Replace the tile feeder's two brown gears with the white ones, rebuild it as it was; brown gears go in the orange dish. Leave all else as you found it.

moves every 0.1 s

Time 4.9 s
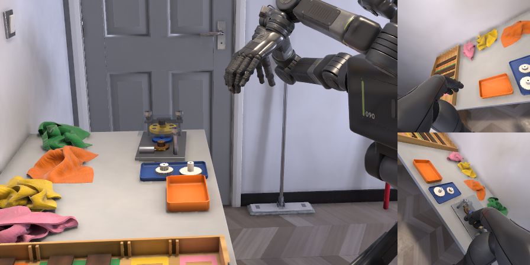C519 R538601661500600500411500454096t515488623i521606624m504606625r487607622l472604602e585603726 L532579565500600500589500546096t515512623i521394624m504394625r487393622l472396602e602549515

R501499499 L501499499
B504497500
B513491500
B525482500
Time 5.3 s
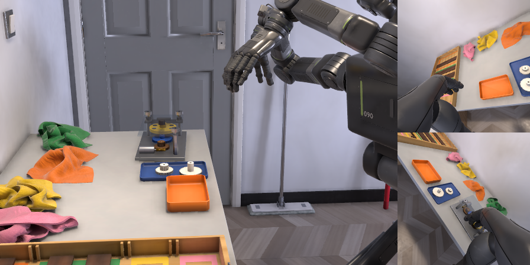C519 R535600662500600500411500454096t515488623i521606624m504606625r487607622l472604602e583603726 L530578565500600500589500546096t515512623i521394624m504394625r487393622l472396602e599549515

B536474500
R495501500 B545467500
B548465500
B549465500
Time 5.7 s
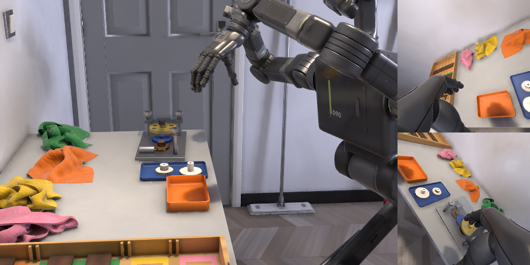C519 R511601666501600500411500454096t515488623i521606624m504606625r487607622l472604602e562603729 L505580569500600500589500546096t515512623i521394624m504394625r487393622l472396602e578550518

L503498499 B543469500
B535475500
B523483500
B511492500
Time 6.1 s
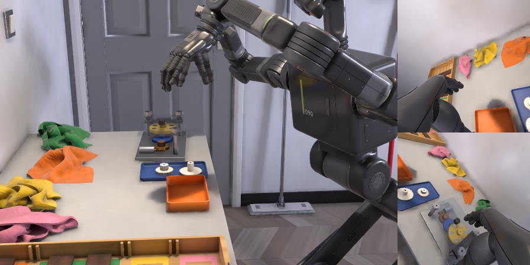C519 R494601668501600500411500454096t515488623i521606624m504606625r487607622l472604602e543603732 L489580571501600500589500546096t515512623i521394624m504394625r487393622l472396602e561549521

hold
hold
hold
hold
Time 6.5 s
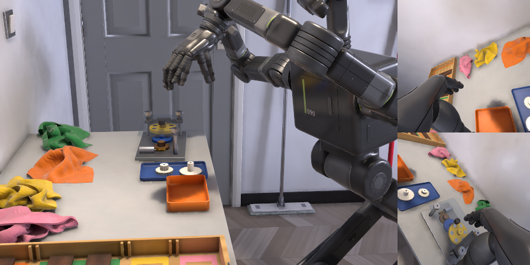C519 R496600667500600500411500454096t515488623i521606624m504606625r487607622l472604602e543603732 L491579571500600500589500546096t515512623i521394624m504394625r487393622l472396602e560549521

hold
hold
hold
hold
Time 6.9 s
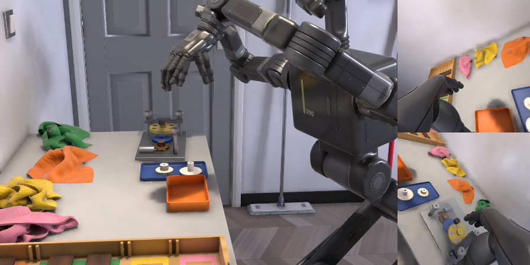C519 R495601668500600500411500454096t515488623i521606624m504606625r487607622l472604602e543603732 L490579571500600500589500546096t515512623i521394624m504394625r487393622l472396602e560549521

hold
Ri501500500r500494501l500499500
Ri502500500m501500500r500467498l502482507
Rm502500500r502438474l505451500
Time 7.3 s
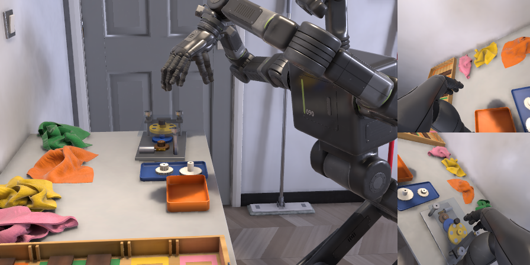C519 R495601668500600500411500454096t515488623i522605624m504606625r487585622l473594607e543603732 L490579571500600500589500546096t515512623i521394624m504394625r487393622l472396602e560549521

Ri502500500m502500500r502444453l507437475
Rr503468451l505456455
Rl503483458
Rr500499491l500499479
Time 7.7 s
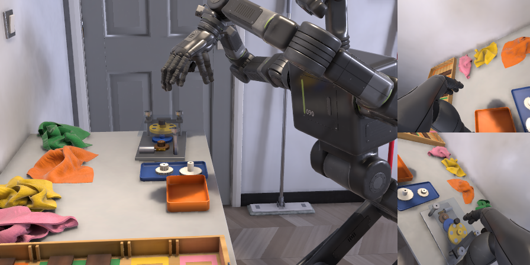C519 R495601668500600500411500454096t515488623i524605624m506606625r490539570l478538564e543603732 L490579571500600500589500546096t515512623i521394624m504394625r487393622l472396602e560549521

Rr501500498l501500496
Rr501500498l501500498
R501499499
Rr500500498
R500500498499500500500
R500500497499500499500r500501499l500501499
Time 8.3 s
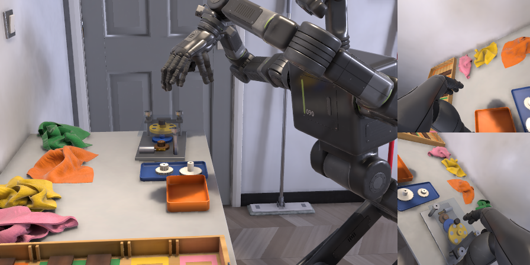C519 R495601667500600499411500454096t515488623i524605624m506606625r490539568l479538560e543603732 L490579571500600500589500546096t515512623i521394624m504394625r487393622l472396602e560549521

R499501496499501499500e496504498
R499500495499501499500r500501499e494503497
R499501495498501499500e494505496
R499501494e494505497
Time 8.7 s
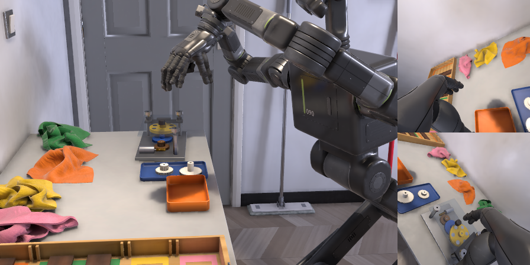C519 R494602666502600497411501455096t515488623i524605624m506606625r491540567l479539559e541604731 L490579571500600500589500546096t515512623i521394624m504394625r487393622l472396602e560549521

R498502494498501499500e495505497
R498501492498501499500e493503496
R498502492498501498500e493503496
R498501491498501498500e491504495
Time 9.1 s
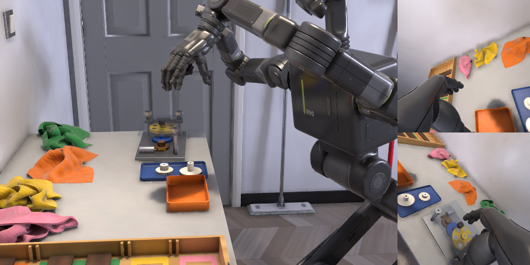C519 R493603663504600495410502456096t515488623i524605624m506606625r491540567l479539559e538605730 L490579571500600500589500546096t515512623i521394624m504394625r487393622l472396602e560549521

R497501490498501498500e490504495
R497501489498501498500e489503494
R497502489e489503494
R497501489499501498500e489502494
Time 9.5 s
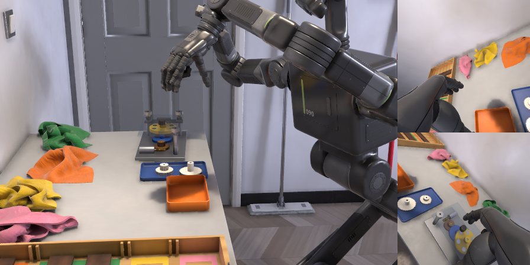C519 R492604659507600493410503457096t515488623i524605624m506606625r491540567l479539559e534606728 L490579571500600500589500546096t515512623i521394624m504394625r487393622l472396602e560549521

R497501488499502498500e489502495
R496500488e488499493
R496500488499502499500e488500493
R496499488499502499500e488500493
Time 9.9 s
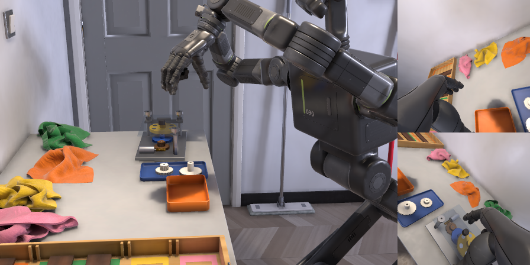C519 R490604655509599492409505459096t515488623i524605624m506606625r491540567l479539559e530605726 L490579571500600500589500546096t515512623i521394624m504394625r487393622l472396602e560549521

R497500488500502499500e488498493
R496499488500503499500e488496493
R496499488501503499500e488495493
R496498489501504499500e488495493
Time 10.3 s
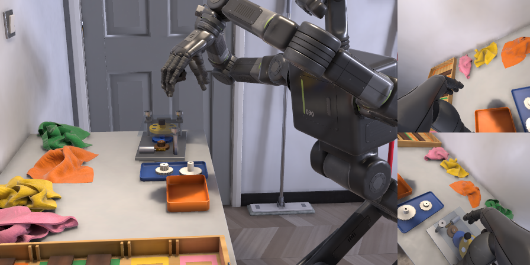C519 R488605650511599492408507462096t515488623i524605624m506606625r491540567l479539559e525603723 L490579571500600500589500546096t515512623i521394624m504394625r487393622l472396602e560549521

R496498490501504500500e489494493
R496499491501504500500e490494493
R496498492502504500500e491492495
R496497493502505500500e491490494
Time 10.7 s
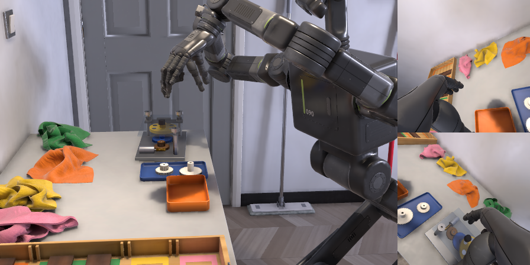C519 R486605648511599494406508468096t515488623i524605624m506606625r491540567l479539559e521600721 L490579571500600500589500546096t515512623i521394624m504394625r487393622l472396602e560549521

R495497494502506501500e493489496
R495497495502506501500e495487497
R495498497503507501500e496488499
R495497499503507501500e497487499
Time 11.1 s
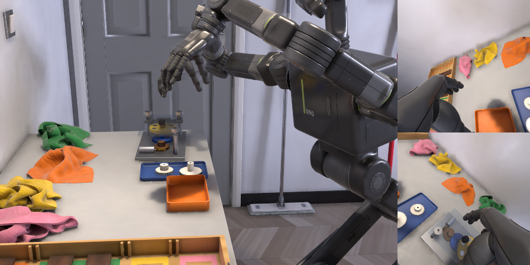C519 R483604646509599496403508476096t515488623i524605624m506606625r491540567l479539559e518595719 L490579571500600500589500546096t515512623i521394624m504394625r487393622l472396602e560549521

R495498500502507501500e499488500
R494497501502508501500e500488502
R495497503502508501500e501488502
R495497504502508502500e502487502
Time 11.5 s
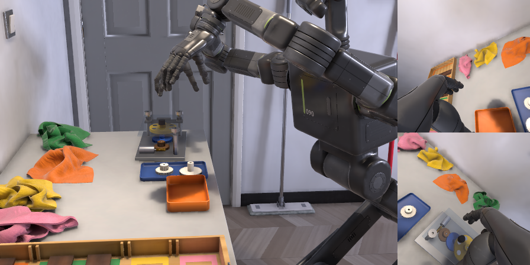C519 R481604647508600498401508486096t515488623i524605624m506606625r491540567l479539559e518591719 L490579571500600500589500546096t515512623i521394624m504394625r487393622l472396602e560549521

R495497505502508502500e502489502
R494497506502509502500e502489503
R495497507502509502500e502490502
R495498507502509502500e502491503
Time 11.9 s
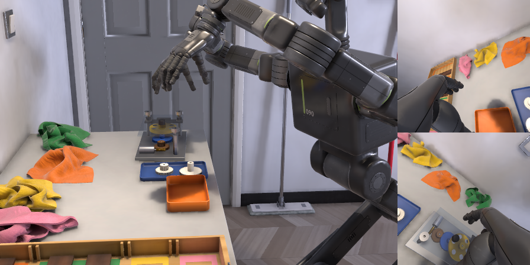C519 R478603650505600500400505498096t515488623i524605624m506606625r491540567l479539559e518587720 L490579571500600500589500546096t515512623i521394624m504394625r487393622l472396602e560549521

R495498507501508502500e503492503
R495498508501508501500e504493503 Le500500501
R496498508501508501500e504495503
R497499508501508502500e503496503
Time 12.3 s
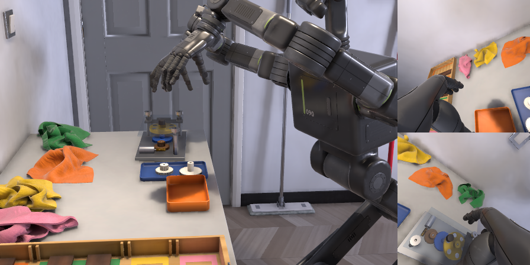C519 R476603653504600500400504509096t515488623i524605624m506606625r491540567l479539559e519584720 L490579571500600500589500546096t515512623i521394624m504394625r487393622l472396602e560549521

R497498508500508502500e505495503 Le501497501
R497499509500507501500e506495504 Le501498501
R497499508500507501500e505496503 Le497505501
R497499507500506501500e504497502
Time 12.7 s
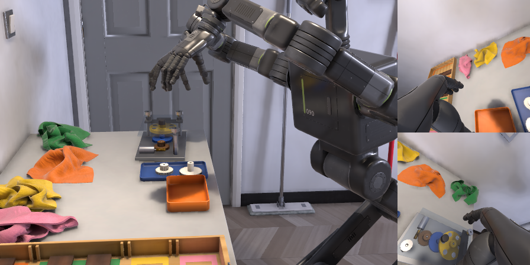C519 R474603656502600500402502518096t515488623i524605624m506606625r491540567l479539559e521582721 L490579571500600500589500546096t515512623i521394624m504394625r487393622l472396602e560549521

R498498506500506502500e504498502
R498498507500505501500e504499502
R499499506501505501500e503498502
R499499506500504501500e504498501
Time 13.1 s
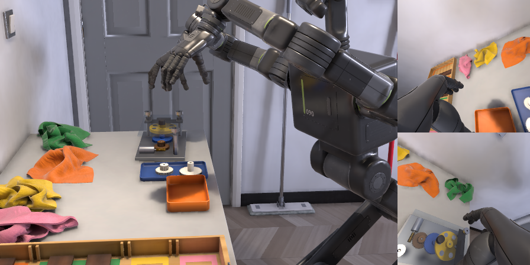C519 R473603659501600500403501525096t515488623i524605624m506606625r491540567l479539559e522581722 L490579571500600500589500546096t515512623i521394624m504394625r487393622l472396602e559550521

R500499504500504501500
R500499504500503501500
R500499503
R500499502500502500500
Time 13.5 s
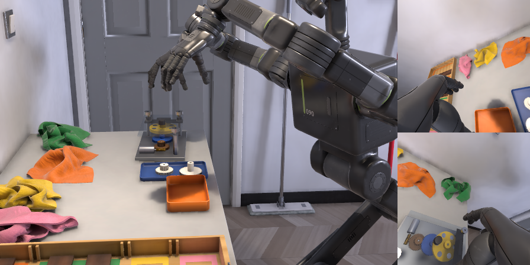C519 R472603660500600500404500528096t515488623i524605624m506606625r491540567l479539559e523581723 L490579571500600500589500546096t515512623i521394624m504394625r487393622l472396602e559550521

R501499501
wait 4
R502498500
R502497500
hold
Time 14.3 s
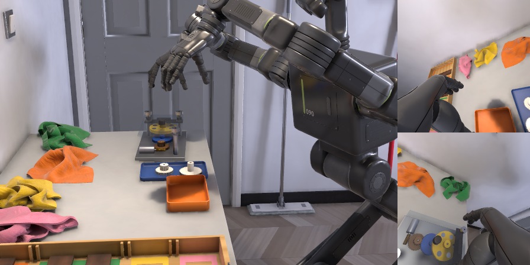C519 R472603661501600500404501529096t515488623i524605624m506606625r491540567l479539559e523581723 L490579571500600500589500546096t515512623i521394624m504394625r487393622l472396602e559550521

R502498499
hold
hold
R505505509500508501500t500503501i500494501m500497500 L514503488
R509513519500516501500t500509501i500488501m500491500 L528508476500499500500
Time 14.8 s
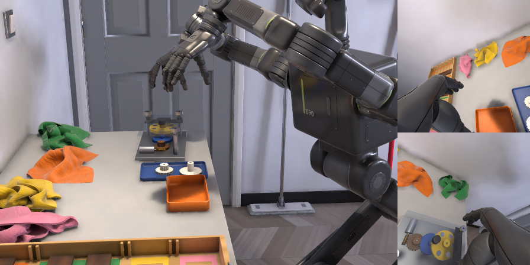C519 R473604663500600500406500535096t515489623i524602625m506605625r491540567l479539559e523581723 L492580569500600500589500546096t515512623i521394624m504394625r487393622l472396602e560550520

R513526529500525500500t500512501i500486501m500488500 L542513463500498500500
R515534531500529500500t500512500i500488500m500488500 L547514460500498500500
R512529525501524500500t500511500i500489500m500488500 L537511468500498500500
R507518516501515500500t500512500i500489500m500488500 L524506480
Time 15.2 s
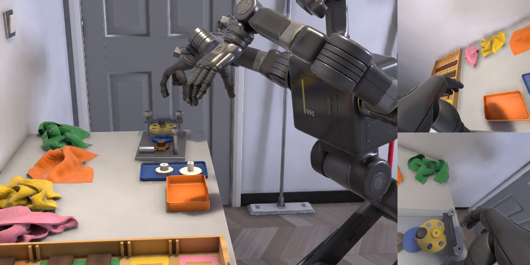C519 R478615673500600500422500563068t515504624i524585626m506589625r491540567l479539559e528587726 L507585556499600500588501548096t515512623i521394624m504394625r487393622l472396602e571553504

R503510509500508500500t500514500i500489500m500488500 L514503489
R502508507500506500500t500512500i500495500m500488500 L512503490
R503507506500506500500t500504500i500495500m500495500 L512503489
R504506506500506500500t500503500m500495500 L513502489500499500500
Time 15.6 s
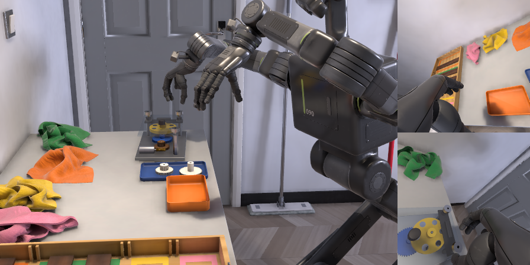C519 R478619676500600500428500569046t515516624i524577626m506577625r491540567l479539559e529589727 L511587552500600500587500548096t515512623i521394624m504394625r487393622l472396602e575555499

R505507506500506500500t500499500i500499500m500499500 L513502489
R504507507500506500500t500510499i499495499m500494499r499500498l500500499e503502502 L513502490
R504507507501506500500t500501500i500499500m500499500r499500499l500500501e503501501 L513503490
R504511507500508500500t500501500l500500501e503501501 L523506481500499500500
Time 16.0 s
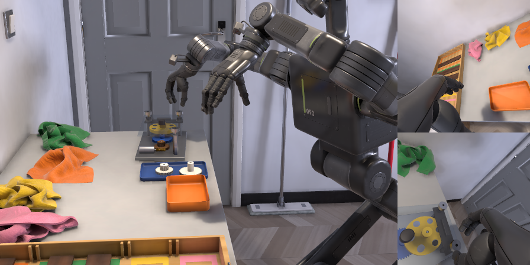C519 R479622678500600500434500575038t515520624i523574625m506574625r490540566l479539559e531590728 L516588548500600500587500549096t515512623i521394624m504394625r487393622l472396602e579556495

R505516507500510500500e503502501 L537511467500498500500
R504514505500508500500e502502501 L549515456500497500500
R503506502e501501500 L553516453
Re500500500 L553516454500498499500
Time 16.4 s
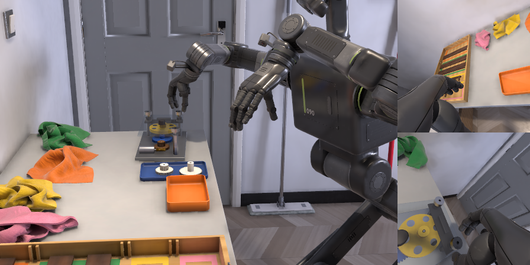C519 R480627680500600500440500580041t515519624i524574626m506575625r490540566l479539560e532590728 L533594532499600500586501552096t515512623i521394624m504394625r487393622l472396602e597562484

Re500500500 L553516455500498499500
Re500500500 L553517455500497499500
R501499500e500500500 L552517454
Re499499500 L547515458500498500500
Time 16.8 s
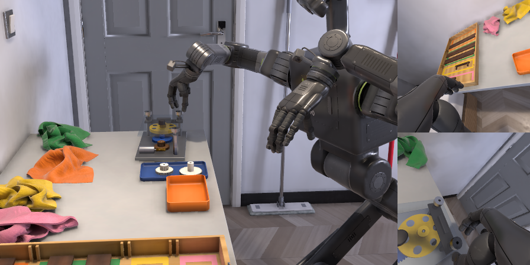C519 R480627680500600500440500580041t515519624i524574626m506575625r490540566l479539560e532590729 L553600515500600500584500554096t515512623i521394624m504394625r487393622l472396602e625573477

Re499499500 L541512464500498500500
Re499498499 L528508476
hold
hold
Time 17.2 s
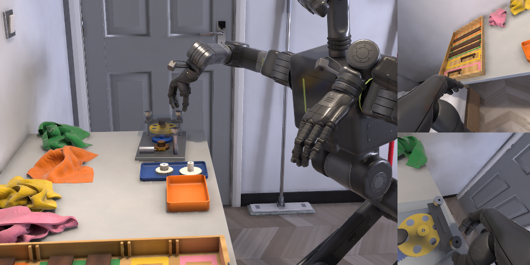C519 R481627680500600500440500580041t515519624i524574626m506575625r490540566l479539560e532590729 L562603507499600500583500556096t515512623i521394624m504394625r487393622l472396602e645581479

L499499500
hold
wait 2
R500500500 L500499499
R499500500500501500500
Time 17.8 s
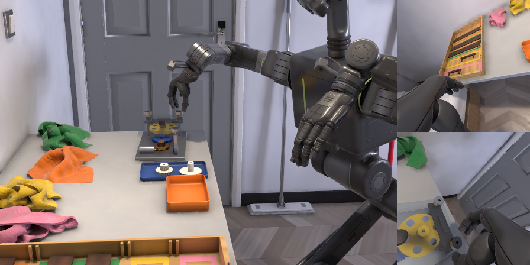C519 R481627680500600500440500580041t515519624i524574626m506575625r490540566l479539560e532590729 L562603507500600500583500556096t515512623i521394624m504394625r487393622l472396602e644581479

L500499499
hold
hold
R500504500t500503500i500495500m500496500
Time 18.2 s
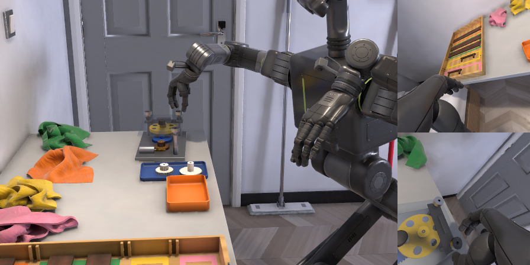C519 R480627680500600500441500581041t515519624i524574626m506575625r490540566l479539560e532590729 L562603507500600500583500556096t515512623i521394624m504394625r487393622l472396602e645581479

R500509500t500509500i500490500m500490500
R500512500t500511500i500487500m500488500
R500510499t500511500i500494500m500495500
R500506499500499500500t500503500i500495500m500495500
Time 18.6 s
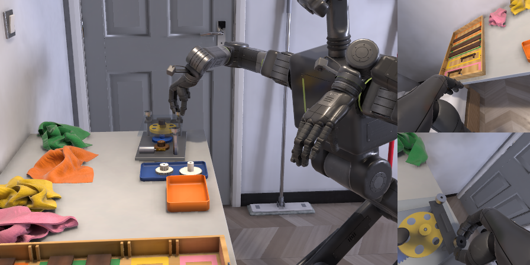C519 R480631680500600500441500581021t515528625i524563626m506564625r490540566l479539560e532590729 L562603507500600500583500556096t515512623i521394624m504394625r487393622l472396602e645581479

R500504500t500503499i499497499m500498499l500500499
R500502501500499500500t501510496i499493497m500494497r500500498l500500498
R501501500500499500500t502519493i498490496m500492496r500500497l501500497
R501500500500498500500t502524492i498489496m500490496
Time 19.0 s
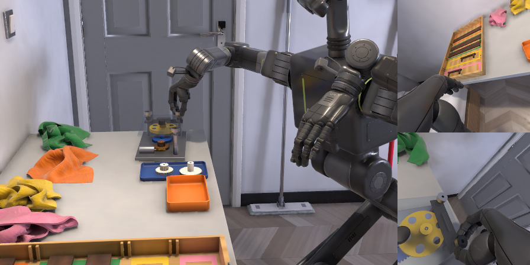C519 R480632680500600500440500580017t516530623i524561625m506562624r490540564l479540558e533590729 L562603507500600500583500556096t515512623i521394624m504394625r487393622l472396602e645581479

R501500500500495500500i498488496r500500497l501501497
R500499500500486500500r500500497
R500500500500475500500m499490496l500500498
R500500500500461500500r500501497l500500498
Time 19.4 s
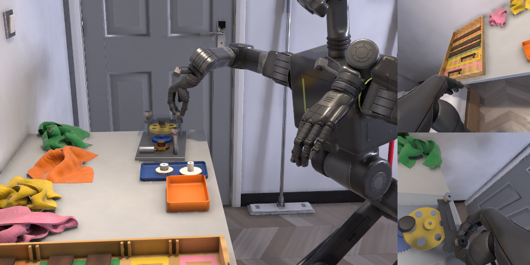C519 R480632680500600500424500565017t516530624i524561625m506562624r490540561l479540555e537592731 L562603507500600500583500556096t515512623i521394624m504394625r487393622l472396602e645581479

R501500500500450500500
R501500500500444500500r500501497l500501498
R501500500500443500500e551520510
R500500500499443500500
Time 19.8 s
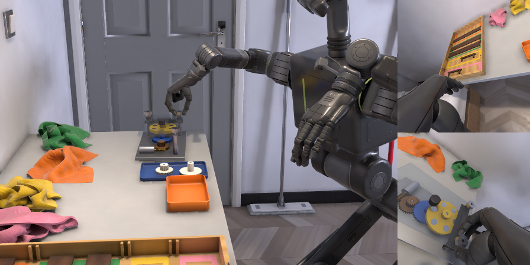C519 R480632680501600501400501499016t516530624i524561625m506562624r490541558l478541553e555598736 L562603507500600500583500556096t515512623i521394624m504394625r487393622l472396602e645581479

R500500500499444501500t500522492r500501498l500501498e526513502
R500500500499444501500
R500500500499444501500e499505499
R500500500499445500500
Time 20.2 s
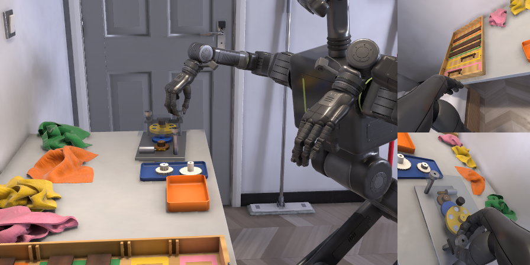C519 R480632680500600500426500433016t516530624i524561625m506562625r490542556l478542551e561601737 L562603507500600500583500556096t515512623i521394624m504394625r487393622l472396602e645581479

R500500500500443500500e474499496
R500500500500442500500
R500500499500442499500
R500500499500442499500
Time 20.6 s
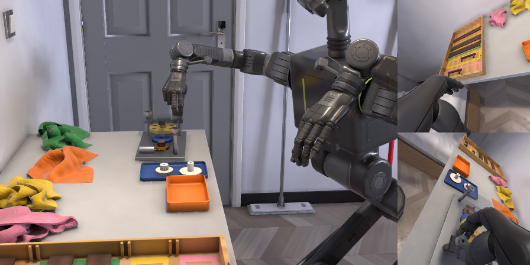C519 R480632680500600500491500400016t515530624i524561625m506562625r490542556l478542551e550599735 L562603507500600500583500556096t515512623i521394624m504394625r487393622l472396602e645581479

R500500499500442499500
R500500500500442500500
R500500499500442499500
R500500499501442499500
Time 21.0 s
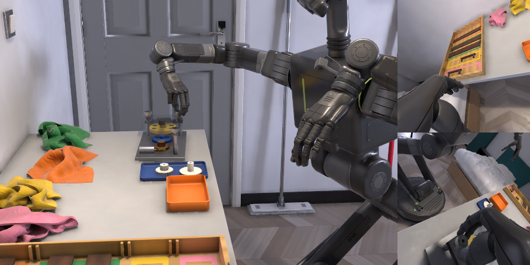C519 R480631680500600499561500421016t515530624i524561625m506562625r490542556l478542551e533591729 L562603507500600500583500556096t515512623i521394624m504394625r487393622l472396602e645581479

R501500499501444499500
R501500499501459500500
R501500499500479500500
hold
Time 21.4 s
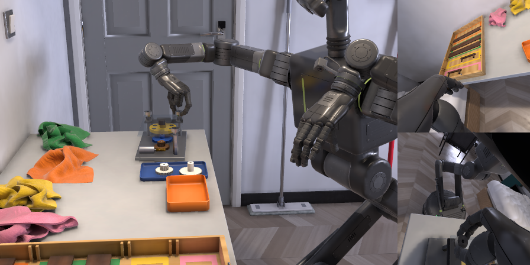C519 R480631680500600499590500456016t515530624i524561625m506562624r490542556l478542551e523587723 L562603507500600500583500556096t515512623i521394624m504394625r487393622l472396602e644581479

hold
hold
Rt500514496i499493498m500494498r500501500
R501500499501503500500t500502500i500499500m500499500r500501500
R501500499501512500500t500499500i500501500m500501500r500499500
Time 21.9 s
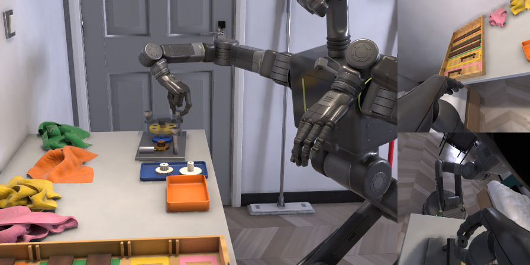C519 R480631680500600499589500455018t515528624i524561625m506562625r490542556l478542551e523587723 L562603507500600500583500556096t515512623i521394624m504394625r487393622l472396602e645581479

R500500499501524500500t500499500i500502500m500502500r500499500
R500500500501539500500t500499500i500502500m500502500
R500500500500550500500t500498500i500503500m500503500
R501499500500557500500t500495500i500507500m500506500r500499502l500499502e541520522 Le500500499
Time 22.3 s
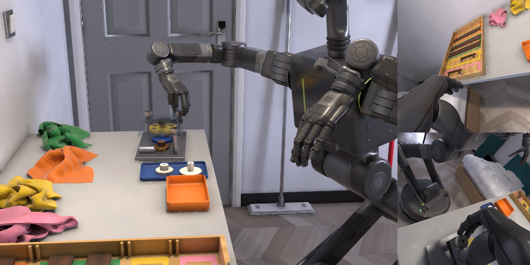C519 R480632680500600501555500416024t515526624i524564625m506565625r490541556l478542551e531589728 L562603507500600500583500556096t515512623i521394624m504394625r487393622l472396602e645581479

R500499499499558500500i500508500r500499506l500499503
R500498499499558501500t500497500i500505500r500499505l501498506e547525516
R500498499500558501500m501502500l501499504
R500498499500558501500r500501504l500500503e544520510
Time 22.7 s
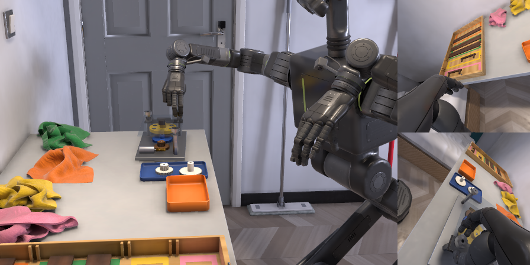C519 R480632680500600501482501402033t515522624i524571625m506570625r490540561l478540556e547598734 L562603507500600500583500556096t515512623i521394624m504394625r487393622l472396602e645581479

R500500500500558500500r500500504l500500502
R500499500499558501500r500501503
R500499499500557501500r500500502e527502503
R500499499500556501500l500500501
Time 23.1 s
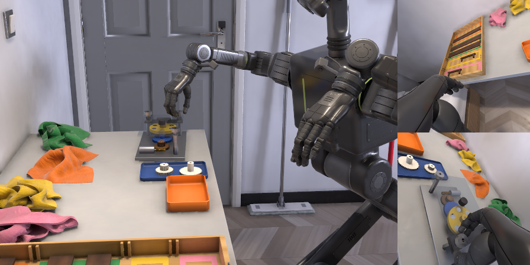C519 R480632680500600501420501440033t515522624i524571625m507571625r490541565l478540558e561601737 L562603507500600500583500556096t515512623i521394624m504394625r487393622l472396602e645581479

R500499499500555500500e502497502
R500499499499556500500
R499499499500557500500l501499501e472491498
R498499499500558500500
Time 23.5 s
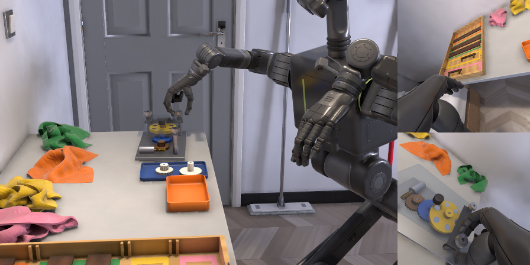C519 R481632680500600500400501509033t515522624i524571625m507571625r490541566l479539559e558599737 L562603507500600500583500556096t515512623i521394624m504394625r487393622l472396602e645581479

R498499500500559500500
R499499500500559500500
R500499500501557500500
R500499500502541499500
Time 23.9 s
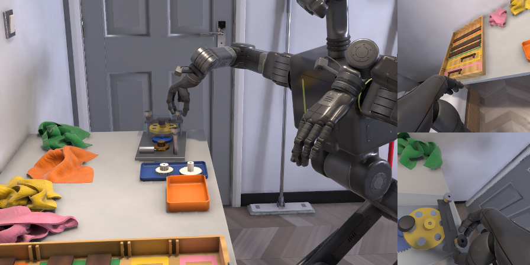C519 R480632680499600499433500574033t515522624i524571625m507571625r490541566l479539559e538592732 L562603507500600500583500556096t515512623i521394624m504394625r487393622l472396602e645581479

R500499500502521499500
hold
hold
hold
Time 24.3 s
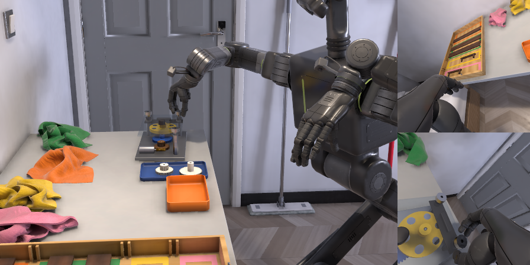C519 R480631680500600500441500581033t515522624i524571625m507571625r490541566l479539559e532590729 L562603507500600500583500556096t515512623i521394624m504394625r487393622l472396602e645581479

R500500499500499499500t500504500i500496500m500496500
Rt500510500i500491500m500491500
R500500499500498500500t500504500i500499500m500499500
R500499500500495500500t501510498i499496499m499496499r500500498l500500498
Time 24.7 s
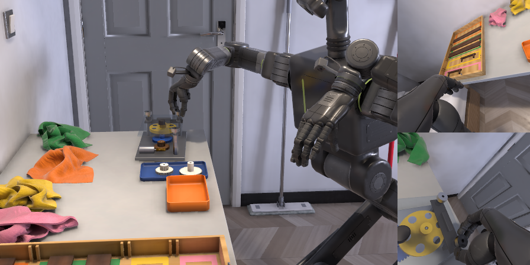C519 R480632680500600500439500580023t515528624i524566625m507566625r490541566l479539559e532590729 L562603507500600500583500556096t515512623i521394624m504394625r487393622l472396602e645581479

R500499500500486500500t500499500i500497500m500497500r500499500l500500501
R500499500500475500500t501505499i500497500m500497500l500501500
R500499500500461500500t501513497i499494499m500495499r500500498l500501498e542515517 Le500500499
R501499500499450500500t502521493i498491497m500493497
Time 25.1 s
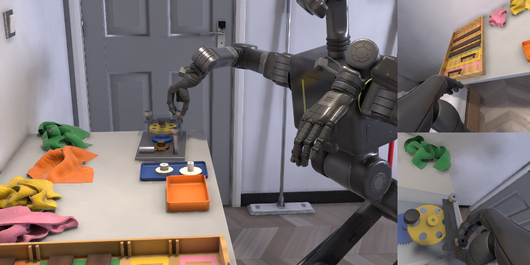C519 R480632680501600500415500552018t516530624i524564625m506563625r490540564l479540558e541592733 L562603507500600500583500556096t515512623i521394624m504394625r487393622l472396602e645581479

R500499500499444500500t501520493r500500497e557521516
R500499500500442501500t501520493i499489496m500491496r500500497l501500498
R500499500500443501500t500519494i499489497l501501498e539516505
R500499499499444501500r500500497l501501498
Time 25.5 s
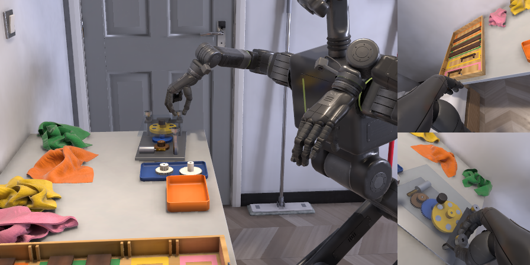C519 R481632680501600501402501481017t516532624i524563625m506563624r491540561l479541555e559599737 L562603507500600500583500556096t515512623i521394624m504394625r487393622l472396602e645581479

R499499499499446500500r500500497l500500498e510509500
R500499499499445500500
R500499499500444500500r499501497l500500498e485502498
R500499499500443500500
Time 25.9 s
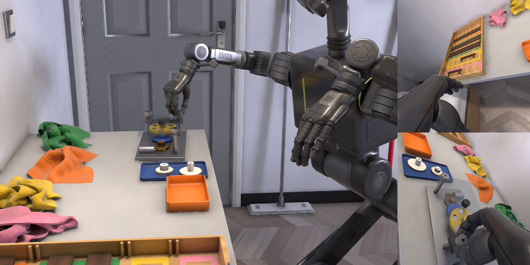C519 R480632680500600500439501421017t515531624i524563625m506563624r490540558l479541553e560601737 L562603507500600500583500556096t515512623i521394624m504394625r487393622l472396602e645581479

R500499498500443500500
R500499498499442500500r500501499l500501498
R501499499500442500500
R501499499500442500500
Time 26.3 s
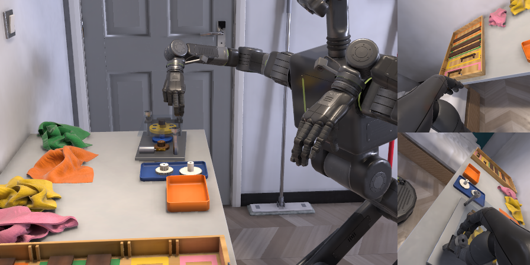C519 R480632680500600500509500400017t515531624i524563625m506563624r490541556l478542551e546596734 L562603507500600500583500556096t515512623i521394624m504394625r487393622l472396602e645581479

R501499498500442500500r500502499
R501499498500442500500
R502499499500442500500
R502499499501444500500
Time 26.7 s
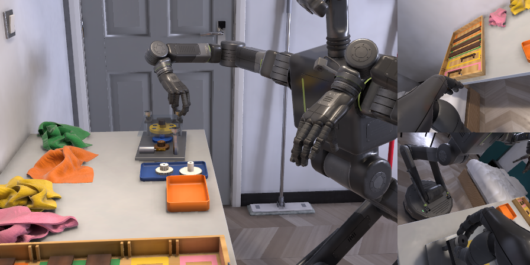C519 R480631680500600499574500433017t515530624i524562625m506562624r490543556l478542551e529589727 L562603507500600500583500556096t515512623i521394624m504394625r487393622l472396602e645581479

R502499499501459500500
hold
hold
hold
R502499499501500500500
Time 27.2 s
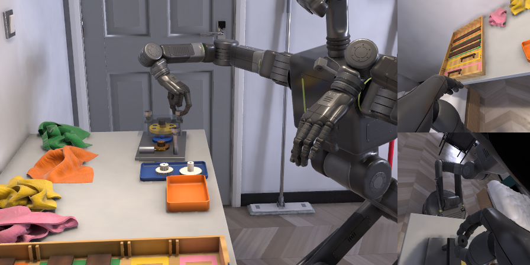C519 R480631680500600499590500456017t516530624i524562625m506562624r490543556l478542551e523587723 L562603507500600500583500556096t515512623i521394624m504394625r487393622l472396602e645581479

Rt501513496i499495498m500496498
R502499499500501500500t500502500i500499500m500499500
R502499500500506500500t500499500i500501500m500501500
R501499500500516500500t500499500i500502500m500502500
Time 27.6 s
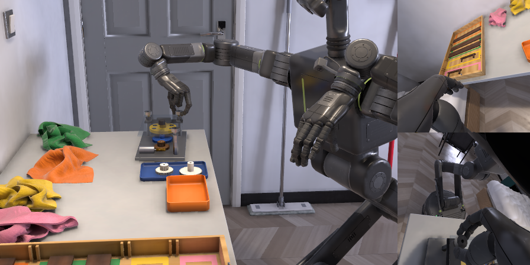C519 R480631680500600499589500454020t516528625i524563625m506563625r490543556l478542551e523587723 L562603507500600500583500556096t515512623i521394624m504394625r487393622l472396602e645581479

R501500500501528500500t500499500i500502500m500503500
R501500500501542500500t500499500i500503500m500503500
R501500500500553500500t500495499i500506500m500506500r500498502l500499502
R501499500500558501500t500495499r500499504l500499503
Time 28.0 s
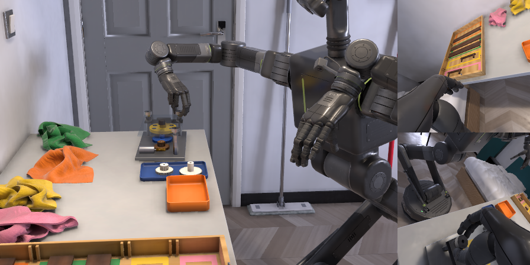C519 R480632680501600500557500418026t515525625i524566625m506567624r490543556l478542551e532590729 L562603507500600500583500556096t515512623i521394624m504394625r487393622l472396602e645581479

R500498500500558501500i499504500m500504500r500497505l501498506e547515521
R500498500500558501500t500499500m500502501r500499506l500499504
R500499499499559501500e548517515
R500499499499559501500r500500504l500500502
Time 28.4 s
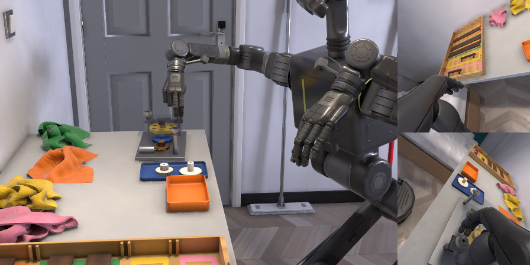C519 R480632680501600501486501401034t515522624i523570625m507571625r490540563l478540556e549595735 L562603507500600500583500556096t515512623i521394624m504394625r487393622l472396602e645581479

R500498499499559501500
R500499500500557501500r500500502e533502505
R500499499500555501500l500500502
R499499499500554501500e511497501
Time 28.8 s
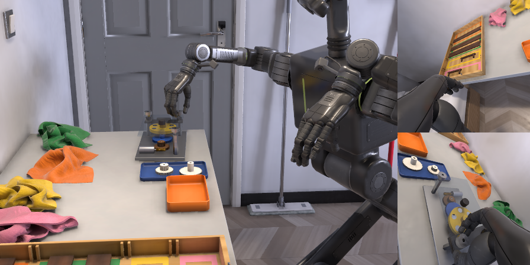C519 R481632680501600500422501437033t515522624i523570625m507571625r490540565l478540558e562596737 L562603507500600500583500556096t515512623i521394624m504394625r487393622l472396602e645581479

R499498499500554500500
R499499499500554500500l501499501e486495500
R499499499500555500500
R499499499500556501500
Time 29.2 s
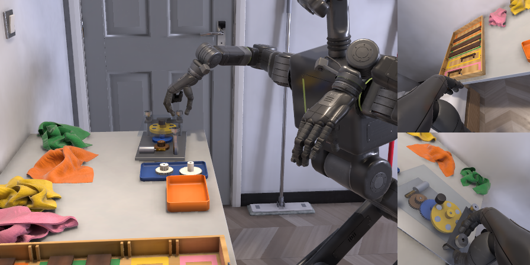C519 R481632680501600500400501502033t515522624i523570625m507571625r490540566l479539560e558594737 L562603507500600500583500556096t515512623i521394624m504394625r487393622l472396602e645581479

R499499500500558500500
R499500500501558500500
R499499500501556499500
R500499499501540499500
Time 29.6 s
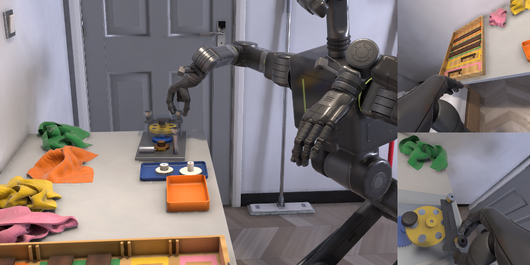C519 R480631680499600499427500569033t515522624i523570625m507571625r490540566l479539560e538590732 L562603507500600500583500556096t515512623i521394624m504394625r487393622l472396602e645581479

R500499500501520499500
R501500500
hold
hold
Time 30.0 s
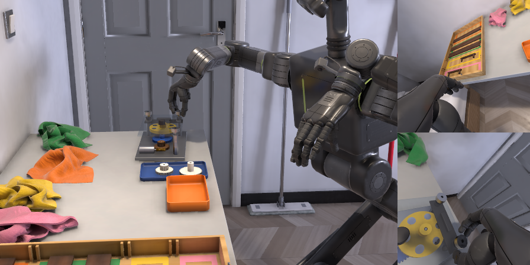C519 R480631680500600500441500581033t515522624i523570625m507571625r490540566l479539560e533589729 L562603507500600500583500556096t515512623i521394624m504394625r487393622l472396602e645581479

hold
hold
hold
R500500500
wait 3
Rt500504500i500496500m500495500
R500499500500499500500t500510500
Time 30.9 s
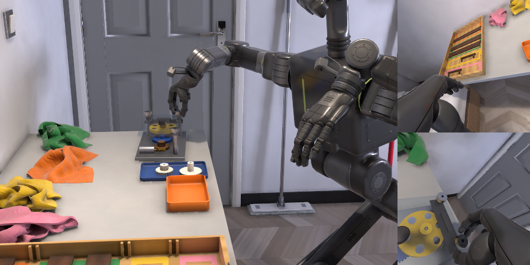C519 R480632680500600500441500580029t515524624i523568625m506569625r490540566l479539560e532589729 L562603507500600500583500556096t515512623i521394624m504394625r487393622l472396602e645581479

R500499500500498500500i500496500m500495500
R500499499500495500500t500504500i500496500m500495500
R500499500500486500500t500498500i500496500m500495500
R500500500500475500500i500496500
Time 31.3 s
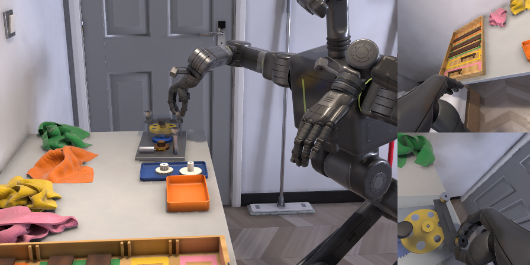C519 R480632680500600500431500573021t515527625i523564625m506563626r490540566l479539560e534589730 L562603507500600500583500556096t515512623i521394624m504394625r487393622l472396602e645581479

R500500500500461500500t500508498i500498499m500497498l500500499e541508518
R500499499500450500500t501517496i499495498m499495497r500500497l500500497
R501499499499444500500t502522493i499492497m499492496l501500497
R500499499499443501500t502517495i499492498m500493497r500500497e554511512
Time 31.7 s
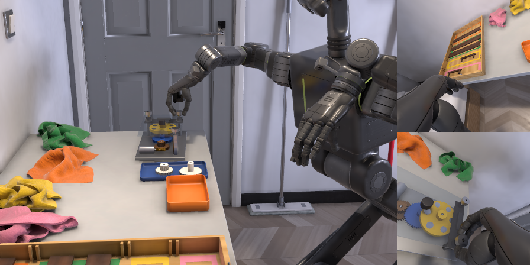C519 R481632680501600500402501517017t515531624i524564625m506562625r490540563l479539557e552592736 L562603507500600500583500556096t515512623i521394624m504394625r487393622l472396602e645581479

R500498499500445501500t502518494i499491497m500492497r500500497l501501497
R500498499500447501500t501518494i498490497e528499504
R500499499500447500500r500500497
R500499499499448500500m500491496r500500497l500500498
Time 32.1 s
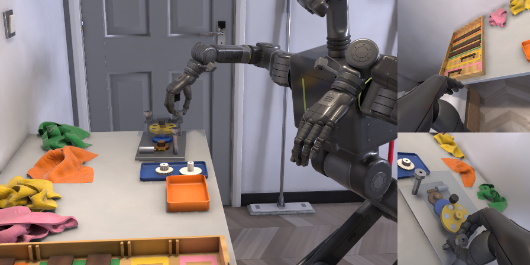C519 R480632680501600501413501450017t515531624i523564625m506562625r491540560l479540555e563593738 L562603507500600500583500556096t515512623i521394624m504394625r487393622l472396602e645581479

R500499499499447500500e486504498
R500499498499445500500r499501497l500500498
R500499498500442500500
R501499498500442500500
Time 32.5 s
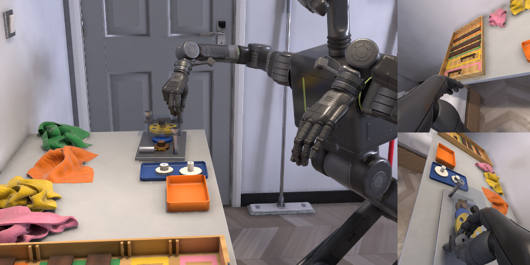C519 R480632680500600500467500405017t515531624i523564625m506562624r490541557l479540552e555593737 L562603507500600500583500556096t515512623i521394624m504394625r487393622l472396602e645580479

R501498498500442500500r500501499l500501499e454495488
R501498498500442500500
R501498498500442500500
R502499499500443500500m500492497r500502499l500501499
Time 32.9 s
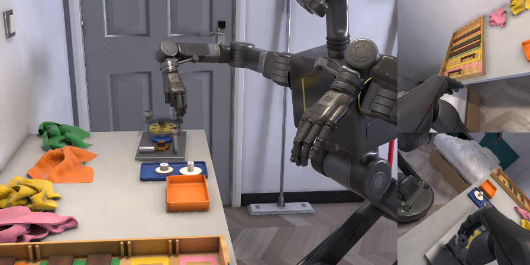C519 R480632680500600500540500409017t515531624i523563625m506562624r490542557l478541551e538591732 L562603507500600500583500556096t515512623i521394624m504394625r487393622l472396602e645581479

R502499499500442500500
R502498499501442500500
R502498499501455500500
R502498499501476500500
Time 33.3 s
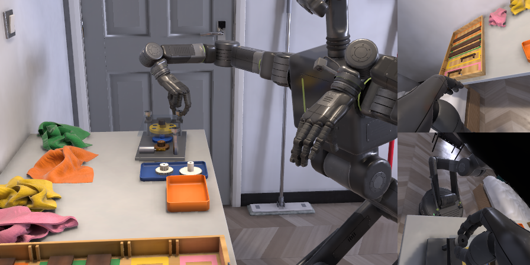C519 R480632680500600499588500452017t515530624i523563625m506561625r490543556l478542551e524588724 L562603507500600500583500556096t515512623i521394624m504394625r487393622l472396602e645581479

hold
R502498500501499500500
hold
Rt500514496i500494498m500495498
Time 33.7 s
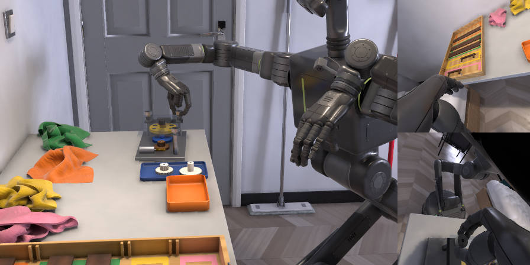C519 R480632680500600499589499455017t515530624i523563625m506561625r490543556l478542551e523588723 L562603507500600500583500556096t515512623i521394624m504394625r487393622l472396602e645581479

R502499500501501500500t500504499i500498499m500499499
R502499500501504500500t500499500i500501500m500501500
R502499500501514500500t500499500i499502500m500501500
R501499500500526501500t500499500i500502500m500502500
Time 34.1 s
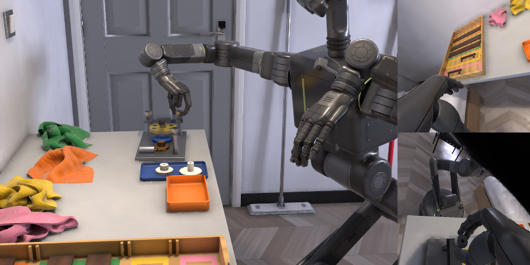C519 R480632680500600500584500446021t515527624i523565625m506562625r490543556l478542551e523588723 L562603507500600500583500556096t515512623i521394624m504394625r487393622l472396602e645581479

R501499500500540501500t500499500i500503500m500503500
R501499500500551500500t501496499i500505500m500507500r500499502l500499501
R501499500500556500500t501495499m500507500r500498504l500499504e542509523
R500499500500558500500t501496500i500503501r500497505l501498506
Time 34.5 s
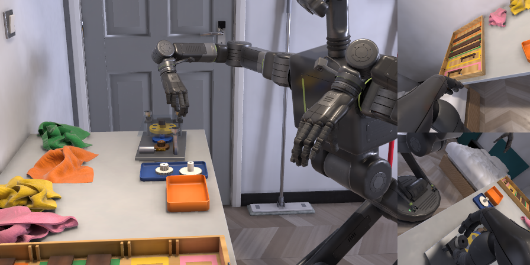C519 R480632680500600500535500406031t515523624i523569625m506569625r490542559l478540553e535589730 L562603507500600500583500556096t515512623i521394624m504394625r487393622l472396602e645581479

R500499500500559501500t500499501r500499506e549513519
R500498500500559501500m500501501l500500502
R500498500500558501500i501500500r500500503l500500502
R500499500500558501500r500500502e543504509
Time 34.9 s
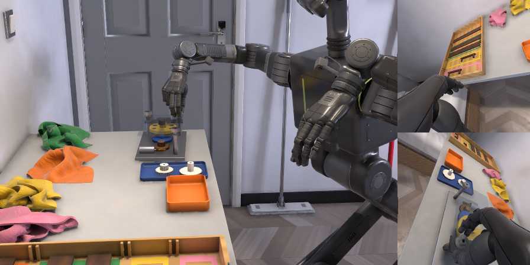C519 R480632680501600501461501408033t515523625i523570626m506571626r490541564l478540557e553593736 L562603507500600500583500556096t515512623i521394624m504394625r487393622l472396602e645581479

R500499499500556501500r500500502l501499503
R500499499499554501500i500501500r500500502l500500502
R500499499499552501500l500500501e516494502
R499499499500551501500
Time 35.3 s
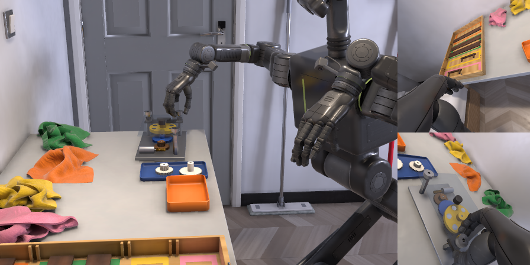C519 R481632680500600500411500455033t515523625i524571626m506571626r490541566l478539559e563592738 L562603507500600500583500556096t515512623i521394624m504394625r487393622l472396602e645581479

R499499499500552501500e490496499
R499499499500553500500
R499499499500555500500
R499499500500557500500
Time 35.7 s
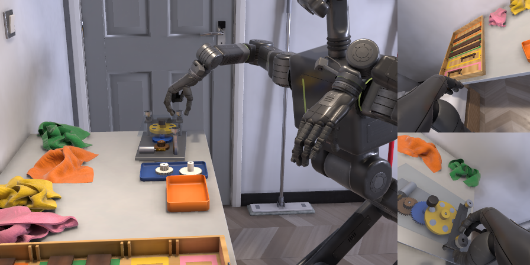C519 R481632680500600500403500522033t515523625i524571626m506571626r490541566l478539559e556590737 L562603507500600500583500556096t515512623i521394624m504394625r487393622l472396602e645581479

R499499500500559500500
R499500500501558500500
R500499499501547499500
R500500499501527499500
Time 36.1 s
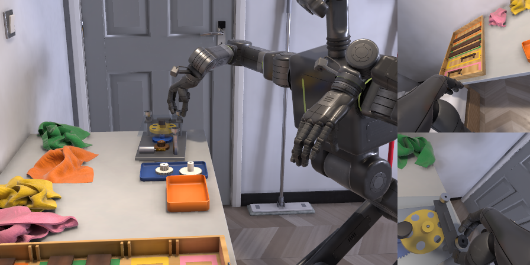C519 R480631680499600499438500578033t515523625i524571626m506571626r490541566l478539559e535588730 L562603507500600500583500556096t515512623i521394624m504394625r487393622l472396602e645581479

hold
hold
R501499500
hold
hold
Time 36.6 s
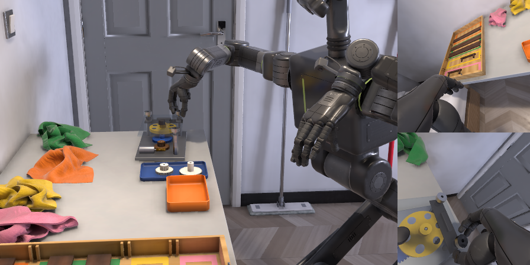C519 R480632680500600500441500581033t515523625i524571626m506571626r490541566l478539559e532589729 L562603507500600500583500556096t515512623i521394624m504394625r487393622l472396602e645581479

R500499500500499500500t500506500i500494500m500494500
hold
R500499500500498500500t500506500i500494500m500494500
R500499500500495500500t500506500i500494500m500494500
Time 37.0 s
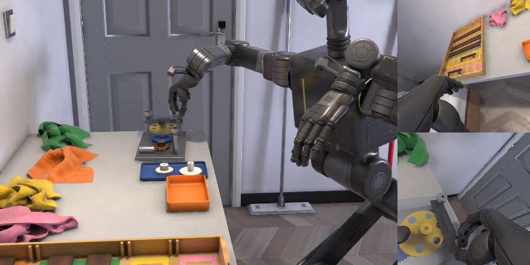C519 R480631680500600500439500579022t515528625i524565626m506565626r490541566l478539559e533589729 L562603507500600500583500556096t515512623i521394624m504394625r487393622l472396602e645581479

R500499500500486500500t500504499i500498499m500498499
R500500500500475500500t500511496i499495498m500496497r500500498l501500498e526501513
R500500500500461500500t501519493i499493497m499493496r500500497
R500499500500451500500t501520493i499492497m499492496l501500497e552506518
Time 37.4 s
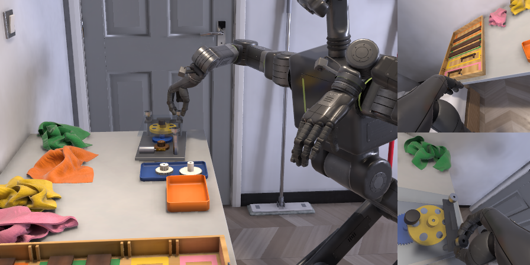C519 R480632680501600500415501552017t516530624i524562625m506563624r490540564l479539558e541589733 L562603507500600500583500556096t515512623i521394624m504394625r487393622l472396602e645581479

R500499500500444500500r500500497
R500499500500443500500t500520494i499491498m500491497r500500497l500500498
R500499500499445501500l500500498
R500499500499448501500r500500497l500501498
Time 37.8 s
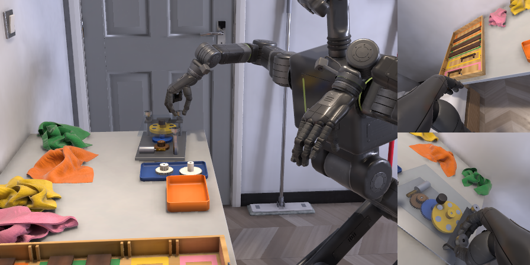C519 R481632680501600501401501483016t516531624i524562625m506563625r491540561l479539555e560590738 L562603507500600500583500556096t515512623i521394624m504394625r487393622l472396602e645581479

R499499500499450501500i498491497l500501498
R499499500499450500500t500519493r499500497l500501498
R499499500499449500500
R499499500499446500500r500501498l500501498
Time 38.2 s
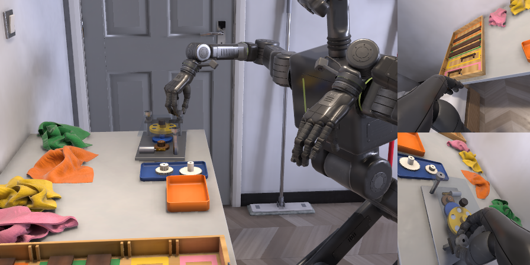C519 R481632680501600500432501426016t516531624i524562625m506563625r490540558l478541553e562589738 L562603507500600500583500556096t515512623i521394624m504394625r487393622l472396602e645581479

R499499499500444500500e468507495
R499499499500443500500
R499499499500442500500t499519493r499501499l500501499
R500499499500442499500
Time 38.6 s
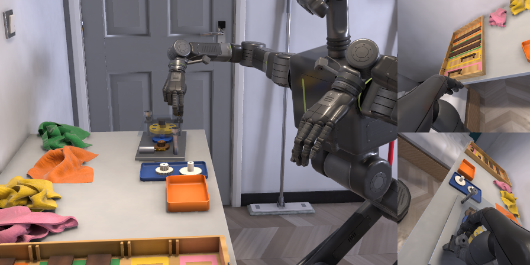C519 R480631680499600500499500400017t516531624i524562625m506563625r490542556l478542551e549591735 L562603507500600500583500556096t515512623i521394624m504394625r487393622l472396602e645581479

R500499498500442499500
R500499498500442499500r500501499
R500499498500443499500
R500499498501443500500
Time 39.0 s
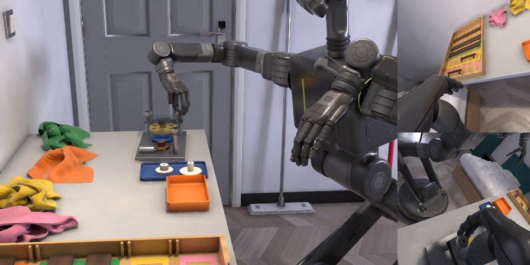C519 R480631680500600499567500426017t516531624i524562625m506563625r490542556l478542551e532589728 L562603507500600500583500556096t515512623i521394624m504394625r487393622l472396602e645581479

R501499498501452500500
R501499498501471499500
hold
hold
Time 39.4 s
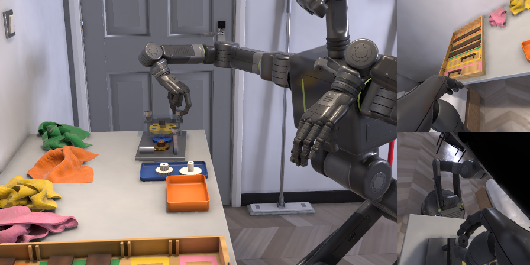C519 R480631680500600499588500453017t516530624i524561625m506563625r490543556l478542551e523589723 L562603507500600500583500556096t515512623i521394624m504394625r487393622l472396602e645581479

hold
Rt499511497i499496499m500495499
R501499498501503500500t500501500i500499500m500499500
R501499498501512500500t500499500i500501500m500501500
R501499498500524500500t500499500i500502500m500502500
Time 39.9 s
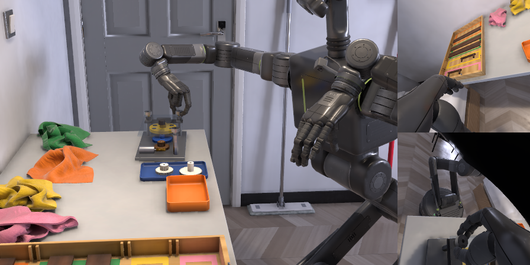C519 R480631680500600500584500445020t516528625i524562625m506564625r490543556l478542551e524589724 L562603507500600500583500556096t515512623i521394624m504394625r487393622l472396602e645581479

R501499499500538500500t500499500i500502500m500502500
R500499500500549500500t500499500i500503500m500503500
R501499500500556500500t500495500i500507500m500506500r500498502l500499501e542503523
R501499500500558500500t500495499i500506500r500498506l501497503
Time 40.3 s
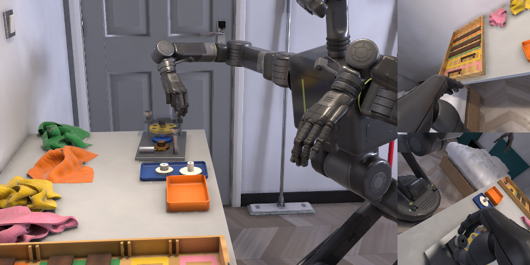C519 R480632680500600500535500406029t516525625i524568625m506568625r490541557l478542551e535589730 L562603507500600500583500556096t515512623i521394624m504394625r487393622l472396602e645581479

R501499500500558500500r500499505l501498506e548508519
R500498500500558500500t500499500r500500504l501499504
R500498499500557501500r500500502l500500502
R500500500500557501500r500500502l500500502
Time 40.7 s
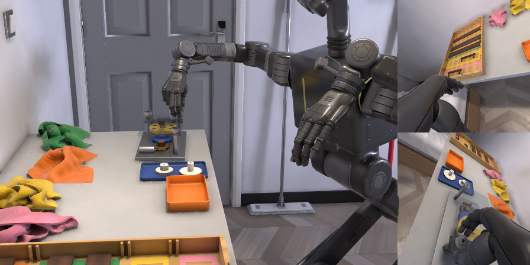C519 R480631680501600501462501407033t515522624i524570625m506570625r490541562l478540556e553591736 L562603507500600500583500556096t515512623i521394624m504394625r487393622l472396602e645581479

R500499499500556501500r500500502e536495506
R500499499500553501500r500500502
R500499499500550501500r500500502l500500502e516495502
R500499499500549501500r500500502
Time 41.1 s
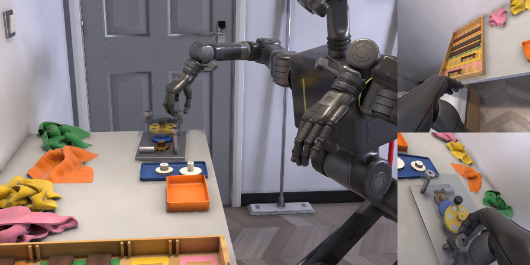C519 R480631680500600501412501453033t515522624i524570625m506570625r490541564l478540558e563588738 L562603507500600500583500556096t515512623i521394624m504394625r487393622l472396602e645581479

R500499499499551501500
R499499500499553500500
R498499500500554500500e463501494
R498499499500556500500l501499501
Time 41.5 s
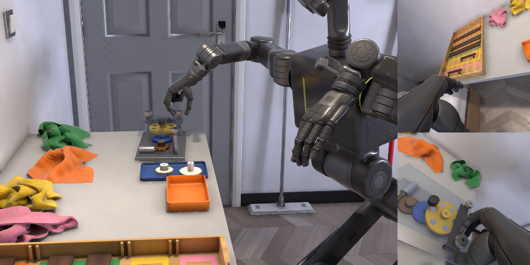C519 R480631680500600499402500519033t515522624i524570625m506570625r490541565l478540559e557587737 L562603507500600500583500556096t515512623i521394624m504394625r487393622l472396602e645581479

R499499499501558500500
R500499500501559500500
R500500500501550499500
R500500500501531499500r500500501
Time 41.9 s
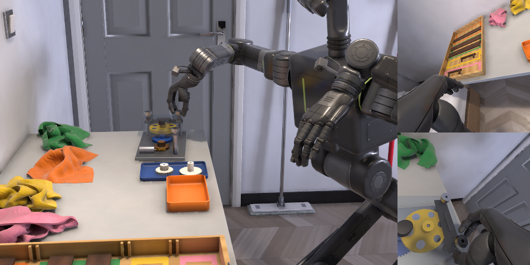C519 R480631680499600499436500577033t515522624i524570625m506570625r490541566l479539560e536588731 L562603507500600500583500556096t515512623i521394624m504394625r487393622l472396602e645581479

hold
R501499500
hold
Rt500502500i500499500m500499500
Rt500505500i500494500m500495500
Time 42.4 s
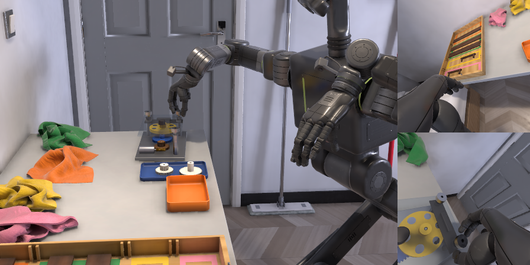C519 R480631680500600500441500581033t515523624i524570625m506570625r490541566l479539560e532588729 L562603507500600500583500556096t515512623i521394624m504394625r487393622l472396602e645581479

R500500500500499500500i500491500
R500500500500498500500t499505500i500496500m500495500
R500499500500496500500t499504500i500496500m500495500
R500499499500488500500t500504500i500501500
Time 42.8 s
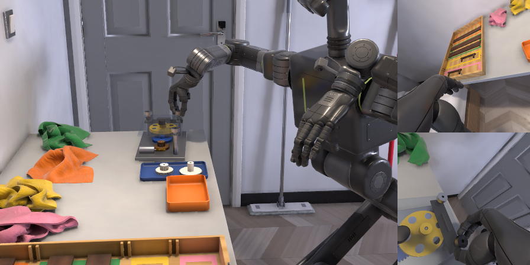C519 R480631680500600500439500579021t515528625i524564625m506564625r490541566l479539560e533588729 L562603507500600500583500556096t515512623i521394624m504394625r487393622l472396602e645581479

R500499499500477500500t500505498i499496499m500498499r500500499l500501499
R501500500500462500500t501513496i499493498m500496498r500500497l500500498e542500518
R501499500500448500500t502520493i498489497m500492496l501500497
R501499500500441500500r500500497l501500497
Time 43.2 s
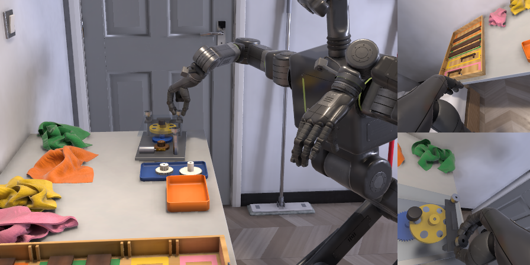C519 R480632680501600500411501545017t516530624i524563625m506563625r490541564l479539558e546588735 L562603507500600500583500556096t515512623i521394624m504394625r487393622l472396602e645581479

R500499500499440500500t501519494i498489497m500491497r500500497e557490512
R500499500499444500500i498488496r500500497l501500497e544478506
R500499499499449500500r500500497e529473502
R500499499499452501500t500518494r500500497l500500498
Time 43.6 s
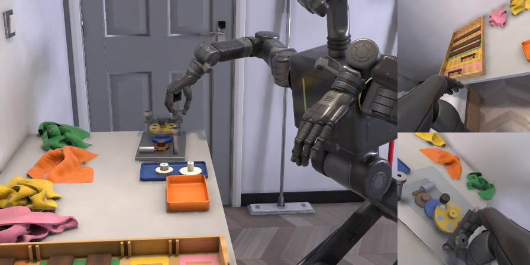C519 R480632680501600501403501474017t516531624i524563625m506562625r490540561l480539555e563581737 L562603507500600500583500556096t515512623i521394624m504394625r487393622l472396602e645581479

R500499499499453501500m500491496l500500498
R500499499499453500500r500501497
R500499499500452500500l500501498
R500499499500447500500e470517497
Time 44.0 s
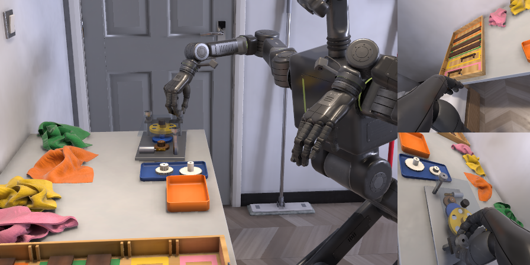C519 R480631680500600500436501423017t516531624i523562625m506562625r490541558l479539553e561582737 L562603507500600500583500556096t515512623i521394624m504394625r487393622l472396602e645581479

R500499499500442500500
R500499499500439500500r499501499l500501499
R501499499500437500500
R501499499500436500500
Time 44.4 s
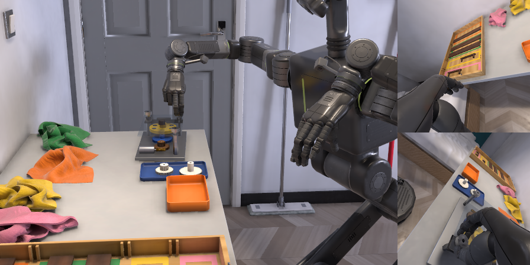C519 R480631680500600500508500400017t516531624i523562625m506562625r490542556l478541551e545587734 L562603507500600500583500556096t515512623i521394624m504394625r487393622l472396602e645581479

R501499499500436500500
R501499499501436500500
R501499499501440500500
R501499499501459499500
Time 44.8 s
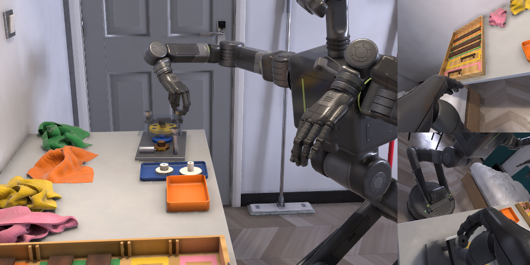C519 R480631680500600499578500438017t516530624i523562625m506562624r490542556l478541551e526589725 L562603507500600500583500556096t515512623i521394624m504394625r487393622l472396602e645581479

hold
R501499499501496500500t499520494i499490497m500493497r500501499l500501500
hold
hold
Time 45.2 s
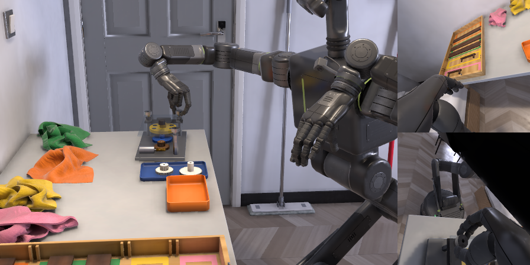C519 R480631680501600499588499452017t516530624i524561625m506561624r490543556l478542551e523590723 L562603507500600500583500556096t515512623i521394624m504394625r487393622l472396602e645581479

Rt500510497i499495498m500497498
R501499499501504501500t501500500i499500500m500499500r500499500l500499500
R501499499501513501500t501499500i499501500m500501500
R501499500501524501500t500499500i499502500m500502500
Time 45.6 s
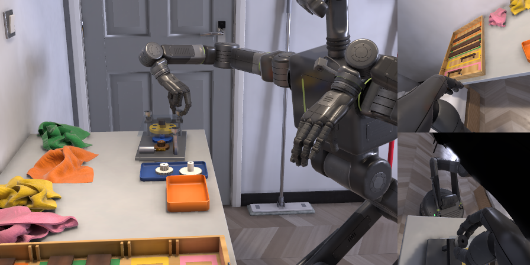C519 R480631680500600500585500447020t516528624i524563625m506562625r490542556l478541551e524590724 L562603507500600500583500556096t515512623i521394624m504394625r487393622l472396602e645581479

R501499500500539500500t500499500i500502500m500502500
R501500500500549500500t500498500i500503500m500503500
R501499500500556500500t501495499i500506500m500506500r500500503l500500502e543495523
R501499500500558501500t500495499i500506500m500506500r500499504l501499503
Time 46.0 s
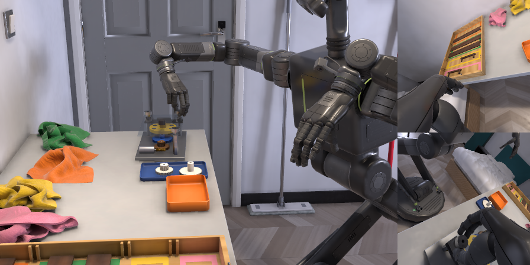C519 R480631680501600501543500410026t516525624i524566625m506566625r490542556l478541551e535587730 L562603507500600500583500556096t515512623i521394624m504394625r487393622l472396602e645581479

R500499500499559501500t500497500r500499508l501499506
R500499500500558501500t499500500r500499506l501499505
R500499500500558501500m500501501
R500499500500557501500r500500502l500500502e543489508
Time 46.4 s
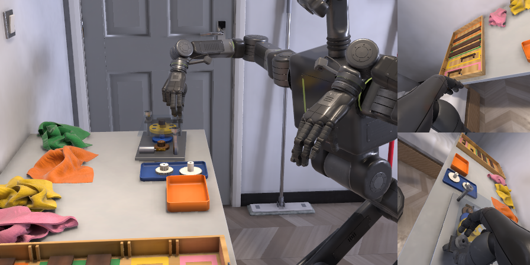C519 R480631680501600501470501405033t515522624i524571625m506570625r490540564l478540557e553585736 L562603507500600500583500556096t515512623i521394624m504394625r487393622l472396602e645581479

R500499500499554501500r500500502l500500502
R499498499499550501500
R500498499500547501500e516485500
R500498499500546501500
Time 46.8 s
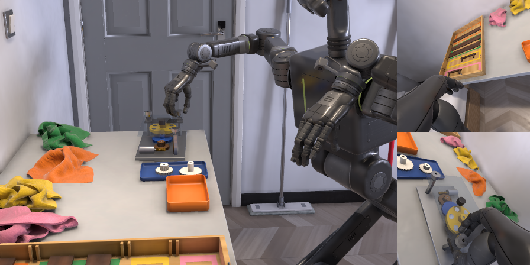C519 R481631680501600500417501444033t515523624i524571625m506571626r490540566l478540559e564579737 L562603507500600500583500556096t515512623i521394624m504394625r487393622l472396602e645581479

R499499499500546501500e497499500
R499499499500548500500
R498499499500550500500e471508498
R499499499500553500500
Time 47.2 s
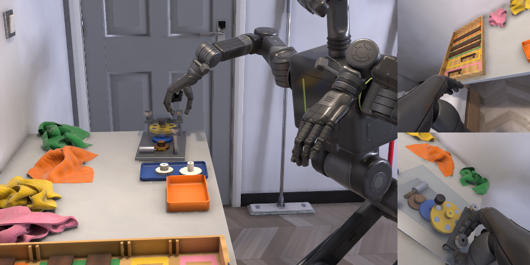C519 R481631680501600500400501502033t515523624i524571625m506571626r490540566l478540559e559579737 L562603507500600500583500556096t515512623i521394624m504394625r487393622l472396602e645581479

R499500499500556500500
R499500500500558500500
R499500500501557500500
R500499500501541500500
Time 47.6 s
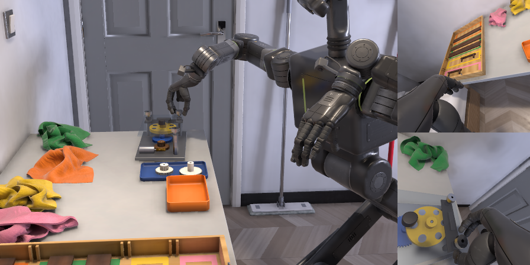C519 R480631680499600499427500569033t515523624i524571625m506571626r490540566l478540559e539585732 L562603507500600500583500556096t515512623i521394624m504394625r487393622l472396602e645581479

R501499499501521499500
hold
hold
hold
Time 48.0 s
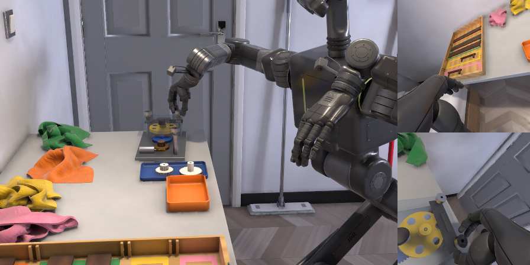C519 R480631680499600500441500581033t515523624i524571625m506571626r490540566l478540559e533587729 L562603507500600500583500556096t515512623i521394624m504394625r487393622l472396602e645581479

R500500500501499499500t500503501i500496500m500495500
R499500500501498500500t500509501i500490500m500494500
R500500500500497500500t500509500i500495500
R500499500500495500500t500505500i500495500m500494500
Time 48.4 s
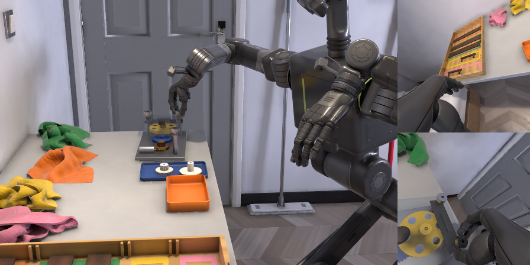C519 R480631680500600500439500579022t515528625i524564625m506565626r490540566l478540559e533587729 L562603507500600500583500556096t515512623i521394624m504394625r487393622l472396602e645581479

R500499500500486500500t500503498i500500499m500498499
R500499500500475500500t501511497i499496499m500496498r500500498l501500498
R500499500500459500500t502519493i499493497m500493496r500500497e546487518
R500499500500447500500t501521493i499491497l501500497
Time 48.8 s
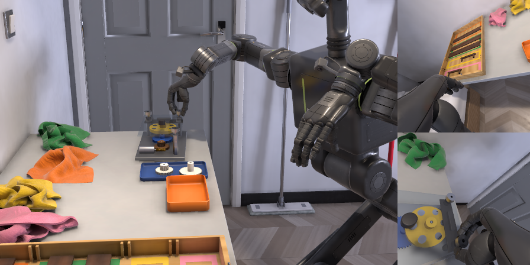C519 R480631680501600500419500558018t516529624i523563625m506563625r490540564l479540558e542583733 L562603507500600500583500556096t515512623i521394624m504394625r487393622l472396602e645581479

R500499500499443500500t501521493i499490497m500492497r500500497
R500499500499444500500r500500497l501500498
R500499500499448500500l500500498
R500499499499452501500r500500497l500500498
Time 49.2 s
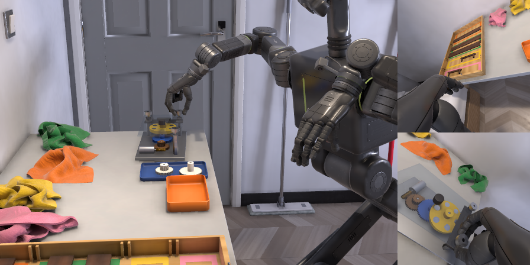C519 R481631680501600501400501490017t516531624i524563625m506563625r490540561l479540555e561578737 L562603507500600500583500556096t515512623i521394624m504394625r487393622l472396602e645581479

R499498499499454501500
R499498499499455501500t501519494r500501497l500501498
R499499499499455501500
R499499499500455501500
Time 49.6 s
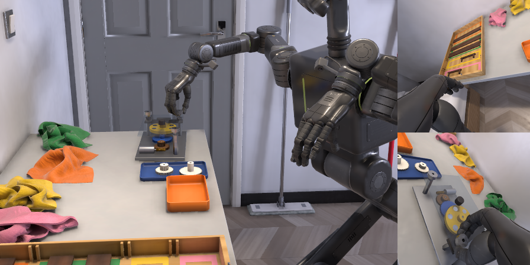C519 R480631680500600500423500436017t516530624i524563625m506563625r490541558l478541553e563578737 L562603507500600500583500556096t515512623i521394624m504394625r487393622l472396602e645581479

R500499499500450500500r500501498l500501498
R500499499500444500500
R500499499500439500500
R500499498500437500500r499502499
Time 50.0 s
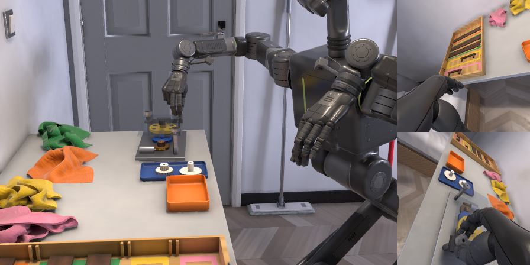C519 R480631680500600500482500402017t515530624i524563625m506563625r490542556l478541551e551584736 L562603507500600500583500556096t515512623i521394624m504394625r487393622l472396602e645581479

R501499498500437500500
R501499498501436500500
R501499499501436500500
R501499499501437499500
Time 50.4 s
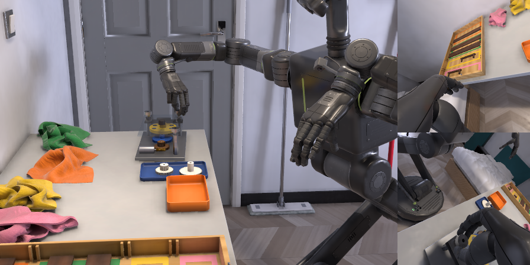C519 R480631680499600499560500420017t515530624i524563625m506562625r490543556l478542551e532588728 L562603507500600500583500556096t515512623i521394624m504394625r487393622l472396602e645581479

R501499499501455499500
hold
R502499499501494500500
hold
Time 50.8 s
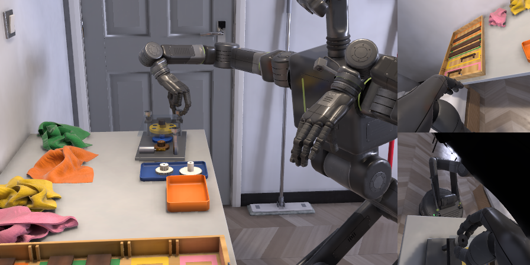C519 R480631680500600499586499450017t516530624i524563625m506562624r490543556l478542551e523590723 L562603507500600500583500556096t515512623i521394624m504394625r487393622l472396602e645581479

Rt500521493m500494497
Rt500513496i499495498m500496498
R502499499501501501500t500502500i500499500m500499500
R502499499501506501500t500499500i500501500m500501500
R501499500501516500500t500499500i500502500m500502500
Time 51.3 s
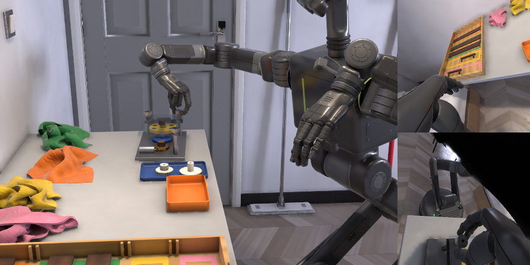C519 R480631680500600499586500449020t516528625i524563625m506562625r490543556l478542551e524590724 L562603507500600500583500556096t515512623i521394624m504394625r487393622l472396602e645581479

R501499500501529500500t500499500i500502500m500503500
R501499500501542500500t500499499i500503500m500503500
R501499500500552501500t500496499i500505500m500506500r500498502l500499502e540494522 Le500500499
R501499500500556501500i500505500r500499504l500499503
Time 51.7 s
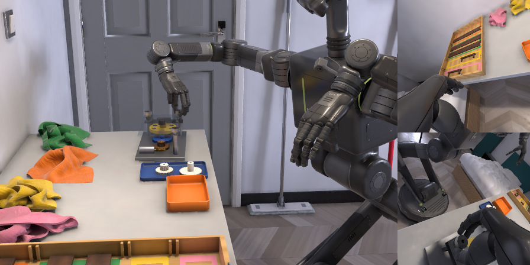C519 R480631680500600501552500415026t516525624i524566625m506566625r490543556l478541551e533587729 L562603507500600500583500556096t515512623i521394624m504394625r487393622l472396602e645581479

R500499500499557501500t499497500m500504500r500498507l501497504
R500499500500557500500m500502501l501499505e551493518
R500499500500558500500r500500504
R500499500500558501500i500501500r500500502l500500503
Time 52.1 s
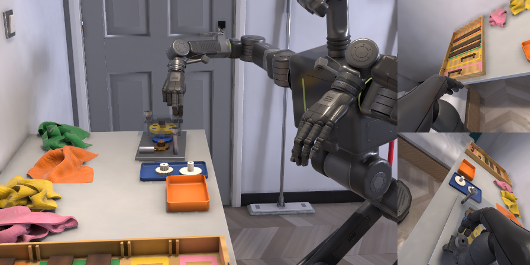C519 R480631680501600501481501402033t515522624i524570625m506570625r490541563l478539557e551585736 L562603507500600500583500556096t515512623i521394624m504394625r487393622l472396602e645580479

R500499500500556501500r500500502
R500498499500552501500l500500502e533484504
R500498499499548501500r500500502
R500499499500545501500l501500501
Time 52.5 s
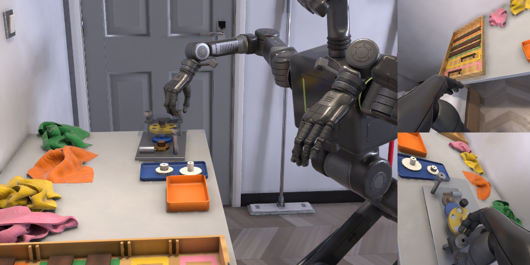C519 R480631680501600500423501437033t515522624i524571625m506571626r490541565l478539559e563579737 L562603507500600500583500556096t515512623i521394624m504394625r487393622l472396602e645580479

R500499499500544501500r500499501e504491499
R500499499500545501500e493502499
R499499499500547501500
R499500500500550500500
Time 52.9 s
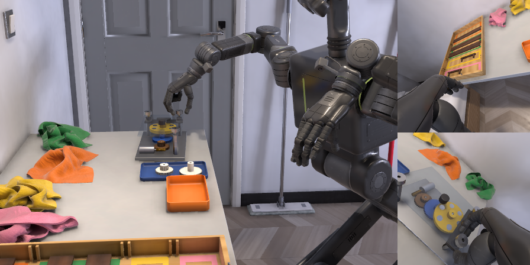C519 R481631680500600500400500490033t515522624i524571625m506571626r490540566l479539559e562578737 L562603507500600500583500556096t515512623i521394624m504394625r487393622l472396602e645580479

R498500500500553500500
R498499500500556500500
R499499499500558500500
R500500499501554500500
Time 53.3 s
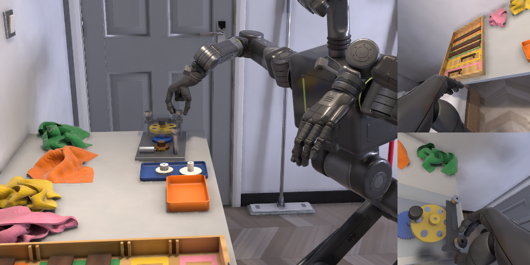C519 R480631680499600499418500557033t515522624i524571625m506571626r490540566l479539559e543582733 L562603507500600500583500556096t515512623i521394624m504394625r487393622l472396602e645580479

R501500499501537499500
hold
hold
hold
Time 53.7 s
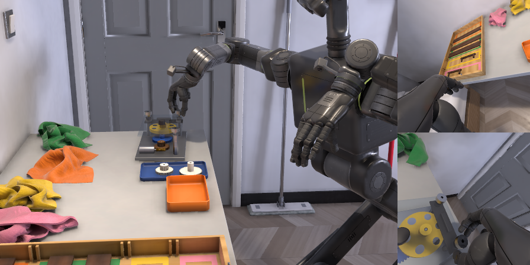C519 R480631680499600500441500581033t515522624i524571625m506571626r490540566l479539559e533586729 L562603507500600500583500556096t515512623i521394624m504394625r487393622l472396602e645580479

hold
Rt500505501i500496501m500494500
R500500500500499500500t500510501i500490501
R500500500500498500500t500507500i500493500m500494500
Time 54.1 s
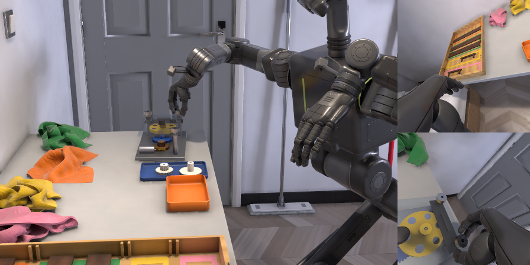C519 R480631680500600500440500580025t515526625i524567626m506566626r490540566l479539559e533586729 L562603507500600500583500556096t515512623i521394624m504394625r487393622l472396602e645580479

R500499500500495500500t500506500i499494500m500495500
R500499500500486500500t500505498i499497499m500498499
R500499500500474500500t501513496i499493498m500495497r500500497l500500498e528491512
R500499500500459500500t502521492i499490496m500492495
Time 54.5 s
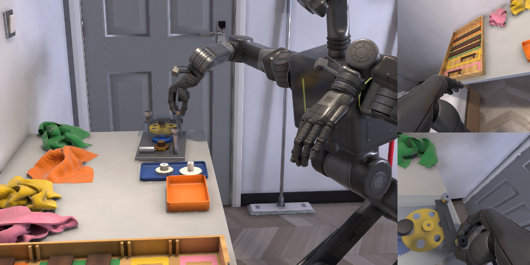C519 R480631680500600500428500569019t515529625i524563626m506564625r490540566l479539559e538584731 L562603507500600500583500556096t515512623i521394624m504394625r487393622l472396602e645580479

R500499500500447500500r500500497l501500497
R500498500500443500500t501521493i498490497m499491497r500500497l501501497e560482514
R500498500500444501500
R500498500499449501500m499490497r500500497l500500498
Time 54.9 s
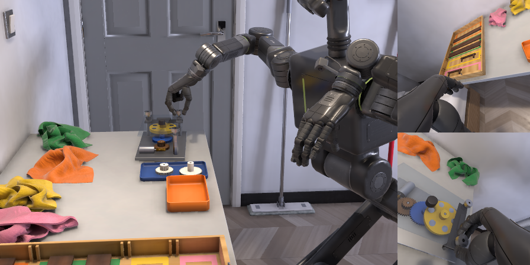C519 R480631680501600501400501507017t516531624i524562625m506563625r490540562l479540555e558578737 L562603507500600500583500556096t515512623i521394624m504394625r487393622l472396602e645581479

R500499500499453501500r500500497l500500498
R499499500499456500500
R499498500499456500500r500501497l500501498
R499498500499456500500
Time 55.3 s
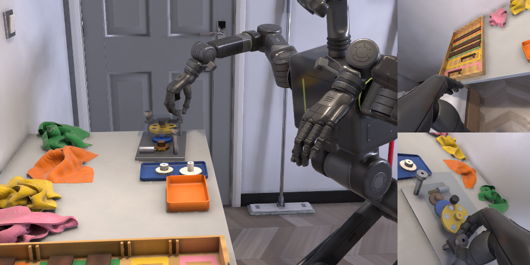C519 R480631680501600500414501449017t516531624i523562626m506563625r490540559l479540553e564576737 L562603507500600500583500556096t515512623i521394624m504394625r487393622l472396602e645581479

R500499499500455501500
R500499499500450501500t500520493r500501499l500501499
R500499499500445500500
R500499499500440499500
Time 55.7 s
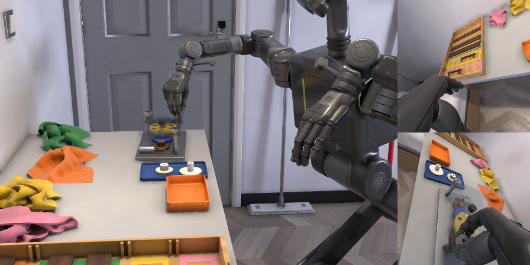C519 R480631680500600500460500408017t516531624i523562626m506563625r490541557l478541552e556582737 L562603507500600500583500556096t515512623i521394624m504394625r487393622l472396602e645581479

R500499499500437500500t500520493m500490496r500501499l500501499
R500499499500437500500
R500499499500437500500
R501499498501437500500
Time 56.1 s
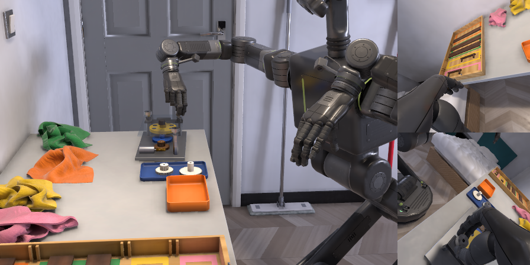C519 R480631680500600499539499408017t515531624i523562626m506563625r490542556l478542551e537587731 L562603507500600500583500556096t515512623i521394624m504394625r487393622l472396602e645581479

R501499498501438500500
R501498498501455500500
R501498499501477499500
hold
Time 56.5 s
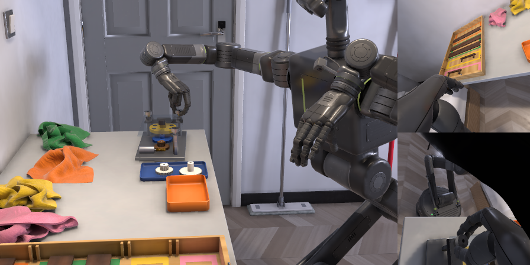C519 R480631680500600499584499446017t516530624i523561625m506562625r490542556l478542551e524590724 L562603507500600500583500556096t515512623i521394624m504394625r487393622l472396602e645581479

hold
Rt499521493m500491496r499501500
Rt499513496i499494498m500495498r500501500
R501499499501501501500t500502500i500499500m500499500r501500500
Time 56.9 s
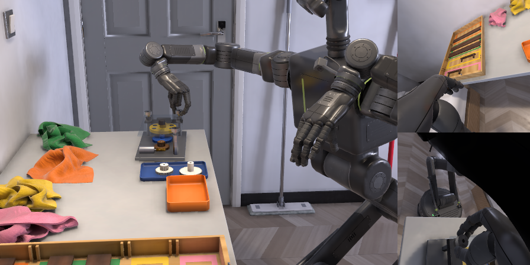C519 R480631680501600499585499447017t515530624i523561625m506563625r490543556l478542551e524590724 L562603507500600500583500556096t515512623i521394624m504394625r487393622l472396602e645581479

R501499499501505501500t500499500i500501500m500501500r500499500
R501499499501515501500t500499500i500502500m500502500
R501499499501529500500t500499500i500502500m500502500
R500499500500545500500t500499500i500503500m500503500
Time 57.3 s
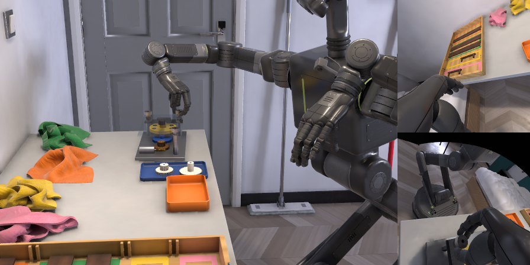C519 R480631680500600500574500433022t515527625i524564626m506564625r490542556l478542551e527589726 L562603507500600500583500556096t515512623i521394624m504394625r487393622l472396602e645581479

R500499500500556500500t500494500i500508500m500506500r500500502l500499502
R501499500500562500500r500499503l500499503e551488523
R501499500500564501500t500497500i500505500r500499507l500499504
R500499500499564501500r500499506l501498506e556490517
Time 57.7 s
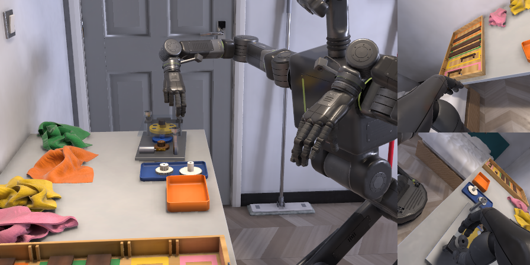C519 R480631680501600501507501400034t515522625i524571626m506570625r490541560l478541554e544585734 L562603507500600500583500556096t515512623i521394624m504394625r487393622l472396602e645581479

R500499500499563501500
R500498499499559501500r500500502l501500502
R500498500500555501500r500500502l500500502
R500498499500549501500r500500502e523467498
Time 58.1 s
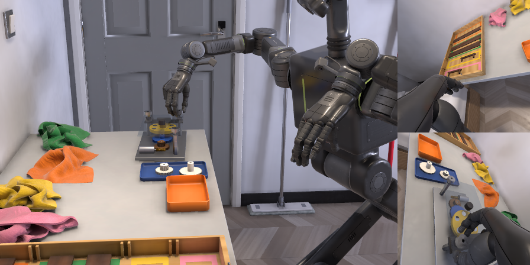C519 R480631680501600500435501424033t515523625i524571626m506570625r490540564l478540558e561578737 L562603507500600500583500556096t515512623i521394624m504394625r487393622l472396602e645581479

R500499499500545501500
R500500498500542501500l501499501
R500500499500542500500
R499499499500544500500
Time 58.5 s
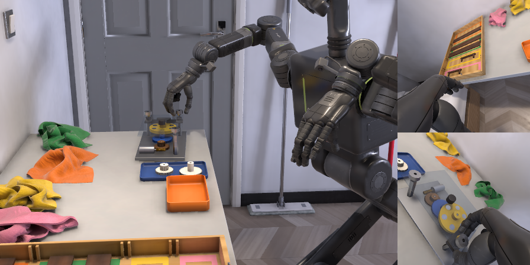C519 R481631680501600500404501471033t515523625i524571626m506570625r490540566l479539560e564568735 L562603507500600500583500556096t515512623i521394624m504394625r487393622l472396602e645580479

R499499500500546500500e477509499
R498499500500552501500
R499499500500559501500
R499499499500563501500
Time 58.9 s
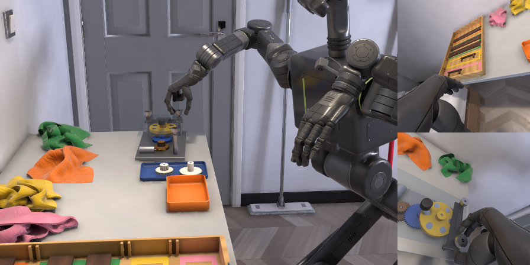C519 R480631680500600500407500536033t515523625i524571626m506570625r490540566l479539560e551573734 L562603507500600500583500556096t515512623i521394624m504394625r487393622l472396602e645581479

R499500499500560500500
R500500500501541499500
R500500500501519499500
hold
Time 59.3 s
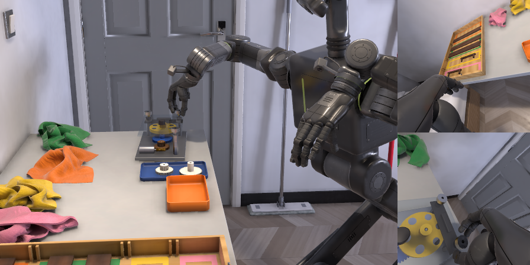C519 R480631680499600500440500580033t515523625i524571626m506570625r490540566l479539560e533585729 L562603507500600500583500556096t515512623i521394624m504394625r487393622l472396602e645581479

hold
hold
hold
Rt500504500i500496500m500497500
R500499500500499499500t500506500i500494500m500495500
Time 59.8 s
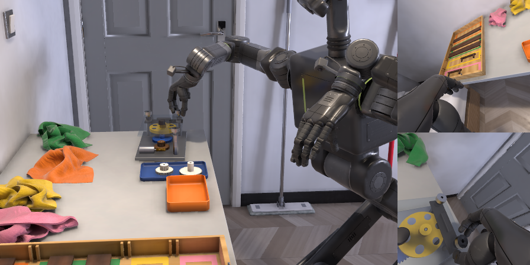C519 R480631680500600500441500580032t515523625i524570626m506570625r490540566l479539560e533585729 L562603507500600500583500556096t515512623i521394624m504394625r487393622l472396602e645580479

R500499500500498499500t500506500i500494500
R500499500500495500500t500506500i500494500m500495500
R500499500500486500500t500502500i500494500m500495500
R500499500500474500500t500500499i500494500m500495500
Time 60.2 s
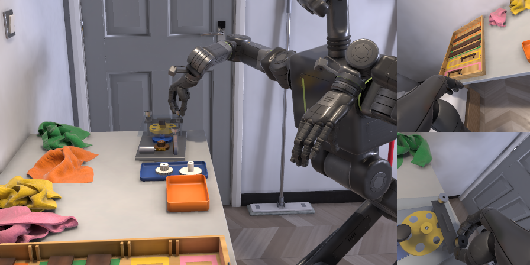C519 R480631680500600500434500576020t515528625i524563626m506564625r490540566l479539560e535583730 L562603507500600500583500556096t515512623i521394624m504394625r487393622l472396602e645581479

R501500500500460500500t500503499i500498499m500499500e546469514
R501500499500448500500t500510498i499497499m500498499r500500499l500500499
R501499499499443500500t500517496i499494498m500496498r500500497l500500497e560470510
R501499499499442500500t501520494i498491497m500493497l501500497
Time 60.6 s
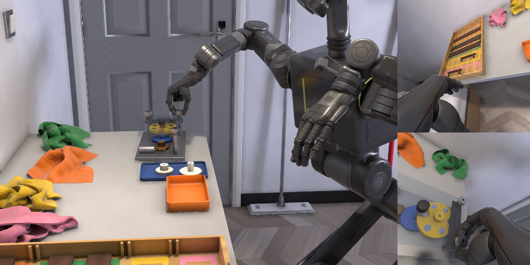C519 R480631680501600501403501525018t516530625i524563626m506563625r490540565l479539559e554572735 L562603507500600500583500556096t515512623i521394624m504394625r487393622l472396602e645581479

R500499499499448501500t500518494i498490496m500492496r500500497
R500499499499454501500i498489496m500491496r500500497l501501497e523481498
R500499499499459501500t500517495
R499498500499460500500r500500497
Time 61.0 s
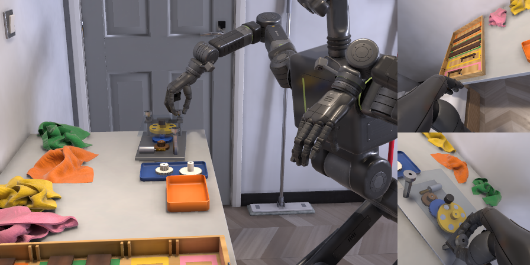C519 R480631680501600501407501464017t515531624i524562625m506563625r490540561l479540555e564565735 L562603507500600500583500556096t515512623i521394624m504394625r487393622l472396602e645580479

R499498500499461500500r500500497l500500498
R499498499499461501500
R500500499500456501500i498490497r500501497l500500498
R500500499500449500500
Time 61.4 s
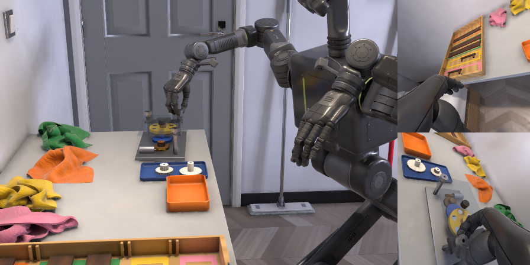C519 R480631680500600500437500422017t514531624i524562625m506563625r490540558l479540553e561572736 L562603507500600500583500556096t515512623i521394624m504394625r487393622l472396602e645580479

R500499499500443500500
R500499499500440500500t502517494r499501499l500501499
R500499499500440500500
R500499499501440500500
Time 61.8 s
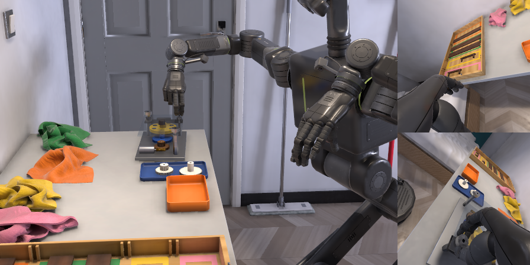C519 R480631680500600500508500400017t514531624i524562625m506563625r490541557l479541552e545582734 L562603507500600500583500556096t515512623i521394624m504394625r487393622l472396602e645580479

R500500499501440500500t503518495r500502499l500501499
R500500499501440500500
R500498499501455499500
R500496499501476499500
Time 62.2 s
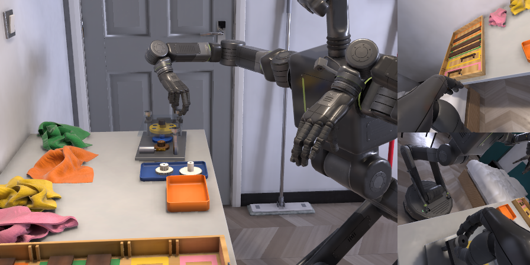C519 R480631680500600499573499431017t515530625i524561625m506562625r490543556l478542551e528589726 L562603507500600500583500556096t515512623i521394624m504394625r487393622l472396602e645580479

R501495500
hold
hold
hold
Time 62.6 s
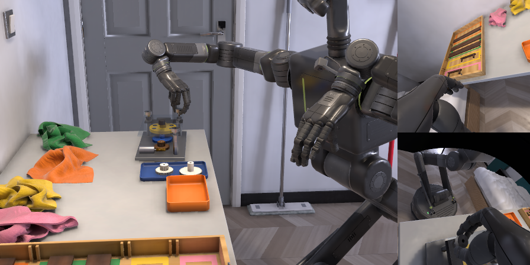C519 R480630680500600499577499436017t515530625i524561625m506562625r490543556l478542551e526589725 L562603507500600500583500556096t515512623i521394624m504394625r487393622l472396602e645580479

R497486500501509500500
R490474502500520500500
R472473506500537501500
R455484510500550500500
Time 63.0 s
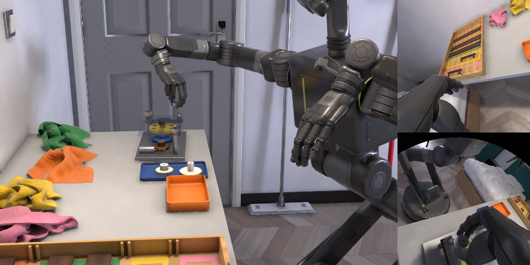C519 R476623681500600500560500420017t515530625i524561625m506562625r490543556l478542551e527588726 L562603507500600500583500556096t515512623i521394624m504394625r487393622l472396602e645580479

R442497513500559500500
R437506515500563500500
R437512515501563501500
R439516514501563501500
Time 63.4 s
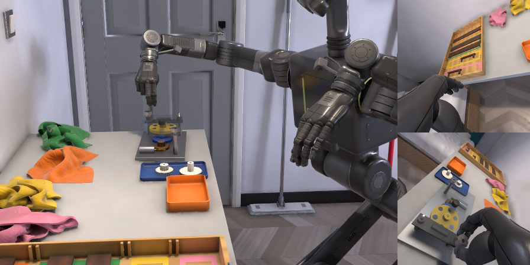C519 R454624686501600500486500401017t515530625i524561625m506562625r490543556l478542551e527589726 L562603507500600500583500556096t515512623i521394624m504394625r487393622l472396602e645580479

R442523513501563501500
R447531512501563501500
R459538509501558502500
R471542506501553502500
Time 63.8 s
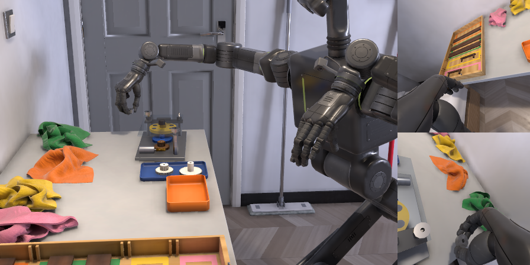C519 R434635691502600500419502442017t515530625i524561625m506562625r490543556l478542551e526590725 L562603507500600500583500556096t515512623i521394624m504394625r487393622l472396602e645580479

R484543503501544502500
R493539500501534502500
R498531499501523502500
R501522499
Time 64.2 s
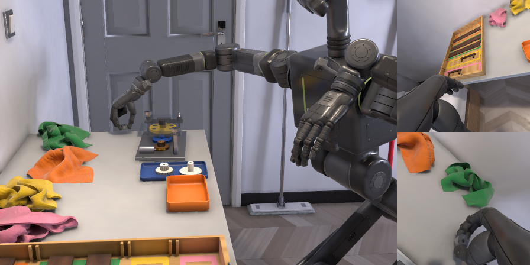C519 R429650692501600500401501486017t515530625i524561625m506562625r490543556l478542551e525592725 L562603507500600500583500556096t515512623i521394624m504394625r487393622l472396602e645580479

R501511499
hold
R501501499500500500500
hold
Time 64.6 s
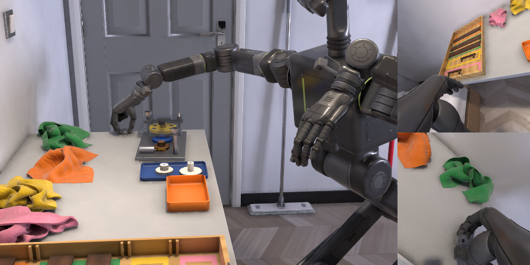C519 R429653692500600500401500490017t515530625i524561625m506562625r490543556l478542551e525592724 L562603507500600500583500556096t515512623i521394624m504394625r487393622l472396602e645580479

hold
R501499500t501514496i499493498m500494498
R500498500t501505499i500498499m500498499
Rt500499500i500501500m500501500
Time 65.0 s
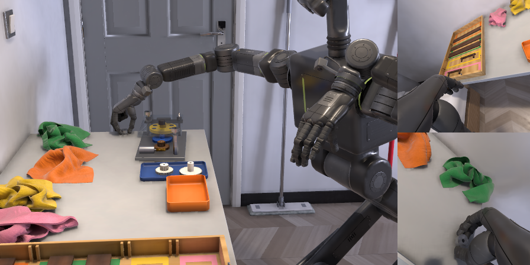C519 R429653692500600500401500490017t515530625i524562626m506563625r490543556l478542551e525592724 L562603507500600500583500556096t515512623i521394624m504394625r487393622l472396602e645580479

Rt500498500
Rt500498500i499502500m500501500
Rt500498500i500502500m500502500
Rt500495500i500507500m500506500r500499501l500499501
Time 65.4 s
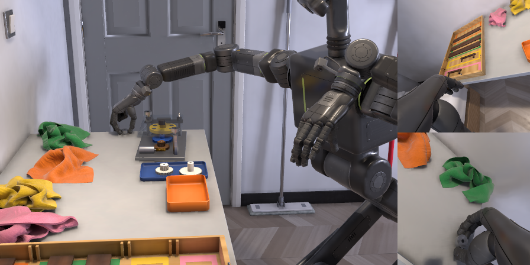C519 R429653692500600500401500490022t515527625i524564626m506565625r490543556l478542551e525592724 L562603507500600500583500556096t515512623i521394624m504394625r487393622l472396602e645580479

R501497499t500491500i500511500m500511500r500499502
R501489499500502500500m500508500r500498506l500499504
R502480499500507500500m500505500r500499504
R504475498500521500500r500497504l501499506
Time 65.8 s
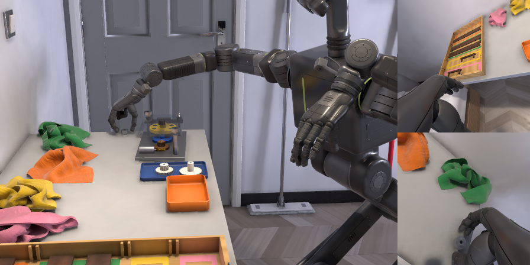C519 R429650692500600500400500493041t515519625i524575626m506574625r490541560l478540554e525592725 L562603507500600500583500556096t515512623i521394624m504394625r487393622l472396602e645580479

R506475497500536500500r500499505l501500503
R509476495500548500500l500500503
R512477493501554500500l500500502
R516478491501558500500
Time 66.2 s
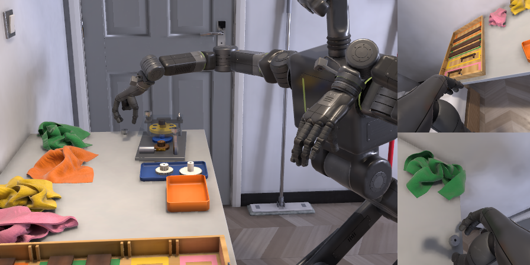C519 R432641691500600499411501545042t515518625i524575626m506575625r490540565l478540558e522593722 L562603507500600500583500556096t515512623i521394624m504394625r487393622l472396602e645580479

R519480490501559500500r500500501
R517484492501550500500e472509473
R513489494501536499500l501499501
R509492496501525499500
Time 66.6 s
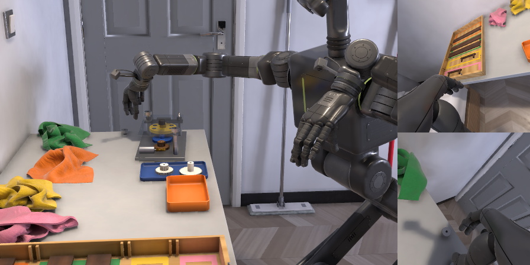C519 R438635688499600500457500590042t515518625i524575626m506575625r490540566l478539559e512597713 L562603507500600500583500556096t515512623i521394624m504394625r487393622l472396602e645580479

R508495496500520499500
R508495495500518499500e490492490
R508495495500518499500e491478492
R508493496500519500500e492467493
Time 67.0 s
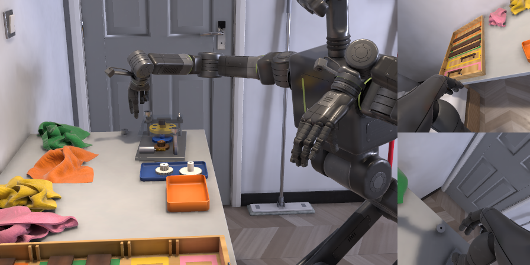C519 R441634686500600500480500598042t515518625i524575626m506575625r490540566l479539560e508594709 L562603507500600500583500556096t515512623i521394624m504394625r487393622l472396602e645580479

R508493497500521500500e492465491
R509493497500522500500e492466489
R509493497500523500500e492468487
R510492497500524500500e494468487
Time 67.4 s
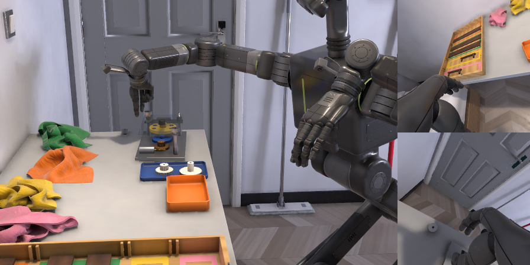C519 R444631684500600500509500600042t515518625i524575626m506575625r490540566l479539560e505582705 L562603507500600500583500556096t515512623i521394624m504394625r487393622l472396602e645581479

R512491495500530499500e493468482 Le501499501
R516488493500541499500e492463475 Le501501500
R519487491500549500500e494465475
R520490492500549500500e497473481
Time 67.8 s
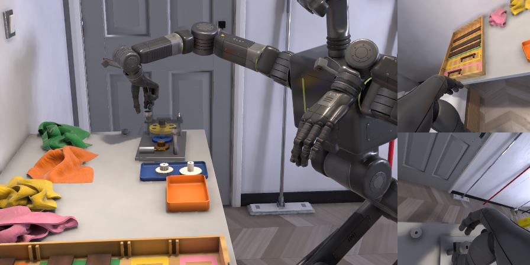C519 R449628682500600500555500583042t515518625i524575626m506575625r490540566l479539560e502569697 L562603507500600500583500556096t515512623i521394624m504394625r487393622l472396602e645581479

R517496493500538500500e497486488
R510499496500521499500
R504500499
hold
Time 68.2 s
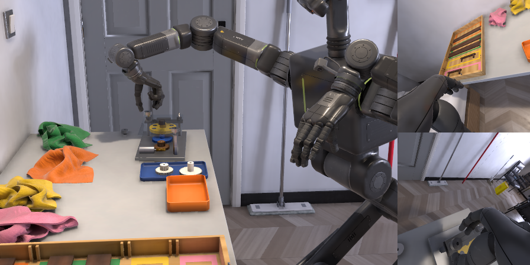C519 R453627680500600500580500560042t515518625i524575626m506575625r490540566l479539560e502565694 L562603507500600500583500556096t515512623i521394624m504394625r487393622l472396602e645581479

hold
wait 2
R502499501
hold
hold
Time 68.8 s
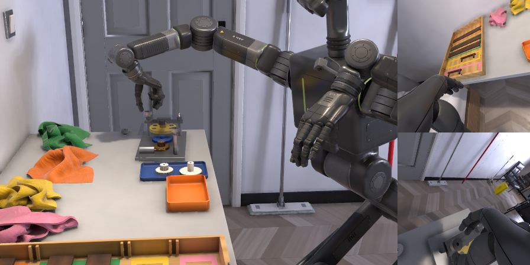C519 R453627680500600500580500560042t515518625i524575626m506575625r490540566l479539560e502565695 L562603507500600500583500556096t515512623i521394624m504394625r487393622l472396602e645580479

hold
R500504499t500504500i500497500m500498500
R500509499t500509500i500491500m500492500
R500512499t500513500i500487500m500488500
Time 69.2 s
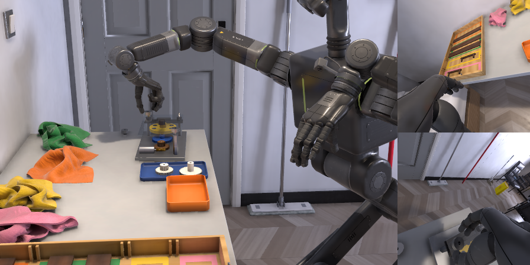C519 R453629680500600500580500560031t515524625i524570626m506570625r490540566l479539560e502566694 L562603507500600500583500556096t515512623i521394624m504394625r487393622l472396602e645580479

R501510500t500508500i500491500m500491500
R501506500t501507498i499497499m500498499r500500499l500500499
R502503501t501514495i499497498m500497497r500500497l500500498
R502501501500499500500t502523492i499493497m500494496l501500497
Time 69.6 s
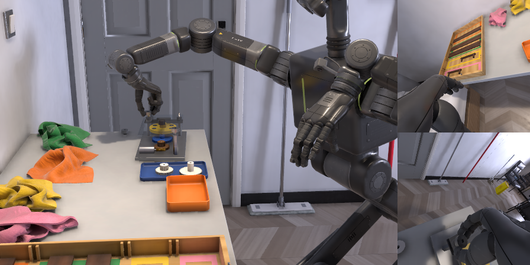C519 R453632680500600500580500560019t516529624i523563625m506564624r490540564l479539558e501567694 L562603507500600500583500556096t515512623i521394624m504394625r487393622l472396602e645580479

R502500501t502523492i499492497m500493497r500500497
R503499501500498500500t502524492i499490497m500492498r500500497l501501497
R503499501500496500500r500500497
R503499501500486500500m499492497r500500497l500500498
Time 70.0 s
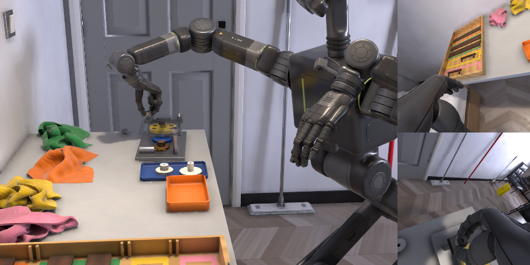C519 R453632680500600500577500563017t516530624i524562624m507562624r490540561l479540555e501567695 L562603507500600500583500556096t515512623i521394624m504394625r487393622l472396602e645580479

R502499501500474500500r500500497l500500498e505494506
R502499501500458499500t501524491l500500498e510499516
R502500502500446499500
R502500502500438500500r500501498l500501498e521514537
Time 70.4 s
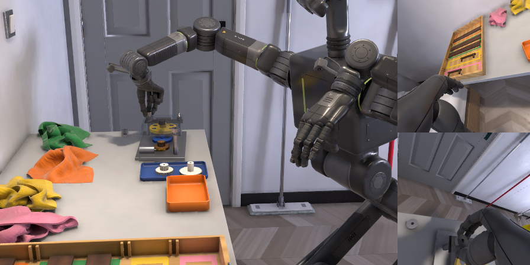C519 R453632680500600499532501595017t517530624i524562624m506562624r490540559l479540553e505566700 L562603507500600500583500556096t515512623i521394624m504394625r487393622l472396602e645580479

R502499501500436500500e525521541
R502500501501436500500e529533545
R501500501501436500500t500523492r499501499l500501499
R501499502500436501500
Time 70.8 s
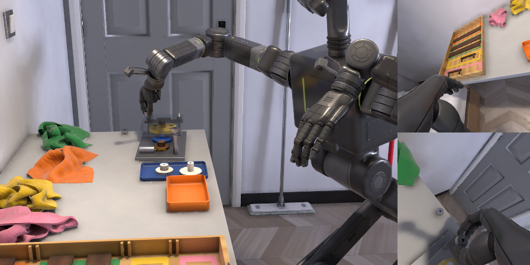C519 R453632680501600500452501588017t517531624i524563625m506563624r490541557l478541551e515576715 L562603507500600500583500556096t515512623i521394624m504394625r487393622l472396602e645580479

R501499502500436501500
R501499501500436501500r500502499
R501500501500436501500
R501500501500439501500
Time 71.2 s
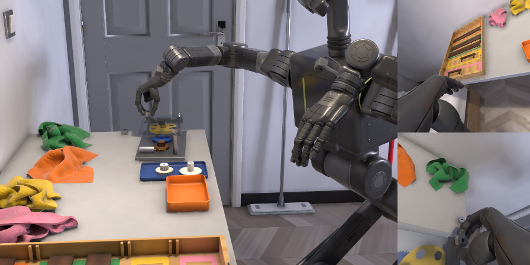C519 R453632680501600500403501524017t516532624i524563625m506563624r490543556l478541551e531591728 L562603507500600500583500556096t515512623i521394624m504394625r487393622l472396602e645580479

R501499501500441501500
R500499500500444501500
R500500500500445500500
R500500500500446500500t500521492i498489496m500490496
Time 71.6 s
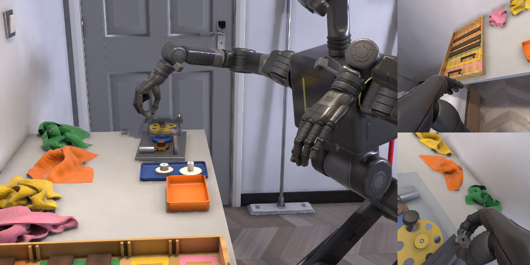C519 R453632680501600501412501453017t516532624i524563625m506564624r490543556l478541551e539596732 L562603507500600500583500556096t515512623i521394624m504394625r487393622l472396602e645580479

R500500500499446500500
R501500500499445500500
R501500499499443500500
R501500499500441500500
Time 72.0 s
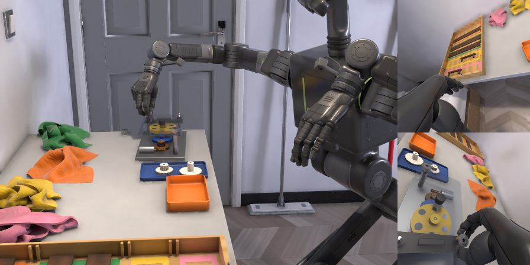C519 R453632680501600500465500406017t515532624i523563624m506564624r490543556l478541551e532591729 L562603507500600500583500556096t515512623i521394624m504394625r487393622l472396602e645580479

R501499499500439500500
R501499499500436500500
R501499499500436500500
R502499499500436500500e454482454
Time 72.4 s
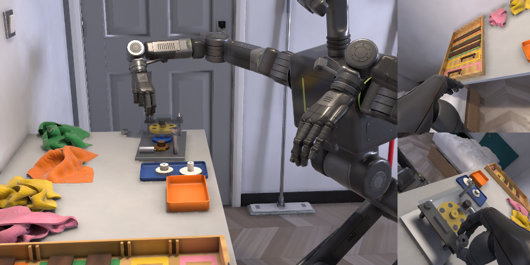C519 R453632680499600500544500410017t514531624i523562624m506564624r490543556l478541551e515581717 L562603507500600500583500556096t515512623i521394624m504394625r487393622l472396602e645580479

R502499499500436500500
R502499499501436500500
R502499499501438499500e473487459
R503499499502440499500e482478466
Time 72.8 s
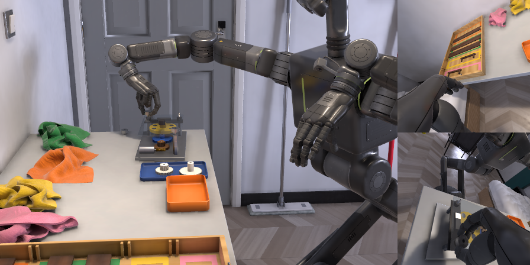C519 R453632680500600499595500470017t515530624i523561624m506563623r490543556l478541551e502577701 L562603507500600500583500556096t515512623i521394624m504394625r487393622l472396602e645580479

R503498500502456500500t503523492i499492498m500492497e489478477
R503499500501477500500
hold
hold
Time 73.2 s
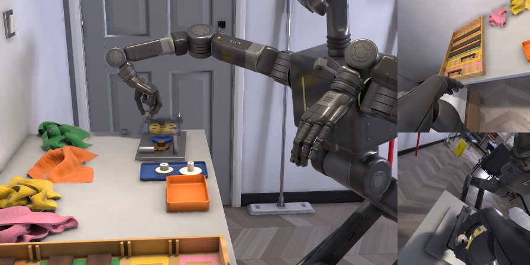C519 R453632680500600499600500499017t516530624i524561624m506562623r490543556l478541551e500572695 L562603507500600500583500556096t515512623i521394624m504394625r487393622l472396602e646580479

hold
Rt500516495i499495498m500495498
R503499500501503500500t500504499i500499499m500499499
R503499500501512500500t500499500i500501500m500501500
R502499500501524500500t500499500i500502500m500502500e504511510
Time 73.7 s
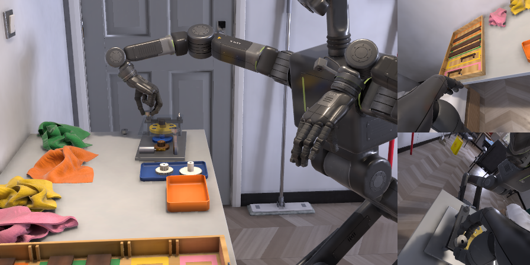C519 R453632680500600499600500490020t516527624i524562624m506563623r490543556l478541551e500572695 L562603507500600500583500556096t515512623i521394624m504394625r487393622l472396602e646580479

R502500501501539500500t500499499i500503500m500503500
R501500501501551500500i500503500m500503500
R501499501500558500500t500496500i500505501m500505501r500499502l500499501
R501498501500560501500i500505501r500497503l501497503
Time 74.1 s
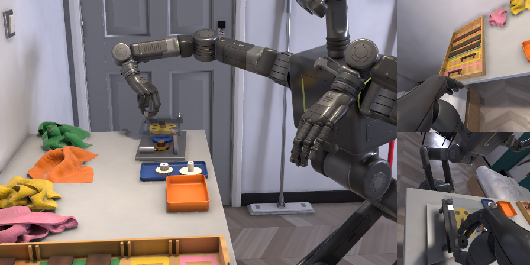C519 R453632680500600500574500433028t515524624i524567625m506567624r490542557l478541551e505577704 L562603507500600500583500556096t515512623i521394624m504394625r487393622l472396602e645581479

R501498501500560501500i500505501m500504502r500498506l500498505
R501498500500560501500r500499504
R501499500500561501500l500500502
R501499500500561501500m500501500r500500502l500501503
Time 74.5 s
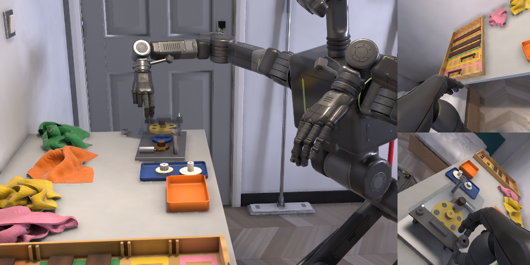C519 R453632680500600501505501400033t515522624i524570625m506570625r490540561l478539556e520583720 L562603507500600500583500556096t515512623i521394624m504394625r487393622l472396602e645581479

R500499500499560501500t500501500r500500502
R500499499499560501500r500500502
R499499499499558501500i500501500m501501500r500500502l501500501
R500498499500556501500r500500502
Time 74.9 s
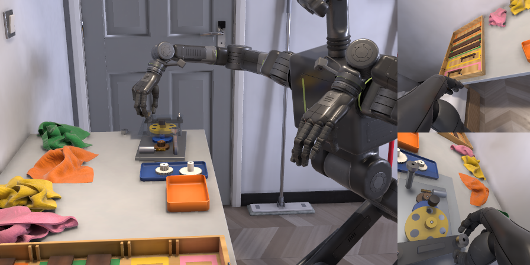C519 R453632680501600500434501425033t515523624i524570625m506571625r490540564l478540558e535593730 L562603507500600500583500556096t515512623i521394624m504394625r487393622l472396602e645581479

R500498499500554501500r500500502
R500498499500554501500l500499501e508504502
R500499499500554501500
R499498499500556501500m499500500
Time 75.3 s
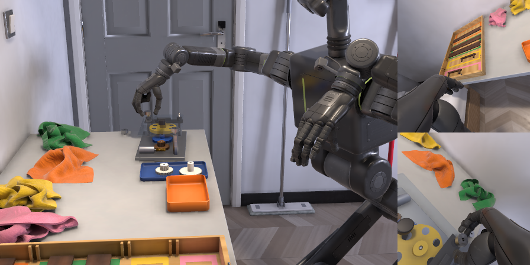C519 R453632680500600500401500485033t515523624i524571625m507571625r490540566l478539559e539595732 L562603507500600500583500556096t515512623i521394624m504394625r487393622l472396602e645580479

R499499499500557500500
R499499499500558500500
R500499500500559500500
R500500500501560500500e455475471
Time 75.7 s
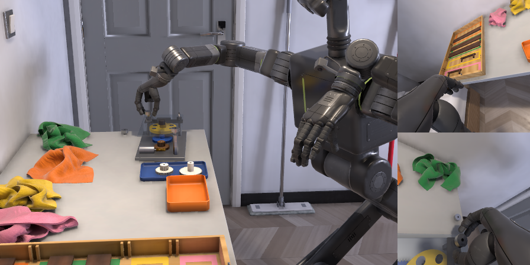C519 R453632680500600499418500557033t515523624i524571625m506571625r490540566l478539560e529589727 L562603507500600500583500556096t515512623i521394624m504394625r487393622l472396602e645580479

R500500500501560499500e454473467
R500499500501560499500e457472463 Le501498501
R501499501501561499500
R501498500501561499500e465483463
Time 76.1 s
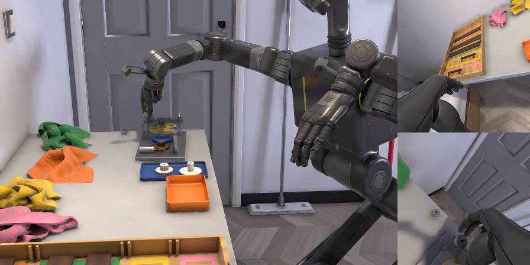C519 R453632680499600500481500598033t515523624i524571625m506571625r490540566l478539560e513579714 L562603507500600500583500556096t515512623i521394624m504394625r487393622l472396602e645580479

R501499500500560499500e471481463 Le499503500
R501499500500559499500e477476463
R501498500500553499500e483478469
R501498500500542499500e488484476
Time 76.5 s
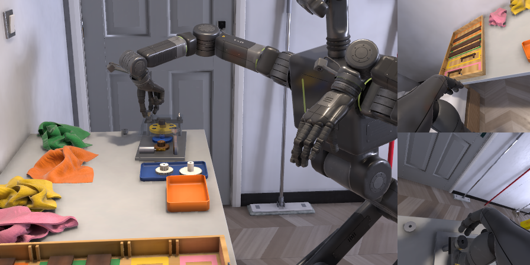C519 R453632680500600500552500586034t515523624i524571625m506573626r490540566l478539560e504572701 L562603507500600500583500556096t515512623i521394624m504394625r487393622l472396602e645581479

R501498499500531500500
R502499500500526500500e494495488
R502499500500524500500e496489487
R501498500500518500500e496485486
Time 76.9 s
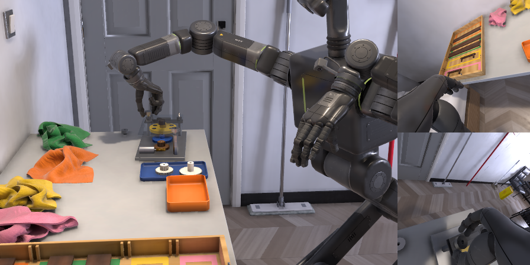C519 R453632680500600500578500563033t515523624i524571625m506571625r490540566l478539560e502569696 L562603507500600500583500556096t515512623i521394624m504394625r487393622l472396602e645580479

hold
hold
R501499501
hold
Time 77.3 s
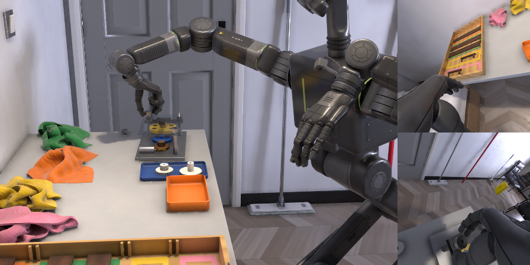C519 R453632680500600500580500560033t515523624i524571625m506571625r490540566l478539560e501566694 L562603507500600500583500556096t515512623i521394624m504394625r487393622l472396602e645580479

hold
Rt500501500i500499500m500499500
R501499500500499500500t500507500i500493500m500493500
R501499500500497500500t500502500i500497500m500498500
R501499500500495500500t500506499i499497499m500497499r500500499l501500499
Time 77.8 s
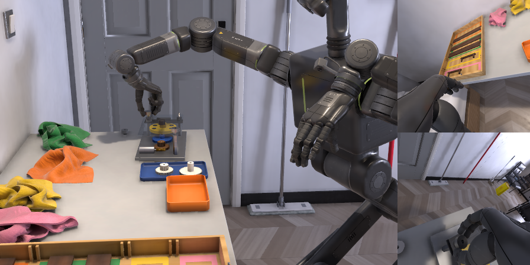C519 R453632680500600500579500562026t515526624i524567625m506567625r490540566l478539560e501566694 L562603507500600500583500556096t515512623i521394624m504394625r487393622l472396602e645580479

R501499500500486500500t501513497i499496499m500496498r500500497l501501497
R501499500499475500500t502520494i499492498m500492497
R502499501500459500500t501519494r500500497l501500497e511501519
R503499502500446500500t501519494i499493498m500493498r500500497l500500498e516507529
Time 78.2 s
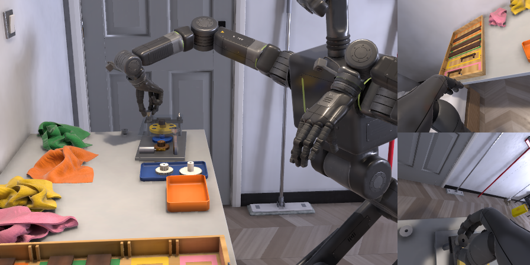C519 R453632680500600500550500586018t517530623i523563624m506563623r490540562l479539556e503566697 L562603507500600500583500556096t515512623i521394624m504394625r487393622l472396602e645580479

R502498502500438500500t500518494i499493498l500500498e521514537
R502498502500436500500r500500497l500500498e525522541
R501499501500437500500t499519494m500495498l500501498e529529543
R501499501500437500500r500501497l500501498e533538544
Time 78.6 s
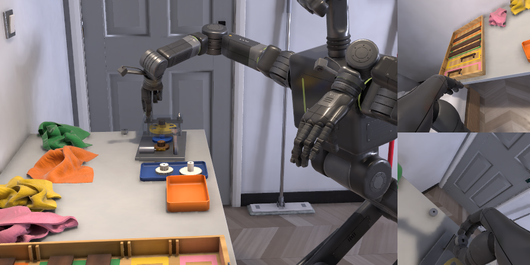C519 R453632680501600499471501596017t517530624i523563624m506563624r490540559l479540554e512573711 L562603507500600500583500556096t515512623i521394624m504394625r487393622l472396602e645581479

R501498501500437501500l500501498
R501498502500437501500l500501498
R501498501500437501500r499501498
R501499501500436501500
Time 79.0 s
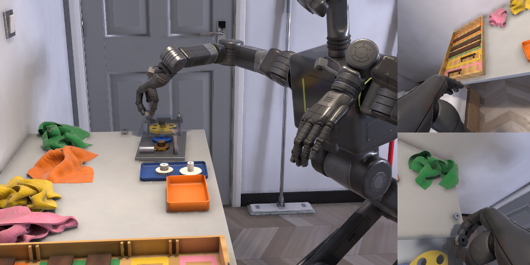C519 R453632680501600500410501544017t517531624i523564624m506563624r490541557l478541551e527587726 L562603507500600500583500556096t515512623i521394624m504394625r487393622l472396602e645580479

R501499501500439501500
R501499501500442501500t499517494i499492498m500493498r500502499
R500499500500444501500
R500499500499446501500
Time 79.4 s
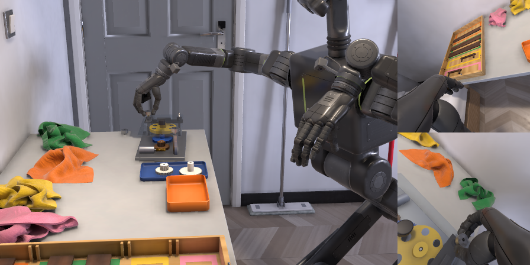C519 R453632680501600501405501470017t517532624i523564625m506564624r490543556l478541551e539596732 L562603507500600500583500556096t515512623i521394624m504394625r487393622l472396602e645580479

R500499500499447501500
R501499500499446500500
R501499500500444500500
R501499499500443500500
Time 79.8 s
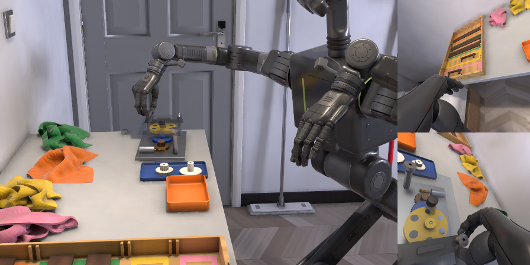C519 R453632680500600500447501415017t516532623i523564625m506564624r490543556l478541551e536593730 L562603507500600500583500556096t515512623i521394624m504394625r487393622l472396602e645580479

R501499499500441500500m499491496
R501499499500439500500
R501499499500437500500e452472465
R502499499500437500500t501513496i499493498m500493498
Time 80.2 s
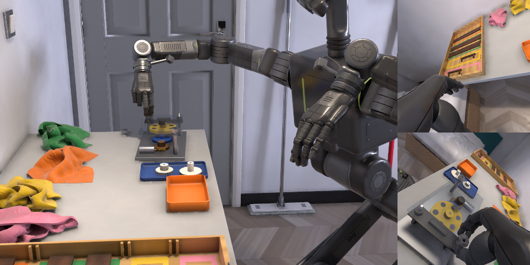C519 R453632680500600500523500403017t515531623i523563625m505564624r490543556l478541551e520584721 L562603507500600500583500556096t515512623i521394624m504394625r487393622l472396602e645580479

R502498499500436500500t501515495m500493498e454479454
R502498499500436500500t501517494m500492497
R502498499501436500500m500493497
R503499499501436500500e473486460
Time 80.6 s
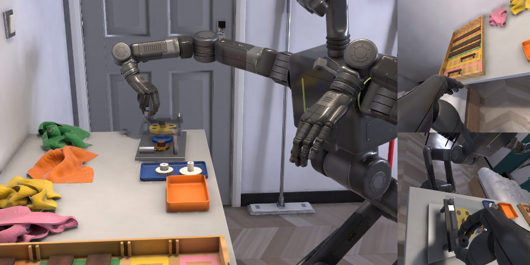C519 R453632680499600499587500451017t516530624i523562624m505563624r490543556l478541551e505578704 L562603507500600500583500556096t515512623i521394624m504394625r487393622l472396602e645580479

R503498499501439500500e482477465 Le501498501
R503498500501457499500
R503498500501479499500
Rm500495498
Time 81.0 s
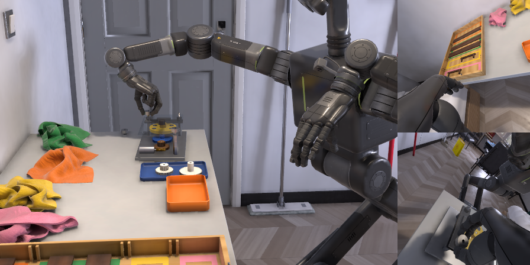C519 R453632680501600500600499497017t516530624i523562624m505562623r490543556l478541551e500572695 L562603507500600500583500556096t515512623i521394624m504394625r487393622l472396602e646580479

Rt500520493
hold
Rt500511497i500497499m500497499
Rt500501500i500499500m500499500
R503498500500506501500t500499500i500501500m500501500
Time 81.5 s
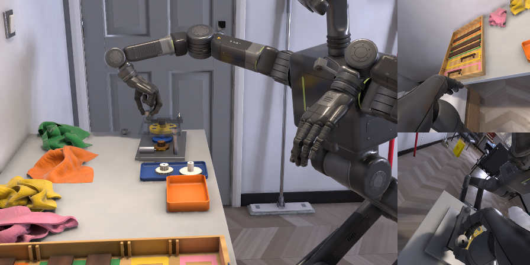C519 R453632680501600500600499497019t517528624i523562624m505562624r490543556l478541551e500572695 L562603507500600500583500556096t515512623i521394624m504394625r487393622l472396602e646580479

R502499500500516501500t500499500i500502500m500502500
R501500500501531501500t500500499i500503500m500503500e507510514
R501500501501547500500t500499499i500504500m500503500
R501499501500558500500t500497499i500504500m500503500
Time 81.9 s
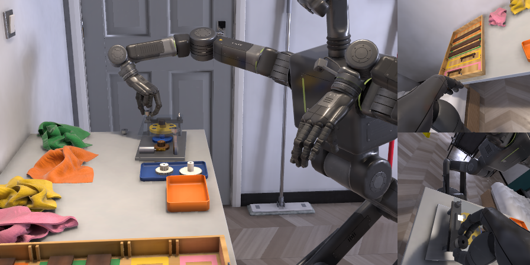C519 R453632680501600501589500455025t516525624i523565624m505565624r490543556l478541551e502575699 L562603507500600500583500556096t515512623i521394624m504394625r487393622l472396602e645581479

R501498501500564501500
R501498501500564501500t500498500i500502500m500502500r500499501l500499501
R501498500500565501500t499499501i500502501m500503501r500499502l500499504
R501498500499565501500i500503501m501503501r500498506l500499503
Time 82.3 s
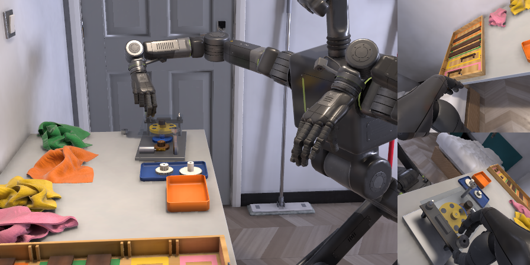C519 R453632680501600501527501404031t516523624i523569625m506568624r490542557l478540553e514580716 L562603507500600500583500556096t515512623i521394624m504394625r487393622l472396602e645580479

R501498499499565501500r500499504l501499506
R500498499499563501500m501502501r500497504
R500498499500560502500r500499505l501499504
R500498499500558502500l500500502
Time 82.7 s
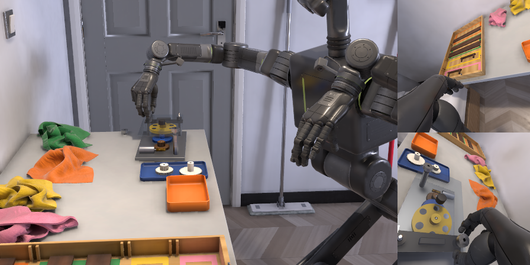C519 R453632680501600501449501414033t515523624i523570625m507570625r490540564l479539559e532591729 L562603507500600500583500556096t515512623i521394624m504394625r487393622l472396602e645580479

R500498499500555502500
R500498499499554501500e519512507
R500498499499553501500r500500501
R499498499500553501500
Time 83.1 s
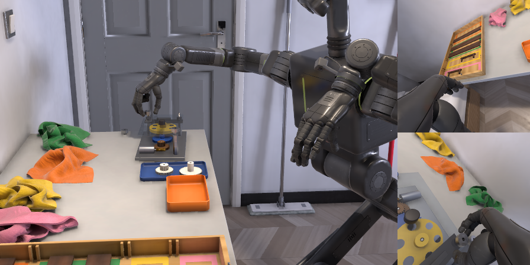C519 R453631680500600500405500467033t515523624i523570625m507571625r490540566l478539559e540595732 L562603507500600500583500556096t515512623i521394624m504394625r487393622l472396602e645580479

R500499499500554501500
R500499499500557500500
R500499499500560500500
R499499499501562500500
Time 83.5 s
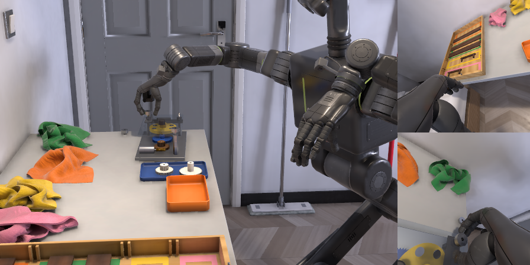C519 R453632680500600499408500540033t515523624i523570625m507571625r490540566l478539559e533591729 L562603507500600500583500556096t515512623i521394624m504394625r487393622l472396602e645580479

R499499500501564500500e451474469
R500499500501564499500e452471464 Le501499501
R501499500500564499500
R501499500501564499500e460478460
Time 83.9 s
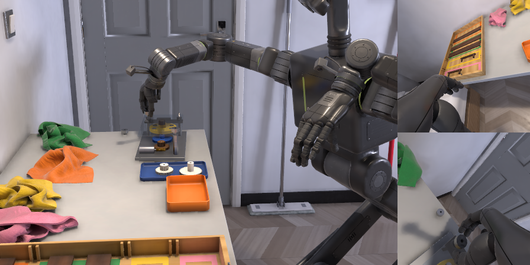C519 R453631680499600499467501595033t515523624i523570625m507571625r490540566l478539559e516581717 L562603507500600500583500556096t515512623i521394624m504394625r487393622l472396602e645580479

R501500500501564499500e465481460
R501499499501564498500e471476460 Le501499501
R501499499500561499500e477475463 Le501499501
R501497500500549500500e485481472
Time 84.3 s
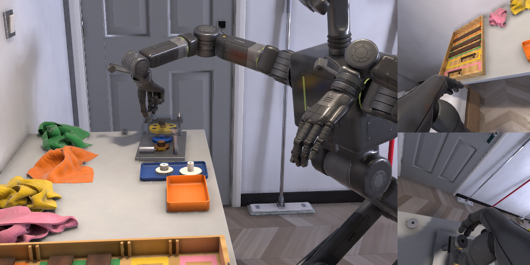C519 R453632680500600500546500589033t515523624i523570625m507571625r490540566l478539559e505573703 L562603507500600500583500556096t515512623i521394624m504394625r487393622l472396602e646580479

R501497500500537500500e490488480
R502498500500529500500
R501499500500527500500e496489486
R501500501500521500500e498485487
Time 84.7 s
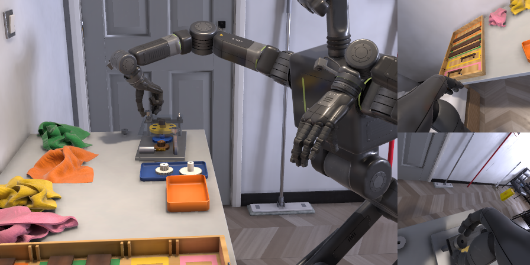C519 R453632680500600500577500564033t515523624i523570625m507571625r490540566l478539559e502569696 L562603507500600500583500556096t515512623i521394624m504394625r487393622l472396602e645580479

R500498501
hold
hold
hold
Rt500503500i501497500m500497500
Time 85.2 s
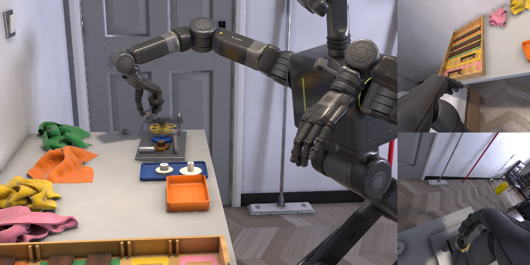C519 R453632680500600500580500560033t515523624i523570625m507571625r490540566l478539559e501566694 L562603507500600500583500556096t515512623i521394624m504394625r487393622l472396602e645580479

R501499500500499500500t500509500i501495500m500495500
R502499500500498500500t500505500i500495500
R501499500500495500500t500501500i500495500m500495500
R502499501500486500500t499499500i500495500m500495500
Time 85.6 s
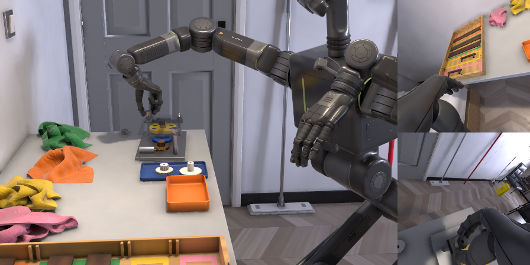C519 R453632680500600500577500563023t516526625i524564625m507565625r490540566l478539559e501566694 L562603507500600500583500556096t515512623i521394624m504394625r487393622l472396602e645580479

R501499501500474500500t500505499i500499500m500499500
R501499500500458500500t500512497i499497498m499498498r500501498l501500498
R501499500500446500500t501520495i499495498m499495497r500500497e515507527
R502499500500439500500t500523493i499493498m499493497r500500497l501500497
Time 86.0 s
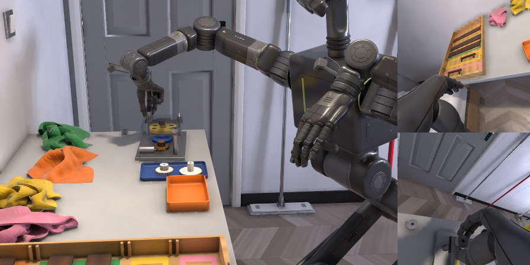C519 R453632680500600500531500595018t517529624i524562625m506562624r490540564l479539558e505566700 L562603507500600500583500556096t515512623i521394624m504394625r487393622l472396602e645580479

R502498501500438500500t500521493i499492497r500500497e525523542
R502498501500437500500t499521493i498491497m500493497r500500497l501500498e529531544
R502499501500436500500i498490497r500500497l500500498
R502498501500436500500r500500497l500500498
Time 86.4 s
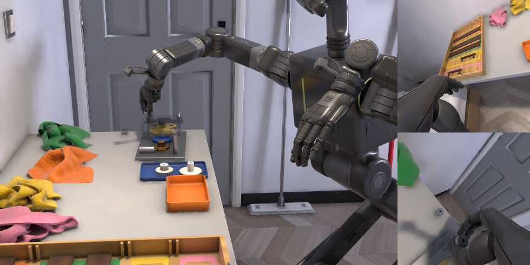C519 R453632680501600499452501588017t518530624i523563625m506562624r490540561l479540555e515576715 L562603507500600500583500556096t515512623i521394624m504394625r487393622l472396602e645581479

R502498501500437501500l500500498
R502498501500437501500r500501497l500501498
R502498501500437501500
R502499501500439501500
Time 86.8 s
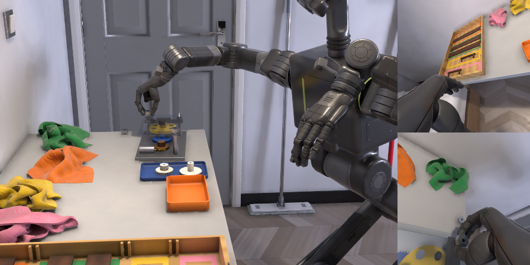C519 R453632680501600500403501525017t517531624i523563625m506563624r490541558l479540553e531591728 L562603507500600500583500556096t515512623i521394624m504394625r487393622l472396602e645581479

R501499501500441501500t498519494m500492497r499501499l500501498
R501498501500443500500
R501498501500444500500
R501499501499445500500m500490496r500501499
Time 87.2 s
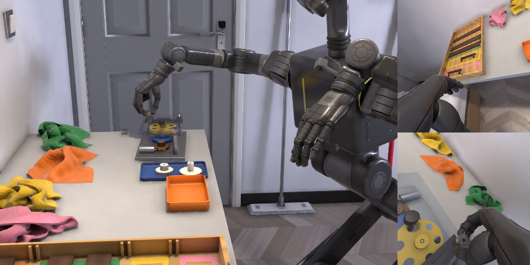C519 R453632680501600501412501453017t516531624i523563625m506564625r490542557l478541551e539597732 L562603507500600500583500556096t515512623i521394624m504394625r487393622l472396602e645581479

R501499501499446500500
R501499501499444500500
R501499500499442500500
R501499501499440500500
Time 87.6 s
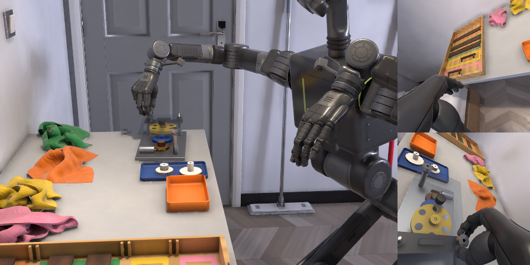C519 R453632680500600500466500406017t515531624i523562625m506564625r490542556l478541551e533591729 L562603507500600500583500556096t515512623i521394624m504394625r487393622l472396602e645580479

R501499500500438500500t502518494r500501499
R501499500500437500500
R501499500500437499500
R501498500500437499500e454481453
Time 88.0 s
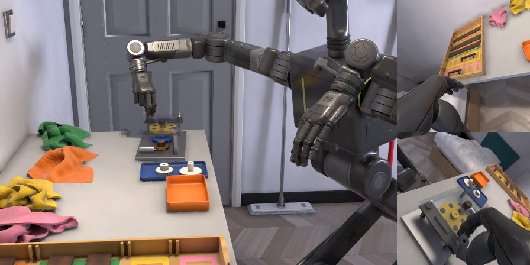C519 R453632680500600500545500411017t515531624i523562625m506563624r490543556l478541551e515581717 L562603507500600500583500556096t515512623i521394624m504394625r487393622l472396602e645580479

R502498499500437500500
R502498499501436500500
R502499499501437500500t503520493e475485461
R502498500501442500500e483477466 Le500499501
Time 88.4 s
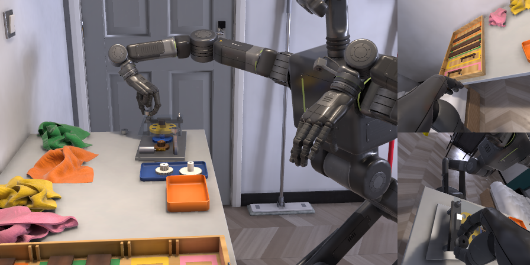C519 R453632680500600500596500472017t517529624i523561625m506561624r490543556l478541551e502577700 L562603507500600500583500556096t515512623i521394624m504394625r487393622l472396602e645581479

R502497500500462500500i499493497m499493497
hold
R502498500500496500500
hold
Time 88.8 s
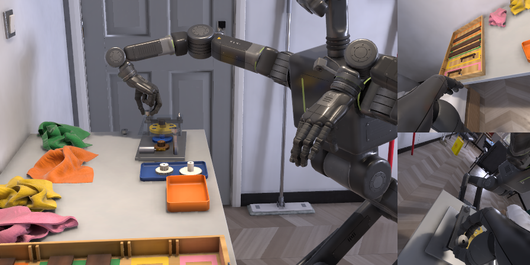C519 R453631680500600499600500496017t518529624i523561624m506561624r490543556l478541551e500572695 L562603507500600500583500556096t515512623i521394624m504394625r487393622l472396602e645580479

R503498500501500500500t500520494m500494498
Rt500510498i500496499m500497499
R503498500501501500500t500500499i500501500m500501500
R502498500500508501500t500499500
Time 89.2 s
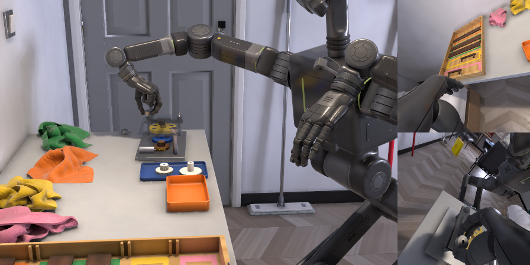C519 R453631680501600500600499495020t517527625i523561624m506562624r490543556l478541551e500572695 L562603507500600500583500556096t515512623i521394624m504394625r487393622l472396602e645580479

R502499500500519501500t500499500i500502500m500502500
R501499500500535501500i500503500m500503500e508513517
R501499500500549500500t500499499i500504500m500504500
R501500501500559500500t499496500i500506501m500506501r500499502l501498502
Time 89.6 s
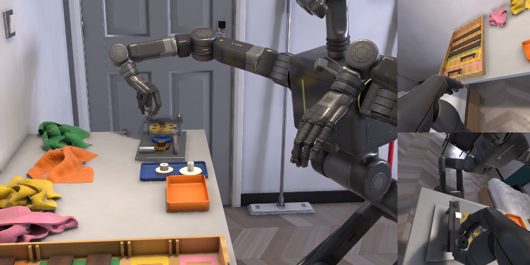C519 R453632680500600500586500449025t517525624i523565624m506565624r490543556l478541551e503576700 L562603507500600500583500556096t515512623i521394624m504394625r487393622l472396602e645581479

R501499500500564500500i500505501m500505501r500498506l500498505
R501498500500565501500t498498500i500504501m501504501r500499504
R501497500499564501500r500499506
R501498500499564501500i500502500r500499505l500501503
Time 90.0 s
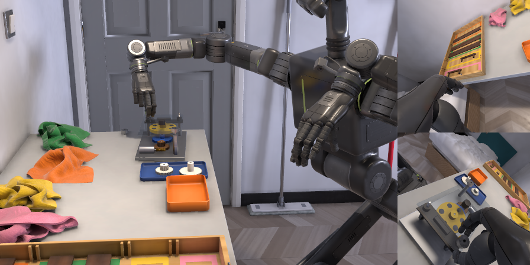C519 R453631680501600501521501402032t515523624i523570625m506570625r490541562l478539556e516582717 L562603507500600500583500556096t515512623i521394624m504394625r487393622l472396602e645581479

R500498499499564501500m500501500r500499505
R500498499500562502500r500500502l500500503
R500498498500559502500r500500501
R500498499500556502500l501500501
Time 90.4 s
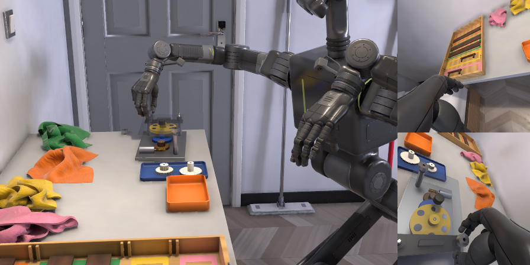C519 R453632680501600501444501417033t515523624i523571625m506571625r490540565l478540559e533592729 L562603507500600500583500556096t515512623i521394624m504394625r487393622l472396602e645581479

R500498499499554501500l501500501
R500498499499553501500
R500498499500553501500l500499501
R500498499500553501500
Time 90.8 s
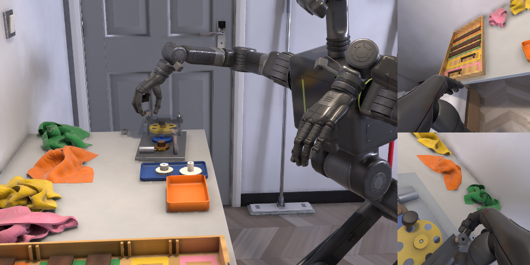C519 R453631680501600500404501471033t515523624i523571625m506571625r490540566l479539560e540595732 L562603507500600500583500556096t515512623i521394624m504394625r487393622l472396602e645581479

R500499499500555500500
R500499499500557500500
R499499499500560500500
R499499499501562500500e456475475
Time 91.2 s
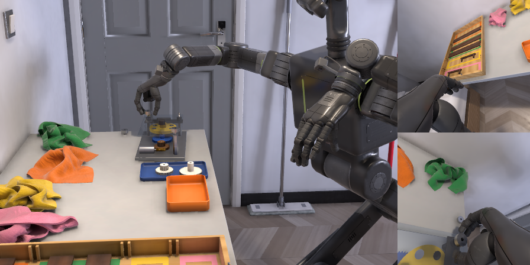C519 R453631680500600499410501544033t515523624i523571625m506571625r490540566l478539560e532591729 L562603507500600500583500556096t515512623i521394624m504394625r487393622l472396602e645581479

R500499500501563500500e453470468 Le502496502
R501499500501564499500
R501500500501564499500
R501500500501565499500
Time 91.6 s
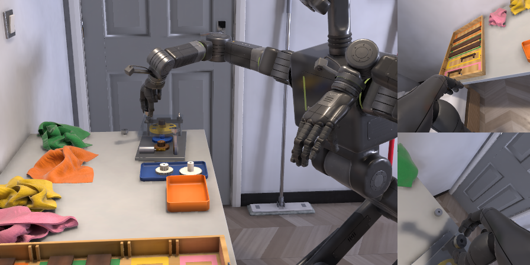C519 R453631680499600499472501596033t515523624i523571625m506571625r490540566l478539560e515581716 L562603507500600500583500556096t515512623i521394624m504394625r487393622l472396602e645580479

R501500499501564499500
R501499499500564499500
R501497500500558499500e480467464 Le500500501
R501496500500546500500e486476472
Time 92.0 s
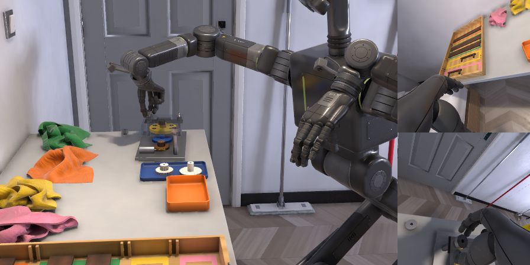C519 R453632680500600500548500588033t515523624i523571625m506571625r490540566l478539560e504573702 L562603507500600500583500556096t515512623i521394624m504394625r487393622l472396602e645580479

R501497500500535500500e491487481
R501499500500530500500e494493486
R501499501500527500500e494487484
R501499501500518500500
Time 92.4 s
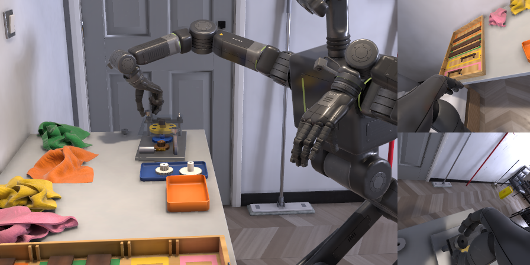C519 R453632680500600500578500562033t515523624i523571625m506571625r490540566l478539560e502568696 L562603507500600500583500556096t515512623i521394624m504394625r487393622l472396602e645581479

hold
Re500497498
hold
hold
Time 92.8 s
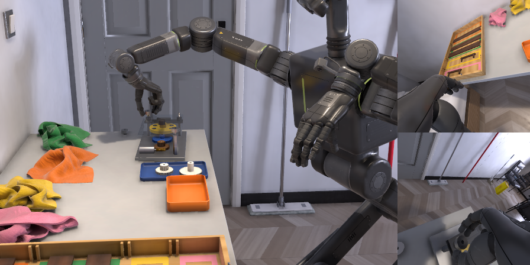C519 R453631680500600500580500560033t515523624i523571625m506571625r490540566l478539560e501566694 L562603507500600500583500556096t515512623i521394624m504394625r487393622l472396602e645581479

R501499500500500500500
Rt500505500i500495500m500495500
R501499500500499500500t500510500i500490500m500490500
R501498500500498500500t500505499i500498499m500498499l501500499
R501498500500497500500t501511497i500497499m500498498r500500498l501500498
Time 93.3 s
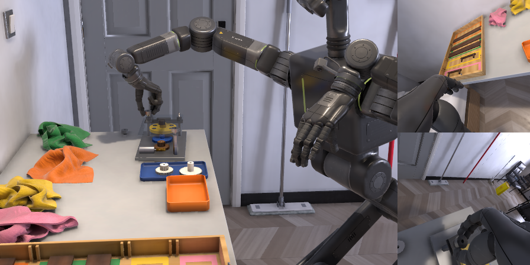C519 R453631680500600500579500561023t515527625i523565625m506565625r490540566l479539559e501566694 L562603507500600500583500556096t515512623i521394624m504394625r487393622l472396602e645581479

R502499500500491500500t501518494i499496498m500497497r500500497l501500497
R502499501500481500500t501519494i499494498m500494498r500500497
R502498501500467500500t501520494i499493498m500493498r500500497l501500497
R502498502500452500500r500500497e513501522
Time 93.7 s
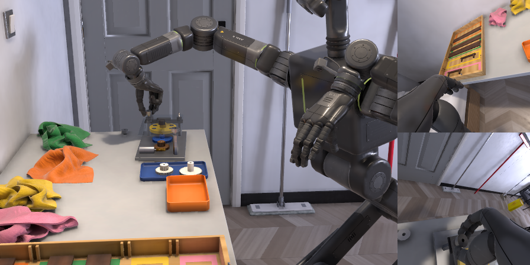C519 R453631680500600500558500582018t516530624i523563624m506562623r490540562l479539556e503565696 L562603507500600500583500556096t515512623i521394624m504394625r487393622l472396602e645581479

R502498501500442500500l501500498e517512532
R502498501500438500500i499493498r500500497l500500498
R501499501500437500500l500500498e526526542
R501498501500437500500t500520494i499491498m499495499r500501497l500500498
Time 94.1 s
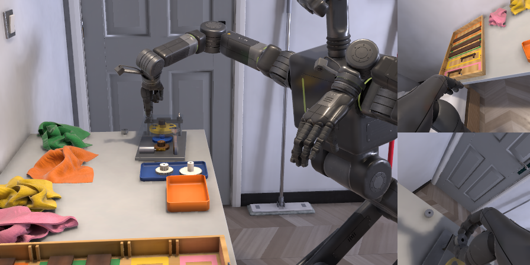C519 R453631680501600499482501598018t517530624i523564624m506562623r491540559l479539553e510571709 L562603507500600500583500556096t515512623i521394624m504394625r487393622l472396602e645581479

R501498501500437501500e535540544
R500498501500437501500
R500499501500437501500m500493498r499501499l500501499
R500499501500437501500
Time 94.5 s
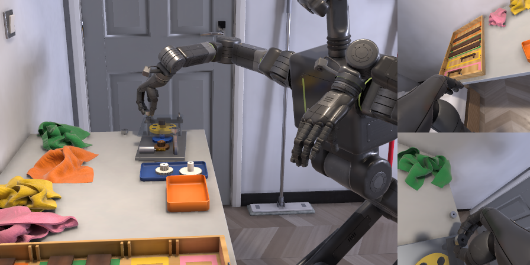C519 R453631680501600500416501554017t517531624i523564625m506562624r490541557l479540552e525585724 L562603507500600500583500556096t515512623i521394624m504394625r487393622l472396602e645581479

R501499500500438501500
R501499500500439501500t499519493r500501499l500501499
R500499499500441501500
R500499499499443500500
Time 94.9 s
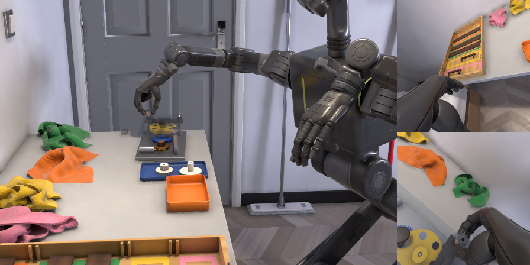C519 R453631680501600501402501480017t516531624i523564625m506562624r490542556l478541551e538596731 L562603507500600500583500556096t515512623i521394624m504394625r487393622l472396602e645581479

R501499499499444500500
R501499499499445500500
R501499499499445500500
R501499499500444500500t501517494m500492496r500501499l500501500
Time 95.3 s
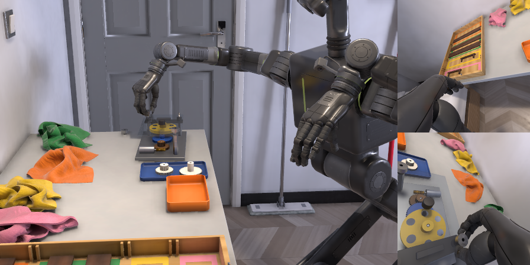C519 R453631680501600500439500421017t515531624i523564625m506563624r490542556l478541551e537594731 L562603507500600500583500556096t515512623i521394624m504394625r487393622l472396602e645581479

R502499498500442500500
R502499499500440500500
R502499499500438500500
R502499499500437500500e452473462
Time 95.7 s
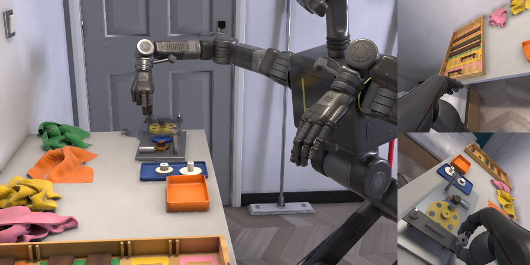C519 R453631680500600500513500401017t514531624i523564625m506563624r490543556l478542551e523585723 L562603507500600500583500556096t515512623i521394624m504394625r487393622l472396602e645581479

R503499499500437500500
R503498499501437499500
R503499499501437499500t503519494e462487453
R503499500501437499500
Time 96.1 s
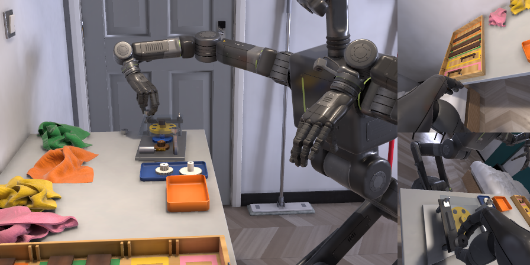C519 R453631680500600499581500441017t515530624i523562625m506561623r490543556l478542551e506578706 L562603507500600500583500556096t515512623i521394624m504394625r487393622l472396602e645580479

R503498500501438500500e478480463
R503498501501451500500e486480474
R503498501501473500500t502521493m500495498
hold
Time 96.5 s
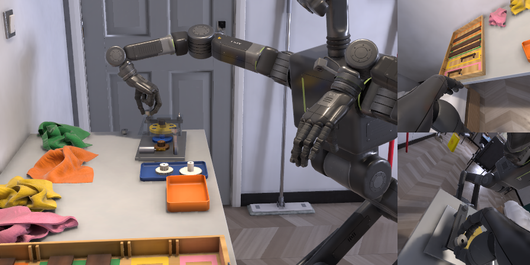C519 R453631680500600499600500491017t516529624i523562625m506561623r490543556l478542551e500572696 L562603507500600500583500556096t515512623i521394624m504394625r487393622l472396602e645580479

hold
hold
Rt501516495i500494498m500496499
R503498501501503500500t500505499i500498500m500499500
R503498501501512500500t500499500i500501500m500501500
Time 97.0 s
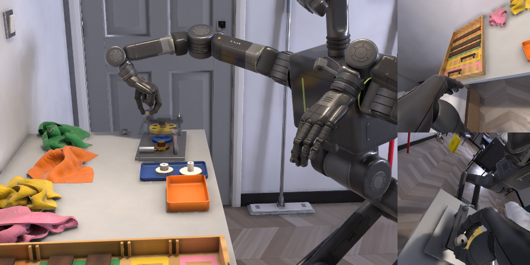C519 R453631680500600499600500491018t516528624i523562625m506561624r490543556l478542551e500572695 L562603507500600500583500556096t515512623i521394624m504394625r487393622l472396602e645580479

R502499501501524500500t500499500i499502500
R502499501501540500500t500500499i500503500m500502500e510513520
R501500501501554500500t501500500i500503500m500503500
R501500502501562500500t501497499i500505500m500505500r500499502l500499501
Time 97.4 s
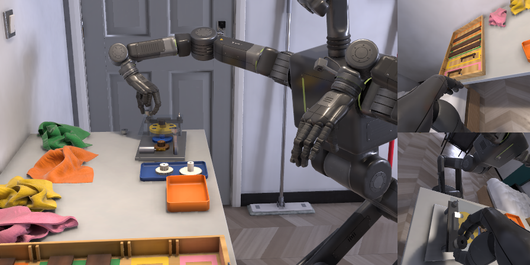C519 R453631680500600500586500448024t515525624i523565625m506563623r490543556l478542551e504576702 L562603507500600500583500556096t515512623i521394624m504394625r487393622l472396602e645581479

R501499501500564500500t501497500i500505500m500506501
R501498500500565501500t500497500m500505501r500499505l501498505
R501498500500565501500m500504501r500499504l501499503
R501498500500564501500t499500500m500502501r500499507l501499503
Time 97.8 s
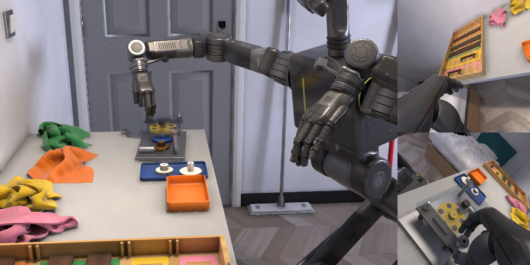C519 R453631680501600501521501402032t516522624i523570625m506569624r490541560l478540555e518582719 L562603507500600500583500556096t515512623i521394624m504394625r487393622l472396602e645581479

R501498500499564501500i501501501l500499504
R500497499499562501500r500499504
R500497499499560502500r500500502l500500503
R500497499500557502500
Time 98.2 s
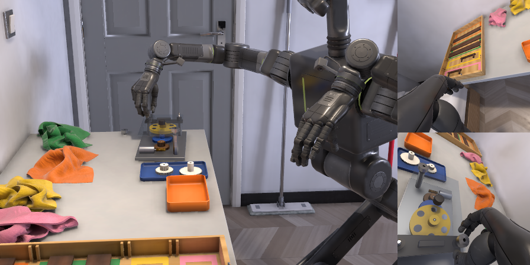C519 R453631680501600500444501417033t515523624i524571626m506570625r490540565l478539558e535592730 L562603507500600500583500556096t515512623i521394624m504394625r487393622l472396602e645581479

R500498499500555501500e521514508
R500498499500554501500
R499498499500554501500
R499499499500556501500
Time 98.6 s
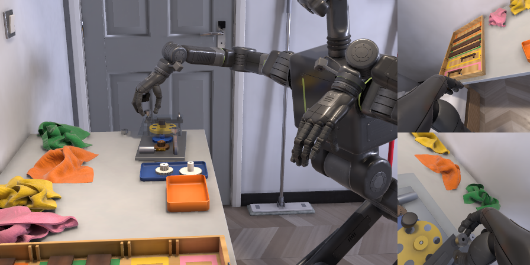C519 R453631680501600500404501474033t515523624i524571626m506570625r490540566l478539559e539595732 L562603507500600500583500556096t515512623i521394624m504394625r487393622l472396602e645581479

R499499499500557500500
R500499499500559500500
R500499499500561500500
R500499499501563500500e453474471
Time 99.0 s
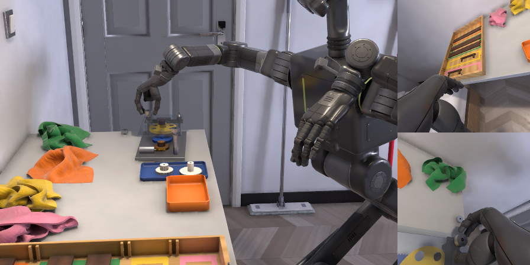C519 R453631680500600499412501548033t515523624i524571626m506570625r490540566l478539559e529589727 L562603507500600500583500556096t515512623i521394624m504394625r487393622l472396602e645581479

R500499500501563500500e453472465
R501499500501564499500e456471461 Le502497502
R501500500501564499500
R501499500501564499500e465481460 Le500500501
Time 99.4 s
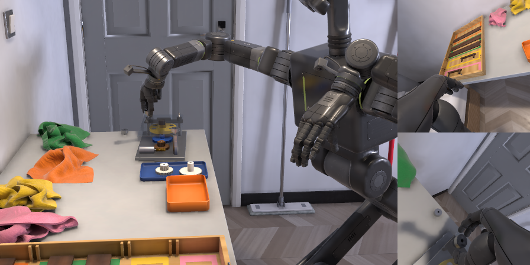C519 R453631680499600499475500597033t515523624i524571626m506570625r490540566l478539559e513579714 L562603507500600500583500556096t515512623i521394624m504394625r487393622l472396602e646580479

R501499499500564499500e471477460 Le500500501
R501498500500561499500e477474462
R501497500500551499500e484477469
R501497500500540499500
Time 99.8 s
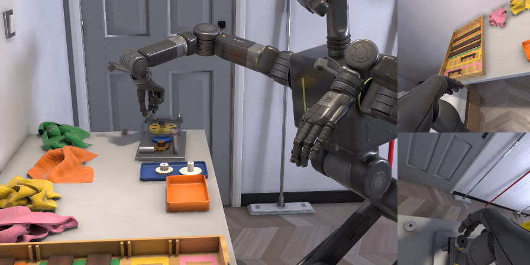C519 R453631680500600500550500587033t515523624i524571626m506570625r490540566l478539559e504571700 L562603507500600500583500556096t515512623i521394624m504394625r487393622l472396602e645580479

R501498500500533500500e491493483
R502500500500530500500e495487484
R501499500500520500500
R501498500
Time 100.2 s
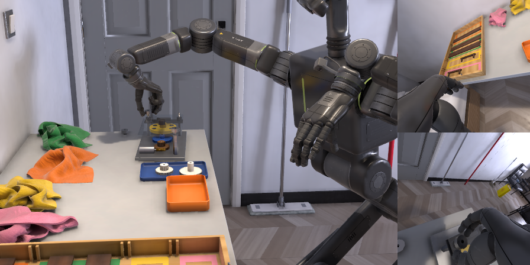C519 R453631680500600500579500561033t515523624i524571626m506570625r490540566l478539559e501567694 L562603507500600500583500556096t515512623i521394624m504394625r487393622l472396602e645580479

R501498500500502500500
hold
hold
Rt500504500i500493499m500495500
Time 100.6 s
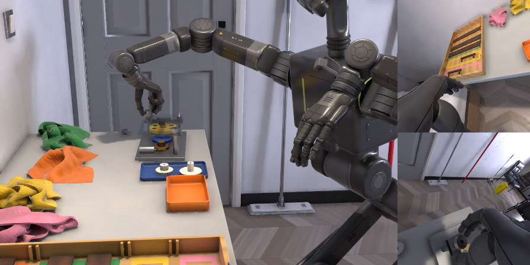C519 R453631680500600500580500560033t515523624i524571626m506570625r490540566l478539559e501567694 L562603507500600500583500556096t515512623i521394624m504394625r487393622l472396602e645580479

R501500501500498500500
R501500501500497500500t500504500i500494500m500495500e502496500
R501499500500495500500t500499500i500496500m500495500
R501498500500486500500i500496500m500495500
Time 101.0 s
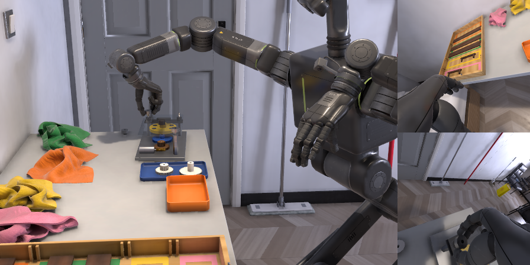C519 R453631680500600500577500564023t515525624i524563625m506563625r490540566l478539559e501566694 L562603507500600500583500556096t515512623i521394624m504394625r487393622l472396602e645580479

R501499500500475500500i500495500m500495500
R501499501500459500500i500495500m500495500e511500518
R501499500499448500500i499500500m500495500
R501499500499441500500t500502500i499498499m500499499e520512535
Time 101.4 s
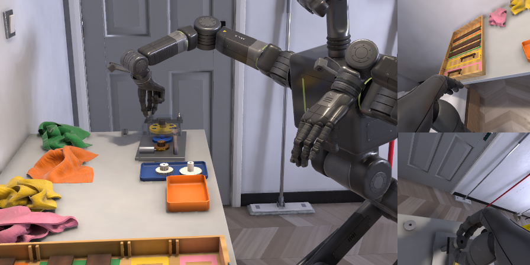C519 R454631680501600500532500595021t515524624i524562626m506558626r490540566l478539559e505566700 L562603507500600500583500556096t515512623i521394624m504394625r487393622l472396602e645580479

R500499499500440500500t501508498i499495498m500498498r500500499e523521539
R499499499500440501500t501514497i499491497m500496497r500500497l501500497e527532543
R499499499500440501500t501516496i498489497m500494497
R499498499500439501500m500493497r500500497
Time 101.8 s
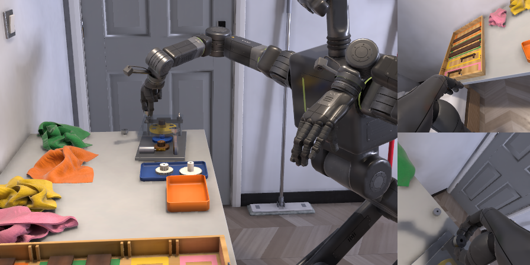C519 R453631681500600500456500590016t515529623i524562626m506558624r490540563l479539556e515576715 L562603507500600500583500556096t515512623i521394624m504394625r487393622l472396602e645580479

R499498499500439500500i498488496r500500497l501500498
R500498498500439500500l500500498
R500499497500439500500r500500497l500500498
R501499497499439500500r500500497l500500498
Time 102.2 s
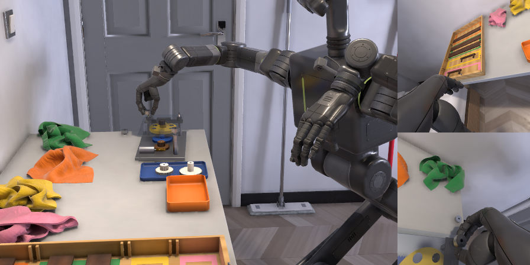C519 R453631681501600501405500531016t514529623i524562626m506559625r491540560l479539554e530590728 L562603507500600500583500556096t515512623i521394624m504394625r487393622l472396602e645580479

R502499497499439500500
R503499497499442500500t502513497m499492497r499501498l500501498
R503499497499444500500
R503499497499446499500
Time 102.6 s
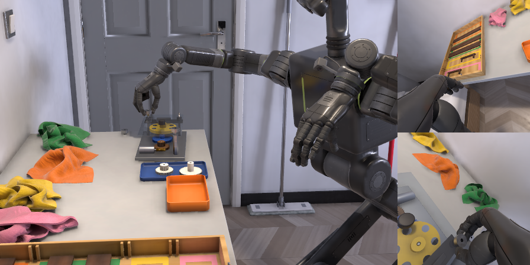C519 R452631680500600501409500458016t514530624i524562626m506559625r490541558l479540552e539597732 L562603507500600500583500556096t515512623i521394624m504394625r487393622l472396602e646580479

R504499497499446499500t503512497m500491496r500501498l500501499
R504499498499446499500
R504499498499444498500
R505499499499442498500
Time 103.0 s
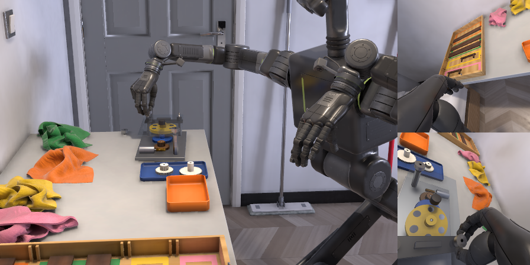C519 R452631680499600501459501409016t514529624i524562626m506559625r490542556l478541551e533592729 L562603507500600500583500556096t515512623i521394624m504394625r487393622l472396602e646580479

R505499499499440498500t504512496r500502499l500501500
R505499500499439498500
R505499500500438498500
R505499501500438498500
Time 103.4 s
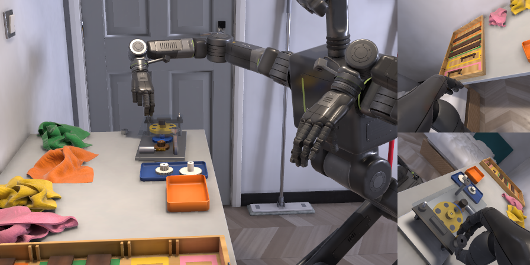C519 R452631679498600500536501407016t514529624i524561626m506559625r490543555l478542551e517582718 L562603507500600500583500556096t515512623i521394624m504394625r487393622l472396602e646580479

R504499502501439498500e458485454
R504499502501440498500t505514496e464488455
R503499503501442498500e471491459
R503498503501448498500e479485466
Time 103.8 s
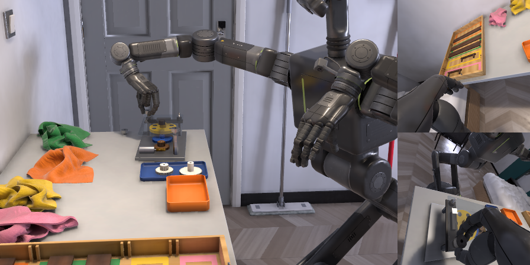C519 R453631679499600499591501459016t514528624i524560625m506558625r490543555l478542551e504577703 L562603507500600500583500556096t515512623i521394624m504394625r487393622l472396602e646580479

R503496503501467498500
R502494503501486499500
hold
Rt505516496i498491497m500495498
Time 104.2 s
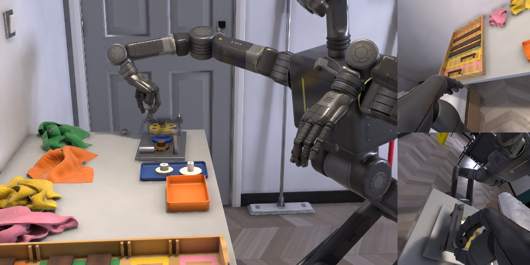C519 R453630679500600499598500479016t515527624i524560625m506557624r490543555l478542551e501574698 L562603507500600500583500556096t515512623i521394624m504394625r487393622l472396602e646580479

hold
hold
R497488504501512499500e499493497
R492481505501524500500e499493495
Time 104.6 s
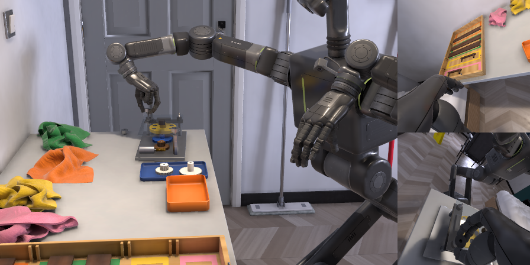C519 R453628680500600500596500471016t517528624i523561626m506557624r490543555l478542551e501573697 L562603507500600500583500556096t515512623i521394624m504394625r487393622l472396602e646580479

R483484506501541500500e499504498
R476498506500552500500e497517502
R471509507500559500500t500515496i499489496m500496498e502522510
R470512507500561500500e509517518
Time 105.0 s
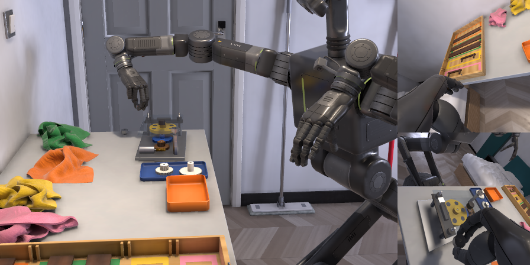C519 R443628682500600500558500418016t517528624i524561626m506556624r490543555l478542551e501577698 L562603507500600500583500556096t515512623i521394624m504394625r487393622l472396602e645580479

R472515507500561500500e516511526
R473515507500561501500e522512534
R472514506500561501500e525509535
R471513506500561502500e526508533
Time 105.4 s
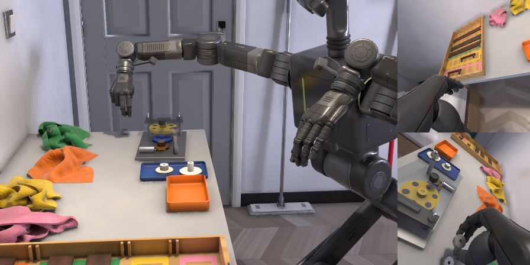C519 R432634685501600501483501401016t516527624i525560625m506556624r490543555l478542551e508582708 L562603507500600500583500556096t515512623i521394624m504394625r487393622l472396602e645580479

R471513506500561502500e524505528
R472514506500560502500e521503522
R475513505499556502500
R476512503499552502500
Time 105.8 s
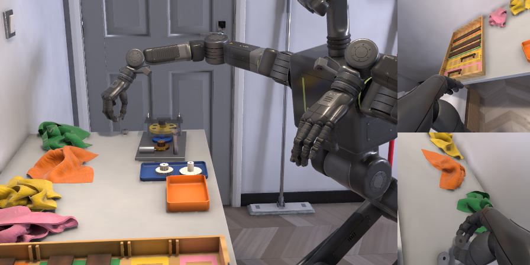C519 R422640688501600500420501440016t516527624i525560625m506556624r490543555l478542551e515583716 L562603507500600500583500556096t515512623i521394624m504394625r487393622l472396602e646580479

R479512503500548502500
R481514502500545501500
R484515502501543501500e491502490
R487518501501539501500e488507488
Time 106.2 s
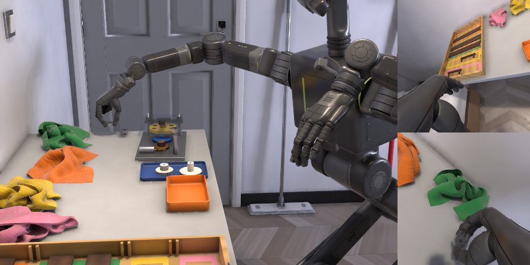C519 R415646689501600500400501495016t516527624i525560625m506556624r490543555l478542551e513582715 L562603507500600500583500556096t515512623i521394624m504394625r487393622l472396602e646580479

R491521500501533501500e487507487
R496519499500522501500t500516496
R499514499500511501500
R501508500
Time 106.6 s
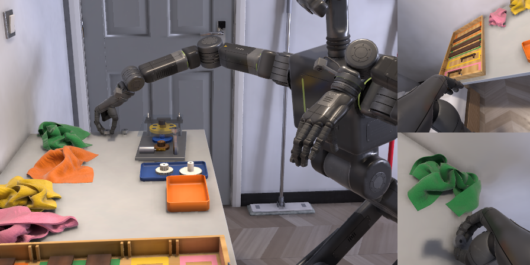C519 R413653689500600499402500521016t515528624i525560625m506557624r490543555l478542551e510584711 L562603507500600500583500556096t515512623i521394624m504394625r487393622l472396602e645580479

hold
hold
hold
Rt501510497i498494498m500497499
R501498500t500502500i500499500m500499500
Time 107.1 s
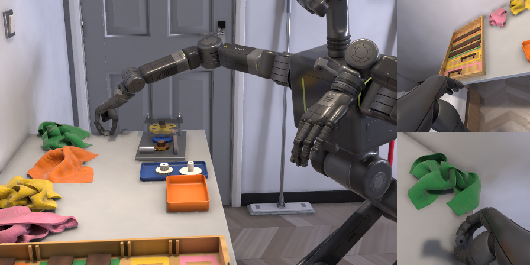C519 R413653689500600500402500521016t515527624i524560625m506557624r490543555l478542551e509585711 L562603507500600500583500556096t515512623i521394624m504394625r487393622l472396602e645580479

Rt500499500i500501500m500501500
Rt500499500i500501500m500501500
Rt500499500i500502500m500502500
Rt500498500i500502500m500503500
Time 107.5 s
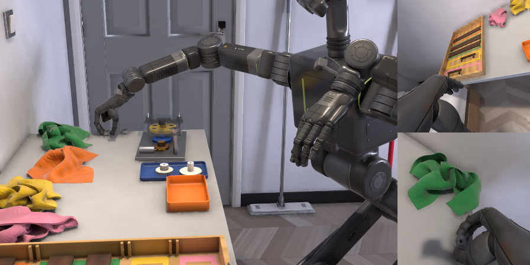C519 R413653690500600500402500521021t515525624i525562626m507559625r490543555l478542551e509585711 L562603507500600500583500556096t515512623i521394624m504394625r487393622l472396602e645580479

Rt500494500i500509500m500510500r500499502l500499501
R501496499t500491500i500512500m500515500r500496504l501498505
R501487499500501500500t500494500i499510500r500499505l500499503
R502475498500503500500t500498500r500499503l501498505
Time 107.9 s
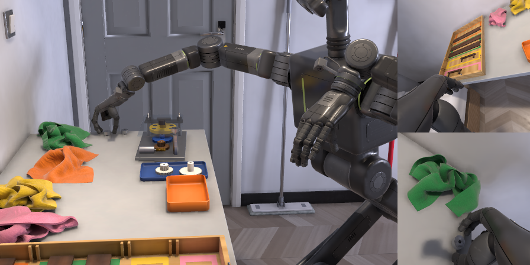C519 R413651689500600500402500521041t515518624i524574626m507573625r490541560l478540555e510584711 L562603507500600500583500556096t515512623i521394624m504394625r487393622l472396602e645580479

R509463493500511500500r500501505l501499504
R519456485500519500500l501499504
R532458474500526500500l500500502e503486503
R543465465500529499500r500500502l500500501e500486499
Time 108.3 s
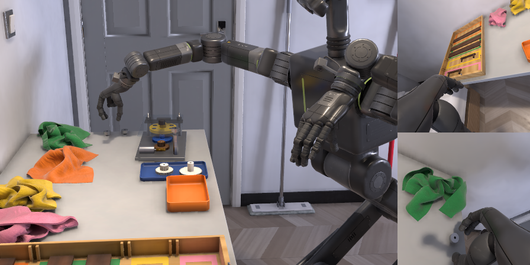C519 R421636683499600499411500545041t515518624i524575626m507575625r490541564l479539559e512581713 L562603507500600500583500556096t515512623i521394624m504394625r487393622l472396602e645580479

R551475458501531499500l500500501e495487492
R554482455501531499500r500499501e490487485
R555486454501532499500r500499501e485487480
R555487454500531499500e483485475
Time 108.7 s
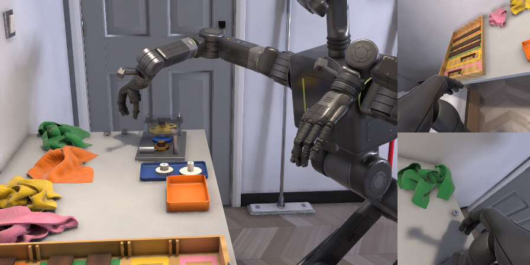C519 R441629666499600500436500577041t515518624i524575626m507575625r490540566l479539560e509576709 L562603507500600500583500556096t515512623i521394624m504394625r487393622l472396602e645580479

R556488455500531499500e481484470
R556488454500531499500e481483467
R556488454500531499500e482473459
R555489454500531498500e486463454
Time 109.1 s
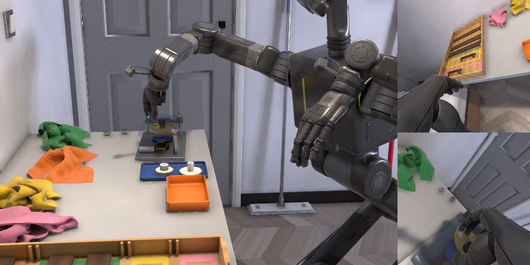C519 R461625649499600500471500596041t515518624i524575626m507575625r490540566l479539560e502569697 L562603507500600500583500556096t515512623i521394624m504394625r487393622l472396602e645580479

R553490457500530499500e492456452
R549494461500528499500e495464456
R538503471500522499500e496478465
R525513481500515498500e503471466
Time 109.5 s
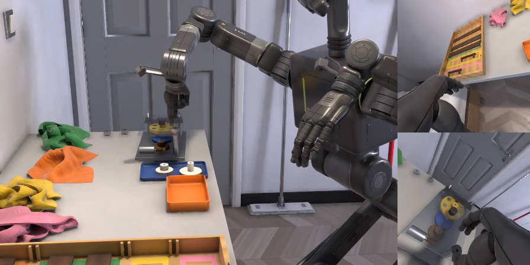C519 R478624635499600501503499600041t515518624i524575626m507575625r490540566l479539560e500556681 L562603507500600500583500556096t515512623i521394624m504394625r487393622l472396602e645580479

R512513492499509498500e507471473
R504505498e507479484
hold
hold
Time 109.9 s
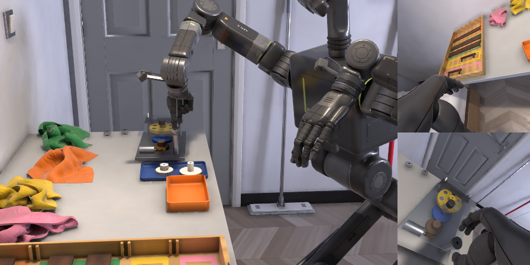C519 R479627634500600500509500600041t515518624i524575626m507575625r490540566l479539560e502548674 L562603507500600500583500556096t515512623i521394624m504394625r487393622l472396602e645580479

R500499501500500500500
R500501501t500505500i500495500m500496501
R501506501t500510500i500489500m500491501
R501510501t500512500i500487500m500488500e499500496
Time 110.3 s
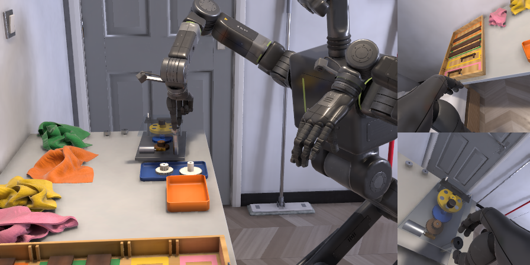C519 R479628634500600500509500600028t515525624i524567626m507569626r490540566l479539560e501548674 L562603507500600500583500556096t515512623i521394624m504394625r487393622l472396602e645580479

R501511501t500510500i500494500m500494500e499499494
R501509501t500501500i500496500m500494500e500498494
R501506501t501504498i499497499m500499499l500500499
R501503502t501508497i499495498m500497498r500500498l500500498
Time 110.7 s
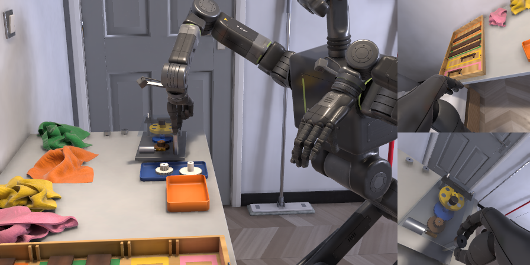C519 R480632634500600500509500600020t515527624i524563626m507563625r490540566l478539559e501548672 L562603507500600500583500556096t515512623i521394624m504394625r487393622l472396602e645580479

R500501501500499500500t501513497i499493498m500496498r500500497l501500497
Ri499493498m499495498
R500500501500498500500t502514497i499493498r500500497l501500498
R500500501500493500500t502515497i499492498m500495499l500501498
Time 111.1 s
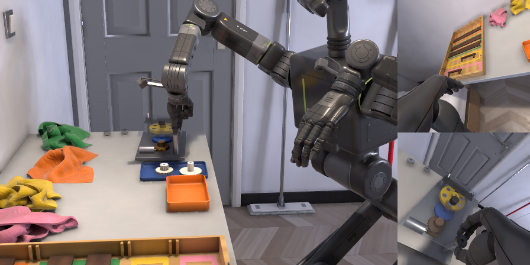C519 R479632634500600500507500600018t515529624i524562625m506562624r490540562l479539556e501548672 L562603507500600500583500556096t515512623i521394624m504394625r487393622l472396602e645580479

R500500501500483500500t502516496i499491498m500494499r500501498
R500500502500469500500t502517495i499491497m500494498r500501498l500501498e501505516
R500500502499454500500e501514530
R500500501499444500500t502519494i498489496m500493497r499501498l500501498e502522542
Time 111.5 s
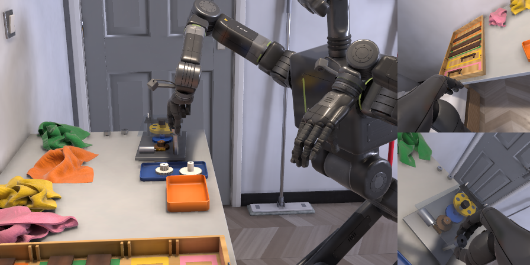C519 R480632634500600500463500593017t515529624i524562625m506561625r491541560l479541554e502550678 L562603507500600500583500556096t515512623i521394624m504394625r487393622l472396602e645580479

R500500501500439500500t502520494r499501498e505529551
R500500500500437500500t502521493i498488496m500492497r499501498l500501498e510538558
R500500500500437500500t502522493r500501498e517548565
R500500500499437501500e527553567
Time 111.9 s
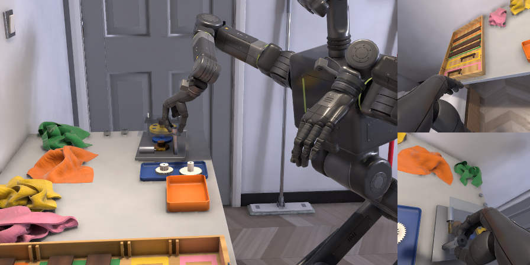C519 R479632634501600500407501538017t515530624i525562625m507562625r490542558l478542552e505563698 L562603507500600500583500556096t515512623i521394624m504394625r487393622l472396602e645580479

R500500500499438501500
R501500500499439501500
R501500499500442501500t502520493r500501499l500500499
R501500499500445501500t502519494m499492497
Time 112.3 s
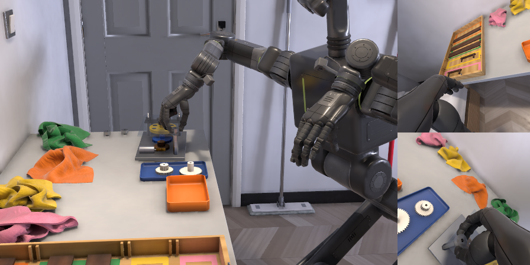C519 R479632634501600501407501463017t514530624i525562625m507562625r490543557l478542551e518579719 L562603507500600500583500556096t515512623i521394624m504394625r487393622l472396602e645580479

R501500499499448500500r500501499
R501500499499450500500
R502500500499451500500
R502500500499451500500
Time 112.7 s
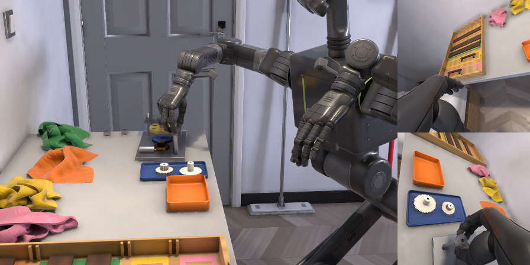C519 R479631634500600501448501415017t514530624i525562625m506562625r490543556l478542551e525586725 L562603507500600500583500556096t515512623i521394624m504394625r487393622l472396602e645580479

R502500500499450500500
R502500500500448500500
R502500500500446500500
R502500500500442499500
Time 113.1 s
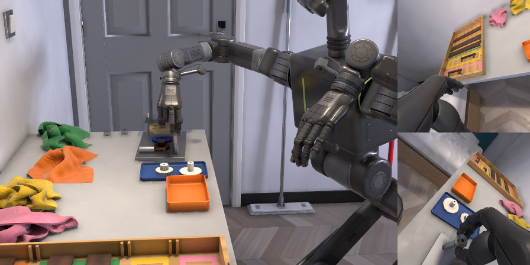C519 R479631634499600501512501401017t514530624i525562625m506562625r490543556l478542551e520583721 L562603507500600500583500556096t515512623i521394624m504394625r487393622l472396602e645580479

R502500500500439499500
R502500500500437499500
R503500501500437499500
R503500501500437499500e467491454
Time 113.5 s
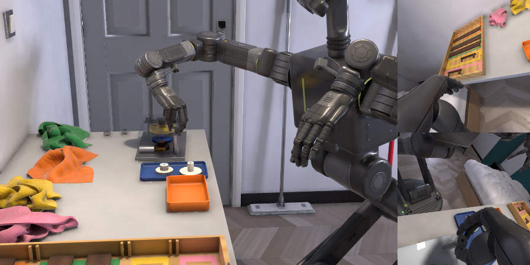C519 R479631634500600500580500439017t514529624i524561625m506562625r490543556l478542551e507579707 L562603507500600500583500556096t515512623i521394624m504394625r487393622l472396602e645580479

R503500501500436500500t504518494m500493497e471488453
R502500501501446500500
R502500501501468500500i498490497e488493476
Rt503521493
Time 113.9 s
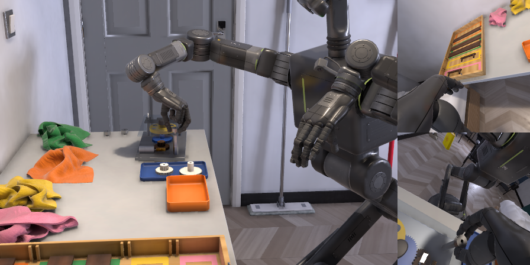C519 R479631633500600500600500494017t515528624i524561625m506560624r490543556l478542551e498575693 L562603507500600500583500556096t515512623i521394624m504394625r487393622l472396602e645580479

Rt503523492i497489496
hold
Rt502519494i498490497m500495498
Rt501507498i500496499m500498499
R501500502500502500500t500499500i501500500m500501500
R501500502500511500500t500499500i501501500
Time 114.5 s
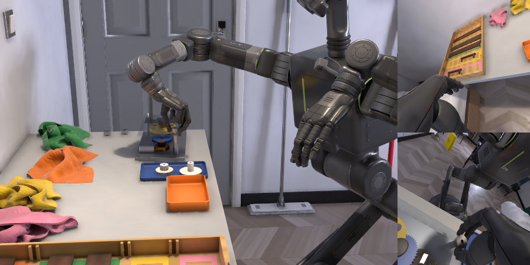C519 R480631634500600500600500494019t515527624i524561626m506561625r490543556l478542551e498575692 L562603507500600500583500556096t515512623i521394624m504394625r487393622l472396602e645580479

R501500502500523500500t500499500i500502500m500502500
R501500501500539500500t501498500i500503500m500502500e515504528
R500499501500552500500t501496500i500506500m500506500r500499501l500500501
R500499501500560500500t501495500i500508500m500509500r500498503l501498503e529507544
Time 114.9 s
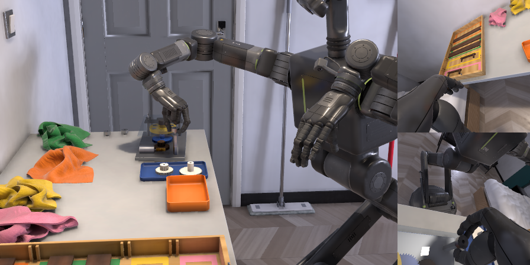C519 R480632634500600501588501452025t515524624i524565626m506564625r490543556l478542551e503576701 L562603507500600500583500556096t515512623i521394624m504394625r487393622l472396602e645580479

R500498501499563500500t500498500r500496505l501498505
R501498500499564500500m500504501r500498506l500499503
R501499500499564501500m500500501r500500504l500500502
R501498499499560501500r500501503l500500502
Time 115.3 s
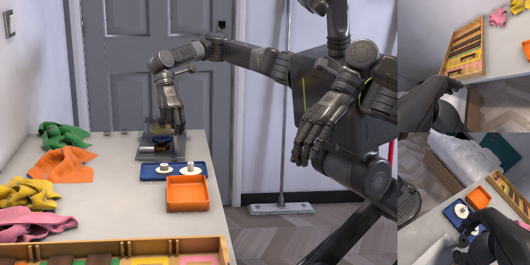C519 R479632634501600501524501403034t515522624i524571625m506572625r490540563l478540555e516581717 L562603507500600500583500556096t515512623i521394624m504394625r487393622l472396602e645580479

R500498499499555501500r500500502
R500498499499551501500r500500502
R500499500499550501500r500500502l500500502
R500499500499549500500
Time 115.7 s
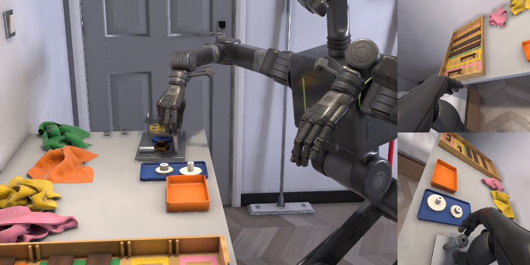C519 R479632634500600500457500410034t515522624i524571626m506571626r490540565l478540557e525586725 L562603507500600500583500556096t515512623i521394624m504394625r487393622l472396602e645580479

R500499500500549500500
R500499499500550500500l501500501e486490491
R500499499500552500500
R500499499500555500500
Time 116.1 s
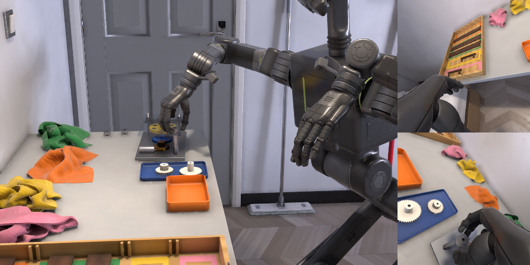C519 R480632634501600500411500455034t515522624i524571626m506571626r490541566l479540559e522584722 L562603507500600500583500556096t515512623i521394624m504394625r487393622l472396602e646580479

R499499500500559500500l500499501e459473460 Le500500501
R499499500501561500500
R499499500501563500500e458465441
R500500500501564500500
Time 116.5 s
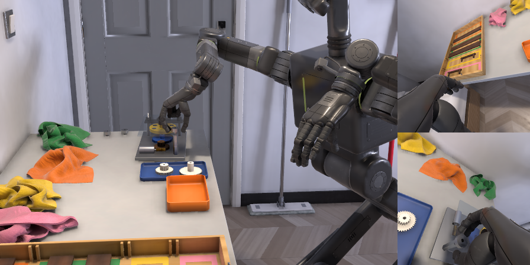C519 R479632634501600498405501530034t515522624i524571626m506571626r490541566l479539560e507574706 L562603507500600500583500556096t515512623i521394624m504394625r487393622l472396602e646580479

R500499501502564500500e470477442
R501499501502564499500e479473445
R501499501501560499500e488470453
R501498501501547499500
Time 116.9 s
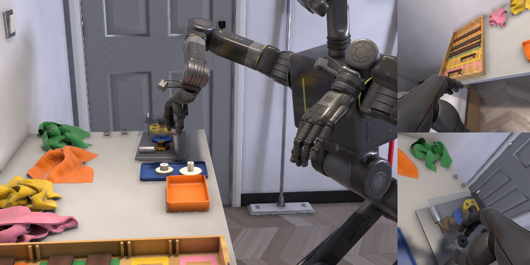C519 R479632634500600499456500590034t515522624i524571626m506571626r490541566l479539560e498564686 L562603507500600500583500556096t515512623i521394624m504394625r487393622l472396602e646580479

R501498501501534499500
R501499501500525499500e498494487
R502500500500523499500e505472480
R502500500500522500500e515448469
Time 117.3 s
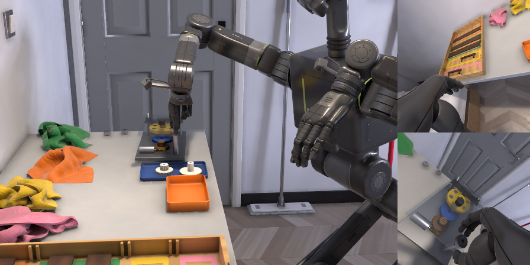C519 R479632634501600500494500600033t515522624i524571625m506571626r490541566l479539560e498559679 L562603507500600500583500556096t515512623i521394624m504394625r487393622l472396602e645580479

R501498501500516500500e516452470
R500498502500508501500
hold
hold
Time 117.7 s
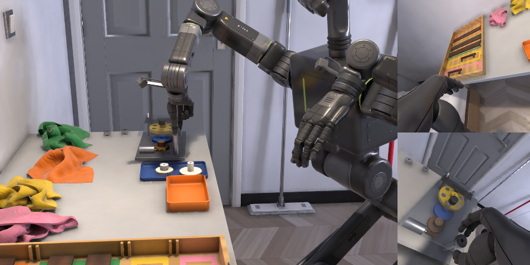C519 R480632634500600500509500600034t515522624i524571625m506571626r490541566l479539560e502547671 L562603507500600500583500556096t515512623i521394624m504394625r487393622l472396602e646580479

R500499501
hold
Rt500505500i500495500m500494500
R501499501500499500500t500510500
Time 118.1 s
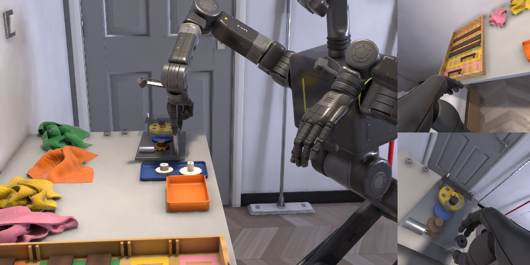C519 R479632634500600500509500600032t515523624i524570626m506570626r490541566l479539560e502547671 L562603507500600500583500556096t515512623i521394624m504394625r487393622l472396602e646580479

R501499501500498500500t500505500i500494500m500494500
R501499501500497500500t500499500i500494500m500495500
R501499501500492500500t500502499i499499499m500499499
R501499501500482500500t501509498i499498499m500497498r500500499l500501499e500504509
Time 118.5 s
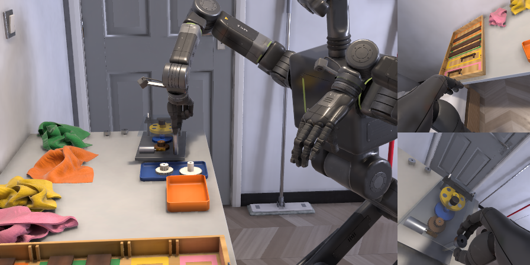C519 R480632634500600500504500600022t515526624i524563625m506563626r490541566l479539560e502547672 L562603507500600500583500556096t515512623i521394624m504394625r487393622l472396602e646580479

R500499501500468500500t501518495i499494498m500493497r500500497l501500497e500508518
R500500501500453500500t501520494i499491498m500492497e500515531
R500499501500444500500r500500497l501500497e502522542
R500499501499438500500t502520494i499490497m500492497r500500497l501500497e506531553
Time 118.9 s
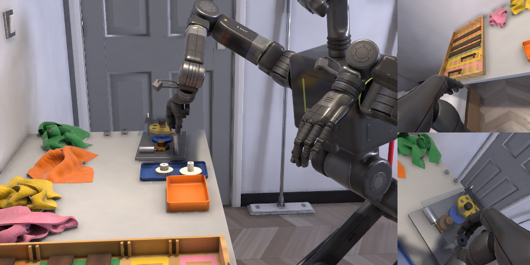C519 R480632634500600500452500588017t515530624i524563625m506561624r490540563l479539557e502552682 L562603507500600500583500556096t515512623i521394624m504394625r487393622l472396602e646580479

R500500501499438500500e511540561
R500499500499437500500i498490497r500500497l500500498e518550565
R500499500500438501500r500500497l500500498
R500499500500439501500
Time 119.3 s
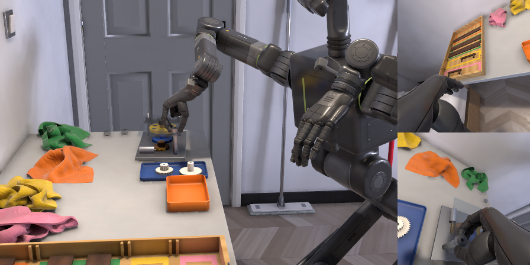C519 R479632634501600500403501525017t516531624i523564625m507561625r491540560l479539554e508568706 L562603507500600500583500556096t515512623i521394624m504394625r487393622l472396602e646580479

R501499499500442501500r499501497l500501498
R501500499500444500500
R501500499500446500500
R501500499500448500500m499491496r500501499l500501499
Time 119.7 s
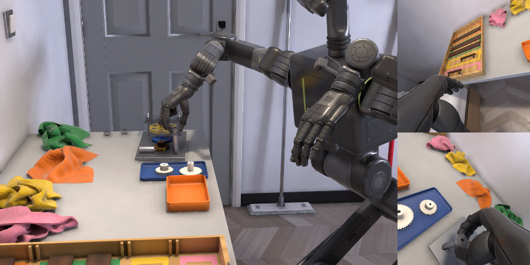C519 R479631634500600501411501454017t515531624i523564625m506562625r490541557l479540552e522582722 L562603507500600500583500556096t515512623i521394624m504394625r487393622l472396602e646580479

R502500499499450500500
R502500499499452500500
R502500499500452499500r500502499l500501499
R502500499500451499500
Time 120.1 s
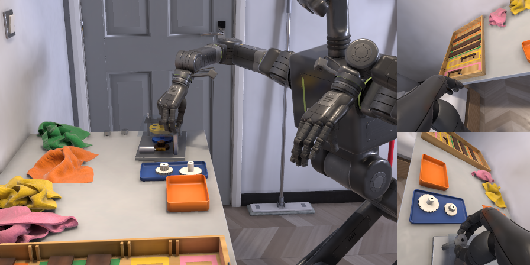C519 R479631634499600500456500410016t515531624i523564625m505561625r490542556l478541551e525586725 L562603507500600500583500556096t515512623i521394624m504394625r487393622l472396602e646580479

R502500499501449499500
R503500499500446499500
R503500499501443499500
R503500500500439499500
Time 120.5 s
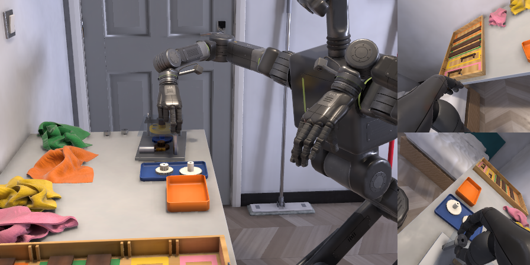C519 R479631634500600500523500403017t515531624i523564625m505561624r490543556l478542551e517581718 L562603507500600500583500556096t515512623i521394624m504394625r487393622l472396602e646580479

R503500500500438500500
R504500500500436499500
R504500501501437500500e467489454
R503500501502436500500e471487452
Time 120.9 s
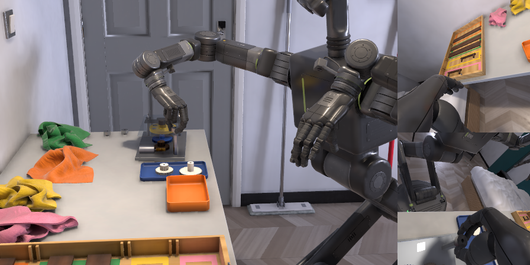C519 R479631634499600499586500449016t515530624i523563625m505560624r490543556l478542551e504577703 L562603507500600500583500556096t515512623i521394624m504394625r487393622l472396602e646580479

R503499501502449500500t501520493m500493497
R503499501502470499500e488493476
hold
hold
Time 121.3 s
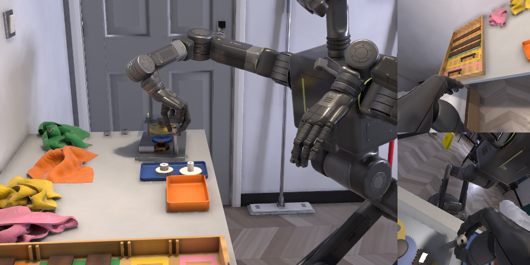C519 R479631633500600499600500492017t515530624i523562625m505560624r490543556l478542551e499574693 L562603507500600500583500556096t515512623i521394624m504394625r487393622l472396602e646580479

hold
Rt501516495i500493498m500496498
R502500502501502500500t500506499i500498500m500498500
R502500502501512500500t500499500i500501500m500501500
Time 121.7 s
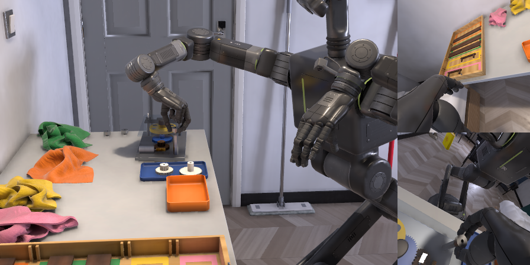C519 R479631633500600499600500492017t515529624i524562625m505560624r490543556l478542551e499574693 L562603507500600500583500556096t515512623i521394624m504394625r487393622l472396602e646580479

R502500502501524500500t500499500i499502500m500501500
R502500502501540500500t500499500i500502500m500502500e516503529
R501500501501553500500t501499500i500503500m500503500
R501499501501561500500t502496500i500506500m500507500r500499501l500499501
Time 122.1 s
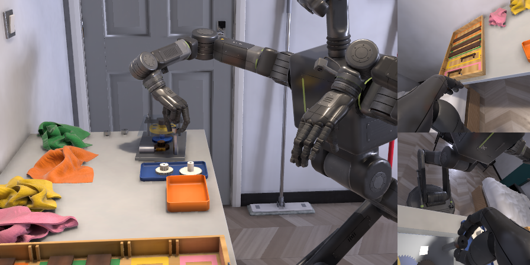C519 R480631634499600500586500449023t514526625i523565625m506563625r490543556l478542551e504576702 L562603507500600500583500556096t515512623i521394624m504394625r487393622l472396602e646580479

R501499501500564500500t502496499m500508500r500499502e534513545
R501498501500565500500i500504500r500498506l500499504 Le498502499
R501499501499564500500t500499500m501503501r500499504l501497505
R501499500499559500500i501501500r500498507l501499506
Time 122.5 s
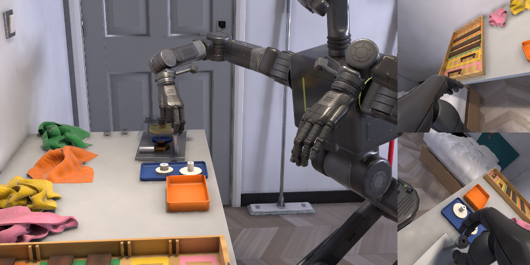C519 R480632634500600501521501402033t516522624i523570625m506571625r490541560l478540554e517582718 L562603507500600500583500556096t515512623i521394624m504394625r487393622l472396602e645580479

R500498499499554500500r500499505l501500503
R500498499499550500500r500499504l500501503
R500499500500549500500l500500502
R500499500500549500500r500500501
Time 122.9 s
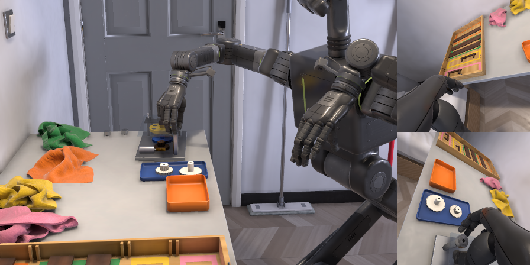C519 R480631634500600500455500411034t515522624i524571625m507571626r490540565l478540559e525586725 L562603507500600500583500556096t515512623i521394624m504394625r487393622l472396602e645580479

R500499500500549500500
R500499500500551501500e486489491
R500499499500552501500
R500499499500554501500e468473471 Le501499501
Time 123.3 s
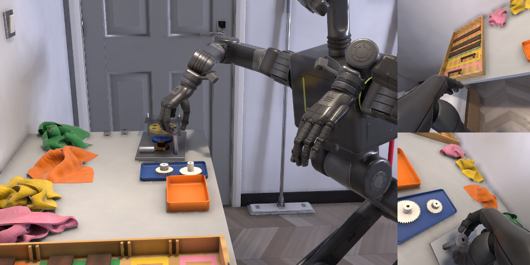C519 R480631634500600500410500456034t515522624i524571625m507571626r490540566l478539559e521583722 L562603507500600500583500556096t515512623i521394624m504394625r487393622l472396602e645580479

R500500500500557500500
R499499500500560500500e458465449
R499499500501562500500
R499499501501564500500
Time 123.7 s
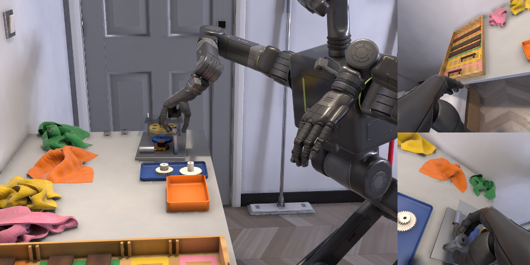C519 R479632634500600499405500530034t515522624i524571625m507571626r490540566l478539559e507572705 L562603507500600500583500556096t515512623i521394624m504394625r487393622l472396602e645580479

R500499501501564499500e471479442
R501500501501564499500e479477448
R501499501501558499500e487478456
R502498500501544499500e493482467
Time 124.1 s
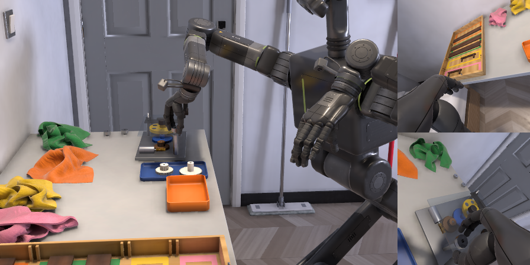C519 R479631634499600499456500590034t515522624i524571625m507571626r490540566l478539559e498564686 L562603507500600500583500556096t515512623i521394624m504394625r487393622l472396602e645580479

R502499501501531499500e497487480
R501498501500522499500
R501499500500520499500e499493488
R501500500500519499500e507469478
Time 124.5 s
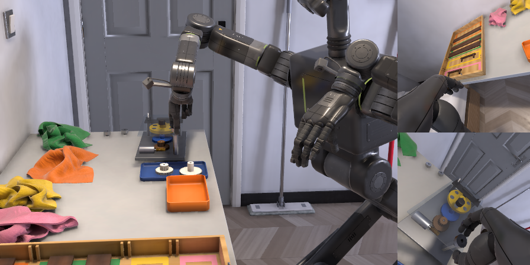C519 R480631634500600500490500600034t515522624i524571625m507571626r490540566l478539559e497561680 L562603507500600500583500556096t515512623i521394624m504394625r487393622l472396602e645580479

R501500500500519500500e515450468
R500497502500514501500e515458475
hold
hold
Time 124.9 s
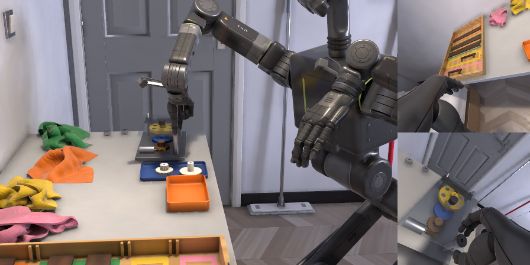C519 R480631634500600500509500600034t515522624i524571625m507571626r490540566l478539559e502547672 L562603507500600500583500556096t515512623i521394624m504394625r487393622l472396602e645580479

hold
hold
hold
R500499500500499500500t500503500i500499500m500497500
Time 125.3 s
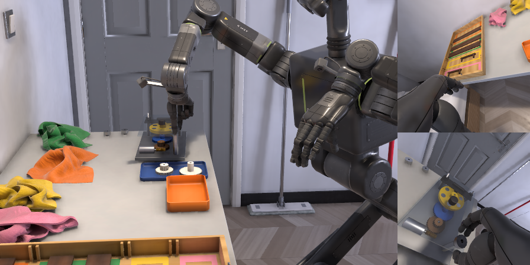C519 R480631634500600500509500600033t515522624i524571625m507571626r490540566l478539559e502547672 L562603507500600500583500556096t515512623i521394624m504394625r487393622l472396602e645580479

Rt500505500i500493500m500494500
R500499501500498500500t500505500i500490500
R501499501500495500500t500505500i500496500m500494500
R501499501500486500500t500505500i500496500m500495500
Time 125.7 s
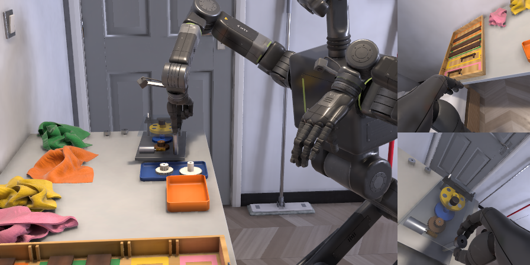C519 R479631634500600500504500600021t515527625i524564625m507564626r490540566l478539559e502547672 L562603507500600500583500556096t515512623i521394624m504394625r487393622l472396602e645580479

R501499501500474500500t500503499m500498499e501503512
R501499501500459500500t500510497i499493498m500496498r500500498l501500499e499514526
R501500501500447500500t501518494i498489496m499493496r500500497l501500497e500521539
R500500501499440500500t501520493i498488496m499492496e505525549
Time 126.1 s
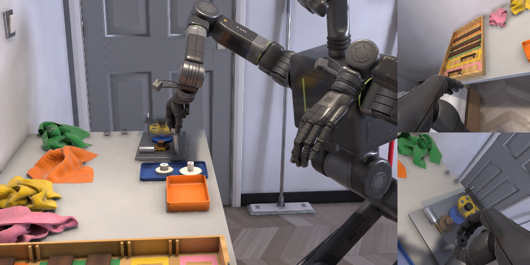C519 R479632634500600500451500587017t516530624i524563625m506561624r490540564l479539557e502551680 L562603507500600500583500556096t515512623i521394624m504394625r487393622l472396602e645580479

R500499501499437500500t501520494i498487496m499492497r500500497e510533556
R501499500499437500500r500500497l500500498e515546564
R501499500500438501500l500500498e522553567
R501499501500438501500r500500497l500501498
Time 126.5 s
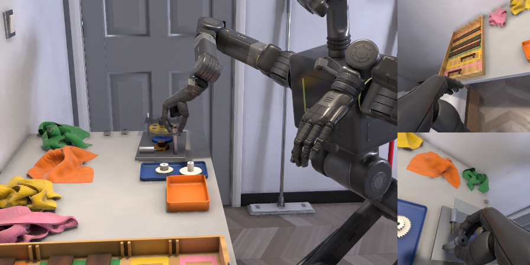C519 R479631634501600500403501524016t516531624i525562625m505561625r490540561l479540555e507566703 L562603507500600500583500556096t515512623i521394624m504394625r487393622l472396602e645580479

R501499501500439501500
R501499500500442500500r500501497l500501498
R501499500499444500500
R501499500499448500500
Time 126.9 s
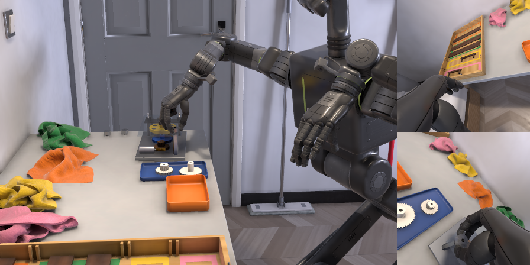C519 R479631634500600501413500451016t516531624i525562625m505561625r491541558l479541553e521581721 L562603507500600500583500556096t515512623i521394624m504394625r487393622l472396602e645580479

R501499500499450500500t500518494r499501498l500501498
R501499500499452499500
R501499500499451499500
R501499500499451499500m501491496r500502499
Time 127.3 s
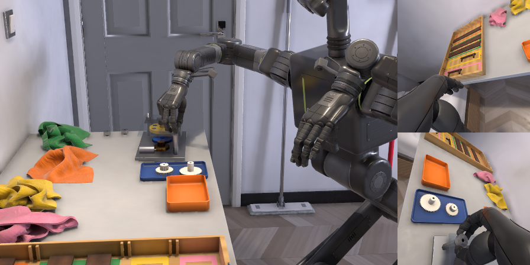C519 R479631634499600501459500409016t515531624i525562625m505562625r490541556l478542551e525586725 L562603507500600500583500556096t515512623i521394624m504394625r487393622l472396602e645580479

R501499500500449499500
R502499500500446499500
R502499500500443499500
R502499500500440498500
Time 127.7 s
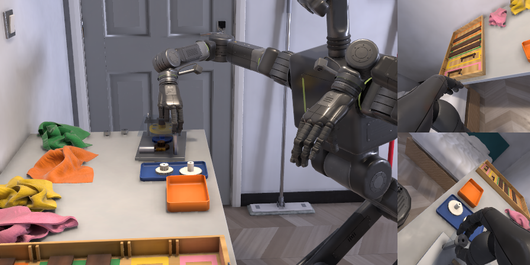C519 R479631634498600500527501404016t514531624i525562625m506562625r490543556l478542551e518582719 L562603507500600500583500556096t515512623i521394624m504394625r487393622l472396602e645580479

R502499500500438498500
R503499500501437498500e463486456
R503499500501438499500t503518494
R502499500501438500500e470490453
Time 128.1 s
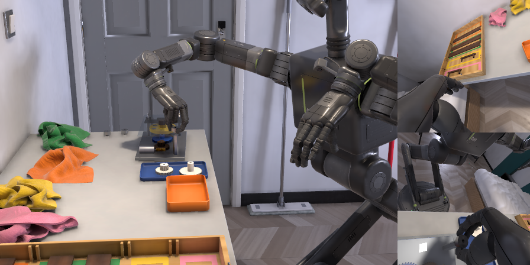C519 R479631634499600500589501453016t513530624i525561625m506562625r490543556l478542551e504577703 L562603507500600500583500556096t515512623i521394624m504394625r487393622l472396602e645580479

R502499501500446499500t505519494i497489496m500491497e477489459
R502499501500467499500
hold
Rm499494497
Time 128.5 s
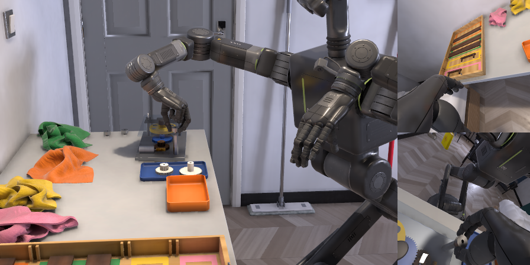C519 R479631634500600499600500491016t515529624i524561625m506560625r490543556l478542551e499574693 L562603507500600500583500556096t515512623i521394624m504394625r487393622l472396602e645580479

R502499502501500500500
hold
R502499501t502517495i498491497m500495498
R502499501500501500500t501507498i499496499m500498499
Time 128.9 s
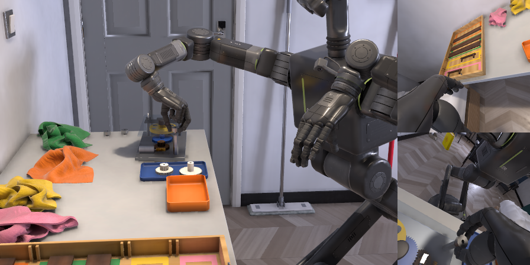C519 R479631634500600500600500492017t515529624i524561625m505560624r490543556l478542551e499574693 L562603507500600500583500556096t515512623i521394624m504394625r487393622l472396602e645580479

R502499501500503500500t500499500i500501500m501500500
R501499501500511500500t500499500m500501500
R501499501500522500500t500499500i500502500m500502500
R501499501500538500500t501499500i500502500m500503500e514503526
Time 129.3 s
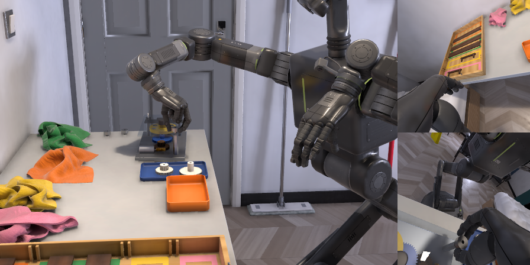C519 R480631634500600500597500475021t514526624i524563625m505562625r490543556l478542551e500575695 L562603507500600500583500556096t515512623i521394624m504394625r487393622l472396602e645580479

R501499501500552500500t501497500i500505500m500506500
R500499500500561500500t501495500i500507500m500508501r500499502l500499501
R500499500499564501500i500506500m501506501r500498506l501498505
R500499499499565501500t500499500i500504500r500498505l500498504e538513544 Le500500501
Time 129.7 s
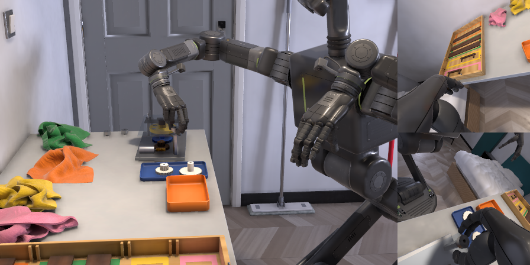C519 R480632634500600501553501415033t515522624i524570625m506570625r490541559l478540554e509578710 L562603507500600500583500556096t515512623i521394624m504394625r487393622l472396602e645580479

R500498499499564501500r500497505l501498504
R500498499498561500500m500501500r500498503l501498503
R500497499498556500500r500499503l501499503
R500497499498552501500
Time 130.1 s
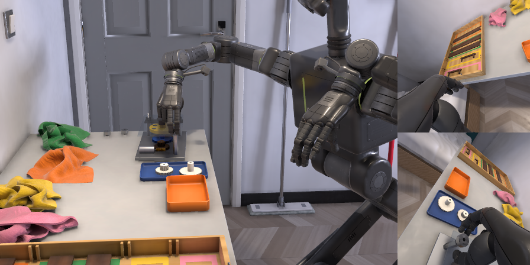C519 R479631634501600501480501402033t515523625i524571625m506571625r490539564l479538558e522584722 L562603507500600500583500556096t515512623i521394624m504394625r487393622l472396602e645580479

R500498498499550501500r500500502
R501499499499549501500r500501502l500501501
R500499499499549500500
R500499500500550500500l500501501
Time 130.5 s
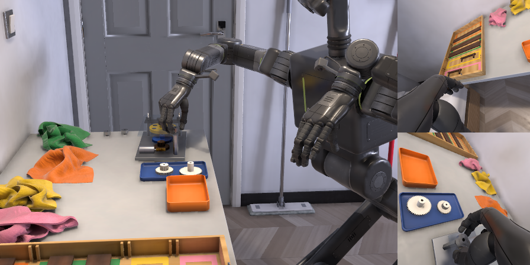C519 R480631634500600500425500434033t515523625i524571625m506571625r490540566l479539559e525586725 L562603507500600500583500556096t515512623i521394624m504394625r487393622l472396602e645580479

R499499499500551500500
R500498499500554501500e469476472
R500499499500556500500
R500499500500559500500e459466452
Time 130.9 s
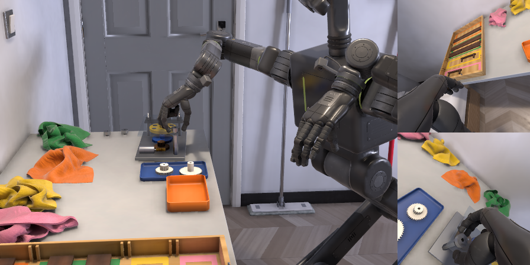C519 R480631634500600499400500497033t515523625i524571625m506571625r490540566l479539559e515579716 L562603507500600500583500556096t515512623i521394624m504394625r487393622l472396602e646580479

R500500500501561500500
R499499501501563500500
R500498500501563500500e469479441
R501500501501563499500e478474444
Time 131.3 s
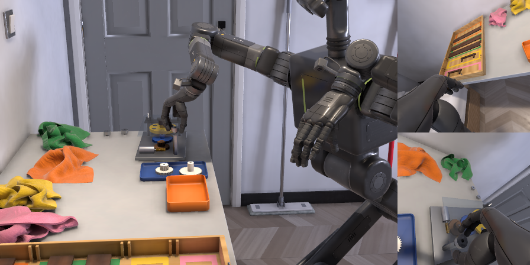C519 R479631634499600499429500571033t515523625i524571625m506571625r490540566l479539559e502570696 L562603507500600500583500556096t515512623i521394624m504394625r487393622l472396602e645580479

R501499501501561499500e486472451
R501499501501548499500e493478464
R501498500501534499500
R501498501500523499500
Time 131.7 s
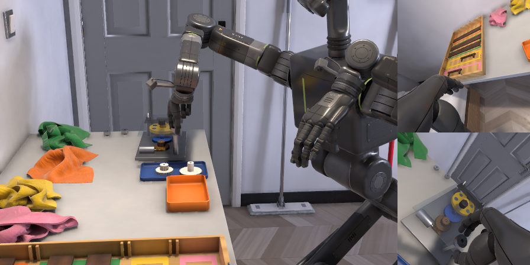C519 R480631634500600500480500598033t515523625i524571625m506571625r490540566l479539559e498561682 L562603507500600500583500556096t515512623i521394624m504394625r487393622l472396602e645580479

R501499501500520500500e498497490
R501500501500519500500e506472480
R501500500500519500500e514452470
R500498501500515500500e515456473
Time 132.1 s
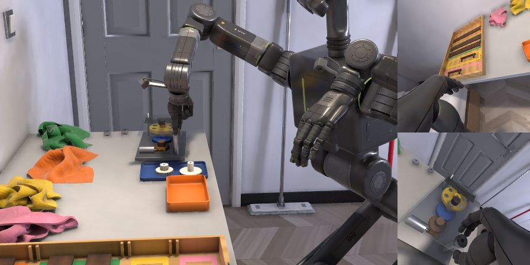C519 R480632634500600500505500600033t515523625i524571625m506571625r490540566l479539559e499553675 L562603507500600500583500556096t515512623i521394624m504394625r487393622l472396602e645580479

hold
hold
hold
R500499501
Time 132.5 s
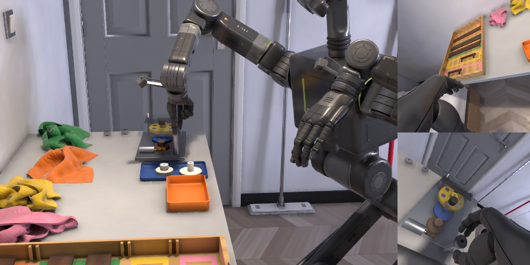C519 R480631634500600500509500600033t515523625i524571625m506571625r490540566l479539559e501548672 L562603507500600500583500556096t515512623i521394624m504394625r487393622l472396602e645580479

hold
hold
R500499501
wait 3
Rt500505500i500496500m500495500
R501498501500499500500i500490500
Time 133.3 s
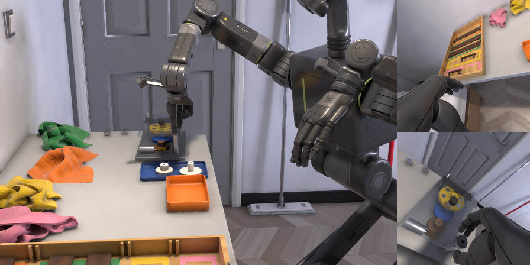C519 R479631634500600500509500600032t515523625i524570625m506570626r490540566l479539559e501548672 L562603507500600500583500556096t515512623i521394624m504394625r487393622l472396602e645580479

R501498501500498500500t500505500i500495500m500495500
R501499500499495500500t500505500i500495500m500494500
R501499500499486500500t500502500i500499500m500499500
R500499501500474500500t500509497i499495499m500497498r500500499l500500499e501503512
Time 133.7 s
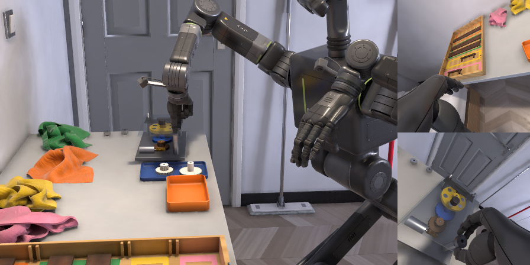C519 R479631634500600500501500600021t515528625i524564626m506564626r490540566l479539559e502547673 L562603507500600500583500556096t515512623i521394624m504394625r487393622l472396602e645580479

R501499502500459500500t501515495i499492497m500495497r500500497l500500497e502507523
R501500502500447500500t501518494i499491497m500492496l501500497e502517536
R501499501500440500500t501519494i499491497r500500497e504526548
R501499501500438500500r500500497l501501498e507538558
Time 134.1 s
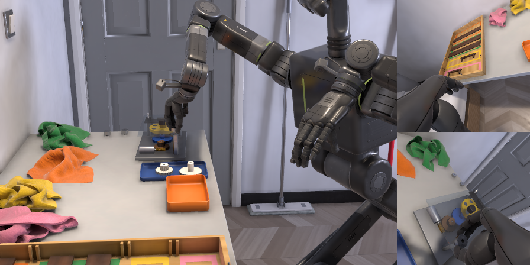C519 R479631634501600500442500582017t516530624i524562625m506563624r490540563l479539557e503553685 L562603507500600500583500556096t515512623i521394624m504394625r487393622l472396602e645580479

R500499501499438501500t500519494i498490497m499492497l500500498e514547563
R500499501499438501500r500500497l500500498e523553567
R501499501499438501500r500500497l500500498
R501499501500438501500
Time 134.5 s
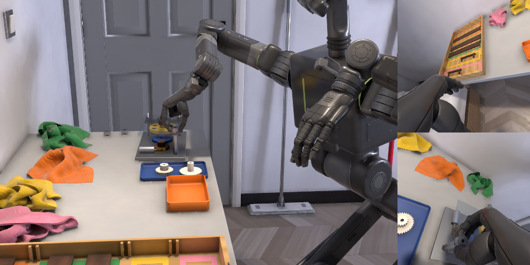C519 R479631634501600500401501515017t516530624i524562625m506563624r490540560l479540554e510570708 L562603507500600500583500556096t515512623i521394624m504394625r487393622l472396602e645580479

R501499501500441501500r500501497l500501498
R501499501500443500500
R500499501499447500500
R500499501499449500500t499518494r499501499l500501499
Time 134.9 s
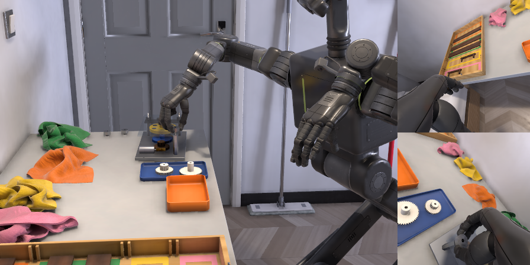C519 R479631634501600501417501444017t516531624i524562625m506563624r490541557l479541552e523584723 L562603507500600500583500556096t515512623i521394624m504394625r487393622l472396602e645580479

R500499500499450500500
R500499500499450500500
R500499500499450500500r500502499
R500499501499449499500
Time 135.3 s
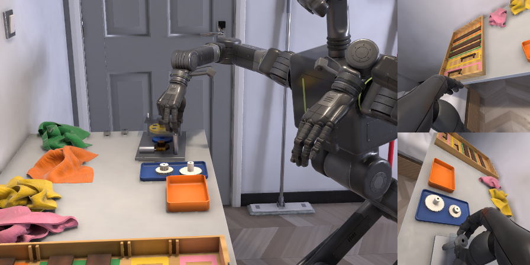C519 R479631634500600501468501405017t515531624i524562625m506563624r490542556l478542551e524585724 L562603507500600500583500556096t515512623i521394624m504394625r487393622l472396602e645580479

R501499501500446499500
R501499500500443499500
R501499500500440499500
R501499500500439499500
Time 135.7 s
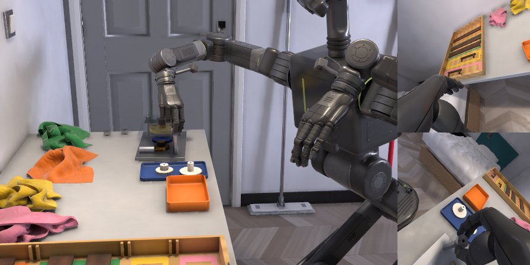C519 R479631634500600501539501408017t515531624i524562625m506564624r490543556l478542551e514580715 L562603507500600500583500556096t515512623i521394624m504394625r487393622l472396602e645580479

R501499500500438500500
R501499500500438500500e467489454
R501499500500438500500
R501499500500451499500e480487463
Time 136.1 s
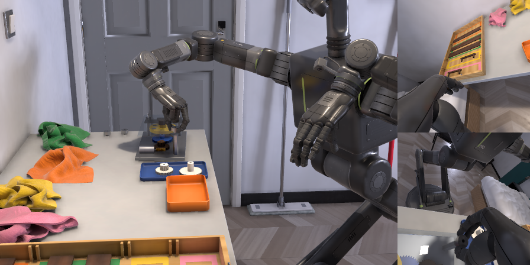C519 R479631634500600500594500465017t515530624i524561625m506563624r490543556l478542551e502576699 L562603507500600500583500556096t515512623i521394624m504394625r487393622l472396602e645580479

R502499500500472499500
hold
hold
R502499500501500501500
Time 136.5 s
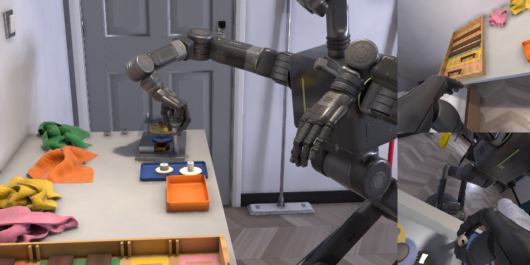C519 R479631634501600499599499489017t515530624i524561625m506563624r490543556l478542551e499574693 L562603507500600500583500556096t515512623i521394624m504394625r487393622l472396602e645580479

hold
hold
Rt501515496i499493498m500495499
R501499500500503500500t500505499i500498500m500498500
R501499500500513500500t500499500i500501500m500501500
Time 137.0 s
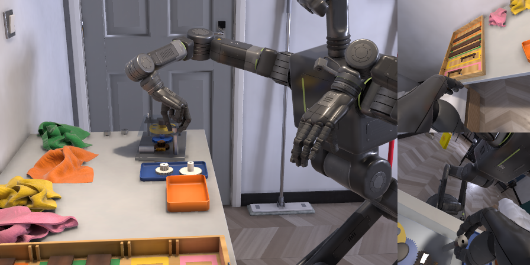C519 R479631634501600500599499489018t515529624i524561625m506563625r490543556l478542551e499574693 L562603507500600500583500556096t515512623i521394624m504394625r487393622l472396602e645580479

R501499501500525501500t500499500i500501500
R501500501500541501500t500499500i500502500m500502500e517504531
R501499501500553501500t500498500i500503500m500502500
R501499500499560500500t500495500i500508500m500506500r500499501l500499501
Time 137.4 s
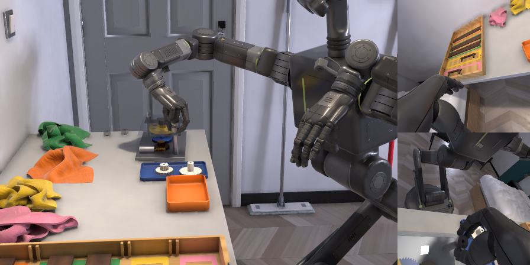C519 R479631634500600501584500445022t514527624i524563625m506565625r490543556l478542551e504576703 L562603507500600500583500556096t515512623i521394624m504394625r487393622l472396602e645580479

R501499500499562501500t501495500r500499502l500499504
R500499500499563501500t501497500r500498506l500499503e537515543
R500498500499562501500m501502501r500499504l501499506
R500498500499558501500r500499506l501499504
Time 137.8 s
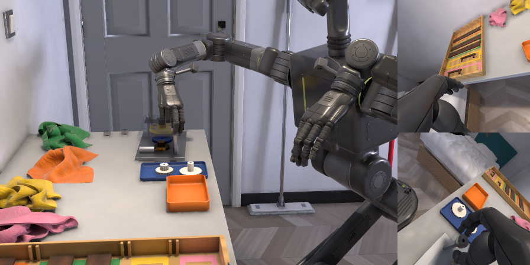C519 R479631634500600501519501402033t515522624i524570625m506570625r490541561l478540555e517581718 L562603507500600500583500556096t515512623i521394624m504394625r487393622l472396602e646580479

R500499500499554501500r500499505l501499504
R500498499499551501500l500500502
R500498499499550500500
R500498499499550500500r500500501l500500501
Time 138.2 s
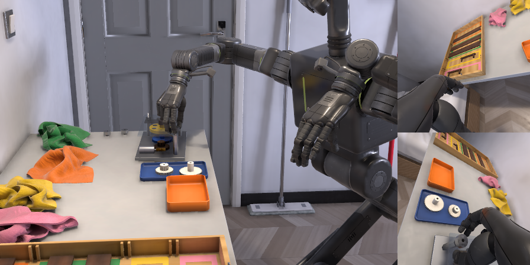C519 R479631634500600500452500412033t515522624i524570625m507571626r490540565l478539559e525586725 L562603507500600500583500556096t515512623i521394624m504394625r487393622l472396602e646580479

R500499500500550500500
R500499500500550500500
R500499500500553500500
R499499500500556500500e465476469 Le500500501
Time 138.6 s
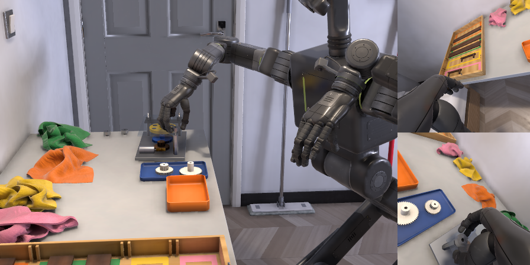C519 R480631634501600500409501460033t515522624i524570625m507571626r490540566l478539560e521583721 L562603507500600500583500556096t515512623i521394624m504394625r487393622l472396602e646580479

R499499499500559500500
R499499500501561500500e457466447
R500500500501563500500e459467440
R500499501502563500500
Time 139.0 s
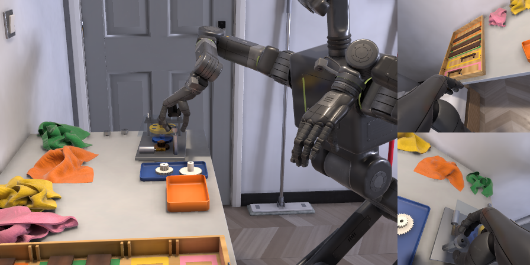C519 R479631634500600498407501536033t515522624i524570625m507571626r490540566l478539560e506572704 L562603507500600500583500556096t515512623i521394624m504394625r487393622l472396602e645580479

R501499500502563500500e473475445
R501499501501563499500e482474448
R501499501501556499500e490473457
R501498501501542499500
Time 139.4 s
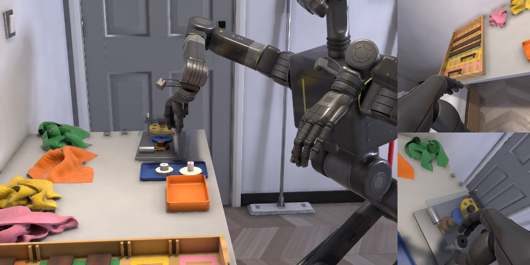C519 R479631634499600499460500592033t515522624i524570625m507571626r490540566l478539560e498563685 L562603507500600500583500556096t515512623i521394624m504394625r487393622l472396602e645580479

R501498501501529499500e497490483
R501500502500523499500
R501499501500521500500e502484487
R502500500500520499500e509464475
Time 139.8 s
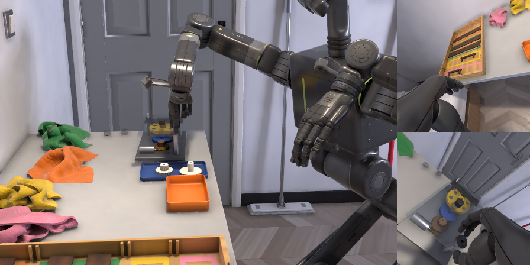C519 R479631634500600500494500600033t515522624i524570625m507571626r490540566l478539560e497560680 L562603507500600500583500556096t515512623i521394624m504394625r487393622l472396602e645580479

R501498500500516500500e515453471
R500498501500510500500e512467479
R500498501
hold
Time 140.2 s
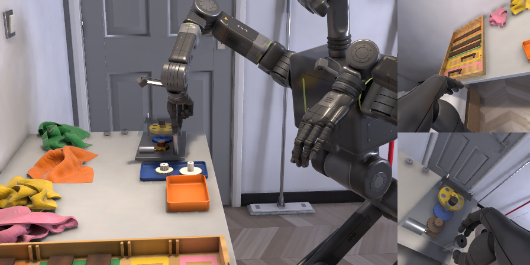C519 R480631634500600500509500600033t515522624i524570625m507571626r490540566l478539560e502547672 L562603507500600500583500556096t515512623i521394624m504394625r487393622l472396602e645580479

hold
hold
Rt500502500i500498500m500497500
R501499501500499500500t500505500i500495500m500494500
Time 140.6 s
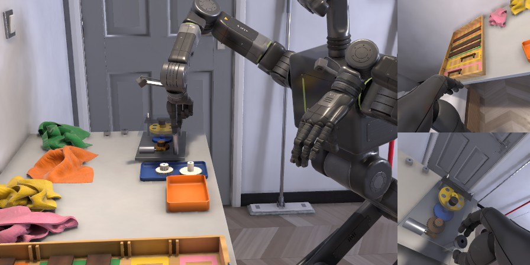C519 R479631634500600500509500600031t515523624i524569625m507569626r490540566l478539560e501547672 L562603507500600500583500556096t515512623i521394624m504394625r487393622l472396602e645580479

R501499501500498500500t500505500
R500499501500495500500t500505500i500495500m500494500
R500499501500486500500t500505500i500495500m500495500
R500499501500474500500t500502499i499499500m500499499e501503513
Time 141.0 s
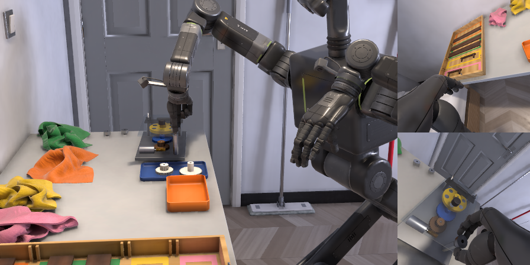C519 R479631634501600500497500600021t515527625i524563625m507563626r490540566l478539560e502547672 L562603507500600500583500556096t515512623i521394624m504394625r487393622l472396602e645580479

R501499501500459500500t500508498i499498499m500497498r500500499l500500498e501509525
R501500502499448500500t500515496i499495498m499494497r500500497l501500497e502518538
R501500502499441500500t501520494i499492497m499492497e505526548
R500499501499439501500i499491497r500500497l501501497e508537556
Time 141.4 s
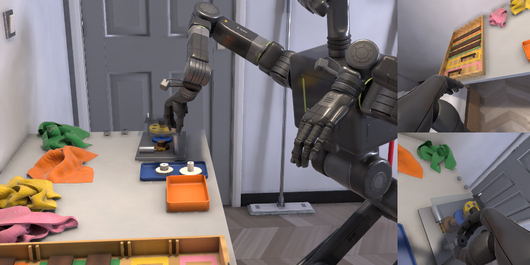C519 R479631634501600500435501576017t516530624i524563625m506561624r490540563l479539557e503553685 L562603507500600500583500556096t515512623i521394624m504394625r487393622l472396602e645580479

R500499501500439501500t500520493i499490497m500492497r500500497e513546562
R500499501500439501500i499489497l500500498e522551567
R500499501500439500500r500500497l500500498
R500499501500439500500l500500498
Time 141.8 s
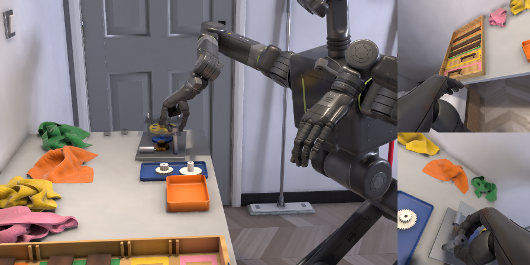C519 R479631634501600501400501506017t516530624i524563625m506561625r490540560l479540554e510570708 L562603507500600500583500556096t515512623i521394624m504394625r487393622l472396602e645580479

R500499500500441500500
R500499500499444501500t500519494m500491497r500501497l500501498
R500499500499447500500
R501499500499449500500
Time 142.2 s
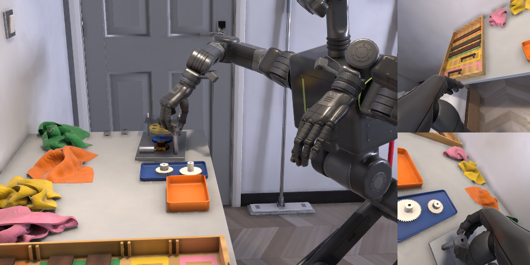C519 R479631634500600501421501438017t516531624i524563625m507562625r490541557l478541552e523584723 L562603507500600500583500556096t515512623i521394624m504394625r487393622l472396602e645580479

R501499500499451499500
R501499500499451499500m499491496r499501499l500501499
R501500500499451499500
R501499500500449499500
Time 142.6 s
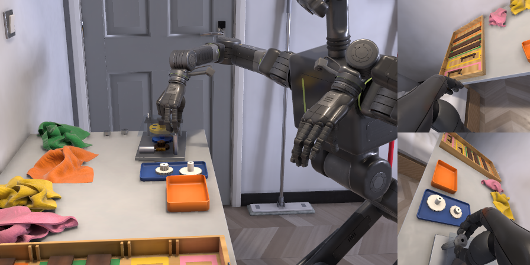C519 R479631634499600501474500404017t516531624i524563625m506562625r490542556l478542551e525586724 L562603507500600500583500556096t515512623i521394624m504394625r487393622l472396602e645580479

R501499500500446499500r500502499
R501499500500443498500
R501500500500441498500
R502499500500439498500
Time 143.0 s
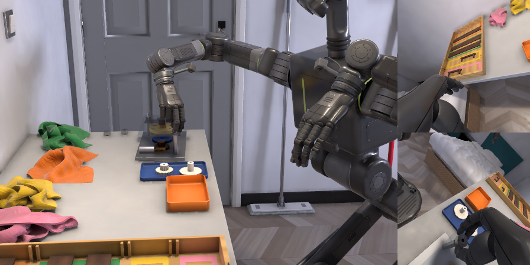C519 R479631634499600500546501411017t515531624i524563625m506562625r490543556l478542551e515580716 L562603507500600500583500556096t515512623i521394624m504394625r487393622l472396602e645580479

R502499500500438499500
R502499500500438499500e466489454
R502499500501439499500
R502499501501451499500
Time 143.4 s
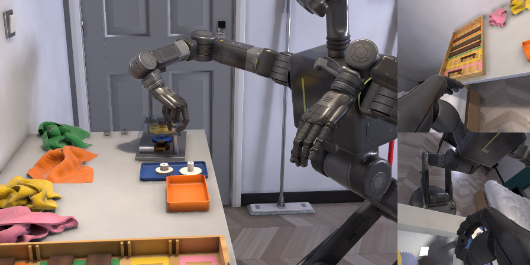C519 R479631634500600500595500470017t514530624i524562625m506561625r490543556l478542551e502577699 L562603507500600500583500556096t515512623i521394624m504394625r487393622l472396602e645580479

R502499501500472500500t502516495i498491497m500492497
R502499501500490500500t503519494i498490497
Rm500492497
Rt503520493
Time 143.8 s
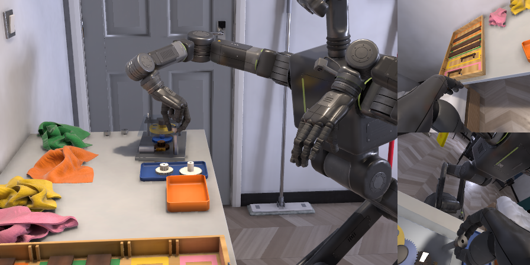C519 R479631634500600500599500486017t515529624i524562625m506561625r490543556l478542551e499576694 L562603507500600500583500556096t515512623i521394624m504394625r487393622l472396602e645580479

Rt502516496i498493498m500494498
Rt500505499i499498499m500498499
R501499501500504500500t500499500i500501500m500501500e502495502
R501499501500513500500t500499500i501501500m500502500e504498507
R501499501500525500500t500499500i501502500m500502500
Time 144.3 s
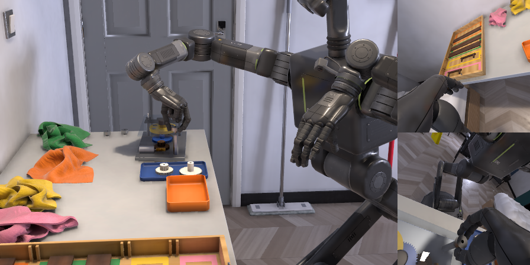C519 R479631634500600500597500477021t514527625i524563625m506563625r490543556l478542551e499575695 L562603507500600500583500556096t515512623i521394624m504394625r487393622l472396602e645580479

R501500501500541501500t500498500i500503500m500502500
R500499501500553501500t501496500i500506500m500506500r500499501l500499501e525507540
R500499500499560501500t501495499i500506500m500507500r500499502l500500503
R500498500499562500500t501497500r500498506l500499504
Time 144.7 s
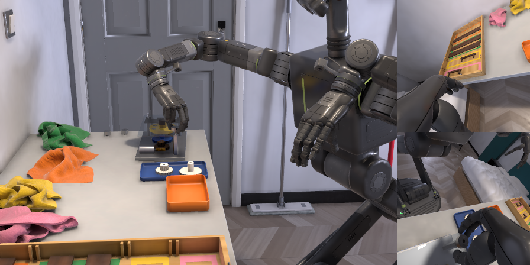C519 R479631634500600501562501422032t515523624i524569625m506569625r490542557l478541553e508578708 L562603507500600500583500556096t515512623i521394624m504394625r487393622l472396602e645580479

R500498500499563500500r500499504l501497504
R500497500499563500500t500501500r500499507l501498505
R501498499499559501500t500501500r500499505l500500503
R501498499499555501500l500500503
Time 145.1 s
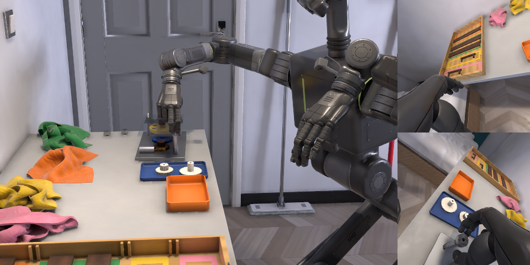C519 R479631634500600501488501401033t515523624i524570625m506570625r490540565l478540558e521584721 L562603507500600500583500556096t515512623i521394624m504394625r487393622l472396602e645580479

R500498499499552501500r500500502
R500498499499550501500r500500501
R500498499499550501500l501500501
R500499499499551500500e491492494
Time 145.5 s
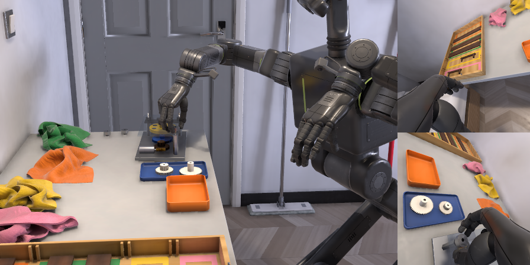C519 R479631634500600500430500429033t515523624i524570625m506571625r490540566l479539559e525587725 L562603507500600500583500556096t515512623i521394624m504394625r487393622l472396602e645580479

R500499499500551500500
R500499499500553500500e472477477 Le501498501
R500500500500557500500
R499499500500559501500e459469454
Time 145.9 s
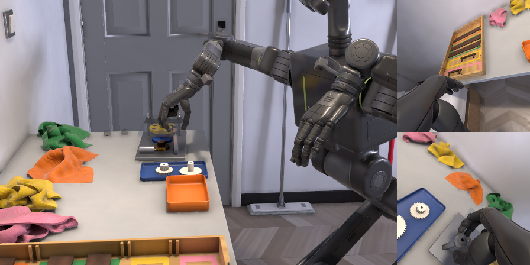C519 R479631634500600499400500492033t515523624i524570625m506571625r490540566l479539560e517580717 L562603507500600500583500556096t515512623i521394624m504394625r487393622l472396602e646580479

R499500500501561500500
R499499501501562500500e461472440
R500499500501562499500e467477441
R501499501501562499500e476474443
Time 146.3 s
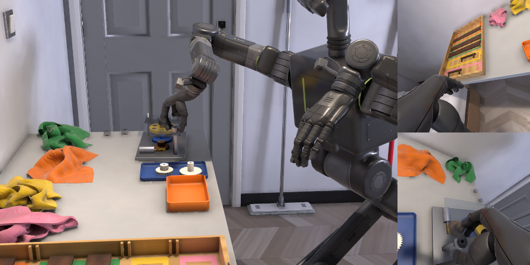C519 R479631634500600499424501566033t515523624i524570625m506571625r490540566l479539560e502570698 L562603507500600500583500556096t515512623i521394624m504394625r487393622l472396602e645580479

R501499501501563499500e484471449
R501499501501554499500e491476461
R501498500501541499500e496481473
R501498501501528499500
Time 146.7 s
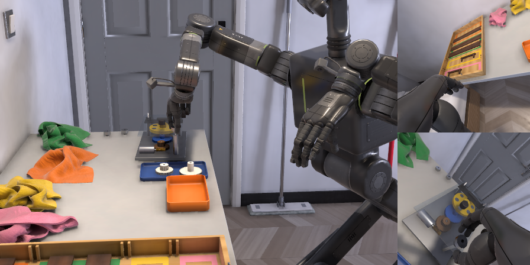C519 R479631634500600500479500598033t515523624i524570625m506571625r490540566l479539560e498561683 L562603507500600500583500556096t515512623i521394624m504394625r487393622l472396602e645580479

R501499501501523500500e499490486
R502500500500522499500e505474480
R501499500500520500500e514454471
R500498501500513500500e513462477
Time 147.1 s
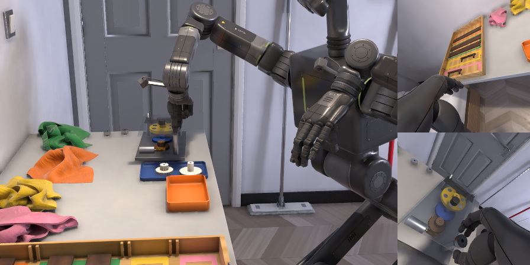C519 R479631634500600500506500600033t515523624i524570625m506571625r490540566l479539560e499552675 L562603507500600500583500556096t515512623i521394624m504394625r487393622l472396602e645580479

R500498502500506501500
hold
hold
R500499501
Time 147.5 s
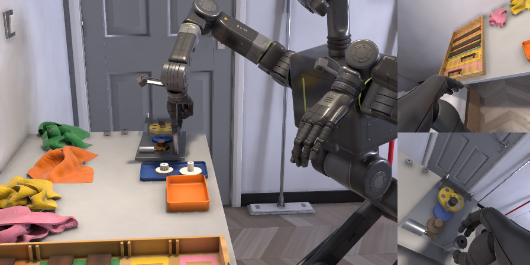C519 R479631634500600500509500600033t515523624i524570625m506571625r490540566l479539560e501548672 L562603507500600500583500556096t515512623i521394624m504394625r487393622l472396602e645580479

hold
Rt500504500i500497500m501497500
Rt500505500i500496500m501496500
R501499501500498500500t500505500i500496500m500496500
R501499501500497500500t500504500i500496500m500495500
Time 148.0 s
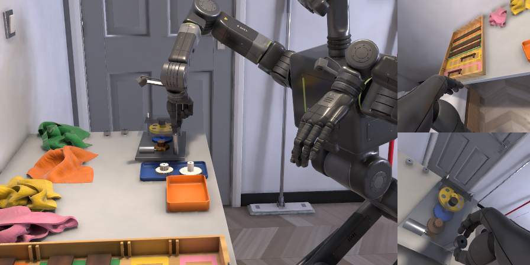C519 R479631634500600500508500600025t515527624i524567625m507567625r490540566l479539560e501548672 L562603507500600500583500556096t515512623i521394624m504394625r487393622l472396602e645580479

R501499501500493500500t500499500i500496500m500496500
R500499501500484500500t500499500i500496500m500496500
R500500501500472500500i500496500m500495500
R501499501499458500500i500495500e503508524
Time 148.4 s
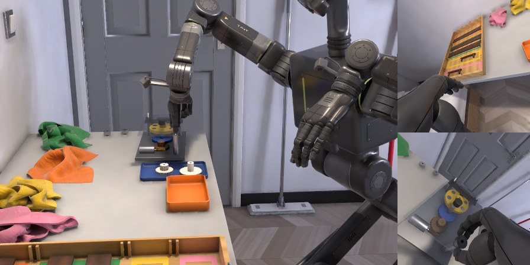C519 R479631634500600500489500599021t515526625i524563625m506562625r490540566l479539560e502547674 L562603507500600500583500556096t515512623i521394624m504394625r487393622l472396602e645580479

R501499500499447500500i500495500m500501500e502520538
R500499500500441500500t500507499i499498499m500498499e503530550
R499500500500440500500t501513497i498495498m500495498r500500497l500500498e507537555
R500500499500440500500t501519495i498492497m499492497e513544561
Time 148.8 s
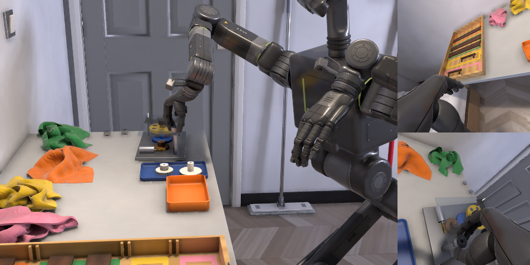C519 R479631634501600500426500567019t515528624i524562626m506561625r490540566l479539559e503557691 L562603507500600500583500556096t515512623i521394624m504394625r487393622l472396602e645580479

R501499500499441500500t501517495r500500497l501500497e521553562
R501499500499442501500t501517495i499490497m500492497r500500497l501501497
R501499501500442501500i498489497r500500497
R501499500500443501500r500500497l500500498
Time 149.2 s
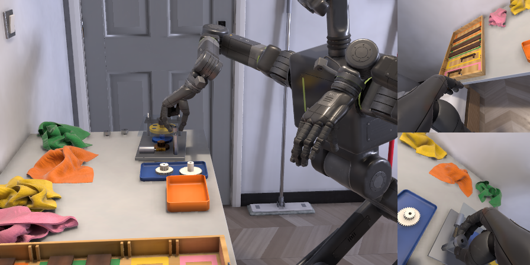C519 R479631634500600500400500497017t515530624i524562626m506561625r490540561l479540556e513574713 L562603507500600500583500556096t515512623i521394624m504394625r487393622l472396602e645580479

R501499500500444500500r500500497l500500498
R501499500499447500500
R501499500499449500500t501516495i499489496r500501497l500501498
R502499500500450499500
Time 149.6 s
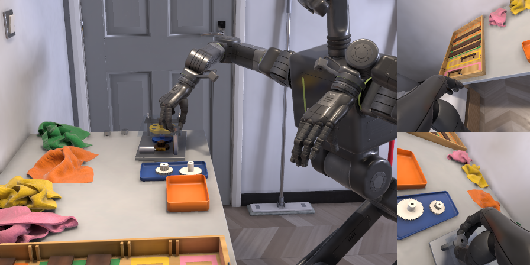C519 R479631634500600500425500433017t515530624i524563626m507561625r490540558l479540553e525585724 L562603507500600500583500556096t515512623i521394624m504394625r487393622l472396602e645580479

R502499500500450499500
R502500500500450499500m499491496r499501499l500501498
R502499500499449499500
R502499500500448499500
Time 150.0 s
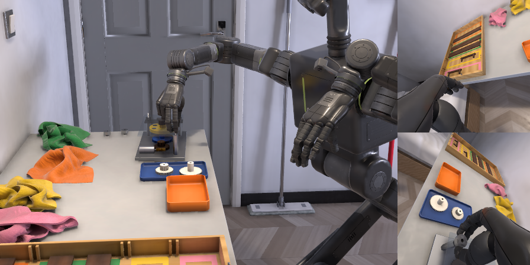C519 R479631634499600501481500402017t515530624i524562626m506561625r490542557l478542551e523584723 L562603507500600500583500556096t515512623i521394624m504394625r487393622l472396602e645580479

R502500500500446498500r500502499
R502500500501442498500e466483468
R502499501500440498500
R502499501500440499500e464483459
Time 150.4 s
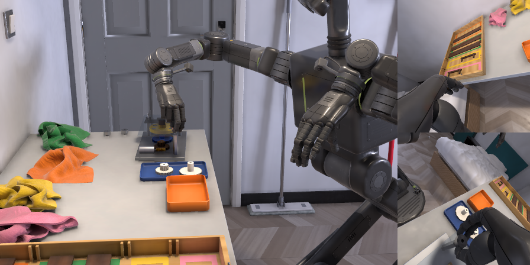C519 R479631634499600500552501414017t514530624i524562625m506561625r490543556l478542551e512579712 L562603507500600500583500556096t515512623i521394624m504394625r487393622l472396602e645580479

R502499501500441499500
R502499501501443500500
R501497501501459499500e482492470
R501495501t504516495i498491497
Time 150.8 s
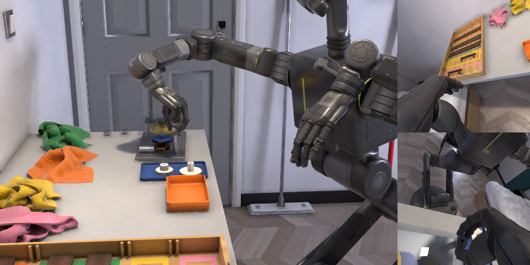C519 R479631634500600500595500468017t513529624i524561625m506561625r490543556l478542551e501575698 L562603507500600500583500556096t515512623i521394624m504394625r487393622l472396602e645580479

hold
R501497501500500500500
hold
hold
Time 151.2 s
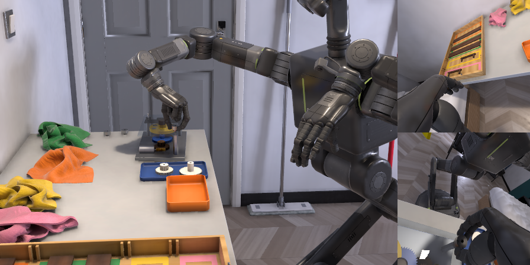C519 R479630634500600500596499472017t514529624i524562625m506560625r490543556l478542551e501574697 L562603507500600500583500556096t515512623i521394624m504394625r487393622l472396602e645580479

R493491497500511501500
R484486493500523501500
R470489486500540501500e502497503
R461499481500552500500t501513496i499491497m500493497e502499504
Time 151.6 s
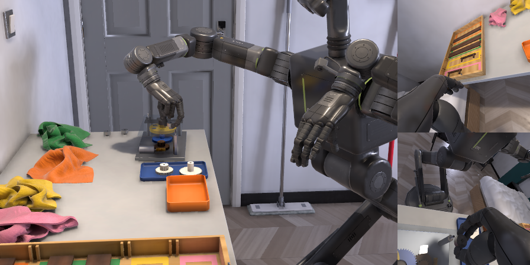C519 R474626631500600500586500449017t516529624i524562625m506560625r490543556l478542551e501574697 L562603507500600500583500556096t515512623i521394624m504394625r487393622l472396602e645580479

R455505478500560500500t501515496i499490497e503500506
R454506478499562500500t501516496m500492497e504500507
R455508478499563501500e505498506
R456511479499562501500t502517495e503494502
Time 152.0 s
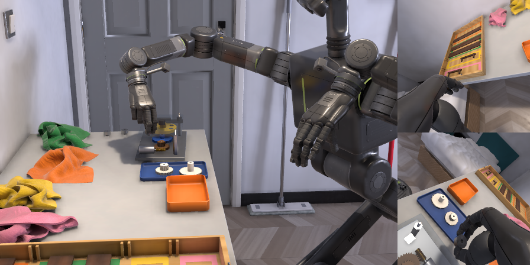C519 R457629623501600501524501403017t515529624i524561625m507560625r490543556l478542551e502573698 L562603507500600500583500556096t515512623i521394624m504394625r487393622l472396602e645580479

R461515480499557501500e500491496
R466517482499553502500e498485490
R473520485500547502500
R481521489500541502500e496483483
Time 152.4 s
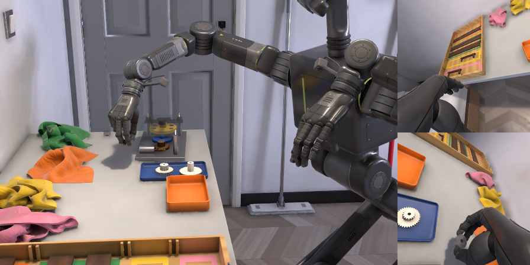C519 R443636616501600501455501411017t515529624i525561625m507560625r490543556l478542551e501568695 L562603507500600500583500556096t515512623i521394624m504394625r487393622l472396602e645580479

R486522492499536501500e494489482
R490523494499533501500e493496483
R492525495499531501500e491506485
R496529497500528501500e490515489
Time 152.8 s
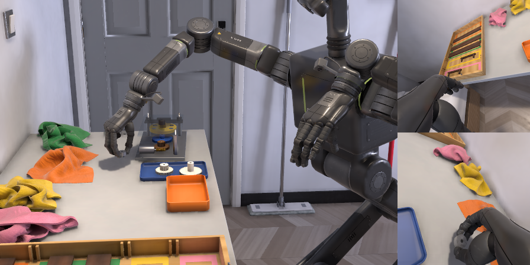C519 R438645614501600500421501439017t515529624i525561625m507560625r490543556l478542551e498566688 L562603507500600500583500556096t515512623i521394624m504394625r487393622l472396602e645580479

R498524498500520501500e493518493
R501517500e495515497
R501507501e498509500
hold
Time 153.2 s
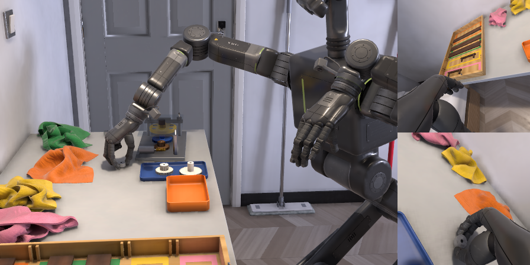C519 R437653613500600500412500453017t515529624i525561625m507560625r490543556l478542551e496572687 L562603507500600500583500556096t515512623i521394624m504394625r487393622l472396602e645580479

hold
hold
hold
Rt501510498i499495499m499495498
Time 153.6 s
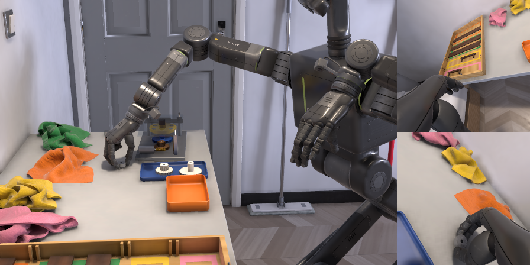C519 R437653614500600500412500453017t516529624i525562625m507560625r490543556l478542551e496572687 L562603507500600500583500556096t515512623i521394624m504394625r487393622l472396602e645580479

R501498500t500502500i500499500m500499500e500504502
Rt500499500i500501500m500501500
Rt500499500i500502500m500502500
Rt500499500i500502500m500502500
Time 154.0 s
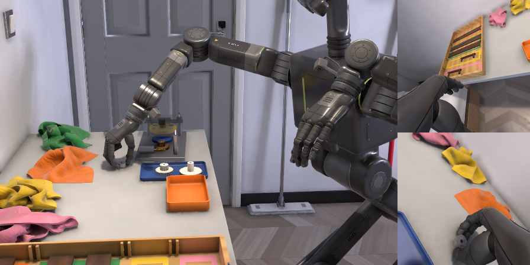C519 R437653613500600500412500453021t515527625i525563626m506562625r490543556l478542551e496573687 L562603507500600500583500556096t515512623i521394624m504394625r487393622l472396602e645580479

Rt500498500i500503500m500503500e500506503
Rt500493500i500508500m500509500r500498502l500499502
R501497501t500492500i499509500m500510500r500497504l500499503e500509504
R500487501t500495500m500508500r500498507l501498506e502504506
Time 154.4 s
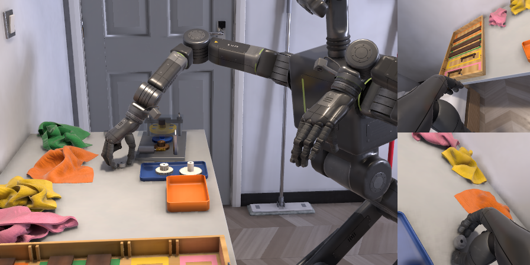C519 R438652613500600500412500453036t515520625i524572626m506571625r490541559l478541553e496575689 L562603507500600500583500556096t515512623i521394624m504394625r487393622l472396602e645580479

R501477502500502500500t500499500m500504500l500500504
R503464504500505500500r500500503l500500502
R507454508500509500500r500500502l500500502
R515452521500512500500r500500502
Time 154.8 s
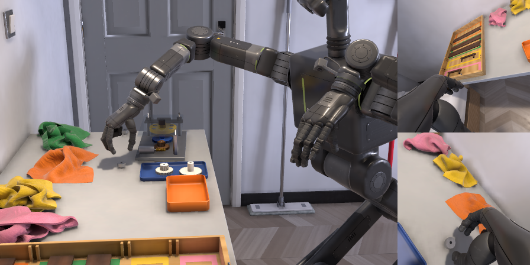C519 R439639616500600500408500460038t515520625i524573626m506573625r490541564l478540557e498573692 L562603507500600500583500556096t515512623i521394624m504394625r487393622l472396602e645580479

R524457536500514500500r500500502
R531467547500515500500r500500502l500500501e529498544
R535476553500515500500l500500501e533507547
R537486556500515500500e536515546
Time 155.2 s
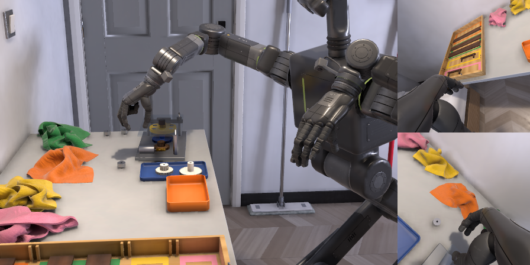C519 R450627633499600499402499479038t515520625i524573626m506573625r490541566l478540558e509572707 L562603507500600500583500556096t515512623i521394624m504394625r487393622l472396602e645580479

R537492556500514499500
R535495553501514499500
R532496549501513499500l501499501
R525501537501510499500
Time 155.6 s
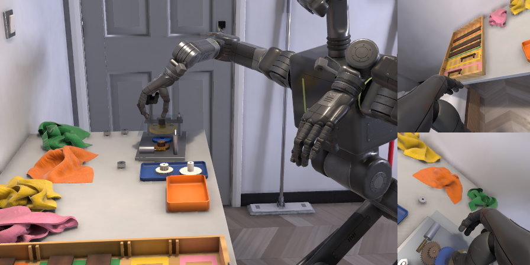C519 R463625652499600499400499496038t515520625i524573626m506573625r490541566l478539559e523582723 L562603507500600500583500556096t515512623i521394624m504394625r487393622l472396602e645580479

R518507526501507499500
R509507513
hold
hold
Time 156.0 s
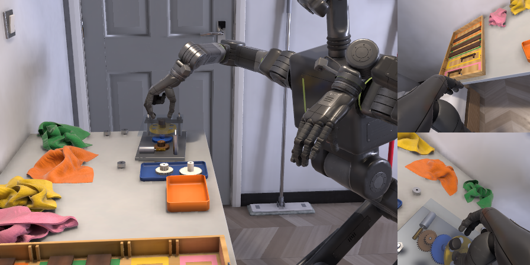C519 R466627657500600500400500500038t515520625i524573626m506573625r490541566l479539560e528588727 L562603507500600500583500556096t515512623i521394624m504394625r487393622l472396602e645580479

hold
hold
R500503500t500504500i500496500m500497500
R500508500t500506500i500493500m500495500
R500511500t500506500m500495500
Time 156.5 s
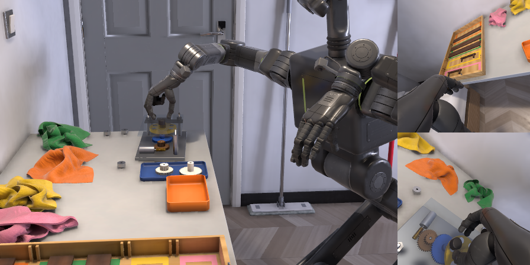C519 R466628657500600500400500500032t515523625i524570626m506571625r490541566l479539560e528588727 L562603507500600500583500556096t515512623i521394624m504394625r487393622l472396602e645580479

R500510500t500506500i500493500m500495500
R500507500t500505500i500493500m500495500
R500504499t500505500i500493500m500495500
R500502499t500500499i500493500m500495500
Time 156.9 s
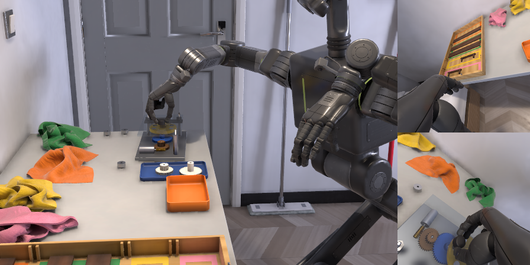C519 R466631657500600500400500500020t515528625i524562626m506564625r490541566l479539560e529588727 L562603507500600500583500556096t515512623i521394624m504394625r487393622l472396602e645580479

Ri500498499m500495500
Rm500495500
Rm500495500
R501500500t500503499i499496499m500499499
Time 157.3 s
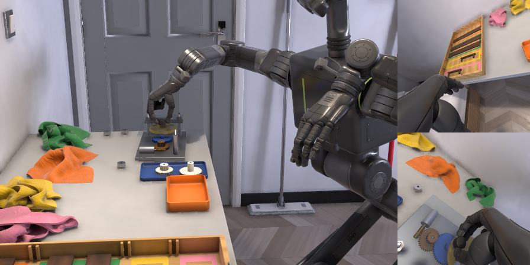C519 R466632657500600500400500500019t515526624i524561625m506559626r490541566l479539560e528588727 L562603507500600500583500556096t515512623i521394624m504394625r487393622l472396602e645580479

Rt501510498i499493499m500497498r500500498l500500498
Rt501514497i499492498m500496497r500500497l501500497
Rt501513497
Rm499495498r500500497l501501497
Ri498492498r500500497
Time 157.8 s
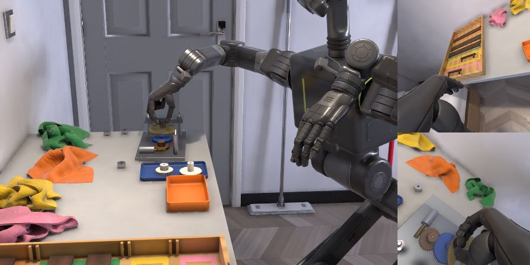C519 R466632657500600500400500500016t515528624i525559626m507559625r490540563l479539556e529589727 L562603507500600500583500556096t515512623i521394624m504394625r487393622l472396602e645580479

Rt501513497m499494498l500500498
R500500500r500500497l500500498
Rt502514497i498492497l500500498
R500501500r500501497l500501498
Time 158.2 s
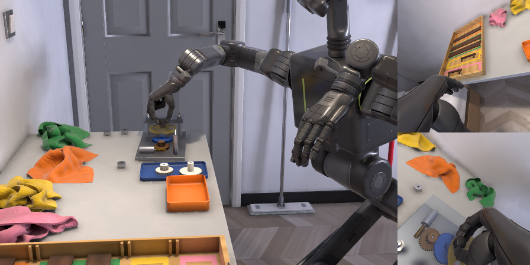C519 R466632657500600500400500500016t514528624i524559626m506559625r490540559l479540553e529588727 L562603507500600500583500556096t515512623i521394624m504394625r487393622l472396602e645580479

Rt502516495i498491496m500494497l500501498
Rt502517495i498490497r500501498
Rl500501499
R500497500r499501499l500501499
R500491500
R500485500
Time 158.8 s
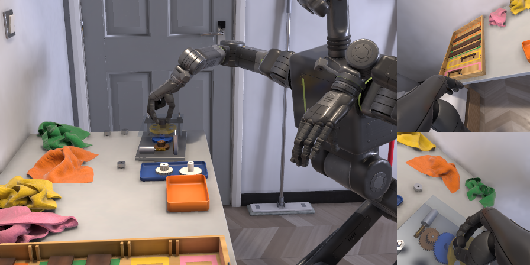C519 R466631657500600500400500500016t514529624i524560626m506559625r490542557l478542551e528588727 L562603507500600500583500556096t515512623i521394624m504394625r487393622l472396602e645580479

R500480499i498490496m500493497r500501499
R500478495
R499476488
R496480476
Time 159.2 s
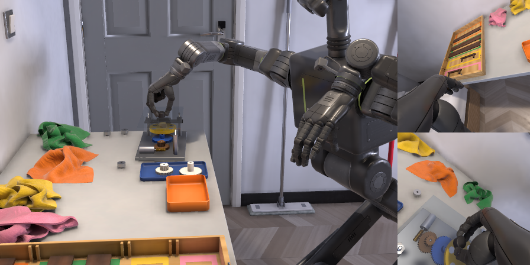C519 R466624655500600500400500500016t514529624i523560626m506559625r490543556l478542551e526586725 L562603507500600500583500556096t515512623i521394624m504394625r487393622l472396602e645580479

R494488460
R493497448
R493502443
R493504443
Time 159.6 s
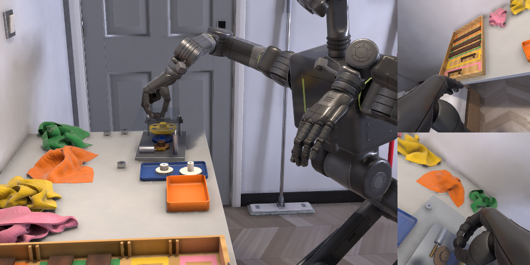C519 R463622638500600501400500500016t514529624i523560626m506559625r490543556l478542551e513574713 L562603507500600500583500556096t515512623i521394624m504394625r487393622l472396602e645580479

R493505444e467473451
R493504444
R493504445
R493504445
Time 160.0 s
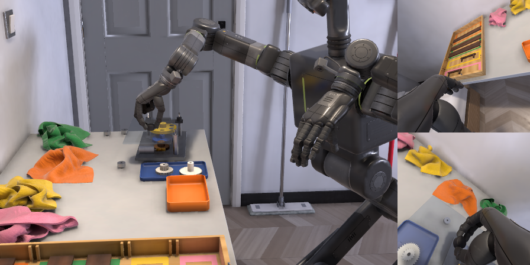C519 R460624617500600501400500501016t514529624i523560626m506559625r490543556l478542551e501566694 L562603507500600500583500556096t515512623i521394624m504394625r487393622l472396602e645580479

R493504444
R493504444e483494445
R493504444e487494443
R493503445e490497443
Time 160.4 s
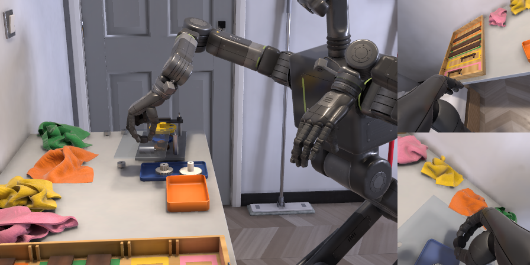C519 R457626595501600501400501500016t514529624i523560626m506559625r490543556l478542551e494563672 L562603507500600500583500556096t515512623i521394624m504394625r487393622l472396602e645580479

R493503445e493500444
R493505445
R493509445
R493513447
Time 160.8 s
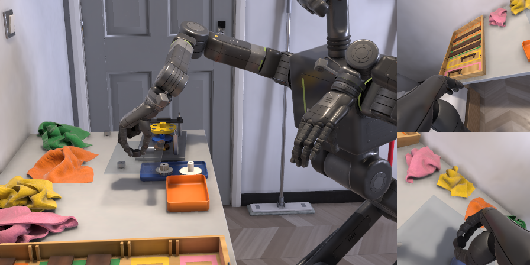C519 R454629574501600501400501500016t514529624i523560626m506559625r490543556l478542551e492565651 L562603507500600500583500556096t515512623i521394624m504394625r487393622l472396602e645580479

R493518450
R494527456e505522450
R495537466e506524459
R497540478
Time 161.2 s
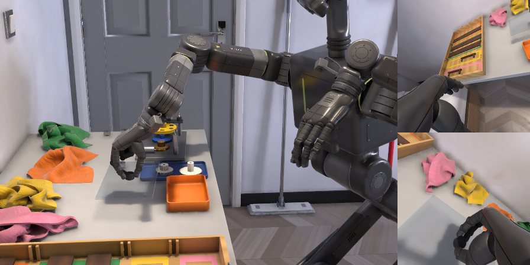C519 R452639556501600501400501500016t514529624i523560626m506559625r490543556l478542551e494573632 L562603507500600500583500556096t515512623i521394624m504394625r487393622l472396602e645580479

R498537490
R499528498
R499518501
R500509502
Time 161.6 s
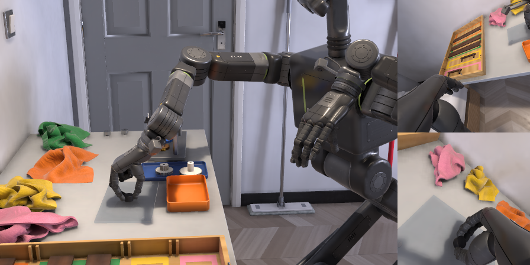C519 R451651553500600501400500500016t514529624i523560626m506559625r490543556l478542551e494580628 L562603507500600500583500556096t515512623i521394624m504394625r487393622l472396602e645580479

hold
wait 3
Rt501509498i499495499m500497499
Rt500501500i500500501m500499500
Rt500499500i500501500m500501500
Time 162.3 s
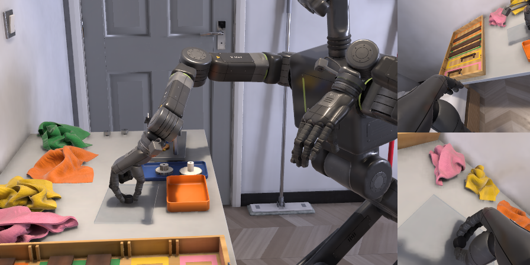C519 R451652553500600500400500500018t514527624i524561627m506560625r490543556l478542551e494581628 L562603507500600500583500556096t515512623i521394624m504394625r487393622l472396602e645580479

Rt500498500i500501500m500502500
Rt500498500i500502499m500502500
Rt500497500i500503500m500503500
R500499501t500495500i500511499m500508500r500500503l500499503
R500497502t501497500i500511499r500499504
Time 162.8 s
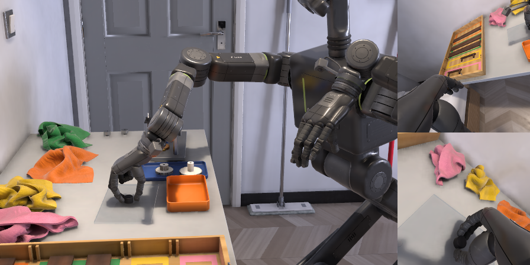C519 R451652553500600500400500500025t514524624i524564626m506564625r490543557l478541551e494581628 L562603507500600500583500556096t515512623i521394624m504394625r487393622l472396602e645580479

R500488502499501500500t501500500i500511499m500506500r500498507l501498506
R501478505499503500500i500502500
R502470517500508500500i500498501r500501503l500500503
R504471534500514500500r500500502l500500502e497476522
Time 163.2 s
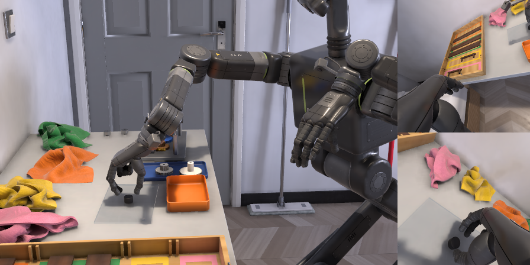C519 R451646555500600500400500505032t515524624i524572625m506570625r490541563l479539557e494577630 L562603507500600500583500556096t515512623i521394624m504394625r487393622l472396602e645580479

R506478551500519500500r500500502l500500502
R508487563500522500500i500499500r500499502
R508492569500524500500
R508493570500524500500e496490543
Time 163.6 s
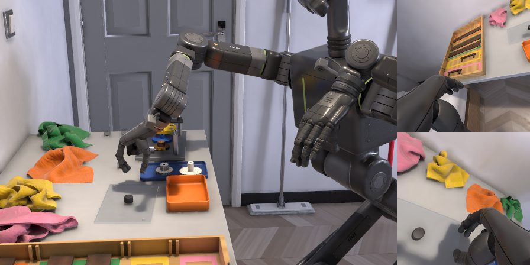C519 R454640576500600499405500531031t515524624i524570626m506570625r490541565l478539559e491570645 L562603507500600500583500556096t515512623i521394624m504394625r487393622l472396602e645580479

R508493570501524499500e499490545
R509493570501524499500r500500501e501492545
R509493569501524499500e503494545
R509495570500524499500e505497547
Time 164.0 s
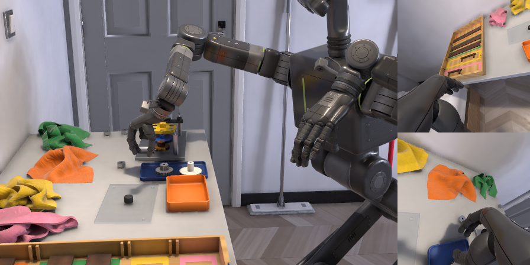C519 R457637602500600500419500558031t515524624i524570626m506570625r490540566l478539559e492567662 L562603507500600500583500556096t515512623i521394624m504394625r487393622l472396602e645580479

R508494571500524500500e507498549
R508494571501524500500
R508493570501524500500
R509493570501525499500
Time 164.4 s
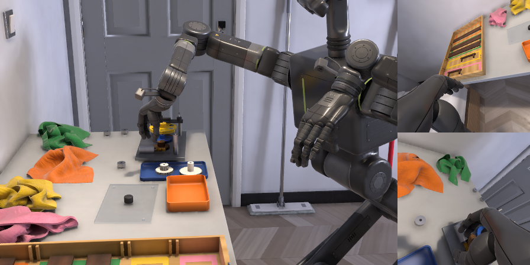C519 R460635628499600500440500580031t515524624i524570626m506570625r490541566l478539559e495567681 L562603507500600500583500556096t515512623i521394624m504394625r487393622l472396602e645580479

R509494570500525499500e519505548
R508494570500524499500
R509494570500524500500
R509493569501524500500
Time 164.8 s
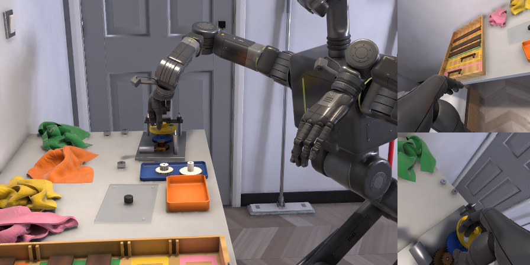C519 R463633654500600499468501595031t515524624i524570626m506570625r490541566l478539559e504570700 L562603507500600500583500556096t515512623i521394624m504394625r487393622l472396602e645580479

R509494565501523500500
R507495560501521499500e526512534
R506501546501516500500
R504505531501511500500
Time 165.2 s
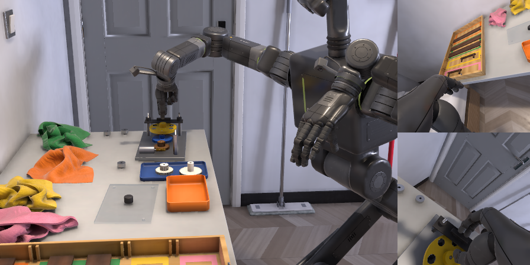C519 R466632677500600499495501600031t515524624i524570626m506570625r490541566l478539559e513576714 L562603507500600500583500556096t515512623i521394624m504394625r487393622l472396602e645580479

R502506516
hold
hold
R501499499500500500500
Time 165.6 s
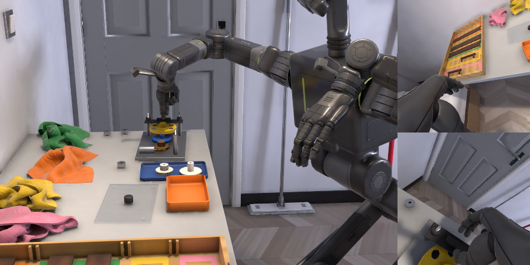C519 R467633681500600500500500600031t515524624i524570626m506570625r490541566l478539559e515577715 L562603507500600500583500556096t515512623i521394624m504394625r487393622l472396602e645580479

hold
R501500499t500505500i500494500m500495500
R500502499
R500504499500501500500i500494500m500495500
R500505499t500504500i500494500m500495500
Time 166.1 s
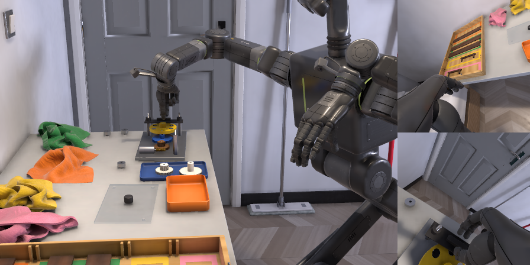C519 R467634680500600500500500600021t515528624i524564626m506565625r490541566l478539559e515578715 L562603507500600500583500556096t515512623i521394624m504394625r487393622l472396602e645580479

R501505499t500504500i500494500m500495500
R501503500i500494500m500495500
Rt500504500i500493500m500495500
Rt500504500i500493500m500495500
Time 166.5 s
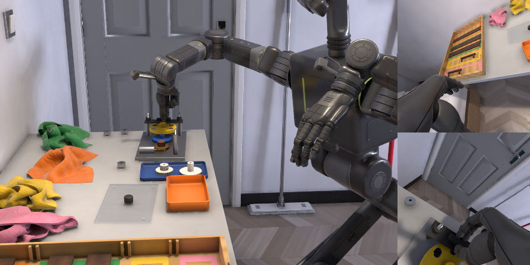C519 R467636680500600500501500600011t515532624i524558626m506559625r490541566l478539559e514578715 L562603507500600500583500556096t515512623i521394624m504394625r487393622l472396602e645580479

Rt500502500i500498499m500495500
Rt500499500m500497500
Rt500509497i499493497m500497498r500500499
R500500499t501517494i498489497m500494496r500500497l501500498
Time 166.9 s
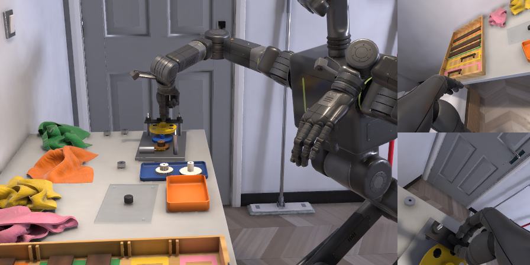C519 R467636680500600500501500600009t515532625i524556626m506556626r490541566l478539559e514578715 L562603507500600500583500556096t515512623i521394624m504394625r487393622l472396602e645580479

Rt502523492i497486496m499491495
Rt502522492r500500497l501500497
Rr500500497
R501499500l500500498
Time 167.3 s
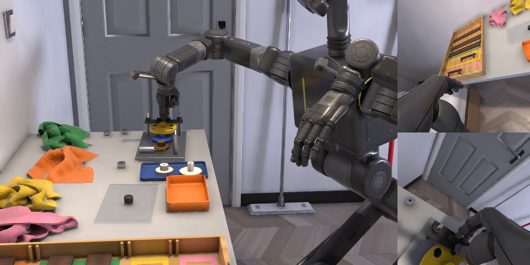C519 R467636680500600500501500600007t515534624i525555626m505556625r490540562l479540556e514578715 L562603507500600500583500556096t515512623i521394624m504394625r487393622l472396602e645580479

R501494500i496487494r500500497l500500498
R501487500
R500482500r500500497l500501498e502489499
R500481500e502484498
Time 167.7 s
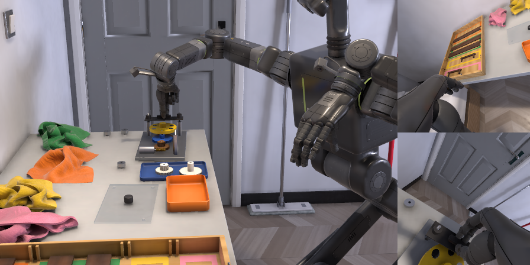C519 R467633680500600500501500600007t515534624i523555626m505556625r490540560l479540554e515577715 L562603507500600500583500556096t515512623i521394624m504394625r487393622l472396602e645580479

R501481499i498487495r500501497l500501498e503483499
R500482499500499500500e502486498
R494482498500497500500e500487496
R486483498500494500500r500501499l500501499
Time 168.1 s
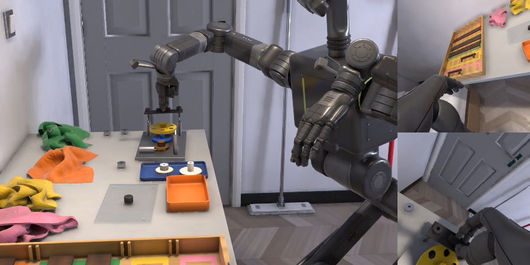C519 R466626680500600500499500600007t515534624i524555626m505556625r490541557l478541552e515571714 L562603507500600500583500556096t515512623i521394624m504394625r487393622l472396602e645580479

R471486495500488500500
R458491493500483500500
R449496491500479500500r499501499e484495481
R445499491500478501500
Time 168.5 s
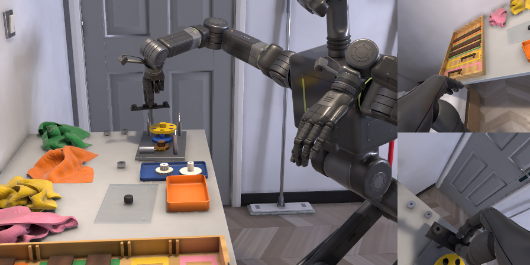C519 R452622678501600500480501598007t515534624i524555626m505556625r490542556l478542551e511567709 L562603507500600500583500556096t515512623i521394624m504394625r487393622l472396602e645580479

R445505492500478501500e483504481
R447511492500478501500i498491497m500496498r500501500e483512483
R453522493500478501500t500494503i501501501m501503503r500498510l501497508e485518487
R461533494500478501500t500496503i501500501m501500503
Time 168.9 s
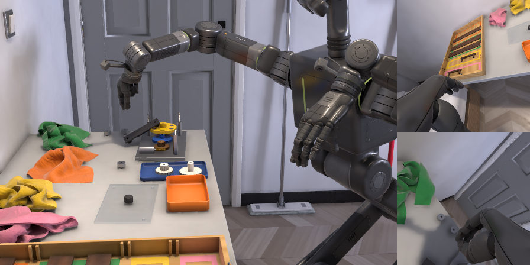C519 R432626675501600500454501589000t515543622i523550625m505551623r490542558l478541553e505570702 L562603507500600500583500556096t515512623i521394624m504394625r487393622l472396602e645580479

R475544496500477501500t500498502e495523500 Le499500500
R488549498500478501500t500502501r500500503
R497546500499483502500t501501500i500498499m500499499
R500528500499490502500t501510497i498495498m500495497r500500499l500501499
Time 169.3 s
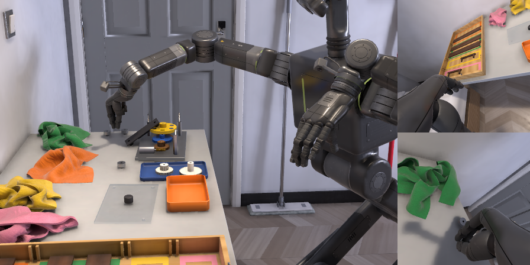C519 R425644674501600500431500573000t515540624i524550626m506551626r490540566l479539559e504578703 L562603507500600500583500556096t515512623i521394624m504394625r487393622l472396602e645580479

Rt502518493i497491496m499491495r500500497l501500497
Rt502513495i498494498m499493497l501500497
Rt501506498i499497499m500497499l501500498
Rt501501500i501503501m500496498r500500499
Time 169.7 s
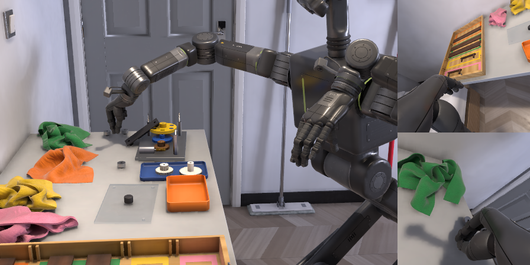C519 R425646673500600500429500570000t515543624i523550625m506550625r490540563l479539556e504580704 L562603507500600500583500556096t515512623i521394624m504394625r487393622l472396602e645580479

Rt500486503i502518504m499490487
Rt499464503i498539503m498488469r500500501l500500501
Rt498456500i494547498m500493457r500500502l500500502
Rt501465498i492536495m501502466
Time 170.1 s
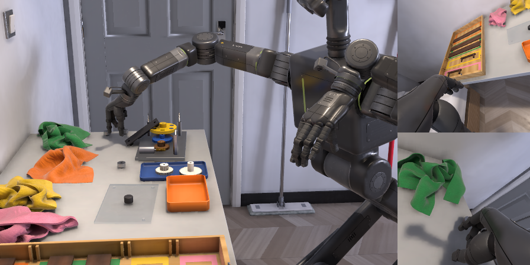C519 R425647673500600500429500571034t514512627i522585629m505537594r490540564l479539557e504580704 L562603507500600500583500556096t515512623i521394624m504394625r487393622l472396602e645580479

Rt501476496i494520495r500500502l500500502
Rt501487497i496511496l500500502
Rm500502497
hold
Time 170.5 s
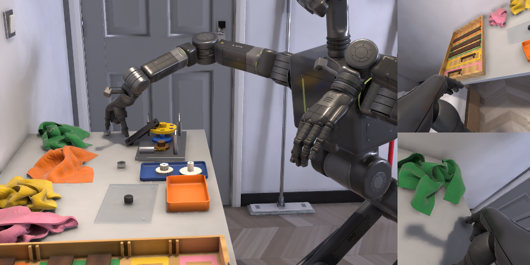C519 R425647674500600500429500571068t515489623i516602625m506542576r490540566l479539559e504580704 L562603507500600500583500556096t515512623i521394624m504394625r487393622l472396602e645580479

hold
hold
R501485500499501502500t500508501i500497500
R502472500499503505500t500514501i500491500
R505462500497505510500t500515501i500490500
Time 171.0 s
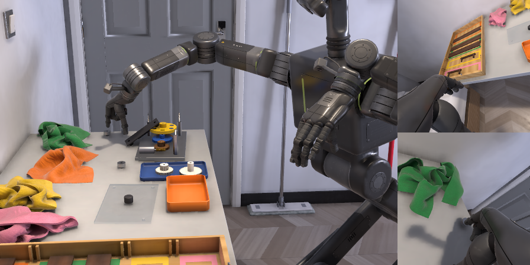C519 R425642673497600499430499572060t515495624i515596627m506543575r490540566l479539560e505579705 L562603507500600500583500556096t515512623i521394624m504394625r487393622l472396602e645580479

R510463500497507512500t500513500
R518466498496508514500t500513500i500493499
R526471496496508514500t500513500i500489500
R534478494496508514500t500506500i500488500
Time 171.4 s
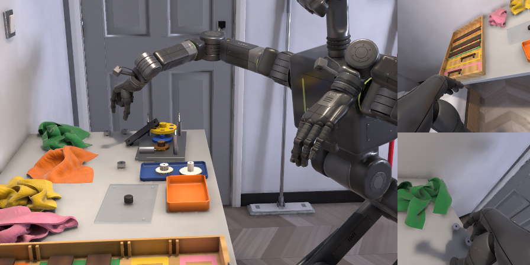C519 R430629673480598495438491578037t515512624i515585625m506543575r490540566l479539560e511579712 L562603507500600500583500556096t515512623i521394624m504394625r487393622l472396602e645580479

R537484493496507514500t500503500i500495500
R540491493496507514500t500502500i500496500
R540496493496508513500
R542499493496508513500t500503500i500494500m500500499
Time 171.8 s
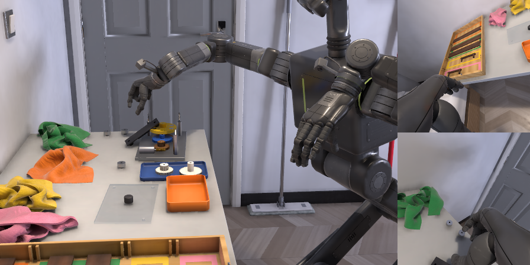C519 R444625670461592493449485584030t515516624i515577626m506543575r490540566l479539560e517582718 L562603507500600500583500556096t515512623i521394624m504394625r487393622l472396602e645580479

R541501492496508513500t500501500i500499500
R541504492496508514500
R538507493496507513500e500502501
R527513495497505508500m500500501
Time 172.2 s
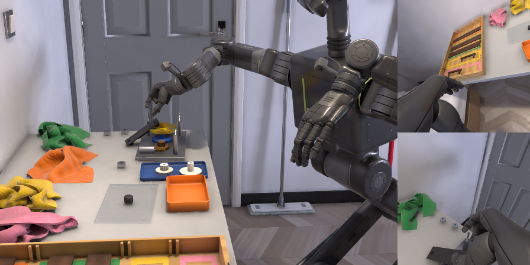C519 R458626667444583494461481590028t515517624i515576626m506543574r490540566l479539560e520585721 L562603507500600500583500556096t515512623i521394624m504394625r487393622l472396602e645580479

R516517497
R506514499
hold
hold
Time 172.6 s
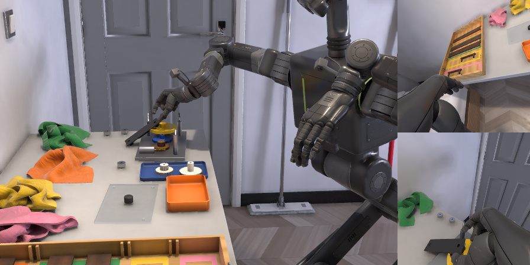C519 R462630667442581494463481591028t515517624i515577626m506543575r490540566l479539560e519585720 L562603507500600500583500556096t515512623i521394624m504394625r487393622l472396602e645580479

hold
R499505501
R498510501501499501500
R498513502
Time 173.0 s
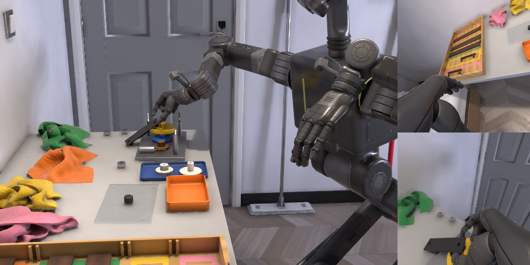C519 R462633667442581494463480591028t515517624i515577626m506543575r490540566l479539560e519585720 L562603507500600500583500556096t515512623i521394624m504394625r487393622l472396602e645580479

R498512502
R498509502
R499506501
R499503500
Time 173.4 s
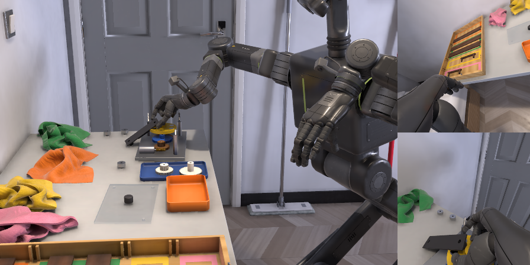C519 R461636667442581494463480591028t515517624i515577626m506543575r490540566l479539560e519586720 L562603507500600500583500556096t515512623i521394624m504394625r487393622l472396602e645580479

R500502500
hold
hold
hold
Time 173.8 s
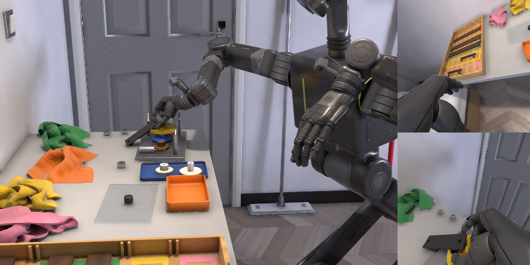C519 R461637667442581494463480591028t515517624i515577626m506543575r490540566l479539560e519586720 L562603507500600500583500556096t515512623i521394624m504394625r487393622l472396602e645580479

Rt500505500i500495500
hold
R500499500i500495500
Rt499504500i499495500
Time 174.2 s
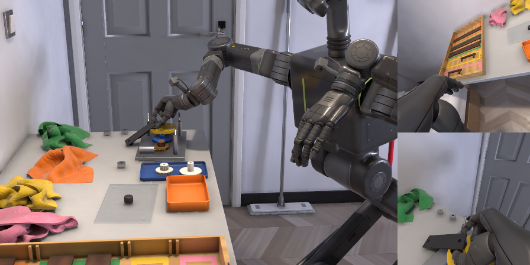C519 R461637667442581494463480591021t515521624i516572626m506543575r490540566l479539560e519586720 L562603507500600500583500556096t515512623i521394624m504394625r487393622l472396602e645580479

Rt499504500i499495500
Rt500504500i500494500
Rt500501500i500497500
Rt501505499i501493498m500500499r500500499l500500499
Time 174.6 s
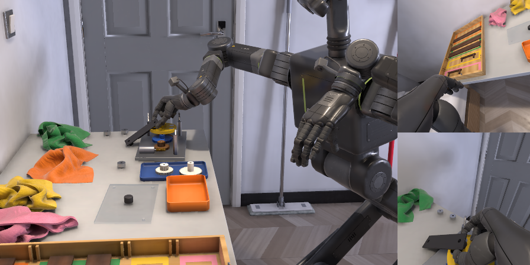C519 R461637667442581494463480591018t515523625i515569626m506543574r490540566l479539560e519586720 L562603507500600500583500556096t515512623i521394624m504394625r487393622l472396602e645580479

Rt501510498i501490497m500500497r500500497l500500497
Rt501512497i501488497l501500497
Ri501490497m500500497r500500497
Rt500509498i501491498m500500497r500500497l501501498
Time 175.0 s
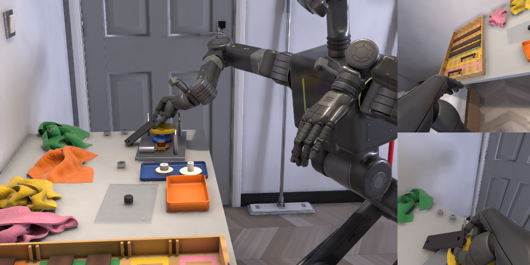C519 R461637667442581494463480591012t515527624i515564624m506543571r490540562l479539557e519586720 L562603507500600500583500556096t515512623i521394624m504394625r487393622l472396602e645580479

Ri501490498m500500497l501500498
Rm500500497r500500497l500500498
Rt501510498m500500497r500500497l500500498
R500499500
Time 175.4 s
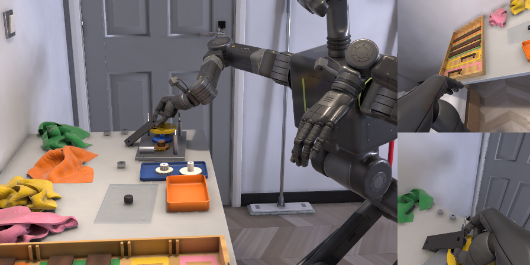C519 R461637667442581494463480591012t515526624i515563625m506543567r490540559l479540554e519586720 L562603507500600500583500556096t515512623i521394624m504394625r487393622l472396602e645580479

R498496501500499497500m500500497r500501498l500501498
R496492502500497495500
R493488503501496492500
R491487503502495491500m500501498r500501499l500501499
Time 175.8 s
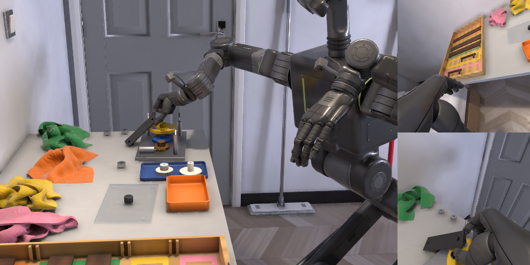C519 R459634668448585492458482589012t515527624i515564625m506543565r490541558l479541552e521586721 L562603507500600500583500556096t515512623i521394624m504394625r487393622l472396602e645580479

R489486502503494489500
R487486502504493488500
R486486502505492487500m500501499r499501499l500501499
R485486502506492487500
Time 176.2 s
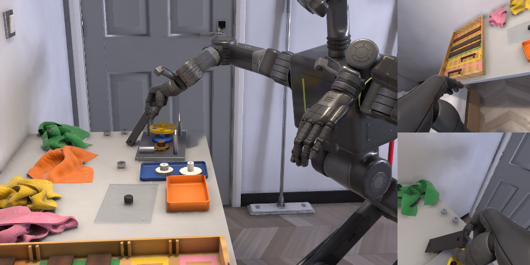C519 R455630669463593493447485584012t515527624i515564625m506545563r490542557l478542551e521585722 L562603507500600500583500556096t515512623i521394624m504394625r487393622l472396602e645580479

R483486501506491486500
R481487501507490486500
R479488503508489486500
R479490505509489486500
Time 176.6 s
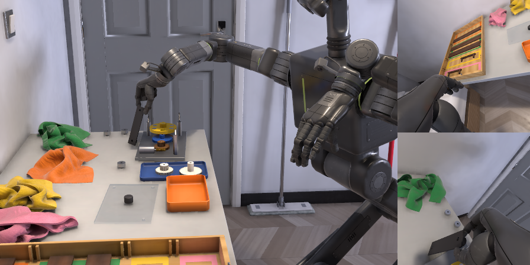C519 R448626670482598499434489575012t515527624i515564625m506545563r490542556l478542551e518582719 L562603507500600500583500556096t515512623i521394624m504394625r487393622l472396602e645580479

R481492505508491488500
R485494503507492491500
R488495502506493493500
R489496502506494493500
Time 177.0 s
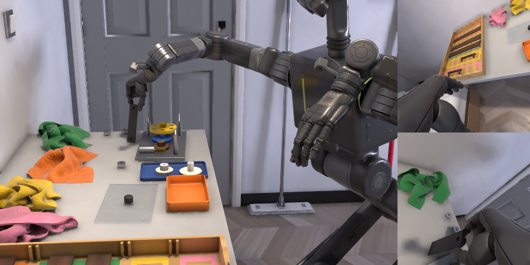C519 R443624672494600506426492566012t515527624i515564625m506545563r490542556l478542551e514579715 L562603507500600500583500556096t515512623i521394624m504394625r487393622l472396602e645580479

R489496501506494493500
R489497500507493493500
R490497500507493494500
R490497500507493494500
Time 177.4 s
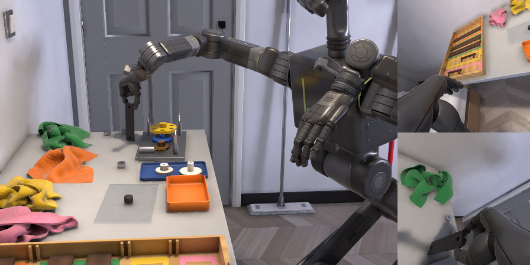C519 R439623672503599515420493559012t515527624i515564625m506545563r490542556l478542551e510577711 L562603507500600500583500556096t515512623i521394624m504394625r487393622l472396602e645580479

R491498500507493494500
R491498499507493494500
R491498498507493495500
R491498498507493495500
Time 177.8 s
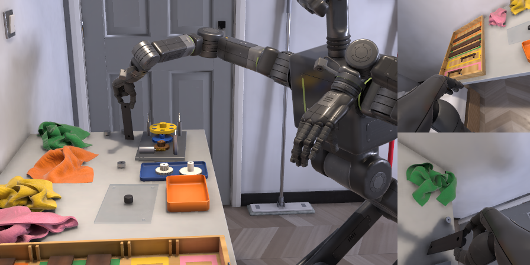C519 R435622672508597524414495551012t515527624i515564625m506545563r490542556l478542551e507575707 L562603507500600500583500556096t515512623i521394624m504394625r487393622l472396602e645580479

R491499497510491495500
R491500495512489494500
R493501493514488495500e491493484
R496502493514488497500e493493487
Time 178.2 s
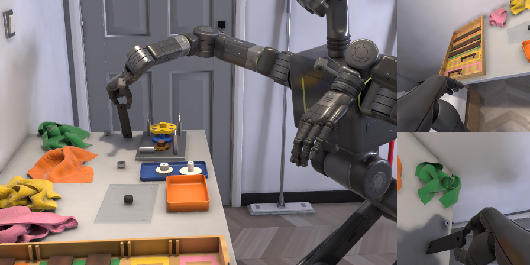C519 R432623671511591541407495537012t515527624i515564625m506545563r490542556l478542551e504573701 L562603507500600500583500556096t515512623i521394624m504394625r487393622l472396602e645580479

R498502493514488499500
R500502494513489499500
R501503494512490499500
R501503495511491500500
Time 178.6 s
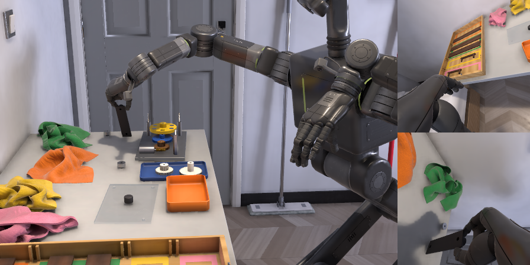C519 R431624669506582556403491522012t515527624i515564625m506545563r490542556l478542551e502572698 L562603507500600500583500556096t515512623i521394624m504394625r487393622l472396602e645580479

R502503496509492500500
R502502497507493500500
R502501499
hold
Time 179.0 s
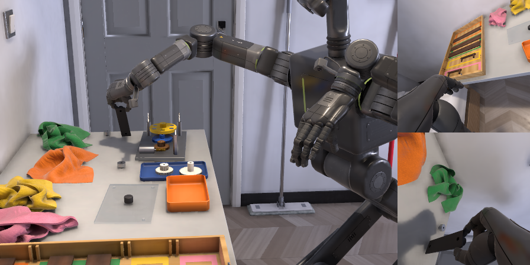C519 R431625668501577563402490514012t515527624i515564625m506545563r490542556l478542551e501572697 L562603507500600500583500556096t515512623i521394624m504394625r487393622l472396602e645580479

hold
Rt500509498i502490497r500501499
hold
hold
R502498501
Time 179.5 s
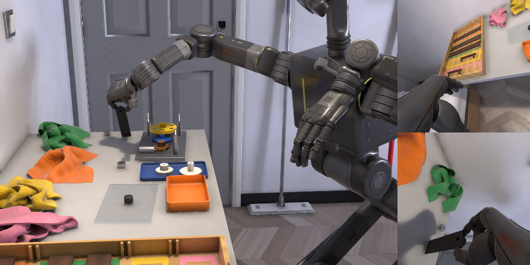C519 R431625668501578563402490514012t515527624i516564625m506545563r490543556l478542551e501572697 L562603507500600500583500556096t515512623i521394624m504394625r487393622l472396602e645580479

hold
hold
hold
R502501496501499501500
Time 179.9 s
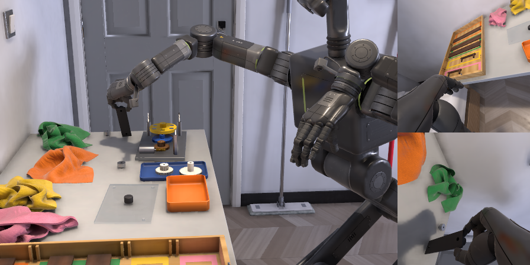C519 R432625669501578563402490514012t515527624i516564625m506545563r490543556l478542551e501572697 L562603507500600500583500556096t515512623i521394624m504394625r487393622l472396602e645580479

R503504492501499503500
R504507489500498504500
R504508488500498504500
R505508487499497505500
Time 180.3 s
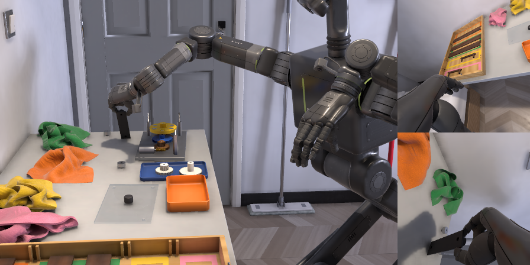C519 R432628664496577564402485512012t515527624i516563625m506545563r490543556l478542551e500573696 L562603507500600500583500556096t515512623i521394624m504394625r487393622l472396602e645580479

R506508486499497505500
R506508485499497505500
R505509484499497505500e496500493
R504510484499496505500
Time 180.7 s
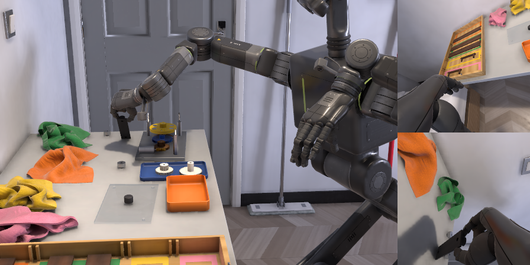C519 R434631658488577562403478508012t515527624i516563625m506545563r490543556l478542551e499574694 L562603507500600500583500556096t515512623i521394624m504394625r487393622l472396602e645580479

R503510484499496504500
R503512485499495502500t502509498
R502513485500495501500t502508499i501492498
R502514486499495501500t502504500i500496499
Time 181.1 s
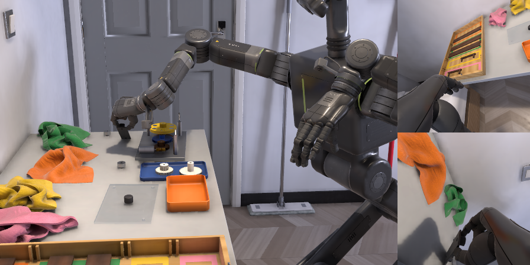C519 R434636653482577561403475502012t515527624i516563625m506545563r490543556l478542551e497575691 L562603507500600500583500556096t515512623i521394624m504394625r487393622l472396602e645581479

R501514486499496501500t501503499i500497499m500500502r500500502l501499501
R501514487499496501500t500505499i500495499m500499503r500499503l501499502
R501514488500496501500t499504499i500497500
R501515491500496500500t499499501i499503501m500499510r500498509l501498508e497513497
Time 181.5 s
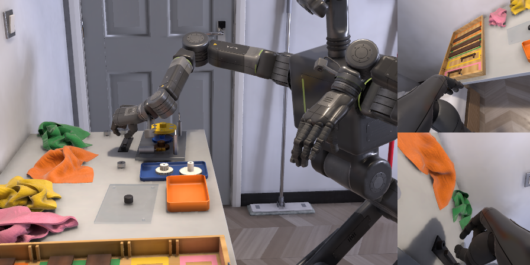C519 R434642647478577559403474497004t516532623i516559624m506544565r490542559l479541553e496578688 L562603507500600500583500556096t515512623i521394624m504394625r487393622l472396602e645581479

R501515491500496500500t499501501i500500501
R501514493500496500500t500502501i500499501
R501513493500496500500t500504500
R501510496500497500500t500505500i500496500
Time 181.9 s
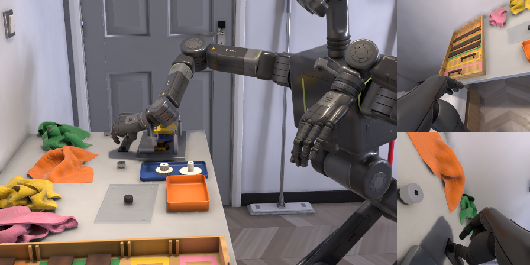C519 R434648644475577558404475492002t515534624i516559625m506544574r490540566l479539560e494582686 L562603507500600500583500556096t515512623i521394624m504394625r487393622l472396602e645580479

Rt500505500i501495500
Ri501495500
Rt500504500i501495500
R501493501497500499500t499504500i500496500
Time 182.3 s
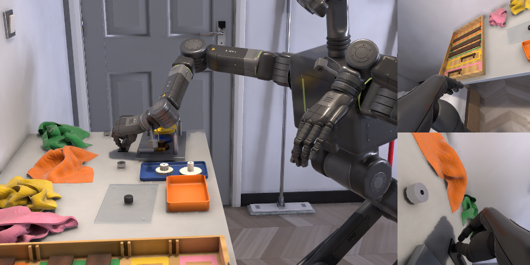C519 R434649644475577558404475491000t515539624i517553626m506544574r490540566l479539560e494583686 L562603507500600500583500556096t515512623i521394624m504394625r487393622l472396602e645580479

R501481502492501497500t500504500i500497500
R502470504487502495500t500504499i500495499
R503466506484503494500t501509497i502490497m500500498r500500498l500500498
R505468507483503494500i502490497m500500497r500500497l500500497
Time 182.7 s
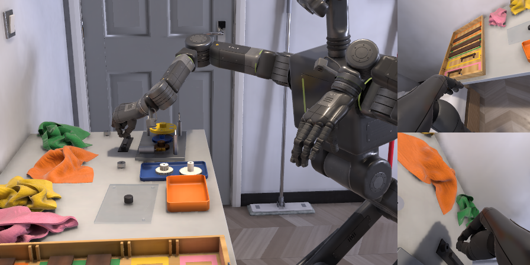C519 R435639645481587545402480498000t515540625i517551625m506544573r490540565l479539559e498580693 L562603507500600500583500556096t515512623i521394624m504394625r487393622l472396602e645580479

R507472508483503494500t501505498i501495498m500500497r500500497
R509475510483503494500t500505499m500500497r500500497l500500498
R511477512484503494500t500505498m500500497l500501498
R512480514484503494500i500496498r500501498
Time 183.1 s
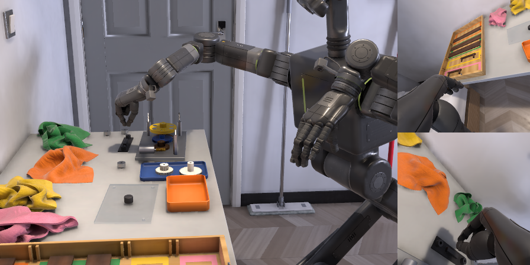C519 R439630648489596525401488505000t515541624i517552625m506544569r490540562l478540556e504579704 L562603507500600500583500556096t515512623i521394624m504394625r487393622l472396602e645580479

R514483515484503493500i501496499
R516486516484503493500
R518489517483503494500
R516492515486502495500t501504499
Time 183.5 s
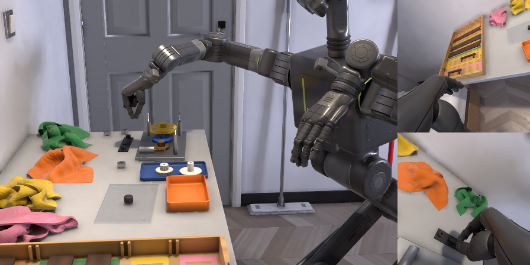C519 R445626653498600504401498510000t515541624i517552626m506544568r490541561l478540555e513581714 L562603507500600500583500556096t515512623i521394624m504394625r487393622l472396602e645580479

R510496510
R504498503
hold
Rt500504498
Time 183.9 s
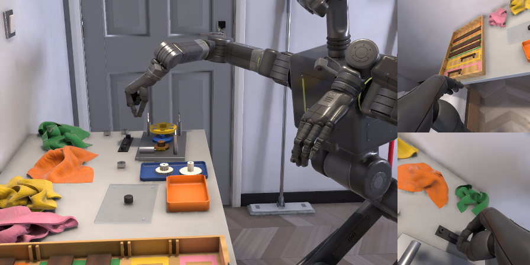C519 R447625655500600500401500511000t515541624i517552626m506544568r490541561l478540555e516583717 L562603507500600500583500556096t515512623i521394624m504394625r487393622l472396602e645580479

hold
hold
Rt500504499
R500500500i500496499
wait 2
Ri501497499
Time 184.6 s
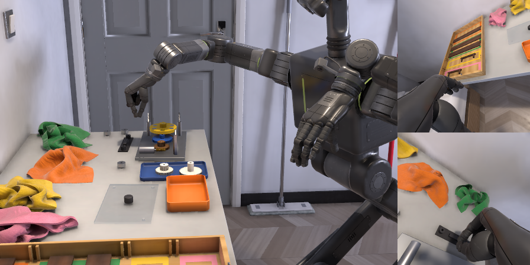C519 R446626655500600500401500511000t515540624i517551625m506544568r490541561l478540555e516583717 L562603507500600500583500556096t515512623i521394624m504394625r487393622l472396602e645580479

Rt501504498
Ri501498499
Rt500499500i500506502m500500503
Rt500486502i500519504m499499518
Rt499467503i500540503m498521546r500500502l501499501
Rt500457500i505551497m499546552r500499503l500500502
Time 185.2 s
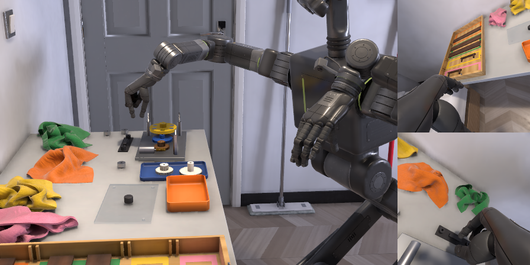C519 R446626655500600500401500511015t515526626i518568629m505543589r490541561l479540555e516583717 L562603507500600500583500556096t515512623i521394624m504394625r487393622l472396602e645580479

Rt500460496i506538495m501555536r500499505l500500502
Rt501476495i505520495m502539512r500499503l500500502
Ri503509497m501520500r500500502
Rm500512499l500500501
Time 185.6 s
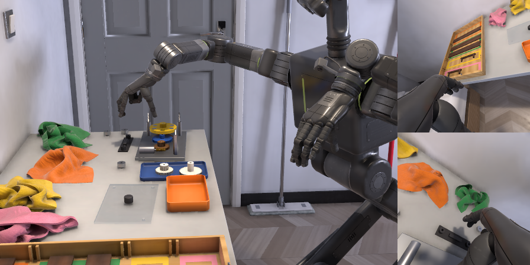C519 R446626655500600500401500511096t515488623i523602625m506598625r490540566l478540558e516583717 L562603507500600500583500556096t515512623i521394624m504394625r487393622l472396602e645580479

Rt500499500i501504499m500508500l500500501
Ri500503499
Rt500501500
R503499502t500510502i500496501m500496500l501499501
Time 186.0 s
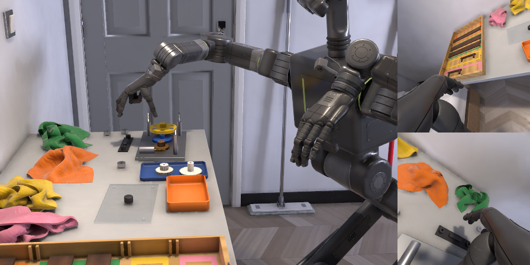C519 R446626655500600500401500511096t515487623i524606624m506606625r490540566l478540559e516583717 L562603507500600500583500556096t515512623i521394624m504394625r487393622l472396602e645580479

R515500510t500514502i500490501m500490500
R529502520t500517501i500486501m500488500
R541509528t500513500i500488500m500488500
R545515531t500511500i500489500m500488500
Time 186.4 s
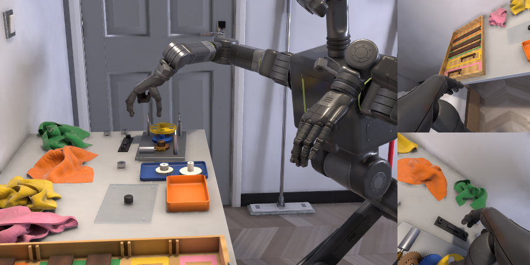C519 R455627661500600500401499511073t515505624i524592626m506594625r490540566l479539560e524586724 L562603507500600500583500556096t515512623i521394624m504394625r487393622l472396602e645580479

R538520525t500512500i500489500m500488500
R526518516t500510500i500489500m500488500
R512512507t500506500i500489500m500488500
Rt500503500i500495500m500495500
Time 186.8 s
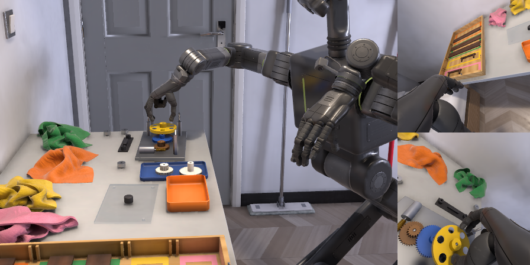C519 R466634668499600500401499511047t515516624i524578626m506579625r490540566l479539560e536591731 L562603507500600500583500556096t515512623i521394624m504394625r487393622l472396602e645580479

Rt500502500i500496500m500495500
Rt500503500i500498500
Rt500501500i500497500m500498500
Rt500506499i500495499m500496499r500500498l500500498
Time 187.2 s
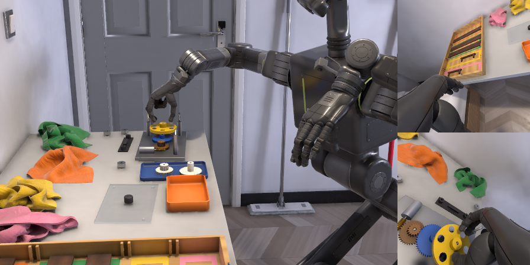C519 R466634668500600500401500511041t515519624i524574626m506574625r490540566l479539560e536591731 L562603507500600500583500556096t515512623i521394624m504394625r487393622l472396602e645580479

Rt500501500i500499500m500499500r499500500l500500499
Ri500501500r500500501l500500501
R499499499r500500501l500500501
Rm500501500
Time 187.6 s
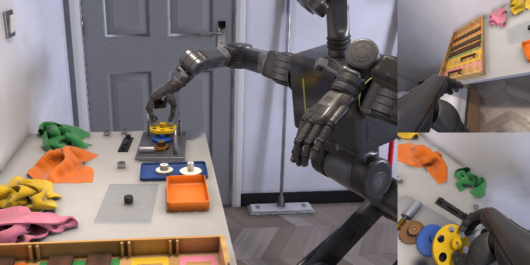C519 R466634668500600500401500511038t515520624i524573625m506573625r490540566l479539560e536591731 L562603507500600500583500556096t515512623i521394624m504394625r487393622l472396602e645580479

hold
hold
R501503500t500504500i500496500m500497500
R501507500t500505500i500495500m500496500e503504501
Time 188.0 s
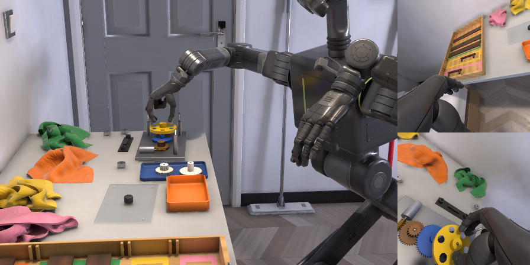C519 R466635668500600500401500511035t515521624i524572625m506572625r490540566l479539560e536591730 L562603507500600500583500556096t515512623i521394624m504394625r487393622l472396602e645580479

R501510500t500505500i500495500m500496500e503504501
R500509500t500505500i500495500m500496500e502503500
R500506499t500504500i500495500m500496500
R501504500t500504500i500495500m500496500
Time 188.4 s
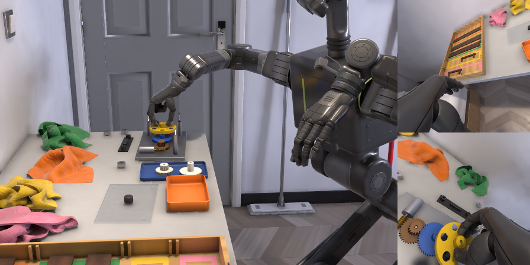C519 R466638668500600500401500511024t515527624i524565625m506567625r490540566l479539560e536592731 L562603507500600500583500556096t515512623i521394624m504394625r487393622l472396602e645581479

Rt500504500i500495500m500496500
R500500500t500502500i500495500m500496500
Rt500499500i500494500m500496500
Ri500499500m500495500
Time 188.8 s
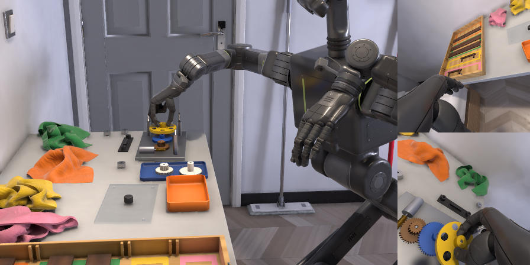C519 R466638668500600500401500511019t515527625i524561626m506562625r490540566l479539560e536592731 L562603507500600500583500556096t515512623i521394624m504394625r487393622l472396602e645581479

Rm500495500
Rm500495500
Rt500506499i499495499m500499499
Rt501514497i499492498m500497498r500500497l500500498
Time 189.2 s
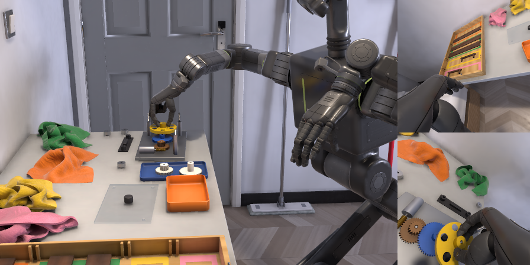C519 R466638668500600500401500511018t515527625i524560626m506560625r490540566l479539560e536592731 L562603507500600500583500556096t515512623i521394624m504394625r487393622l472396602e645581479

Rt501515496m500496497l501500497
Rr500500497
R500500500i499492498m500494498r500500497l501501497
R500498500r500500497
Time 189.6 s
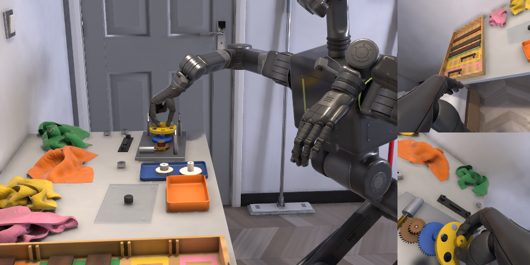C519 R466638668500600500401500511016t515529624i525559626m506560625r490540562l479540556e536592731 L562603507500600500583500556096t515512623i521394624m504394625r487393622l472396602e645581479

R500489500t501512497r500500497l500500498
R499478499r500500497l500500498
R494471493500498500500t502513497i498492497m499493497l500500498
R487473486500497500500i498493497m499494497r500501497l500501498
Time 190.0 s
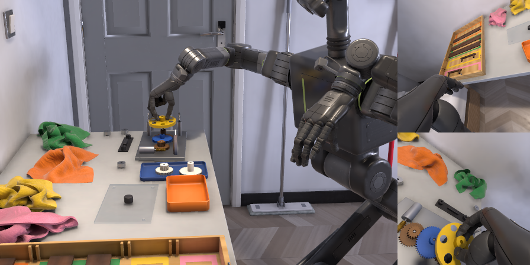C519 R465631667500600500400500510016t515529624i525558626m506560625r490540559l479540553e535592730 L562603507500600500583500556096t515512623i521394624m504394625r487393622l472396602e645581479

R474487473500494500500t502514496l500501498
R462503462500492500500t502516495i498492497m500494497
R454516454500490500500t503518495i498491497m500493497r500501499l500501499e452479467
R452520452500490500500l500501499e453480461
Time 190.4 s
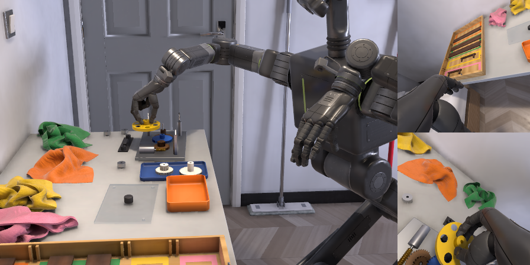C519 R451633653501600500400501499015t515529624i525559626m506560625r490541557l478541551e521585721 L562603507500600500583500556096t515512623i521394624m504394625r487393622l472396602e645581479

R451520452500490501500r500501499e455483456
R453520453499491501500i497490497r499501499e459491455
R456522455499491501500e463497454
R461524461499491501500e469501457
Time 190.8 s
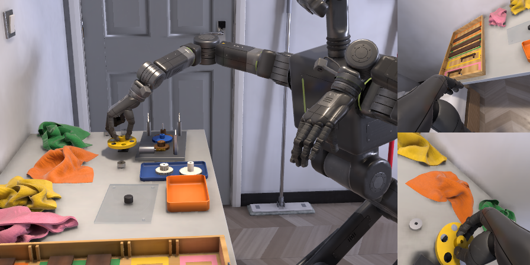C519 R433641635501600500401501487015t515529624i524559626m506560625r490542556l478542551e505581705 L562603507500600500583500556096t515512623i521394624m504394625r487393622l472396602e645580479

R473526473500493501500
R486525487500496501500
R496520496
R500513500
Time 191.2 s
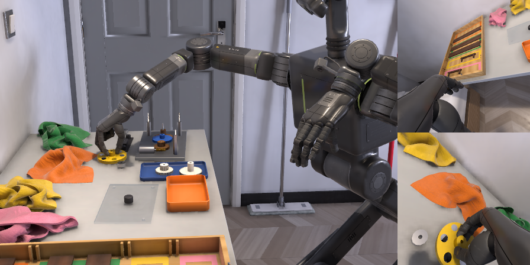C519 R427650630501600500402501482015t515529624i524559626m506560625r490542556l478542551e499583696 L562603507500600500583500556096t515512623i521394624m504394625r487393622l472396602e645581479

R501506500
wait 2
Rt502513496i499492497m500494497r500501500
R501500500t500505499i500497499m500498499
Rt500499500i500501500m500501500r500499500
Rt500499500i500502500m500502500r500499500
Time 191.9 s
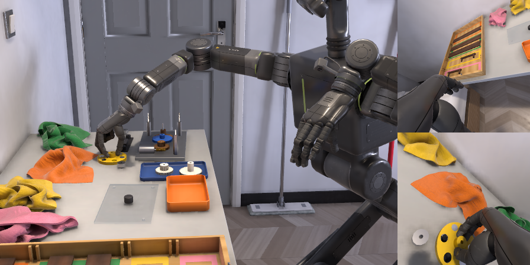C519 R427651630500600500402500482018t515527625i524560626m506561625r490542556l478542551e499584696 L562603507500600500583500556096t515512623i521394624m504394625r487393622l472396602e645581479

Rt500499500i499503500m500502500
R501499501t500498500i500503500m500502500
Rt501495500i500508500m500506500r500500501l500499501
R501497501t501491500i500513500m500508500r500498503
R501489501i500513499r500499506l501498505
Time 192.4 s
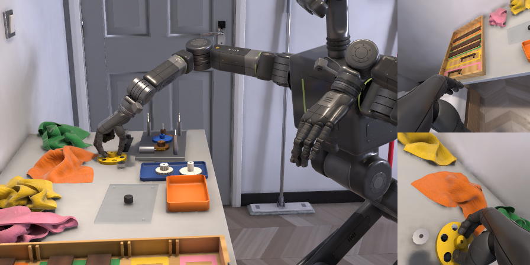C519 R428650630500600500402500482033t515521625i523570626m506568625r490540558l478541552e499584696 L562603507500600500583500556096t515512623i521394624m504394625r487393622l472396602e645581479

R503480502t500497499i500507499r500499504l501499503
R513474509t500502500i500499500r500500503l500500504
R526475518t500504500r500500502l500499504
R540481528r500500502e528497540
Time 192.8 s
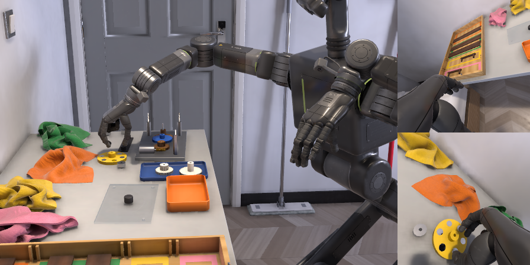C519 R433642634500600500402500482035t516522624i523572625m506570625r490540563l478539557e502582701 L562603507500600500583500556096t515512623i521394624m504394625r487393622l472396602e645581479

R549488534r500500502l501499503
R554493537i500499500r500500502
R555495538r500500502
R552495535500501499500r500500502
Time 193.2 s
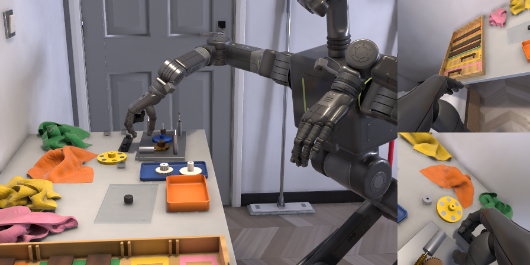C519 R453639648499600500402499482033t516523624i523571625m506570625r490540565l479539559e517585718 L562603507500600500583500556096t515512623i521394624m504394625r487393622l472396602e645580479

R546496531
R536501524
R524506517
R513506509
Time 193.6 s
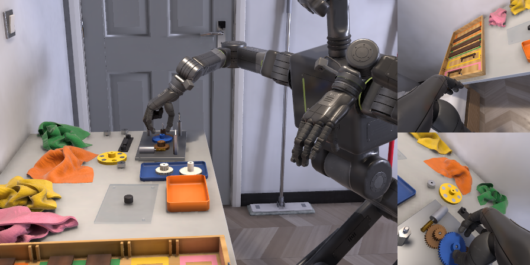C519 R466640656500600500401500483033t515523624i523571625m506570625r490540566l479539559e531590728 L562603507500600500583500556096t515512623i521394624m504394625r487393622l472396602e645580479

hold
R501500500
hold
hold
R499503500t500505500i500495500m500495500
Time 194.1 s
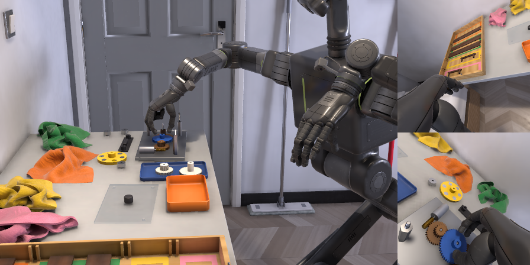C519 R466640656500600500401500483033t515523624i523571625m506570625r490540566l479539559e532590729 L562603507500600500583500556096t515512623i521394624m504394625r487393622l472396602e645580479

R499507500
R499510500t499505500i500495500
R500509500t499504500i500495500m500495500
R500506500t500504500i500495500
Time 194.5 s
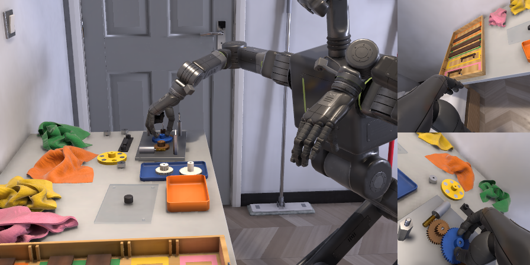C519 R466644657500600500401500483020t515529624i523564626m506564625r490540566l479539559e532590728 L562603507500600500583500556096t515512623i521394624m504394625r487393622l472396602e645580479

R500503500t500504500i500495500m500495500
Rt500504500i500494500m500495500
R500500500t500499500i500494500m500495500
Rt500499500i500494500m500495500
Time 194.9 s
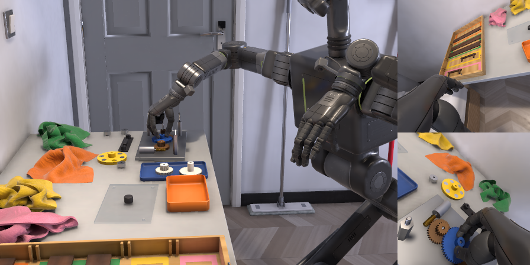C519 R466644657500600500401500483013t515530625i524558626m506558625r490540566l479539559e532590728 L562603507500600500583500556096t515512623i521394624m504394625r487393622l472396602e645580479

Ri500499500m500495500
Ri500500499m500495500
Rm500495500
Rt501507499i499495499m500499499
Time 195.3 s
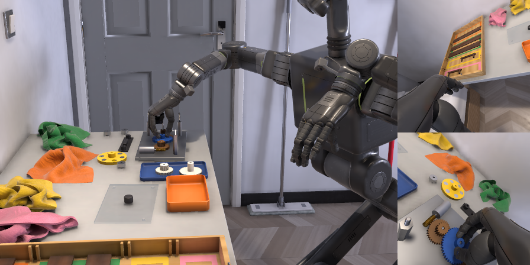C519 R466644657500600500401500483012t515528625i524557625m506554626r490540566l479539559e532590728 L562603507500600500583500556096t515512623i521394624m504394625r487393622l472396602e645580479

Rt501514496i499492498m500497497r500501498l500501498
Rt501520494i498490497m500494496r500500497l501500497
R500494500i498490496m500493496l501500497
R500483500t502518494i498489496r500500497l501501497
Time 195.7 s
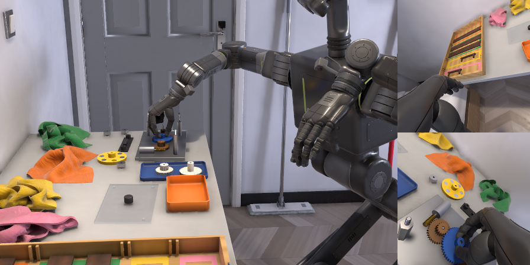C519 R466644657500600500401500483009t515531624i524556626m507554625r490540563l479539557e532590728 L562603507500600500583500556096t515512623i521394624m504394625r487393622l472396602e645580479

R499473497m499492496r500500497l501500498
R497470493500499501500l500500498
R491477480500497500500r500500497l500500498
R482488462500496500500
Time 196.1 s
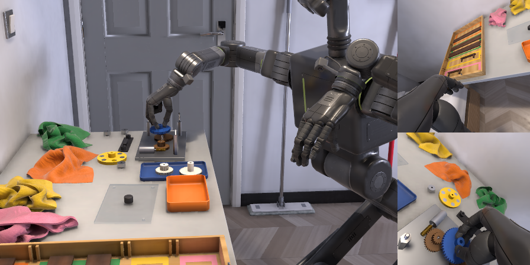C519 R464634652500600500402500481008t515532624i525555626m506554625r490540560l479540554e529589727 L562603507500600500583500556096t515512623i521394624m504394625r487393622l472396602e645580479

R474497445500494500500r500501497l500501498e450478463 Le500500501
R469502436500493500500e446476453
R468502435500493500500e450478448
R469503434500493500500r500501499l500501499e454484444
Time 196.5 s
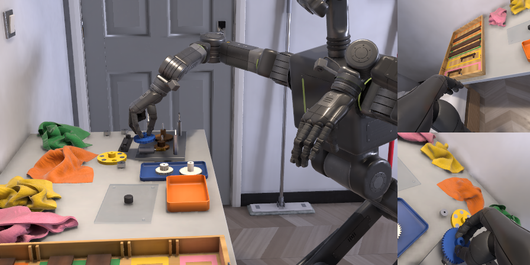C519 R452635629501600500404501472008t515532624i525555626m506554625r490541558l479540552e510581711 L562603507500600500583500556096t515512623i521394624m504394625r487393622l472396602e645581479

R470503435500493501500e460489442
R469503434500492501500e465492440
R470507437499492501500i497489496r499501499l500501499e471496441
R473514442499493501500
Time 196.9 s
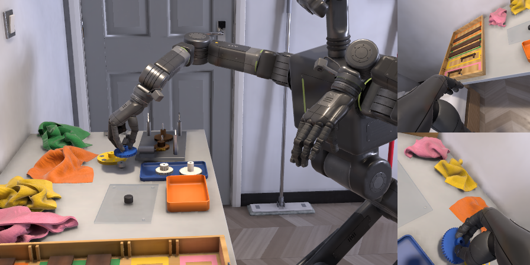C519 R441637605501600501407501463008t515532624i525555626m506554625r490542557l478542551e496577688 L562603507500600500583500556096t515512623i521394624m504394625r487393622l472396602e645581479

R479522455499495501500
R487527472499496501500
R494526489
R498518499
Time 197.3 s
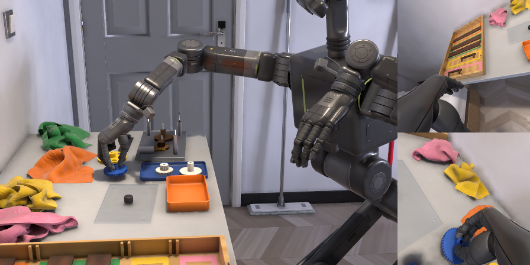C519 R436647594500600500409500459008t515532624i525555626m506554625r490542556l478542551e491581675 L562603507500600500583500556096t515512623i521394624m504394625r487393622l472396602e645581479

R500510502
hold
hold
Rt502517495m500493497r500501499
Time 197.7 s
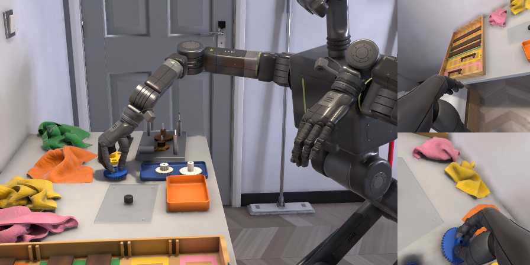C519 R436648595500600500409500459008t515532624i525555626m506554625r490542556l478542551e491583675 L562603507500600500583500556096t515512623i521394624m504394625r487393622l472396602e645581479

hold
Rt501513497i497491497m500495498r500501500
Rt500505499i499497499m500498499r500500501
R501500501t500500499i500501500m500501500
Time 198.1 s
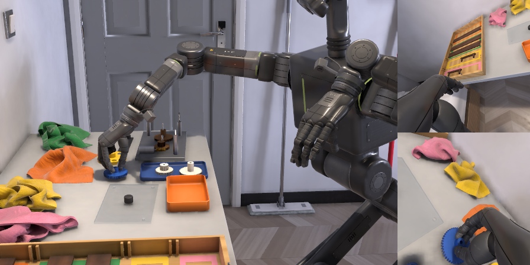C519 R436648595500600500409500459009t515531625i525555626m506554625r490543556l478542551e491583675 L562603507500600500583500556096t515512623i521394624m504394625r487393622l472396602e645581479

Rt500499500i500502500m500502500r500499500
Rt500499500i500502500m500502500
R501499501t500498500i500503500m500503500
R501498501t500495500i500508500m499508500r500500501l500499501
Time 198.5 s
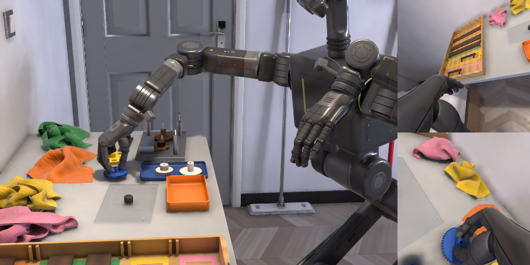C519 R436648595500600500409500459014t515529624i525558626m506557625r490542556l478542551e491583675 L562603507500600500583500556096t515512623i521394624m504394625r487393622l472396602e645581479

R501489502t500489499i501516499m500514500r500499502l501497503
R502479505500501500500t500491500i499517499r500499506l501498506
R508477520500504500500t500496500i499508500r500499504l501499504e507488520
R516483538500508500500t500502500i499501500l500500502e512489534
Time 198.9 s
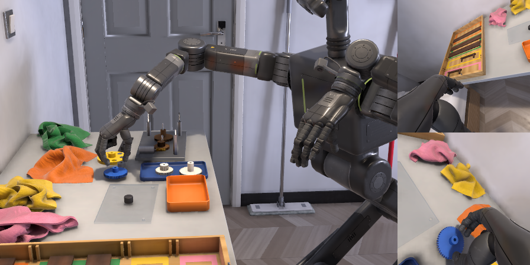C519 R438642599500600500408500462037t515520624i524573625m506570625r490541561l479540556e492580678 L562603507500600500583500556096t515512623i521394624m504394625r487393622l472396602e645581479

R522490554500511500500r500500502l500500502e518493547
R525494561500513500500i500498500
R527496565500513500500r500500502
R527496565501513499500r500500502l500500502
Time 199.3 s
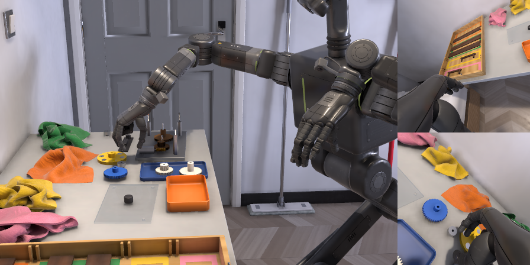C519 R447640621499600499403499477033t515523624i524571625m506571625r490541563l478540558e500579697 L562603507500600500583500556096t515512623i521394624m504394625r487393622l472396602e645580479

R527495565501514499500r500500502
R527495565501514499500r500500502
R527496566500514500500l501500501
R527496565500513500500r500499501
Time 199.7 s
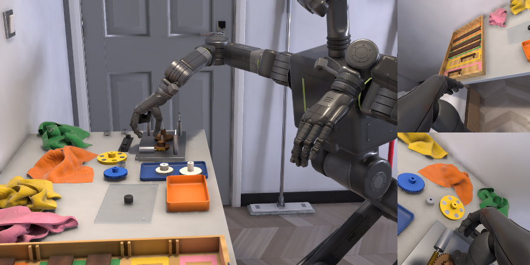C519 R457639646499600500400499495033t515523624i524571625m506571625r490541565l479539559e515584716 L562603507500600500583500556096t515512623i521394624m504394625r487393622l472396602e645580479

R526496562500513500500
R524496556501512499500
R518502544501509499500
R512506530501506499500
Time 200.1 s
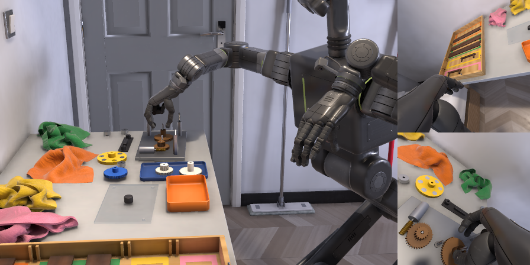C519 R465638665500600500400500509033t515523624i524571625m506571625r490540566l479539560e533590729 L562603507500600500583500556096t515512623i521394624m504394625r487393622l472396602e645580479

R506507515
R502503506
hold
hold
hold
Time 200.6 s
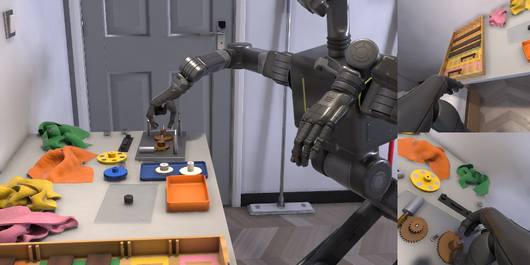C519 R466640668500600500401500511033t515523624i524571625m506571625r490540566l479539560e536591731 L562603507500600500583500556096t515512623i521394624m504394625r487393622l472396602e645580479

R500503500t500504500i500495500m500495500
R500508500e501503500
R500511500t500504500i500495500m500495500e501503500
R500510500t500504500i500495500m500495500e501502500
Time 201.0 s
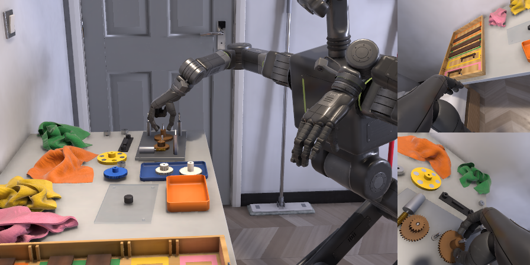C519 R466642668500600500401500511025t515526624i524566625m506566625r490540566l479539560e536592731 L562603507500600500583500556096t515512623i521394624m504394625r487393622l472396602e645581479

R500506499i500495500m500495500e501501499
R500504499t500503500i500495500m500495500
Rt500504500i500495500m500495500
R500501500i500495500m500495500
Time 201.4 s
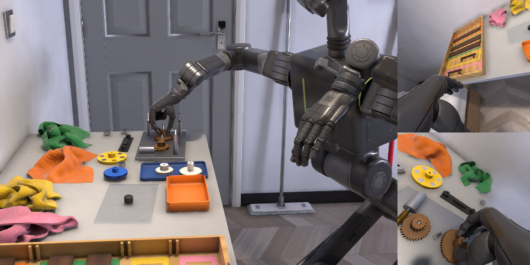C519 R466645668500600500401500511015t515530624i524560625m506560625r490540566l479539560e536592731 L562603507500600500583500556096t515512623i521394624m504394625r487393622l472396602e645581479

Rt500501500i500495500m500495500
Rt500499500i500495500m500500499
Rt500505499i499498499m500498499
Rt501513497i499497498m500496498r500501498l500500498
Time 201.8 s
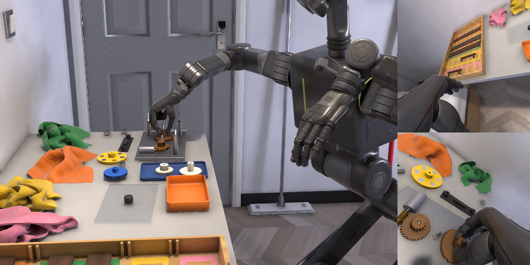C519 R466645668500600500401500511013t515529624i524556626m506558625r490540566l479539560e536592731 L562603507500600500583500556096t515512623i521394624m504394625r487393622l472396602e645581479

Rt502517495i498496497m500493497r500500497
Rt502513496i499496498m500494497l501500497
Ri499494498m499493497r500500497
R500493500r500500497l501500498
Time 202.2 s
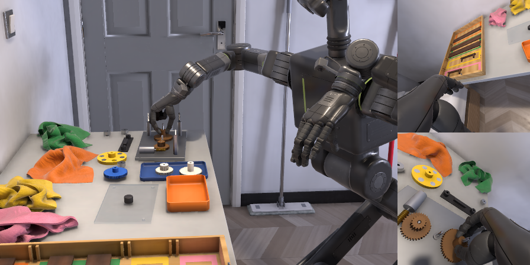C519 R466645668500600500401500511010t515532624i524557625m506558625r490540563l479540557e536592731 L562603507500600500583500556096t515512623i521394624m504394625r487393622l472396602e645581479

R500483500t501512496l500500498
R500473499t501513497i498493498r500500497l500500498
R500469499l500500498
R500468499r500501497l500501498
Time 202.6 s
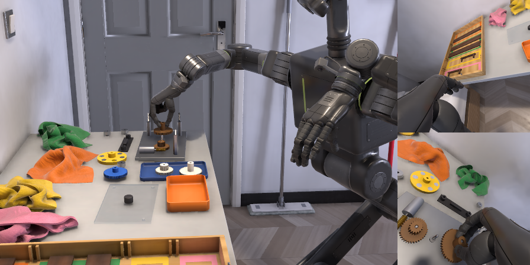C519 R466637668500600500401500511010t515532624i524557625m506557625r490540560l479540554e536592731 L562603507500600500583500556096t515512623i521394624m504394625r487393622l472396602e645581479

R500469499t501514495l500501498
R501468492500497500500i498492497r500501498l500501498
R505467478500493500500m500493497
R509472460500488500500r500501499l500501499
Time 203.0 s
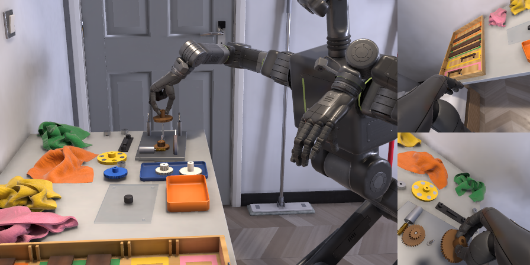C519 R467625665500600500400500507009t515533624i524557625m506557625r490541557l478541552e533590729 L562603507500600500583500556096t515512623i521394624m504394625r487393622l472396602e645581479

R513484445500485500500t502514496l500501499
R516495436500483500500t502515496r499501499
R517500432500483500500r499501499e461478471
R517501431500483500500t502516495i498491497m500492496r499501499e460476465
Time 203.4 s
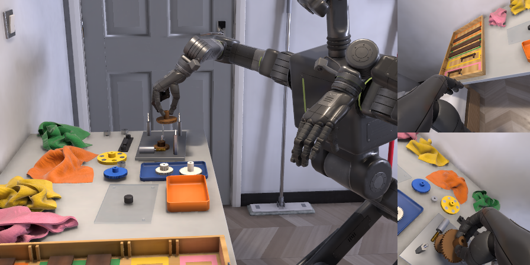C519 R472621642500600500401500486009t515533624i524557625m506557625r490542556l478542551e520583721 L562603507500600500583500556096t515512623i521394624m504394625r487393622l472396602e645580479

R517501432500484500500e461475461 Le502498502
R517502432499483500500e463478456
R516501433499483500500e466480453
R516500433499484500500
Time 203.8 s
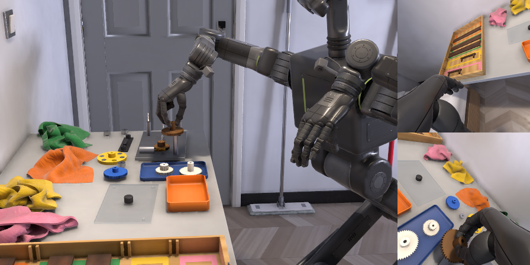C519 R478622617500600500406500465009t515533624i524557625m506557625r490542556l478542551e506575705 L562603507500600500583500556096t515512623i521394624m504394625r487393622l472396602e646580479

R517501433500484500500
R517502433499483500500
R517505434499483500500e479490443
R516511435499483500500
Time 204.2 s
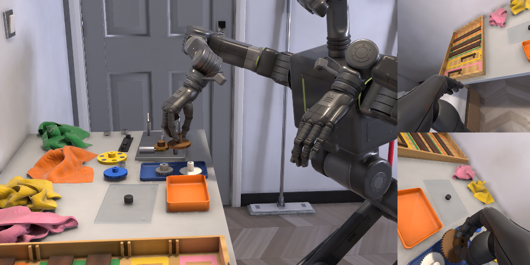C519 R484623591500600500416500446009t515533624i524557625m506557625r489542556l478542551e495570683 L562603507500600500583500556096t515512623i521394624m504394625r487393622l472396602e645580479

R515521439500484500500
R513531451499485500500
R509539469499487500500
R504533487499491500500
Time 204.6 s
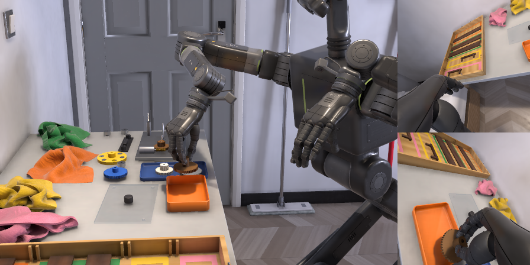C519 R489634571500600501429501430009t515533624i524557625m506557625r489542556l478542551e490574666 L562603506500600500583500556096t515512623i521394624m504394625r487393622l472396602e645580479

R501519497
hold
hold
hold
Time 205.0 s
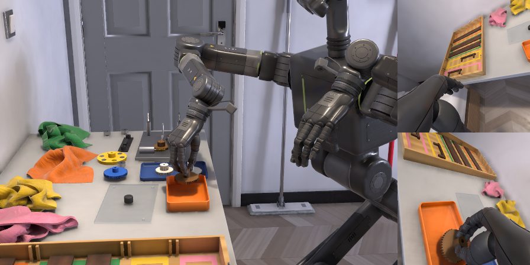C519 R489639570500600500431500427009t515533624i524557625m506557625r489542556l478542551e490577665 L562603507500600500583500556096t515512623i521394624m504394625r487393622l472396602e646580479

hold
hold
R500499503
hold
hold
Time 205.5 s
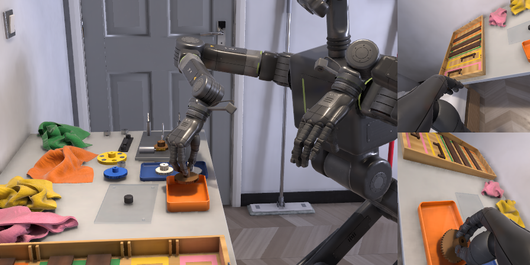C519 R489639570500600500431500427009t515533624i524557625m506557625r489542556l478542551e490577665 L562603507500600500583500556096t515512623i521394624m504394625r487393622l472396602e646580479

hold
R500508502e500500499
R500517503
R500520503
R500516502
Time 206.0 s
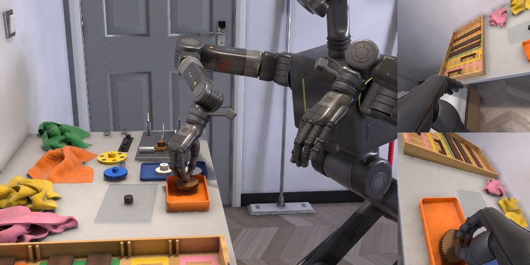C519 R489644571500600500431501428009t515533624i524557625m506557625r489542556l478542551e490579665 L562603507500600500583500556096t515512623i521394624m504394625r487393622l472396602e646580479

R500511501
R500508501
R500504501
R500501501
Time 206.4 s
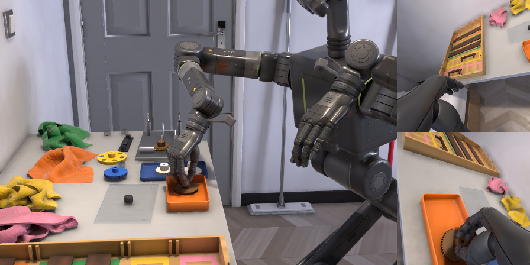C519 R489648571500600500431500427009t515533624i524557625m506557625r489542556l478542551e489581665 L562603507500600500583500556096t515512623i521394624m504394625r487393622l472396602e646580479

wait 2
Rt501508498i499496499m500496499
R501499502t500501500i500501500m500500501
Rt500499500m500501500
Rt500498500i500502500m500502500
Rt500498500i500502500m500502499
R500497501t500497500i500503500m500503500
R501488503t500493500i500510500m500511500r500500503l501498502
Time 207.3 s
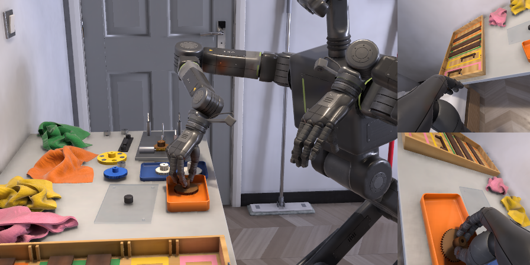C519 R489647571500600500431501428017t514529624i524561626m506560625r490542556l478542551e489581665 L562603507500600500583500556096t515512623i521394624m504394625r487393622l472396602e645580479

R501479508500501501500t501492500i500511500m500512500r500499504l501498503
R502479526500505501500t501495500i500508500m500509500r500498507l501498506
R503487545500508500500e508493540
R504493559499511500500r500500504e513496552
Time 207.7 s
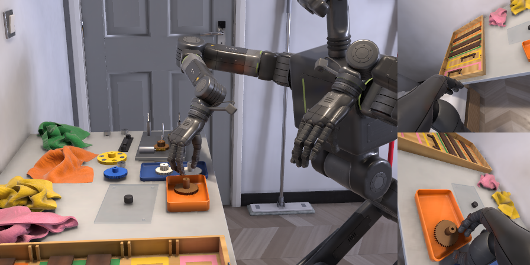C519 R490641582500600500426500432033t515523624i524571626m506571625r490540563l479539557e491578673 L562603507500600500583500556096t515512623i521394624m504394625r487393622l472396602e646580479

R505497562500511500500r500500502l500500502
R505502551500510500500r500500502l500500502
R504507536501507499500
R502507518r500500502
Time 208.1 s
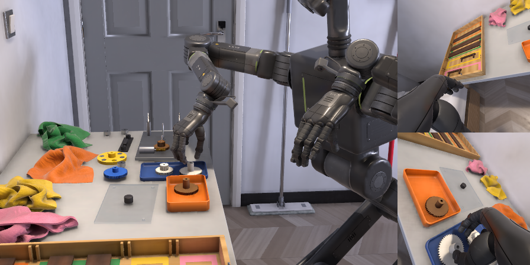C519 R491642599500600500419500442033t515522624i524571626m506571625r490541565l478539559e496579690 L562603507500600500583500556096t515512623i521394624m504394625r487393622l472396602e646580479

R500503507
R500500501500500500500
hold
hold
R501504501t500505500i500494500m500495500l500500501
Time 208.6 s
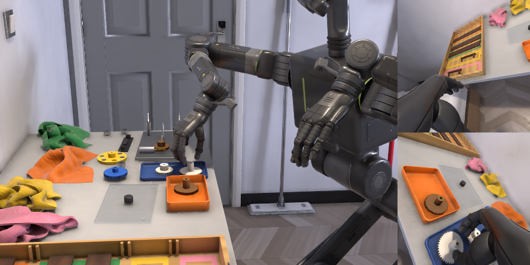C519 R491643600500600500419500442033t515522624i524571626m506571625r490541566l478539559e497580692 L562603507500600500583500556096t515512623i521394624m504394625r487393622l472396602e646580479

R501508501
R501510501t500505500i500493500m500495500
R500509500t500505500i500493500m500495500
R500506500t500504500i500493500m500495500
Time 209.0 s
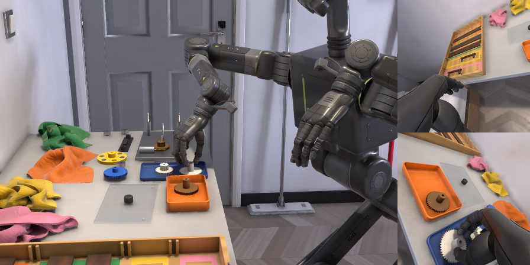C519 R491646600500600500419500442021t515528624i524563626m506565625r490541566l478539560e497582691 L562603507500600500583500556096t515512623i521394624m504394625r487393622l472396602e646580479

R500503500t500504500i500493500m500495500
R501501501t500504500i500493500m500495500
Rt499500500i499498499m500495500
Rm500495500
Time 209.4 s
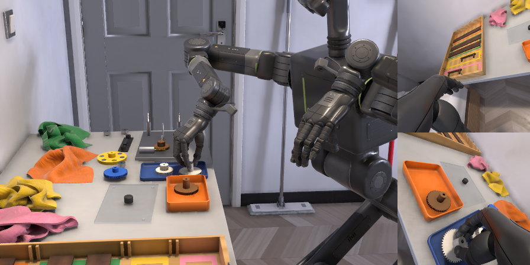C519 R492647600500600500419500442013t515531625i525557627m506559626r490541566l478539560e497582691 L562603507500600500583500556096t515512623i521394624m504394625r487393622l472396602e646580479

R500500501t500504499i499495498m500499499
Rt501512497i499492498m500498498r500500498l501500498
Rt502516496i499491498m500497498r500500497
Rm500496498l501500497
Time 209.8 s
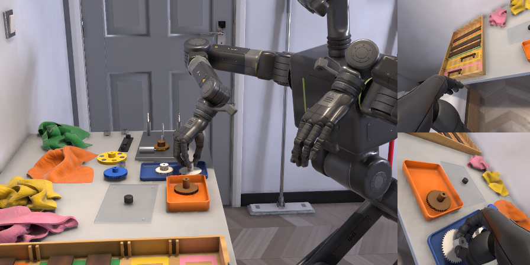C519 R491647600500600500419500442010t514532624i525556626m506558625r490541565l479539558e497583691 L562603507500600500583500556096t515512623i521394624m504394625r487393622l472396602e646580479

Rr500500497l501500497
Rm500495498r500500497
Rl501500498
Rr500500497l500500498
R501500500
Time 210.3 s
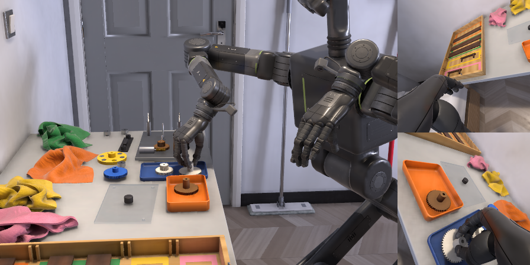C519 R491647600500600500419500442010t515532625i525555626m506558625r490540561l479539555e497583691 L562603507500600500583500556096t515512623i521394624m504394625r487393622l472396602e646580479

Rr500501497l500500498
hold
Rt502514496r500501497l500501498
R500500500t502513496r500501498
hold
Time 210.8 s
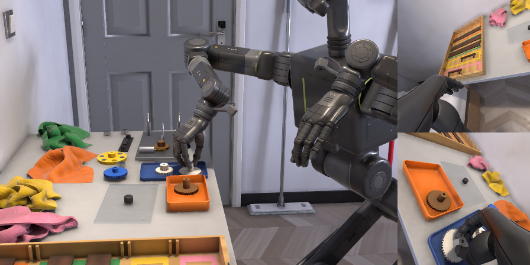C519 R492647600500600500419500442009t515532624i525555626m506558625r490542557l478540552e497583691 L562603507500600500583500556096t515512623i521394624m504394625r487393622l472396602e646580479

R500492501500501500500t503515495i497491497m500494497r500501499l500501499
R500477502500504500500t503517494i497490496m500493497r500501499
R496460510500508500500t502515495m500494497l500501499e506481509
R492449523500512500500t501512496i498491497m500495498e514476520
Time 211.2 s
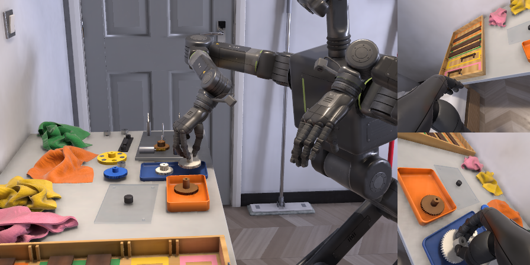C519 R491638602500600500415500447009t515533624i525556626m506558625r490542556l478541551e497579692 L562603507500600500583500556096t515512623i521394624m504394625r487393622l472396602e646580479

R486449539500515500500t501513496 Le498502499
R481456553500517500500t502515495m500494498
R478470562501517500500t502517494i497490496m499493497
R475477566500517500500
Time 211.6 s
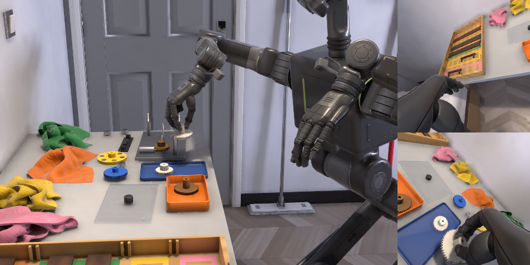C519 R483623621500600500406500467009t515533624i525556626m506558625r490542556l478542551e507577707 L562603507500600500583500556096t515512623i521394624m504394625r487393622l472396602e645581479

R475482568500517500500i497489496
R475485569501517500500
R475487568501517500500
R474491568501517500500
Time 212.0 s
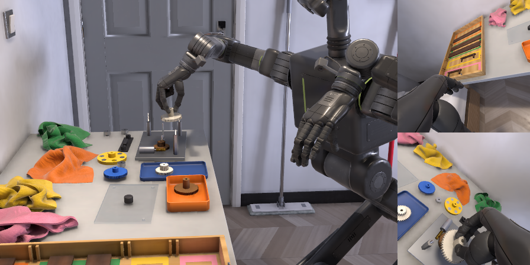C519 R474618647500600499401500488008t515533624i525555626m505558625r490542556l478542551e523584723 L562603507500600500583500556096t515512623i521394624m504394625r487393622l472396602e645580479

R475502564500517500500
R479517556501516500500
R485528541501513500500e523514512
R492531523501509500500e514510506
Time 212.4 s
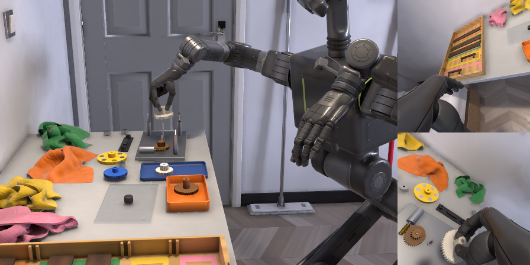C519 R467625667501600500400501508008t515533624i525555626m505558625r490542556l478542551e534590730 L562603507500600500583500556096t515512623i521394624m504394625r487393622l472396602e645581479

R497524508500505501500e507506503
R499512501t501511497i497492497m500495498e503501501
Re501500500
hold
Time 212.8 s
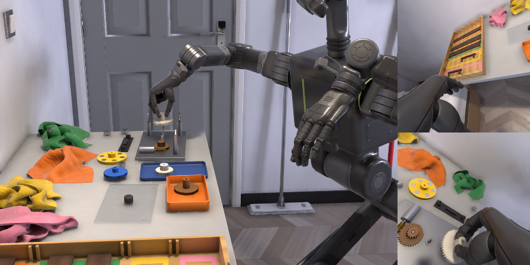C519 R466629668500600500401500511009t515533624i524556626m505558625r490542556l478542551e536592730 L562603507500600500583500556096t515512623i521394624m504394625r487393622l472396602e645581479

hold
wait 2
R500499498
hold
hold
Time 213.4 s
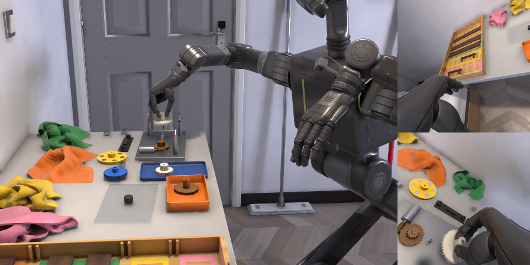C519 R466629668500600500401500511009t515532624i524556626m505558625r490542556l478542551e535592730 L562603507500600500583500556096t515512623i521394624m504394625r487393622l472396602e645581479

hold
R500499499
R501499498
R501501498
R500503499
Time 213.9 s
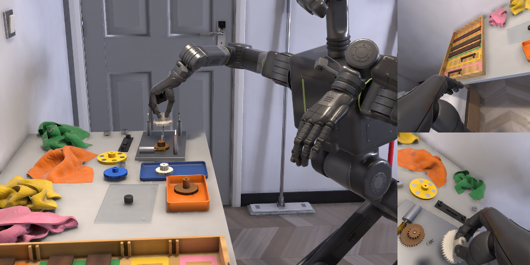C519 R466630667500600500401500511009t515532624i524556626m505558625r490542556l478542551e535591730 L562603507500600500583500556096t515512623i521394624m504394625r487393622l472396602e645581479

R500504499t500513496m501496498
R500504500
hold
R500501500
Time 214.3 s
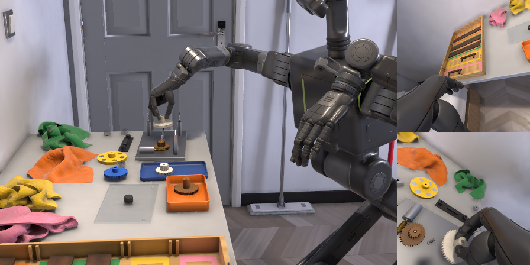C519 R466631667500600500401500511009t514533624i524556626m506559625r490542556l478542551e535591730 L562603507500600500583500556096t515512623i521394624m504394625r487393622l472396602e645581479

hold
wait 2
R501507500
R501515500
R501524500
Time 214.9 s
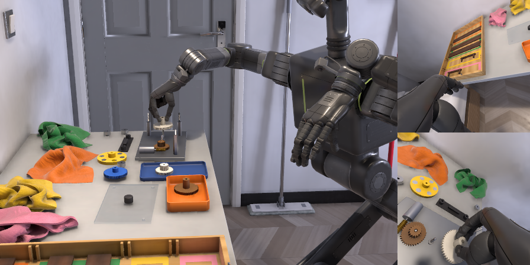C519 R466634667500600500401500511009t514533624i524556626m507559625r490542556l478542551e536592730 L562603507500600500583500556096t515512623i521394624m504394625r487393622l472396602e645581479

R500526499
R500525499
R500520499t503512497i499493498
R500511500
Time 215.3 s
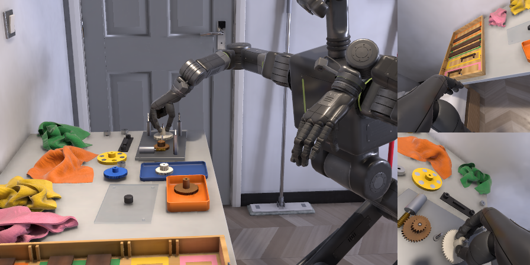C519 R466643667500600500401500511009t514532624i524555626m507559625r490542556l478542551e536592730 L562603507500600500583500556096t515512623i521394624m504394625r487393622l472396602e645581479

hold
Rt503514496m499494498
Rt503516495i498493497m499494497
Rt503517494i497492497m499493497
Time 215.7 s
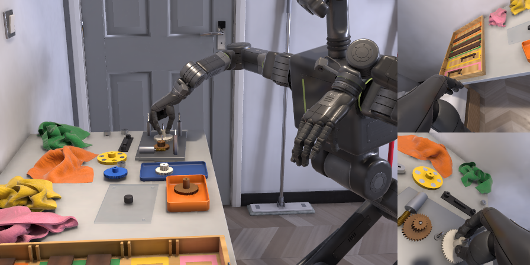C519 R466644667500600500401500511009t514532624i525555626m506558625r490542556l478542551e536592731 L562603507500600500583500556096t515512623i521394624m504394625r487393622l472396602e645581479

Rt502509498i499496499m500497499
R500499499t500499500i500500501m501500500
Ri500501500m501501500
Rt500498500i500502499m500502500
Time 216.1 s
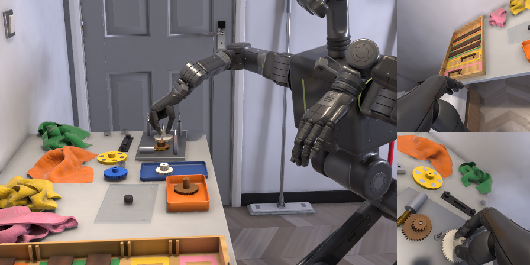C519 R466644667500600500401500511012t514531625i525556627m506559625r490542556l478542551e536592731 L562603507500600500583500556096t515512623i521394624m504394625r487393622l472396602e645581479

Rt500498500i500502499m500502500
R500499500t500498500i501506500m500503500
R500494500t501493500i500513499m500509500r500500503l500499503
R500485499t501491500i499514499m500511500r500499504
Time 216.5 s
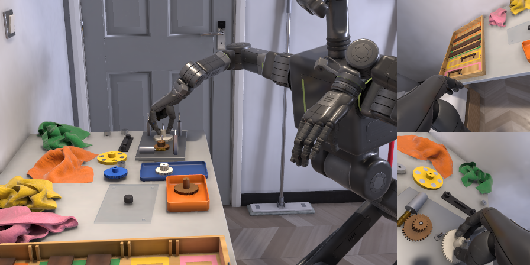C519 R466644667500600500401500511020t514528625i525562627m506563625r490542556l478541551e536592730 L562603507500600500583500556096t515512623i521394624m504394625r487393622l472396602e645581479

R500482490500504500500t501494500m500508500r500497504l501498506
R500486474500510500500t500498500i499505500r500498505l500499504
R500494459500516500500r500500504l500500503e449482470
R500500451501519500500r500500504l500500502e440475458
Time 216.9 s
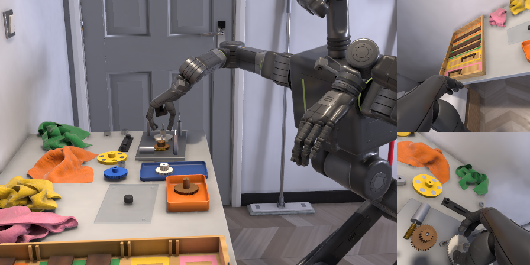C519 R466639659500600499402500522035t515522625i524572626m506571625r490540563l478540557e526589725 L562603507500600500583500556096t515512623i521394624m504394625r487393622l472396602e645581479

R500504455501517500500i500499500
R501509466501513500500r500500502
R501509480500509500500l501500501
Rr500500501
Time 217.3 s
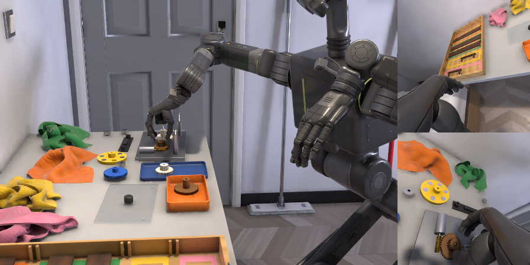C519 R466642645500600501408499539034t515522625i524571626m506571625r490540565l478540558e510582711 L562603507500600500583500556096t515512623i521394624m504394625r487393622l472396602e645580479

hold
R500499500l500499501
hold
R500500500t500504500i500496500m500498500
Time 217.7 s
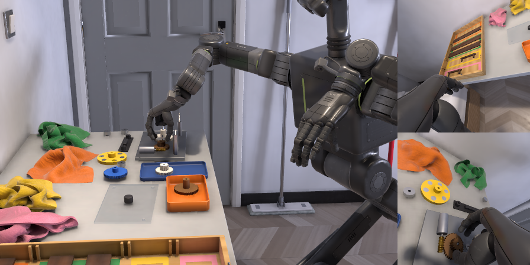C519 R466642645500600500409500540034t515522625i524571626m506571625r490540566l479539559e509582710 L562603507500600500583500556096t515512623i521394624m504394625r487393622l472396602e645580479

R500503501t500506500i500494500m500495500
R500507502t500506500i500494500
R500509501t500506500i500493500m500495500
R500509501t500505500i500493500m500495500
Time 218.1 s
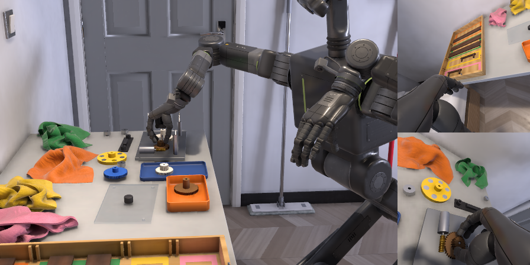C519 R466645645500600500408500540021t515528625i524563626m506565625r490540566l479539560e509583711 L562603507500600500583500556096t515512623i521394624m504394625r487393622l472396602e645580479

R500506500t500500499i500493499m500495500
R500504500t500500499i500493499m500495500
R500502500i500499499m500495500
Rm500495500
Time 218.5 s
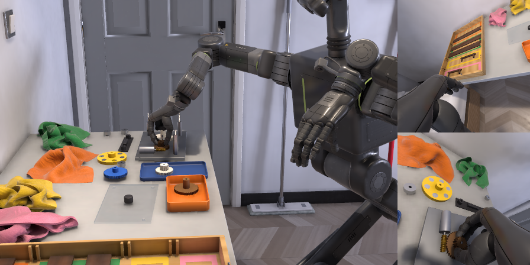C519 R466646645500600500408499540017t514527624i524559625m506560625r490540566l479539560e509583710 L562603507500600500583500556096t515512623i521394624m504394625r487393622l472396602e645580479

Ri499499500m500500499
Rt501508498i499495499m500498498r500500499l500501499
Rt502513497i498492498m500496498r500500497l501500497
hold
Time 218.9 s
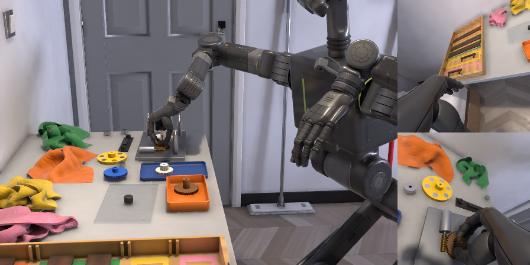C519 R466647645500600500408500540015t515528624i524558625m506559625r490540564l479539558e509583710 L562603507500600500583500556096t515512623i521394624m504394625r487393622l472396602e645580479

R500500501r500500497l501501497
Rt501512497r500500497l501501497
Rm499495498
R501494500t501513497r500500497l500500498
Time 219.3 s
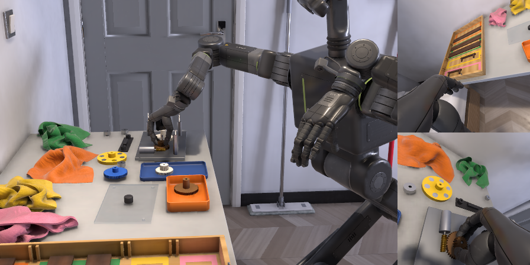C519 R466647645500600500408500540015t515528624i524558625m506559625r491540561l480540555e509584710 L562603507500600500583500556096t515512623i521394624m504394625r487393622l472396602e645580479

R501483500t501515496i499492497m500494497r500500497l500500498
R500470499499498500500t501516496i499491497m500494497l500500498
R501461498499494500500r499501498l500501498
R504458487500489500500i498491497e501487500
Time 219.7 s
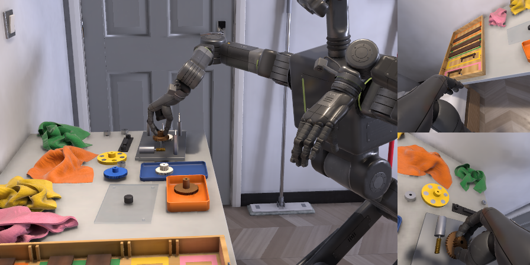C519 R466636645500600500407500536014t514529624i525558625m506559625r490540558l479540552e511582712 L562603507500600500583500556096t515512623i521394624m504394625r487393622l472396602e645580479

R509457470500484500500t502516495m500493497r499501499e492482489
R513465451500480500500r500501499l500501499e484478476
R516480439500478500500e477480465
R517494433501478500500e473482456
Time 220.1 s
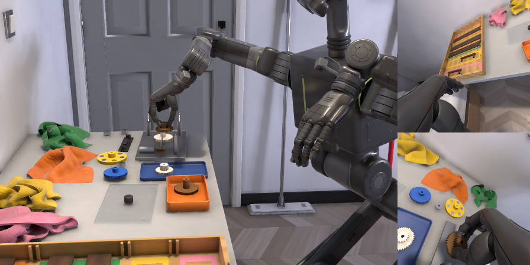C519 R471625626500600500401500511014t514529624i524558625m507559625r490541557l478542551e506575705 L562603507500600500583500556096t515512623i521394624m504394625r487393622l472396602e645580479

R518503431500478500500r500501499e473487452
R519508431500478500500e476491450
R519510432499478499500e479495449
R519510431499478500500e481497448
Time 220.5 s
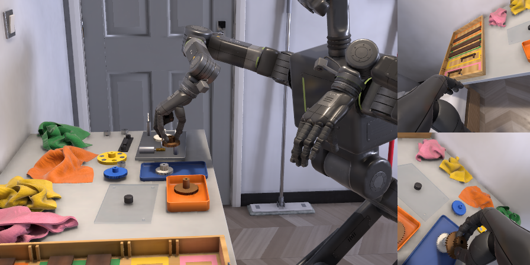C519 R478628600500600501402500482014t514529624i524558625m507559625r490542556l478542551e496570685 L562603507500600500583500556096t515512623i521394624m504394625r487393622l472396602e645580479

R519510432499478500500e484501447
R519510432499478500500e488502445
R518508432499478500500e491504447
R518508433499478500500e495504446
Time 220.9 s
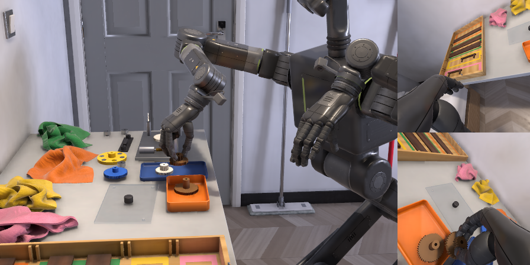C519 R485632573500600501411500455014t514529624i524558625m507559625r490542556l478542551e491570664 L562603507500600500583500556096t515512623i521394624m504394625r487393622l472396602e645580479

R518512434499478500500e497510446
R515515442499480500500e500510453
R511522457499484500500
R506522476499489500500
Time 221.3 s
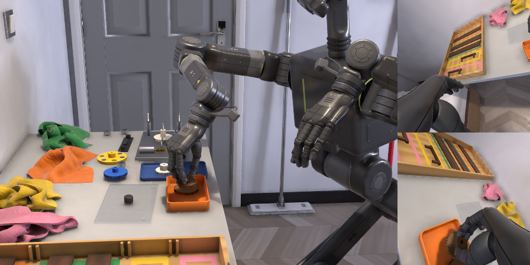C519 R490639553500600501424501435014t514529624i524558626m507559625r490542556l478542551e490574646 L562603506500600500583500556096t515512623i521394624m504394625r487393622l472396602e645581479

R502513491
hold
hold
hold
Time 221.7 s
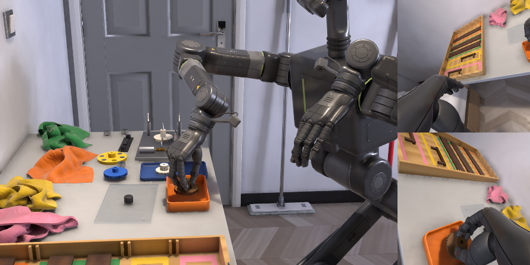C519 R490641552500600500426500432014t514529624i524558626m507559625r490542556l478542551e490577644 L562603507500600500583500556096t515512623i521394624m504394625r487393622l472396602e645580479

hold
hold
R500499502
R500499503
hold
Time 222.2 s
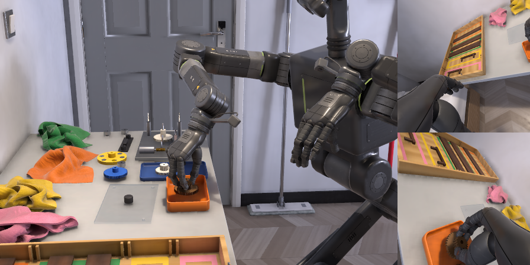C519 R490641552500600500426500433014t514529624i524558626m507559625r490542556l478542551e490577645 L562603507500600500583500556096t515512623i521394624m504394625r487393622l472396602e645581479

hold
hold
R499508501
R498516500
R498520500
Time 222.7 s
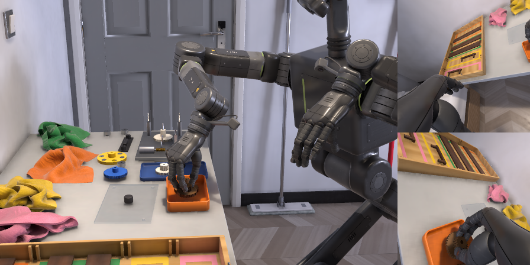C519 R490644552500600500426501433014t514529624i524558626m507559625r490542556l478542551e490579645 L562603507500600500583500556096t515512623i521394624m504394625r487393622l472396602e645581479

R499516501
R500512501
R501508501
R501504501
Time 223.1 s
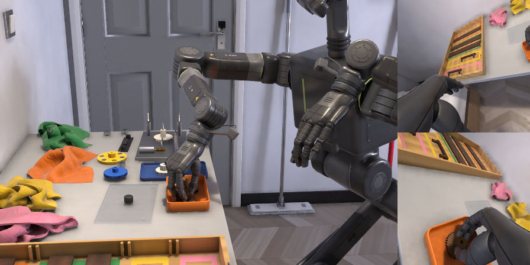C519 R489650552500600500426500433014t514529624i524558625m507559625r490542556l478542551e490582644 L562603507500600500583500556096t515512623i521394624m504394625r487393622l472396602e645581479

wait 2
Rt501508498i499495499m500497499
R501499501t500499500i500499500m500499500
Ri500501500m500501500
Rt500499500i500502500m500502500
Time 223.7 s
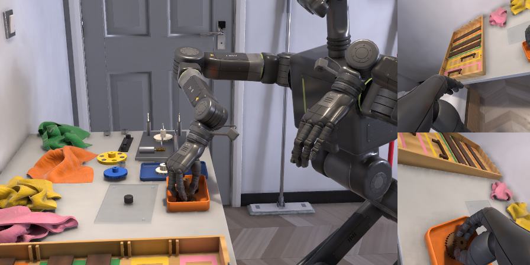C519 R490650552500600500426500433018t514527624i525559626m507560625r490542556l478542551e490582644 L562603507500600500583500556096t515512623i521394624m504394625r487393622l472396602e645581479

Rt500499500i500503500m500503500
Rt500498500i500503500m500503500
R500498501t500492500i500512500m500510500r500500503l500499503
R500496502t501494500r500499504
R500487502t501497500i499508499r500497505l501498506
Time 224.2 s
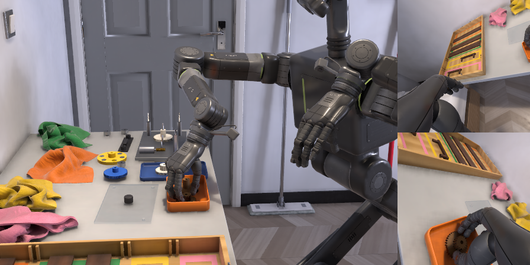C519 R490649552500600500426500433035t515521624i525570626m507570625r490541559l478541554e490582644 L562603507500600500583500556096t515512623i521394624m504394625r487393622l472396602e645581479

R498478506500501500500t501501500r500499506e501485506
R492477522500503500500i499500500l500500503e500483520
R486483540500506500500r500501503l500500502
R480492557500508500500r500500502l500500502
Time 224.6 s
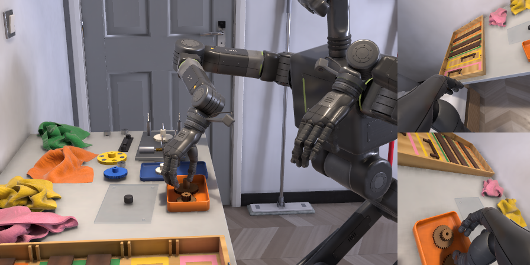C519 R486642561500600500423500436034t515522624i523571626m507571625r490541565l479540558e489577651 L562603507500600500583500556096t515512623i521394624m504394625r487393622l472396602e645580479

R477495564500508500500e502498559
R476498568500509500500e506501564
R477499567500509500500r500500501e511501563
R477500565500509500500e515504560
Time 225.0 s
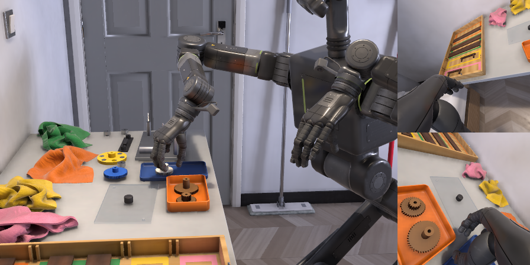C519 R477642586500600500416500446034t515522624i523571626m507571625r490540566l479540559e491578675 L562603507500600500583500556096t515512623i521394624m504394625r487393622l472396602e645581479

R479501559500508500500e517505554
R485508545501506500500e514506539
R490513530501504500500e509508523
R495509514
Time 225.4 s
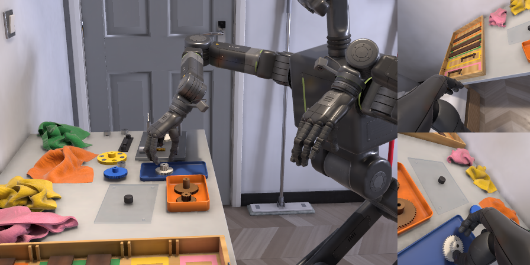C519 R471645602500600500412500452034t515522624i523571626m507571625r490540566l479540559e497579691 L562603507500600500583500556096t515512623i521394624m504394625r487393622l472396602e645580479

hold
hold
R501499500
hold
R501502501t500504500i500494500m500496500
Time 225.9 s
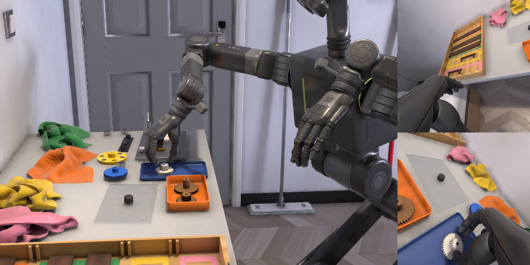C519 R471645602500600500412500452034t515522624i523571626m507571625r490540566l479540559e497580692 L562603507500600500583500556096t515512623i521394624m504394625r487393622l472396602e645580479

R501505501
R501507500t500504500i500494499m500496500
R500508500t500504500i500494499m500495500
R500507500i500495500
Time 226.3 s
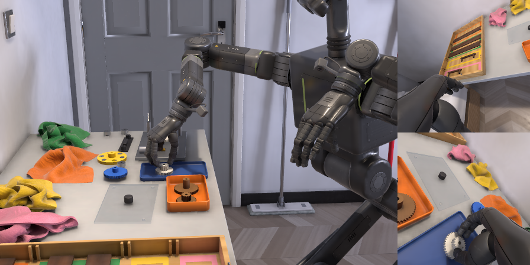C519 R471648602500600500412500452023t515527624i523564625m507566625r490540566l479540559e497582692 L562603507500600500583500556096t515512623i521394624m504394625r487393622l472396602e645580479

R500505501t500504500m500495500
R501502501t500504500i500496500m500495500
Rt500499500i500501500m500495500
Rt499500500i500499500m499500500
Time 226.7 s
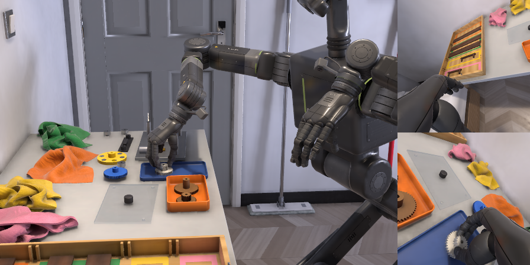C519 R471649602500600500412500452018t515528625i524561626m507561625r490540566l479540559e497582692 L562603507500600500583500556096t515512623i521394624m504394625r487393622l472396602e645580479

R500500501t500507498i499496499m499498499r500500499
Rt501514497i499493498m499496498r500500497l500500497
Rt501512497i499495498m500496498
Rt502512497i499494498m500496498r500500497l501500497
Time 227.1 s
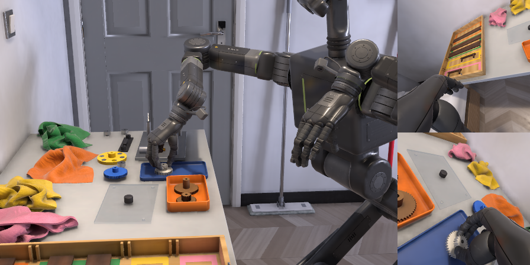C519 R471650602500600500412500452015t515530624i524560625m506561625r490540564l479540557e497582692 L562603507500600500583500556096t515512623i521394624m504394625r487393622l472396602e645580479

Rm500495498r500500497l501501498
Ri499493498r500500497l501501498
Rr500500497l500500498
Rt501512497r500500497l500500498
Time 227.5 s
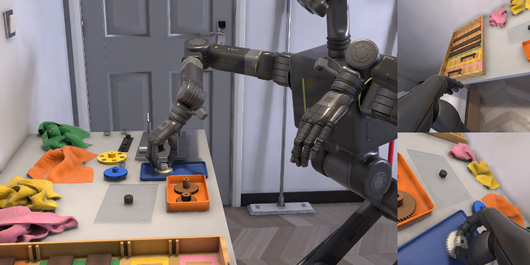C519 R471650602500600500412500452015t515530624i524560625m506561625r490540560l479540554e497582692 L562603507500600500583500556096t515512623i521394624m504394625r487393622l472396602e645580479

R501499500t501513496l500500498
Rr500501497l500501498
R502499500t502513496l500501498
Rt502513496i499492497
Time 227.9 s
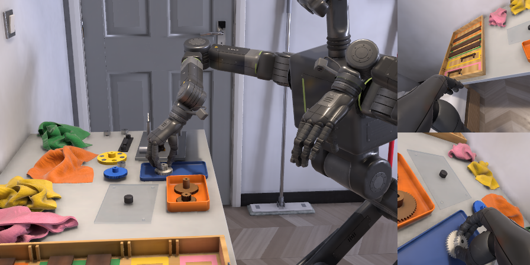C519 R471650602500600500412500452015t515531624i524560625m506561625r491541557l479541552e497582692 L562603507500600500583500556096t515512623i521394624m504394625r487393622l472396602e645580479

R501499500m500494497r499501499l500501499
Rt502514496
R500497501500501500500r499502499
R500486503500504500500t502515496
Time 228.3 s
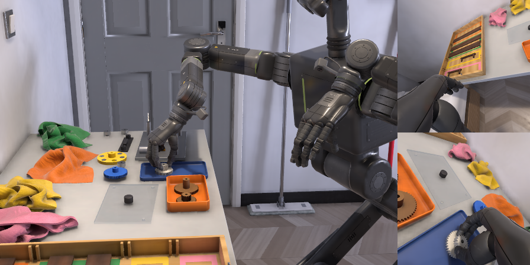C519 R471649602500600500412500453015t515530624i524560625m506560624r490542556l478542551e497582691 L562603507500600500583500556096t515512623i521394624m504394625r487393622l472396602e645580479

R500473508500509500500i498492497
R498463522500517500500t502516495
R497461537500525500500i498491497e512485519
R494465552500530500500e517489527
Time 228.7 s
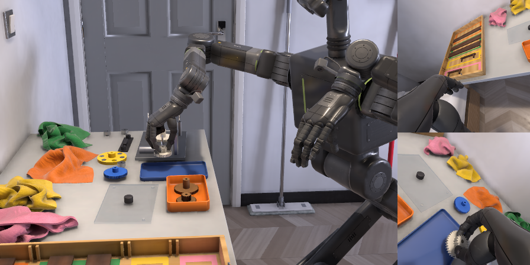C519 R470636611500600500403500475014t515531624i524560625m506561625r490543556l478542551e499578696 L562603507500600500583500556096t515512623i521394624m504394625r487393622l472396602e645581479

R493472560500531500500e521494532
R492480565500532500500
R493487565500532500500
R494505558501530499500
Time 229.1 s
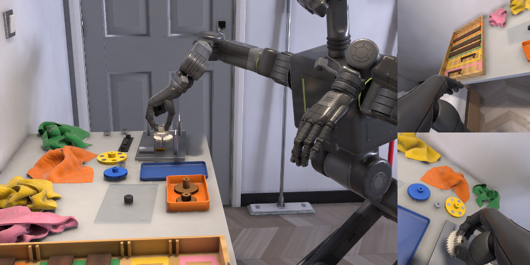C519 R468630635500600499401500516014t515531624i524560625m506561625r490543556l478542551e508578708 L562603507500600500583500556096t515512623i521394624m504394625r487393622l472396602e645580479

R495519546501527499500
R496528529501520500500
R498526514501513500500
R500516504501506500500
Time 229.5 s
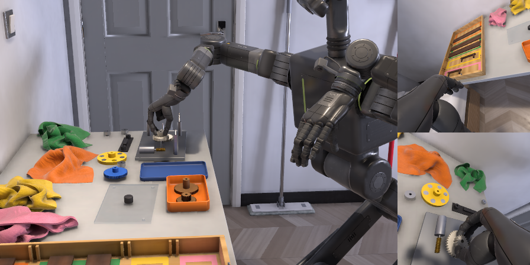C519 R466639645500600500408500539014t515531624i524560625m506561625r490543556l478542551e510582712 L562603507500600500583500556096t515512623i521394624m504394625r487393622l472396602e645581479

R501506501
hold
R501499500500500500500
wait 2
R501499500
R501500499
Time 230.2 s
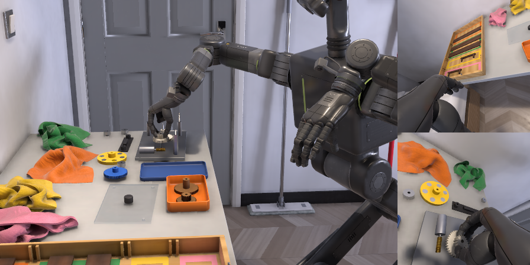C519 R466640645500600500408500540014t515531624i524560625m506561625r490543556l478542551e510583711 L562603507500600500583500556096t515512623i521394624m504394625r487393622l472396602e645581479

R501502499
R501504500
R501505501
R501504501
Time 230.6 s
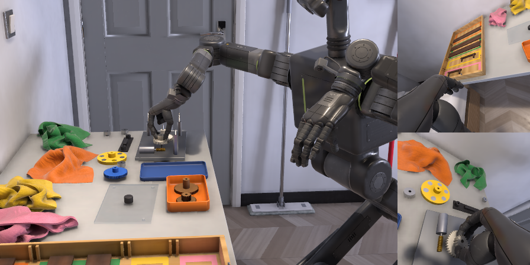C519 R467641645500600500408500540014t515531624i524560625m506561625r490543556l478542551e510583711 L562603507500600500583500556096t515512623i521394624m504394625r487393622l472396602e645581479

R500502500
hold
hold
hold
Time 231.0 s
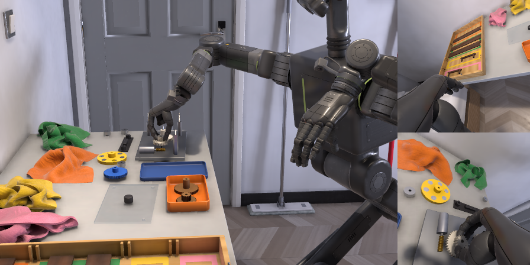C519 R467642645500600500408500540014t515531624i524560625m506561625r490543556l478542551e510583711 L562603507500600500583500556096t515512623i521394624m504394625r487393622l472396602e645581479

R501504500e499497498
R501509500
R501512500
R500511500
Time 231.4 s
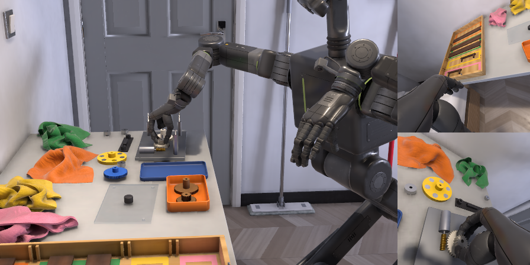C519 R467646645500600500408500540014t515531624i524560625m506561625r490543556l478542551e509583710 L562603507500600500583500556096t515512623i521394624m504394625r487393622l472396602e645580479

R500506500
hold
hold
Rt502512497i498493498m500495499
R501498501t501504499i499497499m500498499
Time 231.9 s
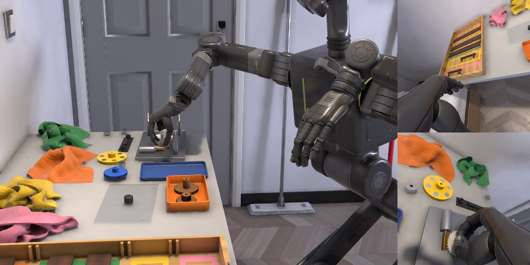C519 R467647645500600500408500540015t515531624i524560625m506561625r490543556l478542551e509583710 L562603507500600500583500556096t515512623i521394624m504394625r487393622l472396602e645580479

Rt500499500i500501500m500501500
Rt500499500
Rt500498500i500502500m500502500
Rt500498500i500502500m500502500
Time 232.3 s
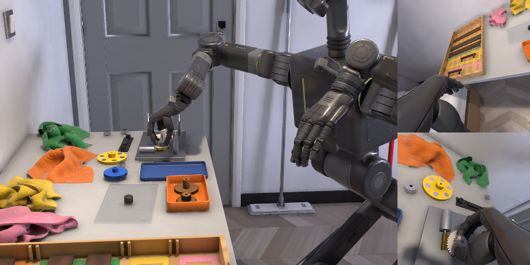C519 R467646645500600500408500540019t515529624i524562625m506563625r490543556l478542551e509583710 L562603507500600500583500556096t515512623i521394624m504394625r487393622l472396602e645580479

Rt500494500i500507500m500506500r500499501l500499501
R500497499i500508500m500507500r500499502l500500503
R499488498500499500500r500498506l500499504
R496480493500497500500m500503500r500499504l501498506
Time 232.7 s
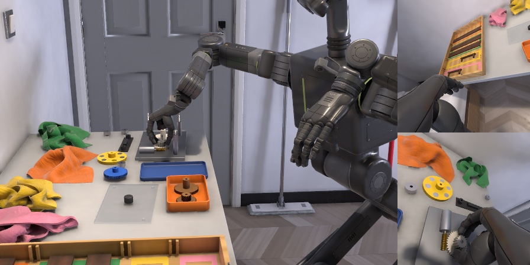C519 R467645645500600500408500540031t515523624i524570625m506569625r490541559l478542553e509583710 L562603507500600500583500556096t515512623i521394624m504394625r487393622l472396602e645580479

R486482477500489500500r501497504
R476490460500480500500r500498503l500499502
R468497445500474500500r500499503l500500502e477490468
R464500439500471500500e476491463
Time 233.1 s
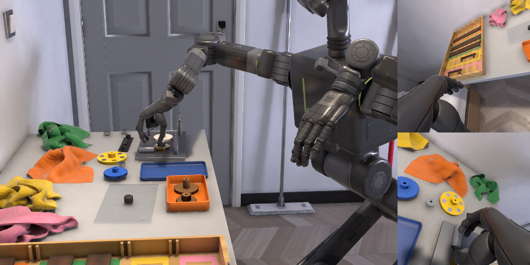C519 R459641632501600500402501520033t515523624i524571625m506570625r490539563l478540558e504581703 L562603507500600500583500556096t515512623i521394624m504394625r487393622l472396602e645580479

R462500435499469501500e476494458
R462501436499469501500r500501501e478499457
R464500438499470501500r500501501l501499501e481499457
R467501444499472501500r500501501
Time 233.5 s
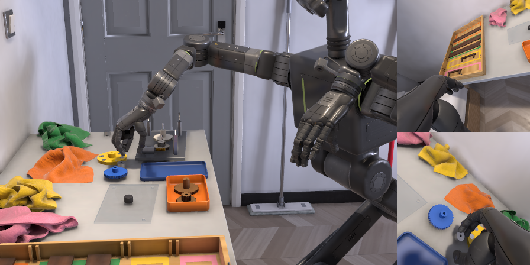C519 R445641608501600501402501481033t515523624i524571625m506570625r490540565l478539559e495579687 L562603507500600500583500556096t515512623i521394624m504394625r487393622l472396602e645580479

R474505456499478501500
R482510471499485501500r500500501
R491508486499492501500
hold
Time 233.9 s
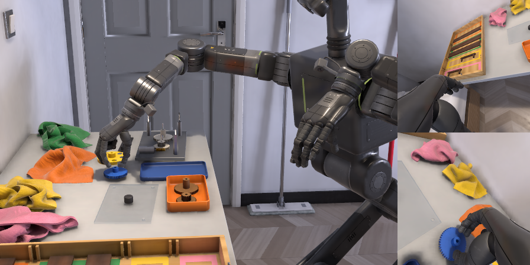C519 R437644595500600500409501459033t515523624i524571625m506570625r490540566l479539560e491581676 L562603507500600500583500556096t515512623i521394624m504394625r487393622l472396602e645580479

R500500500
hold
hold
hold
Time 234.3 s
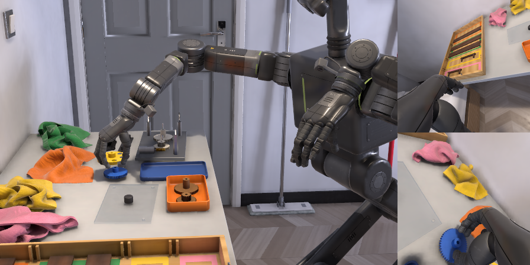C519 R436645595500600500409500459033t515523624i524571625m506570625r490540566l479539560e491581676 L562603507500600500583500556096t515512623i521394624m504394625r487393622l472396602e645580479

R499502500t500503500i500497500m500498500
R499506500t500505500i500495500m500496500
R499508500i500495500m500496500
R500508500t500504500i500494500m500496500
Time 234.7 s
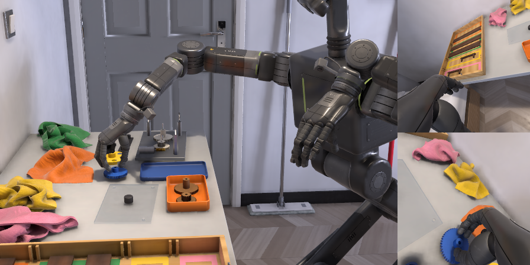C519 R436647595500600500409500458024t515527624i524566626m506567625r490540566l479539560e491582676 L562603507500600500583500556096t515512623i521394624m504394625r487393622l472396602e645580479

R500506501t500504500i500494500m500496500
Rt500504500i500494500m500496500
R500501501500500500500t500504500i500494500m500496500
Rt500504500i500494500m500496500
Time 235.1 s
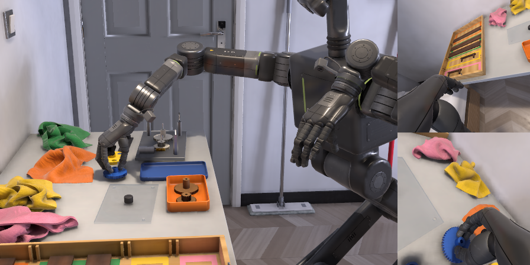C519 R436648595500600500409500458015t515531624i524559626m506562625r490540566l479539560e491583676 L562603507500600500583500556096t515512623i521394624m504394625r487393622l472396602e645580479

Rt500498500i500494500m500496500
Ri500499499m500496500
Rm500496500
Rm500496500
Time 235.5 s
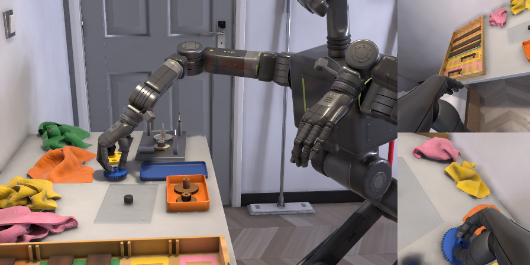C519 R436648594500600500409500458013t515529624i524557625m506557625r490540566l479539560e491583675 L562603507500600500583500556096t515512623i521394624m504394625r487393622l472396602e645580479

Rm500495500
Rm500495500
Rt500505499i499499500m500499499
Rt501512497i499496499m500498498r500501498l500500498
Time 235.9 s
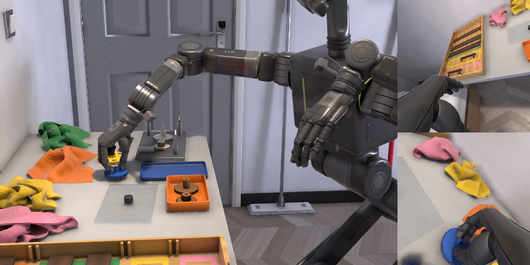C519 R436648595500600500409500458012t515529624i524557625m506555625r490540566l479539560e491583675 L562603507500600500583500556096t515512623i521394624m504394625r487393622l472396602e645580479

Rt501519495i498493498m499495497r500500497
Rm499493496l501500497
Ri498492497m499492496r500500497l501501497
Ri499491497m500491496r500500497
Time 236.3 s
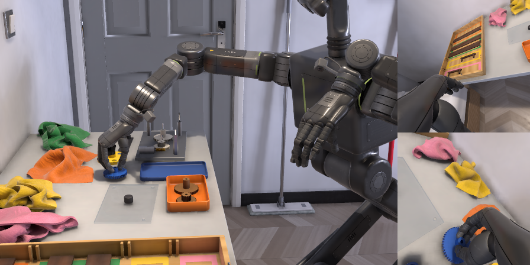C519 R436649594500600500409500458009t515532624i523557625m506555625r490540562l479539556e491583675 L562603507500600500583500556096t515512623i521394624m504394625r487393622l472396602e645580479

Rr500500497l500500497
Rr500500497l500500498
R501497501
R503486505500501500500t501516495m499492496r500501497l500501498
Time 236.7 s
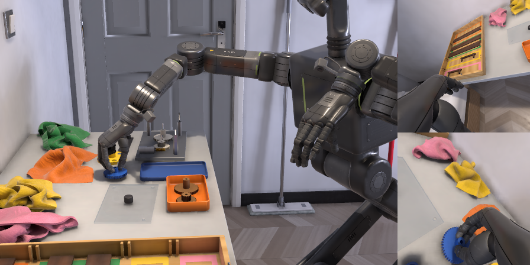C519 R436648595500600500409500458008t515532624i524556625m507555625r490540559l479540554e491583675 L562603507500600500583500556096t515512623i521394624m504394625r487393622l472396602e645580479

R506474512500502500500e504486512
R514470529500504500500e510484529
R523476546500506500500r499501499l500501499e517489545
R529484559500507500500e524497557
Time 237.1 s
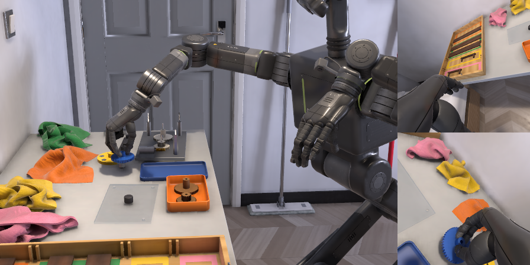C519 R442639607500600500407500464008t515532624i524556625m506555625r490541557l478541552e495579686 L562603507500600500583500556096t515512623i521394624m504394625r487393622l472396602e645581479

R531488563500507500500e529501558
R531492564500507499500r500501499l500501499
R531491564500507499500
R532492565500507499500
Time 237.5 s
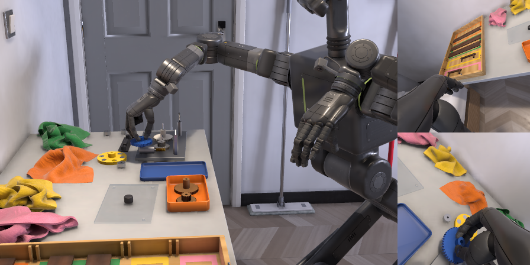C519 R453636630500600499404500473008t515532624i524556625m506555625r490542556l478542551e507580708 L562603507500600500583500556096t515512623i521394624m504394625r487393622l472396602e645580479

R532491564501507500500
R530492560501507500500
R527494554501506500500
R519501539500504499500
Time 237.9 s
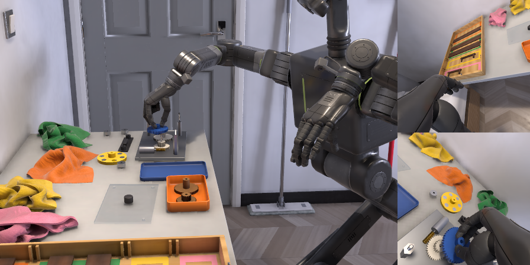C519 R464633652499600500402499481008t515533624i525556625m506555625r490542556l478542551e526587725 L562603507500600500583500556096t515512623i521394624m504394625r487393622l472396602e645580479

R512508524500503499500
R505508510
hold
hold
R500499500
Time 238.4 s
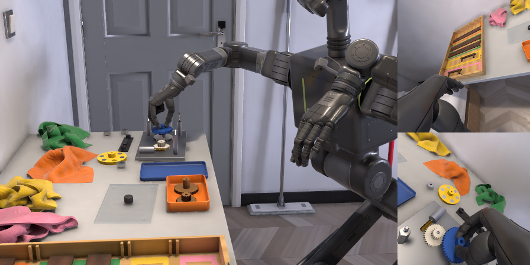C519 R466636656500600500401500483008t515533624i525556625m506555625r490542556l478542551e532590729 L562603507500600500583500556096t515512623i521394624m504394625r487393622l472396602e645580479

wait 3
R500500501
R500502501
R500504500
R500505500
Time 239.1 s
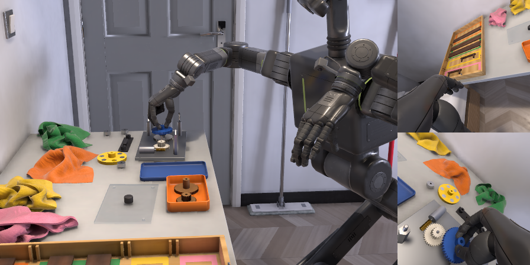C519 R466637657500600500401500483008t515533624i525556625m506555625r490542556l478542551e532590729 L562603507500600500583500556096t515512623i521394624m504394625r487393622l472396602e645580479

R500504499
R500502500
hold
Rt500515495i497491496r500501499
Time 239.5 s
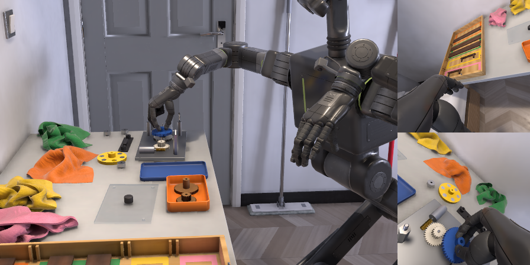C519 R466638657500600500401500483008t515533624i525556625m506555625r490542556l478542551e532590729 L562603507500600500583500556096t515512623i521394624m504394625r487393622l472396602e645580479

hold
R500500500
R500506499t500510497i498494498m500495497
R500513500
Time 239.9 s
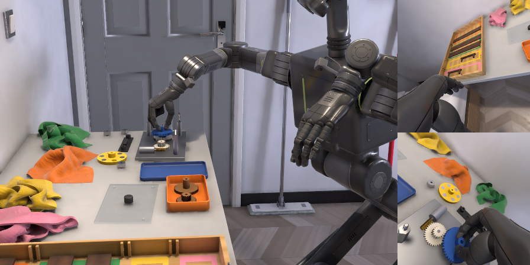C519 R466639657500600500401500483008t515532624i524556625m506555625r490543556l478542551e532590729 L562603507500600500583500556096t515512623i521394624m504394625r487393622l472396602e645580479

R501517500
R501515500
R501510500
hold
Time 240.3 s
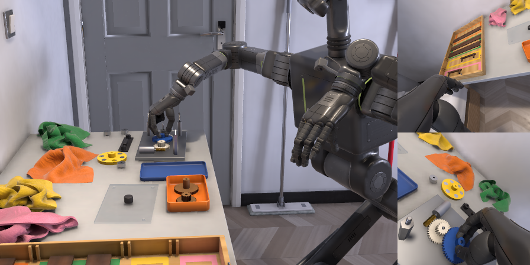C519 R466644657500600500401500483008t515532624i523556625m506555625r490543556l478542551e532590729 L562603507500600500583500556096t515512623i521394624m504394625r487393622l472396602e645580479

hold
Rt500508498i499495498m500496498
R500499500t500503499i500498499m500498499
Rt500499500i500501500m500501500
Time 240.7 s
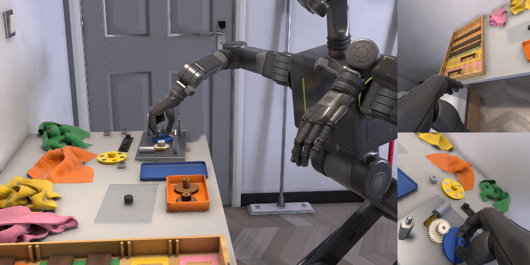C519 R466644657500600500401500483009t515531624i524556625m506555625r490543556l478542551e532590729 L562603507500600500583500556096t515512623i521394624m504394625r487393622l472396602e645580479

Rt500499500i500501500
Rt500498500i499502500m500502500
R500497500t500498500i500502500m500503500
R499489499t500494500i500508500m500508500r500499501l500499501
R496482497t500490500i500515500m500515500r500499502l500500503
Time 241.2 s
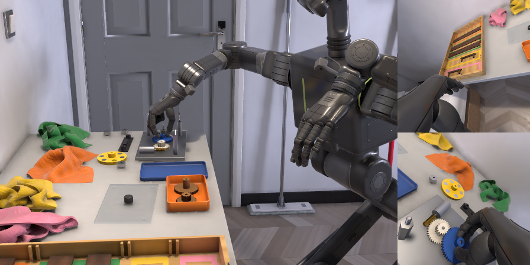C519 R466643657500600500401500483017t515528624i524560625m506559625r490543556l478542551e532590729 L562603507500600500583500556096t515512623i521394624m504394625r487393622l472396602e645580479

R485483489t500490500i500514500m500515500r500499505l500499504
R471490479t500495500r500499504l501498506
R457498470i500503500r500499507e455484470
R450502465l500499502e453481463
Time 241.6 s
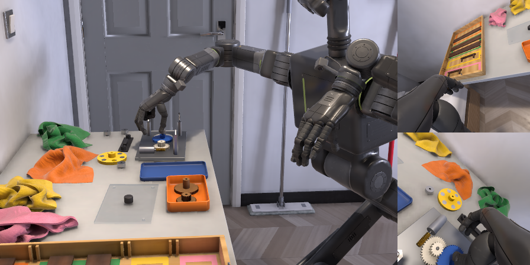C519 R457639650500600500401500483039t514520624i524574625m506574625r490541561l478540557e522587722 L562603507500600500583500556096t515512623i521394624m504394625r487393622l472396602e645580479

R448503464r500499504l500500502
R448504463500499501500r500500502
R451505465
R456507469r500500501
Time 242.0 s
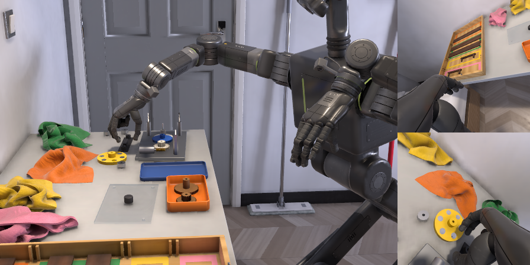C519 R437641637501600500402501482039t514520624i524574625m506574625r490540566l478540559e506582706 L562603507500600500583500556096t515512623i521394624m504394625r487393622l472396602e645580479

R468512477e478498467
R481516486l501499501
R492512495
R498506499
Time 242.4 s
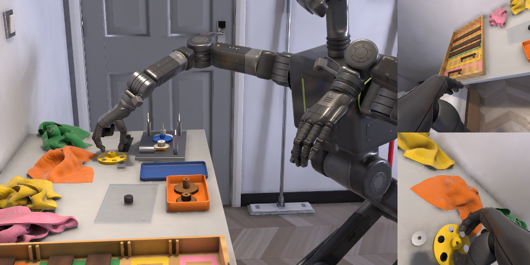C519 R428646630500600500402500482039t514520624i524574625m506574625r490540566l479539560e499582696 L562603507500600500583500556096t515512623i521394624m504394625r487393622l472396602e645580479

hold
hold
hold
R500502501t501505500i500495500m501496500
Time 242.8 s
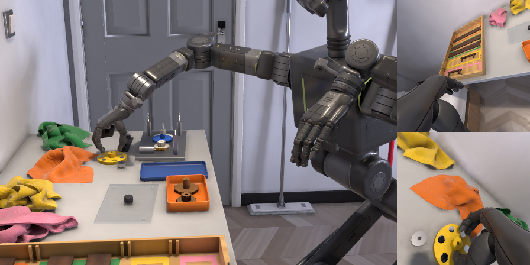C519 R428647630500600500402500482039t514520624i524574625m506574625r490540566l479539560e499582696 L562603507500600500583500556096t515512623i521394624m504394625r487393622l472396602e645580479

R500506501
R500508501m500496500
R501508500t500503500i500495500m500496500
R501505500t500503500m500496500
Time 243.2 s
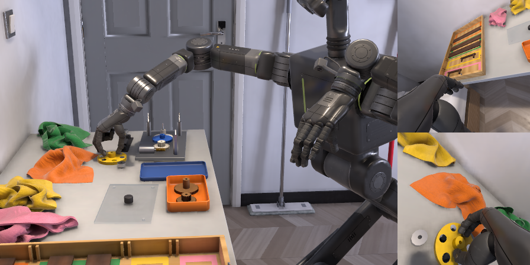C519 R427650630500600500402500482028t515525624i524567625m506569625r490540566l479539560e499583696 L562603507500600500583500556096t515512623i521394624m504394625r487393622l472396602e645580479

R501503500t500503500i500495500m500496500
Rt500504500i500495500m500496500
Rt500501500i500495500m500496500
Rt500498500i500495500m500496500
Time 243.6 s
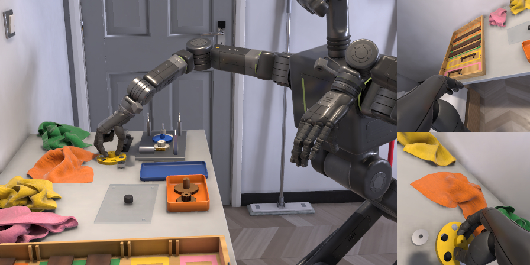C519 R427651630500600500402500482020t515528624i524562626m506564625r490540566l479539560e499583696 L562603507500600500583500556096t515512623i521394624m504394625r487393622l472396602e645580479

Ri500495500m500496500
Ri500501500m500496501
Ri500502500m500496501
Rm500495500
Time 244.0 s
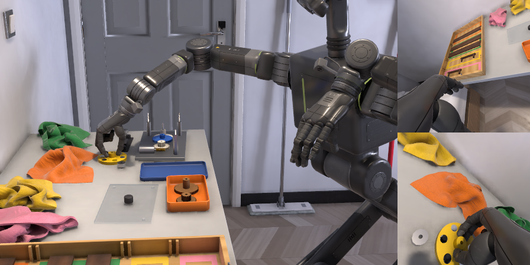C519 R427651630500600500402500482021t515525624i524562626m506560626r490540566l479539560e499583696 L562603507500600500583500556096t515512623i521394624m504394625r487393622l472396602e645580479

Rt500504500i500497500m500498499
Rt500510498i499494499m500497498r500500498l500501498
R503492502r500500497l501500497
R506478505500502500500t500509498i499495499m500495498
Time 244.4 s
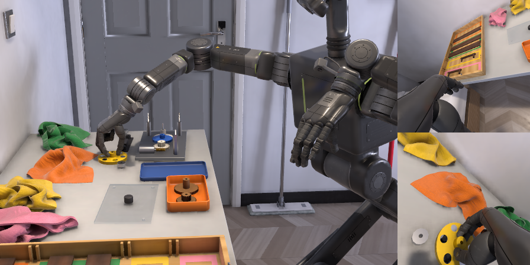C519 R428650630500600500402500482017t515527624i523559626m507560626r490540564l479539558e499583696 L562603507500600500583500556096t515512623i521394624m504394625r487393622l472396602e645580479

R515466515500504500500t501510498i499495498m499494497r500500497l501500497
R529463529500507500500t501512497i499494498m499493497r500500497
R542468542500509500500t501514497i499493498m499492497l500500498
R548472548500510500500t501515496i499493498r500500497l500500498
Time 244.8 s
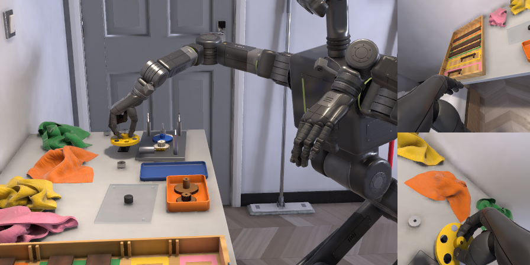C519 R439637642499600500400499491016t515528624i523558626m506559625r490540561l479539555e507581707 L562603507500600500583500556096t515512623i521394624m504394625r487393622l472396602e645580479

R550476550500510499500t501517495i499492497m500492496l500500498
R551477550500510499500t501518495m500491496r500500497l500501498
R549479548500510499500t501517495l500501498
R546483545501510499500r500501498
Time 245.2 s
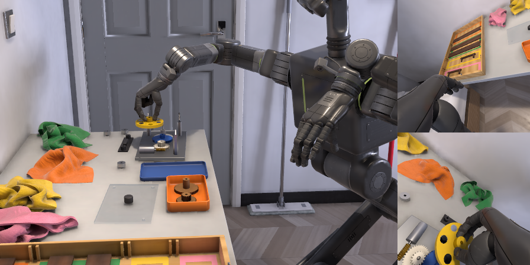C519 R458629660499600499400499504015t515528624i524558625m507559625r491540558l479540552e524587724 L562603507500600500583500556096t515512623i521394624m504394625r487393622l472396602e645580479

R537494536501508499500
R524507523501505499500
R511513511r499501499l500501499e515509507
R503509503500501499500e506505502
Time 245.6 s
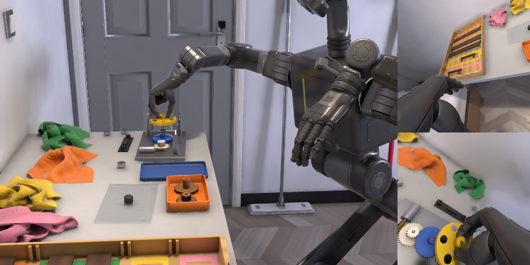C519 R466631668500600500401500510015t515528624i524558625m507559625r490541557l479541551e535591730 L562603507500600500583500556096t515512623i521394624m504394625r487393622l472396602e645581479

Re501503500
Rr500502499l500501500
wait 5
R500499499
hold
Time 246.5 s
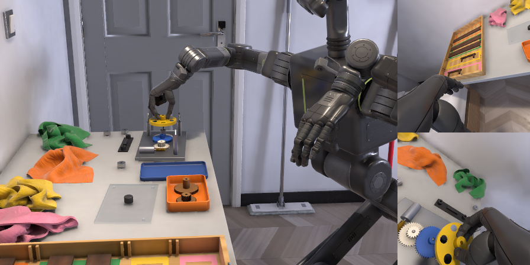C519 R466631668500600500401500511015t515528624i524558625m507559625r490543556l478542551e535592730 L562603507500600500583500556096t515512623i521394624m504394625r487393622l472396602e645581479

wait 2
R500501500
R500502499
R500503500
R500503500
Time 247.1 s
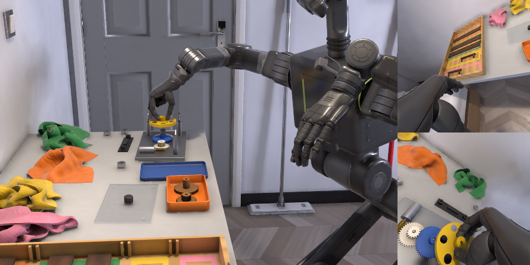C519 R466632668500600500401500511015t515528624i524558625m507559625r490543556l478542551e535592730 L562603507500600500583500556096t515512623i521394624m504394625r487393622l472396602e645581479

R500503500
R500503499
hold
hold
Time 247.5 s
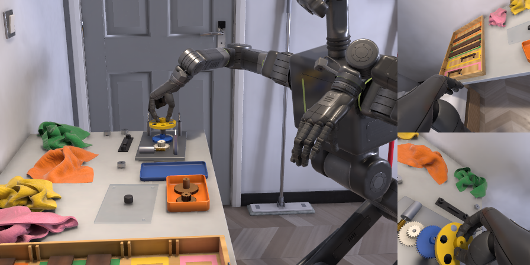C519 R466634668500600500401500511015t515528624i524558625m507559625r490543556l478542551e535592730 L562603507500600500583500556096t515512623i521394624m504394625r487393622l472396602e645581479

hold
R501504500t502518495
R501509500
R501512500
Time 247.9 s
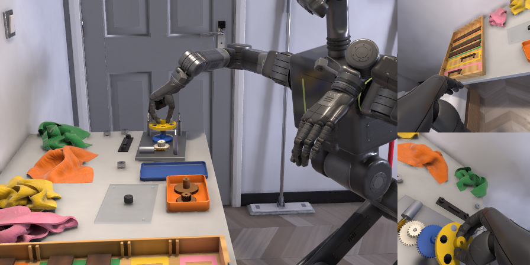C519 R466636668500600500401500511015t515528624i524558625m507559625r490543556l478542551e536592730 L562603507500600500583500556096t515512623i521394624m504394625r487393622l472396602e645581479

R500510500
R500506500
hold
hold
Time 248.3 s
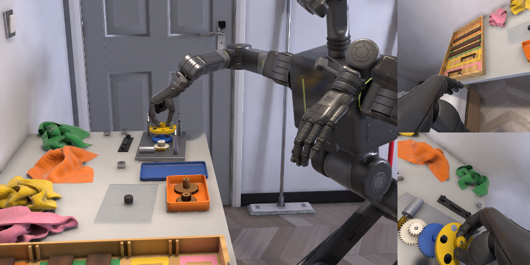C519 R466638668500600500401500511015t515528624i524558625m507559625r490543556l478542551e536592730 L562603507500600500583500556096t515512623i521394624m504394625r487393622l472396602e645581479

hold
R500500500t501509498i499496499m500496499
Rt500501500i500499500m500499500
Rt500499500i500501500m500501500
R500500500t500499500i500502500m500502500
Rt500498500i500503500m500503500
Rt500498500i500503500m500503500
Rt500493500i500510500m500511500r500499504l501498502
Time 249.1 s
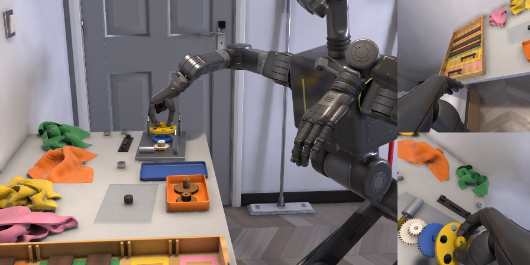C519 R466638668500600500401500511021t515525625i524561625m507561625r490543556l478542551e536592730 L562603507500600500583500556096t515512623i521394624m504394625r487393622l472396602e645581479

R500497500m500512500l500499503
R500489500t500494500m499511500r500498507l501498505
R496481499t500499500m499503500l500499504
R482482497500499500500t500503500m500498500r500501503
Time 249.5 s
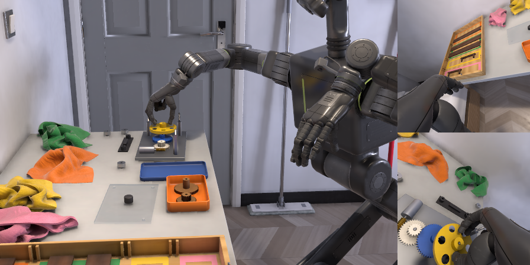C519 R465635668500600500401500511038t515519624i524570625m506574625r490541563l479540556e535592730 L562603507500600500583500556096t515512623i521394624m504394625r487393622l472396602e645581479

R464491495500497500500t500505500r500500502l500500502
R448506493500496500500r500500502
R441517492500496501500m500499500r500499502l500500502e464486478
R444526492500496501500e465486477
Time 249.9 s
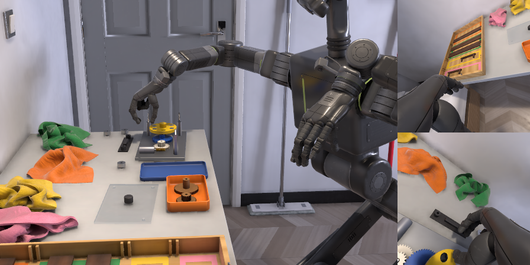C519 R449636666501600500400501507032t515523624i524570625m506571625r490541565l478540558e525588724 L562603507500600500583500556096t515512623i521394624m504394625r487393622l472396602e645581479

R450530493500496501500r500499501
R466531496500497501500
R481528498500498501500
R493517500l501499501
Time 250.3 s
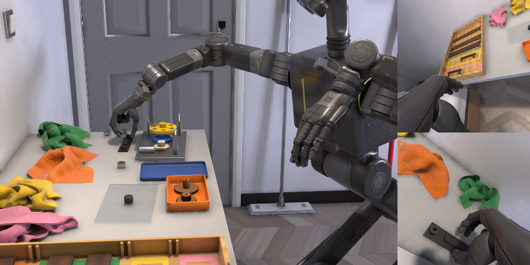C519 R434647664501600500400501503032t515524625i524570625m506570625r490540566l478540559e516585717 L562603507500600500583500556096t515512623i521394624m504394625r487393622l472396602e645580479

R499507500
R501500500
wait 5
R501498500
hold
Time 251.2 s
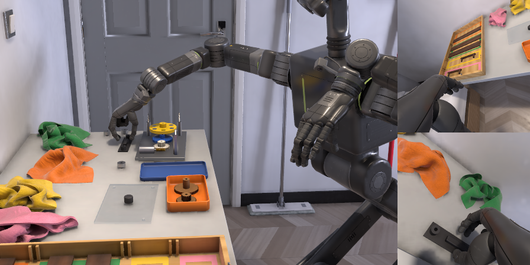C519 R434649664500600500400500503031t515524625i524570625m506570625r490540566l479539560e515585717 L562603507500600500583500556096t515512623i521394624m504394625r487393622l472396602e645580479

hold
R501502499t500505500i500495500m500495500
R502505498
R502507499t500505500i500494500m500495500
R501506499t500505500i500494500m500495500
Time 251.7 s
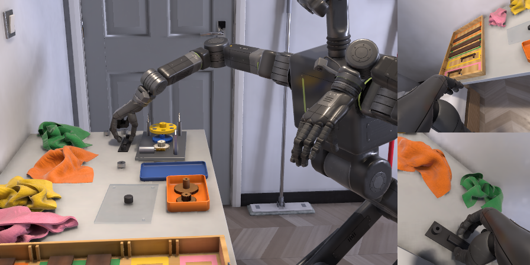C519 R434651663500600500400500503022t515528625i524565626m506565625r490540566l479539560e515586717 L562603507500600500583500556096t515512623i521394624m504394625r487393622l472396602e645580479

R500504500t500504500i500494500m500495500
R500502500t500504500i500494500m500495500
Rt500505500i500494500m500494500
Rt500505500i500494500m500495500
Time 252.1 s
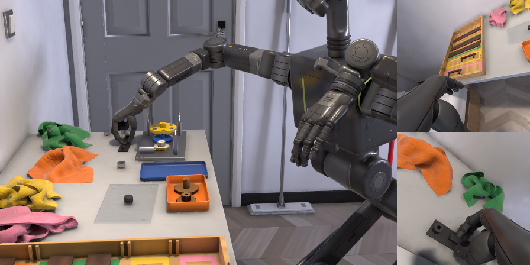C519 R434652664500600500400500503011t515533625i524558626m506559626r490540566l479539560e515586716 L562603507500600500583500556096t515512623i521394624m504394625r487393622l472396602e645580479

Rt500501500i499497500m500494500
Rt500505498i499496498m500498498
R501500500t501514495i498493497m500495497r500501498l500501498
Rt502523492i498491496m499493495r500500497l501500497
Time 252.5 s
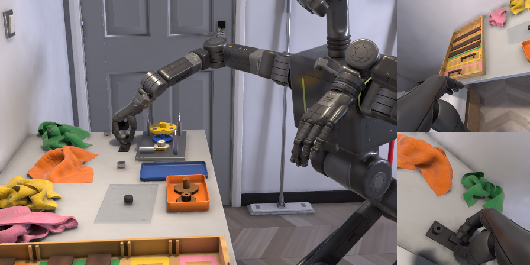C519 R434652664500600500400500503008t515533624i524556625m507557625r490540566l479539559e515586716 L562603507500600500583500556096t515512623i521394624m504394625r487393622l472396602e645580479

Rt502523491i498490496m499491495l501500497
Ri498489496r500500497l501500497
Rt503521492m499490496r500500497
R500495500i497489496r500500497l500500498
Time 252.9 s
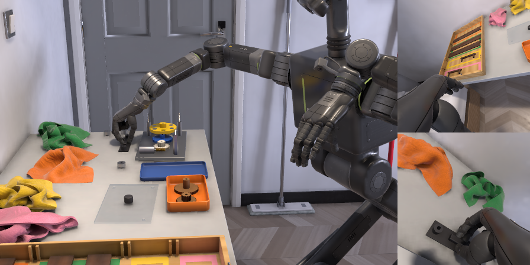C519 R434652664500600500400500503007t515535624i525556626m506557625r490540562l479539556e515586716 L562603507500600500583500556096t515512623i521394624m504394625r487393622l472396602e645580479

R500489500r500500497l500500498
R500480500500494500500
R501472500500484500500r500501497l500501498
R504465501500474500500
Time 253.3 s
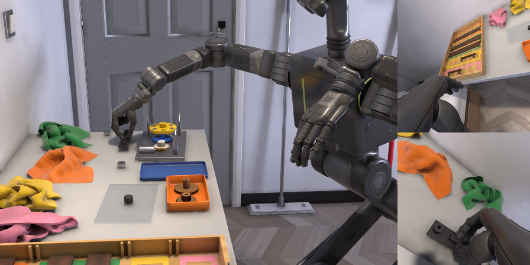C519 R434646664500600500400500494007t515535624i523556626m505557625r491540559l479540553e516586718 L562603507500600500583500556096t515512623i521394624m504394625r487393622l472396602e645580479

R508462503500469500500
R513463506500467500500t502521492r499501499l500501499
R519466509500466500500
R524470512500466500500
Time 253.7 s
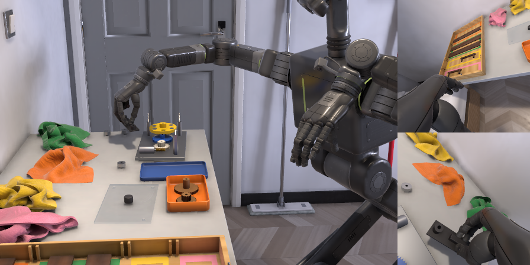C519 R438633665500600500411500455007t515535624i523556626m505557625r490541557l479541552e523586723 L562603507500600500583500556096t515512623i521394624m504394625r487393622l472396602e645580479

R528474514500465500500r500501499l500501499
R530479515500466500500
R532483516500466500500
R534486516500466499500
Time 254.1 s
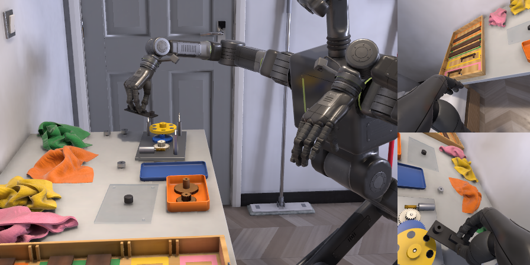C519 R449625671499600500439499421007t515535624i523556626m505557625r490542556l478542551e529588727 L562603507500600500583500556096t515512623i521394624m504394625r487393622l472396602e645580479

R535489516501466499500
R535493516501466499500
R535498516500466499500
R529505514500470499500e506505503
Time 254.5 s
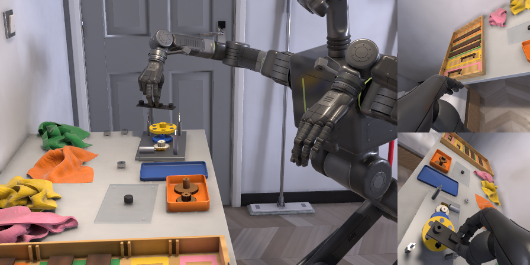C519 R462622677499600500479499402007t515535624i523556626m505557625r490542556l478542551e533590729 L562603507500600500583500556096t515512623i521394624m504394625r487393622l472396602e645580479

R519513510501478499500e503504501
R510515505501487499500e501503500
Re500500499
R501503500
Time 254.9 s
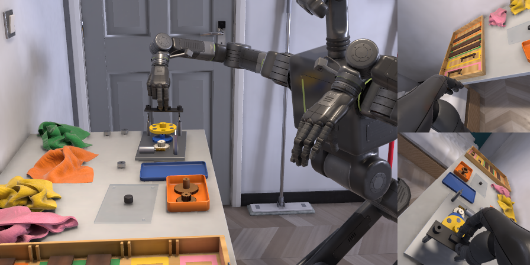C519 R467626680500600500500500400007t515535624i523556626m505557625r490542556l478542551e534591730 L562603507500600500583500556096t515512623i521394624m504394625r487393622l472396602e645581479

hold
hold
R500499499
R499499498500499500500
R499501498
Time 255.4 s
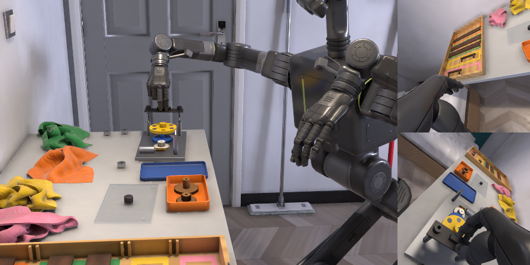C519 R467626680500600500500500400007t515535624i523556626m505557625r490542556l478542551e534591730 L562603507500600500583500556096t515512623i521394624m504394625r487393622l472396602e645581479

R500503499
R501504500
R501503500
R500503499
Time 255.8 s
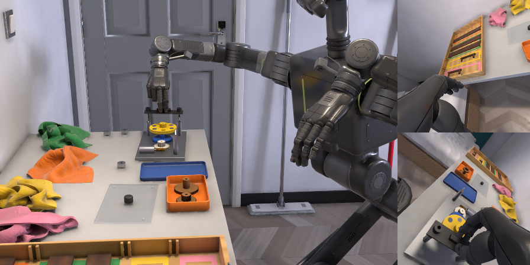C519 R467628679500600500501500400007t515535624i523556626m505557625r490542556l478542551e534591730 L562603507500600500583500556096t515512623i521394624m504394625r487393622l472396602e645581479

R500503499
R500504499
R501504500
hold
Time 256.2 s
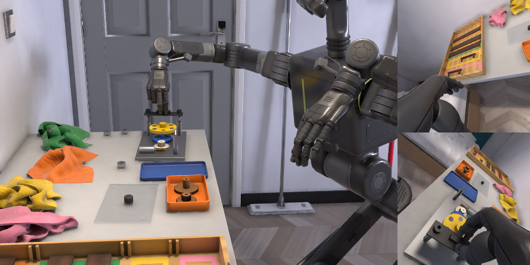C519 R466630679500600500501500400007t515535624i523556626m505557625r490542556l478542551e534591730 L562603507500600500583500556096t515512623i521394624m504394625r487393622l472396602e645581479

hold
hold
R500506499
R500513499
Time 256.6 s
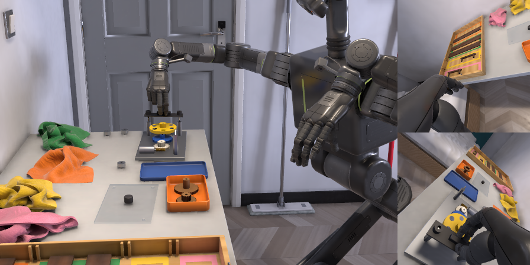C519 R467631679500600500501500400007t515535624i523556626m505557625r490542556l478542551e534591730 L562603507500600500583500556096t515512623i521394624m504394625r487393622l472396602e645581479

R501517500
R501515500t501521492r500501499
R501510500
hold
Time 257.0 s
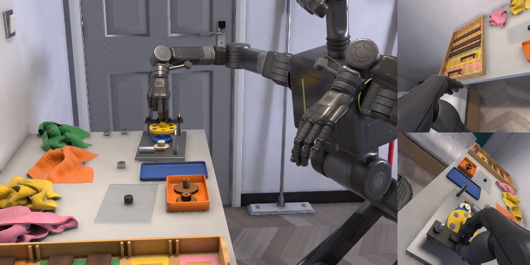C519 R467636680500600499501499400006t515535624i523556626m505557625r490543556l478542551e535591730 L562603507500600500583500556096t515512623i521394624m504394625r487393622l472396602e645581479

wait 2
R500500499t501516495i499491497m500493497
R500499499t500505499i500497499m500498499
Rt500499500i500501500m500501500
Rt500499500i499502500
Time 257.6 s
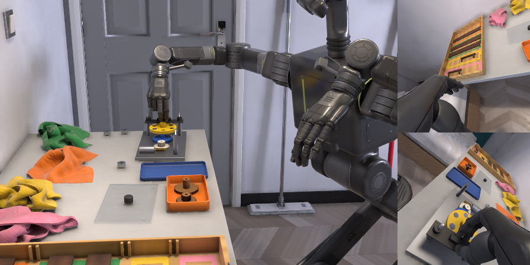C519 R467636679500600500500500400009t515533625i524557626m505557625r490543556l478542551e534591730 L562603507500600500583500556096t515512623i521394624m504394625r487393622l472396602e645581479

Rt500499500i499502500m500502500
R500498499t500498500i500503500m500503500
R500489497500501500500t500495500i500507500m500506500r500499501l500499501
R499480491500503500500t500489500i500512500m500511500r500499502l500500503
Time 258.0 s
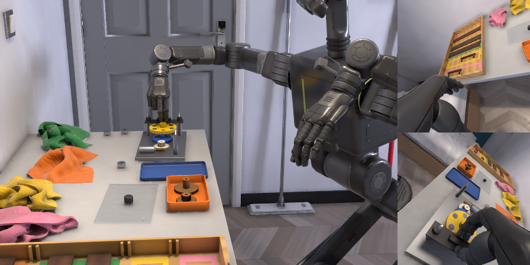C519 R466634679500600500500500400018t514529625i523562626m505562625r490542556l478541551e534591730 L562603507500600500583500556096t515512623i521394624m504394625r487393622l472396602e645581479

R497482472500510500500t500489500i500513500m500513500r500498506l500499504
R495493452501517500500m501509500r500499504l501498506
R493502436501522500500t501497500
R492504429500525500500r500500502l500500502
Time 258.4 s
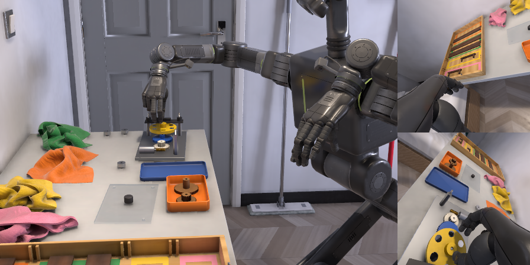C519 R464632661501600501478501402038t515520625i523573626m506573625r490541561l479539557e531590728 L562603507500600500583500556096t515512623i521394624m504394625r487393622l472396602e645581479

R492505426499526501500l500500502
R492506425499526501500r500500502
R492506424499526501500r500500502e460486470
R492506425499526501500r500500502e456483460
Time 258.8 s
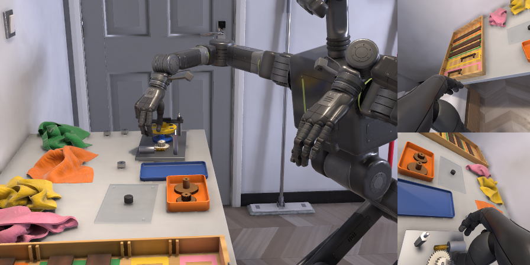C519 R461635633501600501447501415038t515520625i523573626m506573625r490541563l478539559e518586720 L562603507500600500583500556096t515512623i521394624m504394625r487393622l472396602e645581479

R492505426500527501500r500500502
R493506425500527501500r500500502
R492506426499527501500
R491506425499526501500e459488425
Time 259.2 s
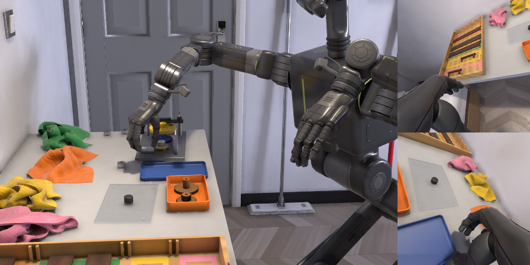C519 R458637605501600500421501438038t515520625i523573626m506573625r490541566l478539559e501580699 L562603507500600500583500556096t515512623i521394624m504394625r487393622l472396602e645581479

R491506426500526501500e465490418
R492505425500527501500e472493411
R492505426500527501500e481498408
R492505427500527501500e491501407
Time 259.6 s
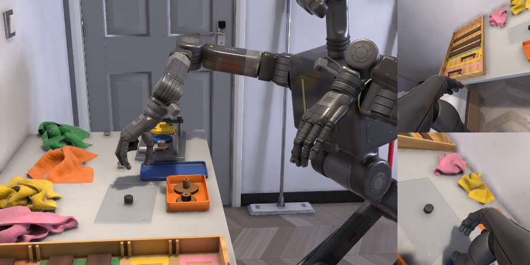C519 R454639577501600500405501468038t515520625i523573626m506573625r490541566l478539559e490578668 L562603507500600500583500556096t515512623i521394624m504394625r487393622l472396602e645581479

R493507430500526501500e500506407
R494509436500524501500e508510412
R495515453500519501500
R497520472500513501500
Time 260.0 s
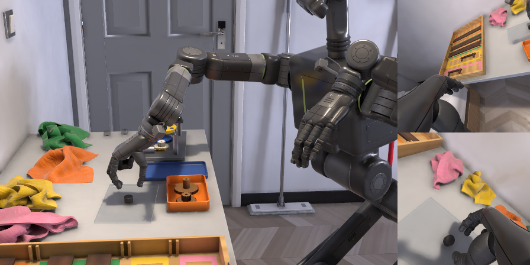C519 R452644555501600500400501496038t515520625i523573626m506573625r490541566l478539559e491581635 L562603506500600500583500556096t515512623i521394624m504394625r487393622l472396602e645581479

R498515489500507501500
hold
hold
hold
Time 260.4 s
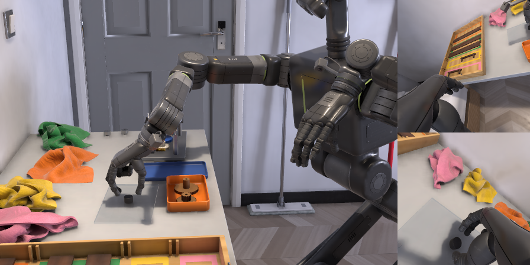C519 R452647553500600500400500500038t515520625i523573626m506573625r490541566l478539559e493584630 L562603507500600500583500556096t515512623i521394624m504394625r487393622l472396602e645581479

hold
hold
hold
R499499502
hold
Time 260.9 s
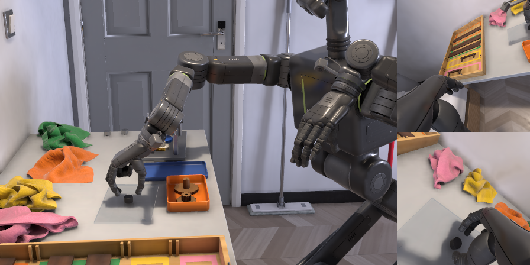C519 R451647553500600500400500500038t515520625i523573626m506573625r490541566l478539559e493584630 L562603507500600500583500556096t515512623i521394624m504394625r487393622l472396602e645581479

hold
hold
R500503501t500504500i500496500m500497500
R500507501t500506500i500494500m500495500
R500510501t500506500i500494500m500495500
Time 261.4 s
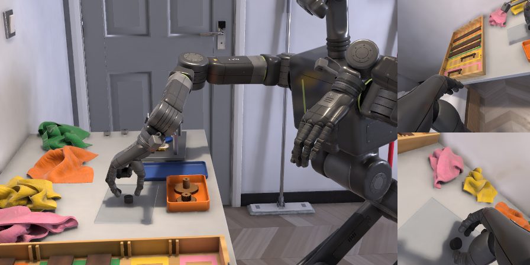C519 R451649553500600500400500500032t515523625i523570626m506570626r490541566l478539559e493585630 L562603507500600500583500556096t515512623i521394624m504394625r487393622l472396602e645581479

R500509501t500505500i500494500m500494500
R501506501t500505500i500494500m500494500
R501503501t500502500i500494500m500494500
R500501502t500500499i500493500m500494500
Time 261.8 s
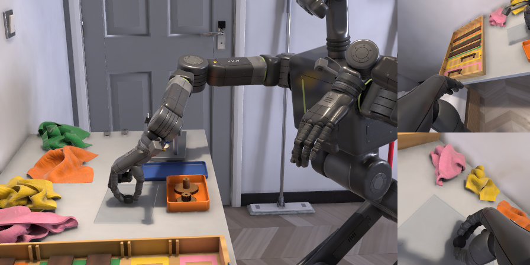C519 R451651553500600500400500500020t515528625i523563626m506563626r490541566l478539559e493586630 L562603507500600500583500556096t515512623i521394624m504394625r487393622l472396602e645581479

R500501502i500498500m500494500
Ri500499499m500497499
Rt500509498i500496498
Rt501515497i499493498m500497498r500500497l501500498
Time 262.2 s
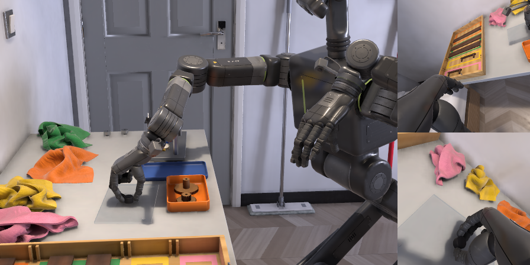C519 R451652553500600500400500500018t515527624i524561625m506560625r490541566l478539559e493586630 L562603507500600500583500556096t515512623i521394624m504394625r487393622l472396602e645581479

Rm500496498
R500499501l501500497
Rt501514496i499492497m499494497r500500497
Rt501512497i499493498m499495498l500500498
R500496501r500500497l500500498
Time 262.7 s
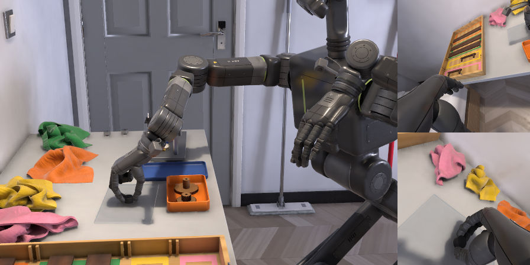C519 R451652553500600500400500500016t515529624i524560625m506560625r490541561l479540556e493587630 L562603507500600500583500556096t515512623i521394624m504394625r487393622l472396602e645581479

R500489501r500500497l500500498
R500478503l500501498
R501466505t502513497i498492498r499501497l500501498e500480506
R503458513l500501498
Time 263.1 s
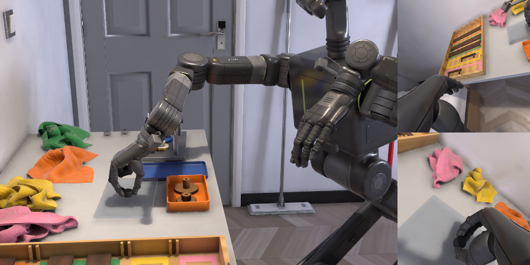C519 R451646554500600500400500500016t515529624i524561626m506560625r490541558l479540553e492583631 L562603507500600500583500556096t515512623i521394624m504394625r487393622l472396602e645581479

R504456525t502515496i498491497m500494497
R505461538t502516495i498490496m500493497r500501499l500501499
R506468547t502517495i498489496l500501499
R507477552r500501499e496485550
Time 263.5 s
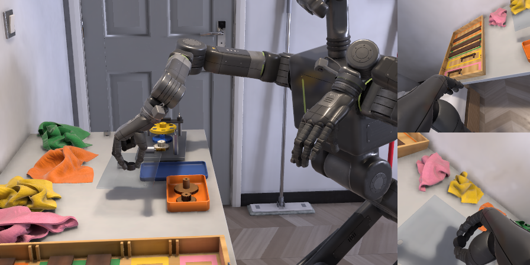C519 R453631566500600500400500500016t515529624i524561626m506560625r490542557l478542551e491575644 L562603507500600500583500556096t515512623i521394624m504394625r487393622l472396602e645581479

R508483556r500501499e499487555
R509488557e502491555
R509491558e505496557
R509492558e508499556
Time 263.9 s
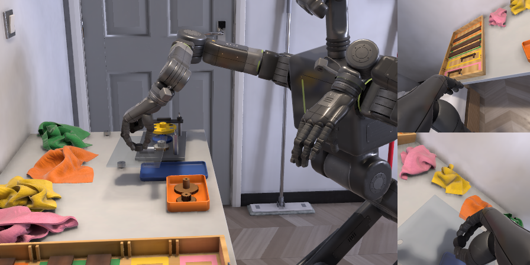C519 R456626586500600500400500500016t515529624i524561626m506560625r490543556l478542551e491571666 L562603507500600500583500556096t515512623i521394624m504394625r487393622l472396602e645581479

R508493558e511502556
R508493557e515501555
R508493557
R509492556
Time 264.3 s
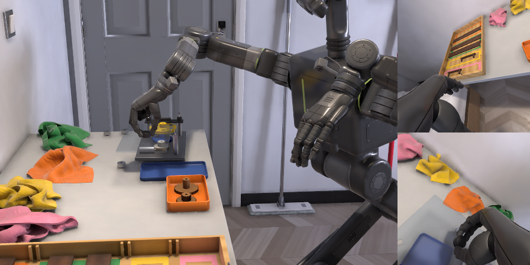C519 R459624608500600500400500500016t515529624i524561626m506560625r490543556l478542551e496571687 L562603507500600500583500556096t515512623i521394624m504394625r487393622l472396602e645581479

R509493557
R509492557500499500500
R508493557
R508492557
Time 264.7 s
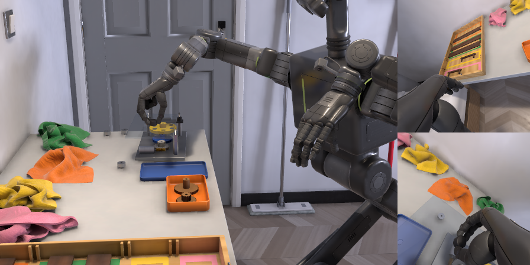C519 R462622629500600500400500499016t515529624i524561626m506560625r490543556l478542551e507577707 L562603507500600500583500556096t515512623i521394624m504394625r487393622l472396602e645581479

R509492557
R509495554
R508500552
R506506541
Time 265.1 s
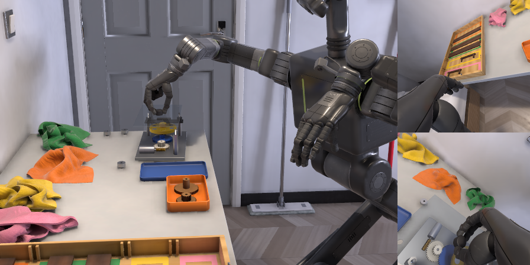C519 R465621650500600500400500499016t515529624i524561626m506560625r490543556l478542551e522585722 L562603507500600500583500556096t515512623i521394624m504394625r487393622l472396602e645581479

R504513526
R502514511
R501509503
hold
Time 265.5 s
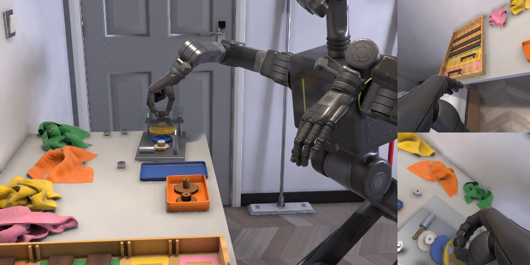C519 R466625657500600500400500499016t515529624i524561626m506560625r490543556l478542551e529588727 L562603507500600500583500556096t515512623i521394624m504394625r487393622l472396602e645581479

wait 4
R500498499
hold
hold
R501498499
Rt501517495m500494498
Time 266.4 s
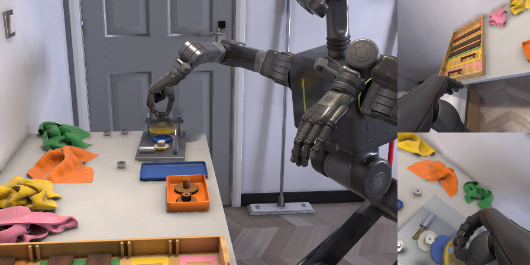C519 R466625657500600500400500499016t515529624i524561626m506560625r490543556l478542551e528588727 L562603507500600500583500556096t515512623i521394624m504394625r487393622l472396602e645581479

hold
hold
R500499500500498500500
R500499500500497500500
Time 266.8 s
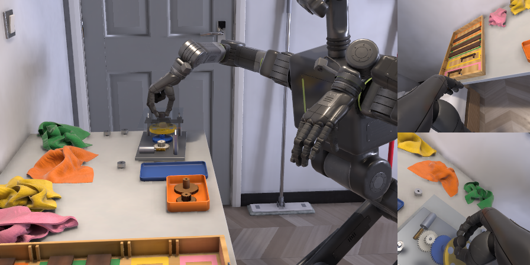C519 R466625657500600500400500498016t515529624i524561626m506560625r490543556l478542551e528588727 L562603507500600500583500556096t515512623i521394624m504394625r487393622l472396602e645581479

hold
R500498500
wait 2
R500499500500501500500
R500499500500503500500
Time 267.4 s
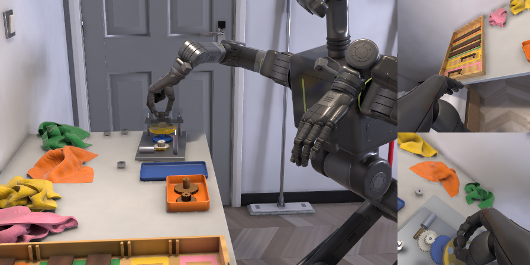C519 R466625657500600500400500497016t515529624i524561626m506560625r490543556l478542551e529588727 L562603507500600500583500556096t515512623i521394624m504394625r487393622l472396602e645581479

hold
hold
hold
R501500500
R501502500
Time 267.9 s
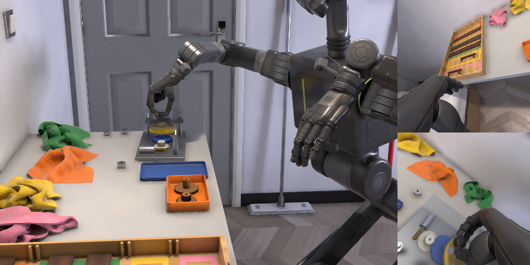C519 R466626657500600500400500499016t515529624i524561626m506560625r490543556l478542551e528588727 L562603507500600500583500556096t515512623i521394624m504394625r487393622l472396602e645581479

R500503500
R500504500
R500504500
R501504500
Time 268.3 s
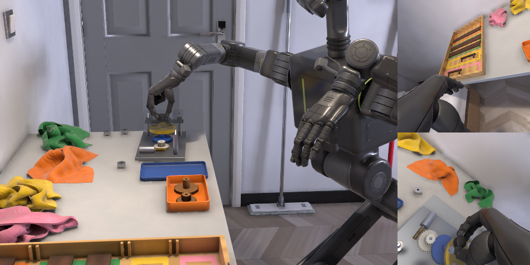C519 R466628657500600500400500499016t515529624i524561626m506560625r490543556l478542551e529588727 L562603507500600500583500556096t515512623i521394624m504394625r487393622l472396602e645581479

R501503500
R501503500
hold
R500500499
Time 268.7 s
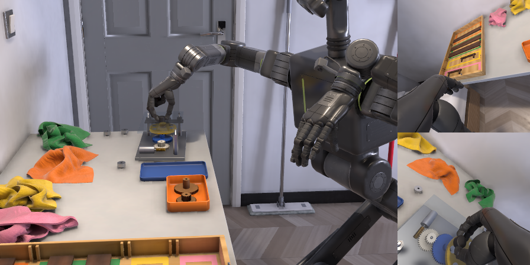C519 R466629657500600500400500499016t515529624i524561626m506560625r490543556l478542551e529589727 L562603507500600500583500556096t515512623i521394624m504394625r487393622l472396602e645581479

hold
hold
hold
R501501500
R501504500
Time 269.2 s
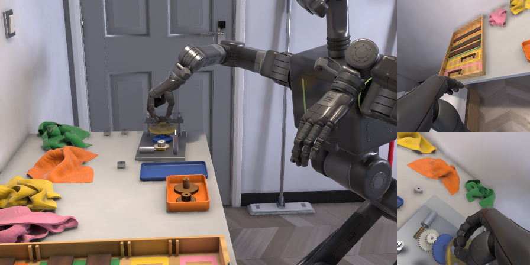C519 R466630657500600500400500499016t515529624i524561626m506560625r490543556l478542551e529589727 L562603507500600500583500556096t515512623i521394624m504394625r487393622l472396602e645581479

R501506500
R500505500
R500503500
hold
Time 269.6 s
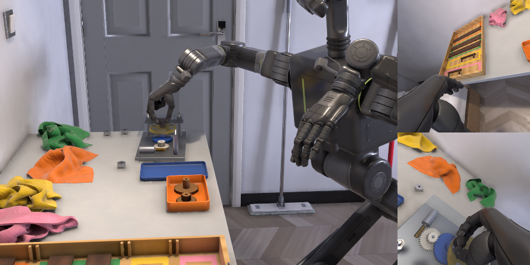C519 R466632657500600500400500499016t515529624i524561626m506560625r490543556l478542551e529589727 L562603507500600500583500556096t515512623i521394624m504394625r487393622l472396602e645581479

hold
Rt502513496i499492497m500495497
R500498500t501504499i500497499m500498499
Rt500499500i500501500m500501500
Rt500499500i499501500m500501500
Rt500499500i499502500m500502500
Rt500498500i500502500m500503500
Rt500495500i500507500m500507500r500499501l500499501
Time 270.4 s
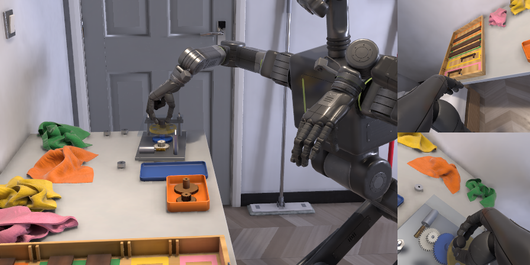C519 R466631657500600500400500499021t515527624i523563626m506562625r490543556l478542551e529589727 L562603507500600500583500556096t515512623i521394624m504394625r487393622l472396602e645581479

R501497500t500490500i500512500m500512500r500497503
R500489499t500492500m500511500r500498506l501498505
R498482495500499500500t500496500l501499503
R489483482500495500500r500500503l500499503
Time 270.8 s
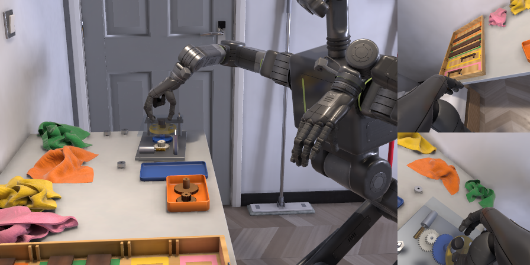C519 R466628657500600500400500499041t515518624i523575626m506574625r490540561l479540555e528588727 L562603507500600500583500556096t515512623i521394624m504394625r487393622l472396602e645581479

R479491467500491500500r500500502l500499504
R469498454500488500500r500500502e461479470 Le500500501
R465502447500487500500r500500502l501500504
R463504445500486501500r500500502l501500502
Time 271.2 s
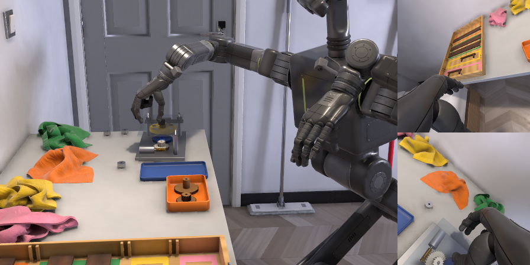C519 R456626642500600500401500485042t515518624i523575626m506575625r490540563l478539559e515582717 L562603507500600500583500556096t515512623i521394624m504394625r487393622l472396602e645581479

R465508444500485500500r500500502
R466515446500485500500r500500502e466491456
R468523449500486501500e470497457
R474534460499487501500e477503464
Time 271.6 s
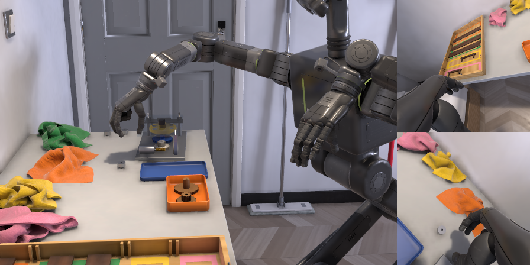C519 R443632621501600501406501467042t515518624i523575626m506575625r490540566l479539560e502578700 L562603507500600500583500556096t515512623i521394624m504394625r487393622l472396602e645581479

R481541471499488501500
R490539486499490501500
R496531495499493501500
R500518501
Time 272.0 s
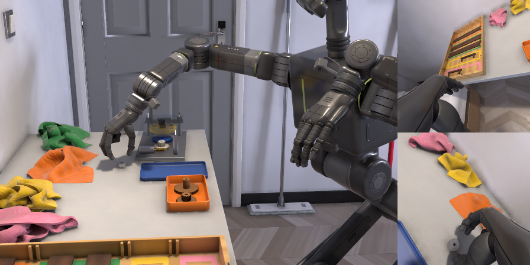C519 R437646613501600500411501454042t515518624i523575626m506575625r490540566l479539560e497582692 L562603507500600500583500556096t515512623i521394624m504394625r487393622l472396602e645581479

hold
R501501501500500501500
hold
hold
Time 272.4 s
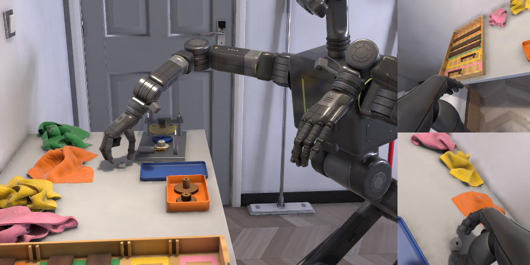C519 R437648613500600500412500453042t515518624i523575626m506575625r490540566l479539560e497583692 L562603507500600500583500556096t515512623i521394624m504394625r487393622l472396602e645581479

hold
hold
hold
R501498501
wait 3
R500503500t500503500i500495500m500497500
R500508500t500505500i500493500m500495500
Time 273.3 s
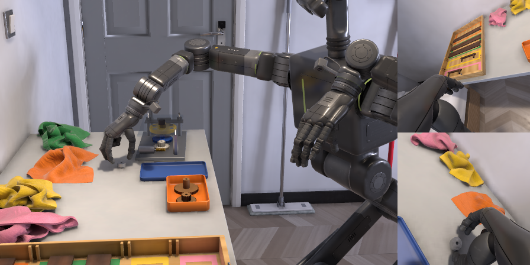C519 R437648613500600500411500453041t515519624i523574626m506575625r490540566l479539560e497583692 L562603507500600500583500556096t515512623i521394624m504394625r487393622l472396602e645581479

R500511500t500505500m500495500
R501510501t500505500i500493500m500495500
R501506501t500504500i500493500m500495500
R501503501t500504500i500493500m500495500
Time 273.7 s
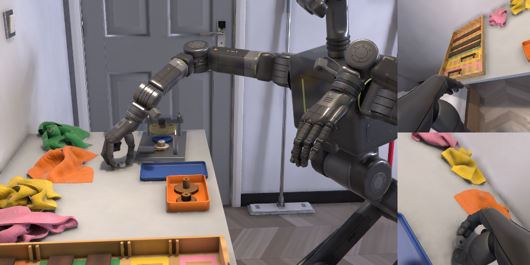C519 R437652613500600500412500453027t515525625i523565626m506568625r490540566l479539560e497585692 L562603507500600500583500556096t515512623i521394624m504394625r487393622l472396602e645581479

R500501500t500505500i500493499m500495500
Rt500505500i500493499m500495500
R501500500t500500499i500498500m500495500
Rm500495500
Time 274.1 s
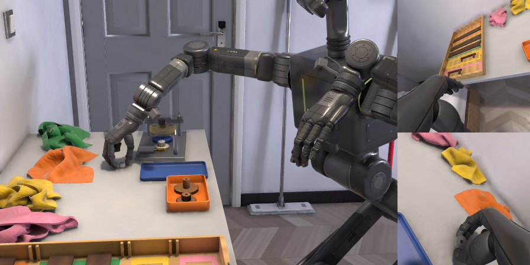C519 R437653613500600500411500453020t514526625i524561626m506562625r490540566l479539560e497585692 L562603507500600500583500556096t515512623i521394624m504394625r487393622l472396602e645581479

Rt501500499i500499499m500495500
Rm500495500
Rt501503500i500496499m500499499
Rt501508499i499494499m500498499r500500499l500500499
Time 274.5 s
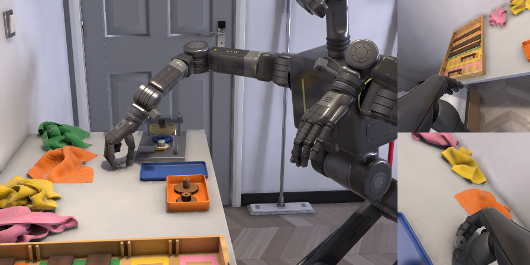C519 R437653613500600500411500453019t515525624i524560626m506558626r490540566l479539560e497585692 L562603507500600500583500556096t515512623i521394624m504394625r487393622l472396602e645581479

Rt500511498i499493498m500498498r500500497l500500497
R501492501500493500500m500497498l501500497
R502479502500481500500t501511498i499493498m500496498r500500497
R505468504500469500500r500500497l501501497
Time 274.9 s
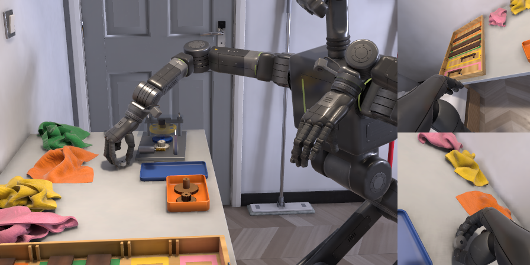C519 R438651613500600500416500445017t514526624i525559626m506558625r490540563l479539557e497585693 L562603507500600500583500556096t515512623i521394624m504394625r487393622l472396602e645581479

R510466505500462500500t502512497i498493498m500495498
R514469506500458500500t502513497i498492498r500500497
R518473508500454500500t502514496i498491497m499494498r500500497l500500498
R523475512500450500500l500500498
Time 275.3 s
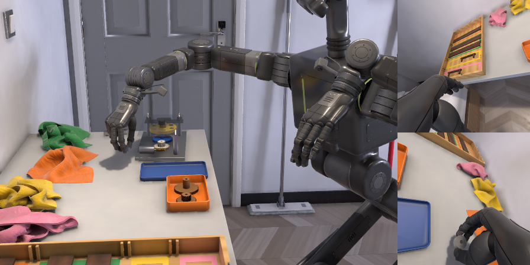C519 R442639616500600501455501411017t514527624i525559626m507558625r490540560l479540554e500584698 L562603507500600500583500556096t515512623i521394624m504394625r487393622l472396602e645581479

R529476514500446499500r500501498l500500498
R534479516500442499500
R538481517500439499500e494501490
R540485518500437499500t502514497m500495498r499501499l500501499e492497486
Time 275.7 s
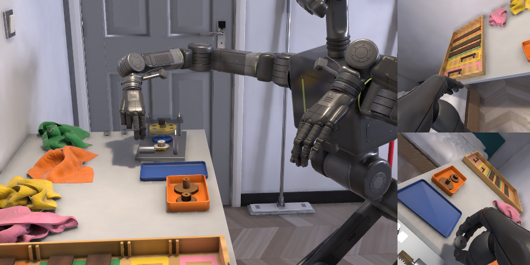C519 R454631621499600500526500404017t514527624i525559626m506557625r491541558l479540552e499586697 L562603507500600500583500556096t515512623i521394624m504394625r487393622l472396602e645581479

R540487519500437499500e492496484
R541488520501437499500e492496484
R542489520501437499500r500501499l500501499e493496485
R542491520502437499500e494496487
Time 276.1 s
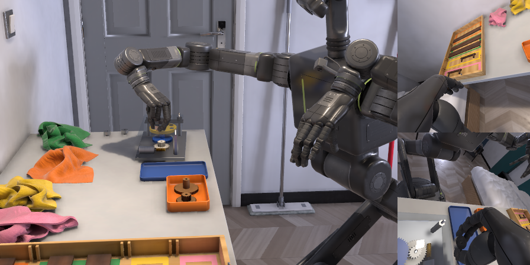C519 R469627628499600499588500452017t514527624i525559626m506558625r490542557l478541551e497585692 L562603507500600500583500556096t515512623i521394624m504394625r487393622l472396602e645581479

R537493518502442499500e497497492
R528501514502456499500e498496495
R518506510502472499500e499494497
R509506505501486500500e500494499
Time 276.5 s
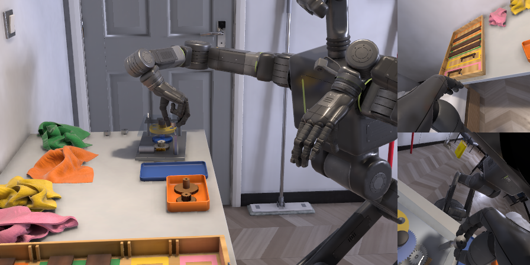C519 R480627633500600499599500511017t514527624i525559626m506558625r490542556l478542551e496583690 L562603507500600500583500556096t515512623i521394624m504394625r487393622l472396602e645581479

R504501503501495500500
hold
R501499501
hold
hold
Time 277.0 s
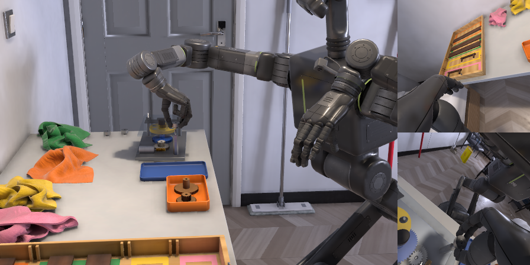C519 R480628634500600500599500515017t514527624i525559626m506558625r490542556l478542551e496582690 L562603507500600500583500556096t515512623i521394624m504394625r487393622l472396602e645581479

R500501500
R500502499
R500503499
R500503500
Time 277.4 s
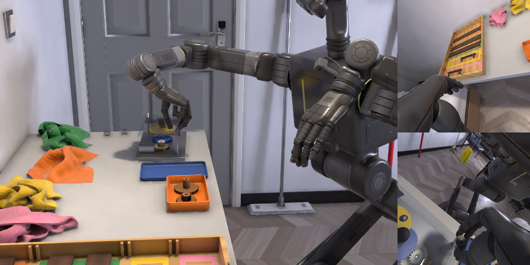C519 R480629634500600500599500515017t514527624i525559626m506558625r490542556l478542551e496582690 L562603507500600500583500556096t515512623i521394624m504394625r487393622l472396602e645581479

R501504501
R501504501
Rt503515496r500501499
hold
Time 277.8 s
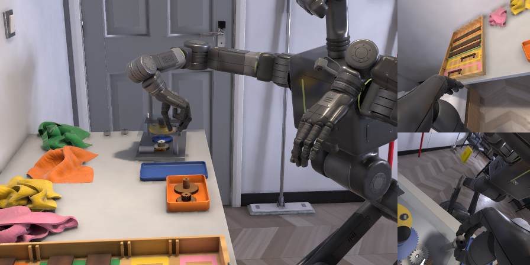C519 R480630634500600500599500515017t514527624i525559626m506558625r490543556l478542551e496583690 L562603507500600500583500556096t515512623i521394624m504394625r487393622l472396602e645581479

hold
R500501501t502511498i498493498m500497499
R500502501500502500500t501504499i499498499m500499499
R500502500500510500500t499500500i500499500m500499500
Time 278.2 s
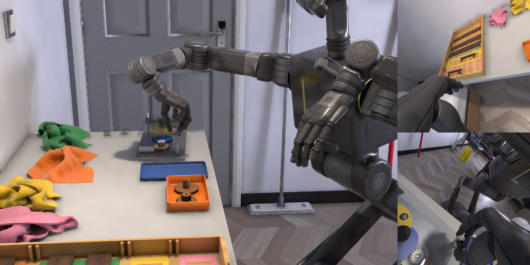C519 R480631633500600500599500514018t514526624i524560626m506558625r490543555l478542551e496583690 L562603507500600500583500556096t515512623i521394624m504394625r487393622l472396602e645581479

R500501500500521500500t500501500i500499500m500499500
R500501500499537501500t500501500
R500501500499551501500t501501500e519503535
R500500501499559500500
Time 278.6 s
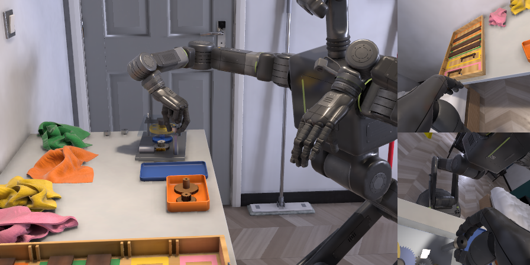C519 R480631633499600500593501464019t513525625i525560626m506559626r490543555l478542551e500585697 L562603507500600500583500556096t515512623i521394624m504394625r487393622l472396602e645581479

R500499501500561500500t502502500m500498499
R499499501500561500500
R499500501499562500500i500498499e535502540
R500500501499561500500t503503499m500497498
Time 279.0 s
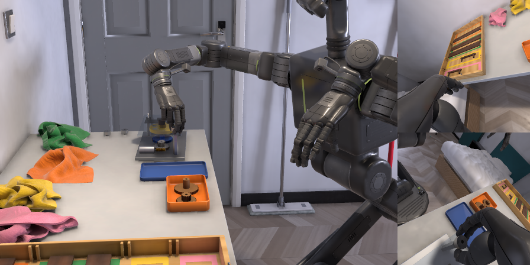C519 R479631633500600501539501408019t513525625i525560626m506559626r490543555l478542551e511586713 L562603507500600500583500556096t515512623i521394624m504394625r487393622l472396602e645581479

R500499501499560501500
R500499501499557501500t503503499m500496498
R500499501499555501500t503505500i499496499m500497499r500497510l501497509
R501499501499552500500t502511498i498493498m500495498r500498509l501498508
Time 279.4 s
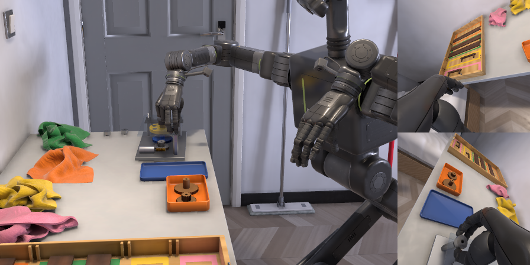C519 R479631633500600501467501405019t514526624i525560626m506560625r490541560l479539555e522587723 L562603507500600500583500556096t515512623i521394624m504394625r487393622l472396602e645581479

R501499501499551500500t502518495i497489496m499492496r500499505l500499504
R501499501500551500500t502520494i497488496m499490496r500500497l500501498
R501499501500552501500t503517495i498490496m499491496r500500497
R501498500500553501500t503514497i498490497m500492497r500500497l501501498
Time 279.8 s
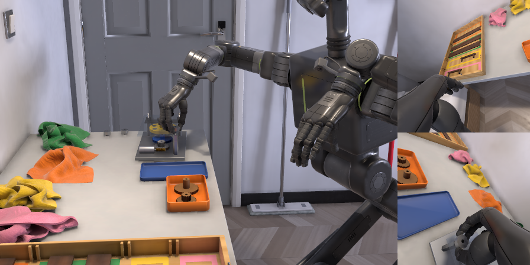C519 R479632634501600500416501446017t513528624i525560626m506559625r490541561l479540555e523588723 L562603507500600500583500556096t515512623i521394624m504394625r487393622l472396602e645581479

R501498500500556501500t503513497i498491497r500500497l501501498e467489473
R501499500501559500500t503512497m500493497l500501498
R501499500501561500500t503511498i498492498m500494498r500501497l500500498
R502499500501561500500t502509498i499493498m500495498l500500498e456486447
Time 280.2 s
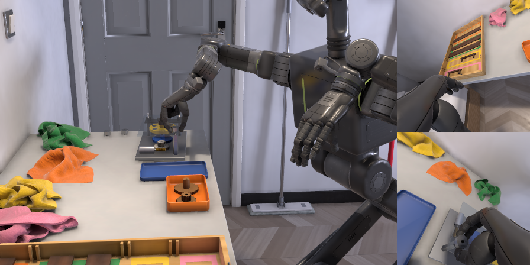C519 R479632634501600499402501520018t513527624i524560626m506559625r490541557l479541553e510584711 L562603507500600500583500556096t515512623i521394624m504394625r487393622l472396602e645581479

R502499500501561500500t502508498i499494498m500496498l500501498e462481445
R502499500501561500500t502507499i499495498r499501499e470470445
R502499500502562500500t502505499m500497499r499501500l500500501e479459448 Le500499501
R502498500502560500500t503507498i498494498m500495498r500501501e488455453 Le502498501
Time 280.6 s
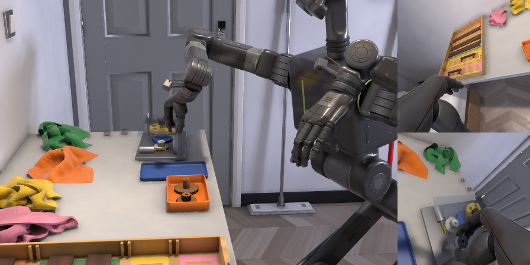C519 R479632634501600499445501584018t513526624i524560626m506560625r490542557l478541552e498574692 L562603507500600500583500556096t515512623i521394624m504394625r487393622l472396602e644582479

R502498500501549500500t503511498i498493498m500494498e495462462
R502499500501537500500t503512497i498492497m500493497r500501500l500500499e499471474
R501498500500528500500t503515497i498490497m499492497r500500499e501479482
R501499499500524500500t502514497e505470479
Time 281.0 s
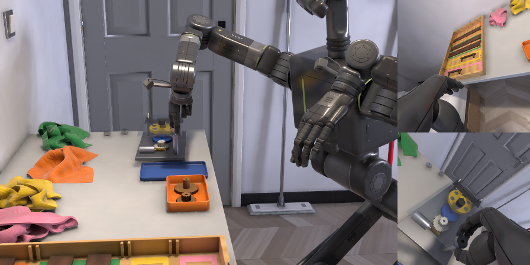C519 R479632634500600500490500600017t513527624i524560626m506559625r490543557l478541552e497562681 L562603507500600500583500556096t515512623i521394624m504394625r487393622l472396602e645581479

R501499499500523500500t502513497r500500499e513452468
R501498500500517500500t502511497i499492497m500494497e515453468
Rt502509498i499493498m501495498l500501499
Rt502508498m501496498
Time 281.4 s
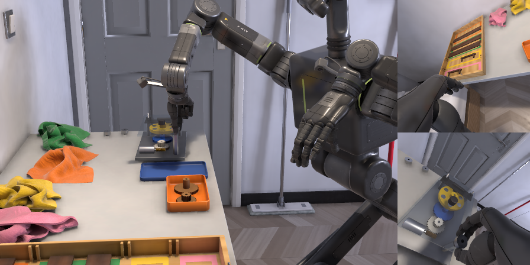C519 R480632634500600500509500600017t513527624i525560626m506560625r490543556l478542551e501548672 L562603507500600500583500556096t515512623i521394624m504394625r487393622l472396602e645581479

R500499500500500500500m500495498
Rt501507499i498494498m499496499l501500500
Rt501504499i499496499m500497499
R500498499500499500500t500501500i500499500m500499500l500500501
R500499499500495500500t500499500i500501500m501501500l499500500
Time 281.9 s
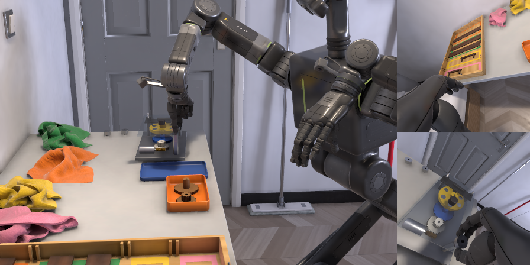C519 R480631634500600500509500600019t513527624i525561626m506560626r490543556l478542551e501548672 L562603507500600500583500556096t515512623i521394624m504394625r487393622l472396602e645581479

R499499499500485500500t500499500i500501500m500501500
R499499500500471500500t500498499i500502499m500502499e501504513
R500499500500456500500t500497500i500502499m500502499e500513527
R500499500500445500500t501493500i500509499m500509499r500499502l501500501e501520539
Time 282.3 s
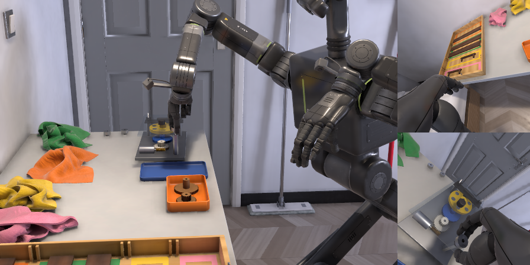C519 R479631634500600500477500597024t513525624i525564626m506563626r490543556l477542551e502549676 L562603507500600500583500556096t515512623i521394624m504394625r487393622l472396602e645581479

R500499500499440500500t501496500i499510499m500510499r500497504l502497503e505525548
R500499501499440500500t502499500i499507499m500509499r500498506l502497504e509533554
R501500501500440500500t501502500i499501500m500502500r500499504l501499504e514542563
R501500501500440501500r500500502l500500503e521551565
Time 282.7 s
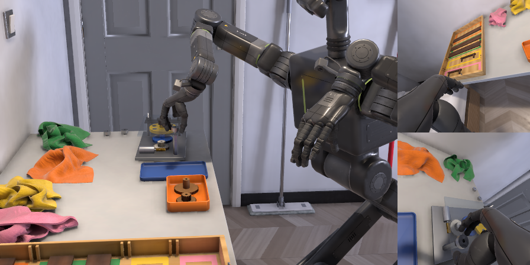C519 R479631633501600500415501552036t515522624i524572625m507573625r490540561l479539555e505561696 L562603507500600500583500556096t515512623i521394624m504394625r487393622l472396602e645581479

R501500501500440501500r500500502l500500502
R500499501500441500500m500499500r500500502l500500502
R501499501500442500500m500499500r500500502
R501499501499445500500r500500502l500500502
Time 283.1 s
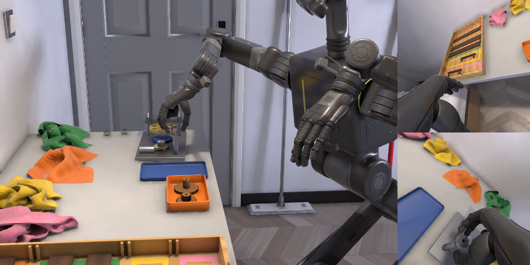C519 R479631634501600501403501478034t515523624i524571626m507571625r490540564l478539557e517578717 L562603507500600500583500556096t515512623i521394624m504394625r487393622l472396602e645581479

R500500500499447500500r500500502
R499499500499449500500
R500500500499450500500l501500501
R500499500499451499500
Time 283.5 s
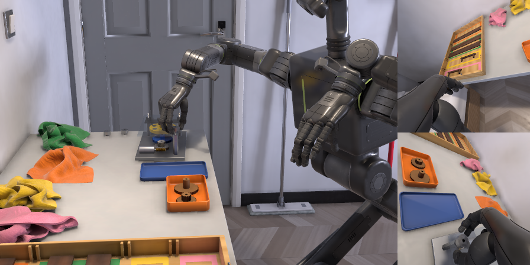C519 R479631634500600501438501421033t515523624i524571626m507571625r490540566l478539559e525586724 L562603507500600500583500556096t515512623i521394624m504394625r487393622l472396602e645581479

R500500499499451499500
R500499499499450499500
R500499499499448500500
R500499500500444500500
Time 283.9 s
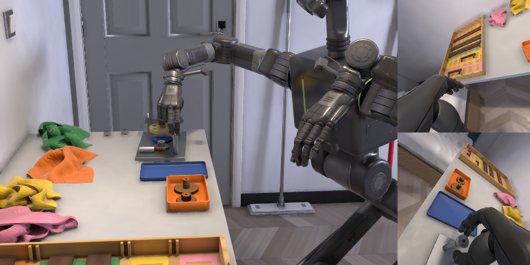C519 R479631634500600500498500400034t515523624i524571626m507571625r490540566l479539559e521584721 L562603507500600500583500556096t515512623i521394624m504394625r487393622l472396602e645581479

R500500500500441500500
R501500499500440500500
R501499499500440500500
R501499500500439500500e467489456
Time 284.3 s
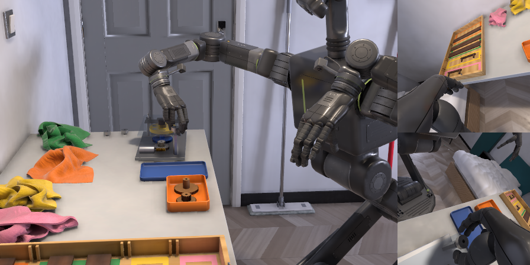C519 R479631634499600500568500427034t515523624i524571626m507571625r490540566l479539559e508579708 L562603507500600500583500556096t515512623i521394624m504394625r487393622l472396602e645581479

R501499500500439499500
R501500501501439500500e475486455
R500499501501442500500
R500499501501459500500
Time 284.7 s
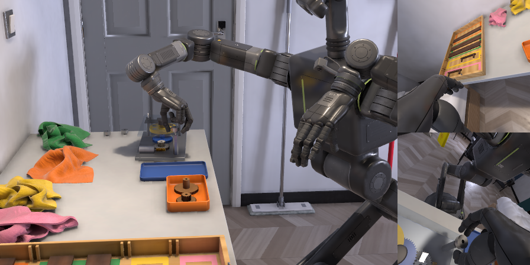C519 R480631634500600499600500496034t515523624i524571626m507571625r490540566l479539559e498575692 L562603507500600500583500556096t515512623i521394624m504394625r487393622l472396602e645581479

R500499501501480500500
hold
hold
hold
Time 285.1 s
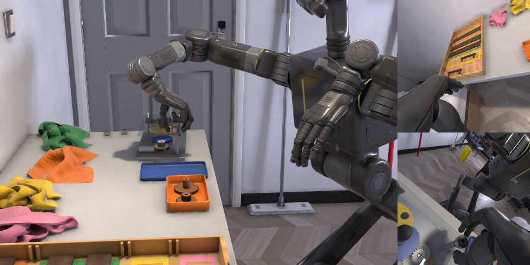C519 R479631634501600500599500514034t515523624i524571626m507571625r490540566l479539559e497575689 L562603507500600500583500556096t515512623i521394624m504394625r487393622l472396602e645581479

hold
R501498501t500502500i500497500m500498500
R502497502500501500500t500507500i500495500m500493500
R502497502500502500500t500510500i500494500m500490500
R502498501500505500500t500504500i500494500m500495500
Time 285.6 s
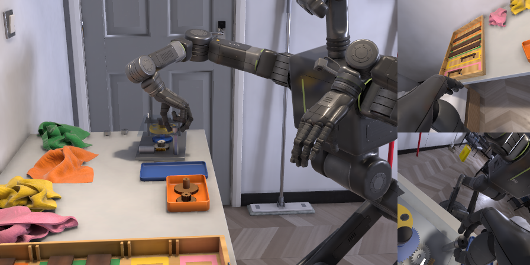C519 R480631634500600500599500513024t514527624i524567626m507565625r490540566l479539559e497575689 L562603507500600500583500556096t515512623i521394624m504394625r487393622l472396602e645581479

R501499500500514500500t501498500i500494500m500496500e504499508
R501499500500526500500t501506498i500498499m500499499
R501499501500540501500t502515496i499496498m499495498r500500498l500500498
R501500501500552501500t503522493i499493497m499492496r500500497e520505537
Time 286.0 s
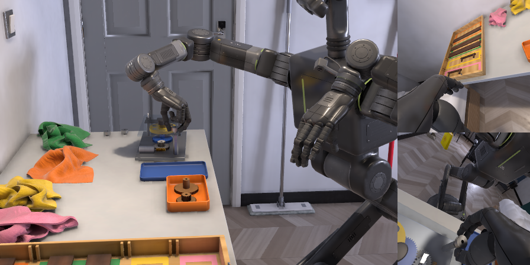C519 R479631634500600500599500483020t514527624i523562625m506562625r490540565l479539559e499575694 L562603507500600500583500556096t515512623i521394624m504394625r487393622l472396602e645581479

R501499501499558500500t503522493l500500497
R502499501499560500500i499492498m500491497r500500497
R502499501499561500500t503520494m500491496r500500497l501501498
R502499501500560500500t504520494l501501498
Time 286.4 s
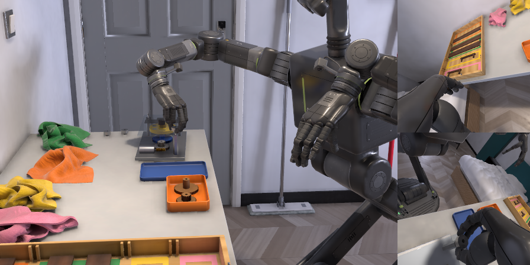C519 R479631634500600501560501420018t513529624i524561625m506562625r490540562l479540556e510579710 L562603507500600500583500556096t515512623i521394624m504394625r487393622l472396602e645580479

R501499500500560500500r500500497l500501498
R501499500499558500500
R501499500499556501500r500501497l500500498
R501499501499552501500
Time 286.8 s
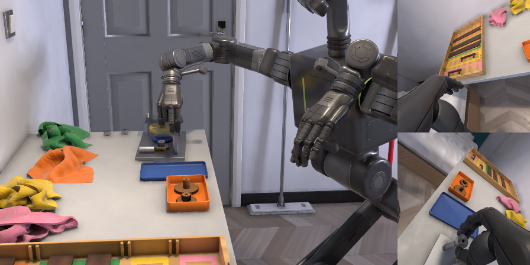C519 R479631634501600500488501401017t513530624i524562625m506563625r491541559l479541554e522585722 L562603507500600500583500556096t515512623i521394624m504394625r487393622l472396602e645580479

R501499500500550501500t505519494m499489496l500501498
R501499500500550501500r499501498
R501499500500550501500
R501499501500551500500
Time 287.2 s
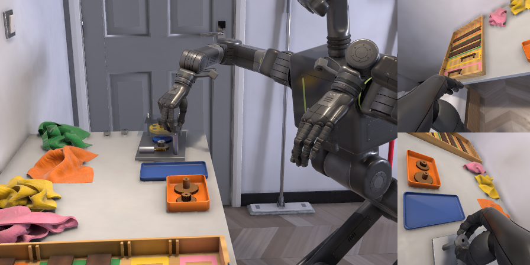C519 R479631634500600500430500429017t514530624i524562625m505563625r490542556l478541552e525586725 L562603507500600500583500556096t515512623i521394624m504394625r487393622l472396602e645580479

R501499501500552500500e477485482 Le500500501
R501499500501555500500t503518494i498490496r500501499l500500499
R501499500501558501500e460471459
R501499500501559501500
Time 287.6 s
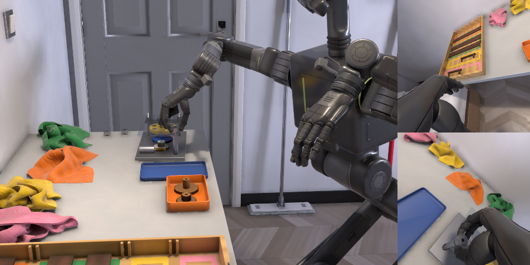C519 R479631634501600499400501491017t515530624i523563625m505562625r490542556l478542551e515580716 L562603507500600500583500556096t515512623i521394624m504394625r487393622l472396602e645580479

R500499500501560501500e460465445
R500499501501561500500t501518495m500491496
R501499501501561500500e471477443
R501499501501561500500e479476448
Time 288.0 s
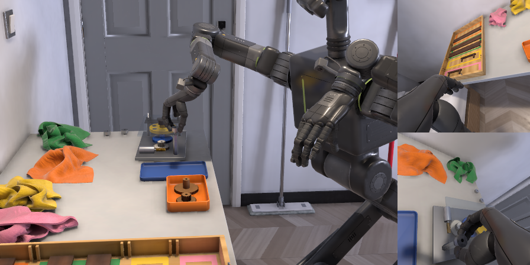C519 R479631634500600499423501564017t516530624i523563625m505561624r490543555l478542551e501569696 L562603507500600500583500556096t515512623i521394624m504394625r487393622l472396602e645581479

R501499501501559500500e487474455
R501498501501550500500t500519493i499490497e493478465
R501499501501538500500
R501499502500527500500e498493486
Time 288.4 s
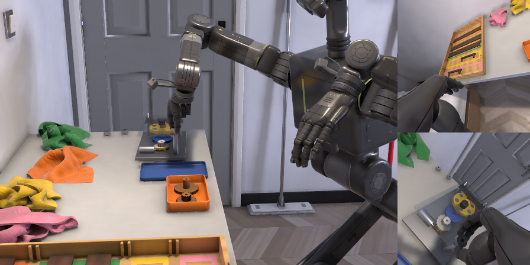C519 R479631634500600500479500598017t515530624i524563625m505561624r490543555l478542551e498562682 L562603507500600500583500556096t515512623i521394624m504394625r487393622l472396602e645581479

R501499501500524499500e504476480
R501499501500523499500e514452469
R501498502500516500500e516454473
R501498502500508501500
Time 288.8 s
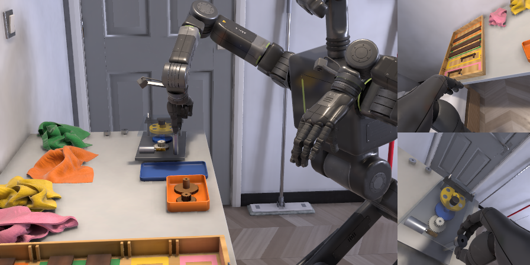C519 R479631634500600500507500600017t514530624i524562625m506561624r490543555l478542551e501549673 L562603507500600500583500556096t515512623i521394624m504394625r487393622l472396602e645581479

hold
hold
hold
Rt500511497i499495499m500496498
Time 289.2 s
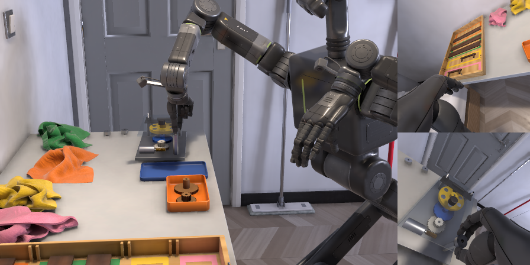C519 R479631634500600500510500600017t514529624i524562625m506561624r490543555l478542551e502547672 L562603507500600500583500556096t515512623i521394624m504394625r487393622l472396602e645581479

R501499502500496500500t500501500i500499500m500499500
R501499502500487500500t500499500i500501500m500501500
R501499501500475499500t500499500i500502500m500502500
R500499501500460499500t500499500i500503500m500503500e502505520
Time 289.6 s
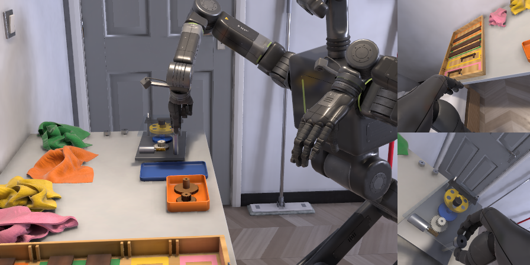C519 R480631634500600500489500599021t514527624i524564625m506562624r490543555l478542551e502547673 L562603507500600500583500556096t515512623i521394624m504394625r487393622l472396602e645581479

R500499501500449500500t500498500i500503500m500503500e501516535
R500499501499442500500t500496500i500506500m500507500r500500503l500499501e502528548
R500500500499440500500m500506501r500499503l501498505e505536555
R500499500499440500500m501505501r500498507l501499504e511544559
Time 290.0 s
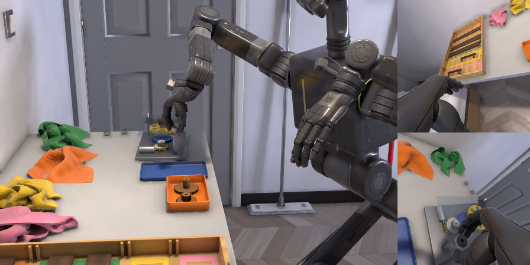C519 R479631634501600500424501565031t514523624i524570625m506569625r490542558l478540553e503556689 L562603507500600500583500556096t515512623i521394624m504394625r487393622l472396602e645581479

R501499500500440501500r500499504l501498504e518550563
R501499501500440501500l500499504
R501499501499441501500t501500500m500501500r500500502l500499504
R500499501499442500500l500501503
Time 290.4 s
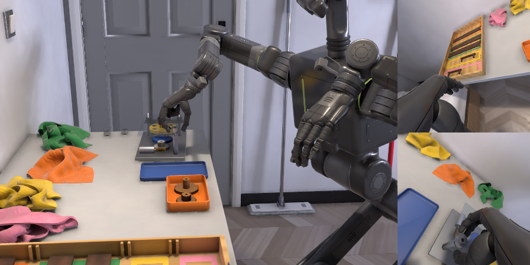C519 R480631634501600500400501493032t515523624i524570625m506570625r490541563l478539558e512573712 L562603507500600500583500556096t515512623i521394624m504394625r487393622l472396602e645581479

R500499500499444500500r500500502l501500502
R500499500499446500500r500500502
R500499500499449500500r500500502
R500500500499449500500
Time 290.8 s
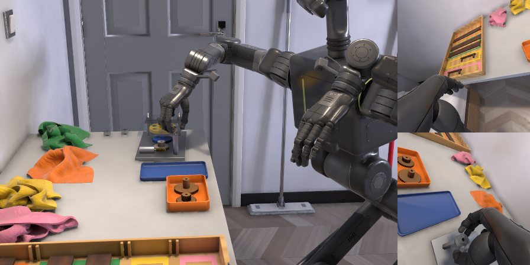C519 R480631634500600501428501430033t515523624i524570625m506571625r490541565l479539560e524585724 L562603507500600500583500556096t515512623i521394624m504394625r487393622l472396602e645581479

R500500499499450500500r500499501
R500499499499450500500
R500499500499449499500
R499499500499448499500
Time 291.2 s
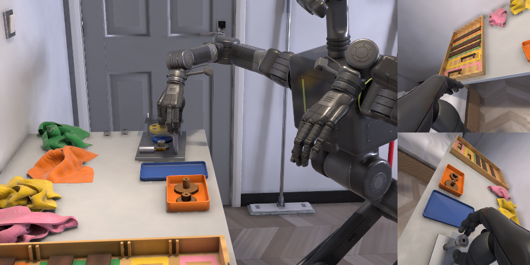C519 R480631634500600501486501401033t515523624i524570625m506571625r490540566l479539560e523585723 L562603507500600500583500556096t515512623i521394624m504394625r487393622l472396602e645581479

R500499500500446500500
R500499499500443500500
R501499499500440500500
R501499499499439500500
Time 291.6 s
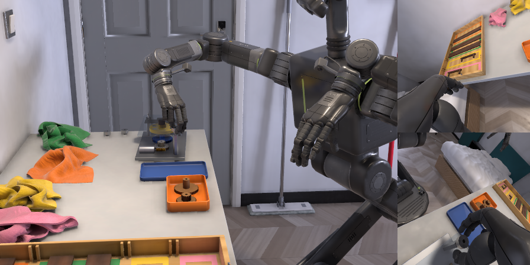C519 R480631634500600500557500418033t515523624i524570625m506571625r490540566l479539560e512580713 L562603507500600500583500556096t515512623i521394624m504394625r487393622l472396602e645581479

R501499500500439500500
R501500500500440500500e469489455
R500500500501440500500e473487454
R500499500501440500500e478486456
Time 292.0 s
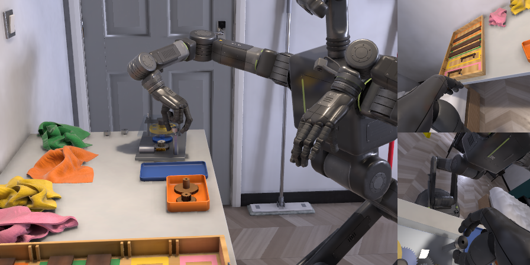C519 R480631634500600499598500482033t515523624i524570625m506571625r490540566l479539560e501576697 L562603507500600500583500556096t515512623i521394624m504394625r487393622l472396602e645581479

R500499501501455500500
R501499501501476500500
hold
hold
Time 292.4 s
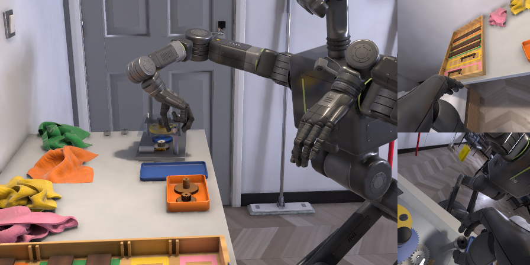C519 R480631634501600500599499513033t515523624i524570625m506571625r490540566l479539560e497574689 L562603507500600500583500556096t515512623i521394624m504394625r487393622l472396602e645581479

hold
Rt500503500i500498500m500496500
R501499501500502501500t500509500i500492500m500495500
R501499501500503500500t500504500i500491500m500495500
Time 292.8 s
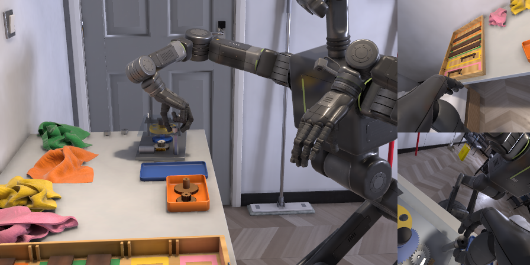C519 R480631634500600500599500511025t515526624i524566625m506567625r490540566l479539560e497574689 L562603507500600500583500556096t515512623i521394624m504394625r487393622l472396602e645581479

R501499501500505500500t500499500i500496500m500495500
R501500501500514500500i500497500m500495500
R501500501500525500500t501507499i500499500m500498499
R501499501500540500500t501516497i499495499m500496498r500501498l500501498e514503528
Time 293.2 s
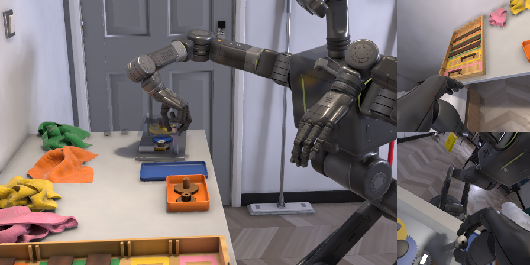C519 R480631634500600500599500489021t514526624i524562625m506562625r490540566l479539560e498575693 L562603507500600500583500556096t515512623i521394624m504394625r487393622l472396602e645581479

R501499501500551500500t502523493i499492497m500494496r500500497l501500497
R501499501500558500500t503522493m500493497
R502499501499560500500t504522493i499491497m499491497r500500497l501500497e530510545
R501498500499560501500r500500497
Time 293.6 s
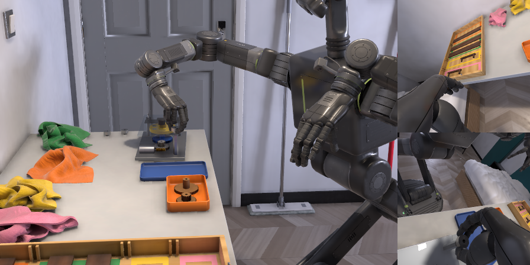C519 R479631634500600501566500425017t513530624i524561625m506563625r490540562l479539556e507578707 L562603507500600500583500556096t515512623i521394624m504394625r487393622l472396602e645581479

R501498500499560501500t505520494m499490496l500500497
R501499500500559500500i498491497r500500497l500500498
R501499500499558500500
R500499500499555501500t505520494m500489496r500501497l500501498
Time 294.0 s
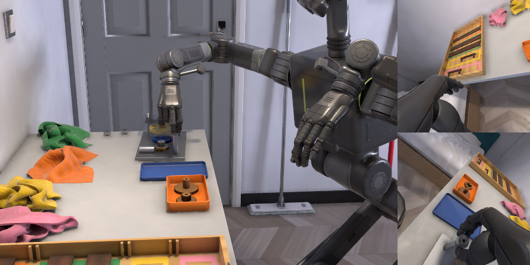C519 R480631634501600501496501400017t513530624i524561625m506563625r490540559l479539554e519583720 L562603507500600500583500556096t515512623i521394624m504394625r487393622l472396602e645580479

R500499501499553501500
R501499501500551501500
R501499501500550500500
R500499501500551500500t504519494i498489496r499501499l500501499
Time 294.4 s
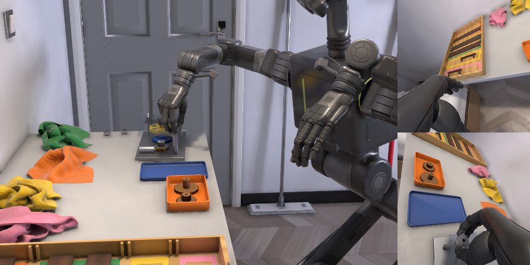C519 R480631634501600500436500424017t514531624i524562625m507564625r490541557l479540552e526587725 L562603507500600500583500556096t515512623i521394624m504394625r487393622l472396602e645580479

R500499501500551500500
R500499501501552501500
R501499501501555501500m499489495r500502499l500501499e467476471 Le500500501
R500499501501557501500
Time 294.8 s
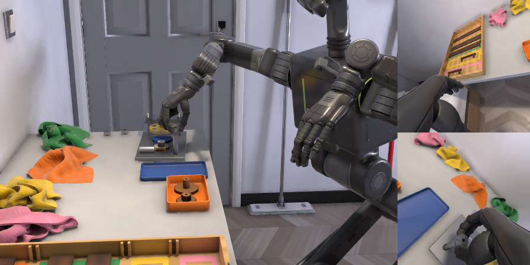C519 R479631634501600499402500482017t515531624i524562625m507563625r490542556l478541551e518583719 L562603507500600500583500556096t515512623i521394624m504394625r487393622l472396602e645580479

R500499501501559500500e458467451
R501499501501560500500t502517495i498489497m499490496e459469443
R501499502501561500500t502518494
R501499502501560500500t502520493i497489496e473476446
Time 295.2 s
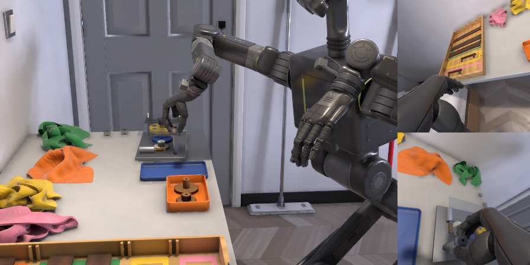C519 R479632634500600499417501556017t516530624i525562625m506562624r490543556l478542551e504571700 L562603507500600500583500556096t515512623i521394624m504394625r487393622l472396602e645580479

R501499502501560500500e481473451
R501499502501559500500e488472454
R501498502501549500500e493480466
R501498502500536500500
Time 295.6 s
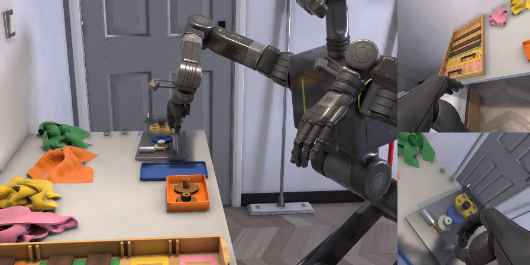C519 R479631634500600501473499596017t516529624i523562625m506561624r490543556l478542551e498562683 L562603507500600500583500556096t515512623i521394624m504394625r487393622l472396602e645581479

R502499502499526500500e498495489
R502499501500523500500e502483486
R502500501500522500500t500521493m500493497e511458472
R501499502500517500500e516452471
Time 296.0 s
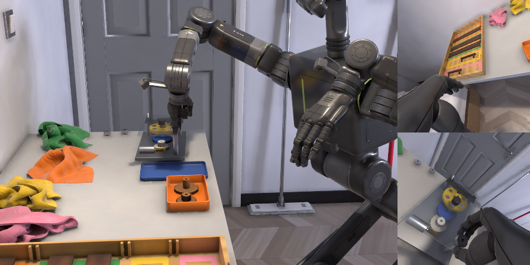C519 R479632634500600501503499600017t516529624i523562625m506561624r490543556l478542551e498555677 L562603507500600500583500556096t515512623i521394624m504394625r487393622l472396602e645581479

R501498502499510500500
hold
hold
Rt499521493
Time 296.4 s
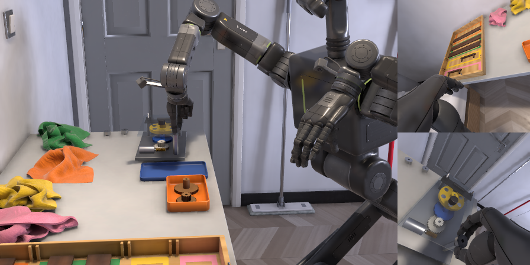C519 R479631634500600500509500600017t516529624i523562625m506561624r490543556l478542551e501548672 L562603507500600500583500556096t515512623i521394624m504394625r487393622l472396602e645581479

Rt499516496i499492498m500495498
Rt500505499i500497499m500498499
R501499502500497500500t501500500i500501500m500501500
R501499502500487500500t500499500i500502500
R501499501499475500500t500499500i500502500m500502500e502502511
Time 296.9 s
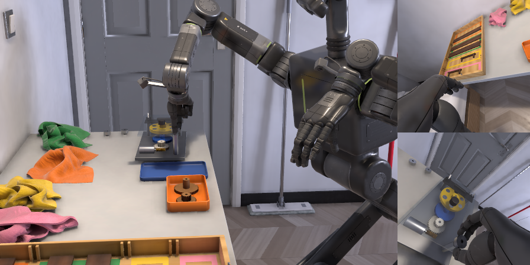C519 R480631634500600501500499600021t516526625i523563625m506562624r490543556l478542551e502548672 L562603507500600500583500556096t515512623i521394624m504394625r487393622l472396602e645581479

R501500501499459500500t499499499i500503500m500503500e502507523
R500500501499449500500t499496499i500506500m500507500r500499501l500499501e501517535
R500500500499442500500m500507500r500499502e503524544
R500500500499440500500i500504500m500506501r500498506l500499504e506534552
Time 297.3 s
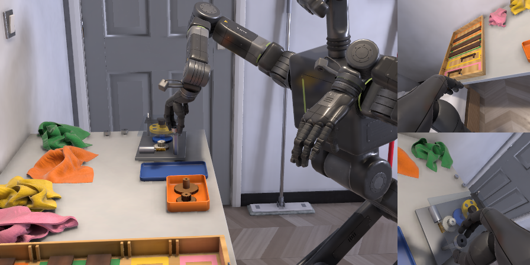C519 R480632634501600500439500579031t515523624i523569625m506569624r490542557l478541552e502553684 L562603507500600500583500556096t515512623i521394624m504394625r487393622l472396602e645581479

R500500500500440500500i500502500r500499504l501497505e511542559
R500499500500440501500r500497504l501499506e519548565
R500499501500440501500r500499505
R501499501499441500500l500501503
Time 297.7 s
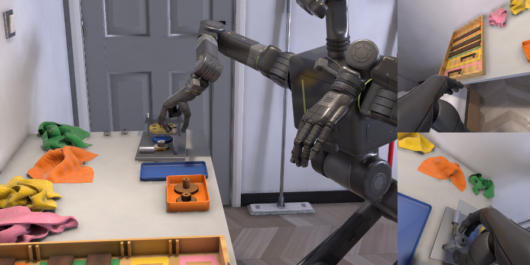C519 R479632634500600501401500513033t515522624i523570625m506571625r490540564l478539558e509569706 L562603507500600500583500556096t515512623i521394624m504394625r487393622l472396602e645581479

R501498501499443500500
R500499500499444500500t500501500r500500502
R500499500499446500500r500500501l501499501
R500499500499448500500
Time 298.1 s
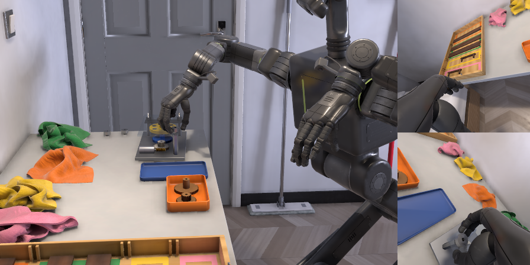C519 R480631634500600501417501444033t516523624i523570625m506571625r490540566l479539560e522583722 L562603507500600500583500556096t515512623i521394624m504394625r487393622l472396602e645581479

R500499500499450500500
R500499499499451500500
R500500499499450500500
R500499499499449499500
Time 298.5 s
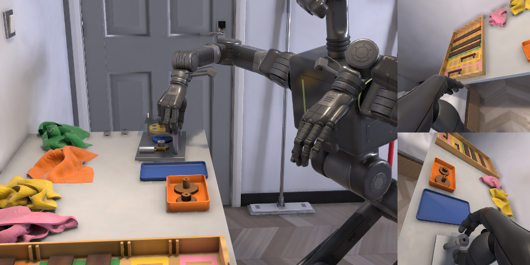C519 R480632634500600501468501405032t516523624i523570625m506571625r490540566l479539560e525586724 L562603507500600500583500556096t515512623i521394624m504394625r487393622l472396602e645581479

R499499500499448499500
R500499500499446500500
R500499500499443500500
R501499499500441500500
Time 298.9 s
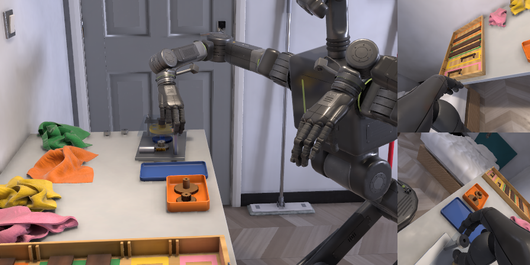C519 R480631634500600500538500408032t516523624i523570625m506571625r490540566l479539560e516581717 L562603507500600500583500556096t515512623i521394624m504394625r487393622l472396602e645581479

R500499499500440500500
R501499499500440500500
R501499500500440500500e468490454
R501499500501440500500e473489455
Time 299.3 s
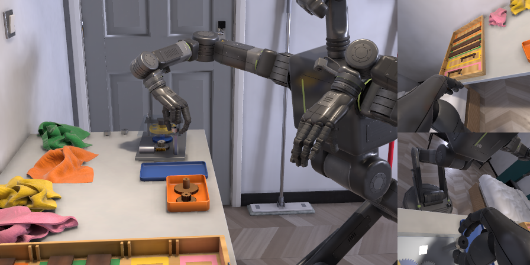C519 R480631634500600499592500461032t516523624i523570625m506571625r490540566l479539560e503578702 L562603507500600500583500556096t515512623i521394624m504394625r487393622l472396602e645581479

R501499501501441500500e478486457
R501500501501456500500
R500499501501477500500
hold
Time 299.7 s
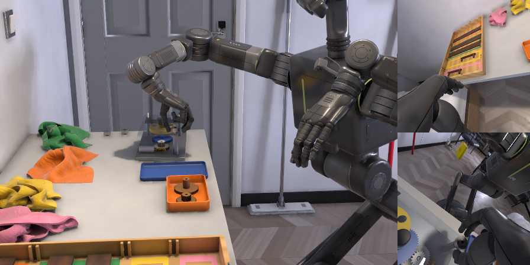C519 R480631634501600500600499509032t516523624i523570625m506571625r490540566l479539560e497574690 L562603507500600500583500556096t515512623i521394624m504394625r487393622l472396602e645581479

hold
R501500501500500501500
hold
R501499500
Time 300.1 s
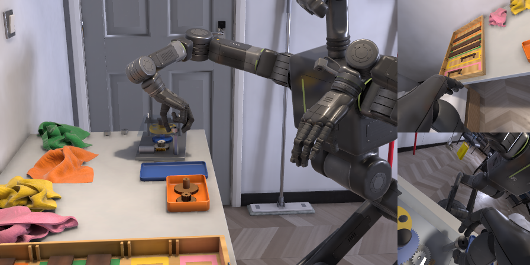C519 R480632634500600500600500510032t516523624i523570625m506571625r490540566l479539560e497574690 L562603507500600500583500556096t515512623i521394624m504394625r487393622l472396602e645581479

Rt499502500i500497500m500496500
Rt499508500i500492500m500495500
R500499500500501500500t500509500i500493500m500495500
R500499500500503500500t500500501m500495500
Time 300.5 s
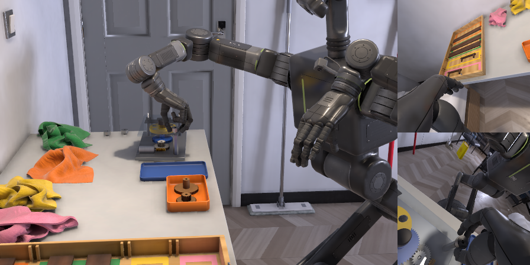C519 R479631634500600500600500509022t515528624i523564625m506566625r490540566l479539560e497574690 L562603507500600500583500556096t515512623i521394624m504394625r487393622l472396602e645581479

R501499500500507500500t501500500m501498500
R502499500500516500500t501506498i500498499m500498499r500500499l500500499
R501499501500528500500t501515495i499494498m500495497r500500497l500500498e509503519
R501499501500542500500t502522493i499491497m499492496l501500497
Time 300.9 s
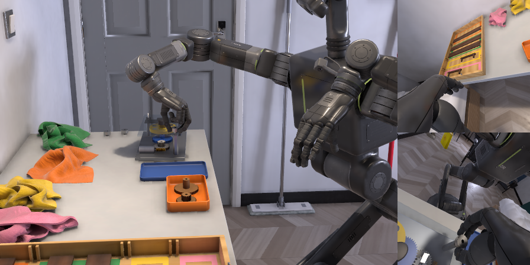C519 R479632634500600500599500484018t514529624i523562625m506562624r490540564l479539558e498575693 L562603507500600500583500556096t515512623i521394624m504394625r487393622l472396602e645581479

R501499501500553500500r500500497e521505538
R502498501499558500500i499491497r500500497l501501497
R502498501499560500500t505519494m500494498r500500497
R502498501499560500500r500500497l500500498e534513544
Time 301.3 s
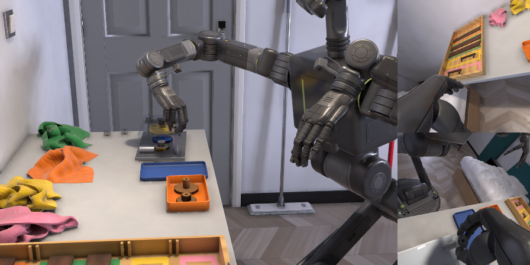C519 R479632634500600500561500421017t513530623i524562624m506562624r490540561l479540555e508578708 L562603507500600500583500556096t515512623i521394624m504394625r487393622l472396602e645581479

R502498501500560500500r500500497l500500498
R502498500500559501500
R502499500499557501500t506519494m500493497r500501498l500501498
R502498500499554501500
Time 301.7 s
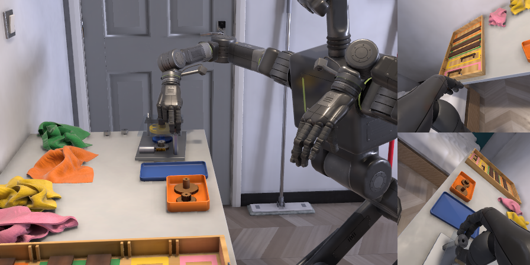C519 R479632634500600501491501400017t513530623i524562624m506562624r491540558l479540553e520583721 L562603507500600500583500556096t515512623i521394624m504394625r487393622l472396602e645580479

R502498500499552500500
R502498500500550500500i498490497r499501499l500501499
R502498500500550501500
R502498500500550501500
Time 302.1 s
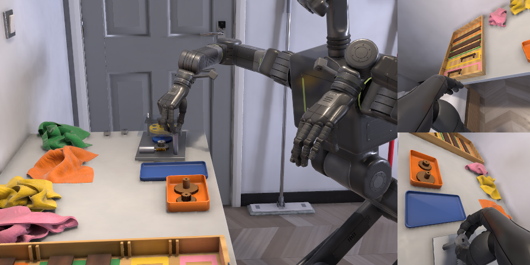C519 R479632634500600501432501426017t514531623i524563625m506562624r490541557l478541552e525586725 L562603507500600500583500556096t515512623i521394624m504394625r487393622l472396602e645580479

R501498500500551501500t506517495m500492497r500501499l500501499
R501499500500553500500
R501499499500555500500e465476469 Le500500501
R501498499500557501500t504517494i498488496r500502499
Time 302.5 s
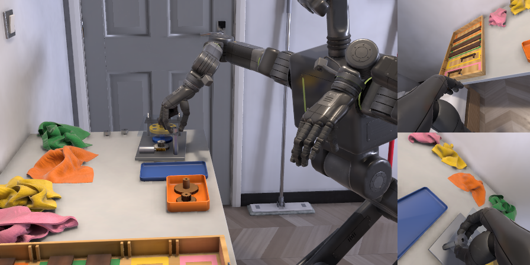C519 R479632634501600499401501487017t516531624i524563625m506562624r490542556l478542551e517582718 L562603507500600500583500556096t515512623i521394624m504394625r487393622l472396602e645580479

R501498499501559501500e458465449
R501499499501560500500
R500498500501560500500e467471442
R501498500501561500500e473477444
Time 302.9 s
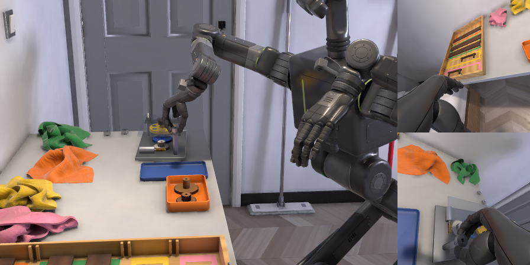C519 R479632634500600499420501560017t516530624i523563625m506561624r490543556l478542551e503571699 L562603507500600500583500556096t515512623i521394624m504394625r487393622l472396602e645581479

R501498500501560500500e481475448
R501499500501557500500e488476456
R500498500501545500500t502518494m500494497e494480468
R500498501501530500500
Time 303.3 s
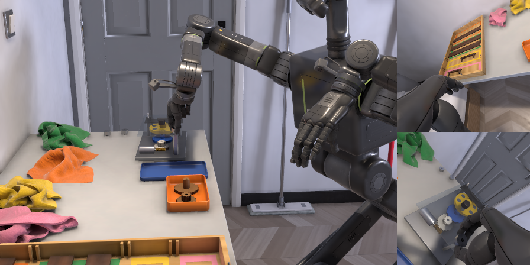C519 R480632634500600500474500597017t516530624i523563625m506561624r490543556l478542551e498562683 L562603507500600500583500556096t515512623i521394624m504394625r487393622l472396602e645581479

R500498501500520500500e498496489
R500498501500517500500
R501499500500516499500e502485487
R501499501500516499500e510464479
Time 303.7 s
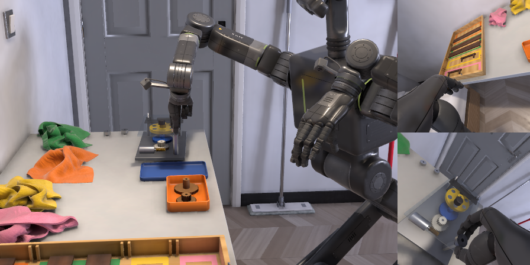C519 R480632634501600500496500600017t515530624i523563625m506561624r490543556l478542551e497560679 L562603507500600500583500556096t515512623i521394624m504394625r487393622l472396602e645581479

R501498501500516500500e515454472
R501498502500511501500e513466479
hold
R500498502500501500500
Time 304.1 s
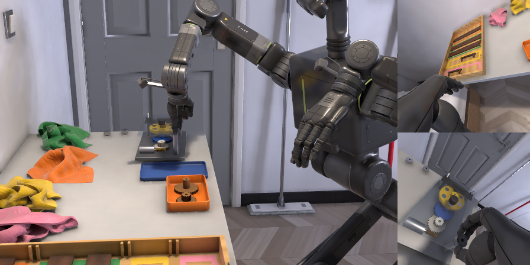C519 R480632634500600500509500600017t515530624i523563625m506561624r490543556l478542551e501548672 L562603507500600500583500556096t515512623i521394624m504394625r487393622l472396602e645581479

hold
hold
Rt501509498i499494499m500497499
R501498501500497500500t500501500i500501500m500499500
R501498501500488500500t500499500m500501500
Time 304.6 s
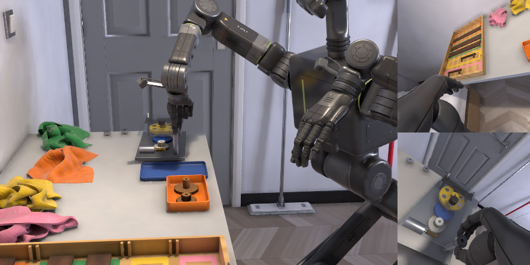C519 R480632634500600500507500600019t515528624i524563625m506562624r490543556l478542551e502548672 L562603507500600500583500556096t515512623i521394624m504394625r487393622l472396602e645581479

R501499501500476500500t500499500i500502500m500502500e500504512
R500499501500461500500t500499500i500502500m500503500e500510523
R500500501499449500500t500498500i500503500m500503500e501517535
R500500501499443500500t500495500i500505500m500506501r500498504l501498502e503525545
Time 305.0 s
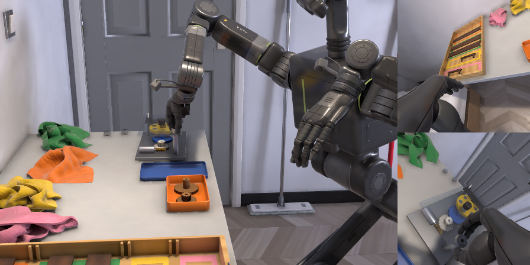C519 R479632634500600500455500589024t515526624i524566625m506565624r490543556l478542551e502551679 L562603507500600500583500556096t515512623i521394624m504394625r487393622l472396602e645581479

R501499501500441500500l500499503e506532551
R501499501500441500500i500503500m500505501r500498507l501498506e511541557
R500499500500441500500t500499500r500500504l500499504e518547562
R500499501499441501500r500500504
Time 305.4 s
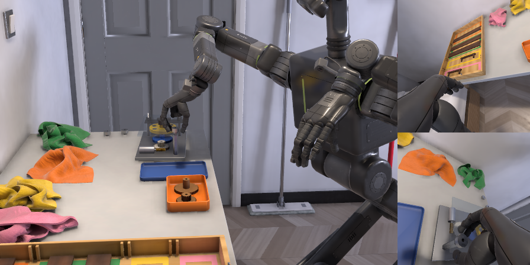C519 R479632634501600500405501532033t515523624i524570625m506570625r490541562l478540556e506565700 L562603507500600500583500556096t515512623i521394624m504394625r487393622l472396602e645581479

R500499501499441501500l500500502
R501499501499443501500r500500502
R500499500500444500500r500500502
R500500500500447500500l500500501
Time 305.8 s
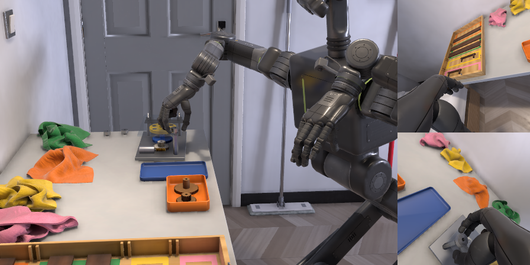C519 R480631634500600501408501460033t515522624i524570625m506570625r490541565l478540558e519580719 L562603507500600500583500556096t515512623i521394624m504394625r487393622l472396602e645581479

R499499500499449500500r500499501
R500500500499451500500r500499501l500500501
R500499499499451499500
R500499499499450499500
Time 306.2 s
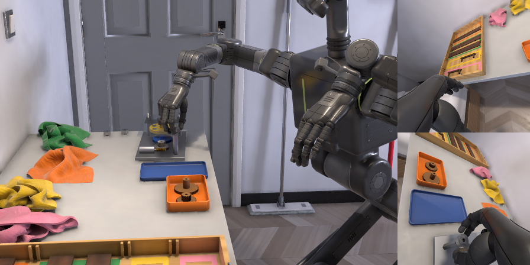C519 R480632634500600501451501413033t515523624i524570625m506571625r490540566l478540559e525586725 L562603507500600500583500556096t515512623i521394624m504394625r487393622l472396602e645581479

R500499500499449499500l501499501
R499499500499449500500
R500499500499447500500
R500500499500443500500
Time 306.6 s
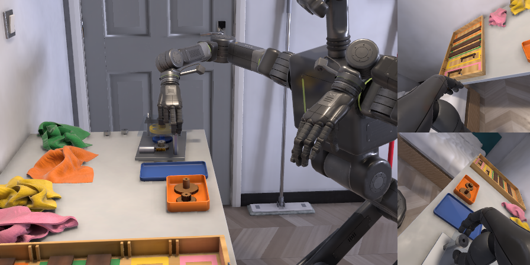C519 R480631634500600500517500401033t515523624i524570625m506571625r490540566l479539560e519583720 L562603507500600500583500556096t515512623i521394624m504394625r487393622l472396602e645581479

R501499499500441500500
R501499499500440500500
R501499500500440500500
R501500500500440500500e468490455
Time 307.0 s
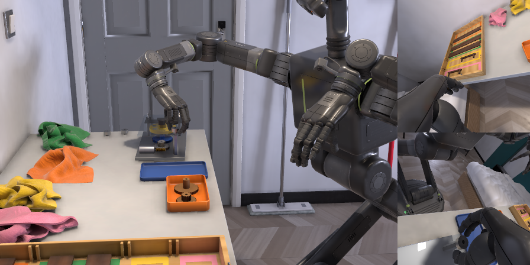C519 R480631634500600500581500442033t515523624i524570625m506571625r490540566l479539560e506579706 L562603507500600500583500556096t515512623i521394624m504394625r487393622l472396602e645581479

R500500500500441500500e473489456
R501499500501442500500e477486456
R501499501501456500500
R501498501501476500500
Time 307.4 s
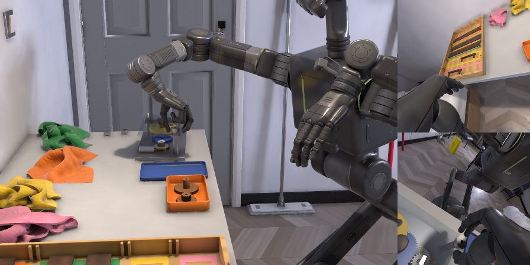C519 R480631634500600499600500504033t515523624i524570625m506571625r490540566l479539560e498574691 L562603507500600500583500556096t515512623i521394624m504394625r487393622l472396602e645581479

hold
hold
R500500501
hold
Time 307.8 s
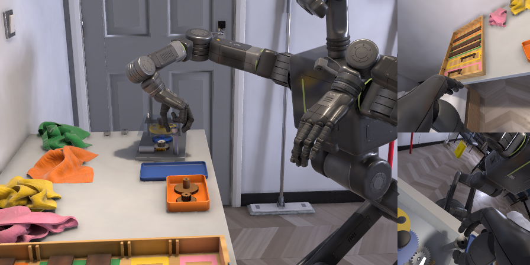C519 R480631634500600500600500507033t515523624i524570625m506571625r490540566l479539560e497574690 L562603507500600500583500556096t515512623i521394624m504394625r487393622l472396602e645581479

hold
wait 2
R501500501500501501500t500503500i500497500m500496500
Rt500509500i500491500m500495500
R501500502500503500500t500510500i500496500m500495500
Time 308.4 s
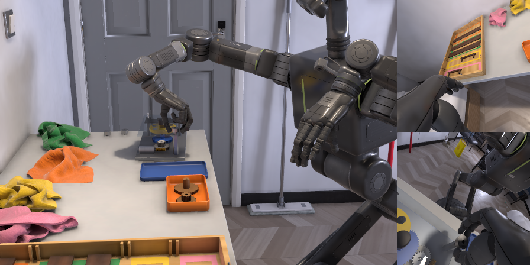C519 R480632634500600500600500506024t515527624i524565625m506567625r490540566l479539560e497574690 L562603507500600500583500556096t515512623i521394624m504394625r487393622l472396602e645581479

R501499501500505500500t500504500i500495500m500495500
R501499501500514500500t500498500i500497500m500495500
R502499501500525500500t501505498i500498499m500499499r500500499l500500499
R501499501500540500500t502514496i499495498m500497498r500500497l500500498e514502527
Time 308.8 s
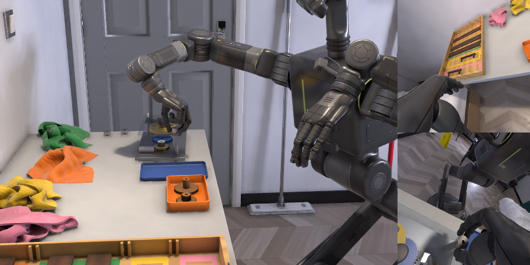C519 R480632634500600501599500483021t514527624i524562625m506563625r490540566l479539559e499575694 L562603507500600500583500556096t515512623i521394624m504394625r487393622l472396602e645581479

R501499501499551500500t503522493i499492497m499494496l501500497
R501499501499557500500t503522493m499493497r500500497
R502499501499559500500i499491497r500500497l501500497
R502499500500559500500r500500497e533513542
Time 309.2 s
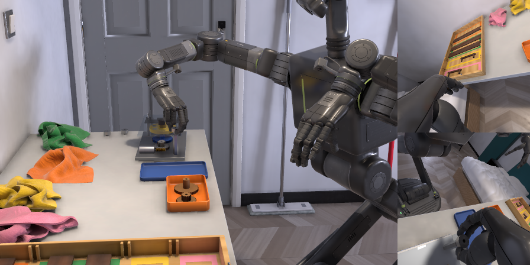C519 R479632634500600501562501422017t512530623i524562624m506563624r490540562l479539556e508578708 L562603507500600500583500556096t515512623i521394624m504394625r487393622l472396602e645581479

R501499500500559500500t505520494m500493497r500500497l500500497
R501499500499559500500t506519494r500500497
R501499501499557501500l500500498
R501499501499555501500i498491497m500492497r500501498l500501498
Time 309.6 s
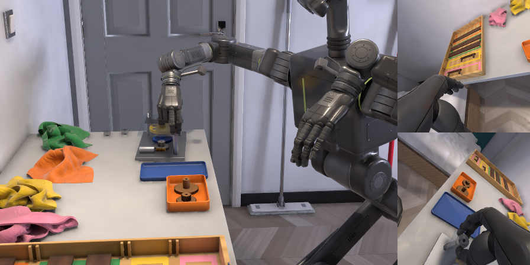C519 R479632634500600501492501400017t513530623i524562625m506563624r491540559l479539553e520584721 L562603507500600500583500556096t515512623i521394624m504394625r487393622l472396602e645580479

R501499500500552501500
R501499500500550501500
R501499500500549501500i498489497r499501499l500501499
R501499501500550501500
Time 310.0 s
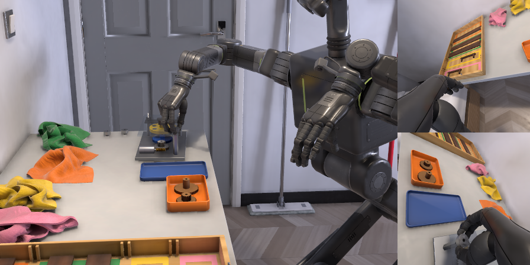C519 R480632634500600500433500426017t514531623i524563625m506563624r490541557l479540552e525587725 L562603507500600500583500556096t515512623i521394624m504394625r487393622l472396602e645580479

R500499501500551500500
R500499501500553500500t504518495r500501499l500501499e475483480 Le500500501
R500499501500556500500
R500499501501558501500
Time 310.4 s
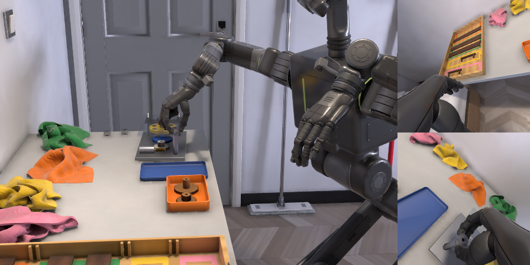C519 R479632634501600499401501486017t515531624i524563625m506563624r490542556l478541551e518582719 L562603507500600500583500556096t515512623i521394624m504394625r487393622l472396602e645580479

R500499500501559500500e457470448
R500499501501559500500e461469444
R500499501501559500500
R501499501501559500500e474477447
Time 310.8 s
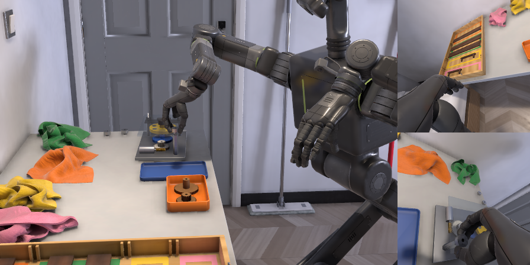C519 R479632634500600500419500559017t515530624i524563625m506562624r490542556l478542551e503571699 L562603507500600500583500556096t515512623i521394624m504394625r487393622l472396602e645581479

R501499501501559500500e482474452
R501499502501558500500e489472457
R501499502501546500500t501518494m500494497r500501499e494480468
R501499502500533500500
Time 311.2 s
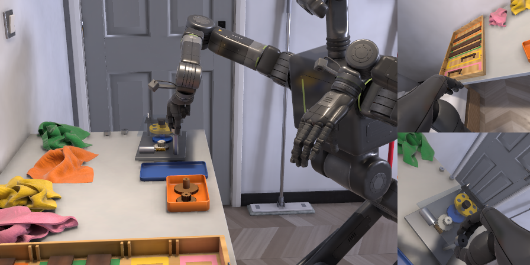C519 R479632634500600501474499597017t515530624i524562625m506562624r490542556l478542551e498562683 L562603507500600500583500556096t515512623i521394624m504394625r487393622l472396602e645581479

R501499502499522500500
R501499502499519500500e500494493
R502500501500518500500e507470481
R502500501500518500500e515451470
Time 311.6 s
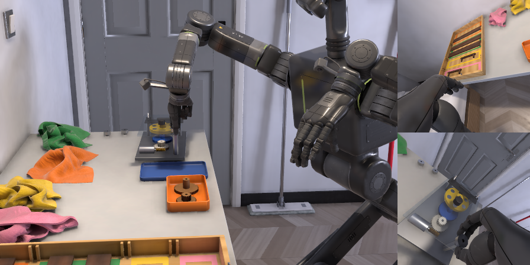C519 R479632634500600501499499600017t514530624i524562625m506562624r490543556l478542551e498558678 L562603507500600500583500556096t515512623i521394624m504394625r487393622l472396602e645581479

R502499502500514500500e515457474
hold
R501499502
hold
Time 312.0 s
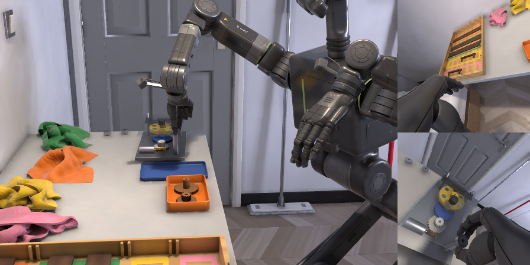C519 R479632634500600501510499600017t514529624i524562625m506561624r490543556l478542551e501548671 L562603507500600500583500556096t515512623i521394624m504394625r487393622l472396602e645581479

hold
Rt501512497i499494498m500497499
R501499502499497500500t500502500i500499500m500499500
R501499502499487500500t500499500i500501500m500501500
R502499502499475500500t500499500i500502500m500502500e501504512
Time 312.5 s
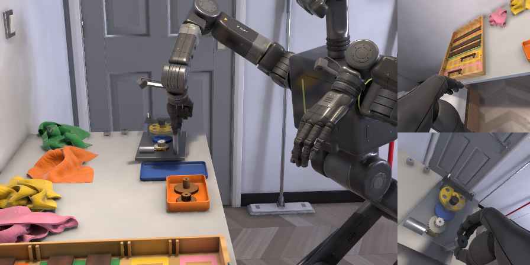C519 R479632634500600500505500600020t514527625i524562625m506562624r490543556l478542551e502547672 L562603507500600500583500556096t515512623i521394624m504394625r487393622l472396602e645581479

R501500501500458499500t500499500i500502500m500503500e499513525
R500500501500446499500t500499500i500503500m500503500e500520537
R500500500500439500500t500495499i500506500m500506500r500499502l500499502e503526547
R501500500499437500500t500495499i500506500m500505501r500499503l500499503e509532556
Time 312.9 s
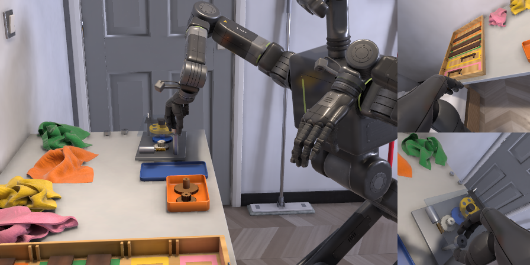C519 R479632634501600501445500584026t514525625i524566625m506566624r490543556l478541551e502553684 L562603507500600500583500556096t515512623i521394624m504394625r487393622l472396602e645581479

R501500500499437500500m500505501r500498507l501498506e514544564
R500499500499437500500t501499500r500500505l500500504e522554568
R500499501499438501500i500501500r500499503l500500502
R500500501499440501500r500500502l500500502
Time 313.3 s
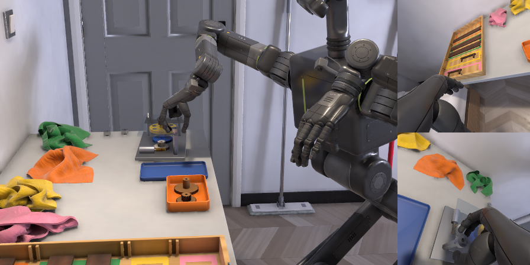C519 R479632634501600500402501517034t515522624i524570625m506571625r490541562l478540556e509571708 L562603507500600500583500556096t515512623i521394624m504394625r487393622l472396602e645581479

R501500500499442501500t500501500r500500502
R501499500499445500500r500500502
R500499500499448500500r500500502l500500502
R500499500499449500500
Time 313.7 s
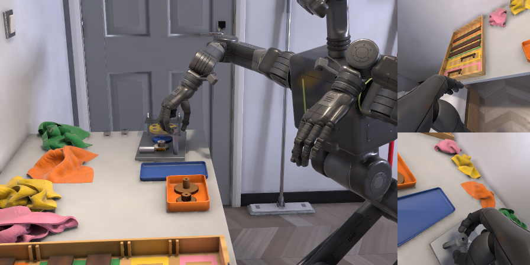C519 R480632634501600501415501447033t515522624i524571625m506571625r490541564l478540558e523584723 L562603507500600500583500556096t515512623i521394624m504394625r487393622l472396602e645581479

R500500499499451500500
R500500499499451500500r500499501l501499501
R499499499499452500500
R499499500499450500500m500501501
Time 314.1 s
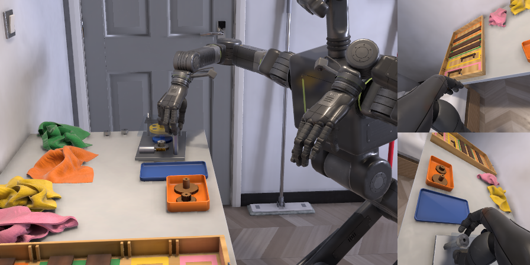C519 R480632634500600501463501407033t515523624i524571625m506570625r490540566l479539560e525586724 L562603507500600500583500556096t515512623i521394624m504394625r487393622l472396602e645581479

R500499500499447500500
R500500500500444500500
R500500499500440500500
R500499499500438499500
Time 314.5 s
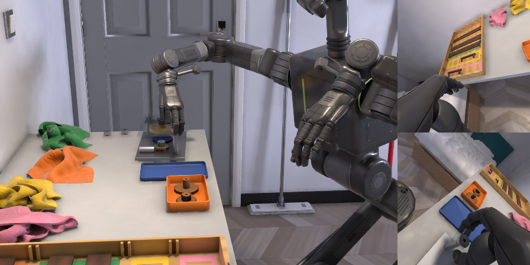C519 R480632634499600501533501406034t515523624i524571625m506571626r490540566l479539560e515581716 L562603507500600500583500556096t515512623i521394624m504394625r487393622l472396602e645581479

R501499500500437499500e463485457
R501500500500437500500
R501499500500437500500e470489454
R501500501501442500500
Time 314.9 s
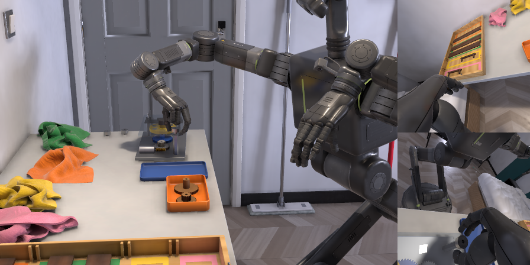C519 R480632633500600499592500460034t515523624i524571625m505573626r490540566l479539560e502577700 L562603507500600500583500556096t515512623i521394624m504394625r487393622l472396602e645581479

R501499502501462500500m501497499
Rm500499499
hold
hold
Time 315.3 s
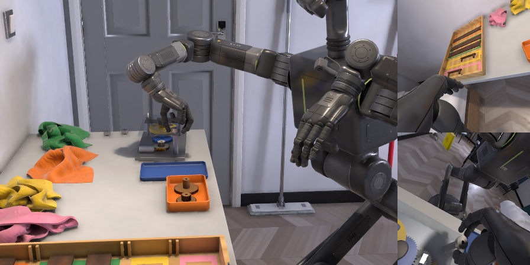C519 R480632634500600500600500493033t515523624i524571625m506571625r490540566l479539560e498576693 L562603507500600500583500556096t515512623i521394624m504394625r487393622l472396602e645581479

Rt500499500
Rt500505500i500495500m500495500
R500499500500501500500t500510500i500490500m500490500
R500499501500502500500t500505500i499498500m500499500r500500499l500500499
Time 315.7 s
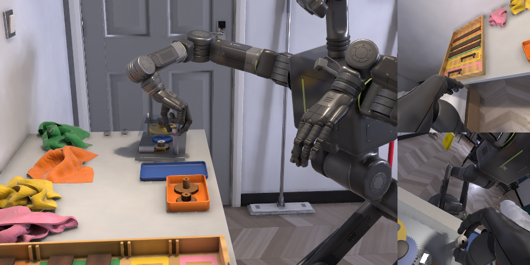C519 R479632634500600500600500492023t515527624i524565625m506564625r490540566l479539560e498576693 L562603507500600500583500556096t515512623i521394624m504394625r487393622l472396602e645581479

R501499501500505500500t501511498i499496499m500497499r500500497l500500498
R501499501500514500500t502517494i499495498m500496497l501500497e505498509
R502499500500526500500t502519494i499493498m500493497r500500497
R502499500500541500500t502520494i499492498m500492498r500500497l501501497
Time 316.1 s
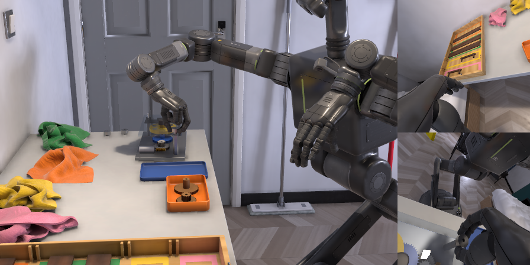C519 R479632634500600500595500470018t514530623i523563624m506563623r490540563l479539557e500576696 L562603507500600500583500556096t515512623i521394624m504394625r487393622l472396602e645581479

R503499500500554500500r500500497e525508541
R502499500499561500500t503519494r500500497l500500498
R502499500499563500500r500500497l500500498
R501499500499563500500l500500498
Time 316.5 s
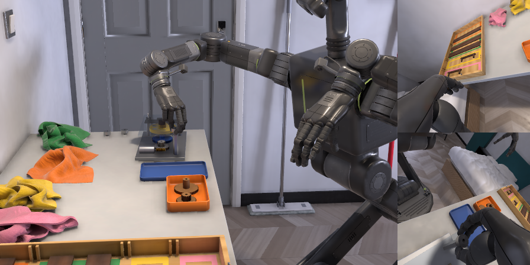C519 R479632634500600501547501412018t514530624i523562625m506563624r491540559l479539554e510580711 L562603507500600500583500556096t515512623i521394624m504394625r487393622l472396602e645581479

R501499500499562500500t504519494m499493497r499501498l500501498
R501499500499558500500
R501499500499554501500
R500499499500551501500m500492497r500501499l500501499
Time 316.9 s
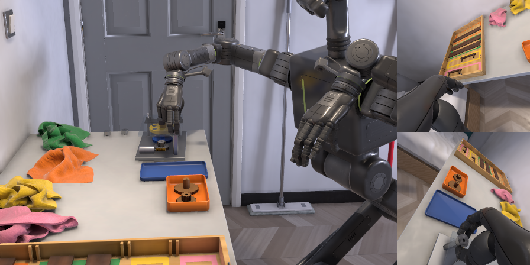C519 R480632634500600501475501403018t514531624i523563625m506564624r490540558l479540552e523586723 L562603507500600500583500556096t515512623i521394624m504394625r487393622l472396602e645581479

R500499499500551501500
R500499499499550500500
R500499500499551500500r500501499l500501499e494494496
R499499500500550500500t504511497i499496499m500494498
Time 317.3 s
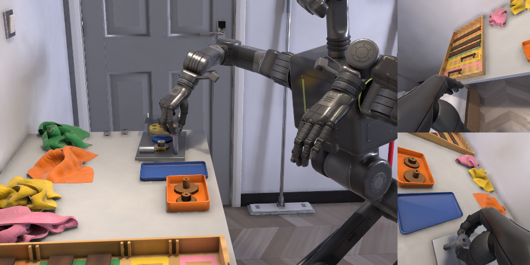C519 R480632634501600500421501438017t513531623i523563625m506565625r490542557l478542551e525587724 L562603507500600500583500556096t515512623i521394624m504394625r487393622l472396602e645581479

R499499501500552500500r500501499
R499499501500556500500t505511497r500501499e465478469 Le500500501
R499499501500560500500t505514496i499494498m499491496
R499499501500562500500t505516495i499493498m499489496e457468447
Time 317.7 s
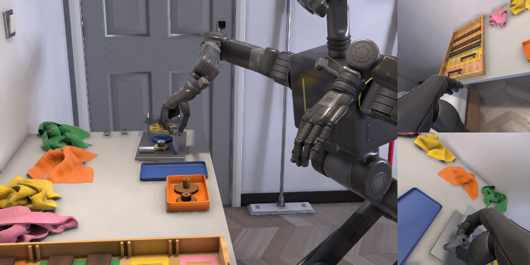C519 R480632633501600499400501506017t513532623i524562625m506565625r490543556l478542551e513579714 L562603507500600500583500556096t515512623i521394624m504394625r487393622l472396602e645580479

R499499502501563500500t506517495
R499499503501563500500t508517495i498493498e467474442
R500499501501563500500t510517494i498492497m500493497e474474443
R500499500501563500500t511518494e482472448
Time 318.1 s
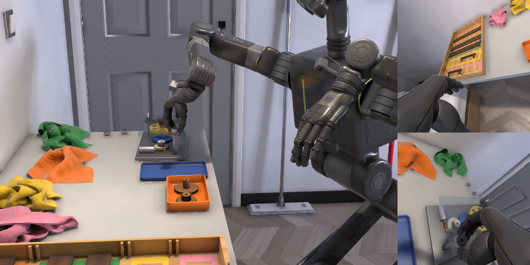C519 R480632635501600500436500577013t509532623i524563625m506559623r490543556l478542551e500569694 L562603507500600500583500556096t515512623i521394624m504394625r487393622l472396602e645581479

R500499499500557500500e490473458
R498499498500544501500t514517495i498491497m500499500
R497499499500533500500t516516495e497489481
R498499500499527499500e501484484
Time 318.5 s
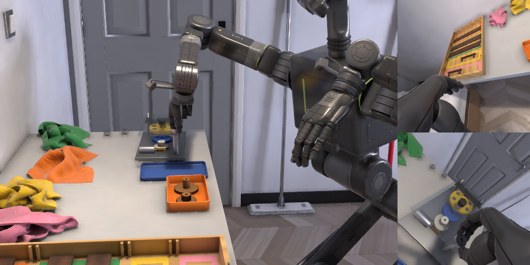C519 R480632634500600501485499599013t508533623i524563625m506559623r490543556l478542551e497562681 L562603507500600500583500556096t515512623i521394624m504394625r487393622l472396602e645580479

R499500500499526499500t517516495i497490497m499497499e510460474
R498499500499522500500e516450469
R495498501499514501500t516514495
hold
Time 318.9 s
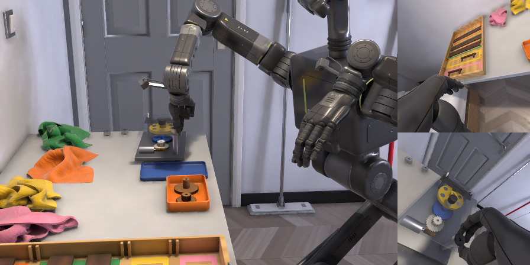C519 R481632634500600501508499600010t510535622i523562625m505557622r490543556l478542551e501548672 L563603506500600500583500556096t515512623i521394624m504394625r487393622l472396602e645580479

hold
hold
Rt513512496i499493497
R496498500t505505499i500498499
Rt500501500i500501500
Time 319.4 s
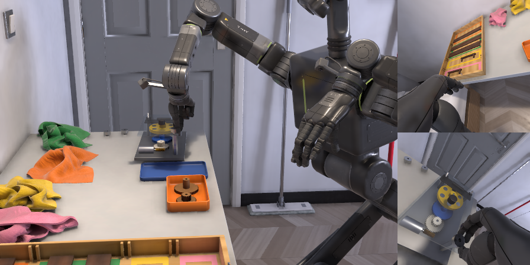C519 R481632634500600501509499600011t508534623i523562624m505556622r490543556l478542551e501548672 L562603507500600500583500556096t515512623i521394624m504394625r487393622l472396602e645580479

Rt501499500i500502500m500502500
Rt502498500i500502500m500503500
Rt503498500i500503500m500503500
R499499500t504495501i500506501m500506501r500500501l500500501
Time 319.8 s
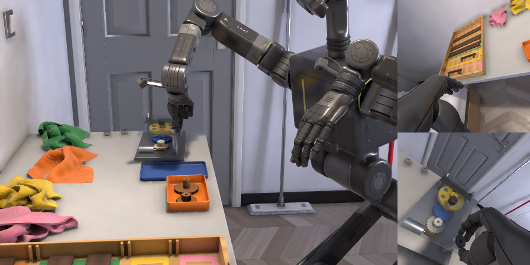C519 R480632634500600501509499600017t507530623i523565624m505559622r490543556l478542551e501548672 L562603507500600500583500556096t515512623i521394624m504394625r487393622l472396602e645580479

R499497501t507488501i500511501m500513502r500500503l501498503
R499489501499499500500t510486501i501508500m501513502r500499504l501497504e505493502
R497480504499497500500i501505500m501510502r500498507l500499503
R486478513500489500500t502497500r500499504l500499502
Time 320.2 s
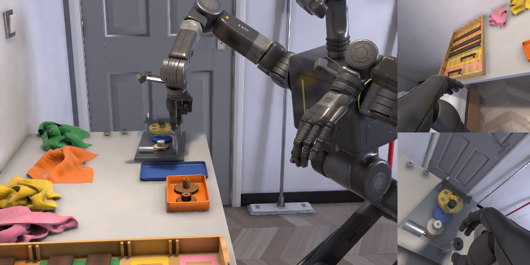C519 R478627635500600500507500600042t516517624i524574625m506573625r490541562l478540555e503546673 L562603507500600500583500556096t515512623i521394624m504394625r487393622l472396602e645581479

R472484525500481500500t499501501m500502501r499500504l500500502e505506530
R458495536500474500500r500500502e500526545
R450504543500471500500m500501500r500500502l500500502e499539553
R447510546500469500500t500501500r500500502e501549554
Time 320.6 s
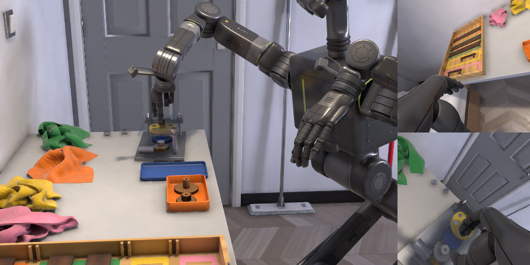C519 R463625648501600500474500596041t515518625i524574625m506575625r490541564l478539557e504553687 L562603507500600500583500556096t515512623i521394624m504394625r487393622l472396602e645581479

R446511546500469500500r500500502l500500502e507546551
R447511546500469501500r500499501e510547545
R447510545500469501500e513544540
R447510546500469501500l501500501
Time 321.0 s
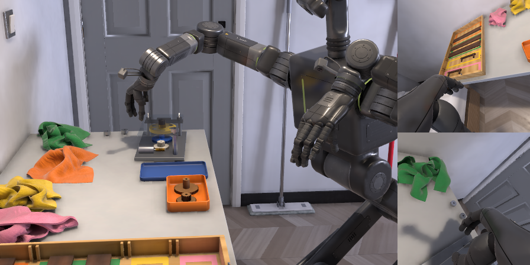C519 R442630664502600500438501578041t515519624i524574625m506575625r490540566l478539559e507570704 L562603507500600500583500556096t515512623i521394624m504394625r487393622l472396602e645581479

R446510547500469501500
R447512546500469502500e512522521
R449516544500469502500
R454525539500469502500
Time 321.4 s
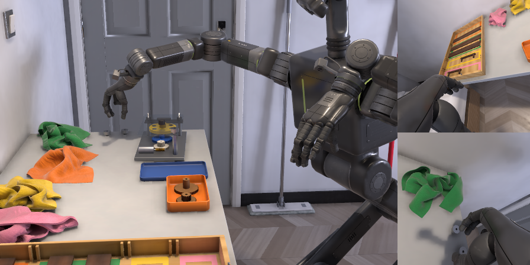C519 R423635682502600500412501548041t515519624i524574625m506575625r490540566l479539559e511579712 L562603507500600500583500556096t515512623i521394624m504394625r487393622l472396602e645581479

R461532532500472502500
R474534522500477502500
R487530512500484502500
R496518504
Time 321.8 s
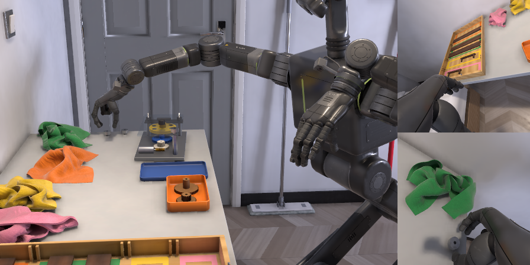C519 R414647689501600501402500522041t515519624i524574625m506575625r490540566l479539559e510583712 L562603507500600500583500556096t515512623i521394624m504394625r487393622l472396602e645581479

R499508501499497501500
hold
hold
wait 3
R502498499
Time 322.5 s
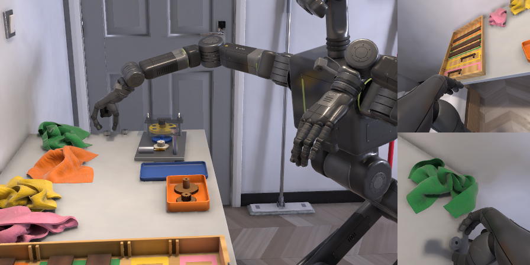C519 R413649689500600500402500521041t515519624i524574625m506575625r490540566l479539559e510584712 L562603507500600500583500556096t515512623i521394624m504394625r487393622l472396602e645581479

hold
hold
hold
R500502499t500503500i500498500m500497500
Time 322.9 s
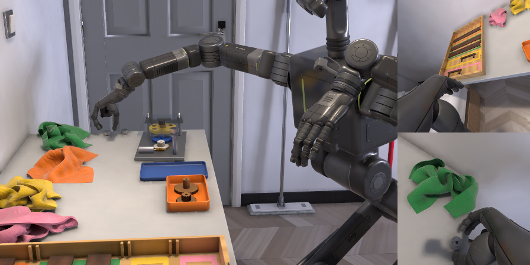C519 R414648689500600500402500521041t515519624i524574625m506575625r490540566l479539559e510584712 L562603507500600500583500556096t515512623i521394624m504394625r487393622l472396602e645581479

R499507498t500505500i500496500m500495500
R499509498t500505500i500496500
R499509499t500505500i500496500m500495500
R500506500t500504500i500496500m500495500
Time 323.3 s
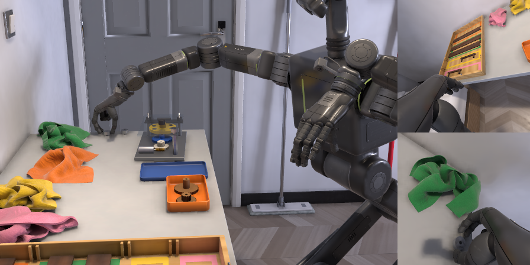C519 R413652689500600500402500521030t515524625i524570625m506569625r490540566l479539559e509585711 L562603507500600500583500556096t515512623i521394624m504394625r487393622l472396602e645581479

R501503500t500504500i500496500m500495500
R501500499t500505500i500496500m500495500
Rt500505500i500496500m500495500
Rt500505500i500496500m500495500
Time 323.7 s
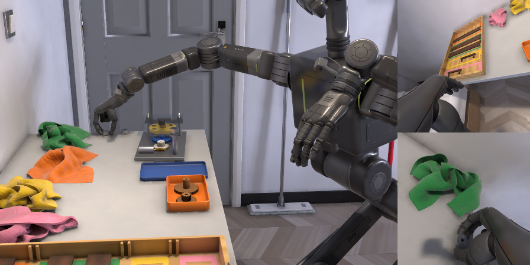C519 R413653689500600500402500521020t515529625i524565625m506563626r490540566l479539559e509585711 L562603507500600500583500556096t515512623i521394624m504394625r487393622l472396602e645581479

Rt500500499i500496500m500495500
R501499500t500504499i500499500m500499499
Rt501509497i499498499m500498498r500501498l500500499
Rt501515496i499496498m500496497r500500497l500500497
hold
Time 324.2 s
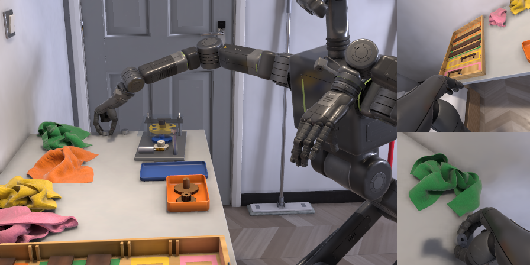C519 R413653689500600500402500521018t515531624i524565625m506562625r490540564l479539557e509585711 L562603507500600500583500556096t515512623i521394624m504394625r487393622l472396602e645581479

Ri499494498m500494498r500500497
R501492499500493500500t501511497r500500497l501501498
R503480499500482500500l501501498
R506470499500470500500r500500497l501501498
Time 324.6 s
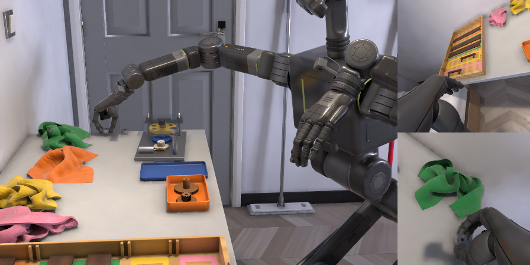C519 R413649688500600500400500507017t515531624i523564625m507562625r490540561l479540555e510585712 L562603507500600500583500556096t515512623i521394624m504394625r487393622l472396602e645581479

R511468499500461500500l500500498
R515471497500456500500
R519475496500453500500r500501497l500500498e507499507
R523477495500451500500e504497503
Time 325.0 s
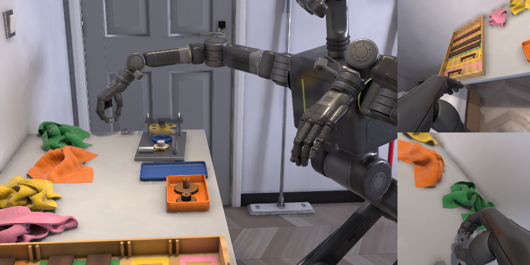C519 R419639688501600500412501452017t515531624i523564625m507562625r490541558l479540553e514585716 L562603507500600500583500556096t515512623i521394624m504394625r487393622l472396602e645581479

R527479494500448500500
R531480493500444500500r499501499l500501499
R534482492499441500500
R536484491499440499500
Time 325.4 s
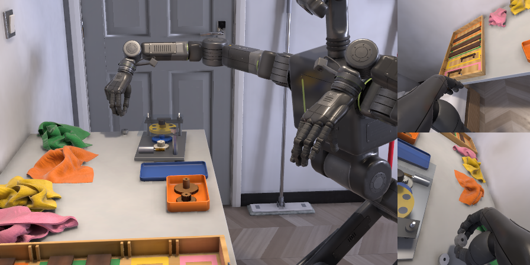C519 R430632685499600500466500406017t515531624i523564625m507562625r490542556l478541551e513585714 L562603507500600500583500556096t515512623i521394624m504394625r487393622l472396602e645581479

R537486491500440499500r500502499
R538486491501440499500e481491478
R539487491501440499500
R539486492501440498500
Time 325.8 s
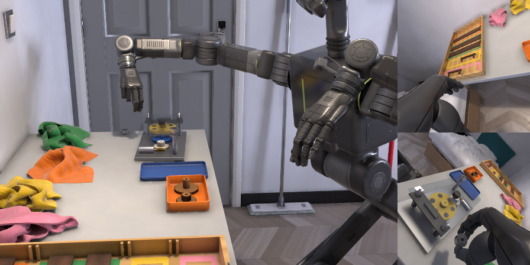C519 R444627682498600500541500409017t515531624i523564625m507562625r490543556l478541551e507582708 L562603507500600500583500556096t515512623i521394624m504394625r487393622l472396602e645580479

R534492493501447498500
R526500494501460498500
R517505497501475498500
R509504499501488499500
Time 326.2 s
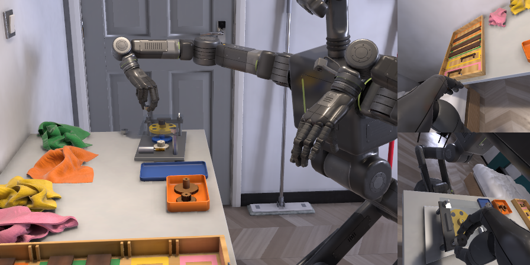C519 R453627680500600500579500438017t515531624i523564625m507562625r490543556l478541551e505582705 L562603507500600500583500556096t515512623i521394624m504394625r487393622l472396602e645580479

hold
hold
hold
R500500498
R500502497
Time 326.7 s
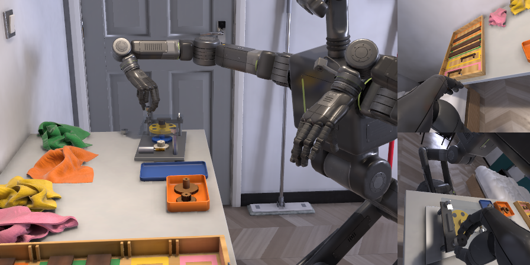C519 R453628680500600500579500439017t515531624i523564625m507562625r490543556l478541551e505582705 L562603507500600500583500556096t515512623i521394624m504394625r487393622l472396602e645580479

R500504497
R500504499
R500503500
R501504500t500511497i500494499
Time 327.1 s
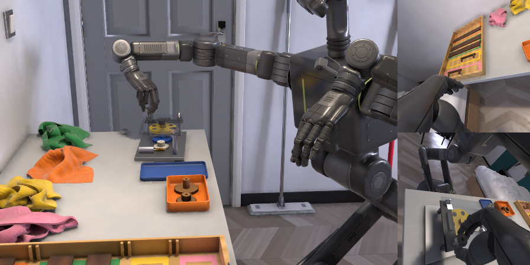C519 R453629679500600500579500439017t516531624i523564625m507562625r490543556l478541551e504583704 L562603507500600500583500556096t515512623i521394624m504394625r487393622l472396602e645580479

hold
hold
R500503501
hold
hold
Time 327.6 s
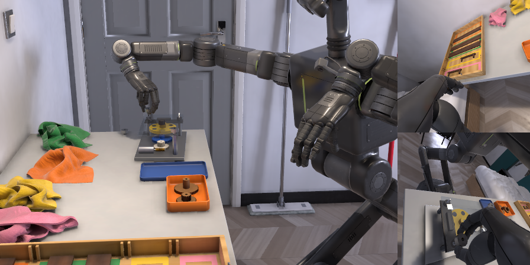C519 R453629679500600500579500439017t515531624i524564625m507562625r490543556l478541551e504583705 L562603507500600500583500556096t515512623i521394624m504394625r487393622l472396602e645580479

R500500501
R500497501e499494499
R500495501e499494499
R500493500
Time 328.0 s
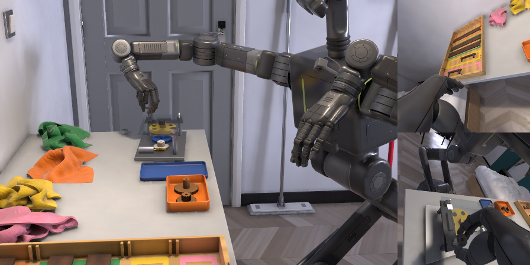C519 R452629680500600500579500439017t515531624i524564625m507562625r490543556l478541551e504582704 L562603507500600500583500556096t515512623i521394624m504394625r487393622l472396602e645580479

R501493499
hold
hold
hold
R501501500
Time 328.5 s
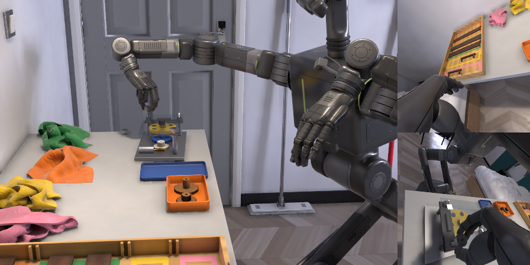C519 R452627679500600500579500439017t515531624i524564625m507562625r490543556l478541551e504581704 L562603507500600500583500556096t515512623i521394624m504394625r487393622l472396602e645580479

R502503500
R502504500
R501504500
R501504500
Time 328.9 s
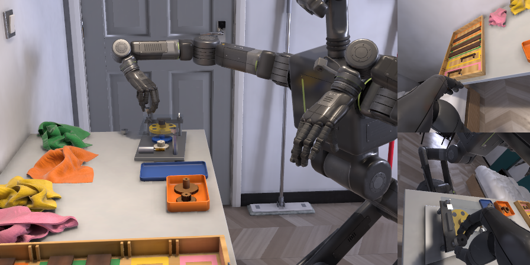C519 R453629679500600500579500439017t515531624i524564625m507562625r490543556l478541551e505582705 L562603507500600500583500556096t515512623i521394624m504394625r487393622l472396602e645580479

R501504500
R501503500
hold
hold
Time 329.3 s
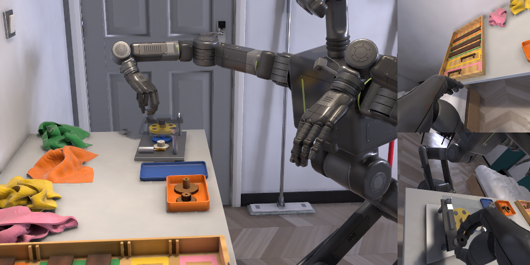C519 R452631680500600500579500439017t515530624i524563625m507561625r490543556l478541551e504582705 L562603507500600500583500556096t515512623i521394624m504394625r487393622l472396602e645580479

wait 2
R502500499t502514496i498494498
R502502499500502500500t503519494i498491497m499492497
R501502500500510500500t503520494
R501501500500521500500t503522493i499491497m499492497
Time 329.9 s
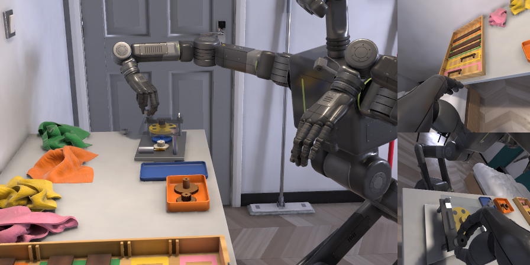C519 R452631679500600500575500433016t515530624i524563625m506560624r490543556l478541551e505583705 L562603507500600500583500556096t515512623i521394624m504394625r487393622l472396602e645580479

R501501500500537500500m500493497
R501501500500550500500
R501501501500559500500
R502501501500562501500
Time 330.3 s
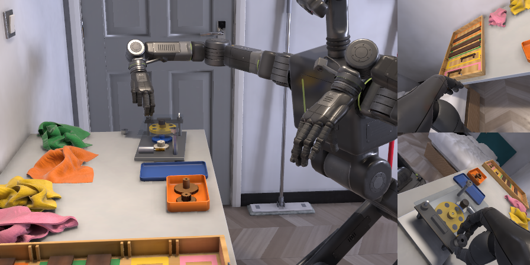C519 R452631680500600501521501402016t514530624i524562625m506560624r490543556l478541551e515585717 L562603507500600500583500556096t515512623i521394624m504394625r487393622l472396602e645580479

R502501500500563501500
R502501500499562501500
R502501500499559500500
R502501500499556501500t506522493e535512519
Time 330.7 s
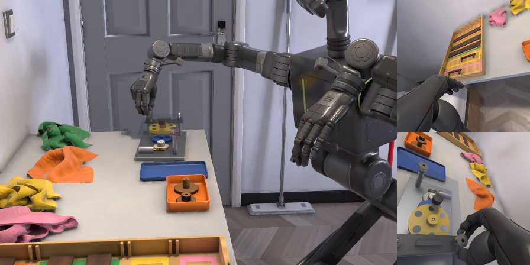C519 R452631680501600501445501416016t513530624i524562624m506561624r490543556l478541551e532590729 L562603507500600500583500556096t515512623i521394624m504394625r487393622l472396602e645580479

R502501499499553501500
R502501499500552501500
R502500498500552500500
R502501498500553500500
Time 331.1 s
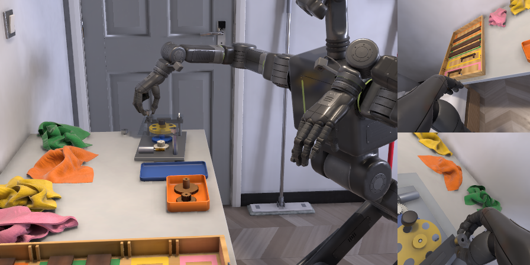C519 R453631680500600500405500469016t514531624i524563625m506561625r490543556l478541551e540592732 L562603507500600500583500556096t515512623i521394624m504394625r487393622l472396602e645581479

R502501498500553500500
R501501497500556500500
R501501497500559500500
R501501497500561500500e456490476
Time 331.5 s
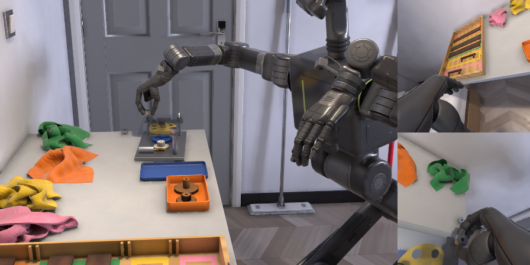C519 R453631680500600499409501541016t515532624i524564625m506561625r490543556l478541551e532590729 L562603507500600500583500556096t515512623i521394624m504394625r487393622l472396602e645581479

R501501497501561500500t505520493i498489496m499491496e453487471
R500500498501562500500
R500501498501560500500e456486464
R500501498501553500500
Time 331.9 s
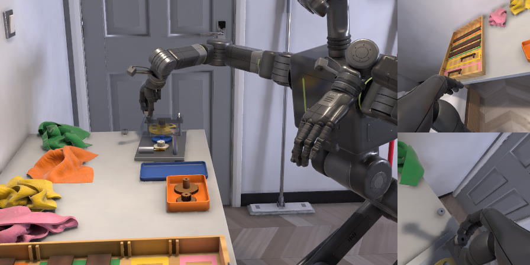C519 R453631680500600499464501593016t515532624i524564625m505561624r490543556l478541551e516586717 L562603507500600500583500556096t515512623i521394624m504394625r487393622l472396602e645580479

R500500498501545499500e473481471 Le500502500
R500501498500540499500e479475473 Le500501500
R500500499500544500500e481467471 Le501501500
R500500499500552500500e481469466
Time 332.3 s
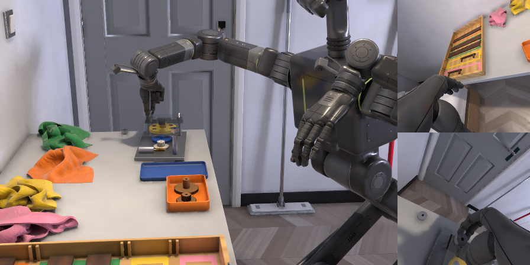C519 R453631679500600499519501598016t516532624i524564625m505561624r490543556l478541551e507577707 L562603507500600500583500556096t515512623i521394624m504394625r487393622l472396602e645581479

R499500499501559500500e481476465
R499500500500561500500e484482468
R500500500500545500500t502519494i498488497m500492498
R500500500500523500500
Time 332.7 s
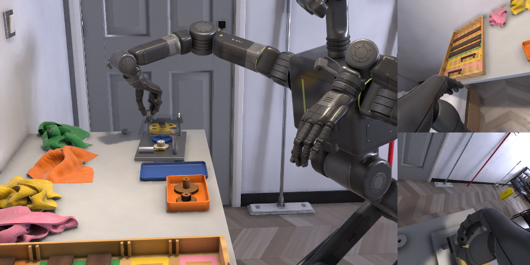C519 R453631679500600500577500564016t516532624i524564625m505560625r490543556l478541551e501570696 L562603507500600500583500556096t515512623i521394624m504394625r487393622l472396602e645581479

hold
hold
R501500501t502518494i498489497m500493497
R501501502500497500500t501508498i499495499m500497499
R501501502500488500500t500499500i500501500m500501500
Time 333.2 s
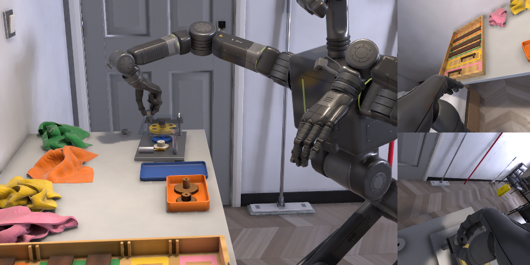C519 R453631679500600500578500563016t516531624i524564625m505560625r490543556l478541551e501570695 L562603507500600500583500556096t515512623i521394624m504394625r487393622l472396602e645581479

R500501502500476500500
R500501502499460500500t500499500i500502500m500502500e510495514
R500500501499447500500t500499500i500502500m500503500
R501499501500441500500t500497500i500504500m500504500
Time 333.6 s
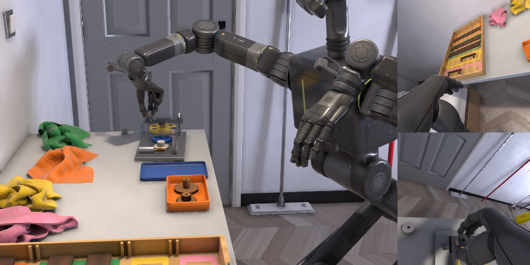C519 R453632680500600500542500591021t517529625i524566625m505563625r490543556l478541551e504568700 L562603507500600500583500556096t515512623i521394624m504394625r487393622l472396602e645581479

R500499500500440500500t499493500i500506500m500509500r500498504l500499502
R500499500500440500500t498493499i500503500m501508500l500498505e526523539
R500499499500440500500t499496500m501505500r500498507l500499504e530534542
R501499500500440501500t499499500r500500504
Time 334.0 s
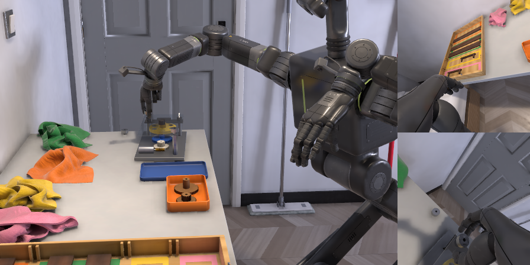C519 R453632679501600499465501594034t515522624i524571625m506572625r490541560l478540555e514576714 L562603507500600500583500556096t515512623i521394624m504394625r487393622l472396602e645581479

R501499500500440501500t500501500r500500502l500500502
R501498500500440501500r500500502
R501499500500440500500
R500499500500439500500r500500502l501500502
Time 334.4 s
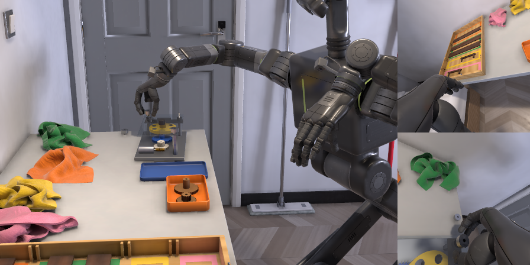C519 R453632679501600500409500542033t515523624i524570625m506572625r490541564l478540557e529590727 L562603507500600500583500556096t515512623i521394624m504394625r487393622l472396602e645581479

R500500500500440500500r500500502
R500499500499443500500
R500500500499446500500r500499501l500500501
R500499500499447500500l500499501
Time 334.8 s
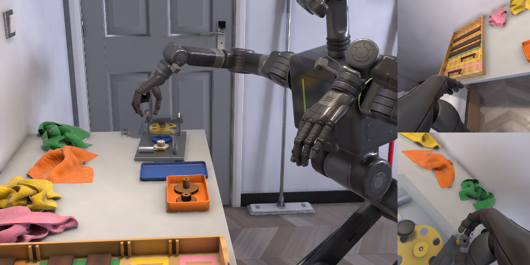C519 R453632680501600501405501468033t515523624i524570625m506572625r490541566l479540559e539597731 L562603507500600500583500556096t515512623i521394624m504394625r487393622l472396602e645581479

R500499500499447500500
R500499499499446500500
R500499499499445500500
R500499499499443500500
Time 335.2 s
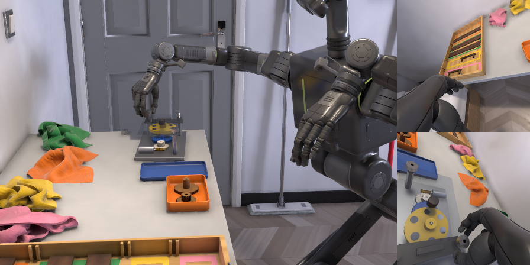C519 R453632680500600501448501415033t515523624i524570625m506572625r490540566l478539560e534593729 L562603507500600500583500556096t515512623i521394624m504394625r487393622l472396602e645581479

R500499499500441500500
R500499499500440500500
R500499499500440500500e453474463
R501499499500439500500
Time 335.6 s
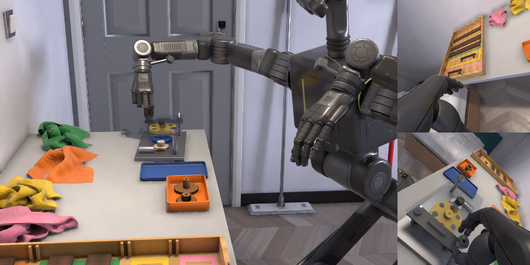C519 R453632680500600500522500402033t515523624i524570625m506572625r490540566l478539560e518583719 L562603507500600500583500556096t515512623i521394624m504394625r487393622l472396602e645581479

R501498499500439500500e456482454
R501499499500447499500
R501499500501468499500
hold
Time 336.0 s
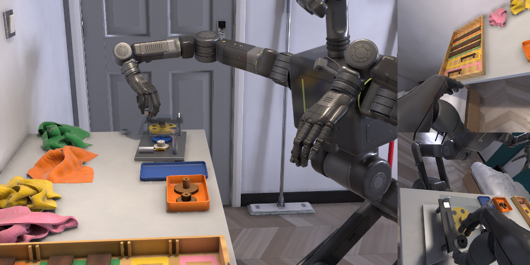C519 R453632679500600499577499437033t515523624i524570625m506572625r490540566l478539560e505578705 L562603507500600500583500556096t515512623i521394624m504394625r487393622l472396602e645581479

R502499501501498500500
hold
Rt500501500i500499500m500499500
R500498500t500506500i500495500m500493500
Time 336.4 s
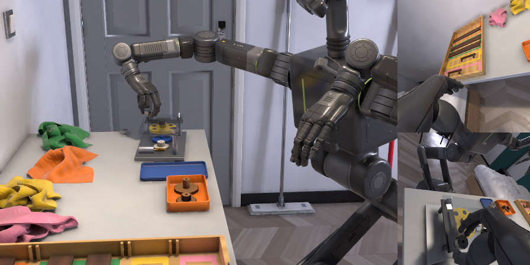C519 R453632679500600500579500438033t515523624i524570625m506571625r490540566l478539560e505578704 L562603507500600500583500556096t515512623i521394624m504394625r487393622l472396602e645581479

R501497501500501500500t500510500m500490500
R501496501500502500500t500504500i500495500m500495500
R501497501500504500500t500498500i500495500m500495500
R501498500500512500500t500502499i499499500m500499500
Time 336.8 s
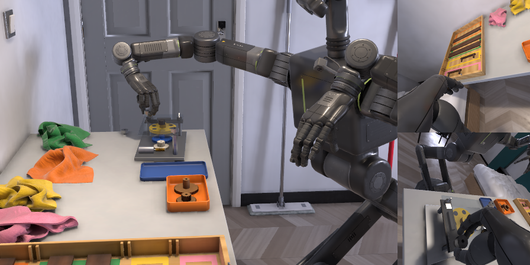C519 R453631680501600500577499436022t515527625i524564625m506564625r490540566l478539560e505578705 L562603507500600500583500556096t515512623i521394624m504394625r487393622l472396602e645581479

R501498499500523501500t501511497i499497499m500495498r500500499l500500499
R501499500500538501500t501517496i499495498m500493497r500500497l501500497e524505530
R501499500500550501500t502514497i499496499m500495498
R502498500500557500500t502515496i499495498m499495498r500500497l501501497
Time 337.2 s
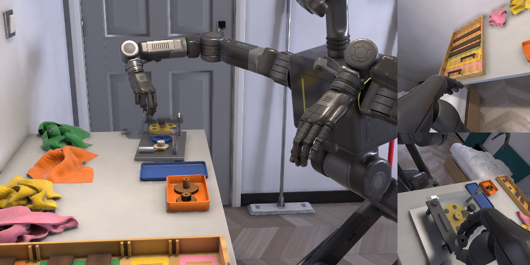C519 R453631680500600500544500410018t514529624i523563625m507562625r490540563l479539557e513580714 L562603507500600500583500556096t515512623i521394624m504394625r487393622l472396602e645580479

R502498500500560500500t503516495i499494498m499493497r500500497l501501497
R502498499500561500500t504518495i499493498m499492497
R501498499499561501500t504520494i499492498r500500497l500500498e546532529
R501498499499559501500r500500497l500500498
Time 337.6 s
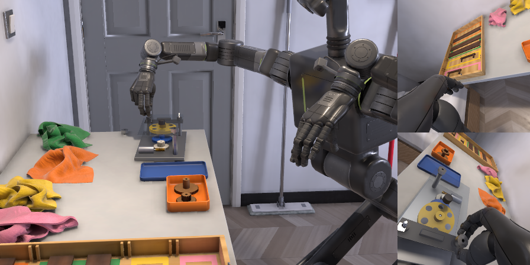C519 R453631680501600501468501405017t513530624i523563625m506562625r490540560l479540554e529589727 L562603507500600500583500556096t515512623i521394624m504394625r487393622l472396602e645580479

R501498499499557501500t504519494m500491496l500500498e532527514
R501498498500555501500i499491497r500501498l500501498
R501498498500555501500
R501498498500555501500
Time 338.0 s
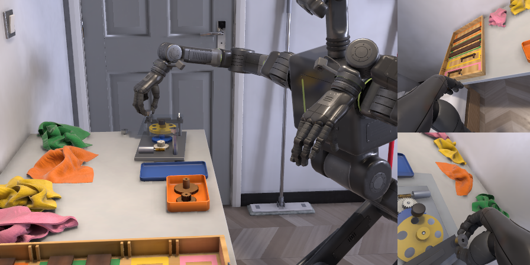C519 R453631680501600500413501451017t514531624i523563625m506562625r491540558l479541552e539596732 L562603507500600500583500556096t515512623i521394624m504394625r487393622l472396602e645581479

R501498499500554501500r499501499l500501499
R500498498501555501500
R500498498501557500500
R500498499501559500500r500502499
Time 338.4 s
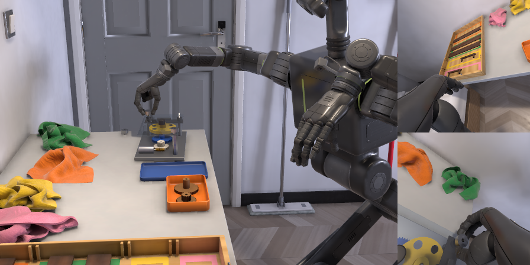C519 R453631680501600499402501521017t514531624i524563625m506562625r490541557l478542551e534592730 L562603507500600500583500556096t515512623i521394624m504394625r487393622l472396602e645581479

R500498499501560500500e457474475
R500498499501561500500e455470469 Le501499501
R500498499501561500500
R500498500501561500500e458475462
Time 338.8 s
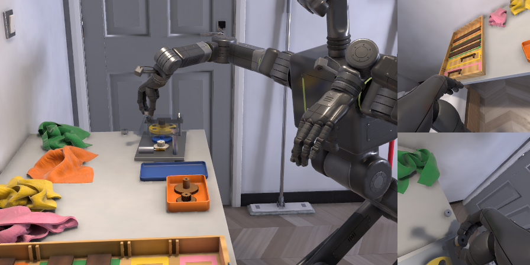C519 R453631680500600499445501583017t514531624i524563625m506562625r490543556l478542551e519582719 L562603507500600500583500556096t515512623i521394624m504394625r487393622l472396602e645580479

R500498500501560500500
R500498500501560500500e469481462 Le500499501
R501499500501561499500e473477462 Le500500501
R501498500501561499500e478474462
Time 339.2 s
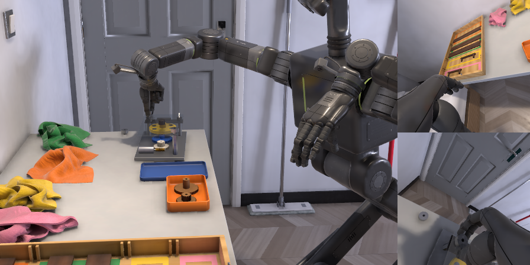C519 R453632680500600499519501598017t514531624i524563625m506561624r490543556l478542551e507575706 L562603507500600500583500556096t515512623i521394624m504394625r487393622l472396602e645580479

R501498500501561499500e482479465
R501498501501554500500e487486473
R501498501500534500500
R501498501500514500500
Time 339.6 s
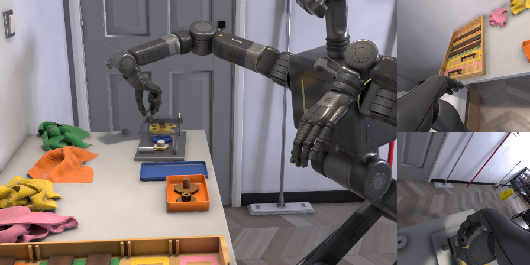C519 R453631680500600500577500564017t514531624i524563625m506561624r490543556l478542551e501569696 L562603507500600500583500556096t515512623i521394624m504394625r487393622l472396602e645581479

hold
hold
Rt503517494m500493497
R502498501500497500500t501508498i499496499m500497499
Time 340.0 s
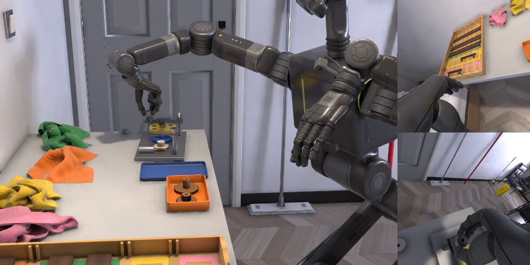C519 R453631680500600500578500562017t514530624i524563625m506561624r490543556l478542551e501569695 L562603507500600500583500556096t515512623i521394624m504394625r487393622l472396602e645581479

R502498501500487500500t500499500i500501500m500501500
R501498501500476500500
R501498501500460500500t500499500i500502500m500502500e510494513
R501499500500449500500t500499500i500502500m500503500
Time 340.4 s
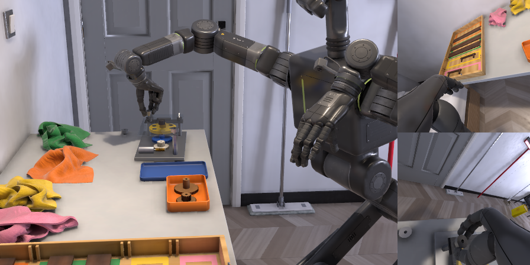C519 R453631680500600500550500586022t515527624i523565625m506563625r490543556l478542551e503568698 L562603507500600500583500556096t515512623i521394624m504394625r487393622l472396602e645581479

R501499500500442500500t499497500i500504500m500504500
R501499499500440500500t499495499i500505500m500507500r500498504l500500503e523514536
R500499500500440500500r500499503l500499503
R500499500500440500500t500498500r500498507l501498506e531536544
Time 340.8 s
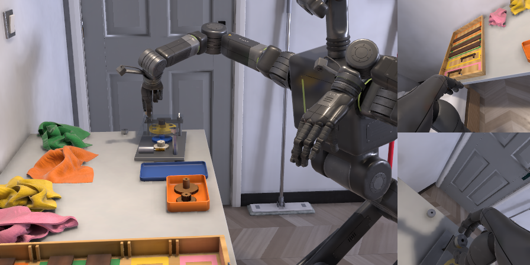C519 R453631680500600500475500597032t514523624i523570625m506570625r490542559l478541554e511572710 L562603507500600500583500556096t515512623i521394624m504394625r487393622l472396602e645581479

R500499500500440500500l500499504
R501499500500440500500t501500501r500500504l500500503
R501499500500440501500i500501500r500500502l500500502
R501499500499440501500r500500502
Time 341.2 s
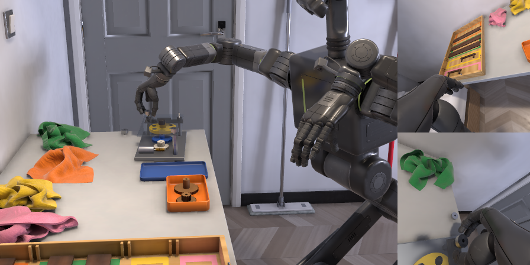C519 R453631680500600500414500551033t515522625i523570625m506570625r490541564l478540558e525586725 L562603507500600500583500556096t515512623i521394624m504394625r487393622l472396602e645581479

R501499500500440500500
R500499500500440500500r500500502l500500501
R500500500499442500500
R500500500499444500500
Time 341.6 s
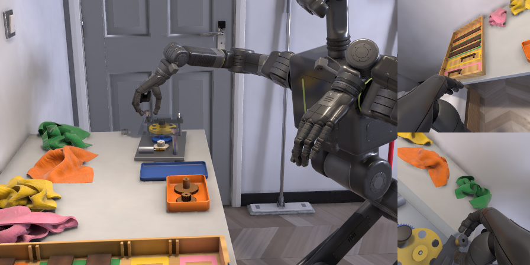C519 R453631680500600501403501476033t515522625i523571625m506570625r490541566l478540559e538596731 L562603507500600500583500556096t515512623i521394624m504394625r487393622l472396602e645581479

R500499500499445500500l501499501
R499499500499445500500
R499499500499445499500
R500499499499444499500
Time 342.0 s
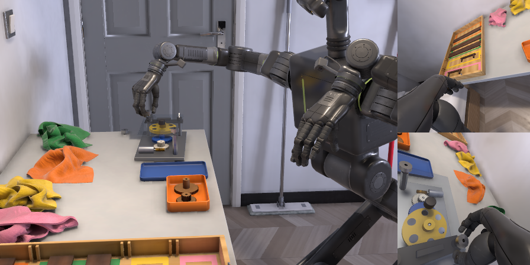C519 R453631680501600501442501418033t515522625i523571625m506570625r490541566l479539560e536594730 L562603507500600500583500556096t515512623i521394624m504394625r487393622l472396602e645581479

R500499499499443500500
R500499499499441500500
R500498499500440500500
R501498499500440500500
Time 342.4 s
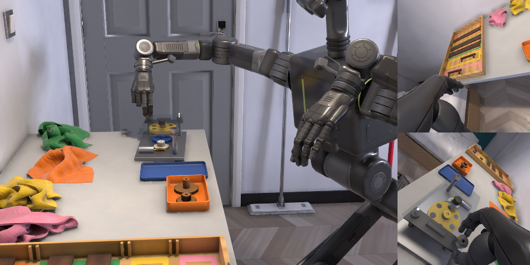C519 R453631680500600500515500401033t515522625i523571625m506570625r490541566l479539560e522585722 L562603507500600500583500556096t515512623i521394624m504394625r487393622l472396602e645581479

R501499499500439500500
R501499499500440500500e459485456
R501499499500451500500
R501499499501472500500
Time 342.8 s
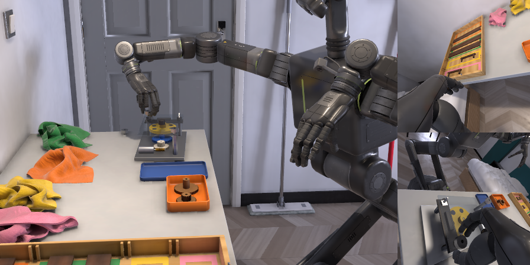C519 R453631680500600499575500434033t515522625i523571625m506570625r490541566l479539560e507579707 L562603507500600500583500556096t515512623i521394624m504394625r487393622l472396602e645581479

R501499500501490499500
hold
hold
Rt500504500i500499501m500498501
R502499500500501501500t500506500i500493501m500493501
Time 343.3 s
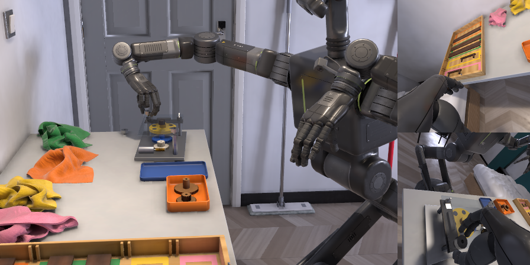C519 R453631680501600500578499437032t515523625i523571625m506570625r490541566l479539560e505579705 L562603507500600500583500556096t515512623i521394624m504394625r487393622l472396602e645581479

R502499500500503501500i500490500
R501499501500505500500t500505500i500493500m501494500
R501498500500514500500t500503499i500498499m500499499
R501499500500525500500t501510497i500498498m500497498r500500498l500500498
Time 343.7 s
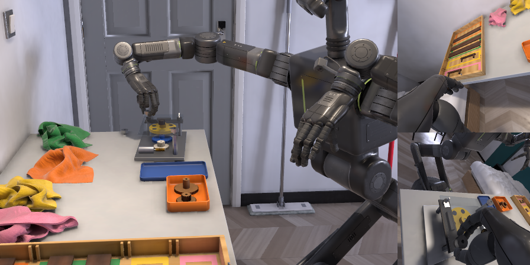C519 R453631680500600500572500431021t514527625i524563626m506563625r490541566l479539560e506580707 L562603507500600500583500556096t515512623i521394624m504394625r487393622l472396602e645581479

R501499500500540500500t502517495i499493497m500494497r500500497l500500497
R501499500500552500500t503521493i499491497m500492496l501500497
R502498500500558501500m500493497r500500497l501501497
R502498500500560501500t504520494i498491498m499492497r500500497
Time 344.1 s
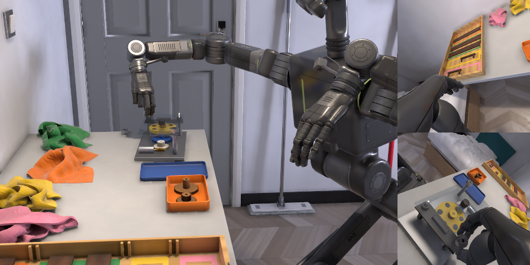C519 R453632680500600501520501402017t513530624i524562624m506562624r490540563l479539557e518584719 L562603507500600500583500556096t515512623i521394624m504394625r487393622l472396602e645581479

R502498499500560501500t505519494l500500498
R502498499499560500500i498490497r500500497l500500498
R501498499499558501500t506519494l500500498e537523519
R501498499499556501500
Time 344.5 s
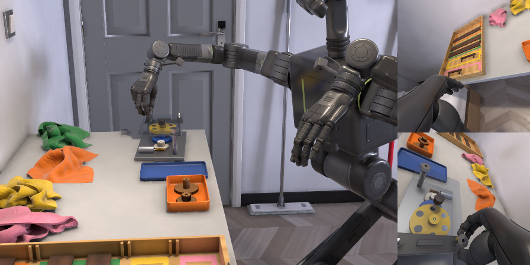C519 R453632680501600500447501415017t513530624i524562625m506562624r490540560l479540554e534592729 L562603507500600500583500556096t515512623i521394624m504394625r487393622l472396602e645581479

R501498499500556501500r500501497l500501498
R501498499500555501500e512507504
R501498499500555501500 Le502497501
R501498499500555501500
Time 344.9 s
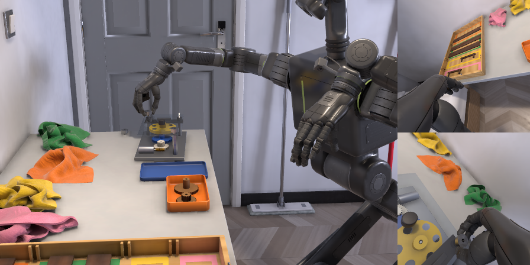C519 R453632680501600500404500471017t514531624i524563625m506562624r490541557l479541552e539595732 L562603507500600500583500556096t515512623i521394624m504394625r487393622l472396602e645581479

R501498499501556500500r499501499l500501499
R501498499501558500500
R500498499501559500500
R500498499501560500500e456477473
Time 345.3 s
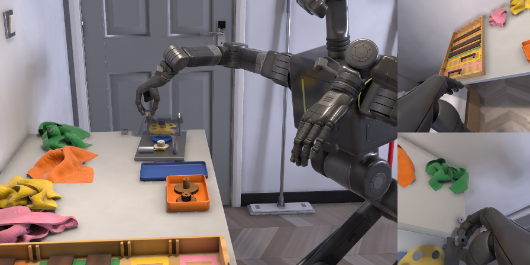C519 R453632680501600499410501543016t514531624i524563625m506561624r490542556l478542551e530590727 L562603507500600500583500556096t515512623i521394624m504394625r487393622l472396602e645581479

R500498499501561500500e455474468 Le502497502
R501498499501561500500 Le499500500
R501498500501561500500e459479463
R500498500501560499500
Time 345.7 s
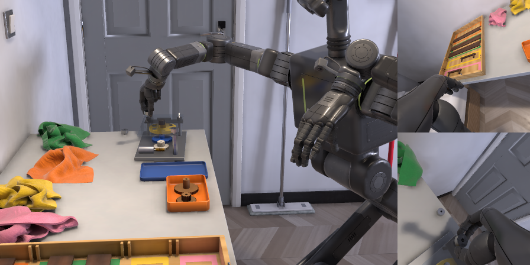C519 R453632680500600499467501594016t515531624i524563625m506561624r490542556l478542551e514582715 L562603507500600500583500556096t515512623i521394624m504394625r487393622l472396602e645581479

R500498500501560499500e470475462 Le500499501
R501499500501559499500e476472461
R501498500501560500500e480471463
R501498500501560500500e485479468
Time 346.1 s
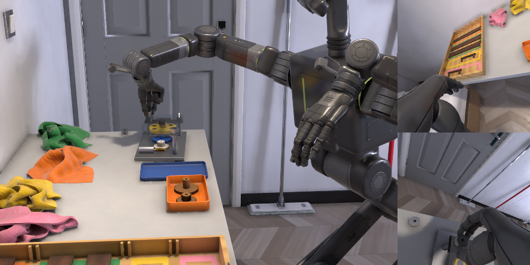C519 R453632680500600500543500591016t515530624i524563625m506561624r490542556l478542551e504572702 L562603507500600500583500556096t515512623i521394624m504394625r487393622l472396602e645580479

R501498500500550500500e489487476
R501497501500529500500t502519494r500501499
hold
Rt502516495i498490497m500494498
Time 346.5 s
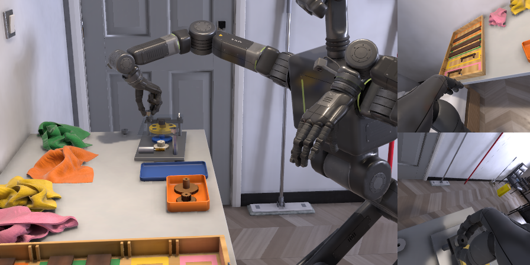C519 R453632680500600500578500562016t514530624i524562625m506561624r490543556l478542551e501569695 L562603507500600500583500556096t515512623i521394624m504394625r487393622l472396602e645581479

Rt503514496i499492497m500496498
Rt502512496i499493498
Rt501505499i500497499m500498499
R501498500500498500500t499500500i500501500m500501500
R501498500500489500500t500499500
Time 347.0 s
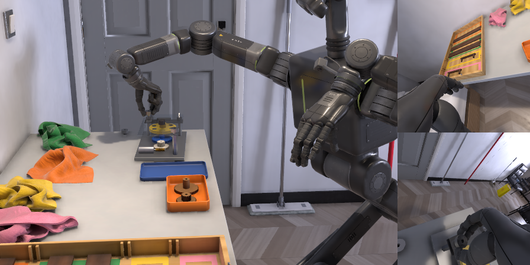C519 R453631680500600500577500564019t514528624i524563625m506562624r490543556l478542551e501569695 L562603507500600500583500556096t515512623i521394624m504394625r487393622l472396602e645581479

R501498500500477500500t500499500i500502500m500502500
R501499500500462500500t500498500i500502500m500503500
R501499500500450500500t500496500i500505500m500506500r500500501l500500501
R501499500500442500500t501495499i500506500m500507500r500499504l500499504
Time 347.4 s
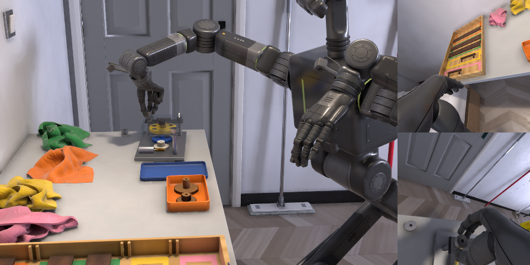C519 R453631680500600500535500594027t514525624i524567625m506566624r490543556l478542551e504568700 L562603507500600500583500556096t515512623i521394624m504394625r487393622l472396602e645581479

R501499500500441500500t501497500m500505501l500499503
R501499500500440500500m501503501r500498506l501498505e526522539
R500499500500441500500r500500504l500500503
R500499500500441500500r500500504l500500503e534539542
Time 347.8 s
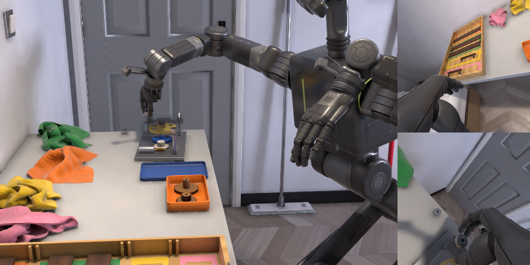C519 R453631680500600500459500591033t514523624i524571625m506570625r490541563l478540556e514575714 L562603507500600500583500556096t515512623i521394624m504394625r487393622l472396602e645581479

R501499500500441500500r500500502l500500502
R501499501500440500500r500500502
R501498500500440501500
R501499500500440500500r500499501l501500501
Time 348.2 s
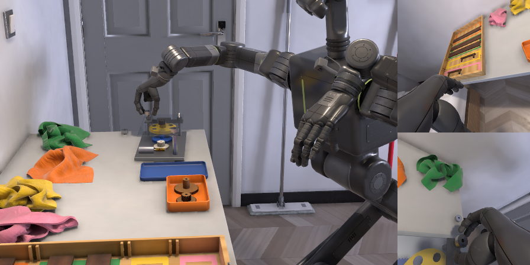C519 R453631680500600500407500536033t514523624i524571625m507570625r490541565l478540558e529590727 L562603507500600500583500556096t515512623i521394624m504394625r487393622l472396602e645581479

R501500500499441500500r500499501
R500500500499442500500
R500500500499444500500l500499501
R499499499499445500500
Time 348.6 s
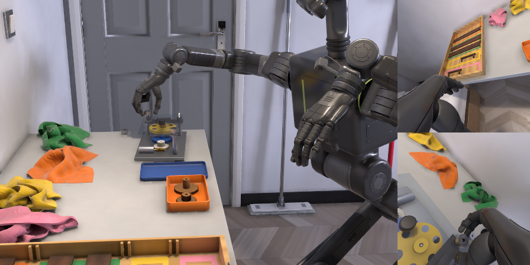C519 R453631680500600501407501462033t514523624i524571625m507570625r490540566l479539559e539597731 L562603507500600500583500556096t515512623i521394624m504394625r487393622l472396602e645581479

R499499499499446500500
R500499499499445500500
R500499500499445500500
R500499500499443500500
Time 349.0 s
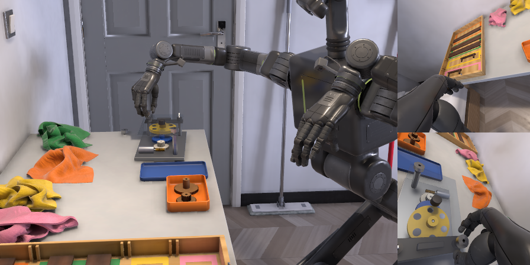C519 R453631680500600500455500411033t514523624i524571625m507570625r490540566l478539560e534593730 L562603507500600500583500556096t515512623i521394624m504394625r487393622l472396602e645581479

R500499499500442500500
R500499499500440500500e455469469
R500498499500439500500
R501498499500440500500
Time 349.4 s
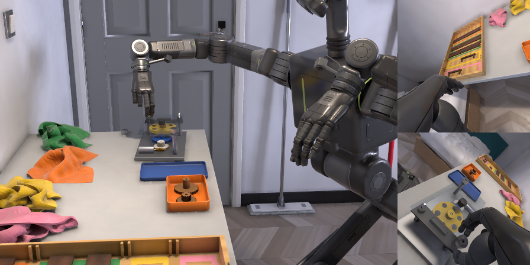C519 R453631680500600500530500405033t514523624i524571625m507570625r490540566l478539560e519583719 L562603507500600500583500556096t515512623i521394624m504394625r487393622l472396602e645581479

R501500499500440500500
R501499499500450499500
R501499499501470499500
hold
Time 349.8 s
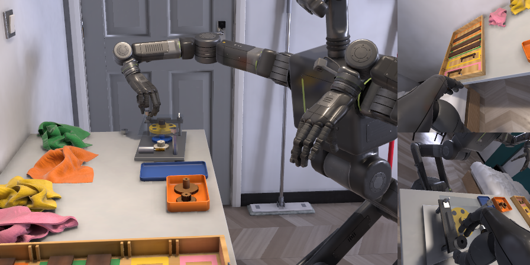C519 R453631679500600499576499435033t514523624i524571625m507570625r490540566l478539560e506580706 L562603507500600500583500556096t515512623i521394624m504394625r487393622l472396602e645581479

hold
hold
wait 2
Rt501505500i500496500m500495500
R501499500500501500500i500490500
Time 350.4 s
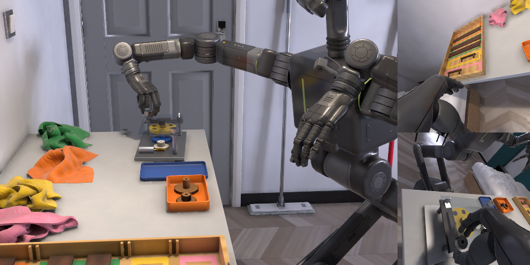C519 R453631680500600500576500435031t515524624i524570625m507570625r490540566l478539560e506580706 L562603507500600500583500556096t515512623i521394624m504394625r487393622l472396602e645581479

R501499500500502500500t500505500i500493500m500495500
R501499500500505500500t500499500i500495500m500495500
R501499499500514501500t500503500i499501500m500499500
R501499500500526501500t501511497i499497499m499496498r500500498l500501498
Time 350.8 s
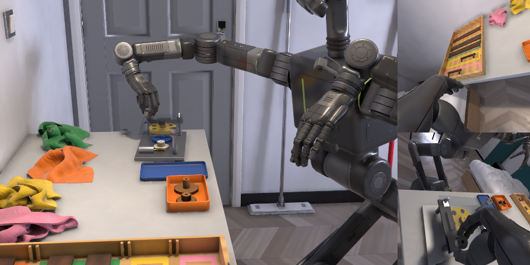C519 R453632679500600500571500429022t515526625i524563625m507563625r490540566l478539560e507580707 L562603507500600500583500556096t515512623i521394624m504394625r487393622l472396602e645581479

R501499500500540501500t502519495i499494498m499494497r500500497l501500497e526505531
R501499501500551500500t503521493i499492497m499492496l501501497
R502498500499558500500t504521493i499490497m500492497r500500497l501501497
R502498499499560500500t504520494r500500497
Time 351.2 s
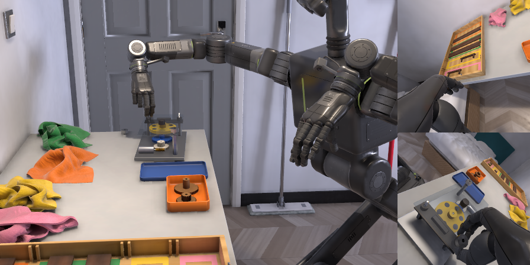C519 R453632680500600501518501402017t513530624i524562625m506561624r490540563l479540556e519583720 L562603507500600500583500556096t515512623i521394624m504394625r487393622l472396602e645580479

R502498499499560501500l500500498
R502498499500560501500r500500497l500500498e543527525
R502498499500558501500t506520494l500500498
R501498499500556501500e528520512
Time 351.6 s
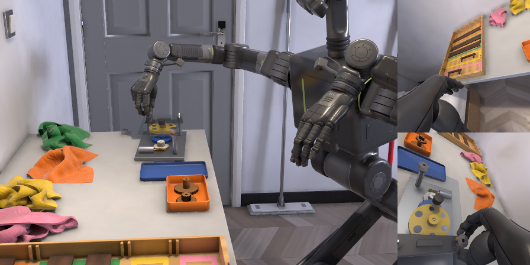C519 R453632680501600501445501417016t512530624i524562625m506562624r490540559l479540554e534592730 L562603507500600500583500556096t515512623i521394624m504394625r487393622l472396602e645581479

R501498499499554501500r500501498l500501498
R501498498500554501500
R502498498500555500500
R501498498500556500500i498489496r500501499l500501499
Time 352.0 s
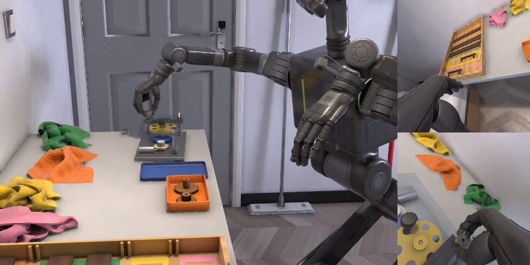C519 R453632680501600500404501473016t513531624i524563625m506562624r490541557l478541552e539595732 L562603507500600500583500556096t515512623i521394624m504394625r487393622l472396602e645581479

R501498498500557501500
R501498498501558501500
R501498498501560500500t506518494i497488496r499501499
R500498499501561500500e454476472
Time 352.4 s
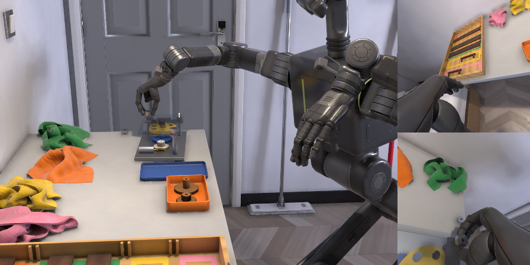C519 R453632680500600499411501546016t514531624i524563625m506562624r490542556l478542551e529589727 L562603507500600500583500556096t515512623i521394624m504394625r487393622l472396602e645581479

R500498499501560500500
R500498499501560500500e457475464 Le501498501
R500498499501560499500
R500498499501560499500e465481463
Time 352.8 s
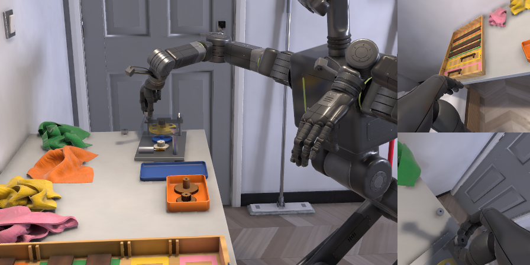C519 R453632680500600499469501595017t515530624i523563625m506561624r490542556l478542551e514581715 L562603507500600500583500556096t515512623i521394624m504394625r487393622l472396602e645580479

R501499499501560499500e470477462 Le499501501
R501498500501560500500e476471462 Le500502500
R501498500501560500500e479473463
R501498500501560500500t502519494r500501500e484481468
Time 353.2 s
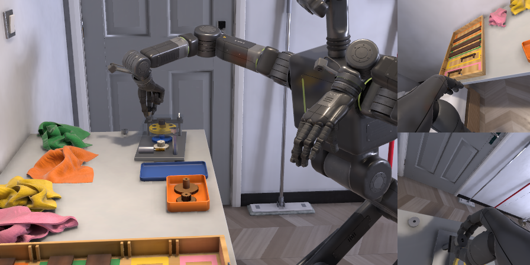C519 R453632680500600500544500590017t516530624i523563625m506561624r490542556l478542551e504572701 L562603507500600500583500556096t515512623i521394624m504394625r487393622l472396602e645581479

R501498500500548500500e489488477
R501498501500527500500
hold
hold
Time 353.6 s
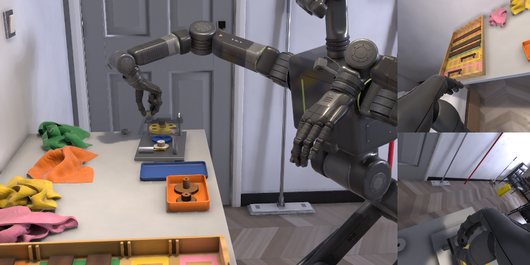C519 R453632680500600500578500562017t515530624i523562625m506561624r490543556l478542551e501569695 L562603507500600500583500556096t515512623i521394624m504394625r487393622l472396602e645581479

hold
Rt502515495i499492497m500495498
R501498500500497500500t501505499i500497499m500498499
R501498500500488500500t500499500i500501500m500501500
R501498500500476500500t500499500i500501500
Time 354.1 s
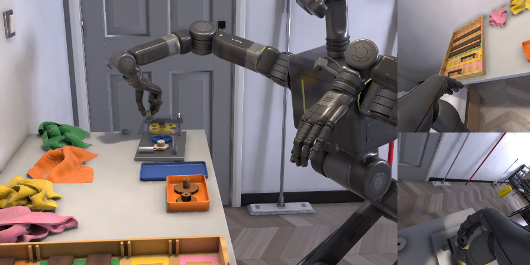C519 R453632680500600500575500566019t515529624i524563625m506561624r490543556l478542551e501569696 L562603507500600500583500556096t515512623i521394624m504394625r487393622l472396602e645581479

R501498501500461500500t500498500i500502500m500502500
R500499501500449500500t500498500i500502500m500503500e514496520
R500499500500443500500t500495500i500506500m500507500r500499501l500499501
R501499500500441500500t499495499m500508500r500500503l500500503e522512534
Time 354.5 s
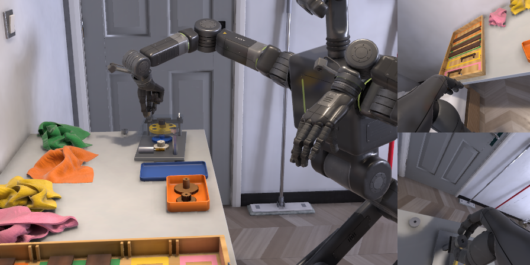C519 R453632680500600500524500597025t515526624i523567625m506565624r490543556l478542551e506568703 L562603507500600500583500556096t515512623i521394624m504394625r487393622l472396602e645581479

R501499499500441500500t500497500m500506501r500499504l500499504e526526540
R501499500500441500500t500499500r500499503l501498506
R500499500500440500500r500497504
R500499500500441500500r500498504l500499502
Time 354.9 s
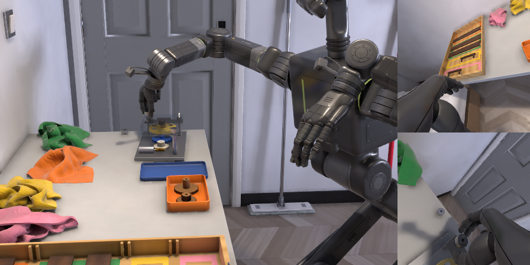C519 R453632680501600500449501586033t515522624i523570625m506571625r490541561l478540557e517578718 L562603507500600500583500556096t515512623i521394624m504394625r487393622l472396602e645581479

R501499500500441500500l500500502
R501499500500441501500r500500502
R501499500500441501500r500500502e539535523
R500499500500441500500
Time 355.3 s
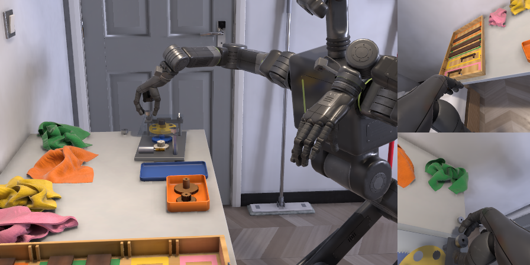C519 R453631679500600500403500526033t515522624i523571625m506571625r490540565l478540559e532593729 L562603507500600500583500556096t515512623i521394624m504394625r487393622l472396602e645581479

R500500501500443500500l501499501
R500500500499445500500r500501501
R500500500499446500500
R500499499499446499500
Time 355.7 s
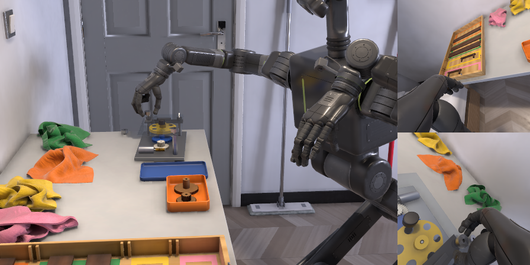C519 R453632680500600501411501455033t515522624i523571625m506571625r490540566l479539560e539597732 L562603507500600500583500556096t515512623i521394624m504394625r487393622l472396602e645581479

R500499499499445500500
R500499499499445500500
R500499500499443500500
R500498500500441500500
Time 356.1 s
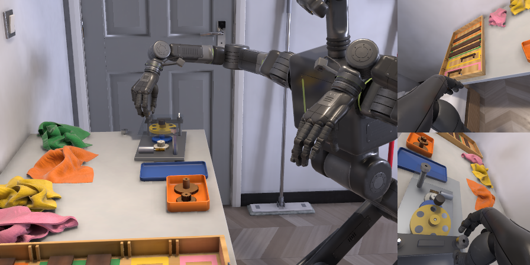C519 R453632680500600500462500407033t515522624i523571625m506571625r490540566l479539560e531591728 L562603507500600500583500556096t515512623i521394624m504394625r487393622l472396602e645581479

R500499499500440500500
R500499499500440500500
R500499499500440500500
R501499499500440500500
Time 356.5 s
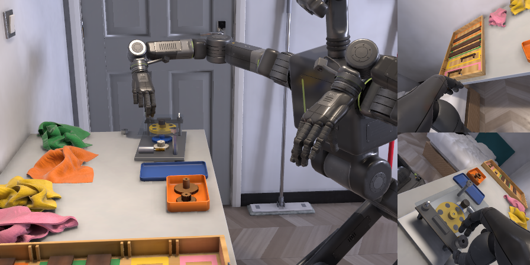C519 R453632680500600500539500408033t515522624i523571625m506571625r490540566l479539560e514582716 L562603507500600500583500556096t515512623i521394624m504394625r487393622l472396602e645581479

R501499499500452499500
R501499499501473499500
hold
hold
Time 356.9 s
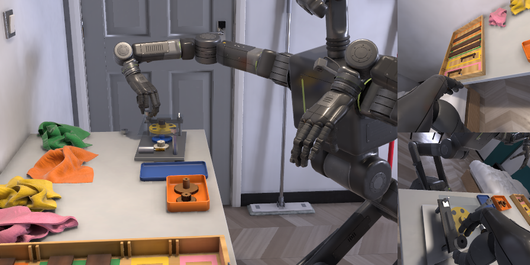C519 R453632679500600500574500432033t515522624i523571625m506571625r490540566l479539560e506580706 L562603507500600500583500556096t515512623i521394624m504394625r487393622l472396602e645581479

R502499500500500500500
Rt500503500i500498500m500497500
R501499500t500508500i500492500m500492500
R501499500500501500500t500502500i500499500m500499500e500496500
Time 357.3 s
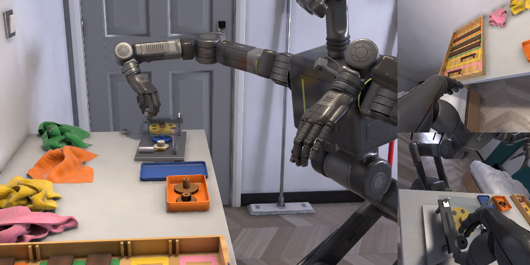C519 R453632679500600500574500432028t515525624i524568625m506568625r490540566l479539560e506580706 L562603507500600500583500556096t515512623i521394624m504394625r487393622l472396602e645581479

R501499501500503500500t501509498i500496499m500497499r500500498l500501498
R501498500500505501500t502515495i499495498m500495497r500500497l501500497
R501498500500514501500t502520494i499491498m500491497r500500497l501500497
R501498499500525500500i499494498r500500497l501500497
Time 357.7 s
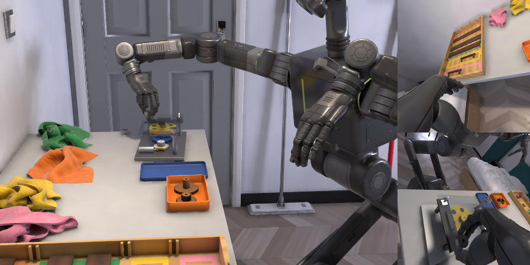C519 R453632680500600500568500427019t515530623i523563624m506563623r490540563l479539557e507580708 L562603507500600500583500556096t515512623i521394624m504394625r487393622l472396602e645581479

R502498499500540500500t502518494i499493498m500494498r500500497
R502498499500551500500t503519494i499492498r500500497l500500498
R502498499500558501500r500500497l500500498
R502498499500560501500l500500498
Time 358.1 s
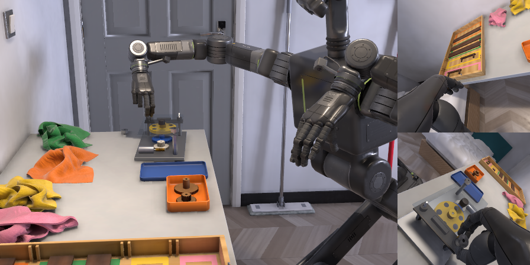C519 R453632680500600501515501401017t514530623i523563624m506563624r490540560l479539555e519584720 L562603507500600500583500556096t515512623i521394624m504394625r487393622l472396602e645581479

R501498499499559501500r500501497l500501498
R501498499499559501500
R501498499499558501500e535522517
R501498499500556501500m499493498r500501499l500501498
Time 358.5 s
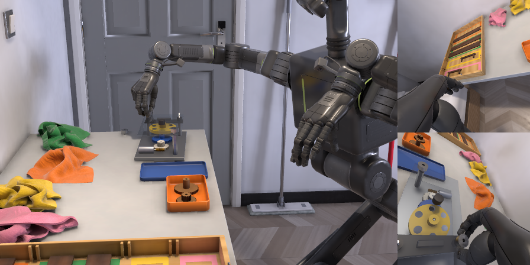C519 R453632680501600501443501418017t513531623i523563625m506563624r490541557l479540553e535592730 L562603507500600500583500556096t515512623i521394624m504394625r487393622l472396602e645581479

R500498498500555501500
R500498499500554501500e509505502
R500498499500555501500t505517494r499501499l500501499
R500498499500557501500
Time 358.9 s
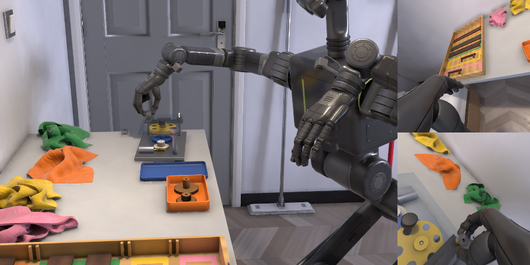C519 R453632680501600500403501474017t514531623i524564625m506563624r490542557l478541551e539595732 L562603507500600500583500556096t515512623i521394624m504394625r487393622l472396602e645581479

R500498499500557501500
R500498499500558501500
R500498499500559500500
R500498500501560500500
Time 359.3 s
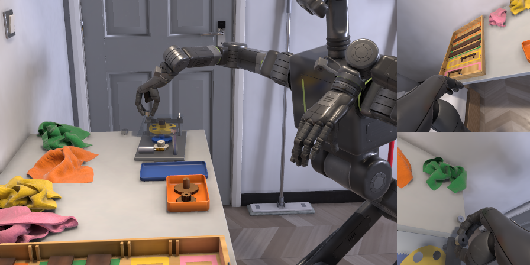C519 R453632680500600499412501547017t516531623i524564625m506563624r490542556l478542551e529589727 L562603507500600500583500556096t515512623i521394624m504394625r487393622l472396602e645581479

R500498500501560500500e455475467
R500498500501560500500 Le500500500
R500498500501560500500e461479463
R501499500501560499500t502517495i498490497r500501500e465482463
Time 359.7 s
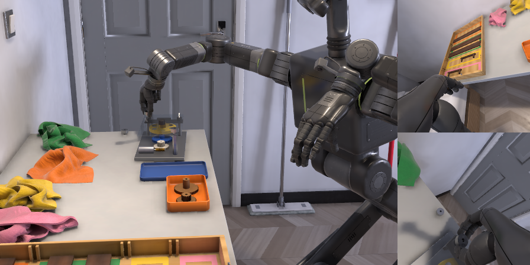C519 R453632680500600499469500595017t516531623i524564625m506562624r490542556l478542551e513582715 L562603507500600500583500556096t515512623i521394624m504394625r487393622l472396602e645581479

R501498500500560499500e472474463 Le500500501
R501499501500559499500e477473463
R502498501500558500500e481475466
R502498501501559500500e484482469
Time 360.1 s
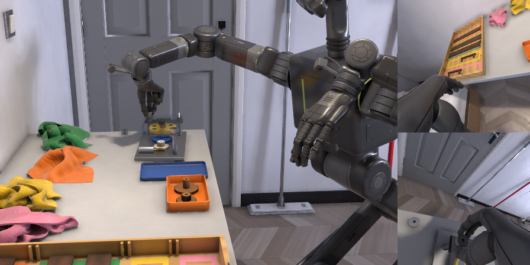C519 R453632680500600500545500589017t516530624i523563625m506562624r490543556l478542550e504572701 L562603507500600500583500556096t515512623i521394624m504394625r487393622l472396602e645580479

R502498500501548500500t501518494i499491497m500495498e489489477
R502498500500527500500
R502498500
hold
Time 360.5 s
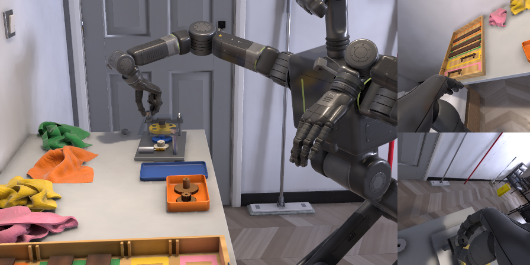C519 R453632680500600500578500562017t515530624i523563625m506562624r490543556l478542550e501569696 L562603507500600500583500556096t515512623i521394624m504394625r487393622l472396602e645580479

hold
Rt502514496i499494498m500497498
R502498500500496500500t501505499i500498500m500499500
R502498500500487500500t500499500i500501500m500501500
R502498500500475500500t500499500i500501500m500501500
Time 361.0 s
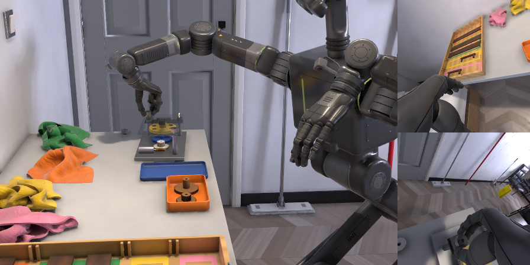C519 R453632680500600500575500566019t515529624i524564625m506562624r490543556l478542550e501569696 L562603507500600500583500556096t515512623i521394624m504394625r487393622l472396602e645580479

R502499501500459500500t499498500i500502500m500502500
R501499500500447500500t499498500i500502500m500503500e515496521
R501500500500439500500t499496500i500504500m500505500r500499501l500499501
R501499500500437500500t500496500i500504500m500505501r500500503l501497503e524513536
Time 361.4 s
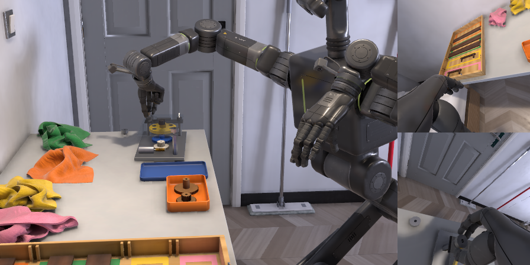C519 R453632680500600500522500598025t514526624i524567625m506566624r490543556l478542551e507568703 L562603507500600500583500556096t515512623i521394624m504394625r487393622l472396602e645581479

R501499500500437500500m501505501r500499504l500499504e528529542
R500499500500437500500i500502500r500499503l501498504
R500499500500437500500r500497504l501499505
R500498500500438500500r500498504l501499504
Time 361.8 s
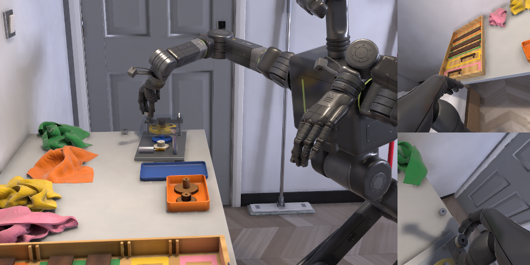C519 R453632680501600500443501582033t515523624i524570625m506570625r490541561l478539556e519580719 L562603507500600500583500556096t515512623i521394624m504394625r487393622l472396602e645581479

R501499500500438500500l500500503
R501499500500438501500r500500502l500500502
R501499500500439501500r500500502e538530521
R500499500499441500500r500500502
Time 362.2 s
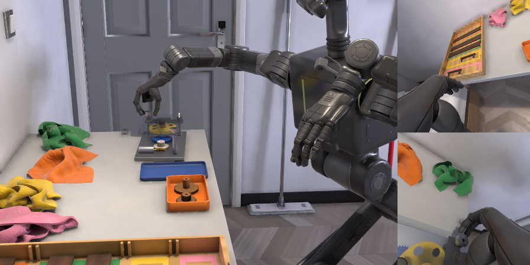C519 R453632680501600501401500516033t515522624i524570625m507570625r490540564l478539559e534594730 L562603507500600500583500556096t515512623i521394624m504394625r487393622l472396602e645581479

R500500500499444500500
R499499500499446500500
R499499500499447500500
R500499500499446500500
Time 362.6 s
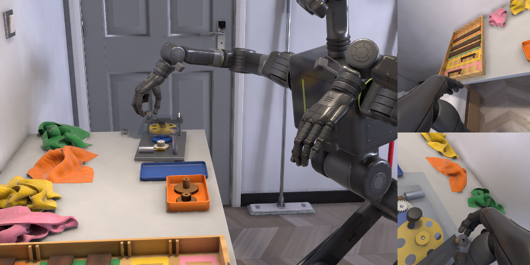C519 R453632680501600501415501447033t515522624i524570625m507570625r490540566l478539559e539596732 L562603507500600500583500556096t515512623i521394624m504394625r487393622l472396602e645581479

R500499499499445500500
R500499499499443500500
R500499499500441500500
R500499499500439500500e456471473
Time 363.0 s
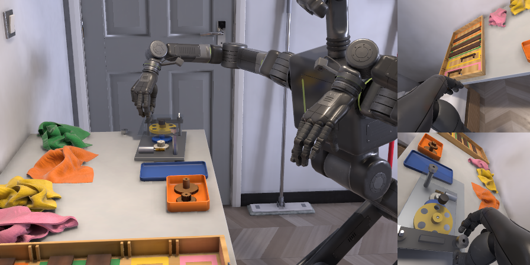C519 R453632680500600500472501404033t515522624i524570625m507570625r490540566l478539559e529590727 L562603507500600500583500556096t515512623i521394624m504394625r487393622l472396602e645581479

R500499499500438500500
R500499499500437500500e451473458
R501499499500440500500 Le498503499
R501498499500459499500e471488468
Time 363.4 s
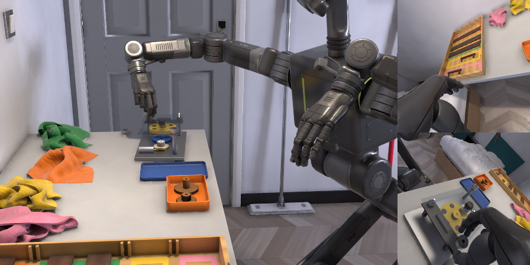C519 R453632680499600500550500413033t515522624i524570625m507570625r490540566l478539559e512580713 L562603507500600500583500556096t515512623i521394624m504394625r487393622l472396602e645580479

hold
hold
hold
hold
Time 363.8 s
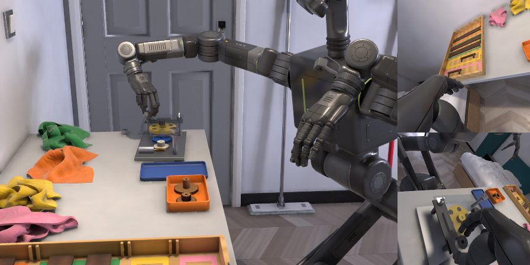C519 R453632680500600500564499423033t515522624i524570625m507570625r490540566l478539559e508579709 L562603507500600500583500556096t515512623i521394624m504394625r487393622l472396602e645581479

hold
Rt500503500i500499500m500498500
R501499499500501500500t500508500i500493500m500495500
R501499500500502501500t500505500i500491500
R501499500500505501500t500504500i500496500m500495500
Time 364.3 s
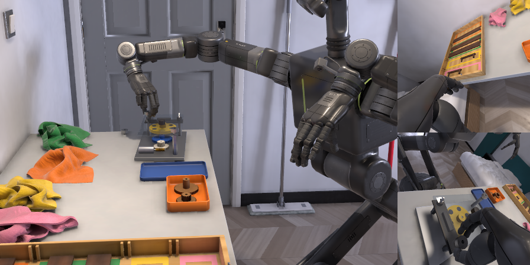C519 R453632680500600500563500422024t515527625i524565625m507566625r490540566l478539559e509579709 L562603507500600500583500556096t515512623i521394624m504394625r487393622l472396602e645581479

R501499500500514500500t500499500i500496500m500495500
R501499499500526500500t500501500i500501500m499500500
R501499500500541500500t501509498i500497499m500498499r500500499l501501499
R501499501500553500500t502518495i499494498m500495497r500500497l501501498
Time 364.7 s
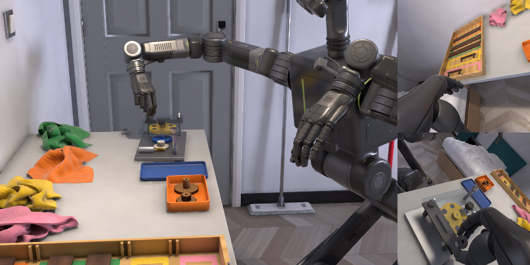C519 R453632680500600501537501407022t513526625i524563625m506564625r490540566l479539559e515581716 L562603507500600500583500556096t515512623i521394624m504394625r487393622l472396602e645581479

R501499501500561500500t503523493i499491497m500492496l501501497
R501498499500562501500t504520494r500500497
R501498499500561501500i498490497m499490496r500500497l501500498e544530525
R500498499499559501500l500500498
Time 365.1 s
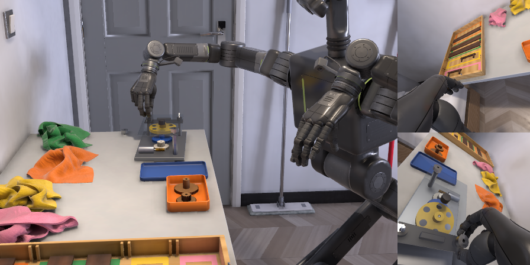C519 R453632680501600501461501408017t513530624i524561624m506564624r490540562l479540556e531591728 L562603507500600500583500556096t515512623i521394624m504394625r487393622l472396602e645581479

R500498499499558501500r500500497l500500498
R500498499500556501500t505519494l500500498e521513508
R500498499500554501500r500501497l500501498
R500498500500554501500
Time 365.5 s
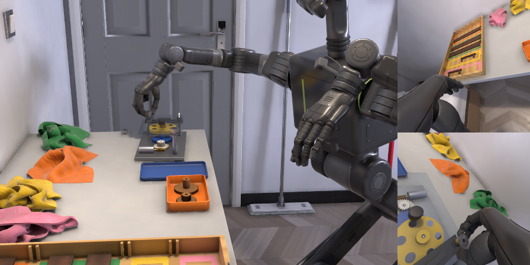C519 R453632680501600500409501458017t513530624i524561625m506563624r490540559l479540553e539596732 L562603507500600500583500556096t515512623i521394624m504394625r487393622l472396602e645581479

R500498500500555501500
R500498500501557501500t505518494r500501498l500501498
R500498500500560500500t504512497i499493498m500493498
R501498500500561500500r500501499
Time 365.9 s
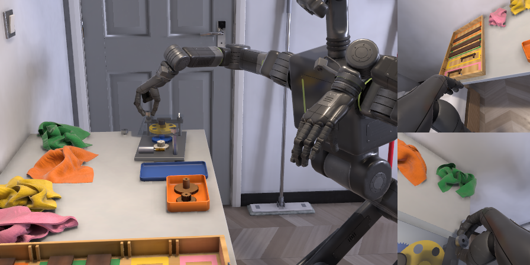C519 R453632680500600500404500529017t513530624i524562625m506564625r490541557l478541551e532591729 L562603507500600500583500556096t515512623i521394624m504394625r487393622l472396602e645581479

R501498500500562500500r499502499e454472471
R501498500501563500500m500493497
R501498501501564500500t505513496i498492498e457472461 Le501498501
R501499501501563500500t505512497i498493498
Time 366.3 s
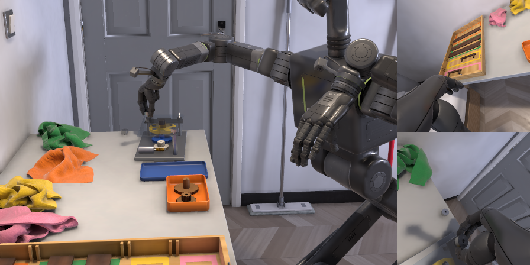C519 R453632680500600499456501590016t511531624i525561625m506563625r490543556l478542551e516582717 L562603507500600500583500556096t515512623i521394624m504394625r487393622l472396602e645580479

R502498501501563500500t507514496i498493498m500492497e467481462 Le500500501
R503499500500563500500t508517495i497492497m499491496e472479462 Le500500501
R503498500500563500500t510519494i497491496m499490496e478476463
R502498500500563500500t511518494i497490496e482479466
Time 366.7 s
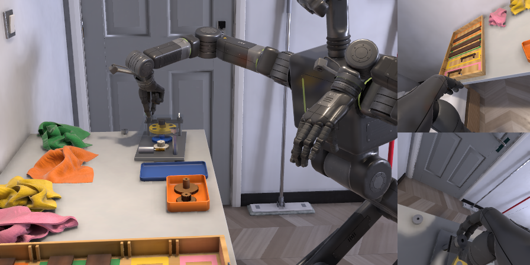C519 R453632680500600500534500594014t508532623i525562625m506560623r489543556l478542551e505574703 L562603507500600500583500556096t515512623i521394624m504394625r487393622l472396602e645580479

R501498500500558500500t513518494i497488496m500495498e485485471
R499498501500539501500t515517495
Rt510518495i498489497m500496499
hold
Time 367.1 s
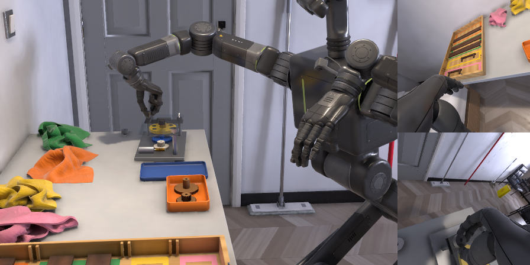C519 R454632679500600501578499563011t506534623i524562625m506558623r489543556l478542551e501570696 L562603507500600500583500556096t515512623i521394624m504394625r487393622l472396602e645580479

R499498502
Rt511512497i498491497m500497499
Rt506505499i499496499m500499499
R499498502t500499500i500500499m500500499
R499497502t500499500i500501500m500501500
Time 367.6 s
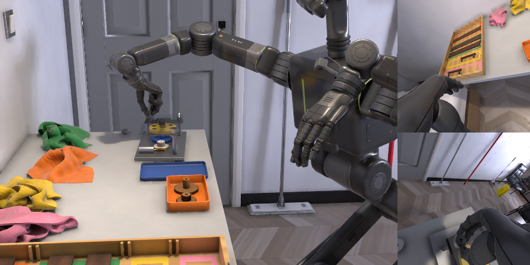C519 R454632679500600501578499562011t504534622i524562626m506558623r489543556l478542551e501570695 L562603507500600500583500556096t515512623i521394624m504394625r487393622l472396602e645580479

Rt501498500i500502500m500502500
Rt502498500i500502500m500502500
Rt502497500i500503500m500503500
Rt506490501i500508500m500510501r500499502l500499501
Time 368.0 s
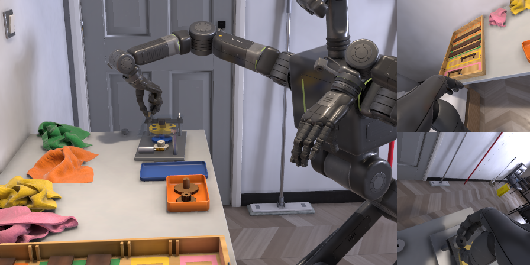C519 R453631680500600501578500562018t505531622i524565625m506562624r489543556l478542551e501570696 L562603507500600500583500556096t515512623i521394624m504394625r487393622l472396602e645580479

R500499501t509485501i500510500m501516501r500498506l501498505
R500493501500499500500t508489502m501512501r500499504l500499504e502492498
R500484501500497500500t505495501m500505501r501497504l501499503e503484496
R495481502500484500500i499501500r501498504l501498503e505482497
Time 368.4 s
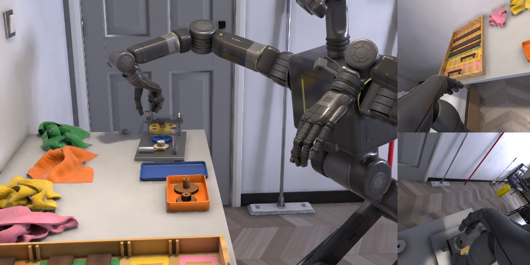C519 R453629680500600500577500563042t514518624i524575625m506576625r490541561l478540555e502567695 L562603507500600500583500556096t515512623i521394624m504394625r487393622l472396602e645580479

R488486506500464500500t501501500m500499500l501499503e506486502
R482497509500449500500r500500502l501499502e508499513
R480507511500443500500r500500502l500500501e510513524
R480514511500443500500r500501501l500500501e514522532
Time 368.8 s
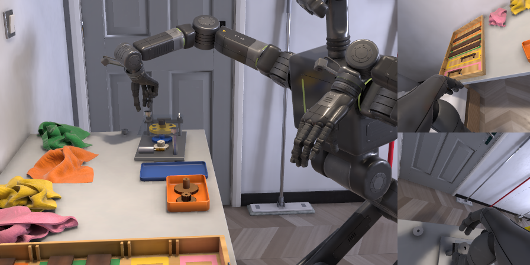C519 R447627683500600500532500595041t514519624i523575625m506575625r491539564l479538558e504566699 L562603507500600500583500556096t515512623i521394624m504394625r487393622l472396602e645580479

R479517511500442500500r500501501e517529536
R479516510500442500500r499501501l500501501e521533538
R480516511500442501500e525535539
R480516511500442501500e530533538
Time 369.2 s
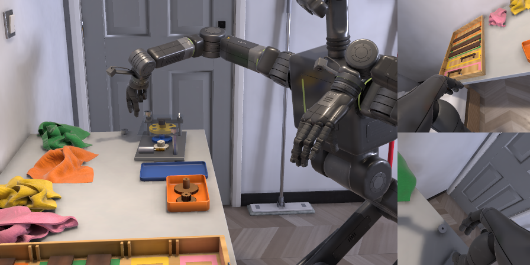C519 R439634687501600500458501591041t514519624i523575625m506575625r490540566l479539559e511577712 L562603507500600500583500556096t515512623i521394624m504394625r487393622l472396602e645580479

R480516511500442501500
R482518510499442501500
R484520509499442501500
R487523508499446501500
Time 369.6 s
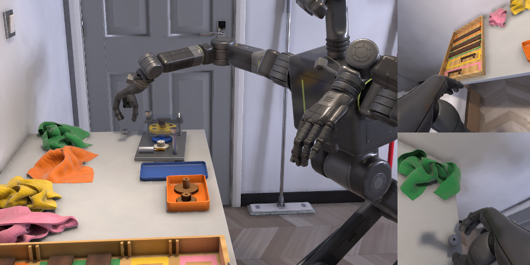C519 R432641690502600500407502537041t514519624i523575625m506575625r490540566l478539559e522586722 L562603507500600500583500556096t515512623i521394624m504394625r487393622l472396602e645581479

R491523505499452502500
R495518503499467502500
R498509502499483502500
hold
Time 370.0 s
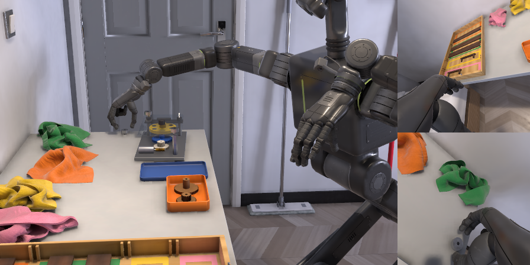C519 R429648692500600501400500491041t514519624i523575625m506575625r490540566l478539559e525589724 L562603507500600500583500556096t515512623i521394624m504394625r487393622l472396602e645581479

hold
hold
R500503501500500500500t501503500i500497500m500497500
R499507501t501505500i500495500m500496500
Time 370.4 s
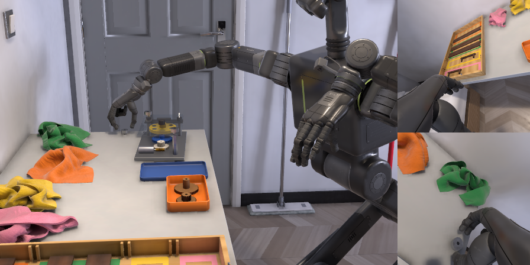C519 R429648692500600500400500490040t515519624i523574625m506574625r490540566l478539559e525589725 L562603507500600500583500556096t515512623i521394624m504394625r487393622l472396602e645581479

R499510501m500496500
R500509500t500504500i500495500m500496500
R501507500t500504500i500495500m500496500
Ri500495500m500496500
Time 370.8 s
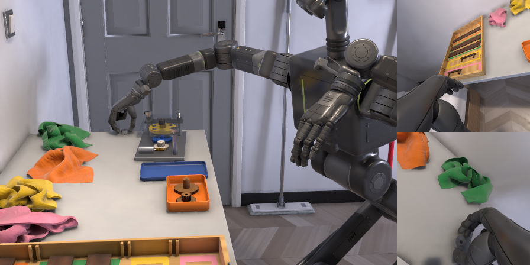C519 R429652692500600500401500490029t515524624i523568625m506569625r490540566l478539559e524589724 L562603507500600500583500556096t515512623i521394624m504394625r487393622l472396602e645581479

R500501499t500504500i500495500m500496500
Rt500504500i500495500m500496500
Rt500504500i500495500m500496500
R501499500t500499500i500499500m500496500
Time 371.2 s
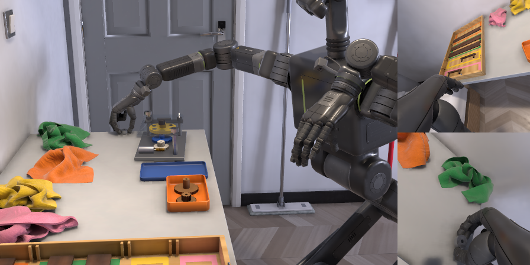C519 R428653692500600500400500490021t515527625i524563626m506564625r490540566l478539559e524589724 L562603507500600500583500556096t515512623i521394624m504394625r487393622l472396602e645581479

Rm500496501
Rm500496500
Rm500495500
Rt500505499i500497499m500499499
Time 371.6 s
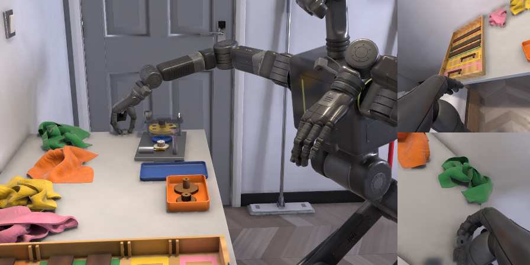C519 R429653692500600500401500490021t515525624i524563626m506560626r490540566l478539559e524589724 L562603507500600500583500556096t515512623i521394624m504394625r487393622l472396602e645581479

Rt501510498i500495499m500498499r500500498l501500498
R500491499500494500500t500508499i500497499m500499499r500500497
R500478500500484500500t501508499i499496499m500498499l501500497
R501466499500473500500t501508498m500497498r500500497
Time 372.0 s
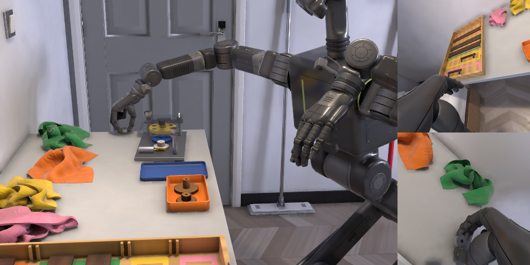C519 R428650692500600500402500482019t515528624i524562625m506560625r490540563l479539557e525589724 L562603507500600500583500556096t515512623i521394624m504394625r487393622l472396602e645581479

R503463500500464500500t501509498i499494499m500496498r500500497l500500498
R504463499500459500500i499494498l500500498
R510463497500453500500t501510497i499493498r500500497l500501498e489489492
R519461494500447500500t501512497m499495498l501501498e486487490
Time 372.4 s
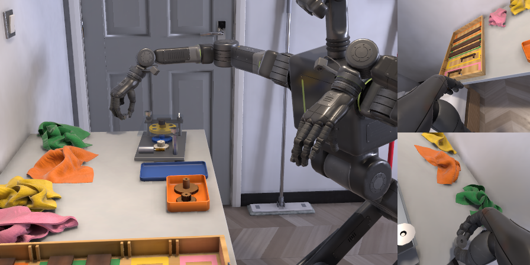C519 R430637692500600500423500436018t515528624i524562625m507560625r490540560l479540555e523587723 L562603507500600500583500556096t515512623i521394624m504394625r487393622l472396602e645581479

R531466492500443500500t502513497i499493498r500501497l501501498e487488490
R539473490500441500500l500501498e487491490
R544481489500440499500r500501498e489492490
R547488488500440499500r500501498l500501499e490493491
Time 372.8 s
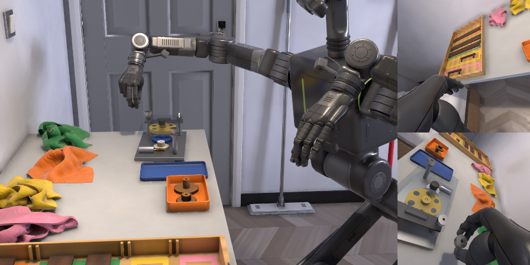C519 R443626689499600500487500401017t515529624i524562626m506560625r490541558l478541552e519583720 L562603507500600500583500556096t515512623i521394624m504394625r487393622l472396602e645580479

R548493488501441499500
R549496488501440499500
R549498488501441499500i498492497r500501499l500500499
R549499488501441498500
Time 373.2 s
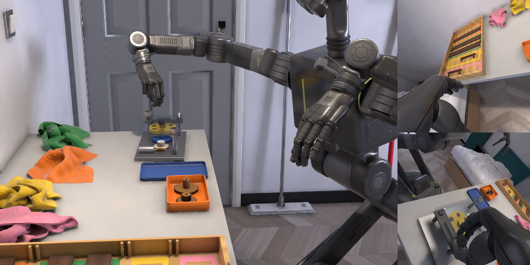C519 R461624684499600499560500420017t515529624i524562626m506560625r490542556l478542551e517582718 L562603507500600500583500556096t515512623i521394624m504394625r487393622l472396602e645580479

R544500490501448498500e501494500 Le500500501
R535500493501458499500e502486500 Le500500501
R528499494501467499500
R525500495501470499500e504484499
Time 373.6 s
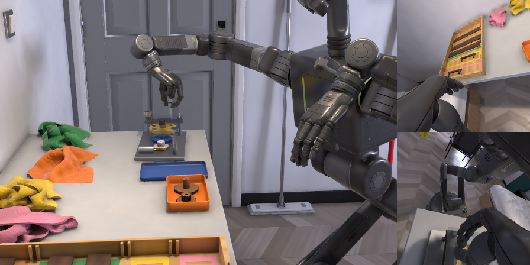C519 R475624681499600499594500467017t515528624i523562625m506559625r490542556l478542551e518579718 L562603507500600500583500556096t515512623i521394624m504394625r487393622l472396602e645580479

R521505495501474499500e503486499
R516510497500480500500e503490500
R510509498500488500500e501497500
R505504499t501508498i499494498m501498499r499501500
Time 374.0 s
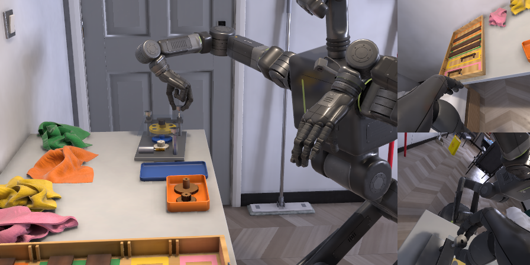C519 R481627680500600500600500495017t515528624i523562625m506559625r490542556l478542551e519575718 L562603507500600500583500556096t515512623i521394624m504394625r487393622l472396602e645581479

hold
hold
hold
R499501499
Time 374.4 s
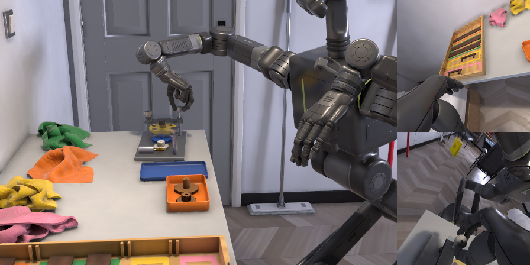C519 R481628680500600500600500495018t515528624i523562625m507560625r489543556l478542551e519576718 L562603507500600500583500556096t515512623i521394624m504394625r487393622l472396602e645581479

R498502499
R498503499e496504498
R500503499e498506500
R501504500e498506500
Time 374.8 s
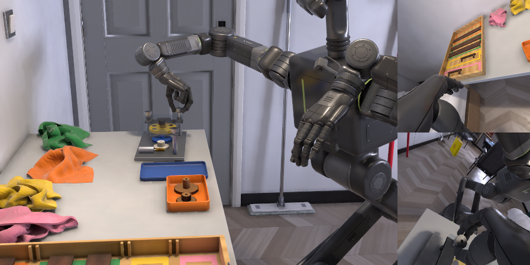C519 R481629679500600500600500495018t515528624i523562625m507560625r489543556l478542551e518577718 L562603507500600500583500556096t515512623i521394624m504394625r487393622l472396602e645581479

R501504500e499503500
Re499503500
hold
hold
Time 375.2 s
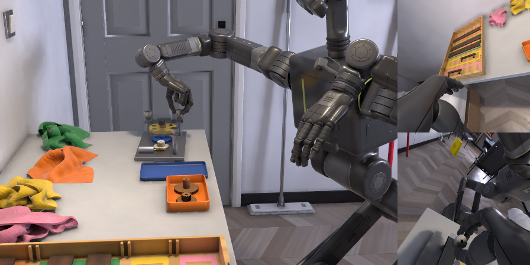C519 R481630679500600500600500495018t515528624i523562625m507560625r489543556l478542551e518578718 L562603507500600500583500556096t515512623i521394624m504394625r487393622l472396602e645581479

hold
R501501500t501511497i499493498
R501502500500502500500t502514496i499491498m499495499
R501502499500510500500t502515496e501510504
R500501499500520500500t502517495i499490497m499494498
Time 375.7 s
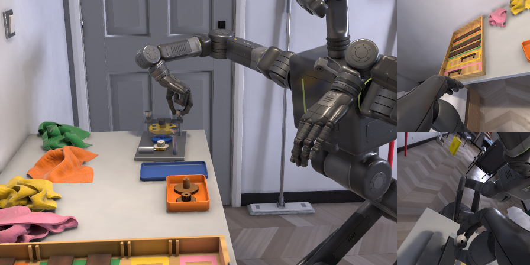C519 R481631679500600500600500491017t515528624i524562626m506559625r489543556l478542551e518579719 L562603507500600500583500556096t515512623i521394624m504394625r487393622l472396602e645581479

R501501500500536500500t503519494i498489496
R500500500500549500500m500494497
R500500500500557500500
R500500500500559500500m500495498
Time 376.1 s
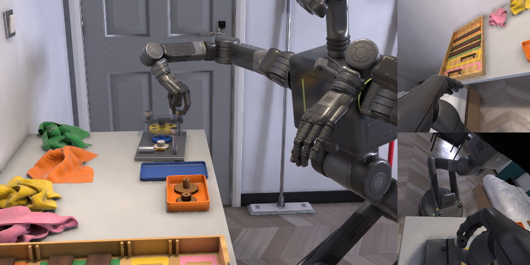C519 R480631679500600500580500440016t513529624i524561625m506559625r489543556l478542551e525586725 L562603507500600500583500556096t515512623i521394624m504394625r487393622l472396602e645581479

R501500500500559500500
R501500500499560500500e544541519
R500500500499560501500t506518495
R500500499500559501500
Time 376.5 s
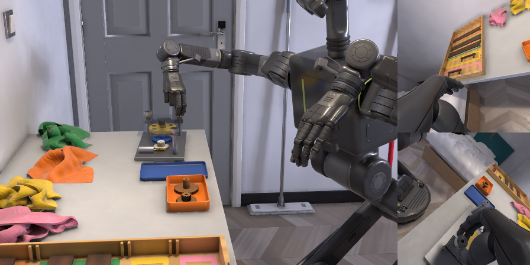C519 R480631679500600500515500401016t512529624i524561625m506559625r489543556l478542551e541600732 L562603507500600500583500556096t515512623i521394624m504394625r487393622l472396602e645581479

R501500500500559500500e543531508
R501500500500559500500
R501500500499559500500e535521503
R501500499500559501500
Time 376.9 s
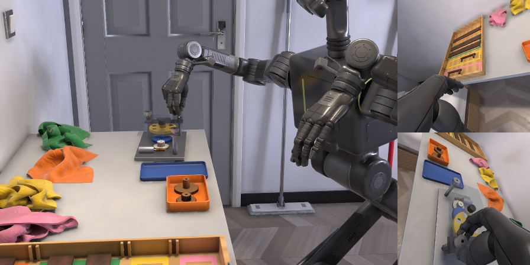C519 R480631680501600500443501418016t513529624i524561625m506559625r489543556l478542551e555609734 L562603507500600500583500556096t515512623i521394624m504394625r487393622l472396602e645581479

R501500499500559501500t507517495e517507501
R502500499500560501500
R502500499500559500500e490492500
R502500499500559500500
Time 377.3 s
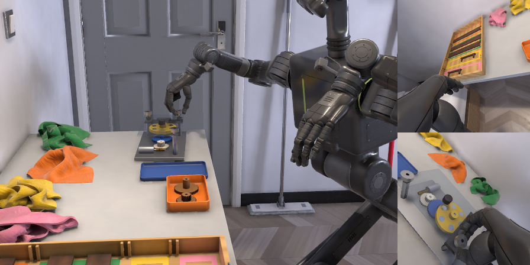C519 R480631680500600500402500482016t514530624i524562625m506560625r489543556l478542551e558609735 L562603507500600500583500556096t515512623i521394624m504394625r487393622l472396602e645581479

R501500498500558500500t506517495i498487496m500493497e462476497
R501500498500559500500
R501500498501559500500
R501500498501556500500
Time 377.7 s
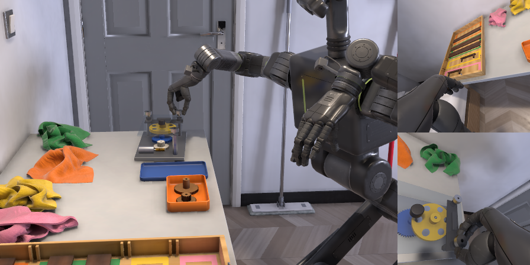C519 R480631680500600499416501554016t514530624i525562626m506559625r489543556l478542551e543599733 L562603507500600500583500556096t515512623i521394624m504394625r487393622l472396602e645581479

R500500498501543500500
R500500498501526500500
R500500498501513499500t506516496i497488496m500494498
R500500498500506499500
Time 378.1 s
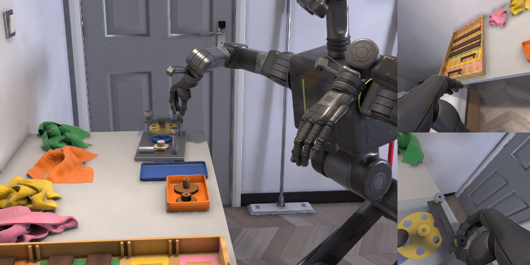C519 R481631680499600500445500584016t515530624i525562626m506560625r489543556l478542551e531591728 L562603507500600500583500556096t515512623i521394624m504394625r487393622l472396602e645581479

hold
Rt506515496i498489497m500495498
Rt506513496i498490497
Rt506512497
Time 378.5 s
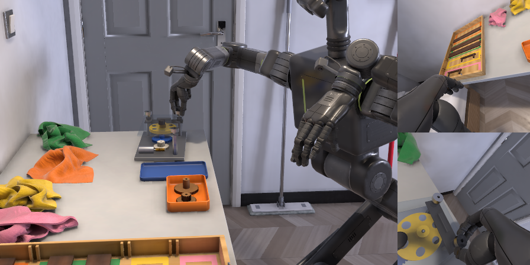C519 R481631680500600500447500585017t515529624i524562626m506560625r489543556l478542551e530590728 L562603507500600500583500556096t515512623i521394624m504394625r487393622l472396602e645581479

Rt505511497i498491497m500496499
R499500498500500500500t504510497m500497499
hold
Ri498490497
Rt504513497i498489497m500496498
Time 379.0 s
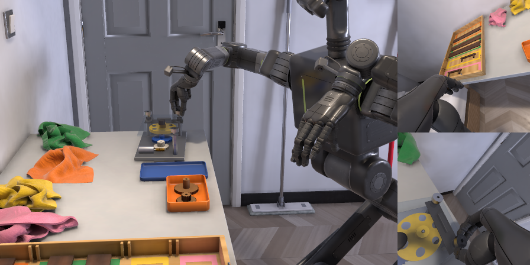C519 R481631680500600500448500585017t516529624i523562626m506560626r489543556l478542551e530590728 L562603507500600500583500556096t515512623i521394624m504394625r487393622l472396602e645581479

Rt504514496i498489496m500495498
Rt504515496
Rt502508498i499494498m500498499
R500499498500498500500t501500500i500500501m500500501
R500498498500492500500t500499500i500501500m500501500
R500498498500482500500t500498500i500501500m500502500
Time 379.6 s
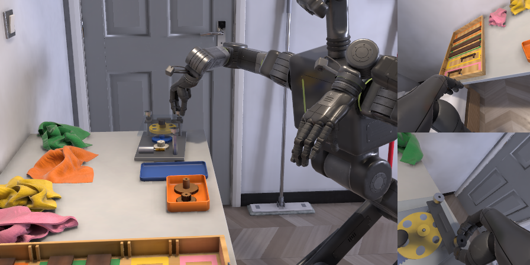C519 R481631680500600500443500582020t515528624i523565626m506561626r489543556l478542551e531591728 L562603507500600500583500556096t515512623i521394624m504394625r487393622l472396602e645581479

R499499498500468500500t500498500i500501499m500502499
R500499498500453500500t500497500i500502500m500503500
R500499499500443500500t500494500i500507499m500510499r500498503l500499503e559511521 Le500500501
R500499499500440500500t500496500m500511499r501497504
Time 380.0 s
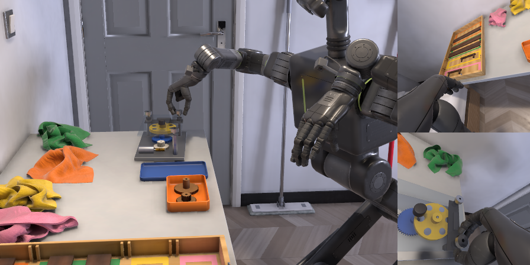C519 R480631680501600500406501535030t515523624i523569625m506568625r490542557l478541552e546597734 L562603507500600500583500556096t515512623i521394624m504394625r487393622l472396602e645581479

R501499500501440500500t500498500i500504500m500509499r500498506l501498506
R500500500500443501500m500502500l501499503e543499507
R500499500499445501500i500499500m500498500r500500503
R499499500499447500500r500500502l500500502
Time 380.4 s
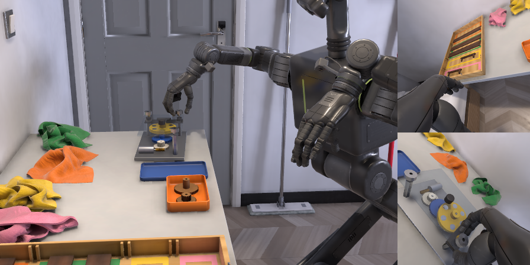C519 R481631680500600501407501462034t515523624i523571626m506572625r490540563l478540556e562596737 L562603507500600500583500556096t515512623i521394624m504394625r487393622l472396602e645582479

R499498499499446500500r500500502
R499500499499445500500r500500502
R500501499499443500500r500500502l500500502
R500500499499441500500r500500502e464499494
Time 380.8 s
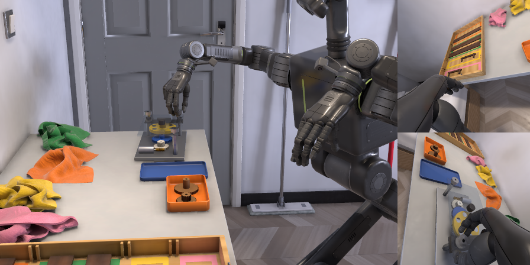C519 R481631680500600500455500411033t515523624i523571625m506571625r490540565l478539559e558595737 L562603507500600500583500556096t515512623i521394624m504394625r487393622l472396602e644582479

R500499499500439500500l501500501
R500499499500438500500
R500500499500438500500
R500500499501438500500
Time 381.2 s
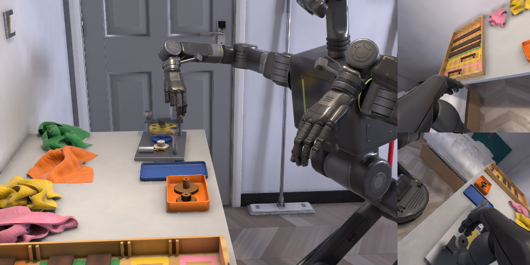C519 R481631680499600499533499405033t515523624i523571625m506571625r490540566l479539559e541592733 L562603507500600500583500556096t515512623i521394624m504394625r487393622l472396602e645581479

R501500499501438500500
R501499499501439499500
R501500500501439499500
R500499500501456499500
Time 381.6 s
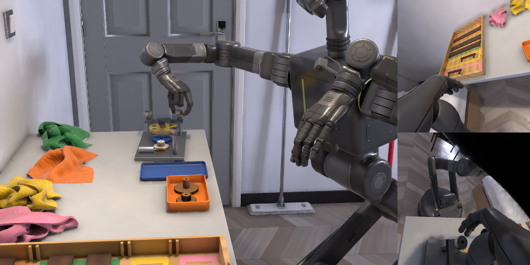C519 R481631680500600499590499456033t515523624i523571625m506571625r490540566l479539559e524588724 L562603507500600500583500556096t515512623i521394624m504394625r487393622l472396602e645581479

hold
hold
hold
R501500500501500501500
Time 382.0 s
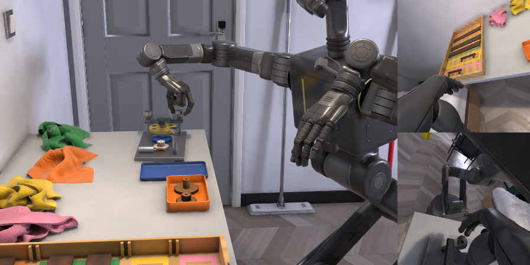C519 R481631680501600499594499465033t515523624i523571625m506571625r490540566l479539559e521588722 L562603507500600500583500556096t515512623i521394624m504394625r487393622l472396602e645581479

hold
hold
Rt500504500i500496500m500497500
R501499500500501500500t500510500i500490500m500491500
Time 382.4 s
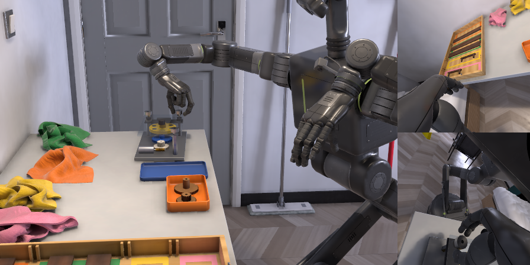C519 R481631680500600500594500466030t515524624i524569625m506570625r490540566l479539559e521588722 L562603507500600500583500556096t515512623i521394624m504394625r487393622l472396602e645581479

R501499500500502500500t500503500i500499500m500499500
R500499500500505500500t500509498i500497499m500497499r500500498l500500499
R501499499500514500500t501516495i499496498m500496498r500500497l500500497
R501499499500526500500t502520493i499492497m500493497
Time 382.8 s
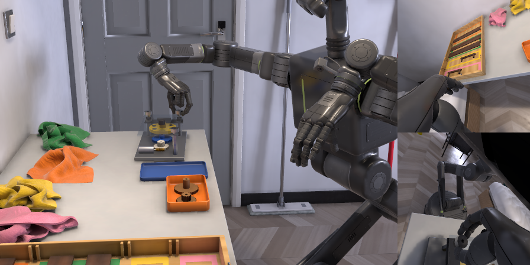C519 R480631680500600500589500455019t515529624i523563624m506564624r490540564l479540557e522588722 L562603507500600500583500556096t515512623i521394624m504394625r487393622l472396602e645581479

R502499499500540500500t502518494i499494498r500500497
R502498499500551500500t503519494i499493498m500494498r500500497l501501498
R502498499500558500500l501501498
R502498499499559500500r500500497l501501498
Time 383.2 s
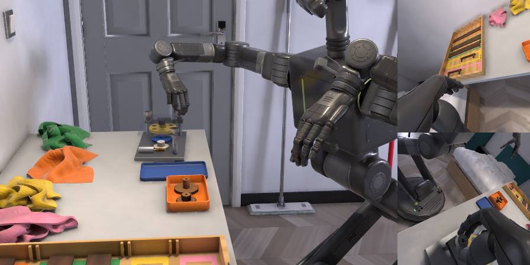C519 R480631680500600501543501410018t514530623i523563624m506564623r490540561l479540555e533590729 L562603507500600500583500556096t515512623i521394624m504394625r487393622l472396602e645581479

R502498499499560500500l500500498e550510521
R501498498499560501500r500501497l500500498
R501499498500560501500
R501498498500559501500t505518494r500501498l500501498e545502510
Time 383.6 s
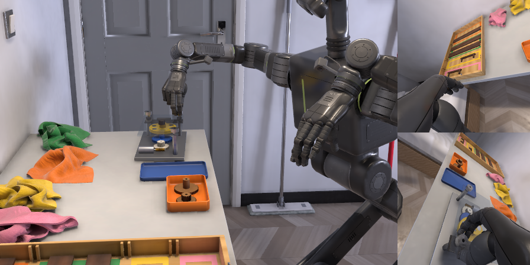C519 R480631680500600501467501405017t513531623i523563624m506564624r490541558l479541553e551592736 L562603507500600500583500556096t515512623i521394624m504394625r487393622l472396602e644582479

R501498499499557501500
R501498499499554501500e530497504
R501498498499553501500i499492498m499493498r500501499
R500499498500552500500e506494501
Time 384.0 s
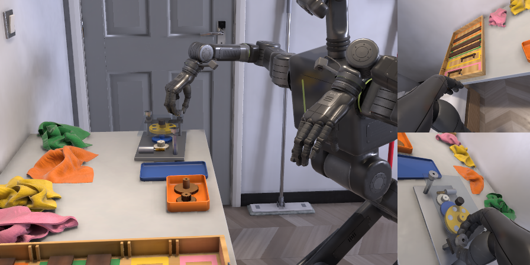C519 R481631680500600500414500449017t514531623i524563624m506564624r490542557l478541551e563591738 L562603507500600500583500556096t515512623i521394624m504394625r487393622l472396602e644582479

R500499498500552500500e494498500
R500499498500554500500
R500498499500557501500t504518495i498489497m500491497r499501499e466499495
R499498499501558501500
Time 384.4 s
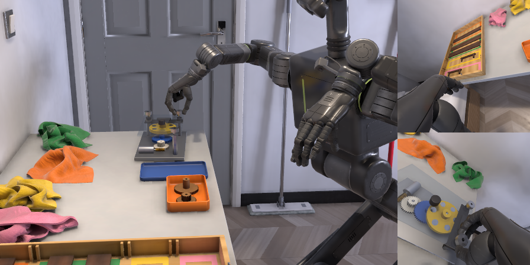C519 R481631680501600499401501517017t515532623i524564625m505563624r490542556l478541551e558590737 L562603507500600500583500556096t515512623i521394624m504394625r487393622l472396602e644581479

R499498499501560501500
R499499499501560500500
R500499499501552500500
R500498500501532500500
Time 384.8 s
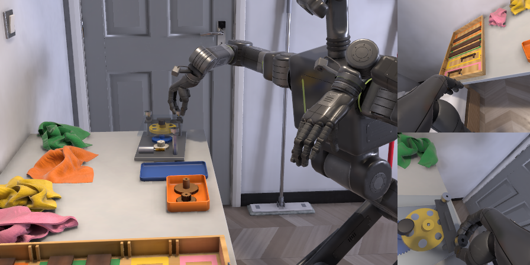C519 R481631680500600499436500577017t515531624i524563625m505563624r490543556l478542551e536589731 L562603507500600500583500556096t515512623i521394624m504394625r487393622l472396602e645581479

R500498500
Rt503517494i498491497m500494497
Rt503516495i498492498m500495498
Rt502513496i499493498m500497499
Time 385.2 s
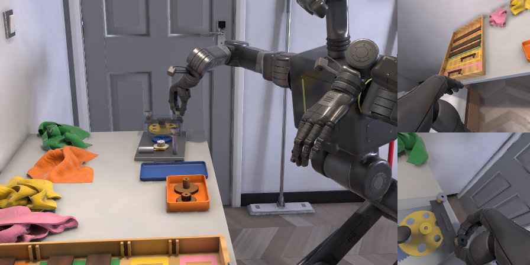C519 R480631680500600500441500580017t515531624i523563625m505563624r490543556l478542551e532589729 L562603507500600500583500556096t515512623i521394624m504394625r487393622l472396602e645581479

hold
Rt501508498i499495499m500498499
R500499500t500501500i499499500m500499500
R500499500500495500500t500499500i499501500m500501500
R500499500500485500500t500499500i500502500
R500499500500471500500t500499500i500502500m500502500
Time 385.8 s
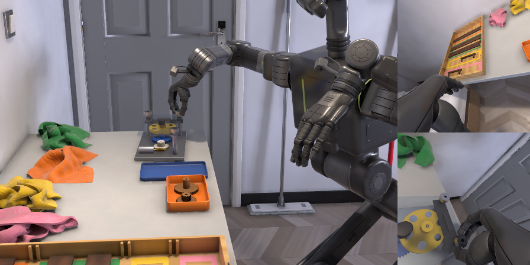C519 R480631680500600500432500573021t515528625i523565625m505564625r490543556l478542551e534589730 L562603507500600500583500556096t515512623i521394624m504394625r487393622l472396602e644581479

R500499500500457500500t500498500i500503500m500503500e546504519
R501500500500446500500t500494500i500505500m500506500r500499502l500499502
R501500500499442500500t500494499r500499504l501497503
R501500500500442500500t500496500r501497505l501498505
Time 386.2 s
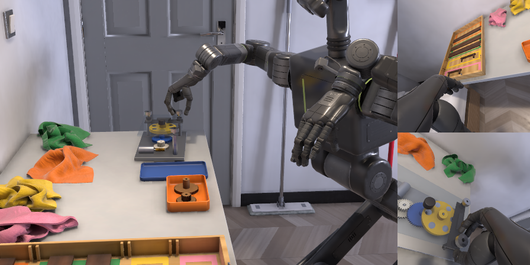C519 R481631680501600500401501513032t515523624i523570625m505570625r490541559l478539553e553590736 L562603507500600500583500556096t515512623i521394624m504394625r487393622l472396602e645581479

R500499499499445501500m501501501r500499506l500499503e541489506
R500499499499448501500r500500504l500500502
R499499500499449501500t500501500r500500504l500500502
R499498500499450501500r500500502
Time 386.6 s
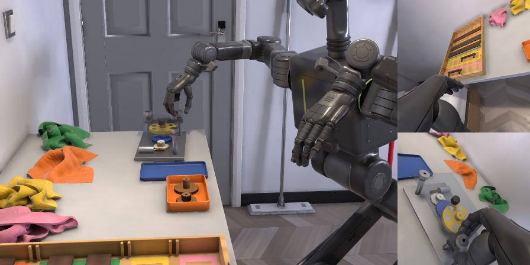C519 R481631680500600501415501447033t515522625i523570625m506571626r490540564l478539557e564587738 L562603507500600500583500556096t515512623i521394624m504394625r487393622l472396602e644582479

R499499500499449500500r500500502l501500502
R500500499499447500500l501500502
R499500499500443500500r500500501
R500500499500441500500
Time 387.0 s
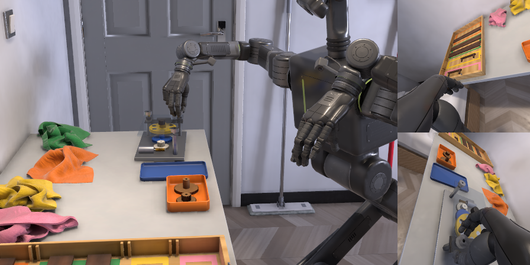C519 R481631680500600500469500405033t515523624i523570625m506570626r490540566l479539559e556589737 L562603507500600500583500556096t515512623i521394624m504394625r487393622l472396602e644582479

R500499499500440500500
R500499499500440500500
R500499499500440500500
R500499499501440499500
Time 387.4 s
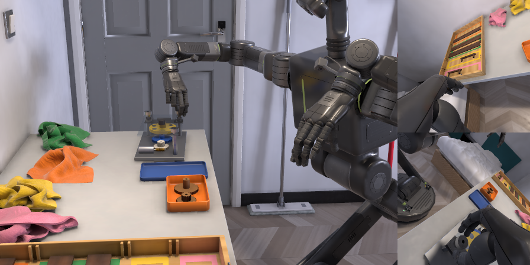C519 R481631680499600499544499410033t515523624i523570625m506570626r490540566l479539559e538589732 L562603507500600500583500556096t515512623i521394624m504394625r487393622l472396602e644582479

R501499499501440499500
R501500499501440500500
R500500500501450500500e468497480
R500499500501470500500
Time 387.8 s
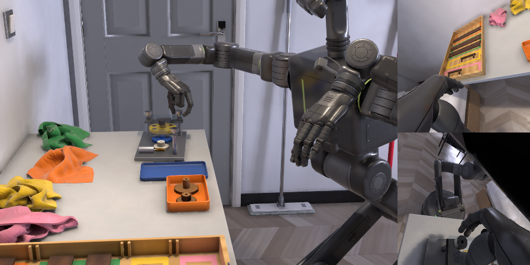C519 R481631679500600499592499460033t515523624i523570625m506570626r490540566l479539559e523589723 L562603507500600500583500556096t515512623i521394624m504394625r487393622l472396602e644581479

hold
hold
R501500500501500500500
Rt500502500i500498500m500497500
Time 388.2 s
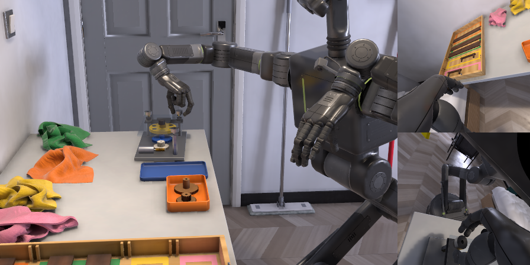C519 R481631680500600500594500465033t515523624i523570625m506570626r490540566l479539559e521588722 L562603507500600500583500556096t515512623i521394624m504394625r487393622l472396602e645581479

Rt500505500i500495500m500494500
R501499500500501500500
R501499500500502500500t500505500i500495500m500494500
R501499500500505500500t499500500i500495500m500496500
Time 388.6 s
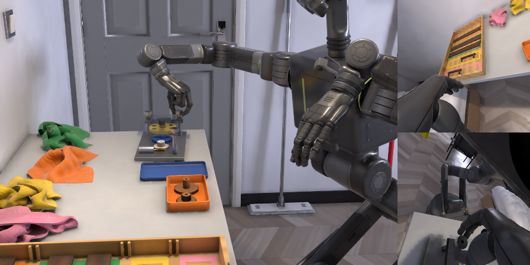C519 R481631680500600500593500463023t515526625i523565625m506563626r490540566l479539559e521588722 L562603507500600500583500556096t515512623i521394624m504394625r487393622l472396602e645581479

R501499500500513500500t500504499i500498500m500498499
R501499500500524500500t501512497i499496499m500496498r500500498l500500498
R500499500500539500500t502516496i499496498m500495497r500500497
R501499500500550500500t502517495i499495498m500494497l501500497
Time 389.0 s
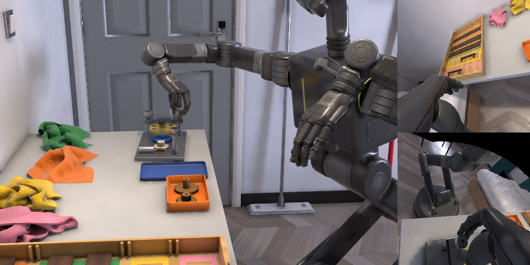C519 R480631680500600500574500433018t514529624i523562625m507561625r490540564l479539557e526589725 L562603507500600500583500556096t515512623i521394624m504394625r487393622l472396602e645581479

R502499500500557500500t503518495i499494498m499494497r500500497e542503524
R502499499500559500500t503519494i499492498m499492497r500500497l501501498
R502498499500559500500l500500498e550507521
R501498499500560501500t505520493i499491497m500491496r500500497l500500498
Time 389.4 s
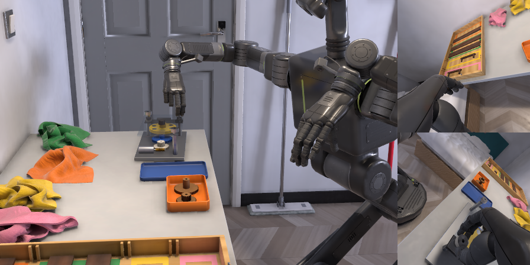C519 R480631680501600501507501400017t513530624i523562625m506561624r490540561l479539555e542590733 L562603507500600500583500556096t515512623i521394624m504394625r487393622l472396602e644582479

R501499499499560501500t505520494l500500498
R502499499499559501500e548499511
R502498499500557500500r500501497l500501498
R501498499500554500500
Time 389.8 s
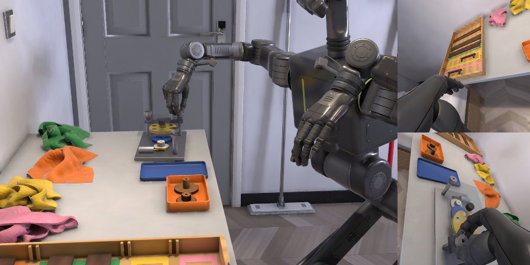C519 R480631680501600500437501422017t513530624i523562625m506562624r490541558l479540552e559590737 L562603507500600500583500556096t515512623i521394624m504394625r487393622l472396602e645581479

R501499499500552501500e522491503
R501498499500551501500
R501499499500550501500i499490497r499501499l500501499e497499499
R501499499500552500500
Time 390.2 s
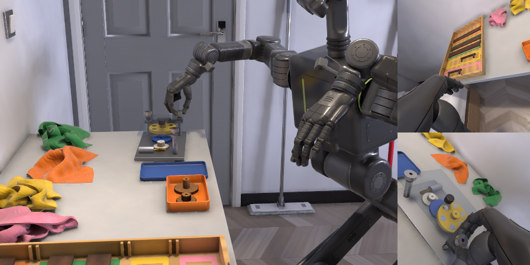C519 R480631680501600500403501477017t514531624i524563625m506562624r490542557l478541551e563587738 L562603507500600500583500556096t515512623i521394624m504394625r487393622l472396602e645581479

R501499498500553501500e469503495
R501499498500556500500
R500498499501558500500
R500499499501559500500
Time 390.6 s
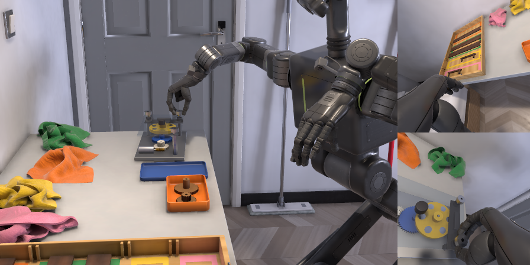C519 R481631680501600499412501548017t515531624i524563625m506562624r490542556l478541551e549587735 L562603507500600500583500556096t515512623i521394624m504394625r487393622l472396602e645581479

R500498499501556500500
R500498499501538500500
R500498499501518500500
R500498499501505500500
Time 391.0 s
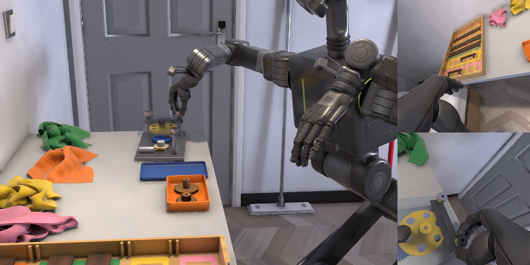C519 R481631680500600499440500580017t514531624i524563625m506562624r490542556l478541551e533588729 L562603507500600500583500556096t515512623i521394624m504394625r487393622l472396602e645581479

hold
hold
hold
R500498500500499500500t502510497i499494498m500495498r500501500
R500498500500497500500t501500500i500499500m500499500r500500499
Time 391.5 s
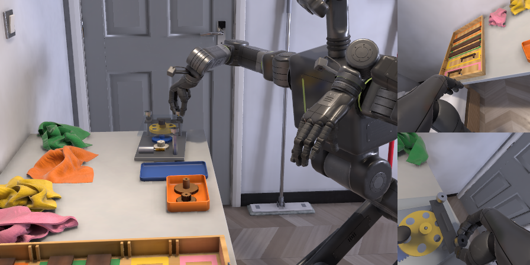C519 R480631680500600500441500580017t514530624i524563625m506562624r490542556l478541551e532588729 L562603507500600500583500556096t515512623i521394624m504394625r487393622l472396602e645581479

R500498499500488500500t500499500i500501500m500501500r500499500
R500499499500477500500t500499500i500502500m500502500r500499500
R501499499500461500500t500499500i500502500m500502500e542500518
R501499499500449500500t500498500i500503500m500503500r500501500
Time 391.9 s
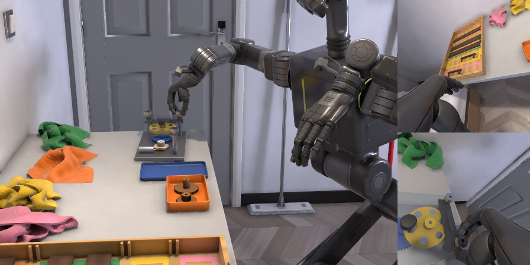C519 R480631680501600500421501561022t515528624i524565625m506564625r490541556l478541551e540587732 L562603507500600500583500556096t515512623i521394624m504394625r487393622l472396602e645581479

R501499499500442500500t500495500i500505500m500507500r500499502l500499501
R501499500500441500500m500507500r500499506l501498505
R500499500499445501500m500505500r500499505l500499504e546487507
R499499500499449501500m500501500l500499503e531482503
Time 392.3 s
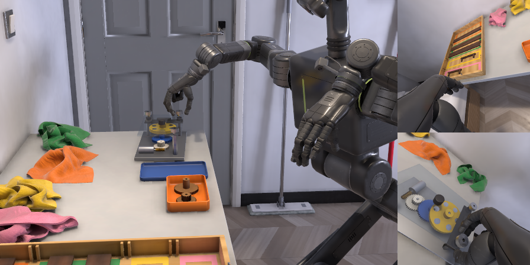C519 R481631680501600501400501491032t515524624i524570625m506572625r490540561l478540555e560586737 L562603507500600500583500556096t515512623i521394624m504394625r487393622l472396602e645581479

R499499500499452501500r500501504l500501503
R499499500499453500500
R499499500499453500500l500501503
R500500499500449500500r500500502e481512499
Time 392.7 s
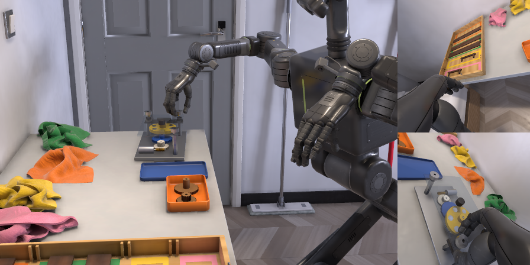C519 R481631680500600500424500435032t515523624i524570625m506571625r490541565l478540558e563583738 L562603507500600500583500556096t515512623i521394624m504394625r487393622l472396602e644581479

R500500499500445500500
R500500499500442500500r500499501l501499501
R500499499500441500500
R500500499500440500500
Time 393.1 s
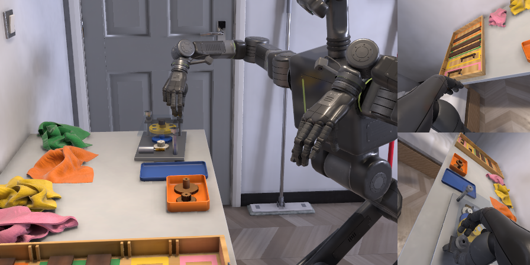C519 R481631680500600500487500401032t514523624i524570625m506571625r490540566l478540559e550587736 L562603507500600500583500556096t515512623i521394624m504394625r487393622l472396602e645581479

R500499499500440499500
R500500499501440499500
R500500500501440500500
R501500500501441500500
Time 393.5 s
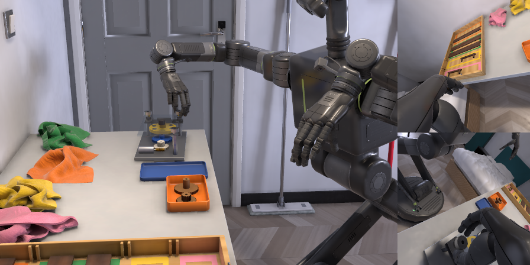C519 R481631679499600499560500420032t515523624i524570625m506571625r490540566l479539559e532589728 L562603507500600500583500556096t515512623i521394624m504394625r487393622l472396602e645581479

R501499500501443500500
R500499500502460499500
R500499500502480500500
hold
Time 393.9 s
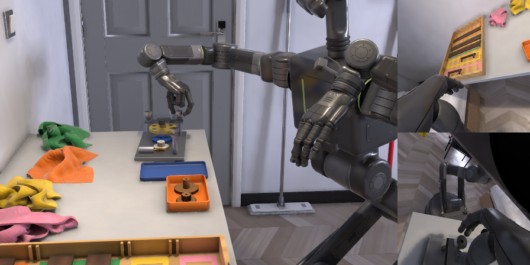C519 R481631679500600499593500463032t515523624i524570625m506571625r490540566l479539559e521590722 L562603507500600500583500556096t515512623i521394624m504394625r487393622l472396602e645581479

hold
hold
hold
Rt500505500i500495500m500496500
R501499500500501501500m500490500
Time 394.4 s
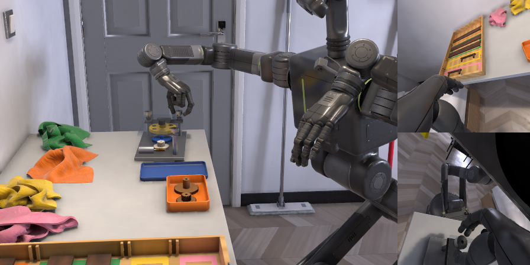C519 R481631680500600500593500464031t515524624i524569625m506570625r490540566l479539559e521590722 L562603507500600500583500556096t515512623i521394624m504394625r487393622l472396602e645581479

R501499500500502501500i499495500
R501499500500505500500t500499500i499495500m500496500
R501499499500514500500t501503500i500499500m500501500
R500499499500526500500t502511498i500496499m500498499r500500498l500500499
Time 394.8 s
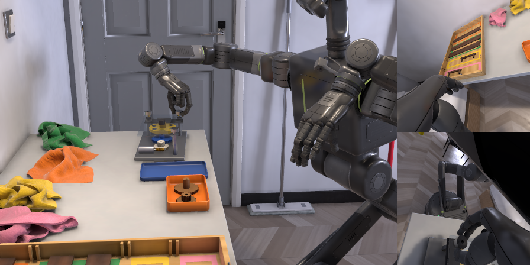C519 R481631680499600500590501457023t514525625i523563625m506563625r490540566l479539559e523590723 L562603507500600500583500556096t515512623i521394624m504394625r487393622l472396602e645581479

R500499500500540500500t502519495i499494498m499494497r500500497l500500497
R501499500500551500500t502521493i499492497m499492496r500500497l501500497
R502499500499557501500t503521493i498490497m499491497r500500497
R502498499499559501500i498490497r500500497l501501498e548496523
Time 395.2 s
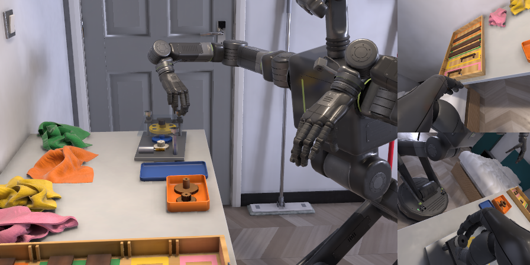C519 R480631680499600501550501414017t513530624i524562625m505561624r490540563l479540556e534588730 L562603507500600500583500556096t515512623i521394624m504394625r487393622l472396602e644581479

R502498499499559501500t505520494l500500498
R501499499499559500500r500500497l500500498
R501499499499559501500l500500498
R501499499499558501500r500501497l500501498
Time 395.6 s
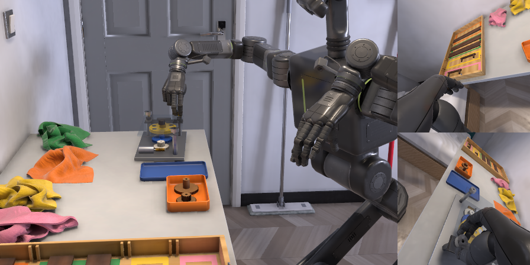C519 R480631680500600501476501403017t513530624i523562625m505561625r490540560l479540554e552586736 L562603507500600500583500556096t515512623i521394624m504394625r487393622l472396602e645581479

R501498499499555501500
R501498499499550501500
R501499499499546501500i499489497r500501498l500501498e520474499
R501499499499544501500
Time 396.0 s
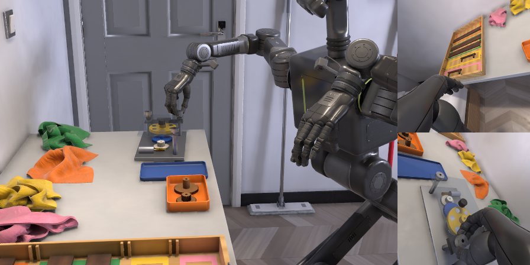C519 R480631680500600501421500439016t514530624i524562625m505561625r490541557l478541552e564579737 L562603507500600500583500556096t515512623i521394624m504394625r487393622l472396602e645581479

R501499498500544500500
R501499498500545500500i498489496m501491496r499502499e490496498
R500499498500548500500
R500499499500550501500
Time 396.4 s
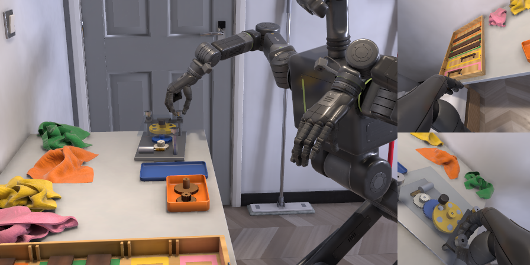C519 R480631680500600500400500493016t513531624i525562625m506562625r490543556l478542551e562575736 L562603507500600500583500556096t515512623i521394624m504394625r487393622l472396602e644581479

R500499499500554501500
R500499499500558501500
R500499499500560500500
R500498499500552500500
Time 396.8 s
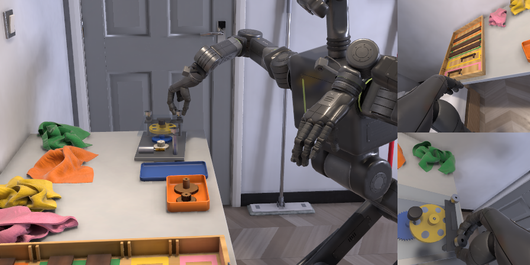C519 R480631680499600499421500561016t514531624i525562625m507562625r490543556l478542551e542582733 L562603507500600500583500556096t515512623i521394624m504394625r487393622l472396602e645581479

R500498499501532500500
hold
Rt506519494i497489496
Rt505517494
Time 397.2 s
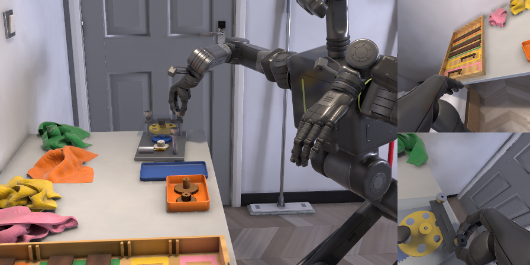C519 R481631680499600500441499580016t514530624i525562625m507562625r490543556l478542551e533586729 L562603507500600500583500556096t515512623i521394624m504394625r487393622l472396602e645581479

Rt505513496i497492497m499494497
hold
hold
R499498499t503513496m500495498
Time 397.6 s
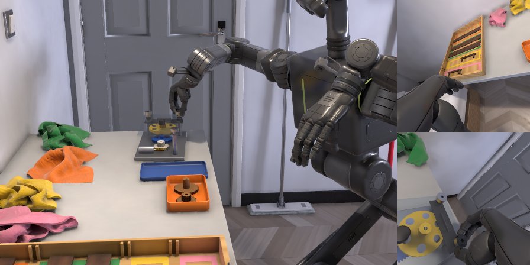C519 R480631680499600500440499580017t516530624i523563625m506561624r490543556l478542551e533586729 L562603507500600500583500556096t515512623i521394624m504394625r487393622l472396602e645581479

hold
Rt502514496i499490497m500494498
Rt502517495m500493497
Rt503519494i499489496
Rt502517495i498490497
Rt501507498i499496499m500497499
R499498499500498500500t500499500i500501500m500501500
R499498499500490500500t500499500i500501500
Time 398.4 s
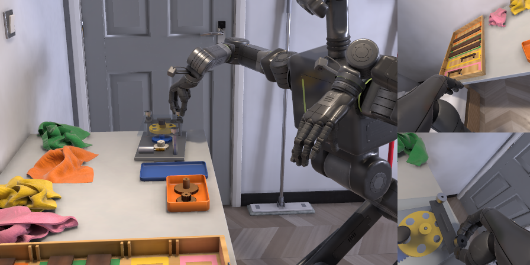C519 R480631680499600500440499580019t515529624i524563625m505561625r490543556l478542551e533586729 L562603507500600500583500556096t515512623i521394624m504394625r487393622l472396602e645581479

R499498498500479500500t500498500i500502500m500502500
R500499499500464500500t500498500i500502500m500502500e540483516
R500499499500451500500t500496500i500505500m500505500
R501499500500444500500t500495500i500506500m500507500r500499502l500499501
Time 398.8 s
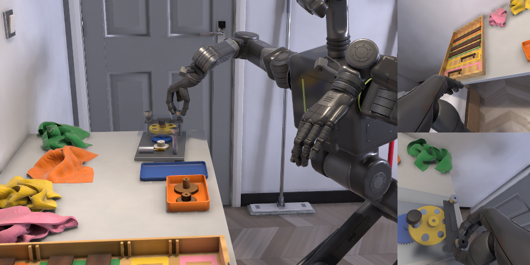C519 R480631679500600500413500550024t515526624i524566625m505565625r490543556l478542551e545581734 L562603507500600500583500556096t515512623i521394624m504394625r487393622l472396602e645581479

R502499500500443500500m501506500r500498506l501498505
R501499500500446500500t500499500r500498504l500498504
R500499500500451500500r500499507l501498504
R499499500500455501500r500499505l501499505
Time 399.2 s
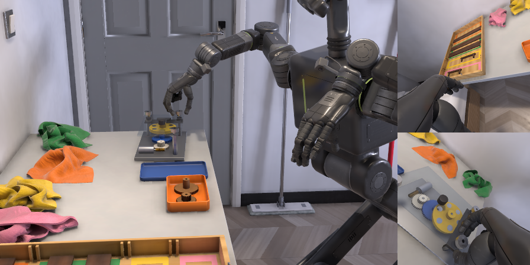C519 R480631679500600501402500481033t515523624i524571625m506571625r490541561l478539555e562573736 L562603507500600500583500556096t515512623i521394624m504394625r487393622l472396602e645581479

R499500500499457501500l501500504
R499499500499458500500r500500502e499517503
R499499500500457500500e489528503
R500499499500452500500r500500501l500500501
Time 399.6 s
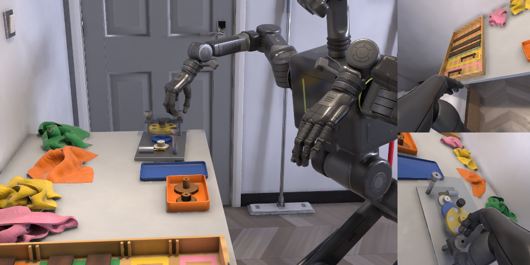C519 R480631680499600500426500433033t515523624i524571625m506571625r490540565l479539559e563578737 L562603507500600500583500556096t515512623i521394624m504394625r487393622l472396602e645581479

R500500499501447500500
R500500499501444500500
R500500499501442500500
R500500499501441499500
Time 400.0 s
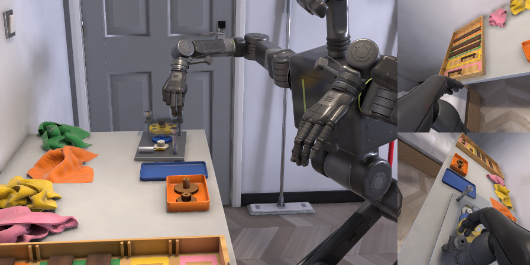C519 R480631680499600501488500401033t515523624i524571625m506571625r490540566l478539560e550584735 L562603507500600500583500556096t515512623i521394624m504394625r487393622l472396602e645581479

R500499499501440499500
R500500499501440499500
R501500500501440499500
R501500500502441499500
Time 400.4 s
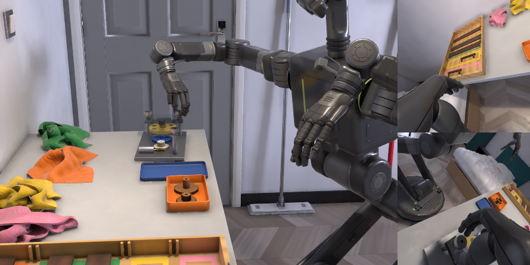C519 R480631679499600499561500421033t515523624i524571625m506571625r490540566l478539560e531588728 L562603507500600500583500556096t515512623i521394624m504394625r487393622l472396602e645581479

R501499500502445500500
R500499500502463500500e476502485
R500499500501482500500
hold
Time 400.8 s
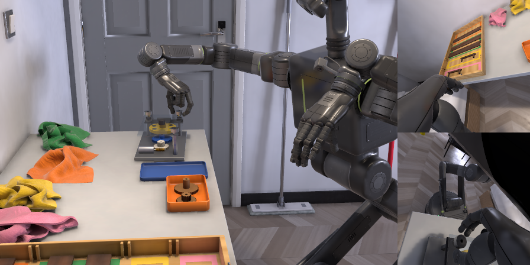C519 R480631679499600500592501462033t515523624i524571625m506571625r490540566l478539560e522590722 L562603507500600500583500556096t515512623i521394624m504394625r487393622l472396602e645581479

hold
R501500500
R501500500501501500500t500505500i500495500m500495500
Ri500490500m500490500
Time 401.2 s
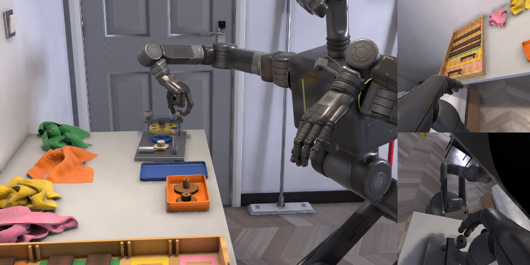C519 R480631679499600500592501462028t515525624i524568625m506568625r490540566l478539560e521590722 L562603507500600500583500556096t515512623i521394624m504394625r487393622l472396602e645581479

R501499500500502500500i500495500m500496500
R501499500500503500500t500504500i500495500m500495500
R501499500500509500500t500504499i500499499m500500499
R500499500500519500500t501510497i499496498m500496498r500500497l501500497
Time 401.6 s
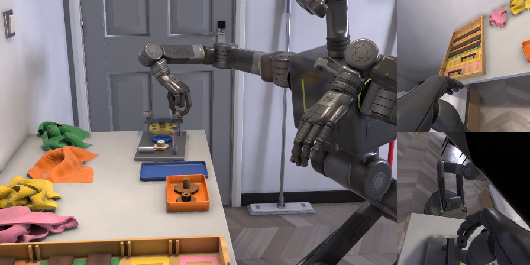C519 R480631680499600500589501455020t514528624i524563625m506563625r490540566l478539560e522590723 L562603507500600500583500556096t515512623i521394624m504394625r487393622l472396602e645581479

R500499500500533500500t502511497i499496498
R501499500500546500500t502511497m500496499r500500497
R502499499499555501500t502512497i499494499m499495499r500500497l501500497
R502499499499558501500t503514496i499493498m499495498e547495524
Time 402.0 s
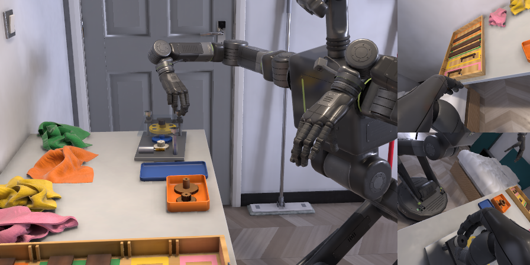C519 R480631680499600501548501412018t514529624i524562625m506561624r490540562l479539556e532588729 L562603507500600500583500556096t515512623i521394624m504394625r487393622l472396602e645581479

R501499500499559501500t503517495i499492498m499494498r500500497
R501499499499558500500t504519494m500494497r500500497l500500498
R501499499499559501500l500500498
R501499499499559501500t504519494i498490497m500492497r500501497l500501498e548491511
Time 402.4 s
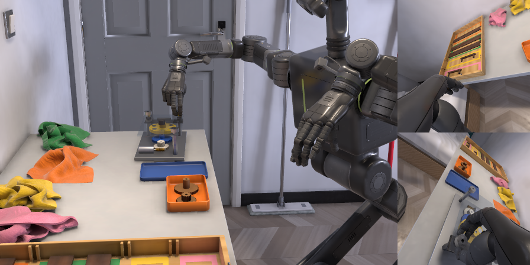C519 R480631680500600501474501403017t514530623i524562625m506561624r490540559l479539553e550586736 L562603507500600500583500556096t515512623i521394624m504394625r487393622l472396602e645581479

R501498499499556501500l500501498
R501499499499551501500
R501499499499547501500e525472500
R501499499500545501500r500501499l500501499
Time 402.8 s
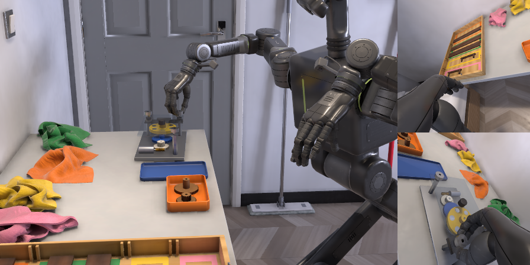C519 R480631680500600500420500439017t514530623i523562625m506561624r490541557l479540552e563580737 L562603507500600500583500556096t515512623i521394624m504394625r487393622l472396602e645581479

R501499498500544500500
R501499498500544500500
R500499498500546501500m500491496r499501499l500501500e485501499
R500499498500548501500
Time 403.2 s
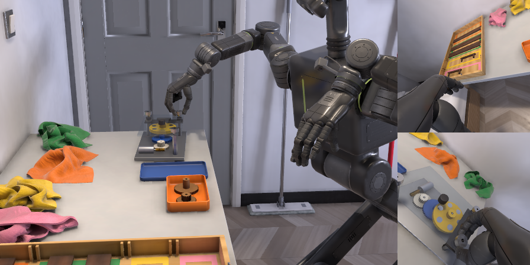C519 R480631680500600500400500493017t514530623i523563625m506562624r490542556l478541551e562574736 L562603507500600500583500556096t515512623i521394624m504394625r487393622l472396602e644581479

R500499499500552501500
R500499499500556501500
R500499499500559501500
R499499499500558500500
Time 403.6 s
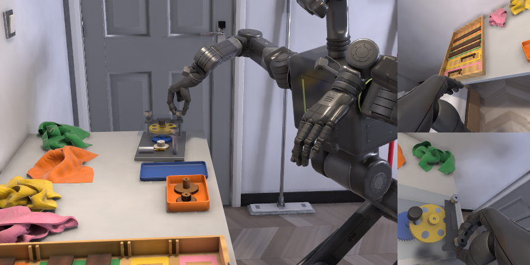C519 R480631680499600499420499561017t514530624i523562625m506561624r489542556l478542551e545580734 L562603507500600500583500556096t515512623i521394624m504394625r487393622l472396602e644581479

R499498499501542500500
R499498499501522500500
R500498499
hold
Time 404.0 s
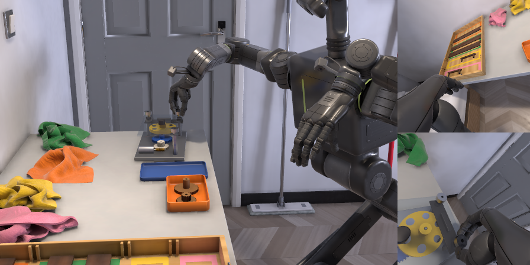C519 R480631680499600500441499581017t514530624i523562625m506561624r489542556l478542551e533586729 L562603507500600500583500556096t515512623i521394624m504394625r487393622l472396602e644581479

hold
R499499499500499500500t503511497i499494498m500495498
R499499499500497500500t500502500i500499500m500499500
R500499499500488500500t500499500i500501500m500501500
R500499499501476500500t500499500i500502500m500502500
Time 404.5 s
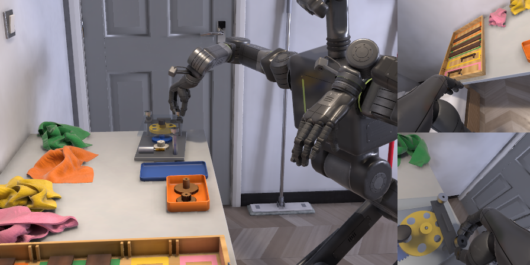C519 R480631680499600500437499577019t514528624i524563625m506562625r489542556l478542551e534586730 L562603507500600500583500556096t515512623i521394624m504394625r487393622l472396602e644581479

R500499499501461500500t500499500i500502500m500502500e543480516
R500499499501450499500t500498500i500502500m500502500
R501499500500444499500t500494500i500505500m500506500r500499502l500499502
R501499500500444500500t501494500i500505500m500507500r500499504l501498503
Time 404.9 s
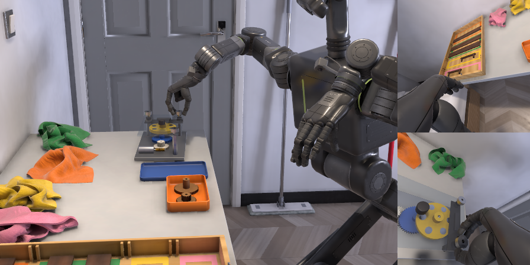C519 R480632680500600501404500530025t514526624i523566625m506566625r489542556l478542551e552577735 L562603507500600500583500556096t515512623i521394624m504394625r487393622l472396602e645581479

R500499500499447500500t501497500i500504500l501498506
R500499499499452500500m500502500r500499506l501499503
R499499500499455501500
R499498500499457501500r500499505l500500502e507505502
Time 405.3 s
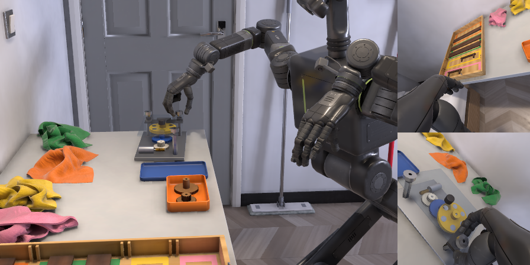C519 R481631679500600501406500465033t515523624i524570625m506571625r490540563l478540556e564572736 L562603507500600500583500556096t515512623i521394624m504394625r487393622l472396602e645582479

R499498501500459501500r500500502e498521504
R499499499500457500500r500500502
R500500499500452500500l500500502e478527501
R500500499500447499500
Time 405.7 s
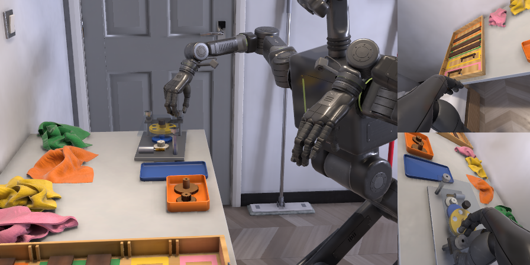C519 R480631680499600501439500420033t515523624i524570625m506571625r490540566l478540558e561579737 L562603507500600500583500556096t515512623i521394624m504394625r487393622l472396602e645581479

R500499499500444500500l501500501
R500500499501442500500
R500500499501441500500
R500500499501440499500
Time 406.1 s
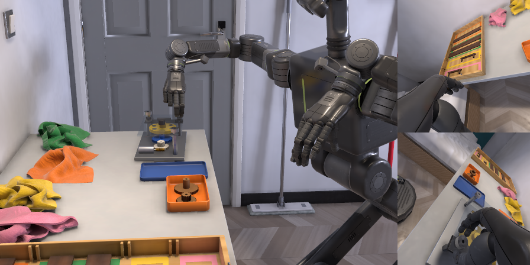C519 R480631680499600500510500400033t515523624i524570625m506571625r490540566l479540559e545585734 L562603507500600500583500556096t515512623i521394624m504394625r487393622l472396602e645581479

R500499499501441499500
R500499500502441499500
R500500500502441500500
R500500500502447500500
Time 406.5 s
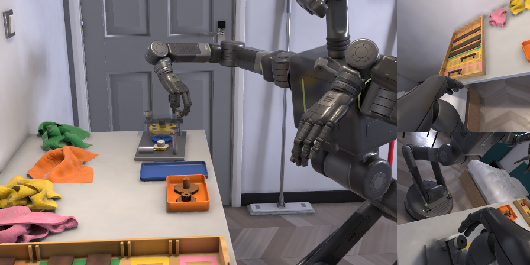C519 R480631679499600499576501435033t515523624i524570625m506571625r490540566l479540559e527589726 L562603507500600500583500556096t515512623i521394624m504394625r487393622l472396602e645581479

R500500500501467500500
R501499500501486500500
hold
hold
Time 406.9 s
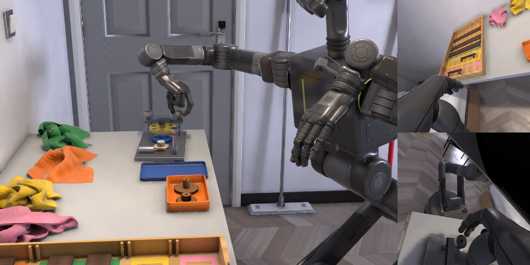C519 R480631679499600499592501460033t515523624i524570625m506571625r490540566l479540559e522591722 L562603507500600500583500556096t515512623i521394624m504394625r487393622l472396602e645581479

hold
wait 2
R501500500
hold
R501500501
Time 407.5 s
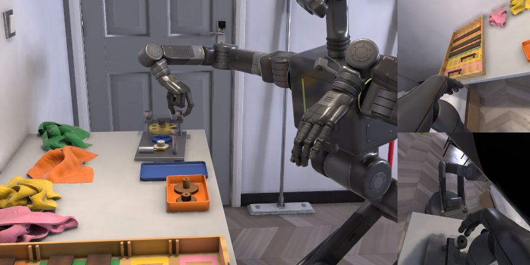C519 R481631680499600500592501460033t515523624i524570625m506571625r490540566l479540559e522591722 L562603507500600500583500556096t515512623i521394624m504394625r487393622l472396602e645581479

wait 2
Ri500499500
R501499500500501500500t500506500i500495500m500494500
R501499499500502500500t500510500m500490500
R501499499500505500500t500506500i500495500m500494500
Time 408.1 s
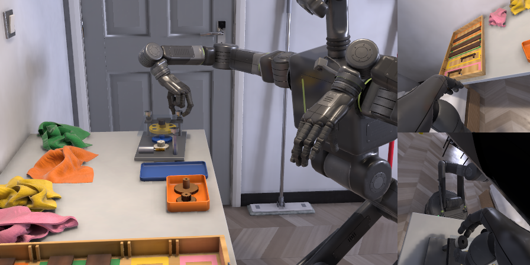C519 R481632680499600500591501459025t515527624i524567625m506566625r490540566l479540559e522590723 L562603507500600500583500556096t515512623i521394624m504394625r487393622l472396602e645581479

R500499499500514500500t500498500i500495500m500496500
R501499500500525500500t500503499i500499500
R501499500500539500500t501512497i499496498m500496498r500500498l500500499
R501499500500550500500t502519495i499494498m500493497r500500497l500500497
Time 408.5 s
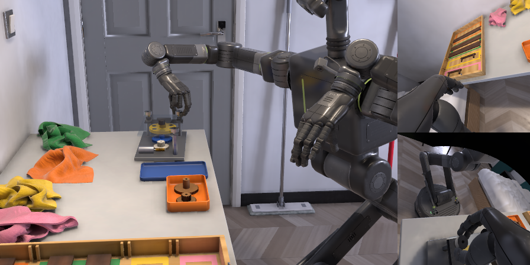C519 R481632680499600501575501434020t514528624i523563625m506563625r490540566l479540559e527589726 L562603507500600500583500556096t515512623i521394624m504394625r487393622l472396602e645581479

R500499500499556500500t503522493i499492497m499491496e544493524
R501498500499559501500t504520494r500500497
R501498499499559501500t505520494i499491498m499491497r500500497l501501498
R501498499499559501500l501501498
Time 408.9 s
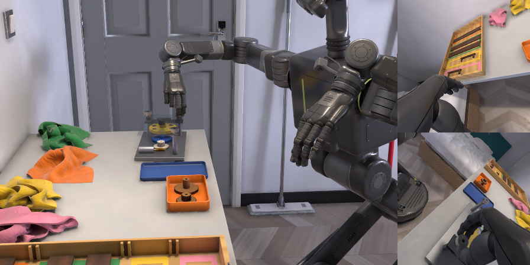C519 R480632680500600501510501401017t513530624i524563625m505562624r490540562l479540556e544586734 L562603507500600500583500556096t515512623i521394624m504394625r487393622l472396602e645581479

R501499499499558501500i499491497r500500497l501501498e549489512
R501499499499557501500l500500498
R501499499499554501500t504519494m500491496r500501497l500500498
R501499500499549501500e528473500
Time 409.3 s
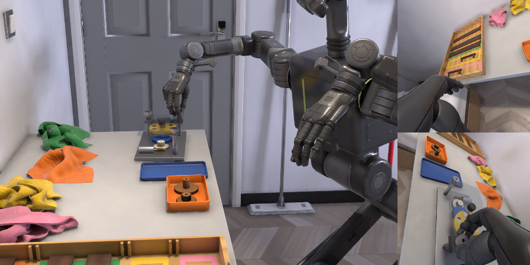C519 R480632680500600501440500420017t514531624i524563625m505562625r490540559l479541553e560581737 L562603507500600500583500556096t515512623i521394624m504394625r487393622l472396602e645581479

R501498499499545501500i498490497r500501498l500501498
R500498499500543501500
R500499499500542500500
R501499499500543500500t504518494m500490496r500501499
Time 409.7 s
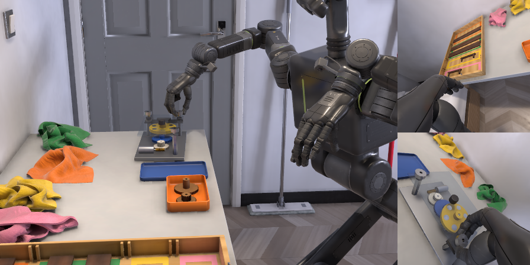C519 R480632680500600500407500464017t514531624i524563625m506562625r490541557l478542551e564572736 L562603507500600500583500556096t515512623i521394624m504394625r487393622l472396602e644581479

R500499499500546501500
R500499499500549501500e468512498
R500499499500553501500r500502499
R500499500500556500500
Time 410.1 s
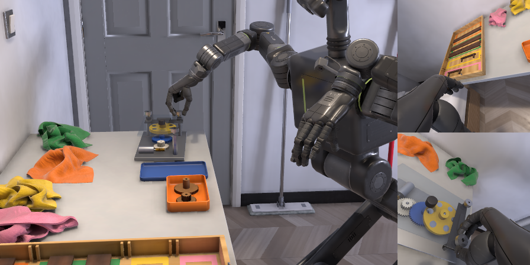C519 R481632680500600499403500525017t515531624i524564625m506562625r490542556l478542551e555575735 L562603507500600500583500556096t515512623i521394624m504394625r487393622l472396602e645581479

R500499500500559500500
R500498499501553500500
R500498499501534500500
hold
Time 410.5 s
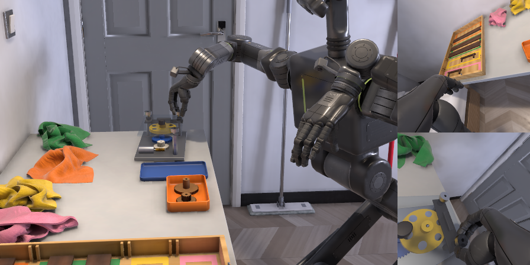C519 R480632680499600500438500579017t515531624i524563625m506561625r490543556l478542551e534585730 L562603507500600500583500556096t515512623i521394624m504394625r487393622l472396602e645581479

R500498500501503500500
Rt502515495i498491497m500493497
Rt502512497i498492498m500495498
hold
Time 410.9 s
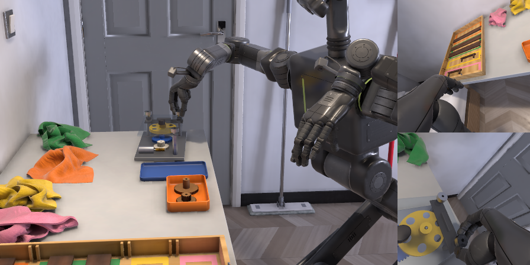C519 R480632680499600500440499580017t515530624i524563625m506561625r490543556l478542551e533586729 L562603507500600500583500556096t515512623i521394624m504394625r487393622l472396602e645581479

hold
Rt502513496
R500498500
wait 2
Rt501509498i499495499m500497499
R500498500500497500500t500502500i500499500m500499500
R500498500500488500500t500499500i500501500m500501500
R500498500500476500500t500499500i500502500m500502500
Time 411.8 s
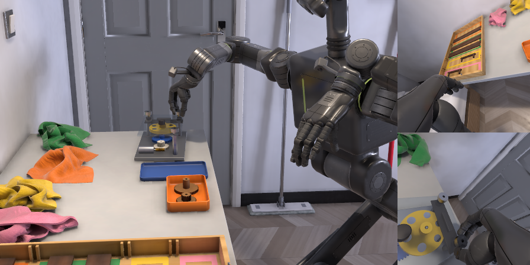C519 R480632680499600500436499577020t515528625i524564626m506562625r490543556l478542551e534585730 L562603507500600500583500556096t515512623i521394624m504394625r487393622l472396602e645581479

R500499499500462500500t500499500i500502500m500502500e543477515
R500499499500450500500t500498500i500503500m500503500
R501499499500443500500t500494500i500505500m500507500r500499502l500499501
R501498500500442500500r500496504l501497503
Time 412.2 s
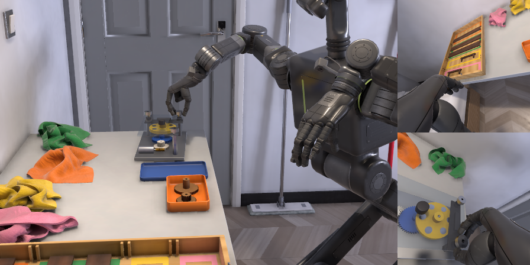C519 R480632680500600501404500529026t515525625i524568626m506566625r490543556l478541551e552575735 L562603507500600500583500556096t515512623i521394624m504394625r487393622l472396602e644582479

R501499500500447500500t500497500i500503500r500499505l501498505
R500499500500454500500r500499503l500499503
R499499499499458501500r499501505l500500502
R499499499499459501500l500500502e506505502
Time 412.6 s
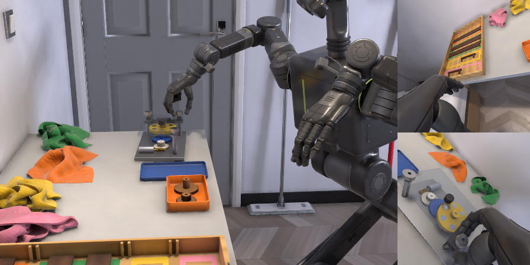C519 R481632680500600501406500466033t515522625i524570626m506571625r490541561l478539555e564569735 L562603507500600500583500556096t515512623i521394624m504394625r487393622l472396602e644582479

R499499500499460501500e499522505
R499499500500458500500r500500502
R499500500500454500500l501500502e480531503
R500500499501449499500
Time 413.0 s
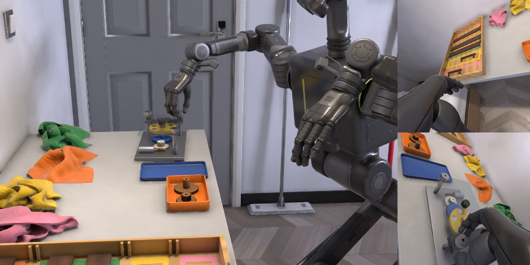C519 R480631680499600500437500422033t515522625i524571626m506571625r490541565l478539558e561578737 L562603507500600500583500556096t515512623i521394624m504394625r487393622l472396602e645581479

R500500498501445500500r500499501
R500499499501442500500l500500501
R500499499500441500500
R500499499501441499500
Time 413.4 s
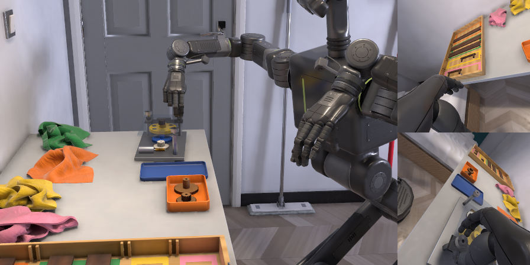C519 R480631680499600500505500400033t515522625i524571626m506571625r490540566l479539559e546584734 L562603507500600500583500556096t515512623i521394624m504394625r487393622l472396602e645581479

R500500499501442499500
R500500500502442499500
R500500500502442500500
R501500500502446500500
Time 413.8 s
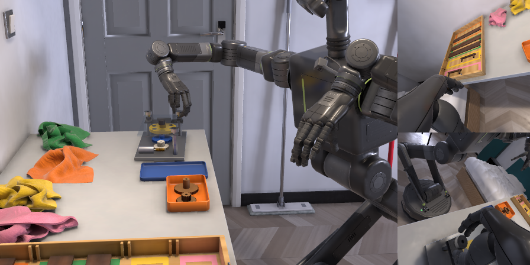C519 R480631680499600499573501431033t515522625i524571626m506571625r490540566l479539559e528589727 L562603507500600500583500556096t515512623i521394624m504394625r487393622l472396602e645581479

R501499500501465499500
hold
R500499501501497500500
R500500500
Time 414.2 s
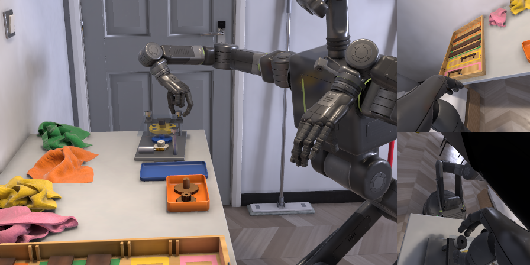C519 R481631680500600499590500457033t515522625i524571626m506571625r490540566l479539559e522591723 L562603507500600500583500556096t515512623i521394624m504394625r487393622l472396602e645581479

Rt500502500i500498500m500499500
Rt500506500i500494500m500495500
R501499499501501500500
R501499500501502500500t500505500i500494500m500495500
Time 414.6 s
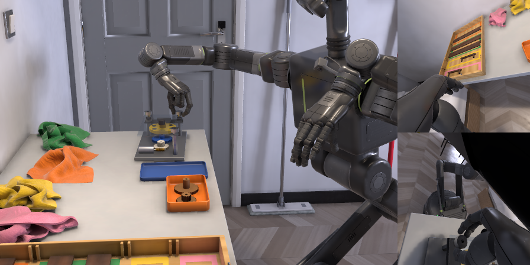C519 R480631680499600500590501457025t515526625i524566626m506567625r490540566l479539559e522591723 L562603507500600500583500556096t515512623i521394624m504394625r487393622l472396602e645581479

R501499500500503500500t500501500i500495500m500495500
R501499500500510500500t500502500i500499500m500499500
R501499499500520500500t500508498i500497499m500498499r500500499l500500499
R501499500500534500500t501514496i499495498m500496498r500500497l501500497
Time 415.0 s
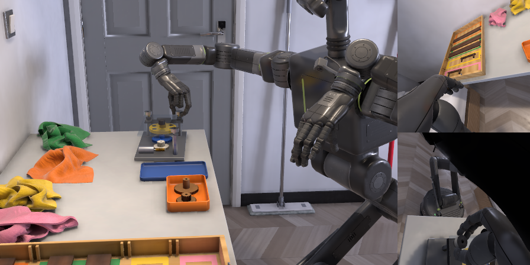C519 R480631680499600501584501446021t515527625i524563626m506564625r490540566l478539559e524590724 L562603507500600500583500556096t515512623i521394624m504394625r487393622l472396602e645581479

R501499500499546501500t501511497i499496498m500498498
R501499500499555501500t502511497i499496499m500497499r500500497e543490524
R501499499499558501500t503513496i499495498m500496498r500500497l501501498
R501498499499558501500t504514496i499493498m500494498l501501498
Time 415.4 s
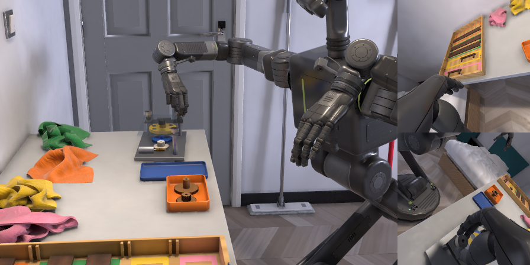C519 R480632680499600501534501406018t513530624i524562625m506564624r490540562l479539556e538587732 L562603507500600500583500556096t515512623i521394624m504394625r487393622l472396602e645581479

R500498499499558501500t504516495i499492497m500493497r500500497l500500498e549492516
R500498499499558501500t504518494i499491497m500492497r500501497l500500498
R500498499499558501500t504519494i498491497l500500498
R501498499499555501500t504520494i498490497m500491497r500501497l500501498
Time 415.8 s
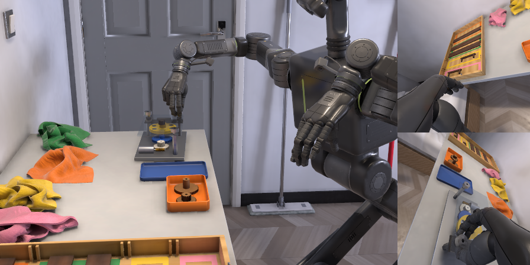C519 R480632680500600501460501408017t514530624i524562625m506563624r490541559l479540553e556583737 L562603507500600500583500556096t515512623i521394624m504394625r487393622l472396602e644581479

R500498499499550501500
R500498499499546501500
R500498499499544501500r500501499l500501499e511482498
R500499499500543501500
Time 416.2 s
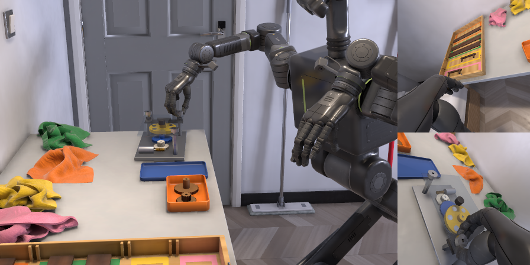C519 R480632680500600500414500449017t514531624i524562625m507563625r490541557l478541552e564574737 L562603507500600500583500556096t515512623i521394624m504394625r487393622l472396602e645581479

R500499499500544501500e493500499
R500499499500547500500
R500498499500551500500i498489496m499490496r500501499e468515498
R499499499500555500500
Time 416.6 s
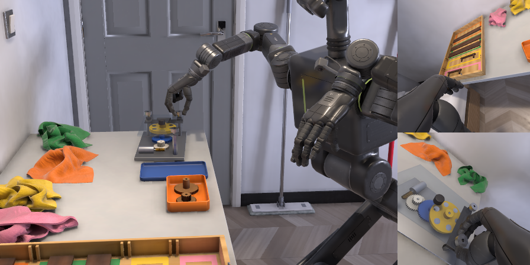C519 R480632680500600500400500507017t514531624i524562625m506563625r490542556l478541551e559575736 L562603507500600500583500556096t515512623i521394624m504394625r487393622l472396602e645581479

R499499499500557501500
R499498500500558501500
R500498500501554500500
R500498500501535499500
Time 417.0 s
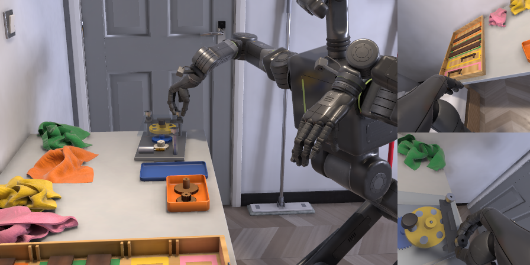C519 R480632680499600499430500571017t514530624i524562625m506563625r490543556l478541551e538584731 L562603507500600500583500556096t515512623i521394624m504394625r487393622l472396602e644582479

hold
R500498500501504500500t505519494
hold
Rt505513496i498493498m500494497
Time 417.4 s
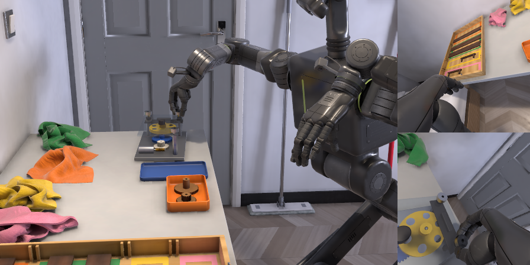C519 R480632680499600500441499581017t515530624i524561625m506562625r490543556l478541551e533587729 L562603507500600500583500556096t515512623i521394624m504394625r487393622l472396602e644582479

hold
R500498500500499500500t502506499i499497499m500497499
Rt499500500i501500500m500500501
R500498500500492500500t499500500i501501500m500501500
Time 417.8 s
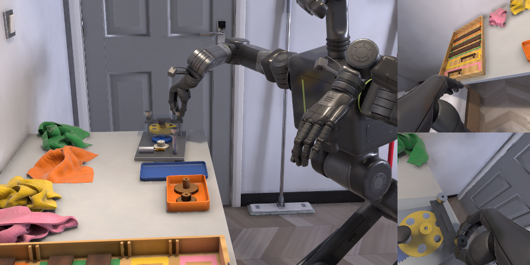C519 R480632680499600500440499580019t515529625i524562625m506563625r490543556l478541551e533587729 L562603507500600500583500556096t515512623i521394624m504394625r487393622l472396602e644582479

R500499499500482500500t499499500i500501500m500502500
R500499500501467499500t500499499i500502499m500502499
R501500500501454499500t500498500i500504500m500503500e551477517
R501499500501445500500t500495499i500507500m500505500r500499502l501498502
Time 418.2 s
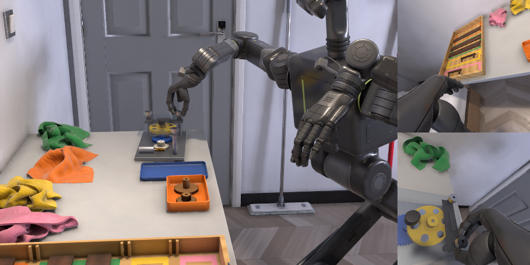C519 R480632680500600501415500553024t515526624i525565625m506565625r490543556l478541551e544581733 L562603507500600500583500556096t515512623i521394624m504394625r487393622l472396602e644582479

R501499500500443500500t500495500m500505501r500498506l501498505
R501499500500446500500t500497500i499504500r500499504l501498505
R500499499499450500500r500499503
R500499499499454500500r500498503l500500502
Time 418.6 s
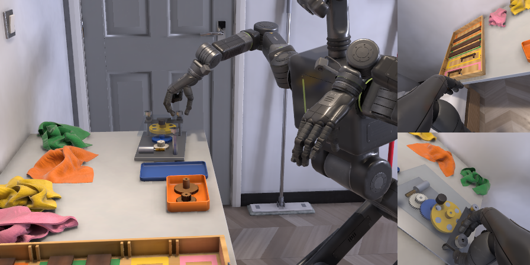C519 R481632680500600501401500485033t515522624i524571625m506570626r490541561l479539556e562573736 L562603507500600500583500556096t515512623i521394624m504394625r487393622l472396602e645581479

R499499500499456500500r500498504l500500502
R499499500499458501500e501511502
R499499500499458501500l500500502e493527504
R500500499500454500500r500501501
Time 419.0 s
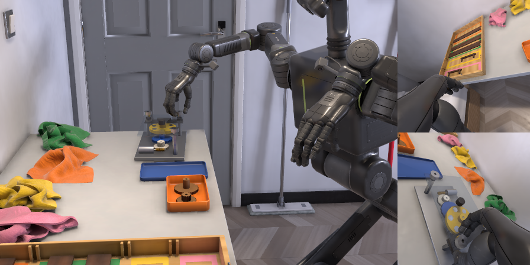C519 R480631680499600500424500435033t515522624i524571625m506570626r490539565l479539558e564576737 L562603507500600500583500556096t515512623i521394624m504394625r487393622l472396602e645581479

R500500499501449500500r500501501
R500500499501445500500l500500501
R499499499500442500500
R499499499500441499500
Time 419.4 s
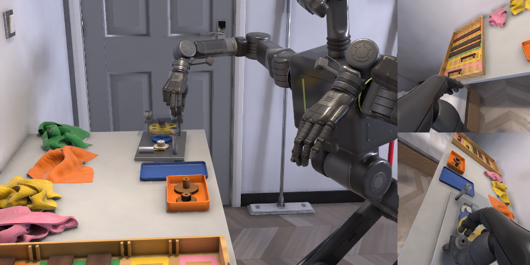C519 R481632680499600500482500402033t515522624i524571625m506570626r490540566l478539559e552584736 L562603507500600500583500556096t515512623i521394624m504394625r487393622l472396602e645581479

R500499499501441499500
R500500499501441500500
R501500500502441500500
R500500500502440500500
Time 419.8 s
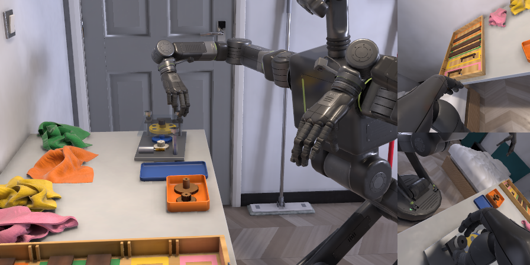C519 R480632680498600499556500417033t515522624i524571625m506570626r490540566l478539560e533588729 L562603507500600500583500556096t515512623i521394624m504394625r487393622l472396602e645581479

R501499500502442499500
R500499500502459499500
R500500500502479499500
hold
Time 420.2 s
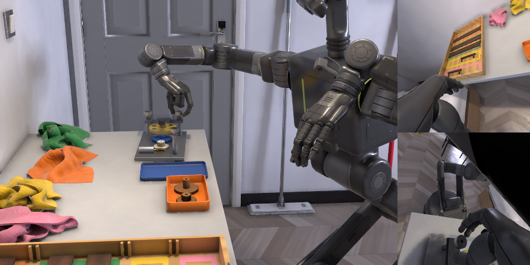C519 R480631680499600500591500459033t515522624i524571625m506570626r490540566l478539560e522590722 L562603507500600500583500556096t515512623i521394624m504394625r487393622l472396602e645581479

hold
R501499500
hold
hold
hold
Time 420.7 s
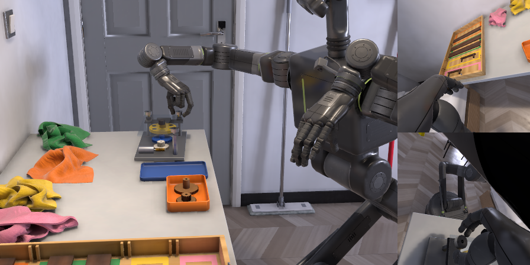C519 R480632680500600501592501460033t515522624i524571625m506570626r490540566l478539560e522591722 L562603507500600500583500556096t515512623i521394624m504394625r487393622l472396602e645581479

R501500500
hold
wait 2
R501499499500501501500t500504500i500497500m501495499
Rt500510500i500491500
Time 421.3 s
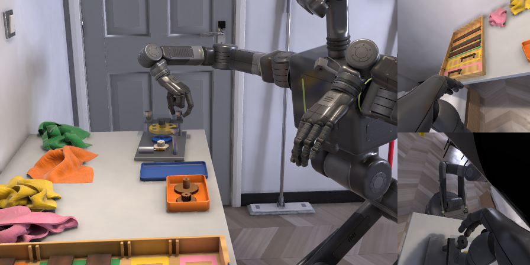C519 R481632680499600501592501460032t515523624i524570625m506570626r490540566l478539560e522591722 L562603507500600500583500556096t515512623i521394624m504394625r487393622l472396602e645581479

R501498500500502500500t500505500i500496501m500499500
R500499500500505500500t501505499i500499500m500498500l501500499
R501499500499514500500t501508498i499500499m499497499r500500498l501501498
R501499499499526500500t501511497i499496498m500493498r500500497l501500497
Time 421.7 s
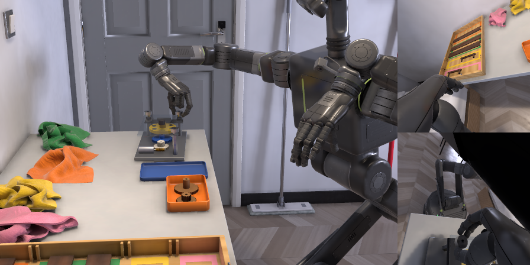C519 R480632680499600501588501453023t515528624i524566625m506566625r490540565l479539559e523590723 L562603507500600500583500556096t515512623i521394624m504394625r487393622l472396602e645581479

R502498500499541500500t501511497m500494498
R502499500500553500500t502512497i500496499m500495499r500500497l500500498e538492523
R502498500500560501500t503513497r500500497l500500498e547494525
R502498499499562501500t504514497i500496500m500496499l500500498
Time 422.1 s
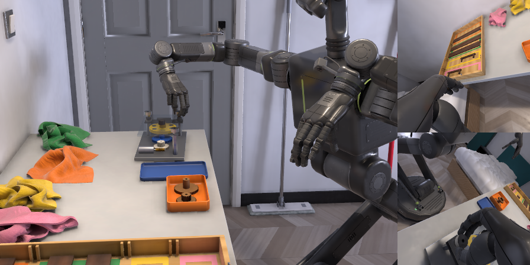C519 R480632680499600502544502410018t512530624i523563624m506562624r491540561l479539556e535588730 L562603507500600500583500556096t515512623i521394624m504394625r487393622l472396602e644582479

R502498499498562501500t505515496i499495499m500494498r499501498l500501498
R502499499498563500500t504517495i499494499m500493498r499501498l500501498
R502499499499561500500t505518495i499493498m499492497
R502499499499559501500t505519494i499492498m499491497r500501498l500501498
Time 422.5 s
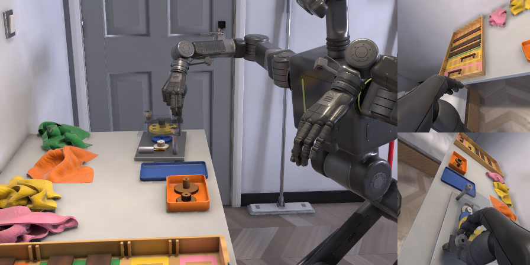C519 R480632680500600501467501406017t512531624i523563625m506562624r490541559l478540553e554584736 L562603507500600500583500556096t515512623i521394624m504394625r487393622l472396602e644581479

R502498499499553501500t506519494
R501498498499546501500t506520493i499491497m500490496r500501498e524464498
R501499498499542501500
R501499498500540500500
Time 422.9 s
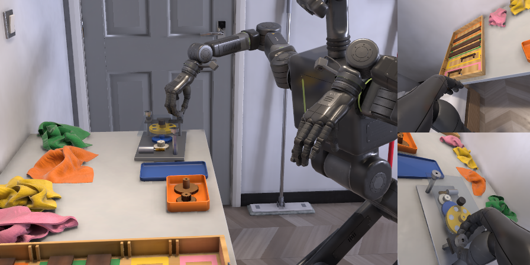C519 R480632680500600501417500444016t511531624i524563625m506563625r490542557l478541552e564573736 L562603507500600500583500556096t515512623i521394624m504394625r487393622l472396602e644581479

R501499498500540500500r500501499l500501499
R501499498500541500500t509519494m499488495
R501499499500545501500
R500498499499551501500
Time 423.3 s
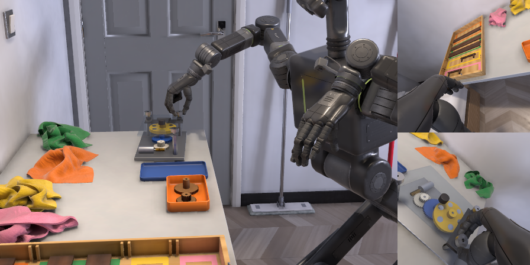C519 R480632680500600501400500493016t510532623i524562625m506563625r490542556l478542551e561569735 L562603507500600500583500556096t515512623i521394624m504394625r487393622l472396602e644581479

R500498499499556501500t512519494e452524496
R500498499500560501500
R500498499501552501500
R500498501501532500500
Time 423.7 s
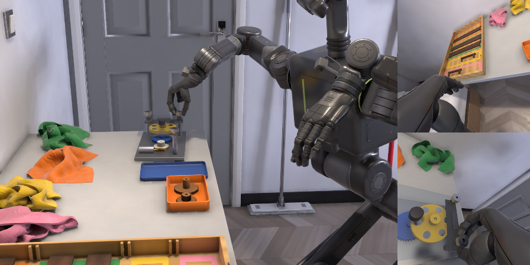C519 R480632679499600500420499560016t511532623i525562624m506564625r490542556l478542551e542579732 L562603507500600500583500556096t515512623i521394624m504394625r487393622l472396602e645581479

hold
Rt513519494i497491497
hold
hold
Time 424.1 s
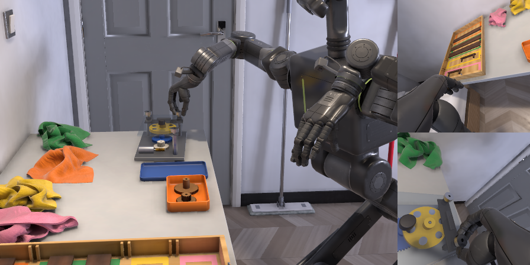C519 R481632680499600500427499568016t512532624i524563625m506562625r490542556l478542551e538581731 L562603507500600500583500556096t515512623i521394624m504394625r487393622l472396602e645581479

R500499499
Rt507511497i499495498m500494497
R500499499500500500500t501501500i500499500m500499500
R500499499500495500500t500499500i500501500m500501500
R500499499500484500500t501498500i500502500m500501500
R500499499500471500500t501498500i500502500m500502500
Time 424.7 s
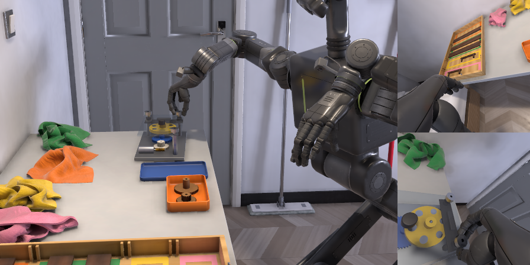C519 R480632680499600500422499562020t511529624i524564625m506564625r490542556l478542551e541580732 L562603507500600500583500556096t515512623i521394624m504394625r487393622l472396602e645581479

R500499499500459500500t501498500i500503500m500503500
R501499500500452500500t502493500i500506500m500507500r500498502l500499501e552474508
R501499500500449500500t503494500i500505500r500499504l501498505
R501499500500449500500l500499503
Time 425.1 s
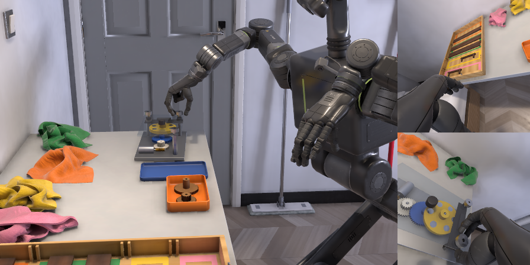C519 R481632680500600501400500509031t513524624i524570625m506570625r490541558l478541553e558570735 L562603507500600500583500556096t515512623i521394624m504394625r487393622l472396602e645581479

R500499500500454500500t502499500m500501500r500499506l501498505
R499499500500458500500l500500503
R498499500500461500500r500499505
R498499500499461501500r500500502l500500502e499523505
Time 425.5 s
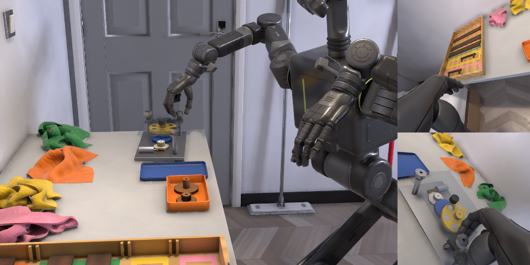C519 R481632680500600501411501454033t515523624i524571625m506571625r490540564l478540557e564567735 L562603507500600500583500556096t515512623i521394624m504394625r487393622l472396602e645581479

R499499499499460501500r500500502
R500499499500455500500
R500499499501453500500
R500499498500464500500l501499501
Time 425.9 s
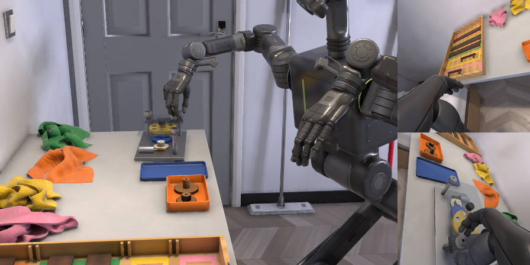C519 R481632680499600501449500414033t515523624i524571625m506571625r490540566l478540559e559577736 L562603507500600500583500556096t515512623i521394624m504394625r487393622l472396602e644582479

hold
hold
hold
hold
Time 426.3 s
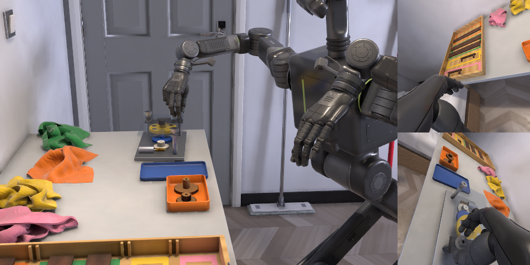C519 R481631679499600500463500407033t515523624i524571625m506571625r490540566l479539560e556579736 L562603507500600500583500556096t515512623i521394624m504394625r487393622l472396602e644582479

hold
hold
R499500500
R499501500
hold
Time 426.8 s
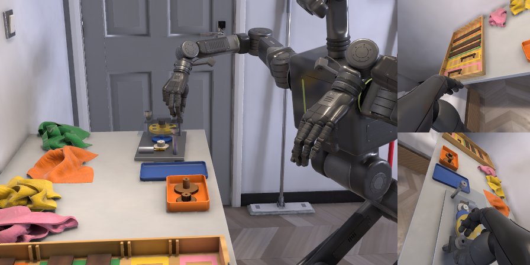C519 R480632680499600500463500407033t515523624i524571625m506571625r490540566l479539560e556579736 L562603507500600500583500556096t515512623i521394624m504394625r487393622l472396602e644582479

hold
hold
Rt500504500i500497500m500495500
R500499500500501500500t500510500i500491500
R500499500500502500500i500491500m500495500
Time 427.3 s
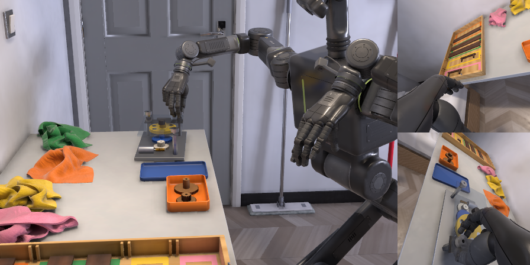C519 R480632680499600500462500407023t515528624i524565625m506567625r490540566l479539560e556579736 L562603507500600500583500556096t515512623i521394624m504394625r487393622l472396602e644582479

R500499500500505500500t500503500i500496500m500495500
R500499499500514500500t500498500i500501500m500495500
R499499499500524500500t501507498i499497499m500497499r500500499l500500499e514492501
R500499500500534500500t502516495i499493498m500496497r500500497l500500498
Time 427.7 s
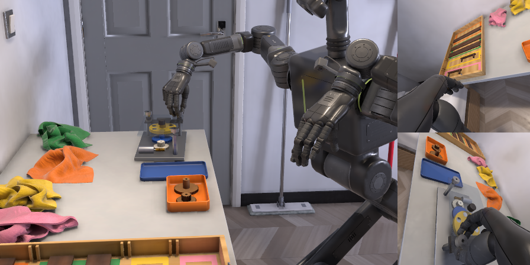C519 R480632680499600501444500417019t514529624i524564625m506563625r490540566l479539559e559577736 L562603507500600500583500556096t515512623i521394624m504394625r487393622l472396602e644581479

R500499500500539500500t503521493i498490497m500493496l501500497
R500499499500541501500r500500497
R499498498500541501500t505512497i499494499m499494498r500500497l501501497
R499498499499540501500t508515496i499494498m499492497r500500497e500474492
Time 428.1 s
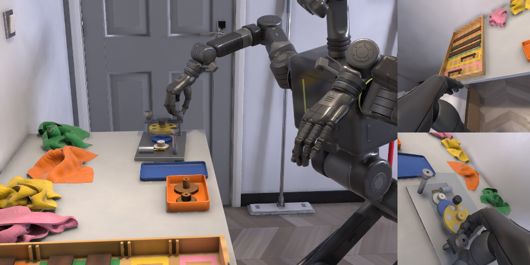C519 R481632680499600501410500457017t510531623i524562625m506565625r490540562l479539556e564568735 L562603507500600500583500556096t515512623i521394624m504394625r487393622l472396602e645581479

R499499500499541500500t511517495i498493498m499490496r500500497l500500498
R499499500499544500500t509518494r500500497l500500498
R498499501500548501500t509518494m500490496l500500498
R498499502500553501500t510518495r500501498l500501498
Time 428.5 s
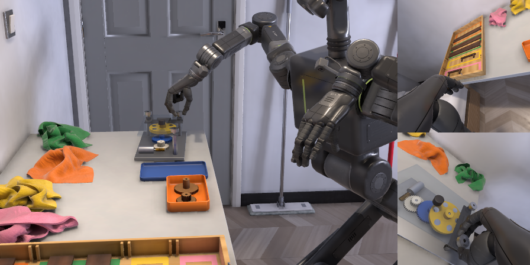C519 R480632679499600501401499512016t509532623i524562625m506564625r491540559l479540553e559566734 L562603507500600500583500556096t515512623i521394624m504394625r487393622l472396602e645581479

R498499503500555501500t513518495
R499499500499542500500t513518494i498492497r499501498l500501499
R499499499500522500500t515519494i498490497m499494498r499501499l500501499
hold
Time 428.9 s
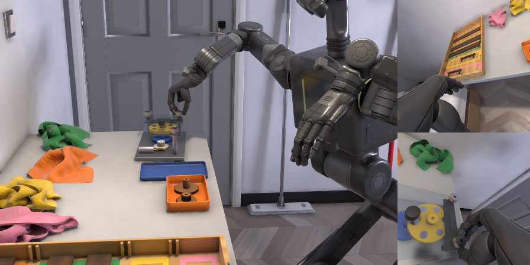C519 R481632681499600500416499555013t509532623i524563625m506559623r490541557l479541552e545573733 L562603507500600500583500555096t515512623i521394624m504394625r487393622l472396602e644581479

hold
Rt515519493i498489496m500499499r500502499l500501499
Rt509511497i498493498m500499500r500501499
R498498497t501502500i500499500m500499500r500499500l500499500
Rt500499500i500501500m500501500r500499501l500499501
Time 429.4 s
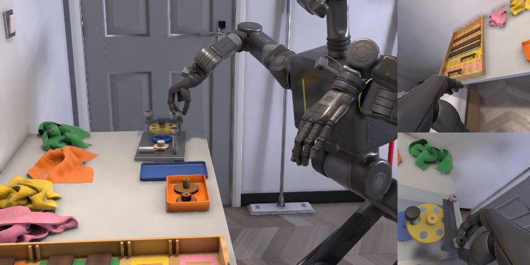C519 R481632681499600501417499555015t508531623i524563625m506559624r490541557l478541551e545574732 L562603507500600500583500556096t515512623i521394624m504394625r487393622l472396602e645581479

R498498497t501499500i500502500
Rt502499500i500502500m500502500
Rt502499500i500503500m500503500
Rt504493500i500507500m500509501r500500502l501500502
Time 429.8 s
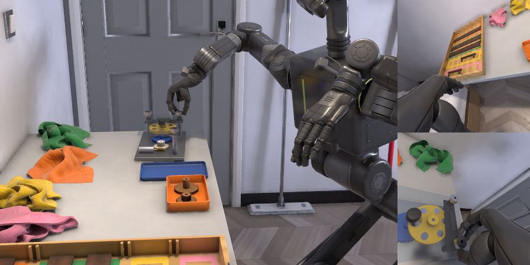C519 R480631680499600501417499555021t508528624i524566625m506562624r490541557l478541552e544574732 L562603507500600500583500556096t515512623i521394624m504394625r487393622l472396602e645581479

Rt506486500i500512500m501517501r500499504l501499504
R500496499t506481500i500516500m501520501l500499503
R500487499t503482501i500518500m500519501l501498503
R501476503m500512501r500500502l501498503
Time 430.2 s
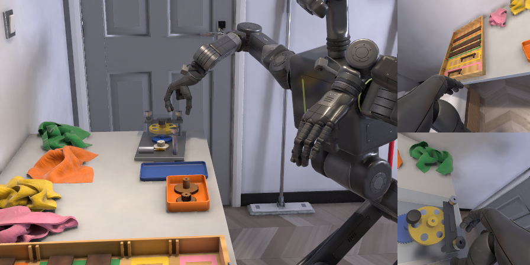C519 R480629680499600500416499555062t514508624i524585626m506585625r490540561l479539556e544574732 L562603507500600500583500556096t515512623i521394624m504394625r487393622l472396602e645581479

R502467512m500507500r500500502l501499503e517493504
R504461523r500500502e529488506
R505454534t501499500m500501500r500500502
R507453541r500500502l500500501
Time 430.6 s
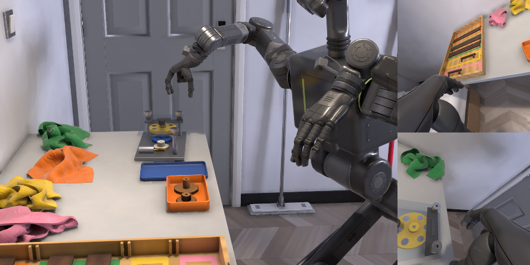C519 R481613689499600500416499555070t515504625i524589625m506590625r490540564l479539558e554570734 L562603507500600500583500556096t515512623i521394624m504394625r487393622l472396602e645581479

R507458543r500500502
R505468536
R503482521l500501501
R500493507
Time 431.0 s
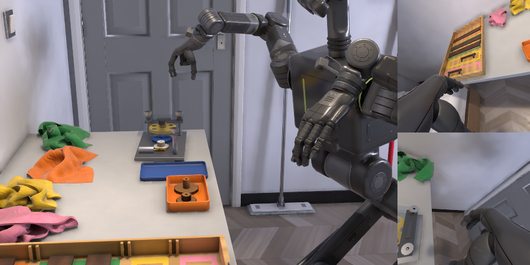C519 R484603701499600500416499555070t515504625i524589625m506590625r490540566l479539559e567566735 L562603507500600500583500556096t515512623i521394624m504394625r487393622l472396602e645581479

hold
hold
hold
hold
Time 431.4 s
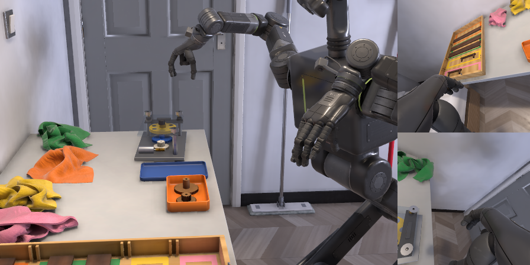C519 R483603701499600500416499555070t515504625i524589625m506590625r490540566l479539560e567566735 L562603507500600500583500556096t515512623i521394624m504394625r487393622l472396602e645581479

hold
hold
hold
hold
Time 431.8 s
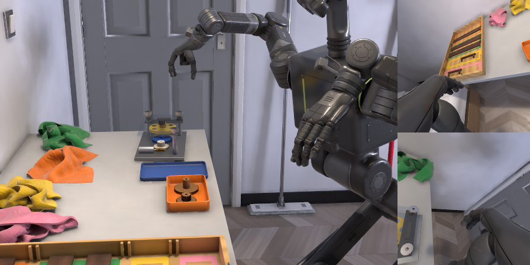C519 R483603701499600500416499555070t515504625i524589625m506590625r490540566l479539560e567566735 L562603507500600500583500556096t515512623i521394624m504394625r487393622l472396602e645581479

hold
hold
hold
hold
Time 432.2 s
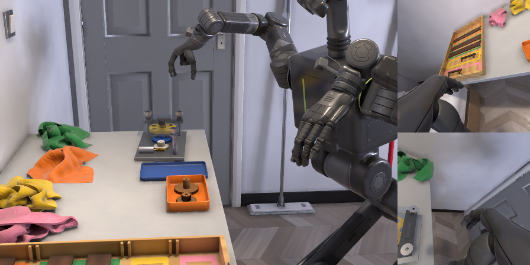C519 R483603701499600500416499555070t515504625i524589625m506590625r490540566l479539560e567566735 L562603507500600500583500556096t515512623i521394624m504394625r487393622l472396602e645581479

done
